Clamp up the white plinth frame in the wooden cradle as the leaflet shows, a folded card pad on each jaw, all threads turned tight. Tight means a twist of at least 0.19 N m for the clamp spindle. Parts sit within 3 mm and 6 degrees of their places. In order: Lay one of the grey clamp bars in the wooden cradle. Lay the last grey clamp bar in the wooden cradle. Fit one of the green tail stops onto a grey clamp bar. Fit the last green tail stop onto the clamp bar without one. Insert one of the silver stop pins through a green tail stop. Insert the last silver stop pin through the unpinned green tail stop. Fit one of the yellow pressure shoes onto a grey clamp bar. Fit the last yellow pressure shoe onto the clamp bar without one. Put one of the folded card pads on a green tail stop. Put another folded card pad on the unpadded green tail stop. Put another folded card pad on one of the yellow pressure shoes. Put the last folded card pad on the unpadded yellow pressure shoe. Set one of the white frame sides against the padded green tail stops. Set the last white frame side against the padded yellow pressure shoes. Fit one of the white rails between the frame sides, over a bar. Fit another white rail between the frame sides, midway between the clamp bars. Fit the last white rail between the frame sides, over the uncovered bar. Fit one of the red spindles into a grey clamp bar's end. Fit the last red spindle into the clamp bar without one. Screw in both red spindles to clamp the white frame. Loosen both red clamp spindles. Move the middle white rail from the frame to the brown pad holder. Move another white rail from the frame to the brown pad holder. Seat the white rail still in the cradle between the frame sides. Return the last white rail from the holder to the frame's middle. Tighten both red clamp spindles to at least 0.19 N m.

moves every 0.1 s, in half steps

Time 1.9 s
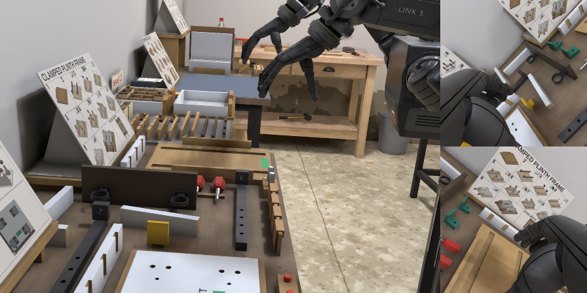C518 R531543574500600500402500518081t513490603i518589604m503590605r489590602l476588586e592484636 L538546489500600500599500483081t513510603i518411604m503410605r489410602l476412586e627514451

R503498503 L503498501
R503494501 L503494503
R503480501e499484498 L503480503e498482501
R503462501e499466498 L503462503e498466501
R503444503e500450500 L503444501e497452499
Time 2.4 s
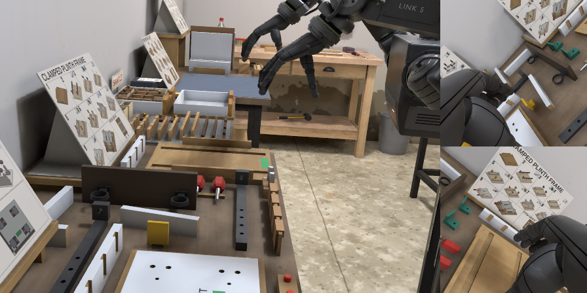C518 R531541574500600500402500517081t513490603i518589604m503590605r489590602l476588586e593482636 L538545489500600500599500483081t513510603i518411604m503410605r489410602l476412586e627512451

R503436503e500444500 L503434501e497446499
R503436503e500444500 L503434501e497444499
R503440503e499444498 L503438503e497444499
R503442503e499444498 L503442503e498444501
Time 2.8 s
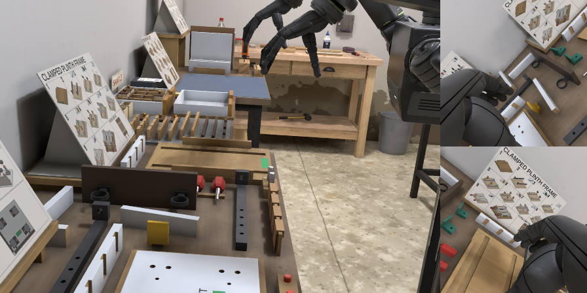C518 R531531574500600500402500517081t513490603i518589604m503590605r489590602l476588586e593473636 L538535489500600500599500483081t513510603i518411604m503410605r489410602l476412586e627503451

R503448501e497446499 L503448503e500446500
R503458501e497450497 L503460501e500448500
L503476501
hold
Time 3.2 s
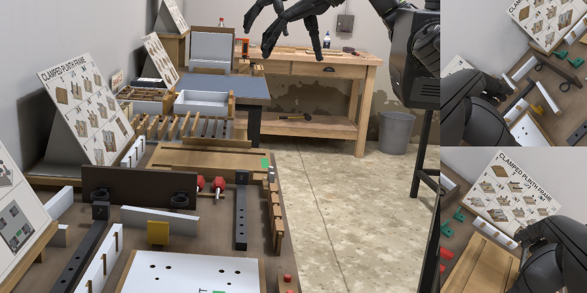C518 R531523574500600500402500518081t513490603i518589604m503590605r489590602l476588586e593465636 L538527489500600500599500483081t513510603i518411604m503410605r489410602l476412586e627494451

hold
hold
hold
R503498503 Lr500503501
Li501500500m501500500r500520500l501510505
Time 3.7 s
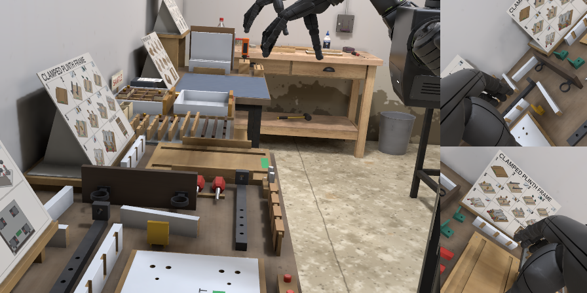C518 R531523574500600500402500518081t513490603i518589604m503590605r489590602l476588586e592464636 L538526489500600500599500483081t513510603i518411604m503410605r489412603l476413586e627494451

Li502500500r501549484l504536503
Lm502500500r502550462l506553484
Lr502531458l504541461
Ll502516464
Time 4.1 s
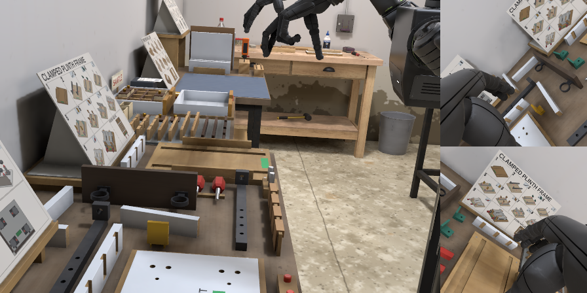C518 R531523574500600500402500518081t513490603i518589604m503590605r489590602l476588586e592464636 L538526489500600500599500483081t513510603i520411604m505410605r491466568l482467570e627494451

Ll500501481
Lr500500496l501500495
Lr500499496l500500497
R508502499494502496500 Lr500499497l500500499
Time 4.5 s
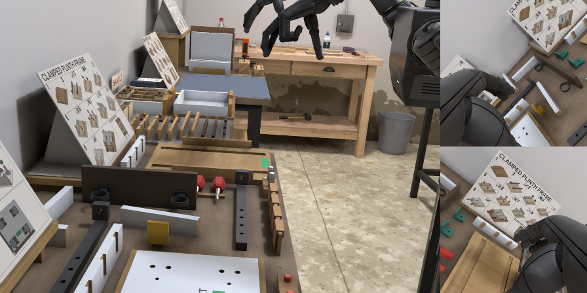C518 R531523574500600500402500517081t513490603i518589604m503590605r489590602l476588586e592464636 L538526489500600500599500483081t513511603i520411604m506410605r492467557l482468551e627494451

R516510493482504488500 Ll500499499
R529520482463508477500
R543526474442514463500e479530551
R556522464422522447500e476542570
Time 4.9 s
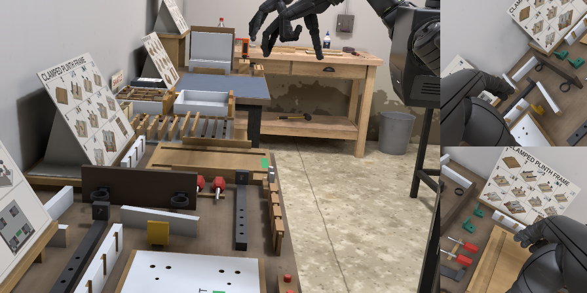C518 R535526571510598483403514520081t513490603i518589604m503590605r489590602l476588586e591467640 L538526488500600500599500483081t513511603i520411604m506410605r492466555l482467550e627494451

R566508457404532431500e473558587
R570484456385542415500e474578604
R564452462374554401500e478596617
R543418483365568385500e489612628
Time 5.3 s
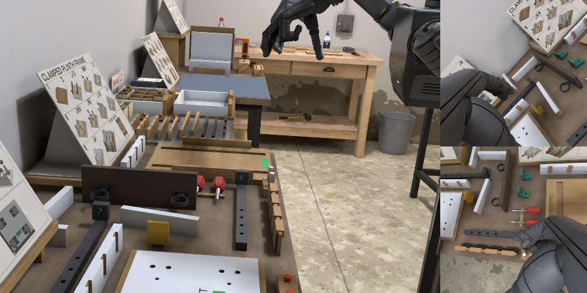C518 R548522560536551422429570513081t513490603i518589604m503590605r489590602l476588586e587477655 L538526489500600500599500483081t513511603i520411604m506410605r492466555l482467550e627494451

R513390518360578368500e502628633
R472378565358588353500e525640638 L503498503
R433386620357594338500e548648636
R400420674360596328500e573648629
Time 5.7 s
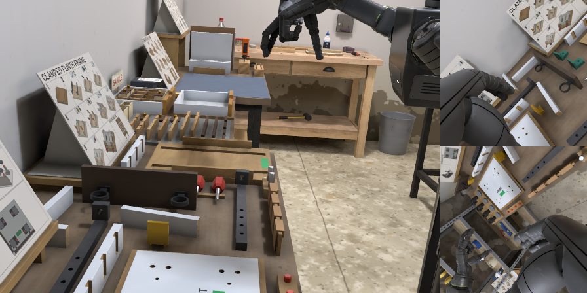C518 R542500570493461408497592461081t513490603i518589604m503590605r489590602l476588586e590497677 L538526489500600500599500483081t513511603i520411604m506410605r492466555l482467550e627494451

R385470723364596320500
R388534754368594314500
R412596769373592314500
R453650767376588317500
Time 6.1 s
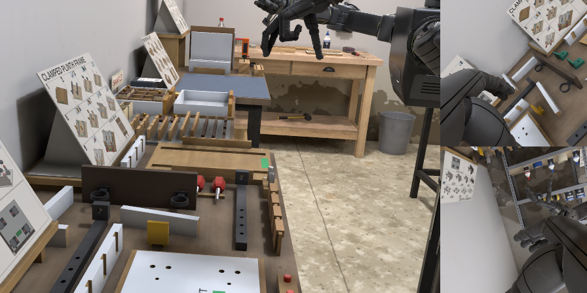C518 R522505612410467471523521405081t513490603i518589604m503590605r489590602l476588586e608518695 L538526489500600500599500483081t513511603i520411604m506410605r492466555l482467550e627494451

R503688751383586322500e665562555
R554708728391586330500e669534540
R603714701400586336500
R643702673412586347500
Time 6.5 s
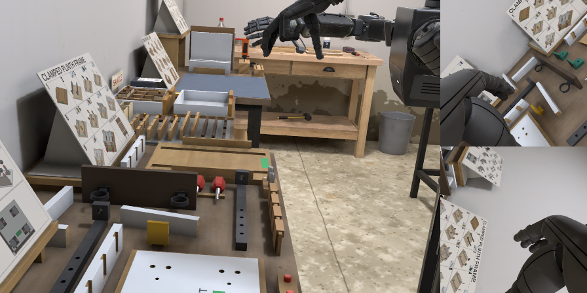C518 R527536646411544509475466410081t513490603i518589604m503590605r489590602l476588586e635526703 L538526489500600500599500483081t513511603i520411604m506410605r492466555l482467550e627494451

R668674644424584361500
R673640617437580379500e631452485
R664604593451572399500e609442480
R645574573463564418500
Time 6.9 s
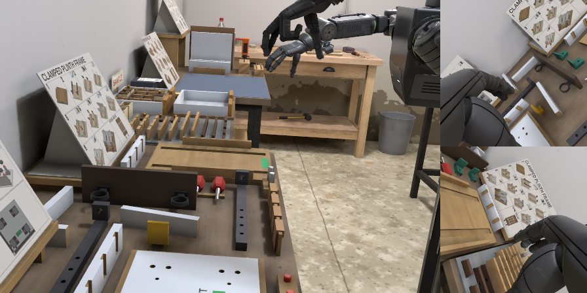C518 R558565669472596507415479453081t513490603i518589604m503590605r489590602l476588586e658519701 L538526489500600500599500483081t513511603i520411604m506410605r492466555l482467550e627494451

R620550553475552434500
R591530536483538453500
R557518520489524470500
R531508510
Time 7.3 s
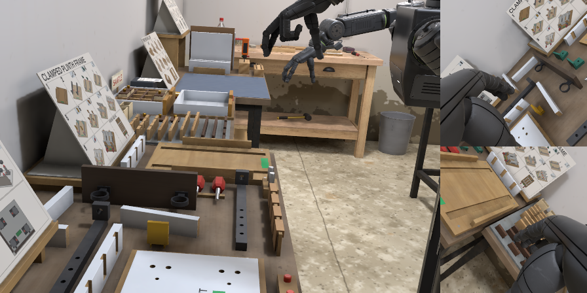C518 R572570674497600501404497472081t513490603i518589604m503590605r489590602l476588586e667512698 L538526489500600500599500483081t513511603i520411604m506410605r492466555l482467550e627494451

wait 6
R503498501
hold
hold
hold
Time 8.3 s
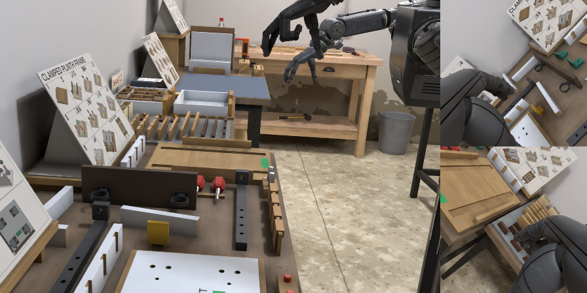C518 R574571675500600500403500474081t513490603i518589604m503590605r489590602l476588586e667512698 L538526489500600500599500483081t513511603i520411604m506410605r492466555l482467550e627494451

R504500498502500499500 L502526504t500497501i500506501m500503500
L499556507500498500500t500491501i500512501m500509500
R504500498501500497500 L497596512t500488501i500514501m500512500
L494624516500496500500t500488500i500512500m500512500
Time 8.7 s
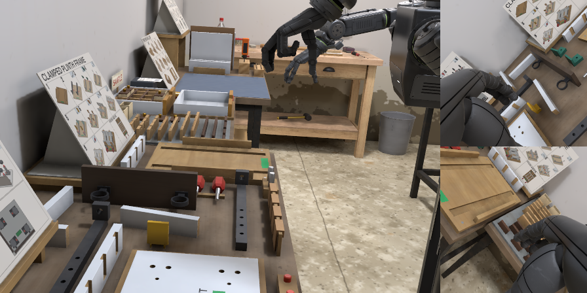C518 R574571675500600500403501474081t513490603i518589604m503590605r489590602l476588586e667512698 L537536490500600500599500484065t513500605i520425606m505421605r492466555l482467550e626495451

L493644519500494500500t500489500i500511500m500512500
L494654520500494500500t500489500i500504500m500512500
L495658522501494502500t500494500i500504500m500505500
L495658524501494502500t500495500m500504500
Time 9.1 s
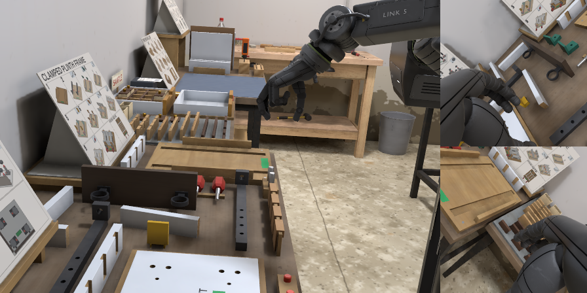C518 R574571675501600500403501474081t513490603i518589604m503590605r489590602l476588586e667512698 L535561493501600500599499487044t513489605i520433606m505432605r492466555l482467550e620499449

L493658534501494502500t500493499i500505499m500504499
L487652545498492501500t500499500i500501500m500502500
L476636568498492501500t500494499i500504499m500504499
L463612593499492503500t500502500i500499500m500499500
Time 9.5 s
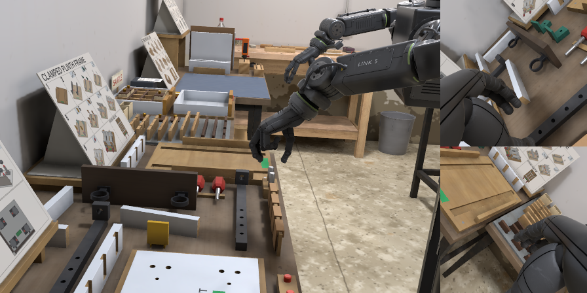C518 R574571674501600500403501474081t513490603i518589604m503590605r489590602l476588586e667512698 L533585501501600500600499491035t513484604i520437605m505436605r492466555l482467550e608515447

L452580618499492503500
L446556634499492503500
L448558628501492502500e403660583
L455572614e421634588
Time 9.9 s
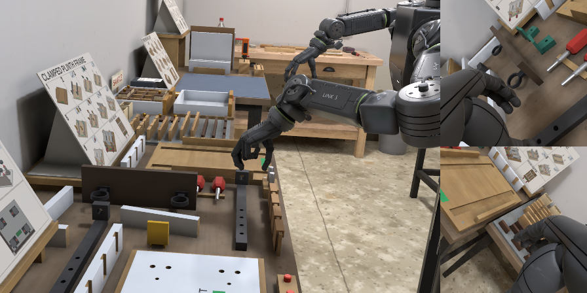C518 R574571675501600500403501474081t513490603i518589604m503590605r489590602l476588586e667512698 L524597521500600500600500495040t513487604i520435605m505434605r492466555l482467550e592545456

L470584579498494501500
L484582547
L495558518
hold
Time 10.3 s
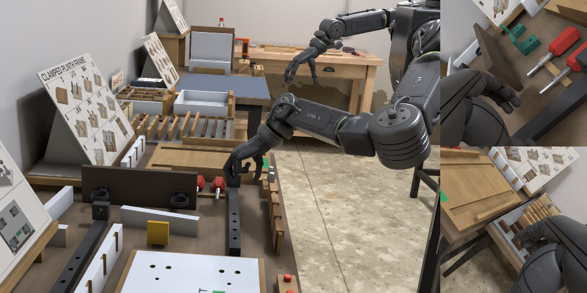C518 R574571675501600500403501474081t513490603i518589604m503590605r489590602l476588586e667512698 L521609530500600499600500497040t513487604i520435605m505434605r492466555l482467550e586558465

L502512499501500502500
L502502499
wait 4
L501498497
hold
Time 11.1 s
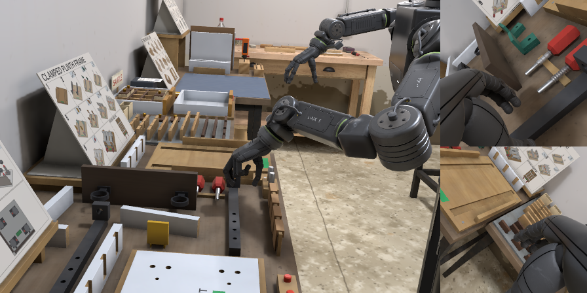C518 R574571675501600500403501474081t513490603i518589604m503590605r489590602l476588586e667512698 L521610530500600500600500497040t513487604i520435605m505434605r492466555l482467550e587559465

hold
L502498499
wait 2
L502476505
L504460518
L504464557
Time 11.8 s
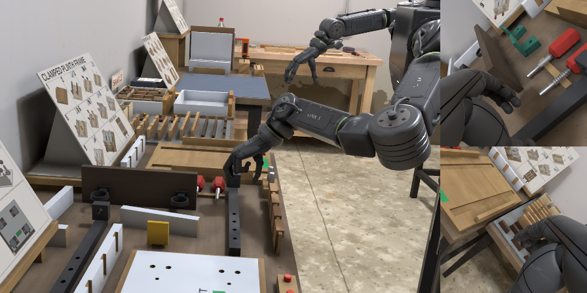C518 R574571675501600500403501474081t513490603i518589604m503590605r489590602l476588586e667512698 L521607530500600500600500497040t513487604i520435605m505434605r492466555l482467550e586559465

L505488594e450534564
L505516603e445536573
L504532586
L504528553
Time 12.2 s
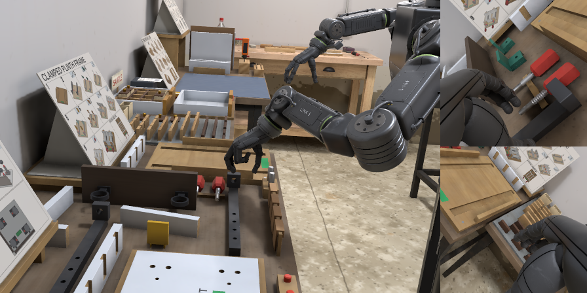C518 R574571675501600500403501474081t513490603i518589604m503590605r489590602l476588586e667512698 L522607545500600499600500497040t513487604i520435605m505434605r492466555l482467550e579564475

L503516525
hold
hold
R501498497
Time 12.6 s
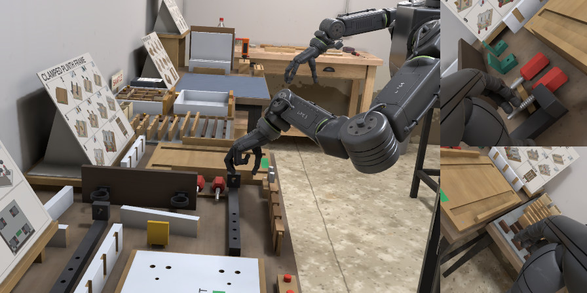C518 R574571675501600500403501474081t513490603i518589604m503590605r489590602l476588586e667512698 L522609548500600499600500497040t513487604i520435605m505434605r492466555l482467550e577566478

hold
L501488497
L503468497e481468491
L497460475e475434469
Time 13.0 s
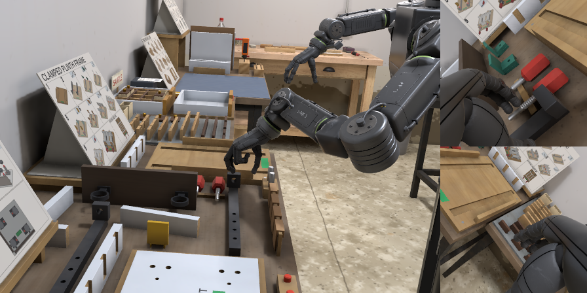C518 R574571675501600500403501474081t513490603i518589604m503590605r489590602l476588586e667512698 L522609548500600499600500497040t513487604i520435605m505434605r492466555l482467550e577565478

L489470437500498500500e493418444
L482490401e519422430
L477504381501496497500
L480516386500496500500
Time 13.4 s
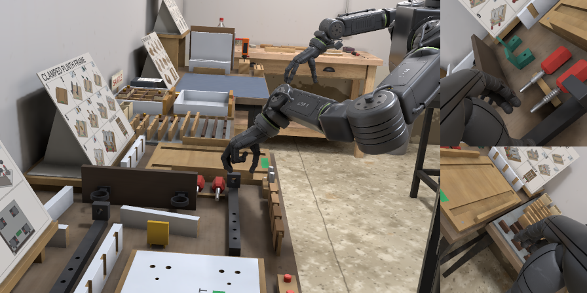C518 R574571675501600500403501474081t513490603i518589604m503590605r489590602l476588586e667512698 L519605536500600499600500498040t513487604i520435605m505434605r492466555l482467550e578552468

L483526409500496500500
L490528439
L496520467
hold
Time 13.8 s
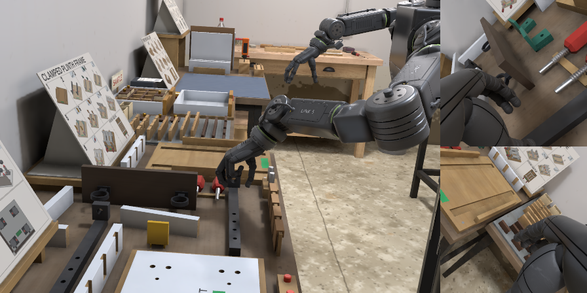C518 R574571675501600500403501474081t513490603i518589604m503590605r489590602l476588586e667512698 L517609524500600500600500499040t513487604i520435605m505434605r492466555l482467550e583549463

hold
hold
hold
L499518498
L498540496
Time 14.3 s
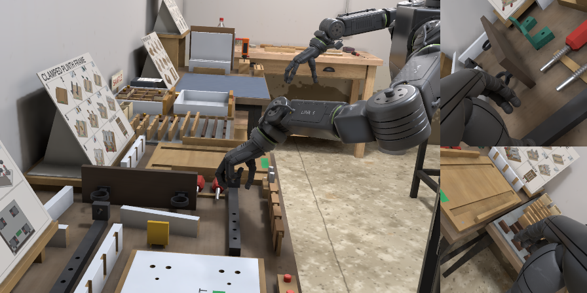C518 R574571675501600500403501474081t513490603i518589604m503590605r489590602l476588586e667512698 L517610523500600499600500500040t513487604i520435605m505434605r492466555l482467550e583549463

L498562496502500499500
L501572497
L502564499
L502552499t500497500i500502500m500502500
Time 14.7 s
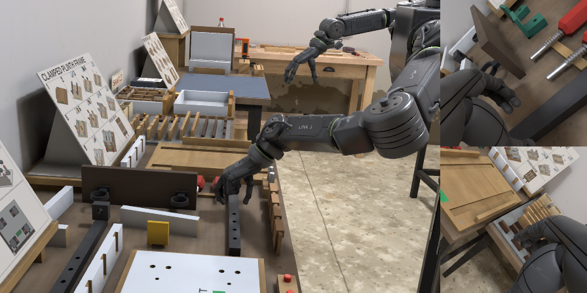C518 R574571675501600500403501474081t513490603i518589604m503590605r489590602l476588586e667512698 L516620523501600500600499500040t513487604i520435605m505434605r492466555l482467550e583554465

L502534499t500495500i500505500m500504500
L502520499m500504500
L502510499t500496500i500504500m500504500
Lt500497500i500504500m500504500
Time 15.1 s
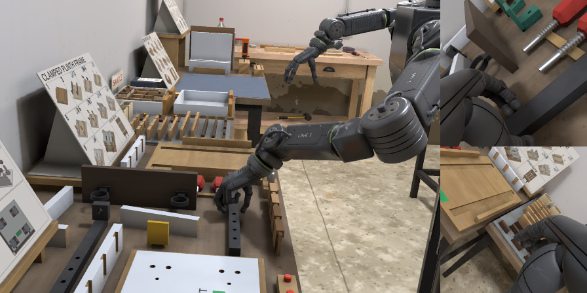C518 R574571675501600500403501474081t513490603i518589604m503590605r489590602l476588586e667512698 L516625523500600500600500500030t513482604i520440605m505439605r492466555l482467550e583556466

Lt500497500i500504500m500504500
Lt500497500i500504500m500504500
Lt500497500i500504500m500504500
Lt500496500i500504500m500504500
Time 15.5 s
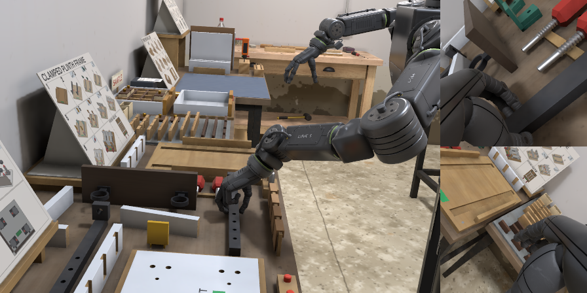C518 R574571675501600500403501474081t513490603i518589604m503590605r489590602l476588586e667512698 L516625523500600500600500500023t513479604i520444605m505443605r492466555l482467550e583556466

Lt500496500i500499500m500499500
Li500502499m500501499
Lt501489497i499506498m500506498r500500498l500500498
Lt502482494i499511497m499510497
Lt502481493i499511497m499510496r500500497l501500498
Lt501481493i499512497m499511496l501499498
L502486499r500500498
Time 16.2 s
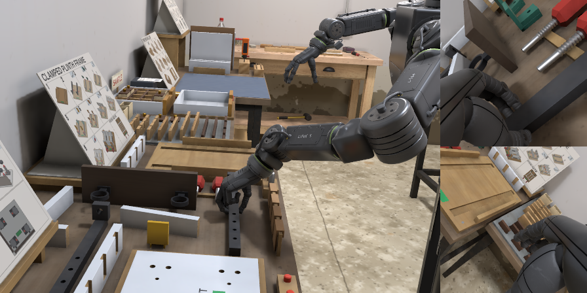C518 R574571675501600500403501474081t513490603i518589604m503590605r489590602l476588586e667512698 L516625523500600500600500500019t513476604i520445605m505445605r492466552l482467547e583556466

L502462499r500500498l500500498
L501424502501510502500r500500498l500500498
L501386506500526504500
L497360523501544506500t502480493m500509496r500500498l500500498
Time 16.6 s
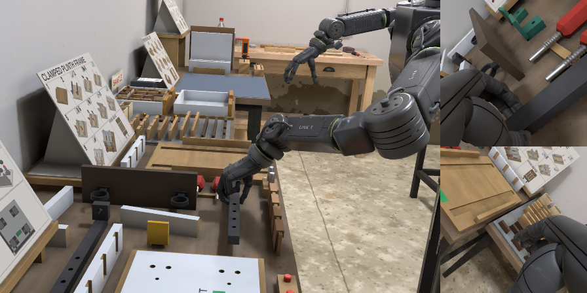C518 R574571674501600500403501474081t513490603i518589604m503590605r489590602l476588586e667512698 L516616523500600500600500495019t513477604i520446605m505446605r492466550l482466545e584552463

L492352545501558508500
L484372573502568510500
L478410602504572509500r500499499l500499499
L473448622506572508500
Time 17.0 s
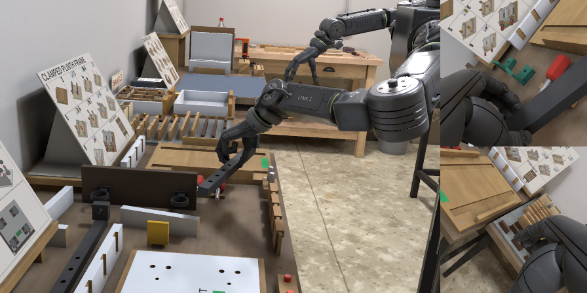C518 R574571674501600500403501474081t513490603i518589604m503590605r489590602l476588586e667512698 L514597533496600502592505462019t513477604i520446605m505445605r492466549l482466544e581545462

L474474632506572508500
L476488633506572508500
L481494633508574507500r500499499e430514578
L483494633510574507500e429510587
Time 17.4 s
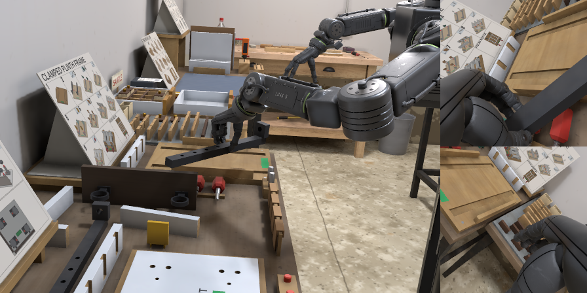C518 R574571675501600500403501474081t513490603i518589604m503590605r489590602l476588586e667512698 L509594555494600507569509428019t513477604i520446605m505445605r492465548l482465543e570548473

L484494634510572507500e431510596
L484506636510572507500e437520609
L484528636511572506500e444532628
L487560622511570504500e458546637
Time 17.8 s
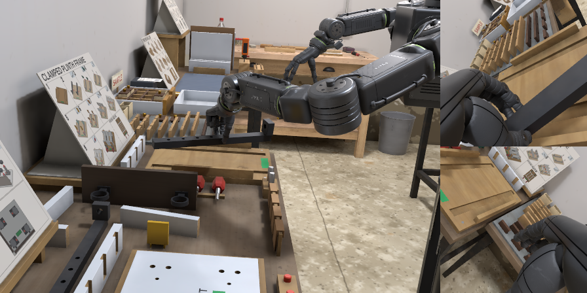C518 R574571675501600500403501474081t513490603i518589604m503590605r489590602l476588586e667512698 L507596577496599513535514407019t513477604i520446605m505446605r492465547l482465543e560551490

L490594599511566504500e475558640
L495608568510554502500e492558629
L501602537508540503500e502550602
L503574516505526502500e506532572
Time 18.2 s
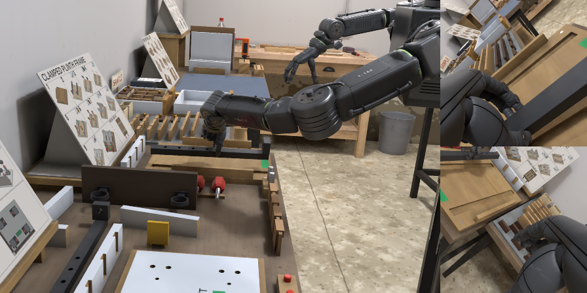C518 R574571675501600500403501474081t513490603i518589604m503590605r489590602l476588586e667512698 L505610590501598518505518402019t513477604i520446605m505445605r492465547l482465543e557560511

L506542504e505516540
Le502506519
hold
hold
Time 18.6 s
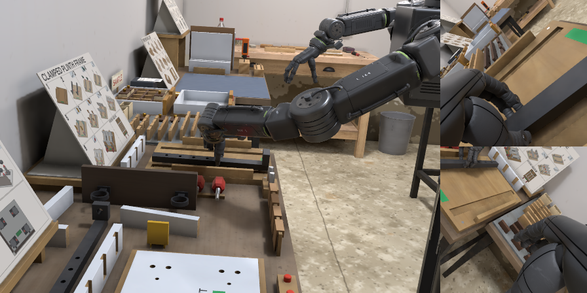C518 R574571675501600500403501474081t513490603i518589604m503590605r489590602l476588586e667512698 L505618591502598520497520402019t513477604i520446605m505445605r492465547l482465543e558563515

hold
L501496497
L501500497502496499500t503479493r499499499
L500504496504494498500
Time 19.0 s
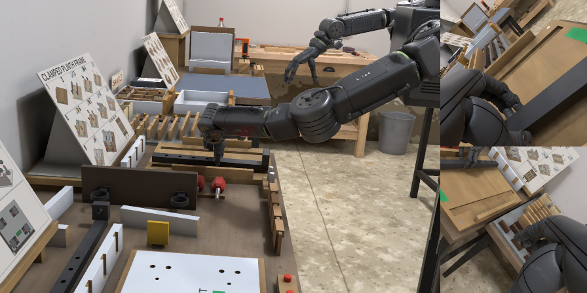C518 R574571675501600500403501474081t513490603i518589604m503590605r489590602l476588586e667512698 L505618591501598520497520402019t513477604i520446605m505445605r492465547l482465543e558563516

L500508496
L500508496
L501506493
L501502488
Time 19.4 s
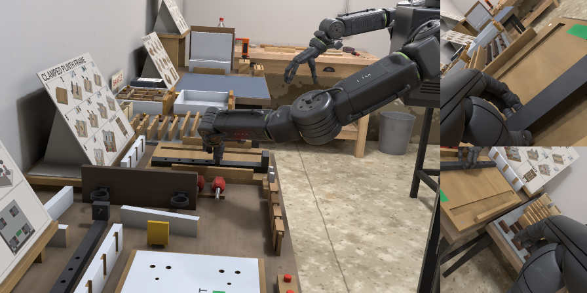C518 R574571675501600500403501474081t513490603i518589604m503590605r489590602l476588586e667512698 L505620591502598521500521402019t513477604i520446605m505446605r491464547l482465543e559564516

L502500484
L503498481
L502500486496500500500
L502502495485500500500
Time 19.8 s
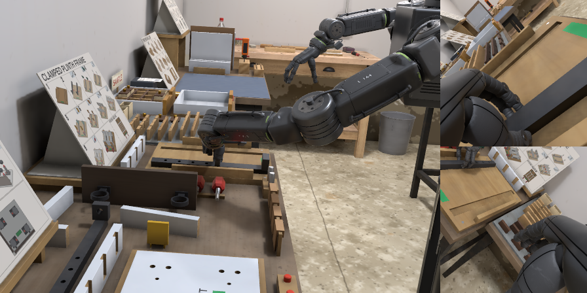C518 R574571675501600500403501474081t513490603i518589604m503590605r489590602l476588586e667512698 L505621589502598521500521402019t513477604i520446605m505446605r491464547l482465543e559564515

L502504504473500499500
L501504508465500500500
L503506507470500500500
L502504505481500502500
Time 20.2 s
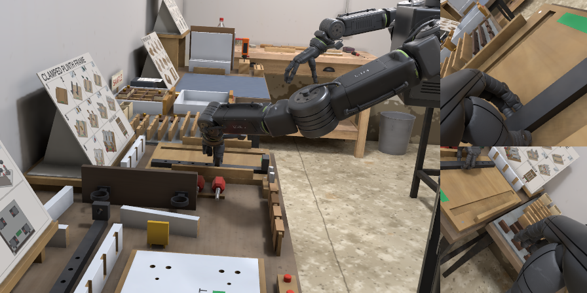C518 R574571675501600500403501474081t513490603i518589604m503590605r489590602l476588586e667512698 L505622589502600507499507400019t513477604i520446605m505445605r491464547l482465543e557560519

hold
hold
L502500499500500500500
hold
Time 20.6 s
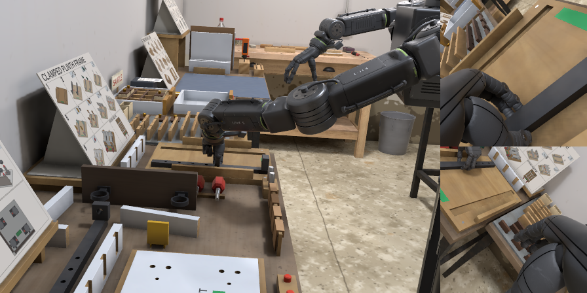C518 R574571675501600500403501474081t513490603i518589604m503590605r489590602l476588586e667512698 L505622590501600501500501400019t513477604i520446605m505445605r491464547l482465543e556560520

L502504499t503484495i498508497m500507497
L502502499t501495499i499503499m500502499
Lt500501500i500499500m500499500
Lt500501500i501499500m500499500
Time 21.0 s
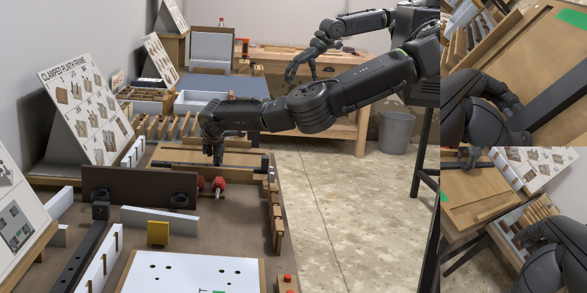C518 R574571675501600500403501474081t513490603i518589604m503590605r489590602l476588586e667512698 L505622590502600500500500400021t513478604i520445605m506444605r491464547l482465543e556560520

Lt500502500i500498500m500498500
Lt500502500i500497500m500498500
Lt500506500i500493500m500494500r500501501l500500501
Lt500509500i500493500m500493500l501502502
Lt500509500i500494500r500501505l501501504
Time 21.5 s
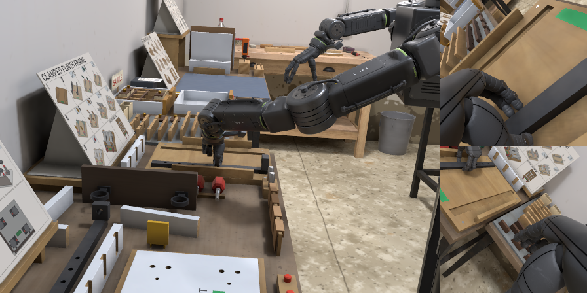C518 R574571675501600500403501474081t513490603i518589604m503590605r489590602l476588586e667512698 L505622590502600501500501400031t513482604i520438605m506439605r491465548l482466544e556560520

L503498497t499508500m500496500r500501504l500501503
L503480497i500499500
L503454497t499503501m499498501r501502503l500500501e488476479
L501418497t500498501m500500501l501500501
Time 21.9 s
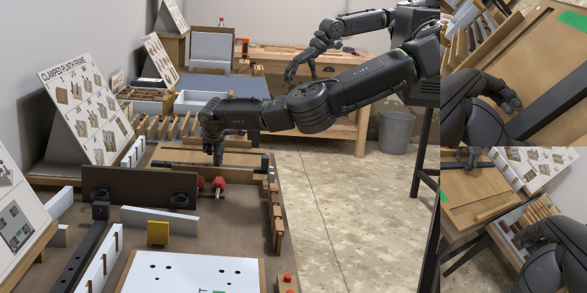C518 R574571675501600500403501474081t513490603i518589604m503590605r489590602l476588586e667512698 L505621590501600501500501400041t512489604i520436605m506435605r491466552l481467547e556559518

L503392497t500496500m500501500r500500502l501500501
L504376498l500500501
L503372497r500499501l500500501
L501384497l500500501
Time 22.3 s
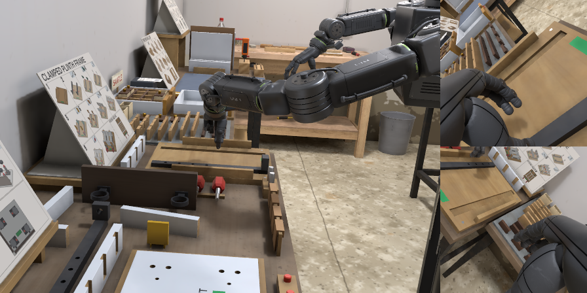C518 R574571675501600500403501474081t513490603i518589604m503590605r489590602l476588586e667512698 L505604590501600501500501400037t512486604i520436605m505436605r492467554l482467548e552551512

L501404497r500500501l500500501
L503438497l500500501
L504466498
hold
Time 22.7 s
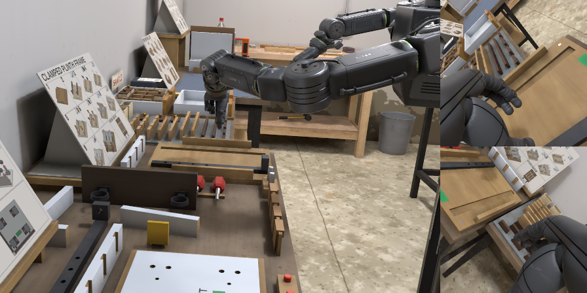C518 R574571675501600500403501474081t513490603i518589604m503590605r489590602l476588586e667512698 L505590590501600501500501400037t512485604i520436605m505436605r492467555l482467549e551546510

hold
hold
hold
B502502497
B507508486
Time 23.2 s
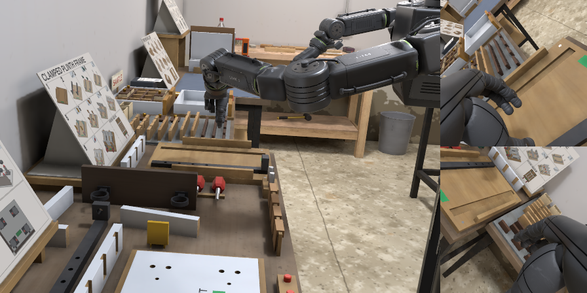C518 R574571675501600500403501474081t513490603i518589604m503590605r489590602l476588586e667512698 L505589590502600501500501400037t512485604i520436605m505436605r492467555l482467549e550545510

B515518469
B524527453
B531534441
B535538433
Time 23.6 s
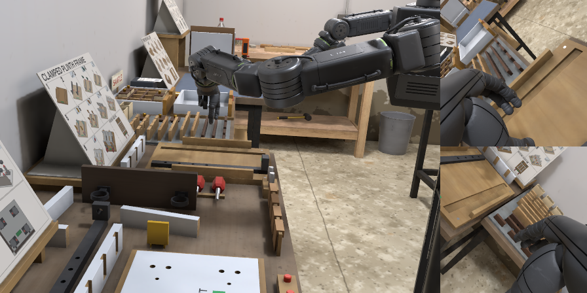C518 R577571675501600500401501486081t513490603i518589604m503590605r489590602l476588586e672512687 L498589599502600501487501401037t512485604i520436605m505436605r492467555l482467549e533546515

B536540430
L503498501 B535539432
B531535440
B525528451
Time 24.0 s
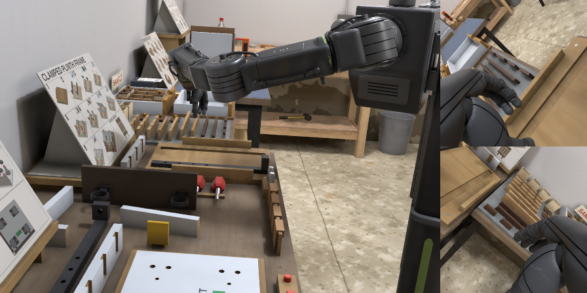C518 R580571674501600500400501506081t513490603i518589604m503590605r489590602l476588586e676512667 L488589616502600501468501405037t512485604i520436605m505436605r492467555l482467549e507545526

B517519466
B508509483
hold
hold
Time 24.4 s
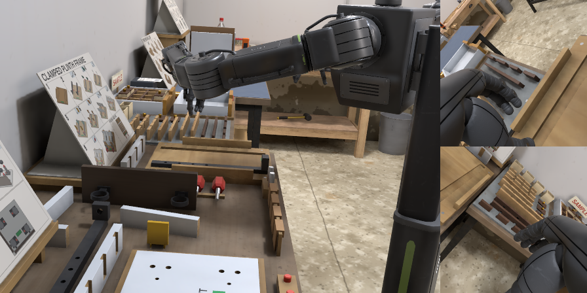C518 R582571674501600500401501512081t513490603i518589604m503590605r489590602l476588586e677511661 L486589622502600501462501407037t512485604i520436605m505436605r492467555l482467549e499545531

hold
hold
hold
hold
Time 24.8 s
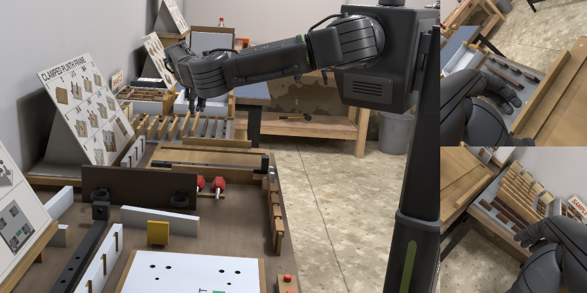C518 R582571675501600500401501512081t513490603i518589604m503590605r489590602l476588586e677512661 L486589622502600500462501407037t512485604i520436605m505436605r492467555l482467549e499545531

hold
hold
L496498471500498500500t500496500i500504500m500504500
L485500441500492500500i499503500m500502500
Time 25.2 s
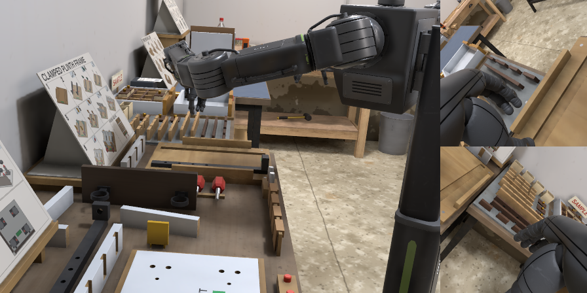C518 R582571675501600500401501512081t513490603i518589604m503590605r489590602l476588586e677512661 L486589621502600500462501407035t512485604i520437605m505437605r492467555l482467549e499546530

L473502400502482499500t500499500i500502500
L465502373502472499500t500497500i500502500m500502500
L461502353502464499500t501490498i500506499m500506498r500499499l501500499
L459502345502456499500t500498500i500502500m500501500r500499500l501500501e512488346
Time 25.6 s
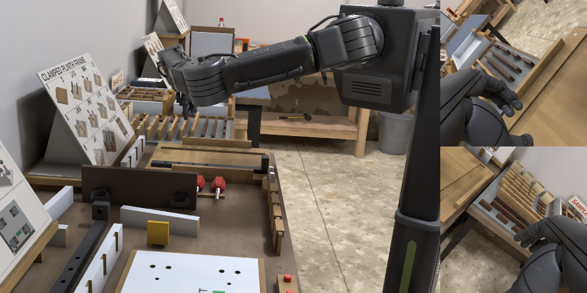C518 R582571674501600500401501512081t513490603i518589604m503590605r489590602l476588586e677512661 L481590604501600502475502403026t513479604i520441605m505441605r492466555l482467549e498547511

L459504341502452499500t500502500i500499500r500500501e525482344
L459504341502448499500t500505501m500498501e535472348
L458502339502444499500
L459502341502442499500
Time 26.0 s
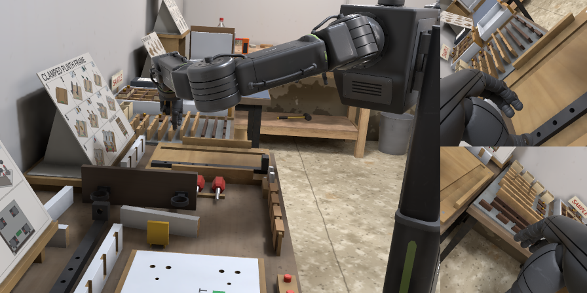C518 R582571674501600500401501512081t513490603i518589604m503590605r489590602l476588586e677512661 L474590578500600504503504400029t513481604i520440605m505440605r492466556l483467550e502543486

L459502341502440499500
L459504341502438499500
L457504342503438501500
L458502343503436501500
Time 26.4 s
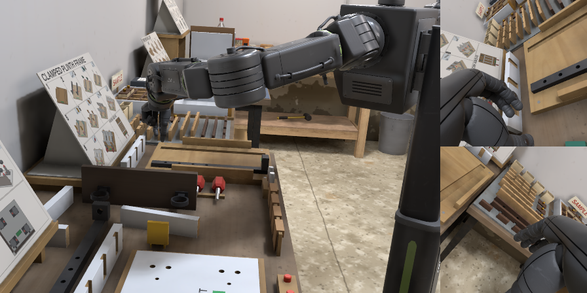C518 R582571674501600500401501512081t513490603i518589604m503590605r489590602l476588586e677512661 L466591552499600505537505407029t513482604i520440605m505440605r492466556l483467550e513535466

L458502343501436502500
L460502343501436502500
L460502343501436502500
L460502343502436504500
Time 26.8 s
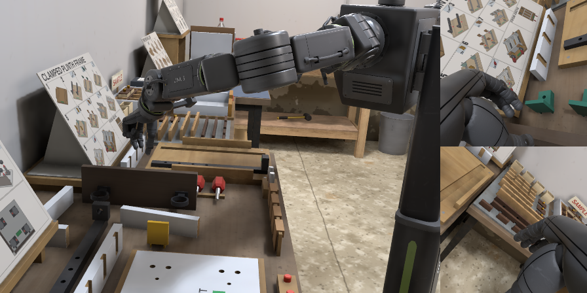C518 R582571674501600500401501512081t513490603i518589604m503590605r489590602l476588586e677512661 L459591527496600506568507427029t513482604i520440605m505440605r492466556l483467550e523526454

L460502343502438504500
L458502343499440503500
L458502343499442503500e538472477
L458504343499442503500
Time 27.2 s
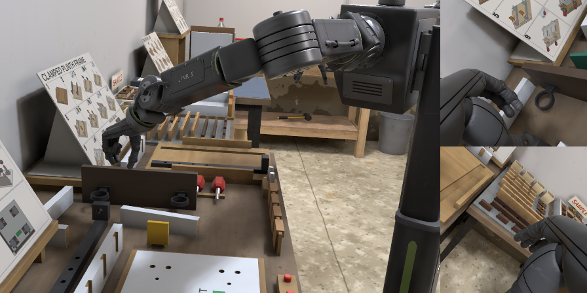C518 R582571674501600500401501512081t513490603i518589604m503590605r489590602l476588586e677512662 L453592505494600505587508451029t513482604i520440605m505440605r492466556l483467550e530519449

L458510343499446503500
L460522347499448503500
L464546361499454503500
L468568379499460503500
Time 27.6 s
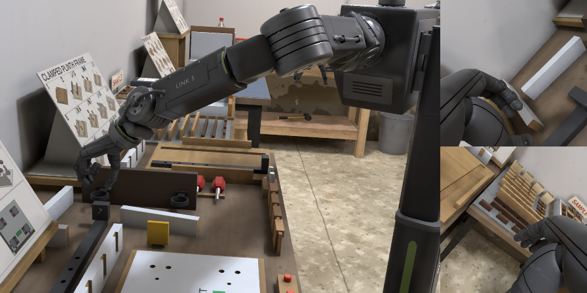C518 R582571674501600500401501512081t513490603i518589604m503590605r489590602l476588586e677512661 L446594480491600503597509479029t513482604i520440605m505440605r492466556l483467550e533518448

L477584414499470503500
L488582448498480501500
L495560478
L499532492
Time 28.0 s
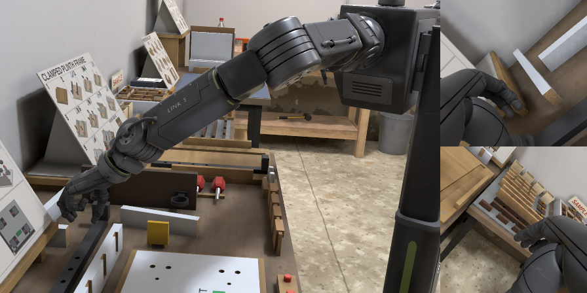C518 R582571674501600500401501512081t513490603i518589604m503590605r489590602l476588586e677512661 L442608465490600501599510496029t513482604i520440605m505440605r492466556l483467550e528523451

L501510497498498501500
hold
hold
hold
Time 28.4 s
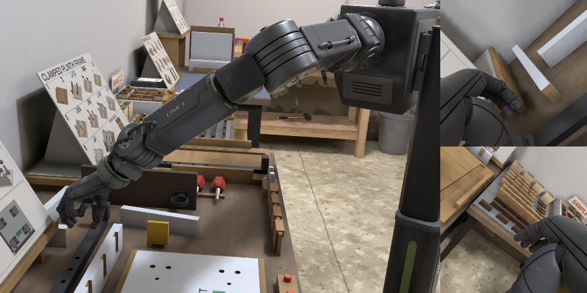C518 R582571674501600500401501512081t513490603i518589604m503590605r489590602l476588586e677512661 L442610465490600500599510497029t513482604i520440605m505440605r492466556l483467550e528524451

hold
hold
hold
L503498501
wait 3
L498518501
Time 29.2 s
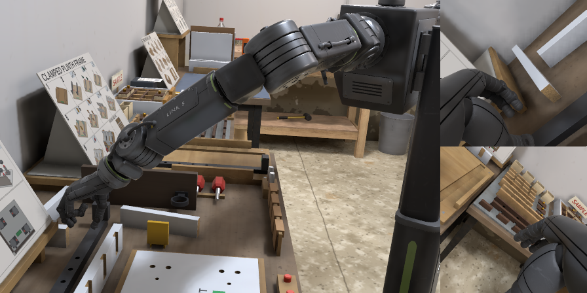C518 R582571674501600500401501512081t513490603i518589604m503590605r489590602l476588586e677512661 L442610465490600500599510497029t513482604i520440605m505440605r492466556l483467550e528524451

L496538502501500502500
L496560502
L496570502
L497562499
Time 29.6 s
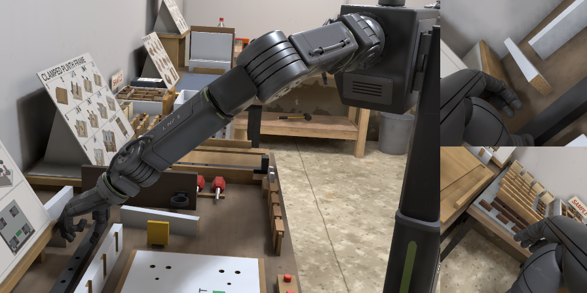C518 R582571674501600500401501512081t513490603i518589604m503590605r489590602l476588586e677512661 L441617466490599501599510497028t513482604i520440605m505441605r492466556l483467550e525529454

L500550500t500497500i500502500m500502500
L500534500t500495500i500504500m500505500
L502524499i500504500
Lt500501500i500504500m500505500
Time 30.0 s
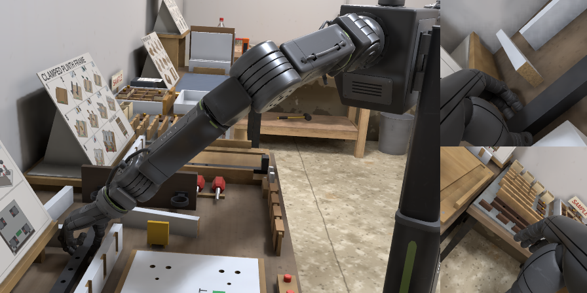C518 R582571674501600500401501512081t513490603i518589604m503590605r489590602l476588586e677512661 L441625465489599501599511497023t513479605i520443605m505445605r492466556l483467550e523533456

Li500504500m500499500
Li500505500m500499500
Lt500495499i500501499m500503499
Lt501487497i499505498m500507498r500500498l500500498
Lt501480494i498509497m499510496
Lt502480494i498510497m499510496r500500497l500500498
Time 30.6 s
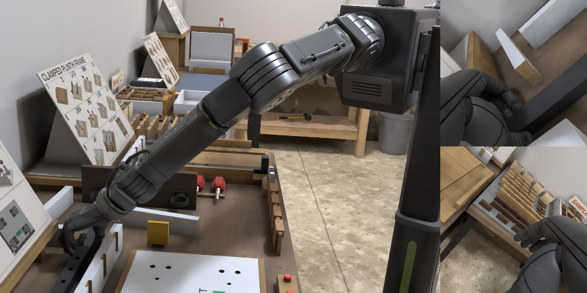C518 R582571674501600500401501512081t513490603i518589604m503590605r489590602l476588586e677512661 L441625465489599501599511497019t513478604i520446605m505446605r492466554l482467549e522534456

Lm499511496l500500498
Lr500500498
L502498499r500500498l501500498
L502486499r500500498
L502462499
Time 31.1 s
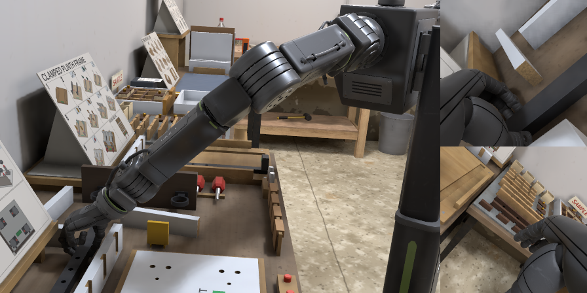C518 R582571674501600500401501512081t513490603i518589604m503590605r489590602l476588586e677512661 L441625465490599501599510497019t513478604i519446605m505447605r492467551l483467546e523534456

L502426505498504501500t502480494r500500498l500500498
L507388515500512500500
L518366536499520498500
L533362564501526497500t500480493m500509496r500499498l500499499
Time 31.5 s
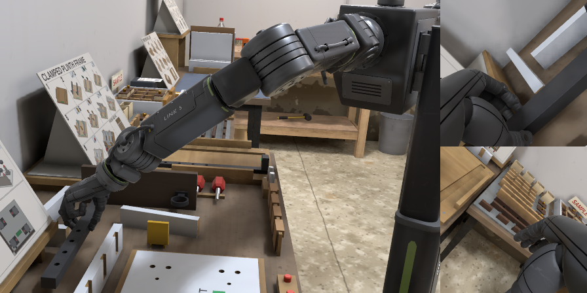C518 R582571674501600500401501512081t513490603i518589604m503590605r489590602l476588586e677512661 L441609468490599500599510491019t514478604i519446605m504447605r492467549l482467544e527525452

L545380596500530496500
L553406623500532496500e533466481
L559438642500534496500e519488489
L563462651500536496500r499499499l500499499
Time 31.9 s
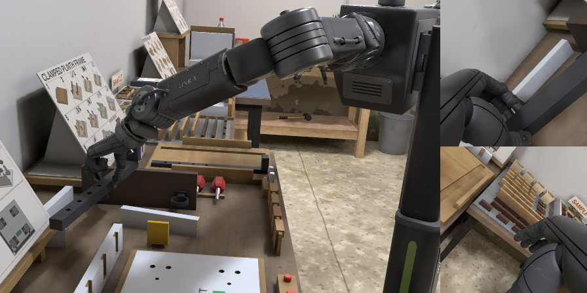C518 R582571674501600500401501512081t513490603i518589604m503590605r489590602l476588586e677512661 L449595487493600501596508474019t513478604i519446605m505447605r492466548l482466544e533518448

L567480654500538496500
L568488656500540496500
L566494657500542496500
L566494657499542494500
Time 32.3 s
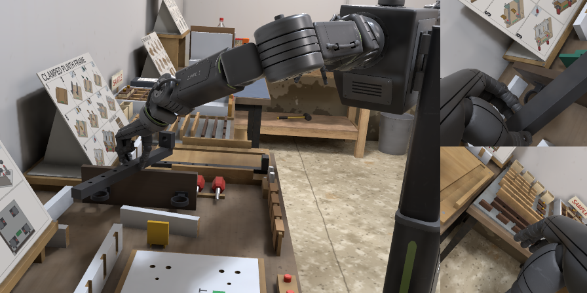C518 R582571674501600500401501512081t513490603i518589604m503590605r489590602l476588586e677512661 L460594512496600502588505453019t513478604i519446605m505447605r491465547l482465543e531520449

L566496657499544494500
L566494657498544495500
L566494657498544496500
L563494656498544496500
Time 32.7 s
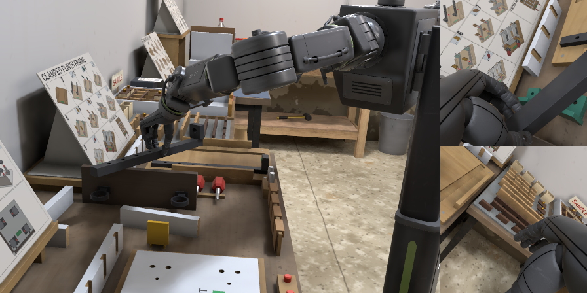C518 R582571674501600500401501512081t513490603i518589604m503590605r489590602l476588586e677512661 L470594537499600501574501433019t513478604i519446605m505447605r491465547l482465543e522527456

L563494656498544496500e431554575
L562494654496544495500e428554589
L562494654497544497500t500480493m500510495r500499500e428548603
L561494655497544497500e431546614
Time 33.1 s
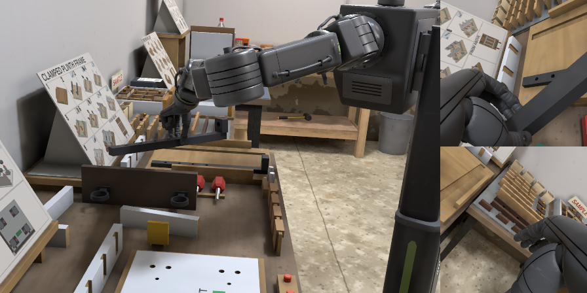C518 R582571674501600500401501512081t513490603i518589604m503590605r489590602l476588586e677512661 L479594559501600499558498419019t513478604i519446605m505447605r491465547l482465543e511536469

L561494657497542497500e436542625
L561494657497542497500e443538633
L562494654497540497500e452532642
L562494654497540499500e461524649
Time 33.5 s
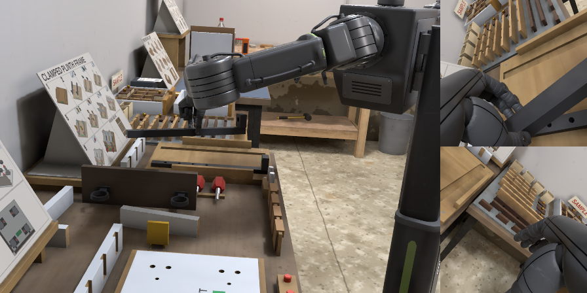C518 R582571674501600500401501512081t513490603i518589604m503590605r489590602l476588586e677512661 L489594585503600495537495407019t511478604i519446605m505446605r491464547l482465543e501543490

L562496654497538499500
L562502654497536499500
L559516651497534499500
L556536644497532499500
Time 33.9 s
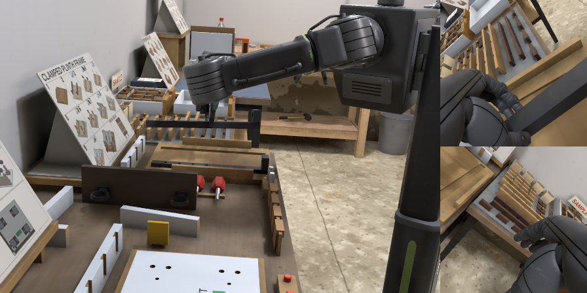C518 R582571675501600500401501512081t513490603i518589604m503590605r489590602l476588586e677512661 L499596613503600492515492401019t511477604i519446605m505446605r491464547l482465543e498547516

L550562627498530501500
L541590602498528501500
L529602570499522503500
L517600538501516502500e536540556
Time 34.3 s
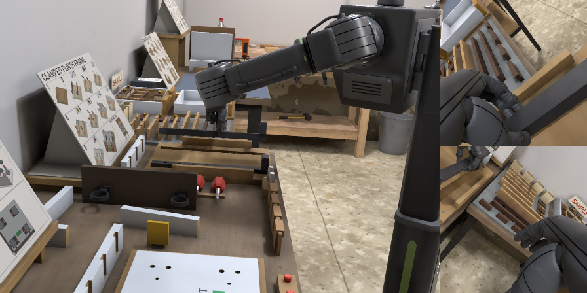C518 R582571675501600500401501512081t513490603i518589604m503590605r489590602l476588586e677512661 L506608629501599489500489401019t511477604i519446605m505446605r491464547l482465543e503553536

L508576514e523528531
L503544501t503481494i499508498m499512495
hold
hold
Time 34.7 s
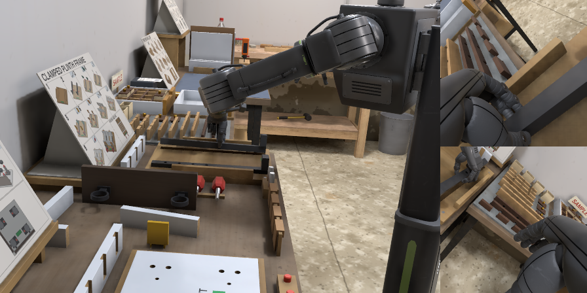C518 R582571675501600500401501512081t513490603i518589604m503590605r489590602l476588586e677512661 L507618631500599490497490401019t512477604i519446605m504446605r491464547l482465543e506556540

L500496496500500500500
hold
hold
hold
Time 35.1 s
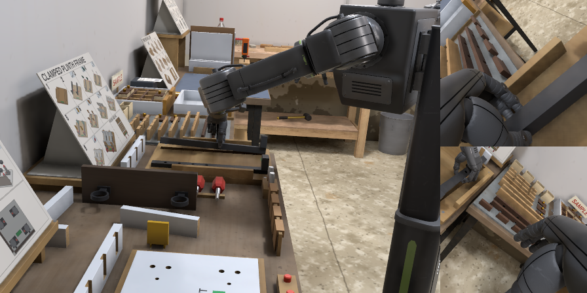C518 R582571675501600500401501512081t513490603i518589604m503590605r489590602l476588586e677512661 L507618631501599490496490401019t513478604i519446605m504446605r491464547l482465543e506556540

L498500496498504496500
L498504495498506490500
L500508496498506490500
L501508497499504494500
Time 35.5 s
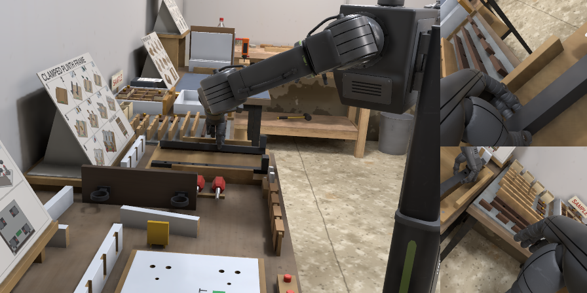C518 R582571675501600500401501512081t513490603i518589604m503590605r489590602l476588586e677512661 L506620631505599488493489401019t513478604i519446605m504446605r491464547l482465543e507557540

L503506501t500480494i500509497
L501504506
L502500510
L501498513
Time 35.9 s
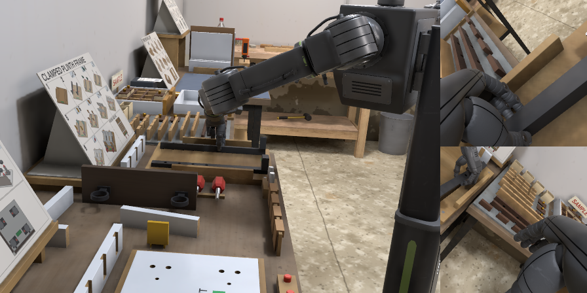C518 R582571675501600500401501512081t513490603i518589604m503590605r489590602l476588586e677512661 L506621632505599488493489401019t512478604i520446605m504447605r491464547l482465543e508558542

L501498508506500499500
L501500502517500499500
L500504491528500498500
L501506487535500500500
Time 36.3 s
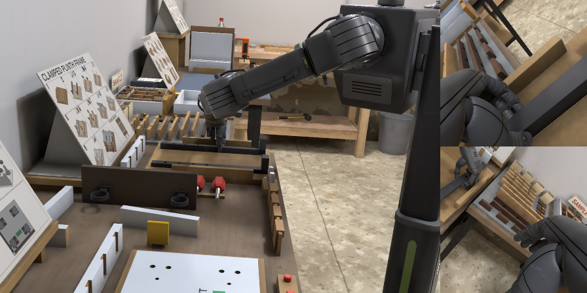C518 R582571675501600500401501512081t513490603i518589604m503590605r489590602l476588586e677512661 L506622633505600498493498400019t513478605i520446605m504447605r491464547l482465543e508560540

L501504487533500501500
L500502489
hold
hold
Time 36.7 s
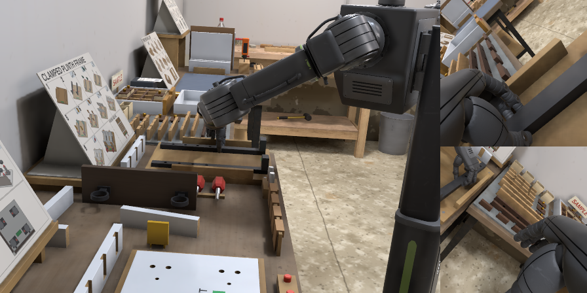C518 R582571675501600500401501512081t513490603i518589604m503590605r489590602l476588586e677512661 L506622633505599509493510401019t513478605i521446605m504447605r491464547l482465543e508563534

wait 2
L500502496
L502498495
L502494495496500500500
L502490495482500499500
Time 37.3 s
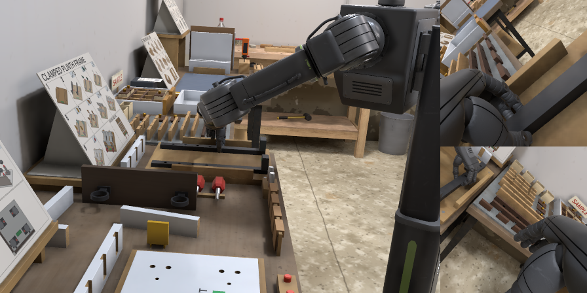C518 R582571675501600500401501512081t513490603i518589604m503590605r489590602l476588586e677512661 L506622632505599509493510401019t513478605i521446605m504447605r491464547l482465543e508563534

L502486495471502500500
L504484494463502501500
L503482492463500501500
L502486490
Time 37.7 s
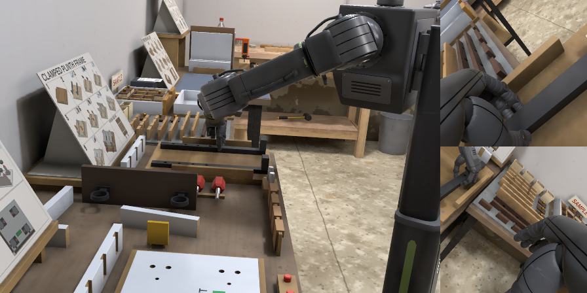C518 R582571675501600500401501512081t513490603i518589604m503590605r489590602l476588586e677512661 L507621632505600492492492401019t512476604i521444605m504445605r491464547l482465543e508559540

L500494491486500502500t500482494i498511497
L500500491
L501506493
L501506497
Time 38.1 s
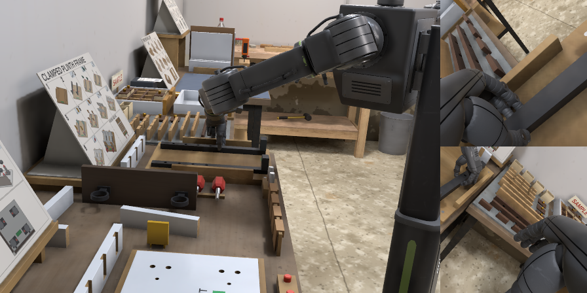C518 R582571675501600500401501512081t513490603i518589604m503590605r489590602l476588586e677512661 L507621632505599486492487401019t512475604i520443606m504444606r491464547l482465543e508558542

L501506502t500484494i498513496m501515494
L501502506
L501500508500500500500
L502502504509500500500t500481493i499510497m499511495
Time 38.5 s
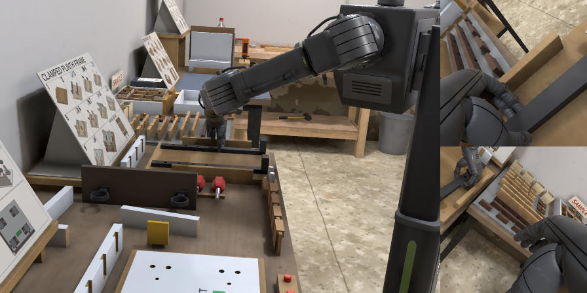C518 R582571674501600500401501512081t513490603i518589604m503590605r489590602l476588586e677512661 L506622633505599486492486401019t512478604i520446605m506447605r491464547l482465543e509558544

L501502497522500499500
L500506491530500500500
L501508487534500498500
L501508487528500498500e497520460
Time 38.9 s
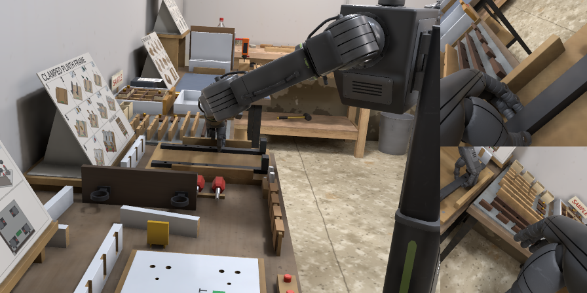C518 R582571674501600500401501512081t513490603i518589604m503590605r489590602l476588586e677512661 L507622633505600499493499400019t512478604i520446605m505447605r491464547l482465543e508561538

hold
L500496500498500501500
hold
hold
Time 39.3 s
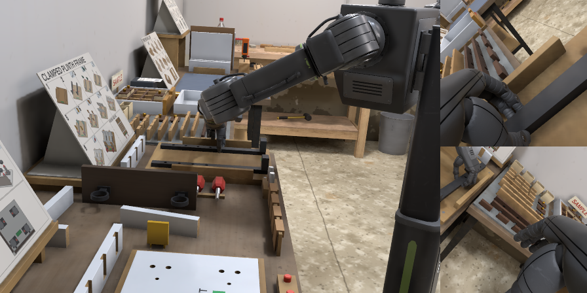C518 R582571675501600500401501512081t513490603i518589604m503590605r489590602l476588586e677512661 L506622633505600503493503400019t512477604i520445605m505446605r491464547l482465543e508561536

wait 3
L501496497t501484496i499508498m499509496
L501498497t500494499i499503499m500503499
Lt500501500i500499500m500499500
hold
Lt500501500i500498500m500498500
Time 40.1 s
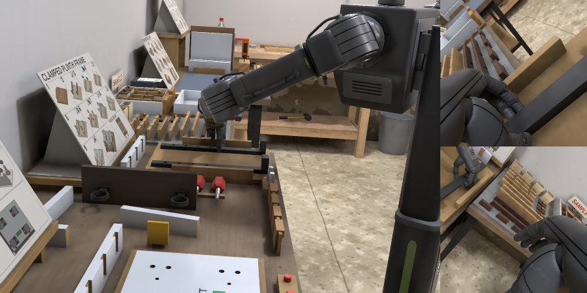C518 R582571675501600500401501512081t513490603i518589604m503590605r489590602l476588586e677512661 L506622633505600502493503400022t512479604i520444605m505445605r491464547l482465543e508561537

Lt500502500i500498500m500498500
Lt500505500i500494500m500494500r500500501l500500501
Lt500506500i500493500m500493500l500501503
Lt500504501r500502505l500501502
Lm500497500r500501503l500502504
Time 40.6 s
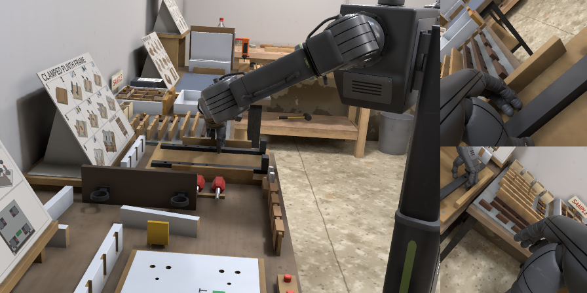C518 R582571675501600500401501512081t513490603i518589604m503590605r489590602l476588586e677512661 L506622633505600502493503400034t512485604i520438606m505438605r492464548l482465545e508561537

L500498496l500500503
Lt501500500m500498500r500500502
Ll500500501
Ll500500501
Lr500500502
hold
Lr500500502l501500501
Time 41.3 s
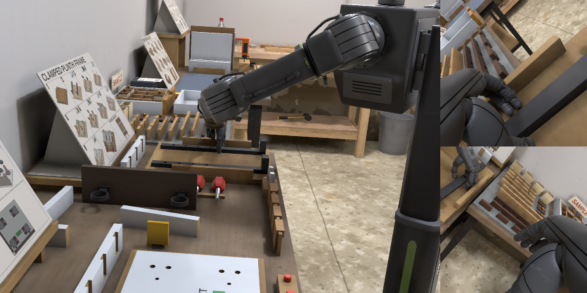C518 R582571675501600500401501512081t513490603i518589604m503590605r489590602l476588586e677512661 L506622632505600502493503400036t513485605i520436605m505436605r492466554l481466549e508561536

L501484497t500495500i500506500m500505500l501501502
L502458495l501501501
L495428480t500495500i500506500m500505500
L484406455500502500500t500499500i499501500m500501500
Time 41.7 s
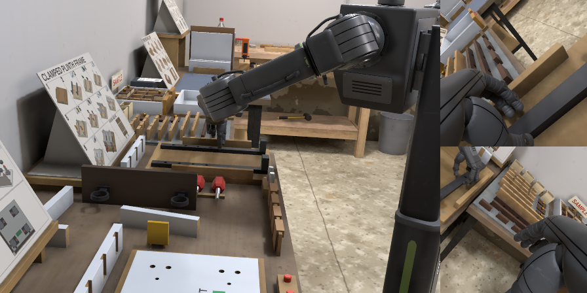C518 R582571675501600500401501512081t513490603i518589604m503590605r489590602l476588586e677512661 L506617632505600502493503400026t513481605i520442606m505441605r492466555l482467550e506559535

L468408420498504501500t500492498i499505499m500504499r500500499l500500499
L454426387t500498500i500501500m500502500r500501500l500501500
L445454362498506501500t500495499i500503499m500503499l500501500
L439474350499506503500t501489497i499506498m500506498r500500498l500500498
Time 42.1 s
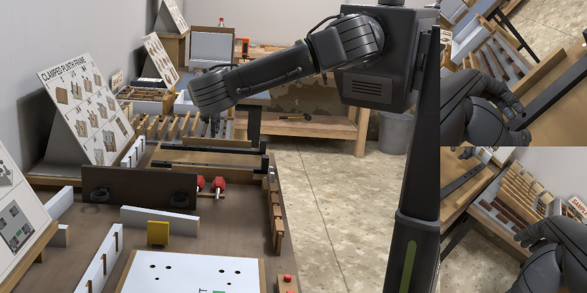C518 R582571675501600500401501512081t513490603i518589604m503590605r489590602l476588586e677512661 L500604617504600502491502400019t513476604i520445605m505444605r492467555l482468550e500553519

L439490345499506503500t500501500i500499500m500500501r500499500l500499500
L439496343499506503500m500498501
L439500343498506501500t499507502r500500502
L439500343496508502500l500500501
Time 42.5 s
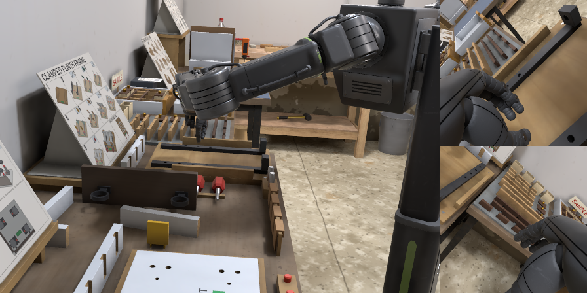C518 R582571674501600500401501512081t513490603i518589604m503590605r489590602l476588586e677512661 L491603595502600502488502401018t513476604i520445605m505444605r492466555l482467549e501550497

L439500343e526464392
L437500344497506503500
L437498344499506503500
L438498348499506503500
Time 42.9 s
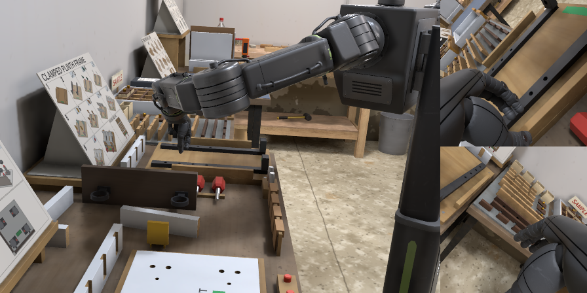C518 R582571674501600500401501512081t513490603i518589604m503590605r489590602l476588586e677512661 L481603571501600501485501401021t512478605i520444605m505444605r492466556l482467550e506544480

L444500361
L454500383
L469500415498502501500
L482500451
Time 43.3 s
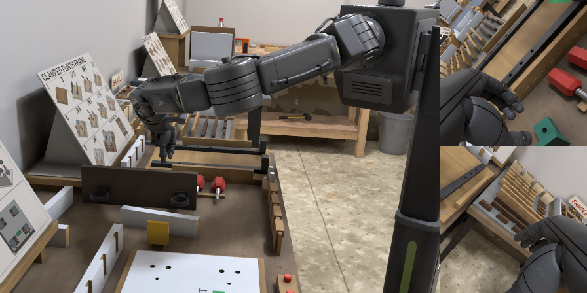C518 R582571674501600500401501512081t513490603i518589604m503590605r489590602l476588586e677512661 L471603547500600501482501402021t512478605i520444605m505444605r492466556l482467550e511541471

hold
hold
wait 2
L502498499
hold
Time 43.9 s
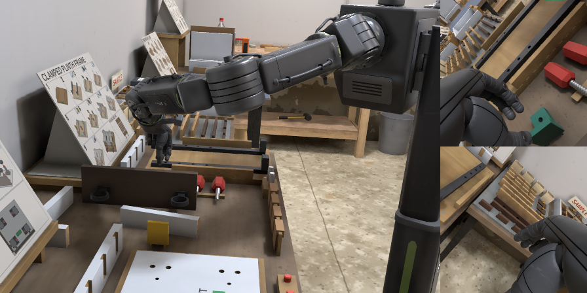C518 R582571674501600500401501512081t513490603i518589604m503590605r489590602l476588586e677512661 L470603545500600500482500402021t512478605i520444605m505444605r492466556l482467550e511540470

L501498502
hold
hold
L502498499
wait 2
L503516501
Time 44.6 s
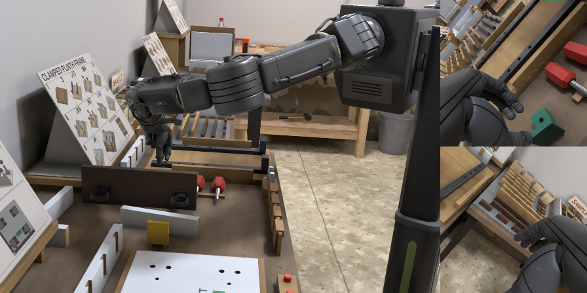C518 R582571674501600500401501512081t513490603i518589604m503590605r489590602l476588586e677512661 L470603545500600500482500402021t512478605i520444605m505444605r492466556l482467550e511540470

L503534503
L503554503
L503562501
L502556499
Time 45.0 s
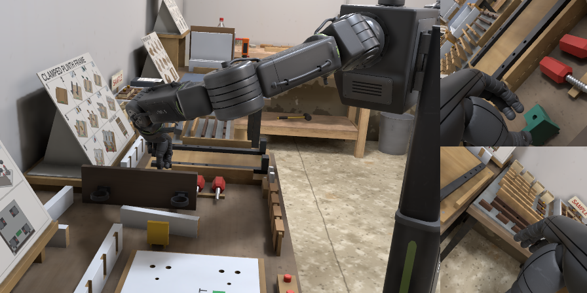C518 R582571674501600500401501512081t513490603i518589604m503590605r489590602l476588586e677512661 L470609546500600500482500402021t512478605i520444605m505444605r492466556l482467550e511543472

L502544499t500496500i500502500m500503500
L502528499500500500500t500494500i500504500m500505500
L502516499m500505500
L502508499t500495500i500504500m500505500
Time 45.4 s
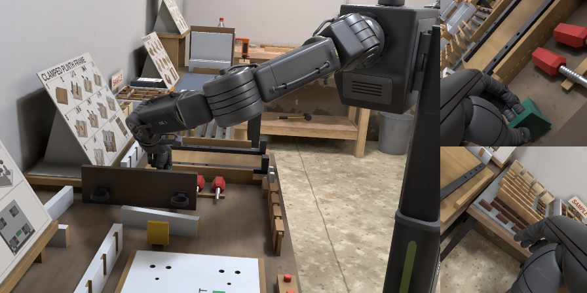C518 R582571674501600500401501512081t513490603i518589604m503590605r489590602l476588586e677512661 L470616546500600500482500402014t512474605i520447605m505447605r492466556l482467550e511546473

Lt500495500i500504500m500505500
Lt500495500i500504500m500505500
Lt500500499i500504500m500505500
Lt500501499i500504500m500500499
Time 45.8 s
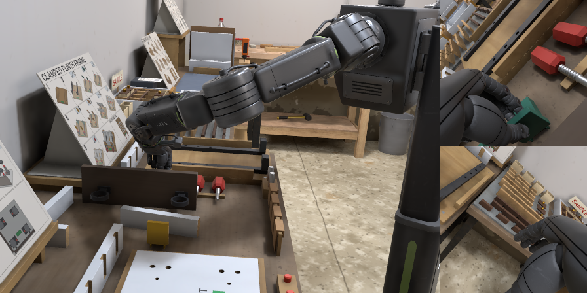C518 R582571674501600500401501512081t513490603i518589604m503590605r489590602l476588586e677512661 L470617546500600500482500402006t512470605i520451605m505452606r492466556l482467550e511546473

Li500505500m500500499
Lt500498500i500501500m500502500
Lt501491498i499502499m500505499r500500499l501500499
Lt502485495i498505497m499508497r500500497l501500498
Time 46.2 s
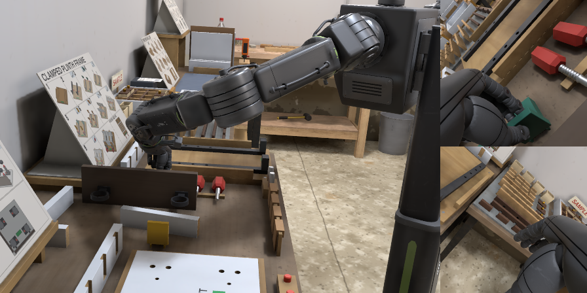C518 R582571674501600500401501512081t513490603i518589604m503590605r489590602l476588586e677512661 L470617546500600500482500402005t512471605i520453606m506453606r492466556l482467550e511546473

Lt502482494i498507497m499509496
L502486499t502484494m499509495r500500497l500500498e498488496
L503462501t502484494i499507497l500500498e497478493
L503434516500488500500r500500498
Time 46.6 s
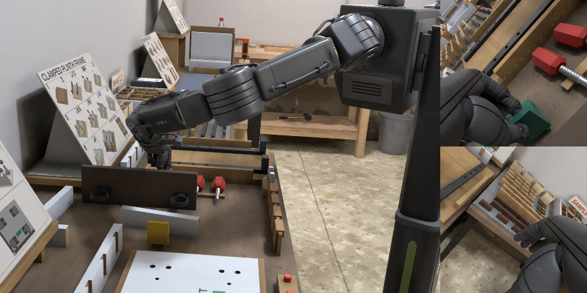C518 R582571674501600500401501512081t513490603i518589604m503590605r489590602l476588586e677512661 L470615546500600500482500402003t513469604i519453605m505454605r492466552l482467547e510545473

L505410546500470500500i499508497r500500498l500500498
L506410583500448500500
L510428620500432500500t501485494r500500498l500499498
L512452644500420500500
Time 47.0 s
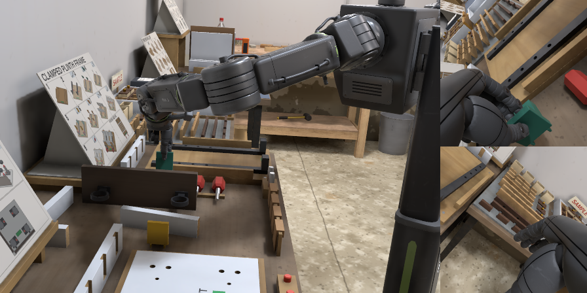C518 R582571674501600500401501512081t513490603i518589604m503590605r489590602l476588586e677512661 L471604554500600499500499400003t513469604i520453605m505454605r492466550l482467545e509541473

L511474657503410501500
L512484659503406501500r500499498l500499498
L511492657503404503500
L510492655503402503500
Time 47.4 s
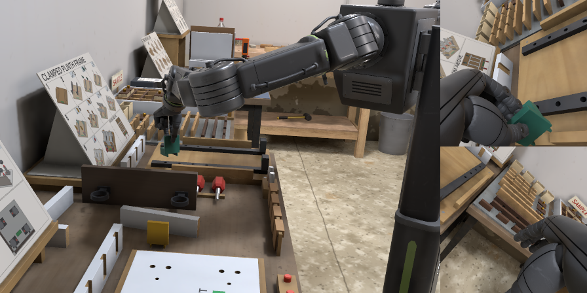C518 R582571674501600500401501512081t513490603i518589604m503590605r489590602l476588586e677512661 L472600581502600498552497415003t513469604i520453605m505454605r492466548l482465543e502547490

L510494653504402505500e483552678
L511496657502402504500t500485495r499499500e492528698
L513498661502404504500e501494718
L513504661499410503500e519468728
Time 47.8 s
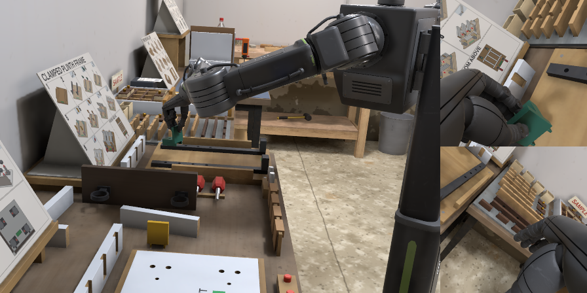C518 R582571674501600500401501512081t513490603i518589604m503590605r489590602l476588586e677512661 L474600607502600500589498454003t513469604i520453605m505454605r491465547l482465543e500552520

L513512656499418503500e544452730
L511524633500432504500e566460705
L508534597500452504500e573478658
L506534557500470504500
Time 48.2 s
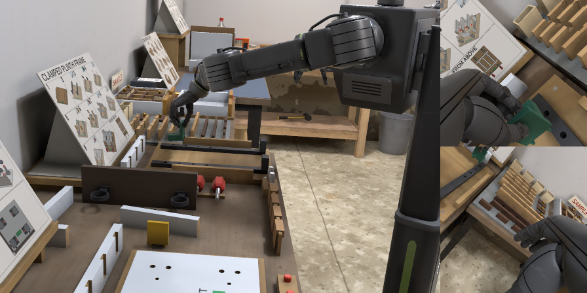C518 R582571675501600500401501512081t513490603i518589604m503590605r489590602l476588586e677512661 L475604630501600500600499493003t512469604i520453605m505454606r491465547l482465543e508546553

L504522524
hold
hold
hold
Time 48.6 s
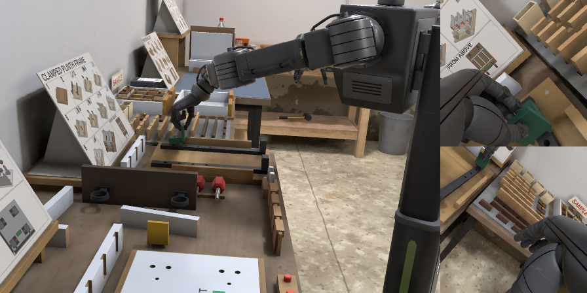C518 R582571674501600500401501512081t513490603i518589604m503590605r489590602l476588586e677512661 L476607634500600500600500499003t512469604i520454605m505454606r491465547l482465543e513547560

hold
hold
hold
hold
L499498494
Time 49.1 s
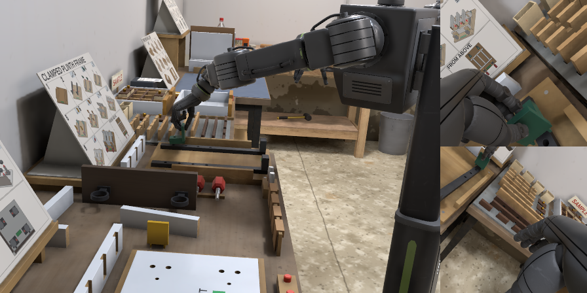C518 R582571675501600500401501512081t513490603i518589604m503590605r489590602l476588586e677512661 L476607634500600500600500499003t512469604i520453605m505454606r491465547l482465543e513547560

hold
hold
hold
L503496497
L503498497502500504500
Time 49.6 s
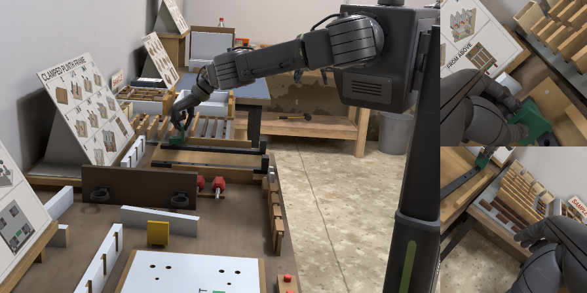C518 R582571675501600500401501512081t513490603i518589604m503590605r489590602l476588586e677512661 L476607634500600500600500499003t512469604i520453605m505454606r491465547l482465543e513547559

L503498497501502506500e498494501
L503500497502502510500e496492502
L502500495500504511500
L502502495500504511500
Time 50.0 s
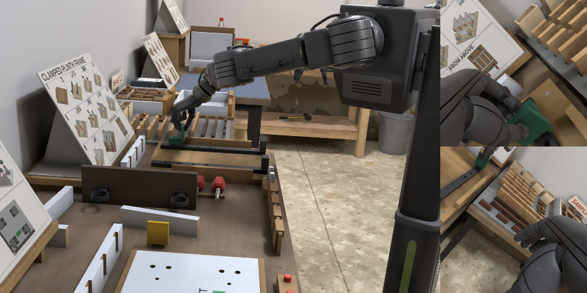C518 R582571675501600500401501512081t513490603i518589604m503590605r489590602l476588586e677512661 L476607634495600500600505498003t512469604i520453605m505454606r491465547l482465543e512546559

L504502494500504511500
L503504497
L503506497
L501508497
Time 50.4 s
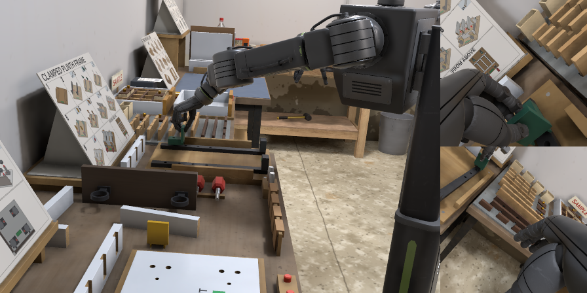C518 R582571675501600500401501512081t513490603i518589604m503590605r489590602l476588586e677512661 L476608633491600501600509496003t512469604i520454605m505454606r491465547l482465543e512547558

L501508497
L501508497
L503508497m499510495r500499499
L502508495
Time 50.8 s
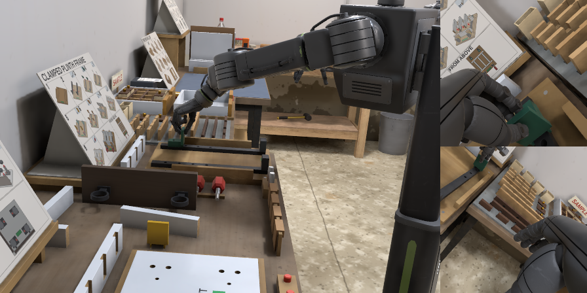C518 R582571675501600500401501512081t513490603i518589604m503590605r489590602l476588586e677512661 L476610634491600501600509496003t512469604i520453605m505454606r491465547l482465543e513548559

L500508496
hold
L501502497
hold
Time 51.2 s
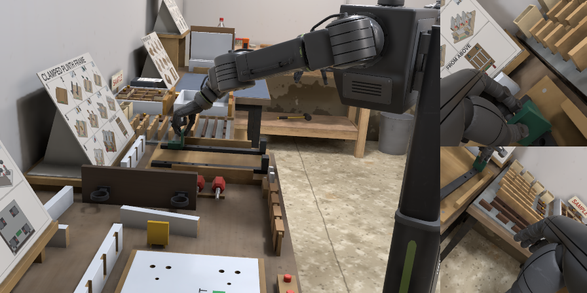C518 R582571675501600500401501512081t513490603i518589604m503590605r489590602l476588586e677512661 L476611633491600501600509496003t512469604i520454605m505454606r491464547l482465543e513548559

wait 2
Lt500492498i499504499m500505498
L501496497t500501500i500501500m500501500
Li500499500m500499500
Lt500501500i500498500m500498500
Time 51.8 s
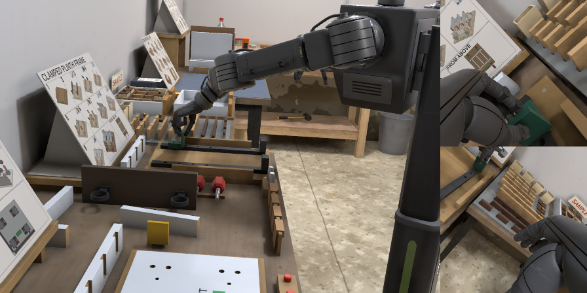C518 R582571675501600500401501512081t513490603i518589604m503590605r489590602l476588586e677512661 L476611633491600501600509496005t512471605i520453606m505453606r491464547l482465543e513548559

Lt500501499i500497499m500498499
Lt500502500i500497500m500497500
Lt500504500i500495500m500494500r500501503l500501503
Lt500503500m500495500
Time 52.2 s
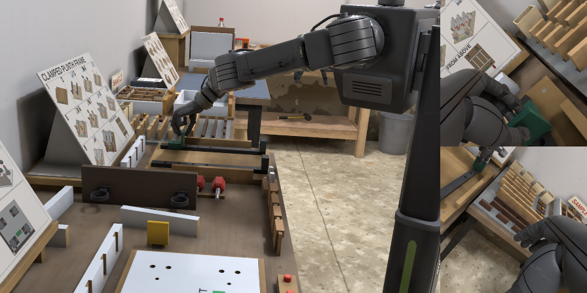C518 R582571675501600500401501512081t513490603i518589604m503590605r489590602l476588586e677512661 L476611633491600501600509496012t512474605i520449605m505449606r491464548l482465543e513548559

Lr500502504l500502505
L501490497r500501504
L501468497r500500503l500500502e491476500
L501438497r500499503l501500501e479450498
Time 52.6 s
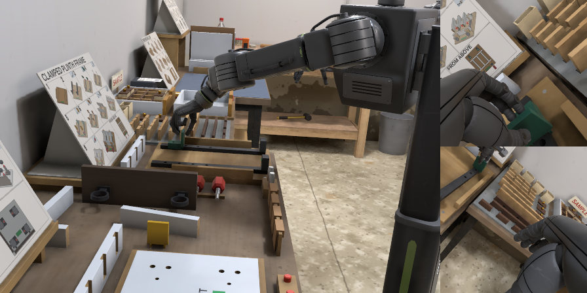C518 R582571675501600500401501512081t513490603i518589604m503590605r489590602l476588586e677512661 L476610634491600501599509496016t512475604i520446605m505446606r491466553l481467548e513547559

L500410496r500500502l501500501e472422495
L500396496l501500501e472406497
L502400495r500500501l500500501e479406503
L502418495r500500501l500500501e487426501
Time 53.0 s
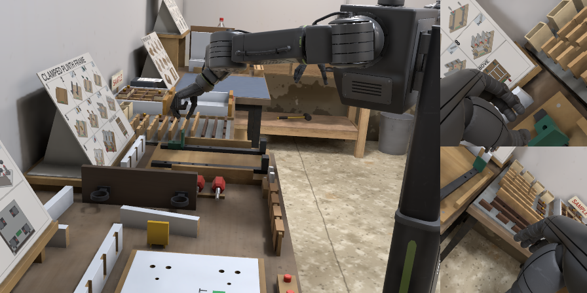C518 R582571675501600500401501512081t513490603i518589604m503590605r489590602l476588586e677512661 L476595634490600501599510496017t512475604i520446605m505446606r492466555l482467549e508534558

L500450496e495456504
L501474497e501476506
L501490497e502494504
L501496497e502498505
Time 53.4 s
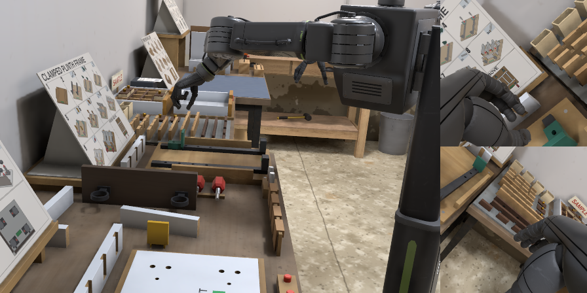C518 R582571675501600500401501512081t513490603i518589604m503590605r489590602l476588586e677512661 L476589633491600501600509497017t512475604i520446605m505446606r492466555l482467550e507528558

hold
hold
hold
B503504508
B508513524
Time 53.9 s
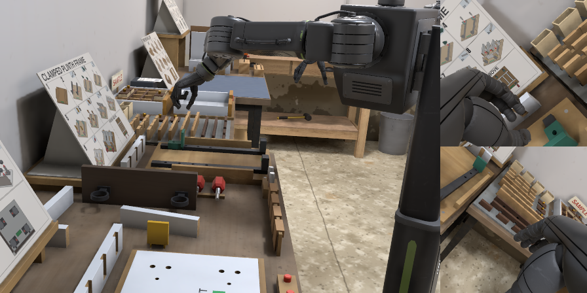C518 R582571675501600500401501512081t513490603i518589604m503590605r489590602l476588586e676512661 L476589633491600501600509497017t512475604i520446605m505446606r492466555l482467550e506528557

B514524542
B518531555
B520535562
B520534560
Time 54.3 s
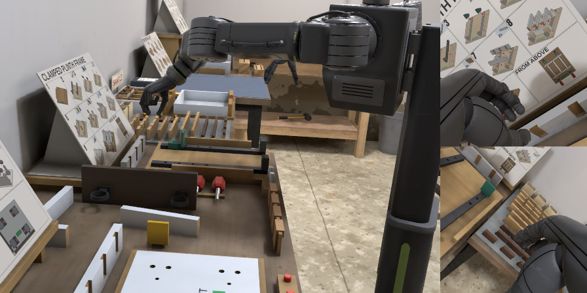C518 R556571664501600500400501499081t513490603i518589604m503590605r489590602l476588586e647512663 L455589609491600499599509510017t512475604i520446605m505446606r492466555l482467550e495528534

B517529551
B512519535
B505509516
hold
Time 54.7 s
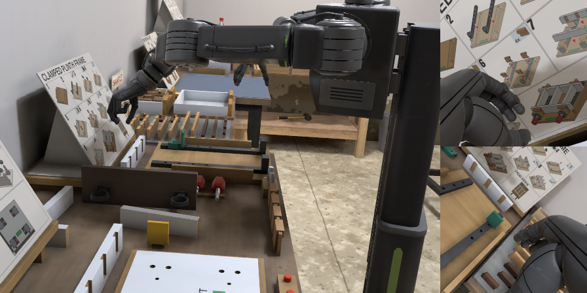C518 R530571648501600501401501486081t513490603i518589604m503590605r489590602l476588586e626511660 L438589581491600499597509522017t512475604i520446605m505446606r492466555l482467550e488527517

hold
hold
hold
hold
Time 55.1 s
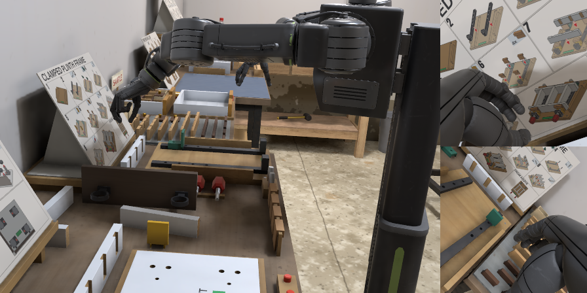C518 R531571650501600500401501486081t513490603i518589604m503590605r489590602l476588586e626512661 L439589583491600498597509522017t512475604i520446605m505446606r492466555l482467550e488528517

hold
hold
hold
hold
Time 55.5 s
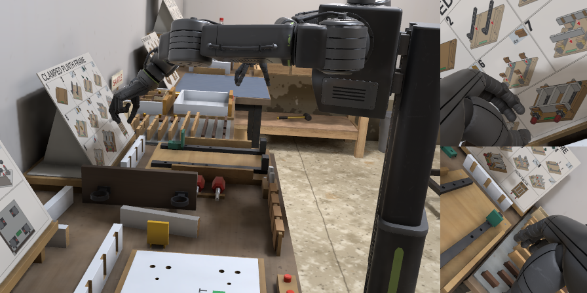C518 R531571649501600500401501486081t513490603i518589604m503590605r489590602l476588586e626512661 L439589582491600498597509522017t512475604i520446605m505446606r492466555l482467550e488528517

hold
hold
hold
L506500480500512500500t500502500i500498500m500498500e491486475
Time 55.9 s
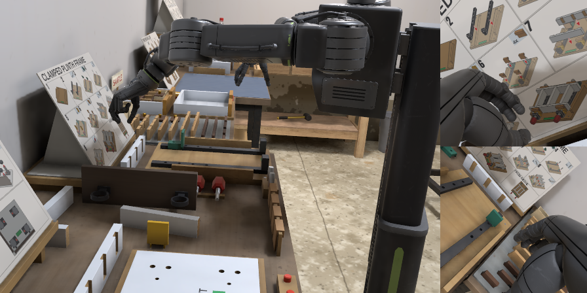C518 R531571649501600500401501486081t513490603i518589604m503590605r489590602l476588586e626512661 L438589582491600498597509522017t512475604i520446605m505446606r492466555l482467550e488528517

L510502463500528500500e483474442
L513504441501550497500i500498500e475466404
L517506431500566496500
L517506426499578494500
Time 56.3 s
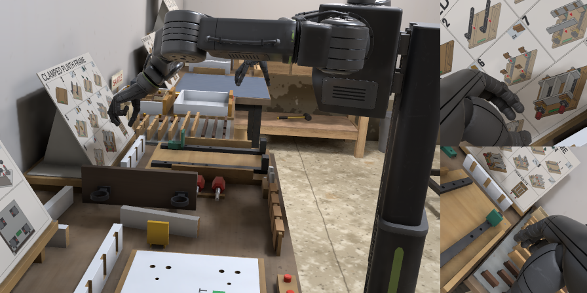C518 R531571650501600500401501486081t513490603i518589604m503590605r489590602l476588586e626512661 L440589577491600500599509505020t512477604i520444605m505444606r492466555l482467550e485523505

L518506428499586494500
L518508433499590494500
L518508437499592494500
L516510438498592495500
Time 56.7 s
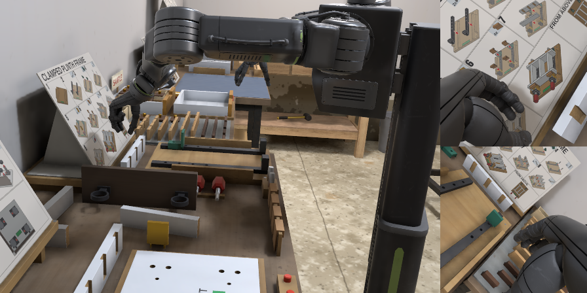C518 R531571649501600500401501486081t513490603i518589604m503590605r489590602l476588586e626512661 L442591566495600502591506459021t512477604i520444605m505444606r492466555l482467550e484521484

L516512438498592495500
L513514437498590496500
L512518438499588498500
L511524440499586498500
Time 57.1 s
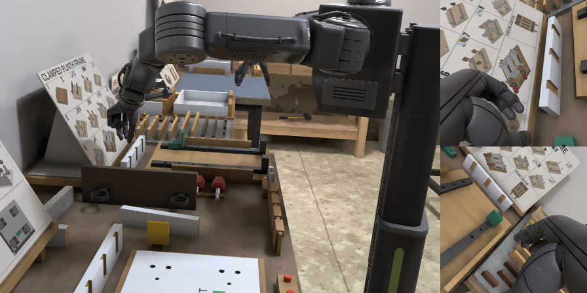C518 R531571649501600500401501486081t513490603i518589604m503590605r489590602l476588586e626512661 L445594555499600501554501416021t512477604i520444605m505444606r492466555l482467550e486519473

L510534445500584500500
L511540456500572500500
L508544468502558499500
L505534482502536499500
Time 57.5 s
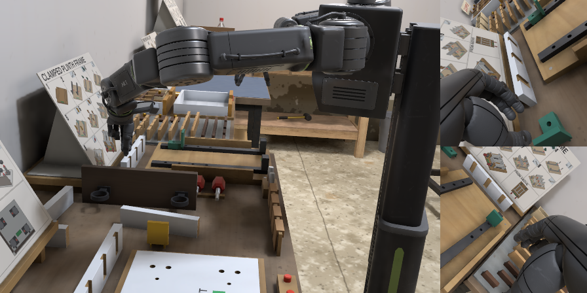C518 R531571649501600500401501486081t513490603i518589604m503590605r489590602l476588586e626512661 L447600547500600500515500401021t512477604i520444605m505444606r492466555l482467550e488530467

hold
hold
hold
hold
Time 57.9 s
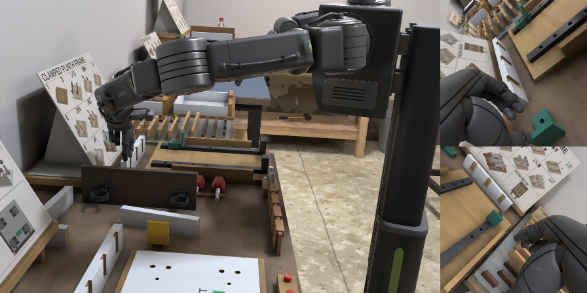C518 R531571649501600500401501486081t513490603i518589604m503590605r489590602l476588586e626512661 L447603546500600501507501400021t512477604i520444605m505444606r492466555l482467550e489533468

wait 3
L501500497498500501500
hold
hold
L500498500
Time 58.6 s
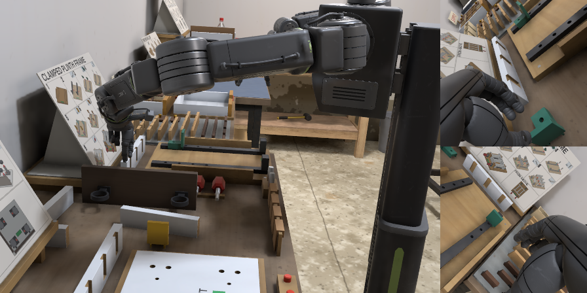C518 R531571649501600500401501486081t513490603i518589604m503590605r489590602l476588586e626512661 L447603546500600500507500400021t512477604i520444605m505444606r492466555l482467550e488533468

hold
hold
hold
L504516500
L505534502e498516514
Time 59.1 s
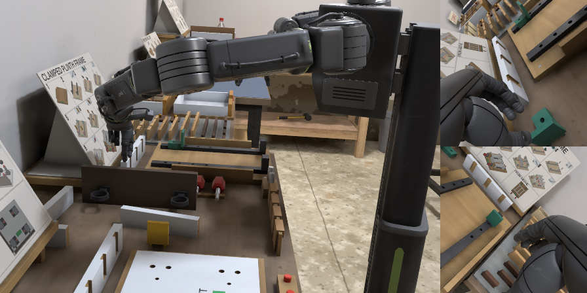C518 R531571649501600500401501486081t513490603i518589604m503590605r489590602l476588586e626512661 L447603547500600500507500400021t512477604i520444605m505444606r492466555l482467550e488533468

L505554502e499528518
L503562501e500534520
L502556499e501534517
L501544497t500497500i500503500m500504499e502528514
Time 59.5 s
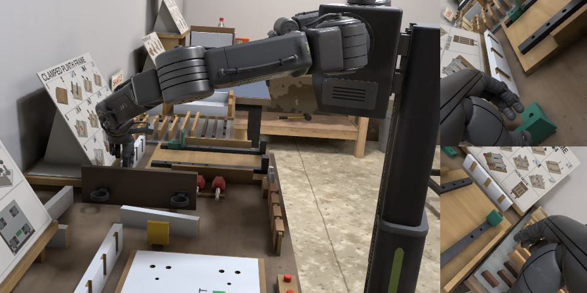C518 R531571649501600500401501486081t513490603i518589604m503590605r489590602l476588586e626512661 L447613547500600500507500400021t512477604i520444605m505444606r492466555l482467550e488538471

L502528499t500495500i500505500m500506499e502520510
L501518497i500505500e501514508
Lt500496500i500505500m500505500e502510504
Lt500496500i500505500m500504500
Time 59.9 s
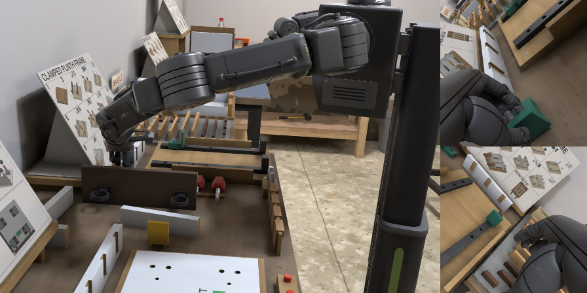C518 R531571649501600500401501486081t513490603i518589604m503590605r489590602l476588586e626512661 L447616547500600500507500400011t512473604i520449605m505450605r492466555l482467550e489541472

Lt500496500i500505500m500504500
Lt500496500i500506500m500505500
Lt500498499i499502499m500501499
Lt501491497i498504498m500503498r500500499l500500499
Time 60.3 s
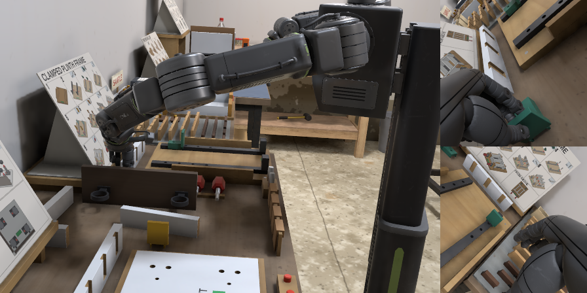C518 R531571649501600500401501486081t513490603i518589604m503590605r489590602l476588586e626512661 L447617547500600500507500400005t512471605i520454606m506453606r492466555l482467550e489541472

Lt502484494i498506497m499505497r500500497l501500498
Lt502483494i499507497m499507497
Li499508497r500500498l501500498
Lm500508496r500500498l501500498
Lr500500498
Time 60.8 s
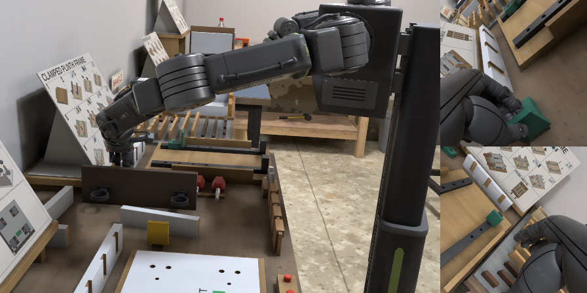C518 R531571649501600500401501486081t513490603i518589604m503590605r489590602l476588586e626512661 L447617547500600500507500400003t512469604i520454605m506453605r492466552l483467547e489541472

Lr500500498l500500498
L504498500
Lr500500498l500500498
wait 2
L502474499r500499498l500499499
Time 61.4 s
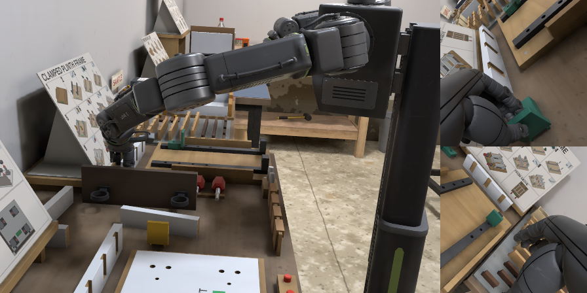C518 R531571649501600500401501486081t513490603i518589604m503590605r489590602l476588586e626512661 L447617547500600500507500400003t512469604i520454605m506453605r492466549l482467544e489541472

L503448503502498499500
L512418517500484500500e491434489
L524402533500468500500e486406498
L534416551500452500500e482386519
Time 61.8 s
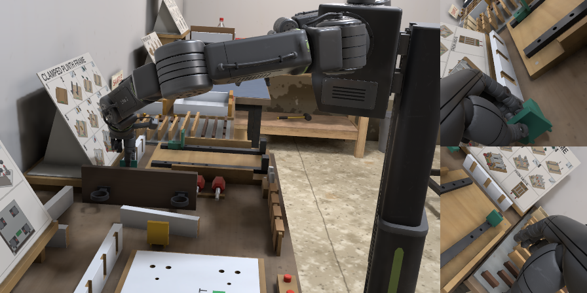C518 R531571649501600500401501486081t513490603i518589604m503590605r489590602l476588586e626512661 L448609549500600500512500401003t512469604i520454605m506453605r492465548l482466543e488532470

L541442558500442500500e484396542
L548468564499436498500e487436550
L552484571501426497500e489500540
Re496506502 L552490577502416499500e491532552
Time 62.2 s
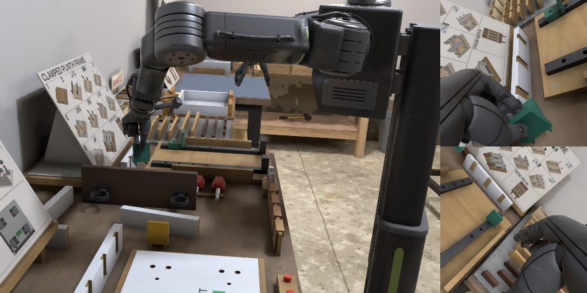C518 R531571649501600500401501486081t513490603i518589604m503590605r489590602l476588586e626512661 L454600558500600498542498409003t512469604i520454605m506453605r492465548l482466543e486520477

L548490582503408503500e489544573
Re496496502 L547490586504404505500e491542598
L551494589504404505500e496542618
L555498589502404504500e505540638
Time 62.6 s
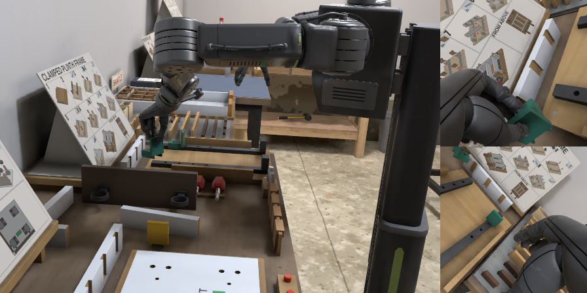C518 R531571649501600500401501486081t513490603i518589604m503590605r489590602l476588586e626512661 L462599571501600499580499441003t512469604i520454605m506453605r492465548l482466543e484527490

L559508592501408502500e517526661
L559520588500416500500e530512670
L549534570500436500500e535504642
L535542548498458501500e534504605
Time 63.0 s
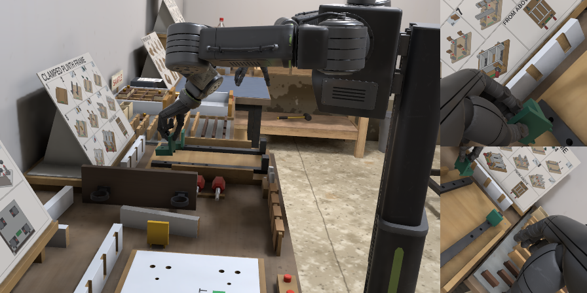C518 R531571650501600500401501486081t513490603i518589604m503590605r489590602l476588586e626512661 L472602588501600500600499490003t512469604i520454605m506453605r492465548l482466543e488530515

L520532524e523504562
L510518508501490502500
hold
hold
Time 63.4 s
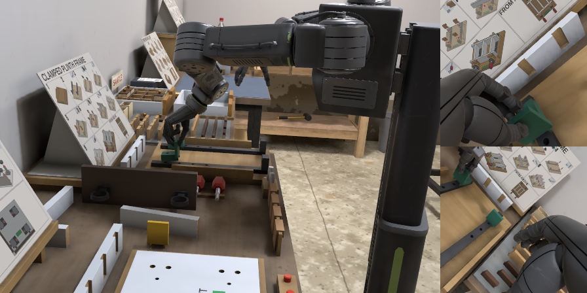C518 R531571649501600500401501486081t513490603i518589604m503590605r489590602l476588586e626512661 L474606591500600500600500500003t512469604i520454605m506453605r492465548l482466543e490531522

L501496497500500500500
hold
hold
hold
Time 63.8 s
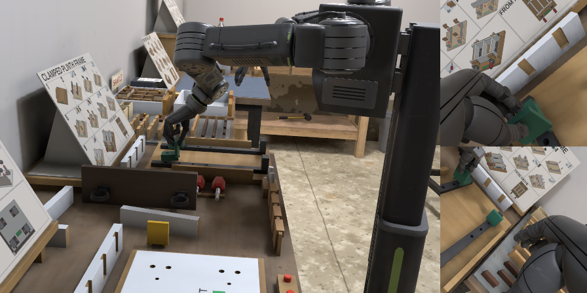C518 R531571649501600500401501486081t513490603i518589604m503590605r489590602l476588586e626512661 L474606591500600500600500500003t512469604i520454605m506453605r492465548l482466543e490531522

hold
hold
L500498496
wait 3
Lt503484494r500499499l500499499
L503500497500500504500
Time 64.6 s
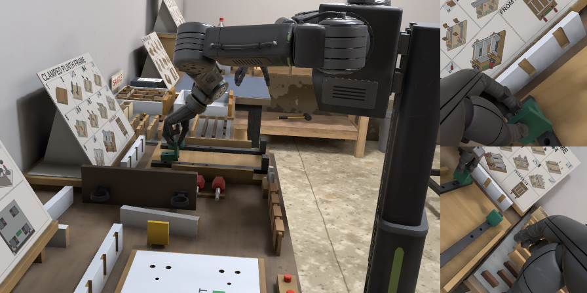C518 R531571649501600500401501486081t513490603i518589604m503590605r489590602l476588586e626512661 L474606591500600500600500500003t513469604i520454605m506453605r492465547l482465543e490531522

L503502497499500507500
L503504497500500511500
L502504495500498511500e503516503
L502502495500498511500
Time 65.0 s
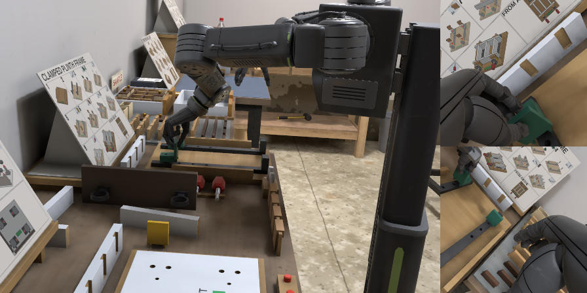C518 R531571649501600500401501486081t513490603i518589604m503590605r489590602l476588586e626512661 L474607591495600499600505501003t513469604i520453605m506453605r492464547l482465542e491531523

L503504497500498511500
L503506497
L503508497
L501508497
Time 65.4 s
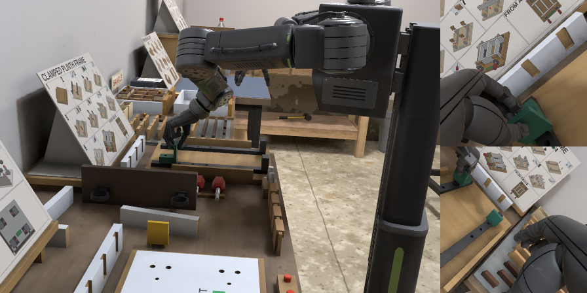C518 R531571649501600500401501486081t513490603i518589604m503590605r489590602l476588586e626511661 L474608591491600499600509501003t513469604i520453605m506453605r492464547l482465542e491533523

L501508497
L501508497
L501508497
L501510497
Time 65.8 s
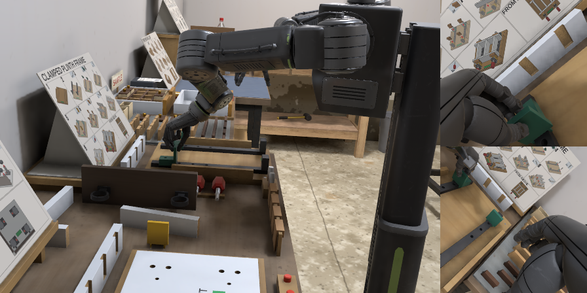C518 R531571649501600500401501486081t513490603i518589604m503590605r489590602l476588586e626511661 L474610591491600499600509501003t513469604i520453605m506453605r492464547l482465542e492535523

L501508497e502516499
hold
hold
hold
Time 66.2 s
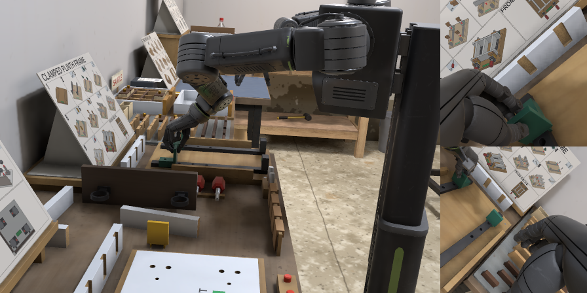C518 R531571649501600500401501486081t513490603i518589604m503590605r489590602l476588586e626512661 L474611591491600499600509501003t513469604i520454605m506453605r492464547l482465542e492536523

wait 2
Lt502489496i499505498m499506497
Lt500497499i500502499m500502499
Lt500501500i500499500m500499500
Lt500501500i500499500m500499500
Lt500502500i500498500m500498500
Lt500502500i500497500m500498500
Lt500504500i500494500m500495500r500500501l500500501
Lt500503500i499496500r500501503l500502504
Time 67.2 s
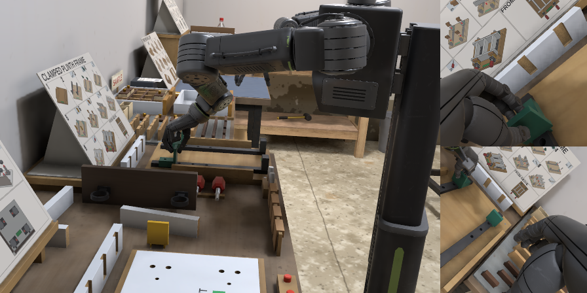C518 R531571649501600500401501486081t513490603i518589604m503590605r489590602l476588586e626512661 L474611591491600499600509501011t513473604i521449606m506449605r492464547l482465542e492537523

Lm499497500r500502506l500501503
Ll501501505
Ri501500500r500494501l500499500
Rm501500500r500472499l501485506 Lr500500503l500501503
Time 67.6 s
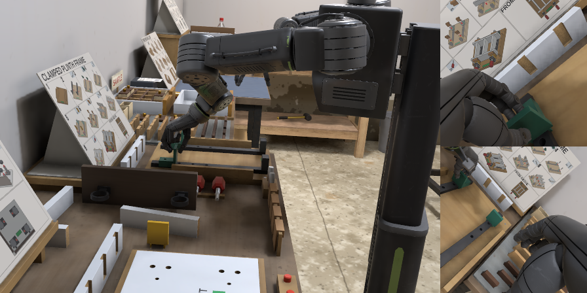C518 R531571649501600500401501486081t513490603i518589604m503590605r489589602l476587586e626512661 L474611591491600499600509501016t513475604i520447605m505446605r492466553l482467548e492537523

Ri502500500r501448478l504459500 Lr500500502
Rm502500500r502455460l506448478 Ll500500501
Rr501476458l504465462 Lr500500501
Rr500495477l501488469
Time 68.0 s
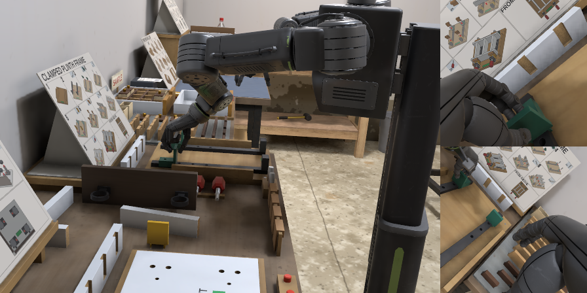C518 R531571649501600500401501486081t513490603i520589604m505590605r491534565l482533567e626512661 L474611591491600499600509501016t513475604i520447605m505446605r492466555l482467549e492537523

Rr500500491l500500485
Rr500501497l500500495
Rr501500498l501500497 L503486497e499486503
L503462497e496462506
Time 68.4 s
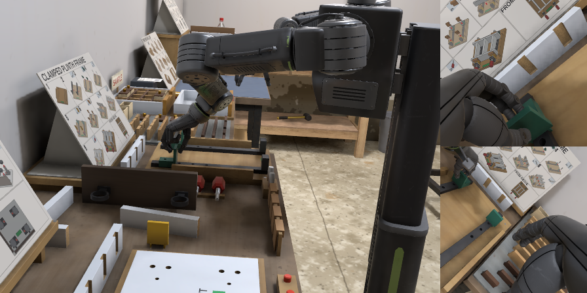C518 R531571649501600500401501486081t513489603i520589604m505590605r491534556l482533552e626512661 L474611591491600499600509501016t513475604i520447605m505446605r492466555l482467550e492536523

R499506487500494500500t500505501i500492501m500495500 L502434484500502500500e488426492
R494522463500482500500t500510501i500487501m500489500l500500499 L500410461500504500500
R488542433500462500500t500511501i500487500m500488500 L496408423499510498500e478372446
R478564402500440500500t500513500i500489500m500488500 L495426386499516498500e475380410
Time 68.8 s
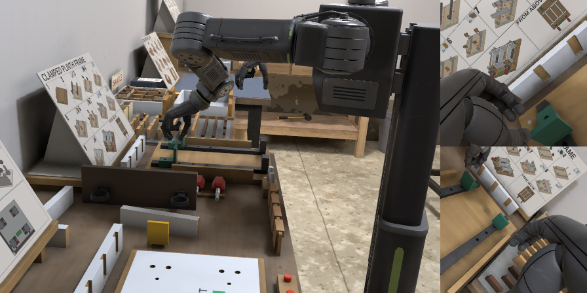C518 R530573647501600500402501481070t513497604i520578605m505582605r492534555l482533550e624513662 L474601588491600500600509500016t513475604i520447605m505446605r492466555l482467550e489523519

R476576384500422500500t500512500i500488500m500488500 L493452356498522496500e477396376
R479576374500410500500t500512500i500488500m500488500 L493476343498526495500e481434351
R488566370500404500500t500512500i500493500m500488500 L495488338499530494500e490464327
R500548368499400503500t500509500i500495500m500495500 L497496337499532494500e503482312
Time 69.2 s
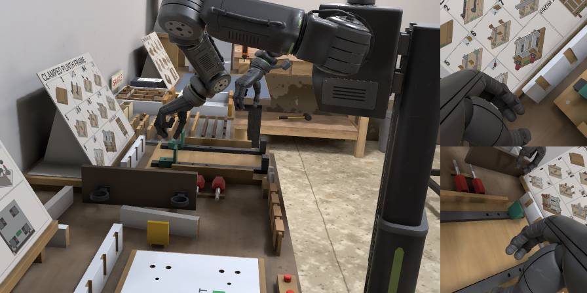C518 R526586626501600501423502436038t513513605i520563605m505565605r492534555l482533550e609524668 L472593563492600501599508485016t513475604i520447605m505446605r492466555l482467550e485509497

R514530369498400501500t500503500i500497500m500495500 L497498337499536494500e523510292
R523516369498400501500i500499500m500499500 L499500336498536495500e548540275
R530506372498400501500t500506499i500496499m500495499r500500499l500500499 L497498337498538496500e581562264
R533500373498400501500t500501500i500499500m500499500r499500500l501500500 L498494339498536496500e613566272
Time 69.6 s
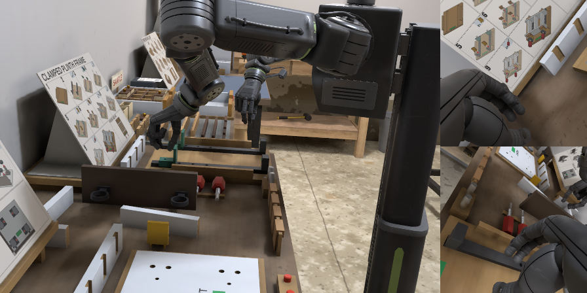C518 R528590605500600501469501405029t513518604i520560605m505560605r492534555l482533550e594535669 L471593537496600502594504465016t513475604i520447605m505446605r492466555l482467550e491513461

R533498373500400500500t500505499i500497499m500497499 L500486338498536496500e644564293
R533498373500402500500t500499500i500501500m500501500r500500501 L505474340498536496500e665546325
R534498371500402500500e341554444 L511460344497534499500
R537498367500402500500i500502501e325522427 L517442352497532499500
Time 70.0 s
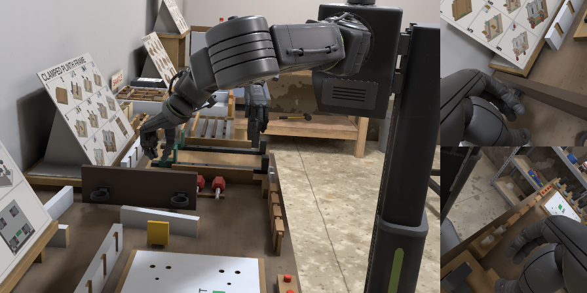C518 R533590584500600500525500403026t513520604i520559605m505559605r492534556l483533550e572545663 L472590511498600501585502447016t513475604i520447605m505446605r492466555l482467550e515522430

R539502362500402500500e309490406 L524430362499530498500
R540514359500404500500e306472381 L529420373499526498500
R536532374499412498500e330470370 L532418389499522498500
R529554408499430498500e380490383 L530426410
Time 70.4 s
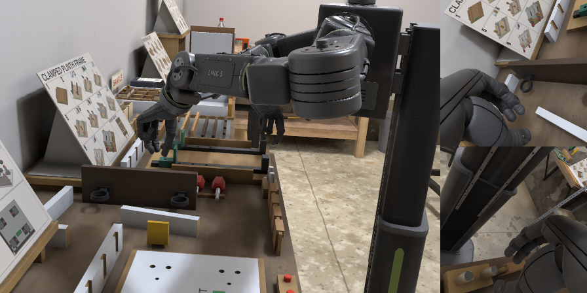C518 R538592564499600500567500426028t513519604i520560606m505560605r492534556l483533550e541544646 L475579491498600501577502436016t513475604i520447605m505446605r492466555l482467550e542528418

R518560446500450500500e431506419 L527442438
R512544477 L518464466
L510482489499502498500
hold
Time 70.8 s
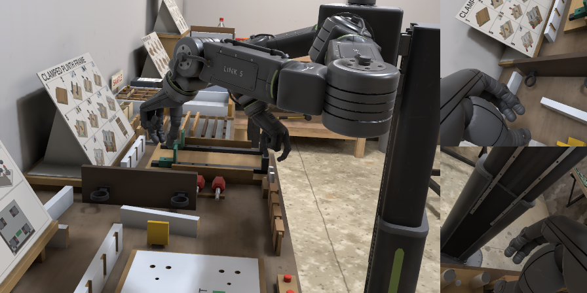C518 R541600555500600501585500447028t513519604i520560606m505560605r492534556l483533550e532544636 L478571481499600501574502433016t513475604i520447605m505446605r492466555l482467550e552531416

R502500499
hold
hold
hold
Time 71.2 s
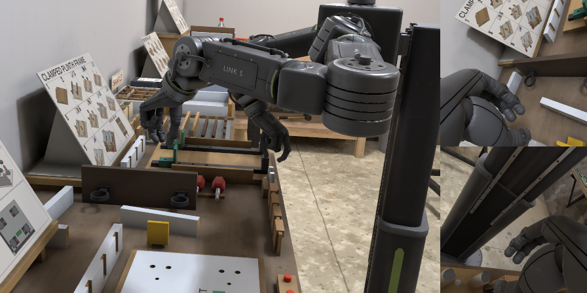C518 R541600554500600500585500448028t513519604i520560606m505560605r492534556l483533550e532545636 L478571481499600501574501432016t513475604i520447605m505446605r492466555l482467550e552531416

L503498503
L505498506
hold
hold
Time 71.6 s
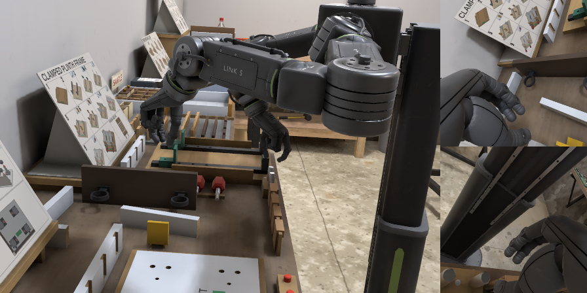C518 R541600554500600500585500448028t513519604i520560606m505560605r492534556l483533550e532545636 L478571481499600501574501432016t513475604i520447605m505446605r492466555l482467550e551531416

hold
R504516505
R505534506
R506554508
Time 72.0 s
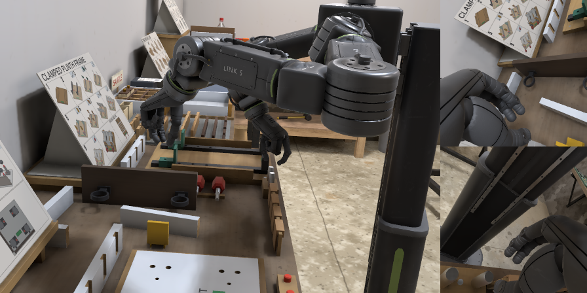C518 R541603555500600500585500448028t513519604i520560606m505560605r492534556l483533550e532546636 L478571481499600501574501432016t513475604i520447605m505446605r492466555l482467550e551531416

R503564507
R503558503
R503546501t500502501i500496500m500498501
R503530501t500505501i500494500m500496501
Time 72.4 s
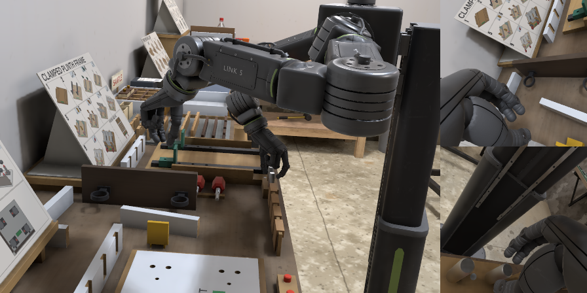C518 R541613555500600500585500448026t513520605i520558606m505559605r492534556l483533550e534551635 L478571481499600501574501432016t513475604i520447605m505446605r492466555l482467550e551531416

R503518501t500505500i500494500m500495500
Rt500506500i500494500m500494500
Rt500506500i500494500m500494500
Rt500505500i500494500m500494500
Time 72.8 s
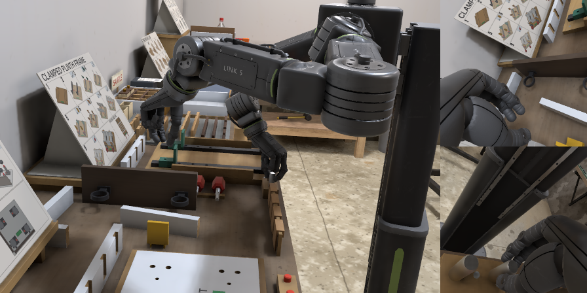C518 R541614555500600500585500448013t513526605i520551606m505553606r492534556l483533550e534552635 L478571481499600501574501432016t513475604i520447605m505446605r492466555l482467550e551531416

Rt500501500i500493500m500494500
Rt500501499i500499499m500494499
Rt500508498i499496499m500498499r500500499
R501500502t501516495i499495497m500497497r500500498l500500498
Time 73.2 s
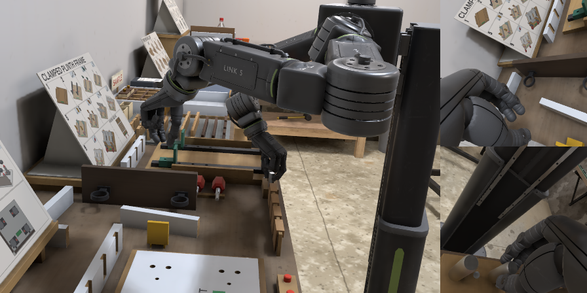C518 R541614555500600500585500448010t512526605i520549606m506549606r492534555l483533550e534552635 L478571481499600501574501432016t513475604i520447605m505446605r492466555l482467550e551531416

Rt501517495i499494498r500500497
Ri498493497m499495497l500500498
Rt502513496m499494497r500500498l501500498
R503486501i498492497r500500498
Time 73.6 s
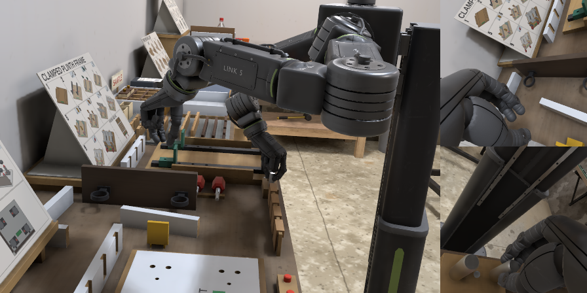C518 R541614555500600500585500448008t512528605i520549606m505550605r492533553l482533548e534552635 L478571481499600501574501432016t513475604i520447605m505446605r492466555l482467550e551531416

R503460501r500500498l500500498
R503422501e490460511
R501386502499502498500m500494498r500500498l500500498e483432516
R483376521499512498500t502514496r500500498e491404533
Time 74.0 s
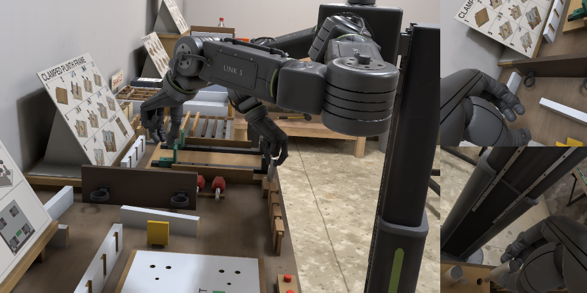C518 R541601555500600500585500447008t512528605i520549606m505549605r492533550l482533545e533547636 L478571481499600501574501432016t513475604i520447605m505446605r492466555l482467550e551531416

R451394553499526498500t503515495i498491497m500493497r500500498l500501498e517406558
R420428586499542498500t503517494i498490496m500492496r500501498
R398462609499552498500
R386484623499560498500l500501499
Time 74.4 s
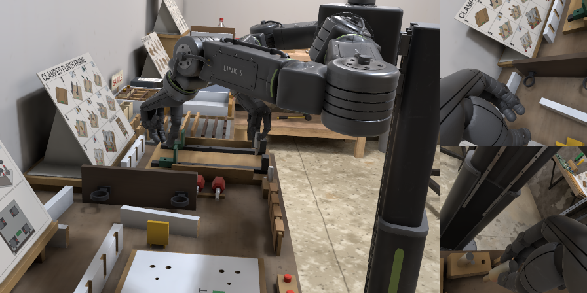C518 R531590566500600499574499432008t513528605i521549606m506549605r492534548l482534544e539534647 L478571481499600501574501432016t513475604i520447605m505446605r492466555l482467550e551531416

R382496627500566500500t503518493r499501499e572484562
R382498627500570500500e564488550
R382500627500574500500e558490542
R383500631500576500500e547494532
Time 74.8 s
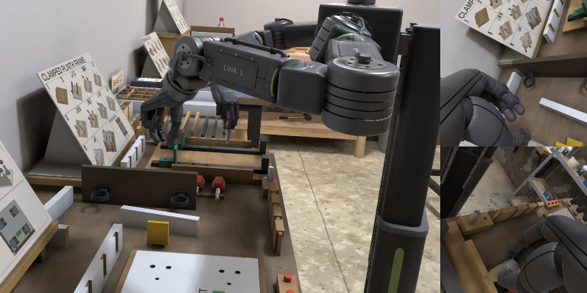C518 R511590586501600498543498410008t513529604i521549606m506549605r491535547l482535543e550532657 L478571481499600501574501432016t513475604i520447605m505446605r492466555l482467550e552531416

R384500633501578502500t502517494i497489496r500501500e534494522
R385500635503578501500e527496516
R385500635503578501500e514506507
R384500633501574502500e502508499
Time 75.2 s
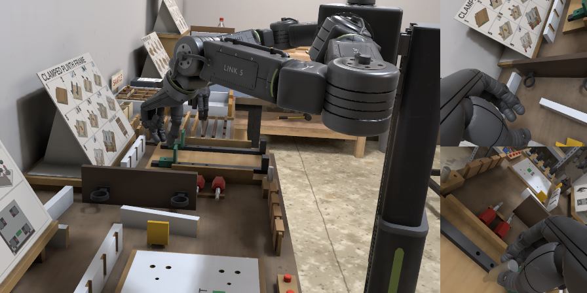C518 R490590610501600498496498400008t513529605i520549606m506549605r491536547l482535543e555532660 L478570481499600501574501432016t513475604i520447605m505446605r492466555l482467550e552531416

R386500632501572502500e485506491
R392514625501566502500e475510483
R405538611501560502500e463520475
R428562583501550502500
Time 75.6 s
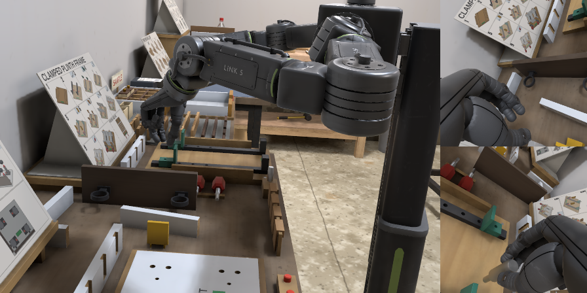C518 R473593630501600497461497408008t513529605i520549606m506549605r491536547l482535543e552534658 L478570481499600501574501432016t513475604i520447605m505446605r492466555l482467550e552531416

R459578549503540501500
R484568523503526503500
R497544508
R503520501501506502500
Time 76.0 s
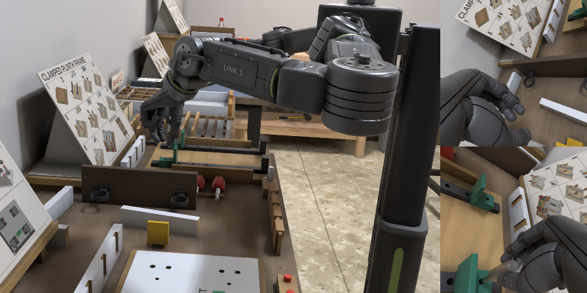C518 R469603634500600498449498414008t513529605i520549606m506549605r491536547l482535543e550539655 L478571481499600501574501432016t513475604i520447605m505446605r492466555l482467550e552531416

hold
R502502499
hold
hold
R503498501501500502500
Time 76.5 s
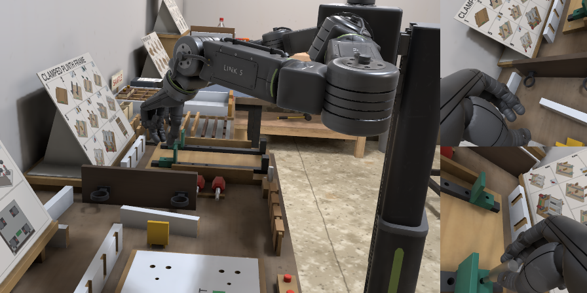C518 R469604634500600498448498415008t513529605i520549606m506549605r491536547l482535543e550539655 L478571481499600501574501432016t513475604i520447605m505446605r492466555l482467550e552531416

R503502501
R503504501499502503500
R503508501
R502510499
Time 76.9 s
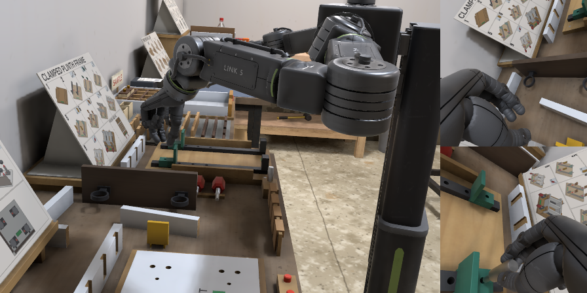C518 R469604634498600497447497415008t513529605i520549606m506549605r491536547l482535543e550540655 L478571481499600501574501432016t513475604i520447605m505446605r492466555l482467550e552531416

R502512499
R504512498
R504512500
R504512500
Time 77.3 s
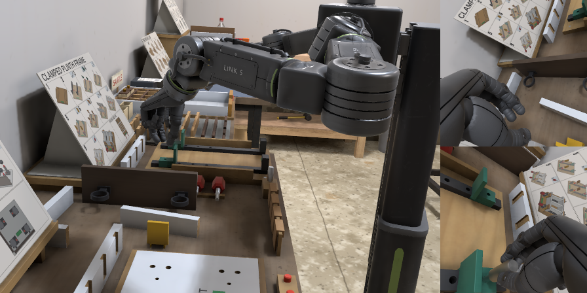C518 R469606634498600497447497415008t513529605i520549606m506549605r491536547l482535543e550541655 L478571481499600501574501432016t513475604i520447605m505446605r492466555l482467550e552531416

R503512501
R503510501
R503510501
R502510499
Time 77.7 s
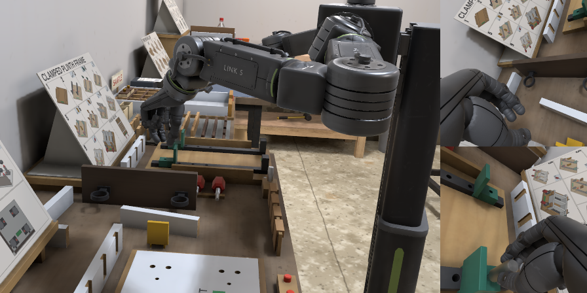C518 R469609634498600497447497415008t513529605i520549606m506549605r491536547l482535543e550542654 L478571481499600501574501432016t513475604i520447605m505446605r492466555l482467550e552531416

R502512499
R502512499
R503512501
R503510501
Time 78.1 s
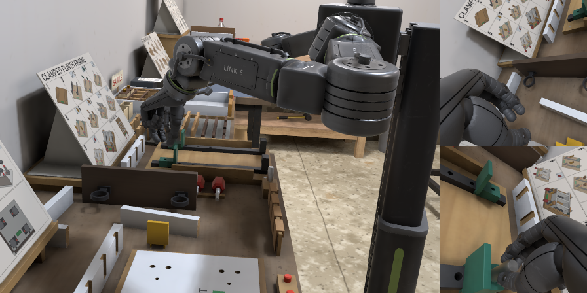C518 R469611634498600497447497415008t513529605i520549606m506549605r491536547l482535543e549544653 L478571481499600501574501432016t513475604i520447605m505446605r492466555l482467550e552531416

hold
R502502499
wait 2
Rt501509497i499494498m499496498
R503500501t500501500i500501500m500500501
Rt500499500m500501500
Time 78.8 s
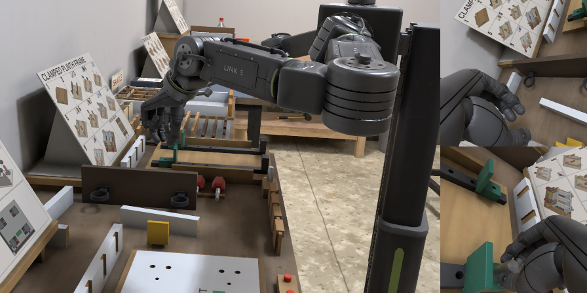C518 R469611634498600497447497415010t513527605i520550606m506550606r491536547l482535543e549544653 L478571481499600501574501432016t513475604i520447605m505446605r492466555l482467550e552531416

Rt500499500i500502500m501502500
Rt500498500i500502500m500503500
Rt500498500i500503500m500503500
R502498499t500494500i499507500m500507500r500500501l500500502
Rt500495500m500505500r500499505l500499503
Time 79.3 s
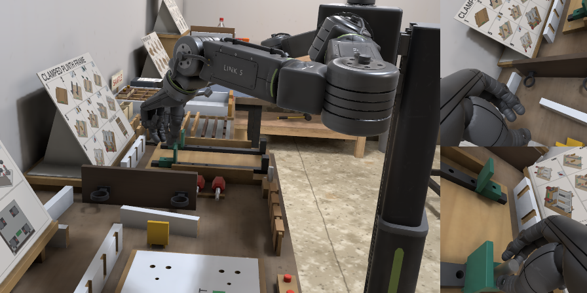C518 R469612634498600497447497415018t512524605i520555606m506554605r491536548l482535543e549544653 L478571481499600501574501432016t513475604i520447605m505446605r492466555l482467550e552531416

Rt500497500i500503500l500499505
R502494499r500499502 L502500504t500502500i500498500m500498500
R503472501r500500502 L503516521500510500500t500506500i500494500m500494500
R507444501l500500501e510468517 L506538543500520500500i500494500
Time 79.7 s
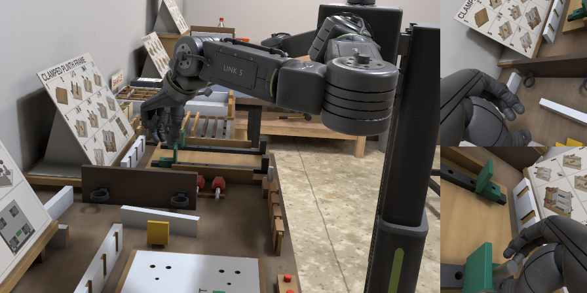C518 R469611634498600497447497415024t512521605i520558606m506557605r491534552l481534548e549544653 L478571482499600501573501432020t513477604i520444605m505444605r492466555l482467550e551531416

R527412506500512500500l501500501e543444542 L509566573500540500500
R552390514502526499500r500500502e578428561 L512586595500556500500
R587388522502542499500e620422573 L527588615500572500500
R618398528502554499500l500500501 L547578626500584500500
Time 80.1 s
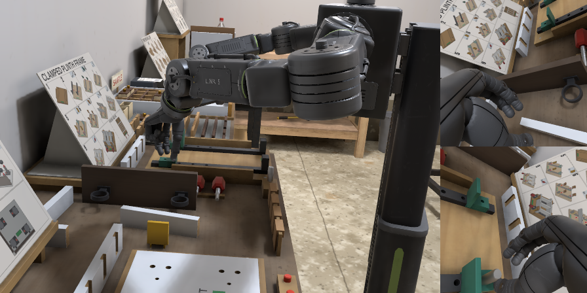C518 R475595636498600499438498422024t512521605i520558606m506557605r492534554l482534549e560533662 L480583496500600500552500415028t513481604i520440605m505440605r492466555l482467550e538526419

R639416532499562498500 L575554629500592500500
R653428532499566498500r500499501l500499501 L596530626503596501500
R655438533498568496500 L607512621502598499500
R657442533498566496500 L612502618502598499500
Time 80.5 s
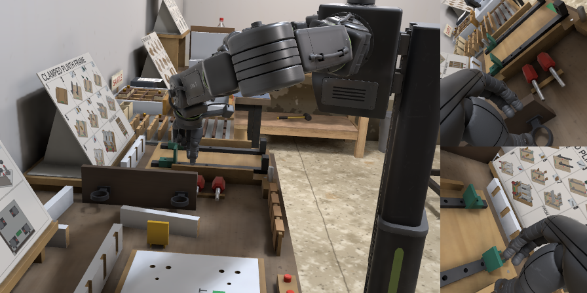C518 R498582641498600501414499449024t512521605i520558606m506557605r492534555l482533550e589525670 L493590516500600500502500400028t513481604i520440605m505440605r492466555l482467550e518522428

R653444532498562496500 L614498618502600499500
R648446532499556498500 L614498618502600499500
R631452529499546498500 L618498620502598499500
R607462524501532497500e620506455 L620498621502594499500
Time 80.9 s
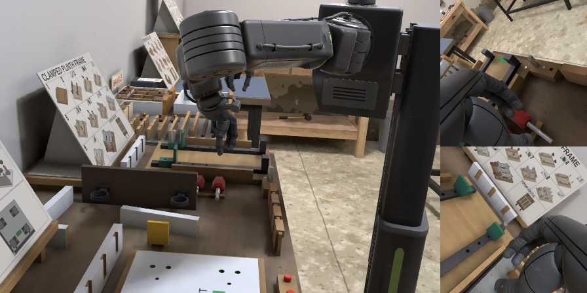C518 R522574646499600501402499479024t512521605i520558606m506557605r492533556l482533550e618523665 L511590535500600499449499414028t513481604i520440605m505440605r492466555l482467550e498521448

R571474516500518496500 L623498622502588499500
L621500623502580499500e426514706
R514496502499504498500 L618508620502560499500e451514704
Re503502497 L612522612502540499500e475520689
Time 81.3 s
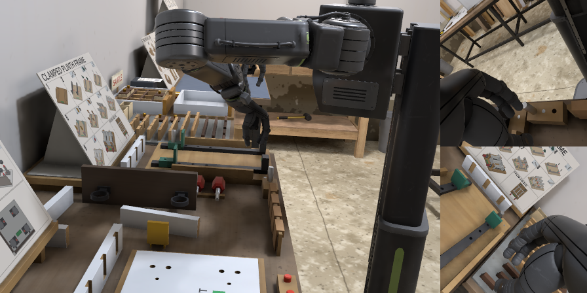C518 R530571648500600501401500487024t512521605i520558606m506557605r492533556l482533550e627524661 L530591555500600499417499445028t513481604i520440605m505440605r492466555l482467550e485522480

L589544585e492530644
Re500500500 L561558554
L531550525
R502496495 L514530507
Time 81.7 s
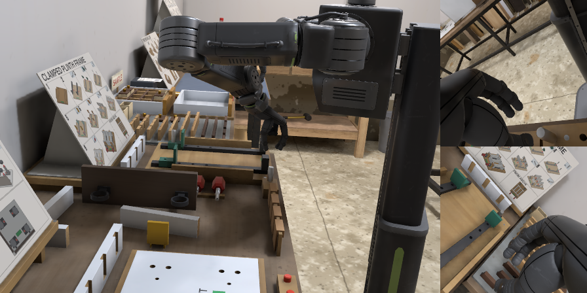C518 R531571649500600501401500487024t512521605i520558606m506557605r492533556l482533550e627525661 L541599567500600499412499452028t513481604i520440605m505440605r492466555l482467550e484527499

hold
L502504499502500499500
L502500499
hold
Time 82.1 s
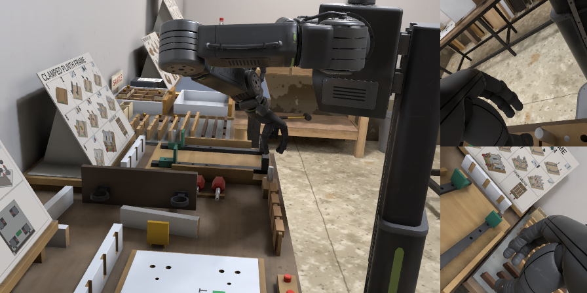C518 R530571648500600501401500487024t512521605i520558606m506557605r492533556l482533550e627524661 L542600567500600500412500452028t513481604i520440605m505440605r492466555l482467550e485528500

hold
R501498497
hold
R500498496 L499500494
hold
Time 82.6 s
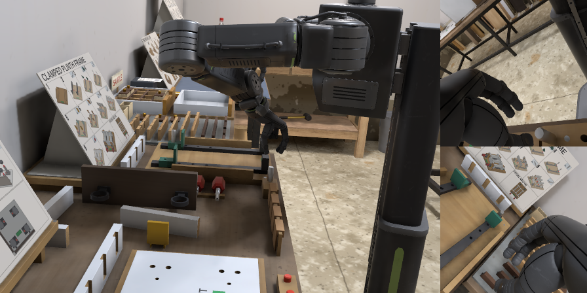C518 R530571648500600501401500487024t512521605i520558606m506557605r492533556l482533550e627524661 L542600567501600500412500452028t513481604i520440605m505440605r492466555l482467550e484528500

hold
hold
hold
R501498497 L501516497
L500534500501500502500
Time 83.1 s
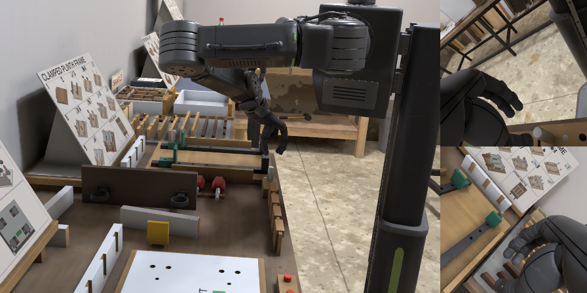C518 R530571648500600501401500487024t512521605i520558606m506557605r492533556l482533550e627524661 L542601567501600500412500452028t513481604i520440605m505440605r492466555l482467550e484529499

L500554500
L502562499
L501556497
L503544497t500497500i500503500m500503500
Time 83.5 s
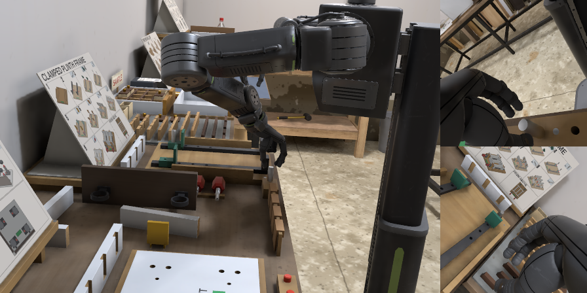C518 R530571648500600501401500487024t512521605i520558606m506557605r492533556l482533550e627524661 L541610567500600500412500452028t513481604i520440605m505440605r492466555l482467550e485535501

L501528497t500495500i500506500m500505500
L501518497t500495500m500505500
Lt500496500i500506500m500505500
Lt500496500i500506500m500505500
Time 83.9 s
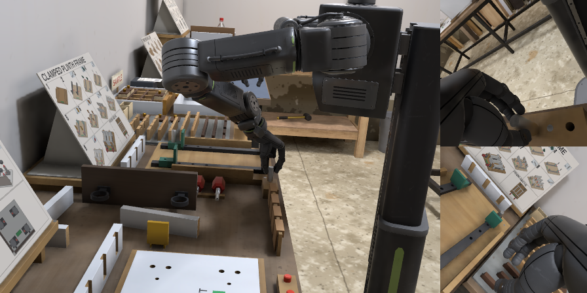C518 R530571648500600501401500487024t512521605i520558606m506557605r492533556l482533550e627524661 L541614567500600500412500452015t513475604i520448606m505447605r492466555l482467550e486538501

Lt500496500i500506500m500505500
Lt500496500i500506500m500505500
Lt500501500i500501500m500506500
Lt500494498i499504498m500503498
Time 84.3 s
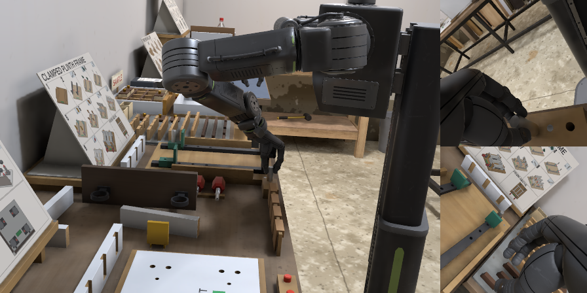C518 R530571648500600501401500487024t512521605i520558606m506557605r492533556l482533550e627524661 L541614567500600500412500452011t513475605i520451606m505451606r492466555l482467550e486538501

Lt501487496i498506497m500504497r500500498l500500498
Lt501486496
Li499505498r500500497l501500498
Lm499505498l501499498
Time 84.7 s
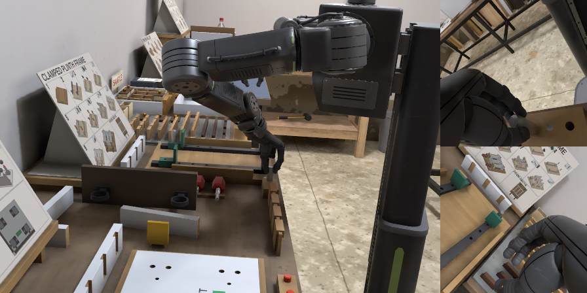C518 R530571648500600501401500487024t512521605i520558606m506557605r492533556l482533550e627524661 L541614567500600500412500452009t512473604i520452605m506450605r492466553l482467547e486538501

L503484497i499506498r500500498
L503460497r500500498l500500498
L494424501i499507498m500506497r500500498l500500498
L479390503500498500500t502488496r500500498e489428481
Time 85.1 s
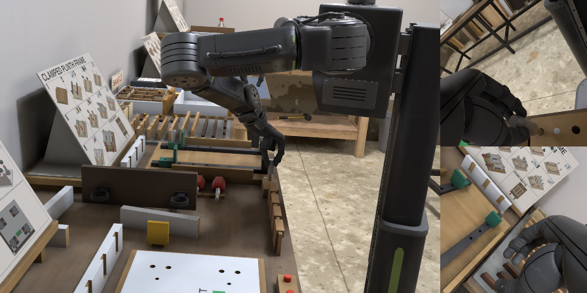C518 R530571648500600501401500487024t512521605i520558606m506557605r492533556l482533550e627524661 L541609567500600500412500452009t512472604i520452605m505450605r492467550l482466545e485535500

L448380510500484500500t502486495r500500498l500500498
L411392520500462500500t502484494i498508497m500507497l500499498
L375420530500438500500r499499499
L351450534500418500500t502485495e501454449
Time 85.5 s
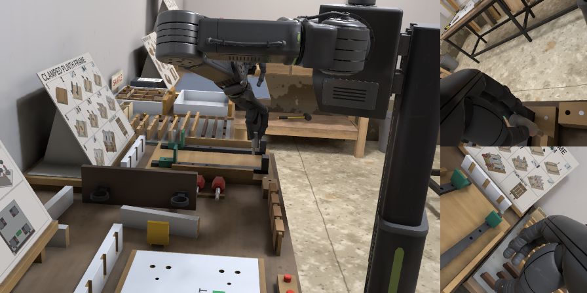C518 R530571648500600501401500487024t512521605i520558606m506557605r492533556l482533550e627525661 L526591571500600500425500434008t513472604i520452606m506450605r492466548l482465543e484523493

L341474536500408500500r500499499e503458462
L341488536498402501500
L344496537499400503500
L346496538499400503500
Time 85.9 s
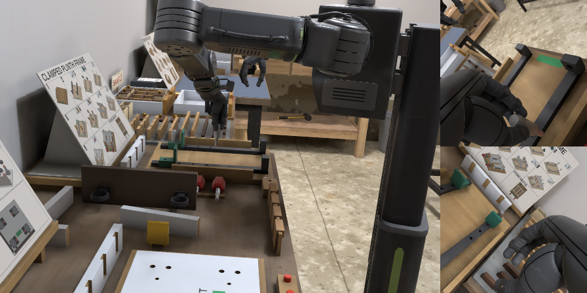C518 R530571648500600501401500487024t512521605i520558606m506557605r492533556l482533550e627525661 L500589577500600498470498405008t513472604i520452606m506450605r492465548l482465543e484517488

L346498543501400502500r499499499
L343498546501400502500e501482546
L355516552502406504500
L378546555500414504500
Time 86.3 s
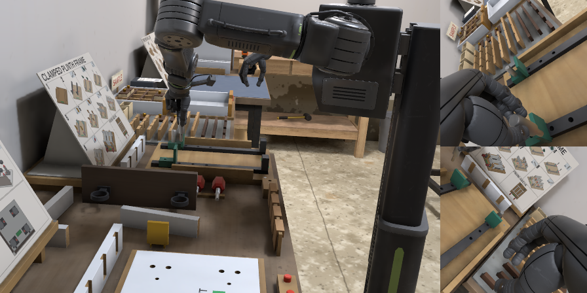C518 R530570648500600501401500487024t512521605i520558606m506557605r492533556l482533550e627524661 L476590585501600498523498403008t513472604i520452606m506450605r491465547l482465543e484514494

L416572547500432504500
L450582531502454504500
L478570514
L495544502
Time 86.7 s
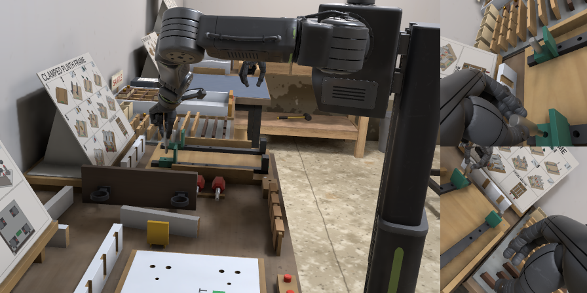C518 R530571649500600501401500487024t512521605i520558606m506557605r492533556l482533550e627524661 L467601591501600498546498411008t513472604i520452606m506450605r491465547l482465543e485523503

L501520497501496502500
hold
hold
hold
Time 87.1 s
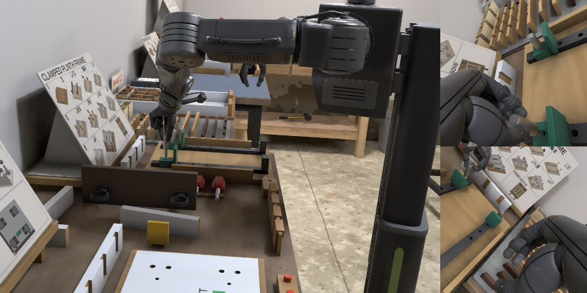C518 R530571648500600501401500487024t512521605i520558606m506557605r492533556l482533550e627524661 L467603591501600498548498412008t513472604i520452606m506450605r491465547l482465543e485525504

hold
L501500497504500500500
L501504497509500500500
L501506497e499510494
L501510497e501506497
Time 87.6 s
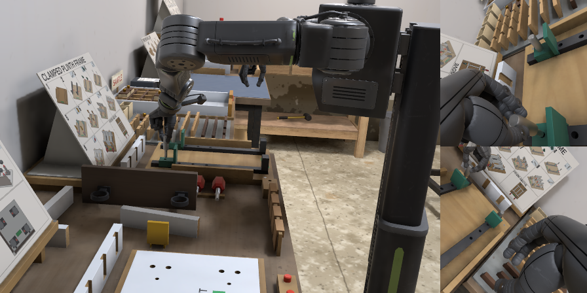C518 R530571648500600501401500487024t512521605i520558606m506557605r492533556l482533550e627524661 L467604591501600501548500412008t513472604i520452606m506450605r491465547l482465543e485527503

L501510497
L501510497
L501512497
L501512497
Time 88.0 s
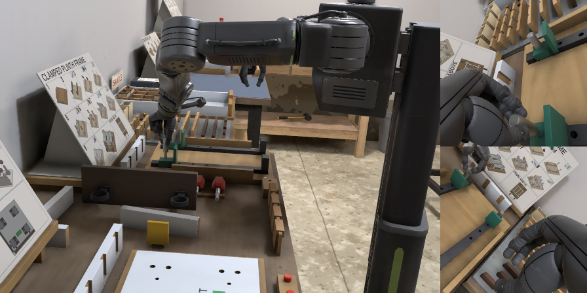C518 R530571648500600501401500487024t512521605i520558606m506557605r492533556l482533550e627524661 L467606591500600502548501412008t513472604i520452606m506450605r491465547l482465543e485527503

L501512497
L501512497
L503510497
L503510497
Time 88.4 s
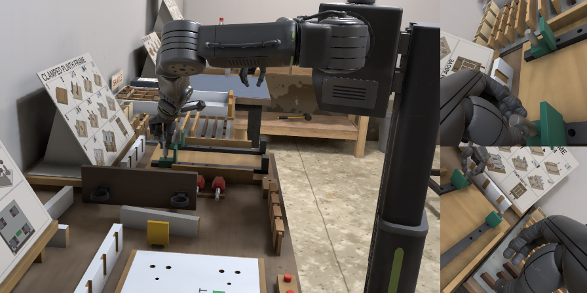C518 R530571648500600501401500487024t512521605i520558606m506557605r492533556l482533550e627524661 L467608591501600502548501412008t513472604i520452606m506450605r491465547l482465543e485529504

L503512497
L501512497t503485494m499508496r500499500
L501512497
L502510499
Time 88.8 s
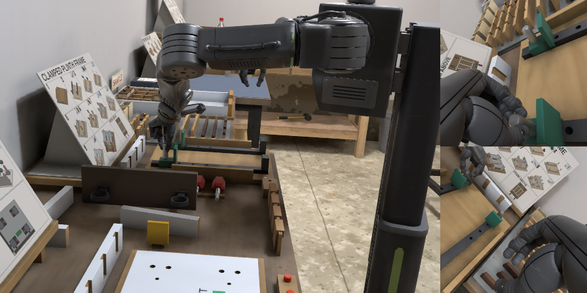C518 R530571648500600501401500487024t512521605i520558606m506557605r492533556l482533550e627524661 L467610591501600502548501412008t513472604i520452606m505450605r491464547l482465543e485531504

hold
hold
L503500497
hold
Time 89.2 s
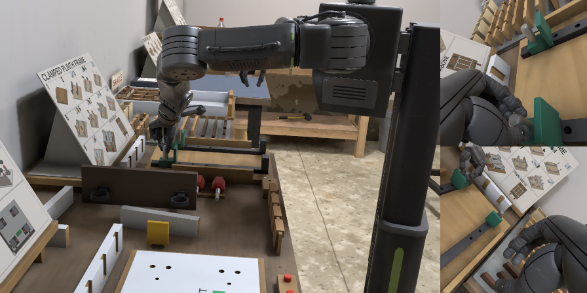C518 R530571648500600501401500487024t512521605i520558606m506557605r492533556l482533550e627524661 L467611591500600502548501412008t513472604i520452606m505451605r491464547l482465543e485532504

hold
L501500497
Lt501493498i499504498m500504498
L501498497t500499500i500500501m500501500
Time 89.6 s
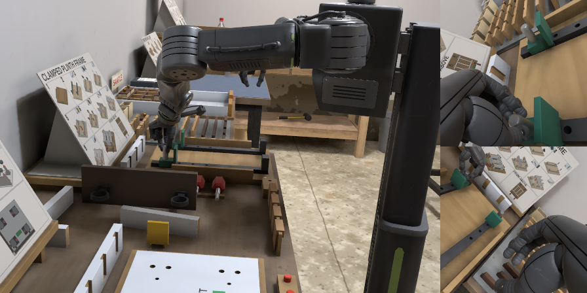C518 R530571648500600501401500487024t512521605i520558606m506557605r492533556l482533550e627524661 L467611591500600502548502412008t513472604i520452605m505451605r491464547l482465543e485532504

Lt500501500i500499500m500499500
Lt500501500i500498500m500498500
Lt500502500m500498500
Lt500502500i500497500m500497500
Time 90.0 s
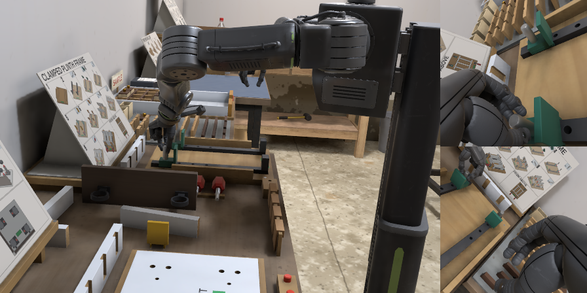C518 R530571648500600501401500487024t512521605i520558606m506557605r492533556l482533550e627524661 L467611591501600502548501412013t513474604i521450606m505448605r491464547l482465543e485531504

Lt500506500i500492500m500494500r500502502l500500502
Lt500504500r500502503l500501503
Li499496499r500501505l500501505
L501494497t500499500i499500499m500500501l500501504
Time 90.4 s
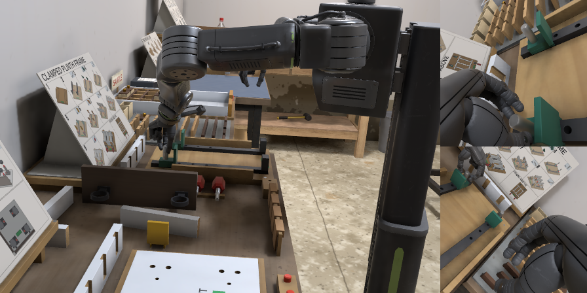C518 R530571648500600501401500487024t512521605i520558606m506557605r492533556l482533550e627524661 L467611591500600502548501412024t513479604i520443605m505443605r491466551l482466547e485531504

L503470497i500501500m500501500r500500502
L502444490r500500502
L499422459500496500500l500500501e490440454
L495418421500492500500r500500502e492436418
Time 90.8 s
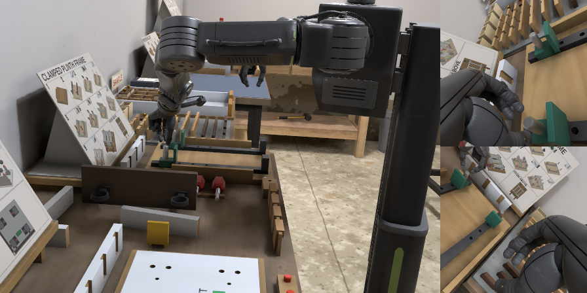C518 R530571648500600500401500487024t512521605i520558606m506557605r492533556l482533550e627524661 L467603588500600502549502413021t513478604i520443605m505444605r491466554l482467549e485527501

L493434381500486500500e498442387
L492454355500480500500l501500501
L491478338499478498500r500500501
L491490333499476498500
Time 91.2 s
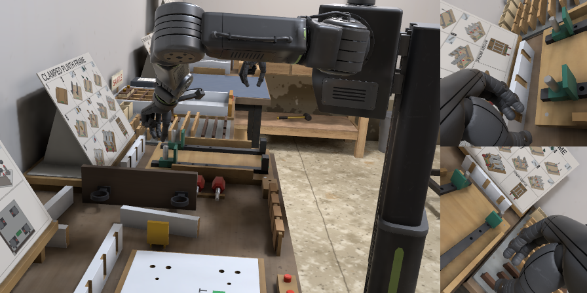C518 R530571648500600501401500487024t512521605i520558606m506557605r492533556l482533550e627525661 L465595566500600503558502419021t513478604i520443605m505444605r491466555l482467550e485520481

L490498331497474499500e541496357
L493500332497472499500e551496365
L493500332497470499500e563496367
L493500332499468498500e575502370
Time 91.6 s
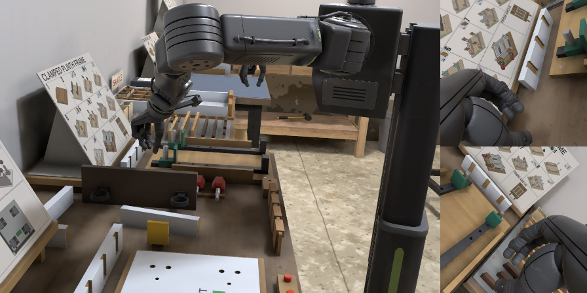C518 R530571648500600501401500487024t512521605i520558606m506557605r492533556l482533550e627524661 L463595542499600502568502427021t513478604i520443605m505444605r491466555l482467550e492519457

L490500331499466498500e585506376
L490502331499466498500e597518380
L490500331497466499500
L492502330497466499500
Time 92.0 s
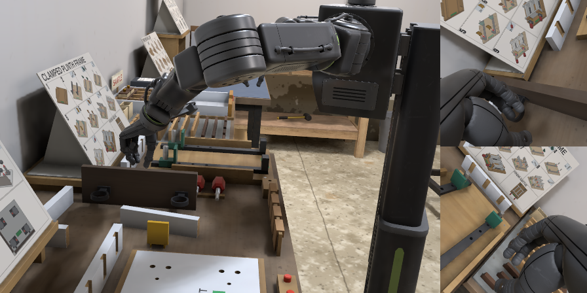C518 R530571648500600501401500487024t512521605i520558606m506557605r492533556l482533550e627525661 L461595512500600502582501443021t513478604i520443605m505444605r491466555l482467550e507521437

R502498499 L490502331497466499500
L490502331498464501500
L490500331498464501500
L491500333497464499500
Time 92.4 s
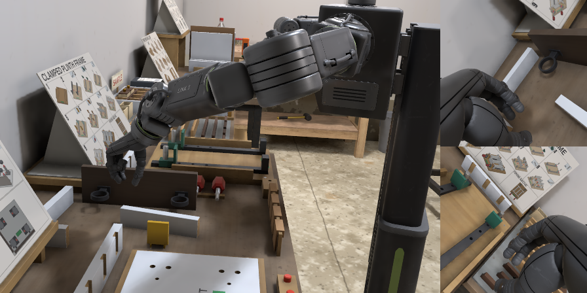C518 R530570648500600501401500487024t512521605i520558606m506557605r492533556l482533550e627525661 L459595485499600502592502460021t513478604i520443605m505444605r491466555l482467550e526525424

L491500333497464499500
L491500333497466499500
L491500333498466501500
L491500333498466501500
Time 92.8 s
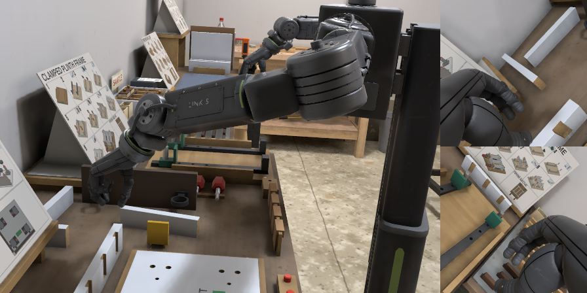C518 R530570648500600501401500487024t512521605i520558606m506557605r492533556l482533550e627525661 L457595461500600501597501476021t513478604i520443605m505444605r491466555l482467550e540527418

L492498335498468501500e552510490
L491498333497468499500e541510493
L492498335497470499500e529512496
L492500335498470501500
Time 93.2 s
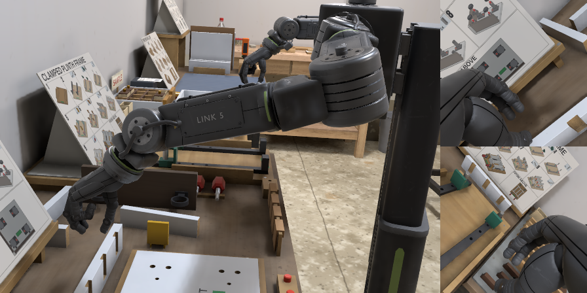C518 R530570648500600501401500487024t512521605i520558606m506557605r492533556l482533550e627524661 L455595434500600500600500494021t513478604i520443605m505444605r491466555l482467550e547528417

L490500336498472501500
L490502336498474501500
L489510338498476501500
L490518347498478501500
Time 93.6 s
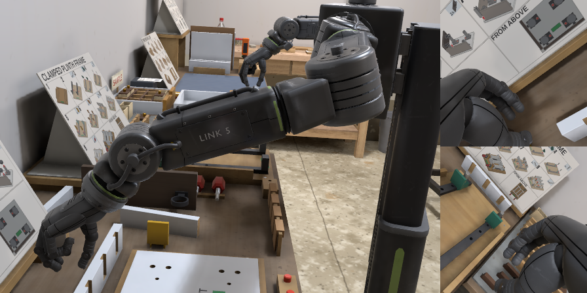C518 R530570648500600501401500487024t512521605i520558606m506557605r492533556l482533550e627524661 L453597405500600501599500510021t513478604i520443605m505444605r491466555l482467550e546528417

L492534374498484501500
L493542407
L495534445496494502500
hold
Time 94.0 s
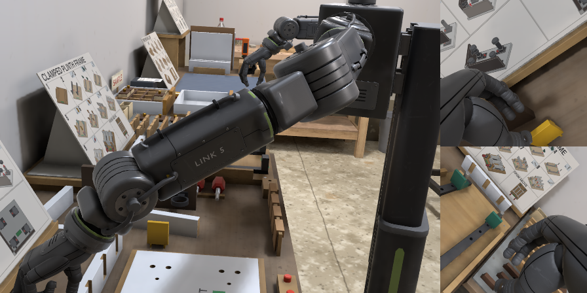C518 R530570648500600501401500487024t512521605i520558606m506557605r492533556l482533550e627524661 L452603390500600501599500516021t513478604i520443605m505444605r491466555l482467550e537527419

hold
hold
hold
hold
hold
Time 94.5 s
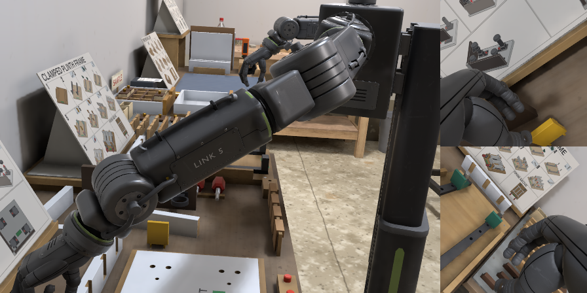C518 R530570648500600501401500487024t512521605i520558606m506557605r492533556l482533550e627524661 L452603389499600500599501517021t513478604i520443605m505444605r491466555l482467550e535527420

hold
L502498504
hold
hold
hold
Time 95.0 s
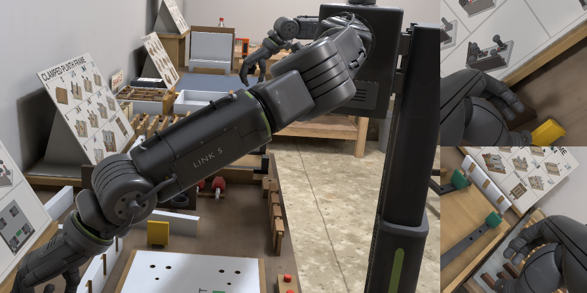C518 R530570648500600501401500487024t512521605i520558606m506557605r492533556l482533550e627524661 L451603390499600500599501517021t513478604i520443605m505444605r491466555l482467550e536527420

L501514502499502498500
L499532503
L499552503
L500562500500502500500
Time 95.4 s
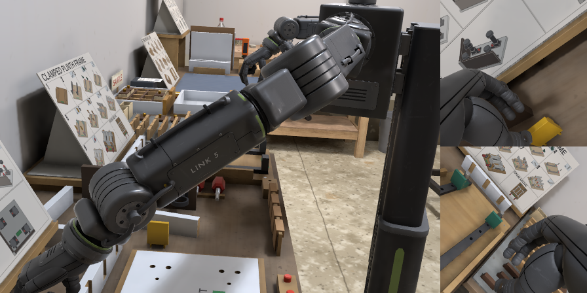C518 R530570648500600501401500487024t512521605i520558606m506557605r492533556l482533550e627524661 L451607390500600500599500516021t513478604i520443605m505444605r491466555l482467550e532527421

L502556499e461524520
L502544499t500498500i500503500m500502500e476526515
L502530499t500496500i500506500m500504500
L503518501m500504500
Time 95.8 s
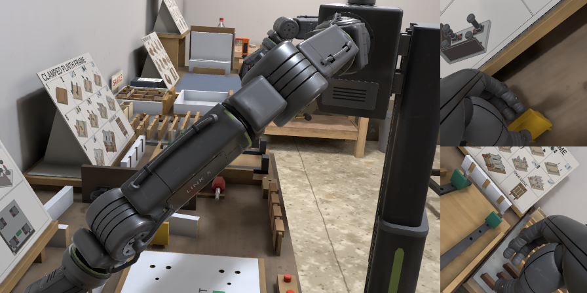C518 R530570648500600501401500487024t512521605i520558606m506557605r492533556l482533550e627524661 L451615390500600500599500515017t513476604i520446606m505446605r491466555l482467550e526530424

Lt500496500i500506500m500505500
Lt500497500i500506500m500505500
Lt500497500i500506500m500505500
Lt500497500i499507499m500505500
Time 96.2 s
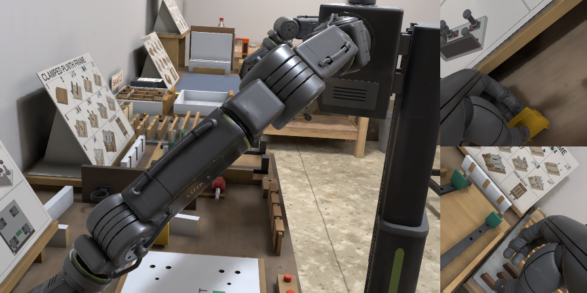C518 R530570648500600501401500487024t512521605i520558606m506557605r492533556l482533550e627524661 L451617390500600500599500515008t513472604i521452606m505451605r491466555l482467550e526531424

Lt499500500i499502499m500505500
Lt500501500m500505500
Lt500493498i499504499m500501499
Lt501485496i499507498m500503498r500500498l500500498
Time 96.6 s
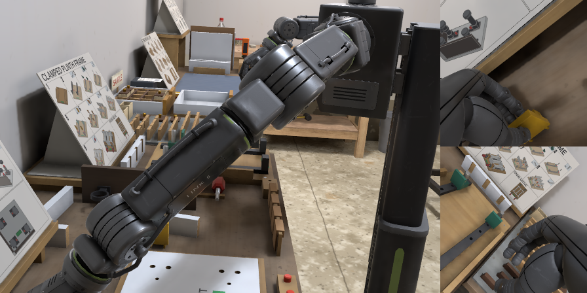C518 R530570648500600501401500487024t512521605i520558606m506557605r492533556l482533550e627524661 L451617390500600500599500515006t513473605i520455605m505455606r491466555l482467550e526531424

Lt502481493i498509497m500505496
Lt502483494i498510496m499507496r500500498
L503486501i497511496m499508496r500500498l501500498
L503460501r500500498
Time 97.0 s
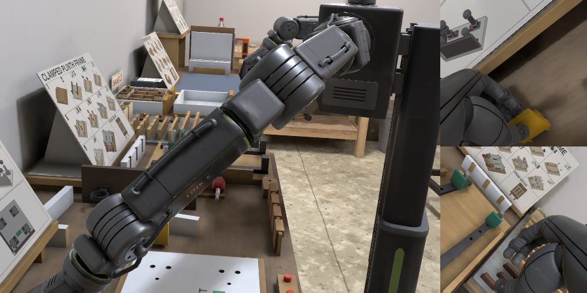C518 R530570648500600501401500487024t512521605i520558606m506557605r492533556l482533550e627524661 L451617390500600500599500515003t513471604i521456606m505454605r492466553l482467548e526531424

L508428514500506500500r500500498l500500498
L517398534500518500500
L530390568500532500500r500500498l500500498
Re501500502 L544404603500544500500e607474470
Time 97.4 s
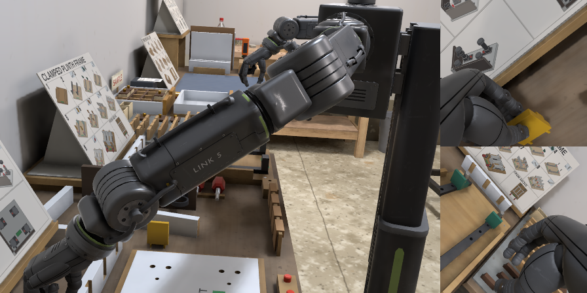C518 R530570648500600501401500487024t512521605i520558606m506557605r492533556l482533550e627524661 L453604394500600500600499507003t512471604i520456606m505454605r492466551l482467546e537526419

L554430631500552500500
L560458648499560498500r500499498l500499498
L564478658499566498500
L566490661501572497500
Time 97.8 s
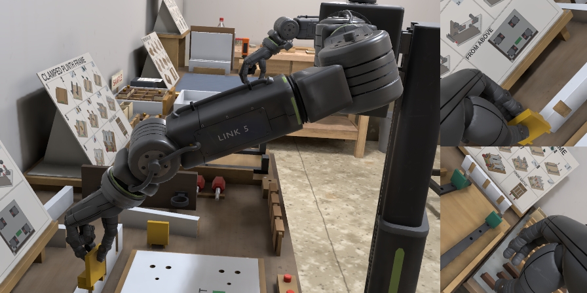C518 R530570648500600501401500487024t512521605i520558606m506557605r492533556l482533550e627524661 L460596413501600498598499481003t512471604i520456606m505454605r492465549l482466544e552523416

L566496663501574497500
L566498663503578497500t503484494r500499499l500499500
L566498663503580497500
L566498663503584497500
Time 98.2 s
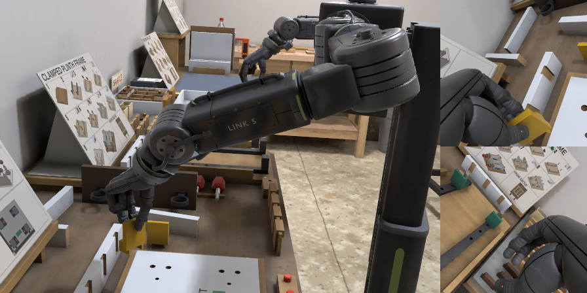C518 R530570648500600501401500487024t512521605i520558606m506557605r492533556l482533550e627524661 L472595442501600497579498439003t513471604i520456606m505454605r492464547l482465543e556522415

L566498663501586497500e477508502
L566498663501586497500e462512504
L566498661502588499500
L568496662501588497500
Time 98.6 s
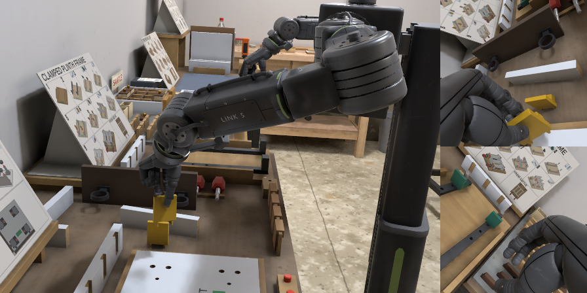C518 R530570648500600501401500487024t512521605i520558606m506557605r492533556l482533550e627525661 L482595468500600496543497410003t513471604i520456606m505454605r492464547l482465543e551523416

L568498662501590497500
L568498662499590498500
L567498660499592498500
L568498662502590499500
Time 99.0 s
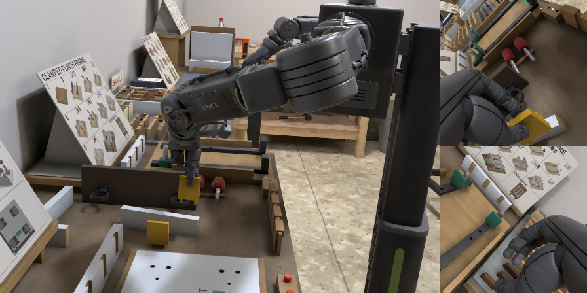C518 R530570648500600501401500487024t512521605i520558606m506557605r492533556l482533550e627525661 L492595494499600495494495400003t513471604i520456606m505454605r492464547l482465543e534525420

L570498661502590499500
L570498661502588499500e343520605
Re498492501 L572498661500586500500e342518632
L569498660500584500500t504484494i497511495e350516655
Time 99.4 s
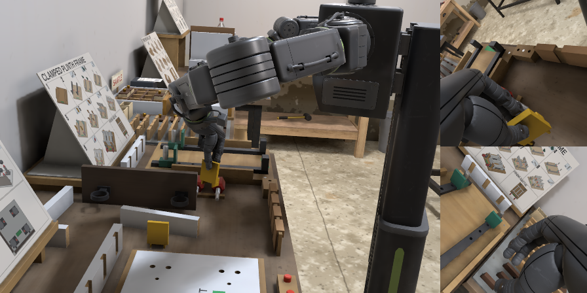C518 R530570648500600501401500487024t512521605i520558606m506557605r492533556l482533550e627525661 L503595520496600496448495415003t513471604i520456606m505454605r492464547l482465543e509528435

L569498660500582500500e365520679
L569498660500580500500e385518698
L572498661502578499500e410520709
L572498661502574499500e437524717
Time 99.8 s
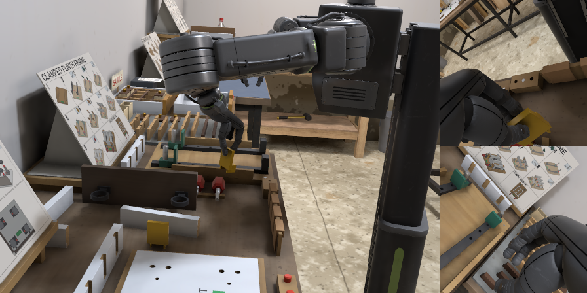C518 R530570648500600501401500487024t512521605i520558606m506557605r492533556l482533550e627524661 L511595542495600496419494442003t513471604i519456606m505455605r492464547l482465543e489531466

L572498661502570499500e464524718
L571500659502566499500e489516720
L571510652502562499500e513516709
L568526647502556499500e536524697
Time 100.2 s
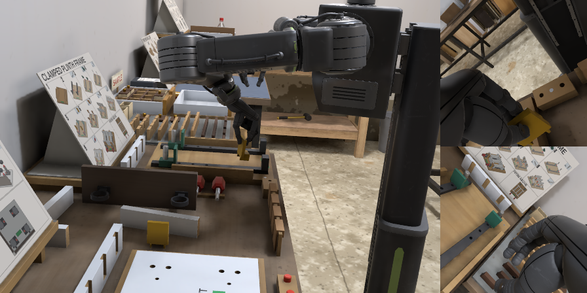C518 R530571648500600501401500487024t512521605i520558606m506557605r492533556l482533550e627524661 L523596571494600499402493481003t513471604i519456606m505455605r492464547l482465543e485534501

L557544623502544499500
L544558588503530501500e549560610
L528554549e538560560
L518536520504508498500
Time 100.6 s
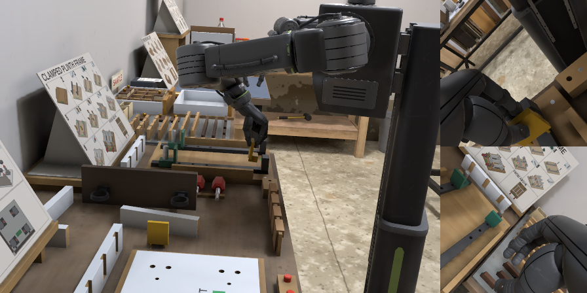C518 R530571649500600501401500487024t512521605i520558606m506557605r492533556l482533550e627524661 L530604588493600500400493501003t513471604i519455606m505455605r492464547l482465543e492542522

hold
L504504500502502499500
hold
L504498498
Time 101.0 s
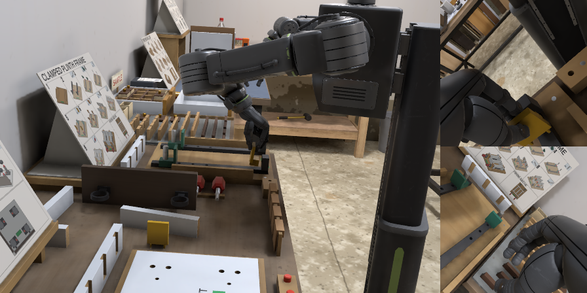C518 R530570648500600501401500487024t512521605i520558606m506557605r492533556l482533550e627524661 L531606589494600501400494503003t513471604i519455606m505455605r492464547l482465543e494544523

hold
hold
hold
L502498495
hold
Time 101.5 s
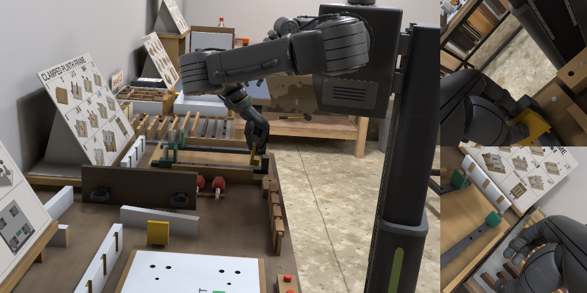C518 R530571648500600501401500487024t512521605i520558606m506557605r492533556l482533550e627524661 L531606589494600501400494503003t513471604i519455606m505455605r492464547l482465543e494544523

Lt502484495i498512495m499507496
L503498497
hold
hold
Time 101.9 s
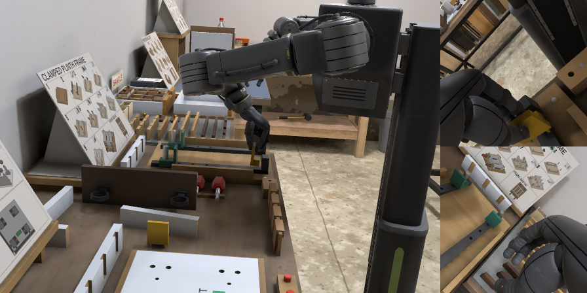C518 R530571648500600501401500487024t512521605i520558606m506557605r492533556l482533550e627524661 L531606589494600501400494503003t513471605i521457606m505455605r492464547l482465543e494544523

hold
L501500497499496498500
L500502496500494496500
L498502496499492492500
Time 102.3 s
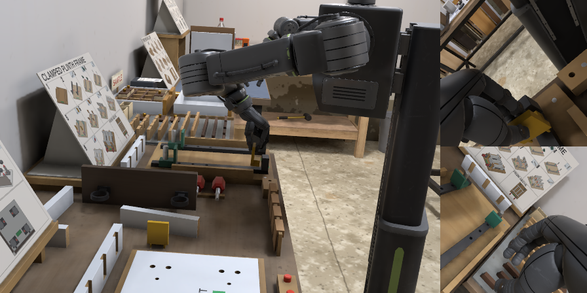C518 R530571648500600501401500487024t512521605i520558606m506557605r492533556l482533550e627524661 L531607589495600500400495501003t513472605i521457606m505455605r492464547l482465543e494545522

L498504496499492492500
L498504496499492492500t504483494m500506497
L499504498499492492500
L499506498
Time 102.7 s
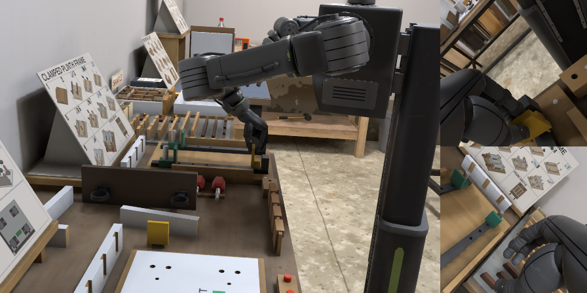C518 R530571648500600501401500487024t512521605i520558606m506557605r492533556l482533550e627524661 L531608589500600499400500497003t513471605i521457606m505455605r492464547l482465543e494547521

L501508497
L501508497
L501508497
L501508497
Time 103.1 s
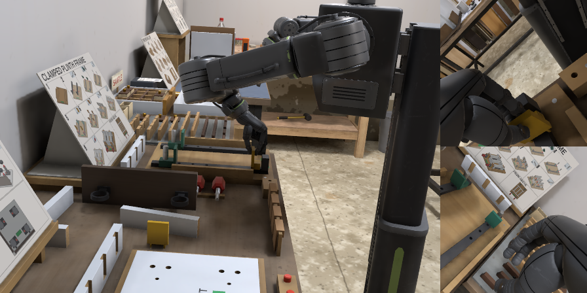C518 R530571648500600501401500487024t512521605i520558606m506557605r492533556l482533550e627524661 L531609589501600499400501496003t513471605i521457606m505455605r492464547l482465543e494548521

L503510497
L503510497
L501510497
L501506497
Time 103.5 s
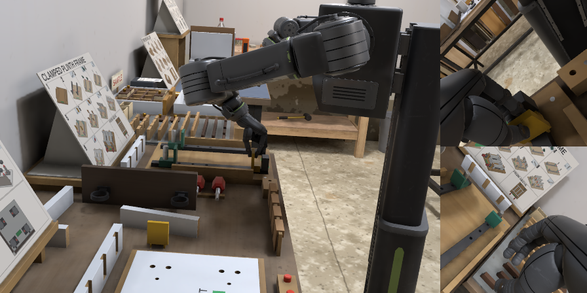C518 R530571648500600501401500487024t512521605i520558606m506557605r492533556l482533550e627524661 L531611589501600499400501496003t513471605i521457606m505455605r492464547l482465543e495549521

hold
hold
hold
Lt502490497i498506497m500504498
Lt500499500i500501500m500501500
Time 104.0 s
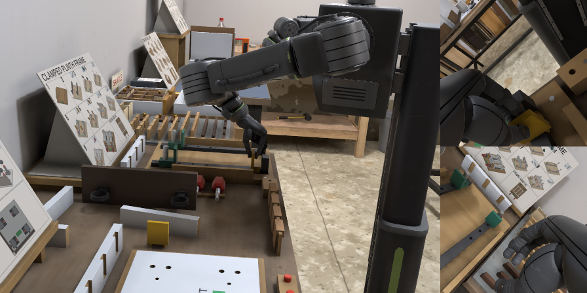C518 R530571648500600501401500487024t512521605i520558606m506557605r492533556l482533550e627524661 L531611589501600499400501496004t513472605i521456606m506455605r492464547l482465543e495550521

Lt500501500i500499500m500499500
Lt500502500i500499500m500498500
L501498497i500498499m500498499
Lt500502500i500497500m500497500
Lt500504500i499491500m500494500r500501502l500500501
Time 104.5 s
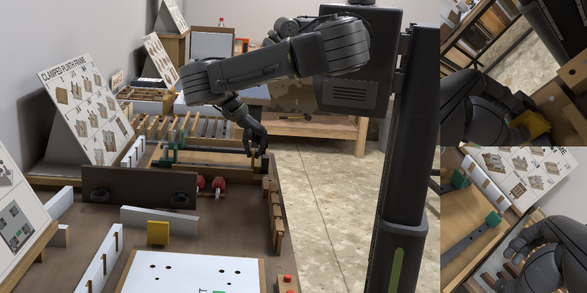C518 R530571648500600501401500487024t512521605i520558606m506557605r492533556l482533550e627524661 L531611589501600499400501496008t513474605i521454605m505452605r492464547l482465543e495550521

Lt500502500i499493500r500501503l500502504
Lt500500499m500496500l500501503
L501498497r500501505l501501504
L501480497l501501503
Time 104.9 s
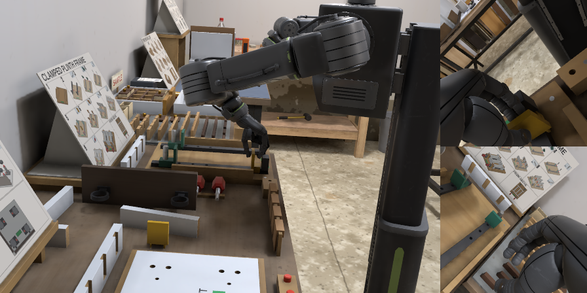C518 R530571648500600501401500487024t512521605i520558606m506557605r492533556l482533550e627524661 L531611589501600499400501496017t513476604i520447605m506446605r492466551l482466547e495549521

L501456497r500501504
L501424497e482448499
L503402497l500500501e477422502
L503398497l500500501e479420503
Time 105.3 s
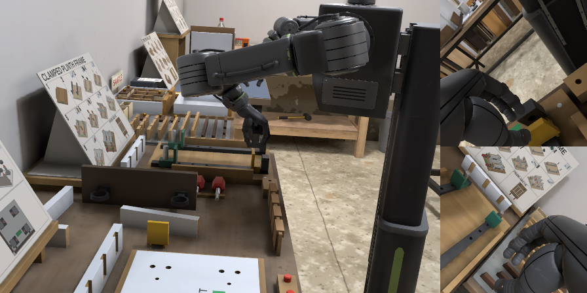C518 R530571648500600501401500487024t512521605i520558606m506557605r492533556l482533550e627524661 L531604589501600499400501496017t513475604i520446605m506446605r492467555l482467549e492543520

L503408497e486436502
L501436497
L501466497
hold
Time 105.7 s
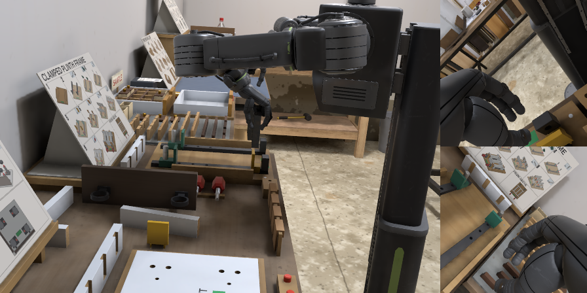C518 R530571648500600501401500487024t512521605i520558606m506557605r492533556l482533550e627524661 L531590589501600499400501496017t513476604i520446605m506446605r492467555l482467550e490534520

hold
hold
hold
B498506500
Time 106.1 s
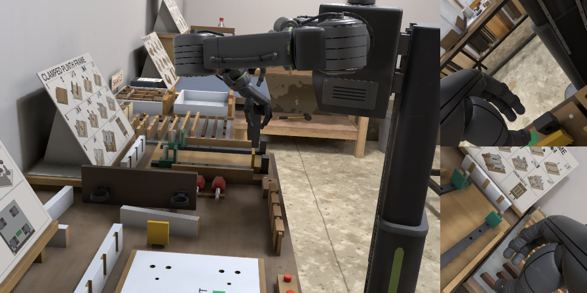C518 R530571648500600501401500487024t512521605i520558606m506557605r492533556l482533550e627524661 L531589589501600499400501496017t513476604i520446605m506446605r492467555l482467550e490534520

B495518501
B491532501
B488544502
B486553502
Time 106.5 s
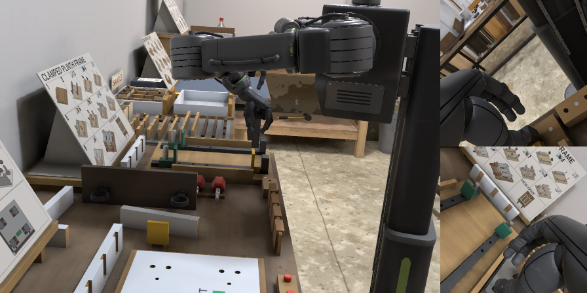C518 R529571633500600501401500487024t512521605i520558606m506557605r492533556l482533550e626524649 L530589573501600499400501495017t513476604i520446605m506446605r492467555l482467550e489534507

B485558503
B484558503
B485553502
B488543501
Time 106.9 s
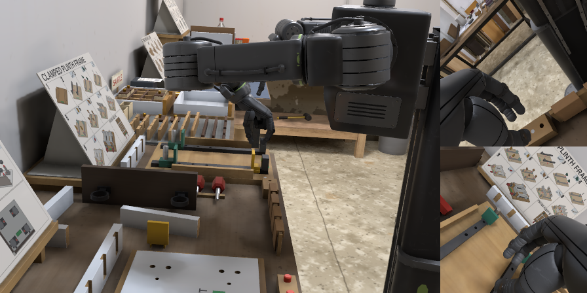C518 R528570608500600501401500486024t512521605i520558606m506557605r492533556l482533550e625524625 L529589548501600499400501495017t513476604i520446605m506446605r492467555l482467550e489534482

B492531501
B496517501
L501500506
hold
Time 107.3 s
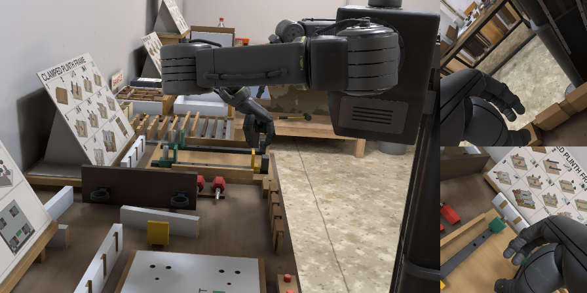C518 R527570601500600501401500486024t512521605i520558606m506557605r492533556l482533550e624524616 L529589542501600499400501495017t513476604i520446605m506446605r492467555l482467550e489534473

hold
hold
hold
hold
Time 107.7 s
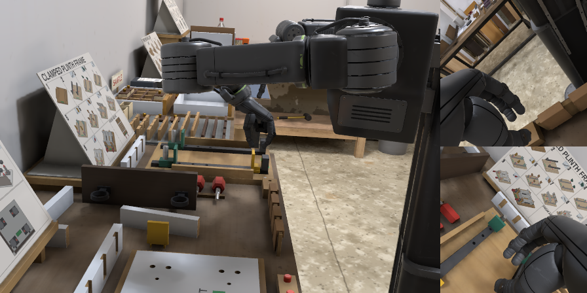C518 R528571602500600501401500486024t512521605i520558606m506557605r492533556l482533550e624524616 L529589542501600499400501495017t513476604i520446605m506446605r492467555l482467550e489534473

hold
hold
hold
hold
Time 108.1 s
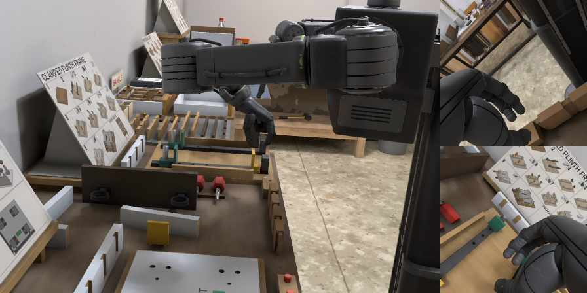C518 R528571602500600500401500486024t512521605i520558606m506557605r492533556l482533550e624524616 L529589543501600499400501495017t513476604i520446605m506446605r492467555l482467550e489534473

hold
R499500492t500502500i500499500m499499500 L499494494
R487506475500494500500 L495474485e493466494
R472516453500484500500m500499500 L486452469500498500500e485448476
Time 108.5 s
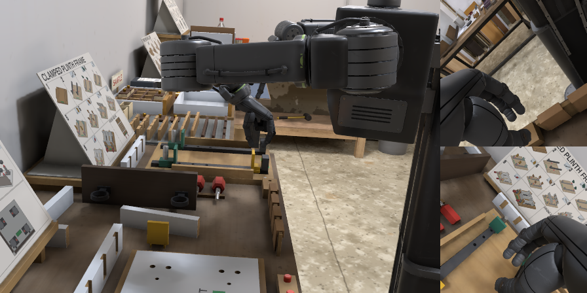C518 R526571600500600501401500484022t513522605i520557606m505557605r492533556l482533550e623524616 L528587541501600499400501495017t513476604i520446605m506446605r492467555l482467550e489533473

R454528422500472500500 L468444433500490500500e473446425
R437538399500462500500 L450450398500476500500e468454374
R426544380500452500500 L433466366500454500500e474464330
R421548369500444500500 L427480351500434500500
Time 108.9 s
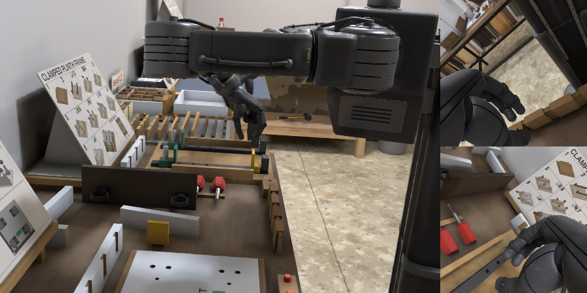C518 R516578585501600501407501463021t513523605i520557606m506556605r492533556l482533550e608524622 L520580526500600500402500479017t513476604i520446605m506446605r492467555l482467550e484525456

R421548367500436500500 L425492347499416498500
R421548367499432503500 L429496352499408498500
R421550369499430503500 L434498357499402498500
R421550369498428501500e321520466 L437498364497402499500
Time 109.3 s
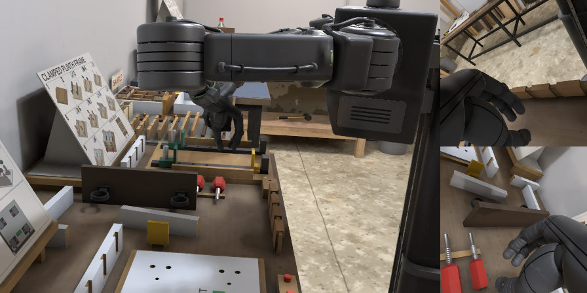C518 R503586564500600501427501432021t513523605i520557606m506556605r492533556l482533550e581526624 L508579502501600500426501433017t513476604i520446605m506446605r492467555l482467550e488522420

R423546363498428501500e325520451 L438500368498402501500
R428540359498430501500 L438500372498402501500
R436528353499432503500 L439500374500402500500
R447516348499434503500 L440498376500402500500
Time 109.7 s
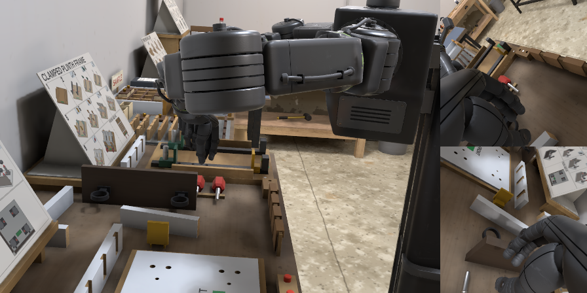C518 R491592542501600501459501409021t513523605i520557606m506556605r492533556l482533550e553530615 L497579481501600501472501404017t513476604i520446605m506446605r492467555l482467550e505522392

R458506343499438503500e369528399 L439498374500402500500
R465502343499442503500e380524389 L438498372498402501500
R468500341498452501500e388518377 L437496368498402501500
R468498341498464501500e401514371 L436494362498404501500
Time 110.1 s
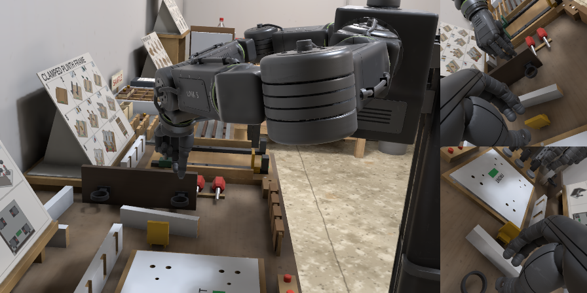C518 R484593516501600501489501401021t513523605i520557606m506556605r492533556l482533550e533534597 L486579460500600501527501404017t513476604i520446605m506446605r492467555l482467550e527524376

R468496341498478501500e415512369 L441482358498406501500
R467498344e430510369 L451470357498414501500
R470510349e441514364 L473456376497428499500
R473526361 L490450404498446501500
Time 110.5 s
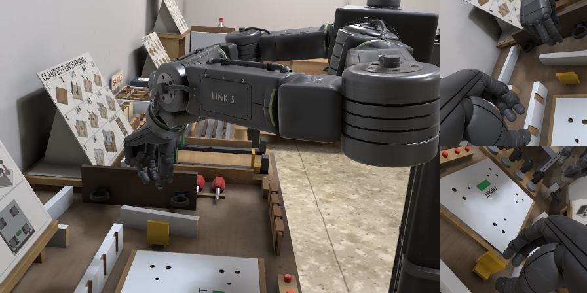C518 R479593494501600501496501400021t513523605i520557606m506556605r492533556l482533550e520535576 L479575440500600501565501424017t513476604i520446605m506446605r492467555l482467550e547526370

R482546396 L500462441497468499500
R488558435
R494548472 L501490493
R499528492 L503496501498498501500
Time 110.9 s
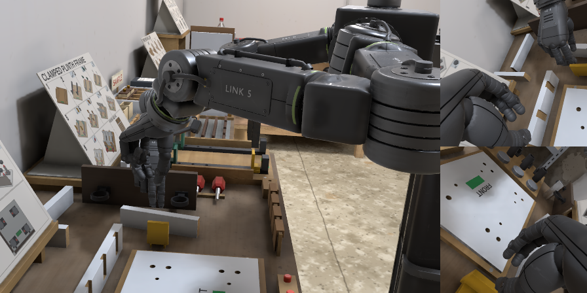C518 R476602480501600500496500400021t513523605i520557606m506556605r492533556l482533550e517541562 L478571433501600501575500434017t513476604i520446605m506446605r492467555l482467550e553526370

hold
hold
hold
L503498501
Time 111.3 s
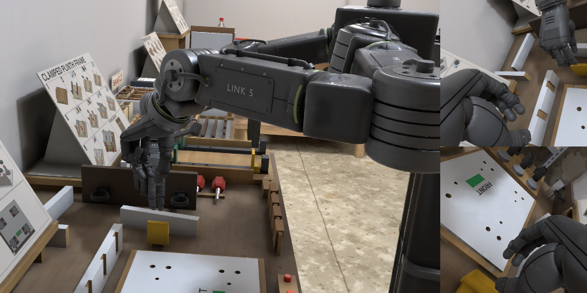C518 R476603480500600500496500400021t513523605i520557606m506556605r492533556l482533550e517542561 L479571432500600500575500434017t513476604i520446605m506446605r492467555l482467550e553526370

hold
L502498504
R502500505 L501498506
hold
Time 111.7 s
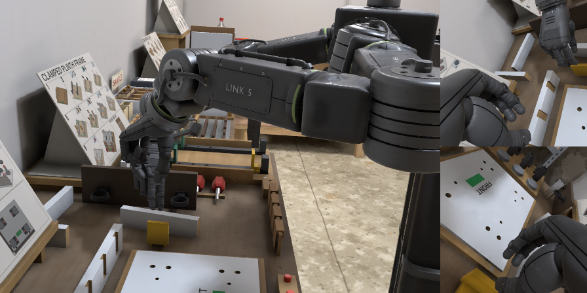C518 R476603480500600500496500400021t513523605i520557606m506556605r492533556l482533550e517542562 L478571433500600500575500434017t513476604i520446605m506446605r492467555l482467550e553526370

L502498505
hold
hold
hold
R502516504
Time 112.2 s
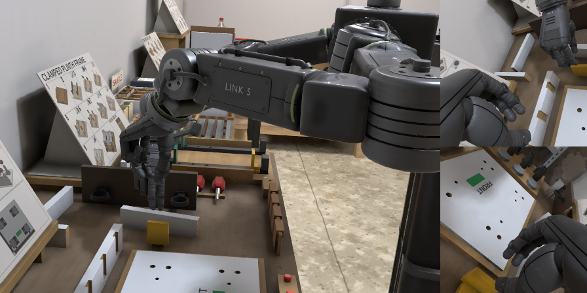C518 R476603480500600500496500400021t513523605i520557606m506556605r492533556l482533550e517542562 L478571433500600500575500434017t513476604i520446605m506446605r492467555l482467550e552526370

R502534504
R502554504
R503562501
R503556501
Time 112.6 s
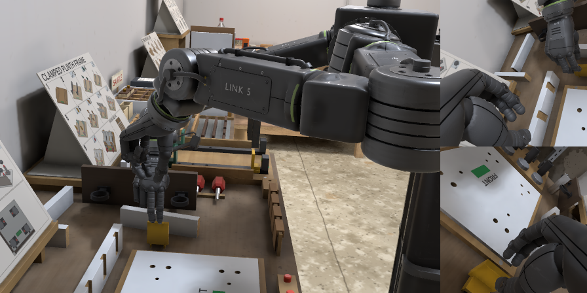C518 R476610480501600500496500400021t513523605i520557606m506556605r492533556l482533550e518547560 L478571433500600500575500434017t513476604i520446605m506446605r492467555l482467550e552526370

R503544501t500504500i500495500m500497500
R503528501t500506500i500493500m500495500
R503518501t500506500i500493500m500495500
Rt500506500i500493500m500495500
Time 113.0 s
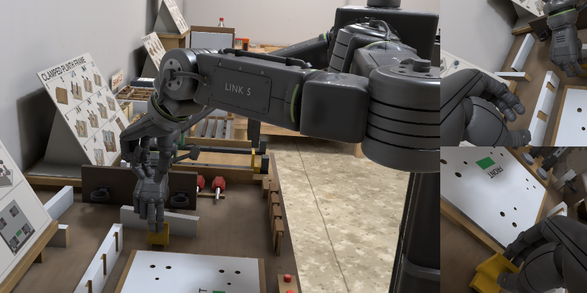C518 R476617480500600500496500400011t513528605i520550606m506552605r492533556l482533550e519551558 L478571433500600500575500434017t513476604i520446605m506446605r492467555l482467550e552526370

Rt500506500i500493500m500495500
Ri500493499m500494500
Rt500501499i499497498m500494499
Rt500505498i499496498m500499499
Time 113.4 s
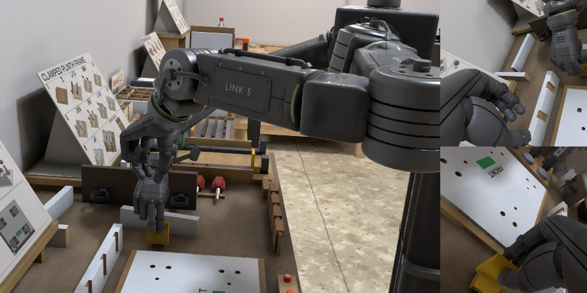C518 R476617480500600500496500400005t512529606i521546606m506547606r492533556l482533550e519551558 L478571433500600500575500434017t513476604i520446605m506446605r492467555l482467550e552526370

Rt501513496i498493498m499497498r500500499l500500499
Rt502519494i498490497m499495497r500500498l501500498
Rt502521492i497488496m499492496r500500497
Rl501500498
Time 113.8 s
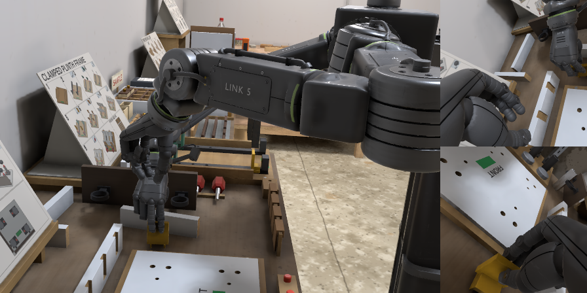C518 R476617480500600500496500400003t512531605i522545606m505547605r492533553l482533548e519551558 L478571433500600500575500434017t513476604i520446605m506446605r492467555l482467550e552526370

Rr500500498l501500498
R503486503r500500498l501500498
R503460503r500500498l500500498
R505424506499504503500
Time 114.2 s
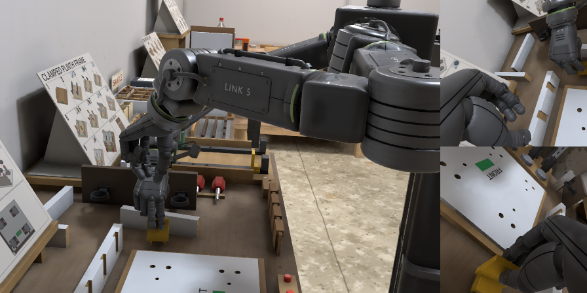C518 R476614480500600500496500400003t511531605i522544606m505547605r492533551l483533546e519550559 L478571433500600500575500434017t513476604i520446605m506446605r492467555l482467550e552526370

R507386516501512502500t504520493r500500498l500500498
R516368541500522500500e495414577
R528366573500530500500e507400604
R541390606499534498500t504521492r500501498l500501499e528408626
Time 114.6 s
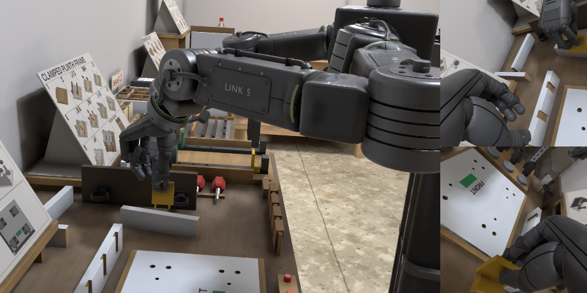C518 R478594487499600500484500401003t512530605i522544606m505547605r492533549l482533544e518538570 L478571433500600500575500434017t513476604i520446605m506446605r492467555l482467550e553526370

R551422633499538498500
R559456651499542498500
R562478658499544498500
R564490662499546498500
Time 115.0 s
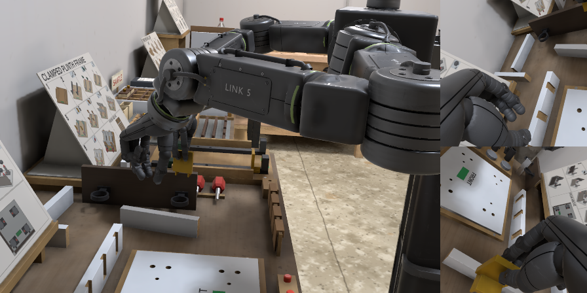C518 R487587511499600500461499408003t512531605i522544606m505547605r492534548l482534544e529528594 L478571433500600500575500434017t513476604i520446605m506446605r492467555l482467550e553527370

R562496663501548497500e624486624
R563498665501550497500e635488610
R563500665501552497500e648486600
R565500664501554497500t505521492i496489496m499491496r500501499l500501499
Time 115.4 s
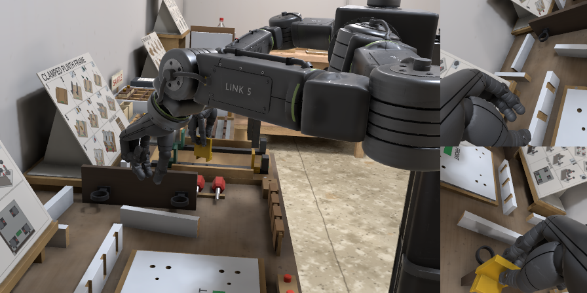C518 R496586537499600500437499422003t512531605i522544606m505547605r492534548l482534544e550526613 L478571433500600500575500434017t513476604i520446605m506446605r492467555l482467550e553526370

R563500665502554499500
R562500663502554499500
R562500663502554499500
R563500665501554497500m500491495r499501500
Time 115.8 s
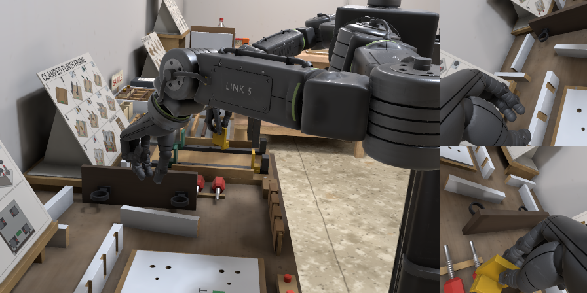C518 R506586564499600500417499444003t512530605i522544606m504547606r492535547l482535543e578525623 L478571433500600500575500434017t513476604i520446605m506446605r492467555l482467550e553526370

R563500665501554497500
R563500665501552497500
R563500665502550499500
R563500665502548499500
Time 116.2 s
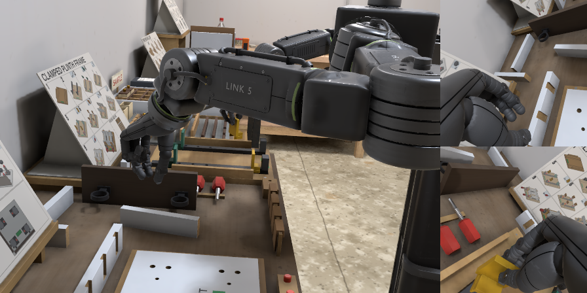C518 R515586587500600500406500467003t512530605i522544606m505547605r491536547l482535543e603525623 L478570433500600500575500434017t513476604i520446605m506446605r492467555l482467550e552526370

R563500665502548499500e609498469
R563506665502546499500e589502469
R562518663502544499500e571506473
R558542649502540499500
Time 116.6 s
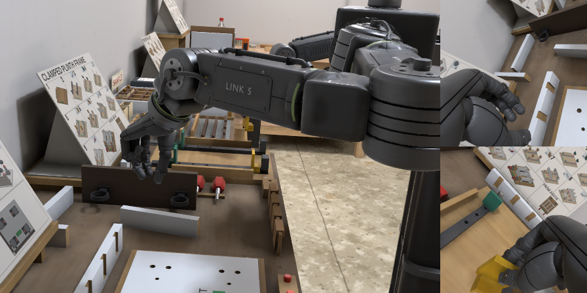C518 R526588616500600500400500495003t512530605i522544606m505547605r491536547l482535543e619525618 L478570433500600500575500434017t513476604i520446605m506446605r492467555l482467550e552526370

R549574629502536499500
R538594595502528499500
R525598561502520499500
R516576530
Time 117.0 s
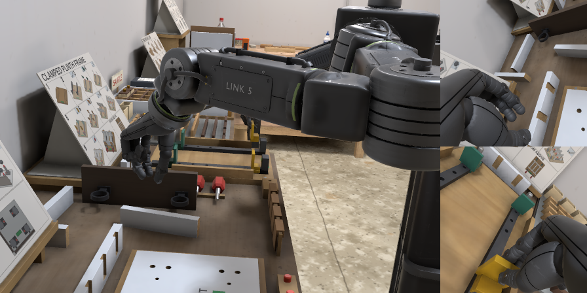C518 R531602631500600500401500510003t512530605i522544606m505547605r491536547l482535543e620525618 L479570434500600500575500434017t513476604i520446605m506446605r492467555l482467550e552526370

R508546514502506499500
Ri496488495m500492496
hold
hold
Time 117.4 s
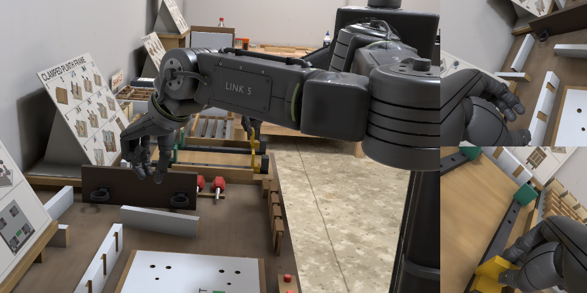C518 R532607632500600500401500512002t512530605i523543606m505547605r491536547l482535543e618525619 L478570434500600500575500434017t513476604i520446605m506446605r492467555l482467550e552526370

hold
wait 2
R503498497
hold
hold
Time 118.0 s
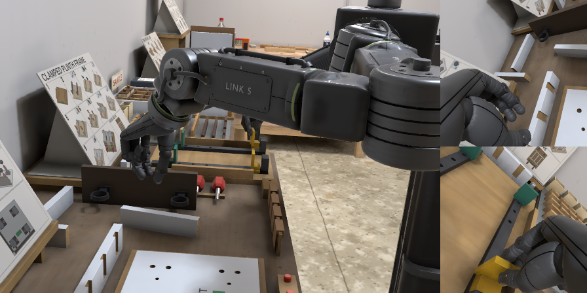C518 R532607632500600500401500512002t512530605i523543606m506547605r491536547l482535543e618525619 L478570434500600500575500434017t513476604i520446605m506446605r492467555l482467550e552526370

R501498497t506521492i494488495
hold
hold
hold
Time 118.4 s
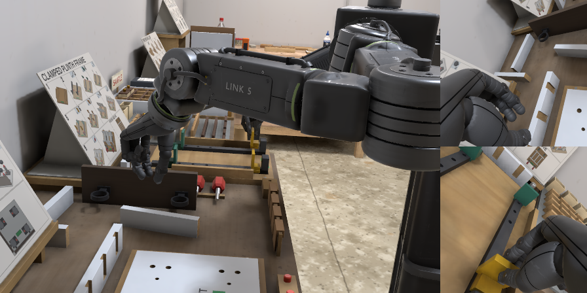C518 R532607632500600500401500512003t513530605i520545606m505546605r491536547l482535543e618525619 L478570434500600500575500434017t513476604i520446605m506446605r492467555l482467550e552526370

hold
R503500501497502499500i497488495
R503504503493504499500
R503508503
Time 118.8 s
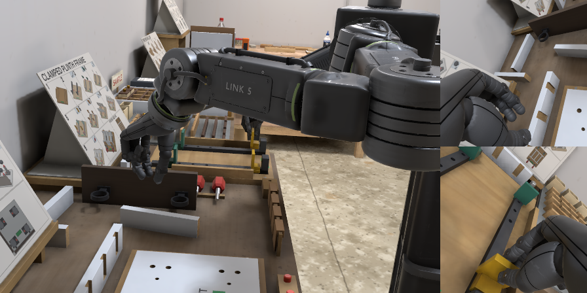C518 R532607632501600499401501513003t513530605i520545606m505546605r491536547l482535543e617525619 L478570434500600500575500434017t513476604i520446605m506446605r492467555l482467550e552526370

R503510501
R502512499
R502512499
R502512499
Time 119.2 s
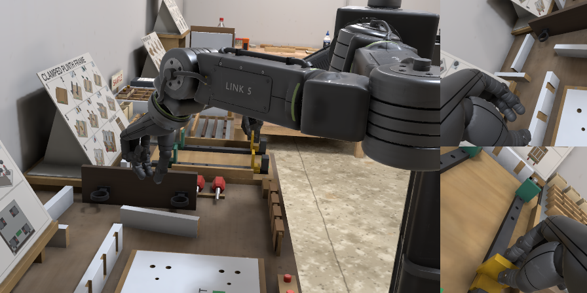C518 R532610632501600497401501514003t513530605i521545606m505546605r491536547l482535543e616525619 L478570434500600500575500434017t513476604i520446605m506446605r492467555l482467550e552526370

R502510499
R502510499
R502510499
hold
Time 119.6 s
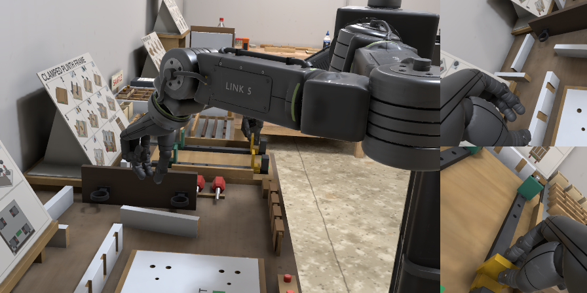C518 R532612632501600497401501514003t513530605i521545606m505546605r491536547l482535543e615526620 L478570434500600500575500434017t513476604i520446605m506446605r492467555l482467550e552526370

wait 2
Rt503516494i498491497m500494497
Rt501506499i499497499m500498499
R502498499t500499500i499500500m500501500
Rt500499500i499501500
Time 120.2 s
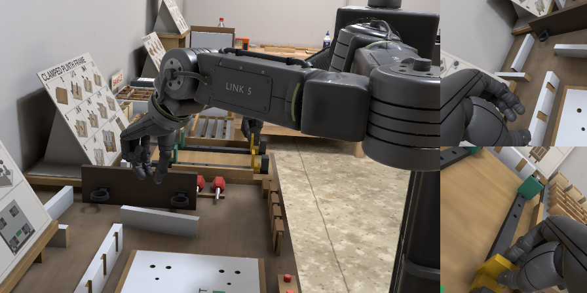C518 R532612632501600497401501514005t512529606i521546607m506547605r491536547l482535543e615526620 L478570433500600500575500434017t513476604i520446605m506446605r492467555l482467550e552526370

Rt500498500i500502500m500502500
Rt501498500i500502500m500502500
Rt501495499i500508500m500505500r500500501l500500501
Rt500496499i500509500m500506500r500498503l501498502
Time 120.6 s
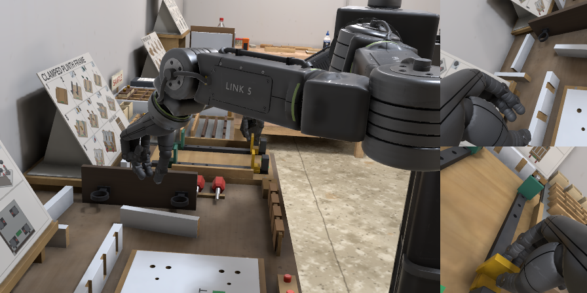C518 R532612632501600497401501514014t513525605i520551607m506552605r491535548l482535543e615526620 L478570434500600500575500434017t513476604i520446605m506446605r492467555l482467550e552526370

Rt500498499i500505499m500503500r500499505l500499504
Rt500502500i500499499m500499500r500499503l500499503
R502480495t500497500i500503499m500504500r500500502
R502454490500498500500t500495500i500505500m500506500r500500502l501500501
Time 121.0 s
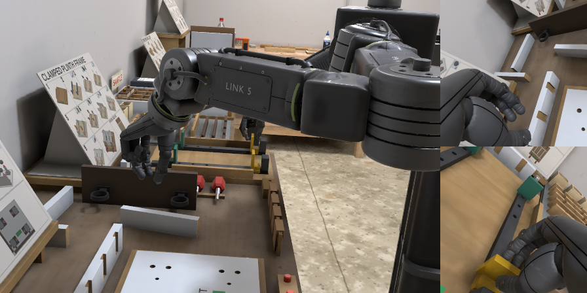C518 R532610632501600497401501514019t513523605i520555605m506555605r491534552l481533547e615526620 L478570434500600500575500434017t513476604i520446605m506446605r492467555l482467550e552526370

R504444455500484500500l501500501
R507452409500464500500r500500502l500500501e537498484
R508468367500440500500r500500502l500500501
R509482345500422500500l500500501
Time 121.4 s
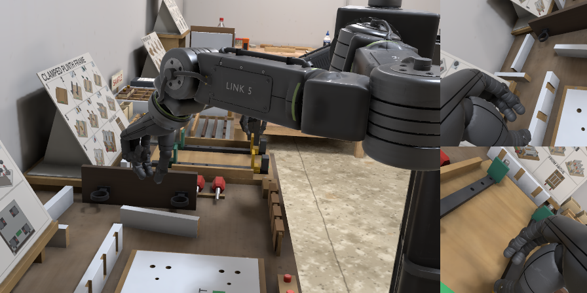C518 R533603618501600498400501493027t513520605i520559606m506559606r491534554l482533548e620525618 L479570433500600500575500434017t513476604i520446605m506446605r492467555l482467550e552526370

R509492340500410500500l500500501
R510498342498404501500r500500501l500500501 L500500500
R510500351498402501500l501500501
R510500355498402501500
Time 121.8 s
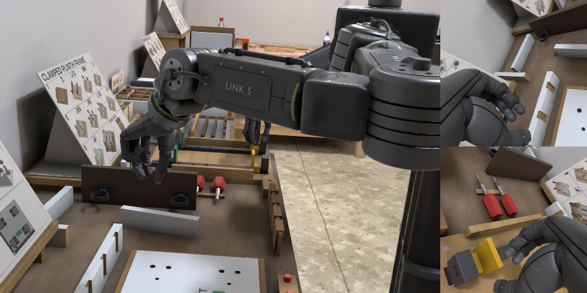C518 R534603593502600500417502444027t513520605i520559606m506559606r491534555l482533549e617525619 L478571433500600500575500434017t513476604i520446605m506446605r492467555l482467550e552526370

R509500362498402501500
R508498367498402501500l500500501
R509498369498402501500
R510498371498402501500e375514514
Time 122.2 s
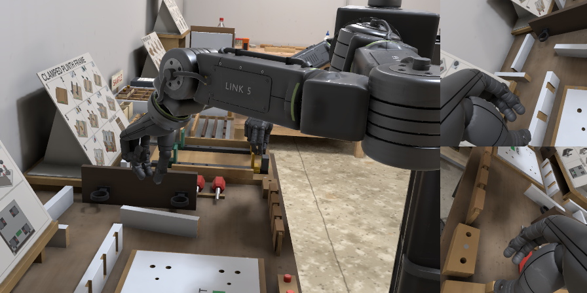C518 R535602572501600501459501409027t513520605i520559606m506559606r491534555l482533550e604527623 L478571433500600500575500434017t513476604i520446605m506446605r492467555l482467550e552526370

R511500372497402499500e356510507
R510500375498402501500
R510500375498402501500
R510500375498402501500
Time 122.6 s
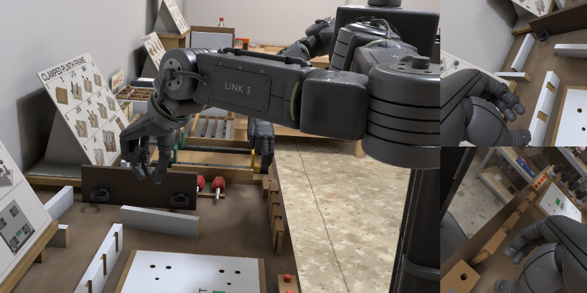C518 R536603551501600501513501401027t513520605i520559606m506559606r491534555l482533550e580529623 L478571433500600500575500434017t513476604i520446605m506446605r492467555l482467550e552526370

R511498372498402501500
R511498372498402501500e315518419
R511498368498404501500
R511498364498404501500
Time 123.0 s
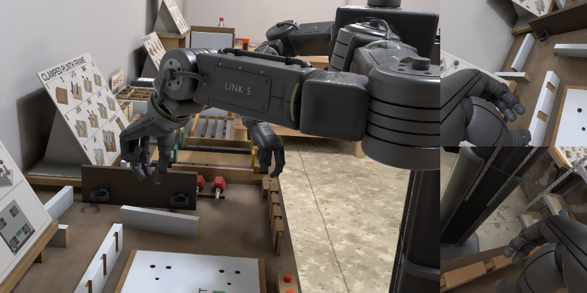C518 R537603530500600501563501422027t513520605i520559606m506559606r491534555l482533550e550532612 L478571433500600500575500434017t513476604i520446605m506446605r492467555l482467550e552526370

R511498357497404499500
R512498350497404499500e353528318
R514498345498408501500e376526301
R515498342498414501500e401516288
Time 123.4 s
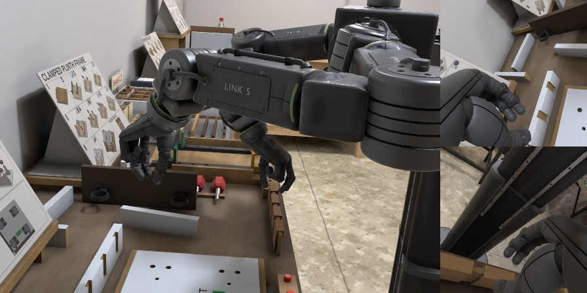C518 R537603506500600501594500466027t513520605i520559606m506559606r491534555l482533550e524537585 L478571433500600500575500434017t513476604i520446605m506446605r492467555l482467550e552526370

R514498356498430501500e433512306
R513498378498450501500e465524343
R512498418498470501500e488530400
R507498457
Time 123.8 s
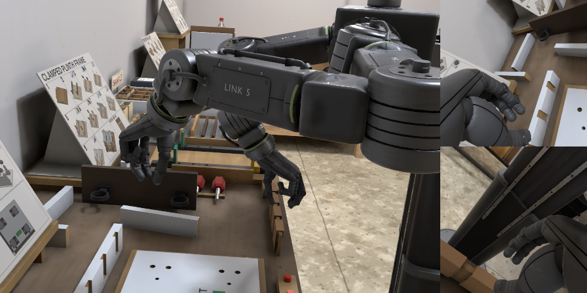C518 R539603487501600501600499494027t513520605i520559606m506559606r491534555l482533550e516540558 L478571433500600500575500434017t513476604i520446605m506446605r492467555l482467550e552526370

hold
hold
hold
hold
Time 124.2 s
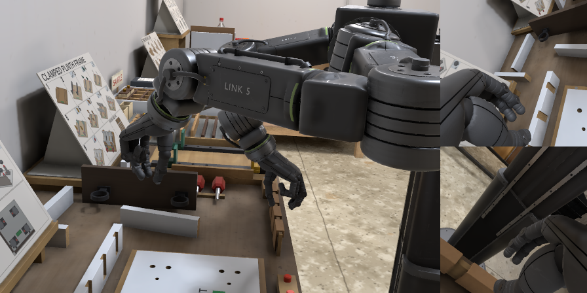C518 R539602486500600500600500495027t513520605i520559606m506559606r491534555l482533550e516541555 L478571433500600500575500434017t513476604i520446605m506446605r492467555l482467550e552526370

R503516501498500501500e506522504
R504534505499498503500e513544505
R504554505e521566504
R504562505e526570499
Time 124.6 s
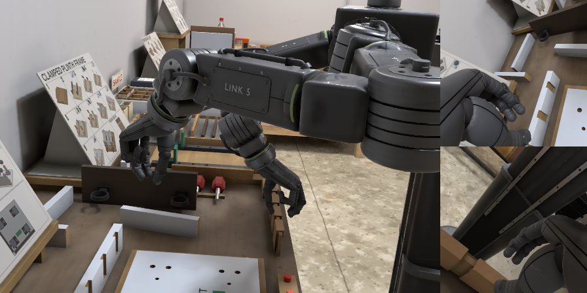C518 R539608486500600500600500495027t513520605i520559606m506559606r491534555l482533550e517547556 L478571433500600500575500434017t513476604i520446605m506446605r492467555l482467550e552526370

R503558503e525562497
R503544501t500504500i500495500m500497500e521548497
R503530501t500506500i500493500m500494500
R503518501t500506500i500493500
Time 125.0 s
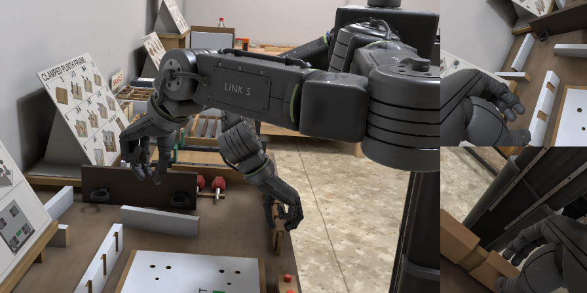C518 R539616486500600500600500495018t513524605i520554606m506555606r491534555l482533550e521556556 L478571433500600500575500434017t513476604i520446605m506446605r492467555l482467550e552526370

Rt500505500i499493500m500494500
Rt500501500i499496500m500494500
Ri499498499m500496500
Rt500508498i499494498m499497498l500500499
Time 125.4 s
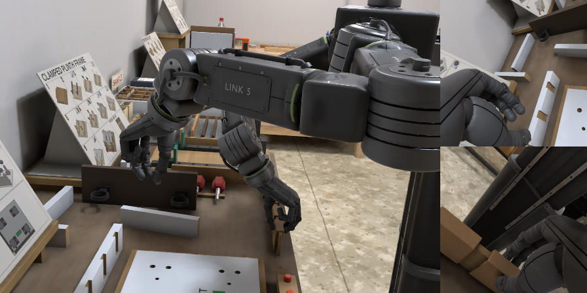C518 R539616486499600500600501495015t513524605i520551606m506551606r491534555l482533550e521556556 L478571433500600500575500434017t513476604i520446605m506446605r492467555l482467550e552526370

Rt501516495i499492497m499496497r500500497l500500498
Rt502520493i499490496m499494496l501500498
R503500501m500493497l501500498
Rt502517494r500500498l501501498
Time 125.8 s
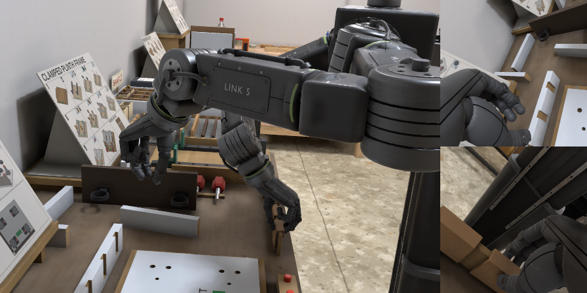C518 R539616486499600500600501495012t513526604i521551606m506552605r491534553l482533548e521557556 L478571433500600500575500434017t513476604i520446605m506446605r492467555l482467550e552526370

Rr500500498
Rr500500498l500500498
hold
Rr500500498l500500498
R503500503
hold
Rr500501498l500501499
hold
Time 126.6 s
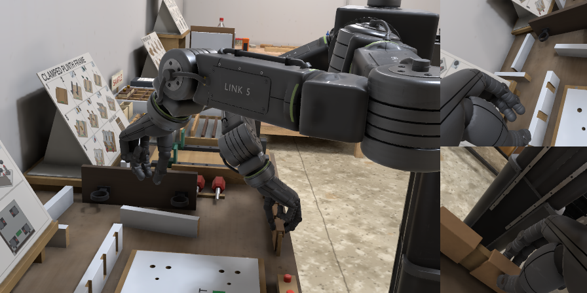C518 R539616486499600500600501495012t513526604i521550605m506551605r492535548l482534544e521557556 L478571433500600500575500434017t513476604i520446605m506446605r492467555l482467550e552526370

hold
R503474503
R502444504e485468507
R498404510500506500500e475434518
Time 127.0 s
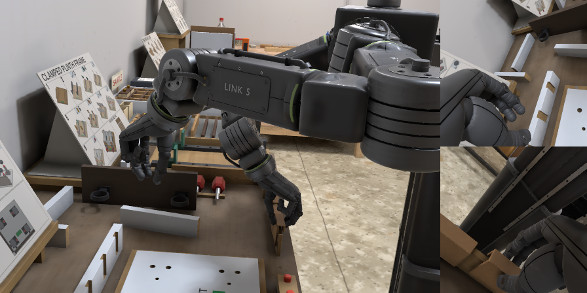C518 R539611486499600500600501495012t513526604i521550605m506551605r492535548l482535544e521555557 L478571433500600500575500434017t513476604i520446605m506446605r492467555l482467550e552526370

R488380523500516500500e466390537
R468386556500542500500e484392586
R448410589499566498500e514412638
R433442615499584498500
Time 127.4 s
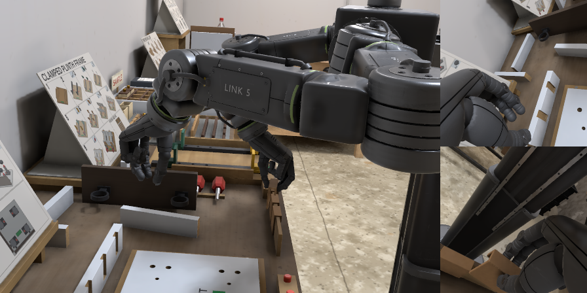C518 R535596493499600500597501477012t512526604i521550605m506551605r492535548l482535544e518539568 L478571433500600500575500434017t513476604i520446605m506446605r492467555l482467550e552526370

R427468625499594498500
R430484623499598498500
R432494616500600500500
R435498610500598500500e600484620
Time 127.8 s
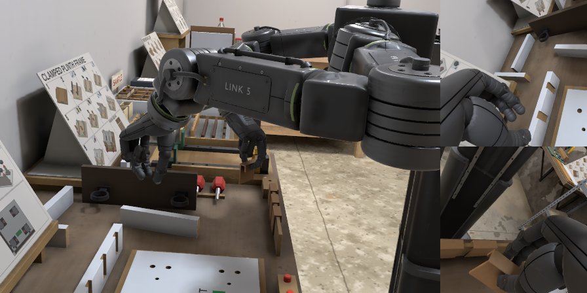C518 R522592515499600499567500426012t512526604i521550605m506551605r492535548l482535544e531535595 L478571433500600500575500434017t513476604i520446605m506446605r492467555l482467550e552526370

R438500607502598499500e598480601
R439500604502598499500e596476586
R441498603500598500500
R440498601501598502500
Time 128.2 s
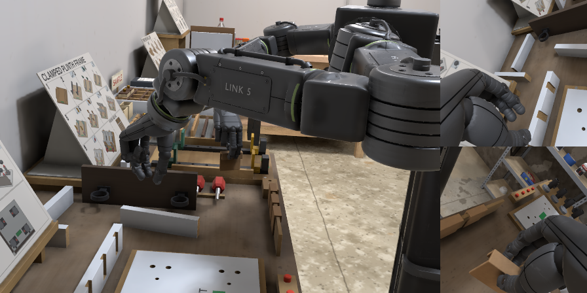C518 R511592532500600500517500401012t512526604i521550605m506551605r492535548l482535544e547532610 L478571433500600500575500434017t513476604i520446605m506446605r492467555l482467550e552526370

R440498601501598502500
R442498600501598502500
R442498600501598502500t503517494r500501499l500501499
R440500601501598502500e561480528
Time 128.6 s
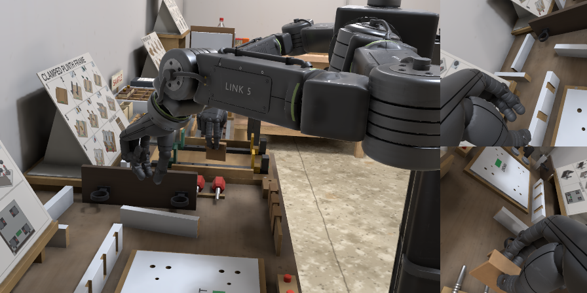C518 R502592548500600501462501407012t513526604i521550605m506551605r492535547l482535543e561530618 L478571433500600500575500434017t513476604i520446605m506446605r492467555l482467550e552526370

R438500602501598502500
R437500605501598502500
R435498608501598502500
R431500614501598502500
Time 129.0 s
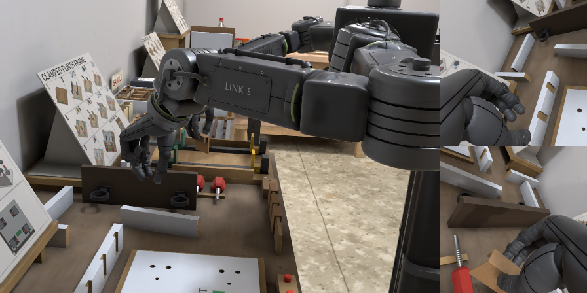C518 R491592566500600501419501441012t513526604i521550605m506551605r492536547l481536543e568528621 L478571433500600500575500434017t513476604i520446605m506446605r492467555l482467550e552526370

R429506620501598502500
R428522622501594502500
R430538617503588501500
R445554593503568501500
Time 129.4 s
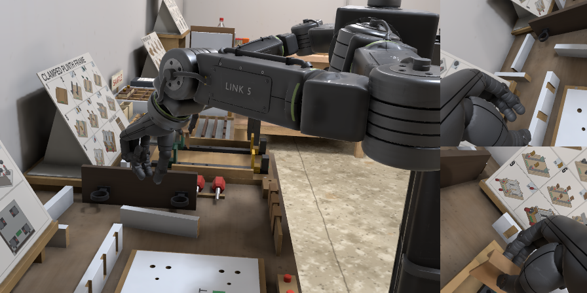C518 R479596585501600500401501489012t513526604i521550605m506551605r492536547l481536543e568530621 L478571433500600500575500434017t513476604i520446605m506446605r492467555l482467550e552526370

R463560560503546503500
R483548530503524503500e478516490
R494528511e486510493
hold
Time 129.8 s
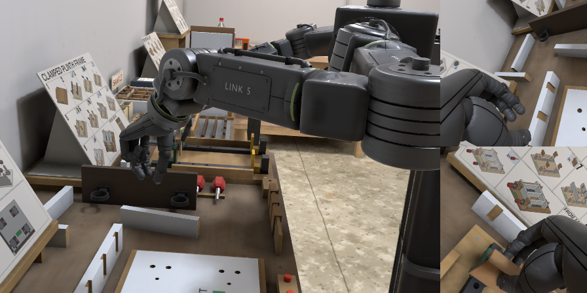C518 R476603591500600501400500504012t513526604i521550605m506551605r492536547l481536543e564533619 L478571433500600500575500434017t513476604i520446605m506446605r492467555l482467550e552526370

hold
hold
R502500499500500500500
hold
hold
R502498499
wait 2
R499500498
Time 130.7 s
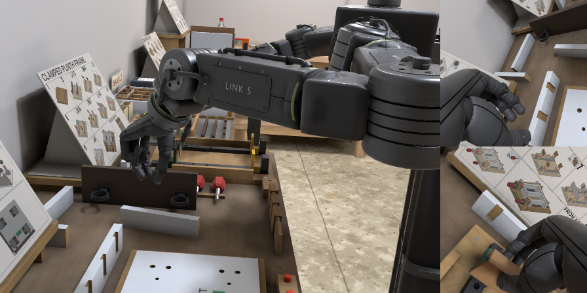C518 R476603591500600501400500504012t513526604i521550605m506551605r492536547l481536543e564534619 L478571433500600500575500434017t513476604i520446605m506446605r492467555l482467550e552526370

R497504499501502502500
R496506500501504502500
R496506500502506504500t504517494m499492496
R496508500
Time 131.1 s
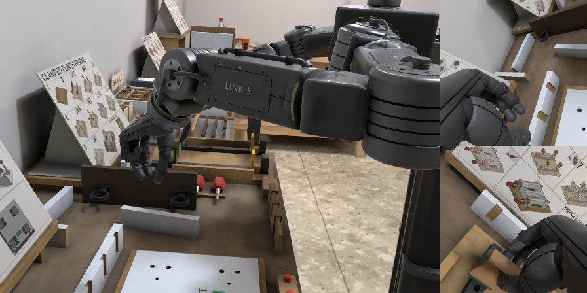C518 R475604591499600502400499506012t513526604i521550605m506551605r492536547l481536543e563534618 L478571433500600500575500434017t513476604i520446605m506446605r492467555l482467550e552526370

R497510499
R500512500
R502514499
R502514499
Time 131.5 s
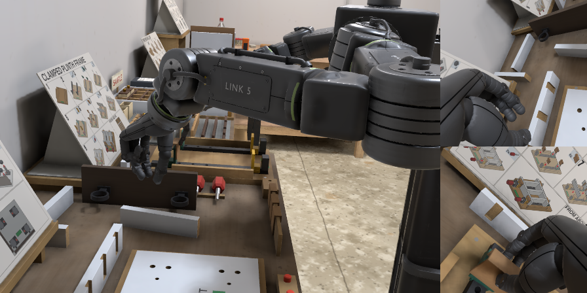C518 R474605591499600502400498507012t514526604i521551605m506551605r492536547l481536543e563536618 L478571433500600500575500434017t513476604i520446605m506446605r492467555l482467550e552526370

R502514499
R503512501
R503514501
R503512501t502518494m499493497
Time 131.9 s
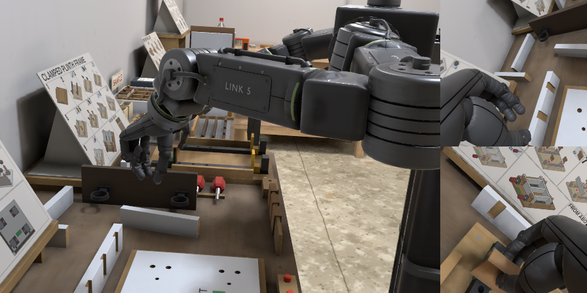C518 R474608591498600502400498507012t514526604i521551605m506551605r492536547l481536543e562537618 L478571433500600500575500434017t513476604i520446605m506446605r492467555l482467550e552526370

hold
hold
hold
R503500501t501509498i499495499m500496499
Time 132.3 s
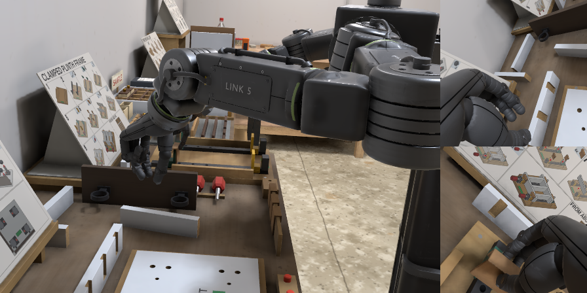C518 R474609591498600502400498507012t513526604i521551605m505551605r492536547l481536543e562537617 L478571433500600500575500434017t513476604i520446605m506446605r492467555l482467550e552526370

R503498501t501500500i500499500m500499500
Rt500499500i500501500m500501500
Rt500499500i500502500m500502500
Rt500499500i500502500m500502500
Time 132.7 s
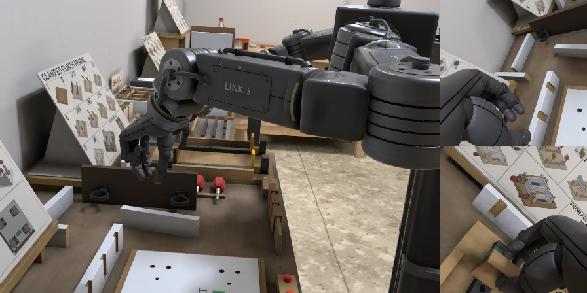C518 R474609591498600502400498507016t513524605i521552606m505552605r492536547l481536543e562537617 L478571433500600500575500434017t513476604i520446605m506446605r492467555l482467550e552526370

Rt500498500i500503500m500503500
Rt500496500i500504500m500505500
Rt500498500
Rm500504500
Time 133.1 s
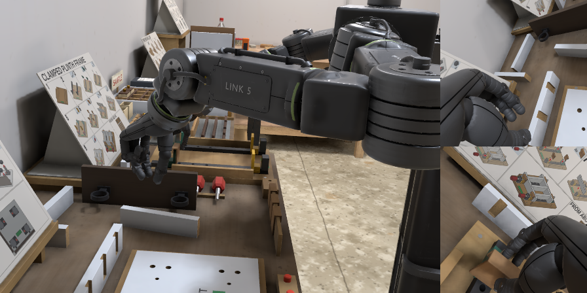C518 R474609591498600502400498507022t513521605i521556606m505556605r492536547l481536543e562537618 L478571433500600500575500434017t513476604i520446605m506446605r492467555l482467550e552526370

R502498499i500500499
R506480495t500498500i500503500m500504500r500500503l501498502
R511458486500498500500i499503500m500504500r500499503l501497503
R534456458500476500500t500499500i499502500m500502500r500498506l500499503
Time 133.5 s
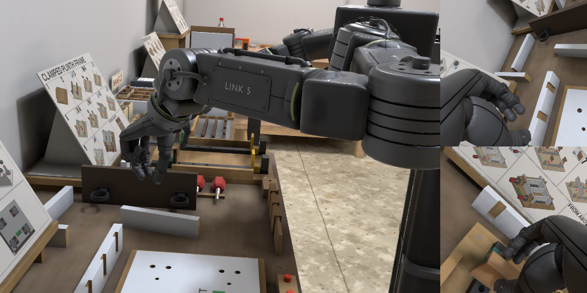C518 R475606590498600502400498507027t513520605i521559606m505561605r492535549l482534544e563536618 L478571433500600500575500434017t513476604i520446605m506446605r492467555l482467550e552526370

R559468426500446500500m500499501r500500503l500499502
R576484405500422500500r500500503e528476514
R580492399497408499500m500498500l500500501e517472510
R577496402497402499500r500500502l500500501
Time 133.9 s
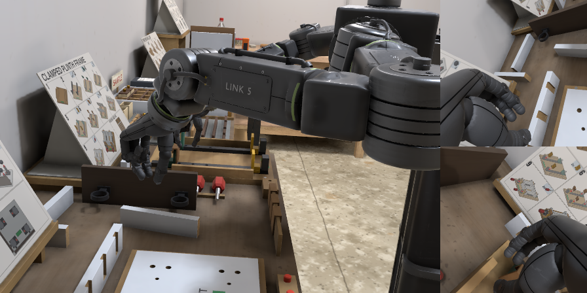C518 R485602577498600502404498472027t513520605i520559605m505560606r492534553l482533547e567533620 L478571433500600500575500434017t513476604i520446605m506446605r492467555l482467550e552526370

R573498408497400499500l500500501
R568498412497400499500l500500501
R564498417497400499500r500499501l500500501
R562498418497398499500l500500501
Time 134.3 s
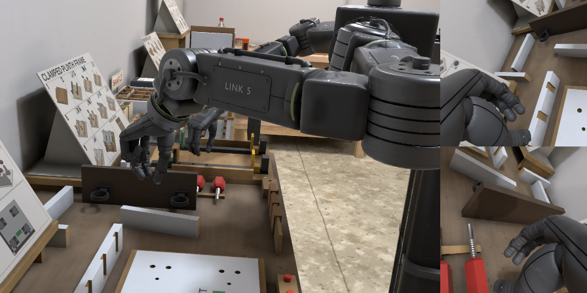C518 R494602564498600501428499430027t513520605i520559605m505559605r492534554l482533548e566530620 L478571433500600500575500434017t513476604i520446605m506446605r492467555l482467550e552526370

R561498420499398498500l501500501
R561498420499398498500l501500502
R560498423499398498500e445518474
R560498423497400499500l500500501e434518466
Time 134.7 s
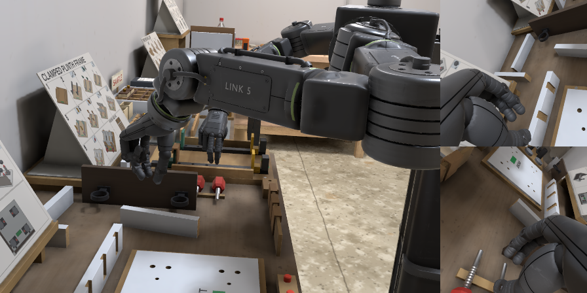C518 R505602550498600500484500401027t513520605i520559605m505559605r492534555l482533550e560532617 L478571433500600500575500434017t513476604i520446605m506446605r492467555l482467550e552526370

R560500423497400499500e427514460
R561500422499400498500e422512454
R563500421499398498500e416512444
R564498419501398497500
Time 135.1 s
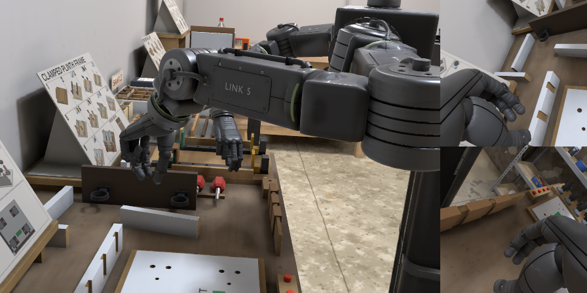C518 R514602537499600499539500408027t513520605i520559605m505559605r492534555l482533550e548534611 L478571433500600500575500434017t513476604i520446605m506446605r492467555l482467550e552526370

R564498419501398497500
R567498415500400500500
R570500412500400500500e402496395
R574500406500402500500e397476373
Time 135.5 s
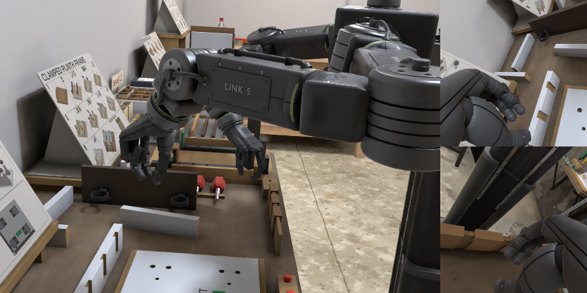C518 R523602525500600499578500438027t513520605i520559605m505559605r492534555l482533550e533536598 L478571433500600500575500434017t513476604i520446605m506446605r492467555l482467550e552526370

R577498402500404500500e400466354
R575498407500420500500e421476362
R568498417500440500500
R550498445500464500500
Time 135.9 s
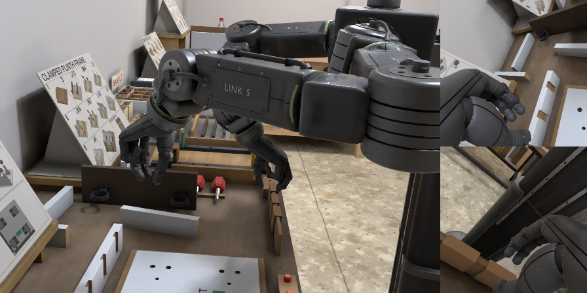C518 R536602507500600500599500488027t513520605i520559605m505559605r492534555l482533550e519532576 L478571433500600500575500434017t513476604i520446605m506446605r492467555l482467550e552526370

R529498472500482500500
hold
hold
R502500499
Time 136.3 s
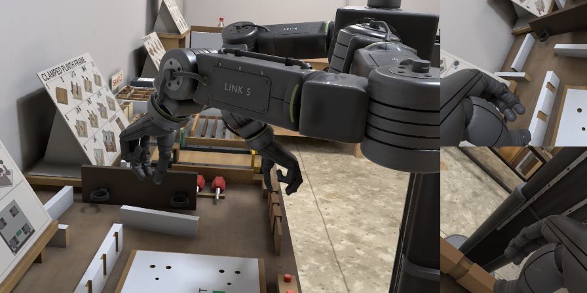C518 R540602504500600500600500496027t513520605i520559605m505559605r492534555l482533550e517532570 L478571433500600500575500434017t513476604i520446605m506446605r492467555l482467550e552526370

hold
R504506498
R504522500500498500500
R505542502
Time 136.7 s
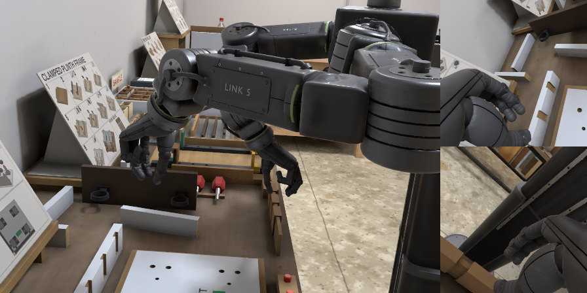C518 R540603503500600500600500496027t513520605i520559605m505559605r492534555l482533550e517533570 L478571433500600500575500434017t513476604i520446605m506446605r492467555l482467550e552526370

R505558502
R503562503e503534488
R503554503
R503540501t500505500i500495500m500496500
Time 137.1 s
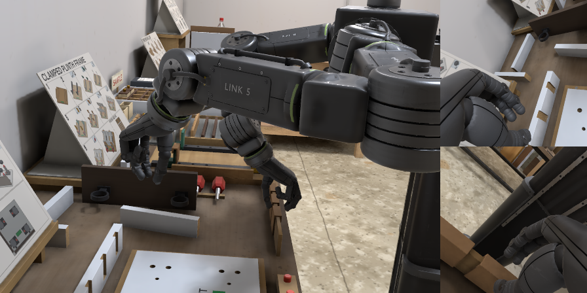C518 R540613503500600500600500497027t513520605i520559605m505559605r492534555l482533550e517539568 L478571433500600500575500434017t513476604i520446605m506446605r492467555l482467550e552526370

R503526501t500506500m500495500
R503514501i500495500m500495500
Rt499505500i500494500m500495500
Rt499501500i500495500m500495500
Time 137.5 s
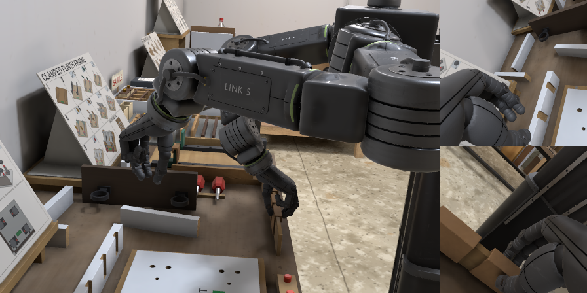C518 R540616503500600500600500497016t513525605i520554605m505554605r492534555l482533550e518541567 L478571433500600500575500434017t513476604i520446605m506446605r492467555l482467550e552526370

Ri500498500m500495500
Rt501507498i499497499m500498499
Rt501515496i499495498m500497498r500500498l500500498
Rt502520493i499492497m500494496
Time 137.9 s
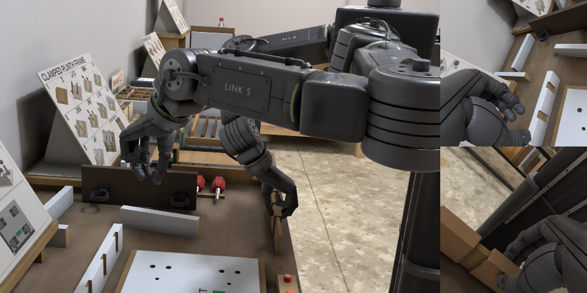C518 R540616503500600500600500497013t513526605i520551606m505552605r492534555l482533550e518541567 L478571433500600500575500434017t513476604i520446605m506446605r492467555l482467550e552526370

Rt502518494r500500497l501500498
R503500501i498491497m499492497l501500498
Rr500500498
Rr500500498l500500498
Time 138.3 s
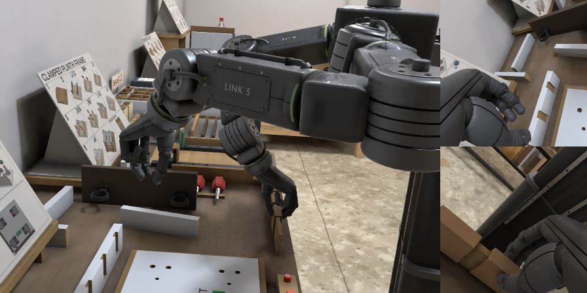C518 R540616503500600500600500497012t513527605i520552605m505552605r492533551l483533546e518541567 L478571433500600500575500434017t513476604i520446605m506446605r492467555l482467550e552526370

hold
R503492501r500500498l500500498
R503468501
R502438504
R499404512r500501498l500501499e496440526
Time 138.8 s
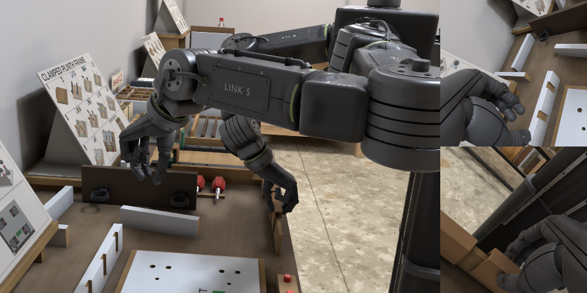C518 R540614503500600500600500497012t513527605i519552605m505552605r492533550l482533545e517538568 L478571433500600500575500434017t513476604i520446605m506446605r492467555l482467550e552526370

R488392532500502500500e503428547
R468408571500508500500e518420575
R452436607499522498500e541434606
R439466633499546498500r499501499l500501499e568452636 Le498504501
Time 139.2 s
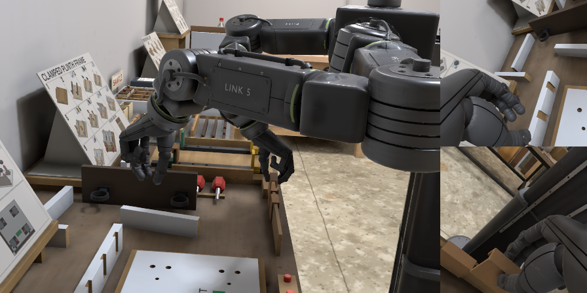C518 R536597512500600500600500493012t513527605i519552605m505552605r492534548l482534544e520527579 L478571433500600500575500434017t513476604i520446605m506446605r492467555l482467550e552526370

R435484643499568498500e590470646
R436496641502582499500
R439498633502590499500
R444500624502592499500
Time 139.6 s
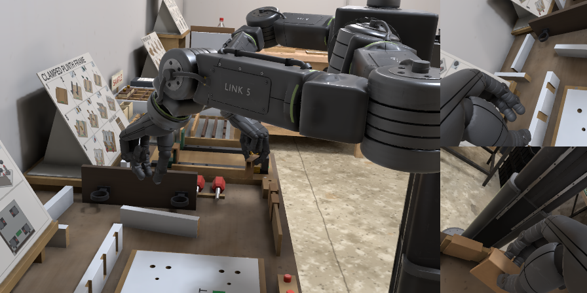C518 R526595532500600499591499459012t513527605i519552606m505552605r491535547l482535543e536523602 L478571434500600500575500434017t513476604i520446605m506446605r492467555l482467550e552527370

R448500618502594499500e610498589
R450500612501594502500e602498571
R451500610501594502500e597496560
R452500607501592502500e591498547
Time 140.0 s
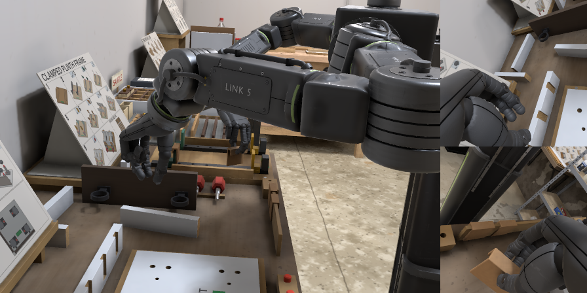C518 R516595553500600499552499415012t513527605i519552606m505552605r491535547l482535543e553523615 L478571433500600500575500434017t513476604i520446605m506446605r492467555l482467550e552526370

R453498605500592500500e583500539
R454498604500592500500e577500531
R454498602500594500500e572500525
R454500602500594500500e566500521
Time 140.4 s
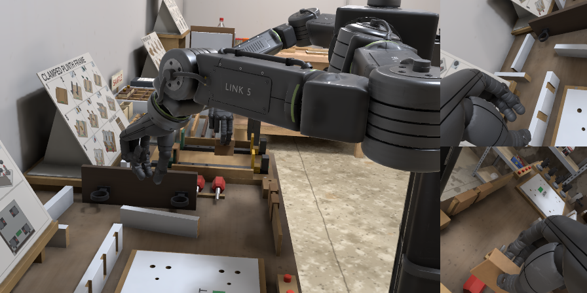C518 R509595568500600499509499400012t513527605i519552606m505552605r491535547l482535543e567523621 L478571433500600500575500434017t513476604i520446605m506446605r492467555l482467550e552526370

R454500602501594502500e558500518
R454500602503594501500e551498510
R452498603503594501500t501517494r500501500e541494508
R452498603501594502500e530492504
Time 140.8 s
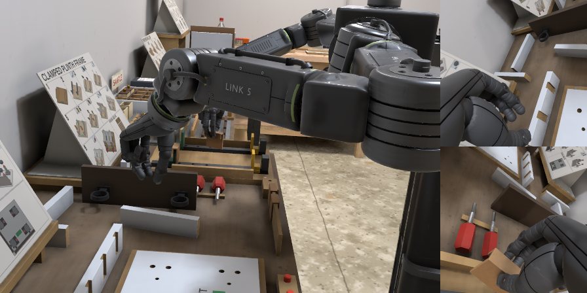C518 R501596585500600499457499410012t513527605i519552606m505552605r491535547l482535543e575522623 L478571433500600500575500434017t513476604i520446605m506446605r492467555l482467550e552526370

R450498608501592502500
R447498611501592502500
R445498617501592502500e501500502
R441498623501594502500e488502499
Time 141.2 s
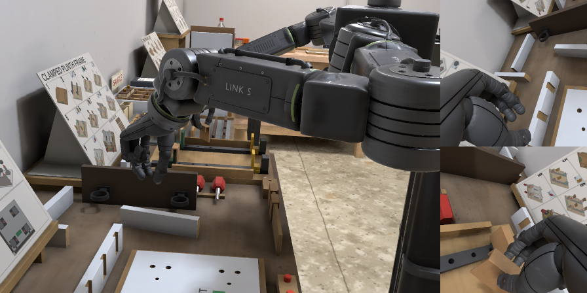C518 R493595603500600499417499444012t512527604i519552605m505552605r491536547l482535543e578521623 L478571433500600500575500434017t513476604i520446605m506446605r492467555l482467550e552526370

R439502628501590502500e469500494
R435510630503582501500e453506493
R441522618503566503500
R456540588503542501500
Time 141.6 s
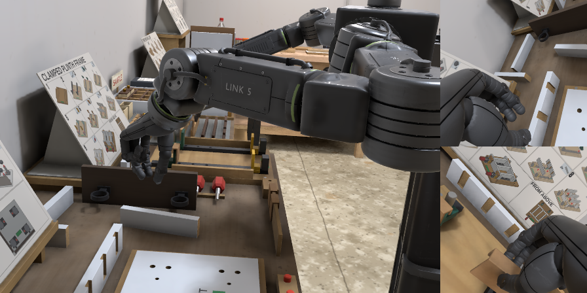C518 R482597626500600499400500494012t512527604i519552605m505552605r491536547l482535543e572523622 L478571433500600500575500434017t513476604i520446605m506446605r492467555l482467550e552527370

R473544556
R488534527
hold
hold
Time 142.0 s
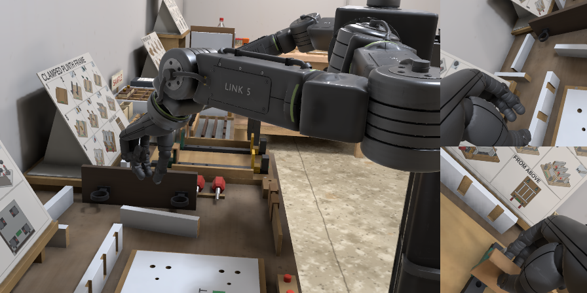C518 R478603634499600499400499503012t512527604i519552605m505552605r491536547l482535543e567526621 L478571434500600500575500434017t513476604i520446605m506446605r492467555l482467550e552527370

hold
hold
hold
R499498498501500502500
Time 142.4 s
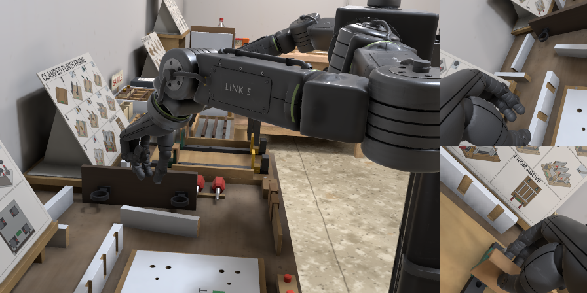C518 R478603633499600500400499503012t512527604i519552605m505552605r491536547l482535543e567526621 L478571433500600500575500434017t513476604i520446605m506446605r492467555l482467550e552527370

R499500498
R497502497
R493504499
R490506498
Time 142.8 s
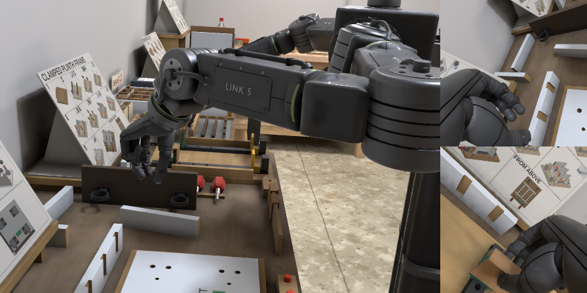C518 R477603633498600500400498503012t512527604i519552605m505552605r491536547l482535543e567527620 L478571433500600500575500434017t513476604i520446605m506446605r492467555l482467550e552527370

R491506500501500502500
R496510500
R497512499
R501512497
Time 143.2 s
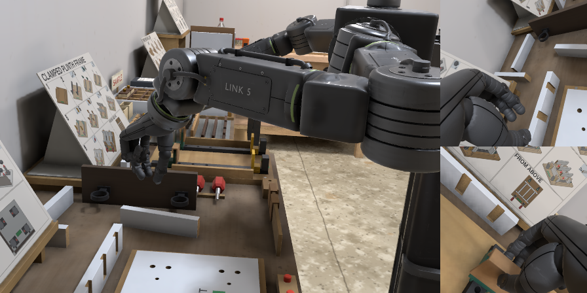C518 R476605633498600500400498503012t512527604i519552605m505552605r491536547l482535543e565528620 L478571433500600500575500434017t513476604i520446605m506446605r492467555l482467550e552527370

R502512499
R502514499
R502514499
R502514499
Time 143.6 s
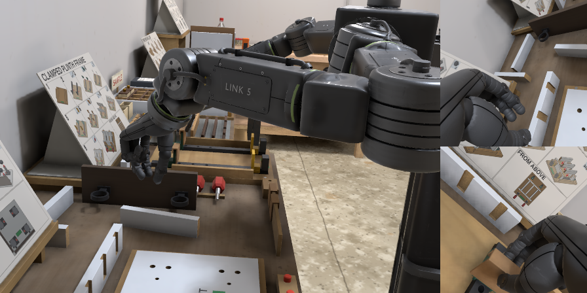C518 R476608633498600500400498503012t512527604i519552605m505552605r491536547l482535543e564529619 L478571433500600500575500434017t513476604i520446605m506446605r492467555l482467550e552527370

R502512499
hold
Rt501516495i499491497m500491496
hold
hold
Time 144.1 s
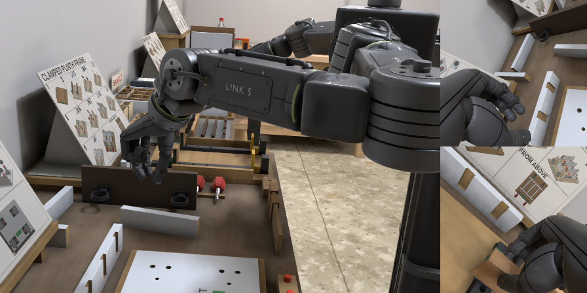C518 R476609633497600501400497503012t512526605i520551605m505551605r491536547l482535543e564530619 L478571433500600500575500434017t513476604i520446605m506446605r492467555l482467550e552527370

R502500499t500512496i499494498m500494497
Rt500504499i500498499m500498499
Rt500499500i500501500m500501500
Rt500499500i500502500m500502500
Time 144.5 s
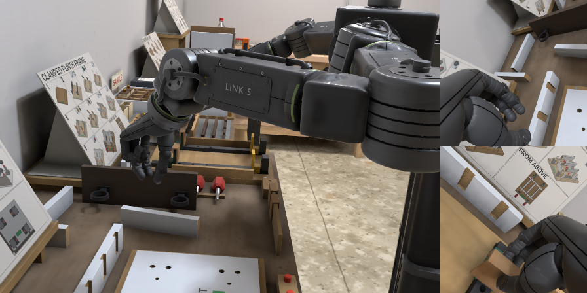C518 R476609633498600500400497503015t512524605i520552605m505552605r491536547l482535543e564530619 L478571433500600500575500434017t513476604i520446605m506446605r492467555l482467550e552527370

Rt500499500i500502500m500503500
Rt500498500i500503500m500503500
Rt500496500i500505500m500506501r500500501l500500501
Rt500497500i500504500m500506501l500499503
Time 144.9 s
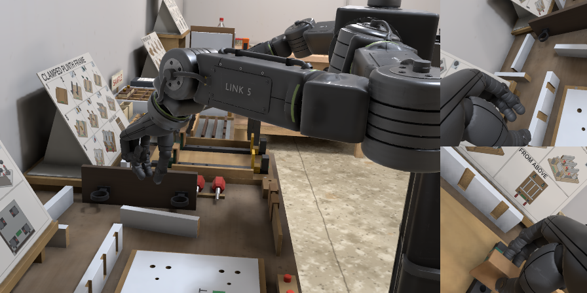C518 R476609633498600500400497503022t512521605i520557605m505555605r491536548l482535543e564530619 L478571433500600500575500434017t513476604i520446605m506446605r492467555l482467550e552527370

Ri500502500m500506501r500498505l500499502
Rm500505501r500499503l501499504
Rl500500503
R500498500m501504501r500500502
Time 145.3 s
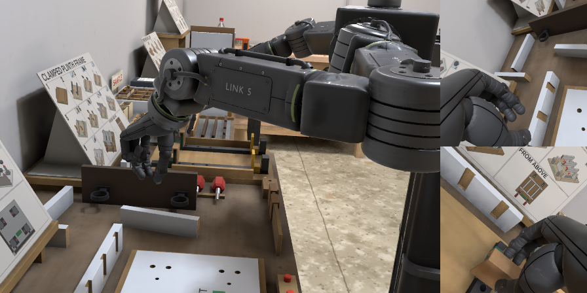C518 R476609633498600500400498503024t512521605i520558605m505558605r492534551l482534548e564530619 L478571433500600500575500434017t513476604i520446605m506446605r492467555l482467550e552527370

R502482499l500500501
R502460499l500500501
R502432499r500500502
R502412499m500498500e517454510
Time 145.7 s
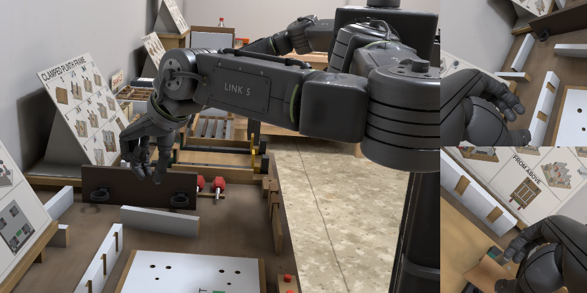C518 R476602633498600501400498503026t512520605i520558605m506561606r492534554l481534549e566528620 L478571434500600500575500434017t513476604i520446605m506446605r492467555l482467550e552527370

R502408499r500500502l501500501
R502418499m500497500
R502442499
Rl500499501
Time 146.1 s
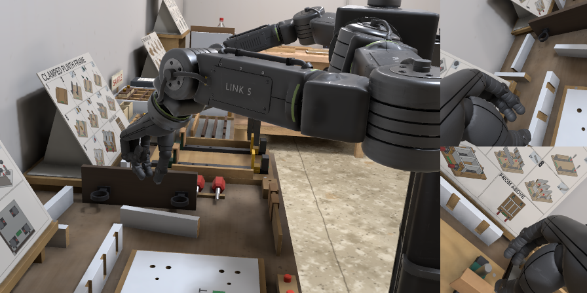C518 R476590633498600501400497503025t512520605i520558605m506558606r492534555l482534550e569521621 L478571433500600500575500434017t513476604i520446605m506446605r492467555l482467550e552526370

hold
hold
hold
hold
B495497500
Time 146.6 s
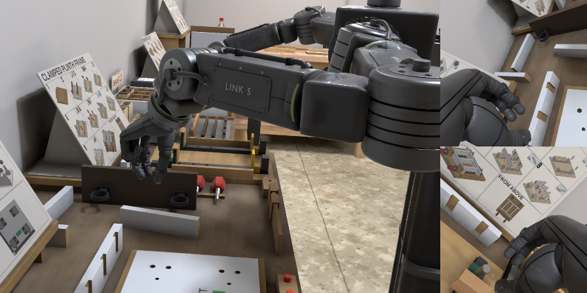C518 R476589633498600500400498503025t512520605i520558605m506558606r492534555l482533550e569521621 L478571433500600500575500434017t513476604i520446605m506446605r492467555l482467550e552526370

B485491500
B473483499
B463477499
B454472499
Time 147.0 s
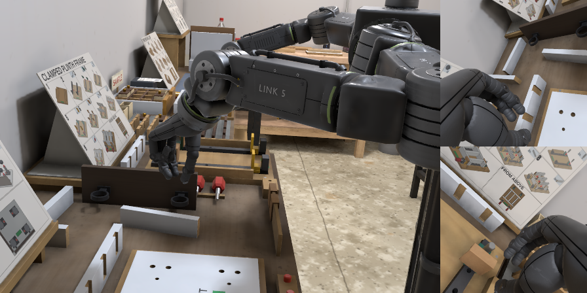C518 R490589637498600501400498503025t512520605i520558605m506558606r492534555l482533550e581521625 L492571437500600500575500434017t513476604i520446605m506446605r492467555l482467550e564527373

B448468499
B446467498
B448468499
B453471499
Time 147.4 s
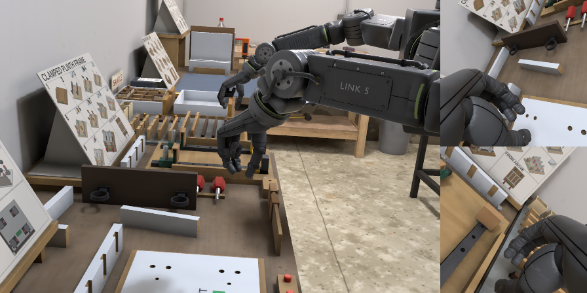C518 R516589645498600500400497503025t512520605i520558605m506558606r492534555l482533550e606521631 L518570445500600500575500434017t513476604i520446605m506446605r492467555l482467550e588526380

B461476499
B470482499
B482489499
hold
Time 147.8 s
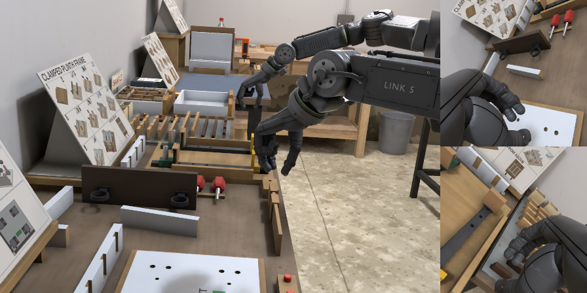C518 R529589648497600500400497504025t512520605i520558605m506558606r492534555l482533550e621521635 L530570448500600500575500433017t513476604i520446605m506446605r492467555l482467550e602526384

R494500496
hold
hold
hold
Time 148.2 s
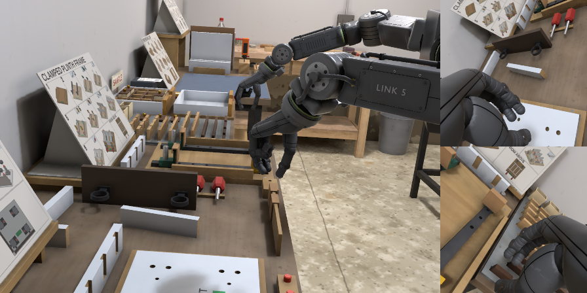C518 R527590648498600500400498504025t512520605i520558605m506558606r492534555l482533550e621521635 L528571448501600500575500433017t513476604i520446605m506446605r492467555l482467550e602526384

hold
hold
hold
hold
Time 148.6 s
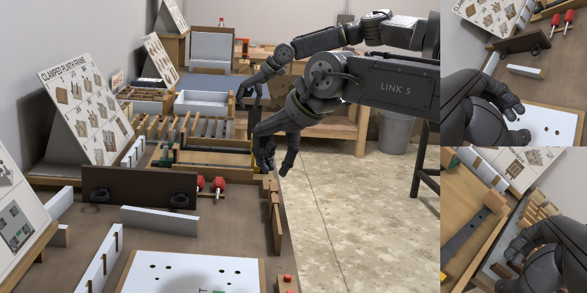C518 R528589648498600500400498504025t512520605i520558605m506558606r492534555l482533550e621521635 L529571448500600500575500433017t513476604i520446605m506446605r492467555l482467550e602526384

hold
hold
hold
R506498473t501499500i500501500m500502500
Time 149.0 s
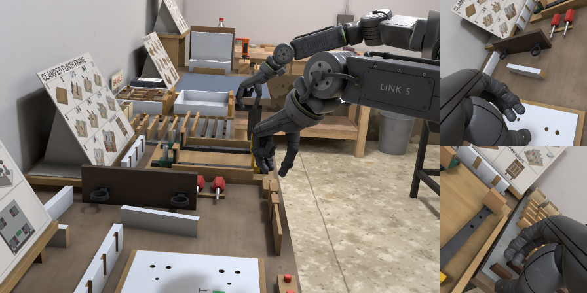C518 R528589648498600500400498504025t512520605i520558605m506558606r492534555l482533550e621521635 L529570448500600500575500433017t513476604i520446605m506446605r492467555l482467550e602526384

R507500442
R512502400i500501500
R515500373e512492503
R519502351
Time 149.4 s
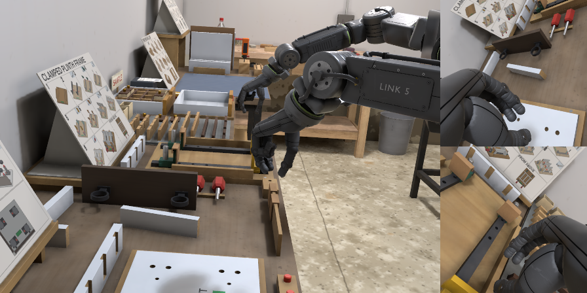C518 R529590635498600501400498504027t513520605i520559605m506560606r492534555l482533550e623519636 L529571448500600500575500433017t513476604i520446605m506446605r492467555l482467550e602526384

R519502342
R519502338
R519502336497500499500
R517502337e452504486
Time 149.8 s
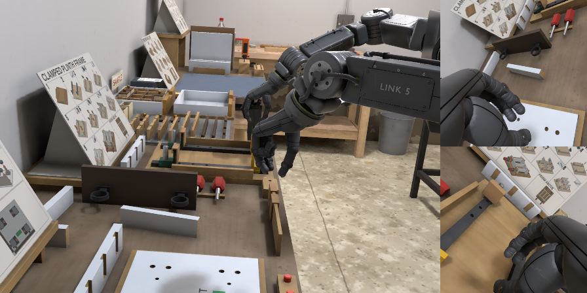C518 R532590609498600501400498504027t513519605i520559605m506560606r492534555l482533550e621520635 L529571448500600500575500433017t513476604i520446605m506446605r492467555l482467550e602526384

R519502336e436506478
R519502338e423506471
R519502338
R519502338
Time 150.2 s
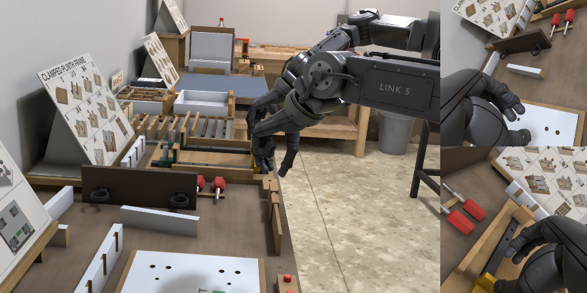C518 R535591579498600501400498504027t513519605i520559605m506560606r492534555l482533550e610521631 L529571448500600500575500433017t513476604i520446605m506446605r492467555l482467550e602526384

R519502338499500498500
R519502338e388510425
R519502338e384502412
R521504337e386504398
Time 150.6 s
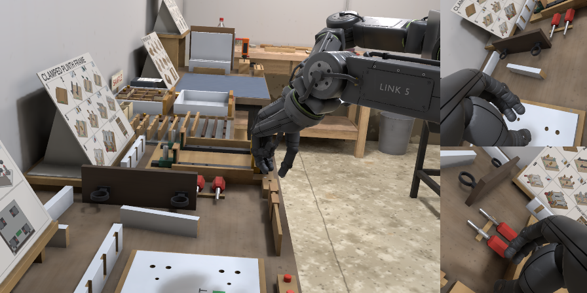C518 R537591553499600500400499504027t513519605i520559605m506560606r492534555l482533550e592523620 L529571448500600500575500433017t513476604i520446605m506446605r492467555l482467550e602526384

R522508339e387494380
R522520343e393476359
R519532356e408482353
R516548388e433504381
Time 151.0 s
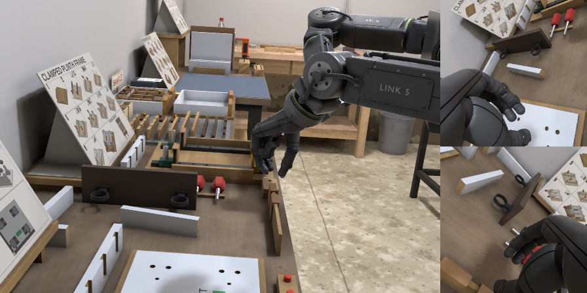C518 R540595528500600501400500504027t513519605i520559605m506560606r492534555l482533550e574521599 L529571448500600500575500433017t513476604i520446605m506446605r492467555l482467550e602526384

R510556425e461530419 Le498504501
R507544462
hold
hold
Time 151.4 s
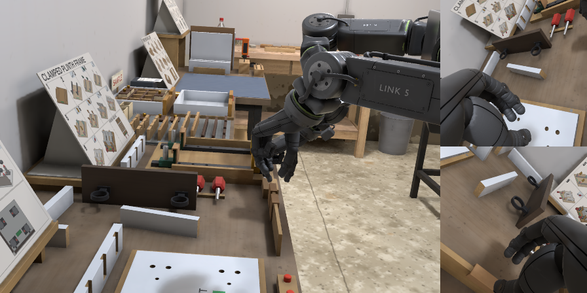C518 R541602521500600500400500504027t513519605i520559605m506560606r492534555l482533550e569525588 L529571448500600500575500433017t513476604i520446605m506446605r492467555l482467550e602527384

hold
hold
R502516504499498498500
R499536507
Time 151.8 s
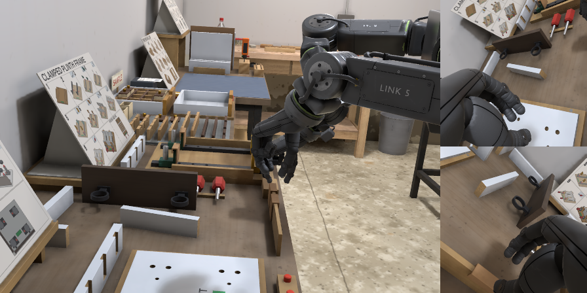C518 R541603520500600500400500504027t513519605i520559605m506560606r492534555l482533550e569526588 L529571448500600500575500433017t513476604i520446605m506446605r492467555l482467550e602527384

R499556507
R500564504e500540491
R502558504
R503544501t500504500i500497500m500496500
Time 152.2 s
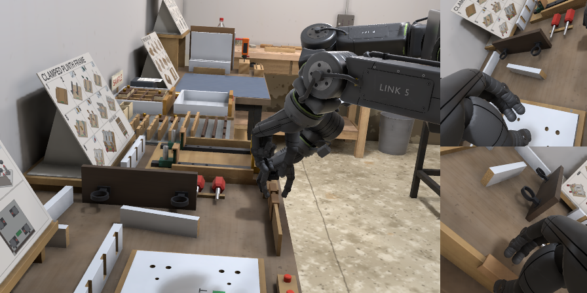C518 R540613521501600500400501503027t513520605i520559605m506559606r492534555l482533550e570532587 L529571448500600500575500433017t513476604i520446605m506446605r492467555l482467550e602527384

R503530501t500506500i500495500m500494500
R503518501t500506500i500495500m500493499
Rt500506500i500494500m500493499
Rt500505500i500494500m500494500
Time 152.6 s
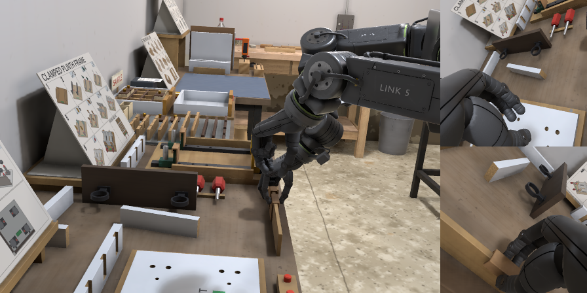C518 R540616521500600500400500503015t513525605i520553606m506552606r492534555l482533550e570535587 L529571448500600500575500433017t513476604i520446605m506446605r492467555l482467550e602527384

Rt500500499i500496500m499500500
Rt500508497i499497498m499497498l500500499
Rt501515495i499495497m499494496r500500498l501500498
Rt502519494i499493497m500492496
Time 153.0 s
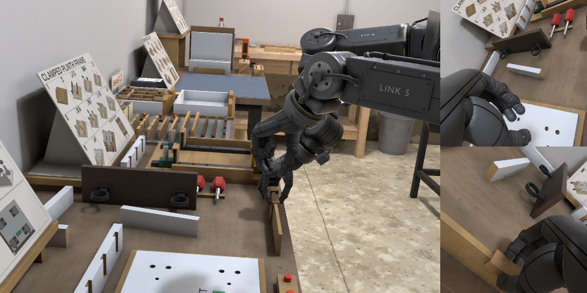C518 R540616521500600500400500503013t513526604i520552605m505552605r492534554l482533549e570535587 L529571448500600500575500433017t513476604i520446605m506446605r492467555l482467550e602527384

Rr500500498l501500498
Ri499492498r500500498l501500498
Rr500500498
Rt501516494r500500498l500500498
hold
Rr500500498l500500498
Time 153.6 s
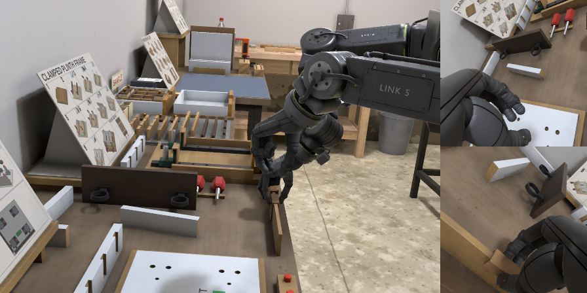C518 R540616521500600500400500503012t513527604i520552605m506552605r492534551l482533546e570535587 L529571448500600500575500433017t513476604i520446605m506446605r492467555l482467550e602527384

R503500503
Rr500500498l500501498
hold
hold
R501472502i498492497r500501499l500501499
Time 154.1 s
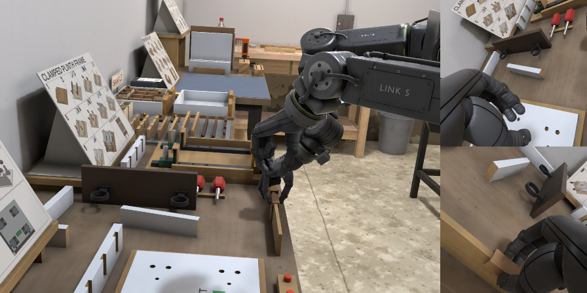C518 R540616521500600500400500503012t513527604i520552605m506552605r492534549l482534544e570535587 L529571448500600500575500433017t513476604i520446605m506446605r492467555l482467550e602527384

R502442504e498460510
R501402508e500432520
R500378520e508410533 Le496500502
R493384558r499501499e526408563
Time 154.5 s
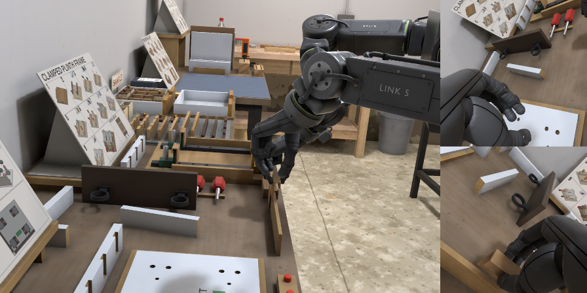C518 R540601523500600500400500503012t513527604i520552605m506552605r492535548l482535543e570526590 L529571448500600500575500433017t513476604i520446605m506446605r492467555l482467550e602527384

R486404601e550418598
R481440638e571444615
R477468659e587460621 Le500494500
R476488666e595474615
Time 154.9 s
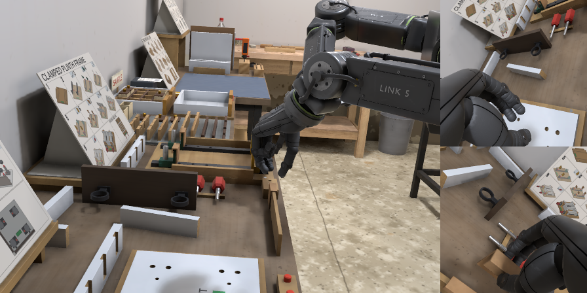C518 R537592541500600500400500503012t513527604i520552605m506552605r491535547l482535543e580515607 L529571448500600500575500433017t513476604i520446605m506446605r492467555l482467550e602527384

R475496669e599480603
R475498669e596486586
R474502667e600506582
R477518659e589524567
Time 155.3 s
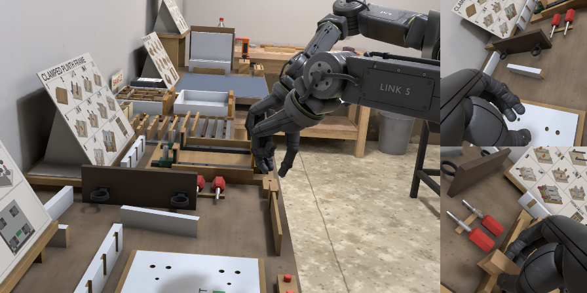C518 R532592572500600500400500503012t513527604i520552605m506552605r491535547l482535543e596513622 L529571448500600500575500433017t513476604i520446605m506446605r492467555l482467550e602526384

R480540645e574544552
R487556607e544550531
R493564567500502500500
R498550529
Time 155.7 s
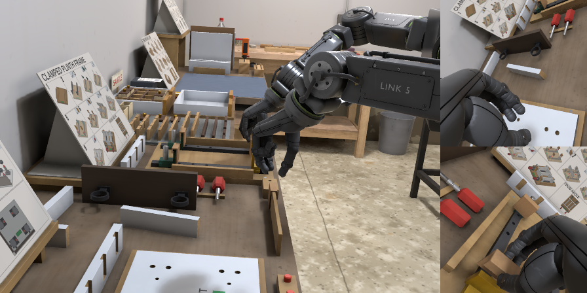C518 R529600588501600499400501503012t513527604i520552605m506552605r491535547l482535543e605520629 L529571448500600500575500433017t513476604i520446605m506446605r492467555l482467550e602526384

hold
hold
hold
hold
hold
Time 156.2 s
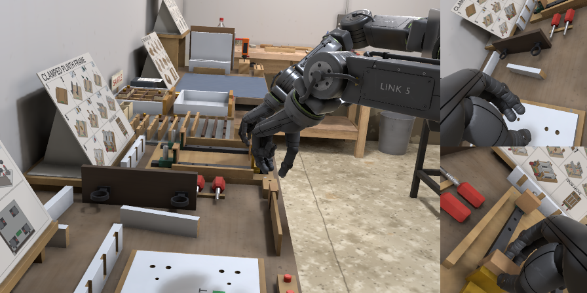C518 R529603589501600499400501504012t513527604i520552605m506552605r491535547l482535543e605522629 L529571448500600500575500433017t513476604i520446605m506446605r492467555l482467550e602526384

R504502500501498502500
R508506499
R510508498500498504500
R510510498
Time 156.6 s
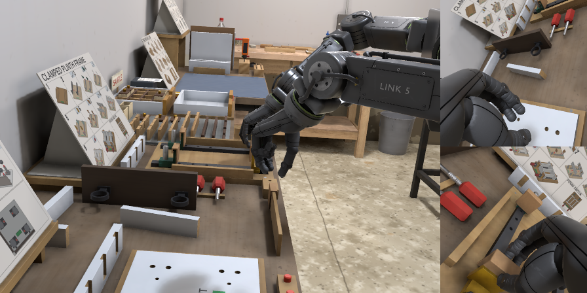C518 R530604589499600500400499503012t513527604i520552605m506552605r491535547l482535543e606523629 L529571448500600500575500433017t513476604i520446605m506446605r492467555l482467550e602526384

R508512499
R506514499
R504514500
R503512501
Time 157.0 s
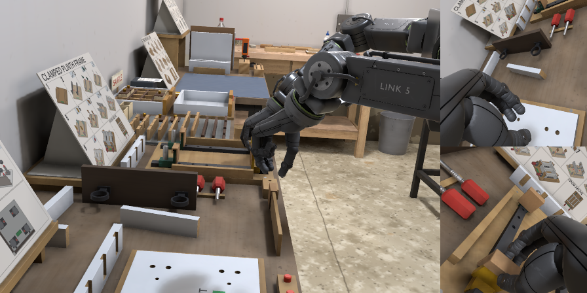C518 R531606589499600500400499503012t513527604i520552605m506552605r491535547l482535543e606525629 L529571448500600500575500433017t513476604i520446605m506446605r492467555l482467550e602526384

R503512501
R503514501
R503514501
R503512501
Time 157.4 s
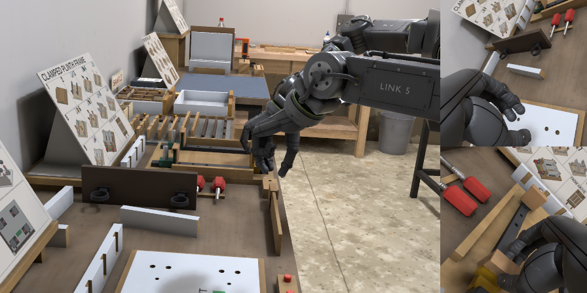C518 R531608589499600499400499503012t513527604i520552605m506552605r491535547l482535543e606527629 L529571448500600500575500433017t513476604i520446605m506446605r492467555l482467550e602526384

R503508501
hold
R502502499
hold
hold
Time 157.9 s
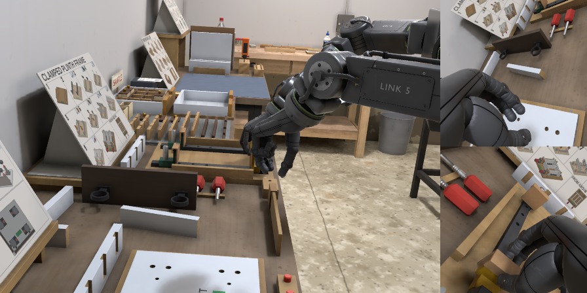C518 R531609589499600500400499503013t513526604i520552605m505552605r491535547l482535543e606527629 L529571448500600500575500433017t513476604i520446605m506446605r492467555l482467550e602526384

hold
R503498501t501508498i500496499m499496499
Rt501500500i500500501m500499500
Rt500499500i500501500m500501500
R503498501t500499500i500501500m500502500
Rt500498499i500502499m500502499
Rt500498500i500503500m500503500
Rt500497500i500503500
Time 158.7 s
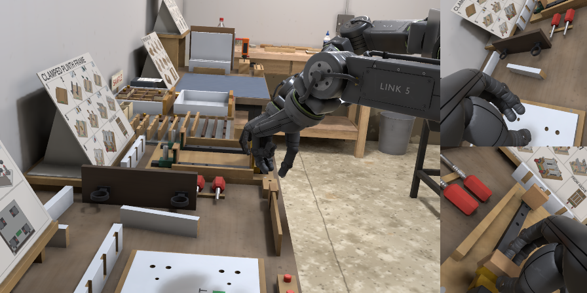C518 R531609589499600500400499503020t513523604i520556605m506556605r491535547l482535543e606527629 L529571448500600500575500433017t513476604i520446605m506446605r492467555l482467550e602526384

Rm500502500r500500502l500500502
R503486497t500497500i500503500m500503500r500499503l500499503
R504464489r501498504l500498505
R510454458t500498500r500499505e489476496
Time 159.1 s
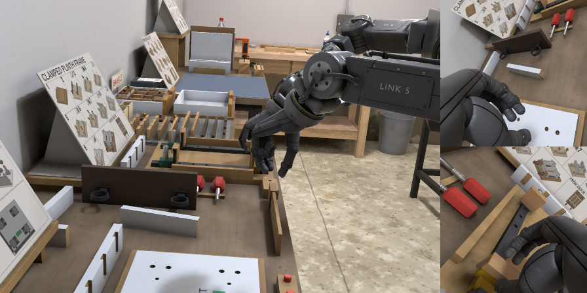C518 R531607588499600500400499503025t513521604i520558605m506558605r491534550l482533546e606526629 L529571448500600500575500433017t513476604i520446605m506446605r492467555l482467550e602526384

R520462412l500500502e468486483
R529478369r500501503l501500501e440502463
R533490343501500497500r500500502l501500501
R533496334l501500501
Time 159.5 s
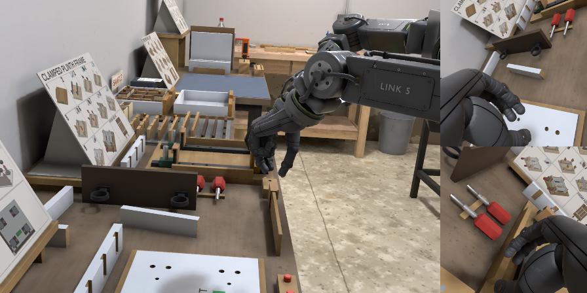C518 R535602567499600500400499503026t513520604i520559605m506559605r492534555l482533549e599525625 L529571448500600500575500433017t513476604i520446605m506446605r492467555l482467550e602526384

R536498335l500500501
R533498349l500500501e413532414
R530498371e424522418
R524498406
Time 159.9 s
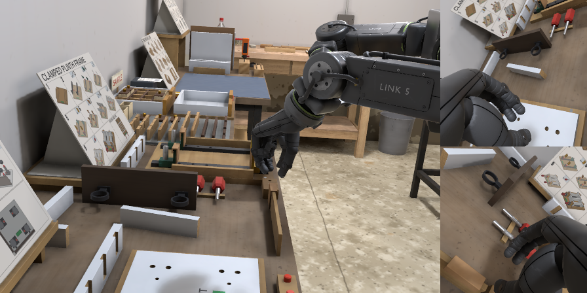C518 R539603543500600500400500503027t513520604i520559605m506559605r491534555l482533550e585530612 L529571448500600500575500433017t513476604i520446605m506446605r492467555l482467550e602526384

R516498447
R508498479
hold
hold
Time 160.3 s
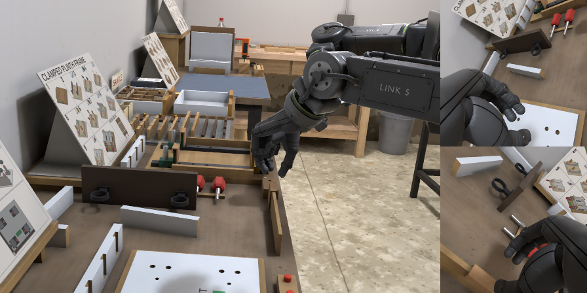C518 R540602539500600500400500503027t513520604i520559605m506559605r491534555l482533550e581532608 L529571448500600500575500433017t513476604i520446605m506446605r492467555l482467550e602527384

hold
R503516501500502500500
R503534501
R503554501
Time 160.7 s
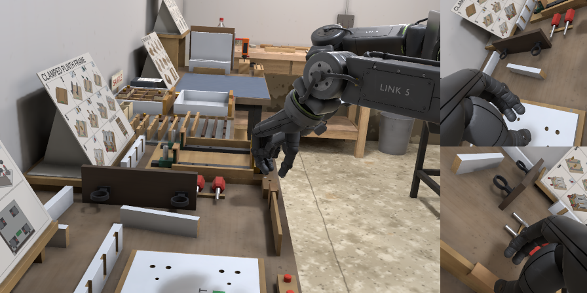C518 R540606539500600500400500504027t513520604i520559605m506559605r491534555l482533550e581533607 L529571448500600500575500433017t513476604i520446605m506446605r492467555l482467550e602527384

R501562502
R503556501
R503544503500500500500t500502500i500497500m500497500
R503528503t500504500i500495500m500495500e499514492
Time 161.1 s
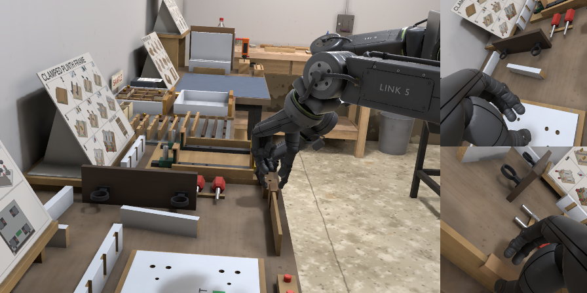C518 R540614539500600500400500504024t513521604i520557605m506557605r491534555l482533550e581539606 L529571448500600500575500433017t513476604i520446605m506446605r492467555l482467550e602527384

R503518501i500495500m500495500
Rt500504500i500494500m500495500
R503504501t500503500i500494500m500495500
Rt500503500i500494500m500495500
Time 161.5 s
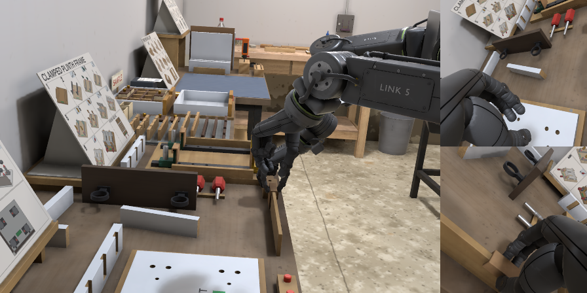C518 R540616539500600500400500504015t513524604i520551606m506552606r491534555l482533550e581540605 L529571448500600500575500433017t513476604i520446605m506446605r492467555l482467550e602526384

Rt500502499i500498499m500499499
Rt501509498i499496498m499497498r500500499l500500499
Rt501515495i498494497m499495497r500500497l501500498
Rt501516495i498492497m499493497
Rl501500498
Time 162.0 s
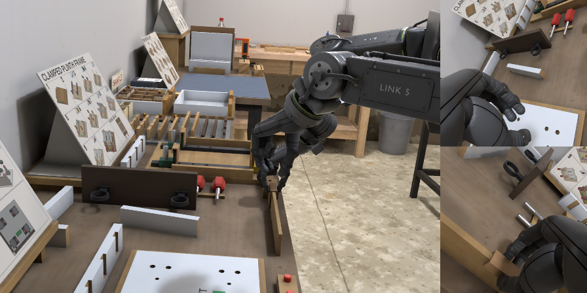C518 R540616539500600500400500504013t513526604i519551605m505551605r492534553l482533548e581540605 L529571448500600500575500433017t513476604i520446605m506446605r492467555l482467550e602526384

Ri499491497r500500498l500500498
Rm500493497r500500498
R501486502r500500498l500500498
R501462502
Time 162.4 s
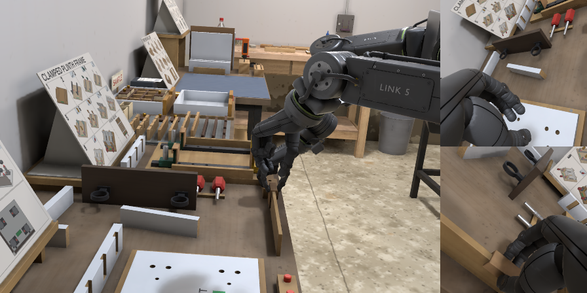C518 R540615539500600500400500504013t512525604i520550605m505551605r492534551l482533546e581540605 L529571448500600500575500433017t513476604i520446605m506446605r492467555l482467550e602526384

R502426504t502515495r500500498l501501498
R501392508e502432519
R499380533e518414540
R495390572r500501498l500501499
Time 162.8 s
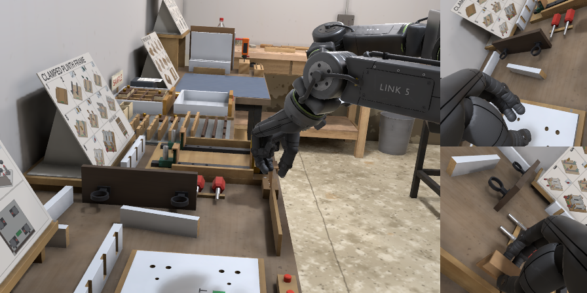C518 R540599541500600500400500504012t513525604i520550605m505551605r492534549l483534544e582531609 L529571448500600500575500433017t513476604i520446605m506446605r492467555l482467550e602526384

R491420616499502498500
R487452646
R484478660e606468586 Le496500502
R484492665e608474574
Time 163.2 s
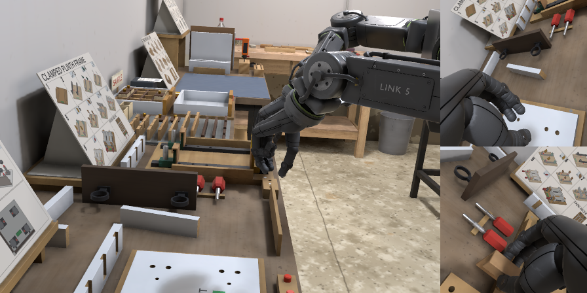C518 R537591564501600500400501504012t513525604i520550605m505551605r492535548l482535543e596522623 L529571448500600500575500433017t513476604i520446605m506446605r492467555l482467550e602526384

R484498665502502499500e602478562
R485498667e594486548
R485498667502504499500e585488539
R483498668e575492530
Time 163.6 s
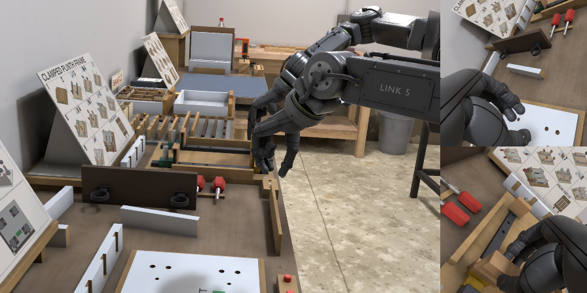C518 R535591591501600500400501506012t513525604i520550605m505551605r492535548l482535543e612519632 L529571448500600500575500433017t513476604i520446605m506446605r492467555l482467550e602527384

R483500668e563496522
R483500668501502502500e546494514
R484510660
R486526649501502502500
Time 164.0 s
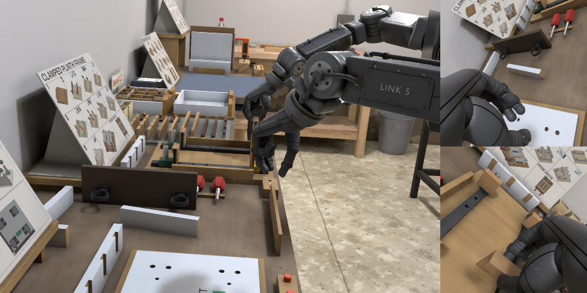C518 R532592618501600500400501506012t513526604i520550605m505551605r492535548l482535543e621518635 L529571448500600500575500433017t513476604i520446605m506446605r492467555l482467550e602526384

R489546621e499532503
R493560582e488536497
R498558545
hold
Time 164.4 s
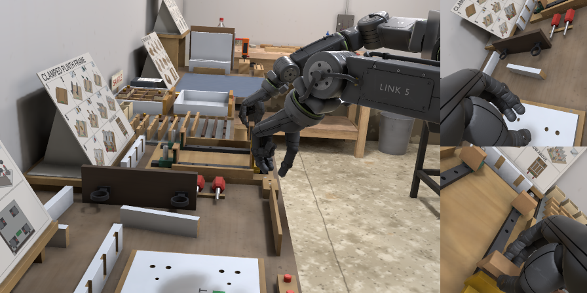C518 R530601631501600500400501507012t513526604i520550605m505551605r492535548l482535543e620523635 L529571448500600500575500433017t513476604i520446605m506446605r492467555l482467550e602527384

hold
hold
hold
R502500499
hold
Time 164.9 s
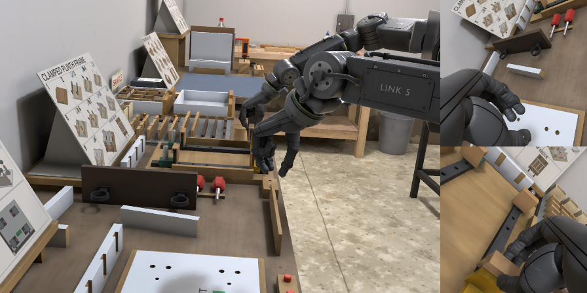C518 R530602631501600500400501507012t513526604i520550605m505551605r492535548l482535543e620524635 L529571448500600500575500433017t513476604i520446605m506446605r492467555l482467550e602527384

R504504500
R508506499499502503500
R512510497500502504500
R512510497
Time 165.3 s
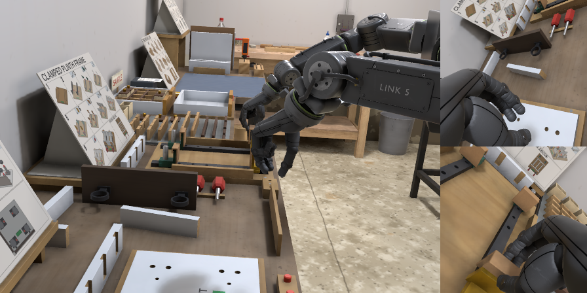C518 R531604631500600500400500508012t513526604i520550605m505551605r492535548l482535543e620524635 L529571448500600500575500433017t513476604i520446605m506446605r492467555l482467550e602527384

R508512499499500503500
R506512499
R504512498
R502510499
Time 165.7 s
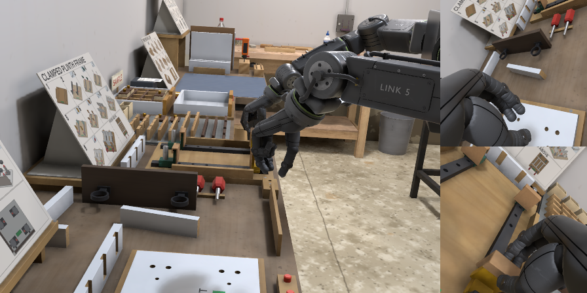C518 R532606631499600500400499508012t513526604i520550605m505551605r492535548l482535543e621525635 L529571448500600500575500433017t513476604i520446605m506446605r492467555l482467550e602527384

R502510499
R502510499
R502510499
R502512499
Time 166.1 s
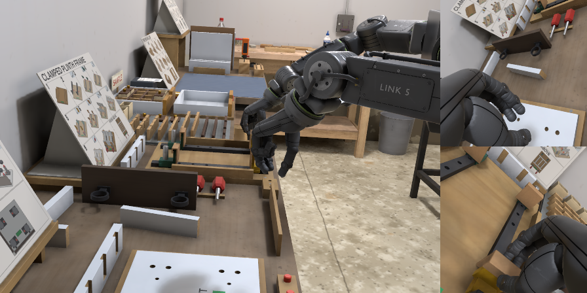C518 R532608631499600499400499508012t513526604i520550605m505551605r492535548l482535543e620526635 L529571448500600500575500433017t513476604i520446605m506446605r492467555l482467550e602527384

R503512501
R503510501
R502506499
hold
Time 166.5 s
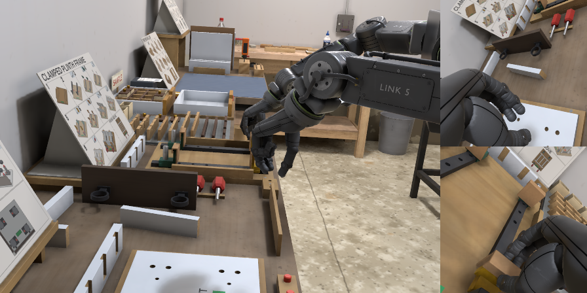C518 R532609631499600499400499508012t513526604i520550605m505551605r492535548l482535543e620527635 L529571448500600500575500433017t513476604i520446605m506446605r492467555l482467550e602527384

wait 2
Rt501512496i499494498m500495498r500501500
R502500499t500504499i500498499m500498499
Rt500499500i500501500m500501500r500499500
Rt500499500i500501500m500501500r500499500
Rt500499500i500502500m500502500
Rt500498500i500503500m500503500
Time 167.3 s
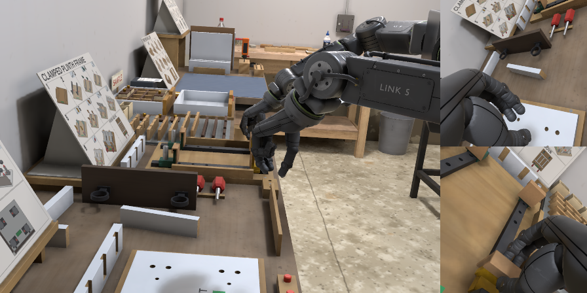C518 R532609631499600499400499508016t512523604i520552605m505552605r492534548l482535543e619527634 L529571448500600500575500433017t513476604i520446605m506446605r492467555l482467550e602527384

Rt500497500i500503500m500503500
Ri500504500m500503500r500500501l500500501
Rt500499500m500503500l500499503
Ri500502500r500500504l500499502
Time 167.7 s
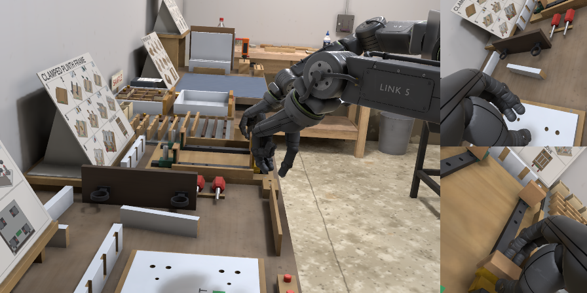C518 R532609631499600499400499508023t512521604i520556605m505556605r492534549l482534544e619527634 L529571448500600500575500433017t513476604i520446605m506446605r492467555l482467550e602527384

R502498499l500499505
hold
Rr500500502
hold
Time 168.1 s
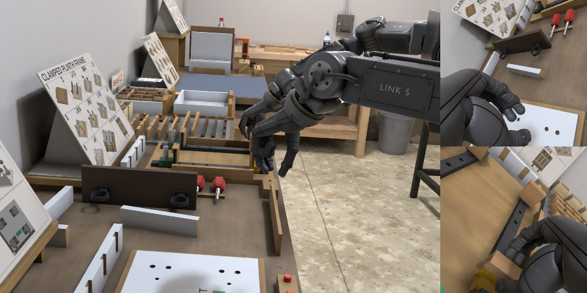C518 R532609631499600499400499508024t512521604i520557605m505558605r492534552l482533549e619527634 L529571448500600500575500433017t513476604i520446605m506446605r492467555l482467550e602527384

Rr500500502
Rl500500501
Rr500500502
R504486498
R504466498
R502440499
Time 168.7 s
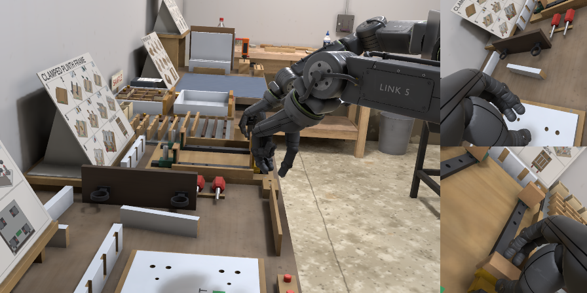C518 R532608631499600499400499508024t512521604i520557605m505558605r492534555l482533550e620526635 L529571448500600500575500433017t513476604i520446605m506446605r492467555l482467550e602527384

R502416499
R502408499
R502414499
R502436499e514476502
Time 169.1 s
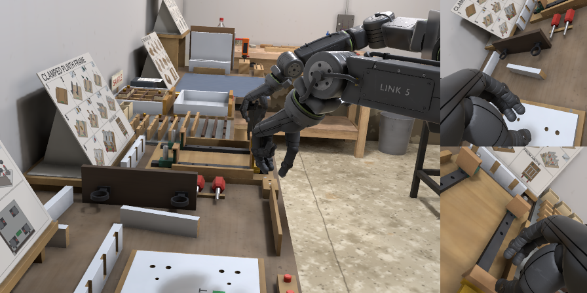C518 R532594631499600500400499508024t512521604i520557605m505558605r492534555l482533550e625522636 L529571448500600500575500433017t513476604i520446605m506446605r492467555l482467550e602527384

R502462499e507484501
Re504490500
hold
hold
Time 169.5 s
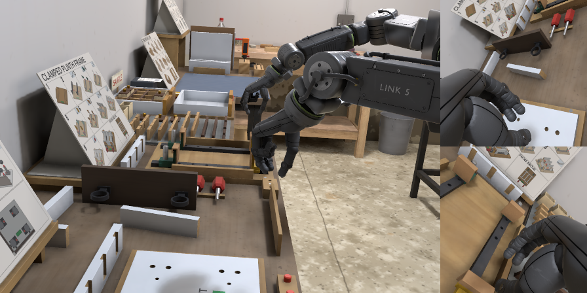C518 R532590631499600500400499508024t512521604i520557605m505558605r492534555l482533550e626520636 L529571448500600500575500433017t513476604i520446605m506446605r492467555l482467550e602527384

hold
B502499500
R502498499 B510495500
B520490500
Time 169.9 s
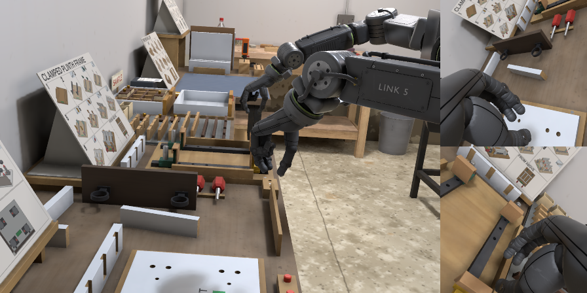C518 R531589632499600500400499508024t512521604i520557605m505558605r492534555l482533550e624520637 L528570449500600501575501433017t513476604i520446605m506446605r492467555l482467550e601527385

B531485500
B540480500
B548476500
B554473500
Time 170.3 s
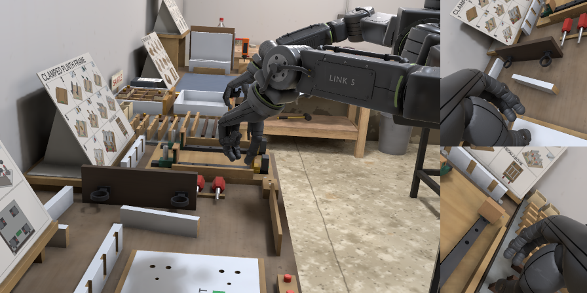C518 R516589646499600500400499508024t512521604i520557605m505558605r492534555l482533550e611520649 L513571463500600500575500433017t513476604i520446605m506446605r492467555l482467550e588527397

B557472500
B558472501
B556472501
B553474500
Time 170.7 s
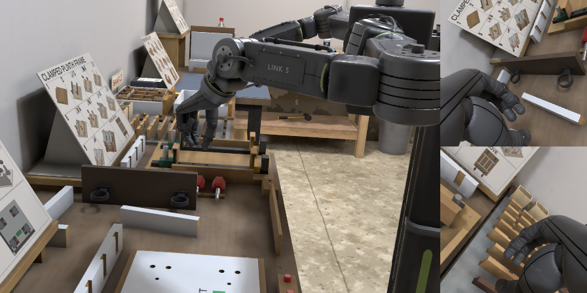C518 R495590665499600499400499508024t512521604i520557605m505558605r492534555l482533550e592520668 L493571482500600500575500434017t513476604i520446605m506446605r492467555l482467550e569527415

B548477500
B540480500
B531484500
R506496495501500502500 B521490500
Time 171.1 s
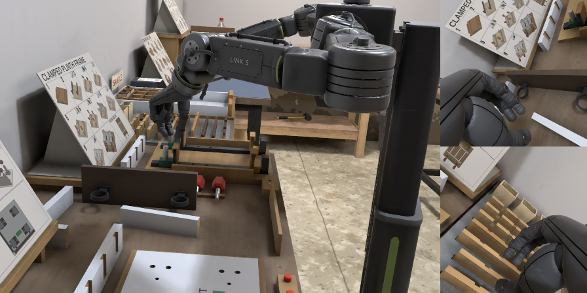C518 R483590677499600499400499508024t512521604i520557605m505558605r492534555l482533550e578520681 L480571494500600500575500434017t513476604i520446605m506446605r492467555l482467550e555527428

B510495500
hold
hold
hold
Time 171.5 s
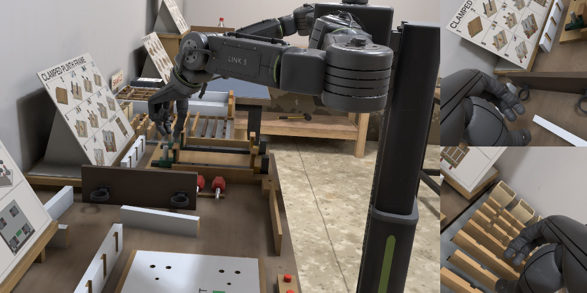C518 R483589677498600500400498508024t512521604i520557605m505558605r492534555l482533550e577520683 L480570495500600500575500434017t513476604i520446605m506446605r492467555l482467550e553527430

hold
hold
hold
hold
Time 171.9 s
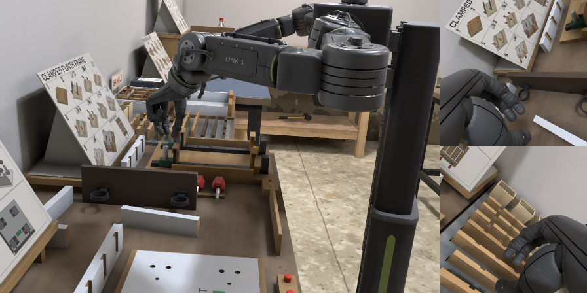C518 R482590678499600500400499508024t512521604i520557605m505558605r492534555l482533550e576520683 L479571495500600500575500434017t513476604i520446605m506446605r492467555l482467550e553527430

hold
hold
hold
hold
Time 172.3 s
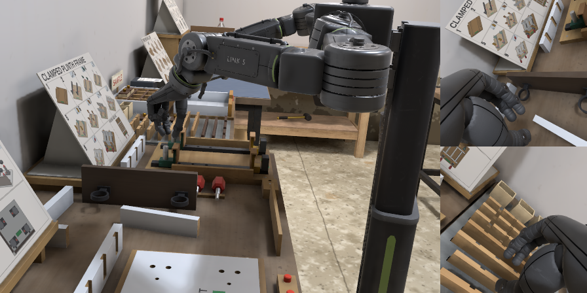C518 R482590678498600500400498508024t512521604i520557605m505558605r492534555l482533550e576520683 L479571495500600500575500434017t513476604i520446605m506446605r492467555l482467550e553527430

R490500478501500502500t501501500
R478500451500500504500t501505499i500497499m500498499r500500499l501500499
R461502417501500508500t501501500i500499500m500499500r499500500l501500500
R448504394500498511500t501506499i499497499m500497499r500500499l500500499
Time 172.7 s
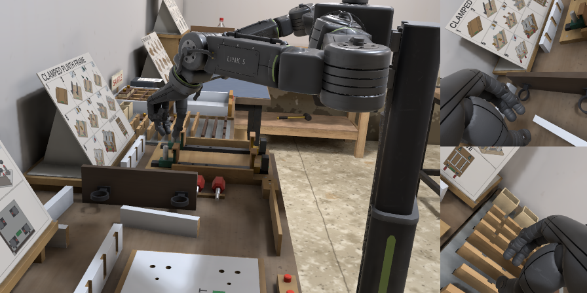C518 R478590669496600500400496508020t513524604i520556605m505556604r492534555l482533550e573520682 L479570495500600500575500434017t513476604i520446605m506446605r492467555l482467550e553527430

R437504375500498515500t500498501i500502501m500501501r500500501l500499500
R434506367502498519500e420518472
R432506362501498522500
R432504362502498523500
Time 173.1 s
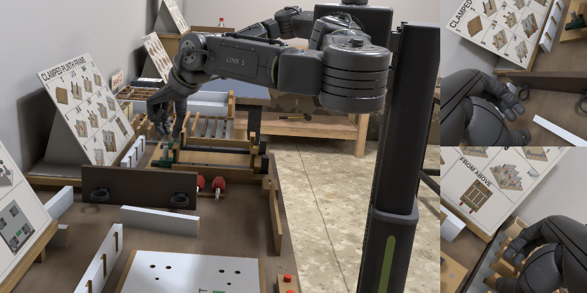C518 R466591648487599501401487506022t513522604i520557606m505557605r492534556l482532550e561523678 L479571495500600500575500434017t513476604i520446605m506446605r492467555l482467550e553527430

R433504361500498524500
R433506361500498524500
R432510362499498522500e413548434
R432516364501498522500e413550423
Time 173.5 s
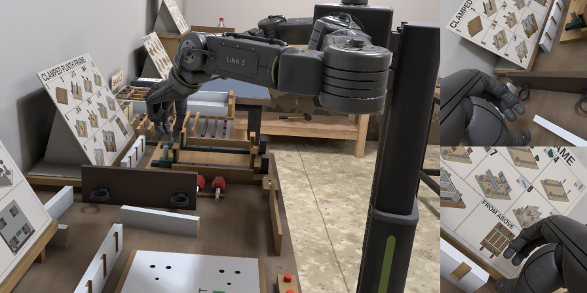C518 R454592626475597501403475505023t513522604i520557606m505557605r492534556l482532550e547531670 L479571495500600500575500434017t513476604i520446605m506446605r492467555l482467550e553527430

R435528369500498520500e418558414
R442542381502498519500e430564413
R458558411500498515500e451564425
R475562443
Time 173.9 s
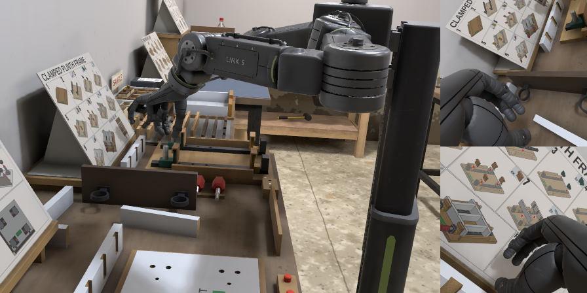C518 R444599607466594501406466504023t513522604i520557606m505557605r492534556l482532550e535540656 L479571494500600500575500434017t513476604i520446605m506446605r492467555l482467550e553527430

R490548472
hold
R500510500
R501502502501500502500
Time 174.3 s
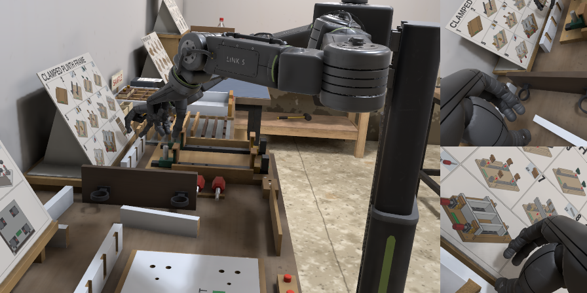C518 R443604605465594501406465504023t513522604i520557606m505557605r492534556l482532550e533545652 L479571495500600500575500434017t513476604i520446605m506446605r492467555l482467550e553527430

hold
hold
hold
R503516503
R503534503
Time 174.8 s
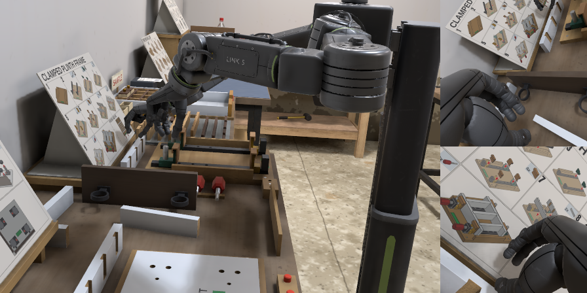C518 R443605605464593502407464503023t513522604i520557606m505557605r492534556l482532550e533545652 L479571494500600500575500434017t513476604i520446605m506446605r492467555l482467550e553527430

R503552503
R503560501
R503554501
R503544501t500503500i500496500m500497500
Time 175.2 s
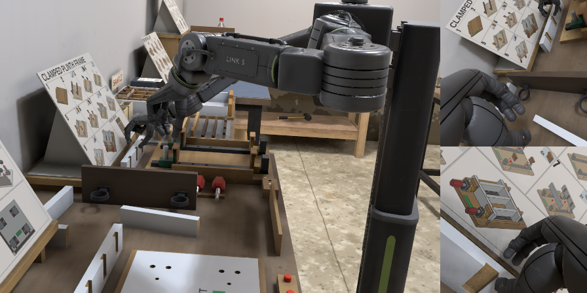C518 R443614605464593502407464503023t513522604i520557606m505557605r492534556l482532550e533551649 L479571494500600500575500434017t513476604i520446605m506446605r492467555l482467550e553527430

R503528501t500505500i500494500m500495500e499516487
R503518503t500505500i500493500m500495500e499508492
Rt499500500i500493500m500495500e498502495
R503504501t500506498i499495498m500497498
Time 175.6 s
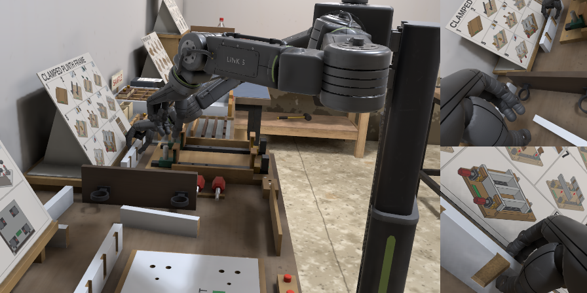C518 R443618605464593502407464503016t513524605i521553607m506553606r492534556l482532550e534553648 L479571494500600500575500434017t513476604i520446605m506446605r492467555l482467550e553527430

Rt502516495i498492497m499493497r500500498l500501499
Rt503526490i498489495m499490495l501500498
Rt503527489i498487495m499489495r500500497l501500498
Ri498486494m500488494l501500498
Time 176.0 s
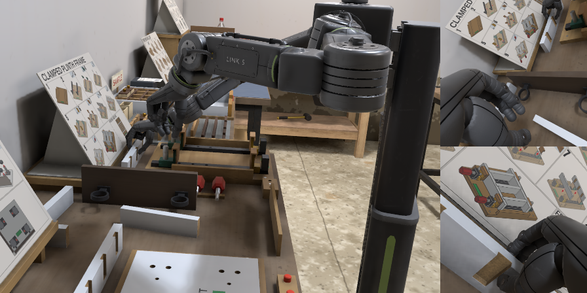C518 R443618605464593502407464503013t512526604i520552606m505552605r492534554l483533548e533553648 L479571494500600500575500434017t513476604i520446605m506446605r492467555l482467550e553527430

Rr500500498l500500498
Rr500500498l500500498
Rt504526489i497487495m498489495r500500498l500500498
hold
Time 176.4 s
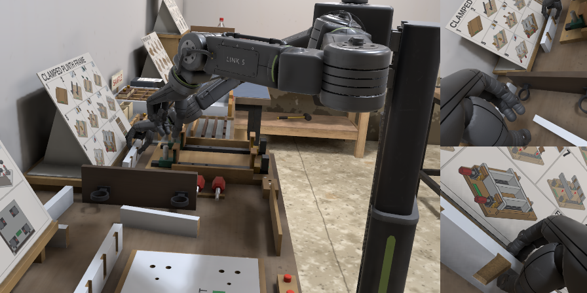C518 R443618605464593502407464503013t512526604i520551605m506552604r492534551l482533546e533553648 L479571494500600500575500434017t513476604i520446605m506446605r492467555l482467550e553527430

R503488501r500500498l500501498
R503466501
R503432503
R508398503r500501498l500501499e495438533
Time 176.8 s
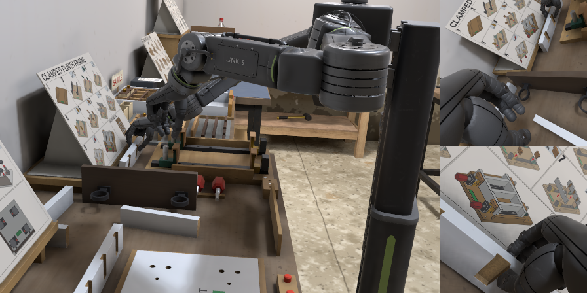C518 R443614605464593502407464503013t512526604i519551605m504551604r492534549l482534544e533551649 L479571494500600500575500434017t513476604i520446605m506446605r492467555l482467550e553527430

R526378508498500496500e504422549
R553374511e518418560
R590392519499500492500e541430572
R621424525500500491500r499501499e561450578
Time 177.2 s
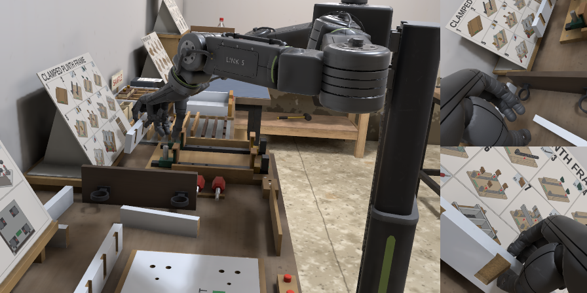C518 R447597606465594501406465504013t512526604i519551605m504551604r492535548l482535543e536539658 L479571494500600500575500434017t513476604i520446605m506446605r492467555l482467550e553527430

R640456529500500491500e574468577
R652478531500500491500e583480572
R653490534499500492500e592488568
R655496538499500492500e601490564
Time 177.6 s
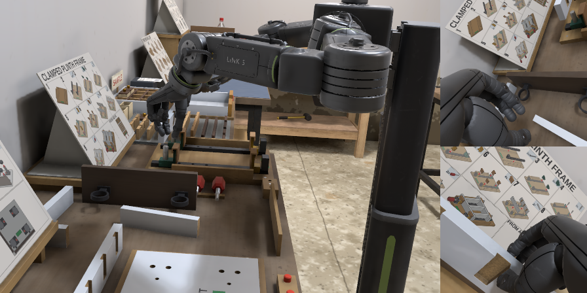C518 R473589611470595501405470504013t512526604i519551605m504551604r491535547l482535543e549535671 L479571494500600500575500434017t513476604i520446605m506446605r492467555l482467550e553527430

R614514534499500492500
R545544526499500492500
R491568515
R474578505t503527488m501491496r500501500l500501500
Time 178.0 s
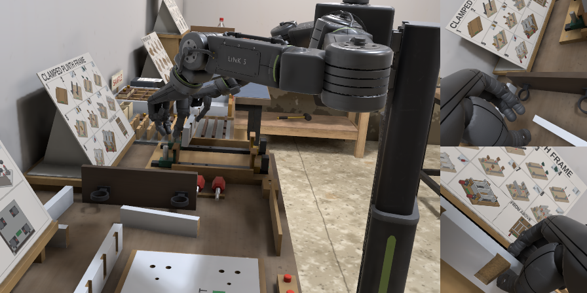C518 R484595615473596501404473504013t512526604i519551605m504551604r491535547l482535543e558536675 L480570495500600500575500434017t513476604i520446605m506446605r492467555l482467550e553527430

R483562501501500497500
R496538500
hold
hold
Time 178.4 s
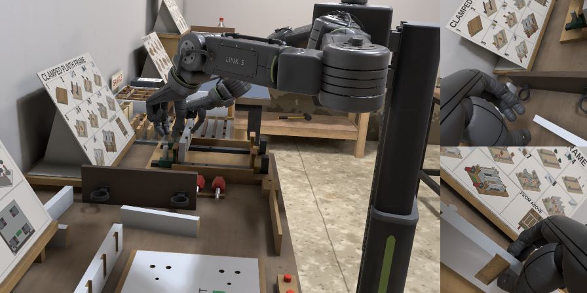C518 R482603616475597501403474504013t512526604i519551605m506552604r491536547l482536543e556541674 L479571494500600500575500434017t513476604i520446605m506446605r492467555l482467550e553527430

hold
R503498501
hold
R498500501497500499500
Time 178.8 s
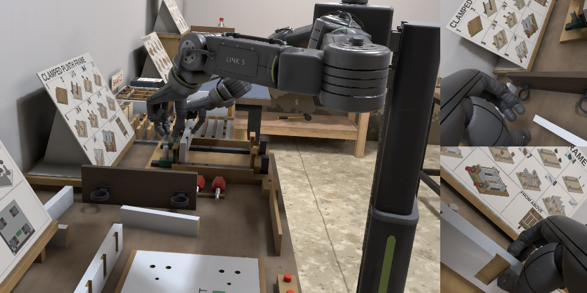C518 R482603616475597501403474504013t512526604i519551605m506552604r491536547l482536543e556541674 L479571495500600500575500434017t513476604i520446605m506446605r492467555l482467550e553527430

R496504502495500498500
R492506501491500495500
R490508502491498495500e493492499
R490508502491498495500
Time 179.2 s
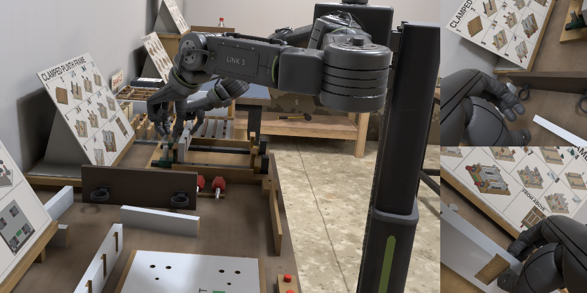C518 R481604616477597498403477505013t512526604i519551605m506552604r491536547l482536543e556541673 L479571495500600500575500434017t513476604i520446605m506446605r492467555l482467550e553527430

R495510502
R500510500
R503510501
R503510501
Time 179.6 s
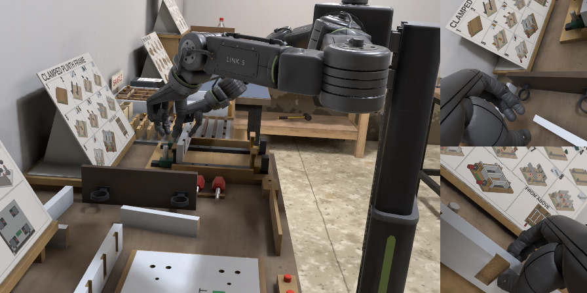C518 R480606616478597495403478504013t512526604i519551605m506552604r491536547l482536543e555540673 L479571495500600500575500434017t513476604i520446605m506446605r492467555l482467550e553527430

R503512501
R503512501
R503510501
R503510501
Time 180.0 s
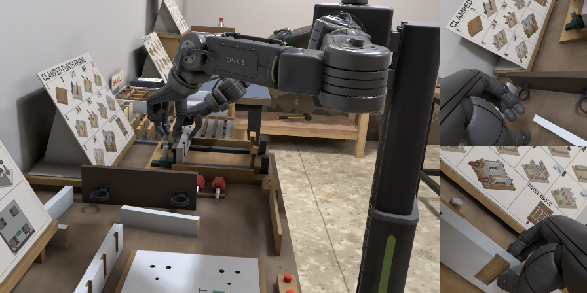C518 R480608616478597495403478505013t512526604i519551605m506552604r491536547l482536543e555542673 L479571495500600500575500434017t513476604i520446605m506446605r492467555l482467550e553527430

R503510501
R503510501
R503508501
hold
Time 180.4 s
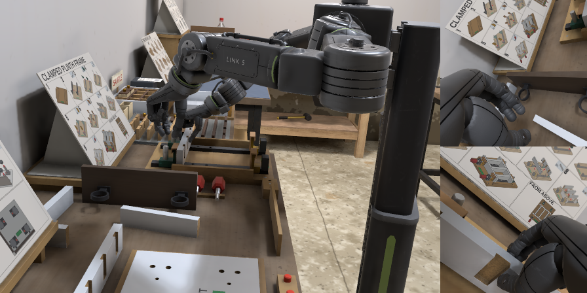C518 R480610616478597495403478505013t512526604i519551605m506552604r491536547l482536543e555543672 L479571495500600500575500434017t513476604i520446605m506446605r492467555l482467550e553527430

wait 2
Rt502514496i500493498m499495499
R502498499t500499500i500499500m500499500
Ri500501500m500501500
Rt500499500i499502500m500501500
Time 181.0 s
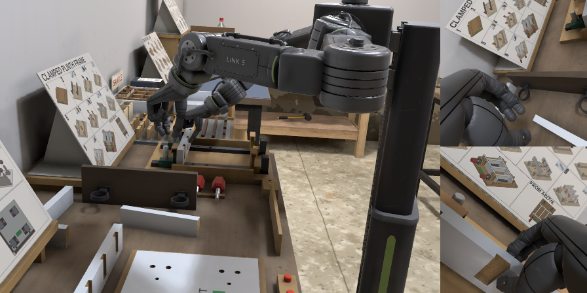C518 R480610616478597495403478505016t512524604i520552606m506553605r491536547l482536543e555543672 L479571495500600500575500434017t513476604i520446605m506446605r492467555l482467550e553527430

Rt500499500i499502500m500502500
R503498501t500498500i500503500m500503500
Rt501495500i500504500m500505500r500498502l500498502
Rt501497500i501504500m500503500r500498503l500499502
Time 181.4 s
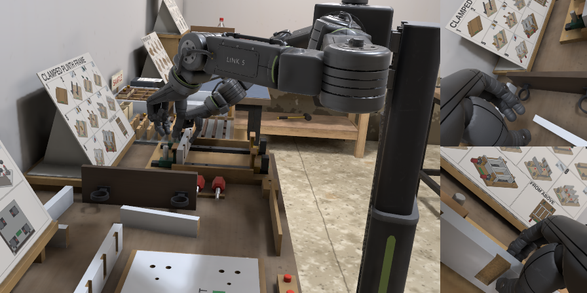C518 R480610616478597495403478505022t512521604i519556606m506556605r491536548l482535543e555543672 L479571494500600500575500434017t513476604i520446605m506446605r492467555l482467550e553527430

Rm500502500r500499505l501498504
Rr500500504l500499503
Rr500499503
R502500504r500499503l500500501
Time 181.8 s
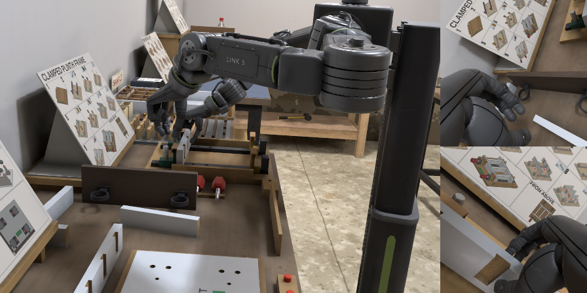C518 R480610616478597495403478505026t513520604i520559606m506558605r492534553l481533547e555543672 L479571495500600500575500434017t513476604i520446605m506446605r492467555l482467550e553527430

Rr500500502l501500501
Rl501500501
R503498501r500500501l500500501
Rr500500501l500500501
Rl500500501
R503486501 L497504488500498500500t500506500i500494500m500494500
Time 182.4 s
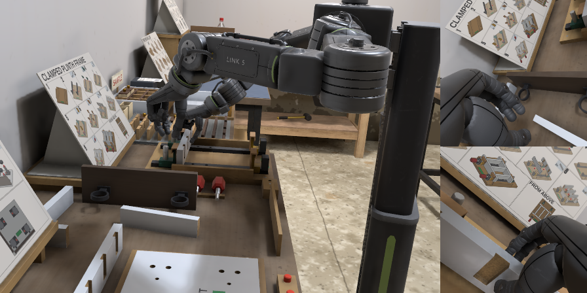C518 R480610616478597495403478505026t513520604i520559606m506558605r492534556l482533549e555543672 L479571494500600500575500434017t513476604i520446605m506446605r492467555l482467550e553527430

R503462501 L486514469500492500500
R509432511499498498500e513454518 L471528441500484500500
R523408527500496496500e532432532 L454542413500472500500
R544410555501494493500 L445552391500460500500
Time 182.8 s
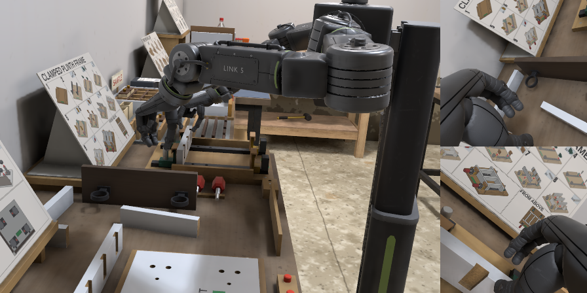C518 R482600618479598495402479503026t513520604i520559606m506558605r492534556l482533549e557537675 L474576485501600501581500441028t513481604i520441605m506440605r492467555l482467550e554527430

R566432584502492490500 L438558377498450501500
R586454604503490488500 L436562373498444501500e487500501
R596466612504490485500 L435566374496440502500e481504502
R604464609504488485500 L437574379497442503500
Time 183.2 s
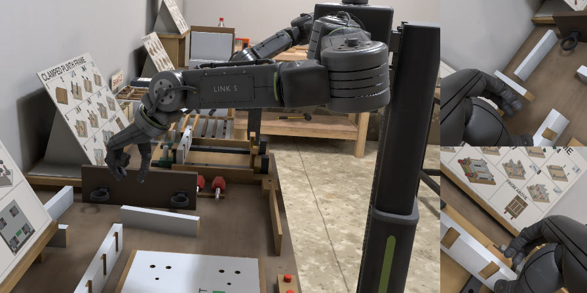C518 R493592632485599496401485499026t513520604i520559606m506558605r492534556l482533549e576528683 L464585467501600501594499465028t513481604i520441605m506440605r492467555l482467550e553527430

R606456604504488485500 L440584386497446503500
R607446597504488485500 L454590407499456503500
R608436590504488485500 L469588435498468501500
R608430585504488485500 L483568462498478501500
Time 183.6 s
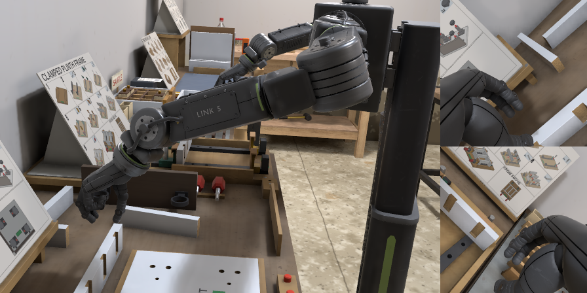C518 R512583650494600498401494491026t513520604i520559606m506558605r492534556l482533549e602524684 L455600450501600501600499492028t513481604i520441605m506440605r492467555l482467550e546527431

R606428580505490487500 L492540482
R598434572504492489500e618522460
R584444561501494493500e595522462
R561460543e561520470 L502500499498500501500
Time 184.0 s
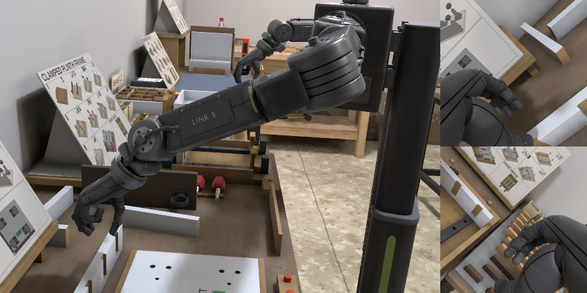C518 R527572661498600500401498487026t513520604i520559606m506558605r492534556l482533549e623527678 L454604449500600501600500495028t513481604i520441605m506440605r492467555l482467550e543526432

R536478526
hold
hold
hold
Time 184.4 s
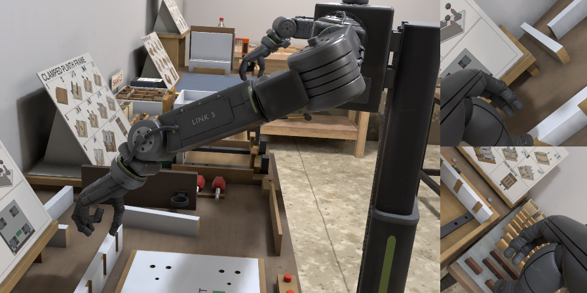C518 R530571663499600500401499487026t513520604i520559606m506558605r492534556l482533549e627528675 L454604449500600500600500495028t513481604i520441605m506440605r492467555l482467550e543527432

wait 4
L502500499
hold
hold
hold
L504514500
L504532500
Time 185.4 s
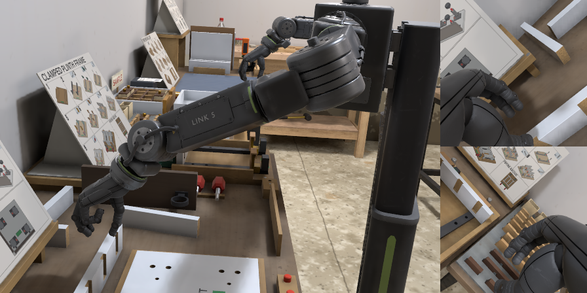C518 R530571664500600500401500487026t513520604i520559606m506558605r492534556l482533549e627528675 L454605449500600500600500495028t513481604i520441605m506440605r492467555l482467550e542527432

L504552500
L503560501501500502500
L503554501
L503542501t500498501i500503500m500503500
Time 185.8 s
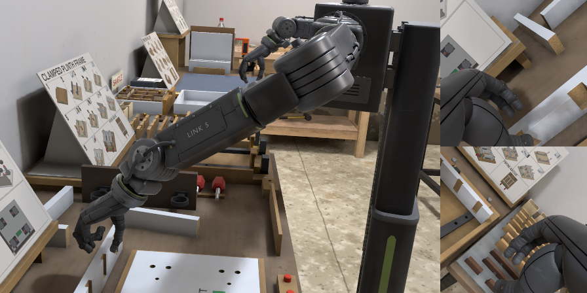C518 R530571664500600500401500487026t513520604i520559606m506558605r492534556l482533549e627528675 L455613449500600500600500495028t513481604i520441605m506440605r492467555l482467550e537527434

L503528501t500495501i500506500m500505500
L502516499t500495500m500505500
L502508499t500494500i500506500m500506500
Lt500494500i500506500m500506500
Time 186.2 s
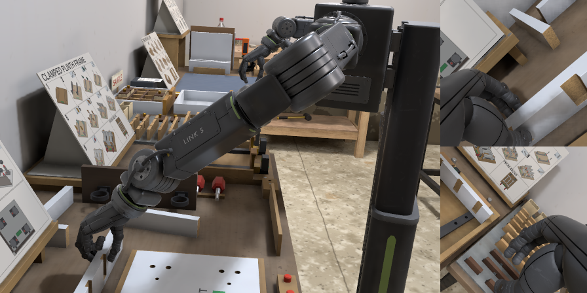C518 R530571664500600500401500487026t513520604i520559606m506558605r492534556l482533549e627528675 L455617449500600500600500495017t513476605i520447606m506446606r492467555l482467550e535527435

Lt500495500i500504500m500506500
R502498499 Lt500494498i499504499m500503499
Lt502484494i498508497m499506496r500499498l500500499
Lt503475489i498512495m499511494r500500497l500500498
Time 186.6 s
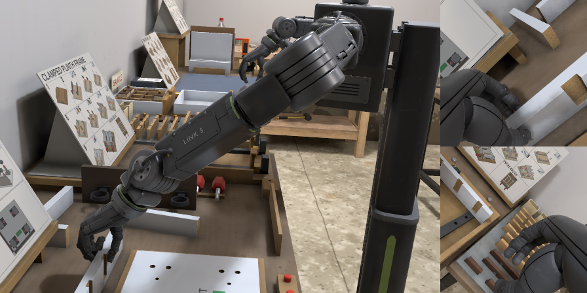C518 R530571664500600500401500487026t513520604i520559606m506558605r492534556l482533549e627528676 L455618449499600500600501495014t513475605i520449606m506448606r492466555l482467550e535527435

Lt503473489i498513495m499512494l501500498
Li497514494m499513494r500500498l501500498
Lr500500498l501500498
Lt503474489r500500498l500500498
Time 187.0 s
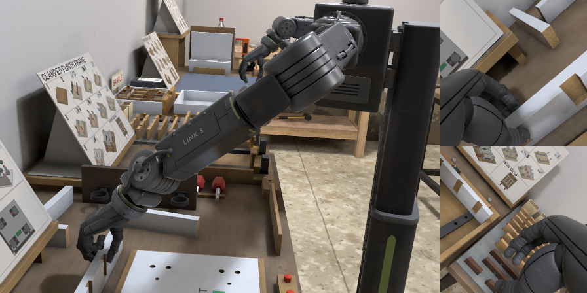C518 R530570663500600500401500487026t513520604i520559606m506558605r492534556l482533549e627528676 L455618449500600500600500495012t512474604i519449605m505449605r492467551l483467547e535527435

L503484501i499514495r500500498l500500498
L503460501
L502424505r500500498l500499498
L505386515
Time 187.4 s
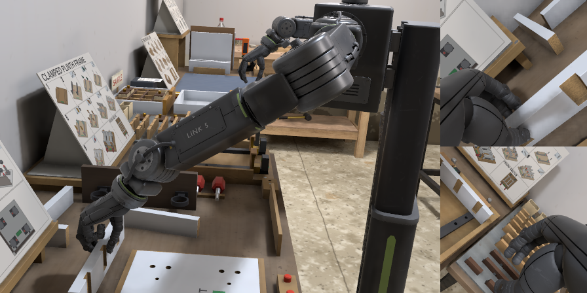C518 R530570663500600500401500487026t513520604i520559606m506558605r492534556l482533549e627528676 L455611449499600500600501496012t512474604i521449605m505449605r492467549l482466544e538527433

L511366539
L518362571500502500500r499499499l500499499
L526382602500514500500
L533414632500534500500
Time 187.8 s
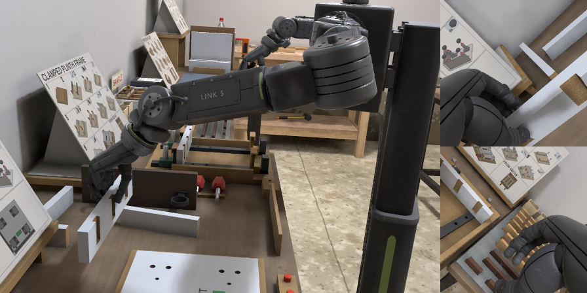C518 R530570663500600500401500487026t513520604i520559606m506558605r492534556l482533549e627528676 L457590460499600500600501492012t512474604i521449605m505449605r491466548l482465543e547526431

L536446653500554500500
L539474665500570500500r500499499
L540488668500582500500
L541496670502590499500
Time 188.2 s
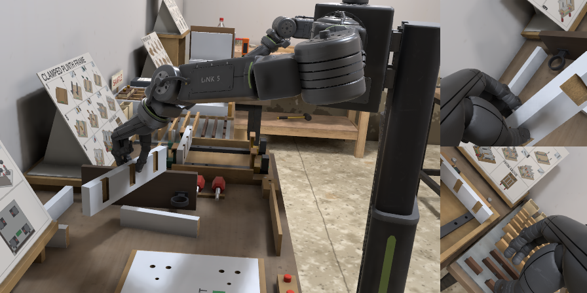C518 R530570663500600500401500487026t513520604i520559606m506558605r492534556l482533549e627528676 L462586483499600500592501461012t512474604i521449605m505449605r491465547l482465543e544525432

L542498667501594497500
L541498666502598499500
L540498662502600499500
L539498660502600499500e385496556
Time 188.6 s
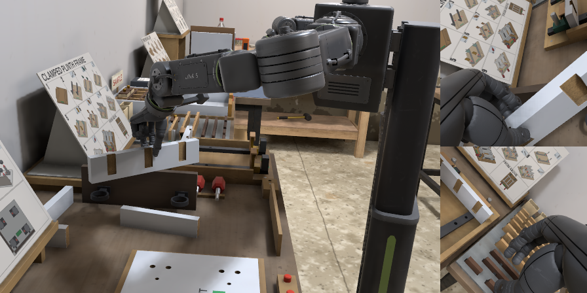C518 R530570664500600500401500487026t513520604i520559606m506558605r492534556l482533549e627528676 L469586513500600500554500416012t512474604i521449605m505449605r491465547l482465543e530524436

L539498656502600499500e376494571
L537498652502600499500
L537498650502600499500
L536498648502600499500
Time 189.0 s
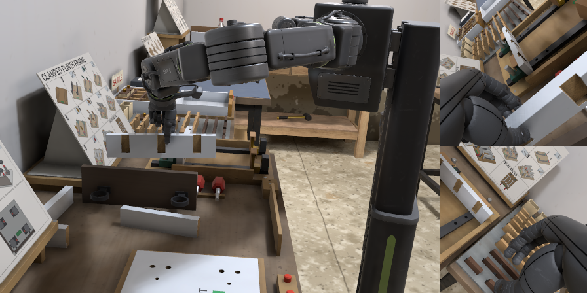C518 R530571664500600500401500487026t513520604i520559606m506558605r492534556l482533549e627528675 L475586537500600499501499400012t512474604i521449605m505449605r491465547l482465543e510524449

L537498650502600499500
L538498649502600499500e394514650
L541498650502600499500e407516664
L548496652503600501500e423518679
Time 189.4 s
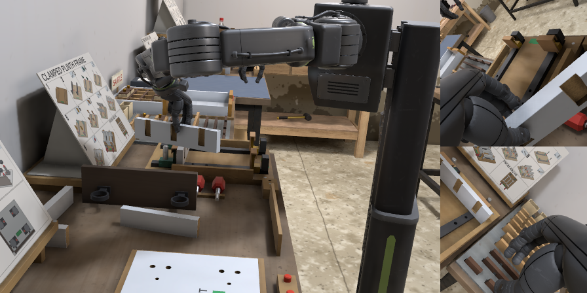C518 R530571664500600500401500487026t513520604i520559606m506558605r492534556l482533549e627528675 L480586558501600499453500412012t512474604i521449605m505449605r491465547l482465543e492526472

L561496650503598501500e440518689
L575496648503598501500e460520695
L593496640502594499500e479500693
L612496627502590499500e498492687
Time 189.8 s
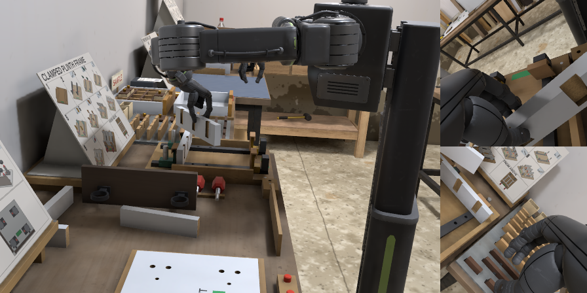C518 R530571664500600500401500487026t513520604i520559606m506558605r492534556l482533549e628528675 L493586586501600499410501456012t512474604i521449605m505449605r491465547l482465543e484529503

L629500611503584501500e514476678
L639508595503578501500e528484661
L638528578503562501500e536504639
L625558564500542500500e541548611
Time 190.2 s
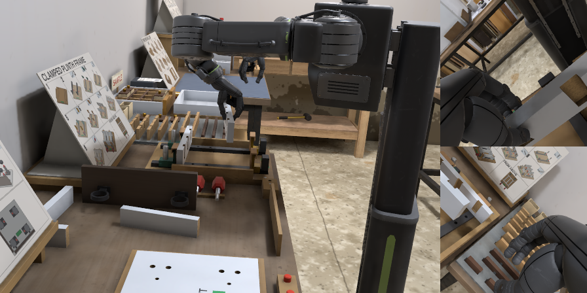C518 R530571664500600500401500487026t513520604i520559606m506558605r492534556l482533549e628528675 L512587600501600499400500493012t512474604i521449605m505449605r491465547l482465543e488526530

L598578548500522500500e540586574
L563586529e533594540
L533568514t504473489i497515494r500499500e524570520
L514542502e512536508
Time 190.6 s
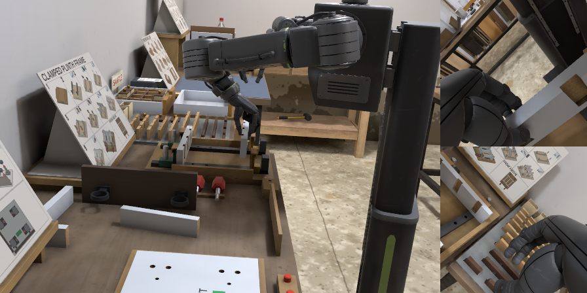C518 R530571664500600500401500487026t513520604i520559606m506558605r492534556l482533549e627528675 L525601607501600499400501503012t512474605i521450605m505449605r492465547l482465543e494539540

hold
hold
hold
hold
hold
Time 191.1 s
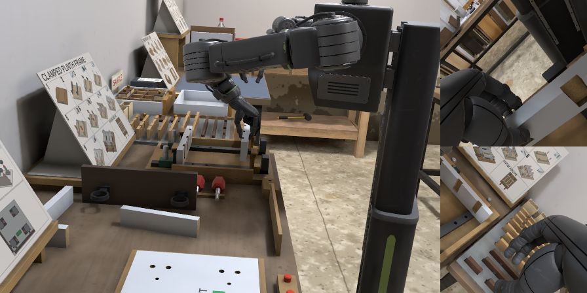C518 R530571664500600500401500487026t513520604i520559606m506558605r492534556l482533549e627528675 L525603607501600499400501503012t512474605i521450605m505449605r492464547l482465543e494541540

hold
L500498496
L499498494
hold
hold
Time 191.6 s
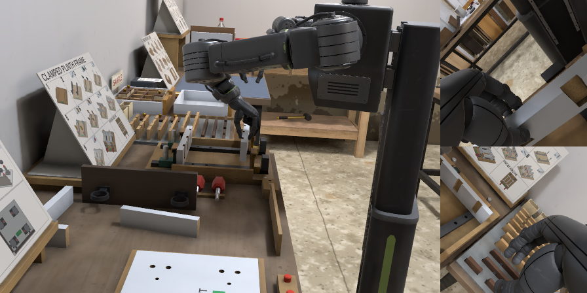C518 R530571664500600500401500487026t513520604i520559606m506558605r492534556l482533549e627528675 L525603607500600499400501503012t512474605i521450605m505449605r492464547l482465543e494541540

L501498497
hold
Lt505473488i496515494
L504500498503500501500
L507502497504498500500
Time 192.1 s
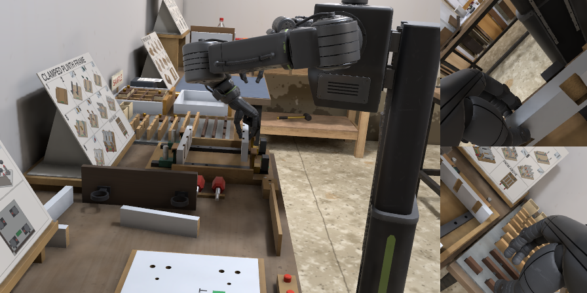C518 R530571664500600500401500487026t513520604i520559606m506558605r492534556l482533549e627528675 L525603607500600499400500503012t513474604i520449605m505449605r492464547l482465543e494541540

L510506498506494499500e500516489
L512508497506494499500e500520485
L512508497508492499500e499520483
L509510496e500512489
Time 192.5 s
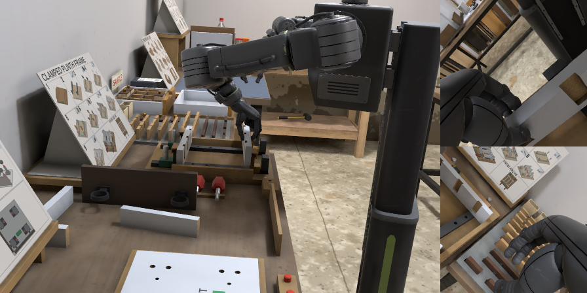C518 R530571664500600500401500487026t513520604i520559606m506558605r492534556l482533549e627528675 L526604607501600503400501500012t513474604i520449606m505449605r492464547l482465543e494543538

L505510496504496500500
L503512497
L503512497
L503512497
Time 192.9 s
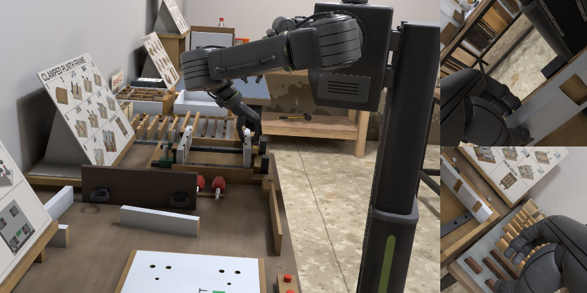C518 R530571664500600500401500487026t513520604i520559606m506558605r492534556l482533549e627528675 L527607607501600504400501498012t512474604i520450605m505449605r492464547l482465543e494545537

L503510497e505516502
L501510497e506518504
L501510497
L501512497
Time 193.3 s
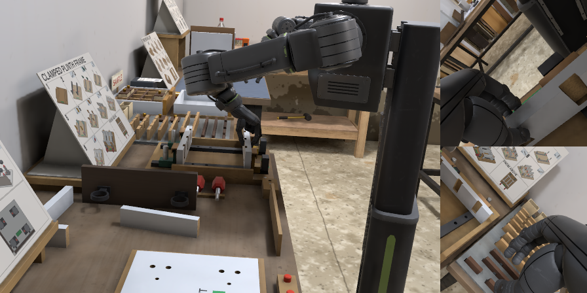C518 R530571664500600500401500487026t513520604i520559606m506558605r492534556l482533549e627528675 L527609607501600504400501498012t512474604i520449606m505449605r492464547l482465543e494547536

L504512498
hold
hold
L501500497
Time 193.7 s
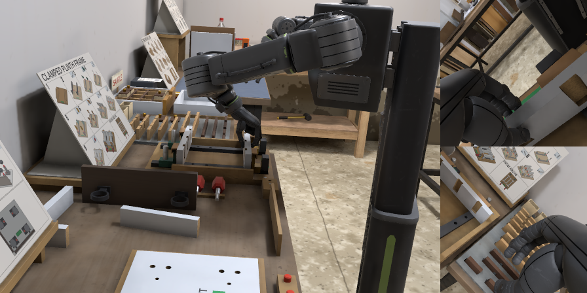C518 R530571664500600500401500487026t513520604i520559606m506558605r492534556l482533549e627528675 L527610607501600504400501498012t512474604i520450605m505449605r492464547l482465543e495548537

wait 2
Lt505475489i497515494m500512494
Lt502487496i498507497m500506497
Lt500501500i501500500m499500500
Li501499500m499499500
Lt500501500i500498500m500498500
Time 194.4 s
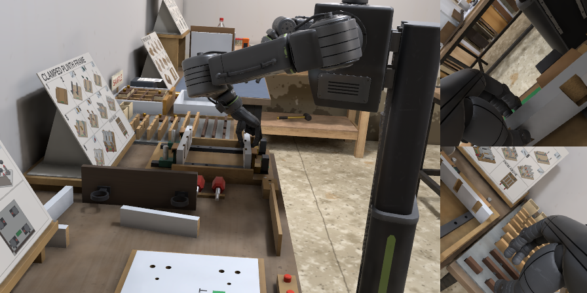C518 R530571664500600500401500487026t513520604i520559606m506558605r492534556l482533549e627528675 L527610607501600504400501498016t512476605i521448606m504447606r492464547l482465543e495548537

Lt500501500i500498500m500498500
L501498497t500503500i500497500m500497500
Lt501505500i500494500m500495500r500501503l500501503
Lt501503500
Lm501498500r500502504l501502503
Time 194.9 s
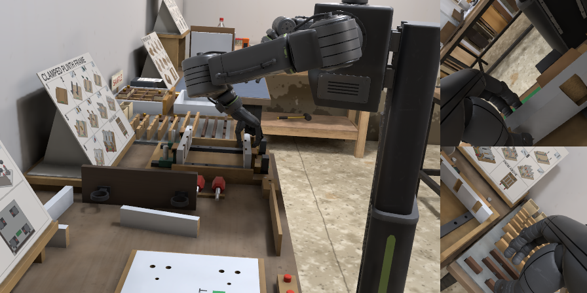C518 R530571664500600500401500487026t513520604i520559606m506558605r492534556l482533549e627528675 L527610607501600504400501498026t512480605i520442606m504442606r492465550l482466545e495548536

L501494497t500501500m501498500r500501505l500501504
L501472497t500503500i500497500m501497500
L494446492500498500500
L468432468500484500500r500500502l501500501
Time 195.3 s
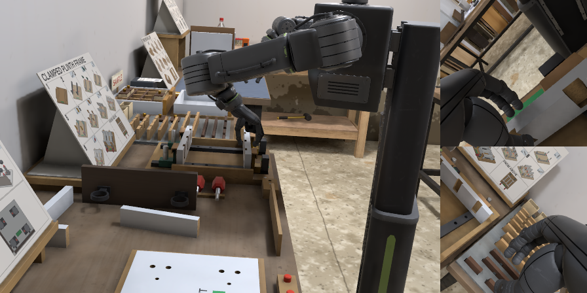C518 R530571664500600500401500487026t513520604i520559606m506558605r492534556l482533549e627528675 L527607607500600504400501498031t512482605i520439606m506439606r492466554l482467549e494546536

L438434440500466500500e458458411
L408450412500446500500
L391468398500432500500
L383484390497422499500
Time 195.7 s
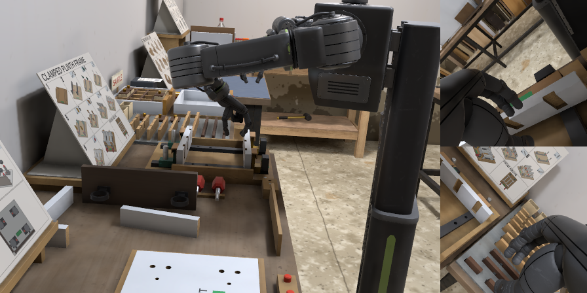C518 R530571664500600500401499487026t513520604i520559606m506558605r492534556l482533549e627528675 L514598595499600505404500473032t512483605i520438606m506439606r492466556l482467550e487540517

L381494391497416499500e495480342
L385498394497410499500e508478347
L387500395499408498500e519474356
L391500398499406498500e528476367
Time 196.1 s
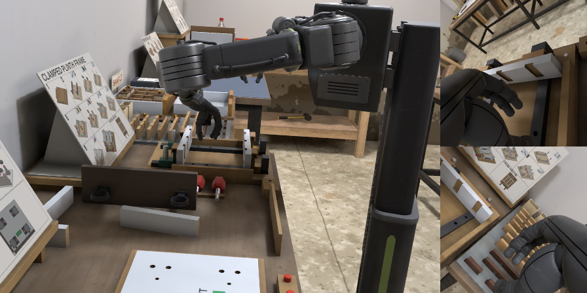C518 R530571664499600500401499487026t513520604i520559606m506558605r492534556l482533549e628528675 L494597578498600503428500431032t512483605i520438606m506439606r492466556l482467550e487537492

L392498401499406498500
L395498402500406500500
L396498404500408500500
L398500405500408500500
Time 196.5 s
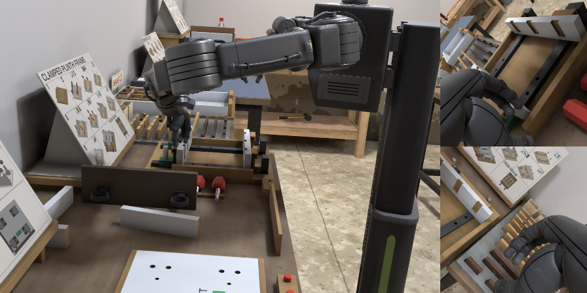C518 R530571664499600500401499487026t513520604i520559606m506558605r492534556l482533549e628528675 L477597563498600501473501404032t512483605i520438606m506439606r492466556l482467550e493534473

L399500407499408498500
L399498407499406498500e531478447
L397498406500406500500e528478455
L396498404498406501500
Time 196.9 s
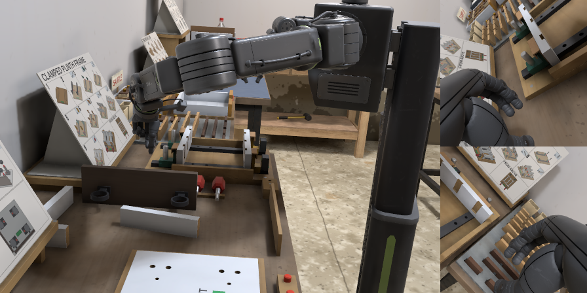C518 R530571664500600500401499487026t513520604i520559606m506558605r492534556l482533549e627528675 L462597549499600500519500402032t512483605i520438606m506439606r492466556l482467550e498531463

L393498403498406501500
L388498401500406500500
L384498398500406500500
L383500395500408500500
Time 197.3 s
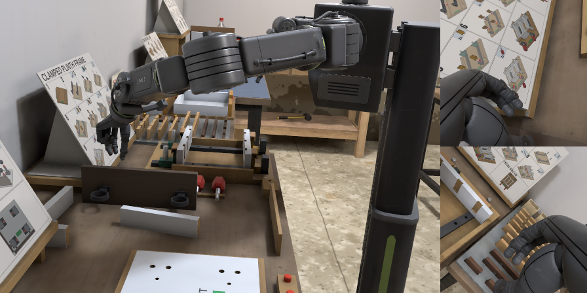C518 R530571664500600500401500487026t513520604i520559606m506558605r492534556l482533549e627528675 L444597534500600499566500425032t512483605i520438606m506439606r492466556l482467550e501530459

L379504392498412501500
L380512394499420503500e481506526
L387522399499428503500
L411538419499446503500
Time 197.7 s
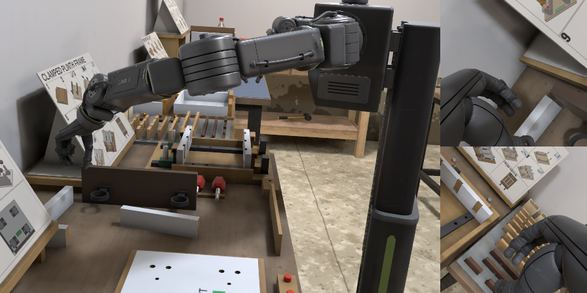C518 R530570664500600500401500487026t513520604i520559606m506558605r492534556l482533549e627528675 L422599515501600500595499469032t512483605i520438606m506439606r492466556l482467550e499531462

L437548443498464501500
L466540469498480501500
hold
L497508497
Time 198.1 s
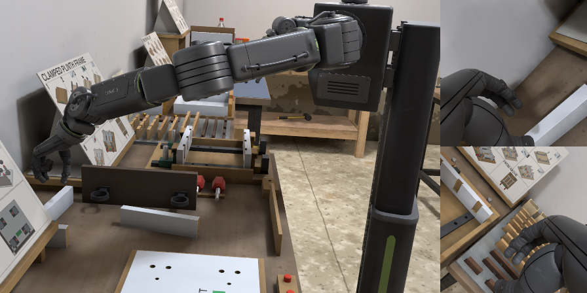C518 R530571664500600500401500487026t513520604i520559606m506558605r492534556l482533549e628528675 L414605507501600500599499485032t512483605i520438606m506439606r492466556l482467550e497534466

hold
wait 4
L503498501
hold
hold
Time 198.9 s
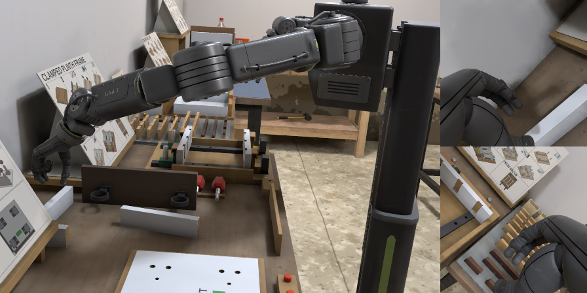C518 R530571664500600500401500487026t513520604i520559606m506558605r492534556l482533549e628528675 L414606508500600500599500485032t512483605i520438606m506439606r492466556l482467550e496535467

hold
L499518498500498500500
L497536497501496502500
L497558497501494502500
L500566500
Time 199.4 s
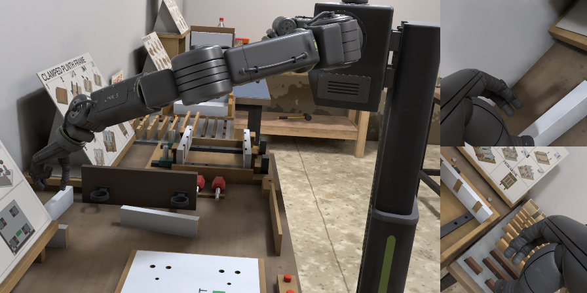C518 R530571664500600500401500487026t513520604i520559606m506558605r492534556l482533549e628528675 L413609507500600500599500486032t512483605i520438606m506439606r492466556l482467550e496537469

L502560499
L502548499t500496500i500504500m500504500
L502530499t500494500i500506500m500506500
L502518499i500506500m500506500
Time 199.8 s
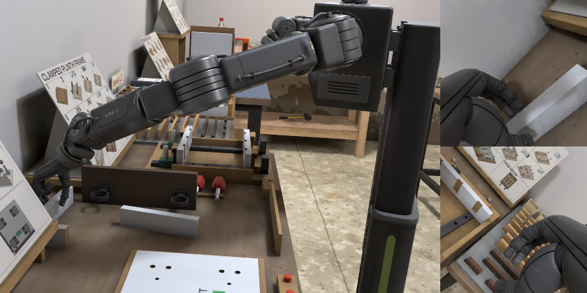C518 R530571664500600500401500487026t513520604i520559606m506558605r492534556l482533549e628528675 L413619507500600500599500488026t513480605i520442606m506442606r492466556l482467550e495542472

L503508501t500495500i500506500m500506500
L502504499t500496500i500506500m500506500
Lt500496500i499506500m500506500
Lt500499500i499503500m500502500
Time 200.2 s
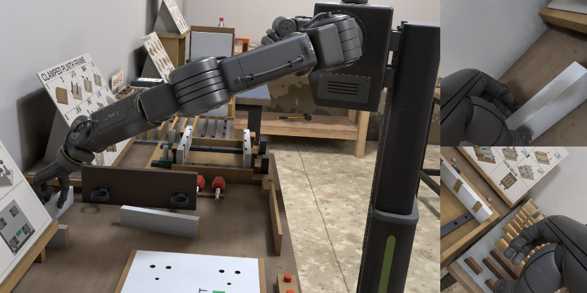C518 R530571664500600500401500487026t513520604i520559606m506558605r492534556l482533549e628528675 L413620507500600500599500488015t513476605i520448606m506448606r492466556l482467550e495542472

Lt501490497i499505498m499505497r500500499
Lt502480493i499509496m499509495r500500497l500500498
Lt503474489i498512495m499512494
Ll501500498
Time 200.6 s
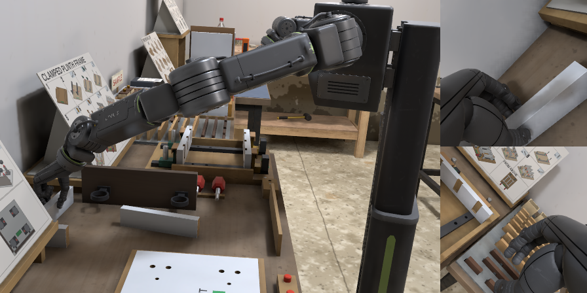C518 R530571664500600500401500487026t513520604i520559606m506558605r492534556l482533549e628528675 L413620507500600500599500488013t513474604i520449605m505449605r492466554l482467548e495542472

Li498513495m499512494r500500498l501500498
Lt502476490r500500498
L504486498r500500498l500500498
L504462498
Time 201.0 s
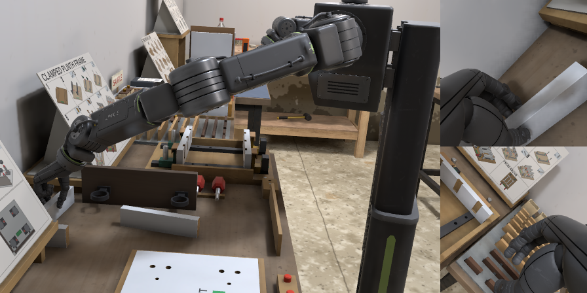C518 R530571664500600500401500487026t513520604i520559606m506558605r492534556l482533549e628528675 L413620507500600500599500488012t512474604i521449605m505449605r492467551l483467546e495542472

L502428499r500500498l500500498e501460478
L502392499e505444467
L503364501500502500500e508434464
L507348506500506500500r500499498l500499499e510434465
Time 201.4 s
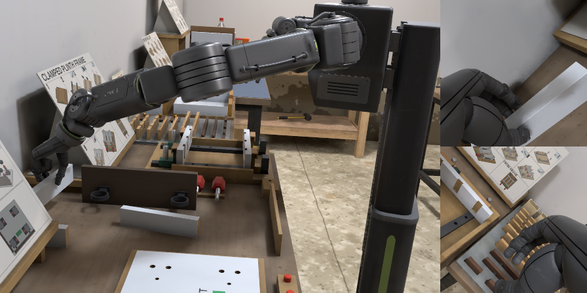C518 R530571664500600500401500487026t513520604i520559606m506558605r492534556l482533549e628528675 L413606507499600500599501488012t512474604i521449605m505449605r492467549l482467544e496535467

L520352526500514500500
L542370556499524498500
L565404587499532498500
L583442612501536497500
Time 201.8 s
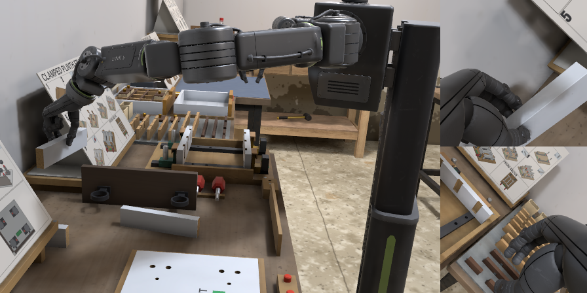C518 R530571663500600500401500487026t513520604i520559606m506558605r492534556l482533549e628528675 L419583516499600499597501475012t512474604i521449605m505449605r492466548l482466543e498526462

L594472627502540499500t503476490i497513495r499499499l500499500e493486508
L599490633502544499500
L600496635502546499500
L602498634499548498500
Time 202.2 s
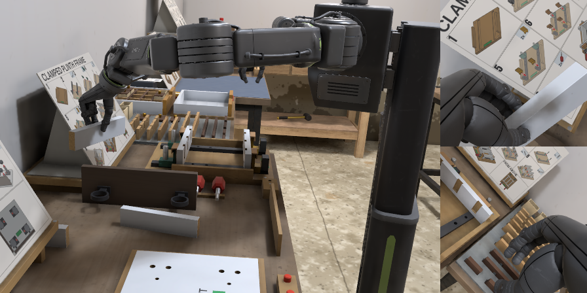C518 R530571664500600500401500487026t513520604i520559606m506558605r492534556l482533549e627529675 L435581538499600500588501453012t512474604i521449605m505449605r491465547l482465543e497525464

L602498634499550498500
L602500634501550497500e470500551
L600500635502552499500e467502563
Re496498502 L600500635502552499500e467500572
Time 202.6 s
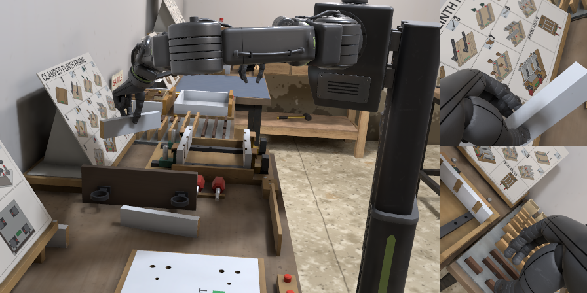C518 R530570664500600500401500487026t513520604i520559606m506558605r492534556l482533549e627528675 L450581559499600499572500431012t512474604i521449605m505449605r491465547l482465543e493525471

L599498633502552499500e465502579
L601498632502552499500e466502590
R502498499 L598498631502552499500e469502593
L600498630502552499500e472502604
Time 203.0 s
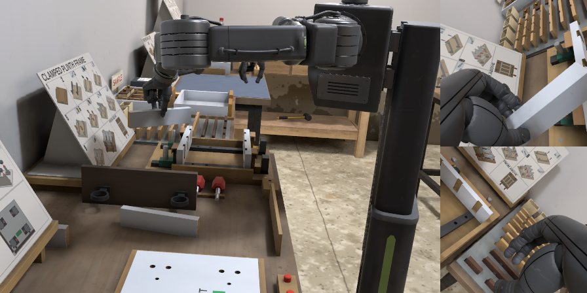C518 R530571664500600500401500487026t513520604i520559606m506558605r492534556l482533549e627529675 L466581581499600500549500413012t512474604i521449605m505449605r491465547l482465543e487525485

L598498631502550499500
L600498630502548499500
L600498630500546500500
L600498630500544500500
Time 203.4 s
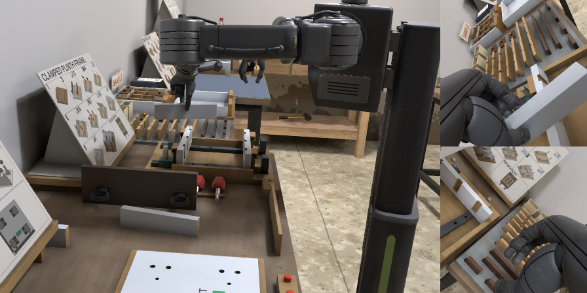C518 R530571664500600500401500487026t513520604i520559606m506558605r492534556l482533549e628529675 L482582603500600499524500403012t512474604i521449605m505449605r491465547l482465543e484526503

L598498631502540499500e508504635
L598502631502538499500
L592520623502534499500
L581548608503528501500
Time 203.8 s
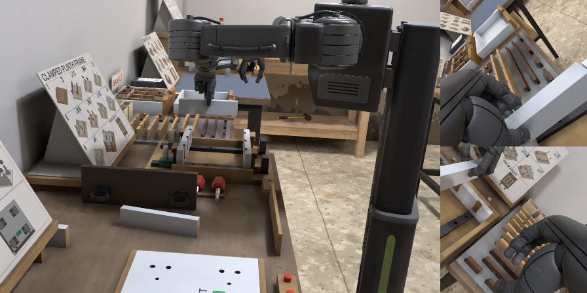C518 R530571664500600500401500487026t513520604i520559606m506558605r492534556l482533549e627529675 L497583624500600499503499400012t512474604i521449605m505449605r491465547l482465543e486527525

L563570581503520501500
L539578548
L521566521
hold
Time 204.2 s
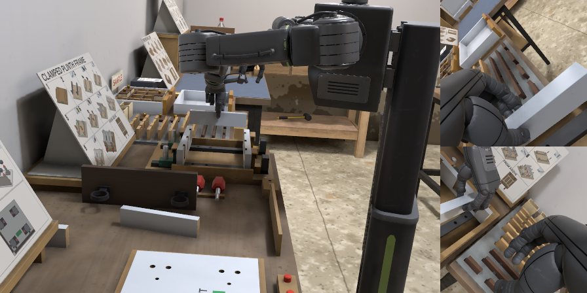C518 R530571664500600500401500487026t513520604i520559606m506558605r492534556l482533549e627529675 L504595633500600500496500400012t512474604i521449605m505449605r491465547l482465543e491535537

L502518499
hold
hold
hold
hold
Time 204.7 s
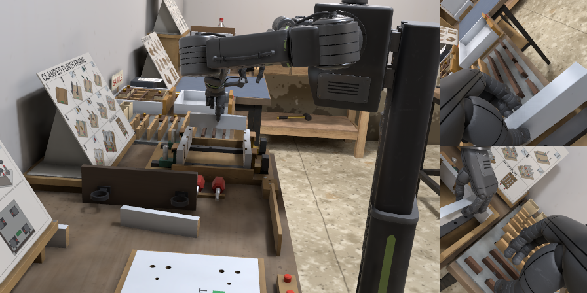C518 R530571664500600500401500487026t513520604i520559606m506558605r492534556l482533549e627529675 L504597633500600500496500400012t512474604i521449605m505449605r491465547l482465543e492537537

hold
hold
L502496495
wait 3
L501500497
L501502497500498500500
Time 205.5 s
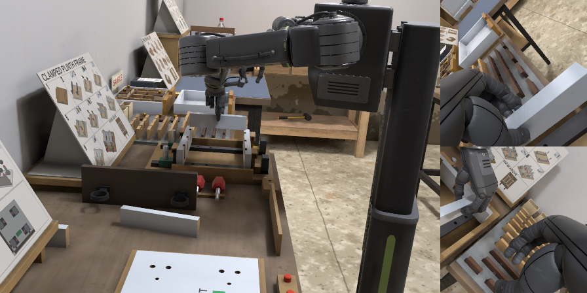C518 R530571664500600500401500487026t513520604i520559606m506558605r492534556l482533549e627529675 L504596633500600500496500400012t512474604i521449605m505449605r491465547l482465543e492537537

L501506497500494500500
L501510497
L501512497e502502505
L501512497
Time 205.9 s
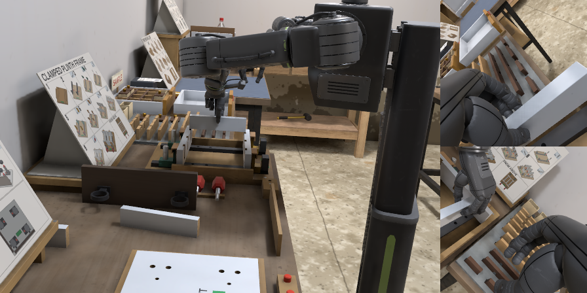C518 R530571664500600500401500487026t513520604i520559606m506558605r492534556l482533549e627529675 L504598633500600500499500400012t512474604i521449605m505449605r491465547l482465543e492538537

L501512497
L501512497
L503512497e505520502
L503512497e506526499
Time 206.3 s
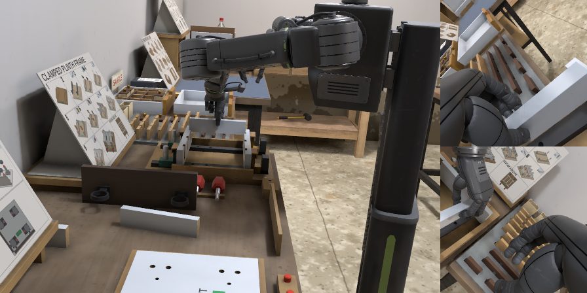C518 R530571664500600500401500487026t513520604i520559606m506558605r492534556l482533549e627529675 L504600633500600500499500400012t512474604i521449605m505449605r491465547l482465543e492539537

L501512497e507530497
L501514497
L501512497
L503512497
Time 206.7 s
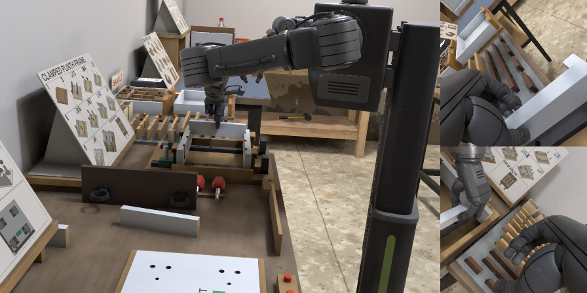C518 R530571664500600500401500487026t513520604i520559606m506558605r492534556l482533549e627528675 L504603633500600500499500400012t512474604i521449605m505449605r491465547l482465543e493543537

L501512497
L501512497i497514495m500512495r500499500l500500499
L501512497
L501512497
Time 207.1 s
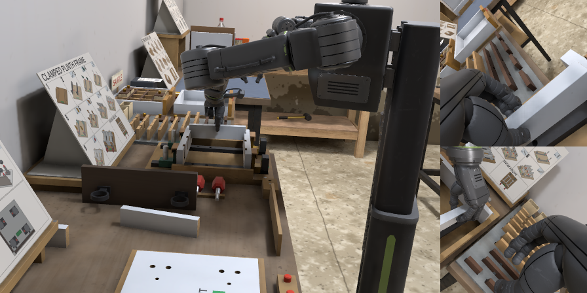C518 R530571664500600500401500487026t513520604i520559606m506558605r492534556l482533549e627528675 L504605633500600500499500400012t513474604i521449606m507449606r491464547l482465542e494544537

L503514497e507520501
L503514497e508526499
L503512497e510528498
L501512497
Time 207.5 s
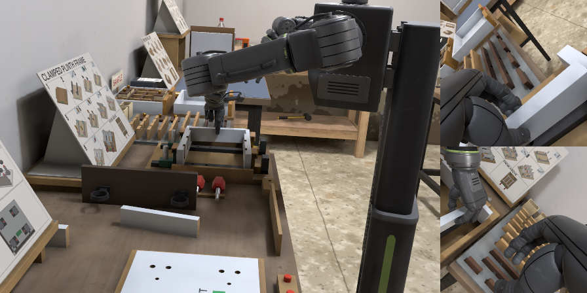C518 R530571664500600500401500487026t513520604i520559606m506558605r492534556l482533549e627529675 L504608633500600500499500400012t513474604i521449606m507449606r491464547l482465542e495548537

L501512497
L501514497
L501512497e508520499
L501508497e506518499
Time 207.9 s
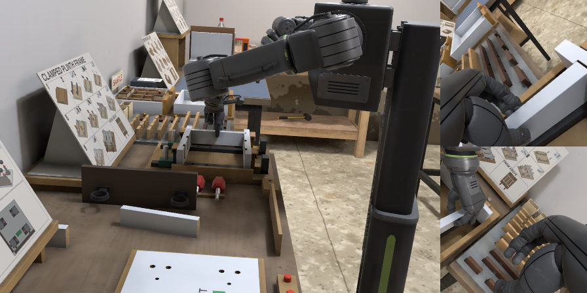C518 R530571664500600500401500487026t513520604i520559606m506558605r492534556l482533549e627528675 L504610633500600500499500400012t513474604i521449606m507449606r491464547l482465542e496550536

Le504512500
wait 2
Lt503481493i498511496m498509496
L503500497t501493498i499504499m499503499
Lt500501500i500499500m500499500
Lt500501500i500498500m501499500
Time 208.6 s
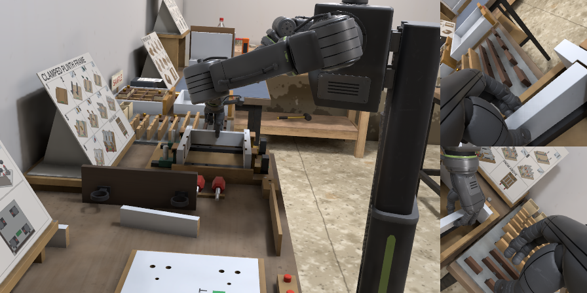C518 R530571664500600500401500487026t513520604i520559606m506558605r492534556l482533549e627529675 L504610633500600500499500400015t513476604i521449606m506448606r491464547l482465542e496551536

Lt500501500i500498500m501498500
L501498497t500502500i500498500m500498500
Lt500505500i500494500m500494500r500501501l500500501
Lt500506500i500493500m499493500r500501504l500501503
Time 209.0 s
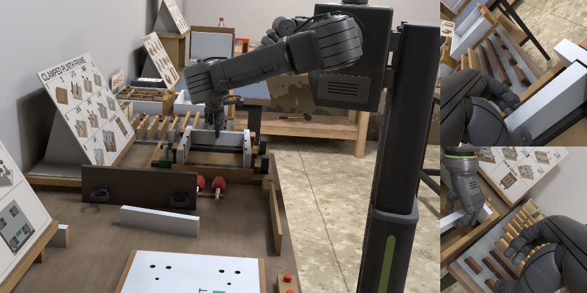C518 R530571664500600500401500487026t513520604i520559606m506558605r492534556l482533549e627529675 L504610633500600500499500400024t512479604i521443606m507443606r491465548l481465543e496551536

Lt500503500m499495499r500501503l501502505
Lt500499500i499500499m499500499r500501505l500500503
L503476497t500502500i499498500m499498500r500501504l500500502
L501450493t500502500r500501504l500500501
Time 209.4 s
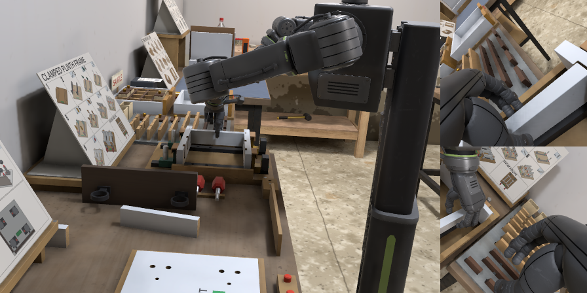C518 R530571664500600500401500487026t513520604i520559606m506558605r492534556l482533549e627529675 L504609633500600500499500400029t512482604i520440605m505440605r491466554l481466547e496551536

L493432459r500500502l500500501
L483430418500502500500i500499500l501500501
L476446377500504500500r500500501l501500501e456466382
L469466352500506500500l500500501e462472357
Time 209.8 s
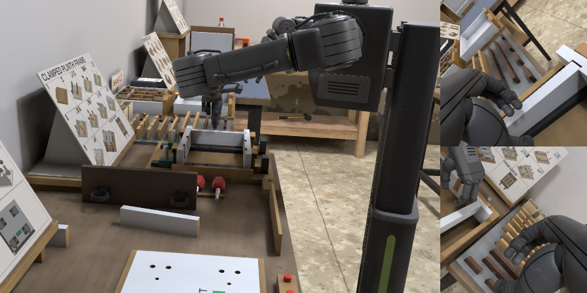C518 R530571664499600500401499487026t513520604i520559606m506558605r492534556l482533549e627529675 L502599623499600501498501400032t512483604i520438606m505438605r492466555l482467548e490546526

L467484339499508498500l500500501e474476345
L468494335499508498500l500500501e489480343
L468496335497508499500
L468498335497508499500
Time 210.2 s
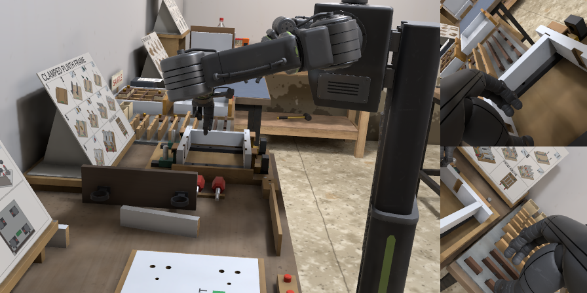C518 R530571664499600500401499487026t513520604i520559606m506558605r492534556l482533549e628528675 L495597594499600501494501400032t512483604i520438606m505438605r492466556l482467549e487543500

L467500333497508499500
L467500333499510498500
L467502333499510498500
L467500333499510498500
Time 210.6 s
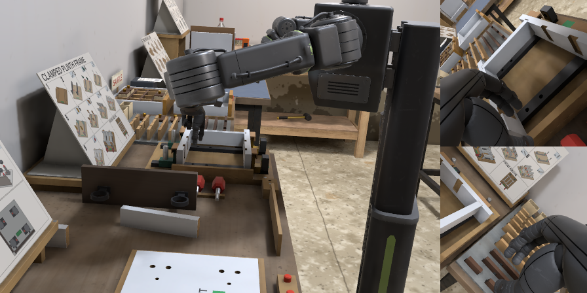C518 R530571664499600500401499487026t513520604i520559606m506558605r492534556l482533549e628528675 L489597568499600501489501401032t512483604i520438606m505438605r492466556l482467549e493539475

L467500333497510499500e572470376
L467500333497508499500e578470386
L468500335497508499500e581470398
L466500336499508498500e583472410
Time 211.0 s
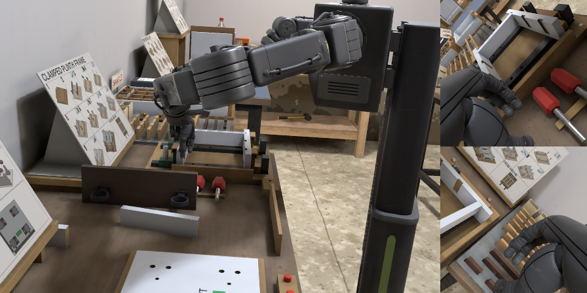C518 R530571664500600500401499487026t513520604i520559606m506558605r492534556l482533549e627529675 L484597544499600500484500401032t512483604i520438606m505438605r492466556l482467549e505534455

L466500336499508498500
L465502334499508498500
L467512337500508500500
L469520343
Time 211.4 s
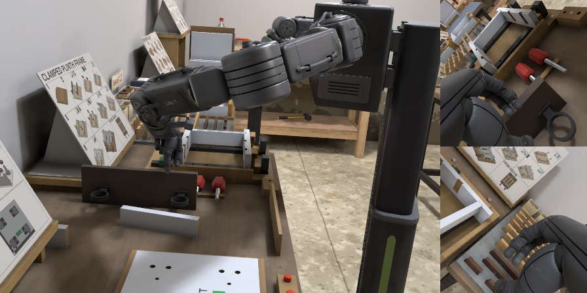C518 R530571664500600500401499487026t513520604i520559606m506558605r492534556l482533549e627528675 L478598518500600501480501402032t512483604i520438606m505438605r492466556l482467549e518531444

L474536369498506501500
L481548403
L489544441
L496528471
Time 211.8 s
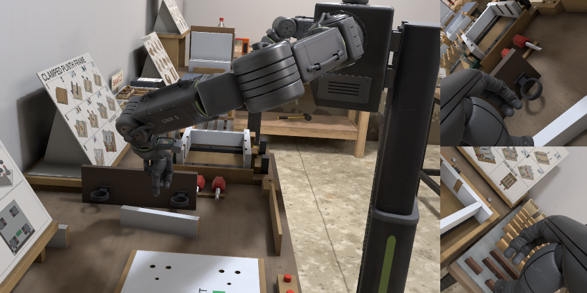C518 R530570664500600500401500487026t513520604i520559606m506558605r492534556l482533549e627528675 L474605500500600501477500403032t512483604i520438606m505438605r492466556l482467549e522531441

hold
hold
hold
hold
hold
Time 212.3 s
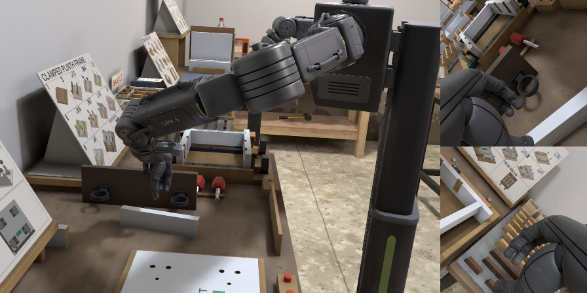C518 R530571664500600500401500487026t513520604i520559606m506558605r492534556l482533549e627528675 L474606499500600500477500403032t512483604i520438606m505438605r492466556l482467549e522531441

hold
L501500502
hold
L503500503
L503500501
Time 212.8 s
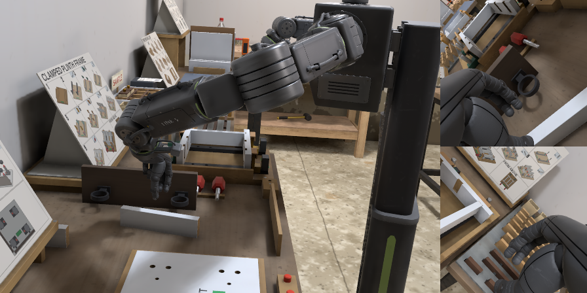C518 R530571664500600500401500487026t513520604i520559606m506558605r492534556l482533549e627528675 L474606499500600500477500403032t512483604i520438606m505438605r492466556l482467549e522531441

hold
hold
L502516499
L504536498
L504556498501500497500
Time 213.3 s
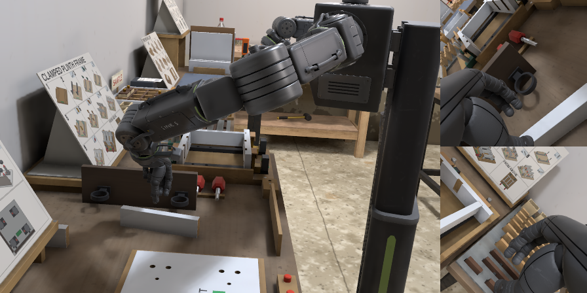C518 R530571664500600500401500487026t513520604i520559606m506558605r492534556l482533549e627528675 L474609499500600500477500403032t512483604i520438606m505438605r492466556l482467549e522532441

L504566500
L503560501
L502548499t500497500i500504500m500503500l500501501
L502530499t500495500i500506500m500505500
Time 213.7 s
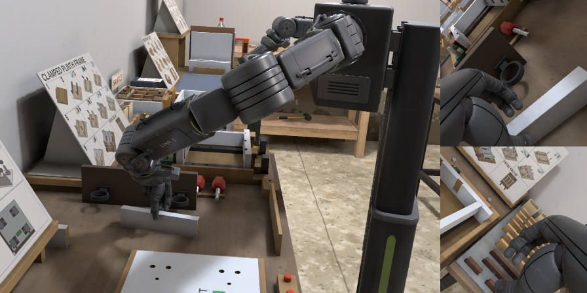C518 R530571664500600500401500487026t513520604i520559606m506558605r492534556l482533549e627528675 L474619499501600500478501403029t512481604i520440606m505440606r492466556l482467550e519536444

L502518499i500506500m500505500
Lt500496500i500506500m500506500
L502504499t500496500i500506500m500506500
Lt500496500i500506500m500506500
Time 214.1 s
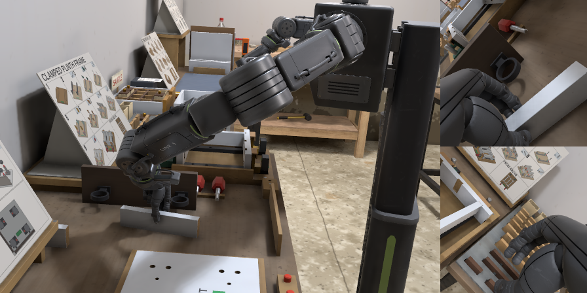C518 R530571664500600500401500487026t513520604i520559606m506558605r492534556l482533549e627528675 L474620499501600500477501403017t512476604i520448606m505447606r492466556l482468550e518537444

Lt500496500i500507499m500506499
Lt500497499i500504499m500502499
Lt501486496i499507497m500505497r500500498l501499498
Lt503477491i498510495m499509495
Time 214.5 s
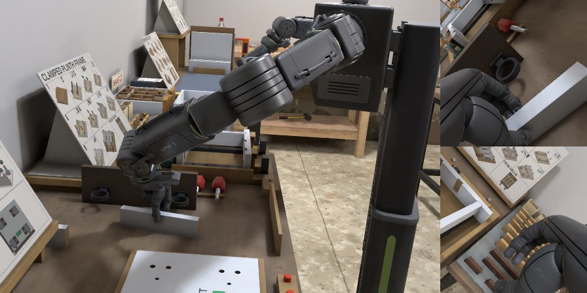C518 R530571664500600500401500487026t513520604i520559606m506558605r492534556l482533549e627528675 L474620499501600500478500403014t512476604i520450605m505449605r492466555l482467549e518537444

Lt503475490i497512495m499511495r500500497l501500498
Lt503475490i497513495l501500498
Lr500500498
L502486499r500500498l500500498
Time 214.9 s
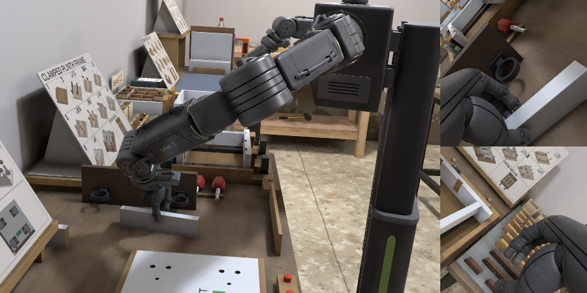C518 R530571664500600500401500487026t513520604i520559606m506558605r492534556l482533549e627528675 L474621499501600500477500403013t512474604i519449605m504449605r492466552l483467547e518537444

L502464499m500512495r500500498l500500498
L503430503500498500500
L504398509r500500498l500500498
L508376527500496500500
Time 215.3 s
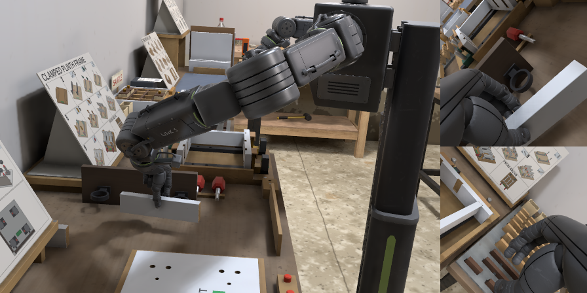C518 R530571664500600500401500487026t513520604i520559606m506558605r492534556l482533549e627528675 L475609500501600500478500402012t512474604i519449605m505450605r492467550l482467545e521533442

L516370554500496500500
L523384586500494500500r500499498l500499499e498472496
L531412613500494500500e475484513
L536444635500494500500
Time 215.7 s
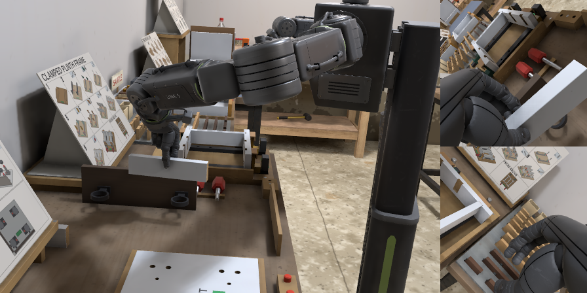C518 R530571664500600500401500487026t513520604i520559606m506558605r492534556l482533549e627528675 L478592514500600500482500402012t512474604i519449605m505450605r492466548l482466543e522528441

L539470647500494500500
L542484652502494499500
L544492656502492499500
L544496656502492499500e413520585
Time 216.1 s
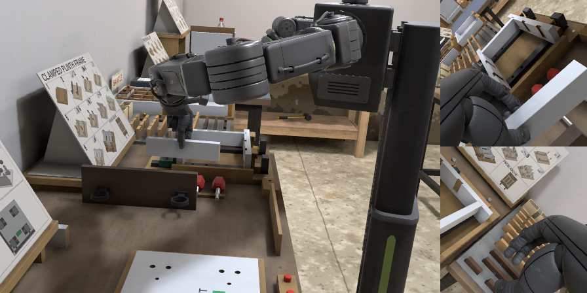C518 R530571664500600500401500487026t513520604i520559606m506558605r492534556l482533549e627528675 L484589539501600499485499401012t512474604i519449605m505450605r492466548l482466543e511531449

L544498658502492499500e411518599
L542498657502492499500e412514612
L542498657502492499500
L542498657503492501500
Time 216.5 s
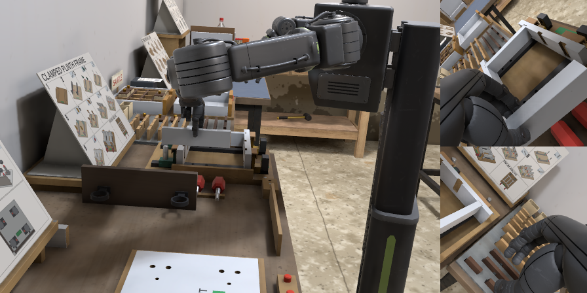C518 R530571664500600500401500487026t513520604i520559606m506558605r492534556l482533549e627528675 L491589564502600498490499401012t512474604i519449605m505450605r492466548l482466543e496533466

L544500656503492501500
L544500656503492501500t502477491r500499499l500499499
L544502656
L542506652502494499500e475522656
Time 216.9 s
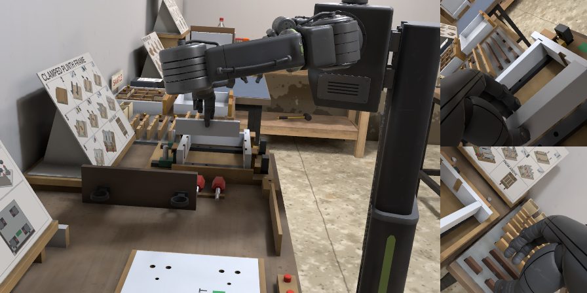C518 R530571664500600500401500487026t513520604i520559606m506558605r492534556l482533549e627529675 L497589590502600499493499400012t512475604i519449605m505450605r492465547l482465542e487537490

L539516647502494499500e489522652
L534528625e501524629
L528540593
L518540555
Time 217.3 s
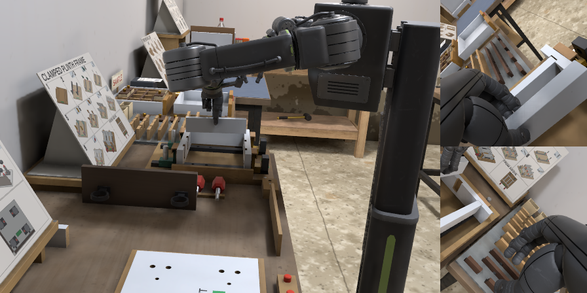C518 R530571664500600500401500487026t513520604i520559606m506558605r492534556l482533549e627528675 L502593608502600498496499400012t512475604i519449605m505450605r492465547l482465542e486541512

hold
hold
L500504500
hold
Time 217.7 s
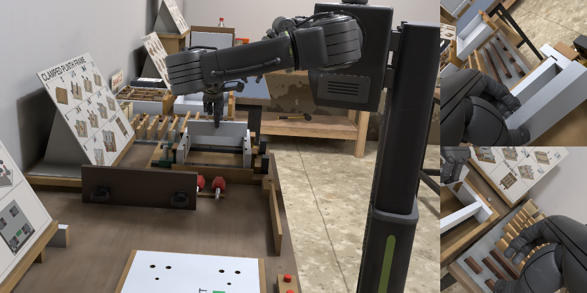C518 R530571664500600500401500487026t513520604i520559606m506558605r492534556l482533549e627528675 L503596611502600499496499400012t512475604i519449605m505450605r492465547l482465542e487543516

L502500499
L502498499501498502500
L502502499502500504500
L501506497505500506500
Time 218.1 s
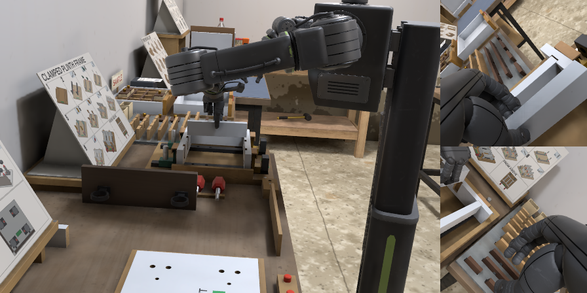C518 R530571664500600500401500487026t513520604i520559606m506558605r492534556l482533549e627528675 L503597612501600500496500400012t512475604i519449605m505450605r492465547l482465542e487543516

L501510497
L501512497
L501512497
L501512497
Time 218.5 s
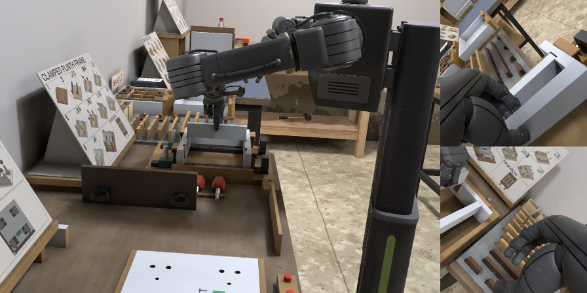C518 R530571664500600500401500487026t513520604i520559606m506558605r492534556l482533549e627528675 L503599612499600501496501400012t512475604i519449605m505450605r492465547l482465542e488545515

L501512497
L503512497
L503512497
L503512497
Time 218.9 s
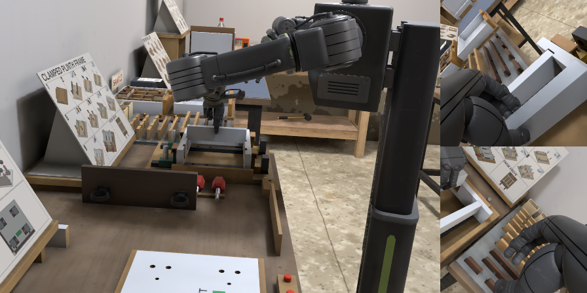C518 R530571664500600500401500487026t513520604i520559606m506558605r492534556l482533549e627528675 L503601612499600501496501400012t512475604i519450605m505450605r492465547l482465542e488546515

L501514497
L501514497
L501512497
L501512497
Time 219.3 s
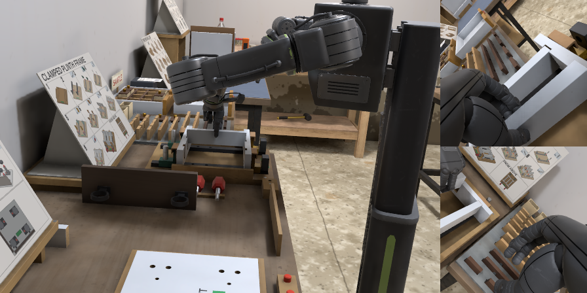C518 R530571664500600500401500487026t513520604i520559606m506558605r492534556l482533549e627528675 L503603612499600501496501400012t512475604i519450605m505450605r492465547l482465542e489548515

L501512497
L502512499
L502512499
L502512499
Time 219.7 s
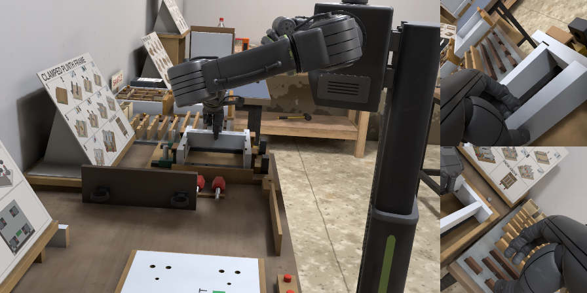C518 R530571664500600500401500487026t513520604i520559606m506558605r492534556l482533549e627528675 L503606612499600501496501400012t512475604i519450605m505450605r492465547l482465542e489549515

L502512499
L502514499
L501514497
L501514497
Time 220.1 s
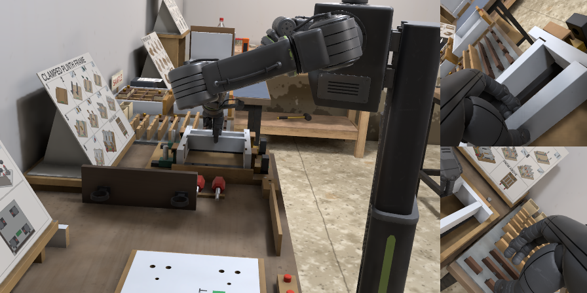C518 R530571664500600500401500487026t513520604i520559606m506558605r492534556l482533549e627528675 L503608612499600501496501400012t512475604i519450605m505450605r492465547l482465542e490550516

L501512497
L503512497
hold
hold
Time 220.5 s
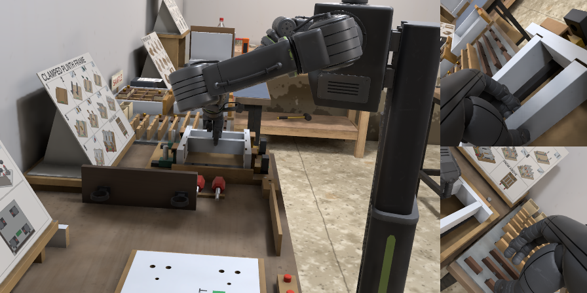C518 R530571664500600500401500487026t513520604i520559606m506558605r492534556l482533549e627528675 L503610612499600501496501400012t512475604i519450605m505450605r492465547l482465542e490551516

hold
Lt501488496i500506498m500506497
Lt501500500i500501500m500501500
L501498497t500501500i500499500m500499500
Lt500501500i499498500m500498500
Lt500501500i499498500m500498500
Lt500502500i500497500m500497500
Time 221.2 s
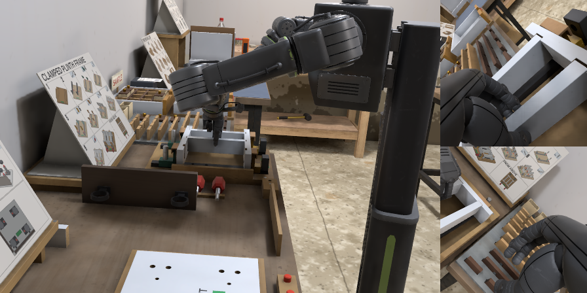C518 R530571664500600500401500487026t513520604i520559606m506558605r492534556l482533549e627528675 L503610612499600501496501400018t512477604i519447606m505447606r492465547l482465542e490551516

Lt500506500i500493500m500493500r500501503l500502502
Lt500504500i501494500l500502505
Lr500501506l500501503
Ll500499503
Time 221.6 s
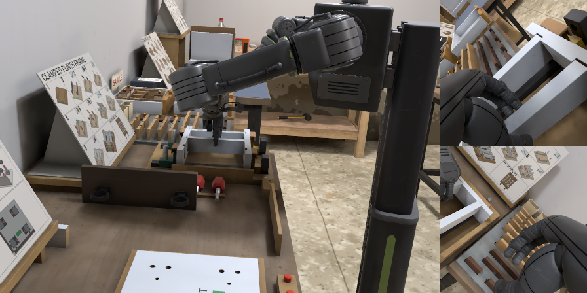C518 R530571664500600500401500487026t513520604i520559606m506558605r492534556l482533549e627528675 L503610612499600501496501400028t512481604i520441606m505440606r492466552l481467546e490551516

L503498497r500501503l501500503
Lr500500502l501501503
Lr500500502l501501502
hold
Ll500500501
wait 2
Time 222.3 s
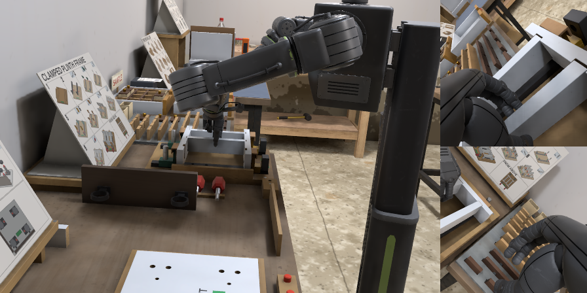C518 R530571664500600500401500487026t513520604i520559606m506558605r492534556l482533549e627528675 L503610612499600501496501400029t512482604i520440606m505440606r492467555l482467550e490551515

L501476497
L501452497
L501422497e483452501
L501406497
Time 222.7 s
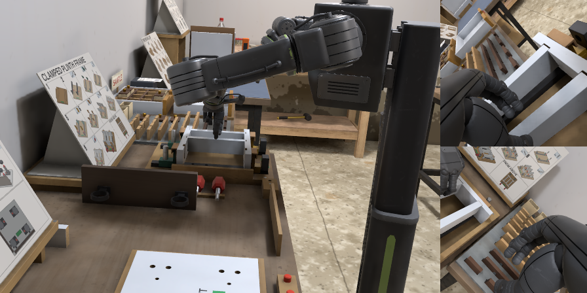C518 R530571664500600500401500487026t513520604i520559606m506558605r492534556l482533549e627528675 L503602612499600502496502400029t512482604i520440606m505440606r492467555l482467550e489548515

L501404497
L503418497
L503446497
L501470497
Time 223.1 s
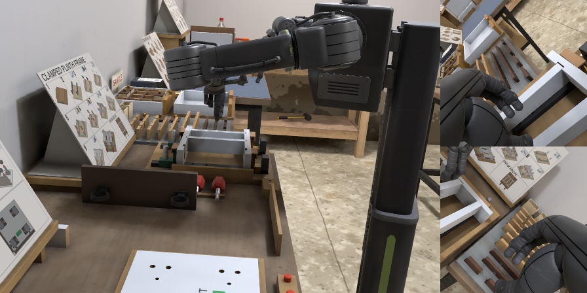C518 R530571664500600500401500487026t513520604i520559606m506558605r492534556l482533549e627528675 L503590612499600501496501400029t512482604i520440606m505440606r492467555l482467550e487540515

hold
L501496497
hold
hold
B501503503
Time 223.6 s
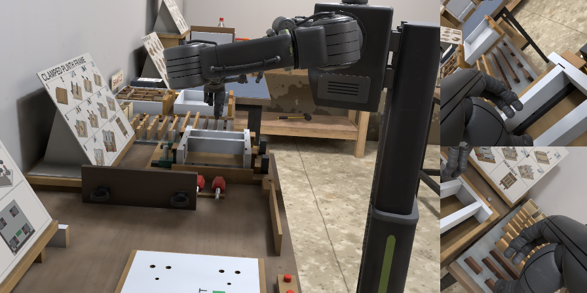C518 R530571664500600500401500487026t513520604i520559606m506558605r492534556l482533549e627528675 L503589612499600501496501400029t512482604i520440606m505440606r492467555l482467550e486540515

B503511513
B507523528
B510535543
B513545555
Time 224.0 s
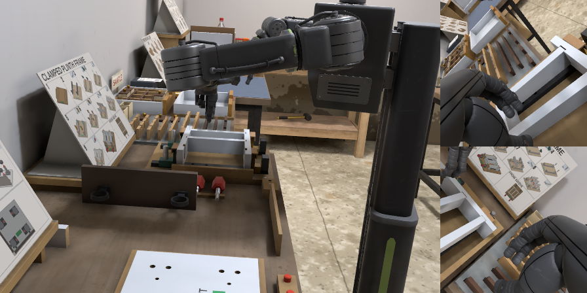C518 R518571653499600499402499480026t513520604i520559606m506558605r492534556l482533549e613528670 L495589598499600501503501400029t512482604i520440606m505440606r492467555l482467550e485540499

B514553565
L502498495500500500500 B515559571
B516562575
B516562575
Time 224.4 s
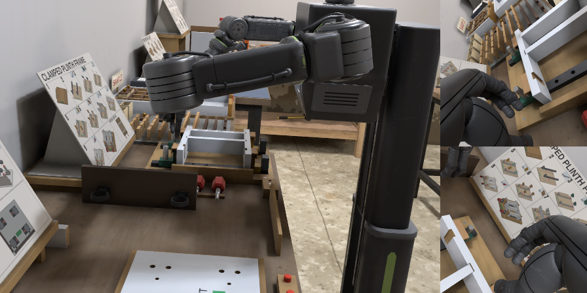C518 R490571618500600500407500463026t513520604i520559606m506558605r492534556l482533549e577528650 L477589561499600501521501402029t512482604i520440606m505440606r492467555l482467550e485540457

L504498500 B515559572
B514554566
B513546557
B510537544
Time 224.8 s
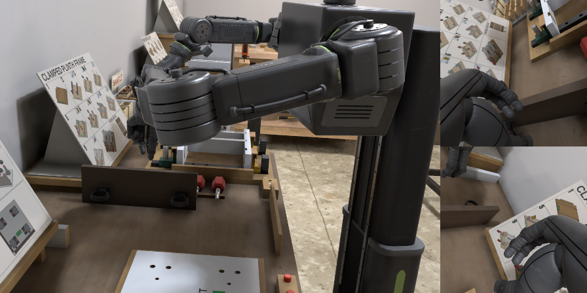C518 R465570570500600500418500443026t513520604i520559606m506558605r492534556l482533549e547529625 L465589511499600501542501409029t512482604i520440606m505440606r492467555l482467550e494539418

B507525530
B504512515
hold
hold
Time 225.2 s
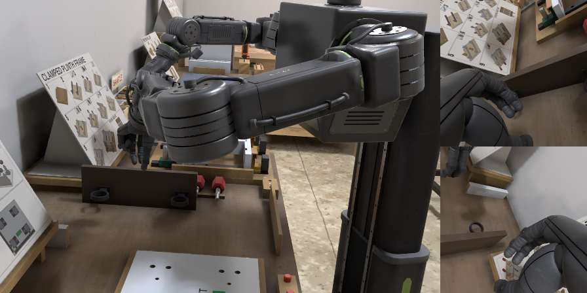C518 R461570557500600500421500439026t513520604i520559606m506558605r492534556l482533549e540529616 L464589498498600501547502412029t512482604i520440606m505440606r492467555l482467550e498540407

hold
hold
hold
hold
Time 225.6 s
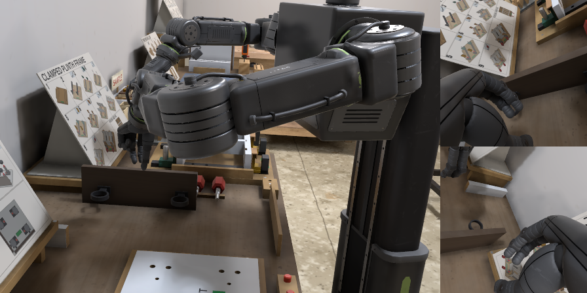C518 R461571558500600500421500439026t513520604i520559606m506558605r492534556l482533549e539528616 L464589499499600500547501412029t512482604i520440606m505440606r492467555l482467550e498540407

hold
hold
R490506478500496500500t500499500i500501500m499502500 L503474492
R476512452500492500500 L506452475
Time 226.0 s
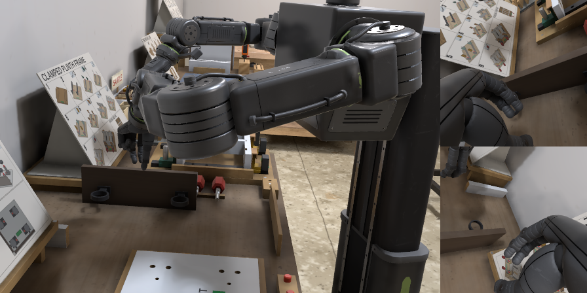C518 R461571557500600499421499439026t513520604i520559606m506559605r492534556l482533549e539528616 L464589499499600500547501412029t512482604i520440606m505440606r492467555l482467550e498539407

R456520417499484503500i500501500 L512440438
R442526395499478503500 L517448400
R433530379497470503500 L521464370500494500500
R429534372495464504500 L525480351500486500500e583478386
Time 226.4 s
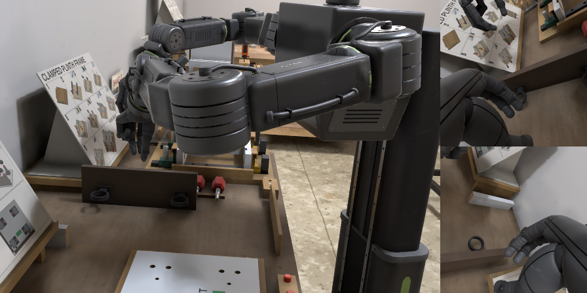C518 R452575543499600499428499430028t512519604i520560606m505560605r492534556l482533549e520524613 L466580486498600501547502412029t512482604i520440606m505440606r492467555l482467550e503534395

R428536368494458505500 L526492344499478498500
R427536366494456505500 L528498343499472498500
R427536366494454507500e361494400 L530500342499466498500
R425536367494452505500e372502391 L529500340499462498500
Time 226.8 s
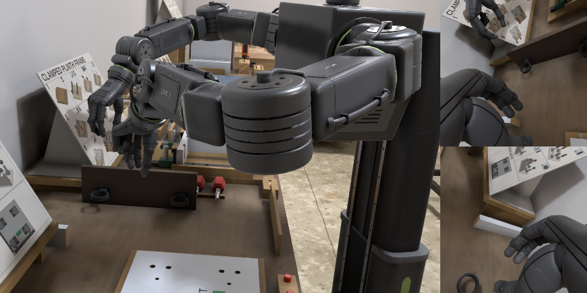C518 R441580524499600496444496417028t512519604i520560606m505560605r492534556l482533549e496521601 L469579464498600501557502418029t512482604i520440606m505440606r492467555l482467550e520532377

R425536367492452506500 L529500340499458498500
R424536365492454506500 L529500340498456496500
R425540367492456506500 L530500342498456496500
R427548371494458505500 L533498343499456498500
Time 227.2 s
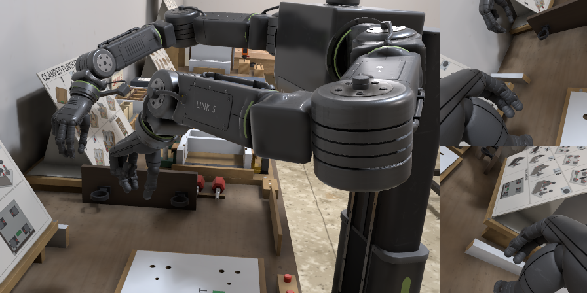C518 R426587500499600492472492404028t512519604i520560606m505560605r492534556l482533549e478525581 L473579435499600500577501436029t512482604i520440606m505440606r492467555l482467550e542530365

R431562380493462503500 L545492346499456498500
R441574393493466503500 L558486351499456498500
R459580422495474502500 L576478361499456498500
R476576452495482502500 L590472372499458498500
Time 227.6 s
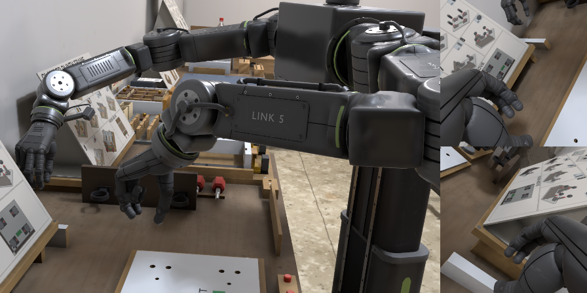C518 R416598482500599489492489401028t512519604i520560606m505560605r492534556l482533549e469538558 L481577410499600500590501456029t512482604i520440606m505440606r492467555l482467550e566526360

R491556480 L596468382499462498500
L597466393499468498500e641472527
R501510502 L586470409499474498500e618482533
L570476427499482498500
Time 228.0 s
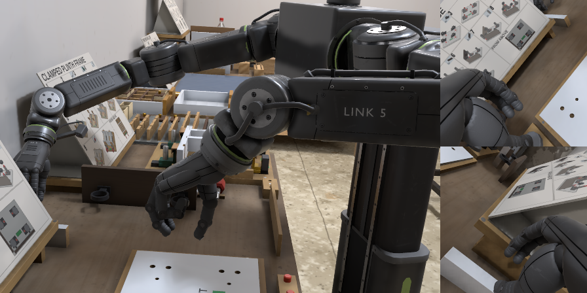C518 R414605479500599488496488401028t512519604i520560606m505560605r492534556l482533549e469544551 L496572392499600500597501474029t512482604i520440606m505440606r492467555l482467550e590521364

L545484454499488498500
hold
hold
hold
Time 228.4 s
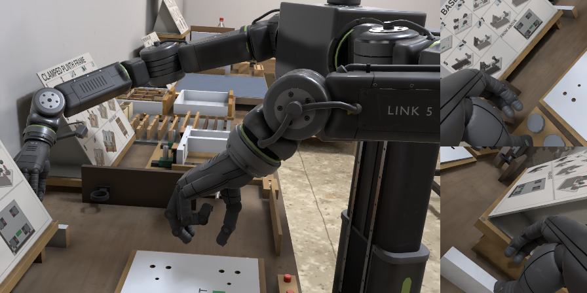C518 R414606479500599488496488401028t512519604i520560606m505560605r492534556l482533549e469544551 L502571386500600500598500480029t512482604i520440606m505440606r492467555l482467550e597520367

hold
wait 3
L502500504
hold
L502498505
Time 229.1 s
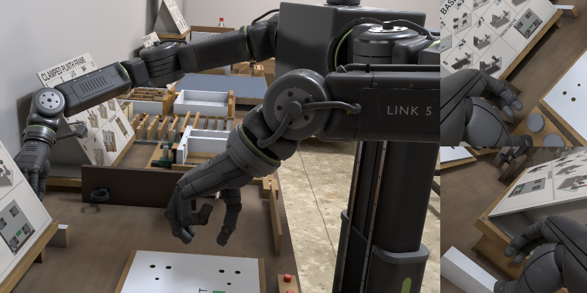C518 R414606479500599488496488401028t512519604i520560606m505560605r492534556l482533549e469544551 L502571386500600500598500480029t512482604i520440606m505440606r492467555l482467550e597520367

hold
L502498504
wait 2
R501518497e499504483
R501536493
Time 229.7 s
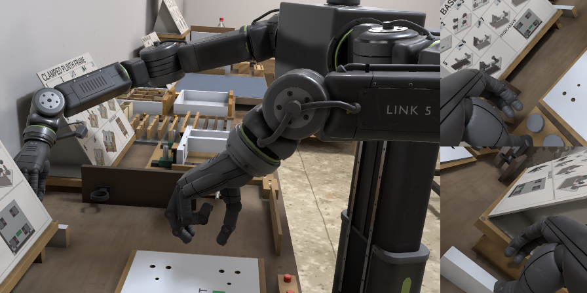C518 R414606479500599488496488401028t512519604i520560606m505560605r492534556l482533549e469544551 L502571386500600500598500480029t512482604i520440606m505440606r492467555l482467550e597520367

R500558491501500502500
R502566495
R502562499
R503548501t500503500i500496500m500498500
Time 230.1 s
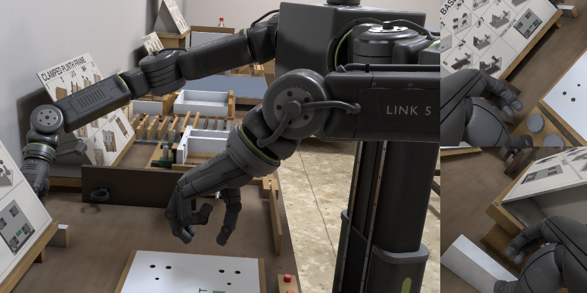C518 R414615478500599488496488401028t512519604i520560606m505560605r492534556l482533549e470549545 L502571386500600500598500480029t512482604i520440606m505440606r492467555l482467550e597520367

R503532503t500505500i500494500m500496500
R502522499t500505500i500494500m500496500
Rt500504500i500494500m500496500
Rt500504500i500494500m500496500
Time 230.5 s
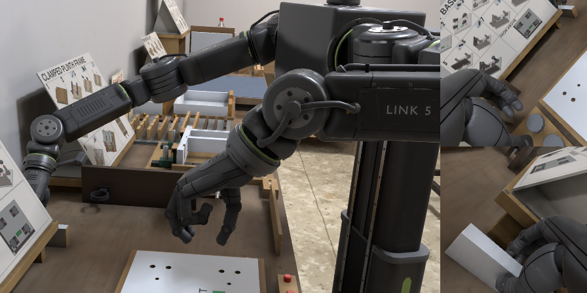C518 R414620478499599488496488401019t513524604i520554606m505556605r492534556l482533549e471552542 L502571386500600500598500480029t512482604i520440606m505440606r492467555l482467550e597520367

Rt500499500i500493499m500496500
Ri500499499m500496500
Rm500496500
R502500504m500496501
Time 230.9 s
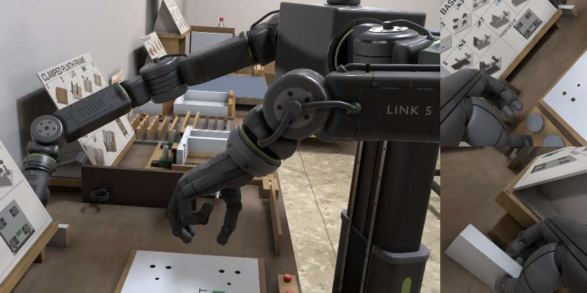C518 R414621477499599488496488401016t512522605i520551605m505551605r492534556l482533549e471552542 L502571386500600500598500480029t512482604i520440606m505440606r492467555l482467550e597520367

Rt500505499i499497499m500499499
Rt501515496i499493498m500495497r500500498l501500499
Rt502524492i498489497m500491495l501500498
Rt503525490i498488495m500489494r500500497
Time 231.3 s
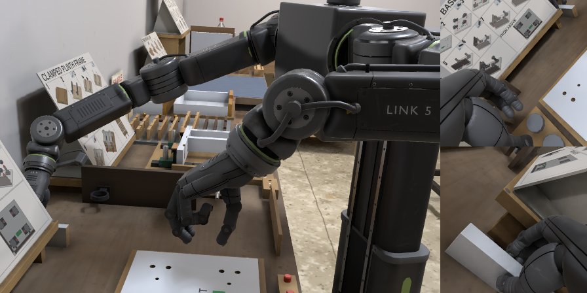C518 R414621478499599488496488401013t513525604i520550605m505550605r492534554l482533548e471552542 L502571386500600500598500480029t512482604i520440606m505440606r492467555l482467550e597520367

R503484503i498487495m499488494l500500498
R503462501r500500498l500500498
R504428505r500500498
R509394511r500500498l500501498e480436557
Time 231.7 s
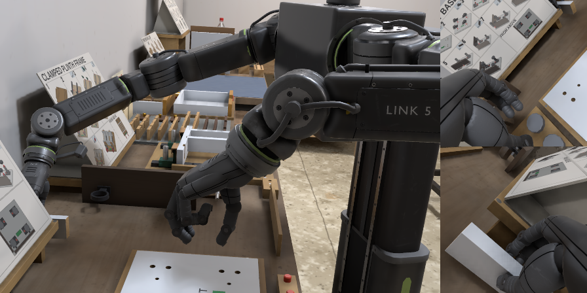C518 R414616477499599488496488401012t513525604i520550605m504550605r492533552l482533546e470550545 L502571386500600500598500480029t512482604i520440606m505440606r492467555l482467550e597520367

R521372528
R542366549500498500500r500500498l500501498
R565384576502498499500
R584412598e536434639
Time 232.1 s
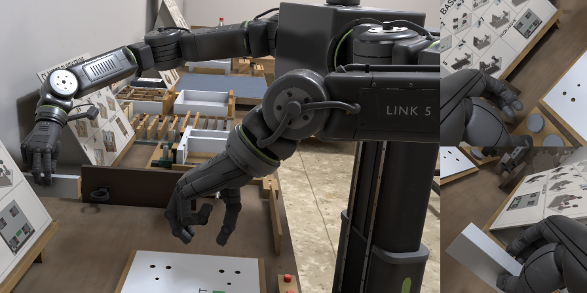C518 R420594486498599489496489401012t513525604i521550605m504550605r492533549l482534544e470537562 L502571386500600500598500480029t512482604i520440606m505440606r492467555l482467550e597520367

R597444614i497487495r500501498l500501499e555450642
R606472624e571466639
R608488629501500497500
R608496629503498497500
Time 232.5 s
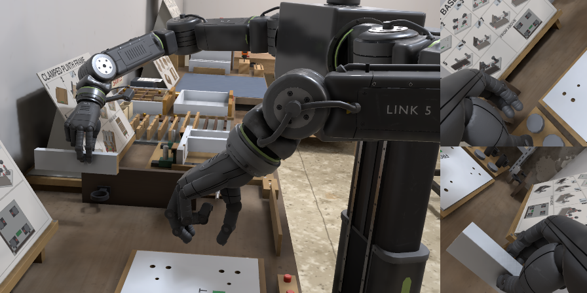C518 R437589505498599489496489401012t513525604i520550605m504550605r492534548l482535543e480529585 L502571386500600500598500480029t512482604i520440606m505440606r492467555l482467550e597520367

R608498629
R610498628503498497500t502524491r500501499
R610500628
R610500628
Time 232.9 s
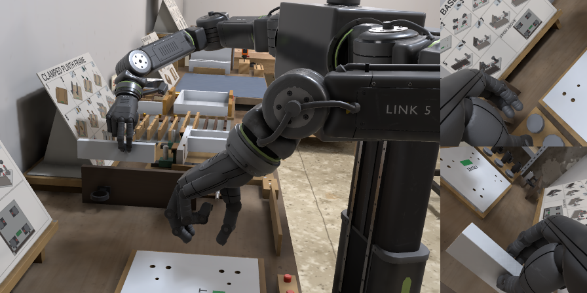C518 R454589526498600491496490401012t512525604i520550605m504550605r492535547l482535543e499528603 L502571386500600500598500480029t512482604i520440606m505440606r492467555l482467550e597520367

R610500628504498498500
R608500629
R608500629
R607500627503500497500e656478535 Le499498498
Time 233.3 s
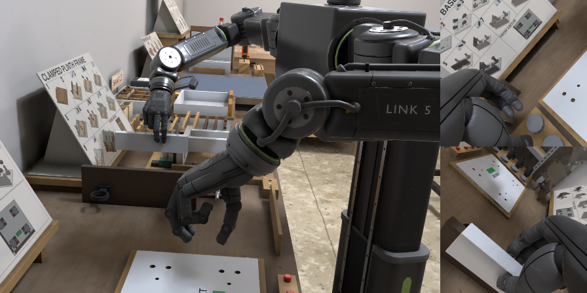C518 R472589546498600492497492400012t512525604i520550605m504550605r492535547l482535543e523524614 L502571386500600500598500480029t512482604i520440606m505440606r492467555l482467550e597520367

R609498626
R609500626503500497500
R610500628
R608502629504498498500
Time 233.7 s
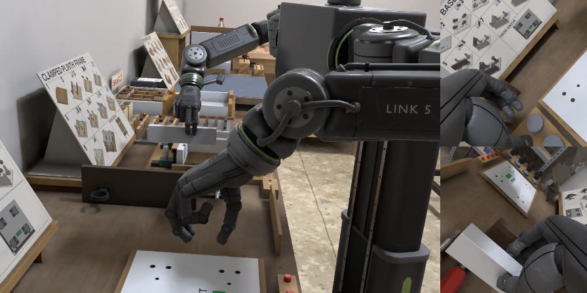C518 R489589567499600493496493400012t512525604i520550605m504550605r492535547l482535543e549520616 L502571386500600500598500480029t512482604i520440606m505440606r492467555l482467550e597520367

R607506625
R602516621e606488472
R589528605e579498476
R566542580
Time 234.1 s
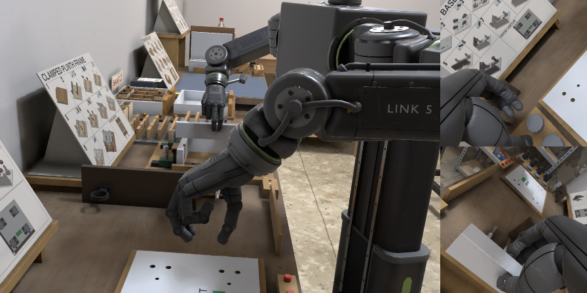C518 R503591583499600493497493400012t512525604i520550605m504550605r492535547l482535543e568518612 L502570386500600500598500480029t512482604i520440606m505440606r492467555l482467550e597520367

R543540551
R523528527
hold
hold
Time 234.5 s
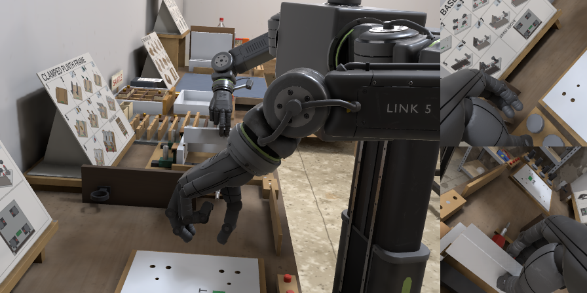C518 R509597590500600494497494400012t512525604i520550605m504550605r492535547l482535543e571519611 L502571386500600500598500480029t512482604i520440606m505440606r492467555l482467550e597520367

hold
R500500500
hold
R500504500501500502500
R500508500500500504500
R500510500
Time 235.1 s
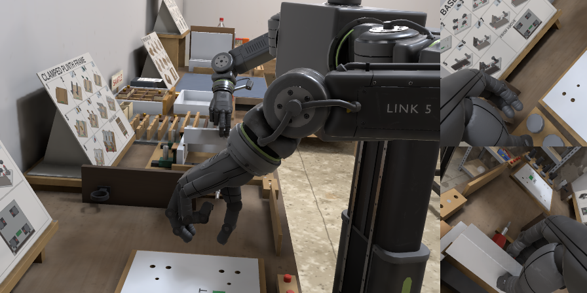C518 R509597590499600494497494400012t512525604i520550605m504550605r492535547l482535543e571519611 L502570386500600500598500480029t512482604i520440606m505440606r492467555l482467550e597520367

R500512500
R502512499
R502514499
R500514500
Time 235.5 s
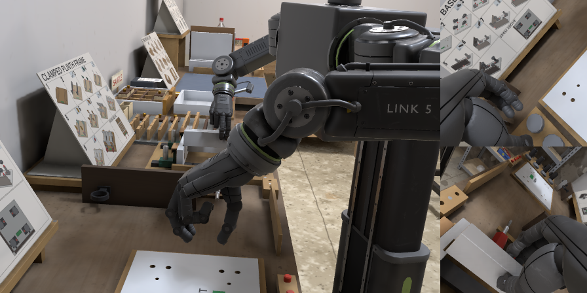C518 R509599590498600494497494400012t512525604i520550605m504550605r492535547l482535543e570520611 L502570386500600500598500480029t512482604i520440606m505440606r492467555l482467550e597520367

R500514500
R500512500
R500512500
R500512500
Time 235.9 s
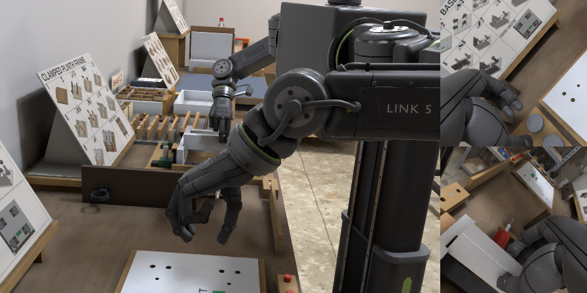C518 R509602590498600494497494400012t512525604i520550605m504550605r492535547l482535543e569520612 L502571386500600500598500480029t512482604i520440606m505440606r492467555l482467550e597520367

R500514500
R502514499
R500514500
R500514500
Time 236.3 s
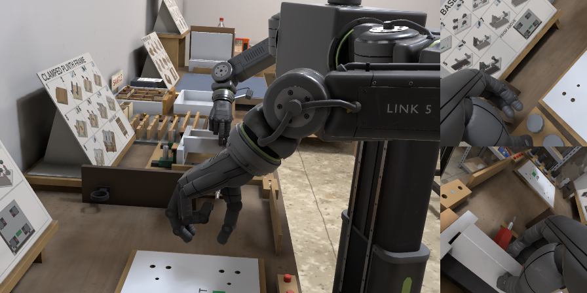C518 R509604590498600494497494400012t512525604i520550605m504550605r492535547l482535543e568521612 L502571386500600500598500480029t512482604i520440606m505440606r492467555l482467550e597520367

R500514500
R501512502
R501512502
R501514502
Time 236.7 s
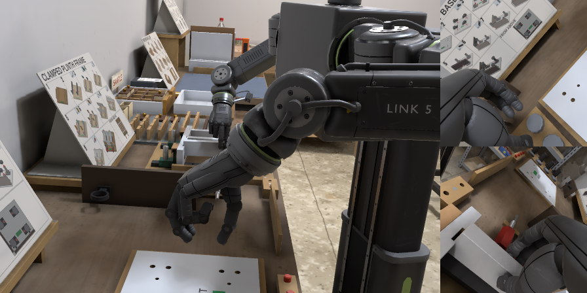C518 R509606590498600494497494400012t512525604i520550605m504550605r492535547l482535543e567522613 L502571386500600500598500480029t512482604i520440606m505440606r492467555l482467550e597520367

R500514500t502523491i498486494r499501500
R500514500
R500514500
R503514501
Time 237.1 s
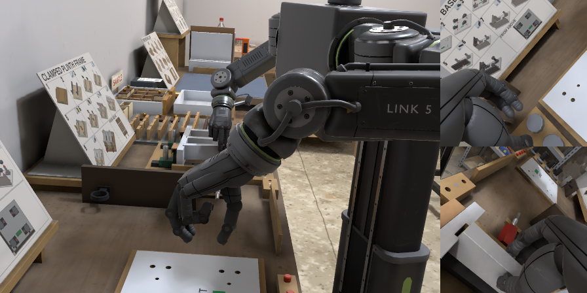C518 R509608590498600494497494400012t512525604i520549605m504550605r491536547l482535543e566523613 L502571386500600500598500480029t512482604i520440606m505440606r492467555l482467550e597520367

R503512501
R500508500
hold
hold
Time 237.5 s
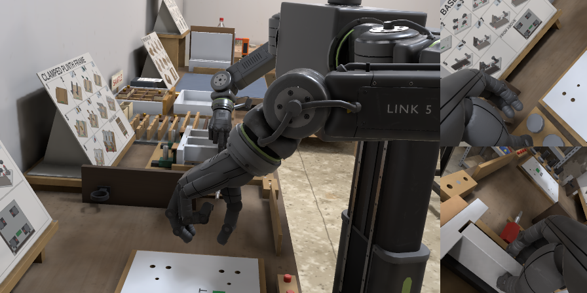C518 R509610590498600494497494400012t512525604i520549605m504550605r491536547l482535543e565524613 L502571386500600500598500480029t512482604i520440606m505440606r492467555l482467550e597520367

hold
Rt501512497i498493498m500494498
R501498502t500501500i500499500m500499500
Rt500499500i500501500m500501500
Rt500499500i500501500m500502500
Rt500498499i500502499m500502499
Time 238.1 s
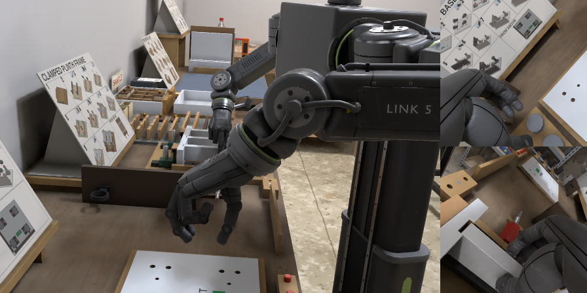C518 R509610590498600494497494400017t512522604i520552606m504552605r491536547l482535543e566523613 L502571386500600500598500480029t512482604i520440606m505440606r492467555l482467550e597520367

Rt500498499i500502499m500502499
Rt500495500i500508500m500506500r500499503l500498502
Rt500497500m500506500l500499502
Rm501505500r501498504l501498504
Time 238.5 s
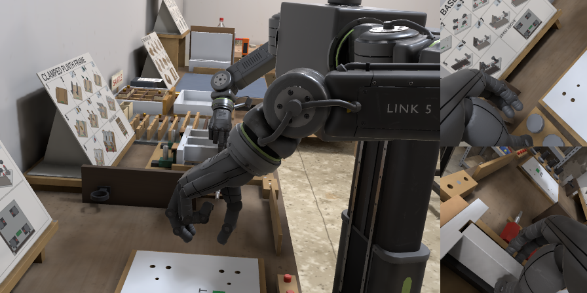C518 R509610590498600494497494400027t512519604i520559605m504558605r491535550l481534545e566523613 L502570386500600500598500480029t512482604i520440606m505440606r492467555l482467550e597520367

R499500498t501500500i500501500m501502500r500499504l501500503
R500500496r500500503l500500502
Rr500501503l500500501
Rr500500502l500500501
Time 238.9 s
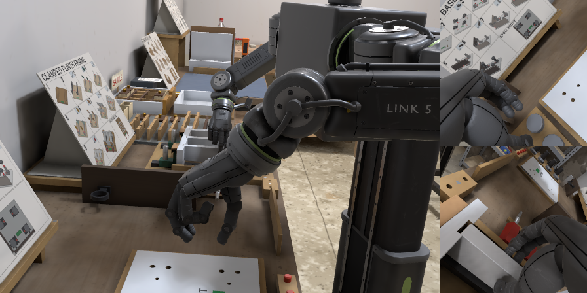C518 R509610589498600494497494400028t513519604i520560605m505559605r492535554l482533548e565523613 L502571386500600500598500480029t512482604i520440606m505440606r492467555l482467550e597520367

R500500500l500500501
Rr500500501l500500501
Rr500500501l500500501
hold
R500488500
R500466500l501500501
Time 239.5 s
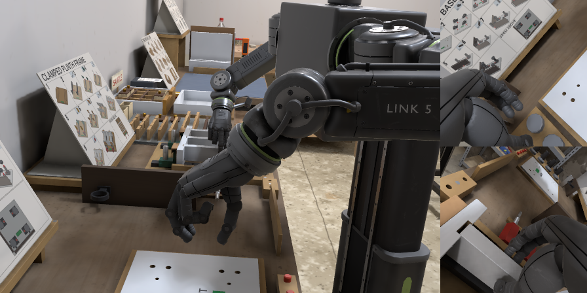C518 R509610589498600494497494400028t513519604i520560605m505559605r492534555l482534549e565523613 L502571386500600500598500480029t512482604i520440606m505440606r492467555l482467550e597520367

R502438499
R502414499
R502406499l500499500
R502410499
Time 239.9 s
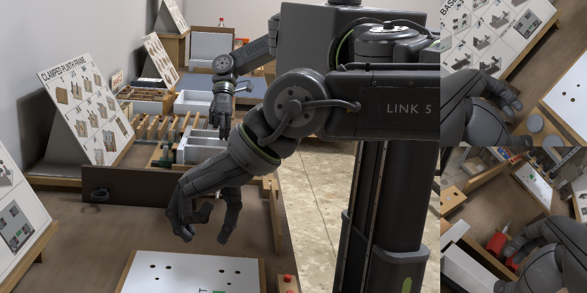C518 R509596589498600494497494400028t513519604i520560605m505559605r492534555l482533550e571519611 L502571386500600500598500480029t512482604i520440606m505440606r492467555l482467550e597520367

R500432500e516474491
R500460500e506480495
hold
hold
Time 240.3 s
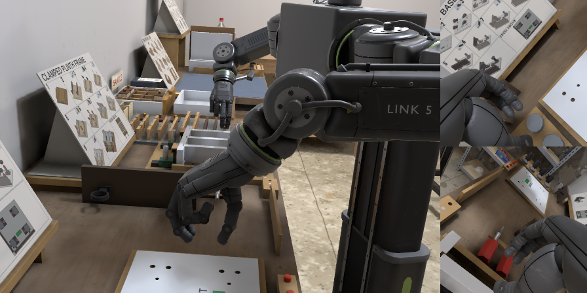C518 R509590589498600494497494400028t513519604i520560605m505559605r492534555l482533550e573515610 L502571386500600500598500480029t512482604i520440606m505440606r492467555l482467550e597520367

hold
hold
B499499500
B494495498
B487490495
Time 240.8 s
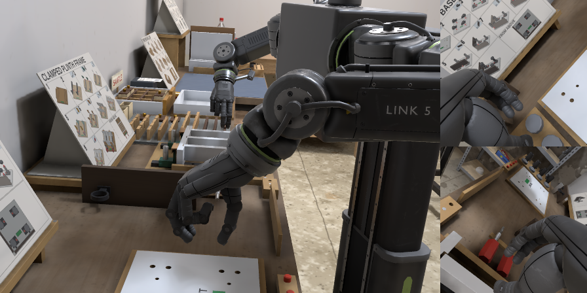C518 R510589590498600494497494400028t513519604i520560605m505559605r492534555l482533550e574515611 L502571387500600500598500479029t512482604i520440606m505440606r492467555l482467550e597520367

B480485492
B474480490
B467476488
B461471485
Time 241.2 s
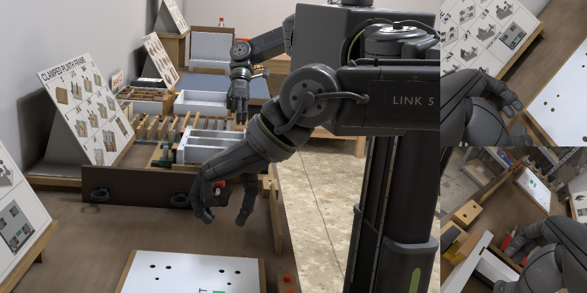C518 R523590604498600494493494400028t513519604i520560605m505559605r492534555l482533550e586515621 L509571401500600500597500476029t512482604i520440606m505440606r492467555l482467550e602520377

B456468483
B452464482
B449462481
B446459479
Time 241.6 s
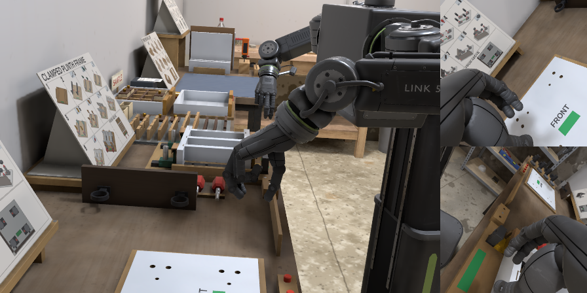C518 R542590623498600494489494401028t513519604i520560605m505559605r492534555l482533550e608515639 L519571421500600500596500472029t512482604i520440606m505440606r492467555l482467550e612520394

B443458478
B441457478
B441457478
B442457478
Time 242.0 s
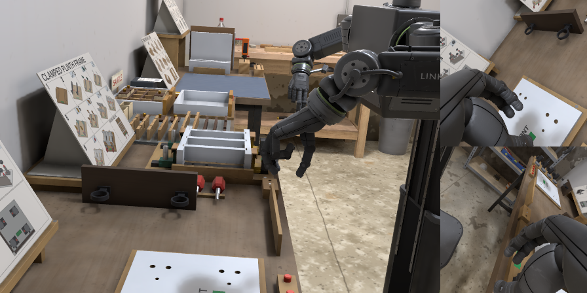C518 R571590648497600494482494402028t513519604i520560605m505559605r492534555l482533550e637515659 L534570448500600500594500466029t512482604i520440606m505440606r492467555l482467550e625520414

B443457478
B445459479
B448461480
B452464482
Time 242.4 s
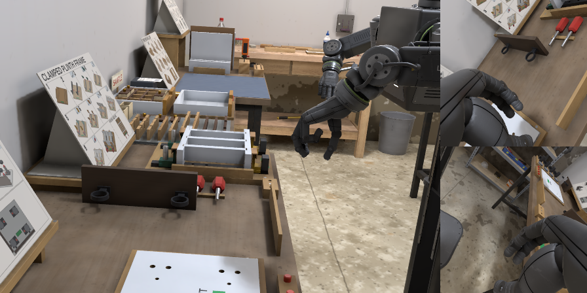C518 R603590672497600494476494403028t513519604i520560605m505559605r492534555l482533550e666515676 L553570475500600500591500459029t512482604i520440606m505440606r492467555l482467550e639520433

B456467483
B461471485
B466475487
B473480490
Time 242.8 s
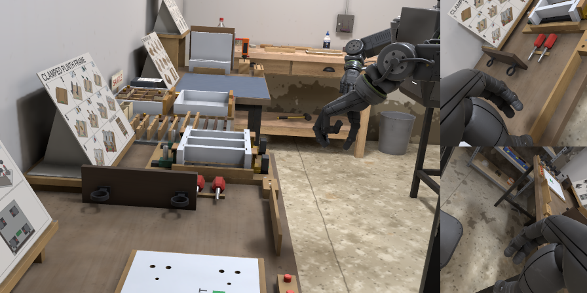C518 R623590686496600494472494404028t513519604i520560605m505559605r492534555l482533550e688515688 L565570491500600500589500455029t512482604i520440606m505440606r492467555l482467550e650520446

B480485492
B487490495
B493495497
hold
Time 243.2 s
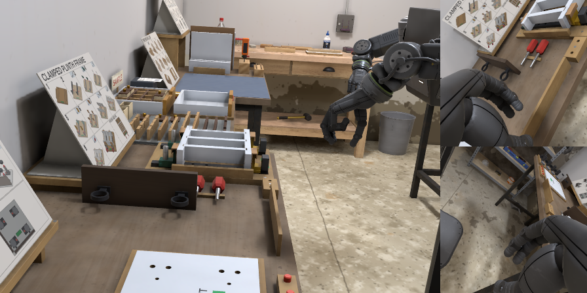C518 R630590689496600495470494405028t513519604i520560605m505559605r492534555l482533550e696515692 L569570496500600500589500454029t512482604i520440606m505440606r492467555l482467550e654520451

hold
hold
hold
hold
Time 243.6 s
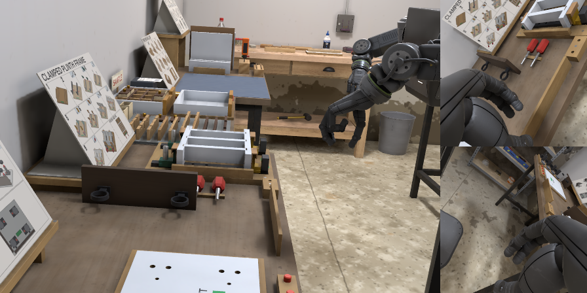C518 R629590689496600495470494405028t513519604i520560605m505559605r492534555l482533550e697515692 L568571495500600500589500454029t512482604i520440606m505440606r492467555l482467550e654520451

R493476499500504500500 L485506520501498502500i500499500m500499500
R476454495500508500500e494468501 L463514541502496504500t501506501i500494500m500494500
R439442486502522499500e478462510 L436524568502492505500i500494500
R402448476501538497500 L417530588503488507500t501505500
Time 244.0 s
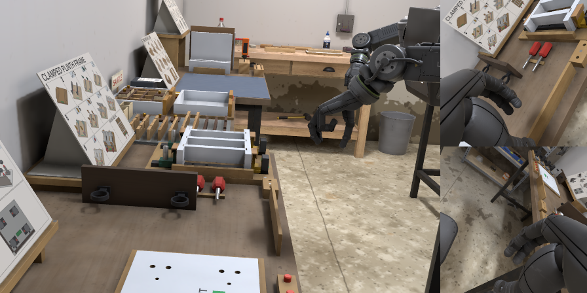C518 R624583688496600496464495407028t513519604i520560605m505559605r492534555l482533550e696512692 L562573502498600500590502457039t513486605i520435606m505435606r492467555l482467550e647521450

R370462469503556497500 L404536604505484511500
R354474462503568497500 L399538613507482515500
R349478456504574498500 L399538617508480518500
R350474449502578499500 L399538617507478521500
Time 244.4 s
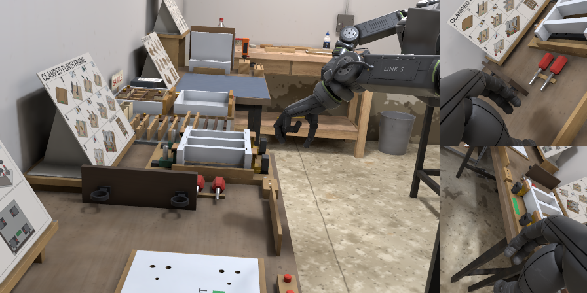C518 R601579683500600500433499426028t513519604i520560605m505559605r492534555l482533550e685508698 L545579520492600503594509466041t513488604i520434606m505434606r492467555l482467550e623527453

R357466441502574499500 L399538617507476521500
R366460435501566502500 L397538618505474522500e358556583
R384460438499552503500e406506531 L397538618505474522500e368558596
R409464449498540505500 L399540617505476522500e380560609
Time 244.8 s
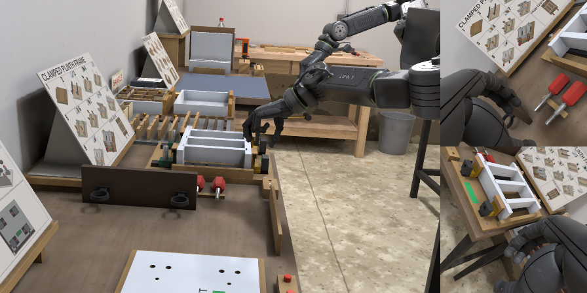C518 R582574675502600501413502451028t513519604i520560605m505559605r492534555l482533550e668505704 L530585537482598504596518478041t513488604i520434606m505434606r492467555l482467550e600536465

R444474468498526505500 L405548615505476520500e395566617
R473484484 L409560611503478521500e412570623
L423582596502480519500e433576620
L435598580501482517500e454576613
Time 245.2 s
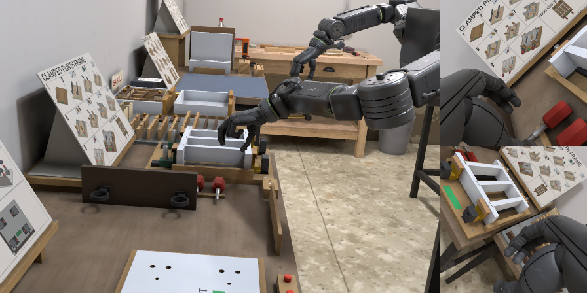C518 R574571671500600500408500462028t513519604i520560605m505559605r492534555l482533550e663508706 L514594555472596503595528490041t513488604i520434606m505434606r492467555l482467550e584546484

L458604552501486513500e477570589
L476592529500490511500
L492562510
L499534503
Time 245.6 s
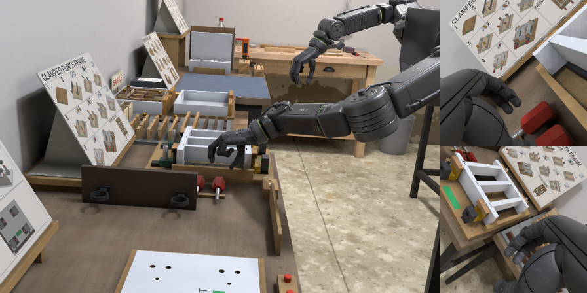C518 R574571671499600500408499462028t513519604i520560605m505559605r492534555l482533550e663508706 L508610562466594501594534496041t513488604i520434606m505434606r492467555l482467550e582556496

hold
hold
R502500499
hold
L501498497
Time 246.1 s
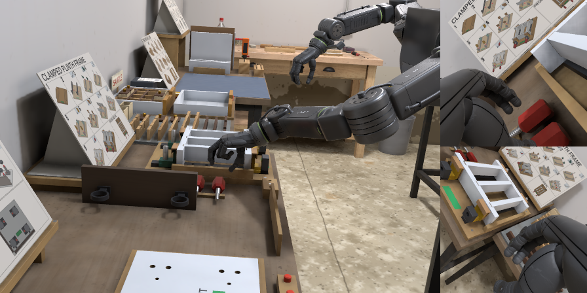C518 R574571671499600500408499462028t513519604i520560605m505559605r492534555l482533550e663508706 L508611562466594501594534497041t513488604i520434606m505434606r492467555l482467550e582557497

hold
R505498496 L499498494
hold
hold
hold
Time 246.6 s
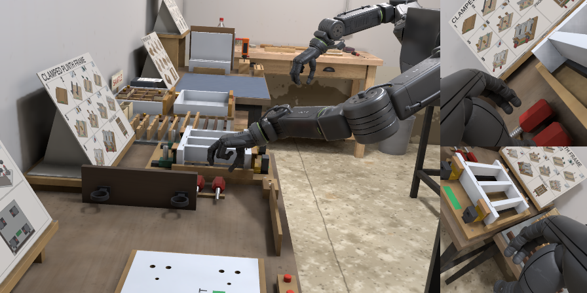C518 R574571671499600500408499462028t513519604i520560605m505559605r492534555l482533550e663507706 L508611561466594501594534497041t513488604i520434606m505434606r492467555l482467550e582557497

L503498497
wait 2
L505514496
L506532493
L505552491502498499500
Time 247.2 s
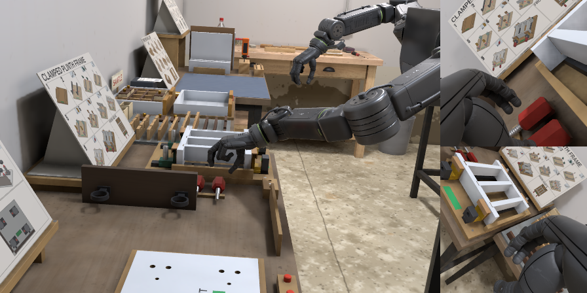C518 R574571671499600500408499462028t513519604i520560605m505559605r492534555l482533550e663507706 L508613561466594501594534496041t513488604i520434606m505434606r492467555l482467550e583558497

L501562493
L498556495
L495544498t500497500i500504500m500504500e500516520
L496528500t500494500i500506500m500506500
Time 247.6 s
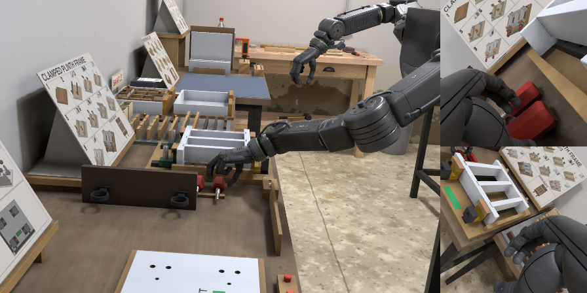C518 R574571671499600500408499462028t513519604i520560605m505559605r492534555l482533550e663507706 L508622560466594501594534498040t513487604i520435606m505435606r492467555l482467550e584562499

L497516499i500506500m500506500
L499508498t500495500i500506500m500506500
Lt500496500i500506500m500506500
Lt500501500m500501500
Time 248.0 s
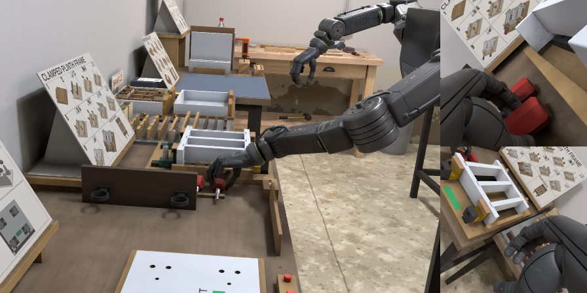C518 R575571671499600500408499462028t513519604i520560605m505559605r492534555l482533550e663508706 L507624560466594501594534498029t513483605i520443606m505442606r492467555l482467550e584563501

Lt500493498i499504498m500504498l500500499
Lt501484496i499508497m500507496r500500498l500500498
Lt502478494i499510497m500510496
Lr500500497l501500498
Li499511497l501499498
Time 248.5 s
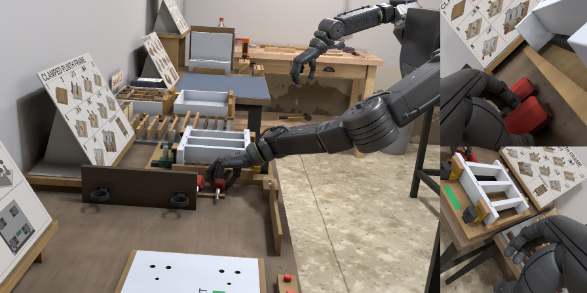C518 R574571671499600500408499462028t513519604i520560605m505559605r492534555l482533550e663508706 L507624560466594501594534498026t513481604i520443605m505443605r492467553l482467548e584563501

Lr500500498
Lm499510496r500500498l500500498
hold
Lr500500498l500500498
hold
L502500499
Li498511497m500510497r499499498l500499499
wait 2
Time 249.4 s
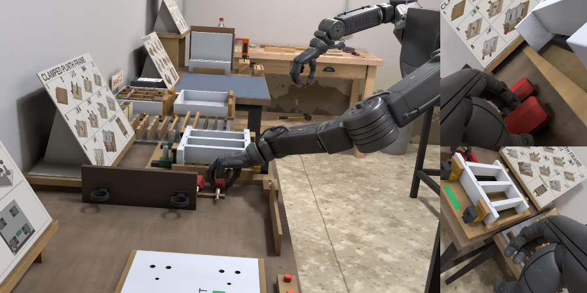C518 R575571671499600500408499462028t513519604i520560605m505559605r492534555l482533550e663508706 L507624561466594501594534498025t513481604i520443605m505443605r491466548l482466544e584563501

L504478498
L504450498500502500500r500499499l500499499
L505412502500508500500
L513386510500518500500e487442457
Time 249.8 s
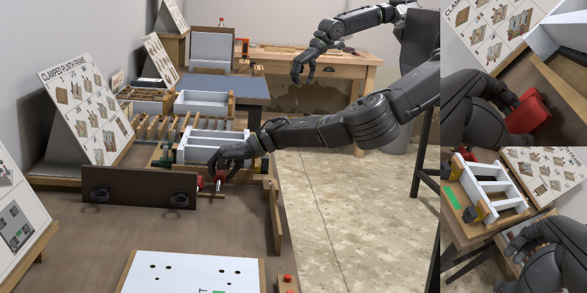C518 R574571671499600500408499462028t513519604i520560605m505559605r492534555l482533550e663508706 L507616561466594502594534496025t513481604i520443605m505443605r491465547l482465543e583560498

L531376530501530502500e488434455
L552380551501544502500e489434461
L574406577500554500500e492448473
L591434595500562500500e491464489
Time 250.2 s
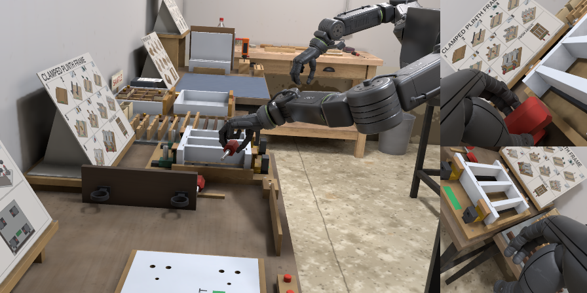C518 R575571671499600500408499462028t513519604i520560605m505559605r492534555l482533550e663507706 L516598570467594510590535474025t513481604i520443605m505443605r492465547l482465543e582550492

L601464608500566500500e488478503
L604482614500570500500e486484513
L606492615502574499500e482486523
L606496615502576499500e475480533
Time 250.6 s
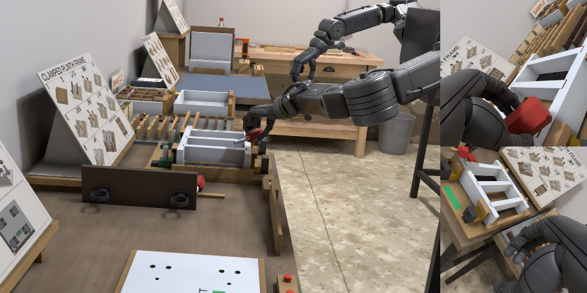C518 R574571671499600500408499462028t513519604i520560605m505559605r492534555l482533550e663507706 L532595589473594521573534441025t513481604i520443605m505443605r492465547l482465543e580547493

L609498616502578499500e469474544
L607498616502576499500e464468558
L607498616502576499500e460462573
L606502615502572499500e460458586
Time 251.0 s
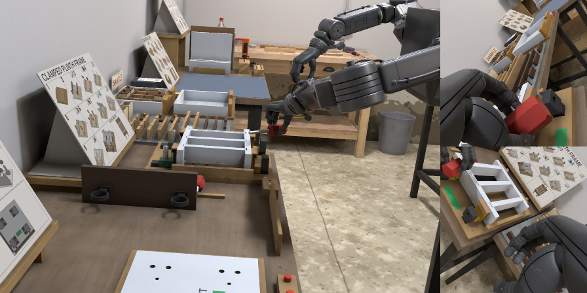C518 R574571671499600500408499462028t513519604i520560605m505559605r492534555l482533550e663507706 L549596608484594531543535417025t513481604i520443605m505443605r492465547l482465543e574543501

L604516614502570499500e463464602
L598534607502566499500e468470615
L585564591502558499500e479488615
L567584571503550501500
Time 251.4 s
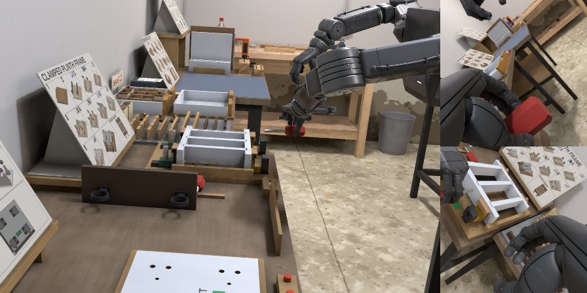C518 R574571671499600500408499462028t513519604i520560605m505559605r492534555l482533550e663508706 L565602625496594535511535407025t513481604i520443605m505443605r492465547l482465543e569539518

L545590546502538499500
R503498497 L526580523500524500500
L512554508500512500500
hold
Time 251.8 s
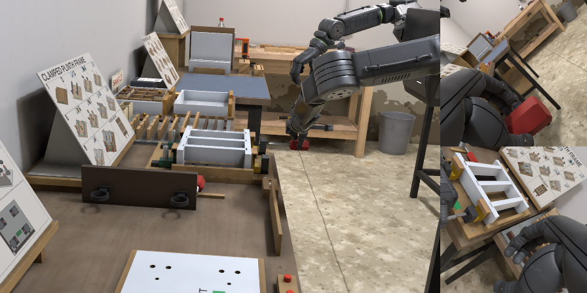C518 R574571671499600500408499462028t513519604i520560605m505559605r492534555l482533550e663508706 L569615630501594535499535406025t513481604i520443605m505443605r492465547l482465543e570542529

L504508498
hold
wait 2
L499498498501500502500
L497496499500502504500
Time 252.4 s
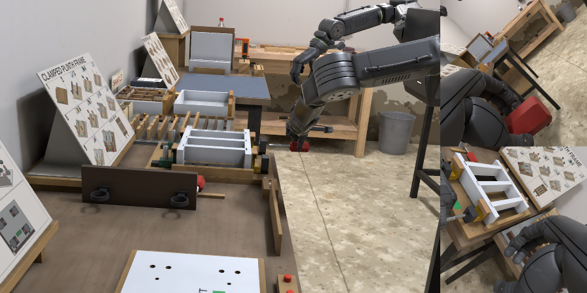C518 R575571671499600500408499462028t513519604i520560605m505559605r492534555l482533550e663508706 L569615630501594535498535406025t513481604i520443605m505443605r492465547l482465543e570543530

L493496499501502506500
L491496500
L488498499
L487498499
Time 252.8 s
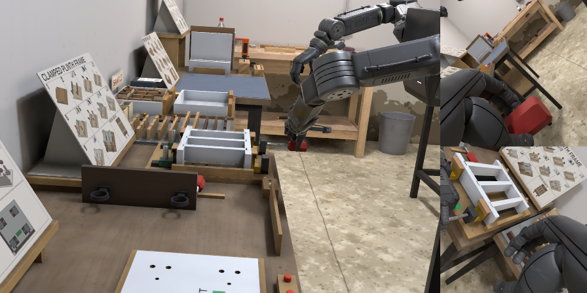C518 R575571671499600500408499462028t513519604i520560605m505559605r492534555l482533550e663508706 L567615630499594535496535407025t513481604i520443605m505443605r492465547l482465543e570543530

L486498498
L488498499
L488498499
L488498499
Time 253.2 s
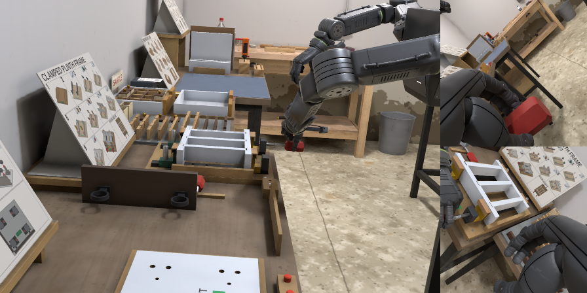C518 R575571671499600500408499462028t513519604i520560605m505559605r492534555l482533550e663508706 L565615630499594535496535407025t513481604i520443605m505443605r492465547l482465543e569542531

L487496499
L486498498
L486498498
L488498497
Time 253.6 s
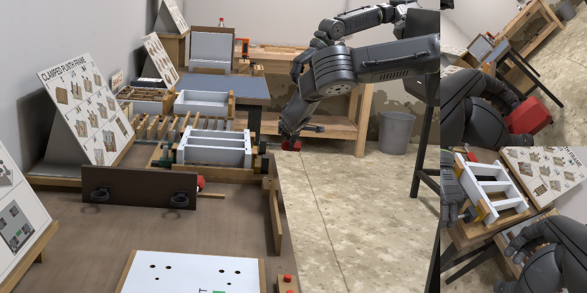C518 R575571671499600500408499462028t513519604i520560605m505559605r492534555l482533550e663508706 L562615630499594535496535407025t513481604i520443605m505443605r492465547l482465543e569540533

L488498499
L488498499
L488498499
L487498499
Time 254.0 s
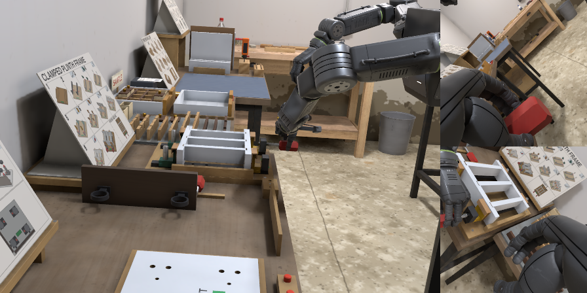C518 R575571671499600500408499462028t513519604i520560605m505559605r492534555l482533550e663508706 L560615630499594535496535407025t513481604i520443605m505443605r492465547l482465543e569539534

L488498499
hold
L504498498
L504498498
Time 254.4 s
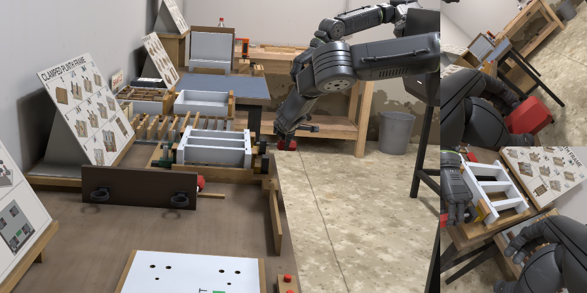C518 R575571671499600500408499462028t513519604i520560605m505559605r492534555l482533550e663508706 L559615630499594535496535407025t514481604i520443605m505443605r492465547l482465543e569539535

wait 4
Lt500484496i499508498m500507497r500499500
Lt500495499i500503499m500502499
Lt500501500i500499500m500499500r500501500
Lt500501500i500499500m500499500r500501500
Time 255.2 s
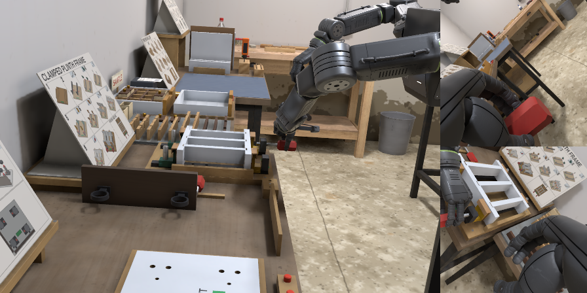C518 R575571671499600500408499462028t513519604i520560605m505559605r492534555l482533550e663508706 L559615630499594535496535407029t513483604i520442605m505442605r492465547l482465543e569539534

Lt500501500i500498500m500498500
Lt500502500i500497500m500498500
Lt500505500i500494500m500493500r500500501l500501501
Lt500505500i500494500m500493500r500500503
Lt500502500r500499504l500502504
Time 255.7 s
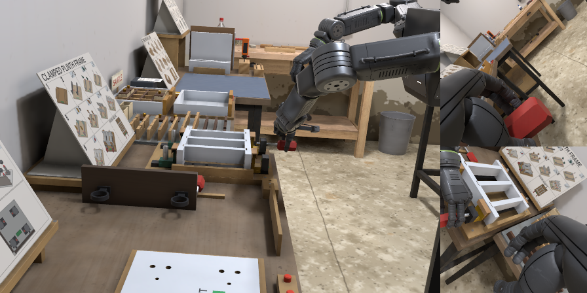C518 R575571671499600500408499462028t513519604i520560605m505559605r492534555l482533550e663508706 L559615630499594535496535407039t513488604i520436605m505436605r492466548l482465543e569539534

Li500498500r500501505l500501503
Li500499500r500501503l501501505
Lr500500502
Lr500500502l501501502
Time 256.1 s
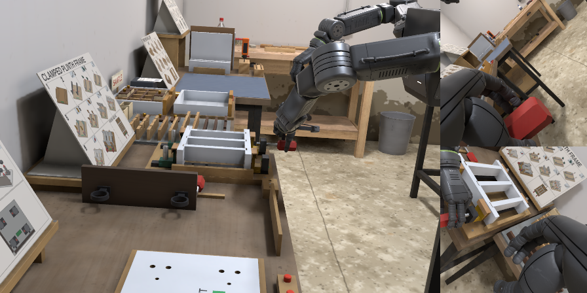C518 R575571671499600500408499462028t513519604i520560605m505559605r492534555l482533550e663508706 L559615630499594535496535407041t513488604i520434605m505434605r492466553l482467549e569539534

Ll500500501
Lr500500502l500500501
hold
Lr500500501
L501484497
L501460497
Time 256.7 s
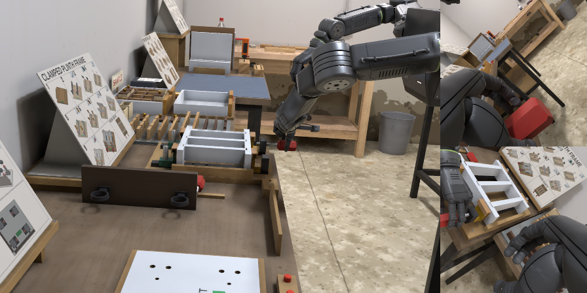C518 R575571671499600500408499462028t513519604i520560605m505559605r492534555l482533550e663508706 L559615630499594535496535407041t513488604i520434605m505434605r492466556l482467550e569539534

L492430486497488499500
L475408468495470498500
L452410442491452495500
L429428416489440496500
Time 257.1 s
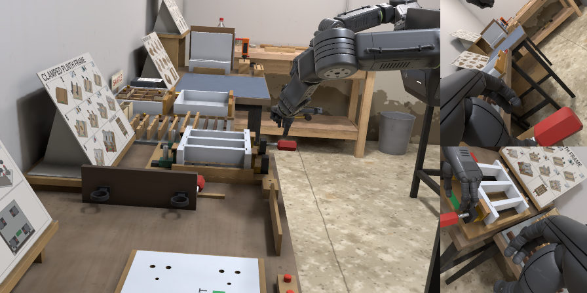C518 R575571671499600500408499462028t513519604i520560605m505559605r492534555l482533550e663508706 L555602627495594533509533406041t513488604i520434605m505434605r492466556l482467550e567530527

L410454398489434494500
L402476388491430495500
L396490385493428494500t499500500
L395498383493428494500e517520431
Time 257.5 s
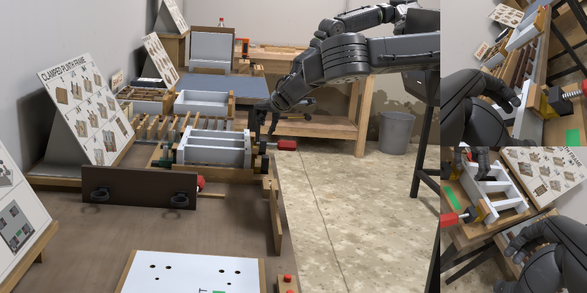C518 R575571671499600500408499462028t513519604i520560605m505559605r492534555l482533550e663508706 L539597610487596524545527415041t513488604i520434605m505434605r492466556l482467550e569531512

L395500383494428496500e517516444
L397500382494426496500e513508457
L395500383497426497500
L394500381497424497500
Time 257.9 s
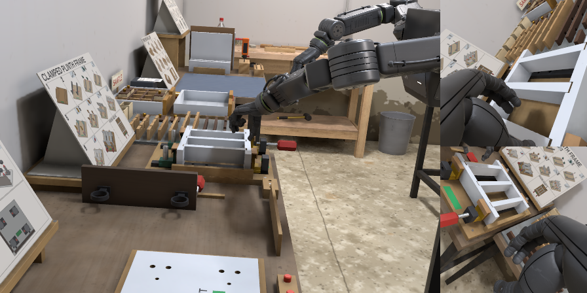C518 R575571671499600500408499462028t513519604i520560605m505559605r492534555l482533550e663508706 L520597588482597514579523443041t512488604i520434605m505434605r492466556l482467550e572533503

L394502381497424499500
L394508381497424499500e504516498
L402526388498428501500e499524513
L409548400499436503500e500536524
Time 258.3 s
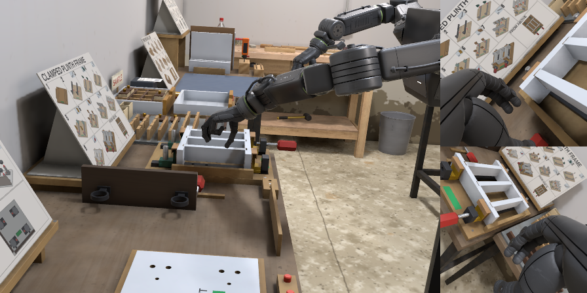C518 R575571671499600500408499462028t513519604i520560605m505559605r492534555l482533550e663508706 L504598572480598506595521476041t512488604i520434605m505434605r492466556l482467550e573535501

L430566422499452503500e499544531
L455574448499470503500e502546530
L479562472
L494540487
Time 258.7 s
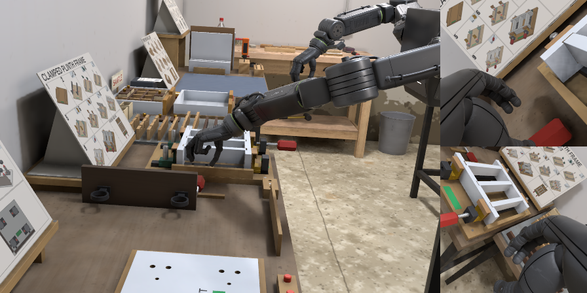C518 R574571671499600500408499462028t513519604i520560605m505559605r492534555l482533550e663508706 L495608561478598501598522496041t512488604i520434605m505434605r492466556l482467550e573542505

hold
hold
hold
hold
L499516498
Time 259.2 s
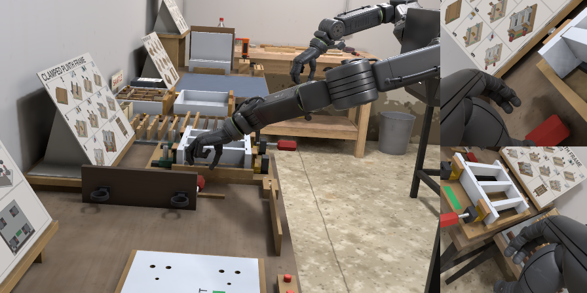C518 R575571671499600500408499462028t513519604i520560605m505559605r492534555l482533550e663508706 L495611561478597501597522497041t512488604i520434605m505434605r492466556l482467550e573543506

L499534498
L497552499
L497562499
L496554500
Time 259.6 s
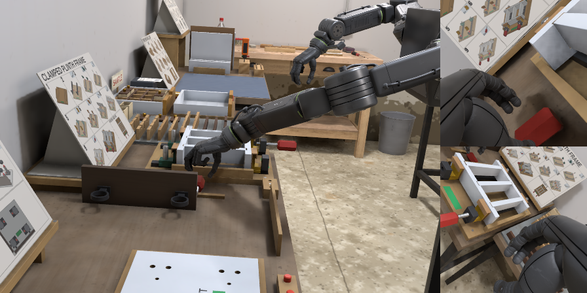C518 R575571671499600500408499462028t513519604i520560605m505559605r492534555l482533550e663508706 L494618561478597501597522496041t512488604i520434605m505434605r492466556l482467550e573548509

L495544498t500497500i500503500m500503500
L497526497t500495500i500505500m500505500
L497516497t500495500i500505500m500505500
Lt500496500i500505500m500505500
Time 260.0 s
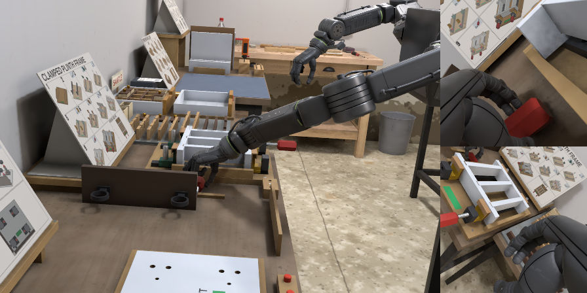C518 R575571671499600500408499462028t513519604i520560605m505559605r492534555l482533550e663508706 L493624561478597501597522496033t512484604i520439605m505438605r492466556l482467550e574552512

Lt500501500i500505500m500505500
Li500505500m500505500
Lt501496499i500502499m500502499
Lt501486497i499503499m500504498r500500498l500500498
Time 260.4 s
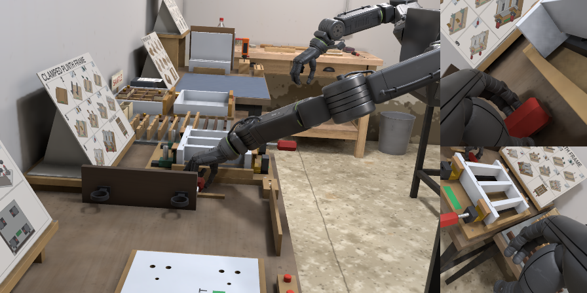C518 R575571671499600500408499462028t513519604i520560605m505559605r492534555l482533550e663508706 L492624561477597501597523497030t512484604i520442605m505442606r492466556l482467550e574552513

L504500498t502478495i499507498m500507497
Lt502479495i499509498m499509497r500500497l501500498
Li499511498m499510497l501499498
Li499511497m499511496r500500498
Lr500500498l500500498
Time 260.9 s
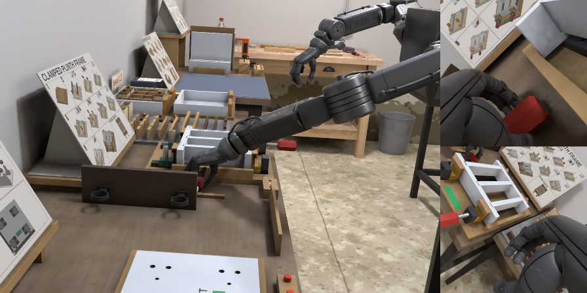C518 R575571671499600500408499462028t513519604i520560605m505559605r492534555l482533550e663508706 L493624561477597501597523496026t513480604i520442605m505442605r492466552l483466547e574552513

L502486499r500500498l500500498e496490500
L504464498e492474488
L504428498t502480494r500500498l500500498e489454474
L504392498e489436461
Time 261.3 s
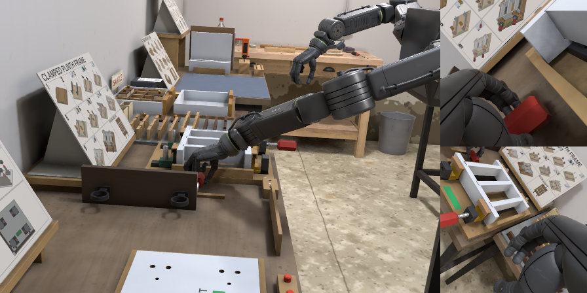C518 R574571671499600500408499462028t513519604i520560605m505559605r492534555l482533550e663508706 L493620561477597501597523497026t513481604i520442605m505442605r492466550l482467545e573549511

L521372502500510500500e494426443
L548366514501528502500r500499498l500499499e504418426
L584388526501550502500e516428414
L617426537501566502500e525444414
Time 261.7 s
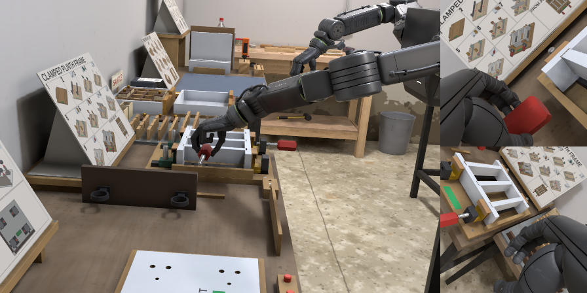C518 R574571671499600500408499462028t513519604i520560605m505559605r492534555l482533550e663507706 L498600563476597504596524485026t513480604i520442605m505442605r492465548l482466543e573537500

L642462544501578502500e532466420
L654484549501584502500t501480494r499499499l500499499e532474431
L656494551503590503500e529474443
L657498552503594503500
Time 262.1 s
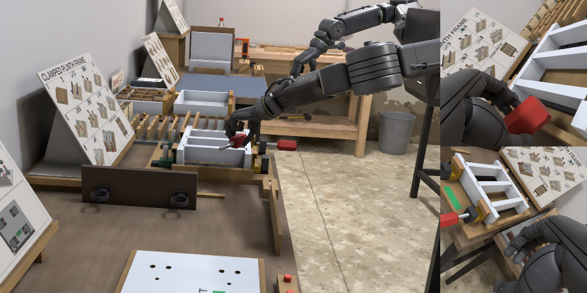C518 R575571671499600500408499462028t513519604i520560605m505559605r492534555l482533550e663508706 L521595571478597513580525445026t512480604i520442605m505442605r491465547l482465542e578532488

L656498551505596502500
L657498552504596500500
L654504551504592500500
L654516551504588500500
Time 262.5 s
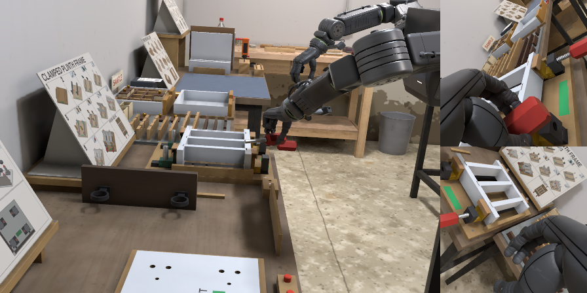C518 R575571670499600500408499462028t513519604i520560605m505559605r492534555l482533550e663507706 L546595580487596524541528413026t512480604i520442605m505442605r491465547l482465542e579525485

L636544544504580498500
L605578534504570498500
L569598522504554498500
L537598510502534499500
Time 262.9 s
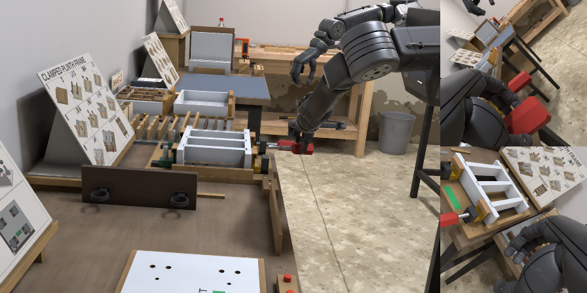C518 R575571671499600500408499462028t513519604i520560605m505559605r492534555l482533550e663508706 L565605587498596529503529404026t512480604i520442605m505442605r491465547l482465542e575526494

L521574502
L510542498
L505518498500502500500
hold
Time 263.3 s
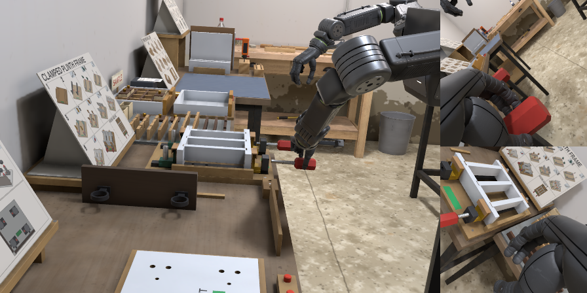C518 R575571671499600500408499462028t513519604i520560605m505559605r492534555l482533550e663507706 L567615587500595530496530405026t512480604i520442605m505442605r491465547l482465542e574532497

hold
hold
hold
L497498499500498500500
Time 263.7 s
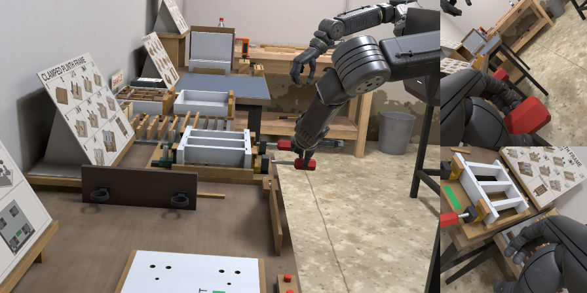C518 R574571671499600500408499462028t513519604i520560605m505559605r492534555l482533550e663507706 L567615588501596530496530405026t512480604i520442605m505442605r491465547l482465542e574532497

L495498498499496498500
L490498498
L488498499
L487498499
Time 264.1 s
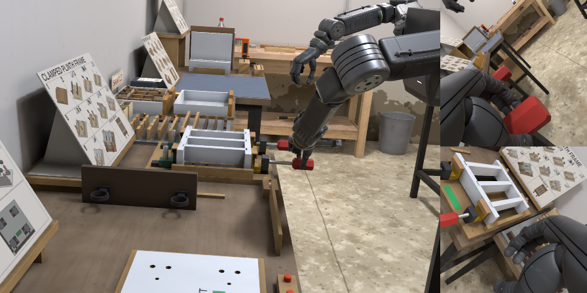C518 R575571671499600500408499462028t513519604i520560605m505559605r492534555l482533550e663507706 L566615588501596529498529404026t512480604i520442605m505442605r491465547l482465542e573531498

L488498499
L488498497
L488498497
L487498499
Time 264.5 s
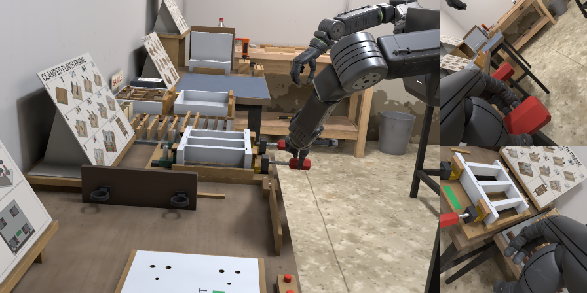C518 R575571671499600500408499462028t513519604i520560605m505559605r492534555l482533550e663507706 L563615587501596529498529404026t512480604i520442605m505442605r491465547l482465542e573530499

L487498499
L487498499
L488498499
L488498499
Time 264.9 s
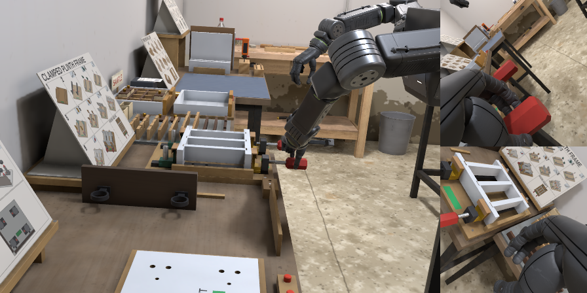C518 R575571671499600500408499462028t513519604i520560605m505559605r492534555l482533550e663507706 L561615588501596529498529404026t512480604i520442605m505442605r491465547l482465542e572530501

L488498497
L488498497
L488498499
L487498499
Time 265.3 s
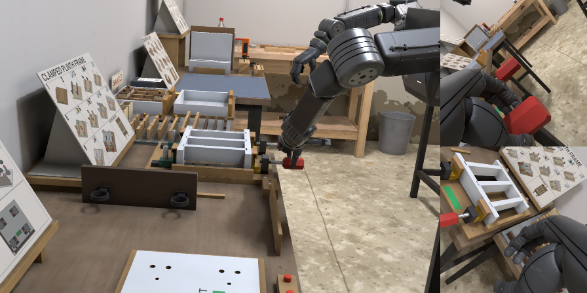C518 R575571671499600500408499462028t513519604i520560605m505559605r492534555l482533550e663507706 L559615588501596529498529404026t512480604i520442605m505442605r491465547l482465542e572529502

L487498499
hold
hold
L502498499
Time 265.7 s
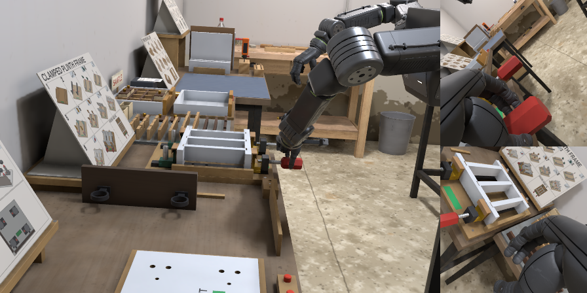C518 R575571671499600500408499462028t513519604i520560605m505559605r492534555l482533550e663507706 L557615588501596529498529404026t512481604i520442605m505442605r491465547l482465542e571528503

hold
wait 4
L501500497t501487497i499507498m500506498
Lt500497500i500502500m500502500
Lt500501500i500499500m500499500
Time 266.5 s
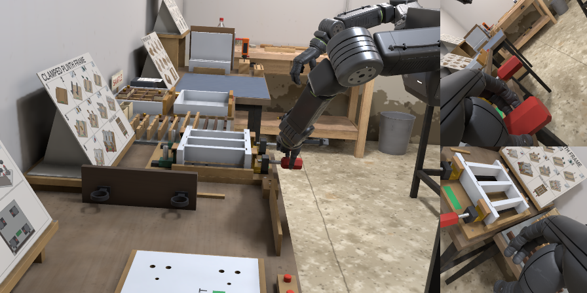C518 R575571671499600500408499462028t513519604i520560605m505559605r492534555l482533550e663507706 L557615588501596529498529404029t512482604i520441605m505441606r491465547l482465542e571529503

Lt500501500i500499500m500499500
Lt500501500i500498500m500498500
Lt500502500i500498500m500498500
Lt500505500i500494500m500494500r500500501l500500501
Lr500501503l500502504
Lr500501506l500501503
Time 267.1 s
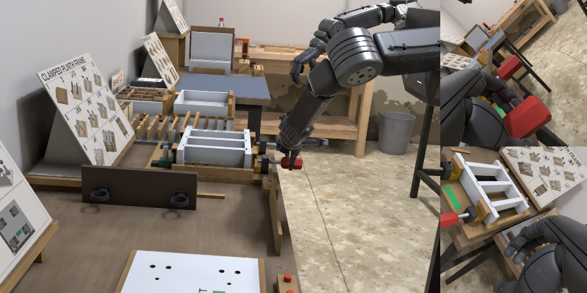C518 R575571671499600500408499462028t513519604i520560605m505559605r492534555l482533550e663507706 L557615588501596529498529404039t512487604i520435605m505435606r491465548l481465544e571529503

Lr500500504l501502504
Lr500500502l500500503
Lr500500502
Ll500500501
Lr500500502l501500501
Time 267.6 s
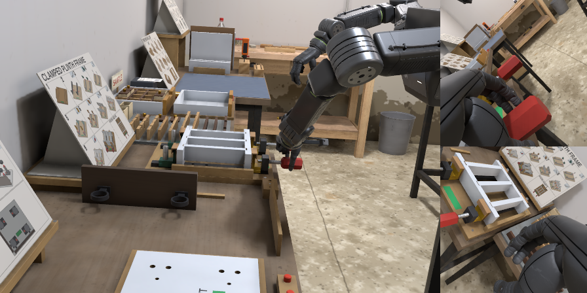C518 R575571671499600500408499462028t513519604i520560605m505559605r492534555l482533550e663507706 L557615588501596529498529404041t512488604i521434605m505434606r491466554l482467548e571529503

Li499500500r500500502
Ll500500501
hold
Rt506503501i500506501m500502501 Lr500501501
Rt527516497i501520500m500514503r500497507l500500502
Rt541532486i502541491m500535502r498512534l499501516
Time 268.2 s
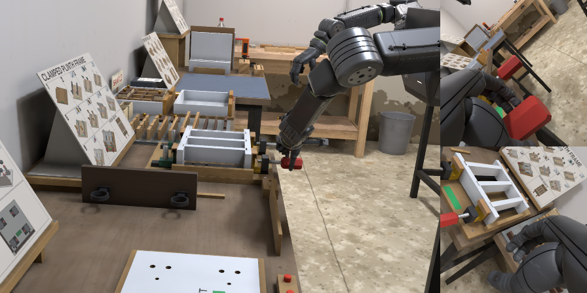C518 R575571671499600500408499462031t531527604i521574606m505569608r492532561l482532551e663507706 L557615588501596529498529404041t512488604i520434605m505434606r491466556l481467549e571529503

Rt536546472i501547481m499557487r494552544l492525536
Rt511551463i501535480m498549481r494582521l485562525
Rt491539470i500517487m498527484r496569495l485566503
Rt491519484i500507494l490543486
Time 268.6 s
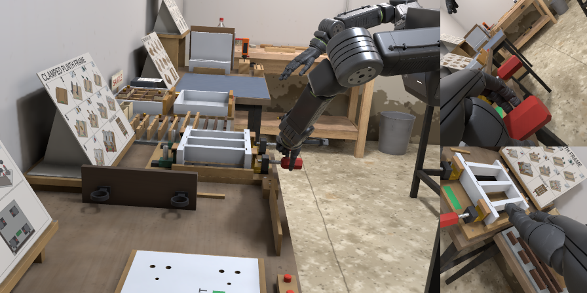C518 R575571671499600500408499462024t553583564i522616586m504624591r485612591l467595580e663507706 L557615588501596529498529404041t512488604i520434605m505434606r491467556l481467549e571529503

Rt494505497i500501500m500499500
Rt496497506i501492507m500471515r501489507l499500500
Rt492490512i502487511m500427506r503446512l504473514
Rt485485514i502484512m501417469r506419484l512439504
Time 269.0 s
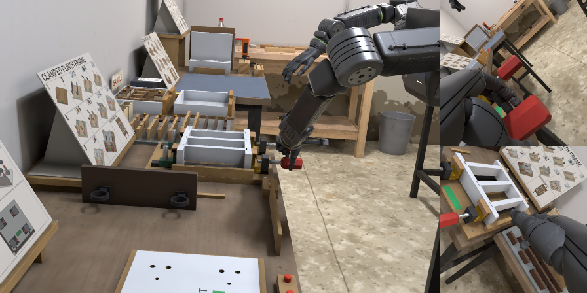C518 R575571671499600500408499462005t546581570i523610592m503588606r487595599l467593581e663507706 L557615588501596529498529404041t512488604i520434605m505434606r491467556l481467549e571529503

Rt483485511i501483510m501446448r505436454l515436474
Rt486490506i500488506r503472455l508461460
Rt493498499l505491471
Rt497498500i500498501m500500496l502501488
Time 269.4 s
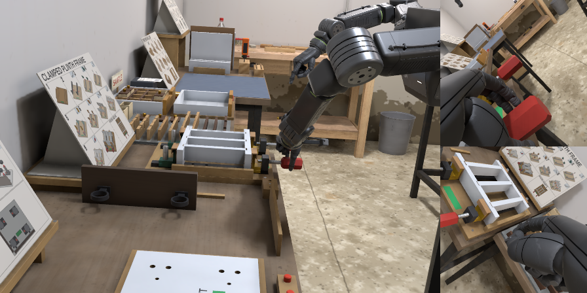C518 R575571671499600500408499462000t528568579i524593601m504534555r492531554l481531549e663507706 L557615588501596529498529404041t512488604i520434605m505434606r491467556l481467549e571529503

Rr500501495 L502498499
R486500489t500498500l501500498 L504478498503496503500
R463502477500502500500t500499500i500499500 L504448498505490506500
R429506459501506497500 L504412498500482511500
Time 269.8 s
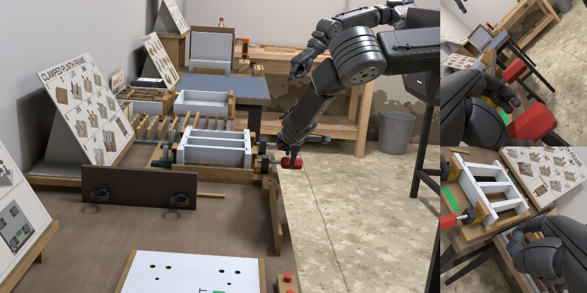C518 R571571669500600500408500462000t528566579i524592602m504534554r492532550l482531546e661509707 L558611588498595530501530405041t512488604i520434605m505434606r491467556l481467549e572528500

R400510444501512497500 L504384498492476510500
R378512434503516497500 L502380499492490501500
R367512428503518497500 L502394499499514492500
R361512424503520497500 L501426497504524489500
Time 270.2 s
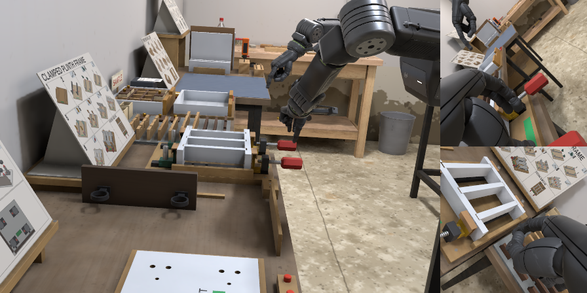C518 R552573659503600500405503469000t528566579i524592602m504534554r492532549l482531546e639528708 L558593588496596528503528404041t512488604i520434605m505434606r491467556l481467549e574513497

R360512422502522495500e328604435 L500458496505518491500
R361512420504524494500e335570420 L500482496
R362512417504524494500e343528413 L502494495501504497500
R362512417505524496500e350498405
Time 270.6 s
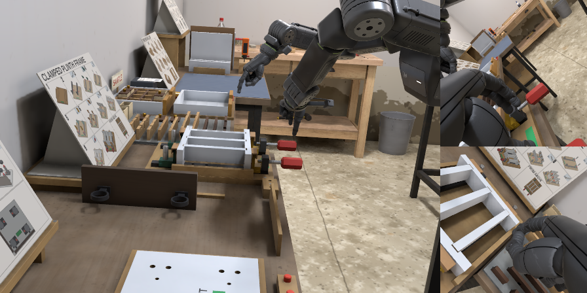C518 R529576647508600500402508482000t528566579i524592602m504534554r492532549l482531546e612541697 L557589588501596530498530404041t512488604i520434605m505434606r491467556l481467549e574505501

R359512421505524496500e361484396
R359512425503524497500e371484383
R359516425503522497500e381488367
R366526426501520497500
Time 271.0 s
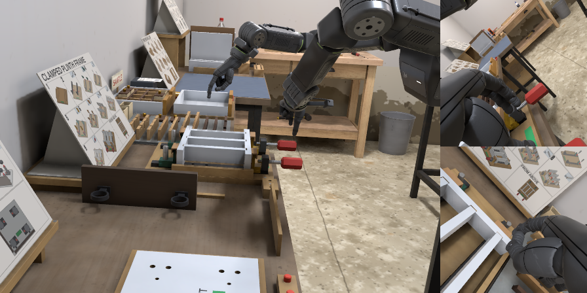C518 R506579635513599500401513495000t528566579i524592602m504534554r492532549l482531546e590539680 L557589588501596529498529404041t512488604i520434605m505434606r491467556l481467549e574505501

R374538429502518499500
R400550442502514499500
R432562460503510501500
R464552479
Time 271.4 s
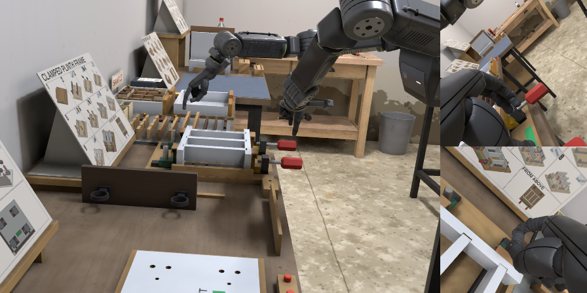C518 R490588626515599499401515502000t528566579i524592602m504534554r492532549l482531546e577539657 L557589587501596529498529404041t512488604i520434605m505434606r491467556l481467549e574505501

R485532491
R496512500502502504500 L503498503
hold
hold
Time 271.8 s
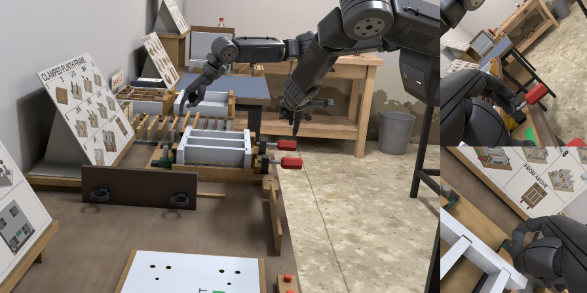C518 R488590626514599500401514503000t528566579i524592602m504534554r492532549l482531546e576541652 L558589588501596529498529404041t512488604i520434605m505434606r491467556l481467549e574505501

hold
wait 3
R505496502
hold
hold
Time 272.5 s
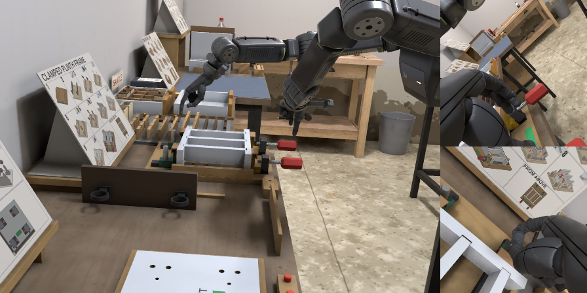C518 R488590626514599500401514504000t528566579i524592602m504534554r492532549l482531546e576541653 L557589588501596529498529404041t512488604i520434605m505434606r491467556l481467549e574505501

hold
R502518499
R502538499
R502556499
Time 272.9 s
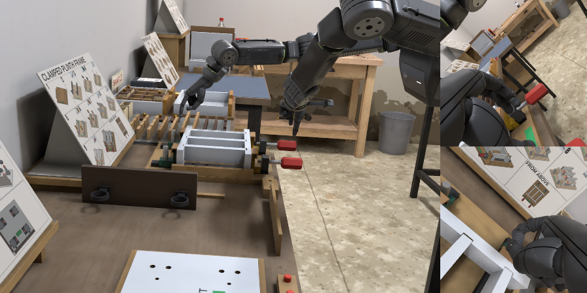C518 R488594626514599500401514504000t528566579i524592602m504534554r492532549l482531546e576542652 L557589588501596529498529404041t512488604i520434605m505434606r491467556l481467549e574505501

R502560499
R503558501500500500500
R504552500
R504540500
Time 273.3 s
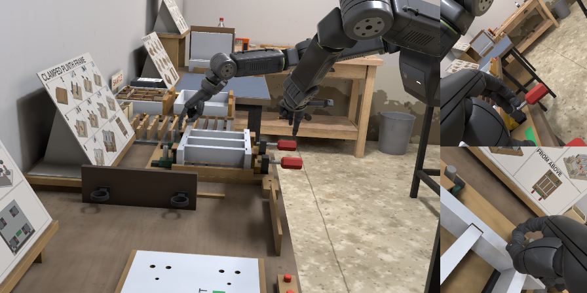C518 R488603626514599500401514504000t528566579i524592602m504534554r492532549l482531546e576546648 L557589588501596529498529404041t512488604i520434605m505434606r491467556l481467549e574505501

R504528500
R504522500
R504518500
hold
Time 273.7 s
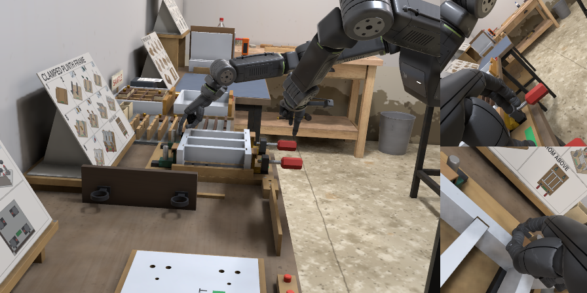C518 R488607626514599500401514504000t528566579i524592602m504534554r492532549l482531546e577547646 L557589588501596529498529404041t512488604i520434605m505434606r491467556l481467549e574505501

hold
hold
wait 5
R505496502
R507498506
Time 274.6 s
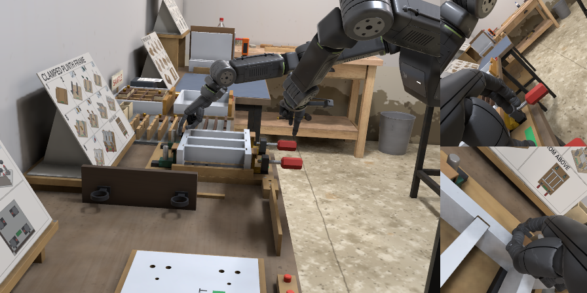C518 R488608626514599500401514504000t528566579i524592602m504534554r492532549l482531546e577548646 L557589588501596529498530404041t512488604i520434605m505434606r491467556l481467549e574505501

R507498510
R506498513
hold
hold
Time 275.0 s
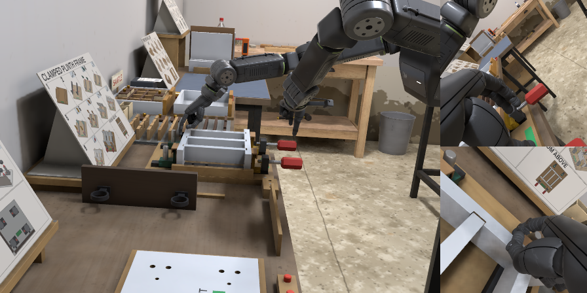C518 R488608628514599500401514504000t528566579i524592602m504534554r492532549l482531546e577548647 L557589588501596529498529404041t512488604i520434605m505434606r491467556l481467549e574505501

R505498502
hold
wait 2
R505498496
R503494492
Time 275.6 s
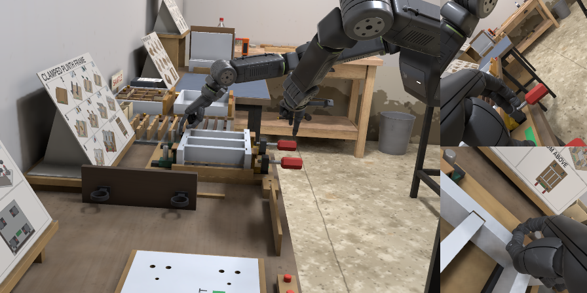C518 R488608628514599500401514504000t528566579i524592602m504534554r492532549l482531546e577548647 L557589588501596529498529404041t512488604i520434605m505434606r491467556l481467549e574505501

R503472492
R505446496
R504426498e495466522
R504418500
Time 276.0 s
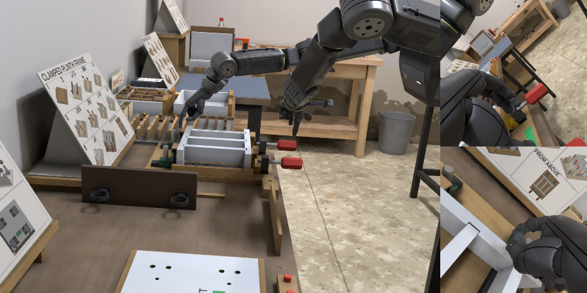C518 R488601627514599500401514504000t528566579i524592602m504534554r492532549l482531546e577545650 L557589588501596530498530404041t512488604i520434605m505434606r491467556l481467549e574505501

R504416500
R504420500
R504442500
R504468500
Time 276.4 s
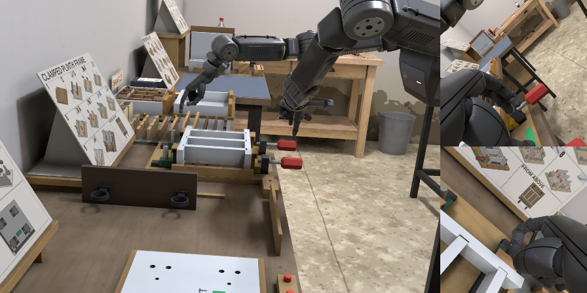C518 R488589627514599500401514504000t528566579i524592602m504534554r492532549l482531546e576540653 L557589588501596530498530404041t512488604i520434605m505434606r491467556l481467549e574505501

hold
hold
hold
hold
B494495500
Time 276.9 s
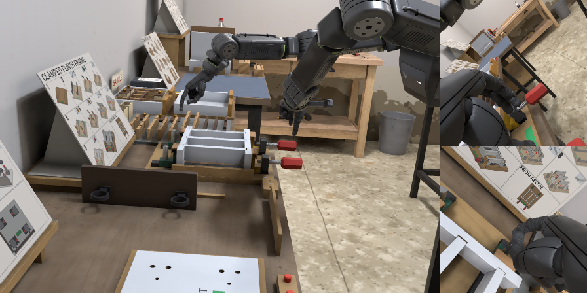C518 R488588627514599500401514504000t528566579i524592602m504534554r492532549l482531546e576539654 L557589588501596529498529404041t512488604i520434605m505434606r491467556l481467549e574505501

B484486500
B472476501
B463468501
B457463501
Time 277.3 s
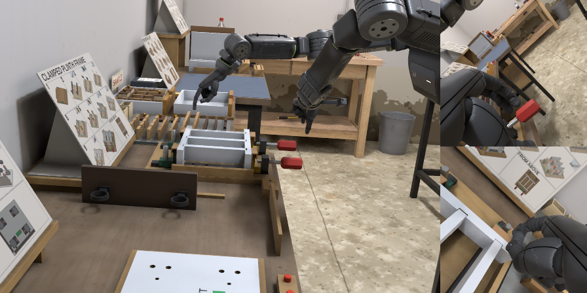C518 R498588634514599500401514504000t528566579i524592602m504534554r492532549l482531546e587539663 L567589595501595530498530405041t512488604i520434605m505434606r491467556l481467549e585504509

B455461501
R501500497 B455461501
B459465501
B467471501
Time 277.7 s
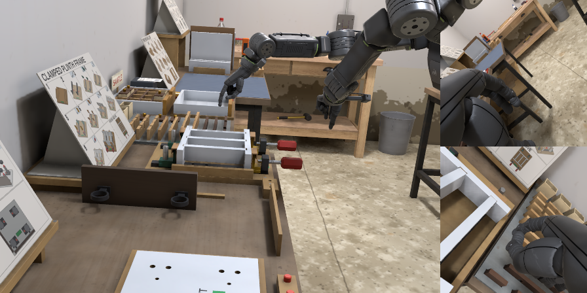C518 R520588651514599499401514503000t528566579i524592602m504534554r492532549l482531546e605539676 L589589613501596529498529404041t512488604i520434605m505434606r491467556l481467549e604505525

B477480501
B488489501
hold
hold
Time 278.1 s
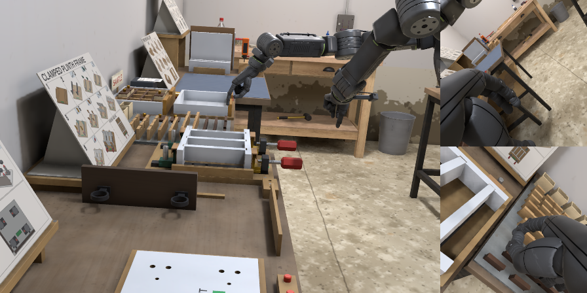C518 R524588655514599500401514503000t528566579i524592602m504534554r492532549l482531546e611539681 L593589616501596529499529404041t512488604i520434605m505434606r491467556l481467549e611505530

hold
hold
hold
hold
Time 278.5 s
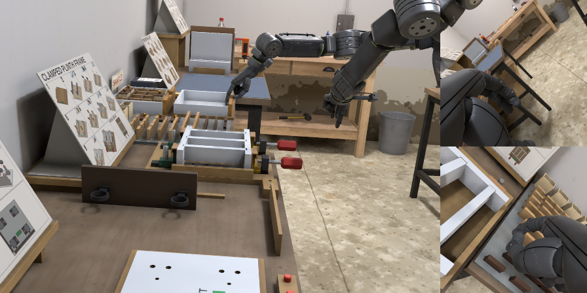C518 R524588654514599500401514503000t528566579i524592602m504534554r492532549l482531546e612539682 L593589616501596530499530404041t512488604i520434605m505434606r491467556l481467549e610505530

hold
hold
hold
hold
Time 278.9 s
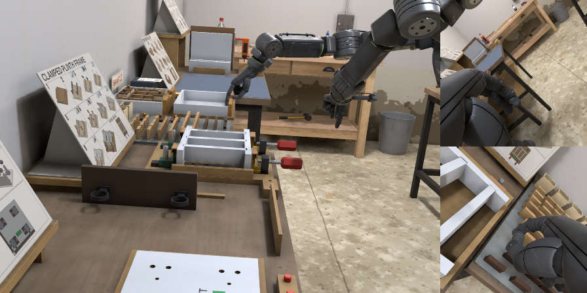C518 R523588654514599500401514503000t528566579i524592602m504534554r492532549l482531546e612539682 L593589616501596530499530404041t512488604i520434605m505434606r491467556l481467549e610505530

hold
hold
Rt500497503m500500501
Rt498483516i498499501m500499514
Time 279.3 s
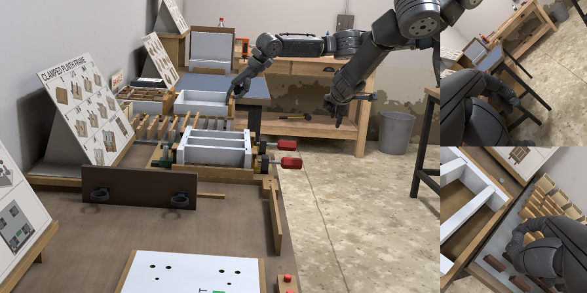C518 R524588655514599500401514503000t528564581i524592602m504533555r492532549l482531546e612539682 L593589616501596529499529404041t512488604i520434605m505434606r491467556l481467549e610505530

Rt493454527i497498502m500514539r500500501l500501501
Rt490441522i496496503m500537547r500501504
Rt488446508i497498501m501554533l500501503
Rt491463497m501543512
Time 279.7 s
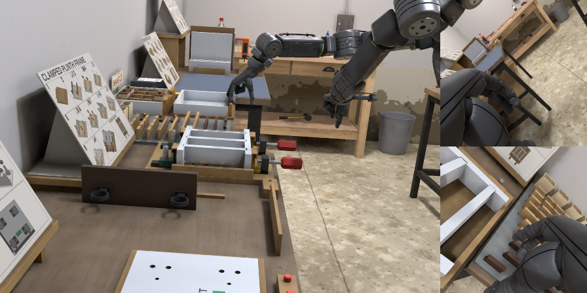C518 R524588655514599500401514503057t518508607i520589604m504567605r492532553l482532548e612539682 L593589616501596529499529404041t512488604i520434605m505434606r491467556l481467549e610505530

Rm501523501l500501502
Rr500500501
Rt499497499
Ri501503499r500501501l501500501 L501500497
L487504480
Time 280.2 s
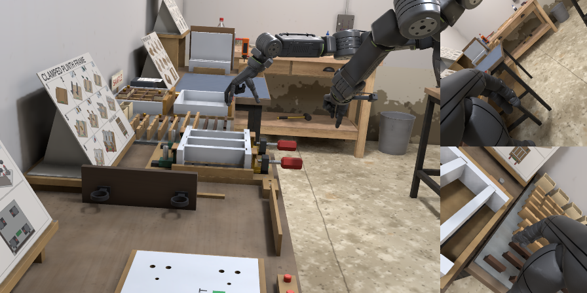C518 R524588655514599500401514503081t513489603i519586605m505589606r492533554l482533550e612539682 L593589616501596529499529404041t512488604i520434605m505434606r491467556l481467549e610505530

Rr500501501 L470510457501502502500
L459514442504510514500
R505498498500498500500t500506501i500498500m500498499 L459516437507522530500e512528458
R526498490502488495500t500512501i500492500m500492499 L469514446512534552500
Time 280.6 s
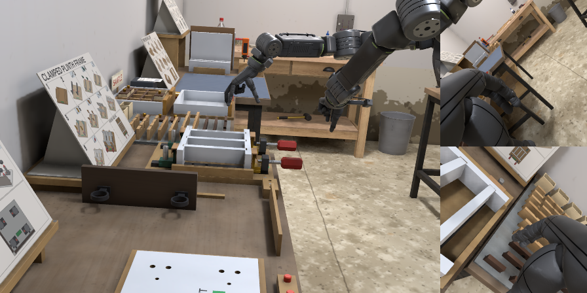C518 R524588655514599500401514503081t513489603i520587605m505589606r492534555l482533550e612539682 L588591610498595531495531405041t512488604i520434605m505434606r491467556l481467549e612506526

R555500482503472488500t500514501i500489500m500488500 L479512457516542570500
R588500472507450477500t500513500i500491499m500487500 L487512466519542581500
R609500464510434469500t500512500i500491499m500487500e510490537 L491512471520538588500
R617500458517420464500t500506500i500495500m500489500e503468527 L491514471519530592500
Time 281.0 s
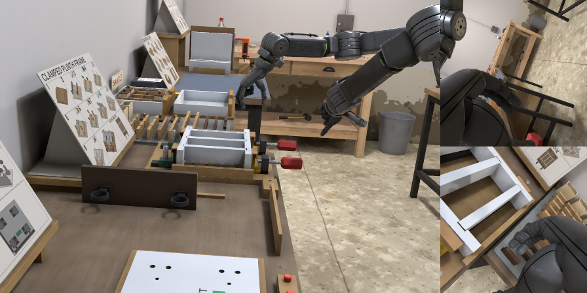C518 R532588652521598505403521487056t513506605i520575605m505575605r492534555l482533550e614540688 L583593603472586542462531413041t512488604i520434605m505434606r491467556l481467549e616517514

R618502456521414464500t500505500i500494500m500495500e497450517 L491516471518522595500
R615502457526412464500i500498500m500500501e489442500 L490518472514512599500
R613502458531412466500t500511499i500495500m500498500r500500499l500500499e485434487 L488520473509502599500
R610502462535412471500t499500500i500499500m500499500r500500501e482434475 L489522474498490599500
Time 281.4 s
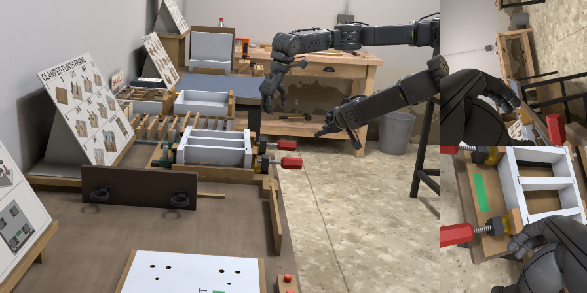C518 R553588644530589534429544446041t513514604i520568605m505568606r492534555l482533550e613532691 L580595599435552556439508421041t512488604i520434605m505434606r491467556l481467549e627535502

R608502463538412477500t500508499i500494500m500494499r500500499e483424468 L489524474489482597500
R607504465539412480500t500496500i500499500m500499500r500500501e483422457 L489526476476472592500
R605504466542412486500e484414444 L490526478464466586500
R606504468542412492500l500500501e488408433 L488526479451460577500
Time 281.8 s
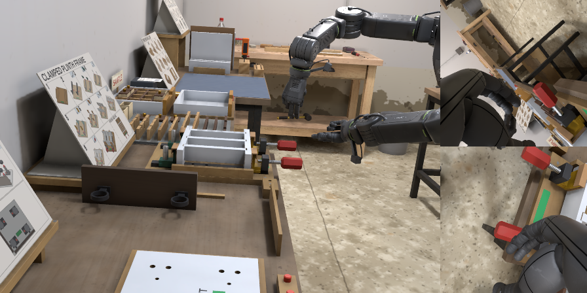C518 R568589639518578561461562432036t513516604i520565605m505565605r492534555l482533550e611519685 L577598595414520546450476417041t512488604i520434605m505434606r491467556l481467549e641555498

R607504470544412496500i500501500e493404420 L489528481440458566500
R607504470545414502500e497416416 L490524487430458553500
R603506471544414506500e498438413 L491522491420460540500
R583506469541414512500e499460415 L493522494413464526500
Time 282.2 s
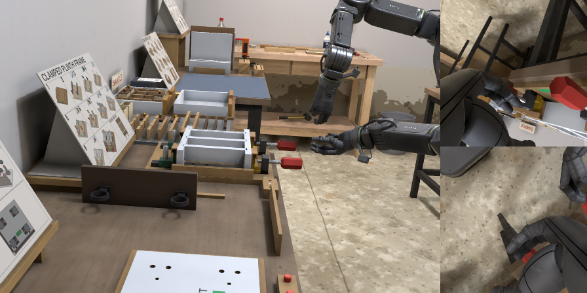C518 R585589633478557579498581441040t513513604i520566605m505566605r492534556l482533550e610505673 L574602591402496520488431429041t512488604i520434605m505434606r491467556l481467549e644565502

R554508469539412518500e500474412 L494524496407468513500
R504510479534412522500e500488432 L494532496411474503500
R459518492532412527500e497506460 L493544494421478494500
R433540506529414531500e491536489 L495558494444484492500
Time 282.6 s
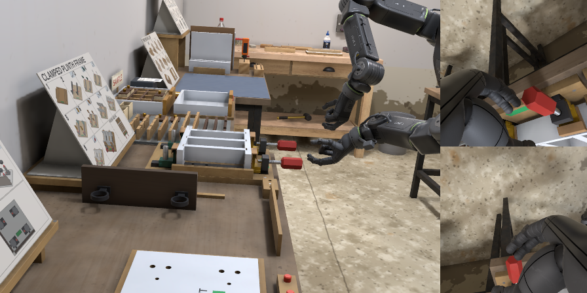C518 R587590629435536567512592462040t513513604i520566605m505566605r492534556l482533550e610502661 L573607588400496507502405469041t512488604i520434605m505434606r491467556l481467549e634567512

R429566512524412535500e484576523 L496566495
R442594513519412538500e483618545 L497552499
R459614512515414537500e489644564 L501530502e500510511
R481616511509426535500e501648570 L503510503499500498500e500504504
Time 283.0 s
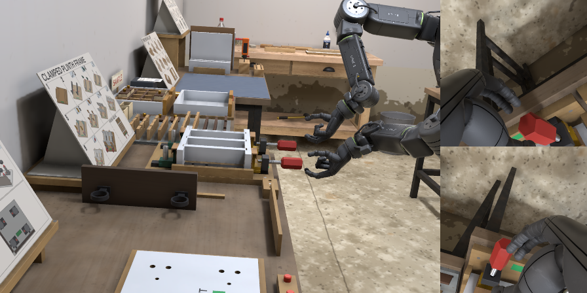C518 R575602630406514531508598479040t513513604i520566605m505566605r492534556l482533550e607517666 L572616588400499503500402482041t512488604i520434605m505434606r491467556l481467549e633570517

R494606511504438529500e512634567
R504574509502458519500e515592553
R505540506e511552530
hold
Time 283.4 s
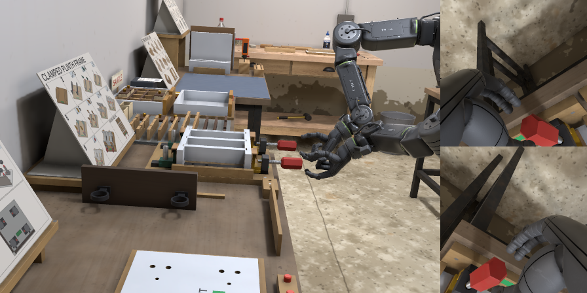C518 R574616630400501505500598483040t513513604i520566605m505566605r492534556l482533550e609534675 L572617588400500503500402483041t512488604i520434605m505434606r491467556l481467549e633570518

R501504502501498502500
hold
hold
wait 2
R501500502 L501498502
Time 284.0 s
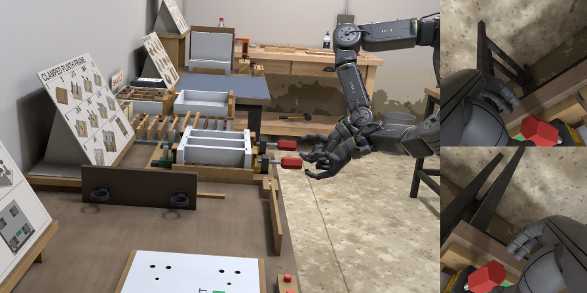C518 R574616630400500504500599483040t513513604i520566605m505566605r492534556l482533550e609535675 L572617588400500503500402482041t512488604i520434605m505434606r491467556l481467549e633570518

hold
hold
R501500502
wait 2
L503498503e510512502
Le534534502
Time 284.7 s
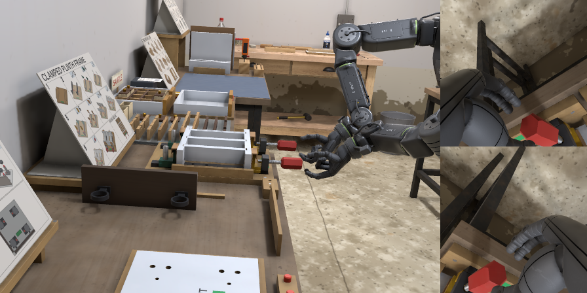C518 R573617630400500504500599483040t513513604i520566605m505566605r492534556l482533550e609535675 L572617588400500503500402483041t512488604i520434605m505434606r491467556l481467549e633570518

Le560556506
Le576566512
Le583570520
L501500497e587570527
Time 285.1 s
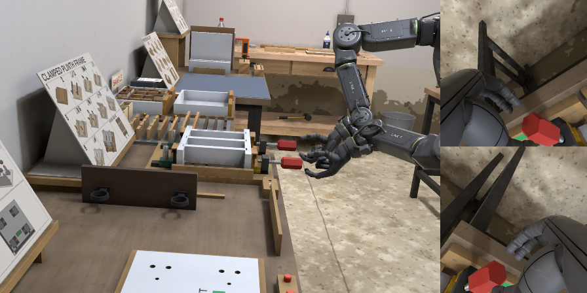C518 R574617630400500504500599483040t513513604i520566605m505566605r492534556l482533550e609535675 L572616589400500504499402482041t512488604i520434605m505434606r491467556l481467549e644579519

L501500497e589568537
Le589564548
Le582554551
L503500497
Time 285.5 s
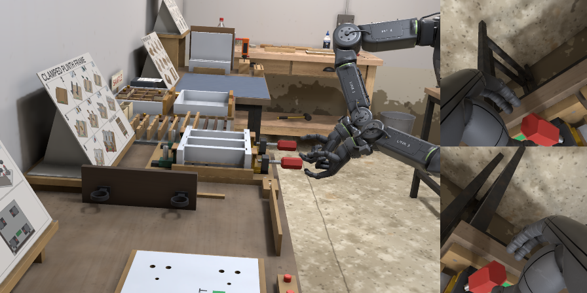C518 R573617630400500504500599483040t513513604i520566605m505566605r492534556l482533550e609535675 L572616588400500504499402482041t512488604i520434605m505434606r491467556l481467549e658590525

hold
hold
hold
hold
hold
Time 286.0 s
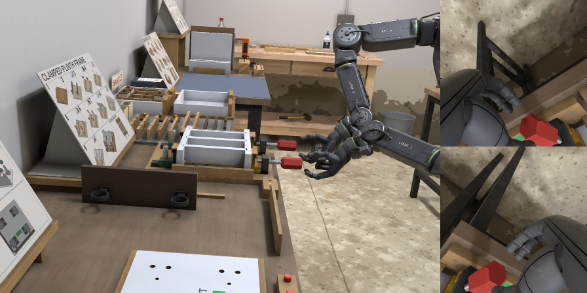C518 R573617630400500504500599483040t513513604i520566605m505566605r492534556l482533550e609535675 L572617588400500503499402482041t512488604i520434605m505434606r491467556l481467549e661592527

Re510522526
Re525552561 L503498501
R503500501e546584587
Re561600591
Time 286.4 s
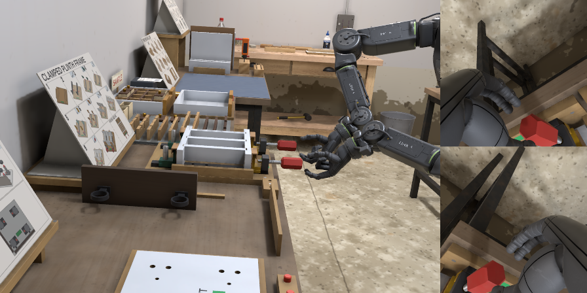C518 R574617629400501504500599483040t513513604i520566605m505566605r492534556l482533550e612542682 L572617588400500503499402482041t512488604i520434605m505434606r491467556l481467549e661592527

R502498504e573606584
Re582608571
Re589608557
Re593604542
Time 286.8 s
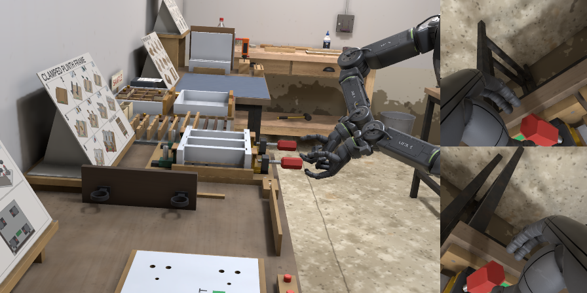C518 R574617630400501504501598483040t513513604i520566605m505566605r492534556l482533550e624559694 L572616588400500503499402482041t512488604i520434605m505434606r491467556l481467549e661592527

Re596602527
Re600598512
Re603596500
Re607592485
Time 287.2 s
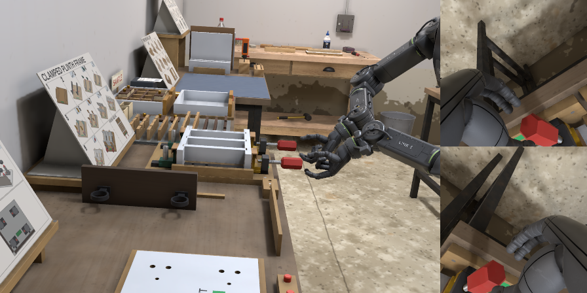C518 R573617630400501504501598483040t513513604i520566605m505566605r492534556l482533550e640575697 L572616588400500503500402482041t512488604i520434605m505434606r491467556l481467549e661592527

Re610588471
Re612584456
Re607574445
R502500504e579552456
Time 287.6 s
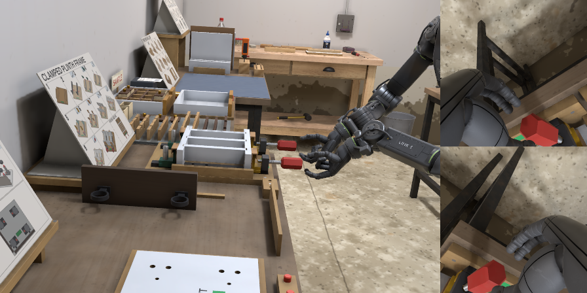C518 R573617630400501503501598483040t513513604i520566605m505566605r492534556l482533550e657589691 L572617588400500503500402482041t512488604i520434605m505434606r491467556l481467549e661592527

Re546528471
hold
hold
hold
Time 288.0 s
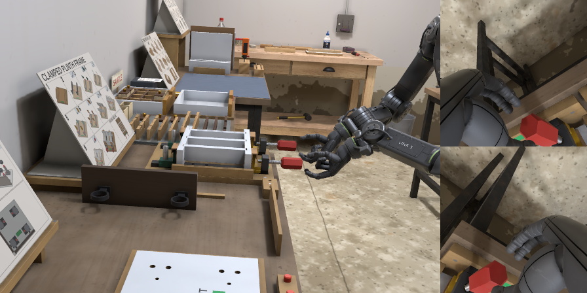C518 R573617630400501504500599483040t513513604i520566605m505566605r492534556l482533550e663592687 L572617588400500503500402482041t512488604i520434605m505434606r491467556l481467549e661592528

hold
R494500501516498502500 L501500502541500499500
R483502501529498502500 L498500501584500497500e541498473
R472502502529498502500 L496500500619500497500
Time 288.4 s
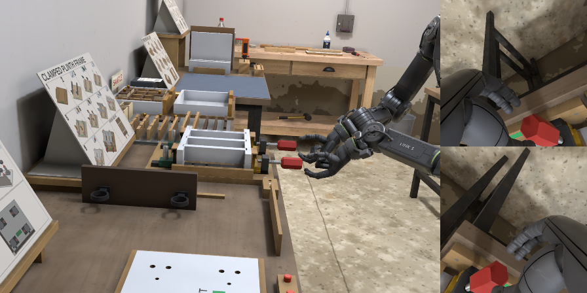C518 R572617630400500503499599490040t513513604i520566605m505566605r492534556l482533550e661592687 L572617589400500503499406466041t512488604i520434605m505434606r491467556l481467549e663592526

R465500500t500503500i500497500m500497500 L495498498633500498500
R468500501508500499500t500505500i500495500m500495500 L497498497635500499500
R470498502i500495500m500495500 L497498499635500499500
R478498501t500504500i500495500m500495500 L497498499637500498500
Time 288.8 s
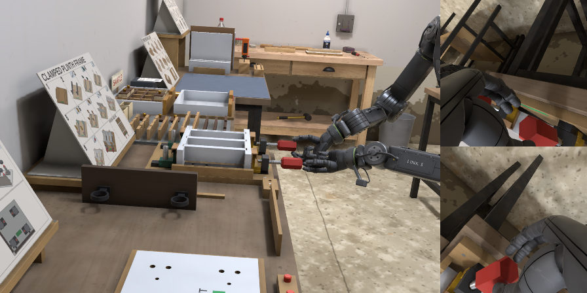C518 R567617631400500503500600498032t513516604i520562605m505562605r492534556l482533550e657591684 L571617589400500503497454411041t512488604i520434605m505434606r491467556l481467549e671592523

R485498500t500499500i500495500m500496500 L497498499637500498500
Rt500507499i500497500m500497499r500500499l500500499 L495498498637500498500
R498500501494500501500t501520495i499493498m500492497r500500498l500500498 L494498496629500499500
R501500502457500502500t503532488i498487495m499487494r500500497l501500498 L486498498594500500500
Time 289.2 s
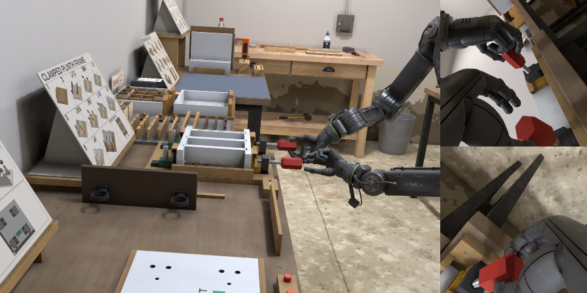C518 R565617630400500503500600497026t513519604i520558605m505558605r492534555l482533549e655591684 L570617589400501503497528404041t512488604i520434605m505434606r491467556l481467549e671593527

R501500502418500502500t503531488i498486495m499486494l501500498 L478498499t500497500i500503500m500503500l501501501
R501500502385500503500t504531488i498485495m499485494r500500498l501500498 L470498502t500495500i500505500m500505500
R503500501372500503500t504530489i499487496m500487495r500500498 L470498502t500495500m500505500
R503500501367500502500t504527491i499489497m500489496r500500498l500500498 L476500500503498501500t500496500i500505500m500506500
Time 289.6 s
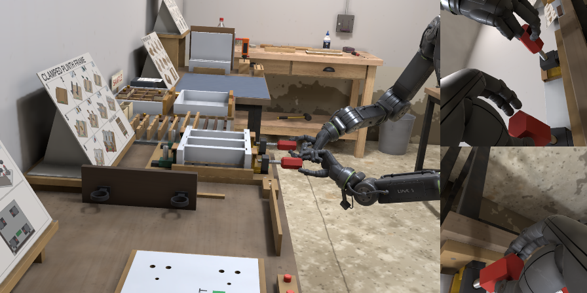C518 R565617630400499503498585448024t512520604i519556604m505556604r492534552l483533547e662591689 L565617589400500503497549413033t512484604i519438605m505438606r491467556l482468550e666594531

R501502502366500503500t503522493i500492498m500491497r500500498 Lt500496500i500504500
R501502502366500503500t503517496i500495499m500494499r500500498l500500498 L493500499t500496500
R501502502366500505500t503512497i500497499m500496499r500500498 L497500499493500499500t501495499i500502500m500503499
R501502502366500505500t504509498i500499500m500497499r500501498l500501498 L497500499462500499500t502482495i499508498m500509496r500500498l500500498
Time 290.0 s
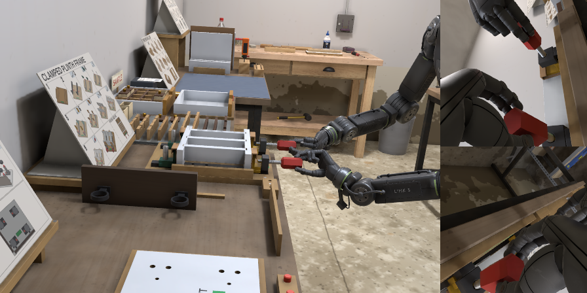C518 R564617630400500504496527404025t510519604i520556605m505557605r492533550l482533545e670593690 L564617589400500503498549413027t512482605i520441605m505442606r491467556l482468550e664594532

R501502502366500505500t505507499i500499500m500498499e495512465 L498500501426500500500t503472490i499514496m499514494
R501502502366500503500t505509499m500497499 L500500500401500503500t502474491i499513496r500500497l501500498
R502502504372500503500t504509499i500498500 L500500500387500502500t502477492i499512496m500511496l501499498
R502502504402500502500t501503500i500499500m500499500 L499498498385500503500t501479493i499510497m501509497r500500497
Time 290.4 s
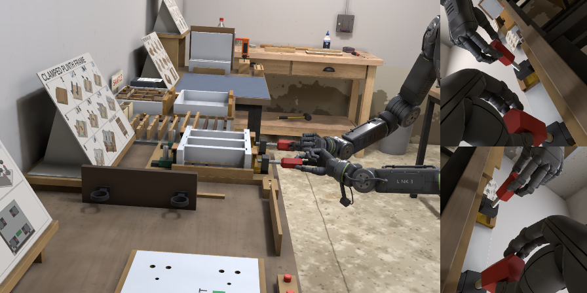C518 R564617630400500503497462407026t510519604i520557605m505558605r492534548l482534544e668595683 L563617589400500503498512401024t513480604i520443605m504444604r492467553l482467548e666592526

R501502502440500503500t500499500i500500499m500499500 L499498498383500502500t500481495i499508498m501507498l500500498
R501502502474502501500t500498500i500501500m500500499 L500498500383500502500t500484496i499506498m500506498r500500498l500500498e473486484
R501500502503502501500t500497500i500502500m500501500 L500498500383500502500t500486497i499505499m500505499r500500498
R502500504548502498500t500497500i500502500m500501500 L500498500384500501500t499489498i499504499m500504499r500500498l500500498e452490506
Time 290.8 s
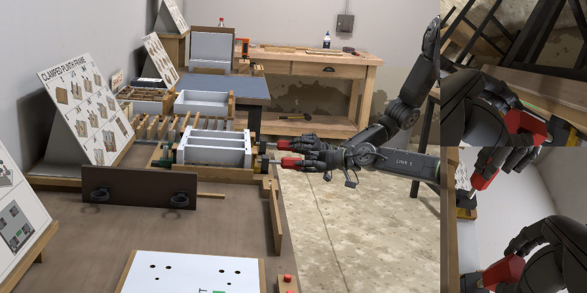C518 R564617630400500504497434425030t510517604i520559605m506561605r492534548l482534544e667596678 L563617588400500503498442419025t513481604i520443605m505443605r492467550l482467545e662590523

R501500502593500498500t500495500i500505500m500504500r500500501l500500501 L500498500384500501500t499490498r500499498
R503500503628500497500t501497500r500499503l500498502 L500498500383500502500l500499498
R503498503648498497500t502498500i500504500l500499504 L498496501387500502500t499491498i499503499m500503499l500499499
R503496503656498496500t502500500 L499496503413500502500t500497500i500501500m500501500r500501500l500500501
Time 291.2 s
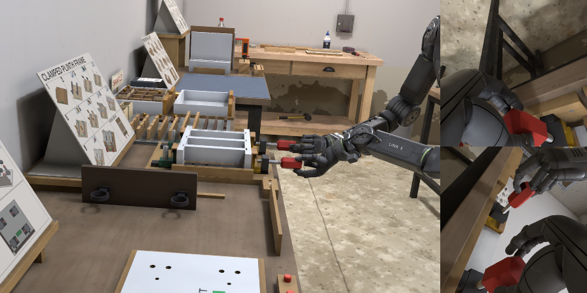C518 R564618630400500504496488401038t511513604i520564605m506565605r492533551l482532546e670594687 L563617588400499503500404471026t513481604i520442605m505443605r492466549l482466543e654589526

R502496504658500495500r499501504l501500502 L499498503445500500500t500501500i500499500m500499500r500501501
R502496504658500495500t501500500l500500501e463486510 L501498502478500499500t499502500m500499500
R502496505659500497500t501503500i500498500m500497500r500500503l500500503 L501500502506498499500t499502500i500499500m500498500
R503496503658500495500t500505500i500496500m500495500l500500502 L501500502549500498500t499502500i500498500m500497500e526504484
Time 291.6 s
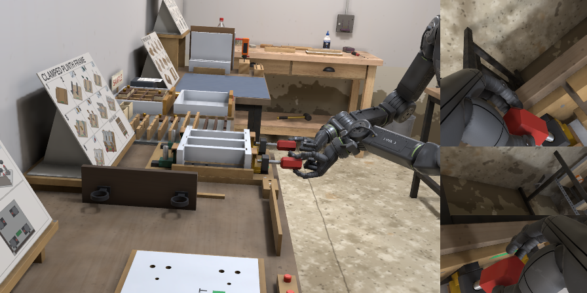C518 R564618630400499503497570429038t512514604i520564605m506565605r491534555l482533549e666592690 L563617588400500503500400492030t513483604i520440605m505442605r492467549l482466545e650588529

R503494503650502497500t500505500i500496500r500500501 L501500502595500497500t500505500i500495500m500494500r500500501l500500501
R503494501610502497500t499499500i500496500m500495500 L502500499630500497500t500503500i500495500r500500502l500500502
R502496499558502498500i500496500 L504498498648500497500i500497500m500496500r500499504l500500503
R501500497481502497500t499505499i500499500m500499499 L504498498657500498500t499500500
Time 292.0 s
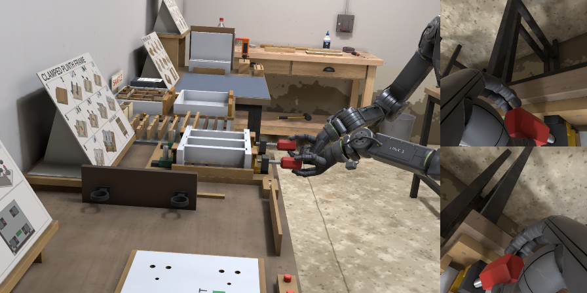C518 R564617631400499502498599486032t513515605i520560605m506559605r492534555l482533550e656591685 L563618589400501503498416446038t513486605i520435605m505436605r492467551l482467546e659590524

R500502500415502501500t501520496i499494499m499493497r500500498l500500499 L504496498659500499500r500499503l500500502
R501502502369500502500t503532489i498487496m499486494l501500498e564508535 L504496498659500499500r500500502
R503502503348500502500t505536485i498485495m499485494r500500497 L504496498659500499500t500496500i500502500m500503500r500500502l501501502
R503502503341500503500i498485495m500487495l501501498 L501498497659500499500t500495500i500505500m500505500e489520553
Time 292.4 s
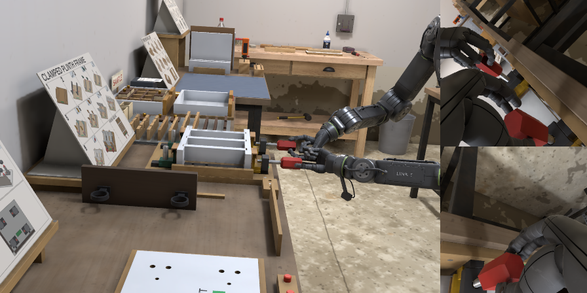C518 R564617630400499503498578438024t510519604i520556604m505555603r492534553l482533548e664592689 L563617589400501503497500400038t512486605i520436605m505435605r492466555l482467549e665592526

R503502503340500504500t506532488i498487496m500489496r500500498l501500498 L500498496652500498500t500499500m500505500
R503504501340500504500t506528490i499490497m500491497r500500498l500500498 L502500495616500499500t502500500i500505500m500505500
R502504504340500504500t506522494i499493498m500494498r500500498l500500498 L503500497562498501500t502496500i499501500m500501500
R502504504341500503500t507516496i499496499m500496499r500500498l500500498 L502500499484498503500t502483497i499506499m500506498r500500498l500499499
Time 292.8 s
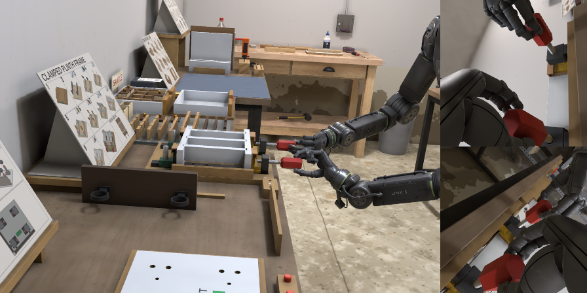C518 R564617630400500503497512401024t508519604i520555604m505555604r492534551l482533546e670594689 L563617589400501504498561421032t512485605i520441605m505441605r492466556l482468550e662595535

R502504504348502502500t506511498i499498499m500497499 L499500498416498503500t503471491i498512497m500512495l500500498
R503504501385502503500t502503500i500498500m500498500r500500501l500500501 L499500498370500503500t504465486i498516495m499515494r500500497
R503504501426502502500t500499500i500499500m500499500 L502498499350502503500t501474491i499509497m500511496l501500498
Rt500499500m500500499 L502498499344502504500t500476492i499508498m500510497r500500498l501499498
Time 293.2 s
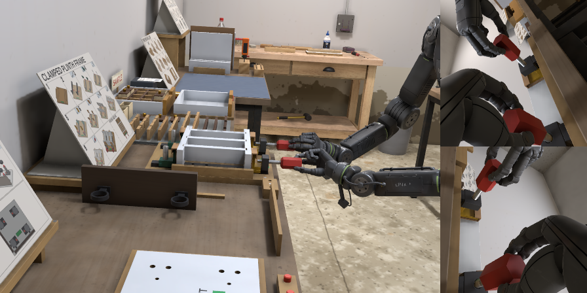C518 R564617630400500504497437423027t507518604i520557605m504557605r492533551l482533546e667596679 L563618589400500503498512401023t514480604i519445604m504443604r492466553l482467548e665593527

Rt501498500i500501500m500501500 L502498499344502504500t499479493i500506498m501508497r500500498
Rt501498500i500502500m500501500 L502498499344500504500t498484495i500503499m500505498r500500498l500500498e462484489
Rt502494500i500506500m500504500r500500501 L501498502341500503500t498489497i500501500m500503499r500500498l500500498
Rt503495500i500507500m501507500r500500502l500500501 L501498502343498502500t497492498i500499500m500501499r500500498e432492530
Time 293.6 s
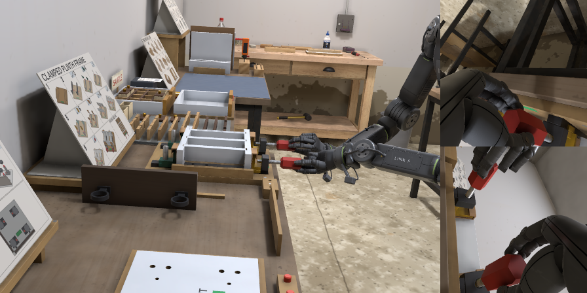C518 R564617630400500504497432427033t508515604i520560605m504560605r492534551l482533546e666596678 L563618588400499503498431428024t514481604i520445605m505443604r492466550l483467545e660590523

Rt504498500i500505500m501508500r500500503 L501496502350498502500t498494499m500501500
Rm501503500l500500501 L501496502386498501500t499497500r500500501
Rl500500501 L502496504428500501500t500499500m500499500l500500501
R503498501t501501500r500500501l500500501 L502498504467500499500t500501500i500499500
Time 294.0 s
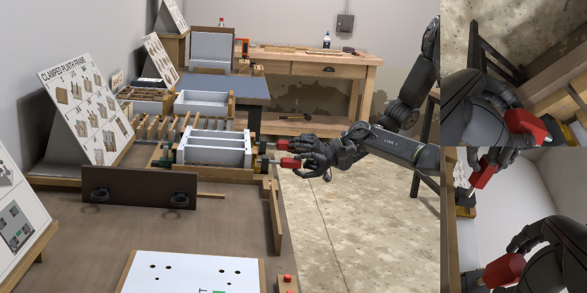C518 R564618631400500504497432427040t512512604i520565605m505566605r492533554l482533547e666596678 L563617588400500503500401490027t515482605i520443605m505442605r492466550l482467545e651589529

Rr500500501l500500501 Lt499502500i500499500m500498500
Rl501500502 Lt499502500i500498500m500498500
Lt498506499i500495500m500494500r500500501l500500501
Li500494500r500500502l500501502
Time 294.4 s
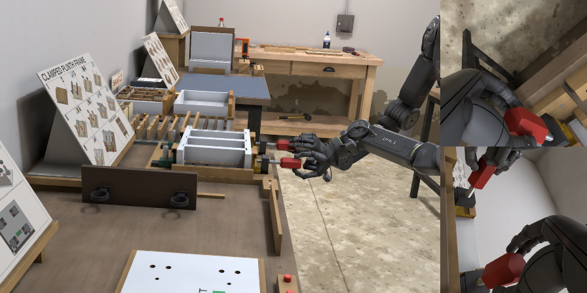C518 R564617631400500504497432427040t512513604i520565605m505566605r492533555l482533549e666596678 L563617588400500503500400495033t514485604i520440605m505439605r492466551l482467546e650589530

Rl500500501 Lt498503500r500500503
Lt499500501m500499501l500501502
Li500499501
R501498497 L502500499t500498500r499500502l500500501
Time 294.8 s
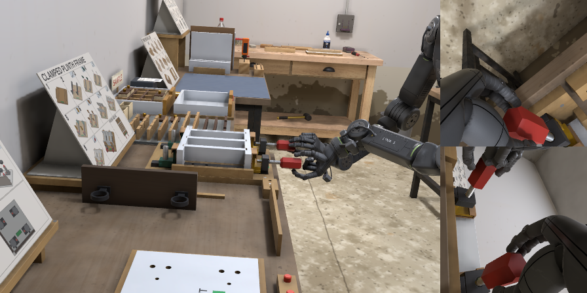C518 R564617631400500504497432427040t512513604i520565605m505566605r492533555l482533550e666596678 L563617588400500503500400495040t513488605i520435605m505435605r492466554l482468548e650589530

Lt500499500l500500501
Lr500500501
Ll500500501
hold
hold
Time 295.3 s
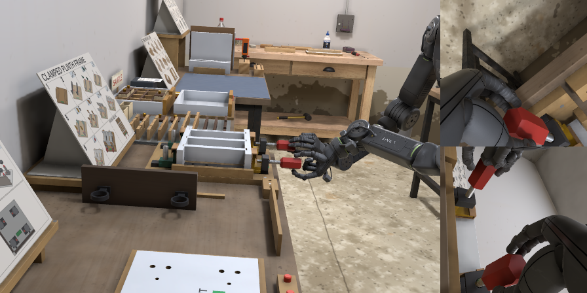C518 R564617630400500504497432427040t512513604i520565605m505566605r492533555l482533550e666596678 L562617588400500503500400495039t513487605i520435606m505435606r492466555l482468550e650589530

R503498501549498498500 L502500499550500499500
R502498499599498497500 L503500501598500498500
R504498500639498497500 L503498501639500497500m500499500e568506456
R506498499652498498500 L504496500654500497500
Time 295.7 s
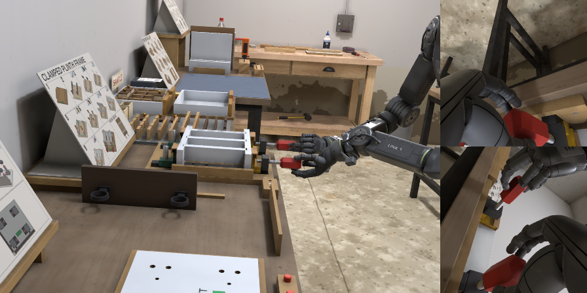C518 R564618630400500504496477403040t512513604i520565605m505566605r492533555l482533550e669595684 L562618589400501503498416446039t513487605i520435606m505435606r492466555l482468550e655589525

R505496502659498497500 L504496498659500497500
R503498503659500497500e484486527 L503496497659500499500
R501498506659500497500e462488508 L502496495659500499500
R500498504659500497500i500498500m500498500 L502496495659500499500i500504500m500503500
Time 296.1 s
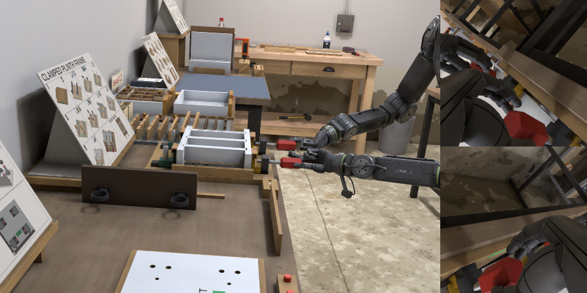C518 R564618630400499503497553415041t513512604i520565605m505566605r492533555l482533550e668593690 L563618589400501503497478402040t513487605i520435606m505434606r492466555l482468550e664591524

R502496504658500495500i500495500m500496500 L502496495659498499500i500506500m500506500
R501494502651502496500m500496500 L502498495652498498500i500506500
R502494504612502496500i500496500m500496500 L505498496614498499500i500504500m500505500
R501494502558502498500i500496500m500496500 L504498498562500501500t501489499i499505499m500504499l501499500
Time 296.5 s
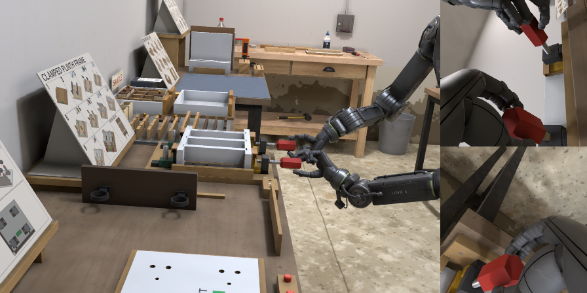C518 R564617630400499502499599487035t512513604i520560605m505561605r492533555l482533550e657591686 L562617589400501503498562421033t513487605i520442606m505441606r492466555l482468550e663594533

R503498501479502498500i500499500m500498500e512504501 L504498498482500504500t502476494i499510497m500509496r500500498l501499498
R502500499413502502500t501510499i500497499m500497499l500500499 L502500499414500504500t503467488i498516494m500515493
R504500498369500502500t500502500i500499500m500499500l500499500 L502498499368500504500t502473490i498514495m500513494r500500497l500500498
R504498500350500503500t500503500l500499500 L504498500350500503500t500483495i499509497m500509497l500500498
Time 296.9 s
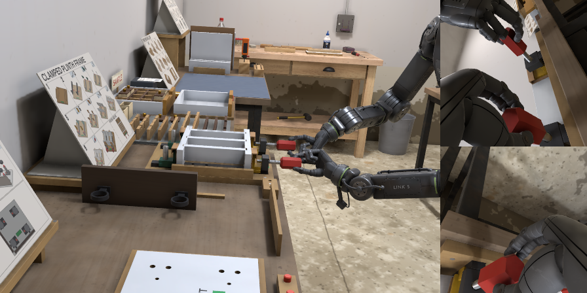C518 R564617630400500503498590456030t512515604i520558605m505558604r492533555l482533550e661592688 L562617588400501503498533406023t514479604i520445605m505442604r492466553l482467548e664593529

R503498501342500505500t502517497i499493499m500494499r500501499l500500499 L504498500344500504500t500484495i499508498r500500498
R502498504340500504500t503530491i499487496m499487495r500500497l501500498 L504498498342502505500t499486496i499506498m500506498r500500498l500500498e483482472
R502500505340500504500t505535487i498485495m499486494 L504498498341502503500t499489497i499504499m500504499r500500498
R502502505340500504500t507531489i499489496m499491496r500500498l501500498 L504498498343500502500t499491498i499502500m500502499r500500498l500499498
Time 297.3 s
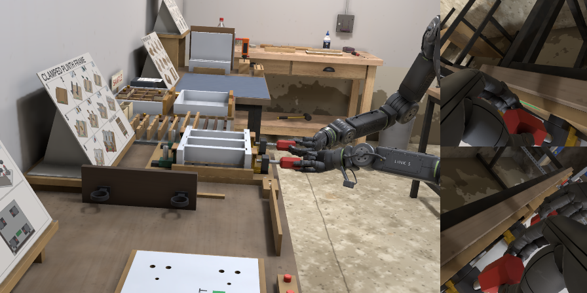C518 R564617630400500503497523403022t507518604i520553604m505554603r492534553l483532548e669593690 L562618588400500503498448415024t514481604i520445605m505443605r492466551l482467545e663590523

R502502504340500506500t509530490i498488496m500489496r500500498l501500498 L502498499343500502500r500500498
R502502505349502504500t508521495i499492498m500492498l500500499e473516435 L502496499350500503500t499492499i500501500m500501500l500500499
R502504505385502503500t503507499i499497499m500497499r500499500 L503496501385500503500t499497499r500500501l500501500
R502504504428502501500t500499500i500500499m500500499r500500501l500500501 L503496501430498501500t499500500i500499500m500499500l500501501
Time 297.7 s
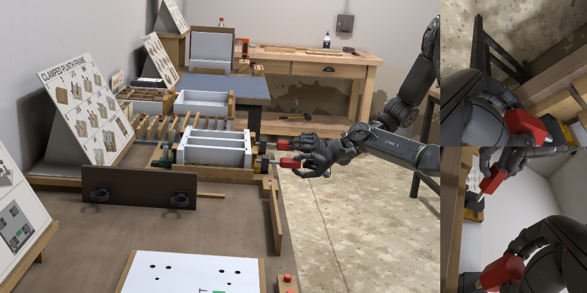C518 R564617630400500503497440420023t506520603i520555605m504556605r492533552l482532547e666595681 L562617588400500504500401486026t515483604i520445605m505443605r492467550l482467544e653589528

R503504503470500500500t501498500i500500499m500500499 L503498503471498500500t499501500i500499500m500499500
R503502501500500500500t501497500i500500499m500500499l500500501 L503498503502498499500t499501500i500498500m500498500
R503500501548500498500t501497500i500501500m500500499 L502500504549500498500t499502500i500497500m500497500
R501500502593500498500t502494500i500506501m500505500r500500501l500500501 L502500504593500498500t499505500i500494500m500494500r500500501l500500501
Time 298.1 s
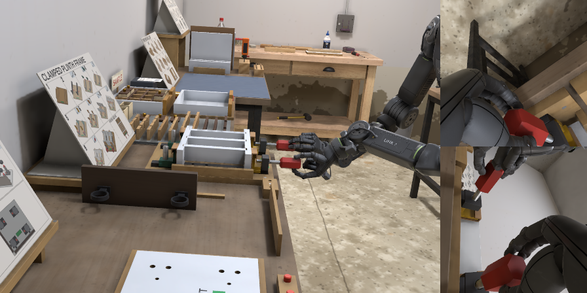C518 R564617630400500503497439421028t506517603i520557604m504558604r492533552l482532548e666595680 L562617588400500503499401486030t515484604i520442605m505441605r492466550l482467545e652589529

R503500501628500497500t504496501i500508501m501507501r500500502 L501498502628500497500t498505500i500494500r500500503l500500502
R503500501648500497500t505498501m501507501l500500501 L502498499648500497500t499502500i500495500l500500503
R503498501654500497500m501503501l500500501 L504496498657500498500t499499500i500497500m500498500r500499503l501500503
R503498503659500497500t503501500r500500501 L504496498659500499500r500500503l501500503
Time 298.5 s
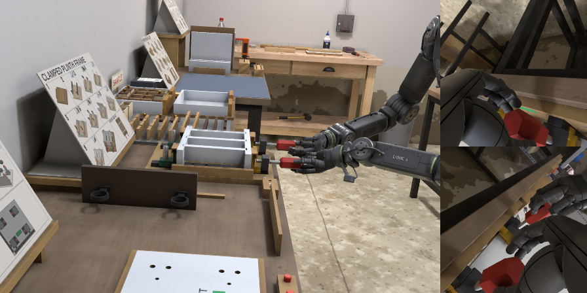C518 R564617630400499503497511401040t511513604i520564605m505566605r492533554l482532549e669593689 L562618589400501502498438422040t513488604i520436605m505435605r492466553l482467548e661590523

R502498505658500495500e464490507 L503496497659500499500
R501498506658500495500i500498500m500497500l500501501 L503496497659500499500i500503500m500502500l500500501e503516531
R502498504658502495500i500496500m500495500 L502496495659500499500i500505500m500504500
R502496504650502497500i500496500m500495500 L501496493653498499500m500504500
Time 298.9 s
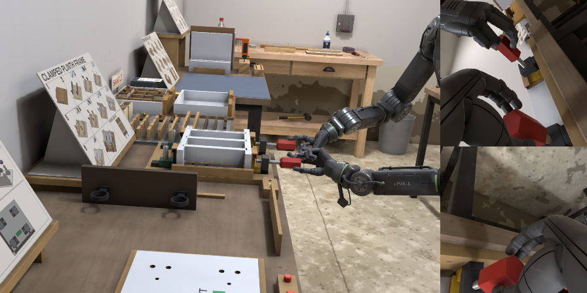C518 R564618630400499502498584446037t513513604i520563605m505563605r492533555l482533550e663592689 L562617589400501503497522403037t513487604i520438605m505437605r492467556l482467550e664592527

R501496502612502496500i500496500m500495500 L501498493614498499500i500505500m500504500
R501494502558502498500i500498500m500498500 L503498497562498501500m500504500
R502498499479502498500t500510499i500497500m500496499l500500499 L504498500482500504500t500495500i500501500m500501500
R504500498412502500500t502523495i499491498m500491497r500500498l500500498e543506527 L503498501416500503500t501483497i499506498m500506498r499499498l500500499
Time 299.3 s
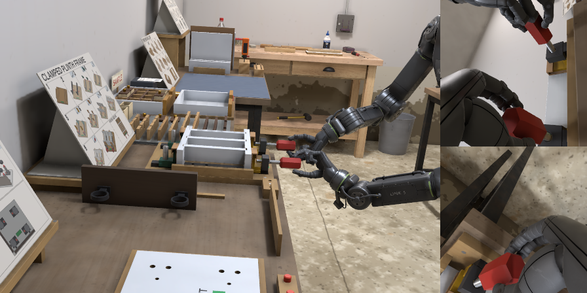C518 R564617630400499502499599487030t513515604i520559605m505558605r492533555l482533550e656591685 L562617589400501503498562422032t513486604i520442605m505440605r492467556l482467550e662594534

R504502498369500502500t500499500i500499500m500499500r500500501l500499500 L502500499370500503500t502471491i498512496m500511495r500500497l500500498
R503502501350500503500t501510498i499496499m500497499r499500500 L502500499350500503500t503465486i498517494m499517493
R503500501342500505500t503525493i499491497m499492497r499501499l500500499 L502500499344502504500t502467487r500500498l501500498
R502500504340500504500t505538486i498485495m499486494r500500497l501500498 L504498498341502503500r500500498l501499498
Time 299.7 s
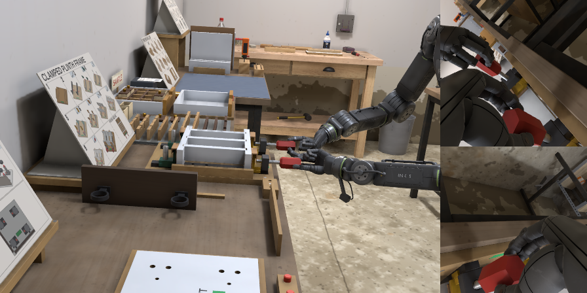C518 R563617630400500503497563423027t511516604i520556604m505554604r491534554l482532549e666592690 L562618589400500503497490400023t514481604i519446604m504443604r492466553l482467548e664591525

R503500503340500504500l501501498 L504498498341502503500t502471489i499512497m501513495r500500498e467486491
R502500504340500504500t507535487m500487495r500500498l501501498 L502496499342500505500t501476492i499508498m501509497r500500498l500500498
R502500505340500504500t507530490i499488497m500488496r500500498l501500498 L502498499344500504500t500483495i499505499m501506498r500500498l500500498
R502500505347500505500t506521494i499492498m500492497l500500499e472514438 L502496499350500503500t499489497i499503499m500504499
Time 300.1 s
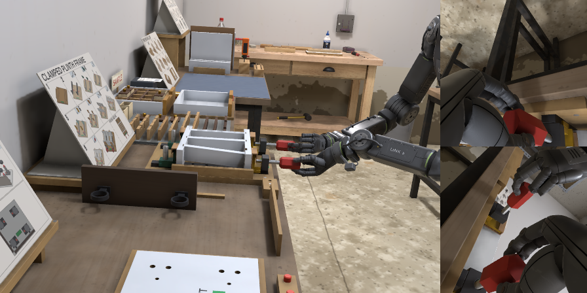C518 R563617630400500503497468405025t509518604i520556605m505555605r492533551l483533546e668594686 L562618588400499503499411454025t514482604i520446605m505444604r492466550l482466545e658590525

R502502505383500504500t502507499i499497499m500497499r500500501l500500501 L503496501386498501500t500496500i500501500m500501500r500500501l500500501
R502502505426502502500t500499500i499500499m500499499 L503496501428498500500t500499500i501500500m499500500
Rt499498500i500500499m500500499 Lt499500500i500499500m500499500
Rt500497500i500500499m500500499 Lt499500500i500498500m500498500
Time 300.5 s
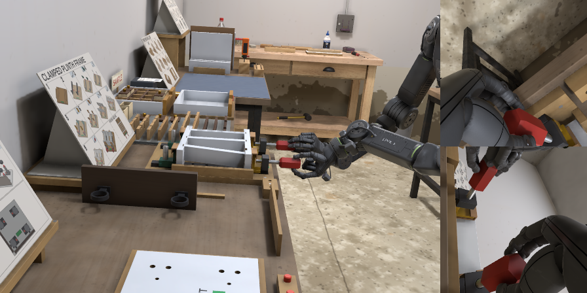C518 R563617630400500503498433426029t509517604i520559605m505558605r492534552l482533547e665595679 L562617588400500503500400494028t514484605i520444605m505442605r492466551l482467546e651589530

Rt500496500i499501500m500500499 L503498503496500500500t499501500i500498500m500498500
Rt500494500i499504500m500505500 Lt499505500i500494500m500494500r500500501l500500501
R503500503498500501500t502497500i499506500m500506500r500500502l500500501 Lt499505499i500493500m500493500r500500502
R503500501i500506501m500506501 Lt499503499i500494500m500496500r500500503l500501502
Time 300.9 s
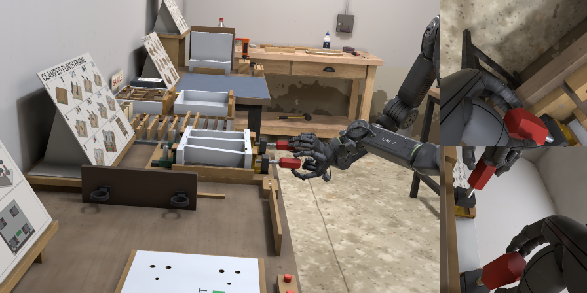C518 R564617631400500504497432427039t510512604i519564605m505564605r492533553l482533548e665596679 L562617588400500503500400495039t513488604i520438605m505435605r492467552l482467547e650589530

Rt503501501m501503501l500500501 Lt499500500i500496500l500501502
Ri500500501r500500501l500500501 Lt499499500
R502498499526500499500r500500501l500500501 L500500500527500501500t500498500r499500501l500500501
R502498499574500498500 L500500500574500500500t500499500l500500501
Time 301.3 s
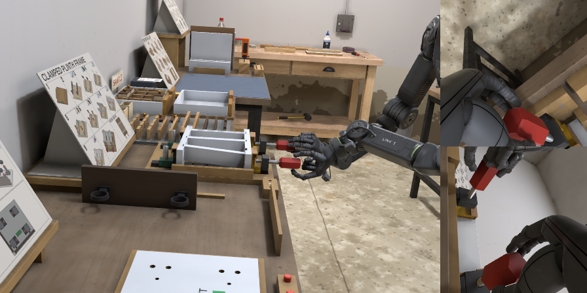C518 R563617630400500504497437423040t512513605i520565606m506566605r492533555l482533549e665595679 L562617588400500503500401488040t513487604i520435605m505435605r492467555l482467549e651589530

R502500499619500497500 L501500502619500497500r500500501
R503498501645500496500 L503498501645500496500
R503498503656498496500 L504496500657500498500
R503498503659498497500 L504496498659500499500
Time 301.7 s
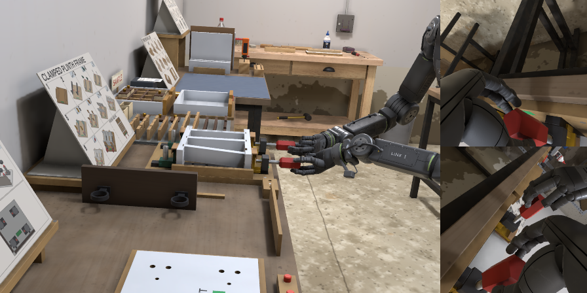C518 R563617630400500503497511401040t512513605i519565606m506566605r492534555l482533549e669594688 L562618589400501502498438422039t513487604i520435605m505435605r492467555l482468550e659590524

R502498504659498497500e477490512 L503496497661500498500
R501498506659500497500 L503496497659500499500
R502498505658502495500t500506500i500494500m500495500l500499501 L502496495659500499500i500505500m500505500e493516538
R502496504658502495500t500501500 L502496495659500499500
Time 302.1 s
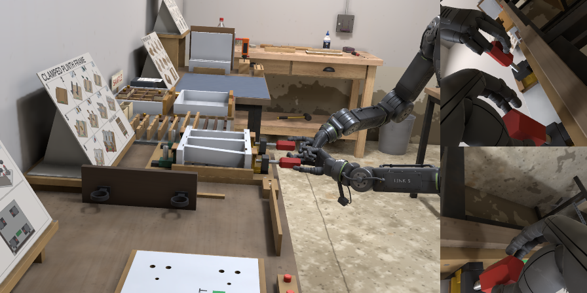C518 R563618630400499502498584446035t513515605i519562606m506563605r492533555l482533550e664592689 L562617589400501503497523403037t513487604i520438605m505438605r492467555l482468550e664592527

R501494502632502496500i500493500m500495500 L502496495636500500500i500505500m500505500
R501494502589502497500t500502499i500498499m500499499 L503496497590498501500i500502500m500502500
R503496501519502498500t501513497i500494498m500496498r500500499l501501499 L504498498521498502500t501490499i499503500m500503499r500500499
R502500499445502500500t502525494i499489497m499490497r500500498l501500498 L503498501446498502500t502477495i499508498m500509497r500500498l501499498
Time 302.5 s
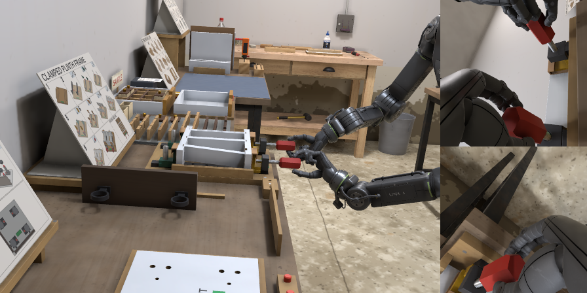C518 R563617631400499502499599487027t513519604i520557605m506558604r492534555l482533550e656591684 L562617588400500503498562421028t513482604i520442605m505441605r492467555l482467549e661595534

R504500498389502502500t503531489i498484495m499486495r500500497l501500498 L503500501390500503500t503467489i498514496m500515494r500500497
R504502498357500503500t502526491i498487496m499491497l500500498e567508536 L503500501357502505500t502469488i498515495m500515494
R502500499344500504500t502528490i498486496m500490497r500500498l501500498 L502500499346502503500t502467487i498516495m500517493r500500498l500500498
R503500501340500504500m500491497r500500498l501500498 L504500498341502503500t503469488i499514496m500516494r500500498
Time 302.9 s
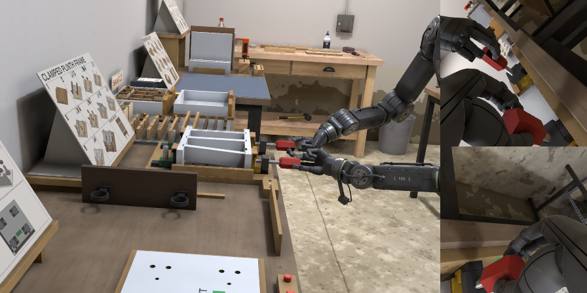C518 R563617630400500503497563422023t513519604i520555605m505555604r492533552l483533547e665592689 L562618589400500503497490401023t513481604i519446604m506443604r492467552l482467547e664592525

R503498501340500504500t502525492i499489497m500493498r500500498l500500498 L504498498341500503500t503472490i499511497m499514495r500500498l500500498e480488485
R503498501340500504500t502519495i499492498m500496499r500500498l500500498 L502498499342500505500t502478493i499506498m499510496r500500498l500500498
R502498504340500504500t502514497i499495499m500498499r500500498l500500498 L502498499344500504500t501484496i499503499m499506498r500500498
R502498504340500504500t502510498i499497499m500499499r500501498 L502498499343500502500t500488498i499501500m500504499r500499498l500499498e432494539
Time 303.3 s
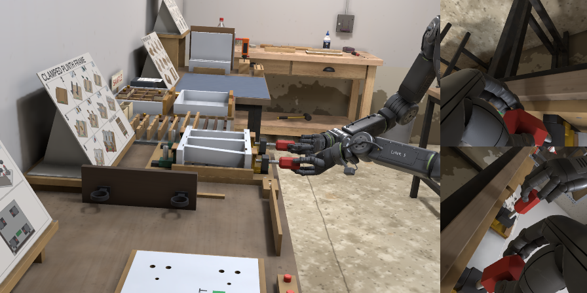C518 R563617630400501503497479402025t512519604i520556605m505557604r492533549l482533545e668594688 L562618588400499503499416445025t514482604i520445605m505444605r492467549l482467545e659590524

R502498505364500504500t501505499i500498499r500500499 L502496499367500501500t500494499i500501500m500502499r500500499l500500499
R502500505406502505500t501500500i500499500m500499500r500500501l500500501 L503496501408498500500t500499500i500501500m500501500r500500501l500500501
R502500504451502502500t500499500i500499500m500499500 Lt499500500i500500499m500499500
R503500503483502501500t500498500i499500500m500499500 L503498501485498500500t499501500i500499500m500499500
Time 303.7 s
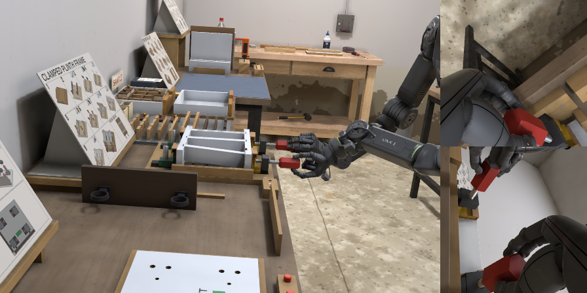C518 R563617630400500503498435424027t512519604i521558606m505559605r492533550l482533545e665596679 L562617588400500503500400491027t514484605i520444605m504443605r492467550l482466545e651589530

R502498504524500500500t500497500i500501500m500501500 L503498501526500499500t499501500i500498500m500498500
R502500504572500499500t500496500i500502500 L502500504572500499500t499502499i500498500m500497499
R502500504613500498500t501494500i500507499m500507500r500500502l500500501 L502500504613500498500t499506499i500493500m500493499r500500502l500500501
R503500501639500497500t501496500i499507499m500508500l500500502 L503498501639500497500t499503500i500493500m501494500r500501502l501501502
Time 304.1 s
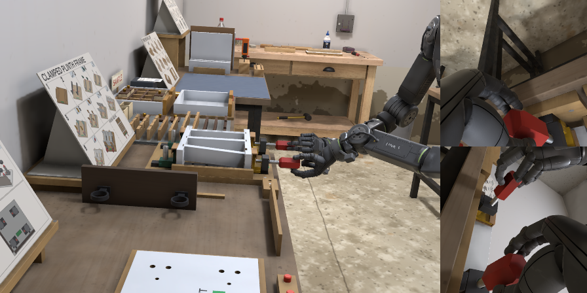C518 R563617630400500504497468405037t512513604i520562605m505563605r492533551l482533546e667595684 L561618589400500502499411455037t513487604i520439605m504437605r492467551l482466546e654589527

R504498500652500498500t501498500i499505500m500505500l500500503 L504496498652502498500t499501500r500500502l501502503
R504498500659498497500t500501500i500501500m500501500r500500502l500500503 L503496497659502497500i500497500r500500502
R502496504659500497500t500501500m500499500e479490512 L503496497661500498500t500499500
R501498506658500495500r500500502 L501496497661500498500r500500502l500500501
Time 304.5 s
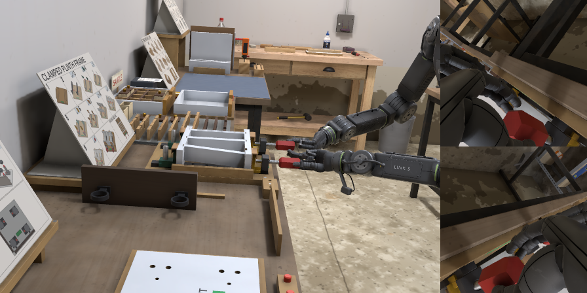C518 R563617630400499503497543410040t513513604i520565605m505566605r492533553l482533549e668593690 L562618589400501503497467406040t513487604i520435605m505435605r492467553l483468548e663591523

R501498506658502495500t500505500i500496500m500495500r499500503l500500501e445494474 L501496497661498498500t500495500i500504500m500505500r499499502l500499502
R502498504658502495500t500500501i500496500 L502496495659498499500
R502496504632502496500t500499500i500496500m500495500 L502496495635498499500t500495500i500504500m500505500e476518568
R503494501588502496500t500499500i500496500m500495500 L505498496590498501500t500501500i500504500m500504500
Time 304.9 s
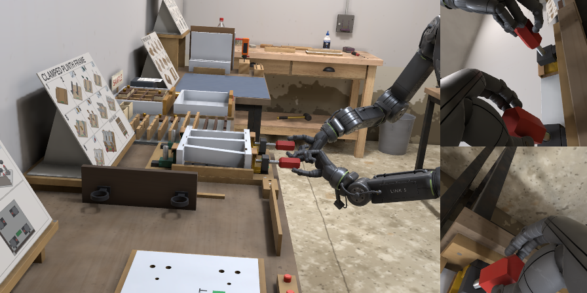C518 R563617630400499502498597475035t513514605i520561605m505561605r491533556l482533550e658592685 L561617589400501503498552414032t512484604i520439605m505439605r491466555l482467550e662594532

R503496501519502498500t500504499i500499500m500499500 L504498498521500502500t500501500i500502500m500501500
R502500499445502500500t501517497i499495499m500495498r500501498l501500499 L503498501446500502500t501488498i499505499m500506498r500500499l500500499
R502500499389502502500t500505500i500498500m500499500r500501500l501500500 L502498499390500503500t503473492i499510497m499512495r500500497l500500498
R504500498357500503500t500503500m500499500 L502500499357500505500t504466486i498515495m499516493
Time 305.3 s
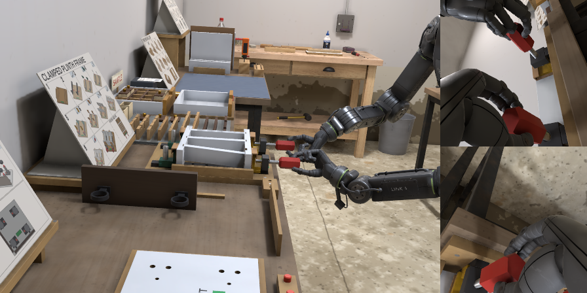C518 R563617630400500503498590456028t512517604i520558605m505558605r491534555l482533550e659591686 L561617588400501503498533406025t514480604i520443604m505442605r491466553l482467549e662593530

R503500501344500504500t502518495i499492498m500493498r500500499l500500499 L503500501347502505500t503468487l501500498
R502500504340500504500t504531489i498486496m500486495r500500497l500500498 L503500501342502505500i498514496m500517493r500500498l501499498
R503502507340500504500t506532488i498487496m500488495 L503498501341500503500t501471489i499512497m500516494r500500498e482490488
R502502505340500504500t507530489r500500498l501500498 L502498499341500503500t500475491i499509498m500512496r500500498l500500498
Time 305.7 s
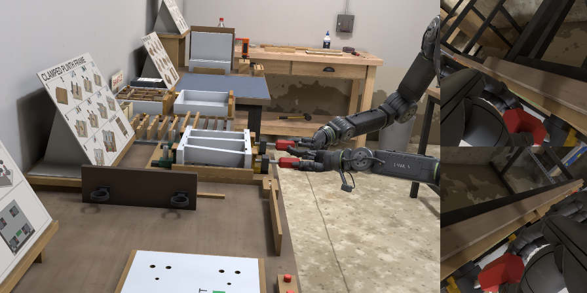C518 R563617630400500503497523403022t507520604i520554604m505554604r491534553l482533548e668593690 L561618588400500503498448415023t514480604i519445604m504443605r491466551l483466546e662590524

R502504505340500504500t508525492i499491497m499491497r500500498l501501498e489510470 L502498499343500502500t499481494i500505499m501508497r500500498l500500498e446494522
R502504505340500504500t509519495i499494498m499494498r500500498 L502498499343500502500t499486496i500502499m501506498r500500498
R502504505364500504500t505510498i499497499m500497499r500500499 L503498501367500502500t499492499i500501500m500503499r500500499
R502504505407502502500t501500500i500499500m501500500r500500501l500499501 L503498501409498501500t500499500i499500500m499500500r500500501l500500501
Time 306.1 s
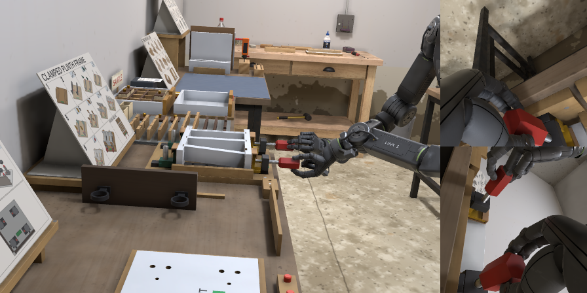C518 R563617630400500503498444417023t506520603i520556605m505556604r492534551l483534546e665594683 L561617588400500503500402481026t513483605i520445605m505443605r492466549l482467545e653589528

R503504503450502501500t500498500i500499500m501500500 L503498501452498500500t500499500i500499500m499499500
R503504503t501497500i500500499m500500499 Lt500500499i500499500m500499500
R502502504491500500500t501497500i500501499m500500499 L502498504493500499500t500501500i500498500m500498500
R502502504t501497500i500502500m500501499 Lt500502500i500497500m500497500
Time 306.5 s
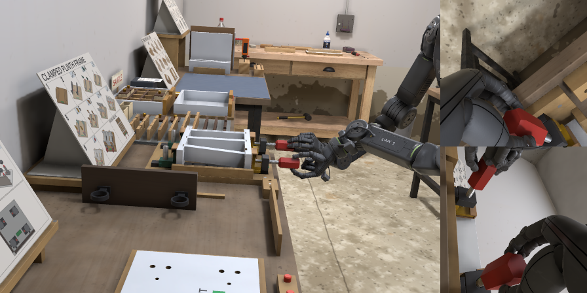C518 R563617630400500503498433426028t506517603i520558604m505559604r492534552l482533547e664595679 L561617588400500503500400494029t514484604i520443605m504441605r492466550l482467546e650589531

Rt502495500i500507500m500505500r500500501l500500501 Lt499506500i500493500m500493500r500500502l500500501
Rt504496501i499508501m500506501r500500502 L503500501t498505500m501495500r500500503
Rt504498501i500506501m500506501l500500501 Lt499502500r500500503l500500501
Rt504500501i500501501m500503501r500500502l500500501 Lt499499500i500498501l500500501
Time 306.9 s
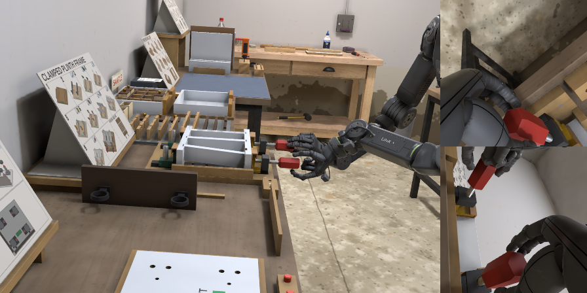C518 R563617631400500503498432427040t510513604i520566605m505566605r492534554l482533548e664595679 L561617588400500503499400495040t513489604i520436605m505435605r492466553l482467547e650589531

R502498499526500499500i500499500m500501500l500500502 L502500499527500501500r500500502l500500501
R502498499574500498500m500499500 L501500502574500500500i500499500l500500501
R502498499619500497500 L503500501617500498500t500499500l500500501
R504498500645500496500 L503496501645500496500r500500501l501501502
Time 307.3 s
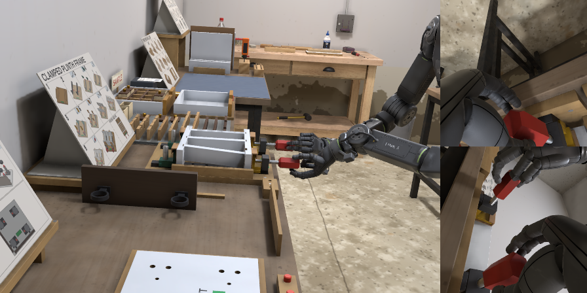C518 R562617630400500504496467406039t512513605i520565605m505565605r492534555l482533550e666594684 L561618588400500503498411455039t513487604i520435605m505435605r492466555l481467548e654589527

R505498502657500498500 L504496498657500498500
R503498503659498497500 L502494499659500499500
R502498504659498497500e481492506 L501496497659500499500
R501498506658500495500 L501496497659500499500
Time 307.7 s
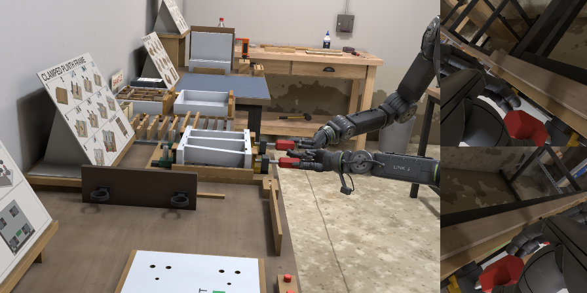C518 R563617630400499502497553415039t512513605i520565605m505565605r492534555l482533550e668593690 L561618589400501503497478402039t513487604i520435605m505435605r492466556l482468550e663591524

R502498505658502495500i500495500m500495500 L502496495659500499500i500505500m500505500e490512535
R502496504658502495500 L502496495659500499500
R502494504632502496500i500495500m500495500 L502496495635500499500i500504500m500505500
R501494502589502497500t500504500i500499500m500499500 L503498497592498500500i500504500m500504500
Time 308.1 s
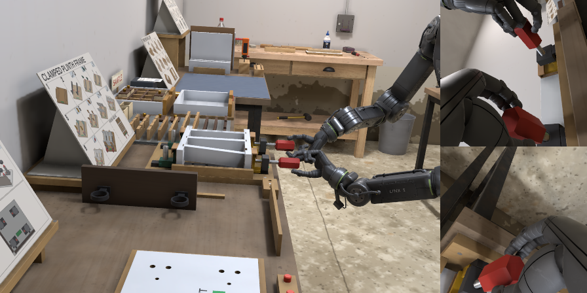C518 R563617630400499502499597475034t512513605i520560605m505560605r492534555l482533550e658592685 L561617589400501503498551414035t513487604i520440605m505439606r492466556l482468550e661593531

R501498502519502498500t501516497i499494499m500494498r500500499l501500499 L504498498521498502500t501491499m500504499r500500499
R502500499445502500500t500505500i500498500m500498500r500500501l501500500 L503498501446498502500t502478495i499508498m500509496r500500498l500499498
R502502499387502502500t500506499i500497499m500497499r500501500e552508534 L503498501388500504500t503468489i498514495m499515493r500500497l501500498
R502502499357500503500t503519495i499493498m500492497r500501498l500500498 L503500501357502505500t502471489m499515493l501500498
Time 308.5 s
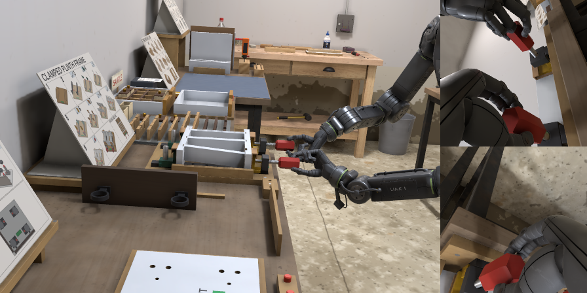C518 R563617630400499503499594466029t511516605i520557605m505558605r492534555l482533550e659592686 L561617588400501502498543410024t514479604i519443604m505442605r492466554l482467548e661593530

R503500501343500502500t505533489i498487496m500487495r500500497 L504500500344502504500t502470488i499515495m500517493r500500498l500500498
R503500503340500504500t505534487i499487496 L504498500341502503500i499515496r500500498l500500498
R502500504340500504500i499487496m499489496r500500498l501500498 L504498498341500503500t501472490i499512497m500515495r500500498l500500498e486492489
R502502505340500504500t506529490i499489497m499490497r500500498 L504500498341500503500t500476492i499508498m500512496r500500498l500499498
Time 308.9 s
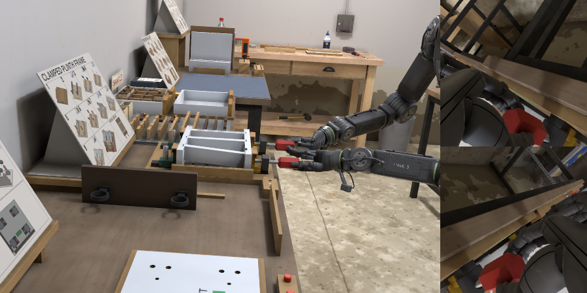C518 R562617630400500503497524403024t510518604i520555605m505555604r492534552l483533547e668593690 L561618588400500503498449414023t514481604i520446605m505444605r492467551l482467546e662591524

R502502505340500504500t507524493i498491498m500492497r500500498l501501498 L504498498341500503500t500483495i499504499m500508497r500500498e449494523
R502502504340500504500t507518495i499493498m500494498r500500498l500500498 L502498499341500503500t499487497i499501500m500505498r500500498l500499498
R502504505363500502500t503509498i499496499m500497499r500500499l500500499 L502496499365500501500t500493499i500501500m500503499r500500499l500500499
R502504504405500503500t499500500i500499500m500499500r500500501l500500501e475508450 L502496499406500500500t500499500i500501500m499500500r500500501l500501501
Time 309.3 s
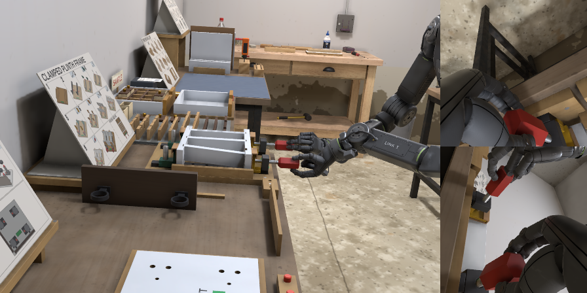C518 R562617630400500503498444417026t510518604i520557605m505557605r492534550l482533545e665594683 L561618588400500503500402479026t514483604i520445605m505444605r492467549l482466544e653590528

Rt499499500i500500499m500500499 Lt499499500i500500499m500499500l500500501
R503502503485502500500t500498500i500500499m500500499l500500501 L503498501485500500500t499500500i500499500m500498500l500500501
R502500504523502498500t500498500i500501500m500500499 L503498501524500500500t499501500i500498500m500498500
R502500504569502498500t500497500i500502500m500501500 L503500503570500499500t499502500i500497500m500497500
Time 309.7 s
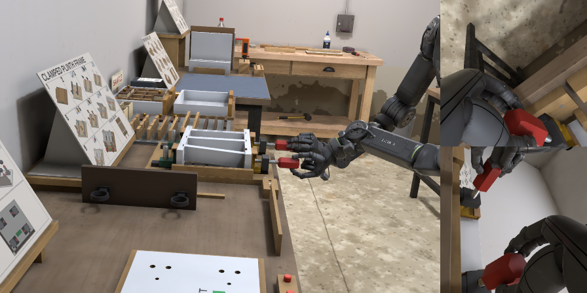C518 R562617630400500503497440420031t509516604i520559605m505560604r492534551l482533546e664595680 L561618588400500503500401485030t514485605i520444605m505441605r492467550l482466545e651589530

R502500504610500497500t501495500i500507500m500506500r500500502l500500501 L503500503613500498500t499506499i500492500m500493500r500500502l500500501e554504465
R503500501639500497500t502497500i500507500m500507500 L501498502639500497500t499504500r500499503l500500502
R504498500652498498500t502499500i500504500m501506500l500500501 L502496499652500498500t499501500l500500503
R503498501657498498500t502501500m501502500r500500502l500500501 L501494497657500498500i500498500r500500503
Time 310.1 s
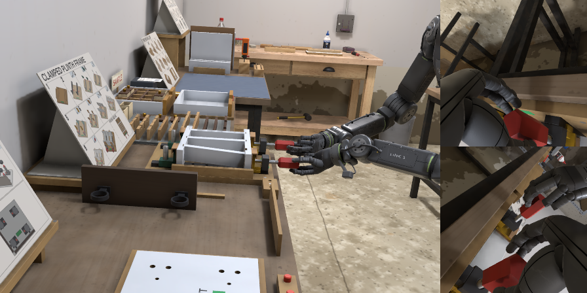C518 R562617630400499503497511401041t511513604i520565605m505567605r492534553l482533547e668593688 L561618589400501503497438422040t513488604i520436605m505435605r492466553l482467548e660590525

R503498503658500495500m500499500l500500501 L503494497659500499500t499498500
R502498505658502495500l500500501e467498486 L502496495661500498500l501501502
R501498506658502495500t501505500i500495500m500496500r500500501l500500502 L502496495661500498500t500494500i500504501m501505500
R501496506658502495500t500501500e435496457 L502496495659500499500
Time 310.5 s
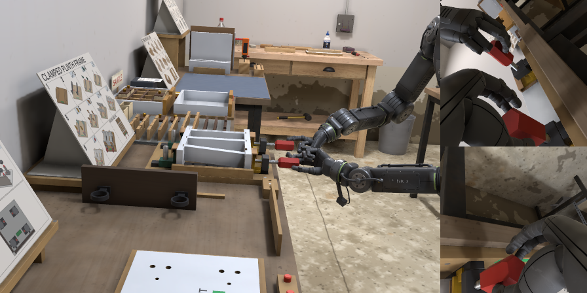C518 R562618630400499502498585447035t513515604i520563605m505564605r492534555l482533549e664592688 L561617589400501503497523403035t513484604i520437606m505437605r492466555l482467550e662592526

R500496504632502496500t500499500m500496500 L503496497633500499500t500495500i500505500m500505500
R503494501589502497500i500496500m500496500 L504498498590500501500t500496500i500504500m500504500
R502496499519502498500 L504498500521500502500t501493499i499504499m500504499
R502500499445502500500t500500501i500499500 L503498501446498502500t502480494i499510497m500510496r500499498l500499499e504488465
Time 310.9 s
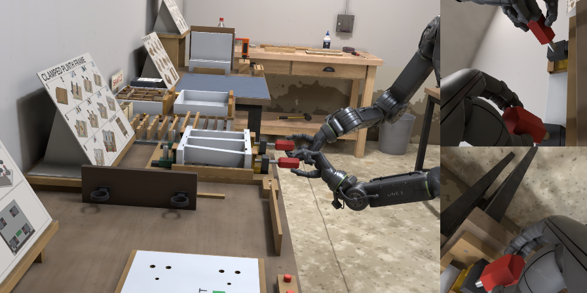C518 R562617631400499502499599487033t513513604i520558605m505560605r492534555l482533550e657592683 L561617588400500503498562422027t513481604i520442605m506440605r492466555l482467550e660594534

R502502499389502502500t501510499i499498500m500497500r500500499l501500499 L503498501390498503500t503470488i498516495m499515493r500500497l500500498
R504500500357500503500t500503500i500499501m500499501r499500500l501500500 L503500501357500505500t502473490i498514496m499514495
R503498501344500504500t500506500m500498501 L504500500346502503500r500500498l501500498
R503498503340500504500t501513498i499495499m500496499 L504498500341502503500t501476492i499512497m500512496r500500498l501500498
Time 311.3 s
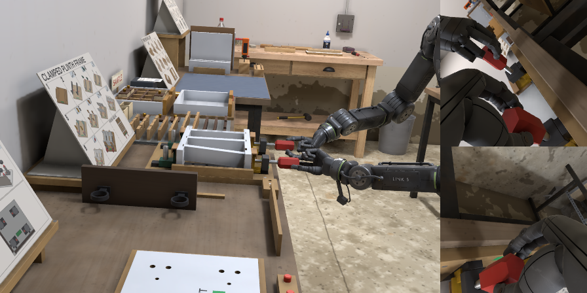C518 R562617630400500503497563423028t511516605i520557606m505558605r491534555l482533550e665592688 L561618588400500503497490400024t513480604i519444605m504443605r492466552l483467547e662591525

R501498506340500504500t503526492i498489496m499489495r500500498l500500498 L502498499341502503500t500480494i499509498m500509497r500500498
R501500508340500504500t505530490i498488496m499489495 L502498499341500503500t499485496i500505499m501506498r500500498l500500498
R501502506340500504500t505523493i499493497m500493497r500500497e481504478 L502498499343500502500t499488497i500502499m501503499r500500498e451496527
R502502505340500504500t506519495i500494498m501494498l501500498 L502498499344498504500t499491498i500500499m501502499r500500498l500500498
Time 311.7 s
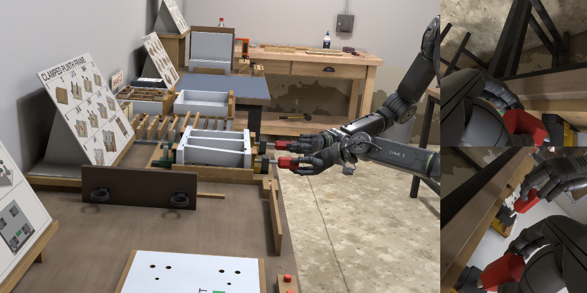C518 R562617630400500503497490401023t508519604i519555605m504556604r491534553l482533548e667593688 L561618588400500503498423436025t513482605i520445605m505443605r492466550l483467545e659590525

R502502505364500504500t504509498i500497499m500497499r500500499l500500499 L502498499367498502500t499495499i499500500m500501500r500500499l500500499
R502502505407500502500t501499500i500499500m499499500r500500501l500500501 L502498499407498502500t500499500i500501500m499500500r500500501l500500501
R502502504448500501500t500498500i499499500m499499499 L503498501450498501500t499500500i500500501m499499500
R503502503t500497500i499500500m500500499 Lt499500500i500499500m500498500
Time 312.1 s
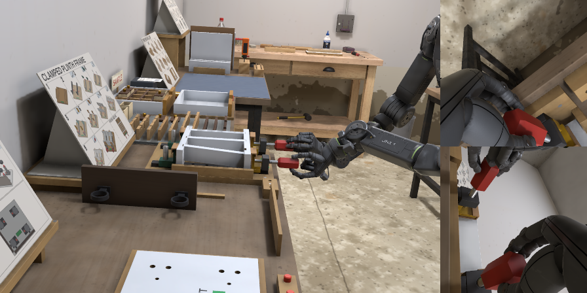C518 R562617630400500503498434425027t508518604i520558605m504559605r491533553l482533548e663594681 L561617588400500503500400493029t514484605i520444605m504442605r492467550l482467545e651590531

Rt501497500i499501499m500500499 L502498504493500499500t499501500i500497500m500498500
Rt501497500i500501500m500501500 Lt499502500i500497500m500497500
Rt502496500i500506500m500505500r500500501l500500501 Lt498505499i500492500m500494500r500500502l500500501
Rt503497500i500507500m501506500 Lr500500503l500500503
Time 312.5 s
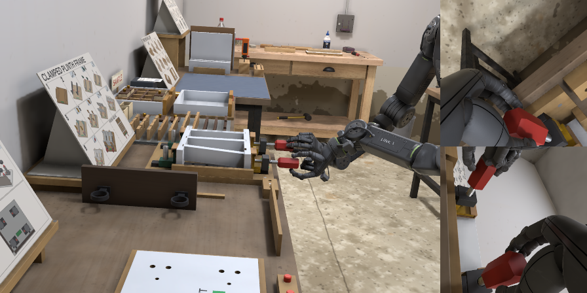C518 R562617631400500503498432427035t510515604i519562605m504563605r491533554l482533549e663595680 L561617588400500503500400495038t513488604i520438605m505437605r492467551l482467546e651590531

Ri500506500r500500502 Lt499501500m501497500
Rt502499501i500502501m501502501l501500501 Lt500499500r499499503l500500502
R502498499526502499500m500500501 L502500499526500499500t500498500r499500502l500500502
R502500499574502498500i500499500 L502500499574500500500
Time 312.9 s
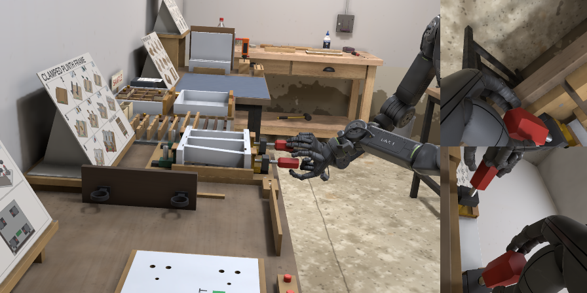C518 R562617631400500504497437422040t512513605i519566606m505566605r491533556l482533550e663595680 L561618588400500503499401488040t513487604i520435605m505435605r491466555l482467549e651590531

R502498499619500497500 L503500501617500498500r500500501
R503498501646498498500 L504498500645500496500
R504498500657498498500 L504496500656500496500
R503498503659498497500 L503496497659500497500
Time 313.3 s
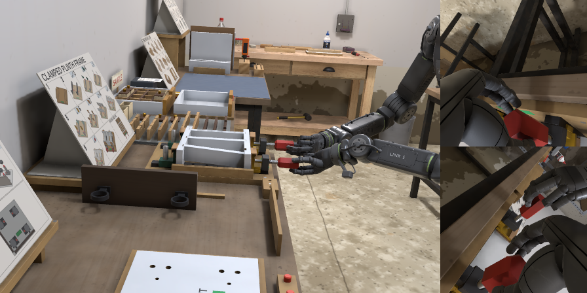C518 R562618630400500503497500400040t512513605i519565605m505565606r491533556l482533550e667593689 L561618589400501503497430429039t513487604i520435605m505435605r492466555l482467550e659590525

R502498504658500495500e490500498 L500496496659500499500
R501498506658500495500 L500496496659500499500
R501498506658502495500t500506500i500495500m500495500e453498468 L500496496661498498500i500504500m500505500e484510533
R501496506658502495500 L502496495661498498500
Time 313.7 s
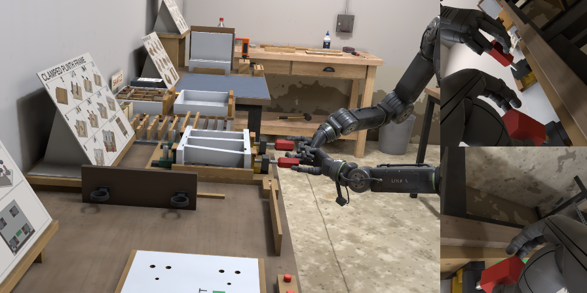C518 R562618630400499502498585447034t512516605i520563605m505563606r491533556l482533550e664593688 L561618589400501503497523403037t512487604i520437605m506438605r492466555l482467550e662591526

R502494504633502498500i500495500m500494500 L504496494635498499500i500504500m500505500
R503494501589502497500t500501500i501500500m500499500 L505498496590500501500i500504500m500504500
R501496497519502498500t499510497i500497499m500496498r500500499l500500499 L503498497521500502500t501495500i500501500m500502499
R501500497445502500500t501522494i499491498m500491497r500500498l500500498 L502500499444500503500t501484498i499505499m499507498r500500498l500500499
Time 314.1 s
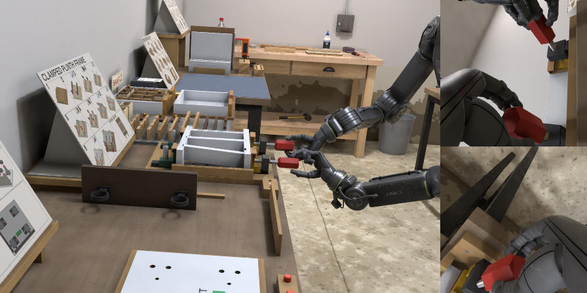C518 R562617631400499503499599487028t514519604i520559605m505559605r492533555l482533549e657592682 L560617588400501503498562422031t513484604i520441605m505440605r492466555l482467550e659593534

R501502497389500502500t501529490i498487497m500487495r500500497e550506533 L502500499388500504500t502472492i499511497m499513495l501500498
R504502498357500503500t502531488i499488496m500486494l501500498 L503500501357500505500t503468487i498515495m499517493r500500497
R504500498343500502500i499490497m500488495r500500498l501500498 L503500501346500503500l501500498
R504498498340500504500t502530489i499490497m499487495r500500498 L502500499344500504500t502468487i498515495m500518493r500500498l501500498
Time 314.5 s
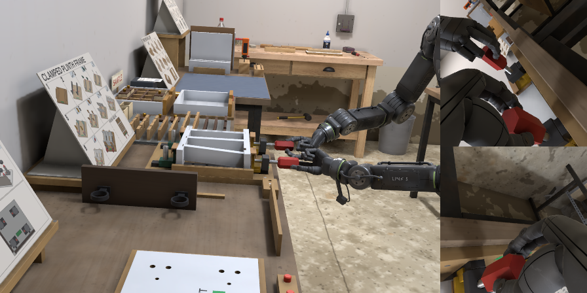C518 R562617630400500503497563423023t514520604i520554604m506557604r492533552l483533547e665593688 L560618589400500502497490401024t514481604i519445604m504443605r492466552l483467547e662591525

R503498501340500504500t501526491i499492498m499489496r500500498l500500498 L504498498341502503500t501470489i499513497m501516494r500500498
R503498501340500504500t500521494i499495499m500492498r500500498 L503498497341500503500t500473491i500510498m501513495r500500498l500500498e473498512
R502498504340500504500t500515496i499498499m500495498r500500498l500500498 L503498497343500502500t499479494i500506499m501509497r500500498l500500498
R502498504340500504500t500511498i499499500m500496499r500500498 L501498497343498502500t498484496i500503499m501507497r500500498
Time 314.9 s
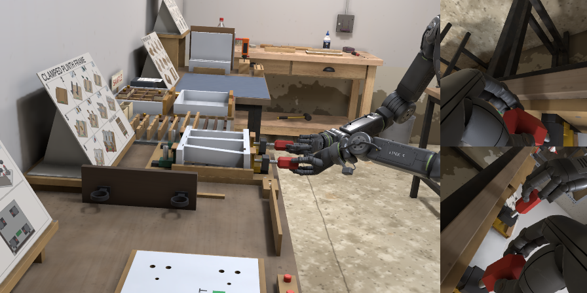C518 R562617630400501503497490401024t513520604i520555605m505558605r492533550l482533545e666593688 L560618588400500503498423436025t514482604i520446605m504444605r492466550l482467545e659590526

R502498505364500504500t501506499i500499500m500497499r500500499 L501498497367498502500t499492499i500501500m501503499r500500499e442498548
R503498503406500505500t500499500m500498500r500500501l500500501 L502498499407498502500t500499500i500501500m499500500r500500501l500500501
Rt500498500i500499500m500499500 Lt501500500i500499500m499499500
R503498501486502502500t500498500i500500499m500500499 L503498501485500500500t500500499m500499500
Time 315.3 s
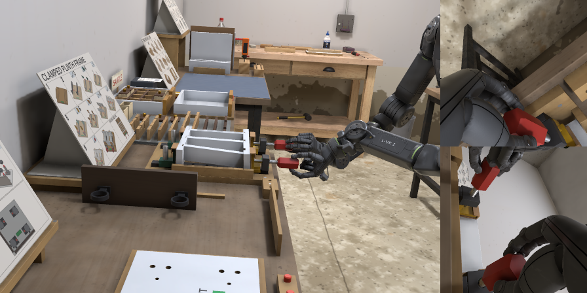C518 R562617630400500503498434425027t513519604i520557605m505560606r492533550l482533545e662594680 L560617588400500503500400492029t515485605i520444605m504442605r492467550l482467546e652590531

R503498501526502499500t501498500i500501500m500501500 L503498501526500499500t499500500i500498500m500498500
R501498502572502499500t501497500i500502500m500502500 L501498502572500499500t499501500i500497500m500497500
R503498501612500496500t500494500i500508500m500507500r500500502l500500501 L502500504613500498500t499505500i500492500m500492500r500500502l500500501
R503498501639500497500t499495500m500506500l500500503 L503500501641500496500t499503500m501494500l501501502
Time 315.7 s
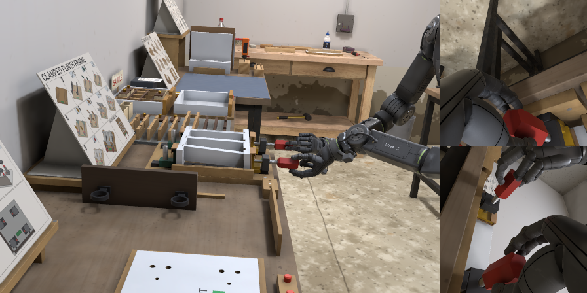C518 R561617630400500504496459409033t514515604i520560605m505563605r492533551l482533546e665594685 L560618588400500503499407464035t514487605i520440605m504438605r492467551l482467546e655590528

R504498500651498496500t499498500m500503500 L503498501654502497500t499501500i500495500
R503498503659498497500r500500502l500500503 L503496497659500497500t499499500r500500502l500500501
R502498504659498497500m500499500e493502494 L503494497661500498500l500500501
R501498506658500495500 L502496495661500498500t499499500r500500502l500500501
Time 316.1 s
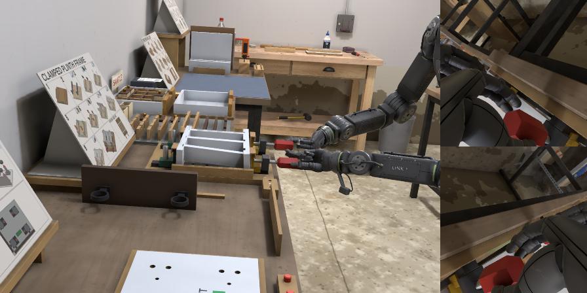C518 R562617630400499503497553415040t513513604i520565605m505565605r492533554l482533549e667593689 L560618589400501503497478402040t513488605i520435605m505435605r492467554l482468548e662591524

R502498505658502495500t500501500i499495501m500495500r500501502 L502496495659500499500t500494500i500505500m500505500r500500502l500499502e480508529
R502496504658502495500t500501500m500495500 L502496495659500499500
R502496504634502497500m500495500 L502496495635500499500t500495500i500505500m500505500
R501494502589504497500t500501500i500499500m500499500 L503498497590500501500t500495500i500504500m500505500
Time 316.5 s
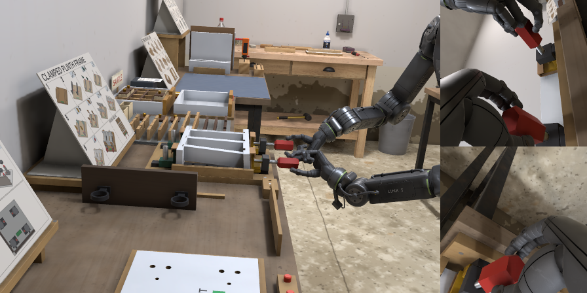C518 R562617631400499502499598482034t513514604i519561606m505560605r492534555l482533550e659593683 L560617588400501503498558418030t512482605i520441605m505439606r492467555l482467550e659593531

R503496501519502498500t500511499i500495499m500496499r500500499 L504498498521500502500t500495499i500502500m500504499
R502500499444502501500t500502500i500496500m500497500r499500500 L503500501446498502500t502481495i499508498m500509496r500499498l500500498
R502502499387500502500t500501500i500499500m500499500r500500501e550506533 L502500499390498503500t504472490i498513496m500513494r500500497
R502500499357500503500t501515497i499494498m500495498r500500499l501500499 L503500501357500503500t503475491i499511496m500512495l501500498
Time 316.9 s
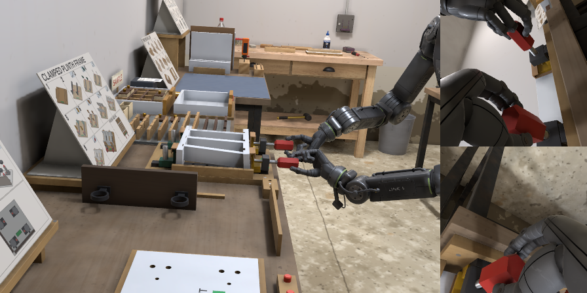C518 R562617631400499503499594465030t512516605i520558606m505558605r491534555l482533550e660593684 L560617588400500502498543410025t512480604i520443605m505441605r492466554l482467548e660592529

R503498501346500503500t503528491i499487496m499489495r500500497l501500498 L503500501346502503500t503474491i499513496m500514495r500500498l501500498
R502498504341500503500t504533488i499486495m499487494 L504502500343502502500r500500498
R502500505340500504500t505530489i499489496m500488495r500500498l500500498 L504502498341500503500t503475491i498511497m501512496r500500498l500500498e496500502
R502500505340500504500t506528491i498489497m500488496r500500498l500500498 L504502498341500503500t502478493i499508498m501509497r500500498l500500498
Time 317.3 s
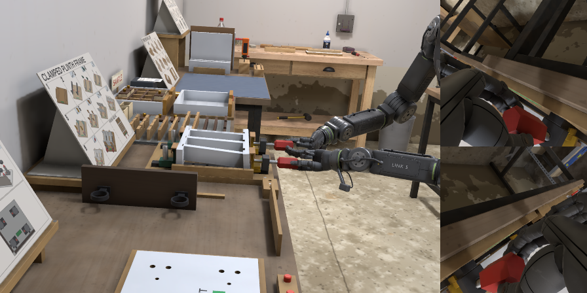C518 R561617630400500503497524403023t508519604i520554604m505556604r492534552l482533547e667593689 L560617589400500503498448414025t513481604i520444604m504443605r492467551l482467546e662590524

R501502506340500504500t508524493i498491498m500490497r500500498 L503502497343500502500t501483495i499505499m501506498r500500498e459502531
R501502506340500504500t509518496i498494499m500493498r500500498l501501498 L503502497343498502500t500486497i500503500m501503499r500500498l500500498
R501502506363500502500t504509499i499496499m500496499r500500499l500500499 L501500497367498502500t500493499i500502500m500502500r500500499l500500499
R502504505407500502500t499499500i500499499m500499499r500500501l500500501 L501498497409498501500t500499500i500500499m500501500r500500501l500500501
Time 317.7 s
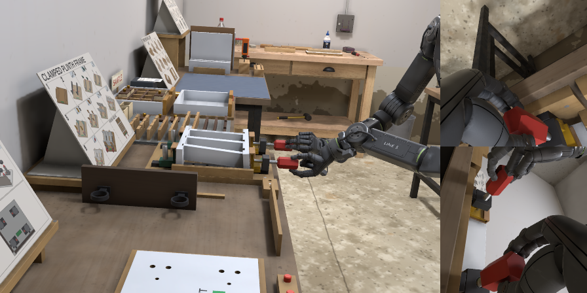C518 R561617630400500503498444417025t508520604i520557605m505558605r492534550l482534545e663593684 L560617588400500504500402480027t514483605i520444605m504443605r492467549l482467544e654591530

R502504504448502501500t499498500i500499499m500499499 L501498497450498501500t499500500i500499500m500499500
Rt500497499i500500499m500499499 Lt499500500i500498500m500498500
Rt500497500m500500499 Lt499501499i500498500m500498499
Rt500497500i500501500m500501500 Lt500502500i500497500m500498500
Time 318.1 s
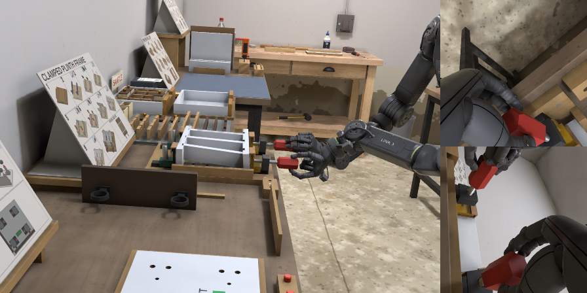C518 R561617630400500503498432426029t507517604i520558604m505560605r492534552l482534547e662594680 L560617588400500503500400494030t514484605i520442605m504441605r492467550l482467546e652590532

Rt502494500i500507500m501505500r500500502l500500501 Lt499505500i500494500m500495500r500500502l500500501
Rt504496500i500508500m501506500 Lt499503500l500500502
Ri499507500m501506500l500500501 Li500496500m501496500l500500503
Rt503500501i500502501m500501501r500500502l500500501 Lr500500502
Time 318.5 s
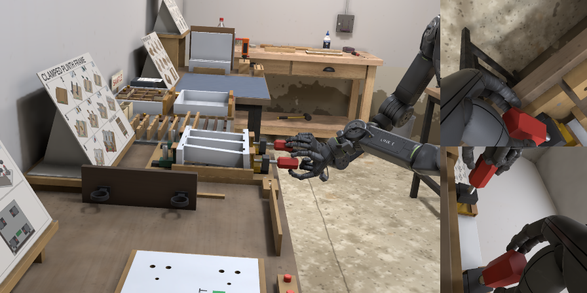C518 R561617631400500504497432427042t511512604i520566605m506567605r492533554l482534548e662594680 L560617588400500503500400494039t513487604i520436605m505435605r492467552l482467548e651590532

R513494499i500499501l500500501 Lt500499500
R532486499501498497500m500498500l500500501 Ll500500501
R543462494505496482500t501506500i500495500m500495500l501499502 L503500501515500500500r499499502l500501501
R543426487513492461500i500494500m500495500 L505500502541500499500
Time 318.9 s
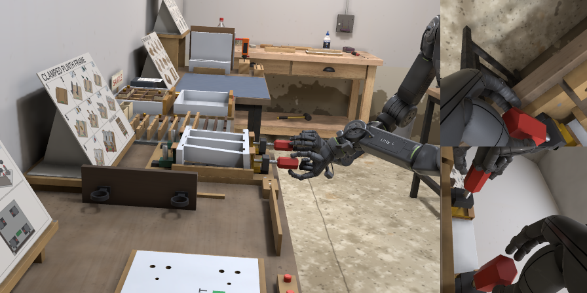C518 R565614630400505503494433426035t512515605i520563606m505563605r492533555l482533550e666595683 L560617588400500503500400491039t513487604i520435605m505435605r492466554l482467549e652590532

R512402473522486442500i500494500m500495500 L507498501567500498500
R466398454528480430500t500500499i500494500m500495500 L506498499581500499500
R423414440529476423500t500498500i500494500m500495500 L503498497587500498500
R391436433529474419500i500494500m500495500e372492395 L501500497589500497500
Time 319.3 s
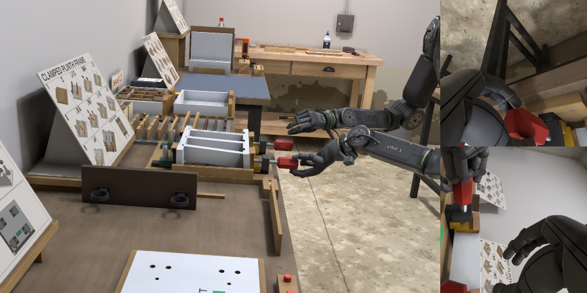C518 R559601623410543497479450416028t513515604i520555606m505557605r492533555l482533550e671596680 L561617588400500502499414449039t513487604i520435605m506435605r491466555l482468550e657591528

R373452432529476417500i500494500m500495500e308446428 L499500498590500499500
R363464434530478414500i500494500m500495500e268392462 L502498499590500499500
R366476446529482419500i500494500m500495500e268352472 L503498501586500501500
R374492464527486429500i500493500m500494500e299336452 L504498500583502500500
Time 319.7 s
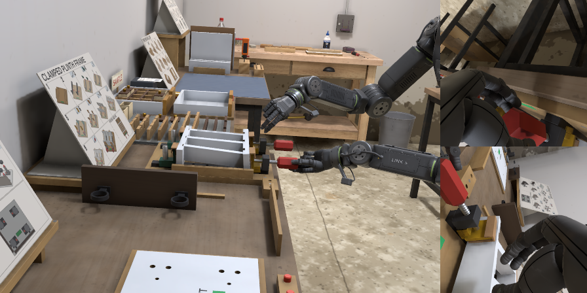C518 R538598612439579497474476407022t513515605i520548606m505551606r492533555l482533550e638584671 L560617588400501502498449414039t513487604i520435605m506435605r491466555l482468550e662591525

R392508478523490444500i500493500m500494500 L504496498581502499500
R424526488515494465500m500494500 L504498498581500499500
R457534493i499497499m500494500 L504498498585500499500
R484528498t501511498i499496498m500497498 L503498501587500498500
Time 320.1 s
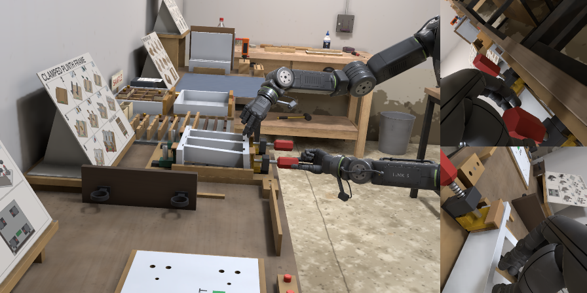C518 R527602610456590501474489404015t513515605i520541605m506544606r492533555l482533550e619564661 L560617588400501503497487401039t513487604i520435605m506435605r491466555l482468550e663591524

R495516502t500504500i500501500m500499499 L503496503588500500500
Rt500507500m500499500 L503498503588500500500e479506527
Rt499505501 L503498501579500500500t500496500i500503501m500504500
R503498501500500500500t500507500 L502498499555500500500t500495500i500504501m500505500
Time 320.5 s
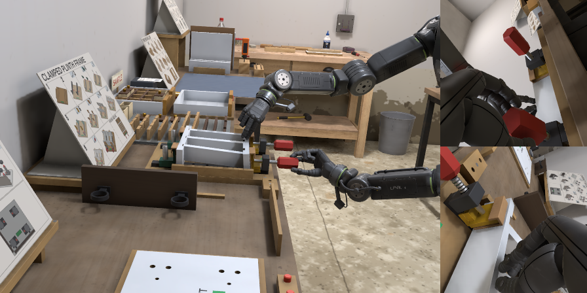C518 R526604610456590502474489404003t513524605i519538604m505542605r492533555l482533550e618563659 L561617588400501503497540408035t513485605i520437606m506437605r491466555l482468550e660592527

Rt500507500 L502498499t500495500i500505500m500505500
Rt500507500 Lt500496500i500505500m500505500
R503498501t500506500 Lt500499500i500502500m500501500
Rt500506500 Lt500490498i499506499m500505498r500500499l501499499
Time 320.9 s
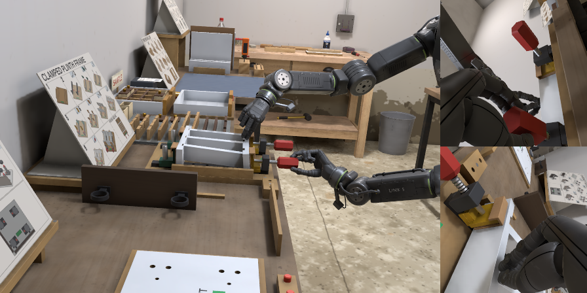C518 R526604610456590502474489404000t513530605i519539604m505542605r492533555l482533550e618563659 L561617588400501503497547412029t513481605i520440606m506440606r491466555l482468550e660592529

Rt500507500 Lt501481494i498511497m499510496r500500498l501500498
Rt501514495i499497498m499494497l500500499 Lt502479493i498512496m499511496l501500498
Rt501509496i500498499m499496498r500500497l500500498 Li499514496m499512496r500500498l501500498
Rt501503499i500501501m500499500 Lr500500498l501500498
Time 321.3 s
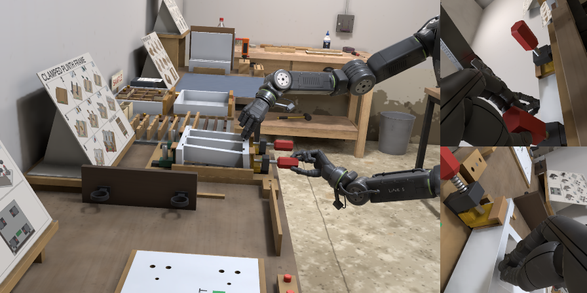C518 R525604610456590502474489404000t512534604i519539604m505540605r492533554l482533549e618563659 L561617588400501503498547412025t513478604i520441605m505441605r491466553l483467547e660592529

Rt501505498i500501500m500499499l500501498 Li499513497r500500498l500500498
Rr500501499 Lt501482495i498512497m500510497r500500498l500500498
Rt501506498m500499499r500501499l500501499 Lt501483495i498511497m500509497r500500498l500500498
Rl500500499 Lt501485496i499509498m500508498r500500498
Lt501488497i499508498m500507498r500499498l500499498
Rr500500499 Lt501489497r500499498
Lt501490498i499507498m500506498
Lr500499499l500499499
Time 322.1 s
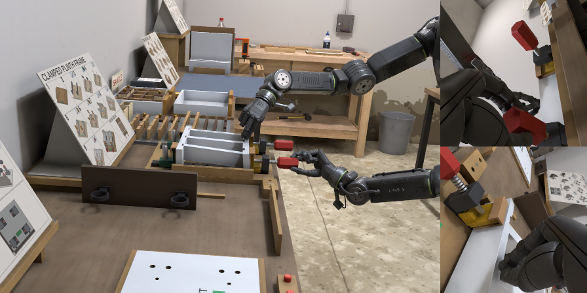C518 R526604610456590502474489404000t512533604i519539605m505541604r492534551l482533546e618563659 L561617588400501503498547412026t513479604i520441605m506441605r492465548l482466543e660592529

Lt501487497i499509498m499507498
Lt501485496m499508497r500499499l500499500
hold
Rt501505498i501501500
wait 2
R505506502
R505520502i500501500
R505524502
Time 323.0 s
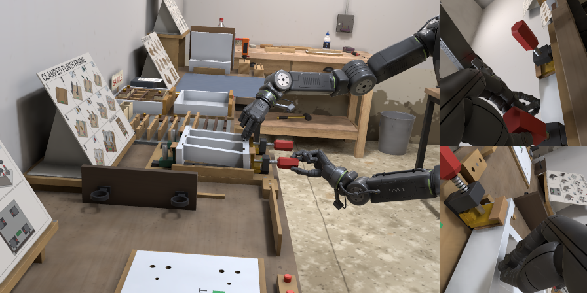C518 R526605610455590501474488404000t512533604i519538604m505541604r492534551l482533546e618563659 L561617588400501503498547412025t513479604i520441605m505442605r492464547l482465543e660592529

R504524505
hold
Rt501506499
hold
Rt501506498i502504501
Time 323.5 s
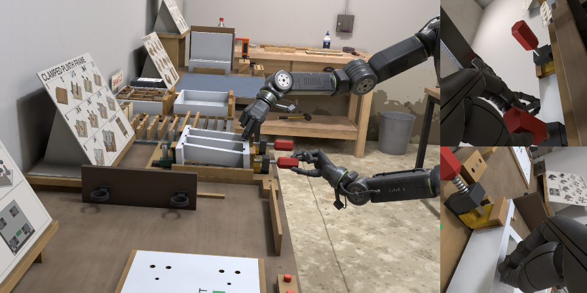C518 R526605610455589501474488404000t511532605i519537604m505541604r492534551l482533546e618563658 L561617588400500503498547412025t513479604i520441605m505442605r492464547l482465543e659592529

R502524505 Lt500485496
R502526505t501505498 L500498500485500500500t502475491i498514496m500512496
L500498500463500501500t503466485i498519494m499517493
R503524507 L499498498446500502500
L500500500435500503500t502466485i498520493m499517493
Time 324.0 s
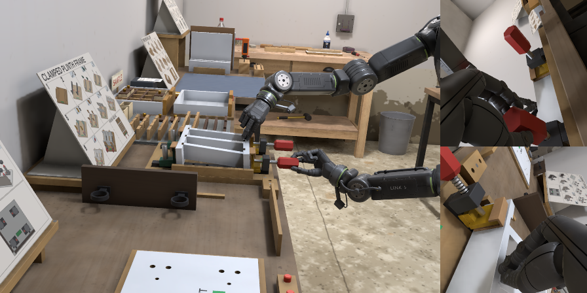C518 R526605609455589501474488404000t511532604i518536603m505541604r492534551l482533546e618563658 L561617588400500503498537407024t514478604i520442605m505442605r492464547l482465543e660591527

Ri502506502 L498498501433500502500
L498498501431500502500t500468486
L498498501431500502500t497476491i497513496m502513495
L498498501431500502500t497477491m502512495
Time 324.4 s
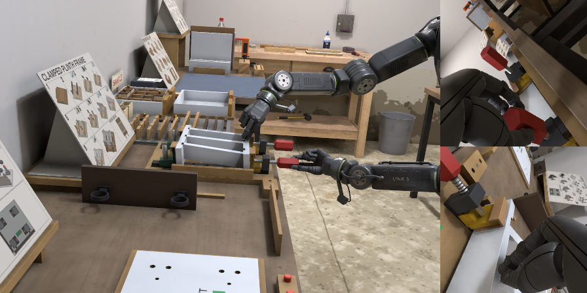C518 R526605609455589501474488404000t511532604i518536603m505541604r492534551l482533546e618563658 L561617588400500503497495400022t516477604i521444605m504443605r492464547l482465543e662591524

L499498503432500500500t496477491
Ri503506502 L498498501432500500500t496476491m500512496
Rt501505499 L498498501432500500500
L499498503431500502500e496504511
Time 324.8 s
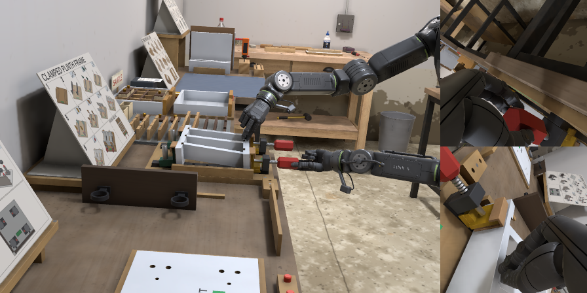C518 R526605609455589501474488404000t511532604i519536603m505541604r492534551l482533546e618562658 L561617588400500503497458409022t515478604i521443605m504443605r492464547l482465543e662590524

L499498503431500502500
Rt500505498 L499498503433500502500t496474490i498514496m501514495
L499498503432500500500t497470488i497516495m501515494
L499500503432500500500t498467485i497517494m500517493
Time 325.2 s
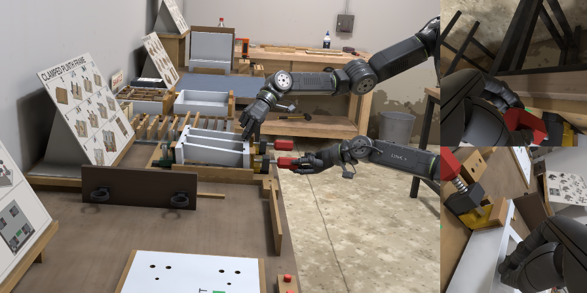C518 R526605609455589501474488404000t510532604i519536603m505541604r492534551l482533546e618563658 L561617588400500503498427432022t515478604i521444605m505442605r492464547l482465543e660591526

Ri503507502 L499500503431500502500i497517494
Ri503507502 L500500504431500502500e475502527
Rt501504499i503507502 L500500504431500502500m501517492
Ri503507502 L500500504432498500500
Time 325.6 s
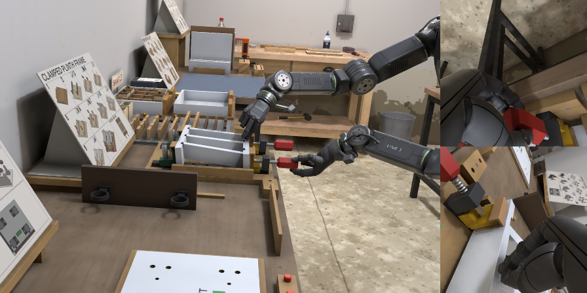C518 R526605609455589501474488404000t510532604i519536603m505541604r492534551l482533546e618562658 L561617588400499503499407464022t515478604i521444605m505443605r492464547l482465543e656591529

Ri503507502 L500500504432498500500
Ri503507502 L500500504432498500500
Ri503507502 L499502503430500501500
Ri503507502 L499502503430500501500t496467484m499516493
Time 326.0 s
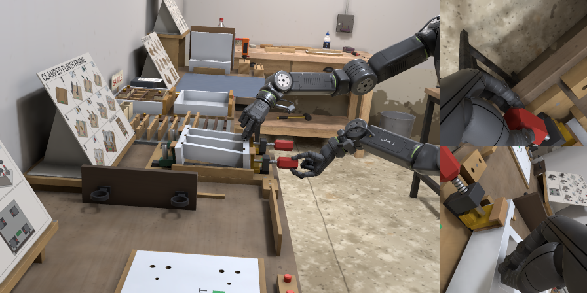C518 R526605609455589501474488404000t510531604i519536603m505541604r492534551l482533546e618562658 L561617588400500503500400497022t516478604i521444605m506443605r492464547l482465543e651590534

Ri503507502 L499502503445500500500
Ri503507502
Ri503507502 L501502502485500500500t492467484
Ri503507502
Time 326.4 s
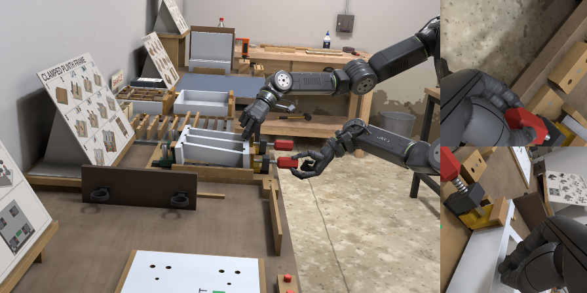C518 R526605610455589501474488404000t510532604i519536603m505541604r492534551l482533546e618562658 L560617588400500503501403524021t519477604i521444605m505443605r492464547l482465543e648590537

Ri503507502
Ri503507502 L499500503500500500500
Ri503507502 Lt490467484m500516493
Ri503507502
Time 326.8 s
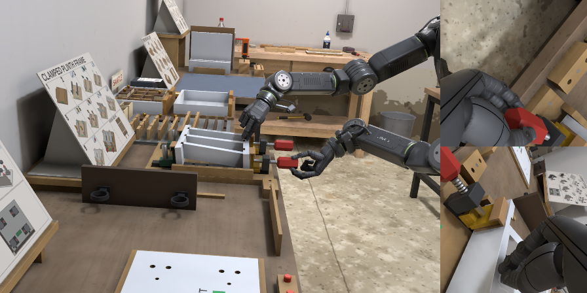C518 R526605609455589501474488404000t510532604i519536603m505541604r492534551l482533546e618562658 L560617588400500503501403524021t518477604i521444605m505443605r492464547l482465543e648590537

Ri503507502
Ri503507502 Lt489467484
Ri503507502 L499502503504500500500t494479492i498510497m500510496
Ri503507502 L495502504522500499500t498496499i500502499m500502499
Ri503507502 L494502507537500499500t500501500i500499500m500499500
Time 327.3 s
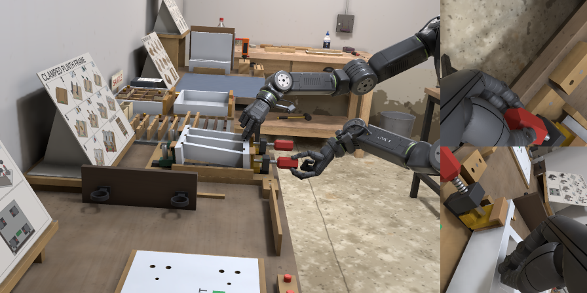C518 R526605609455589501474488404000t510532604i519536603m505541604r492534551l482533546e618562658 L560617588400500503501402517023t519478604i521444605m504443605r492464547l482465543e648590536

Ri503507502 L494500507543500498500t500501500i500498500m500498500
Ri503507502 L495500504541500499500t500501500i500498500m500498500
Ri503507502 L497500503530500500500t500501500i500498500m500497500
Ri503507502 L499500503520500500500t498507500i499494500m501493500r500500501l500501502
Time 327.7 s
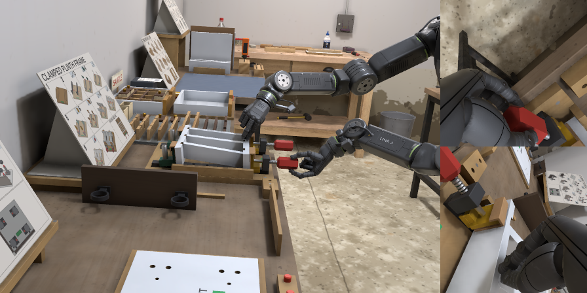C518 R526605609455589501474488404000t510532604i519536603m505541604r492534551l482533546e618562658 L560617588400500503500400496029t518481604i522440605m504439605r492464547l482465543e650590534

Ri503507502 Lt495509500i499492500r500501503l501502503
Ri503507502 Lt495507500i498493500r500503504l500501504
Ri503507502 Lt497502500i499498500r500501505
Ri503507502 Lt498500500l500500501
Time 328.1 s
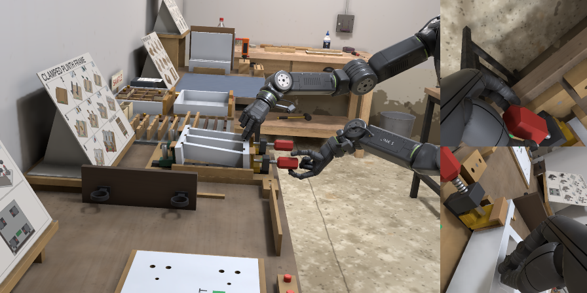C518 R526605610455589501474488404000t510532604i519536603m505541604r492534551l482533546e618562658 L560617588400500503500400493042t514488604i520433605m505434605r492466552l482466547e651590533

Ri503507502 Lr500499503l500500501
Ri503507502 Lr500500502l500500501
Ri503507502 L498500501
Ri503507502 Lr500500501l501501502
Ri503507502 L496502502
Ri503507502 L496502502l500500501
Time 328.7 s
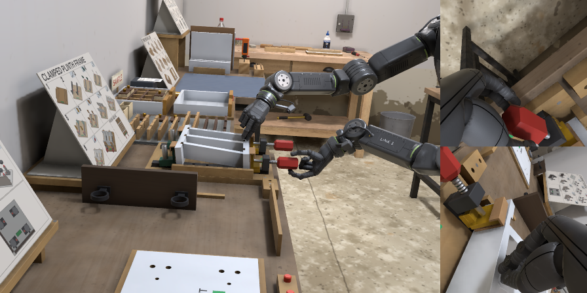C518 R526605610455589501474488404000t510532604i519536603m505541604r492534551l482533546e618562658 L560617588400500503500400494042t513488604i520433605m505434605r492466555l482467549e651590533

Ri503507502 Ll500500501
Ri503507502
Ri503507502
Ri503507502
Ri503507502
Rt500504499i503507502 L514500502506500499500
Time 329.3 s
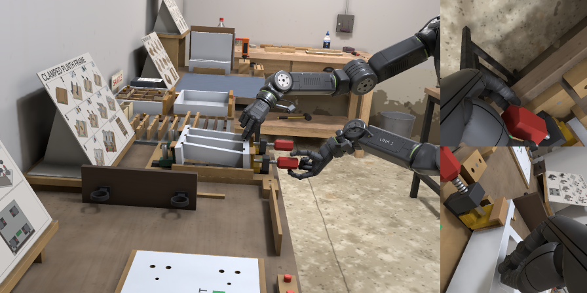C518 R526605610455589501474488404000t510532604i519536603m505541604r492534551l482533546e618562658 L559617588400500503500400493042t513488604i520433605m505434605r492466555l482467550e651590533

Ri503507502 L534500502515500500500
Ri503507502 L550500508538500501500
Ri503507502 L557500519561500499500
Ri503507502 L547500536581500499500
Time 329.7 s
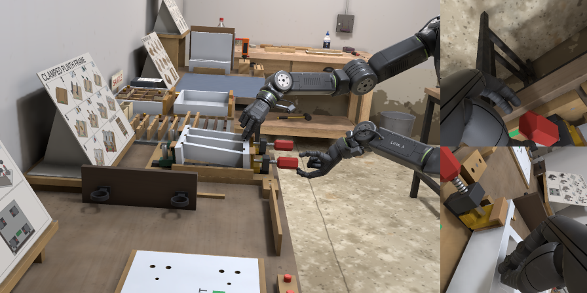C518 R526605609455589501474488404000t510532604i519536603m505541604r492534551l482533546e618562658 L567617590400500503499404471042t513488604i520433605m505434605r492466555l482467550e657591530

Ri503507502 L531500554587500498500
Ri503507502 L515500568591502499500e547522527
Ri503507502 L508502576591502499500
Ri503507502 L504502577591502499500
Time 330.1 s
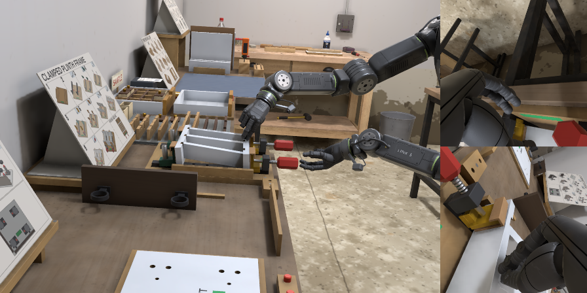C518 R526605610455589501474488404000t510532604i519536603m505541604r492534551l482533546e618562658 L570617599400500503498426433042t513488604i520433605m505434605r492466555l482467550e665595532

Ri503507502 L501500576591500499500
Ri503507502 L501500576591500499500
Ri503507502 L501500576591500499500
Ri503507502 L502502578591500499500
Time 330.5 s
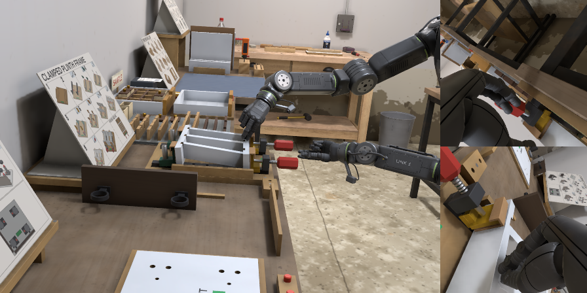C518 R526605610455589501474488404000t510532604i519536603m505541604r492534551l482533546e618562658 L570617613400500503497476403042t513488604i520433605m505434605r492466555l482467550e670598542

Ri503507502 L502500578591500499500
Ri503507502 L501500576591502499500
Ri503507502 L500500574591502499500
Ri503507502 L486500566591502497500e453490576
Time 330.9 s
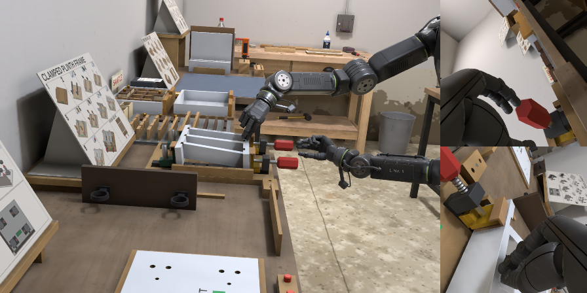C518 R526605610455589501474488404000t510532604i519536603m505541604r492534551l482533546e618562658 L571617624400500503497521402042t513488604i520433605m505434605r492466555l482467550e670599556

Ri503507502 L468500556589500497500t500498500i500502500m500501500e424480571
R503524507i503507502 L450500535569500498500t500493500i500507500m500507500e408474554
Ri503506502 L440500518544498500500t500488500i500512500m500511500e408470539
L451498504t500489500i500512500m500511500e432476519
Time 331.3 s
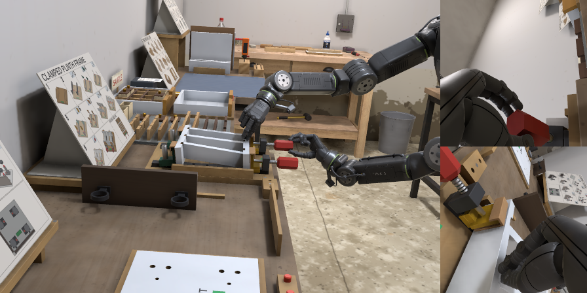C518 R526605610455589501474488404000t510532604i519536603m505541604r492534551l482533546e618562658 L563617631400500503497561420027t513481605i520442606m505442605r492466555l482467550e657596566

L470500500t500494500i500505500m500505500e460484505
L487500499499500498500t501490497i499504498m500503498l500500499e480492496
Lt502476492i498510496m500509496r500500498l500500498e490496493
L494500501496500500500t504465485i498517494m499516493l501500498
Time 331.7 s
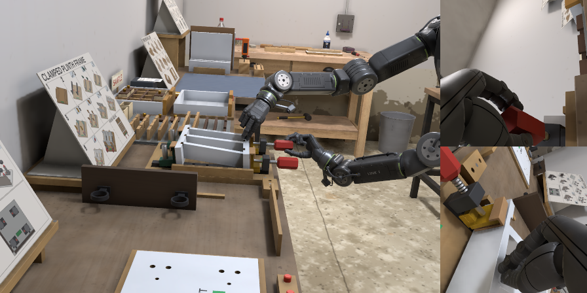C518 R526605610455589501474488404000t510532604i519536603m505541604r492534551l482533546e618562658 L561617631400500503498562421025t513480604i520443605m505443605r492466555l482467549e652594566

Lt504466485i498518494r500500498l501499498
Lt504466485i498519494m499517493r500500498l501499498
Lr500500498l500500498
Rt501504499 Lr500500498l500500498
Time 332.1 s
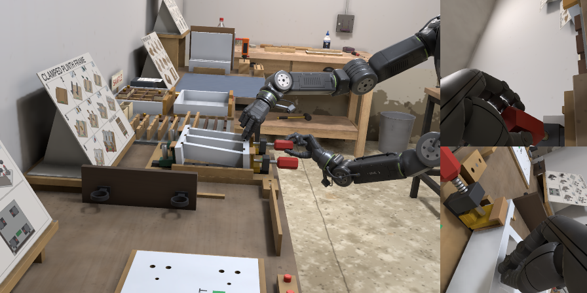C518 R526605610455589501474488404000t510532604i519536603m505541604r492534551l482533546e618562658 L561617631400500503498560420022t513479604i521445605m503443605r492466551l482467546e652594566

hold
L496498500491500500500i496516494m501517493r500500498l500500498
L496498500471502500500
L495498498450502501500r500500498l500499498
L495498498435502503500
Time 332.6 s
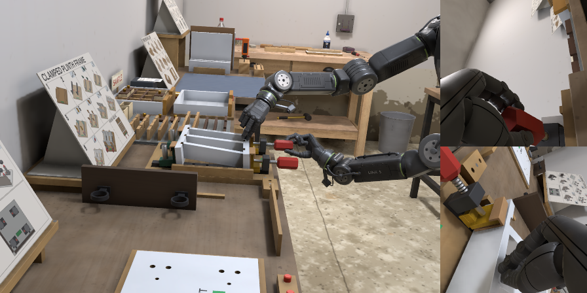C518 R526605610455589501474488404000t510532604i519536603m505541604r492534551l482533546e618562658 L561617631400501503497551414022t514479604i520444605m504444604r492466549l482466544e653595564

L495498498427500504500
L496498500425500503500t501466485r499499499l500499499
L496498500425500503500
L496498500425500503500
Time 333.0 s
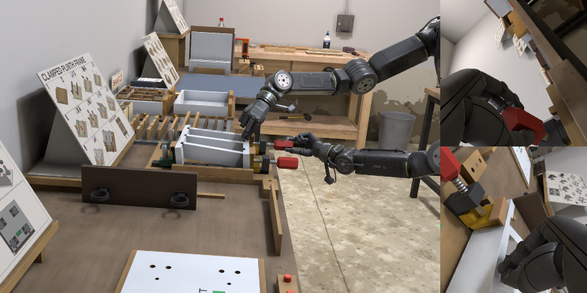C518 R526605610455589501474488404000t510532604i519536603m505541604r492534551l482533546e618562658 L561617631400500503497518402022t516479604i520444605m504444604r492465548l482465543e658596560

L496498500425500503500
L496498500424500501500t499466485r500499499
L496498500424500501500
L496498500426500500500e501500522
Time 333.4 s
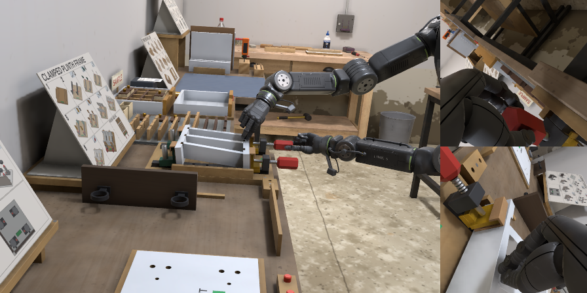C518 R526605610455589501474488404000t510532604i519536603m505541604r492534551l482533546e618562658 L561617631400500503497477403022t516479604i520444605m504445604r491465547l482465543e662597564

L496498500426500502500t497466485m501515494e487496510
L496498500425500503500e470492500
L496498500425500503500e456488494
L496498500425498503500e445484490
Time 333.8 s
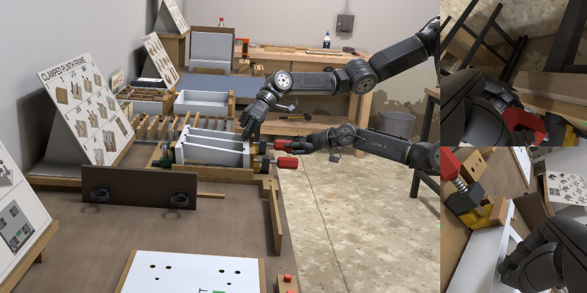C518 R526605609455589501474488404000t510532604i519536603m505541604r492534551l482533546e618562658 L561617631400500504497440420022t516479604i520444605m505444605r491464547l482465542e659596564

L496498502425498503500
Ri503507502 L495498502424498501500e435474501
Ri503507502 L495498502424500501500e434470505
Ri503507502 L496498502426500500500t496466484e427464509
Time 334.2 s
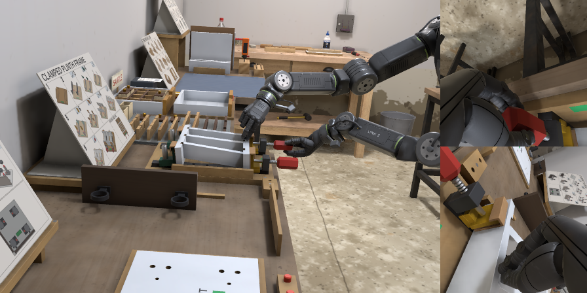C518 R526605609455589501474488404000t510532604i519536603m505541604r492534551l482533546e618562658 L561617631400500503498413451022t516479604i520444605m506444605r491464547l482465542e649593564

Ri503507502 L496498502426500500500e428460515
Ri503507502 L497498503425500503500e427454522
Ri503507502 L497498503433500502500e434456525
Ri503507502 L497498503454500501500
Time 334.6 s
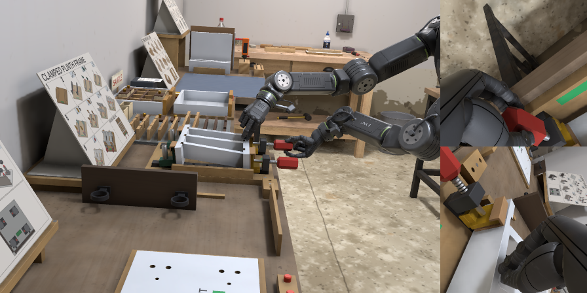C518 R526605609455589501474488404000t510532604i519536603m505541604r492534551l482533546e618562658 L561617630400500504500400494023t515479604i520444605m506444605r491464547l482465542e638586566

Ri503507502
Ri503507502
Ri503507502
Ri503507502 L497500503
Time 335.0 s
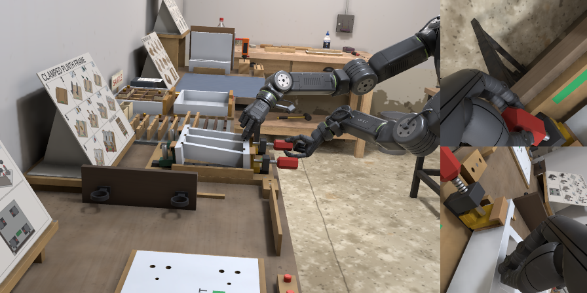C518 R526605610455589501474488404000t510532604i519536603m505541604r492534551l482533546e618562658 L561617630400500503500400503022t514479604i520444605m506444605r491464547l482465542e636585568

Ri503507502 L499500503500500500500
Ri503507502
Ri503507502
Ri503507502 Lt496466485
Rt500504499i503507502 Lt498468487i498516495m499515494
Ri503507502 L497500503509500500500t497484495i499508498m500507497e494496492
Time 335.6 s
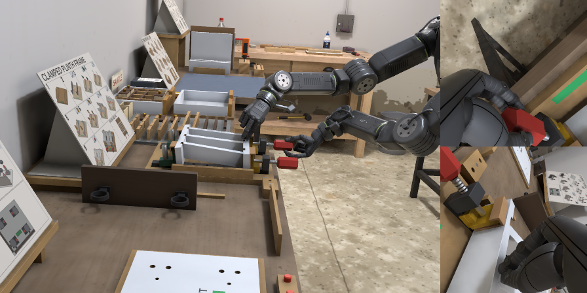C518 R526605610455589501474488404000t510532604i519536603m505541604r492534551l482533546e618562658 L561617630400500503500400503022t513479604i521445605m506444605r491464547l482465542e636585567

Rt500504498i503507502 L498500505526500499500t501500500i499500500m500501500e490496478
Ri503507502 L498500505539500500500t501501500i499498500m500499500
Ri503507502 L497498503546500499500t500501500i499498500m500499500
Ri503507502 L499498503539500498500t499501500i499498500m500498500
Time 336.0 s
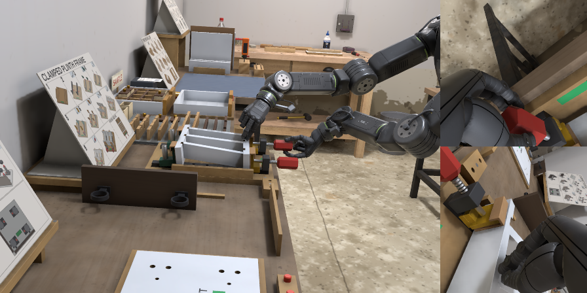C518 R526605610455589501474488404000t510532604i519536603m505541604r492534551l482533546e618562658 L561617631400500503500401489027t515482604i521442605m506442605r491464547l482465542e635585563

Ri503507502 L500498500528500498500t499502500i499498500m500497500
Ri503507502 L500500500515500500500t499507500i499492500m500491500r500502502l500501501
Ri503507502 Lt499506500m500493500r500502505l500502504
Ri503507502 Lt499503500i500496500r500501505l500501503
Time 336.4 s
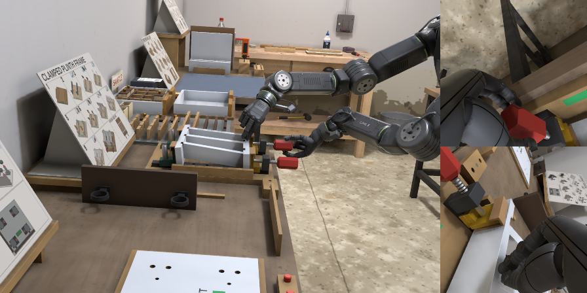C518 R526605610455589501474488404000t510532604i519536603m505541604r492534551l482533546e618562658 L560617631400500503499404473038t514486604i520436606m506436605r492466548l482466543e636586561

Ri503507502 Lr500500503l501501505
Ri503507502 Lr500500502
Ri503507502 Lr500500502l500500503
Ri503507502
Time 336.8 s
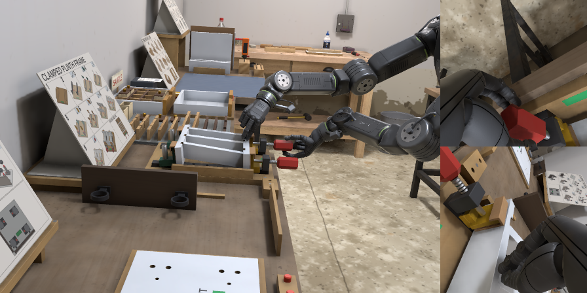C518 R526605610455589501474488404000t510532604i519536603m505541604r492534551l482533546e618562658 L560617631400500503499404473041t513488604i520434605m506434605r492466553l482467549e636586561

Ri503507502 Lr500500502l500500501
R503524507t501504499i503507502
Ri503507502 L500502500
Ri503506502
hold
L500500500
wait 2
L500502500546500499500t499498500i500501500m500501500
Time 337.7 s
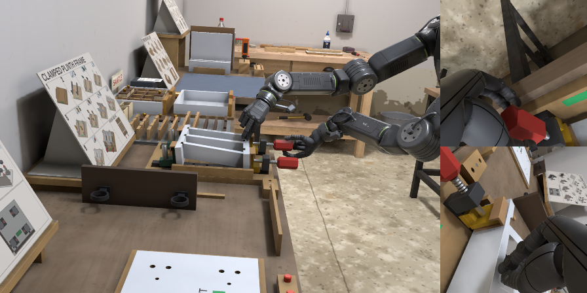C518 R526605610455589501474488404000t510532604i519536603m505541604r492534551l482533546e618562658 L561617631400500503499404473041t513488604i520434605m506434605r492466555l482467550e637586561

L499502503591498499500t500494500i500503500m500503500r500500499
L500500500625498496500t500499500i500501500m500501500r500500501
L500498500639500497500t500501500r500500501
L500498500643502497500
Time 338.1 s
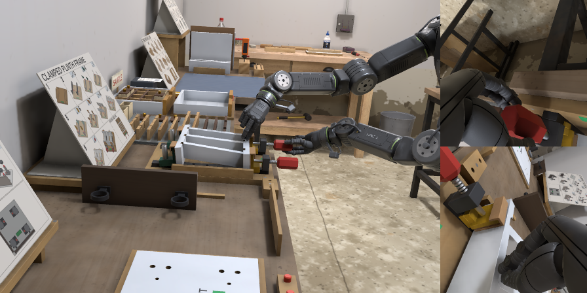C518 R526605610455589501474488404000t510532604i519536603m505541604r492534551l482533546e618562658 L560617631400501502498434425038t513486604i520436606m506435605r492466556l482467550e645591554

Ri503507502 L501502502643504497500
Ri503507502 L504506500643504497500e606530595
Ri503507502 L507508497635502499500e559512583
Ri503507502 L505504491599496502500e514500542
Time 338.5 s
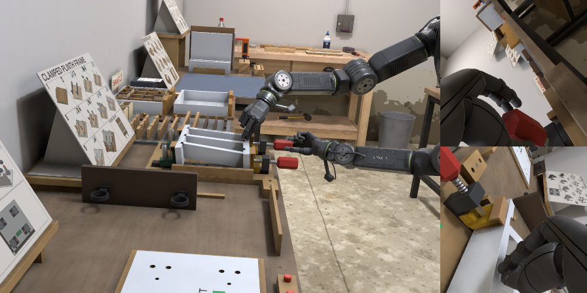C518 R526605610455589501474488404000t510532604i519536603m505541604r492534551l482533546e618562658 L561617632400502506495516401041t512488604i520435606m506435605r492466556l482467550e661597565

Ri503506502 Le486496502
L497498493522494501500e472494477
Le467494465
Le465492461
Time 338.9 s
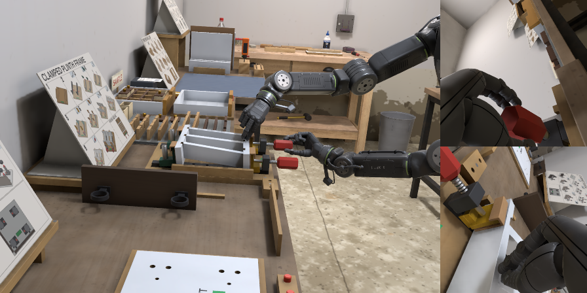C518 R526605610455589501474488404000t510532604i519536603m505541604r492534551l482533546e618562658 L561617631400500503497532405039t513487604i520435606m506435605r492466556l482467550e658596564

Le460490461
Le459488462
Le455484463
L501502502511502500500t500497500i500504500m500503500e449480470
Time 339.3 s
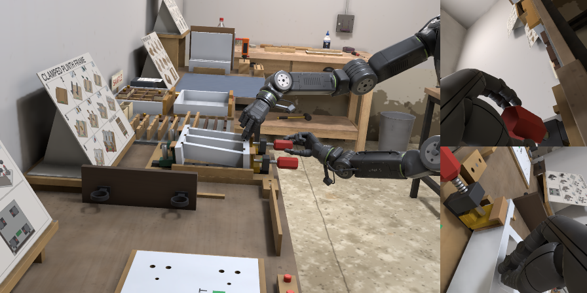C518 R526605610455589501474488404000t510532604i519536603m505541604r492534551l482533546e618562658 L561617631400500503497532405039t513487604i520435606m506435605r492466556l482467550e652594558

L498504501549500498500t500491500i500509500m500509500
L497504499582500496500t500488500i500512500m500512500
L498502501578500498500t500489500i500506500m500508500
Ri503507502 L501498502553500500500t501495499i499504499m499504499r500500499
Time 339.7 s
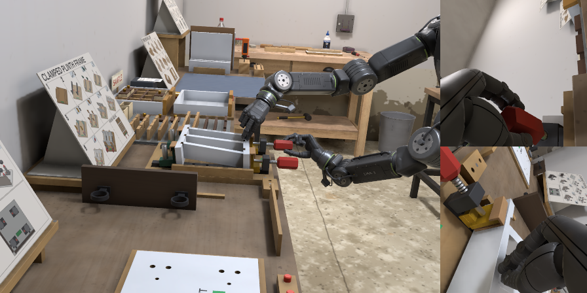C518 R526605610455589501474488404000t510532604i519536603m505541604r492534551l482533546e618562658 L561617631400501503498561421025t512480605i521443606m506441606r492466556l482467550e646591562

Ri502506502 L500498500524500500500t503481494i498510496m499511495r500500498l500500498
Ri502506501 Lt505469487i497517494m499517492r500500497l501500498
Ri502506501 Lt503474490i498513495m499512494
Lt502473489i498514495m499513494r500500498l501500498
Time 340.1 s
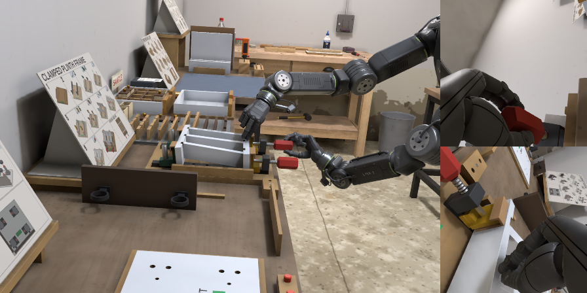C518 R526605610455589501474488404000t510532604i519536603m505541604r492534551l482533546e618563658 L561617631400500503498569428023t514479604i521444605m505443605r492466553l483467548e645591565

Lt501470487i497516494m499515493r500500498
Lt502467485i497517494m500516493r500500498l500500498
Lr500500498l500500498
Lr500500498
Lt501468485r500500498l500499498
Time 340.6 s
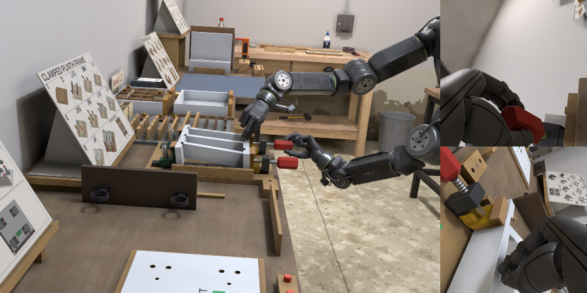C518 R526605610455590501474488404000t510532604i519536603m505541604r492534551l482533546e618563658 L561617631400500503498569428022t514478604i521444605m505443605r492467550l482467545e645591565

Le512506508
Le522510514
L500500500500500500500r500499499l500499499e531512521
L500500500496500500500e532512517
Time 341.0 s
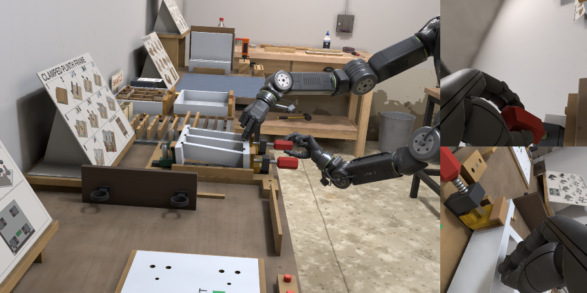C518 R526605610455590501474488404000t510532604i519536603m505541604r492534551l482533546e618562658 L561617631400500503498569428022t514478604i521444605m505443605r492466549l482466544e648592567

L500500500476500500500e532516494
L500500500454500501500t499471488i497515495m499514494r500499499
L499500498437500502500t500469486i497516494m499515493
Ri503506502 L499498498431500502500t499472489i498514495m500514494
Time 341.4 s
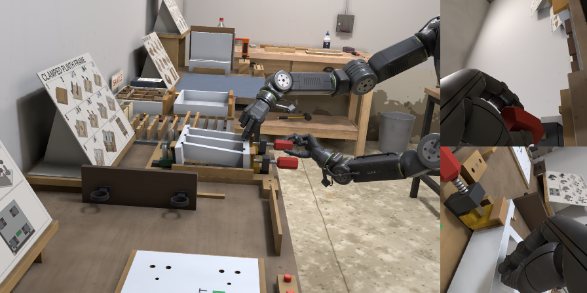C518 R526605610455589501474488404000t510532604i519536603m505541604r492534551l482533546e618562658 L561617631400501503498550413022t514478604i520444605m504443605r492465548l482465543e652594564

L499498498429500503500t500469486i498516494m500515493r499499499
L499498498429500503500t500468485m500516493
L500498500429500503500
Ri503507502 L500498500431500502500
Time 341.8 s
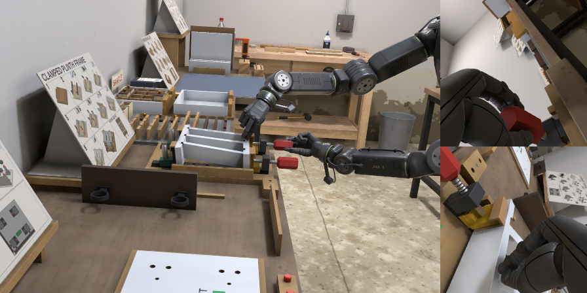C518 R526605610455589501474488404000t510532604i519536603m505541604r492534551l482533546e618562658 L560617631400500503497512401022t514478604i520445605m505443605r491464547l482465543e657596560

Ri503507502 L501498502431500502500
Ri503507502 L501498502430500501500t498475491i498512496m500512495
Ri503507502 L501498502430500501500t498476491
Ri503507502 L501498502430500501500t498472489i498514496m500513495e511500524
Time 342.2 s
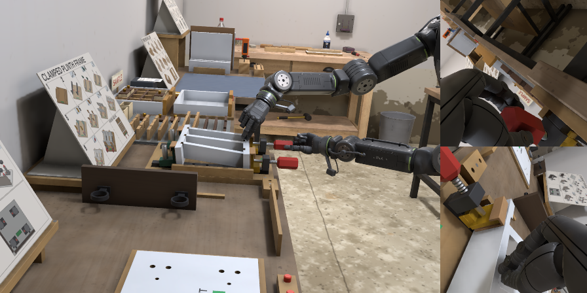C518 R526605610455589501474488404000t510532604i519536603m505541604r492534551l482533546e618562658 L560617631400500503497473404023t514479604i520445605m505443605r491464547l482465543e661597563

Ri503507502 L499498503430500501500t499469487i497516495m500515494e496498515
Ri503507502 L499498503430500501500t499467485i497516494m500516493e480494505
Ri503507502 L499498503431500502500e468492497
Ri503507502 L499498503431500502500e457488493
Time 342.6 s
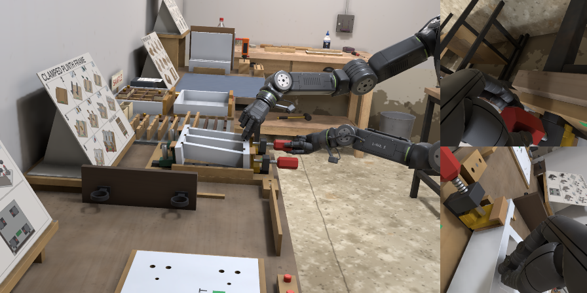C518 R526605609455589501474488404000t510532604i519536603m505541604r492534551l482533546e618562658 L560617631400500504497438421022t513479604i520445605m506443605r491464547l482465543e660597564

Ri503507502 L500498504431500502500e449484494
Ri503507502 L500498504430498501500e442480498
Rt500504499i503507502 L500498504428500501500
L500500504428500501500e441474511
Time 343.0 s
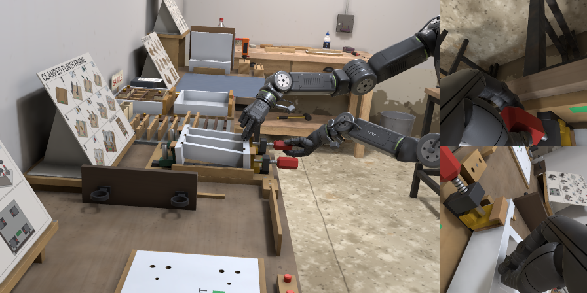C518 R526605609455589501474488404000t510532604i519535603m505541604r492534551l482533546e618563658 L560617630400500503498413451022t513479604i520445605m506443605r491464547l482465543e652594564

Ri503508502 L501500506428500501500e438468513
Ri503507502 L501500506431500502500e430460516
L501500506430500501500e428454519
L501500506435500501500e434454523
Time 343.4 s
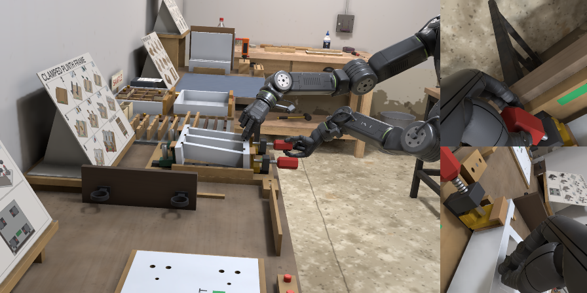C518 R526605609455589501474488404000t510532604i518535603m505541604r492534551l482533546e618562658 L560617630400500503500401484022t513479604i520445605m506443605r491464547l482465543e641588566

Ri503508502 L501500506454500501500
Ri503508502 L501502506474500501500
Ri503508502 L501502506
Ri503508502
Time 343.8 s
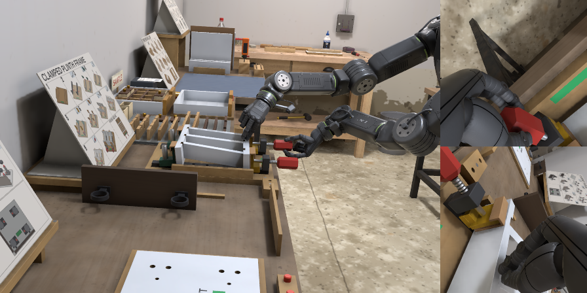C518 R526605609455589501474488404000t510532604i518536603m505541604r492534551l482533546e618563658 L560617630400500502500400504022t513479604i520445605m506443605r491464547l482465543e636585568

Ri503508502
Ri503507502
L501502506504502500500t500476491i498511496m499512495
Ri503507502 L501502506519502498500t500493498i500503499m500504499e489494481
L502502505534502498500t500501500i500499500m500499500
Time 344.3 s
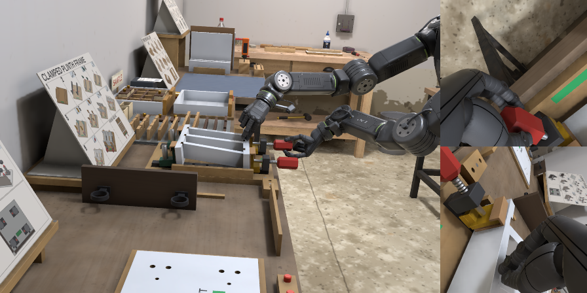C518 R526605609455589501474488404000t510532604i518536603m505541604r492534551l482533546e618563658 L560617630400500503500400500024t513479604i521443605m507442605r491464547l482465543e636584567

L502502505543500498500t500501500m500499500
Ri503507502 L502502505543500498500t499502500i499499500m500499500
Ri503507502 L502502504535500500500t499502500i499499500m500498500
Ri503507502 L502502504524500500500t499506500i499495500m500495500r500500501l500500501
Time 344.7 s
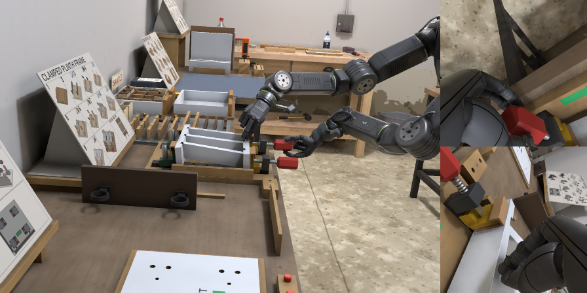C518 R526605610455589501474488404000t510532604i519536603m505541604r492534551l482533546e618562658 L561617631400500503499402479029t513482604i521441605m507440605r491464547l482465543e636585562

Ri503507502 L499502503t500508500i499492500m499494500r500500503
Ri503507502 Lt500505500i499492499r500501503l500502504
Ri503507502 Li500496500r500502505l500501503
Ri503507502 Lt500499500i500500501r500500503l501502503
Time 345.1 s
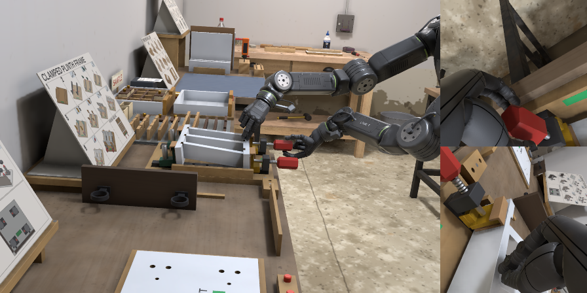C518 R526605610455589501474488404000t510532604i519536603m505541604r492534551l482533546e618562658 L561617631400500503500403474043t513488604i520432605m506434605r491466551l481467546e637586561

Ri503507502 Li500501500r500500503l501501503
Ri503507502 Lm500501500r500500503l501500503
Ri503507502 L500502500526500499500i500502500r500500502l500500502
Ri503507502 L498502501567500498500t500499500r500500501
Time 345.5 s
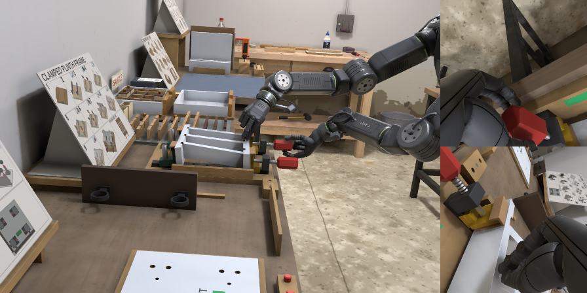C518 R526605610455589501474488404000t510532604i519536603m505541604r492534551l482533546e618562658 L561617631400500502499405468040t513487604i520434605m506435605r491466555l482467550e637586561

Ri503507502 L498502501604500497500i500501500r500501501
Ri503506502 L497498499624500497500i500501500m500501500
L499498498631502498500t500494500i500506500m500506500
L500498500633502499500t500489500i500512500m500512500
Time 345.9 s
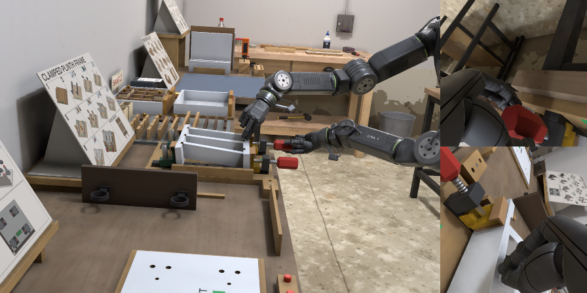C518 R526605610455589501474488404000t510532604i519536603m505541604r492534551l482533546e618562658 L560617631400500502498439421036t513486604i520437606m506437605r491467556l482468550e646592555

Ri503507502 L503502497609502499500t500489500i500512500m500511500
Ri503507502 L505506496572502499500t501496499i500500499m500500499r500500499
Ri503507502 L503508497537500499500t504482495i498506497m499503497r500500498l501499498
Ri503507502 Lt506470489i497513495m499511494r500500497
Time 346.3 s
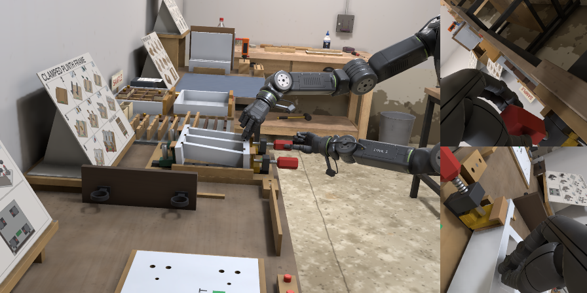C518 R526605610455589501474488404000t510532604i519536603m505541604r492534551l482533546e618562658 L560617631400501503497485401026t511480604i520441605m505442605r491467554l482467549e659597561

Ri503506502 Lt505468487i498516494m499514493l501500498
Lt506467486i498520493m499518492r500500498l500500498
L503502501i498520494r500500498
Li498519494m500517493r500500498l500500498
Lt507466486r500500498l501499498
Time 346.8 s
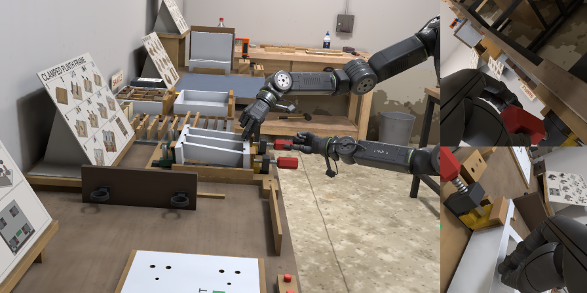C518 R526605610455589501474488404000t510532604i519536603m505541604r492534551l482533546e618562658 L560617631400501503497486401024t511480604i519442605m504443604r491467551l482467546e660597562

hold
Ri502507502 L502502499496500500500r500499498l500499498
Ri502507502 L501502502478500501500
Rt501505499i502506502 L501502502459502501500
L501502502444502501500t505466485r500499498l500499499
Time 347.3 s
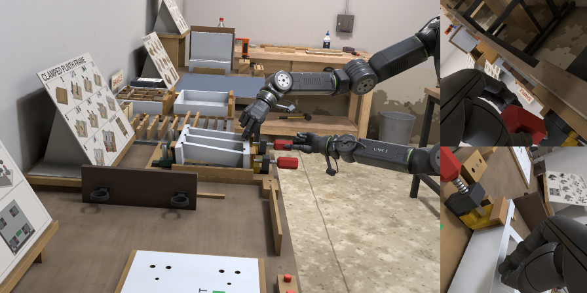C518 R526605610455589501474488404000t510532604i518536603m505541604r492534551l482533546e618562658 L560617631400500503497477403024t513480604i519442605m505444605r492466549l482466544e658596560

L502502499437500502500e429474449
Rt501504499 L502504499433500502500
Ri503507502 L502504499433500502500
Ri503507502 L502504499434502499500
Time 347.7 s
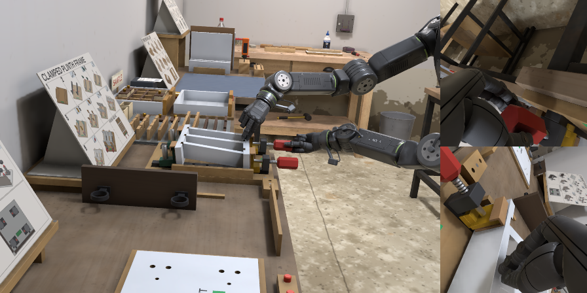C518 R526605610455589501474488404000t510532604i518536603m505541604r492534551l482533546e618562658 L560617631400499502498448414024t513480604i519442605m505444605r492465547l482465543e646592553

Ri503506502 L500502500434500499500
L501502502434500499500
L501502502435500501500
L501502502435500501500
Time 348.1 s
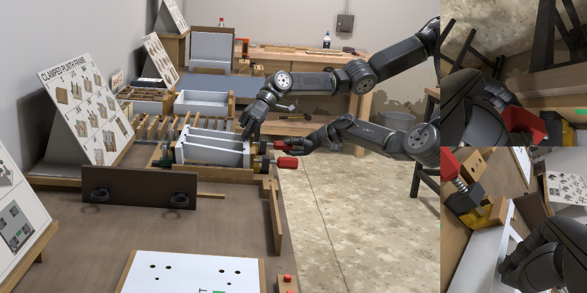C518 R526605610455589501474488404000t510532604i519536603m505541604r492534551l482533546e618562658 L560617631400500503499421439024t513480604i519442605m505444605r492465547l482465543e638587554

L501502502435500501500
L503500501435500501500
L501500502435500501500t502465485m499515494r500499500
L501500502434500499500
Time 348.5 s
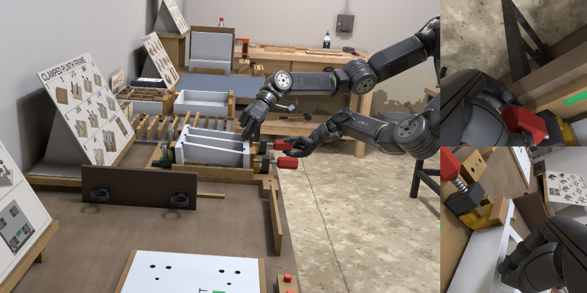C518 R526605610455589501474488404000t510532604i519536603m505541604r492534551l482533546e618562658 L560617631400499503500403476024t514480604i519442605m505445605r492465547l482465543e633584561

L503500501438500499500
L501500502458500499500
hold
L501500502491498500500t497466484
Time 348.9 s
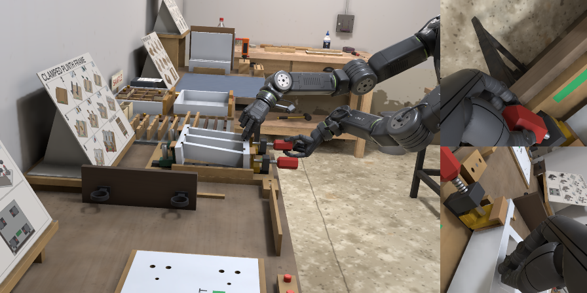C518 R526605610455589501474488404000t510532604i519536603m505541604r492534551l482533546e618562658 L560617631400500503500400502023t517480604i519442605m504446605r492464547l482465543e631581566

hold
hold
L501502502502500499500t497468486i499518494m501513493
L503502501517500499500t497484496i500509498m501506498
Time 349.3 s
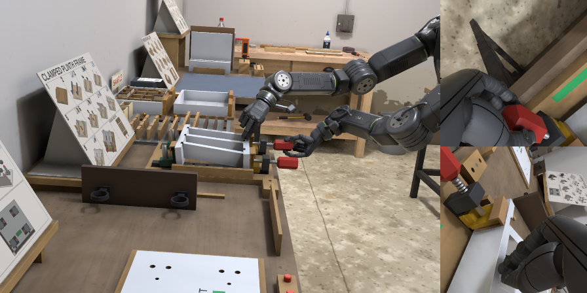C518 R526605610455589501474488404000t510532604i519536603m505541604r492534551l482533546e618562658 L560617631400500503500400504023t517479604i519442605m504445605r492464547l482465543e631581567

L503502501532500499500t500501500i499500500m499500500
L503502501544500500500i499498500m500499500
L503500501546500499500t500501500i499498500m500499500
L501500502537500499500t501500500i499498500m500498500
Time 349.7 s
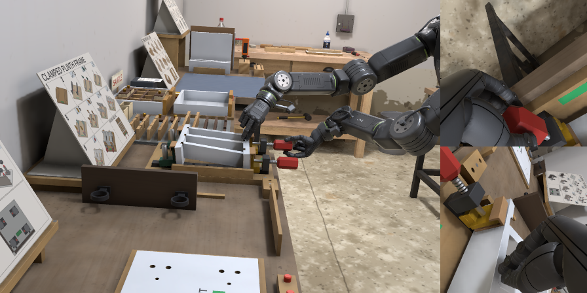C518 R526605610455589501474488404000t510532604i519536603m505541604r492534551l482533546e618562658 L561617631400500503499401484028t516483605i520440605m504443605r492464547l482465543e633583563

L500500500524500500500t501502500i499497500m500497500
L498500501t499507500i500492500m500490500r500501503l500500502
Lt497505500i500494500m501492500l500502504
Li501497500r500503504l501503504
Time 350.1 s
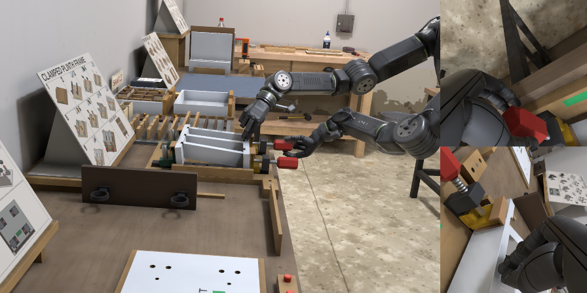C518 R526605610455589501474488404000t510532604i519536603m505541604r492534551l482533546e618562658 L561617631400500502499403474038t516487605i519435606m504437606r492465549l482465544e634584560

Lt498500500m501499500r500501505l500501504
Lt498500500
Lm501500500r500499503l500500502
L500500500522500499500t499499500i500501500m501501500
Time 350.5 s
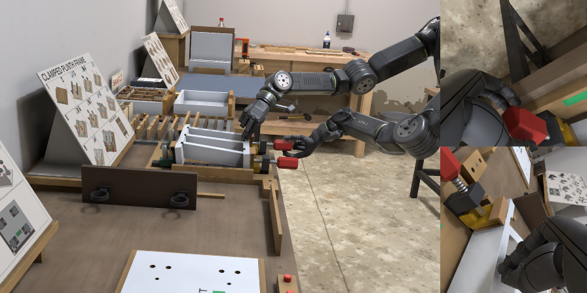C518 R526605610455589501474488404000t510532604i519536603m505541604r492534551l482533546e618562658 L561617631400500503499403474042t513488605i520434606m505434606r492466554l482467549e634584560

L500500500561500499500r500500501l501501501
L500500500598500498500i500501500
L499500498617500498500t500499500
L500500500626502498500t500494500i500506500m500506500
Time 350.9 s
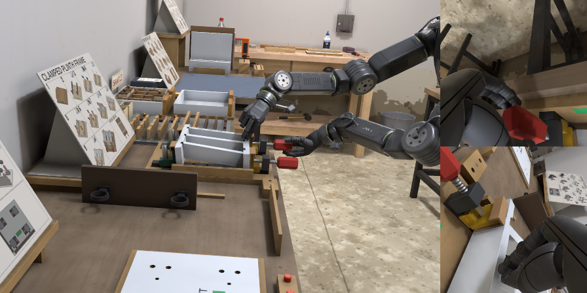C518 R526605610455589501474488404000t510532604i519536603m505541604r492534551l482533546e618562658 L560617631400500502499423436040t513487605i520434606m506435605r492466555l482468550e639588554

L500498500629502499500t500489500i500511500m500511500
Ri503507502 L502502499609502499500t500488500i500512500m500512500
Ri503507502 L505508496572502499500t501497499i499501499m500500499
Ri503507502 L505510496537502499500t503483495i498506497m499504497r500500498l500499499
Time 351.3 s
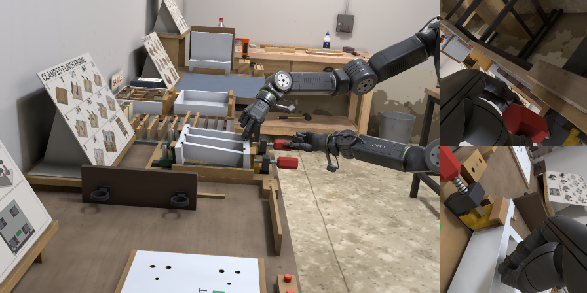C518 R526605610455589501474488404000t510532604i519536603m505541604r492534551l482533546e618562658 L560616631400500503497475403028t511482605i521442606m506443606r492466555l482468550e656596558

Ri503507502 Lt505471488i498512495m499511493l500500498
Ri503506502 Lt505467486i498516495m499516493r500500497
Lm499516493l501500498
Lt506467486i498519494m499519492r500500498l501500498
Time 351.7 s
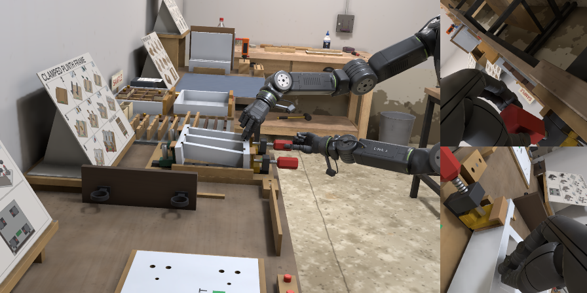C518 R526605610455589501474488404000t510532604i519536603m505541604r492534551l482533546e618562658 L560617631400500503497481402024t511479604i519442605m505442605r492466553l482467548e658597560

Lr500500498
Lr500500498l500500498
hold
L503502501496500502500t507466485m500518492r500500498l500500498
L501500502478500501500
L502500504457500502500
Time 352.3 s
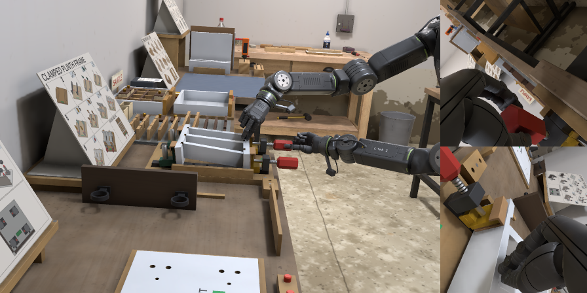C518 R526605610455589501474488404000t510532604i519536603m505541604r492534551l482533546e618562658 L560617631400500503497479402024t512479604i519443605m506443605r492466549l483467544e658596559

L501502502439500501500r499499499l500499499
L501504502430500501500
Ri503507502 L502506499426500500500t500465484i499518494m498515493r500499499e418458473
Ri503507502 L501506497428500500500
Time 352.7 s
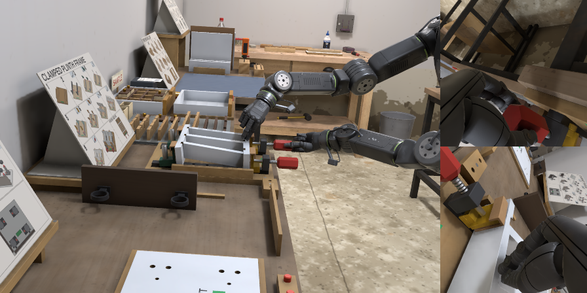C518 R526605610455589501474488404000t510532604i519536603m505541604r492534551l482533546e618562658 L560616631400499503498446416024t518480604i519442605m506446604r492466548l482466543e644591551

Ri503507502 L501506497440500498500
Ri503507502 L502504499455502498500t497466485m500513494r500499499l500499499
Ri503507502 L503502501467500499500
Ri503507502 L501502502473500499500t494466485i497515495m501514494
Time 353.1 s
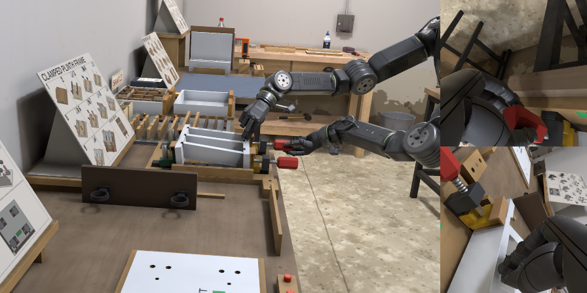C518 R526605610455589501474488404000t510532604i519536603m505541604r492534551l482533546e618562658 L560617631400500503498426433021t519479604i521444605m503446604r492465547l482466543e637587552

Ri503507502 L501502502476500500500
Ri503507502 L501502502476500500500t492467485r499499500
Ri503507502 L501502502476500500500
Ri503507502 L501502502474498501500t491467484m501514493
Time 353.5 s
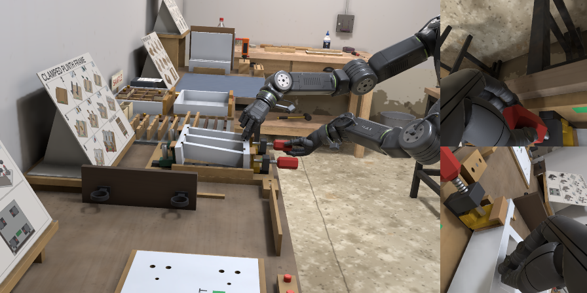C518 R526605610455589501474488404000t510532604i519536603m505541604r492534551l482533546e618562658 L560617631400500503498416445021t520479604i520444605m503446605r491464547l482465543e635585553

Ri503507502 L501502502474498501500
Ri503507502 L498500501506500499500t489467484
Ri503507502
Ri503507502 Lt488467484
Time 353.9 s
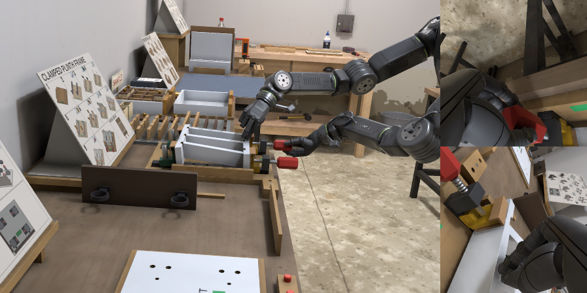C518 R526605610455589501474488404000t510532604i519536603m505541604r492534551l482533546e618562658 L560617631400500503498415448021t518478604i520444605m503445605r491464547l482465543e634585554

Ri503507502 L499500503
Rt500504499i503507502
Ri503507502 L500500504500500500500t492472489i499512496m502514494
Ri503507502 L502500504513500501500t495489497i500505499m501505498
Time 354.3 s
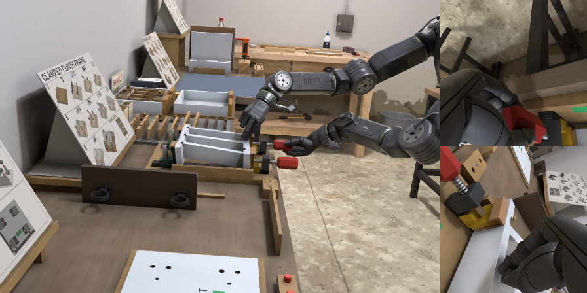C518 R526605610455589501474488404000t510532604i519535603m505541604r492534551l482533546e618562658 L560617631400500504498416445022t517478604i520444605m503445605r491464547l482465543e635585553

Ri503507502 L504498505530498500500t500501500i500499500m499500500
Ri503507502 L503498503541498499500m499499500
Ri503507502 L502498504544498500500t500501500i499498500m500498500
Ri503507502 L502500504535500500500t500501500i499498500m500498500
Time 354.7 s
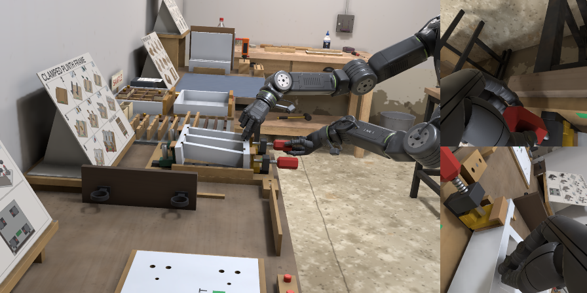C518 R526605610455589501474488404000t510532604i519535603m505541604r492534551l482533546e618563658 L561617631400500503498426432026t518481604i520442605m502443605r491464547l482465543e638587551

Ri503507502 L501500502524500500500t499505500i499496500m500495500r500500501l500500501
Ri503507502 L500500500513500501500t497508500i500491500m501492500r500502503
Ri503507502 Lt496506500i500491500m502493500r500501503l500501503
Ri503507502 Lt497503500i500497500r500501505l501502504
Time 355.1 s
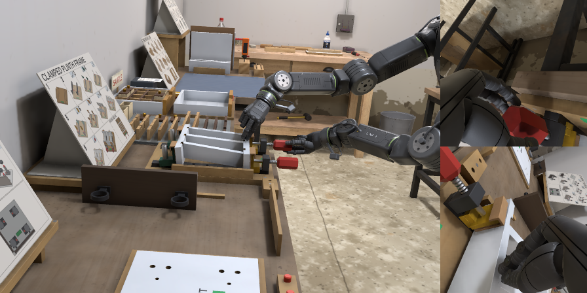C518 R526605610455589501474488404000t510532604i519536603m505541604r492534551l482533546e618562658 L561617631400500503498437423041t515488605i520433605m504435605r491465550l482466544e641589551

Ri503507502 Lt498500500i500501500l501501505
Ri503507502 Lm501500500r500500503
Ri503507502 Lr500500502l500500502
R504512509t501502499i503509502m500501500 L509500500t499504500i500496500m501495500l500500501
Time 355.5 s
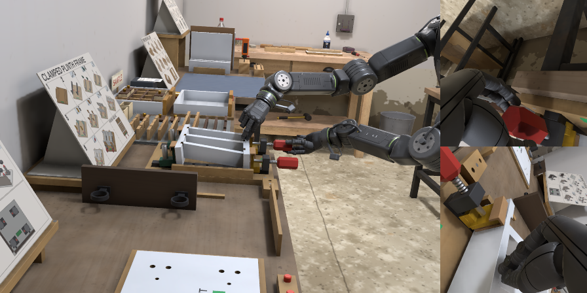C518 R526605610455589501474488404000t510532604i519536603m505541604r492534551l482533546e618562658 L561617631400500503498437423042t513488605i520433605m505434605r491465554l482467549e641589551

R504490509t500493500i504516503m500509501r500500501l500500501 L532500499l500500501
R509462520t500482501i505526504m501516501r500501503l500500502 L557496481r500501501
R520430539t501479500i503530502m500518500r500500503l500500502 L570486447m500499500
R537410567t501486500i500518499m500516500 L568472408
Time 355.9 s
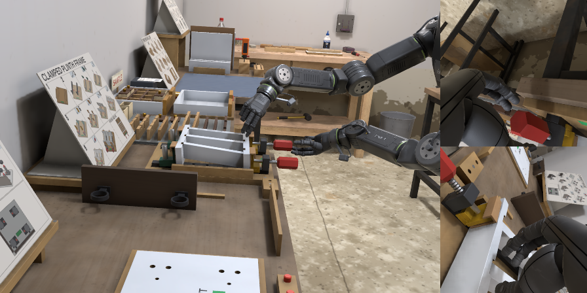C518 R527599614456590502474489404033t510515605i523563607m506558605r492534554l482533548e619564662 L569616626400501503497437423050t512492605i520429605m506429605r491466555l482467550e645591546

R554416596i498508498r500500502l500500501 L553464378
R563430616t501499500i498502499 L535464373501500502500
R565444624i499500500r500500501l500500501 L518468389
R559454616 L511478421
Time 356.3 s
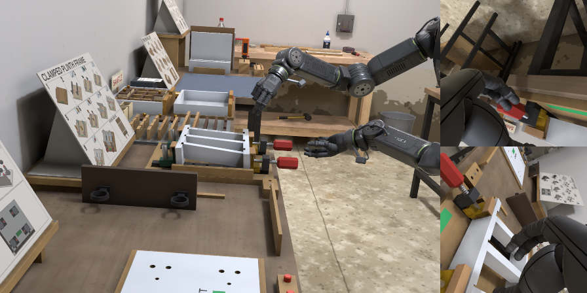C518 R537587631455589502473489404041t511512604i521567605m505565605r492534555l482533549e625568679 L575611607400500503497437422050t512492605i520429605m506429605r491466555l482467550e651587526

R548464597t501500500 L506486454
R536474570t501501500i499499500
R522484540t501501500
L501500497
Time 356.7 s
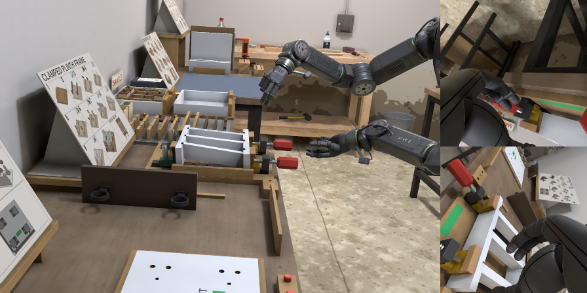C518 R542583642456590502474489404040t512513604i520566605m505565605r492534555l482533550e630569690 L575609603400500503498437422050t512492605i520429605m506429605r491466555l482467550e652585520

hold
hold
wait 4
L504498500
hold
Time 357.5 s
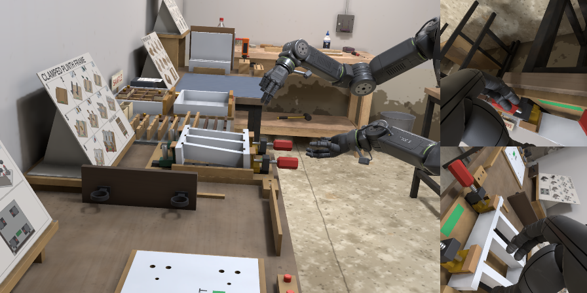C518 R542583643456590502474489404040t512513604i520566605m505565605r492534555l482533550e630569691 L575609603400500503498437422050t512492605i520429605m506429605r491466555l482467550e652585520

hold
hold
hold
R520500491510492498500m500501500e496488511 L499478492497500499500t500495500i500505500m500505500
R542502481522482495500e493474523 L494462481488500497500t500497500i500501500m500501500
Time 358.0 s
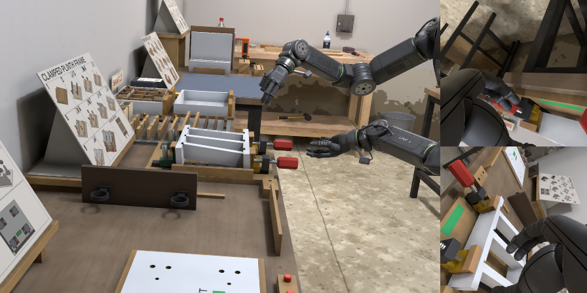C518 R543583642456590502474490404040t512513604i520566605m505566605r492534555l482533550e630569691 L575609603400500503498437423048t512491605i520430605m506430605r491466555l482467550e652585520

R564504471540468491500e482450534 L485468456462502493500
R575510466555456491500e470430535 L478492437436502489500t500502500i500498500m500498500
R577516467565448493500e462418528 L476522427416502494500t500503500i500498500
R576524470572444499500e460416518 L479546433410502501500t500498500i500503500m500503500
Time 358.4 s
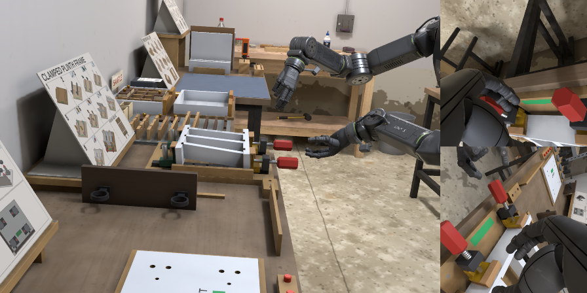C518 R552584638458590515491512401040t512513604i520566605m505566605r492534555l482533550e626560697 L572606596400504503495421438047t512490605i520430605m506430605r491466555l482467550e644577515

R574532474572444505500e459416507 L485560452420502507500t500494500i500503500m500502500
R570540475574442513500e462420499 L491564471434500510500t501483498i500508500m500507499r500500498l500500499
R563548478571442521500e463422490 L499546487458500508500t500498500i500501500m500501500r501500500l501500500
R555554482568442529500e465428481 Lt500504500r500500501
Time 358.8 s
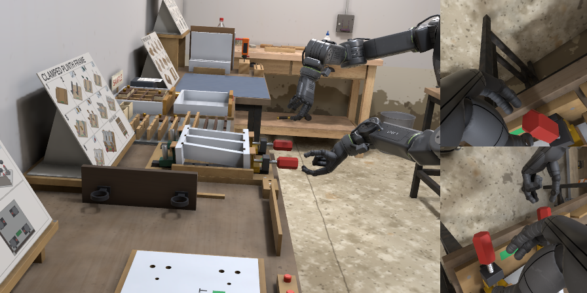C518 R563589634446577534519551416040t512513604i520566605m506566605r492534555l482533550e620547697 L569615589400501503498403477033t513480604i520436605m506435605r491466555l482467549e640577519

R547564488564442535500e471450476 Li500498500m500499501r500500501l500500501
R539570494560442541500e481482473 L502502499
R531578497554442548500e492512477
R524582500548442553500
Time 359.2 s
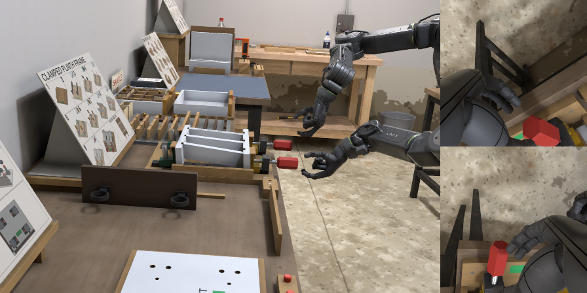C518 R569600632418546535527584453040t512513604i520566605m506566605r492534555l482533550e617542694 L570617588400500503499401483041t513487604i520434605m506434606r492466556l482467550e640577519

R520586500541444558500
R514590502535446559500
R512586501526454552500t500499500
R509578500516462541500
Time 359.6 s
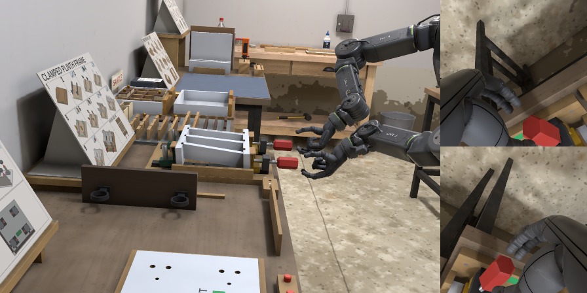C518 R570612632403515517510597477040t512513604i520566605m506566605r492534555l482533550e619550692 L570617588400500503499401483041t513487604i520434605m506434606r492466556l482467550e640577519

R507552501509476525500
R505528502
hold
R503502501501498502500
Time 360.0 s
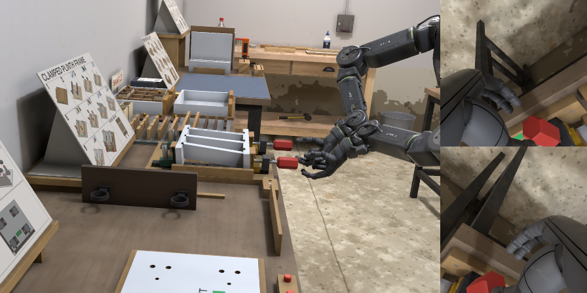C518 R571620631400500504499599483041t512512604i520566605m506566605r492534555l482533550e621555691 L570617588400500503499401483041t513487604i520434605m506434606r492466556l482467550e640577519

hold
hold
hold
Le511510504
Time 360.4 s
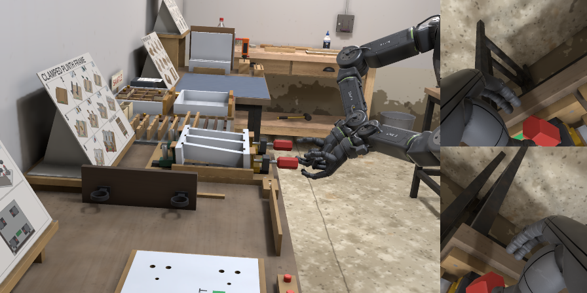C518 R571620631400499503499599483041t512512604i520566605m506566605r492534555l482533550e621555691 L570617588400500503499401483041t513487604i520434605m506434606r492466556l482467550e640577519

Le533528509
Le555546519
Le570556528
Le575560536
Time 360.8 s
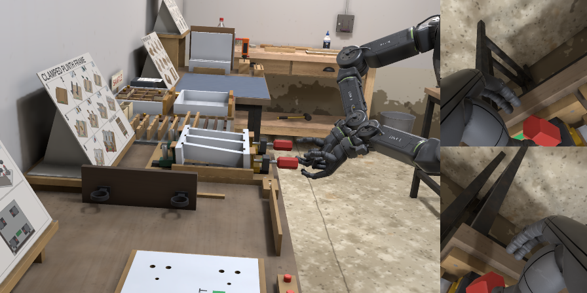C518 R571620631400499503499599483041t512512604i520566605m506566605r492534555l482533550e621555692 L569617589400501503499402483041t513487604i520434605m506434606r492466556l482467550e647583522

Le580558545
Le574550548
hold
hold
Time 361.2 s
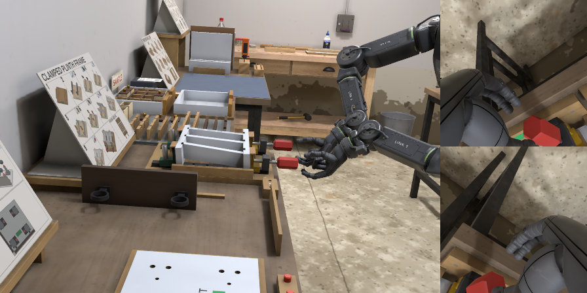C518 R571620631400499503499599483041t512512604i520566605m506566605r492534555l482533550e621555691 L570617589400501503499402483041t513487604i520434605m506434606r492466556l482467550e659591528

hold
L502500499
hold
hold
R502500499e511516506
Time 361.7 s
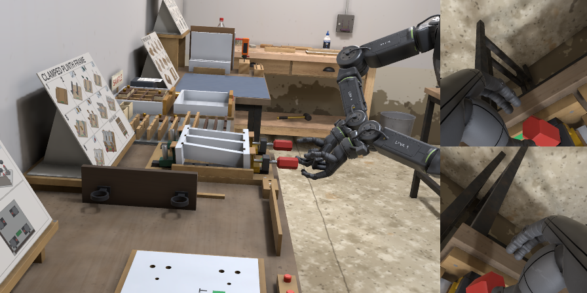C518 R571620631400499503499599483041t512512604i520566605m506566605r492534555l482533550e621555691 L570617588400500503499401483041t513487604i520434605m506434606r492466556l482467550e660592529

Re535544519
R502500499e559570528
Re575584530
Re582586522
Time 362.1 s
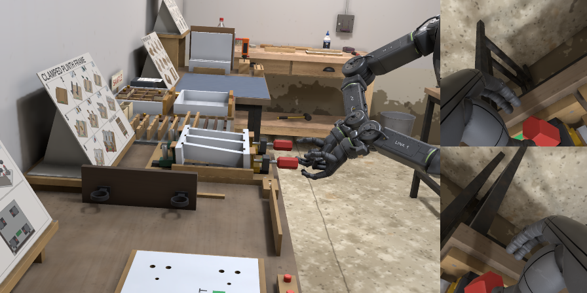C518 R571620631400500504499599483041t512512604i520566605m506566605r492534555l482533550e628564695 L570617588400500503499402483041t513487604i520434605m506434606r492466556l482467550e660592529

Re587586514
Re590584501
Re593582491
Re594578480
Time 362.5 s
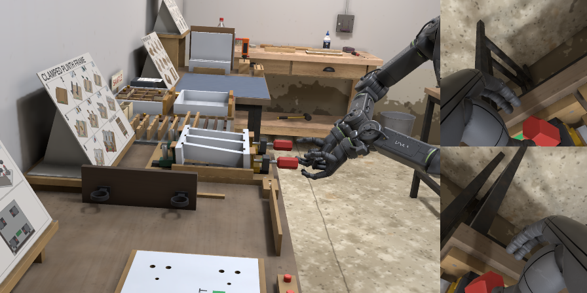C518 R571620631400500503500599483041t512512604i520566605m506566605r492534555l482533550e642578696 L570617588400500503499402483041t513487604i520434605m506434606r492466556l482467550e659592529

Re597576467
R503498501e599572456
Re594566447
R503500503
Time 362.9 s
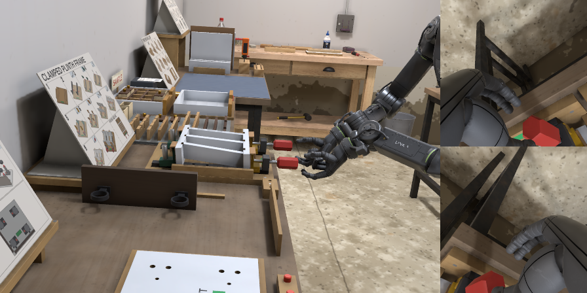C518 R571620631400500503499599483041t512512604i520566605m506566605r492534555l482533550e657589690 L570617588400500503499401483041t513487604i520434605m506434606r492466556l482467550e659592529

Re541526473
hold
hold
hold
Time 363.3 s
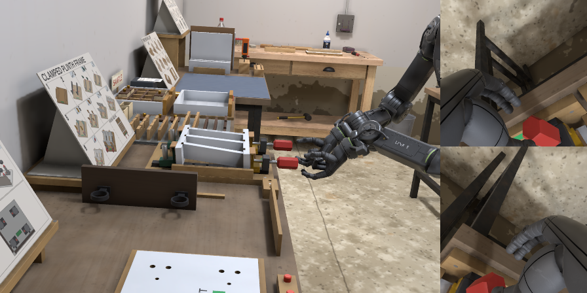C518 R571620631400500503499599483041t512512604i520566605m506566605r492534555l482533550e663592687 L570617588400500503499401483041t513487604i520434605m506434606r492466556l482467550e659592529

hold
R499496498459500501500 L490498498504500500500
R497494497418500502500 L481498497509500500500
R495492498383500504500 L471498498
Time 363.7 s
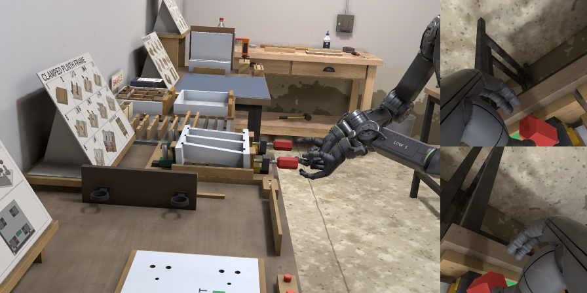C518 R570620631400500504498591459041t512512604i520566605m506566605r492534555l482533550e665592688 L568617588400500503499402480041t513487604i520434605m506434606r492466556l482467550e659592529

R496492500372500503500 L467500499t500497500i500503500m500503500
R497492499368500504500 L468500501t500491500i500509500m500509500
R497490499368500504500 L470498500t500488500i500512500m500513500
R497490499368500504500 L478498501503502501500t500491500m500508500
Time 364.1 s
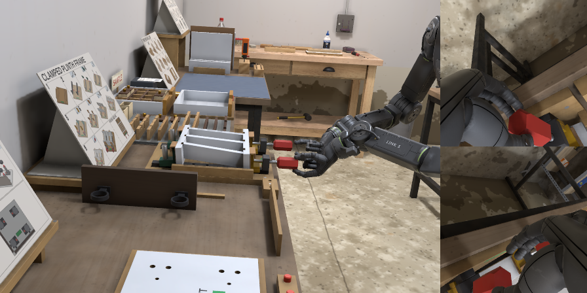C518 R569619630400501504496549413041t512512604i520566605m506566605r492534555l482533550e673593691 L563617588400500503499402479027t513481605i520441606m506442606r492466556l482467550e655591530

R496490500366500505500 L484498498t501491498i500503499m499503498r500500499l500500499
R494492501366500505500 Lt502477492i499509497m499509495r500500498l500500498
R492494501374500506500e485512456 L491498500498500501500t504466485i498515494m499515492r500500497l501500498
R484494503409500503500 Li498516494m499516493l501500498
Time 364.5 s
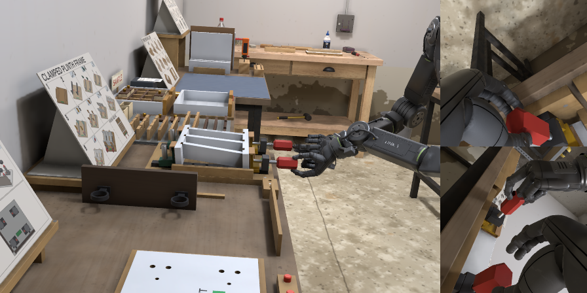C518 R568617630400501503496469405041t512512604i520566605m506566605r492534555l482533550e674596685 L561617588400500503500402478024t512479604i520442605m505442604r492466553l482467548e654591530

R473496503449500503500t500503500i500497500m500497500 L496500500504500500500t504466485i498518494m499518493r500500498l501499498
R469498503t500509500i500491500m500492500 L496500500539500498500r500500498
R468500501t500512500i500488500m500488500 L496500500576500499500r500500498l500500498e534504478
R476498500500500500500t500511500i500492500m500489500 L498500501607500498500
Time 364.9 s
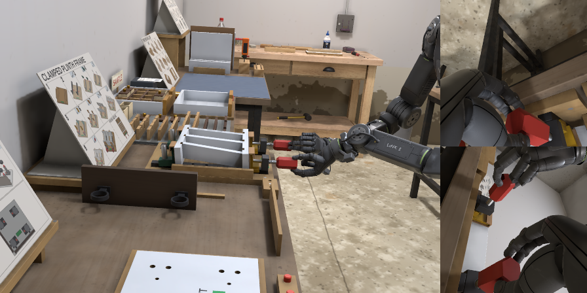C518 R564617630400500503497456410026t512519605i520558606m506558606r492534555l482533550e669595682 L561617588400500503499410456023t508479604i521445605m504443605r492466551l482466546e656591529

R485500500t501500500i500498500m500499500 L498498501619500497500t508465484i497515495r500500498l500500498
R487500501t502514496i499493497m499495497r500500499 L497498499624500497500
Rt503528489i498487495m499489494r500500497l501500498 L499498498625500496500t514466485i496515495r500499498l500499498
Rt504536484i498482494m499484493 L500498500628500497500t518467485
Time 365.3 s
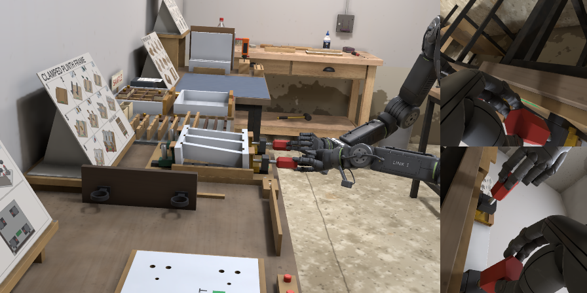C518 R562617630400501503497457410024t512520604i520557605m505557604r492534553l482533548e667595682 L561617589400500503497458409019t504477603i522445605m504445604r492466549l482466544e662591524

R496498502504500500500r500500498 L500498500628500497500
R498498501535500500500i497482494r500500498l500500498 L499500498626500498500t515466484i496516494m501514494r500499499l500499499
R498498501572500499500m500483493r500500498 L499502498625500496500
R498498501600500499500r499500498l500500498 L497504499625500496500e473512547
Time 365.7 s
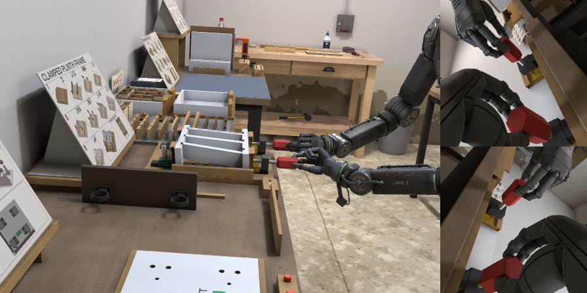C518 R562617630400500504496478403022t515521604i520555605m504556604r492534551l482533546e668595684 L561616588400500503497528404021t510478604i521443605m504446605r492465548l482465543e661591525

R498498501613500498500 L497504499619500497500t509474490i497514495m500510495
R499498503617500498500m500485494r500500498l500501498 L498504501582500498500t503490498i499505499m500504499
R499500503617500498500t495533485 Lt499501500i500501500m500499500
R500500504619500497500 L497502503513500499500t499502500i500499500
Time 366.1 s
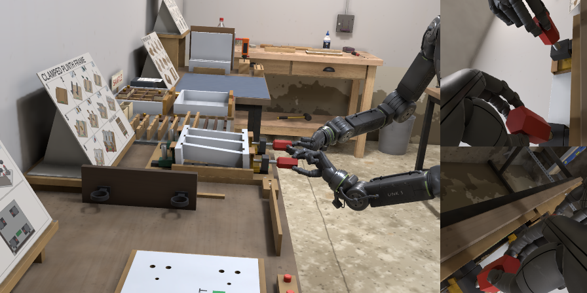C518 R562617630400499503497540408018t524524603i519555605m503554604r492534549l482534544e667592690 L561617588400500503498566425024t508480604i522442605m504444605r492465548l482465543e658593533

R500500504619500497500t488531486r500501498l500501498e447476515 Lt500502500i500499500m500499500
R500500504619502497500 L498502501497500499500t501502500i500498500m500498500
R499496503619500497500t490532485m501485493 Lt502505500i500495500m500494500r500500501l500501501
R497496499619500497500 Lt503509500i499492500m501489500r500502503l500502502
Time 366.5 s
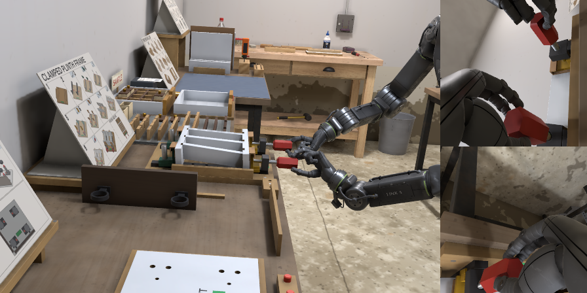C518 R562617631400499503498584445020t515522604i519553605m504557605r492535547l482535543e658589692 L561617588400500503498566425030t509483604i521440605m504441605r492465548l482465543e658593533

R498494496612500496500t498525491i499490497m500487495r500501500 Lt503506500i499494500m501490500r500501505l500502505
R498496496580502497500t501510498i500497499m499495499 Li499497500m501496500l500500503
R498496495543502498500t504501500i500502500m499500500r500499500 Lt501500501r500500502l501500502
R498498496513500501500t502500500i499502500m500501500r500499500 Lr500500502l500500501
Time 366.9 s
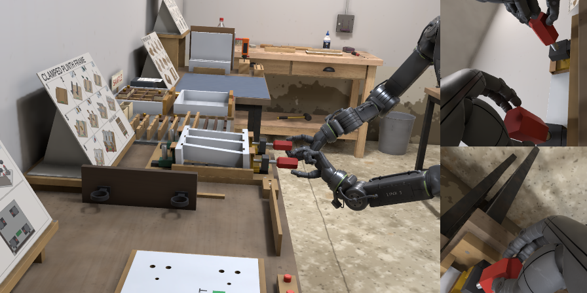C518 R562617631400499503499600492024t516520604i520555605m504557605r492535547l482535542e650587687 L561617588400500503498566424043t512489604i520434605m505433605r492466553l482466547e658593533

R498498496500500500500t500500499i499502500m500502500 Ll501501502
Rt499499499i499502500m500503500 Lm500501500r500500502l500501502
Rt499495500i500506500m500506500r500500501l500500501 Lr500500502l500500501
Rt497492500i500511500m500508500r500499503l500499503 Ll500500501
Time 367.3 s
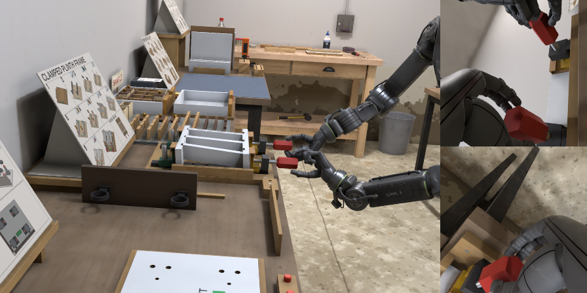C518 R562617631400499503499600491032t516516604i520560605m504562605r492535548l481535543e650587687 L561617588400500503498566424042t512488605i520434605m505434605r492466555l482467549e658593533

Rt497493500i500510500m501505500r499501504l501497504
R503498501t497497500i500504500r500499505l500499503
hold
Rt499501500r500499504l500500501
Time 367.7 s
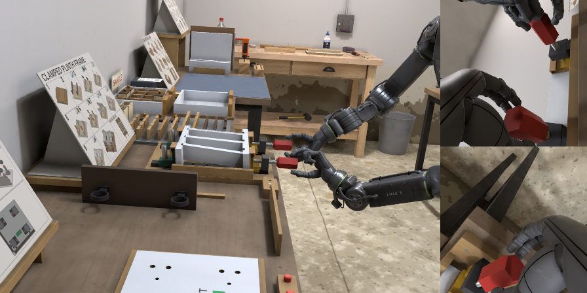C518 R562617630400500503499600491042t513511604i520567605m505566605r492534553l482534547e650587687 L561617588400500503498566425042t512488605i520434605m505434605r492466555l482467550e658593533

Rr500500502l500500501
Rl500500501 L503498501
R503500501r500500501l500500501
Rl501499503
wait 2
R501498502452500502500t500503500i500499500m500499500 L501498502454500501500t501497500i500502500m500501500
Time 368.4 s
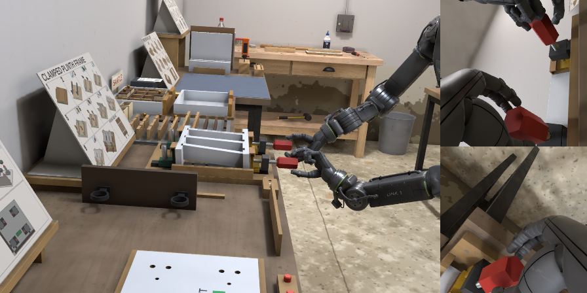C518 R562617631400500503499600491041t513512604i520566605m505566605r492533556l482532550e650587687 L561617588400500503498566424042t512488605i520434605m505434605r492466555l482467550e658593533

R501500502409500503500t500508500i500497500m500497500r500501499l500501499 L500498500411500503500t501492499i499504500m500503500r500500499l500500499
R503498501390500503500t500503500i500499500m500499500r500501500 L502498499390500503500t501497500i500501500m500501500r499500500l500500501
R505496502399500504500t500499500m500501500l500501500 L504498498397500505500t500502500i500499500l500500501
R503496503411500503500t500497500l500500501 L504498498409500503500
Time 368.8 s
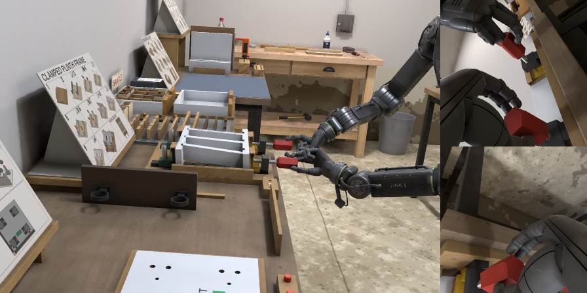C518 R562617631400500504498583445036t512516604i520565605m505564605r492534555l482533550e658588692 L561617588400500503498521402036t513484605i520436605m505436605r491466555l482467550e661591526

R501498502416498503500 L502498499418500502500
R501500502418498504500 L501498497419500501500t500501500r501500500
R503500501420498503500r500499500 L502498499419502501500
R504500500420500503500 L502498499419500501500
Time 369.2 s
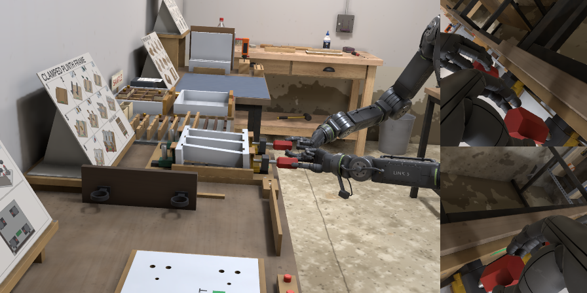C518 R562617631400500504497549413039t512514604i520565605m505566605r492534556l482533550e664591692 L561617588400500503497475403039t513487605i520435605m505435605r492466556l482467550e663591524

R504498500420500503500t500502500i500498500m500497500 L502498499420500503500t500497500i500503500m500502500e497504512
R503498501420500503500t500504500i500496500m500495500 L502498499422500502500t500495500i500505500m500505500
R501498502420500503500 L502498499422500502500t500495500i500505500
R502500499420500503500t500504500i500496500m500495500 L502498499421500500500t500495500i500505500m500505500
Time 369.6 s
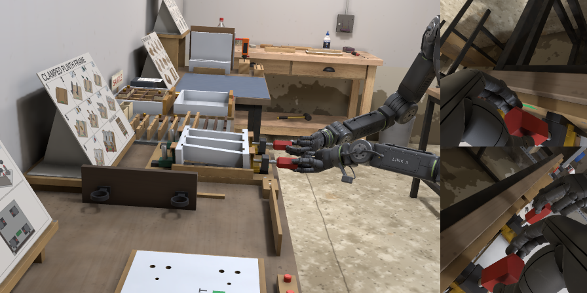C518 R562617631400501503497506400032t512517604i520562605m505562605r492533556l482533550e668593688 L561617588400499504498435424031t513483605i520439605m505439605r492466556l482467550e662591525

R502500499420500503500t500503500i500496500m500500501e496512467 L502498499419498501500i500502500m500501500
R503498501420502503500t500503501m499500500 L500496500420498503500t501485496i499508498m500506498r500500498l500500498e471504528
R501498502420502503500t501500500i500501500m500498499 L501498502420498503500t502474491i498513496m500511496l501500498
R501498502420502503500t502513497i500495499m500491497r500501499l500500499 L502498504420500503500t501473489i498513496m500512495r500500497
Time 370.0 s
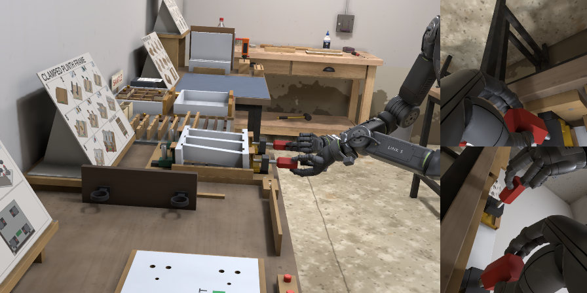C518 R562617631400501503497461408030t512518605i520559605m505562606r492533556l482533550e668595682 L561617588400499503499408460024t515479604i520443605m505442605r492466554l482467549e658591529

R501498502425500503500t503526491i499488497m500485495r500500497l500500498 L503498503424500501500t500475491m500512496l501499498
R503498501446500502500t504532487i498483495m499482493l501500498 L503498503445500500500t498478492i499511497m500511496r500500498
R503498501477500502500t503526490i498487496m499485494r500500498l501500498 L503498503476498500500t497480494i499510498m500510497r500500498l500500498
R503498501530502500500t502519494i498490497m500487496r500500498l501500498 L503500503530498500500t497485495i499508498m500507498r499500498l500500498
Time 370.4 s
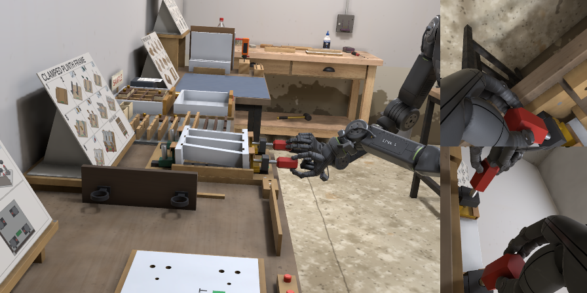C518 R562618630400501503497433426023t513523604i520557605m505559605r492534553l483533548e666596676 L561617588400500504500400493023t515478604i520443605m505442605r492466552l483467547e653591533

R503498501578500498500t501515496i498492498m500489497r500500498l500500498 L503500503580500497500t496488497i499506499m500506499r499500498
R503498503613500498500t500515496i499493498m500490497r500500498l500500498 L503500503615500497500t496492498i500504499m500504499r500500498l500500498e549502463
R503498503628500497500t500514496m500491497r500500498l500500498 L503498503630502497500t497493498i500502499m500503499r500499498
R503498503634500497500t499512497i499495499m500493498r500500498 L503498503633500498500t498494499i500501500m500502499l500499499
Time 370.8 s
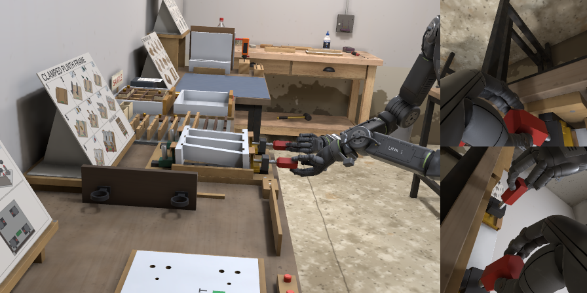C518 R562617630400501504496478402024t513521604i520556605m505559605r492533550l482533546e668595684 L561617588400500503498417444025t512480604i521444605m505442605r492466549l482467544e659591528

R503498503634498497500t500510497i499497499m500494498r500500498l500500498 L503496501634500497500t499494499i499500500
R503498503634498497500 L503496501634500497500t500489498i499502500m500503499r500499500
R503498503633500498500t500512497r500501499l500501499e448472530 L502496499635500499500t501485497i499505499m500504499
R503498503633500498500t500518495i500495499m500493497l500501499 L502496499633500499500t501484496i499505499m500505499r500499499l500499499
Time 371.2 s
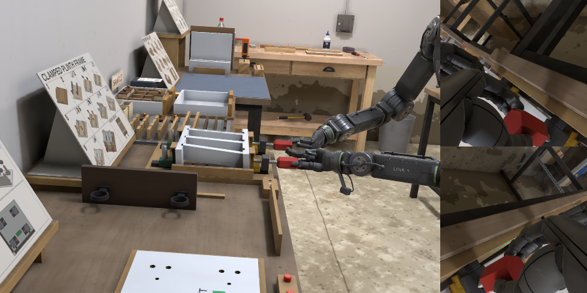C518 R562617631400500504497552414025t513520604i519556604m505558605r492534548l482534544e664591692 L561617589400501503497478402025t512481605i521443605m505443605r492465548l482466544e663591524

R503498503634500497500t500522493i499492498m500491497e432480489 L502496499633500499500t501486497m500504499
R503498501634500495500t500523492m500490496r499501499l500501499 L502496499633500499500t501488497
R503498501627500496500t500517496i499494499m500493498 L502496499626500498500t501492498i499503499m500503499
R504498498591500497500t500506499i500499500m500497499r501500500 L502496499590500499500t500497500i500501500m500501500
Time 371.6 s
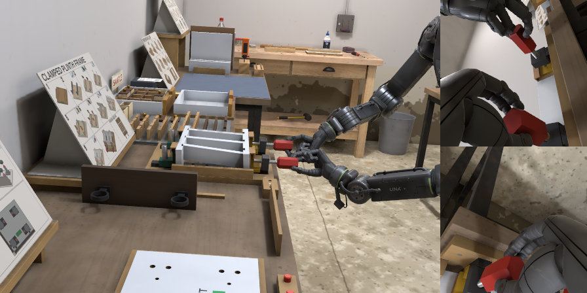C518 R562617631400499503498596472024t513520604i519555604m505558605r492535547l482535543e654588689 L561617588400501503498551414025t512480604i521442605m505442605r492464548l482465543e659592529

Rt501499500i500501500m500501500r501499501l500499501 L502496499547500501500t500501500i499500500m500499500
R502500499514502498500t501499500i500502500m500501500 L502498499513500501500t500501500i500499500
R502500499499502498500t500498500i500502500m500502500 L502498499498500501500t500502500i500498500m500498500
Rt499498500i500503500m500503500 Lt499502500i500498500m500498500
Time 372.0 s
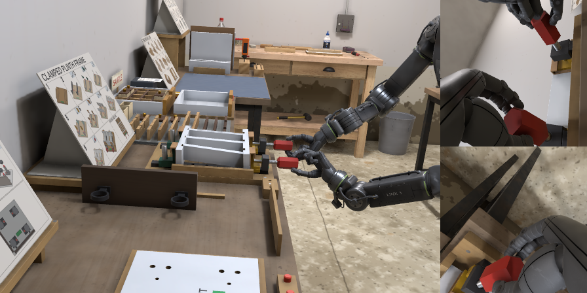C518 R562617631400499503499600493028t514518604i520557605m505559605r493534548l482534544e650587687 L561617588400500503498567426029t512482605i521441605m506441605r492464547l482465543e658593533

Rt499495500i500506500m500506500r500500501l500500501 Lt500505500i500494500m500495500r500500501l500500501
Rt499495500i500506500r499500503l501499502 Lt500505500i499493500m500494500l500501503
Ri500505500r499499503l501499504 Lt501504500r500502505l501502504
Rt500499500m501502500r499500505 Li499498500r500501504l500501503
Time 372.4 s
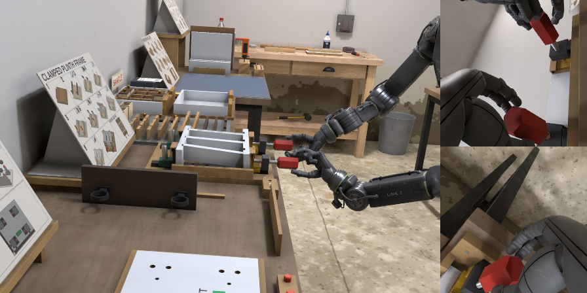C518 R562617631400500504499600491039t513513604i520564605m505565605r492533551l482533546e650587687 L561617588400500503498566425041t512487605i520433606m506434605r492465550l482466546e658593533

Rl500500503
R502498499492500501500t500501500m501500500r500501503l500500502 L503498501492500501500t500499500i500502500m500501500r500500502l500500501
R502500499452500502500m500499500 L501498502454500501500l500500501
R503500501411500503500r500500501l500500501 L501498502413500502500r500500502l500500501e510482445
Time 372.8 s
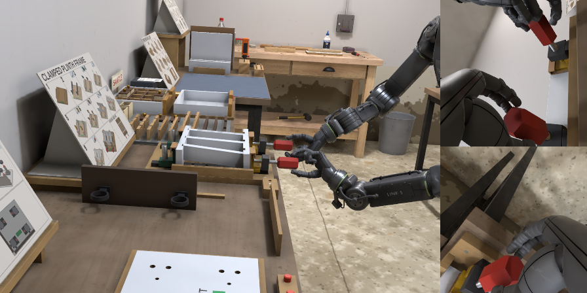C518 R562617631400499504499599489040t513513604i520565605m506566605r492534555l482533549e651587687 L561617588400500503498564423041t512487605i520434606m506434605r492466553l482466548e658593532

R503498501396500503500 L502498499394500504500r500500502l500500501
R503496503401498503500 L504498498399500504500l501501502
R503496503409498503500 L504498498409500503500
R501498502416498503500 L504498498418500502500
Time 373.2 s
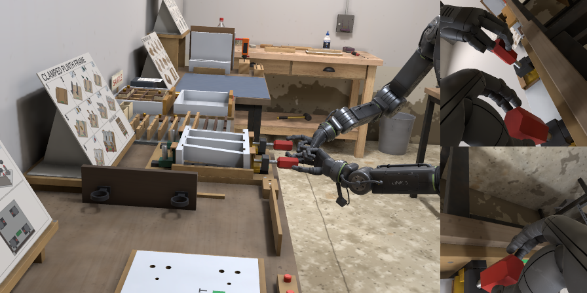C518 R562617631400500504498576435039t513513604i520565605m505565605r492534555l482533550e659589693 L561617588400500503497509400039t512487605i520435606m506435605r492466555l482467550e661590524

R501500502418500504500 L502498499419500501500
R503500501420500503500 L502496499419500501500
R504500500420500503500 L502498499419500501500
R504498500420500503500t500503500i500498500m500497500 L502498499420500503500t500497500i500503500m500503500
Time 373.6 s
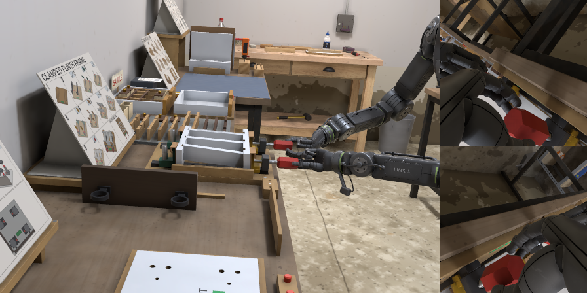C518 R562617631400501504497539408039t513513604i520565605m505565605r492534555l482533550e666591692 L561617588400500503497464407039t512487605i520435606m506435605r492466555l482467550e663591524

R503498501420500503500t500505500i500496500m500495500 L502498499422500502500t500495500i500506500m500505500e493506519
R501500502420500503500m500495500 L502498499422500502500t500495500m500505500
R503500501420500503500t500504500i500496500m500495500 L502498499421500500500t500495500i500505500m500505500
R503500501420500503500t500504500i500497500 L502498499419500501500t500496499i499502499m500501499
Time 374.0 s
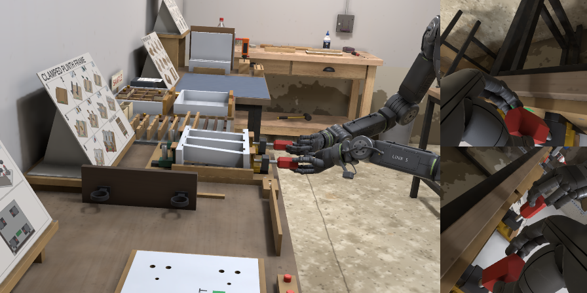C518 R562617631400501503497500400031t513518604i520562605m505561605r492534555l482533550e669594687 L561617588400499503498431428030t512483605i520440606m506440605r492466555l482467550e662592527

R503498501420502503500i500497501m499500500e492510462 L500498500419498501500t501485496i499507498m499505498r500500499l500500499e472504530
R501498502420502503500t500505499i500499500m500496499 L500498500420498503500t502475492i498511497m499511496r500500497l500500498
R501498502420502503500t502518495i499492498m499488496r500500498l500500499 L503498501420498503500t502480494i499510498m500509497l501500498
R501498502425502503500t503529489i498486496m499482493l501500498 L503500501424498501500t502479493i499511497m500509497l501500498
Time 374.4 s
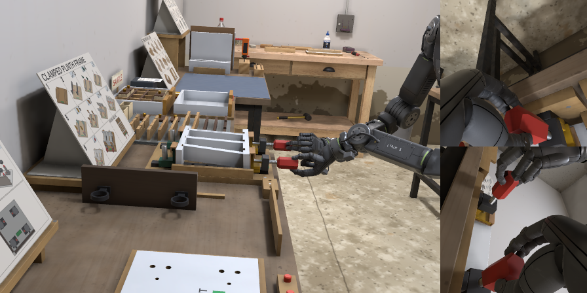C518 R562617631400501503497456410027t513521604i520560605m506561606r492534555l482533550e667595681 L561617588400499504499406466025t513479604i519442605m504442604r492466553l482467549e657592531

R503498501446500502500r500500497 L503498501445498500500t501481494i499509497m501508497r500500498l501500498
R503498501477500502500i499486496m500482494l501500498 L502498499478500499500i499510497r500500498l500500498
R503498501530500500500t502524491i499487496m500483494r500500498l500500498 L503500501530500500500t500486496i499506498m501505498r500500498l500500498
R503498501579500500500t502521493i499488497m499486495r500500498l500500498 L503500501580500497500t500488497i499506499r500500498l500500498
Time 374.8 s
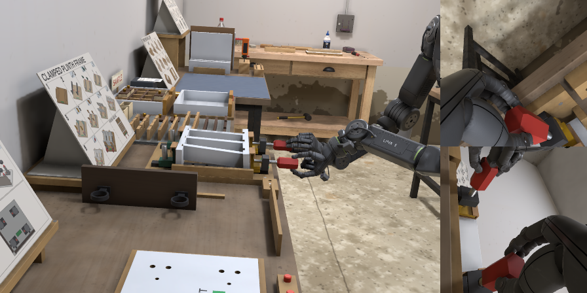C518 R562617631400501503497434425024t513522604i520559605m506560606r492534552l483533547e666596677 L561617588400500503500400492025t513479604i520443605m505442604r492466551l483467546e655592533

R503498501616500499500t501518494i499491498m499488496r500500498l500500498 L504500500613500498500t501486496r500500498
R503500501631500498500t499515496i500493499m500490497r500500498 L504498500630500497500t502484495i499507498m500506498r500500498l500499498e550500460
R503498501634500497500t499512497i500494499m500492498r500500498l500501498 L504498500634500497500t502481495r499499498
R503498503634500497500t499511497i500495499m500493498r500501498 L504498498637500498500m499506498
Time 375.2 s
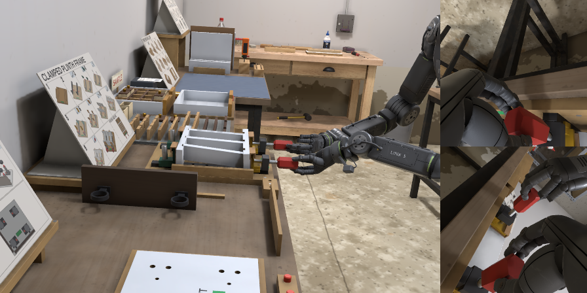C518 R562617630400500504496497400025t513520604i520558605m505559606r492534549l482533545e669594687 L561617589400500503498428431025t511481604i520444605m506442604r492466548l482466544e662592527

R503498503634500497500t499510498i500497499m500494498 L504498498637500498500t503479494i499507498m499507498l500499499
R502498504634500497500t499509498i500498499m500495498r500501499l500501499e448474530 L504498498637500498500r500499499
R502498504634500497500t499512497i500497499m500494498r500501499 L504498498637500498500m500506498
R503498501634500497500t500515496i499496499 L503498497636500496500t505480494i499506498r500499499
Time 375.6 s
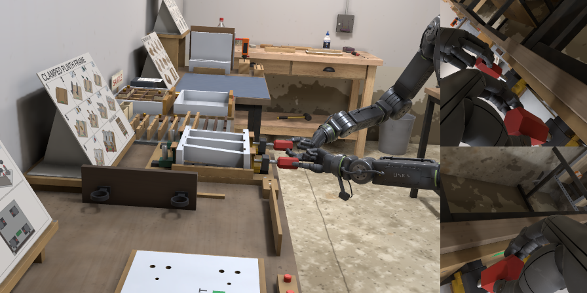C518 R562617631400499504497560420026t513519605i520558605m505558605r492535548l482534543e662590692 L561617589400500503497486401025t510480604i520444604m505443604r491465547l482465543e662590523

R503496501634500497500t500518495i499494499m500493498r500501499 L503498497634500497500
R503496501625500496500t500514496i499495499m500494498 L504498498628500497500t504486497i499505499m500505499
R502498499588500496500t500505499i500499499m500498499 L504498498592500500500t501496500i499502500m500502500
R502498499t500499500i501501500m500501500r500499500 Lt499501500i500501500m500501500
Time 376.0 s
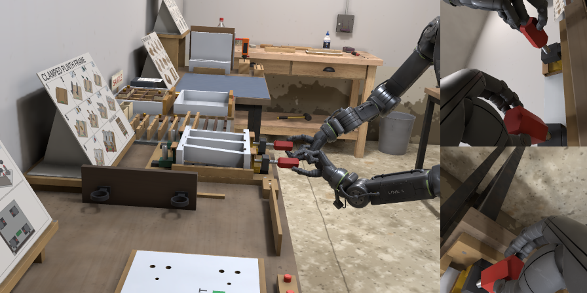C518 R562617631400499503498599486026t514519604i519558605m506558605r492536547l482535543e651587688 L561617588400501503498561421026t511480604i520442605m505441605r491464547l482465543e658592531

Rt500498500i501502500m500502500 L502498499516500502500t499502500i500500499m500499500
R502500499500500500500t499498500i500502500m500502500 L502498499500500500500t500502500i500499500
Rt499498500i500503500m500503500 Lt500503500i500498500m500498500
Rt499495500i500506500m500506500r500500501l500500501 Lt501506500i500494500m500494500r500500501l500500501
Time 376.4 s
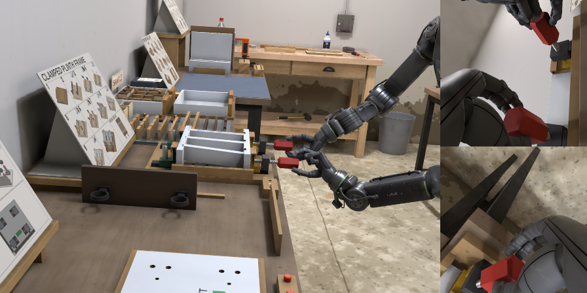C518 R562617631400499503499600492031t514517604i520561605m506561605r492535547l482535543e650587687 L561617588400500503498566425030t510483604i520441605m505440605r491464547l482465543e658593532

Rr500498502 Li500494500r500501503l500501503
Ri500503501r500499505l500498504 Lt502503500r500502506l500502505
Rl500499503 Lr500500504l500500503
Rr500500503l501498503 Li499499500r500500502l500500502
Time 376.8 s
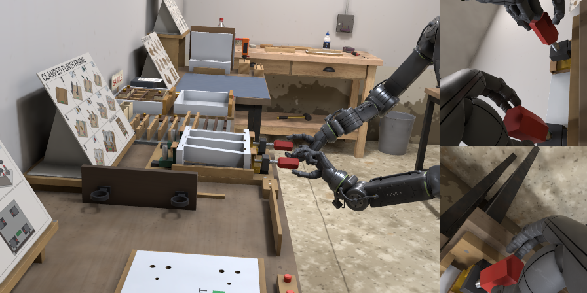C518 R562617631400499503499600491040t513513604i520566605m506566605r492533552l482533546e650587687 L561617588400500503498566425040t512487604i520435605m505434605r492466552l482467547e658593532

R506498499r500500502l501499502 L504498500r500500502l500500501
R524498500i500501500r500500502l501499502 L524498500l500500501
R546498499 L544498500l501500501
R556498499r500500501l500500501 L558498498r500500502l501500501e539502478
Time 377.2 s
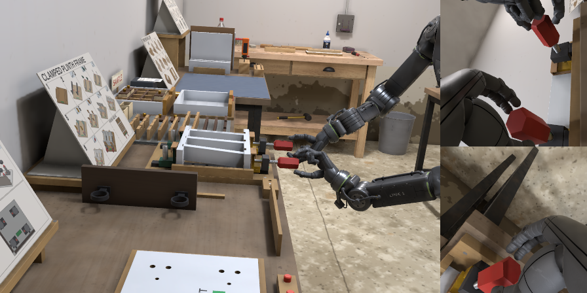C518 R565617631400499503499600491041t513513604i520566606m506566605r492533554l483532549e652588688 L564617588400501503498566425041t512487604i520435605m505434605r492466553l482467548e660593531

R556498499r500500501 L556498499l500500501e537500479
R539500500 L539498500l500500501e524500485
Rl500501501 Le513500494
hold
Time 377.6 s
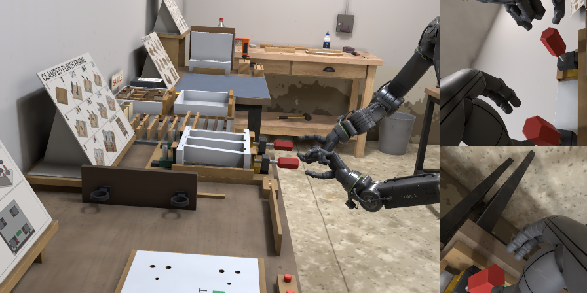C518 R572617630400499503499600491041t513512604i520566606m506566605r492533555l482532549e656589690 L571617588400501503498566425041t512487604i520435605m505434605r492466555l482467549e665593528

hold
Ll500500501
hold
R504498498e485492505
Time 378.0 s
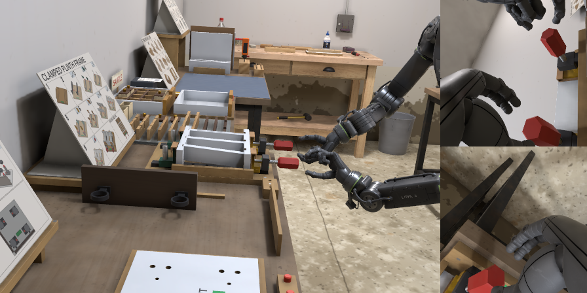C518 R572617631400499503499600491041t513512604i520566606m506566605r492533555l482533550e656588690 L571617588400500503498566425041t512487604i520435605m505434605r492466555l482467550e665593528

Re456470520
R502498499e427448528
Re410430529
Re406422525 Ll501501500
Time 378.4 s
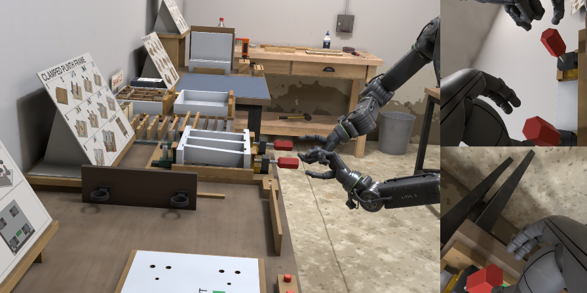C518 R573617630400499503498600491041t513512604i520566606m506566605r492533555l482533550e647582694 L571617588400500503498566425041t512487604i520435605m505434605r492466555l482467550e665593528

Re405416514
Re408412504
Re411410492
Re412406480
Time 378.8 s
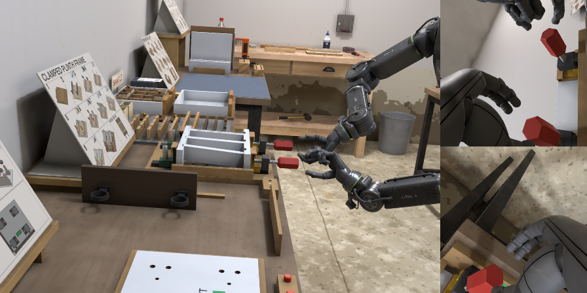C518 R573617630400498503498600491041t513512604i520566606m506566605r492533555l482533550e632569695 L571617588400500503498566425041t512487604i520435605m505434605r492466555l482468550e665593528

R499490503501502497500e423410475
R500466504500504496500e442422484
R499438503499510494500e459434492
R500416504497522484500e443398475
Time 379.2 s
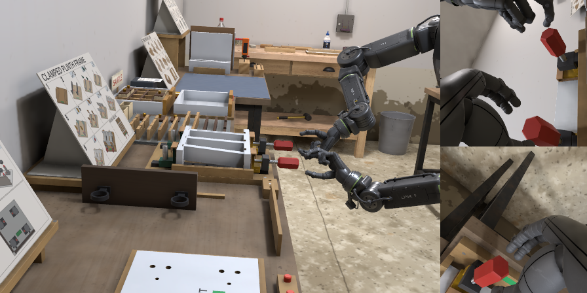C518 R572612631400501506500600491041t513512604i520566606m506566605r492533555l482533550e622556693 L571617588400500503498566425041t512488604i520435605m505434605r492466555l482468550e665593528

R496404511496536477500e425346450
R490402526495550469500e429320440
R481412555493564464500e455330459
R474428579487576457500e484354488 Le498500501
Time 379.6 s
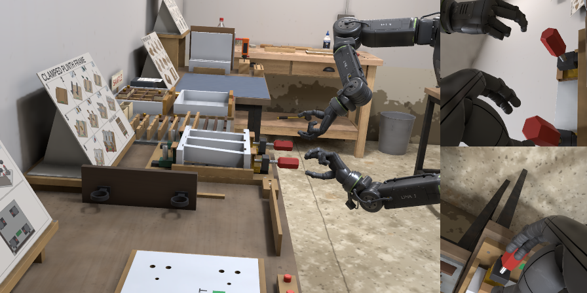C518 R571599635405515527511599487041t513512604i520566606m506566605r492533555l482533550e612531686 L571617588400500503498566425041t512488604i520435605m505434605r492466555l482468550e665593528

R471452596480582456500e501386508
R469470602472584458500e511426524
R466482601468584462500e518462540 L503498501
R465488599465582465500
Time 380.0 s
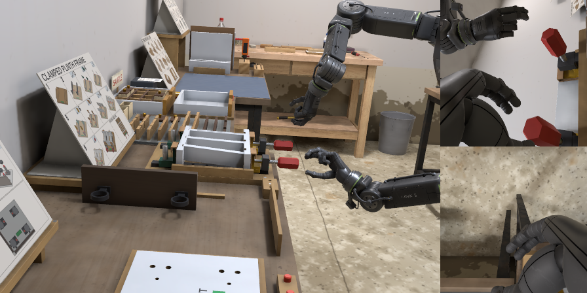C518 R566594655437543564524590463041t513512604i520566606m506566605r492533555l482533550e613516690 L571617588400500503498566425041t512487604i520435605m505434605r492466555l482468550e665593528

R470490599460582470500
R479488599457580473500
R494482599455580478500
R514476595454580486500
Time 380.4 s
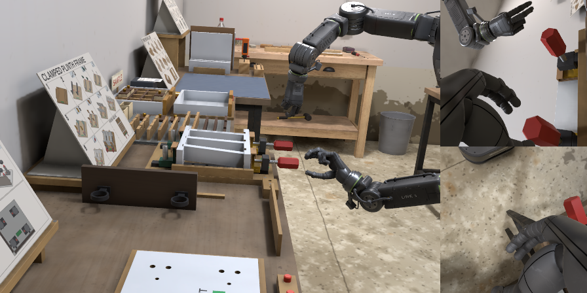C518 R564593671477567571513574434041t513512604i520566606m506566605r492533555l482533550e618518700 L571617588400501503498566425041t512488604i520435605m505434605r492466555l482468550e666593528

R536468585452580491500e562500589
R555464574452580495500e582494599
R570458563452580502500e596492602
R581456554452582506500
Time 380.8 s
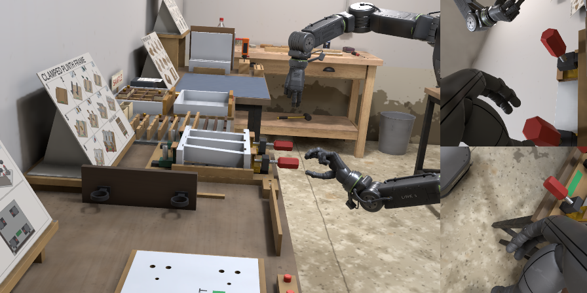C518 R573588682507584553479554418041t513512604i520566606m506566605r492533555l482533550e630517716 L571617588400500503498566425041t512488604i520435605m505434605r492466555l482468550e666593528

R587456548453582512500
R596454547455582516500
R601452549457580521500
R608452550459580525500
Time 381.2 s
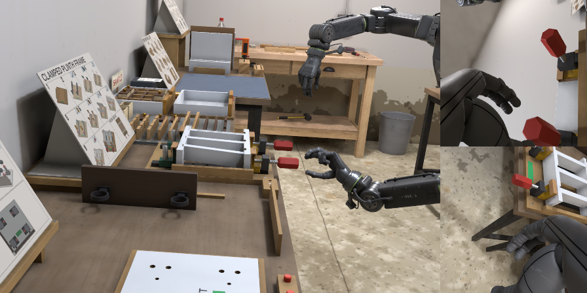C518 R589581690516596524438529427041t513512604i520566606m506566605r492533555l482533550e654519732 L571617588400500504498566425041t512487604i520435605m505434605r492466555l482468550e666593528

R614448550463578530500
R615450547467572530500
R604454541475560527500
R584464530483544521500 L501490497t501496500i500504500m500504500
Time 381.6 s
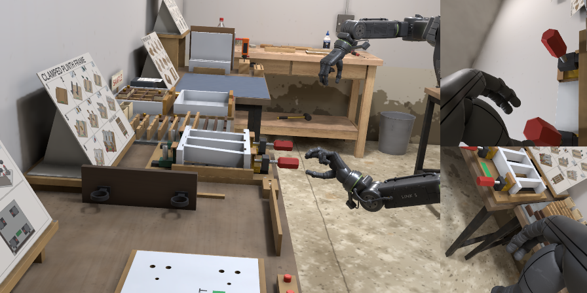C518 R606573697504600502412505453041t513512604i520566606m506566605r492533555l482533550e689526738 L571617588400500504497566425040t512487604i520435605m505434605r492466555l482468550e665593528

R551478516492526512500 L501464497500500496500t501493500i500503500m500503500
L498438501504508485500t501499500i500500501m501500500
L497420508507524462500t500496500i500502500m500502500
L496414521508540439500t501484497i500508499m500508498r500500498l500500498
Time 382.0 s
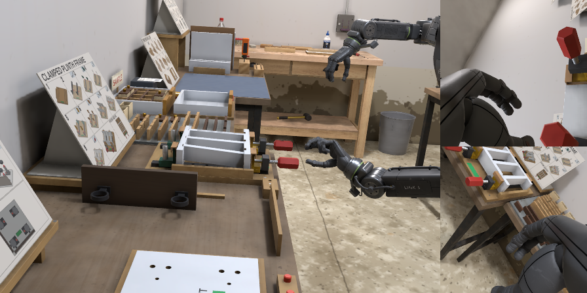C518 R610571699501600500408501461041t513512604i520566606m506566605r492533555l482533550e700528736 L570608589401512510501567426032t513482604i520438605m505438605r492466555l482468550e667592523

L500418539503552424500t500501500i500501500m500500501r500501500l500499500
R503498497500500500500 L500428555494558419500t500504501m500499501r500500501
L500444568483560418500i500497501l500500501
L499458575472560418500e348396463
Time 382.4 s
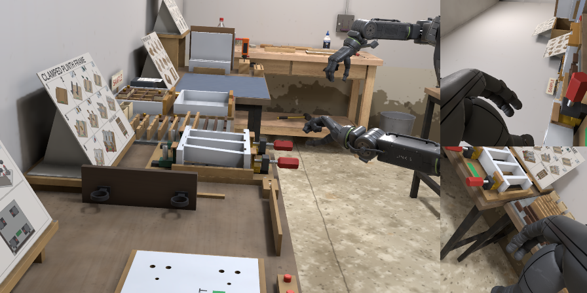C518 R610571698501600500408501461041t513512604i520566606m506566605r492533555l482533550e700528736 L570599598419548534506564424031t513482604i520438605m505439605r492466555l482467550e658582512

L495472577460556421500t500501500e335394495
L494478579452552423500
L495480581444548424500
L494482584437542427500
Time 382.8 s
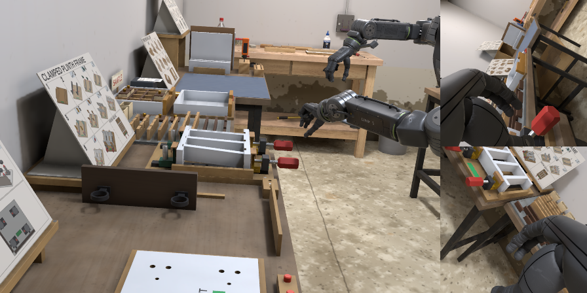C518 R610571698501600500408501461041t513512604i520566606m506566605r492533555l482533550e700529736 L570597612465588533505537407032t513483604i520438606m505439605r492466556l482467550e633568515

L495482586432536432500
L496484583437526443500
L497486576451516459500
L499488562468508477500
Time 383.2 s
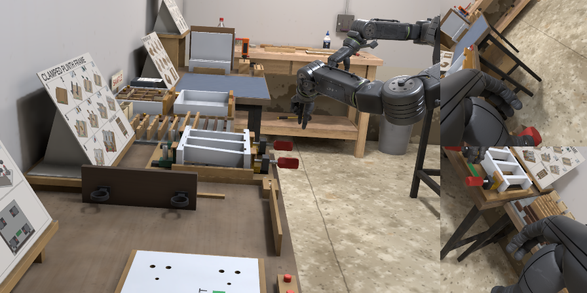C518 R610571699501600500408501461041t513512604i520566606m506566605r492533555l482533550e700529736 L570595625497600505497505400032t513483604i520438606m505439605r492466556l482467550e613556538

L502492539484502489500
hold
hold
R501498497 L502498499500500500500
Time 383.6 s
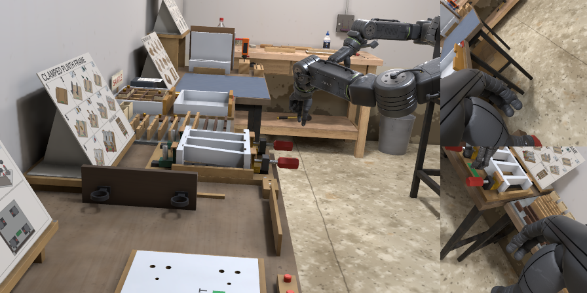C518 R610571698501600500408501461041t513512604i520566606m506566605r492533555l482533550e700529736 L570595629500600500496500400032t513483604i520438606m505439605r492466556l482467550e610554545

hold
hold
hold
hold
L502498495
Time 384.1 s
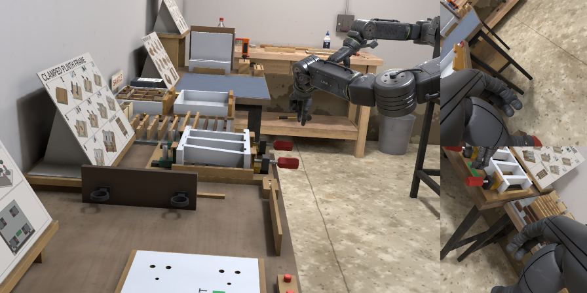C518 R610571699501600500408501461041t513512604i520566606m506566605r492533555l482533550e700529736 L570595629500600500496500400032t513483604i520438606m505439605r492466556l482467550e610553546

R502498495 L501500493
R502498495
hold
R503498497
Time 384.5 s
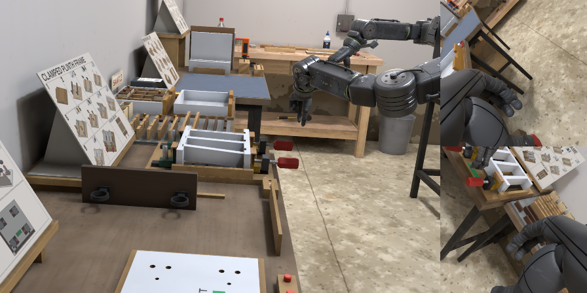C518 R610571698501600500408501461041t513512604i520566606m506566605r492533555l482533550e700528736 L570595628500600500496500400032t513483604i520438606m505439605r492466556l482467550e611554545

hold
hold
B502500500
B508500500
B518499500
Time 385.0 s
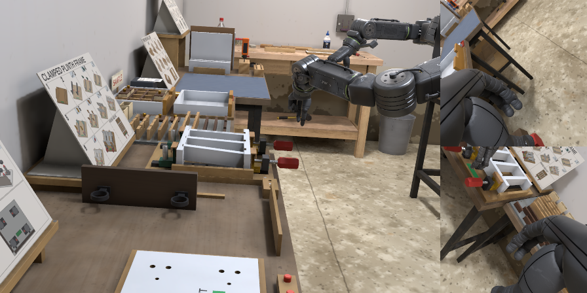C518 R609571698500600500408500461041t513512604i520566606m506566605r492533555l482533550e699528736 L569595628500600500496500400032t513483604i520438606m505439605r492466556l482467550e609554545

B530499500
B540499500
B547498500
B552498500
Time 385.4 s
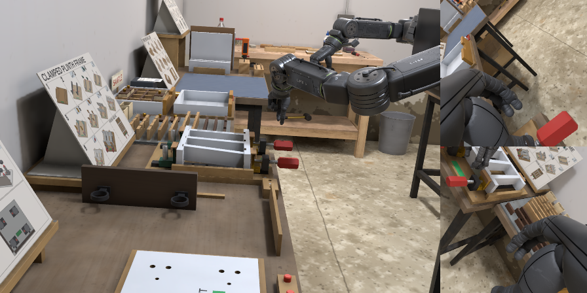C518 R591571699501600500408501461041t513512604i520566606m506566605r492533555l482533550e683528737 L551595630500600500496500400032t513483604i520438606m505439605r492466556l482467550e594554547

B555498500
B555498500
B553498500
B549498500
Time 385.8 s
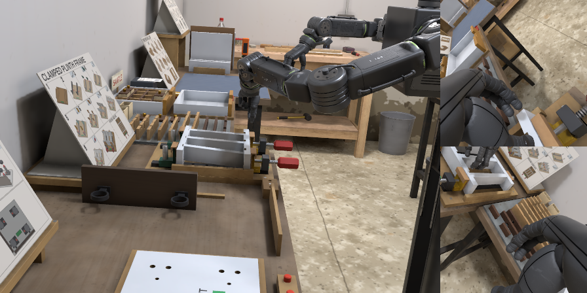C518 R568571701501600500408501461041t513512604i520566606m506566605r492533555l482533550e661528739 L528595631500600500496500400032t513483604i520438606m505439605r492466556l482467550e571554548

B542498500
B533499500
B523499500
B511500500
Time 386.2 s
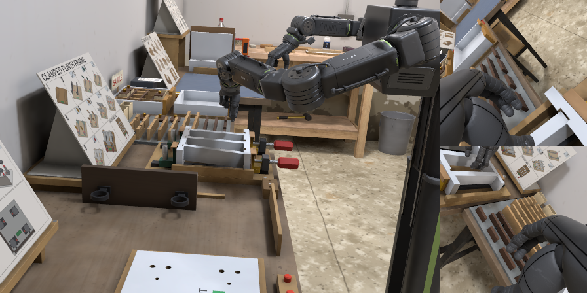C518 R555571702501600500408501461041t513512604i520566606m506566605r492533555l482533550e647529740 L515595632501600500496500400032t513483604i520438606m505439605r492466556l482467550e557554549

hold
hold
hold
hold
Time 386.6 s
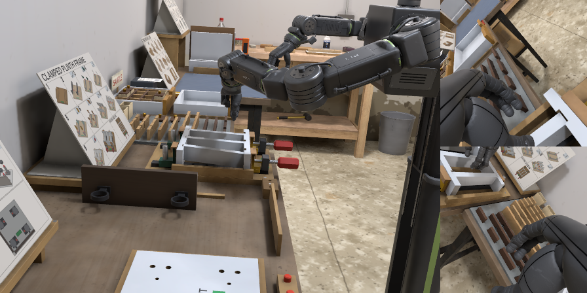C518 R556571702500600500408500461041t513512604i520566606m506566605r492533555l482533550e646529740 L516595632500600500496500400032t513483604i520438606m505439605r492466556l482467550e556554549

hold
hold
hold
L505496498
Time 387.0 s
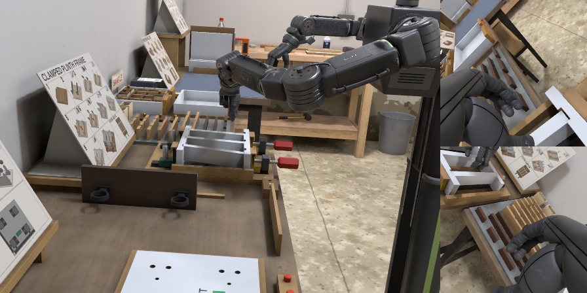C518 R556571702501600500408501461041t513512604i520566606m506566605r492533555l482533550e645528740 L516595632500600500496500400032t513483604i520438606m505439605r492466556l482467550e556554549

hold
hold
hold
L504520498
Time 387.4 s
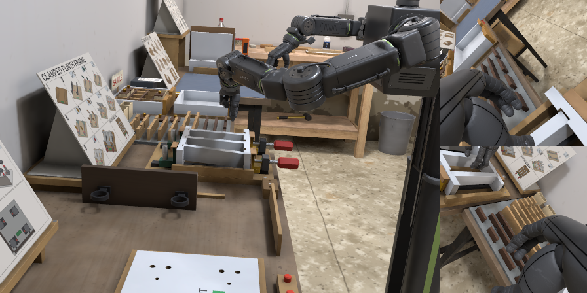C518 R556571702501600500408501461041t513512604i520566606m506566605r492533555l482533550e645528740 L515595632500600500496500400032t513483604i520438606m505439605r492466556l482467550e556554549

L505540498
L505562498
L504570498501498502500
L501566497
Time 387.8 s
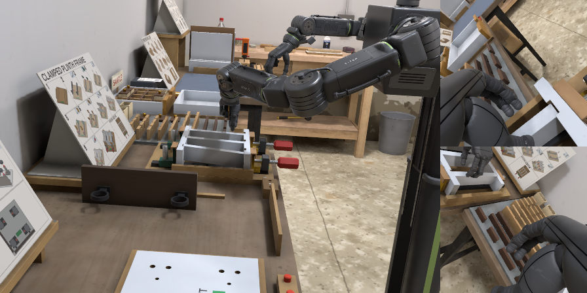C518 R556571702501600500408501461041t513512604i520566606m506566605r492533555l482533550e645528740 L516603632500600500496500400032t513483604i520438606m505439605r492466556l482467550e558557550

L503554497t500497500i500504500m500503500
L503536497t500495500i500506500m500505500
L504522498500500500500i500506500m500505500
Lt500496500i500507500m500505500
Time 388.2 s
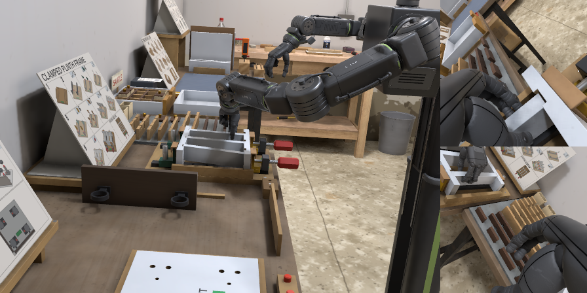C518 R556571702501600500408501461041t513512604i520566606m506566605r492533555l482533550e645528740 L516611632500600500497500400022t513478604i520445606m505444605r492466556l482467550e559561551

Lt500496500i500507500m500505500
Lt500496500i500507500m500505500
Lt500496500i500502499m500505500
Lt500499500i500503499m500501500
Lt500490497i499508497m500504497r500500499l500500499
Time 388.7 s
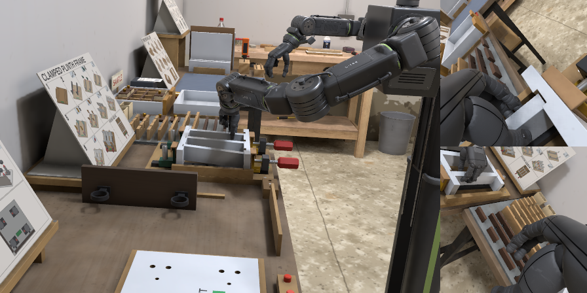C518 R556571702501600500408501461041t513512604i520566606m506566605r492533555l482533550e645528740 L516611632500600500497500400015t513476605i520448606m505448606r492466556l482467550e559561551

Lt502481493i498513496m500509495r500500497l500500498
Lt502475490i497516494m499512494l501500498
Lr500500498l501500498
Lr500500498l501500498
Lm500511495r500500498
L499494498501500497500r500500498l500500498
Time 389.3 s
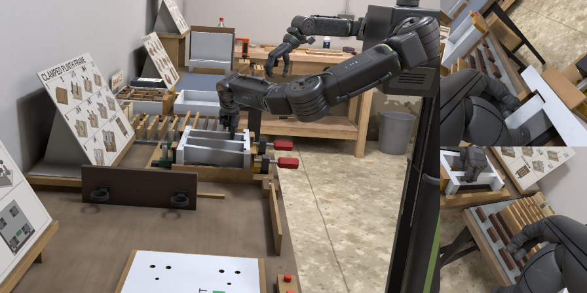C518 R556571702501600500408501461041t513512604i520566606m506566605r492533555l482533550e645528740 L516611632500600500497500400012t513474604i520449606m504449605r492466552l483467547e559561551

L498492496500500496500
L498490496501500493500r500500498l500500498
L498490496499500494500
hold
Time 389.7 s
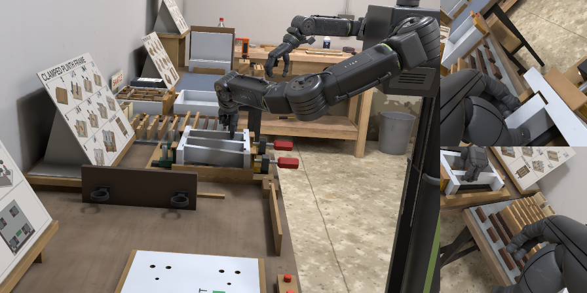C518 R556571702501600500408501461041t513512604i520566606m506566605r492533555l482533550e645528740 L516610632503600500497500400012t513474604i520449606m505449605r492466549l482467545e559560552

Lt503477490r500499498l500499499
hold
L501498497
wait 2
L504498498r499499499l500499499
L505498498
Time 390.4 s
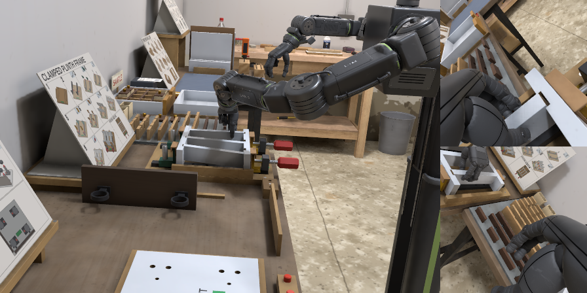C518 R556571702501600500408501461041t513512604i520566606m506566605r492533555l482533550e645528740 L516610632504600500497500400012t513474604i520449606m505449605r492465547l482465543e559560553

L506500499501500502500
hold
L505502498
L505502498501500502500
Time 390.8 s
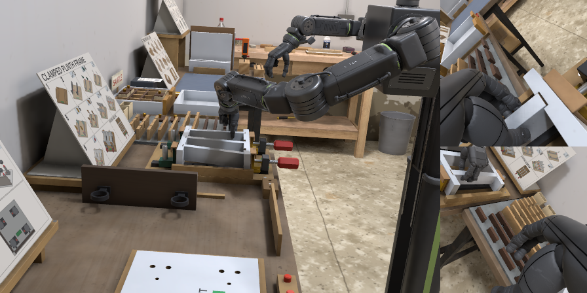C518 R556571702501600500408501461041t513512604i520566606m506566605r492533555l482533550e645528740 L516610632504600500497500400012t513474604i520449606m505449605r491465547l482465543e559560552

hold
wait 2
Lt501488497i499508498m500505498
L501498497t500499500i500500501m500501500
Lt500501500i500499500m500499500
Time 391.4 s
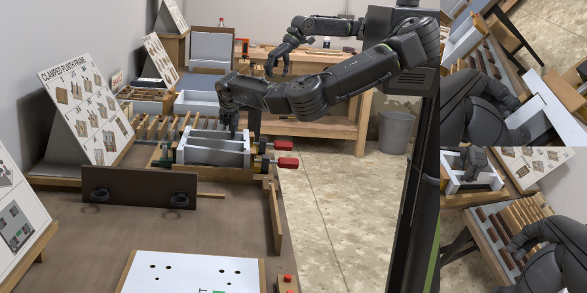C518 R556571702501600500408501461041t513512604i520566606m506566605r492533555l482533550e645528740 L516610632503600501497501400014t512475604i520449607m505449605r491465547l482465543e559561552

Lt500501500i500498500m500498500
Lt500501499i500498499m500498499
L504498498t500502499i500498499m500497499
Lt500506500i500492499m500494500r500500502l500500502
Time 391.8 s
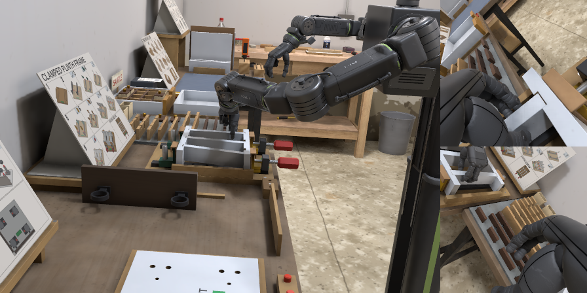C518 R556571702501600500408501461041t513512604i520566606m506566605r492533555l482533550e645528740 L516610632503600501497501400018t512477604i520446606m505446604r491465547l482465543e559561552

Lt500505501i500493500r500501503l500501503
Lt500502501i500496500r500501506l501502505
L501486497t500502501i500497500m500497501
L501466497t500501500i500498500l500500502
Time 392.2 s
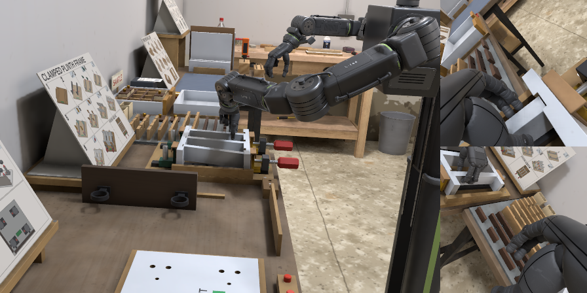C518 R556571702501600500408501461041t513512604i520566606m506566605r492533555l482533550e645528740 L516610632503600500497501400029t512482605i520440606m505440605r491466552l482467548e559561552

L500444485501500502500r500500502l500500501
L501430462l500500501
L499434430499500503500r500500502e497470435
L497448405500502504500l500500501e506474421
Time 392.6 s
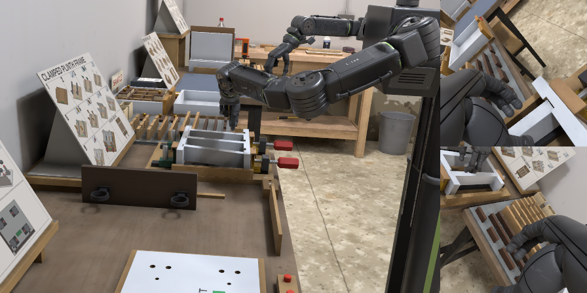C518 R556571702501600500408501461041t513512604i520566606m506566605r492533555l482533550e645528740 L516600628502600501497501400031t512482605i520438606m505439606r491466555l482467549e558557546

L498468398e514482419
L497484405499502503500l501500501
L499494430
L499498459
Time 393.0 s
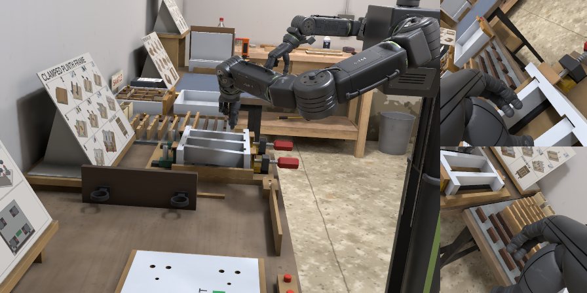C518 R556571702501600500408501461041t513512604i520566606m506566605r492533555l482533550e645529740 L515596614500600500497500400031t512482604i520438606m505439606r491466555l482467550e561555534

hold
hold
hold
hold
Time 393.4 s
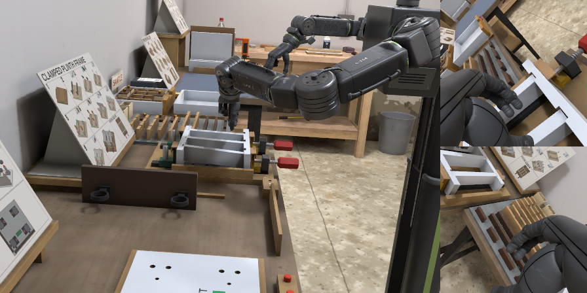C518 R556571702501600500408501461041t513512604i520566606m506566605r492533555l482533550e645529740 L515596611500600500496500400031t512482604i520438606m505439606r491466555l482467550e561555533

L493514499
L484532498500498500500
L483554501
L488566499
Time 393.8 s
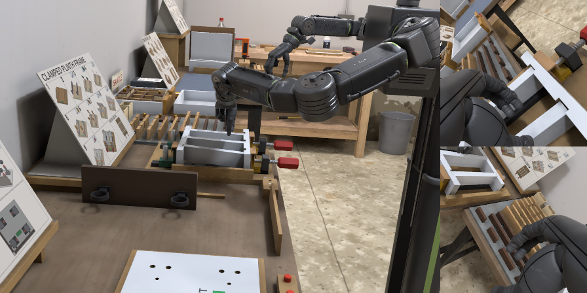C518 R556571702501600500408501461041t513512604i520566606m506566605r492533555l482533550e645529740 L512602611500600500497500400031t512482604i520438606m505439606r491466555l482467550e561556535

L497562499
L501550497t500497500i500504500m501504500
L503532497t500495500i500506500m501506500
L501520497i500506500m500506500
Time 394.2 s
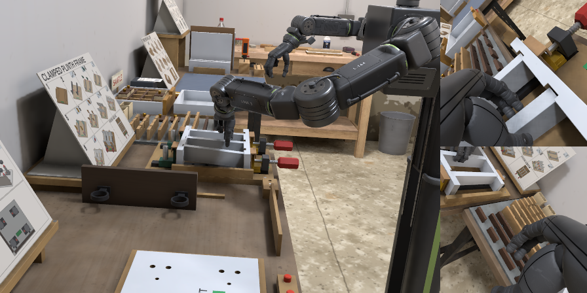C518 R556571702501600500408501461041t513512604i520566606m506566605r492533555l482533550e645529740 L512610611500600500497500400026t512480604i520442606m506442606r491466555l482467550e562560537

L502510499t500495500i500506500m500506500
Lt500496500i500506500m500506500
Lt500496500i500507499m500506499
Lt501500500i500505500m500501499
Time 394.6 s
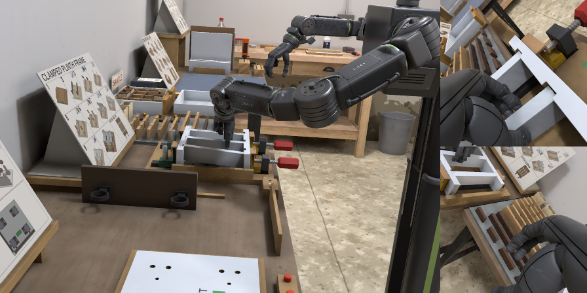C518 R556571702501600500408501461041t513512604i520566606m506566605r492533555l482533550e645529740 L512611611500600500497500400016t512476605i521449606m506448606r491466555l482467550e562560537

Lt501491497i499505498m499505497r500500499l500500499
Lt502481493i498509496m499509495r500500497l500500498
Lt503474490i498512495m499513495
Lt503476490l501500498
Lm500512495r500500498l501500498
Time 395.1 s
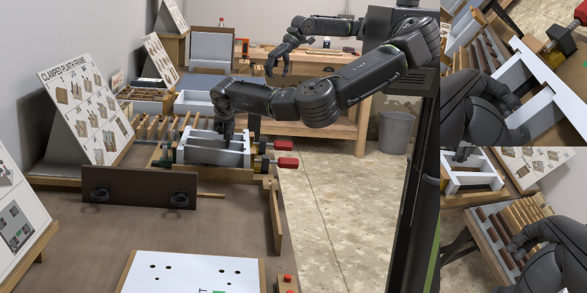C518 R556571702501600500408501461041t513512604i520566606m506566605r492533555l482533550e645529740 L512611611500600500497500400013t513474604i521449605m505449606r491466553l482467548e562561537

Lm500512494r500500498
L501496497t502477491i497513495r500500498l500500498
L501494497501500497500
L501490497500500496500r500500498l500500498
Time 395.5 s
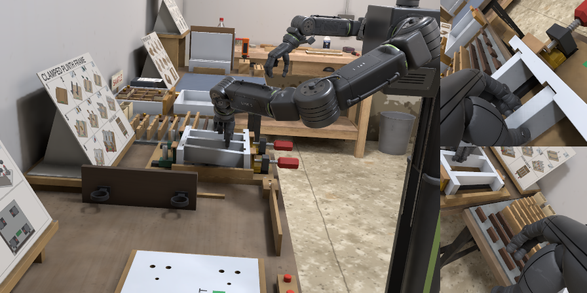C518 R556571702501600500408501461041t513512604i520566606m506566605r492533555l482533550e645529740 L512611611500600500497500400012t513474604i520449605m506449605r492466551l482467546e562560537

L499490498499500494500
L499488498
L501488497r500499498l500499499
L503486497
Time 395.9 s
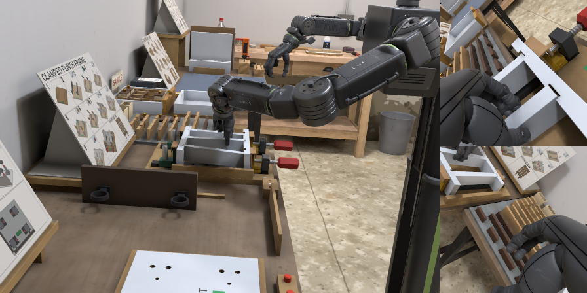C518 R556571702501600500408501461041t513512604i520566606m506566605r492533555l482533550e645529740 L512609611503600500497500400012t513474604i520449605m506449605r492466549l482467544e562560538

L503484497
L503480497
L503478497502500499500
L504474498
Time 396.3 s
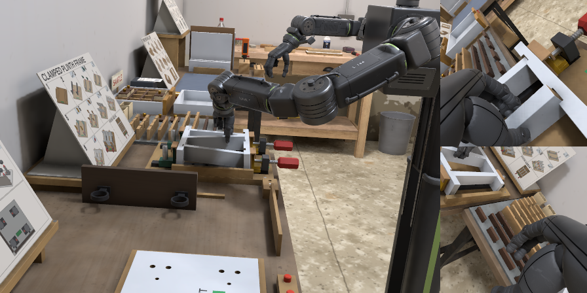C518 R556571702501600500408501461041t513512604i520566606m506566605r492533555l482533550e645529740 L512607611503600500497500400012t513474604i520449605m506449605r492465548l482466543e561559537

L504470498
L503466497500500500500
L501464497
L502464499
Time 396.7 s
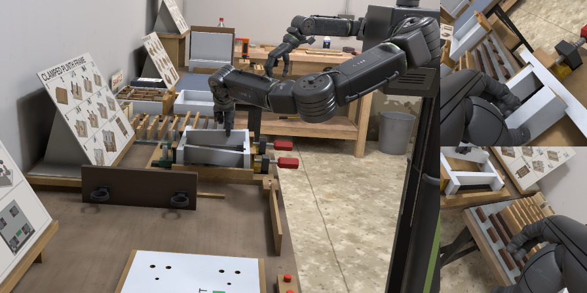C518 R556571702501600500408501461041t513512604i520566606m506566605r492533555l482533550e645529740 L512603611504600500497500400012t513474604i520449605m506449605r492465548l482466543e561557536

L502462499e491478495
L503464497
L503470497
L503478497
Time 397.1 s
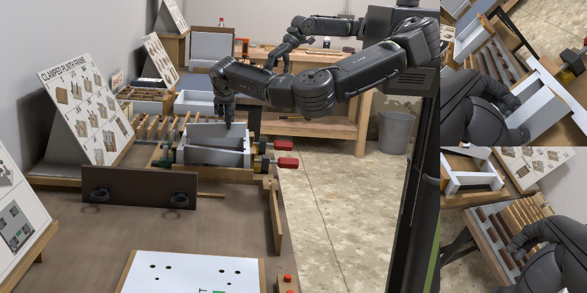C518 R556571702501600500408501461041t513512604i520566606m506566605r492533555l482533550e645529740 L512597611504600500497500400012t513474604i520449605m506449605r492465548l482466543e560554535

hold
hold
hold
L502498499
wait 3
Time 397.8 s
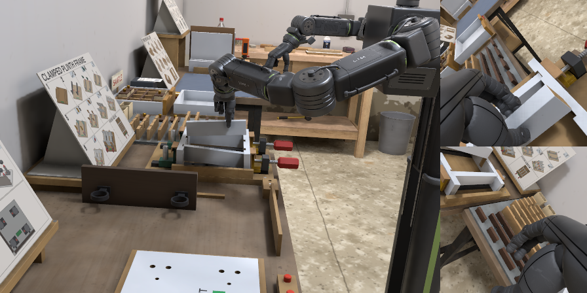C518 R556571702501600500408501461041t513512604i520566606m506566605r492533555l482533550e646529740 L512595611504600500497500400012t513474604i520449605m506449605r492465548l482466543e559553535

L507476492501500502500
L513456481500500504500
L520448447501500506500
L523454411500500509500
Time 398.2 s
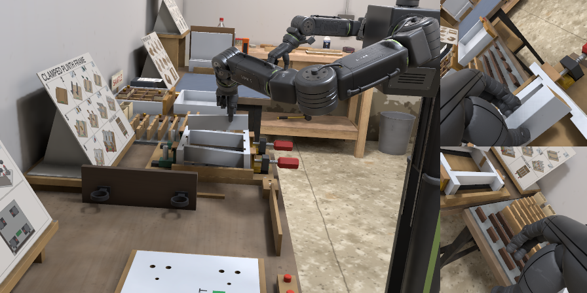C518 R556571702501600500408501461041t513512604i520566606m506566605r492533555l482533550e646529740 L514589607501600500497500400012t513474604i520449605m506449605r492465548l482466543e560552531

L527472374500498511500
L527488354500498511500
L526500344501500508500e576486391
L526504342500500504500e578480401
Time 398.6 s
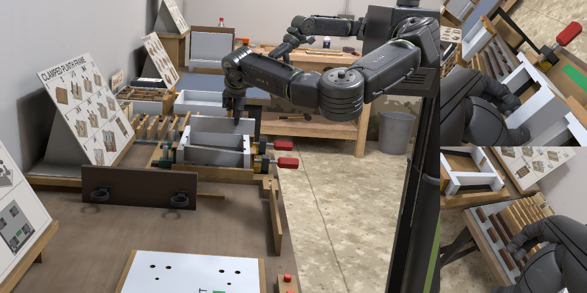C518 R556571702501600500408501461041t513512604i520566606m506566605r492533555l482533550e646529740 L517587584495600501498501400012t513474604i520449605m506449605r492465548l482466543e570550514

L525504340e580474409
L527504339
L527506339
L526512344
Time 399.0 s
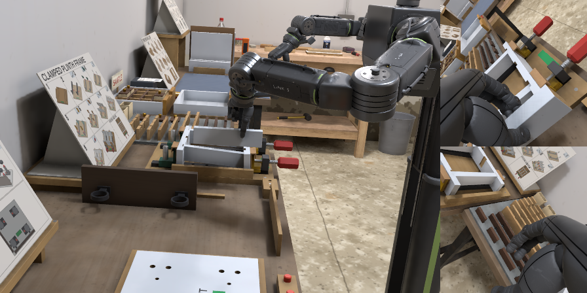C518 R556571702501600500408501461041t513512604i520566606m506566605r492533555l482533550e645528740 L521588558495600501498501400012t513474604i520449605m506449605r492465548l482466543e583546500

L522540363
L518572389
L512606429
L507620462
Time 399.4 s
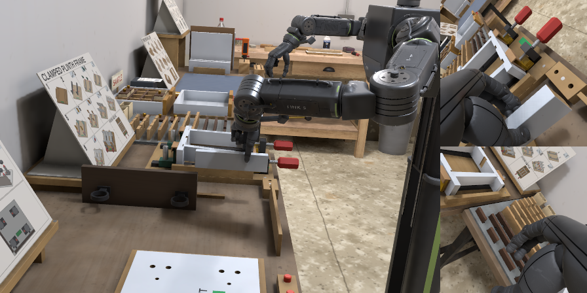C518 R556571701501600500408501461041t513512604i520566606m506566605r492533555l482533550e645528740 L523600541495600501498501400012t513474604i520449605m506449605r492465548l482466543e591546495

L505612487
L503592497
L504558500
hold
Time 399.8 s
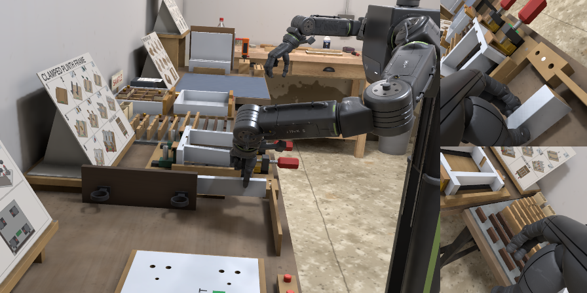C518 R556571702501600500408501461041t513512604i520566606m506566605r492533555l482533550e645528740 L523614540496600501498501400012t513474604i520449605m506449605r492465548l482466543e591552498

hold
hold
hold
L500498500
hold
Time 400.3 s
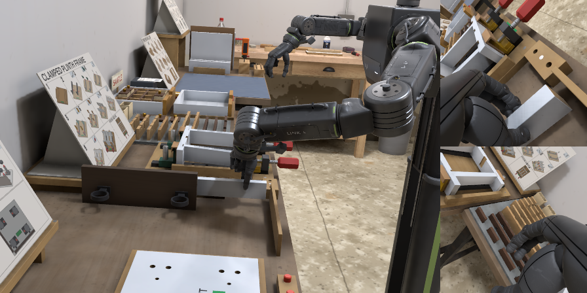C518 R556571702501600500408501461041t513512604i520566606m506566605r492533555l482533550e645528740 L523615540495600500498500400012t513474604i520449605m506449605r492465548l482466543e591553498

L500498500501500502500
hold
L501502502
L501506502501500502500
L501510502e496498502
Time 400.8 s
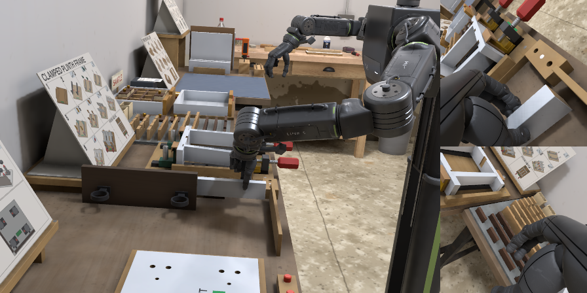C518 R556571702501600500408501461041t513512604i520566606m506566605r492533555l482533550e645528740 L523616541495600501498501400012t513474604i520449605m506449605r492465548l482466543e591553498

L502510499
L502510499
L502512499
L503512501
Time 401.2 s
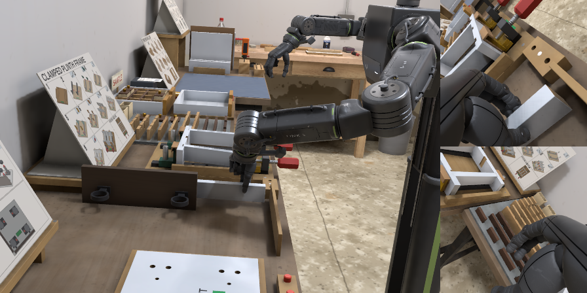C518 R556571702501600500408501461041t513512604i520566606m506566605r492533555l482533550e645528740 L523618541494600501498501400012t513474604i520449605m506449605r492465548l482466543e590553498

L502512499
L502512499
L502512499
L503510501
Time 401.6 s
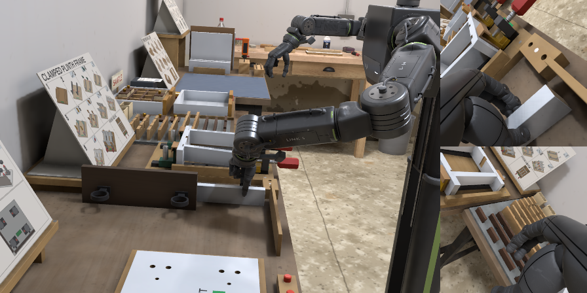C518 R556571702501600500408501461041t513512604i520566606m506566605r492533555l482533550e645528740 L523620541494600501498501400012t513474604i520449605m506449605r492465548l482466543e590554499

Lt503477491i498512496r500499499l500499499
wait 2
L502500499t501488496i499506498m499506497
Lt500499500i500500499m500501500r500501500l500501501
Lt500501500i500499500m500499500
Lt500501500i500498500m500498500
Lt500501500i500498500m500498500
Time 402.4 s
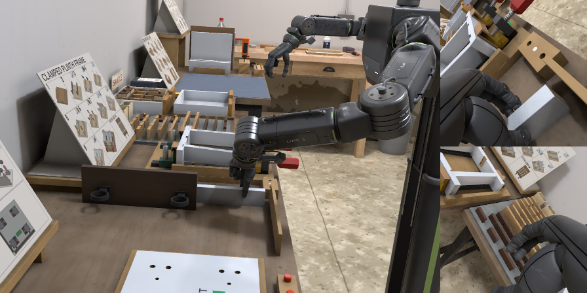C518 R556571702501600500408501461041t513512604i520566606m506566605r492533555l482533550e645528740 L523621541494600501498501400017t512476604i520447605m506447606r492465547l481466543e590554499

Lt500502500i500497500m500497500
Lt500506500i500494500m500493500r500500503l501500501
Lt500505500r500501503l501502502
Lt500503500m499497499r500501505l501501504
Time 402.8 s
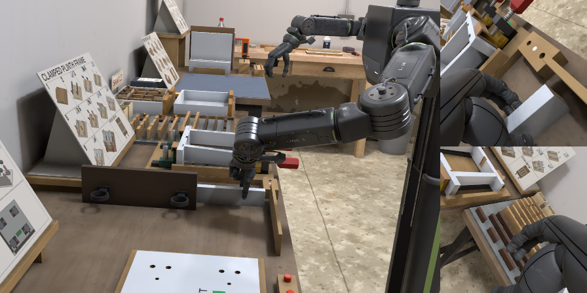C518 R556571702501600500408501461041t513512604i520566606m506566605r492533555l482533550e645528740 L523621541494600501498501400028t512481604i520441605m506440606r492466550l482467545e590554499

hold
L501498502l500500502
Lr500500502l500500501
Lt500499500l500500501
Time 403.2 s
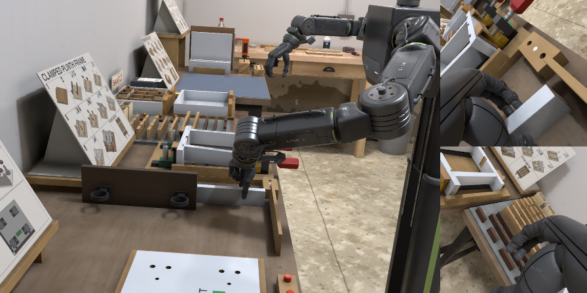C518 R556571702501600500408501461041t513512604i520566606m506566605r492533555l482533550e645528740 L523621541494600501498501400028t512482604i520441605m505441605r492467554l482467548e590554499

Lr500500502l500500501
Ll500500502
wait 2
L503470501t500502500i499498500m500498500
L502438504
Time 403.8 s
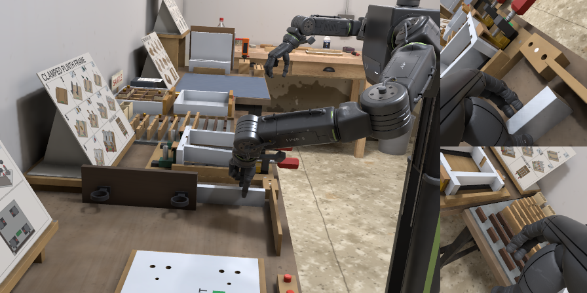C518 R556571702501600500408501461041t513512604i520566606m506566605r492533555l482533550e645528740 L523620541494600501498501400028t512481604i520440605m505440605r492466555l482467550e590554499

L497400519i500498500
L495382542499500498500
L488388580
L481410614
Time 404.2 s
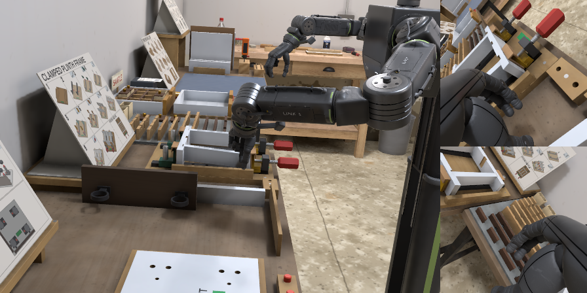C518 R556571701501600500408501461041t513512604i520566606m506566605r492533555l482533550e645528740 L522601549495600500498500400032t512483604i520438605m505439605r492466555l482467550e589549497

L473442641501500497500e430504549
L470466658501500497500
L470484663500500496500
L471492666
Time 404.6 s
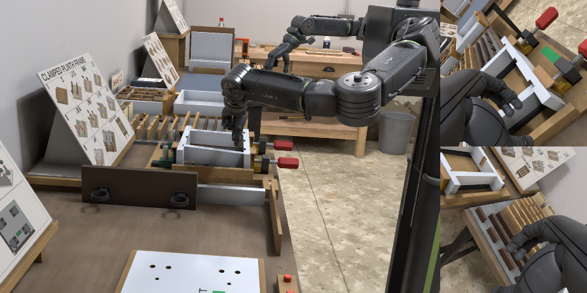C518 R556571702501600500408501461041t513512604i520566606m506566605r492533555l482533550e645529740 L517596574497600500498500400032t512483604i520438605m505439605r492466555l482467550e577551507

L471496666501502497500
L471498666
L471498666502502499500e428506622
L471498664501500497500
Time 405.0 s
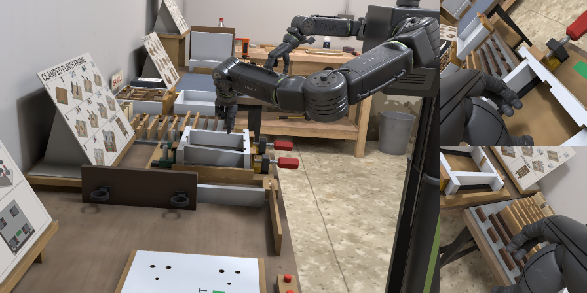C518 R556571702501600500408501461041t513512604i520566606m506566605r492533555l482533550e645529740 L512596601499600500497500400032t512483604i520438605m505439605r492466555l482467550e564554525

L472498662
L474500656
L478500637
L482500611501500502500
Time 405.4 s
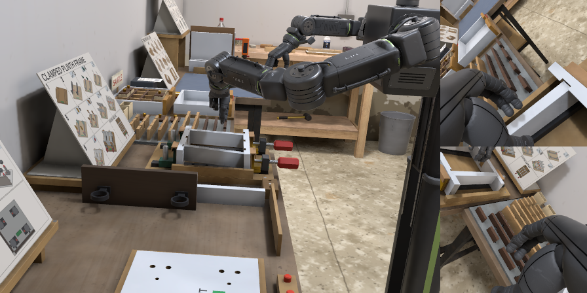C518 R556571702501600500408501461041t513512604i520566606m506566605r492533555l482533550e645528740 L507595626500600500497500400032t512483604i520438605m505439605r492466555l482467550e556553547

L489500568
hold
hold
hold
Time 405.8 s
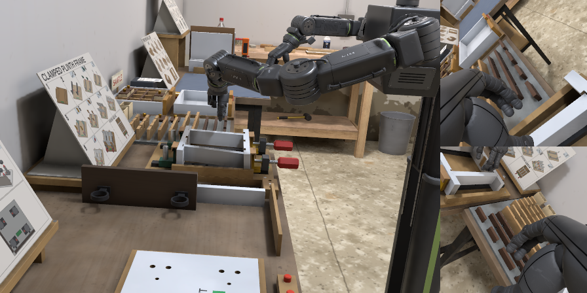C518 R556571702501600500408501461041t513512604i520566606m506566605r492533555l482533550e645528740 L506596633500600500497500400032t512483604i520438605m505439605r492466555l482467550e554552556

hold
hold
L502498499
L502502499
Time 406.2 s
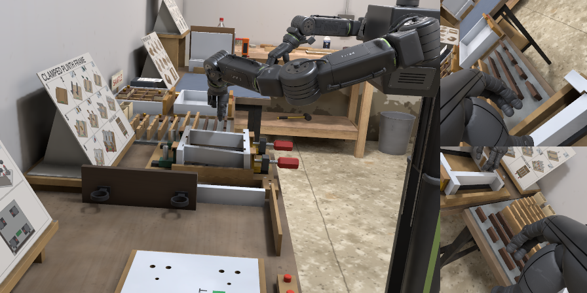C518 R556571702501600500408501461041t513512604i520566606m506566605r492533555l482533550e645528740 L506596633500600500497500400032t512483604i520438605m505439605r492466555l482467550e555552556

L503516497
L505536496
L505556496
L505566496
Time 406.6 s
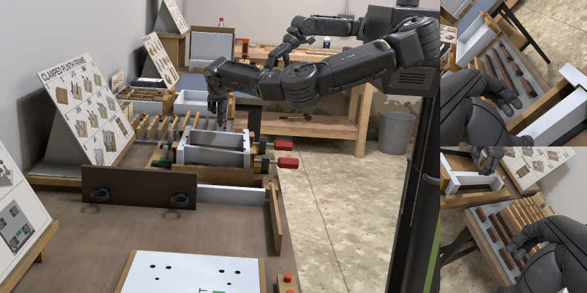C518 R556571702501600500408501461041t513512604i520566606m506566605r492533555l482533550e645528740 L506602632500600500497500400032t512483604i520438605m505439605r492466555l482467550e555554557

L503560497
L503548497t500497500i500503500m500502500
L501532497500500500500t500495500i500505500m500504500
L504520498i500505500m500504500
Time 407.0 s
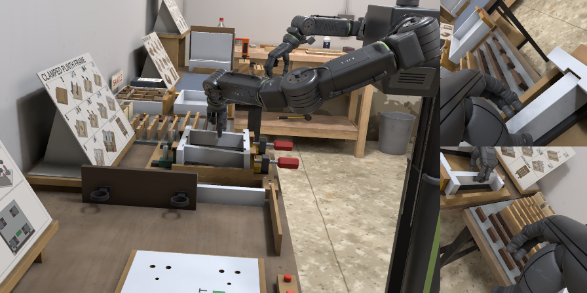C518 R556571702501600500408501461041t513512604i520566606m506566605r492533555l482533550e645528740 L506610632500600500497500400025t512479604i520442605m505441605r492466555l482467550e557558559

Lt500496500i500505500m500504500
Lt500496500i500505500m500504500
Lt500496500i500505500m500504500
Lt500496500i500506500m500504500
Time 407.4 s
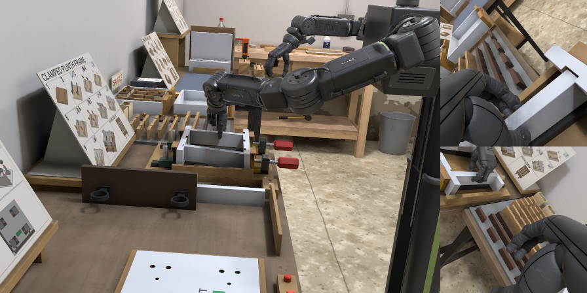C518 R556571702501600500408501461041t513512604i520566606m506566605r492533555l482533550e645528740 L506611632500600500497500400016t512476605i520447606m505446605r492466555l482467550e557558560

Lt500501500i500502500m500504500
Li499500499m500504500
Lt501493498i499505498m500501499
Lt502482495i498509497m500505497r500499498l500500498
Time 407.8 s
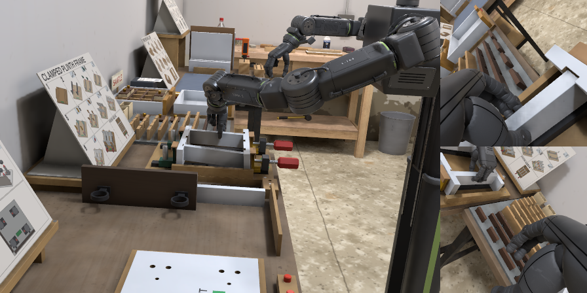C518 R556571702501600500408501461041t513512604i520566606m506566605r492533555l482533550e645528740 L506611632500600500497500400016t512476604i520448605m505448605r492466555l482467550e557558560

Lt503475491i498514496m499510495r500500497l501500498
Lt503475490i498514495m499511495
Li498515495r500500498l501499498
Lr500500498
L503498497r500500498l500500498
Lt502476490r500500498l500500498
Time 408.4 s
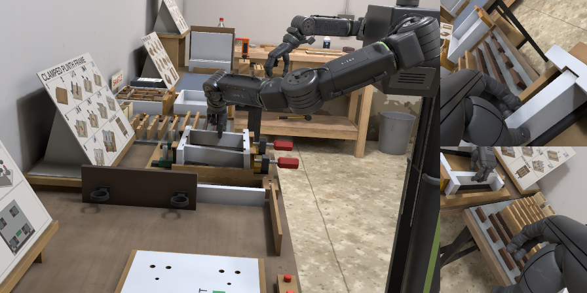C518 R556571702501600500408501461041t513512604i520566606m506566605r492533555l482533550e645528740 L506611632500600500497500400012t513474604i521449606m505449605r492466551l483467546e557558559

hold
Li497515494r500500498l500500498
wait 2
L501496497i496515494r499499499l500499499
L501494497501500497500
L501492497500500496500
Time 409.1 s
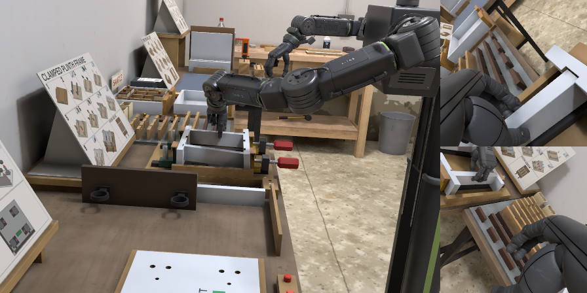C518 R556571702501600500408501461041t513512604i520566606m506566605r492533555l482533550e645528740 L506610632501600500497500400012t512474604i520449606m505448605r491466548l482466543e557558559

L499492498
L501490497r500499499l500499500
L501488497499500498500
L503484497
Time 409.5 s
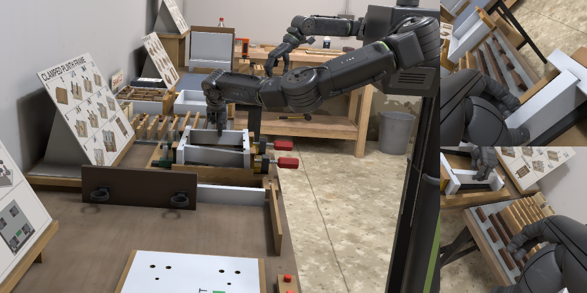C518 R556571702501600500408501461041t513512604i520566606m506566605r492533555l482533550e645528740 L506609632503600500497500400012t512474604i519449606m505448605r491465547l482465543e557557560

L503482497
L503478497e493486494
L503476497
L503472497
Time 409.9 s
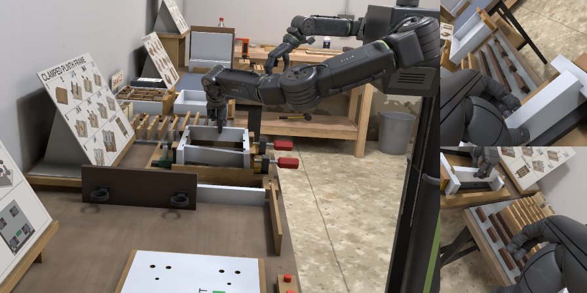C518 R556571702501600500408501461041t513512604i520566606m506566605r492533555l482533550e645528740 L506606632503600500497500400012t512474604i519449606m505448605r491465547l482465543e556556559

L504468498
L503466497
L503464497
L501460497
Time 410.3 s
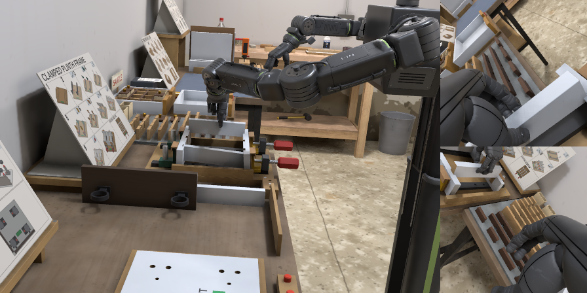C518 R556571702501600500408501461041t513512604i520566606m506566605r492533555l482533550e645528740 L506601632503600500497500400012t512474604i519449606m505448605r491465547l482465543e555554558

L501460497
L502466499
L504474498
hold
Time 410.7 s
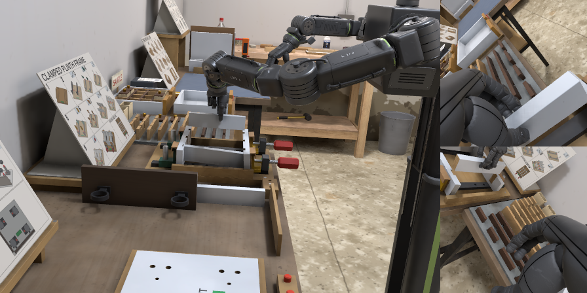C518 R556571702501600500408501461041t513512604i520566606m506566605r492533555l482533550e645528740 L506596632503600500497500400012t512474604i519449606m505448605r491465547l482465543e554552557

hold
hold
hold
L507474492t503477491m500510496r500499500
L512454482
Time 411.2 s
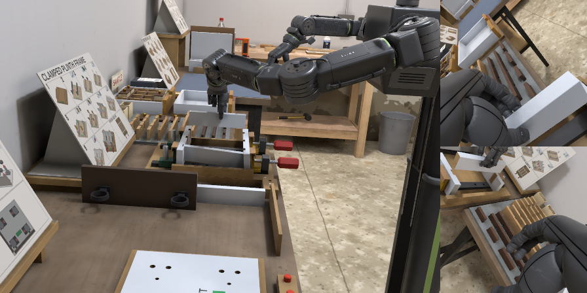C518 R556571702501600500408501461041t513512604i520566606m506566605r492533555l482533550e645528740 L507594632503600500497500400013t512474604i519449606m505448605r491464547l482465543e554551556

L516444447502500499500
L517454407e510490410
L519472371504498498500e523498385
L518488349e531486370
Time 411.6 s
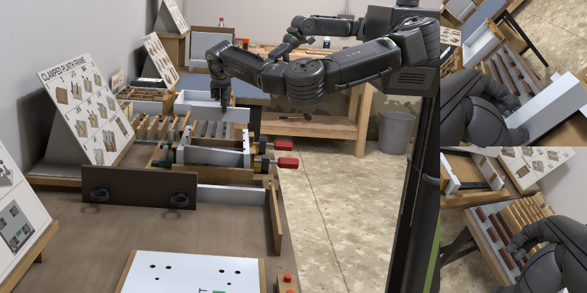C518 R556571702501600500408501461041t513512604i520566606m506566605r492533555l482533550e645529740 L508587621503600501498501400013t512474604i519449606m505448605r492464547l482465543e555550544

L518498341e541486372
L518502339e550488381
L519504338501500497500e556488390
L519506336e557480398
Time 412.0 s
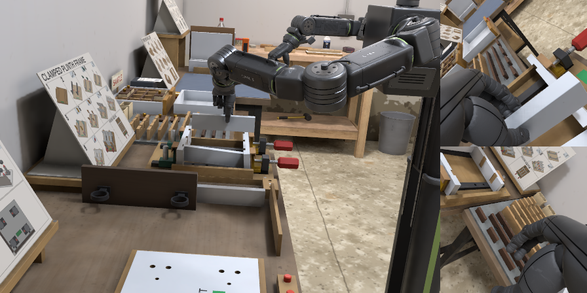C518 R556571702501600500408501461041t513512604i520566606m506566605r492533555l482533550e646529740 L511587592503600502499502400012t511474604i519449606m505448605r492464547l482465543e563548523

L519506336e559476406
L516510340e561476416
L515536357
L512570381
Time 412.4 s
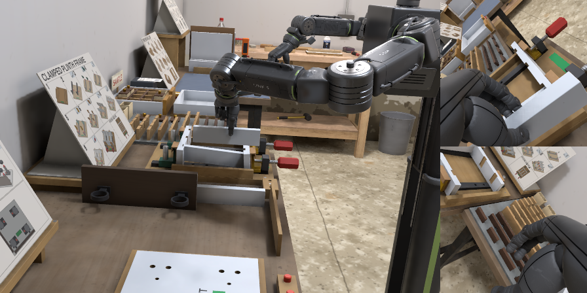C518 R556571702501600500408501461041t513512604i520566606m506566605r492533555l482533550e646529740 L513591567503600503499503400012t511474604i519449606m505448605r492464547l482465543e572544508

L511604421
L505622458
L504616485
L503594497
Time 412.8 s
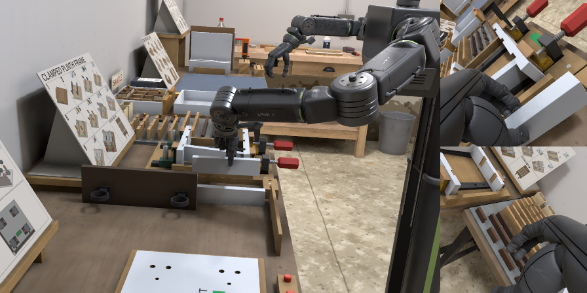C518 R556571702501600500408501461041t513512604i520566606m506566605r492533555l482533550e645529740 L514607560504600503498503400012t511474604i519449606m505448605r492464547l482465543e576551508

L504558500
L504528500
hold
hold
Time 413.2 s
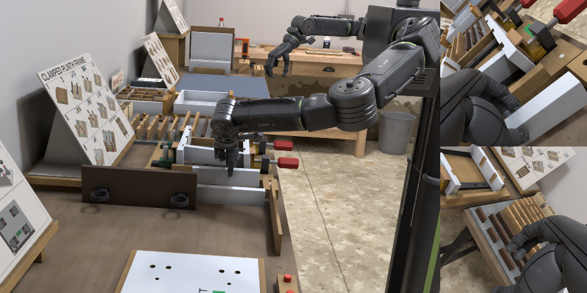C518 R556571702501600500408501461041t513512604i520566606m506566605r492533555l482533550e645529740 L514615560504600502498502400012t511474604i519449606m505448605r492464547l482465543e576554510

hold
Li498516493
hold
L500498500
hold
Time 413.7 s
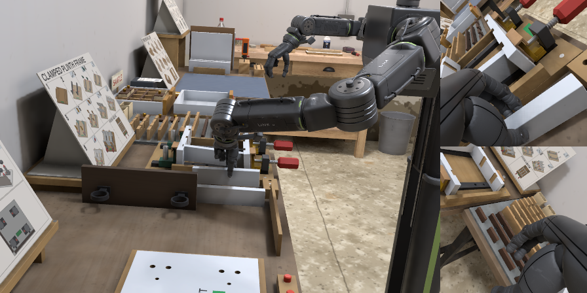C518 R556571702501600500408501461041t513512604i520566606m506566605r492533555l482533550e645529740 L514615560504600502498502400012t511474604i521450605m505448605r492464547l482465543e576554510

hold
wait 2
L503498501499496503500t505476491
L503498501500492504500
L503498501501488506500
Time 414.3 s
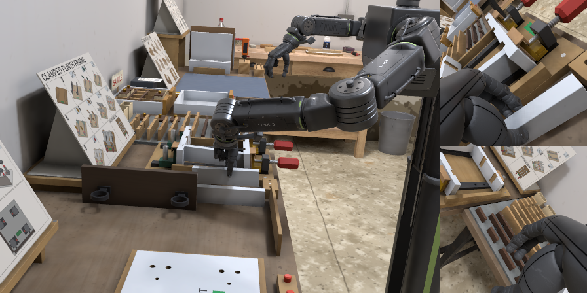C518 R556571702501600500408501461041t513512604i520566606m506566605r492533555l482533550e645529740 L514615560503600502500502400012t511474604i521450605m505448605r492464547l482465543e576554509

L504498500501488506500
L504498498501488506500
L503500501500488504500t506476490
L502504499
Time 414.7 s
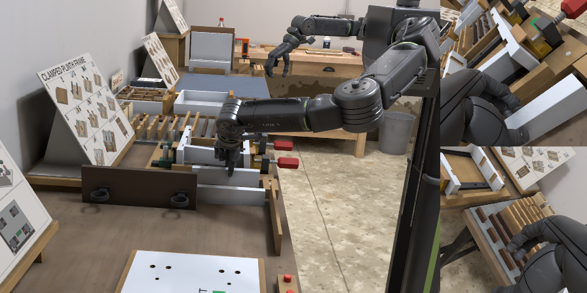C518 R556571702501600500408501461041t513512604i520566606m506566605r492533555l482533550e645529740 L514615560500600502507502400012t511474604i521450605m505448605r492464547l482465543e579554507

L502508499
L504510498
L502512499
L502512499
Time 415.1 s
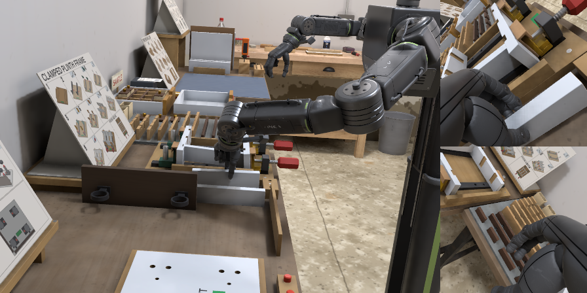C518 R556571702501600500408501461041t513512604i520566606m506566605r492533555l482533550e645529740 L514617560499600502509502400012t512474604i521450605m505448605r492464547l482465543e579555507

L502512499
L503512501
L503512501499500503500
L502512499e497500503
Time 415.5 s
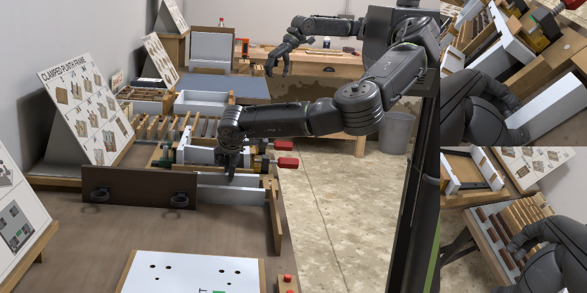C518 R556571702501600500408501461041t513512604i520566606m506566605r492533555l482533550e645529740 L514619560499600502509502400012t512474604i521450605m505448605r492464547l482465543e579556508

L502512499e495500504
hold
hold
hold
Lt504481494i497511496m500507497
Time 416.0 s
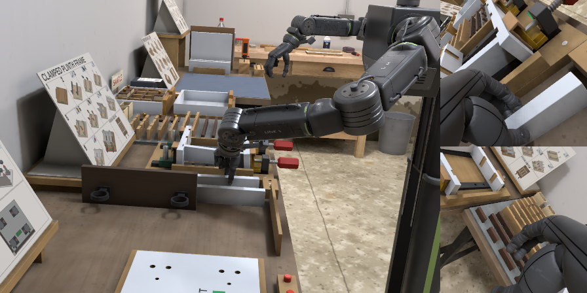C518 R556571702501600500408501461041t513512604i520566606m506566605r492533555l482533550e645528740 L514620560499600502509502400013t512475604i520450605m505448605r492464547l482465543e579556508

L502498499t501493498i499504499m500502499
Lt500501500i500499500m500499500
Lt500501500
Lt500501500i500498500m500498500
Lt500502500i500498500m500498500
Lt501505500i500493500m500495500r500501501l500501501
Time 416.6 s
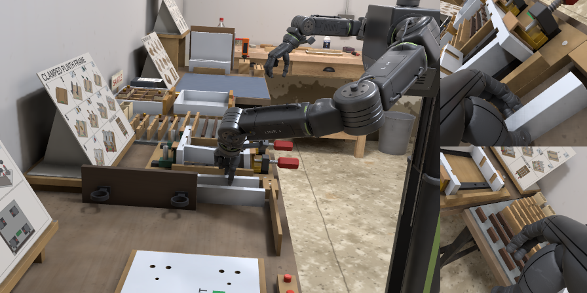C518 R556571702501600500408501461041t513512604i520566606m506566605r492533555l482533550e645528740 L514620560498600502509502400019t511478605i520447606m505445605r492464547l482465543e579556508

Lt501505500i500493500m500495500r500500503l500500502
Lt501503500m500496500r500502505l500501503
Lt500499500i499500500m500499500r500501503
L502482499t500502500i500497500m500497500l501502504
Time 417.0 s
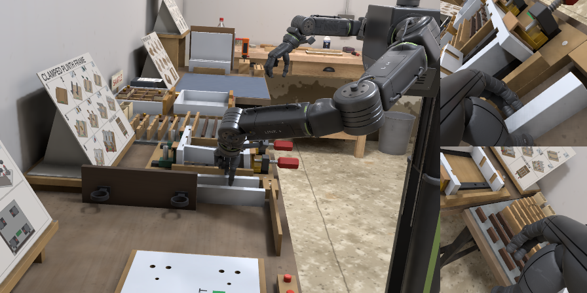C518 R556571702501600500408501461041t513512604i520566606m506566605r492533555l482533550e645528740 L514620560498600502509502400028t512481605i520441606m505441605r492466551l481466546e579556508

L502458499r500500502
L497424508500502500500
L495398522500506500500i500499500l500500502
L484392551499510498500r500500502
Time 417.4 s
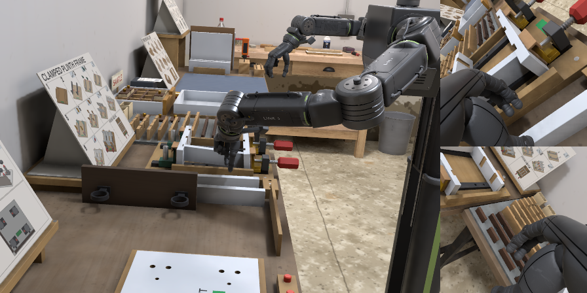C518 R556571702501600500408501461041t513512604i520566606m506566605r492533555l482533550e645528740 L513608562498600501507502400032t512483605i520438606m505438605r492466554l482467550e578552506

L473404582499512498500e443468539
L463430609499514498500
L458454622497514499500
L461476614
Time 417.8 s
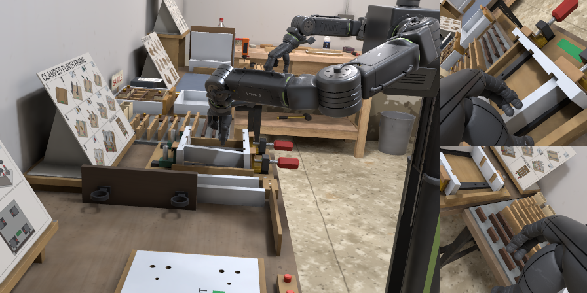C518 R556571702501600500408501461041t513512604i520566606m506566605r492533555l482533550e645528740 L508598577499600501501501400032t512483605i520438606m505438605r492466555l482467550e569548515

L469488597497508499500
L481494565500504500500
L491496535
hold
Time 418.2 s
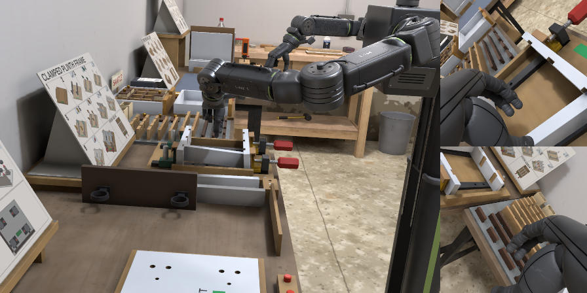C518 R556571702501600500408501461041t513512604i520566606m506566605r492533555l482533550e646529740 L504596590500600500497500400032t512483605i520438606m505438605r492466555l482467550e562548525

hold
hold
L502500499
R499502492t500504500i500496500m500496500
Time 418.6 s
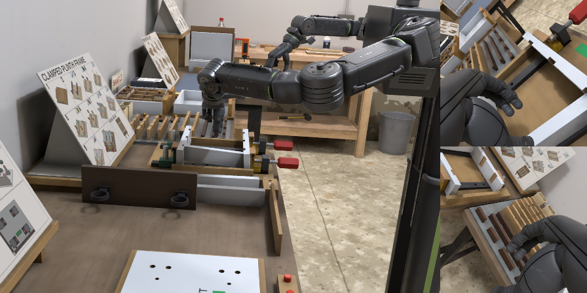C518 R556571702501600500408501461041t513513604i520566606m506566605r492533555l482533550e646529740 L503596590500600500497500400032t512483605i520438606m505438605r492466555l482467550e562548526

R486516473t500505500i500495500m500495500
R470532448500502500500t500505500i500494500m500495500
R450550417502506499500t500501500i500498500m500499500
R438560390501512497500t500510498i499494499m500495499r500501499l500500499
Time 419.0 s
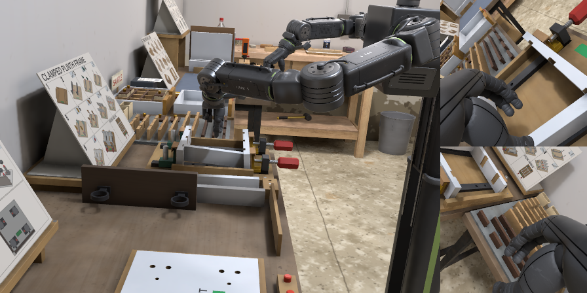C518 R550577694502600501407502463031t513517604i520561606m506561605r492533555l482533550e637527741 L504596590500600500497500400032t512483605i520438606m505438605r492466555l482467550e561548526

R432560368501518497500t500502500i500499500m500499500r500500501l500499500
R434552352501522497500t500506499i499496499m500496499r499500500l500500499
R440538343501526497500t500497501i500502500m500501500r500500501l500500501e290486443
R448524335501528497500e289490415
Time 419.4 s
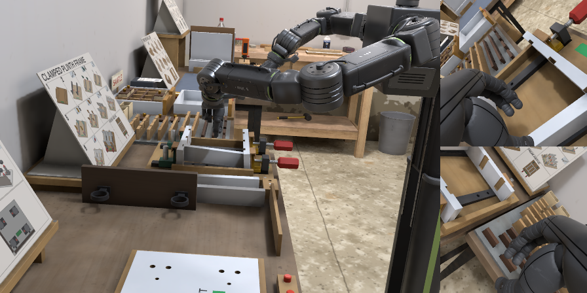C518 R539585671505600501404505474024t513521604i520558605m506558605r492534555l482533550e606523738 L503597590500600500497500400032t512483605i520438606m505438605r492466555l482467550e562548526

R455512332500530496500e300490390
R461504329500530496500e316500372
R464500327500530496500e334490349
R467504329500528496500e352466327
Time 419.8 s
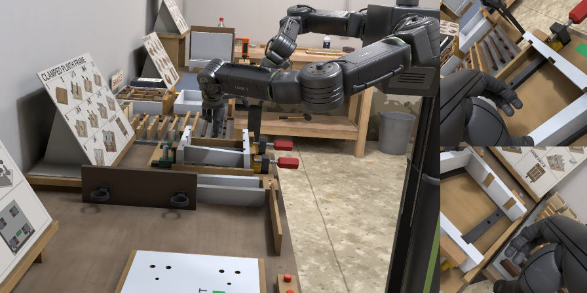C518 R533587647508600501401508489028t513519605i520560605m506559605r492534556l482533550e575522720 L503597590500600500497500400032t512483605i520438606m505438605r492466555l482467550e562548526

R468514335501524497500e376448317
R471528351501520497500e406466325
R478546387e439502369
R487556427e465530413
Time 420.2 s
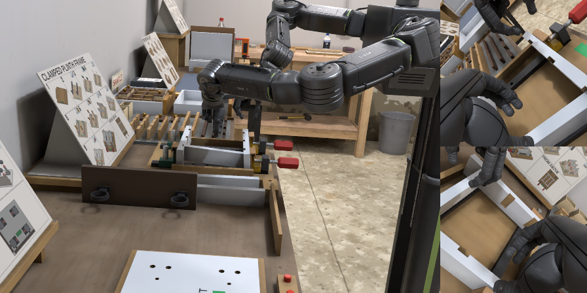C518 R527591622511599501401511501028t513519605i520560605m506559605r492534556l482533550e558516692 L503597590500600500497500400032t512483605i520438606m505438605r492466555l482467550e562548526

R496544467e484530455
R500524489
hold
hold
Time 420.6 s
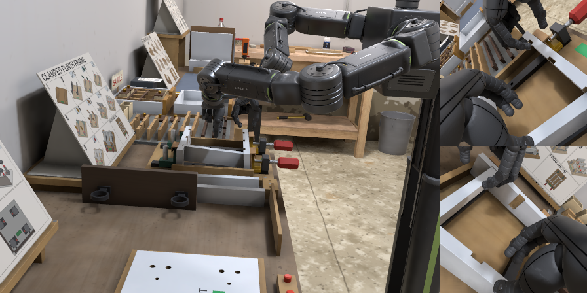C518 R526596618511599500401511502028t513519605i520560605m506559605r492534556l482533550e556520686 L503596590500600500497500400032t512483605i520438606m505438605r492466555l482467550e562549525

hold
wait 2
R502500504
R501500506
hold
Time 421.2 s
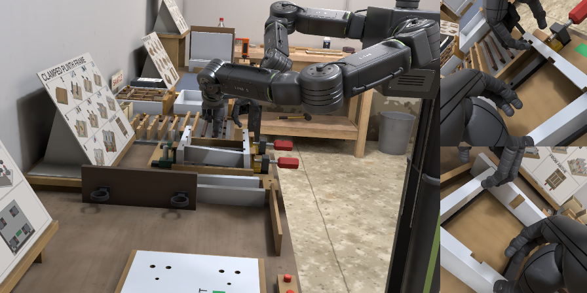C518 R526596618511599500401511502028t513519605i520560605m506559605r492534556l482533550e556520687 L503597590500600500497500400032t512483605i520438606m505438605r492466555l482467550e562549525

R502500504
R503500501
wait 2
R503516503498502501500 Le499492507
R503534503499502503500
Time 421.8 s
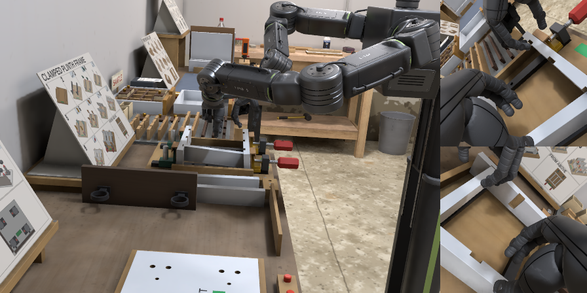C518 R526597618511599500401511502028t513519605i520560605m506559605r492534556l482533550e556520687 L503597590500600500497500400032t512483605i520438606m505438605r492466555l482467550e562549525

R503552503
R503562503
R503554501
R503544501t500504500i500498500m500498500
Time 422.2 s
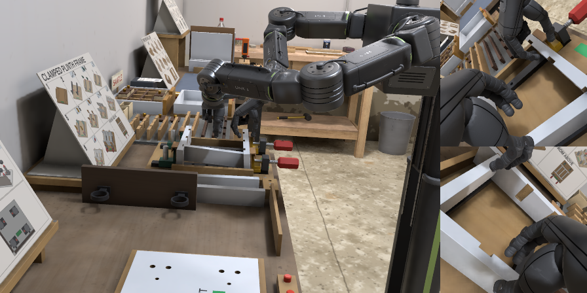C518 R526606618510600500401510502028t513519605i520560605m506559605r492534556l482533550e555526686 L503597590500600500497500400032t512483605i520438606m505438605r492466555l482467550e562548526

R503528501t500506500i500496500m500496500
R503516501i500496500m500496500
R503508501t500505500i500496500m500496500
Rt500505500i500496500m500496500
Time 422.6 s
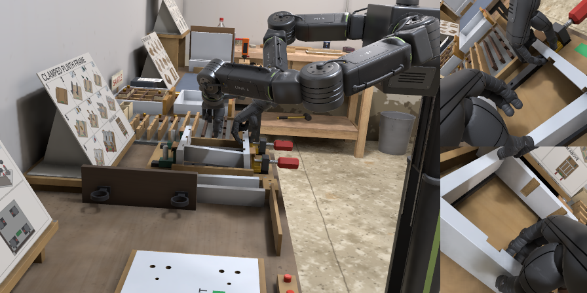C518 R526610618510600500401510502018t513525605i520556605m506555605r492534556l482533550e555529685 L503597590500600500497500400032t512483605i520438606m505438605r492466555l482467550e562548526

Rt499500500i500496500m500496500
Ri500496500m499500500
Rt500507498i500498499m500498499l500500499
Rt502519494i499495498m500494497r500500498l500500498
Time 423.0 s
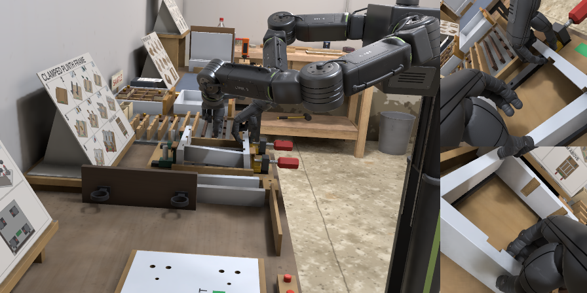C518 R526610618510600500401510502015t513525605i520553605m505553605r492534556l482533550e555529685 L503597590500600500497500400032t512483605i520438606m505438605r492466555l482467550e562548526

Rt503527489i498490496m500489495
Rt503527488i498488496m499488495r500500497l501500498
Rt503526489l501501498
Rr500500498
Rr500500498l500500498
Rr500500498l500500498 L503502501
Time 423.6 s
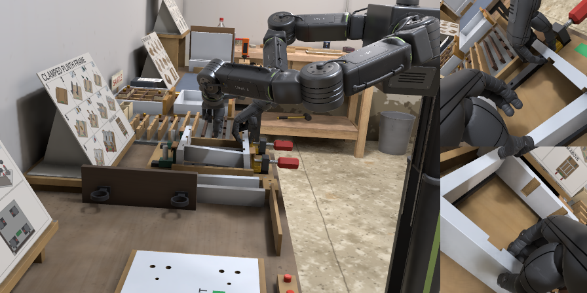C518 R526610618510600500400510502012t513527604i519553605m505553605r492534551l482534546e555529685 L503597590500600500497500400032t512483605i520438606m505438605r492466555l482467550e562548526

L501516502
Rr499500498l500500498 L499536503
L499556503
L501566502
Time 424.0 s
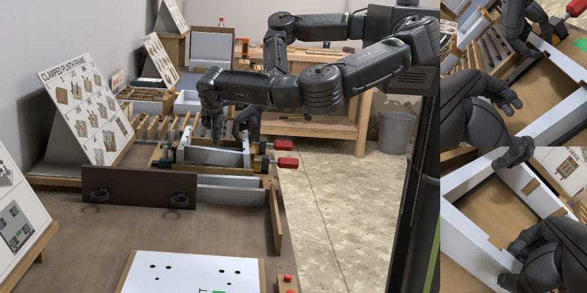C518 R526610618510600500400510502012t513528604i519553605m505553605r492533549l482534544e555529685 L503601590500600500497500400032t512483605i520438606m505438605r492466555l482467550e562550527

Rr500501499l500501499 L503560501
L503548501t500497500i500504500m500503500
L503532501t500495500i500506500m500505500
L503520501t500495500i500506500m500505500
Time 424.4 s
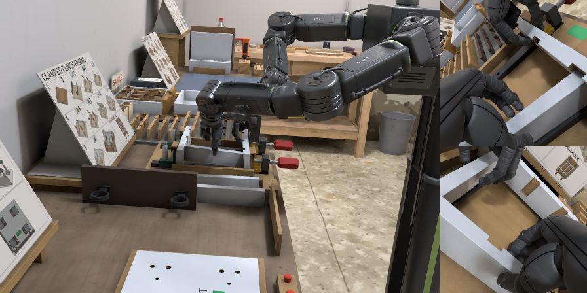C518 R526610618510600500400510502012t513528604i519553605m505553605r492534548l482535543e555529685 L503610590500600500497500400027t512481605i520441606m505441605r492466555l482467550e562554530

Rr500501499l500501499 Lt500495500i500506500m500505500
Lt500496500i500506500m500505500
Lt500496500i500506500m500505500
Lt500496500i500505500m500505500
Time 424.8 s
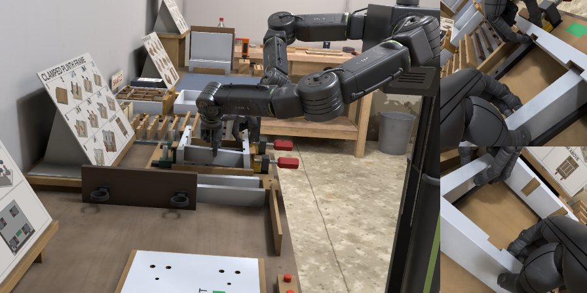C518 R526610618510600500400510502012t513528604i519553605m505553605r492535547l482536543e555529685 L503611590500600500497500400016t512476605i521448606m505447606r492466555l482467550e563555530

Lt501500500i499501499
Lt501490497i498507498m500504498l500500499
Lt502480493i498511496m499508496r500500498l501500498
Lt503474490i498515495m499511494
Lr500500498l501500498
Li497515494m499512494r500500498l501500498
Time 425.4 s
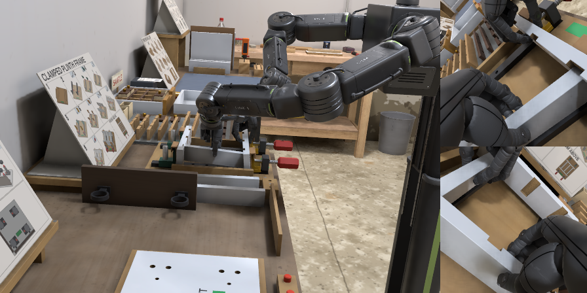C518 R526610618510600500400510502012t513528604i519553605m505553605r492535547l482536543e555529685 L503612590500600500497500400013t513474604i521449606m505449605r492466553l483467548e563555530

L503496501499502498500r500500498
L500494500498502496500r500500498l500500498
L500492500499500494500
L498490501499500494500t502475489r500500498l500500498
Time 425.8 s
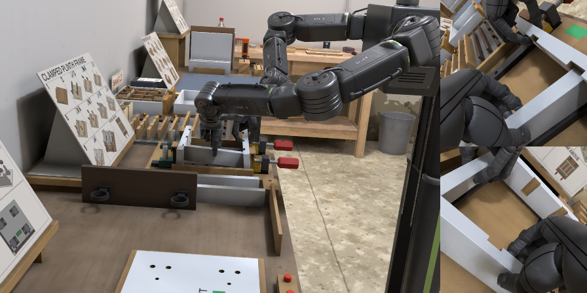C518 R526610618510600500400510502012t513528604i519553605m505553605r492535547l482536543e555529685 L503611590502600500497500400012t513474605i521449606m504449605r492466551l482467546e562554531

L498488501501500493500
L498488501499500494500r500500498l500499498
L498488501499500494500
L501488502
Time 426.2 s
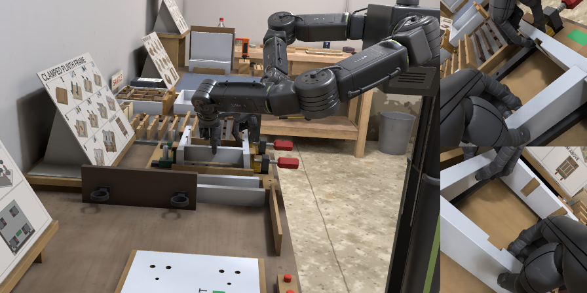C518 R526610618510600500400510502012t513528604i519553605m505553605r492535547l482536543e555529685 L503610590506600500497500400012t512474604i521449606m504449605r492466549l482466544e561554532

L503486501t502475490r500499499l500499499
L503482501
L503480501
L503476501
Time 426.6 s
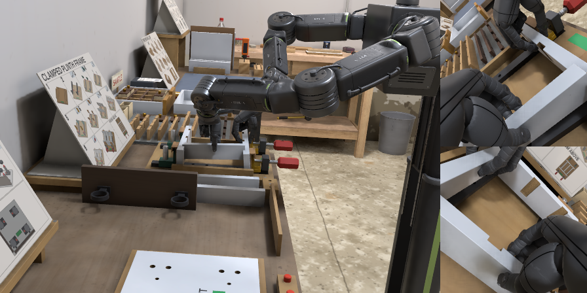C518 R526610618510600500400510502012t513528604i519553605m505553605r492535547l482536543e555529685 L503607590507600500497500400012t512474604i521450606m504449605r492465548l482465543e561553532

L503474501r499499499
L504470500
L504468500
L503464501
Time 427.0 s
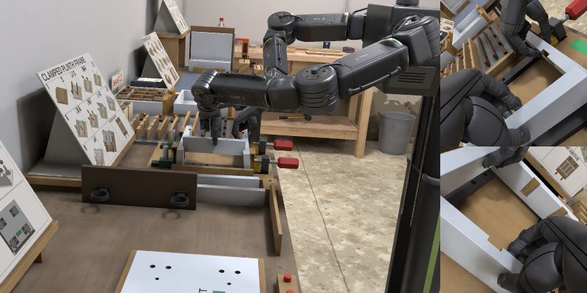C518 R526610618510600500400510502012t513528604i519553605m505553605r492535547l482536543e555529685 L503603590507600500497500400012t512474604i521450606m504449605r491464547l482465543e560551531

L503462501
L503460501
L503464501e494480496
L503470501
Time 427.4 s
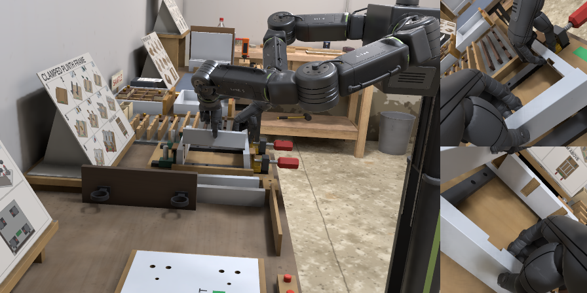C518 R526610618510600500400510502012t513528604i519553605m505553605r492535547l482536543e555529685 L503597590507600500497500400012t512474604i521450606m504449605r491464547l482465543e560549530

Rt504525489m499487494r500501499 L503478501
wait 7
L503498503
hold
hold
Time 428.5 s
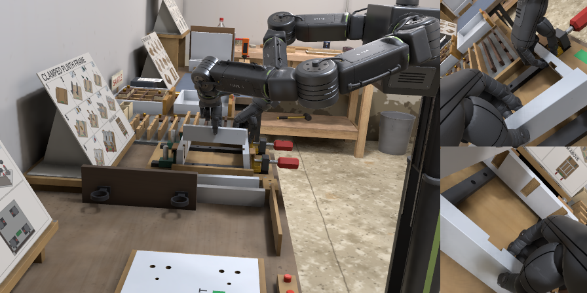C518 R526610618510600500400510502012t513528604i519553605m504553605r492536547l482536542e555529685 L503595590507600500497500400012t512474604i521450606m504449605r491464547l482465543e560547529

hold
R504498500500500504500 L504482489e498488495
R507498501500502509500 L503470477e499472483
R507498501499502513500 L502468455e505470472
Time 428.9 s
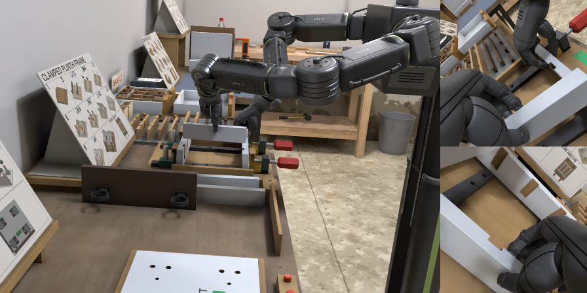C518 R526610618508600500400508503012t513528604i519553605m504553605r492536547l482536542e555529685 L503593589507600500497500400012t512474604i521450606m504449605r491464547l482465543e560545528

R509498500499500513500 L503478437e509470465
R509500500499500513500 L501486425e512474464
R507500501499500513500e499502494 L502492420e513478466
L499492424e515478469
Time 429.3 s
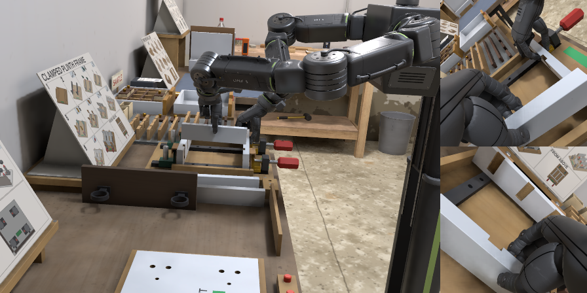C518 R527610618500600499400500503012t513528604i519553605m504553605r492536547l482536542e555530685 L503591578507600500497500400012t512474604i521450606m504449605r491464547l482465543e562541521

R504500500 L501494434e509480476
L502496455e505486487
Le500492496
hold
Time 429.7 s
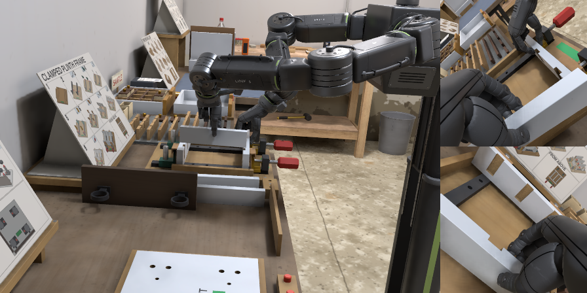C518 R527610618498600499400498503012t513528604i519553605m504553605r492536547l482536542e555530684 L502590569507600500497500400012t512474604i521450606m504449605r491464547l482465543e564538517

hold
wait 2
R501500502500498500500
R501500502500496500500
Li497515494m501511495
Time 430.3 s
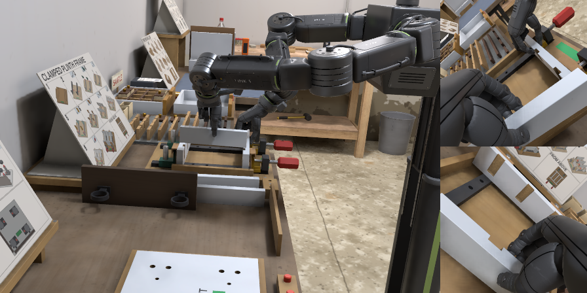C518 R527610618498600499400498501012t513528604i519553605m504552605r492536547l482536542e555530685 L502590569507600500497500400012t512474604i521450606m504449605r491464547l482465543e564538517

hold
hold
R503500503500498500500
R503500503500496500500
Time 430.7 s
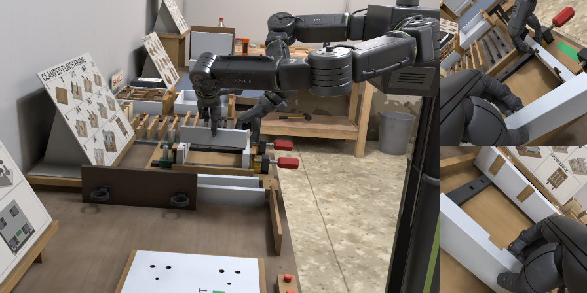C518 R527610618498600499400498500012t513528604i519553605m504552605r492536547l482536542e555530685 L502590569507600500497500400012t511474604i521451606m507449605r491464547l482465543e564538517

R505500502500494500500
R505500502500492500500t502524490i499487495
hold
Lt505475490
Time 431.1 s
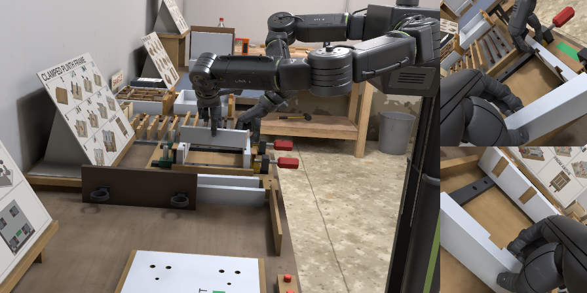C518 R527610618498600499400498497012t514528604i520553605m504552605r492536547l482536542e555529686 L502590569507600500497500400012t510474604i521451606m507448605r491464547l482465543e564538517

hold
hold
Rt501513496i499493498m500494497
Rt500501500i500500501m500499500
R501498502t500499500i500501500m500501500 Lt506475490
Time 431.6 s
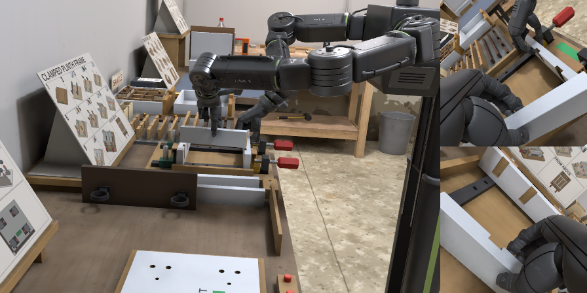C518 R527610618498600499400498497015t514526605i520554606m504553605r492536547l482536542e556529686 L502590569507600500497500400012t511474604i521451606m507449605r491464547l482465543e564538517

Rt500499500i500501500m500501500
Rt500498499i500502499m500502499
Rt500498500i500503500m500503500
Rt500493500i500505500m500505501r500499503l500499503
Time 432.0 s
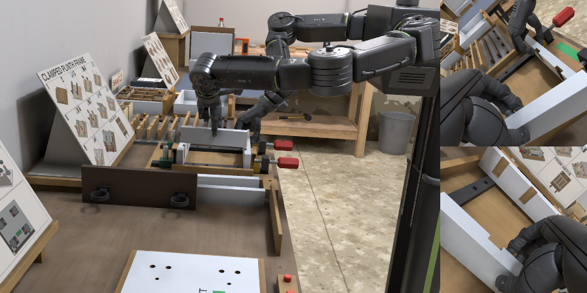C518 R527610618498600499400498497019t514524604i520556605m504555604r492536547l482536542e556529686 L502590569507600500497500400012t512474604i521451606m507449605r491464547l482465543e564538517

R503500501t499495500i500503500m500503501
Rm501502500r500498506
Rr500499503l501499504
Rl500499503
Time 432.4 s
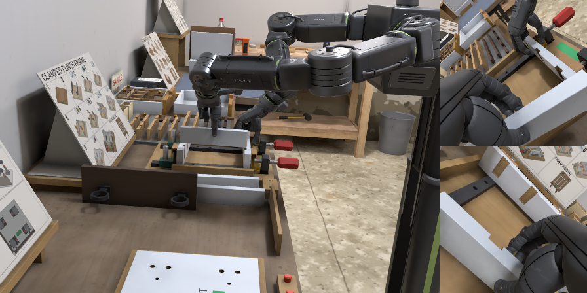C518 R527611618498600499400498497027t513520604i520559605m505559605r492534552l482534547e556530686 L502590569507600500497500400012t512474604i521451606m507449605r491464547l482465543e564538517

Rr500500502
Rr500499502l500500501 Lt506474490i496515494
Rr500500502
Rr500500502l501499502
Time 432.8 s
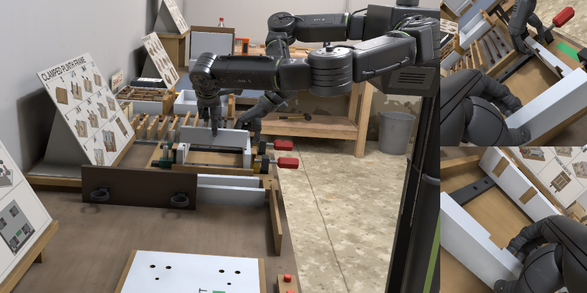C518 R527611618498600499400498497027t513519604i520559605m505559605r492534554l482534549e556530686 L502590569507600500497500400012t513474604i520450606m506449605r491464547l482465543e564538517

hold
R501494502m500501500
R501468502
R491440500e500458509
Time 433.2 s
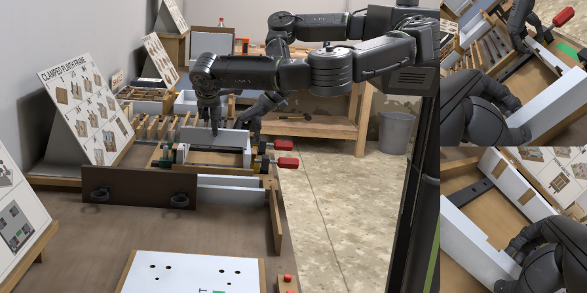C518 R527608618498600499400498497027t513519604i520559605m505560605r492534555l482533550e556529686 L502590569507600500497500400012t514474605i520450606m506449605r491464547l482465543e564538517

R453426497500502500500e498452501
R406430496500504500500e495452485
R365450492500506500500e491474469
R343468492500506500500e488490448
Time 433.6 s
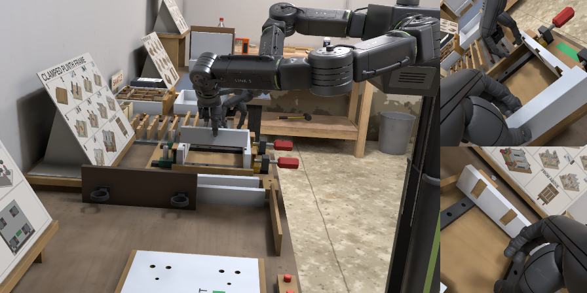C518 R512598617499600500400499499027t513519604i520559605m505560605r492534555l482533550e555521685 L502590569507600500497500400012t514474605i520450606m506449605r491464547l482465543e564538517

R333484489500506500500
R336492490500506500500
R358494491
R386496494499504503500
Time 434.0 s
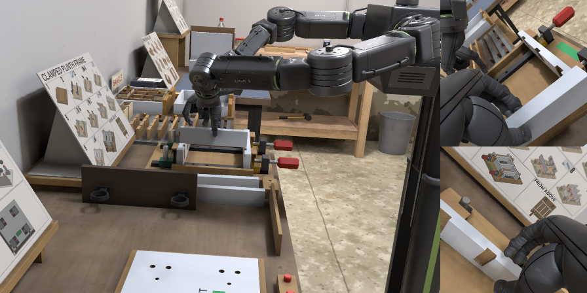C518 R486597616501600500400501502027t513519604i520559605m505560605r492534555l482533550e553524674 L502590569507600500497500400012t514474605i520450606m506449605r491464547l482465543e564538517

R429496499
L503496503t503474489i497515494
hold
R501500502
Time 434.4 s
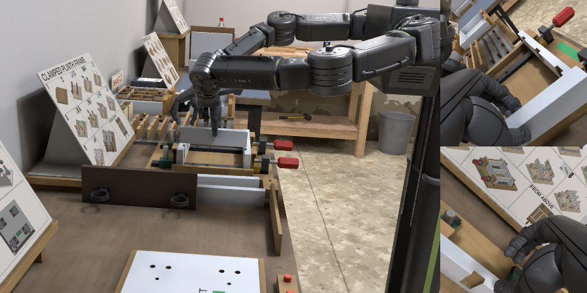C518 R479597615500600500400500503027t513519604i520559605m505560605r492534555l482533550e553527668 L502590569507600500497500400012t513474605i519450606m506449605r491464547l482465543e564538517

hold
hold
R503516501
R504534500
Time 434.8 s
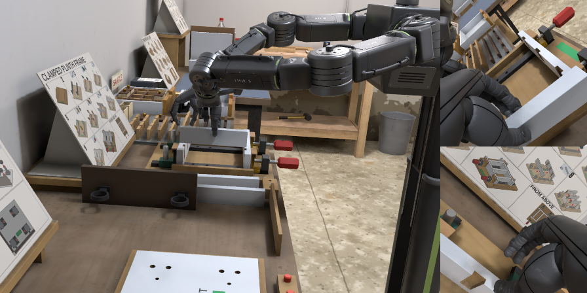C518 R479598615499600500400499503027t513519604i520559605m505560605r492534555l482533550e553528667 L502590569507600500497500400012t513474604i519449606m506449605r491464547l482465543e564538517

R505552502502500499500e503532477
R503560503e506536473
R503556503
R503542501t500502500i499497500m500498500
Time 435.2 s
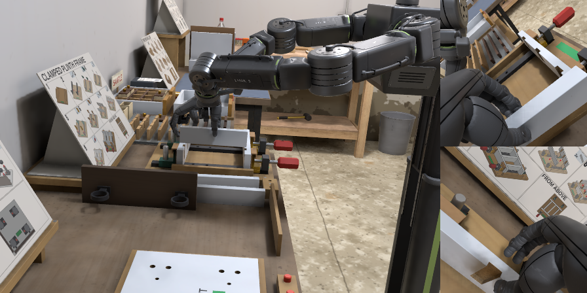C518 R479607615500600501400500503027t513519604i520559605m505560605r492534555l482533550e553533664 L502590569507600500497500400012t513474604i519449606m506449605r491464547l482465543e564538517

R503528503t500505500i499495500m500495500
R503516503i500495500 Lt502475489
Rt500504500i500495500m500495500
Rt500499500i500495500m500495500
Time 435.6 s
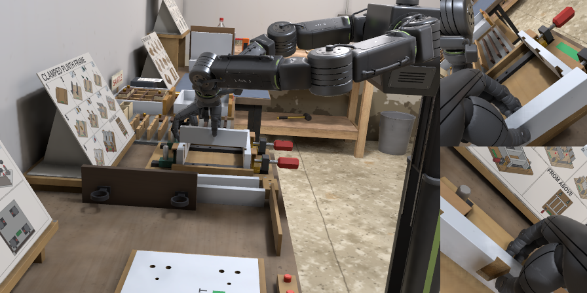C518 R479610615500600501400500503017t513523605i520553605m505554605r492534555l482533550e554536663 L502590569507600500497500400012t512474604i519450606m506449605r491464547l482465543e564538517

Ri500495500m500495500
Ri500498500m500495500
Ri500501500m500495500
Rt500506499i500497499m500499499
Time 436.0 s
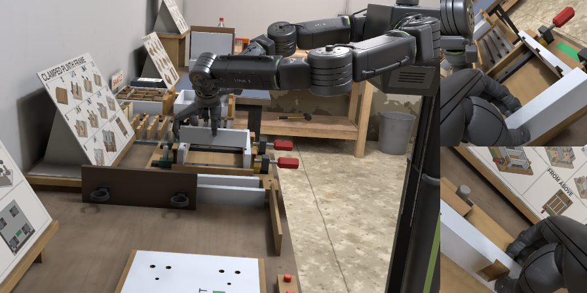C518 R479610615500600501400500503016t513521605i520551606m506550606r492534555l482533550e554536663 L502590569507600500497500400012t512474604i519450606m506449605r491464547l482465543e564538517

Rt501517496i499492498m499495497r500500498l500500498
Rt503525491i498487495m499490494
Rt503526490i497487495m499488494r500500497l501500498
Rt503526490i497485494m499487494l501500498
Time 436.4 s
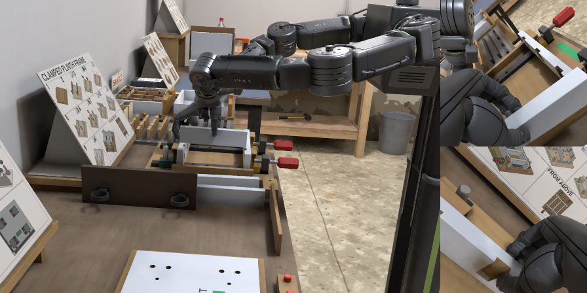C518 R479611615500600501400500503012t513525604i520550605m505550605r492534553l483533548e554536663 L502590569507600500497500400012t512474604i519450606m506449605r491464547l482465543e564538517

Rr500500498
Rr500500498l500500498
R506496504r500500498l500500498
hold
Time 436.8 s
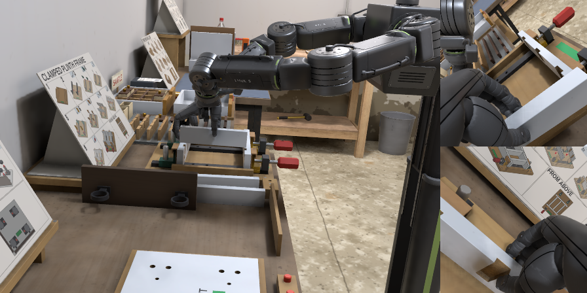C518 R479610615500600501400500503012t512524604i520549605m504549605r492533550l483533546e554536663 L502590569507600500497500400012t512474604i519450606m506449605r491464547l482465543e564538517

Rt503526489r500500498l500500498
hold
hold
Rr499501499l500501499
R503496501499500498500
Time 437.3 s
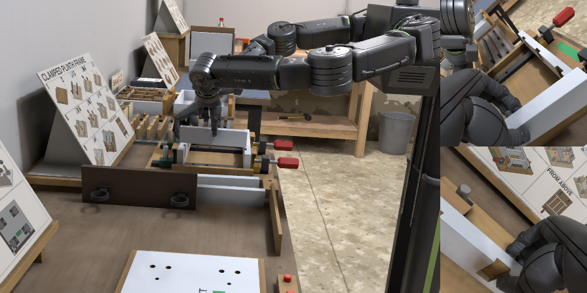C518 R479610615500600501400500503012t512524604i520549605m504549605r492534549l482533544e553536663 L502590569507600500497500400012t512474604i519450606m506449605r491464547l482465543e564538517

hold
R504498500498500496500
R504498500r500501499l500501499
hold
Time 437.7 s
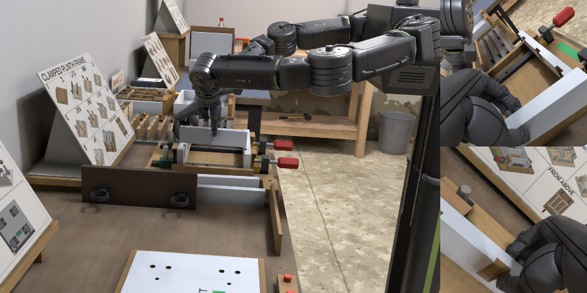C518 R479610615501600500400501503012t512524604i520549605m504549605r491534548l482534543e554536663 L502590569507600500497500400012t512474604i519450606m506449605r491464547l482465543e564538517

hold
Lt503475490i498514495
hold
hold
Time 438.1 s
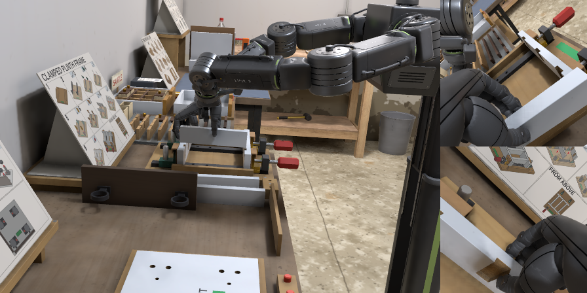C518 R479610615501600500400501503012t512524604i520549605m504549605r491535547l482535543e554536663 L502590569507600500497500400012t512474604i519450606m506449605r491464547l482465543e564538517

R503498503500498500500
R503498503500496500500
hold
R503496503
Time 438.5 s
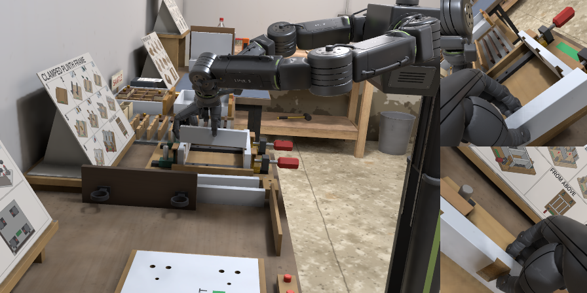C518 R479611615501600500400501501012t512524604i520549605m504549605r491535547l482535543e554536663 L502590569507600500497500400012t512474604i519450606m506449605r491464547l482465543e564538517

hold
hold
Rt501514496i498492497m500494497r500501500
Rt501500500i500500501m500499500r500500499
Rt500499500i500501500m500501500r500499500
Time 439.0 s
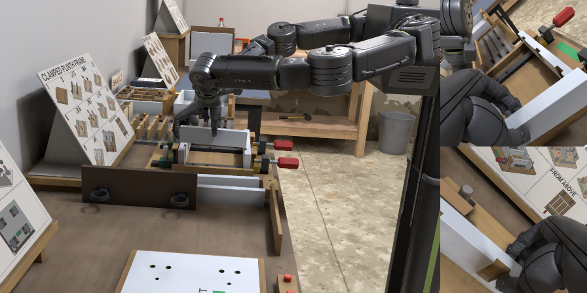C518 R479610615502600500400502501014t512523604i520550606m504550605r492535547l482535543e554536663 L502590569507600500497500400012t512474604i519450606m506449605r491464547l482465543e564538517

Rt500499500i500502500m500502500r500499500
Rt500499499i500502499
Rt500498500i500503500m500503500
Rt500495500i500508500m500507500r500500503l500499501
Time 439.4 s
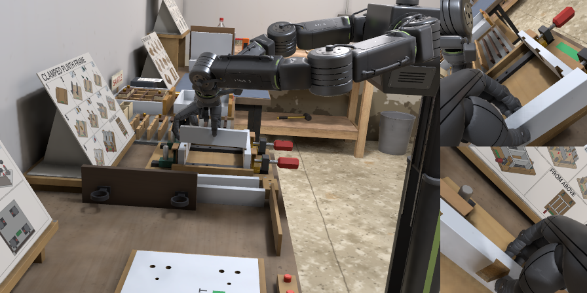C518 R479610615502600500400502501020t512520604i520553606m504553605r492534547l482535543e554536663 L502590569507600500497500400012t512474604i519450606m506449605r491464547l482465543e564538517

Rt500496500i500507500m501507500l500499504
Rt500499500r500499505
Rt500501500l501499505
Rt500502500r500499503
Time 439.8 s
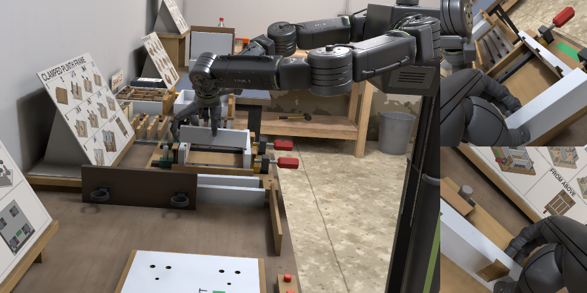C518 R479610615502600500400502501028t512518604i520559605m505559605r492533552l482533547e554536663 L502590569507600500497500400012t512474604i519450606m506449605r491464547l482465543e564538517

Rl500500503
Rr500500502
Rl500500501
hold
Rr500501501
R503492503
R505468502
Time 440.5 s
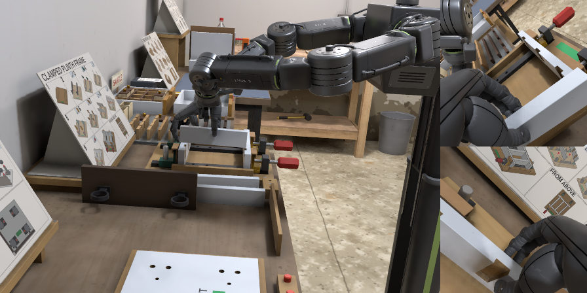C518 R479610615502600500400502501027t512519604i520559605m505559605r492534555l482533550e554536663 L502590569507600500497500400012t512474604i519450606m506449605r491464547l482465543e564538517

R505440502501500502500 Li499514494m498512494
R506418504499502503500
R507414506500502504500e495442524 Li498512495
R506436504e497456512
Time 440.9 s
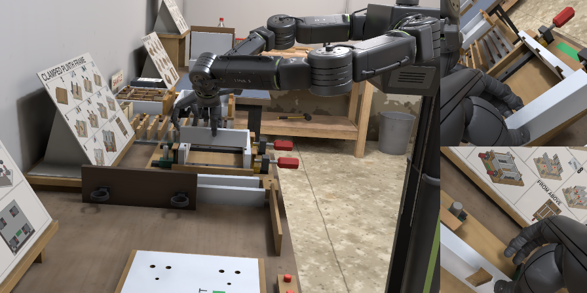C518 R480599615500600500400500502027t512519604i520559605m505559605r492534556l482533550e553529667 L502590569507600500497500400012t512475604i522450606m505449605r491464547l482465543e564538517

R506464504e496478502
Lm500511495
hold
hold
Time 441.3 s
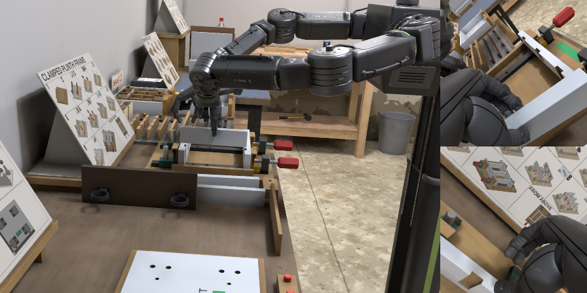C518 R480595615499600500400499502027t512519604i520559605m505559605r492534556l482533550e552525668 L502590569507600500497500400012t512474604i521450606m506449605r491464547l482465543e564538517

R503498503
hold
R508484507
R514462516500498500500
R532442538500496500500
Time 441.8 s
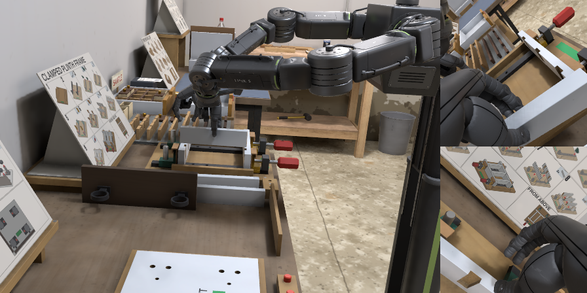C518 R481593616499600500400499502027t512519604i520559605m505559605r492534556l482533550e552524670 L502590569507600500497500400012t512474604i521450606m506449605r491464547l482465543e564538517

R557434569500492500500
R582438595500488500500e530438631 Lt504475490m498512494
R600450615499486498500e546446646
R608464623501484497500e563454651 L505496515501498502500
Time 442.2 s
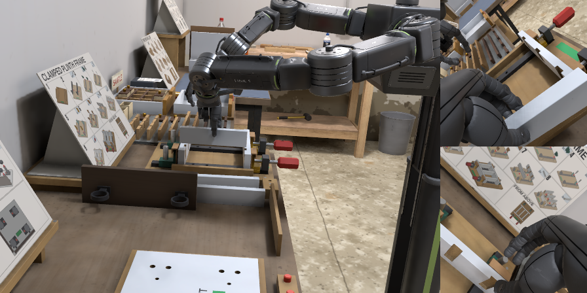C518 R491583628498600500400498496027t512519604i520559605m505559605r492534556l482533550e557514689 L502590569507600500497500400012t512474604i521450606m504449605r491464547l482465543e564538517

R611472626500482496500e578466649 L508498538501494502500m500511495
R612476627500480496500e591478644 L511500569502490504500
R612478627501478497500e607484641 L517502602502486505500
R615480628501478497500 L517512606503486507500
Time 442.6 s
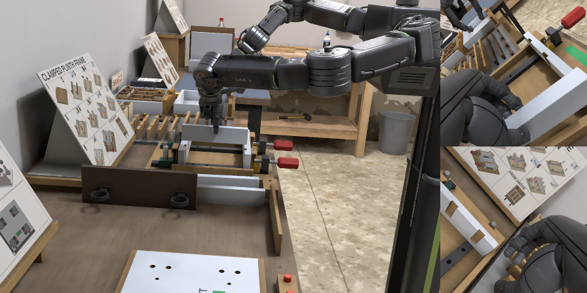C518 R508579649499600500401499486027t512519604i520559605m505559605r492534556l482533550e571510713 L503590578505600501501501400012t512474604i521450606m504449605r491464547l482465543e563538518

R614480627499478498500 L514530590
R613480625498480496500 L510538557
R612480623500480496500 L507530530
R612478623501480497500
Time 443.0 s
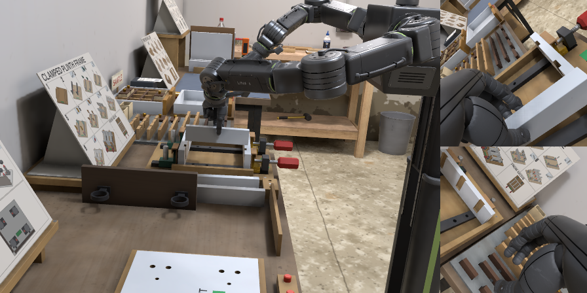C518 R526576669499600500403499474027t512519604i520559605m505559605r492534556l482533550e595512733 L505595590503600502505502400012t512474604i521450606m504449605r491464547l482465543e561541522

R612478623501480497500
R611478621499482498500
R609480620501484497500
R599482609501486497500
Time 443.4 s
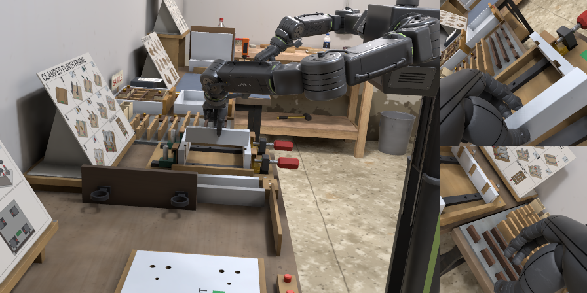C518 R544572689499600500406499465027t512519604i520559605m505559605r492534556l482533550e627525742 L505596590503600502505502400012t512474604i521450606m504449605r491464547l482465543e561542522

R585486591501490497500
R563490566
R537494538501496497500
hold
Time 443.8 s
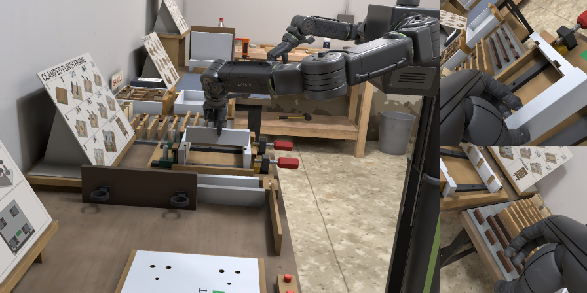C518 R555570701499600500408499461027t512519604i520559605m505559605r492534556l482533550e645534739 L505596590503600502505502400012t512474604i521450606m504449605r491464547l482465543e561542523

hold
R502498499500500500500 Li497513495
hold
R504498498
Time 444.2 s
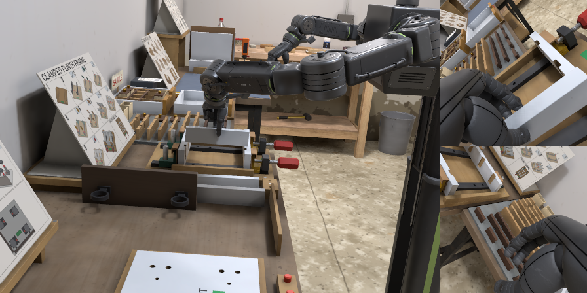C518 R556570703500600500408500460027t512519604i520559605m505559605r492534556l482533550e646534739 L505596590503600502505502400012t512474604i521450606m504449605r491464547l482465543e561542523

hold
hold
R501500497 L501498497
R500500496 L500498496
hold
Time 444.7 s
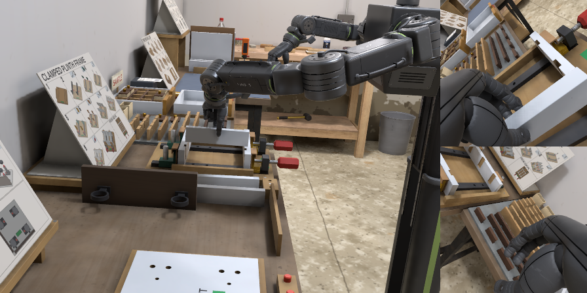C518 R556570703500600500408500460027t512519604i520559605m505559605r492534556l482533550e646534739 L505596590503600502505502400012t512474604i521450606m504449605r491464547l482465543e561542523

L503498497
hold
hold
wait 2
L500502500499504498500
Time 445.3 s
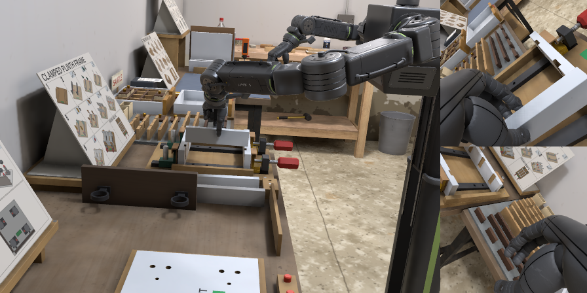C518 R556570702500600500408500460027t512519604i520559605m505559605r492534556l482533550e646534739 L505596590503600502505502400012t512474604i521450606m504449605r491464547l482465543e561542522

L497504499500506496500
L496508500500508496500
L496508500500510496500
L498510501t503475490i497514494m501511495
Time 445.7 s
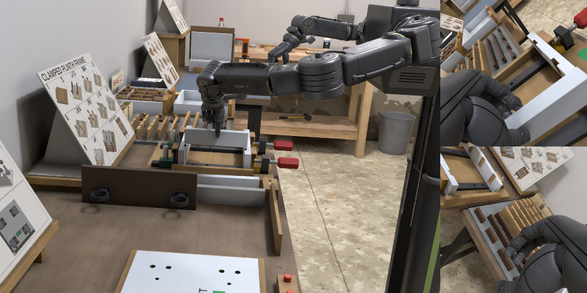C518 R555570702500600500408500460027t512519604i520559605m505559605r492534556l482533550e646534739 L504597590505600502502502400012t512474604i521450606m504449605r491464547l482465543e560543525

L500510500499504498500
L501512497
L504512498
L504512498
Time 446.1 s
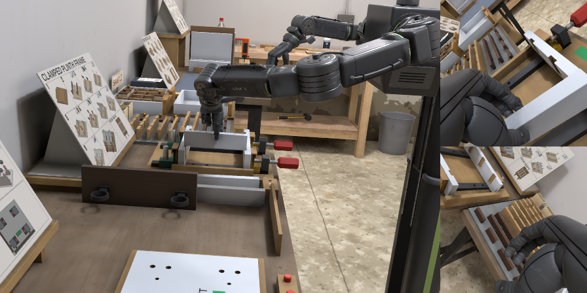C518 R556570702500600500408500460027t512519604i520559605m505559605r492534556l482533550e646534739 L504599590506600501500501400012t512475604i521450605m505449605r491464547l482465543e560544527

L502498499
hold
L501498497
hold
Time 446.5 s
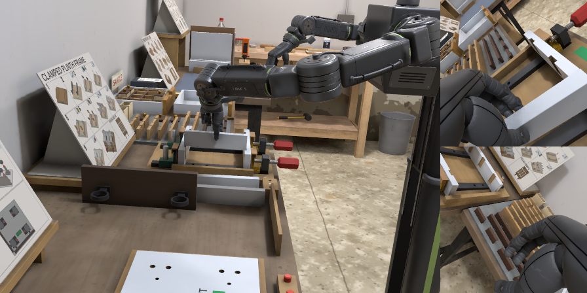C518 R555571702500600500408500460027t512519604i520559605m505559605r492534556l482533550e646534739 L504599590506600501500501400012t511475604i521450605m505449605r491464547l482465543e559544527

hold
hold
L503496497500498500500
L503492497498494501500
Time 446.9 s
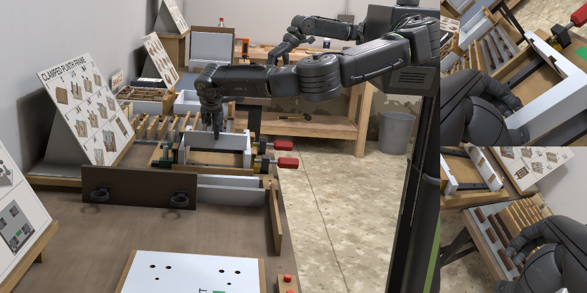C518 R556570702500600500408500460027t512519604i520559605m505559605r492534556l482533550e646534739 L504599590506600501500501400012t511475604i521450605m505449605r491464547l482465543e560544527

L503488497498492501500
L503488497498492501500
L501490497
hold
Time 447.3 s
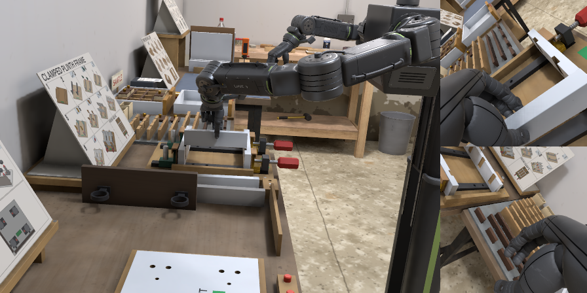C518 R556570702500600500408500460027t512519604i520559605m505559605r492534556l482533550e646534739 L504598590506600500504500400012t511475604i521450605m505449605r491464547l482465543e560543525

L502496499500498500500
hold
hold
hold
L504500498501500502500t505475490i497513495
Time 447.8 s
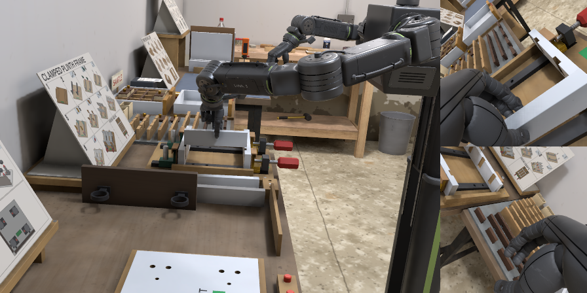C518 R556570702500600500408500460027t512519604i520559605m505559605r492534556l482533550e646534739 L504597590506600500505500400012t511475604i521450605m505449605r491464547l482465543e560543525

L504502500502500504500
L504504500502498504500
L504506498
L502510499
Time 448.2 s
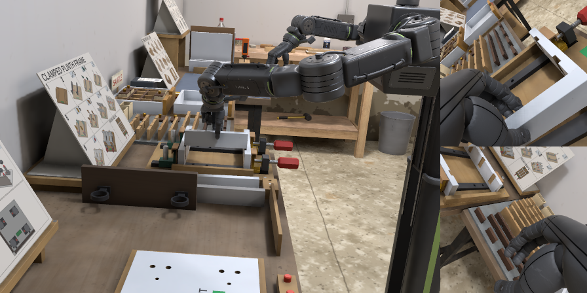C518 R556570702500600500408500460027t512519604i520559605m505559605r492534556l482533550e646534739 L504598590505600501506501400012t512475604i521450606m505449605r491464547l482465543e561543524

L502512499501500502500
L502512499
L504512498
L504512498
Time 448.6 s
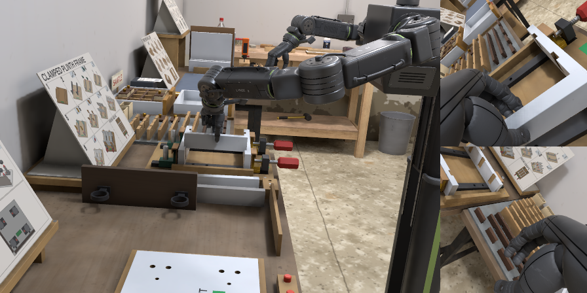C518 R555570702500600500408500460027t512519604i520559605m505559605r492534556l482533550e646534739 L504600590504600501506501400012t512474604i521450606m505449605r491464547l482465543e561544525

L504512498
L502512499
L502512499
L504514498
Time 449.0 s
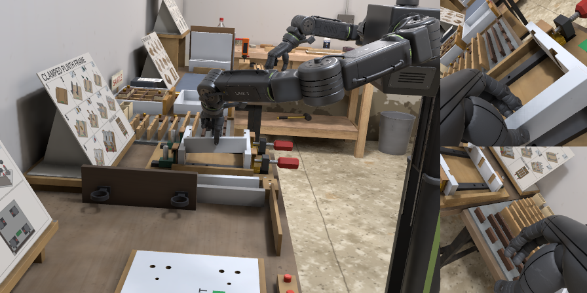C518 R555570702500600500408500460027t512519604i520559605m505559605r492534556l482533550e646534739 L504603590504600501506501400012t511474604i521450606m505449606r491464547l482465543e561545525

L504512498
L505514498
L504494498
Lt506475490m499512494
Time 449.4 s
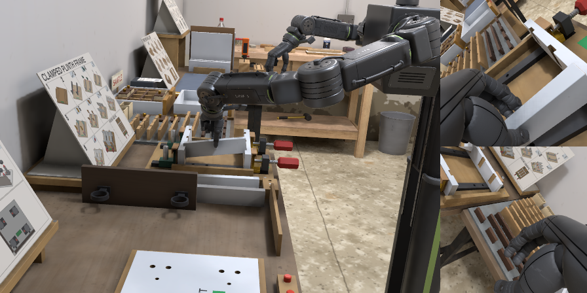C518 R555570702500600500408500460027t512519604i520559605m505559605r492534556l482533550e646534739 L503604590504600501506501400012t511474604i521450606m505449606r491464547l482465543e561546526

hold
hold
hold
L504498498
L505496498
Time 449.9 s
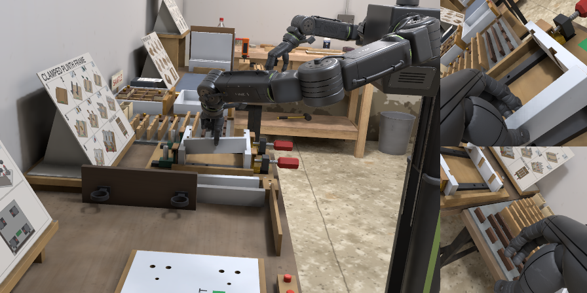C518 R555570702500600500408500460027t512519604i520559605m505559605r492534556l482533550e646534739 L504603590504600501506501400012t511474604i521450606m505449606r491464547l482465543e561546526

L505490498500500504500
L507484497501500506500
L507482497500500509500
L505480498500500509500
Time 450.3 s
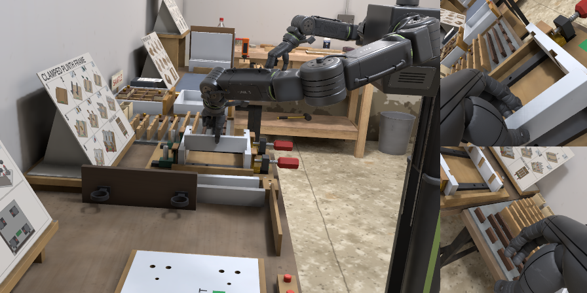C518 R556570702500600500408500460027t512519604i520559605m505559605r492534556l482533550e646534739 L504601590501600501505501400012t511474604i521450606m505449605r491464547l482465543e562545524

L505480496500500509500
L503480497501500508500
L503480497501500508500
L504484498501500506500
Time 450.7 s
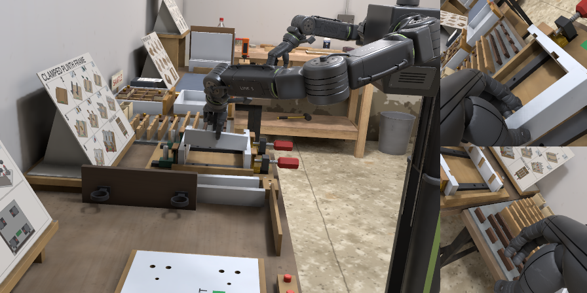C518 R556570702500600500408500460027t512519604i520559605m505559605r492534556l482533550e646534739 L504598590496600501505502400012t512475604i521450606m505449605r491464547l482465543e563544521

hold
L504494498
hold
hold
L502498499502502499500
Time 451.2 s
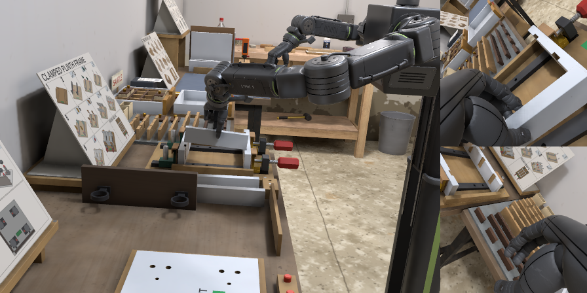C518 R556570702500600500408500460027t512519604i520559605m505559605r492534556l482533550e646534739 L504597590495600501505502400012t513475604i521450606m505449605r491464547l482465543e563543520

L500498500500504496500
L500500500501504493500
L498500501500506491500
L498500501500506491500
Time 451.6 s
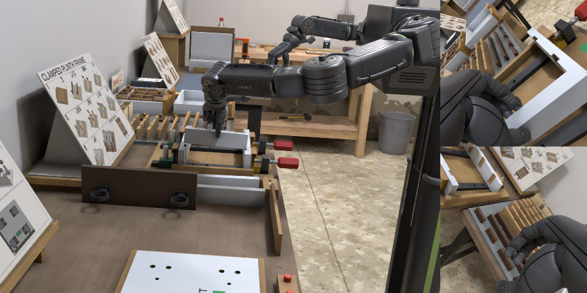C518 R556570702500600500408500460027t512519604i520559605m505559605r492534556l482533550e646534739 L504598590499600502503502400012t513475604i521450606m505449605r491464547l482465543e562544522

L498500501500506489500
L499502498
L500506500500502496500
L502508499
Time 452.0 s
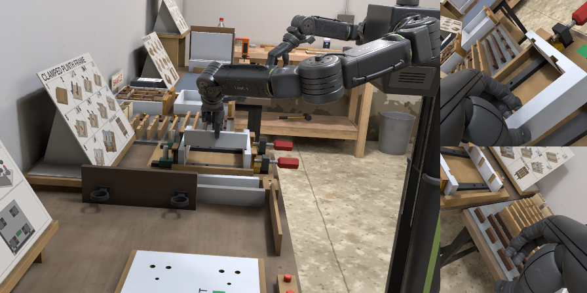C518 R555570702500600500408500460027t512519604i520559605m505559605r492534556l482533550e646534739 L504598590503600502500502400012t513475604i521450606m505449605r491464547l482465543e561544525

L502510499
L503512497
L501512497
L502512499
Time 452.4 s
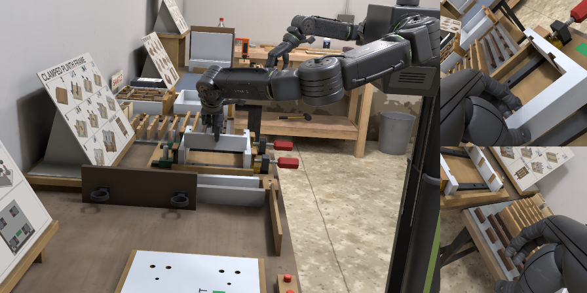C518 R556570702500600500408500460027t512519604i520559605m505559605r492534556l482533550e646534739 L504600590503600502500502400012t513475604i521450606m505449605r491464547l482465543e561545526

L502512499
L504512498
L504512498
L502512499t503475489i497514494
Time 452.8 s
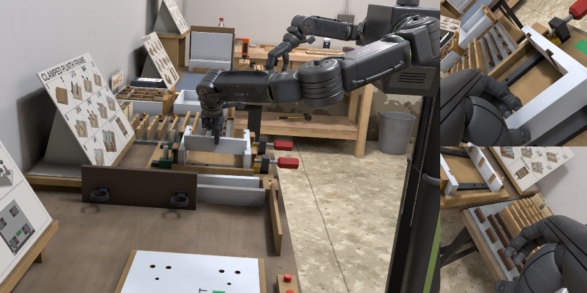C518 R556570702500600500408500460027t512519604i520559605m505559605r492534556l482533550e646534739 L504603590503600502500502400012t513475604i521450606m505449605r491464547l482465543e561546526

L502512499
L502512499
L502512499
L501512497
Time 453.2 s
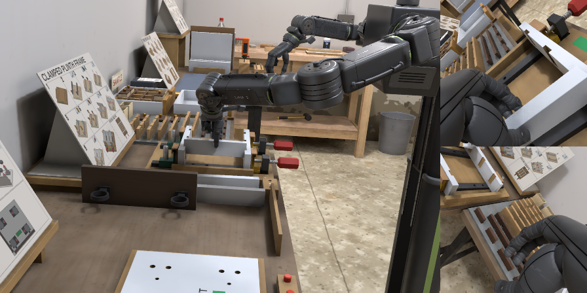C518 R556570702500600500408500460027t512519604i520559605m505559605r492534556l482533550e646534739 L504605590503600502500502400012t512475604i520450605m505449605r491464547l482465543e561548527

L501512497
L503512497
L504512498
L504512498
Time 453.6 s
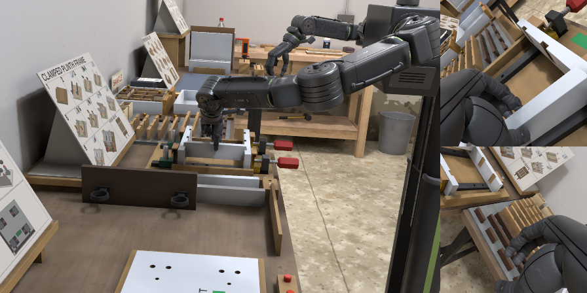C518 R556570702500600500408500460027t512519604i520559605m505559605r492534556l482533550e646534739 L504607590503600502500502400012t512475604i520450605m505449605r491464547l482465543e561549527

L502512499
L502512499
L502512499
L502510499
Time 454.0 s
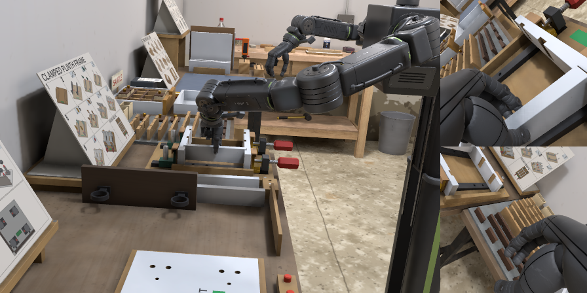C518 R556570702500600500408500460027t512519604i520559605m505559605r492534556l482533550e646534739 L504610590503600502500502400012t512475604i520450605m505449605r491464547l482465543e561550528

hold
L504502498
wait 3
Lt501487497i498507498m500506498
L504498498t501500500i500500501m500501500
Lt500501500i500499500m500499500
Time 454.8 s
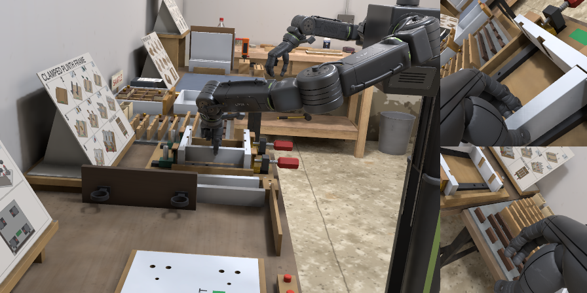C518 R556570702500600500408500460027t512519604i520559605m505559605r492534556l482533550e646534739 L504610590503600502500502400014t512476604i520449606m505449605r491464547l482465543e561550528

Lt500501500i500499500m500498500
L501500497t500501499i500498499m500498499
Lt500502500i500497500m500497500e495496504
Lt501506500i500492500m500493500r500500502l500500502
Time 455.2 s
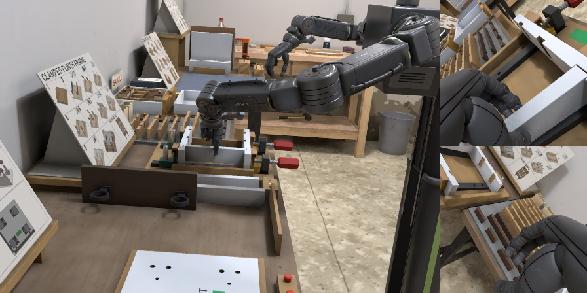C518 R556570702500600500408500460027t512519604i520559605m505559605r492534556l482533550e646534739 L504610590503600502500502400019t512478604i520447606m505446605r491464547l482465543e561550528

Lt501504500r500501503l500501503
Lt501502500r500501506l500502505
Lm501499500
L503484497t500501500i500498499m501498500l500500502
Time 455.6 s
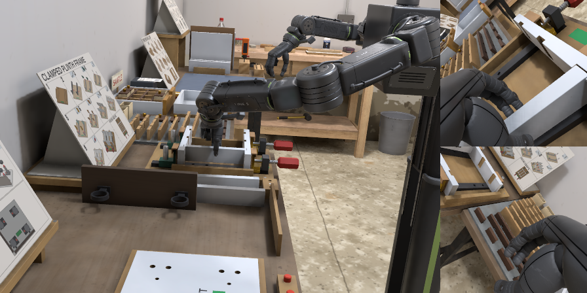C518 R556570702500600500408500460027t512519604i520559605m505559605r492534556l482533550e646534739 L504610590503600502500502400029t513482604i520440606m505440605r491466552l482467548e561550528

L504458494r500500502l501500501
L510442469l501500501
L521446425499500503500i500499500
L532464385r500500501l500500501e545474414
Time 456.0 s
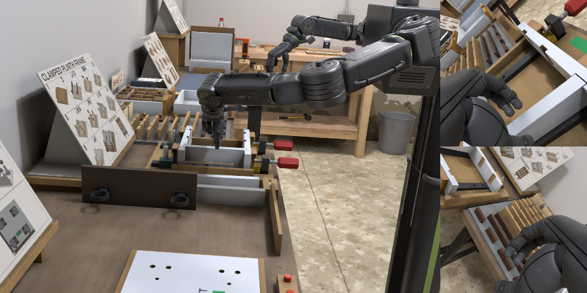C518 R555571703500600500408500460027t512519604i520559605m505559605r492534556l482533550e646534739 L505603586503600502500502400031t513482604i520439605m506439605r491466554l482467549e563547523

L537484358500500504500l500500501e559478406
L535506364499500503500r500501501
L529524388499500503500
L521530425
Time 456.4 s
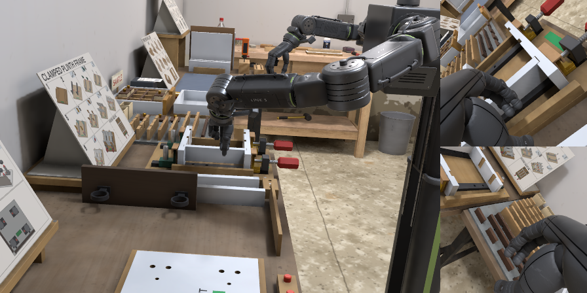C518 R556570702500600500408500460027t512519604i520559605m505559605r492534556l482533550e646534739 L510602565500600501500501400031t513483604i520438605m506439605r491466555l482467550e572544509

L512522459498500501500
hold
hold
hold
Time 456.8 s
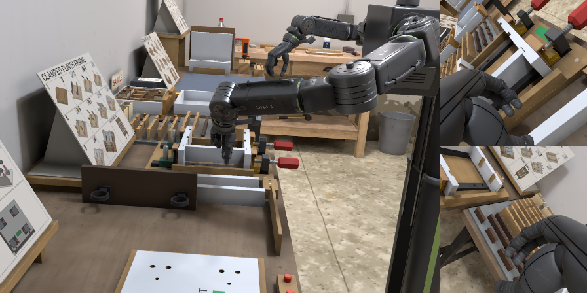C518 R555570702500600500408500460027t512519604i520559605m505559605r492534556l482533550e646534739 L511605560500600501500501400031t513483604i520438605m506439605r491466555l482467550e574545507

hold
L503518501
L503538501
L503560501
L502568499
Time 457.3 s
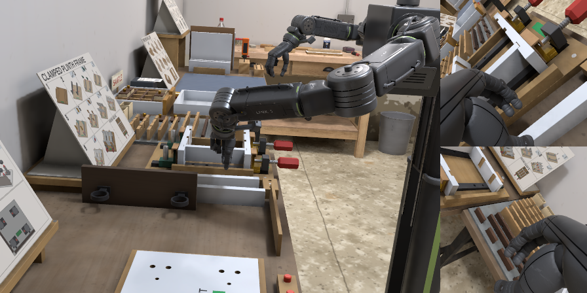C518 R556570702500600500408500460027t512519604i520559605m505559605r492534556l482533550e646534739 L511610560500600501500501400031t513483604i520438605m506439605r491466555l482467550e574547508

L502562499
L502548499t500498500i500502500m500503500
L503530501t500496500i500504500m500505500
L503520501t500496500i500504500m500505500
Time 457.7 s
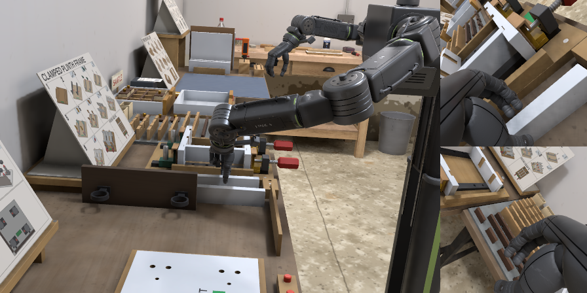C518 R555570702500600500408500460027t512519604i520559605m505559605r492534556l482533550e646534739 L511619560500600501500501400027t513481604i520440605m506441605r491466555l482467550e573551511

Lt500496500i500504500m500505500
Lt500497500i500504500m500505500
L502500499t500497500i500504500m500505500
Lt500497500i500504500m500505500
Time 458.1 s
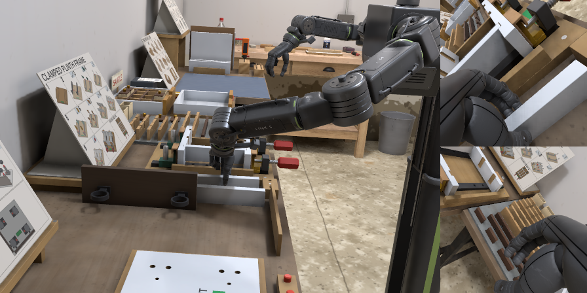C518 R556570702500600500408500460027t512519604i520559605m505559605r492534556l482533550e646534739 L511621560500600500500500400018t513477604i520445605m506447605r491466555l482467550e573552512

Lt500497500i500504500m500501500
Lt500501500i500504500
hold
Lt501490498i499503499m499506498r500500499
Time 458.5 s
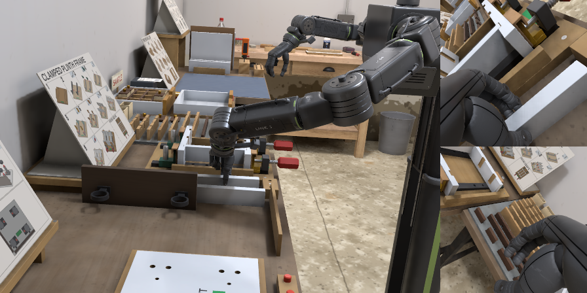C518 R556570702500600500408500460027t512519604i520559605m505559605r492534556l482533550e646534739 L511621560500600500500500400017t513478604i520449605m506448606r491466555l482467550e573552512

Lt502480494i498507498m499510496r500500498l501500498
Lt503474490i498510496m499513494r500500497
L502484499i498511496l501500498
L502460499i498512495m499514493r500500498l501500498e499476487
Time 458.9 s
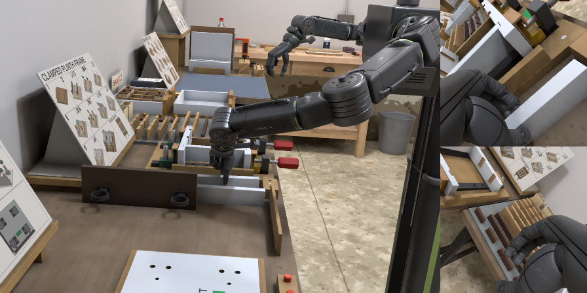C518 R555570702500600500408500460027t512519604i520559605m505559605r492534556l482533550e646534739 L511620560500600500500500400013t513474604i520449605m505449605r492467553l482467548e573552512

L501422502r500500498
L502384505t502476491r500500498l500500498
L500368529497500499500
L495374568t501476490m501513494r500500498l500500498
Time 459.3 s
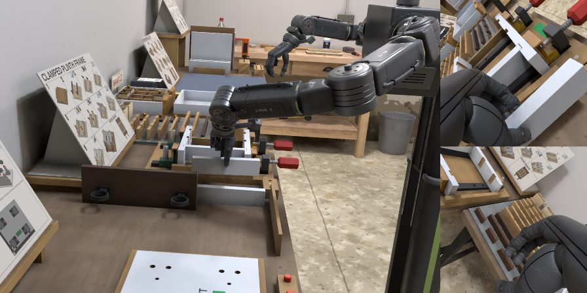C518 R555570702500600500408500460027t512519604i520559605m505559605r492534556l482533550e646534739 L511608561499600500501500400012t513474604i519449605m503450605r492467551l482467546e574545508

L490404610497502499500e452466539
L488442644497502499500e439480565
L485472662497504499500r500499498l500499499e429494591
L486490670e429500606
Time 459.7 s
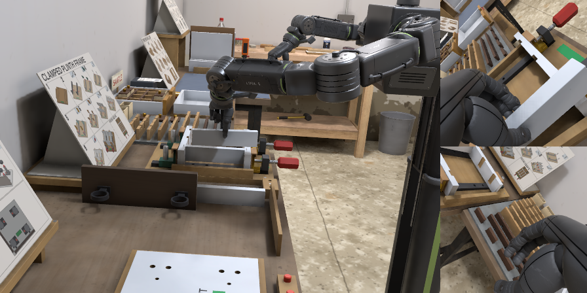C518 R555570702500600500408500460027t512519604i520559605m505559605r492534556l482533550e646534739 L509593582500600498499498400012t513474604i519449605m505450605r492467549l482467544e565541516

L485494673497502499500e433502620
L485496673498502501500e437502633
L486498670498502501500e446502643
L487502666498502501500e459500648
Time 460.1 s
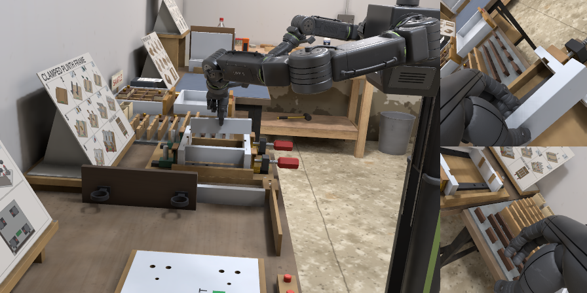C518 R556570702500600500408500460027t512519604i520559605m505559605r492534556l482533550e646534739 L506593610501600496498496400012t513474604i519449605m505450605r492466548l482466544e555541536

L489510647e471502640
L491520616499502503500
L495522577
L499516538t500476491r500499499l500499499
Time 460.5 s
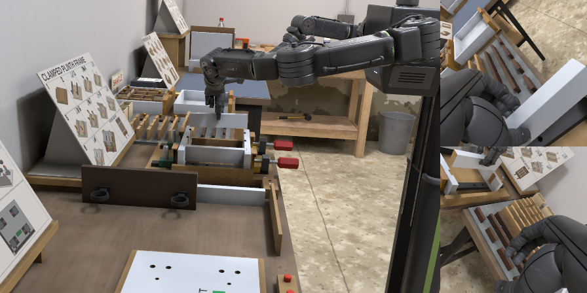C518 R555571703500600500408500460027t512519604i520559605m505559605r492534556l482533550e646534739 L504595631501600495497495400012t513474604i519449605m505450606r492466548l482466544e551541557

L501508513
hold
hold
Lt501476490i499511496r499499500
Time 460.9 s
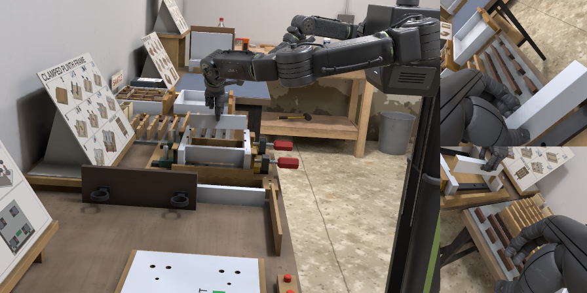C518 R556570702500600500408500460027t512519604i520559605m505559605r492534556l482533550e646534739 L504597633501600495497495400013t512475604i519449605m505450606r492465547l482465543e551542559

hold
L503502497504498505500
L502504495507498506500
L504508494507498506500
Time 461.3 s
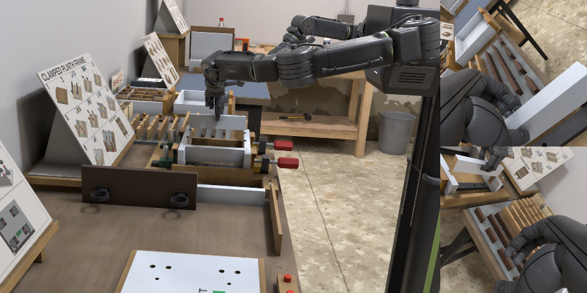C518 R556571703500600500408500460027t512519604i520559605m505559605r492534556l482533550e646534739 L504597633499600496497496400012t511474604i520450605m505449606r491464547l482465543e552543558

L505510496
L504512498
L502514499
L502512499
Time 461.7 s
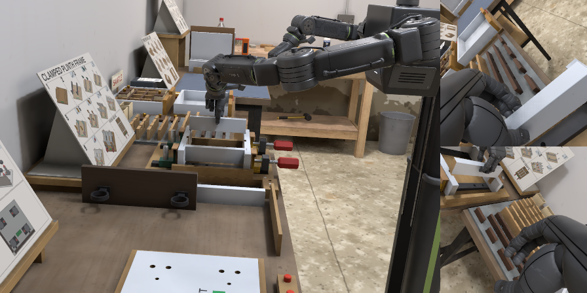C518 R556570702500600500408500460027t512519604i520559605m505559605r492534556l482533550e646534739 L504599633498600498498498400012t511474604i520450605m505449606r491464547l482465543e552544557

L503512497t503476490i498510496m499514493
L503512497
L503512497
L502512499
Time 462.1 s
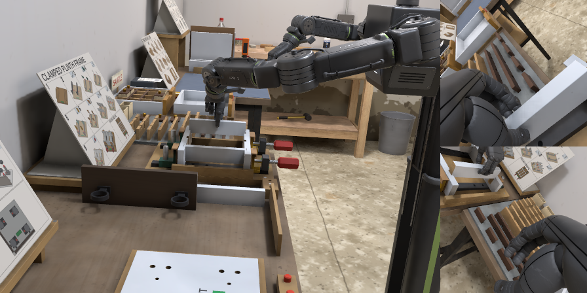C518 R556570702500600500408500460027t512519604i520559605m505559605r492534556l482533550e646534739 L504602632498600498498498400012t512474604i520449605m505449606r491464547l482465543e552546557

L502512499
L504512498
L503512497
L503512497
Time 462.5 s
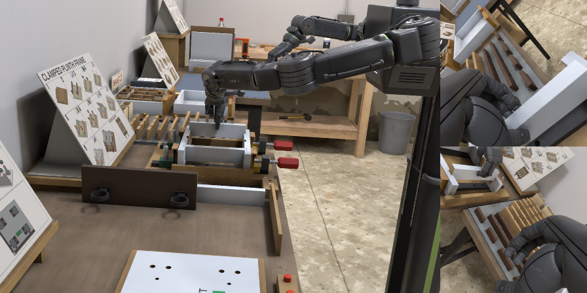C518 R556570702500600500408500460027t512519604i520559605m505559605r492534556l482533550e646534739 L504604633498600498498498400012t512474604i520449605m505449606r491464547l482465543e553547558

L501512497
L504512498
L504512498
L504512498
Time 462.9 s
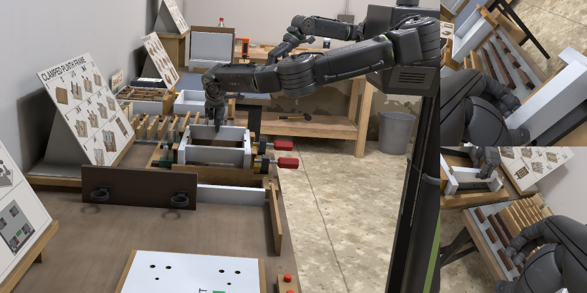C518 R556570702500600500408500460027t512519604i520559605m505559605r492534556l482533550e646534739 L504606633498600498498498400012t512474604i520449605m505449606r491464547l482465543e553548559

L502512499
L502512499
L502512499
L504512498
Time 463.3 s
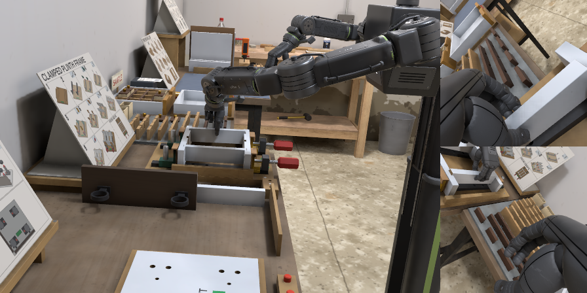C518 R556570702500600500408500460027t512519604i520559605m505559605r492534556l482533550e646534739 L504609633498600498498498400012t512475604i520449605m505450606r491464547l482465543e554549559

L504512498
hold
hold
hold
Lt502481494i499508498m500511495
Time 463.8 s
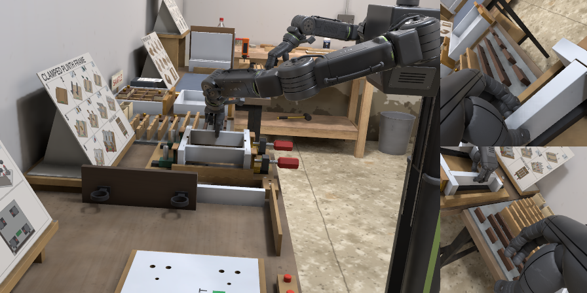C518 R556570702500600500408500460027t512519604i520559605m505559605r492534556l482533550e646534739 L504610633498600498498498400013t512475604i520449605m506450606r491464547l482465543e554550560

Lt500494498i500503499m500504498
L501498497t500501500i500499500m500499500
Lt500501500
Lt500501500i500498500m500498500
Lt500502500i500498500m500498500
Lt500505500i500494500m499493500r500501501l500500501
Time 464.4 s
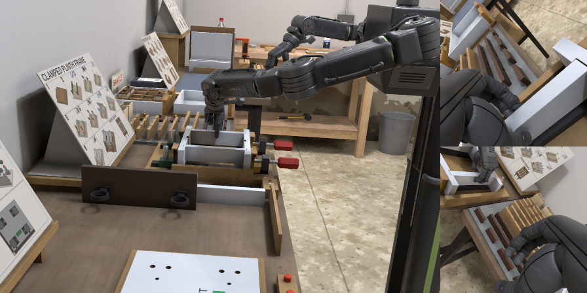C518 R556570702500600500408500460027t512519604i520559605m505559605r492534556l482533550e646534739 L504610633498600498498498400019t512478604i520446605m505446606r491464547l482465543e554550560

Li500494500m500493500r501502503
L504498498t500502500r500501505l501502504
Lt501499500i500499500m500499500l500501503
L503480497t501502500i500497500m500498499r500500502l501501504
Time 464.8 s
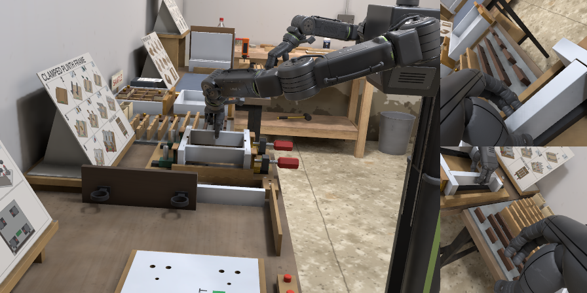C518 R556570702500600500408500460027t512519604i520559605m505559605r492534556l482533550e646534739 L504610633498600498498498400027t512481604i520441605m505440606r491466552l482467546e554550560

L502454495r500500502l500501503
L505434467t500502500m500498500l501501502e491464451
L511428427r500500502l500500502e495462415
L515442386r500500502e509470382
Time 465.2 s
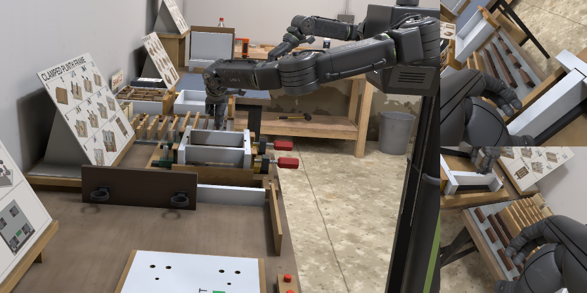C518 R555571703500600500408500460027t512519604i520559605m505559605r492534556l482533550e646534739 L504602629497600498498498400032t513483604i520439605m505438605r491466554l482467549e553546553

L519462358e521482370
L520480344e534490371
L519492338501502497500e544494377
L521496337
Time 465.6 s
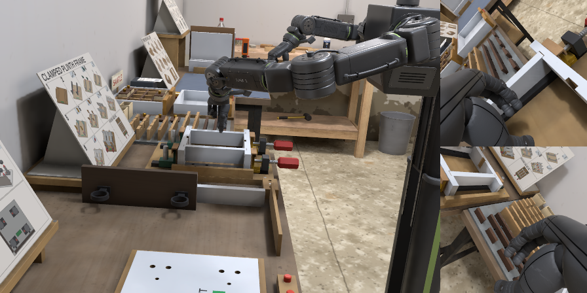C518 R556570702500600500408500460027t512519604i520559605m505559605r492534556l482533550e646534739 L507597602497600499498499400032t513483604i520439605m505438605r491466555l482467550e557543531

L521500337
L520500335501502497500
L520500335
L520502335e561488420
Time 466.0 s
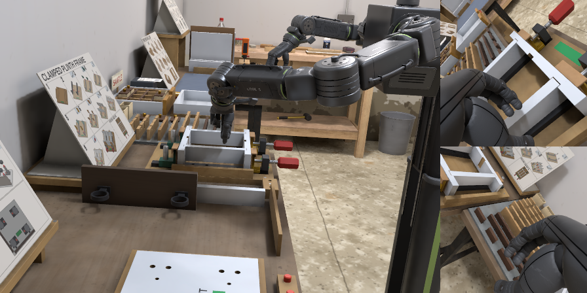C518 R556570702500600500408500460027t512519604i520559605m505559605r492534556l482533550e646534739 L509597579498600500497500400032t513483604i520439605m505438605r491466555l482467550e567543514

L520502335501500497500e558486430
L520510340e554488441
L520520344e549494452
L516534370
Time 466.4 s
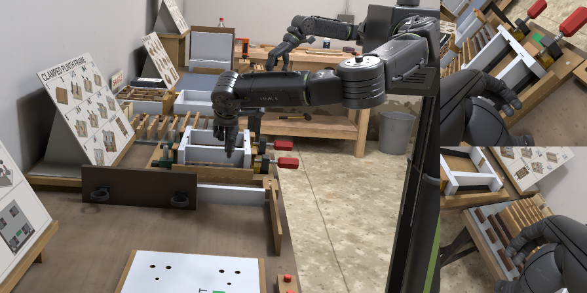C518 R556570702500600500408500460027t512519604i520559605m505559605r492534556l482533550e646534739 L512599550499600500497500400032t513483604i520439605m505438605r491466555l482467550e577541503

L512546405499502498500
L510542443
hold
L504510489
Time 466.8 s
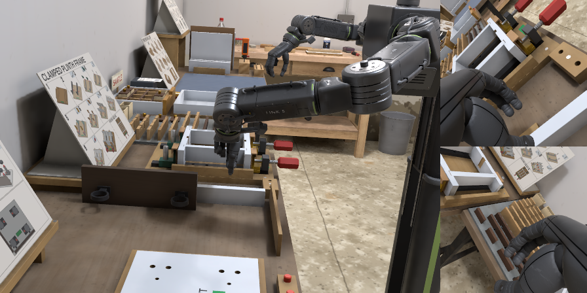C518 R555570702500600500408500460027t512519604i520559605m505559605r492534556l482533550e646534739 L514605541500600501496500400032t513483604i520439605m505438605r491466555l482467550e579543502

hold
L502500499
hold
L501506502
L501522502
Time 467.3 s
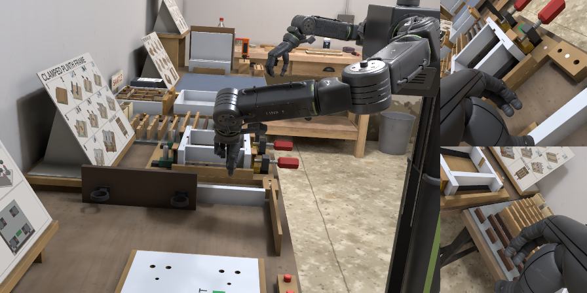C518 R556570702500600500408500460027t512519604i520559605m505559605r492534556l482533550e646534739 L513606541500600500496500400032t513483604i520439605m505438605r491466555l482467550e579543502

L501542502500498500500
L503560501
L502566499
L502558499
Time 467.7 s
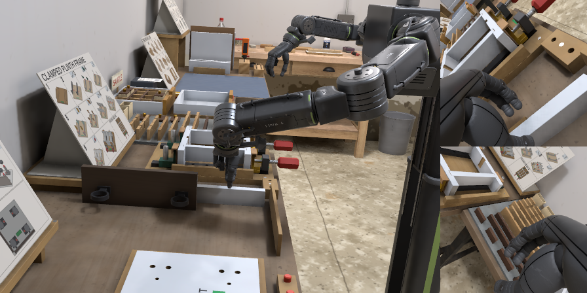C518 R556570702500600500408500460027t512519604i520559605m505559605r492534556l482533550e646534739 L513615541500600500497500400032t513483604i520439605m505438605r491466555l482467550e578547504

L502544499500500500500t500496500i500503500m500504500
L503530501t500495500i500504500m500505500
L503518501t500495500i500504500m500505500
Lt500496500i500504500m500505500
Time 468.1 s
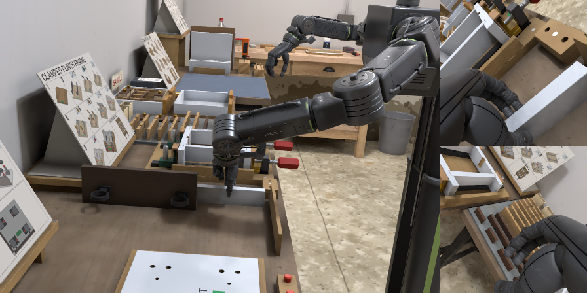C518 R556570702500600500408500460027t512519604i520559605m505559605r492534556l482533550e646534739 L513620541500600500497500400022t513478604i520443605m505444605r491466555l482467550e577550506

Lt500496500i500504500m500505500
L502500499t500496500i500504500m500505500
Lt500496500i500504500m500505500
Lt500501500i500504500m500501500
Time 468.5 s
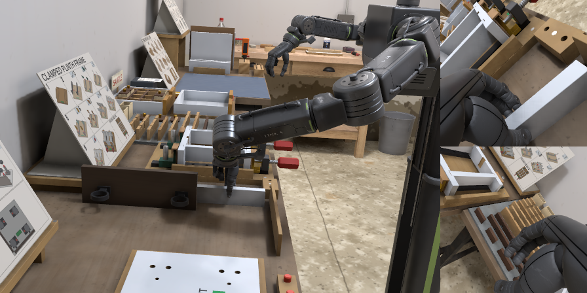C518 R556570702500600500408500460027t512519604i520559605m505559605r492534556l482533550e646534739 L513621541500600500497500400016t513476605i520447605m505448606r491466555l482467550e577550506

Li500504500
Lt500491498i500502499m500505498
Lt501480494i499505498m500509496r500500498l501500498
Lt503473489i498509496m499513494
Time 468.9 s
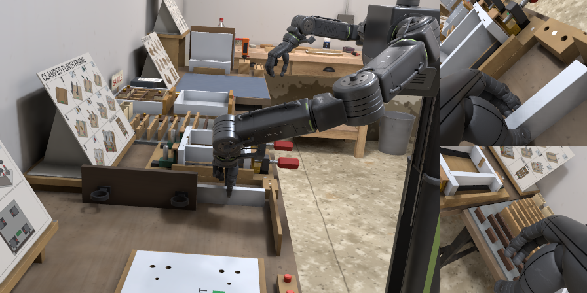C518 R556570702500600500408500460027t512519604i520559605m505559605r492534556l482533550e646534739 L513621541500600500497500400013t513474604i520448605m506448606r491466554l482467549e577550506

L502498499i498511496r500500498
L502480499m499514494r500500498l501500498
L503454501t502476490m500514493r500500498
L502416504i498512495r500500498l500500498e509460476
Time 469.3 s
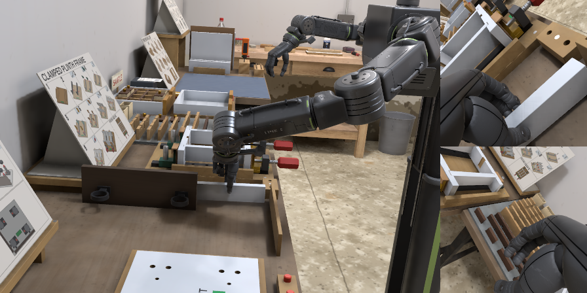C518 R555570702500600500408500460027t512519604i520559605m505559605r492534556l482533550e646534739 L513617541500600500497500400012t513473604i520448605m505449606r492466552l483467547e578549506

L500382511r500500498l500500498e507446473
L497370537e498444481
L492376569i499512496r500500498l500500498
L485408608
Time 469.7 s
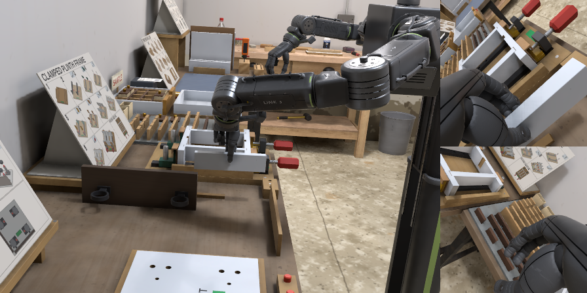C518 R556570702500600500408500460027t512519604i520559605m505559605r492534556l482533550e646534739 L512597548500600500497500400012t513473604i520448605m505449605r492466549l482467545e578541502

L479446639
L476478657r500499498l500499499
L478492666500498500500e431506577
L479496669500498500500e428506589
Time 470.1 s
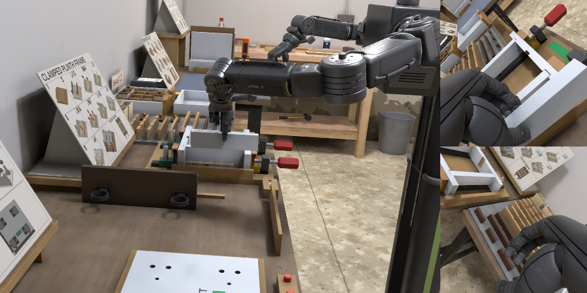C518 R555570702500600500408500460027t512519604i520559605m505559605r492534556l482533550e646534739 L508593573501600499497499400012t513473604i520448605m506449605r492465548l482466543e569541511

L479498669e430504599
L480502665e435506608
L480504660e441506614
L483514637
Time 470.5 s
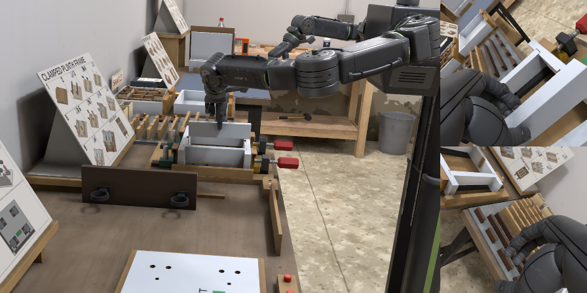C518 R555570702500600500408500460027t512519604i520559605m505559605r492534556l482533550e646534739 L505594600501600499497499400012t513473604i520448605m506449605r492465547l482466543e559541527

L487520607
L493520567
L498512534
hold
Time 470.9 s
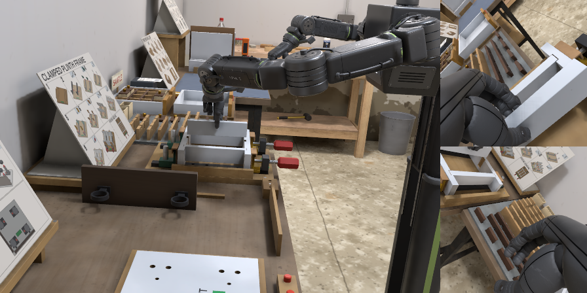C518 R555571703500600500408500460027t512519604i520559605m505559605r492534556l482533550e646534739 L503596611501600499497499400012t513473604i520448605m506449605r492465547l482466543e555543539

hold
hold
hold
L501500497
L502504495503502501500
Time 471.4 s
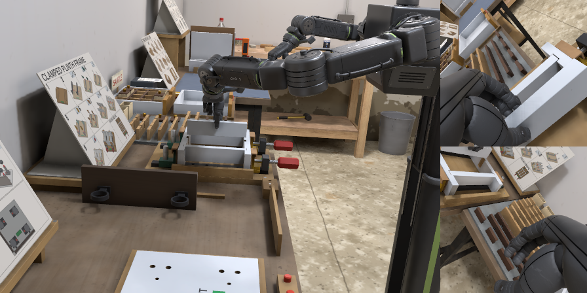C518 R556570702500600500408500460027t512519604i520559605m505559605r492534556l482533550e646534739 L503597611500600500498500400012t513473604i520448605m506449605r492465547l482466543e555543540

L501508493504504500500
L502510495
L503512497
L501512497
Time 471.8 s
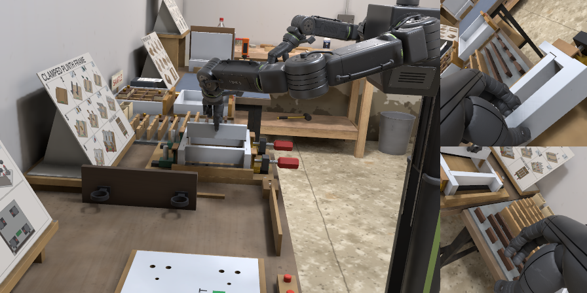C518 R556570702500600500408500460027t512519604i520559605m505559605r492534556l482533550e646534739 L503599611501600501496501400012t513473604i520448605m506449605r492465547l482466543e555545540

L501512497
L501512497
L504512498
L504512498
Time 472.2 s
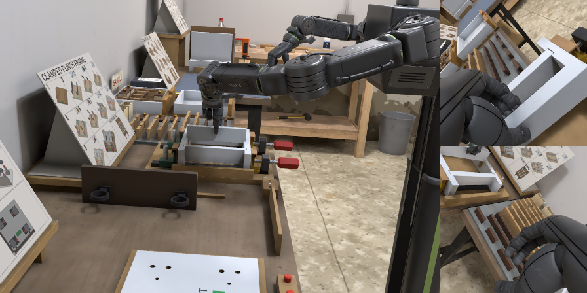C518 R556570702500600500408500460027t512519604i520559605m505559605r492534556l482533550e646534739 L503601611501600501496501400012t513473604i520448605m506449605r492465547l482466543e555546540

L504512498
L502512499
L502512499
L501512497
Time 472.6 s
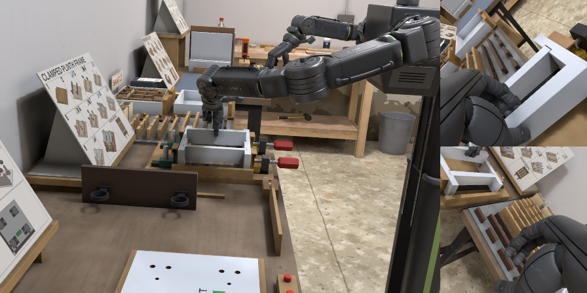C518 R556570702500600500408500460027t512519604i520559605m505559605r492534556l482533550e646534739 L503603611501600501496501400012t513473604i520448605m506449605r492465547l482466543e555547541

L503512497
L503512497
L504512498
L502512499
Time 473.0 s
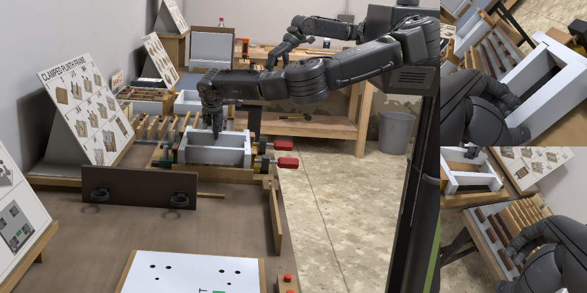C518 R556570702500600500408500460027t512519604i520559605m505559605r492534556l482533550e646534739 L503606611500600501496501400012t513473604i520448605m506449605r492465547l482466543e556548541

L502512499
L503512497
L503512497
L504512498
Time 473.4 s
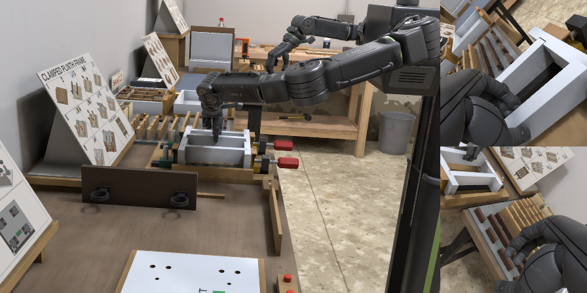C518 R556570702500600500408500460027t512519604i520559605m505559605r492534556l482533550e646534739 L503608611501600501496501400012t513473604i520448605m506449605r492465547l482466543e556550542

L502512499
L502512499
L502512499
hold
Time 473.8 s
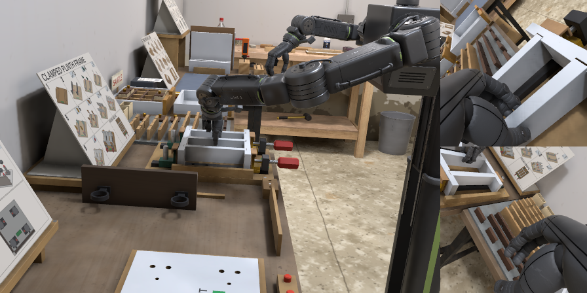C518 R556570702500600500408500460027t512519604i520559605m505559605r492534556l482533550e646534739 L503610611501600501496501400012t513473604i520448605m506449605r492465547l482466543e556551543

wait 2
L503500497t501484495i499508498m499509496r500499500l500499500
Lt500496499i500502499m500502499r500499500l500499500
L503498497t500501500i500499500m500499500r500501500l500501500
Lt500501500i500498500m500499500r500501500l500501500
Lt500501500i500498500m500498500
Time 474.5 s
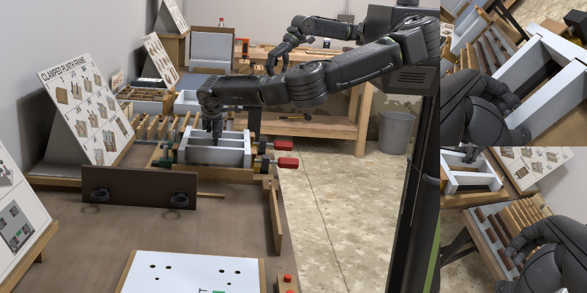C518 R556571702500600500408500460027t512519604i520559605m505559605r492534556l482533550e646534739 L503610611500600501496501400017t513476605i520446605m505447606r492466548l481466543e556551543

Lt500502500i500498500m500498500
Lt500506500i500494500m500493500r500500501l501500501
Lt500505500r500502502l501501504
Li500497500m500496500r500501505
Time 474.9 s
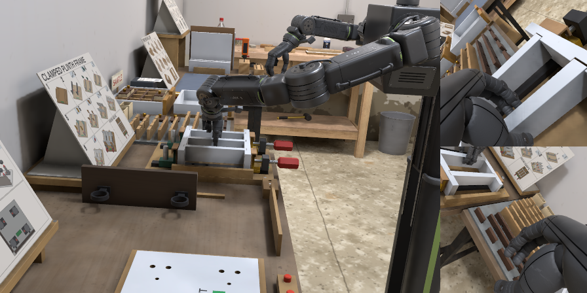C518 R556570702500600500408500460027t512519604i520559605m505559605r492534556l482533550e646534739 L503610611500600501496501400028t513481605i520441605m505440606r492467549l482467546e556551543

hold
L502482499
L501456497r500500502l500500501e491474491
L495432485498482501500l500500501
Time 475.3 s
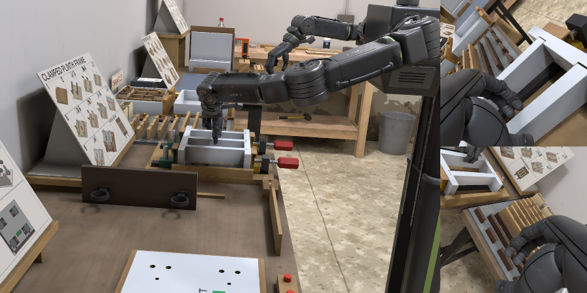C518 R555570702500600500408500460027t512519604i520559605m505559605r492534556l482533550e646534739 L503607611500600501496501400028t513481605i520441605m505440606r492467553l482467548e556550542

L487418466496458500500r500500502l500500501
L478424446493434499500l500500501
L472440432490420498500l500500502
L468460424492414497500r500499501
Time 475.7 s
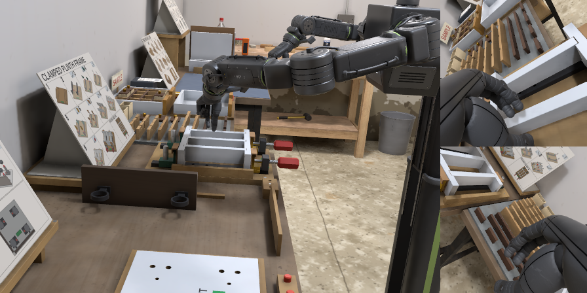C518 R556570702500600500408500460027t512519604i520559605m505559605r492534556l482533550e646534739 L499595603501600497531496405028t513481605i520441605m506440606r492467555l482467549e557541532

L465474422491412495500e510456454
L462484421493412494500e510460463
L461490419493410494500
L461494417493412494500
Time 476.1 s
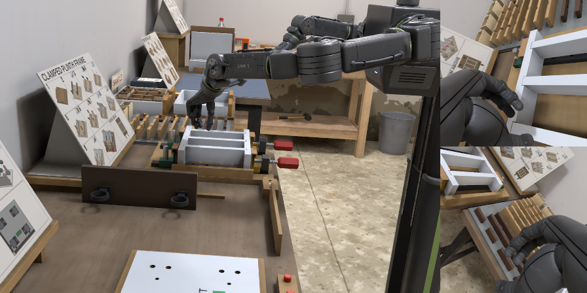C518 R556570702500600500408500460027t512519604i520559605m505559605r492534556l482533550e646534739 L493593590507600494573491432028t513481605i520441605m506440606r492466556l482467550e558535525

L460498415495414494500
L461498417495426494500
L465500422498440495500
L476498441498462496500
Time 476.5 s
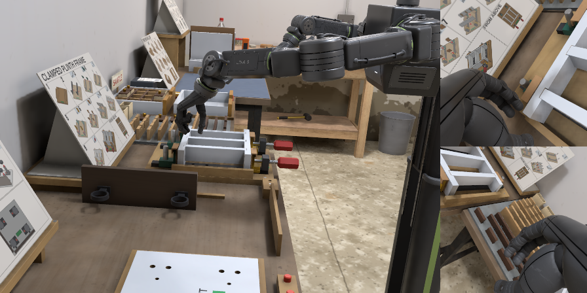C518 R556570702500600500408500460027t512519604i520559605m505559605r492534556l482533550e646534739 L486593577512599496593487466028t513481605i520441605m505440606r492466556l482467550e559533523

L486498465499480498500
hold
hold
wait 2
Lt506497500i500494501m500499500
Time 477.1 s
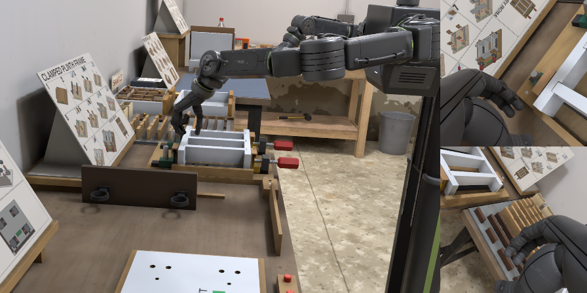C518 R556570702500600500408500460027t512519604i520559605m505559605r492534556l482533550e646534739 L485593574513599496595486471028t513481605i520441605m506440606r492466556l482467550e559533522

L504500498t528483496i501480500m500485503r500501508l500500502
Lt541466485i502459491m500464501r498488533l499499515
Lt535453471i502451479m499443486r495449544l492476536
Lt510450463i500465480m498454482r494420521l485439525
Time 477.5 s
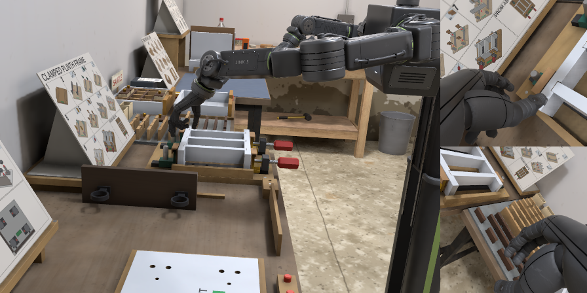C518 R556570702500600500408500460027t512519604i520559605m505559605r492534556l482533550e646534739 L485593574513599496595486471037t555450591i522400598m505402606r490453592l482465570e559533522

Lt490462471i500484488m498474484r496427491l486435505
Lt493482485i500494494r498461480l490459488
Lt496495496i500499499m499500500l498487491
Lt497504506i501507506m500530515r500509507l500501500
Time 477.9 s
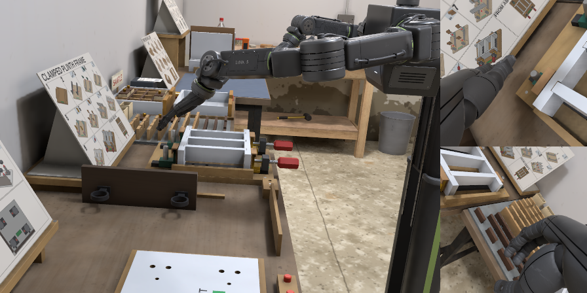C518 R556570702500600500408500460027t512519604i520559605m505559605r492534556l482533550e646534739 L485593574513599496595486471023t551415563i522383584m503377591r485380583l466401576e559533522

Lt491510513i502513511m501574506r503554517l504526512
L502498499t484515514i502521515m501583468r506584491l511559501
Lt481513509m501553448r506569455l513561473
Lt486509504i500510506l508537461
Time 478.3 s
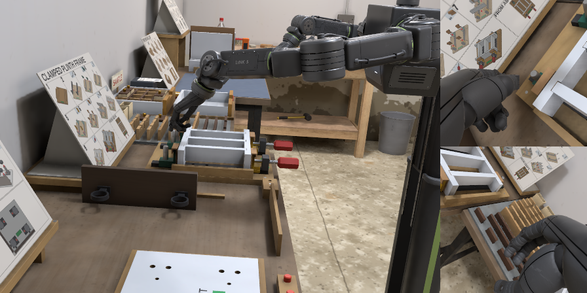C518 R556570702500600500408500460027t512519604i520559605m505559605r492534556l482533550e646534739 L485593574513599496595486471000t534429578i524403600m504466569r491465577l477460576e559533522

Li500505502l505508470
Lt499503500m500500496r500500494l503500490
Lt500502500r500500496l501499496
L504510498l500500498
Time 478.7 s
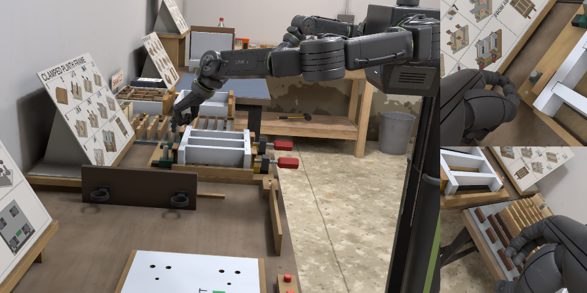C518 R556570702500600500408500460027t512519604i520559605m505559605r492534556l482533550e646534739 L485593574513599496595486471000t528434579i524408602m505466554r492469551l482469548e559533522

L504528498
L505542498
L505550498498498501500e498516510
L505548498
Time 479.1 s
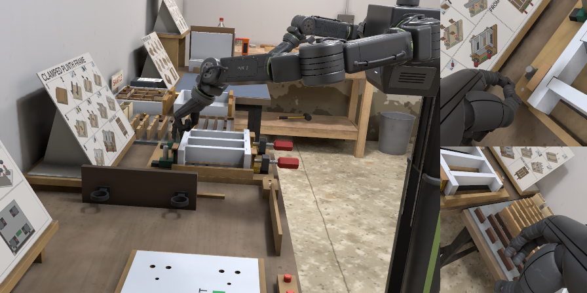C518 R556570702500600500408500460027t512519604i520559605m505559605r492534556l482533550e646534739 L485598574513599496595486471000t528434579i524408602m505466554r492469549l481469546e559535523

L505546498
L505538496500500500500
L503528497
L504520498
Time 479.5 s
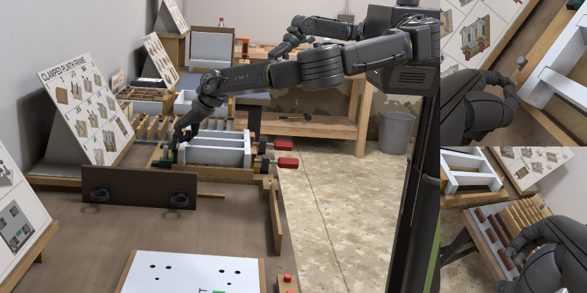C518 R556570702500600500408500460027t512519604i520559605m505559605r492534556l482533550e646534739 L486605574513599496595486472000t528434579i524408602m505466554r492469549l481469546e559538524

L504518498
L504512498
hold
L502502499
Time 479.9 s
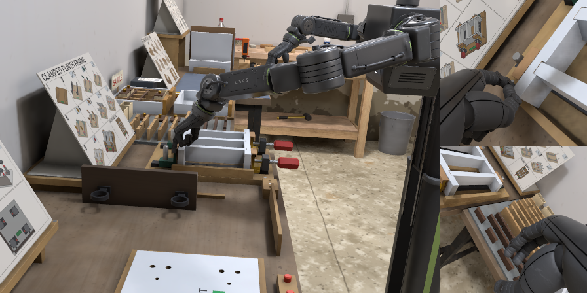C518 R556570702500600500408500460027t512519604i520559605m505559605r492534556l482533550e646534739 L486608574513599496595486472000t528434579i524408602m505466554r492469549l481469546e559539524

hold
hold
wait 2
L502498504
L503498507
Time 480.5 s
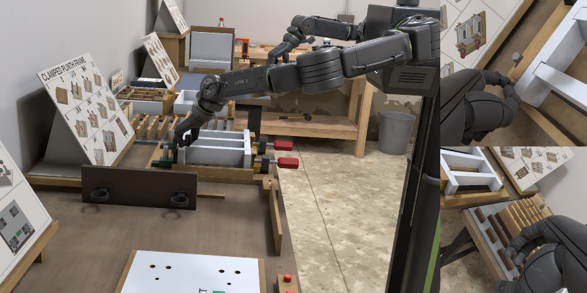C518 R556570702500600500408500460027t512519604i520559605m505559605r492534556l482533550e646534739 L486608574513599496595486472000t528434579i524408602m505466554r492469549l481469546e559539525

L503498512
L503498512
hold
hold
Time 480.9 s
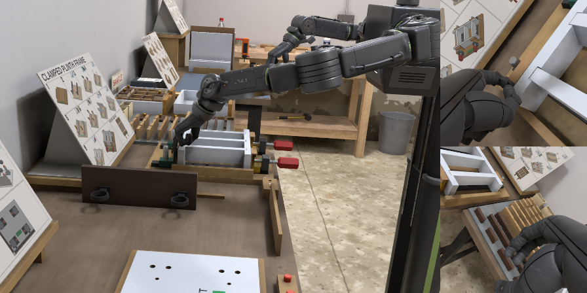C518 R556570702500600500408500460027t512519604i520559605m505559605r492534556l482533550e646534739 L486608576513599496595486472000t528434579i524408602m505466554r492469549l481469546e559539526

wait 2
L502500495
L503494492
L503472492
L502444495
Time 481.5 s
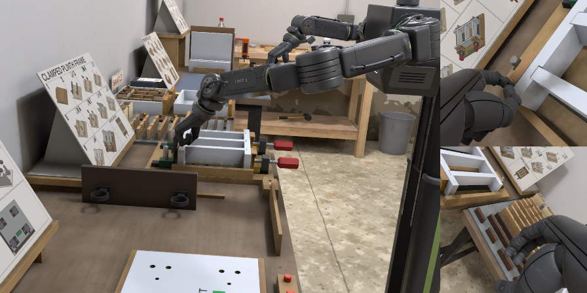C518 R555570702500600500408500460027t512519604i520559605m505559605r492534556l482533550e646534739 L486607575513599496595486472000t528434579i524408602m505466554r492469549l481469546e559539525

L501424497
L502414499
L501412497e498456490
L503416497
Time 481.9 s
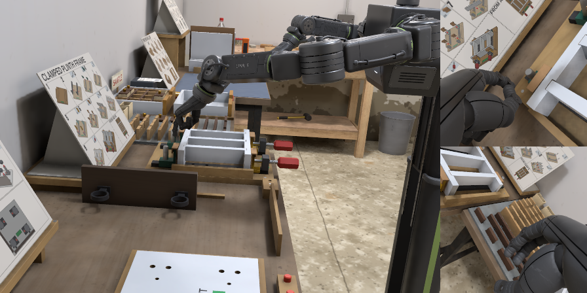C518 R556570702500600500408500460027t512519604i520559605m505559605r492534556l482533550e646534739 L486594575513599496595486472000t528434579i524408602m505466554r492469549l481469546e559533522

L504440498
L504466498
hold
hold
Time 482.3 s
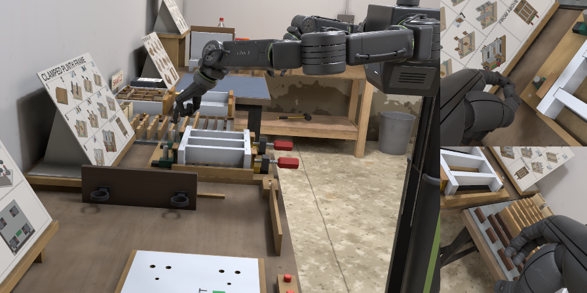C518 R556570702500600500408500460027t512519604i520559605m505559605r492534556l482533550e646534739 L486587575513599496595486472000t528434579i524408602m505466554r492469549l481469546e559529521

hold
B499500500
B493500500
B480500500
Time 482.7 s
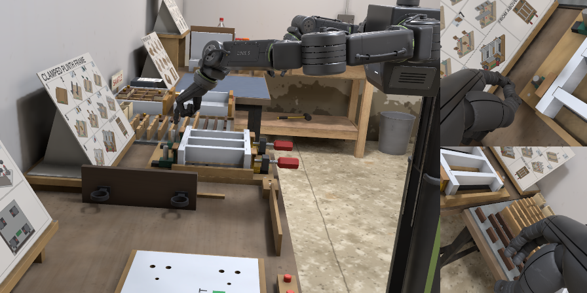C518 R556571702500600500408500460027t512519604i520559605m505559605r492534556l482533550e647534739 L487587575514599496595486472000t528434579i524408602m505466554r492469549l481469546e560529521

B466501500
B454501500
B445502500
B438502500
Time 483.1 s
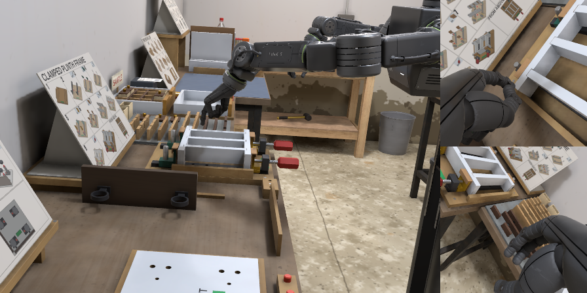C518 R578570701500600500408500460027t512519604i520559605m505559605r492534556l482533550e665534738 L508586574513599496595486472000t528434579i524408602m505466554r492469549l481469546e578529520

B436502500
B439501500
B445501501
B454501501
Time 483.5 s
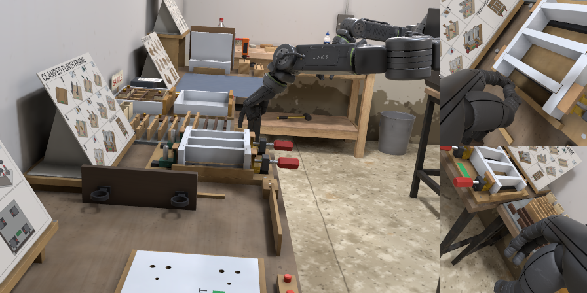C518 R603570700500600500408500460027t512519604i520559605m505559605r492534556l482533550e690534737 L533586572513599496595486472000t528434579i524408602m505466554r492469549l481469546e604529519

B465501500
B479501500
hold
hold
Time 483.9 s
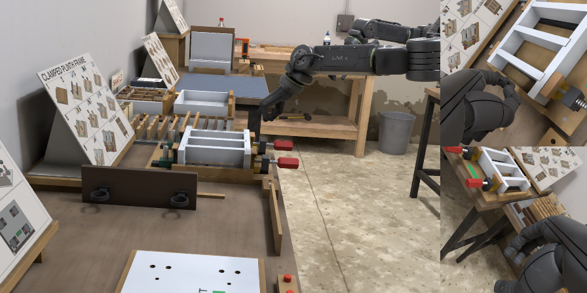C518 R610570699499600500408499460027t512519604i520559605m505559605r492534556l482533550e699534736 L541586571513599496595487472000t528434579i524408602m505466554r492469549l481469546e614529518

hold
hold
hold
hold
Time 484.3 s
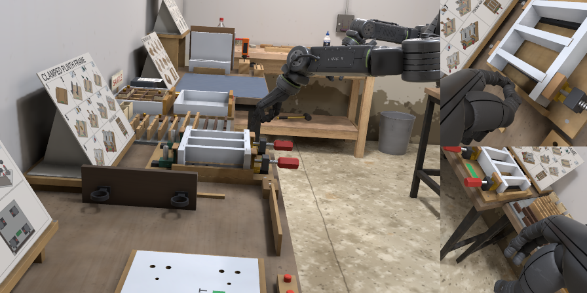C518 R609570699500600500408500460027t512519604i520559605m505559605r492534556l482533550e700534736 L540586571513599496595486472000t528434579i524408602m505466554r492469549l481469546e614529518

hold
hold
hold
hold
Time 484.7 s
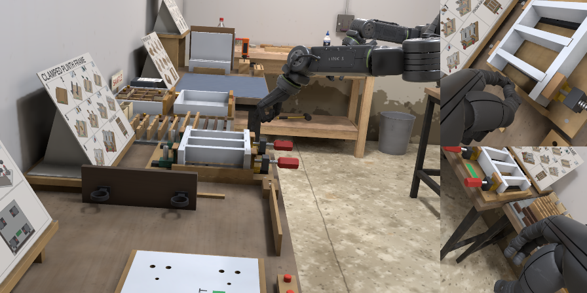C518 R609570699500600500408500460027t512519604i520559605m505559605r492534556l482533550e699534736 L540587571513599496595486472000t528434579i524408602m505466554r492469549l481469546e614529518

hold
hold
Lt500501501
Lt499510511i499501501m500501507r500499500
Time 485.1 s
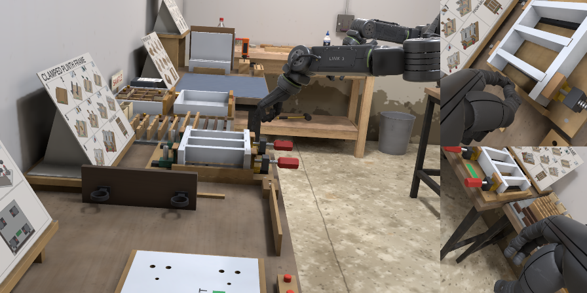C518 R609570699500600500408500460027t512519604i520559605m505559605r492534556l482533550e700534736 L540586571513599496595486472000t528435580i524408602m505467554r492469549l481469546e614529518

Lt495534524i497502501m499495528r500499502
Lt491557524i496503502m500474545r500499503l501499502
Lt489557514m501446541r500499504l501499503
Lt489545500m501450521r500499504l501499503
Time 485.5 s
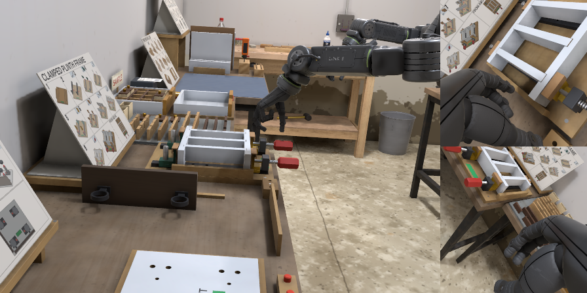C518 R609570699500600500408500460027t512519604i520559605m505559605r492534556l482533550e700534736 L540587571513599496595486472061t518494607i521410604m505430605r492467553l482468548e614529518

Lm500471503r500500502
Lm500489499r500499501
Lt499504499r500499501l500500501
Lt501502499
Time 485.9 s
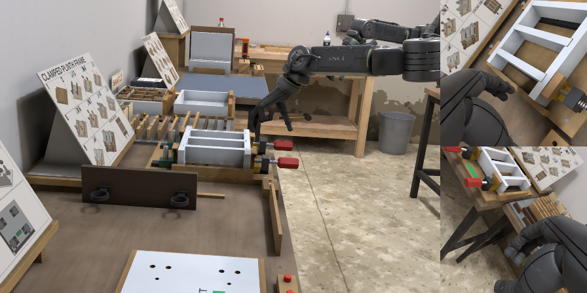C518 R609570699500600500408500460027t512519604i520559605m505559605r492534556l482533550e700534736 L540587571513599496595486472081t513510603i520411604m505411605r492467555l482468550e614529518

Lt500501500
hold
hold
hold
L515500509497514493500t500496501i500508501m500505500
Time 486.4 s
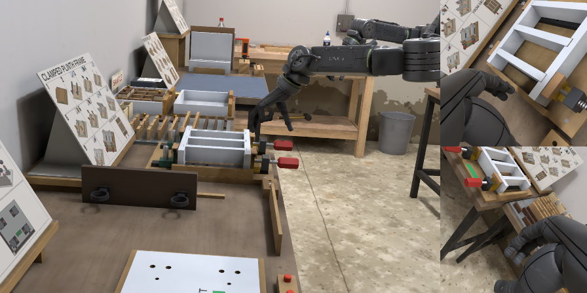C518 R609570699500600500408500460027t512519604i520559605m505559605r492534556l482533550e700534736 L540587571513599496595486472081t513511603i520411604m505411605r492466555l482468550e614529518

L528500518492532486500t500490501i500514501m500510500
L544500529484554479500t500489501i500514501m500512500
L553500535477568473500t500487500i500512500m500512500
L557500540471578469500t500488500i500506500m500512500
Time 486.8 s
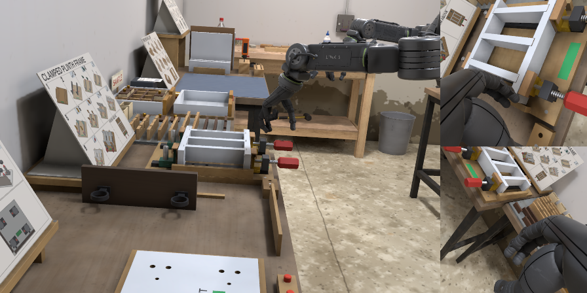C518 R609570699500600500408500460027t512519604i520559605m505559605r492534556l482533550e700534736 L546587575520597484584475452060t513498605i520427605m505424605r492466555l482468550e612529521

R500500496500498500500t500497500i500503500m500503500 L559500539465584470500t500489500i500505500m500510500e469478562
R488504473505490496500t500493500i500507500m500507500 L558500537462588473500t500495500i500504500m500505500e469456567
R472510447508478490500 L558500536458588479500i500502500m500501500e473440571
R456514417518458481500 L557502534456588485500t500491499i499505499m500504499r500500499l500499499e476432574
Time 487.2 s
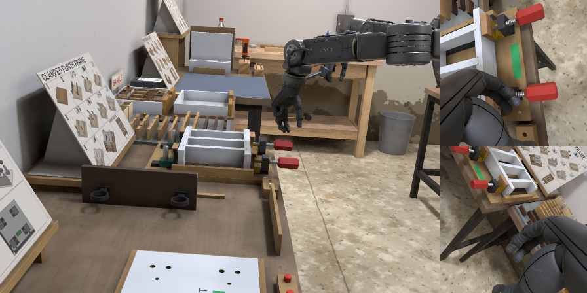C518 R607571694503600503411504454039t512514604i520566606m505565605r492534556l482533550e695532737 L556587581517585451544449426043t513489605i520433605m505433605r492466555l482467550e608523530

R445520397527440473500 L555508530454588490500t500498500i500502500m500501500r499500500l500499500e481428579
R443522387535426471500 L553514526454586494500t500490499i499506500m500506499r500500499l500500499e486444572
R445522387540420471500 L552520523454586501500t500503500i500499500m500499500r500500501l500500501e489462564
R451522390544418476500 L551528521455586507500i500498500e492478556
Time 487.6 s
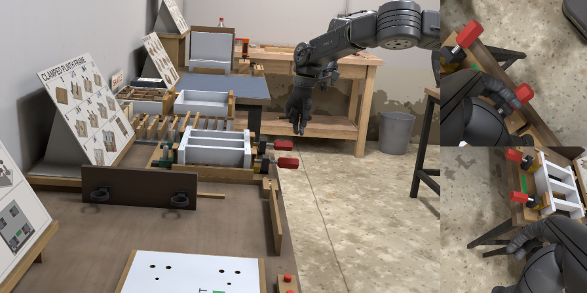C518 R598575680514597522434525429041t512513604i520566606m505566605r492534556l482533550e663516736 L562589585493571430510431428032t513482604i519437605m505437604r492466555l482467550e605514542

R455520395548418481500 L549534517456586513500e493490549
R459520400550416489500 L543542513458586519500e494504540
R460518402550416493500 L537548510460586522500
R462520405550416499500 L530554504464586527500
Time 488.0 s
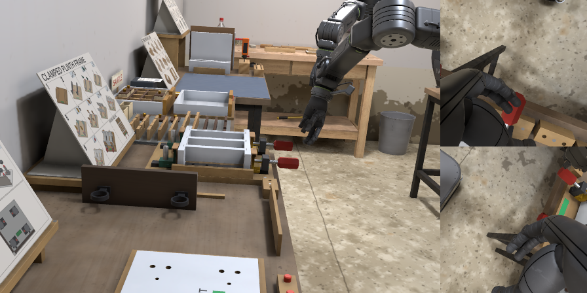C518 R589578663502583556480555419041t512513604i520566606m505566605r492534556l482533550e634506718 L568596587447547430485413452040t513487604i520434605m505434605r492466556l482467550e604513549

R463520407551418506500 L524558500468586532500e495536513
R466522410551418512500 L520562495472588536500e497558488
R468522414549416517500 L516566493478588538500e498570472
R469528415546416523500 L511570491483586540500
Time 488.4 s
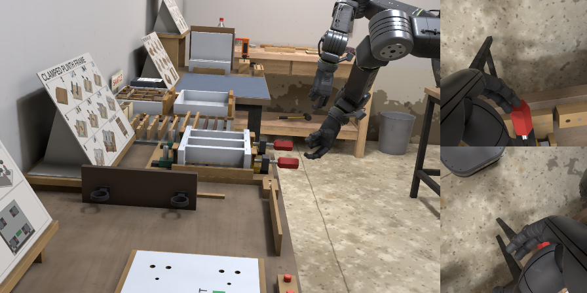C518 R582582650468563570511576436041t512513604i520566606m505566605r492534556l482533550e618503697 L569605588411524460486404474041t513487604i520434605m505434605r492466556l482467550e603520549

R468536420544416529500 L509570491488582541500e509584452
R471548425540416535500 L507566492493572538500e518594437
R472560432537416538500 L507558492497560532500e525592429
R476578441530416542500e472556427 L506540493498540521500e521564449
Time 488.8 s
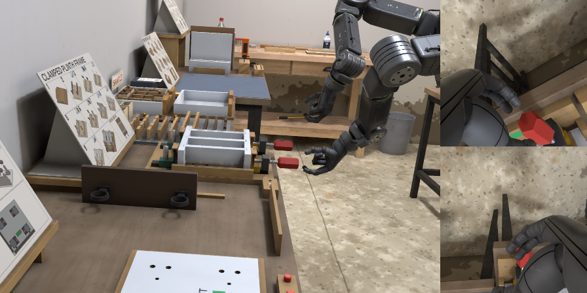C518 R576588639432541560519590460041t512513604i520566606m505566605r492534556l482533550e610505679 L570614588400505494496402482041t513487604i520434605m505434605r492466556l482467550e605533540

R481592452524416544500e478596460
R487610466519418546500e485626496
R494620481514420546500e499648522 L503500501499502503500
R499618494507432541500e514652542
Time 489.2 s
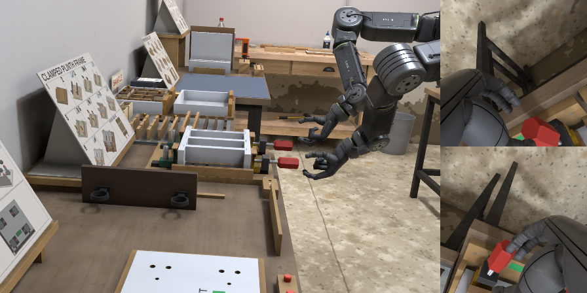C518 R571606630403511521507598481041t512513604i520566606m505566605r492534556l482533550e607522674 L570617588400501503499402483041t513487604i520434605m505434605r492466556l482467550e607538537

R504604500503448531500e524634548
R508570503502468519500e523594538
R507538506e514548522
R504514505
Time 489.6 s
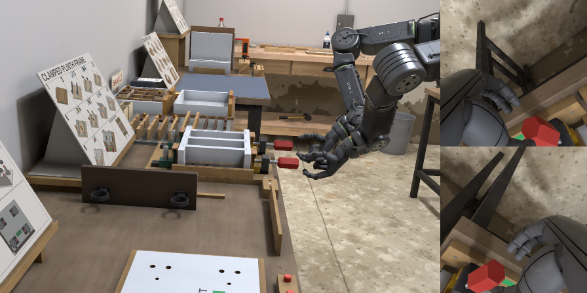C518 R571616629400500503500599483041t512513604i520566606m505566605r492534556l482533550e610539680 L570617588400500503499402483041t513487604i520434605m505434605r492466556l482467550e607538537

hold
hold
L500500500
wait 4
R501498502 L503498501
R499498503
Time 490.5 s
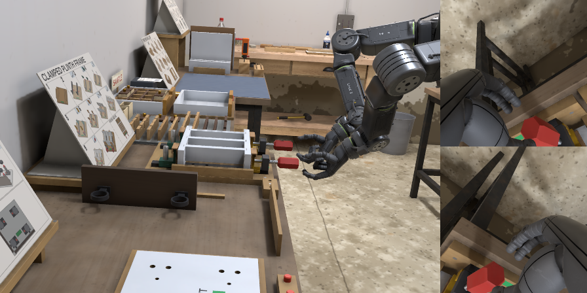C518 R571617630400500503500599483041t512513604i520566606m505566605r492534556l482533550e611540681 L570617588400500503499402483041t513487604i520434605m505434605r492466556l482467550e607538537

hold
hold
hold
Le504508494
Le518532468
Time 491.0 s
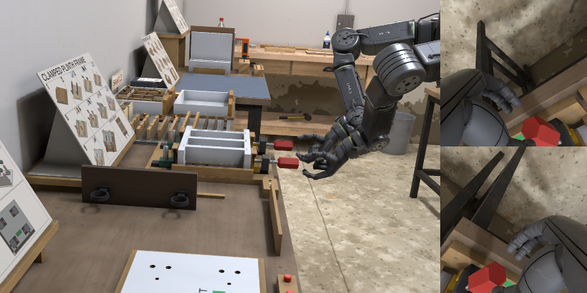C518 R571617630400500503500599483041t512513604i520566606m505566605r492534556l482533550e611540681 L570617588400500503499402483041t513487604i520434605m505434605r492466556l482467550e607538537

L503498501e538562439
L502500499e556586424
Le569598425
Le578600434
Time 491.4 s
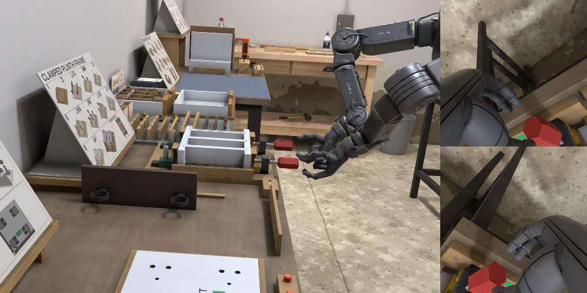C518 R571617630400500503500599483041t512513604i520566606m505566605r492534556l482533550e611540681 L570617589400501503498402482041t513487604i520434605m505434605r492466556l482467550e614549527

Le584600447
L501498497e588598461
L501498497e591596473
Le593592487
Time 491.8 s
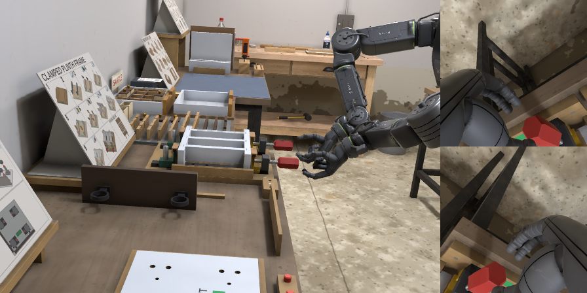C518 R571617630400500503500599483041t512513604i520566606m505566605r492534556l482533550e611540681 L570617588400501503498402482041t513487604i520434605m505434605r492466556l482467550e628565519

Le596590499
Le599588510
Le600586523
L504498498e603582535
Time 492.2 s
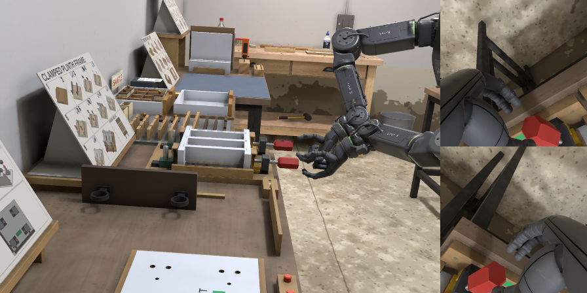C518 R571617630400500503500599483041t512513604i520566606m505566605r492534556l482533550e611540681 L570617588400501503498402482041t513487604i520434605m505434605r492466556l482467550e643580520

Le605578549
L503500497e601570560
Le574550548
hold
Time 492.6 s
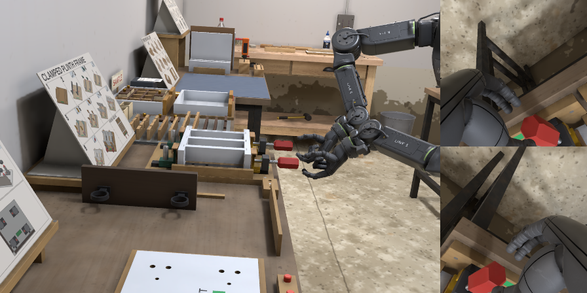C518 R571617630400500503500599483041t512513604i520566606m505566605r492534556l482533550e611540681 L570617588400501503498402483041t513487604i520434605m505434605r492466556l482467550e659591527

hold
hold
hold
hold
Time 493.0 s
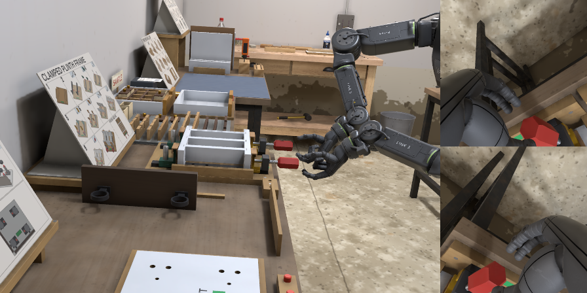C518 R571617630400500503500599483041t512513604i520566606m505566605r492534556l482533550e611540681 L570617588400501503499402483041t513487604i520434605m505434605r492466556l482467550e661592529

Re503506507 L503498501
R504500500e519536533
R504500498e539568557
Re559592572
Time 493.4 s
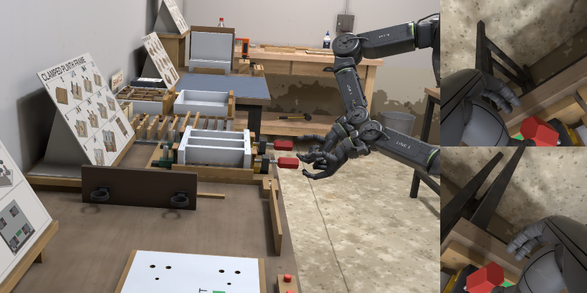C518 R571617629400501503500599483041t512513604i520566606m505566605r492534556l482533550e613544685 L570617588400501503499402483041t513487604i520434605m505434605r492466556l482467550e661592529

Re572602568
Re582604560
Re587602547
R502498504e591602532
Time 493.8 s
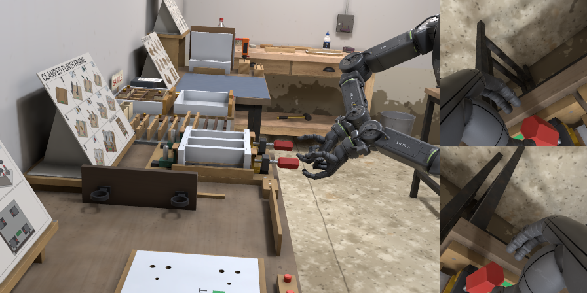C518 R571617629400501503501598483041t512513604i520566606m505566605r492534556l482533550e625561695 L570617588400500503499402483041t513487604i520434605m505434605r492466556l482467550e661592529

Re594598519
R502498504e597596507
Re600592493
Re603590480
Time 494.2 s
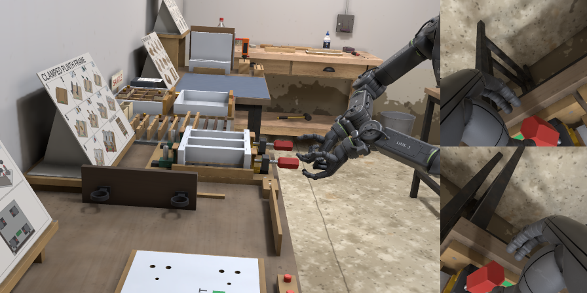C518 R571617629400501503501599483041t512513604i520566606m505566605r492534556l482533550e640576696 L570617588400501503499402483041t513487604i520434605m505434605r492466556l482467550e661592529

Re607586465
Re609582449
R503500503e602570443
Re572548455
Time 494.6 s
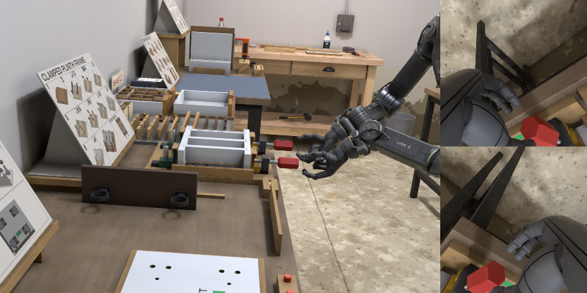C518 R571617630400501503501599483041t512513604i520566606m505566605r492534556l482533550e657589690 L570617588400500503499402483041t513487604i520434605m505434605r492466556l482467550e661592529

R503500503
hold
hold
hold
hold
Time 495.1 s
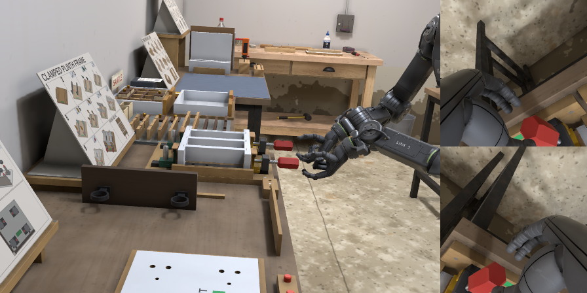C518 R571617630400501503500599483041t512513604i520566606m505566605r492534556l482533550e662592687 L570617588400500503499402483041t513487604i520434605m505434605r492466556l482467550e661592529

R491500500507502501500 L500500500548498500500
R480502500516502502500 L496500502596498499500
R470502500 L494500501635500499500
R465500500t500503500i500497500m500497500 L494498501650500497500
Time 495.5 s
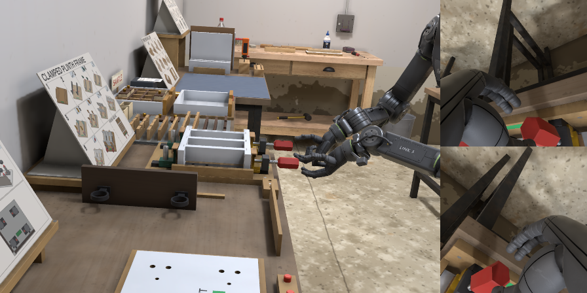C518 R569617630400500504499599488041t512513604i520566606m505566605r492534556l482533550e659592685 L570617588400500502499411455041t513487604i520434605m505434605r492466556l482467550e665592525

R466500502t500505500i500495500m500495500 L495498498655500499500
R469500503t500505500i500494500m500495500 L495496498657500498500
R477500504502500499500t500504500i500494500m500495500 L495496498655500499500
R486498502t500504500i500495500m500495500 L492496497649498499500e481508526
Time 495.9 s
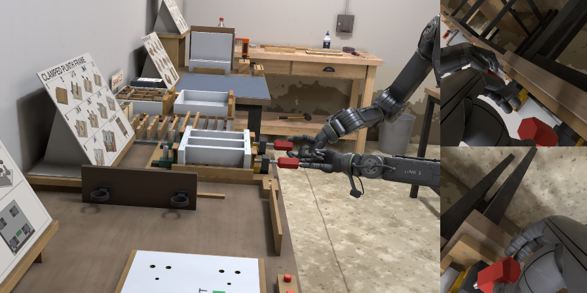C518 R563617630400500504499600490031t512517604i520560606m505560605r492534556l482533550e655591683 L568617589400501503497487401041t513487604i520434605m505434605r492466556l482467550e670592524

Rt501507499i499497499m500497499r500500499 L483498497607498500500
R497498499494500501500t502519495i499492498m500493497r500500497l500500498 L473498494560498502500t500497500i500503500m500502500
R500500500459500501500t502525492i498489497m500490496l501500498 L468498497t500495500i500505500m500504500
R500500500420500503500i499489497m500490496l501500498 L469498499507500501500
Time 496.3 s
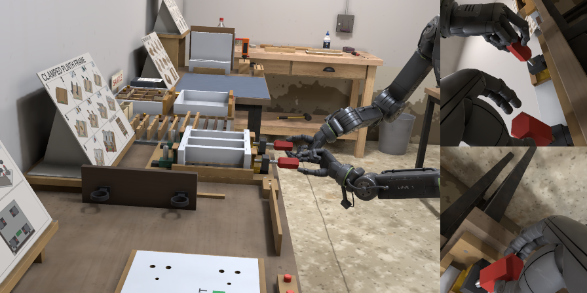C518 R562617630400500504499599489025t513520604i520557605m505558605r492534554l482533549e655591683 L565617589400501502498533405038t513486604i520436605m505435605r492466556l482467550e665593528

R500500500390500503500t502526491i499487496m499488495r500500498l501500498 L477498502t500496500i500505500m500504500
R501500502377500505500t502524492i499488497m499489496r500500498 L486498502t500497500i500504500m500504500
R501500502371500505500t503522493i499490497m500490497r500500498l500500498 Lt499497500m500504500
R501500502370498503500t503520495i499492498m500492498r500500498l500500498 L497500499494500501500t500495500i500502500m500501500l500500499
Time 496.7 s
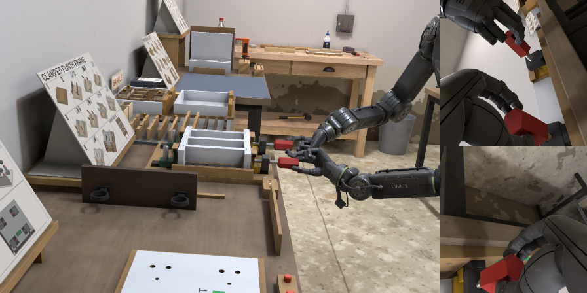C518 R562617630400500504497571429024t511519604i520556605m505557604r492534551l483533546e663592689 L561617589400500502498534406028t513482604i520442605m505441605r492466556l482467550e662592529

R501500502370498503500t503516496i499494498m500494498r500500498 L499500498465500500500t501481495i499508498m500506498r500500498l500500498
R501500502371500505500t503513497i499496499m499496499r500500498l500500498 L498500501433500502500t503470488i498515495m500512495
R499500503371500505500t504510498i499498499m500497499r500501498l500501498 L498500501409500501500t503470488i498516495m500513495r500500497l501500498
R501500502371502505500t504509499i499498500e489508470 L500500500398500502500t503472489i499516495l501499498
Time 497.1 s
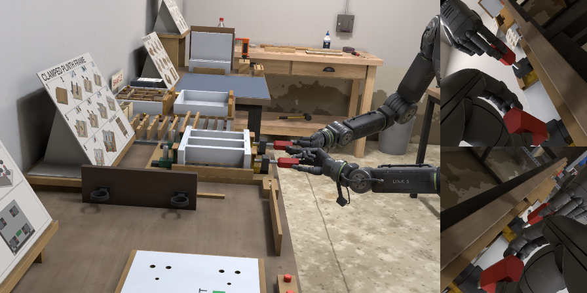C518 R562617630400500504496506400026t511519604i520556605m505557605r492534549l482533544e668593688 L561617589400500502498506400024t513479604i519442605m505443604r492466553l482467548e663591526

R500500504370500503500t504512498i499496500m500495499 L500500500393500502500t502473491i499515496m499511497r500500498
R500500504376500503500t503511498i500496499m500496499 L500500500393500502500t502476492i499512497m499509497r500500498l500500498
R500500504405500503500t501503499i500498499m500498499 L500498500393500502500t502480494i499509498m499506498r500500498l500500498
R502502504440502503500t500499500i500500499m500500499 L500498500393500502500t501485496i499507498m500504499r500500498
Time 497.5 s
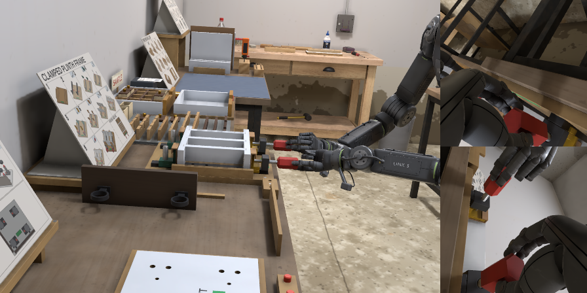C518 R562617630400501503497442419026t511519604i520558605m506559605r492535548l482534543e664595681 L561617588400500502498449414025t513480604i520443605m505443604r492466551l482466546e662590524

R502502504475502503500t500497500i500501500m500501500 L500498500392500503500t501489498i500505499m500502500r500500498l500500498e460494514
R502500504503502501500t500497500i500501500m500501500 L500498500392500503500t500492498i500504499m500501500r500500498
R501500502548500498500t500496500i500502500m500501500 L501498502391498501500t501493499i500503500m500501500r500499499l500499499
R501498502592500496500t500495500i500505500m500504500r500500501l500500501 L500498500397498500500t500495499i500502500m500501500
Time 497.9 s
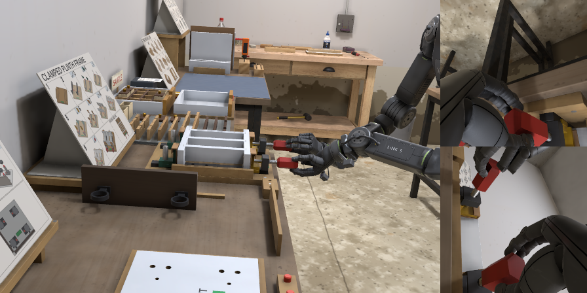C518 R562617630400500504497439421032t511516604i520560605m506561605r492535548l482534543e664595680 L561617588400499503499409458026t513481604i520443605m505442605r492466549l482466544e655589527

R501500502629500495500t501497500i500505500l500498502 L501498502421498500500t500498500i500501500m500501500l500500501
R503498501647500495500t502499500r500499505l500499504 L501496502450500501500t499500500i500500499m500499500r500501501
R503498501656498496500r500499504 L501498502478500501500t499501500i500499500m500498500l500501500
R505496502659498497500l500500502 L500498500504500500500t499501500i500498500m500497500
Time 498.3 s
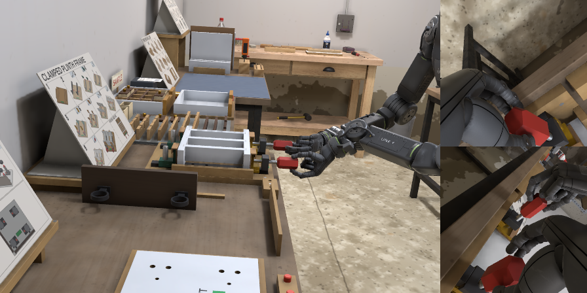C518 R562618630400500504496510401039t512513604i520565605m506565605r492534552l482533547e668593688 L561617589400500503500400492029t514483605i520441605m505442605r492467549l482466545e650589531

R503496503659498497500r500500502l500500501 L502500499549498498500t499502500i500498500m500497500
R502496505658500495500t500503500i500497500m500497500r499500503l500500503e450492485 L502500499593500498500t499505500i500494500m500495500r500500501l500500501
R500496504658502495500t500505500i500495500m500495500 L502500499628500497500t500504500i500495500r500500502
R502496504651504494500i500495500m500495500 L502498499648500497500t500502500m500497500
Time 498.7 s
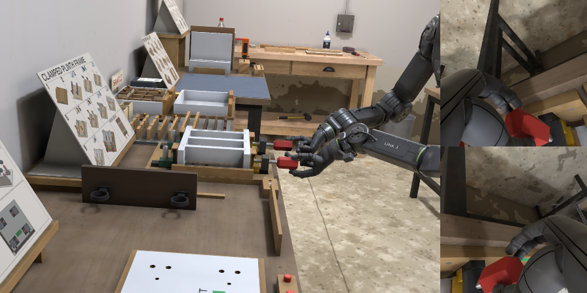C518 R562618630400499503498584446035t513515604i520562605m506563605r491533555l482533550e662592687 L560618589400500502499411454038t513487605i520436605m505437605r492467550l482466545e655589527

R502494499612502496500t499499500i500495500m500495500 L504496498657500498500r499499503l500500501
R502496499560502497500t499504500i500499500m500498500 L503496497659500499500t500499500l500500501
R501500497480502500500t500515497i499495499m499494498r500500498l501500498 L503494497659500499500r500499503l500500501
R500502500413502502500t502527492i499489497m499489495 L503494497659500499500t500496500i500503500m500502500r500500503l501501504e500512529
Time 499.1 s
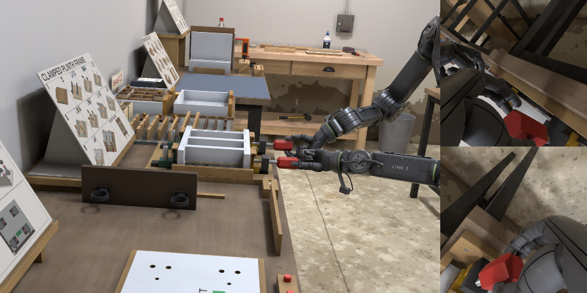C518 R562617630400499503499599487028t513518604i520558605m505558605r491534555l482533550e655591683 L560618589400501502497478402039t513487605i520435605m505435605r492466554l482466546e663591525

R503502501367500502500t502525492r500500497 L503496497659500499500t500494500i500505500m500505500
R503502503348500502500t503527491i499490497l501500498 L503496497651498500500t500498500i500505500
R503502503341500503500t505531489i498487496m500488496r500500498 L503498497615498501500t501500500i500505500m500505500
R503502503340500504500t505529490m500489497r500500498l501500498 L502500499562498501500t501495499i500502500m500501500
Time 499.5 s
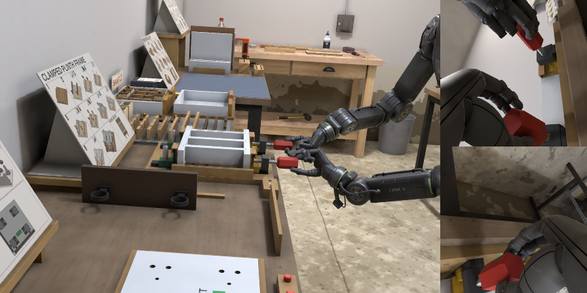C518 R561617630400500504497563422024t510519604i520555605m505556604r491533552l483533547e664592689 L561617589400501503498558418031t512484605i520441605m505441605r492466556l482467550e660594534

R503502503340500504500t506525492i498490498m500491498r500500498l500500498 L502500499483500501500t501483496i499507498m500506498r500500498l500500499
R502502504340500506500t506520495i499494499m500494499r500500498e497508479 L499500498416500503500t503471490i498513496m500512495l500500498
R502502504340500504500t507515497i499496499m500497499r500500498l500500498 L501500497370500503500t503469488i498515495m500514495r500500497
R502502504349502504500t505510498i499498499m500498499 L502498499350500503500t502471489l501500498
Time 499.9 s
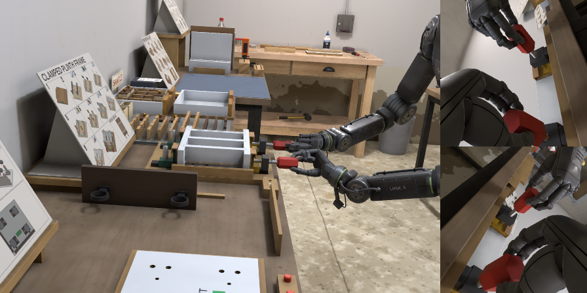C518 R561617630400500503497479402025t510518604i520555605m505556605r492533550l482533545e666593687 L560617589400501502498533406023t515479604i520444604m505444604r492466554l482467548e662593530

R502504504385502503500t502504500i500499500m500499500r500500501l501500500 L502498499344500504500t500473490i499512496m500511496r500500498l501500498
R502504504426500502500t499500500i500499500m500499500l500500501 L502498499341502503500t499476492i499509498m500509497r500500498
Rt500499500i501500500m500500499 L502498499343502502500t497482495i499506499m500506498r500500498l500500498e472490495
R502502504t502498500i500501500m500501500 L502498499343500502500t497487497i499502500m500503499r500500498
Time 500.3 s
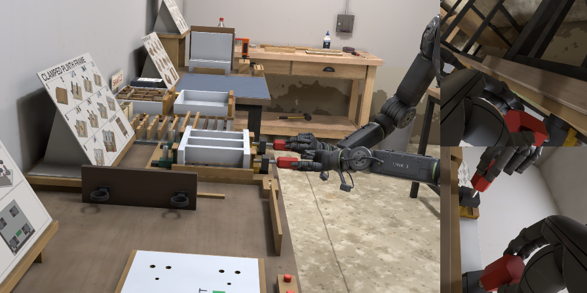C518 R561617630400500503497434425028t507517604i520557605m504558605r492533550l482533545e663595679 L560618588400500502498448414023t515480604i520445605m505444604r492466551l483467546e661590524

Rt502498500i500502500m500501500 L501498502343500502500t496490498i499501500m500502500r500500498l500500498
Rt502495500i499506500m500504500r500500501l500500501 L501496502350500502500t497494499i500501500m500501500
Rt502496500i500507500m501507500r500500503 L501496502386498501500t499497500r500500501l501500500
Rt502498500m501507500l500500501 L502496504428498501500t500499500i501500500m500499500l500500501
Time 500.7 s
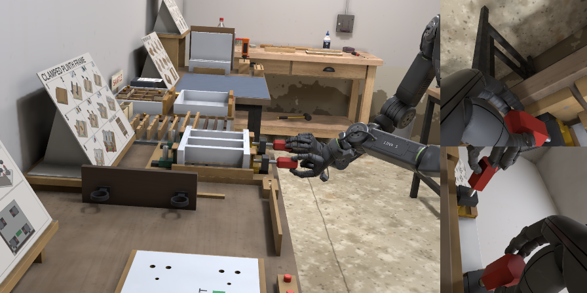C518 R561617630400501503497432427037t510513604i520563606m504563605r492533552l482533546e663595679 L560617588400500503500402480025t515481605i520444605m505443605r492466550l483467544e652589529

Rt502500500m501503500r500501503l501500501 Lt500500499i500499500
Rr500500502l501500501 L502498504t499501500i500498500m500498500
Rm500499500l500500501 Lt499502500i499498500m500497500
Rr500500501l500500501 Lt499505500i499495500m500494500r500500501l500500501
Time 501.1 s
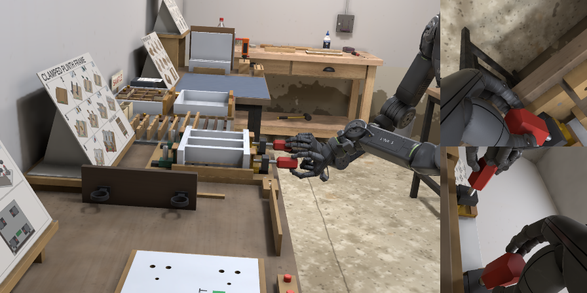C518 R561617630400501503497432427040t512513604i520565606m505566605r492533555l482533547e663595679 L560617588400500502500400495029t515483605i521442605m505441605r492466551l482467545e650589532

Rl500500501 Lt498505500i499492500r500500502
Rl500500501 Lt498503500i500494500m500496500r500500503l500500501
R504498500l500500501 Ll500500501
R522490499499500498500l500500502 Lr500500502l500500501
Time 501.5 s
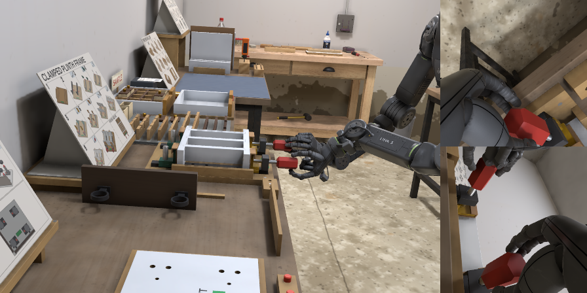C518 R561617630400501503497432427040t512513604i520565606m505565605r492533555l482533549e663595679 L560617589400500502500400494040t513487605i520434605m505435605r492467554l482467547e650589532

R540478495501500493500t500503500i500497500m500497500 L502498499504500500500l500500501
R544442491510494474500t500505500i500494500m500495500 L502498499532500499500t500499500i500501500r500500501l500500501
R533410481518488452500m500495500 L503498501565500499500l500500501
R489398466525482434500t500499500i500494500m500495500 L503500501591500499500l500500501
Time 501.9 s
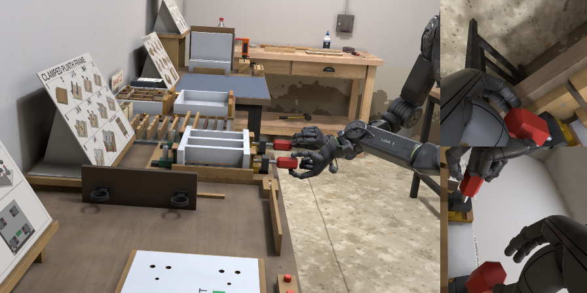C518 R566613630400509503492434425033t512515604i520561606m505562605r492533555l482533550e672596684 L560617589400500502500401486039t513487605i520435605m505435605r492467555l482467548e652589530

R444406448528478426500i500494500m500495500 L502498499605500499500l501500502e549504467
R404426438530476421500i500494500m500495500 L501498497608502497500
R380444433529476417500i500494500m500495500e325462436 L499500498608502497500
R367458433530478414500i500494500m500495500e277412462 L501498497609500499500
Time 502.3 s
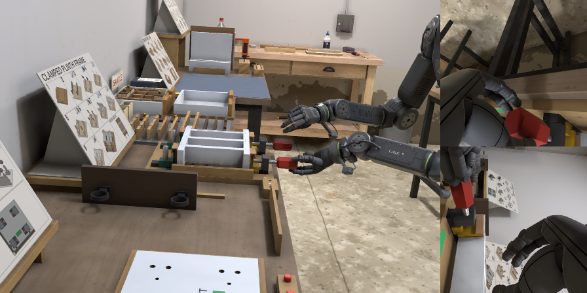C518 R554600620416553496477456413027t512514604i520553606m505555605r492533555l482533550e661595677 L560617589400501502498429429039t513487605i520435605m505435605r492467555l482467550e659590525

R363468439530480416500i500494500m500495500e258362475 L502498499607500500500
R368484456530484425500i500494500m500495500e282338464 L504496498603500500500
R378500473526486436500i500493500m500495500e321332429 L504496498598500500500
R408518484519492454500i499494499m500494500 L504496498600500499500
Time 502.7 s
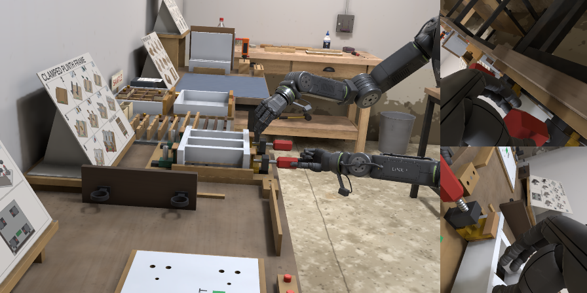C518 R536598611443582498473479406021t512514604i520547606m505549606r492533555l482533550e625573671 L560617589400501502497474404039t513487605i520435605m505435605r492467555l482467550e663591525

R441532491510496474500i499496499m500494500 L504498498603500500500
R472532497t501504500i499498499m500498499 L504498498605500499500
R490522502t501515498i499495498m500496497r500500499l501500499 L502498499607500498500
R497510503t500506500i501500500m500498500r500501500l501500500 L503498501607500498500
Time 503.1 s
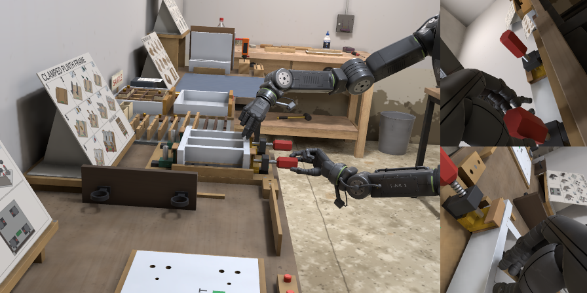C518 R526604610457590502473489404010t513519604i519540605m505543604r492533555l482533550e617562661 L560617589400501503498538408039t513487605i520435605m505435605r492467555l482467550e661592529

Rt500506500i501501501 L503498501605498499500t500499500i500501500m500501500
R501500502500500500500t500504501r500500501 L503498501583498500500t500495500i500505500m500505500
Rt500505500 Li500505500
Rt500506500 Lt500495500i500505500m500505500
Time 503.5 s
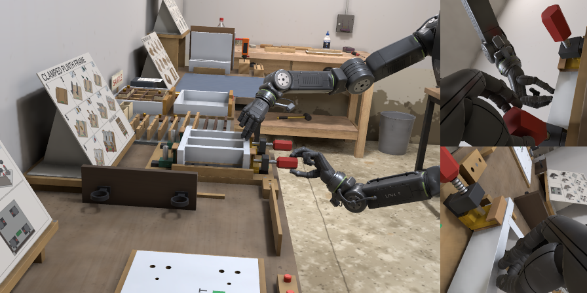C518 R526604610457590502473489404003t513526604i520542605m505542605r492534556l483533550e617562661 L560617589400501503499577437032t513483605i520439605m505439605r492467555l482467550e659595539

Rt500506500 Li500502500m500502500
Rt500505500 Lt500489498i499506499m500505499
Rt500505500 Lt502477493i499512497m500510496r500500498l500500498
Rt500505500 L502498499500500500500t503471488i498515495m500514494
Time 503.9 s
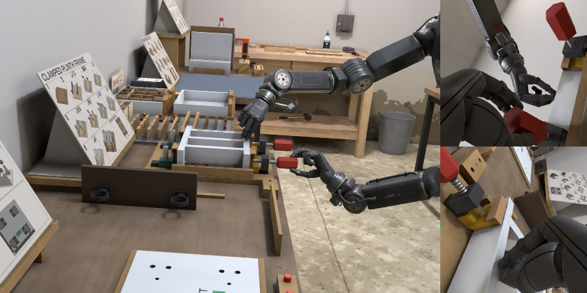C518 R526604610457590502473489404000t513532604i520541605m505542605r492534556l483533550e617562661 L560617589400501503499579439025t513479604i520442605m505441605r492467555l482467549e659595540

Rt500505500m500499500 Lt502476491i498513496m500511495r500500497
Rt501515494i497493497m499493496r500500498l500500499 L503498501t502478493m499512497l501500498
Rt502517492i497492496m499492495l500500498 Lt501480494i499512497m499511497r500500498
Rt501510496i498495498m500495497r500500497l501500498 Lt501482495i499510498m499509498r500500498l500500498
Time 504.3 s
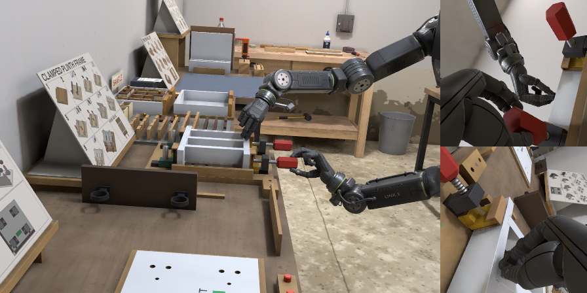C518 R525604610457590502473489404000t513536604i520541605m505541605r492534555l482533550e617562661 L560617589400501503499579439025t513479604i519442605m505442605r492467552l483467547e659595540

Rt501505498i499497499m500497499l501500498 Lt501486497i499508499m500507498r500500498l500500498
Rt500502499i500498499m500499499r500500498l500500498 Lt500490498i499506499m500505499r500500498
Rt500502499m499499499r500500498l500500498 Lt500493499i500504499m500503499r500500498l500499498
R503502501i500498499r500500498 Lt500495499i500503499m500502499r500499499l500499499
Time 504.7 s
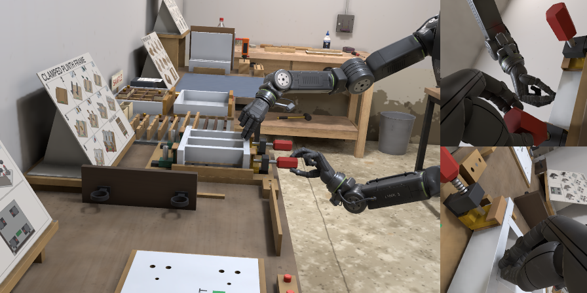C518 R526604610457590502473489404000t513535604i520542605m505541605r492534551l483533546e617562661 L560617589400501503499579439026t513480605i520442606m505442605r492467549l482466544e659595540

R503516501m500499500r500501499l500501499 Lt500496499l500499500
R503526503 Lr499499501l500500501
R503526503m501498499 Lt500492498i500505499m500504499
Rm500498499 Lt501487497i499507498m500506498r500499500
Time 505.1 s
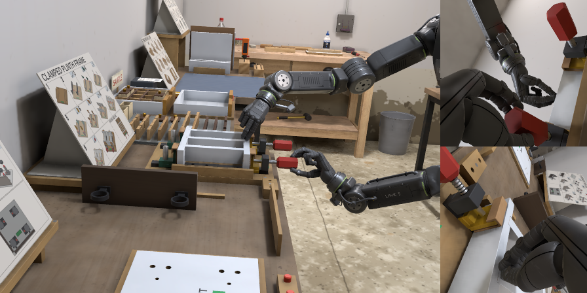C518 R526605609456590501473488404000t512534604i519539604m505541605r492534551l482534546e617562660 L561617589400500503499579439026t513481605i520442605m505442605r491466550l482466545e658595540

Lt501484496i499508498m499507498r500499499l500499499
R503524507t501504499 Lr500499498
hold
Ri501502501 Lr500499499l500500499
R503526507 L500500500485500500500t502474491i498513496m500512495
Rt501504498 L500500500463500501500t503465485i498518494m500517493e502492466
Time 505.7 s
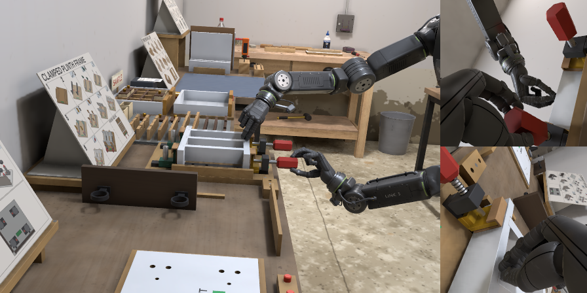C518 R526605609456590501473488404000t512534604i519539604m505541605r492534551l482534546e617562659 L560617589400500503499578437025t514480604i520442605m505442605r492464548l482465543e658595540

L500500500444500501500t503465484
L500500500435500501500t503465484i498519494m499517493r500500499
R503524507t501503499 L500500500430500501500
R504524509 L500500500430500501500
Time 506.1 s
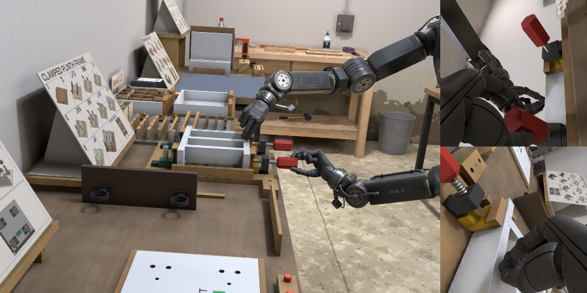C518 R526605609456590501473488404000t512533604i519538604m505540605r492534551l482534546e617561659 L560617588400500502498554416024t514479604i521442605m505443605r492464547l482465543e660593533

Ri502503501 L500500500430502501500
L500500500430502501500
L500498500430500501500t501467485
L501498502431500502500t500468486i496517494m501516493
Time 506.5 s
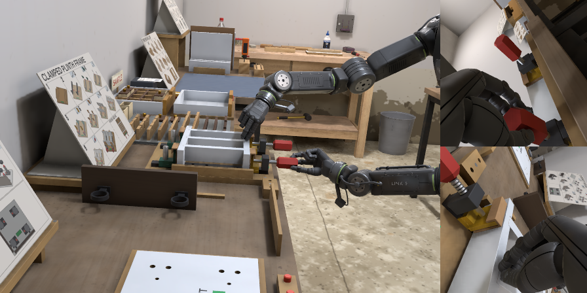C518 R525605609456590501473488404000t512533604i519538604m505540605r492534551l482534546e617561659 L560617588400501502498522403022t516478604i522444605m504443605r492464547l482465543e662591527

Rt500503499 L501498502431500502500t499473489i496514495m501514494
L501498502431500502500t498476491i496513496m501512495
L501498502430500501500
L501498502430500501500
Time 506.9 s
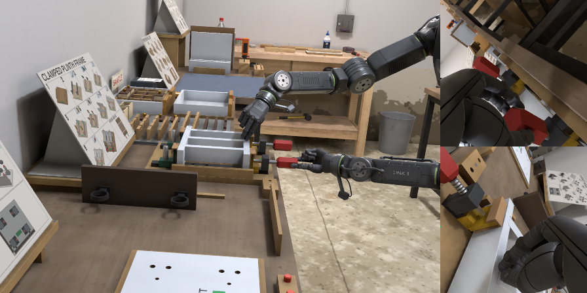C518 R525605609456590501473488404000t512533604i519538604m505540605r492534551l482534546e617562660 L560617588400500502498484401023t516478604i521443605m505443605r492464547l482465543e662591525

Ri501504502 L499498503430500501500
L499498503430500501500e488500503
L499498503430500501500t496473490i498515495m500513495
Ri502504501 L499498503430500501500t496470488i498517494m500514494
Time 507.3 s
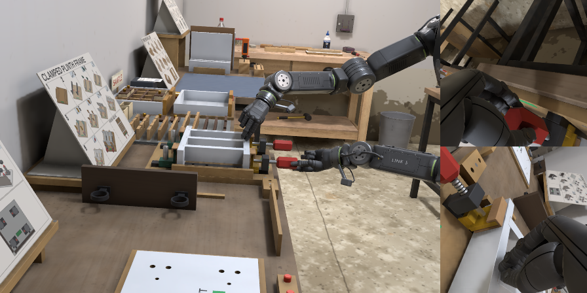C518 R526605609456590501473488404000t511533604i519539604m505540605r492534551l482534546e617562660 L560617588400500502498443418022t518478604i520443605m504444605r492464547l482465543e661590525

L501500502431500502500t495467485i497519493m500515493
L501500502431500502500m500516493
L501500502439500501500t492468485
L499500503454498501500t491468485
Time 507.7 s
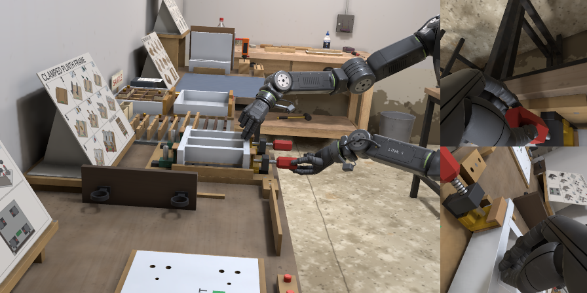C518 R525605609456590501473488404000t511533604i519539604m505540605r492534551l482534546e617562660 L560617588400500503499417445020t521476604i519443605m502445604r492464547l482465543e657590526

L501500502467498499500t489469485m502515493
L501500502474498501500
L501500502474500501500t487469485
L501500502506500499500
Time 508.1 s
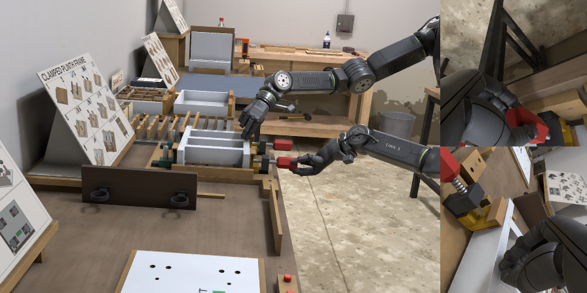C518 R525605609456590501473488404000t512533604i519539604m505540605r492534551l482534546e617562660 L560617588400500502499409459019t522476604i519443605m503445604r492464547l482465543e655590528

Lt486468484
hold
L499500503
hold
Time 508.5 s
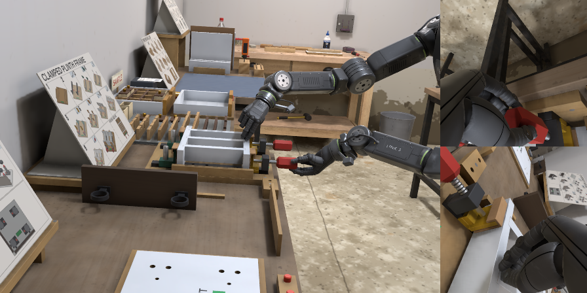C518 R525605609456590501473488404000t511533604i519539603m505540605r492534551l482534546e617562660 L560617588400500503499412453020t520476604i519443605m503444605r492464547l482465543e655589527

L499500503504500500500t495481494i500511497m502510496
L495500504522500499500t499498500i500501500m500501500
L495498502535500500500t500501500i500499500m500499500
L495498502544500500500t499501500i499498500m499498500
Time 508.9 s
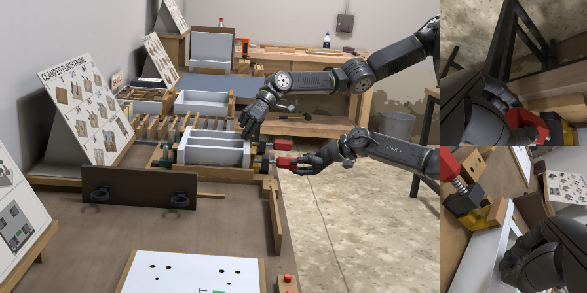C518 R525605609456590501473488404000t512533604i519539604m505540605r492534551l482534546e617562660 L560617588400500503498415447022t521478605i520443605m503444605r492464547l482465543e656589526

L496498502539500500500t499501500i499498500m500498500
L496500502530500500500t500502500i499498500m500498500
L499500503518500501500t497508500i500493500m500492500r500501502l500501502
L499500503509500500500t495509499i500491499m501491500r500502505l500501503
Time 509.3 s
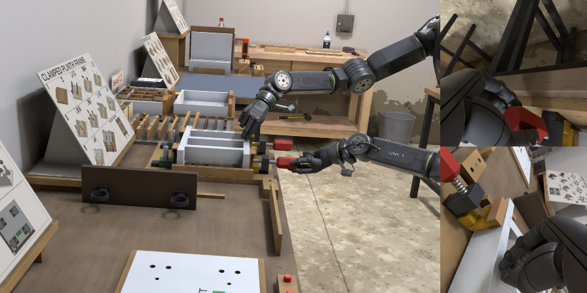C518 R525605609456590501473488404000t512533604i519539604m505540605r492534551l482534546e617562660 L560617588400500502498428431028t520481604i519439606m503441605r492464547l482465543e658590525

Lt494506500m502494500r500500504
Li500499500m502499500r500500502l501501504
Lt497500500i501502500r500500502
Ll501500503
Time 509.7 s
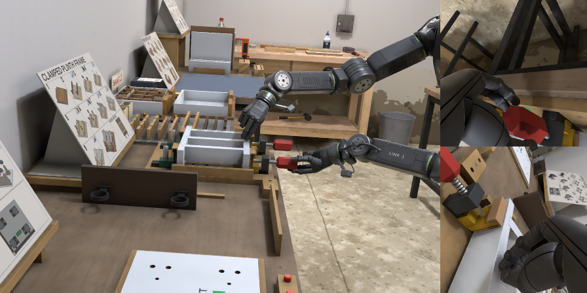C518 R525605609456590501473488404000t512533604i519539604m505540605r492534551l482534546e617562660 L560617588400500503498430429043t514488604i519432605m505434605r492465551l482467547e658590525

Lr500500502
Lr500500502
Ll500500501
L497502503
Lr500501501
hold
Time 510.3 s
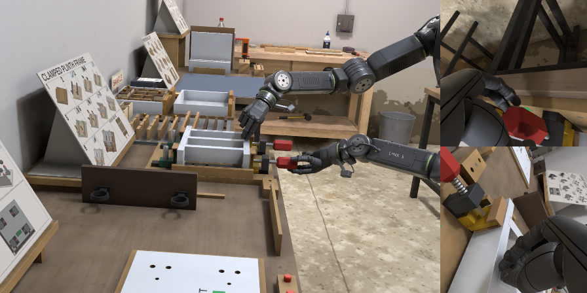C518 R525605609456590501473488404000t512533604i519539604m505540605r492534551l482534546e617562660 L559617589400500503498430429041t513488604i520433605m505434605r492466555l482467550e658590525

hold
L523500503504502498500
L546500506508502499500
L561500528520502500500
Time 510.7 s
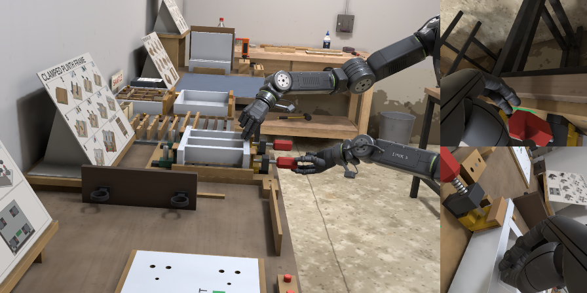C518 R525605609456590501473488404000t512533604i519539604m505540605r492534551l482534546e617562660 L562617589400500503498431428041t513488604i520433605m505434605r492466555l482467550e660590524

L558500555529500500500
L540500585537500499500
L524500603539500500500
L511500613541500499500
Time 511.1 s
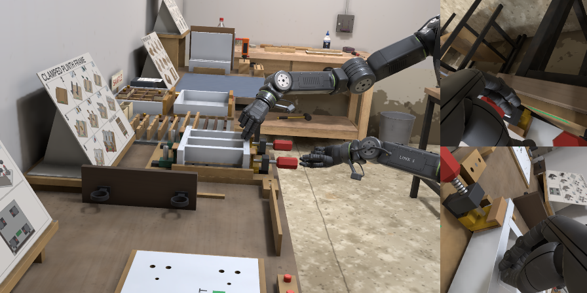C518 R525605609456590501473488404000t512533604i519539604m505540605r492534551l482534546e617562660 L570617602400500503497448415041t513488604i520433605m505434605r492466555l482467550e668595532

L504500617541500499500
L503502619541500499500
L500502616541500499500
L485500608541502499500
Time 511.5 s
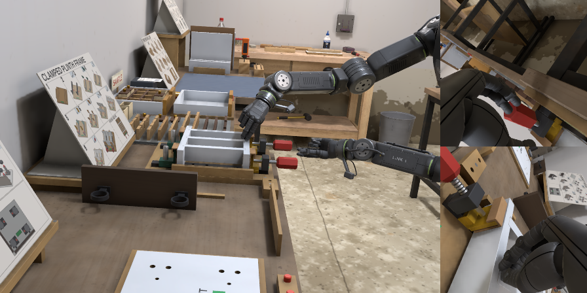C518 R525605609456590501473488404000t512533604i519539604m505540605r492534551l482534546e617562660 L571617621400500503497469405041t513488604i520433605m505434605r492466555l482467550e670599549

L467500592539502498500t500497500i500502500m500502500
L449500562530502500500t500492500i500508500m500508500
L443500534519500498500t500488500i500512500m500512500
L455500512t500489500i500511500m500511500
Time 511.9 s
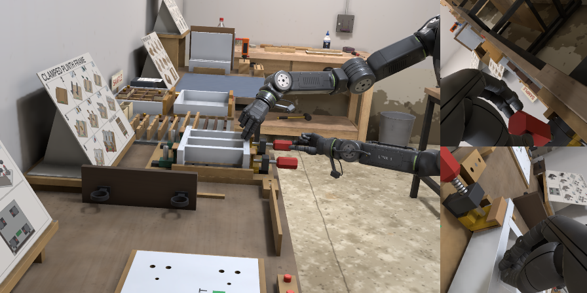C518 R525605609456590501473488404000t512533604i519539604m505540605r492534551l482534546e617562660 L564617631400499503497484401028t513481604i520441605m505441605r492466555l482467550e664598561

L473500503t500498500i499500500m500500499
Lt502483495i499503498m500504497r500499498l500500498
L492500501497500499500t503470488i498510496m500511494r500500497
Ri501502502 Lt504465484i498514495m500514494
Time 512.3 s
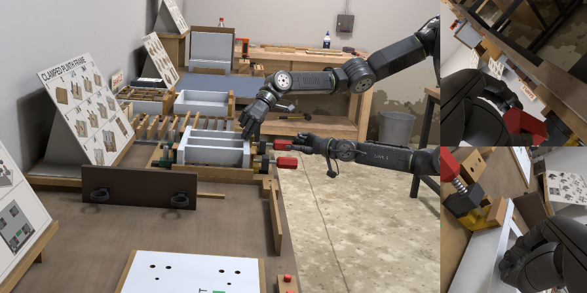C518 R525605609456590501473488404000t512533604i519539604m505540605r492534551l482534546e617562660 L561617631400500503497485401024t513480604i520443604m505443604r492466553l482467548e661597562

Lt504467486r500500498l501500498
Lt504466485i498516495m499516494r500500498
Lr500500498l501500498
Lr500500498l500500498
hold
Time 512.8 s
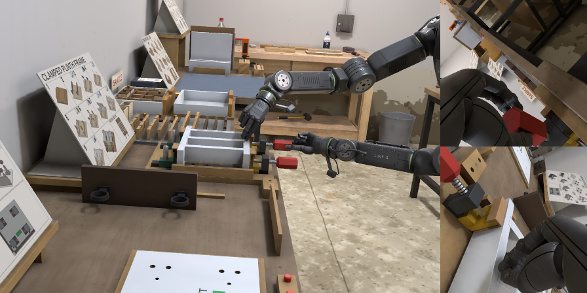C518 R526605609456590501473488404000t511533604i519538604m505540605r492534551l482534546e617562660 L561617631400500503497485401024t513480604i519443604m505443604r492466550l483467546e661597562

L496500502487502501500r500500498l500500498
Ri502504501 L496500502466500502500
L496500502444500501500e492498501
L496500502431500502500m499515494r499499499l500499499
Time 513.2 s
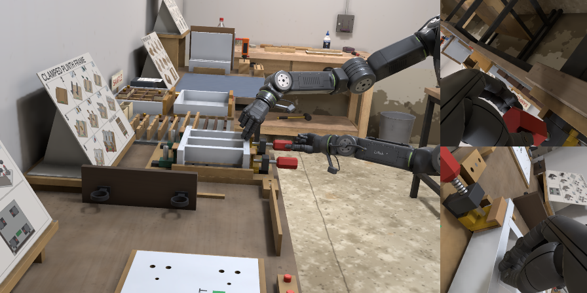C518 R526605609456590501473488404000t511533604i519539604m505540605r492534551l482534546e617562660 L561617631400500503497471404024t514480604i519443604m505444604r492467549l482467544e661597562

L496500502426500500500
L496500502424500501500
L496500502424500501500
L496500502424500501500t501465485m500513495r500499499l500499499
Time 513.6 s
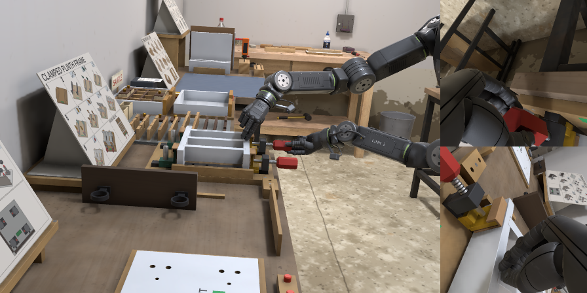C518 R525605609456590501473488404000t511533604i519539604m505540605r492534551l482534546e617562659 L561617631400500503498435424024t515480604i519443604m504444604r491466548l482466544e658596563

L496500502426500500500e456484509
L496500502426500500500
L496500502426500500500t500465484i499515495r500499500e440474507
L496500502424500501500e431466507
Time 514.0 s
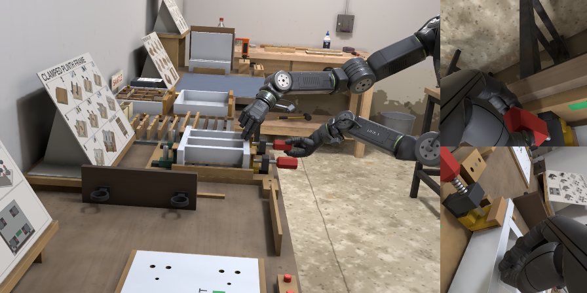C518 R525605609456590501473488404000t511533604i519539604m505540605r492534551l482534546e617562660 L561617631400500503499408461024t515480604i519443604m504444604r491464547l482465543e651594565

L496500502424500501500e423460508
L496500502424500501500e422454517
L496500502437500502500t498465484e436458520
L498500501459500501500
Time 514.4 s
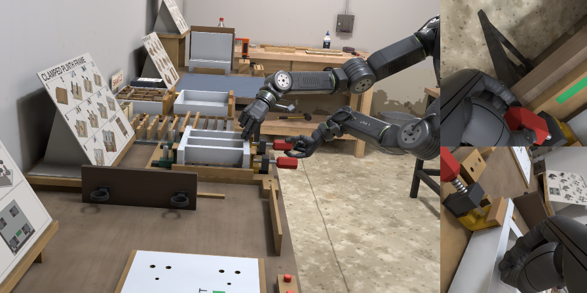C518 R525605609456590501473488404000t511533604i519539604m505540605r492534551l482534546e617562660 L561617631400499504501400498023t518479604i519441605m504445604r492464547l482465543e639587567

Lt494466484i499517495m501512495
hold
L498500501
hold
L499500503500500500500t492467485m500513495
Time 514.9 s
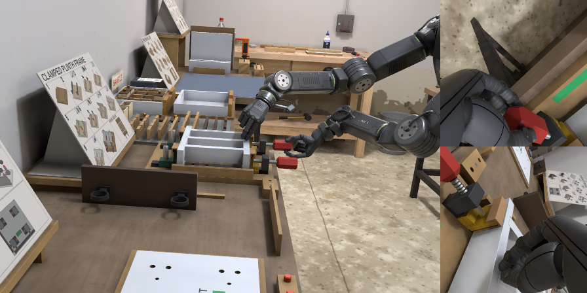C518 R525605609456590501473488404000t511533604i519539604m505540605r492534551l482534546e617562660 L561617631400500504500400503022t518478604i520442605m504444604r492464547l482465543e637586568

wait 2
L499502503
Lt492472489i498514496m501512495
L499502503511500500500t496488497i499506499m501505499e492496488
L499502503528500498500t500500499i500499500m500499500e490496474
L497500503540500497500t500501500i500499500
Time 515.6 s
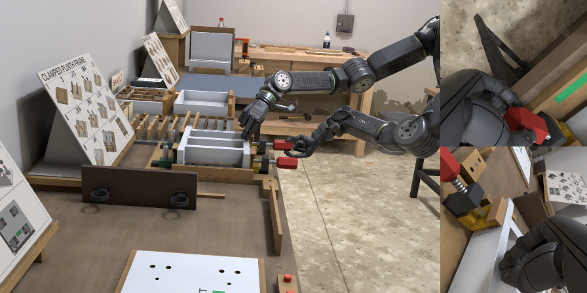C518 R525605609456590501473488404000t511533604i519539604m505540605r492534551l482534546e617562660 L561617631400500504500400497025t518480604i521441605m504443605r492464547l482465543e636585566

L498500501545500497500t500501500i500498500m500498500
L498500501537500499500t500501500i500498500m500498500
L499502498526500499500t499503500i500496500m500496500
Lt497508500i499494500m500492500r500501504l500501501
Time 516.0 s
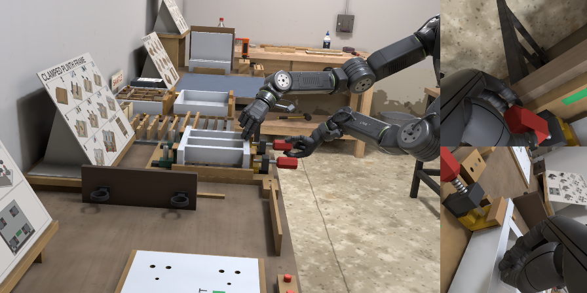C518 R525605609456590501473488404000t512533604i519539604m505540605r492534551l482534546e617562660 L561617631400500503499403475031t517482604i521438605m504440605r492464547l482465543e637587561

Lt496507500i499496500m501494500r500501503l500502505
L500500500t497503500r500501506l500501503
Lt498500500m501499500r500501504
Lr500501504l501501502
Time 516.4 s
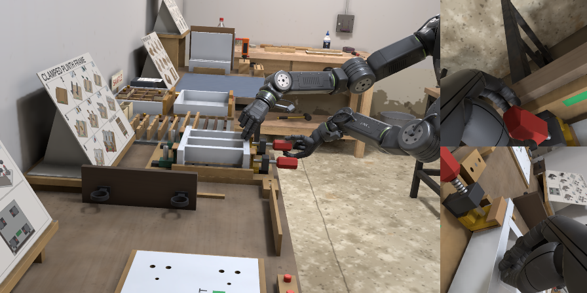C518 R525605609456590501473488404000t512533604i519539604m505540605r492534551l482534546e617562660 L561617631400500503499404473041t514488604i520434605m505434605r492466553l481466546e638587561

Lr500500502l501501503
hold
Ri501503501
Lt499500500l500500501
Ll500500501
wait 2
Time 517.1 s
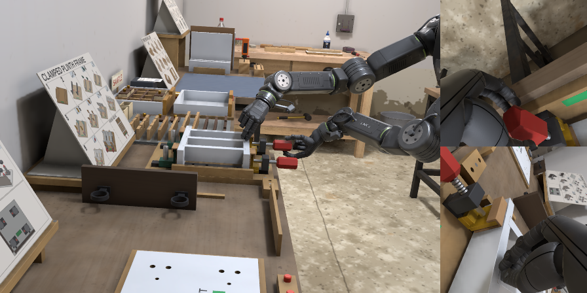C518 R525605609456590501473488404000t512533604i519539604m505540605r492534551l482534546e617562660 L561617631400500503499404473041t513488604i520434605m505434605r492466555l482467550e638587561

L498502501538500501500t500498500i500501500
L498502501574500500500t500493500i500503500m500503500r500500499
L499502498604500497500t500498500i500501500m501501500r500501500
L499500498613500498500t500499500i500502500m501502500r500500501
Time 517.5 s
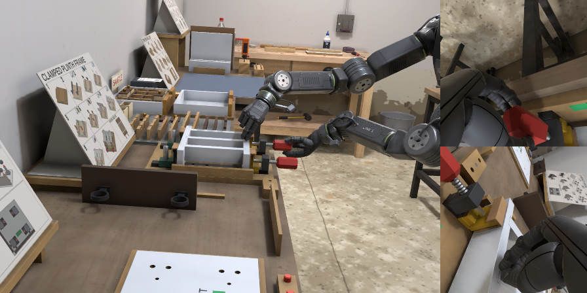C518 R525605609456590501473488404000t512533604i519539604m505540605r492534551l482534546e617562660 L560617631400500503499417445036t512484604i520436605m505436605r492466555l482467550e642589556

L500498500617500498500i500507500m500506500r500500501
L500500500613502498500t500501500i500512500m500511500
L502502499585502499500i500508500m500509500
L504502498553502500500t501490499i499502499m500501499r500500499
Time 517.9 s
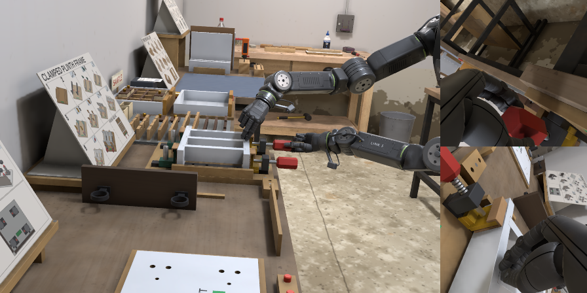C518 R525605609456590501473488404000t512533604i519539604m505540605r492534551l482534546e617562660 L560617631400500503497464407030t512485604i521442606m506444605r492466556l482467550e654595556

Lt502477495i498507497m499504497r500500497l500500498
L502500499t503467488i498513495m499511494l501500498
Rt500503499 Lt504468487i498516495m499514494
Ri502502502 Lt504467486i498519494m499518493r500500498l501499498
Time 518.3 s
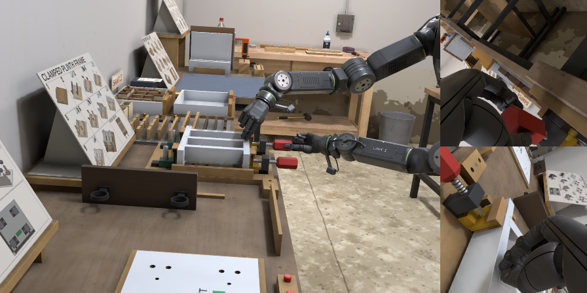C518 R525605609456590501473488404000t511533604i519539603m505540605r492534551l482534546e617562660 L560617630400500503497474404024t512479604i520442605m505442604r492466553l483467548e657596559

Li498520493r500500498
Lr500500498l500500498
Li498519494r500500498l500500498
hold
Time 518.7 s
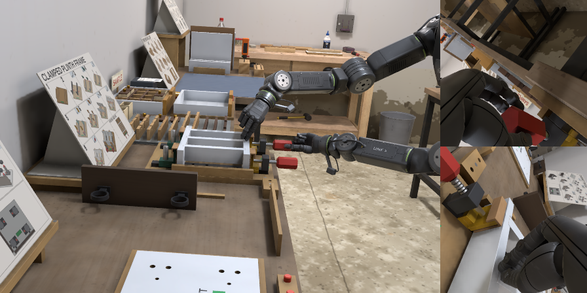C518 R525605609456590501473488404000t511533604i519538604m505540605r492534551l482534546e617562660 L560617631400500503497474404024t512479604i521443605m504443605r492466550l482467545e658596559

L501500502489500500500i497518494m501516493r500500498l500500498
L501498502470500500500
L501498502450500501500t504469487i496516494m500515493r500499498l500499499
L500500500437500502500t502474490i497514495m499511495l500499499e436476465
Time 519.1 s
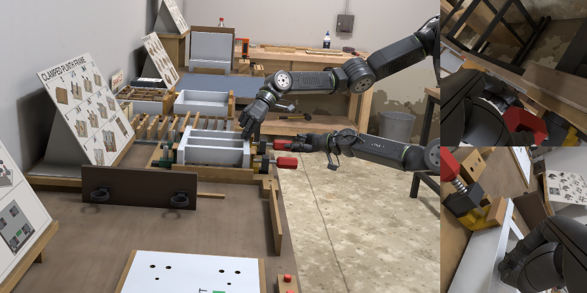C518 R525605609456590501473488404000t511533604i519538604m505540605r492534551l482534546e617562660 L561617631400500503497461408024t515480604i521443605m505444605r492466548l482467544e654595556

L500502500433500502500t499475491i498513496m500509496
Ri502504501 L502502499430500501500t497474490i498515495m500510496r500499499l500499499
L500500500430500501500t496472489i498516495m500512495
L501500502430500501500t496469486i498516494m500514494
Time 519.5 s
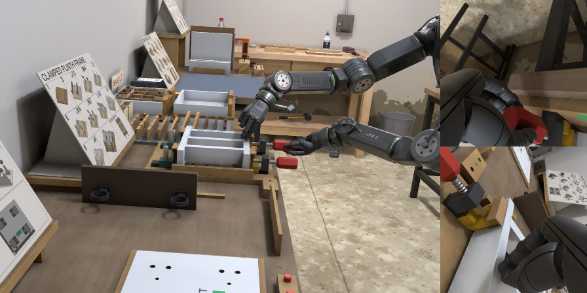C518 R525605609456590501473488404000t511533604i519537604m505540605r492534551l482534546e617562660 L560617630400499503499427432021t519478604i520444605m504445604r492465547l482465543e644591553

L501500502439500501500t495467485i498517494r499499500
L501500502452500500500t493468485
L501500502464500498500
Rt500503499 L500500500471500500500t490468485
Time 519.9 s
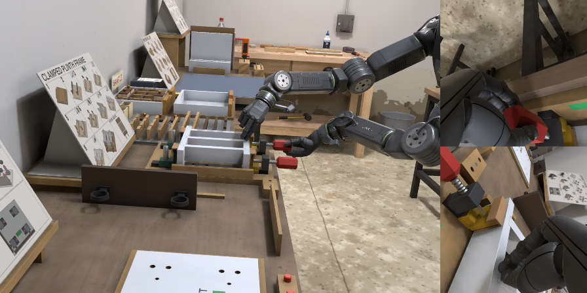C518 R525605609456590501473488404000t511533604i519537604m505540605r492534551l482534546e617562660 L560617631400500504499411454020t521477604i520444605m503445604r491464547l482465542e639588556

L500500500504500500500
Lt488469485m501514493
hold
Lt488468485i498516494
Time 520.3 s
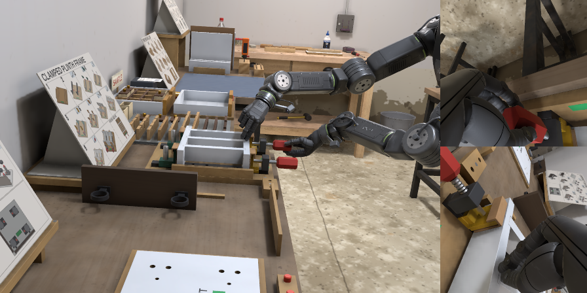C518 R525605609456590501473488404000t511532604i519537604m505540605r492534551l482534546e617562660 L560617630400499504499413450020t519477604i520444605m503444604r491464547l482465542e639588555

Ri502506502
L502500504503500501500t494476491i498511497m502511496
L502500504517500499500t497493498i499503499m501503499
L503498503532498499500t500501500i500499500m500499500
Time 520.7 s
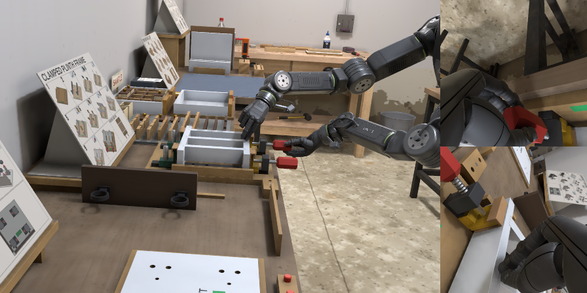C518 R525605610456590501473488404000t511532604i519537604m505540605r492534551l482534546e617562660 L561617630400499504498416445022t519479604i521443605m504444605r491464547l482465542e639588555

L503498503543498498500t500501500i500499500
L503498503543500498500t500501500i500498500m499498500
L503500501534500498500t500501500i499498500m499498500
Ri503505501 L500500500522500499500t498506500i499494500m500494500r500500501l500500501
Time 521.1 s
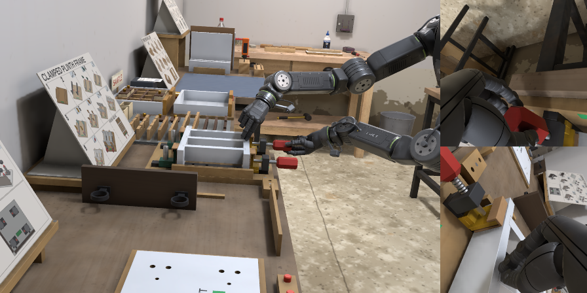C518 R525605610456590501473488404000t511532604i519537604m505540605r492534551l482534546e617562660 L561617631400500503498431428028t519481604i521440605m503441605r491464547l482465543e643590553

Rt500503498i503505501 L500502500511500500500t495509500i499491500m501493500r500502503l500501503
Ri503505501 Lt495507500i499492500m502495500r500503504l500502505
Lt496503500i500498500m502497500r500501506l500501503
Lt498500500r500500504
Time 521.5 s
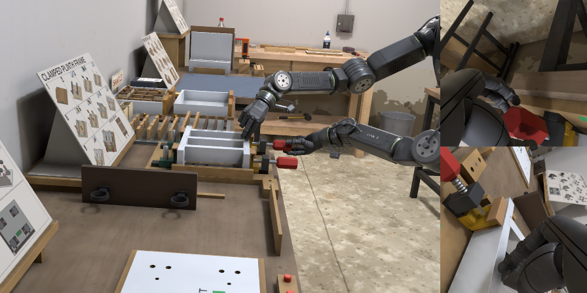C518 R525605609456590501473488404000t511532603i519537604m505540604r492534551l482534546e617562660 L561617631400500503498433426043t514488604i520432605m505434605r491466553l481467547e644591553

Ri502506502 Li500502500r500499503l501500501
Ri503506502 Lt499500500i500501500m500499500r500500502
R506508508t499500500i503509502m500502500l500500501 L515500500t499504500i500496500m500495500l500500501
R506486508t499490501i505519504m501513502r500500502 L539498498l500500501
R512456523t499480501i504526503m500518501r499500503l500500501 L560492473l500500501
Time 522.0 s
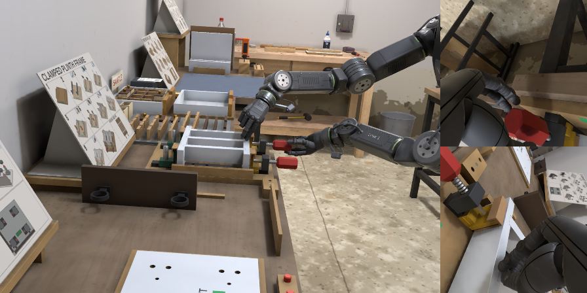C518 R526605610456590502473489404000t510530603i520540605m505544605r492534551l482534546e617562661 L563617631400500503497433426048t513491604i520430605m505430605r491466555l482467548e646592552

R523422542t500480501i503525502m500518500l500500501 L571482438l500500501
R542408573t501488500i499517498m500514500r500500502l500500501 L564470399
R557418602i498508498m500509500r500500502l500500501 L548464373501500502500l501500501
R565436620t501499500l500500501 L529464375
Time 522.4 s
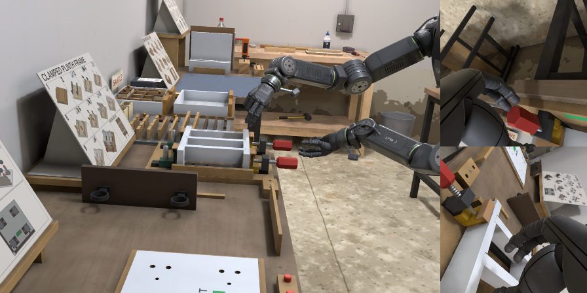C518 R531592620456590502473489404041t511512604i522567606m505564605r492534554l482534548e620565674 L573613617400501504497433426050t512492604i520429605m505429605r491466555l482467549e653592536

R563448625t501500500i499500500l500500501 L516470394
R557456613t501501500l500500501 L509480428
R548466592 L504488461
R534476561
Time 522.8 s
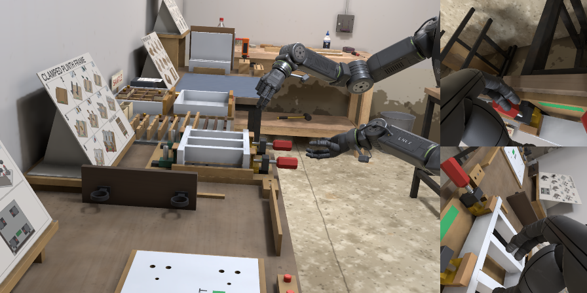C518 R539585636456590502473489404042t512512604i521567606m505566605r491534555l482534549e627567690 L575610604400500504497433426050t512492604i520429605m505429605r491466555l482467550e655588523

R519486533t501501500i499499499 L502498495
R508494514
L501500497
hold
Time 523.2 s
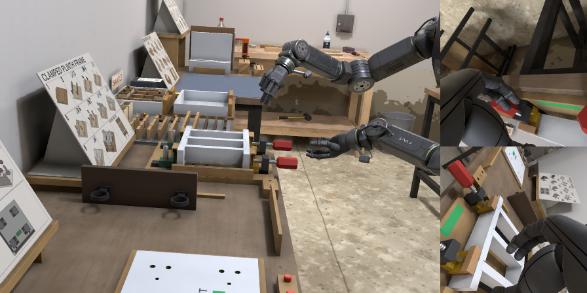C518 R542583642456590502473489404040t512513604i520566605m505566605r491534555l482534549e629567694 L575609603400500503497433426050t512492604i520429605m505429605r491466556l482467550e656588522

hold
hold
hold
L504498498
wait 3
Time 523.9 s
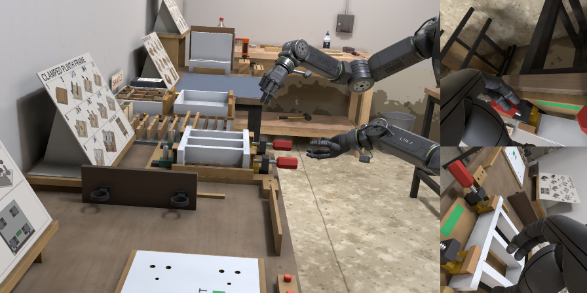C518 R542583642457590502473489404040t512513604i520566605m505566605r491534555l482534549e629567694 L575609603400500503498433426050t512492604i520429605m505429605r491466556l482467550e656587522

hold
hold
hold
hold
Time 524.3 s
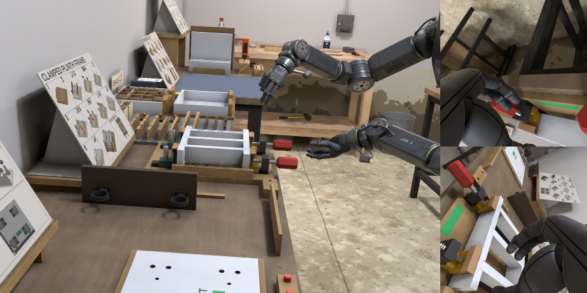C518 R542583642457590502473489404040t512513604i520566605m505566605r491534555l482534549e629567694 L575609603400500503498433426050t512492604i520429605m505429605r491466556l482467550e656587522

hold
hold
hold
hold
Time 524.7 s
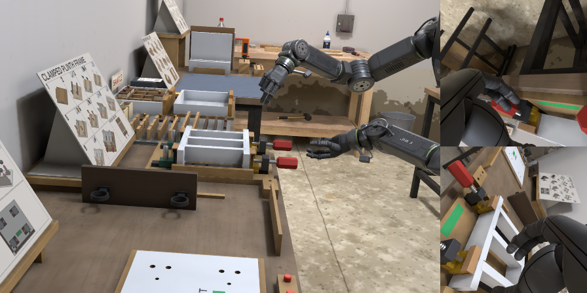C518 R542583642457590502473489404040t512513604i520566605m505566605r491534555l482534549e629567694 L575609603400500503498433426050t512492604i520429605m505429605r491466556l482467550e656587522

done
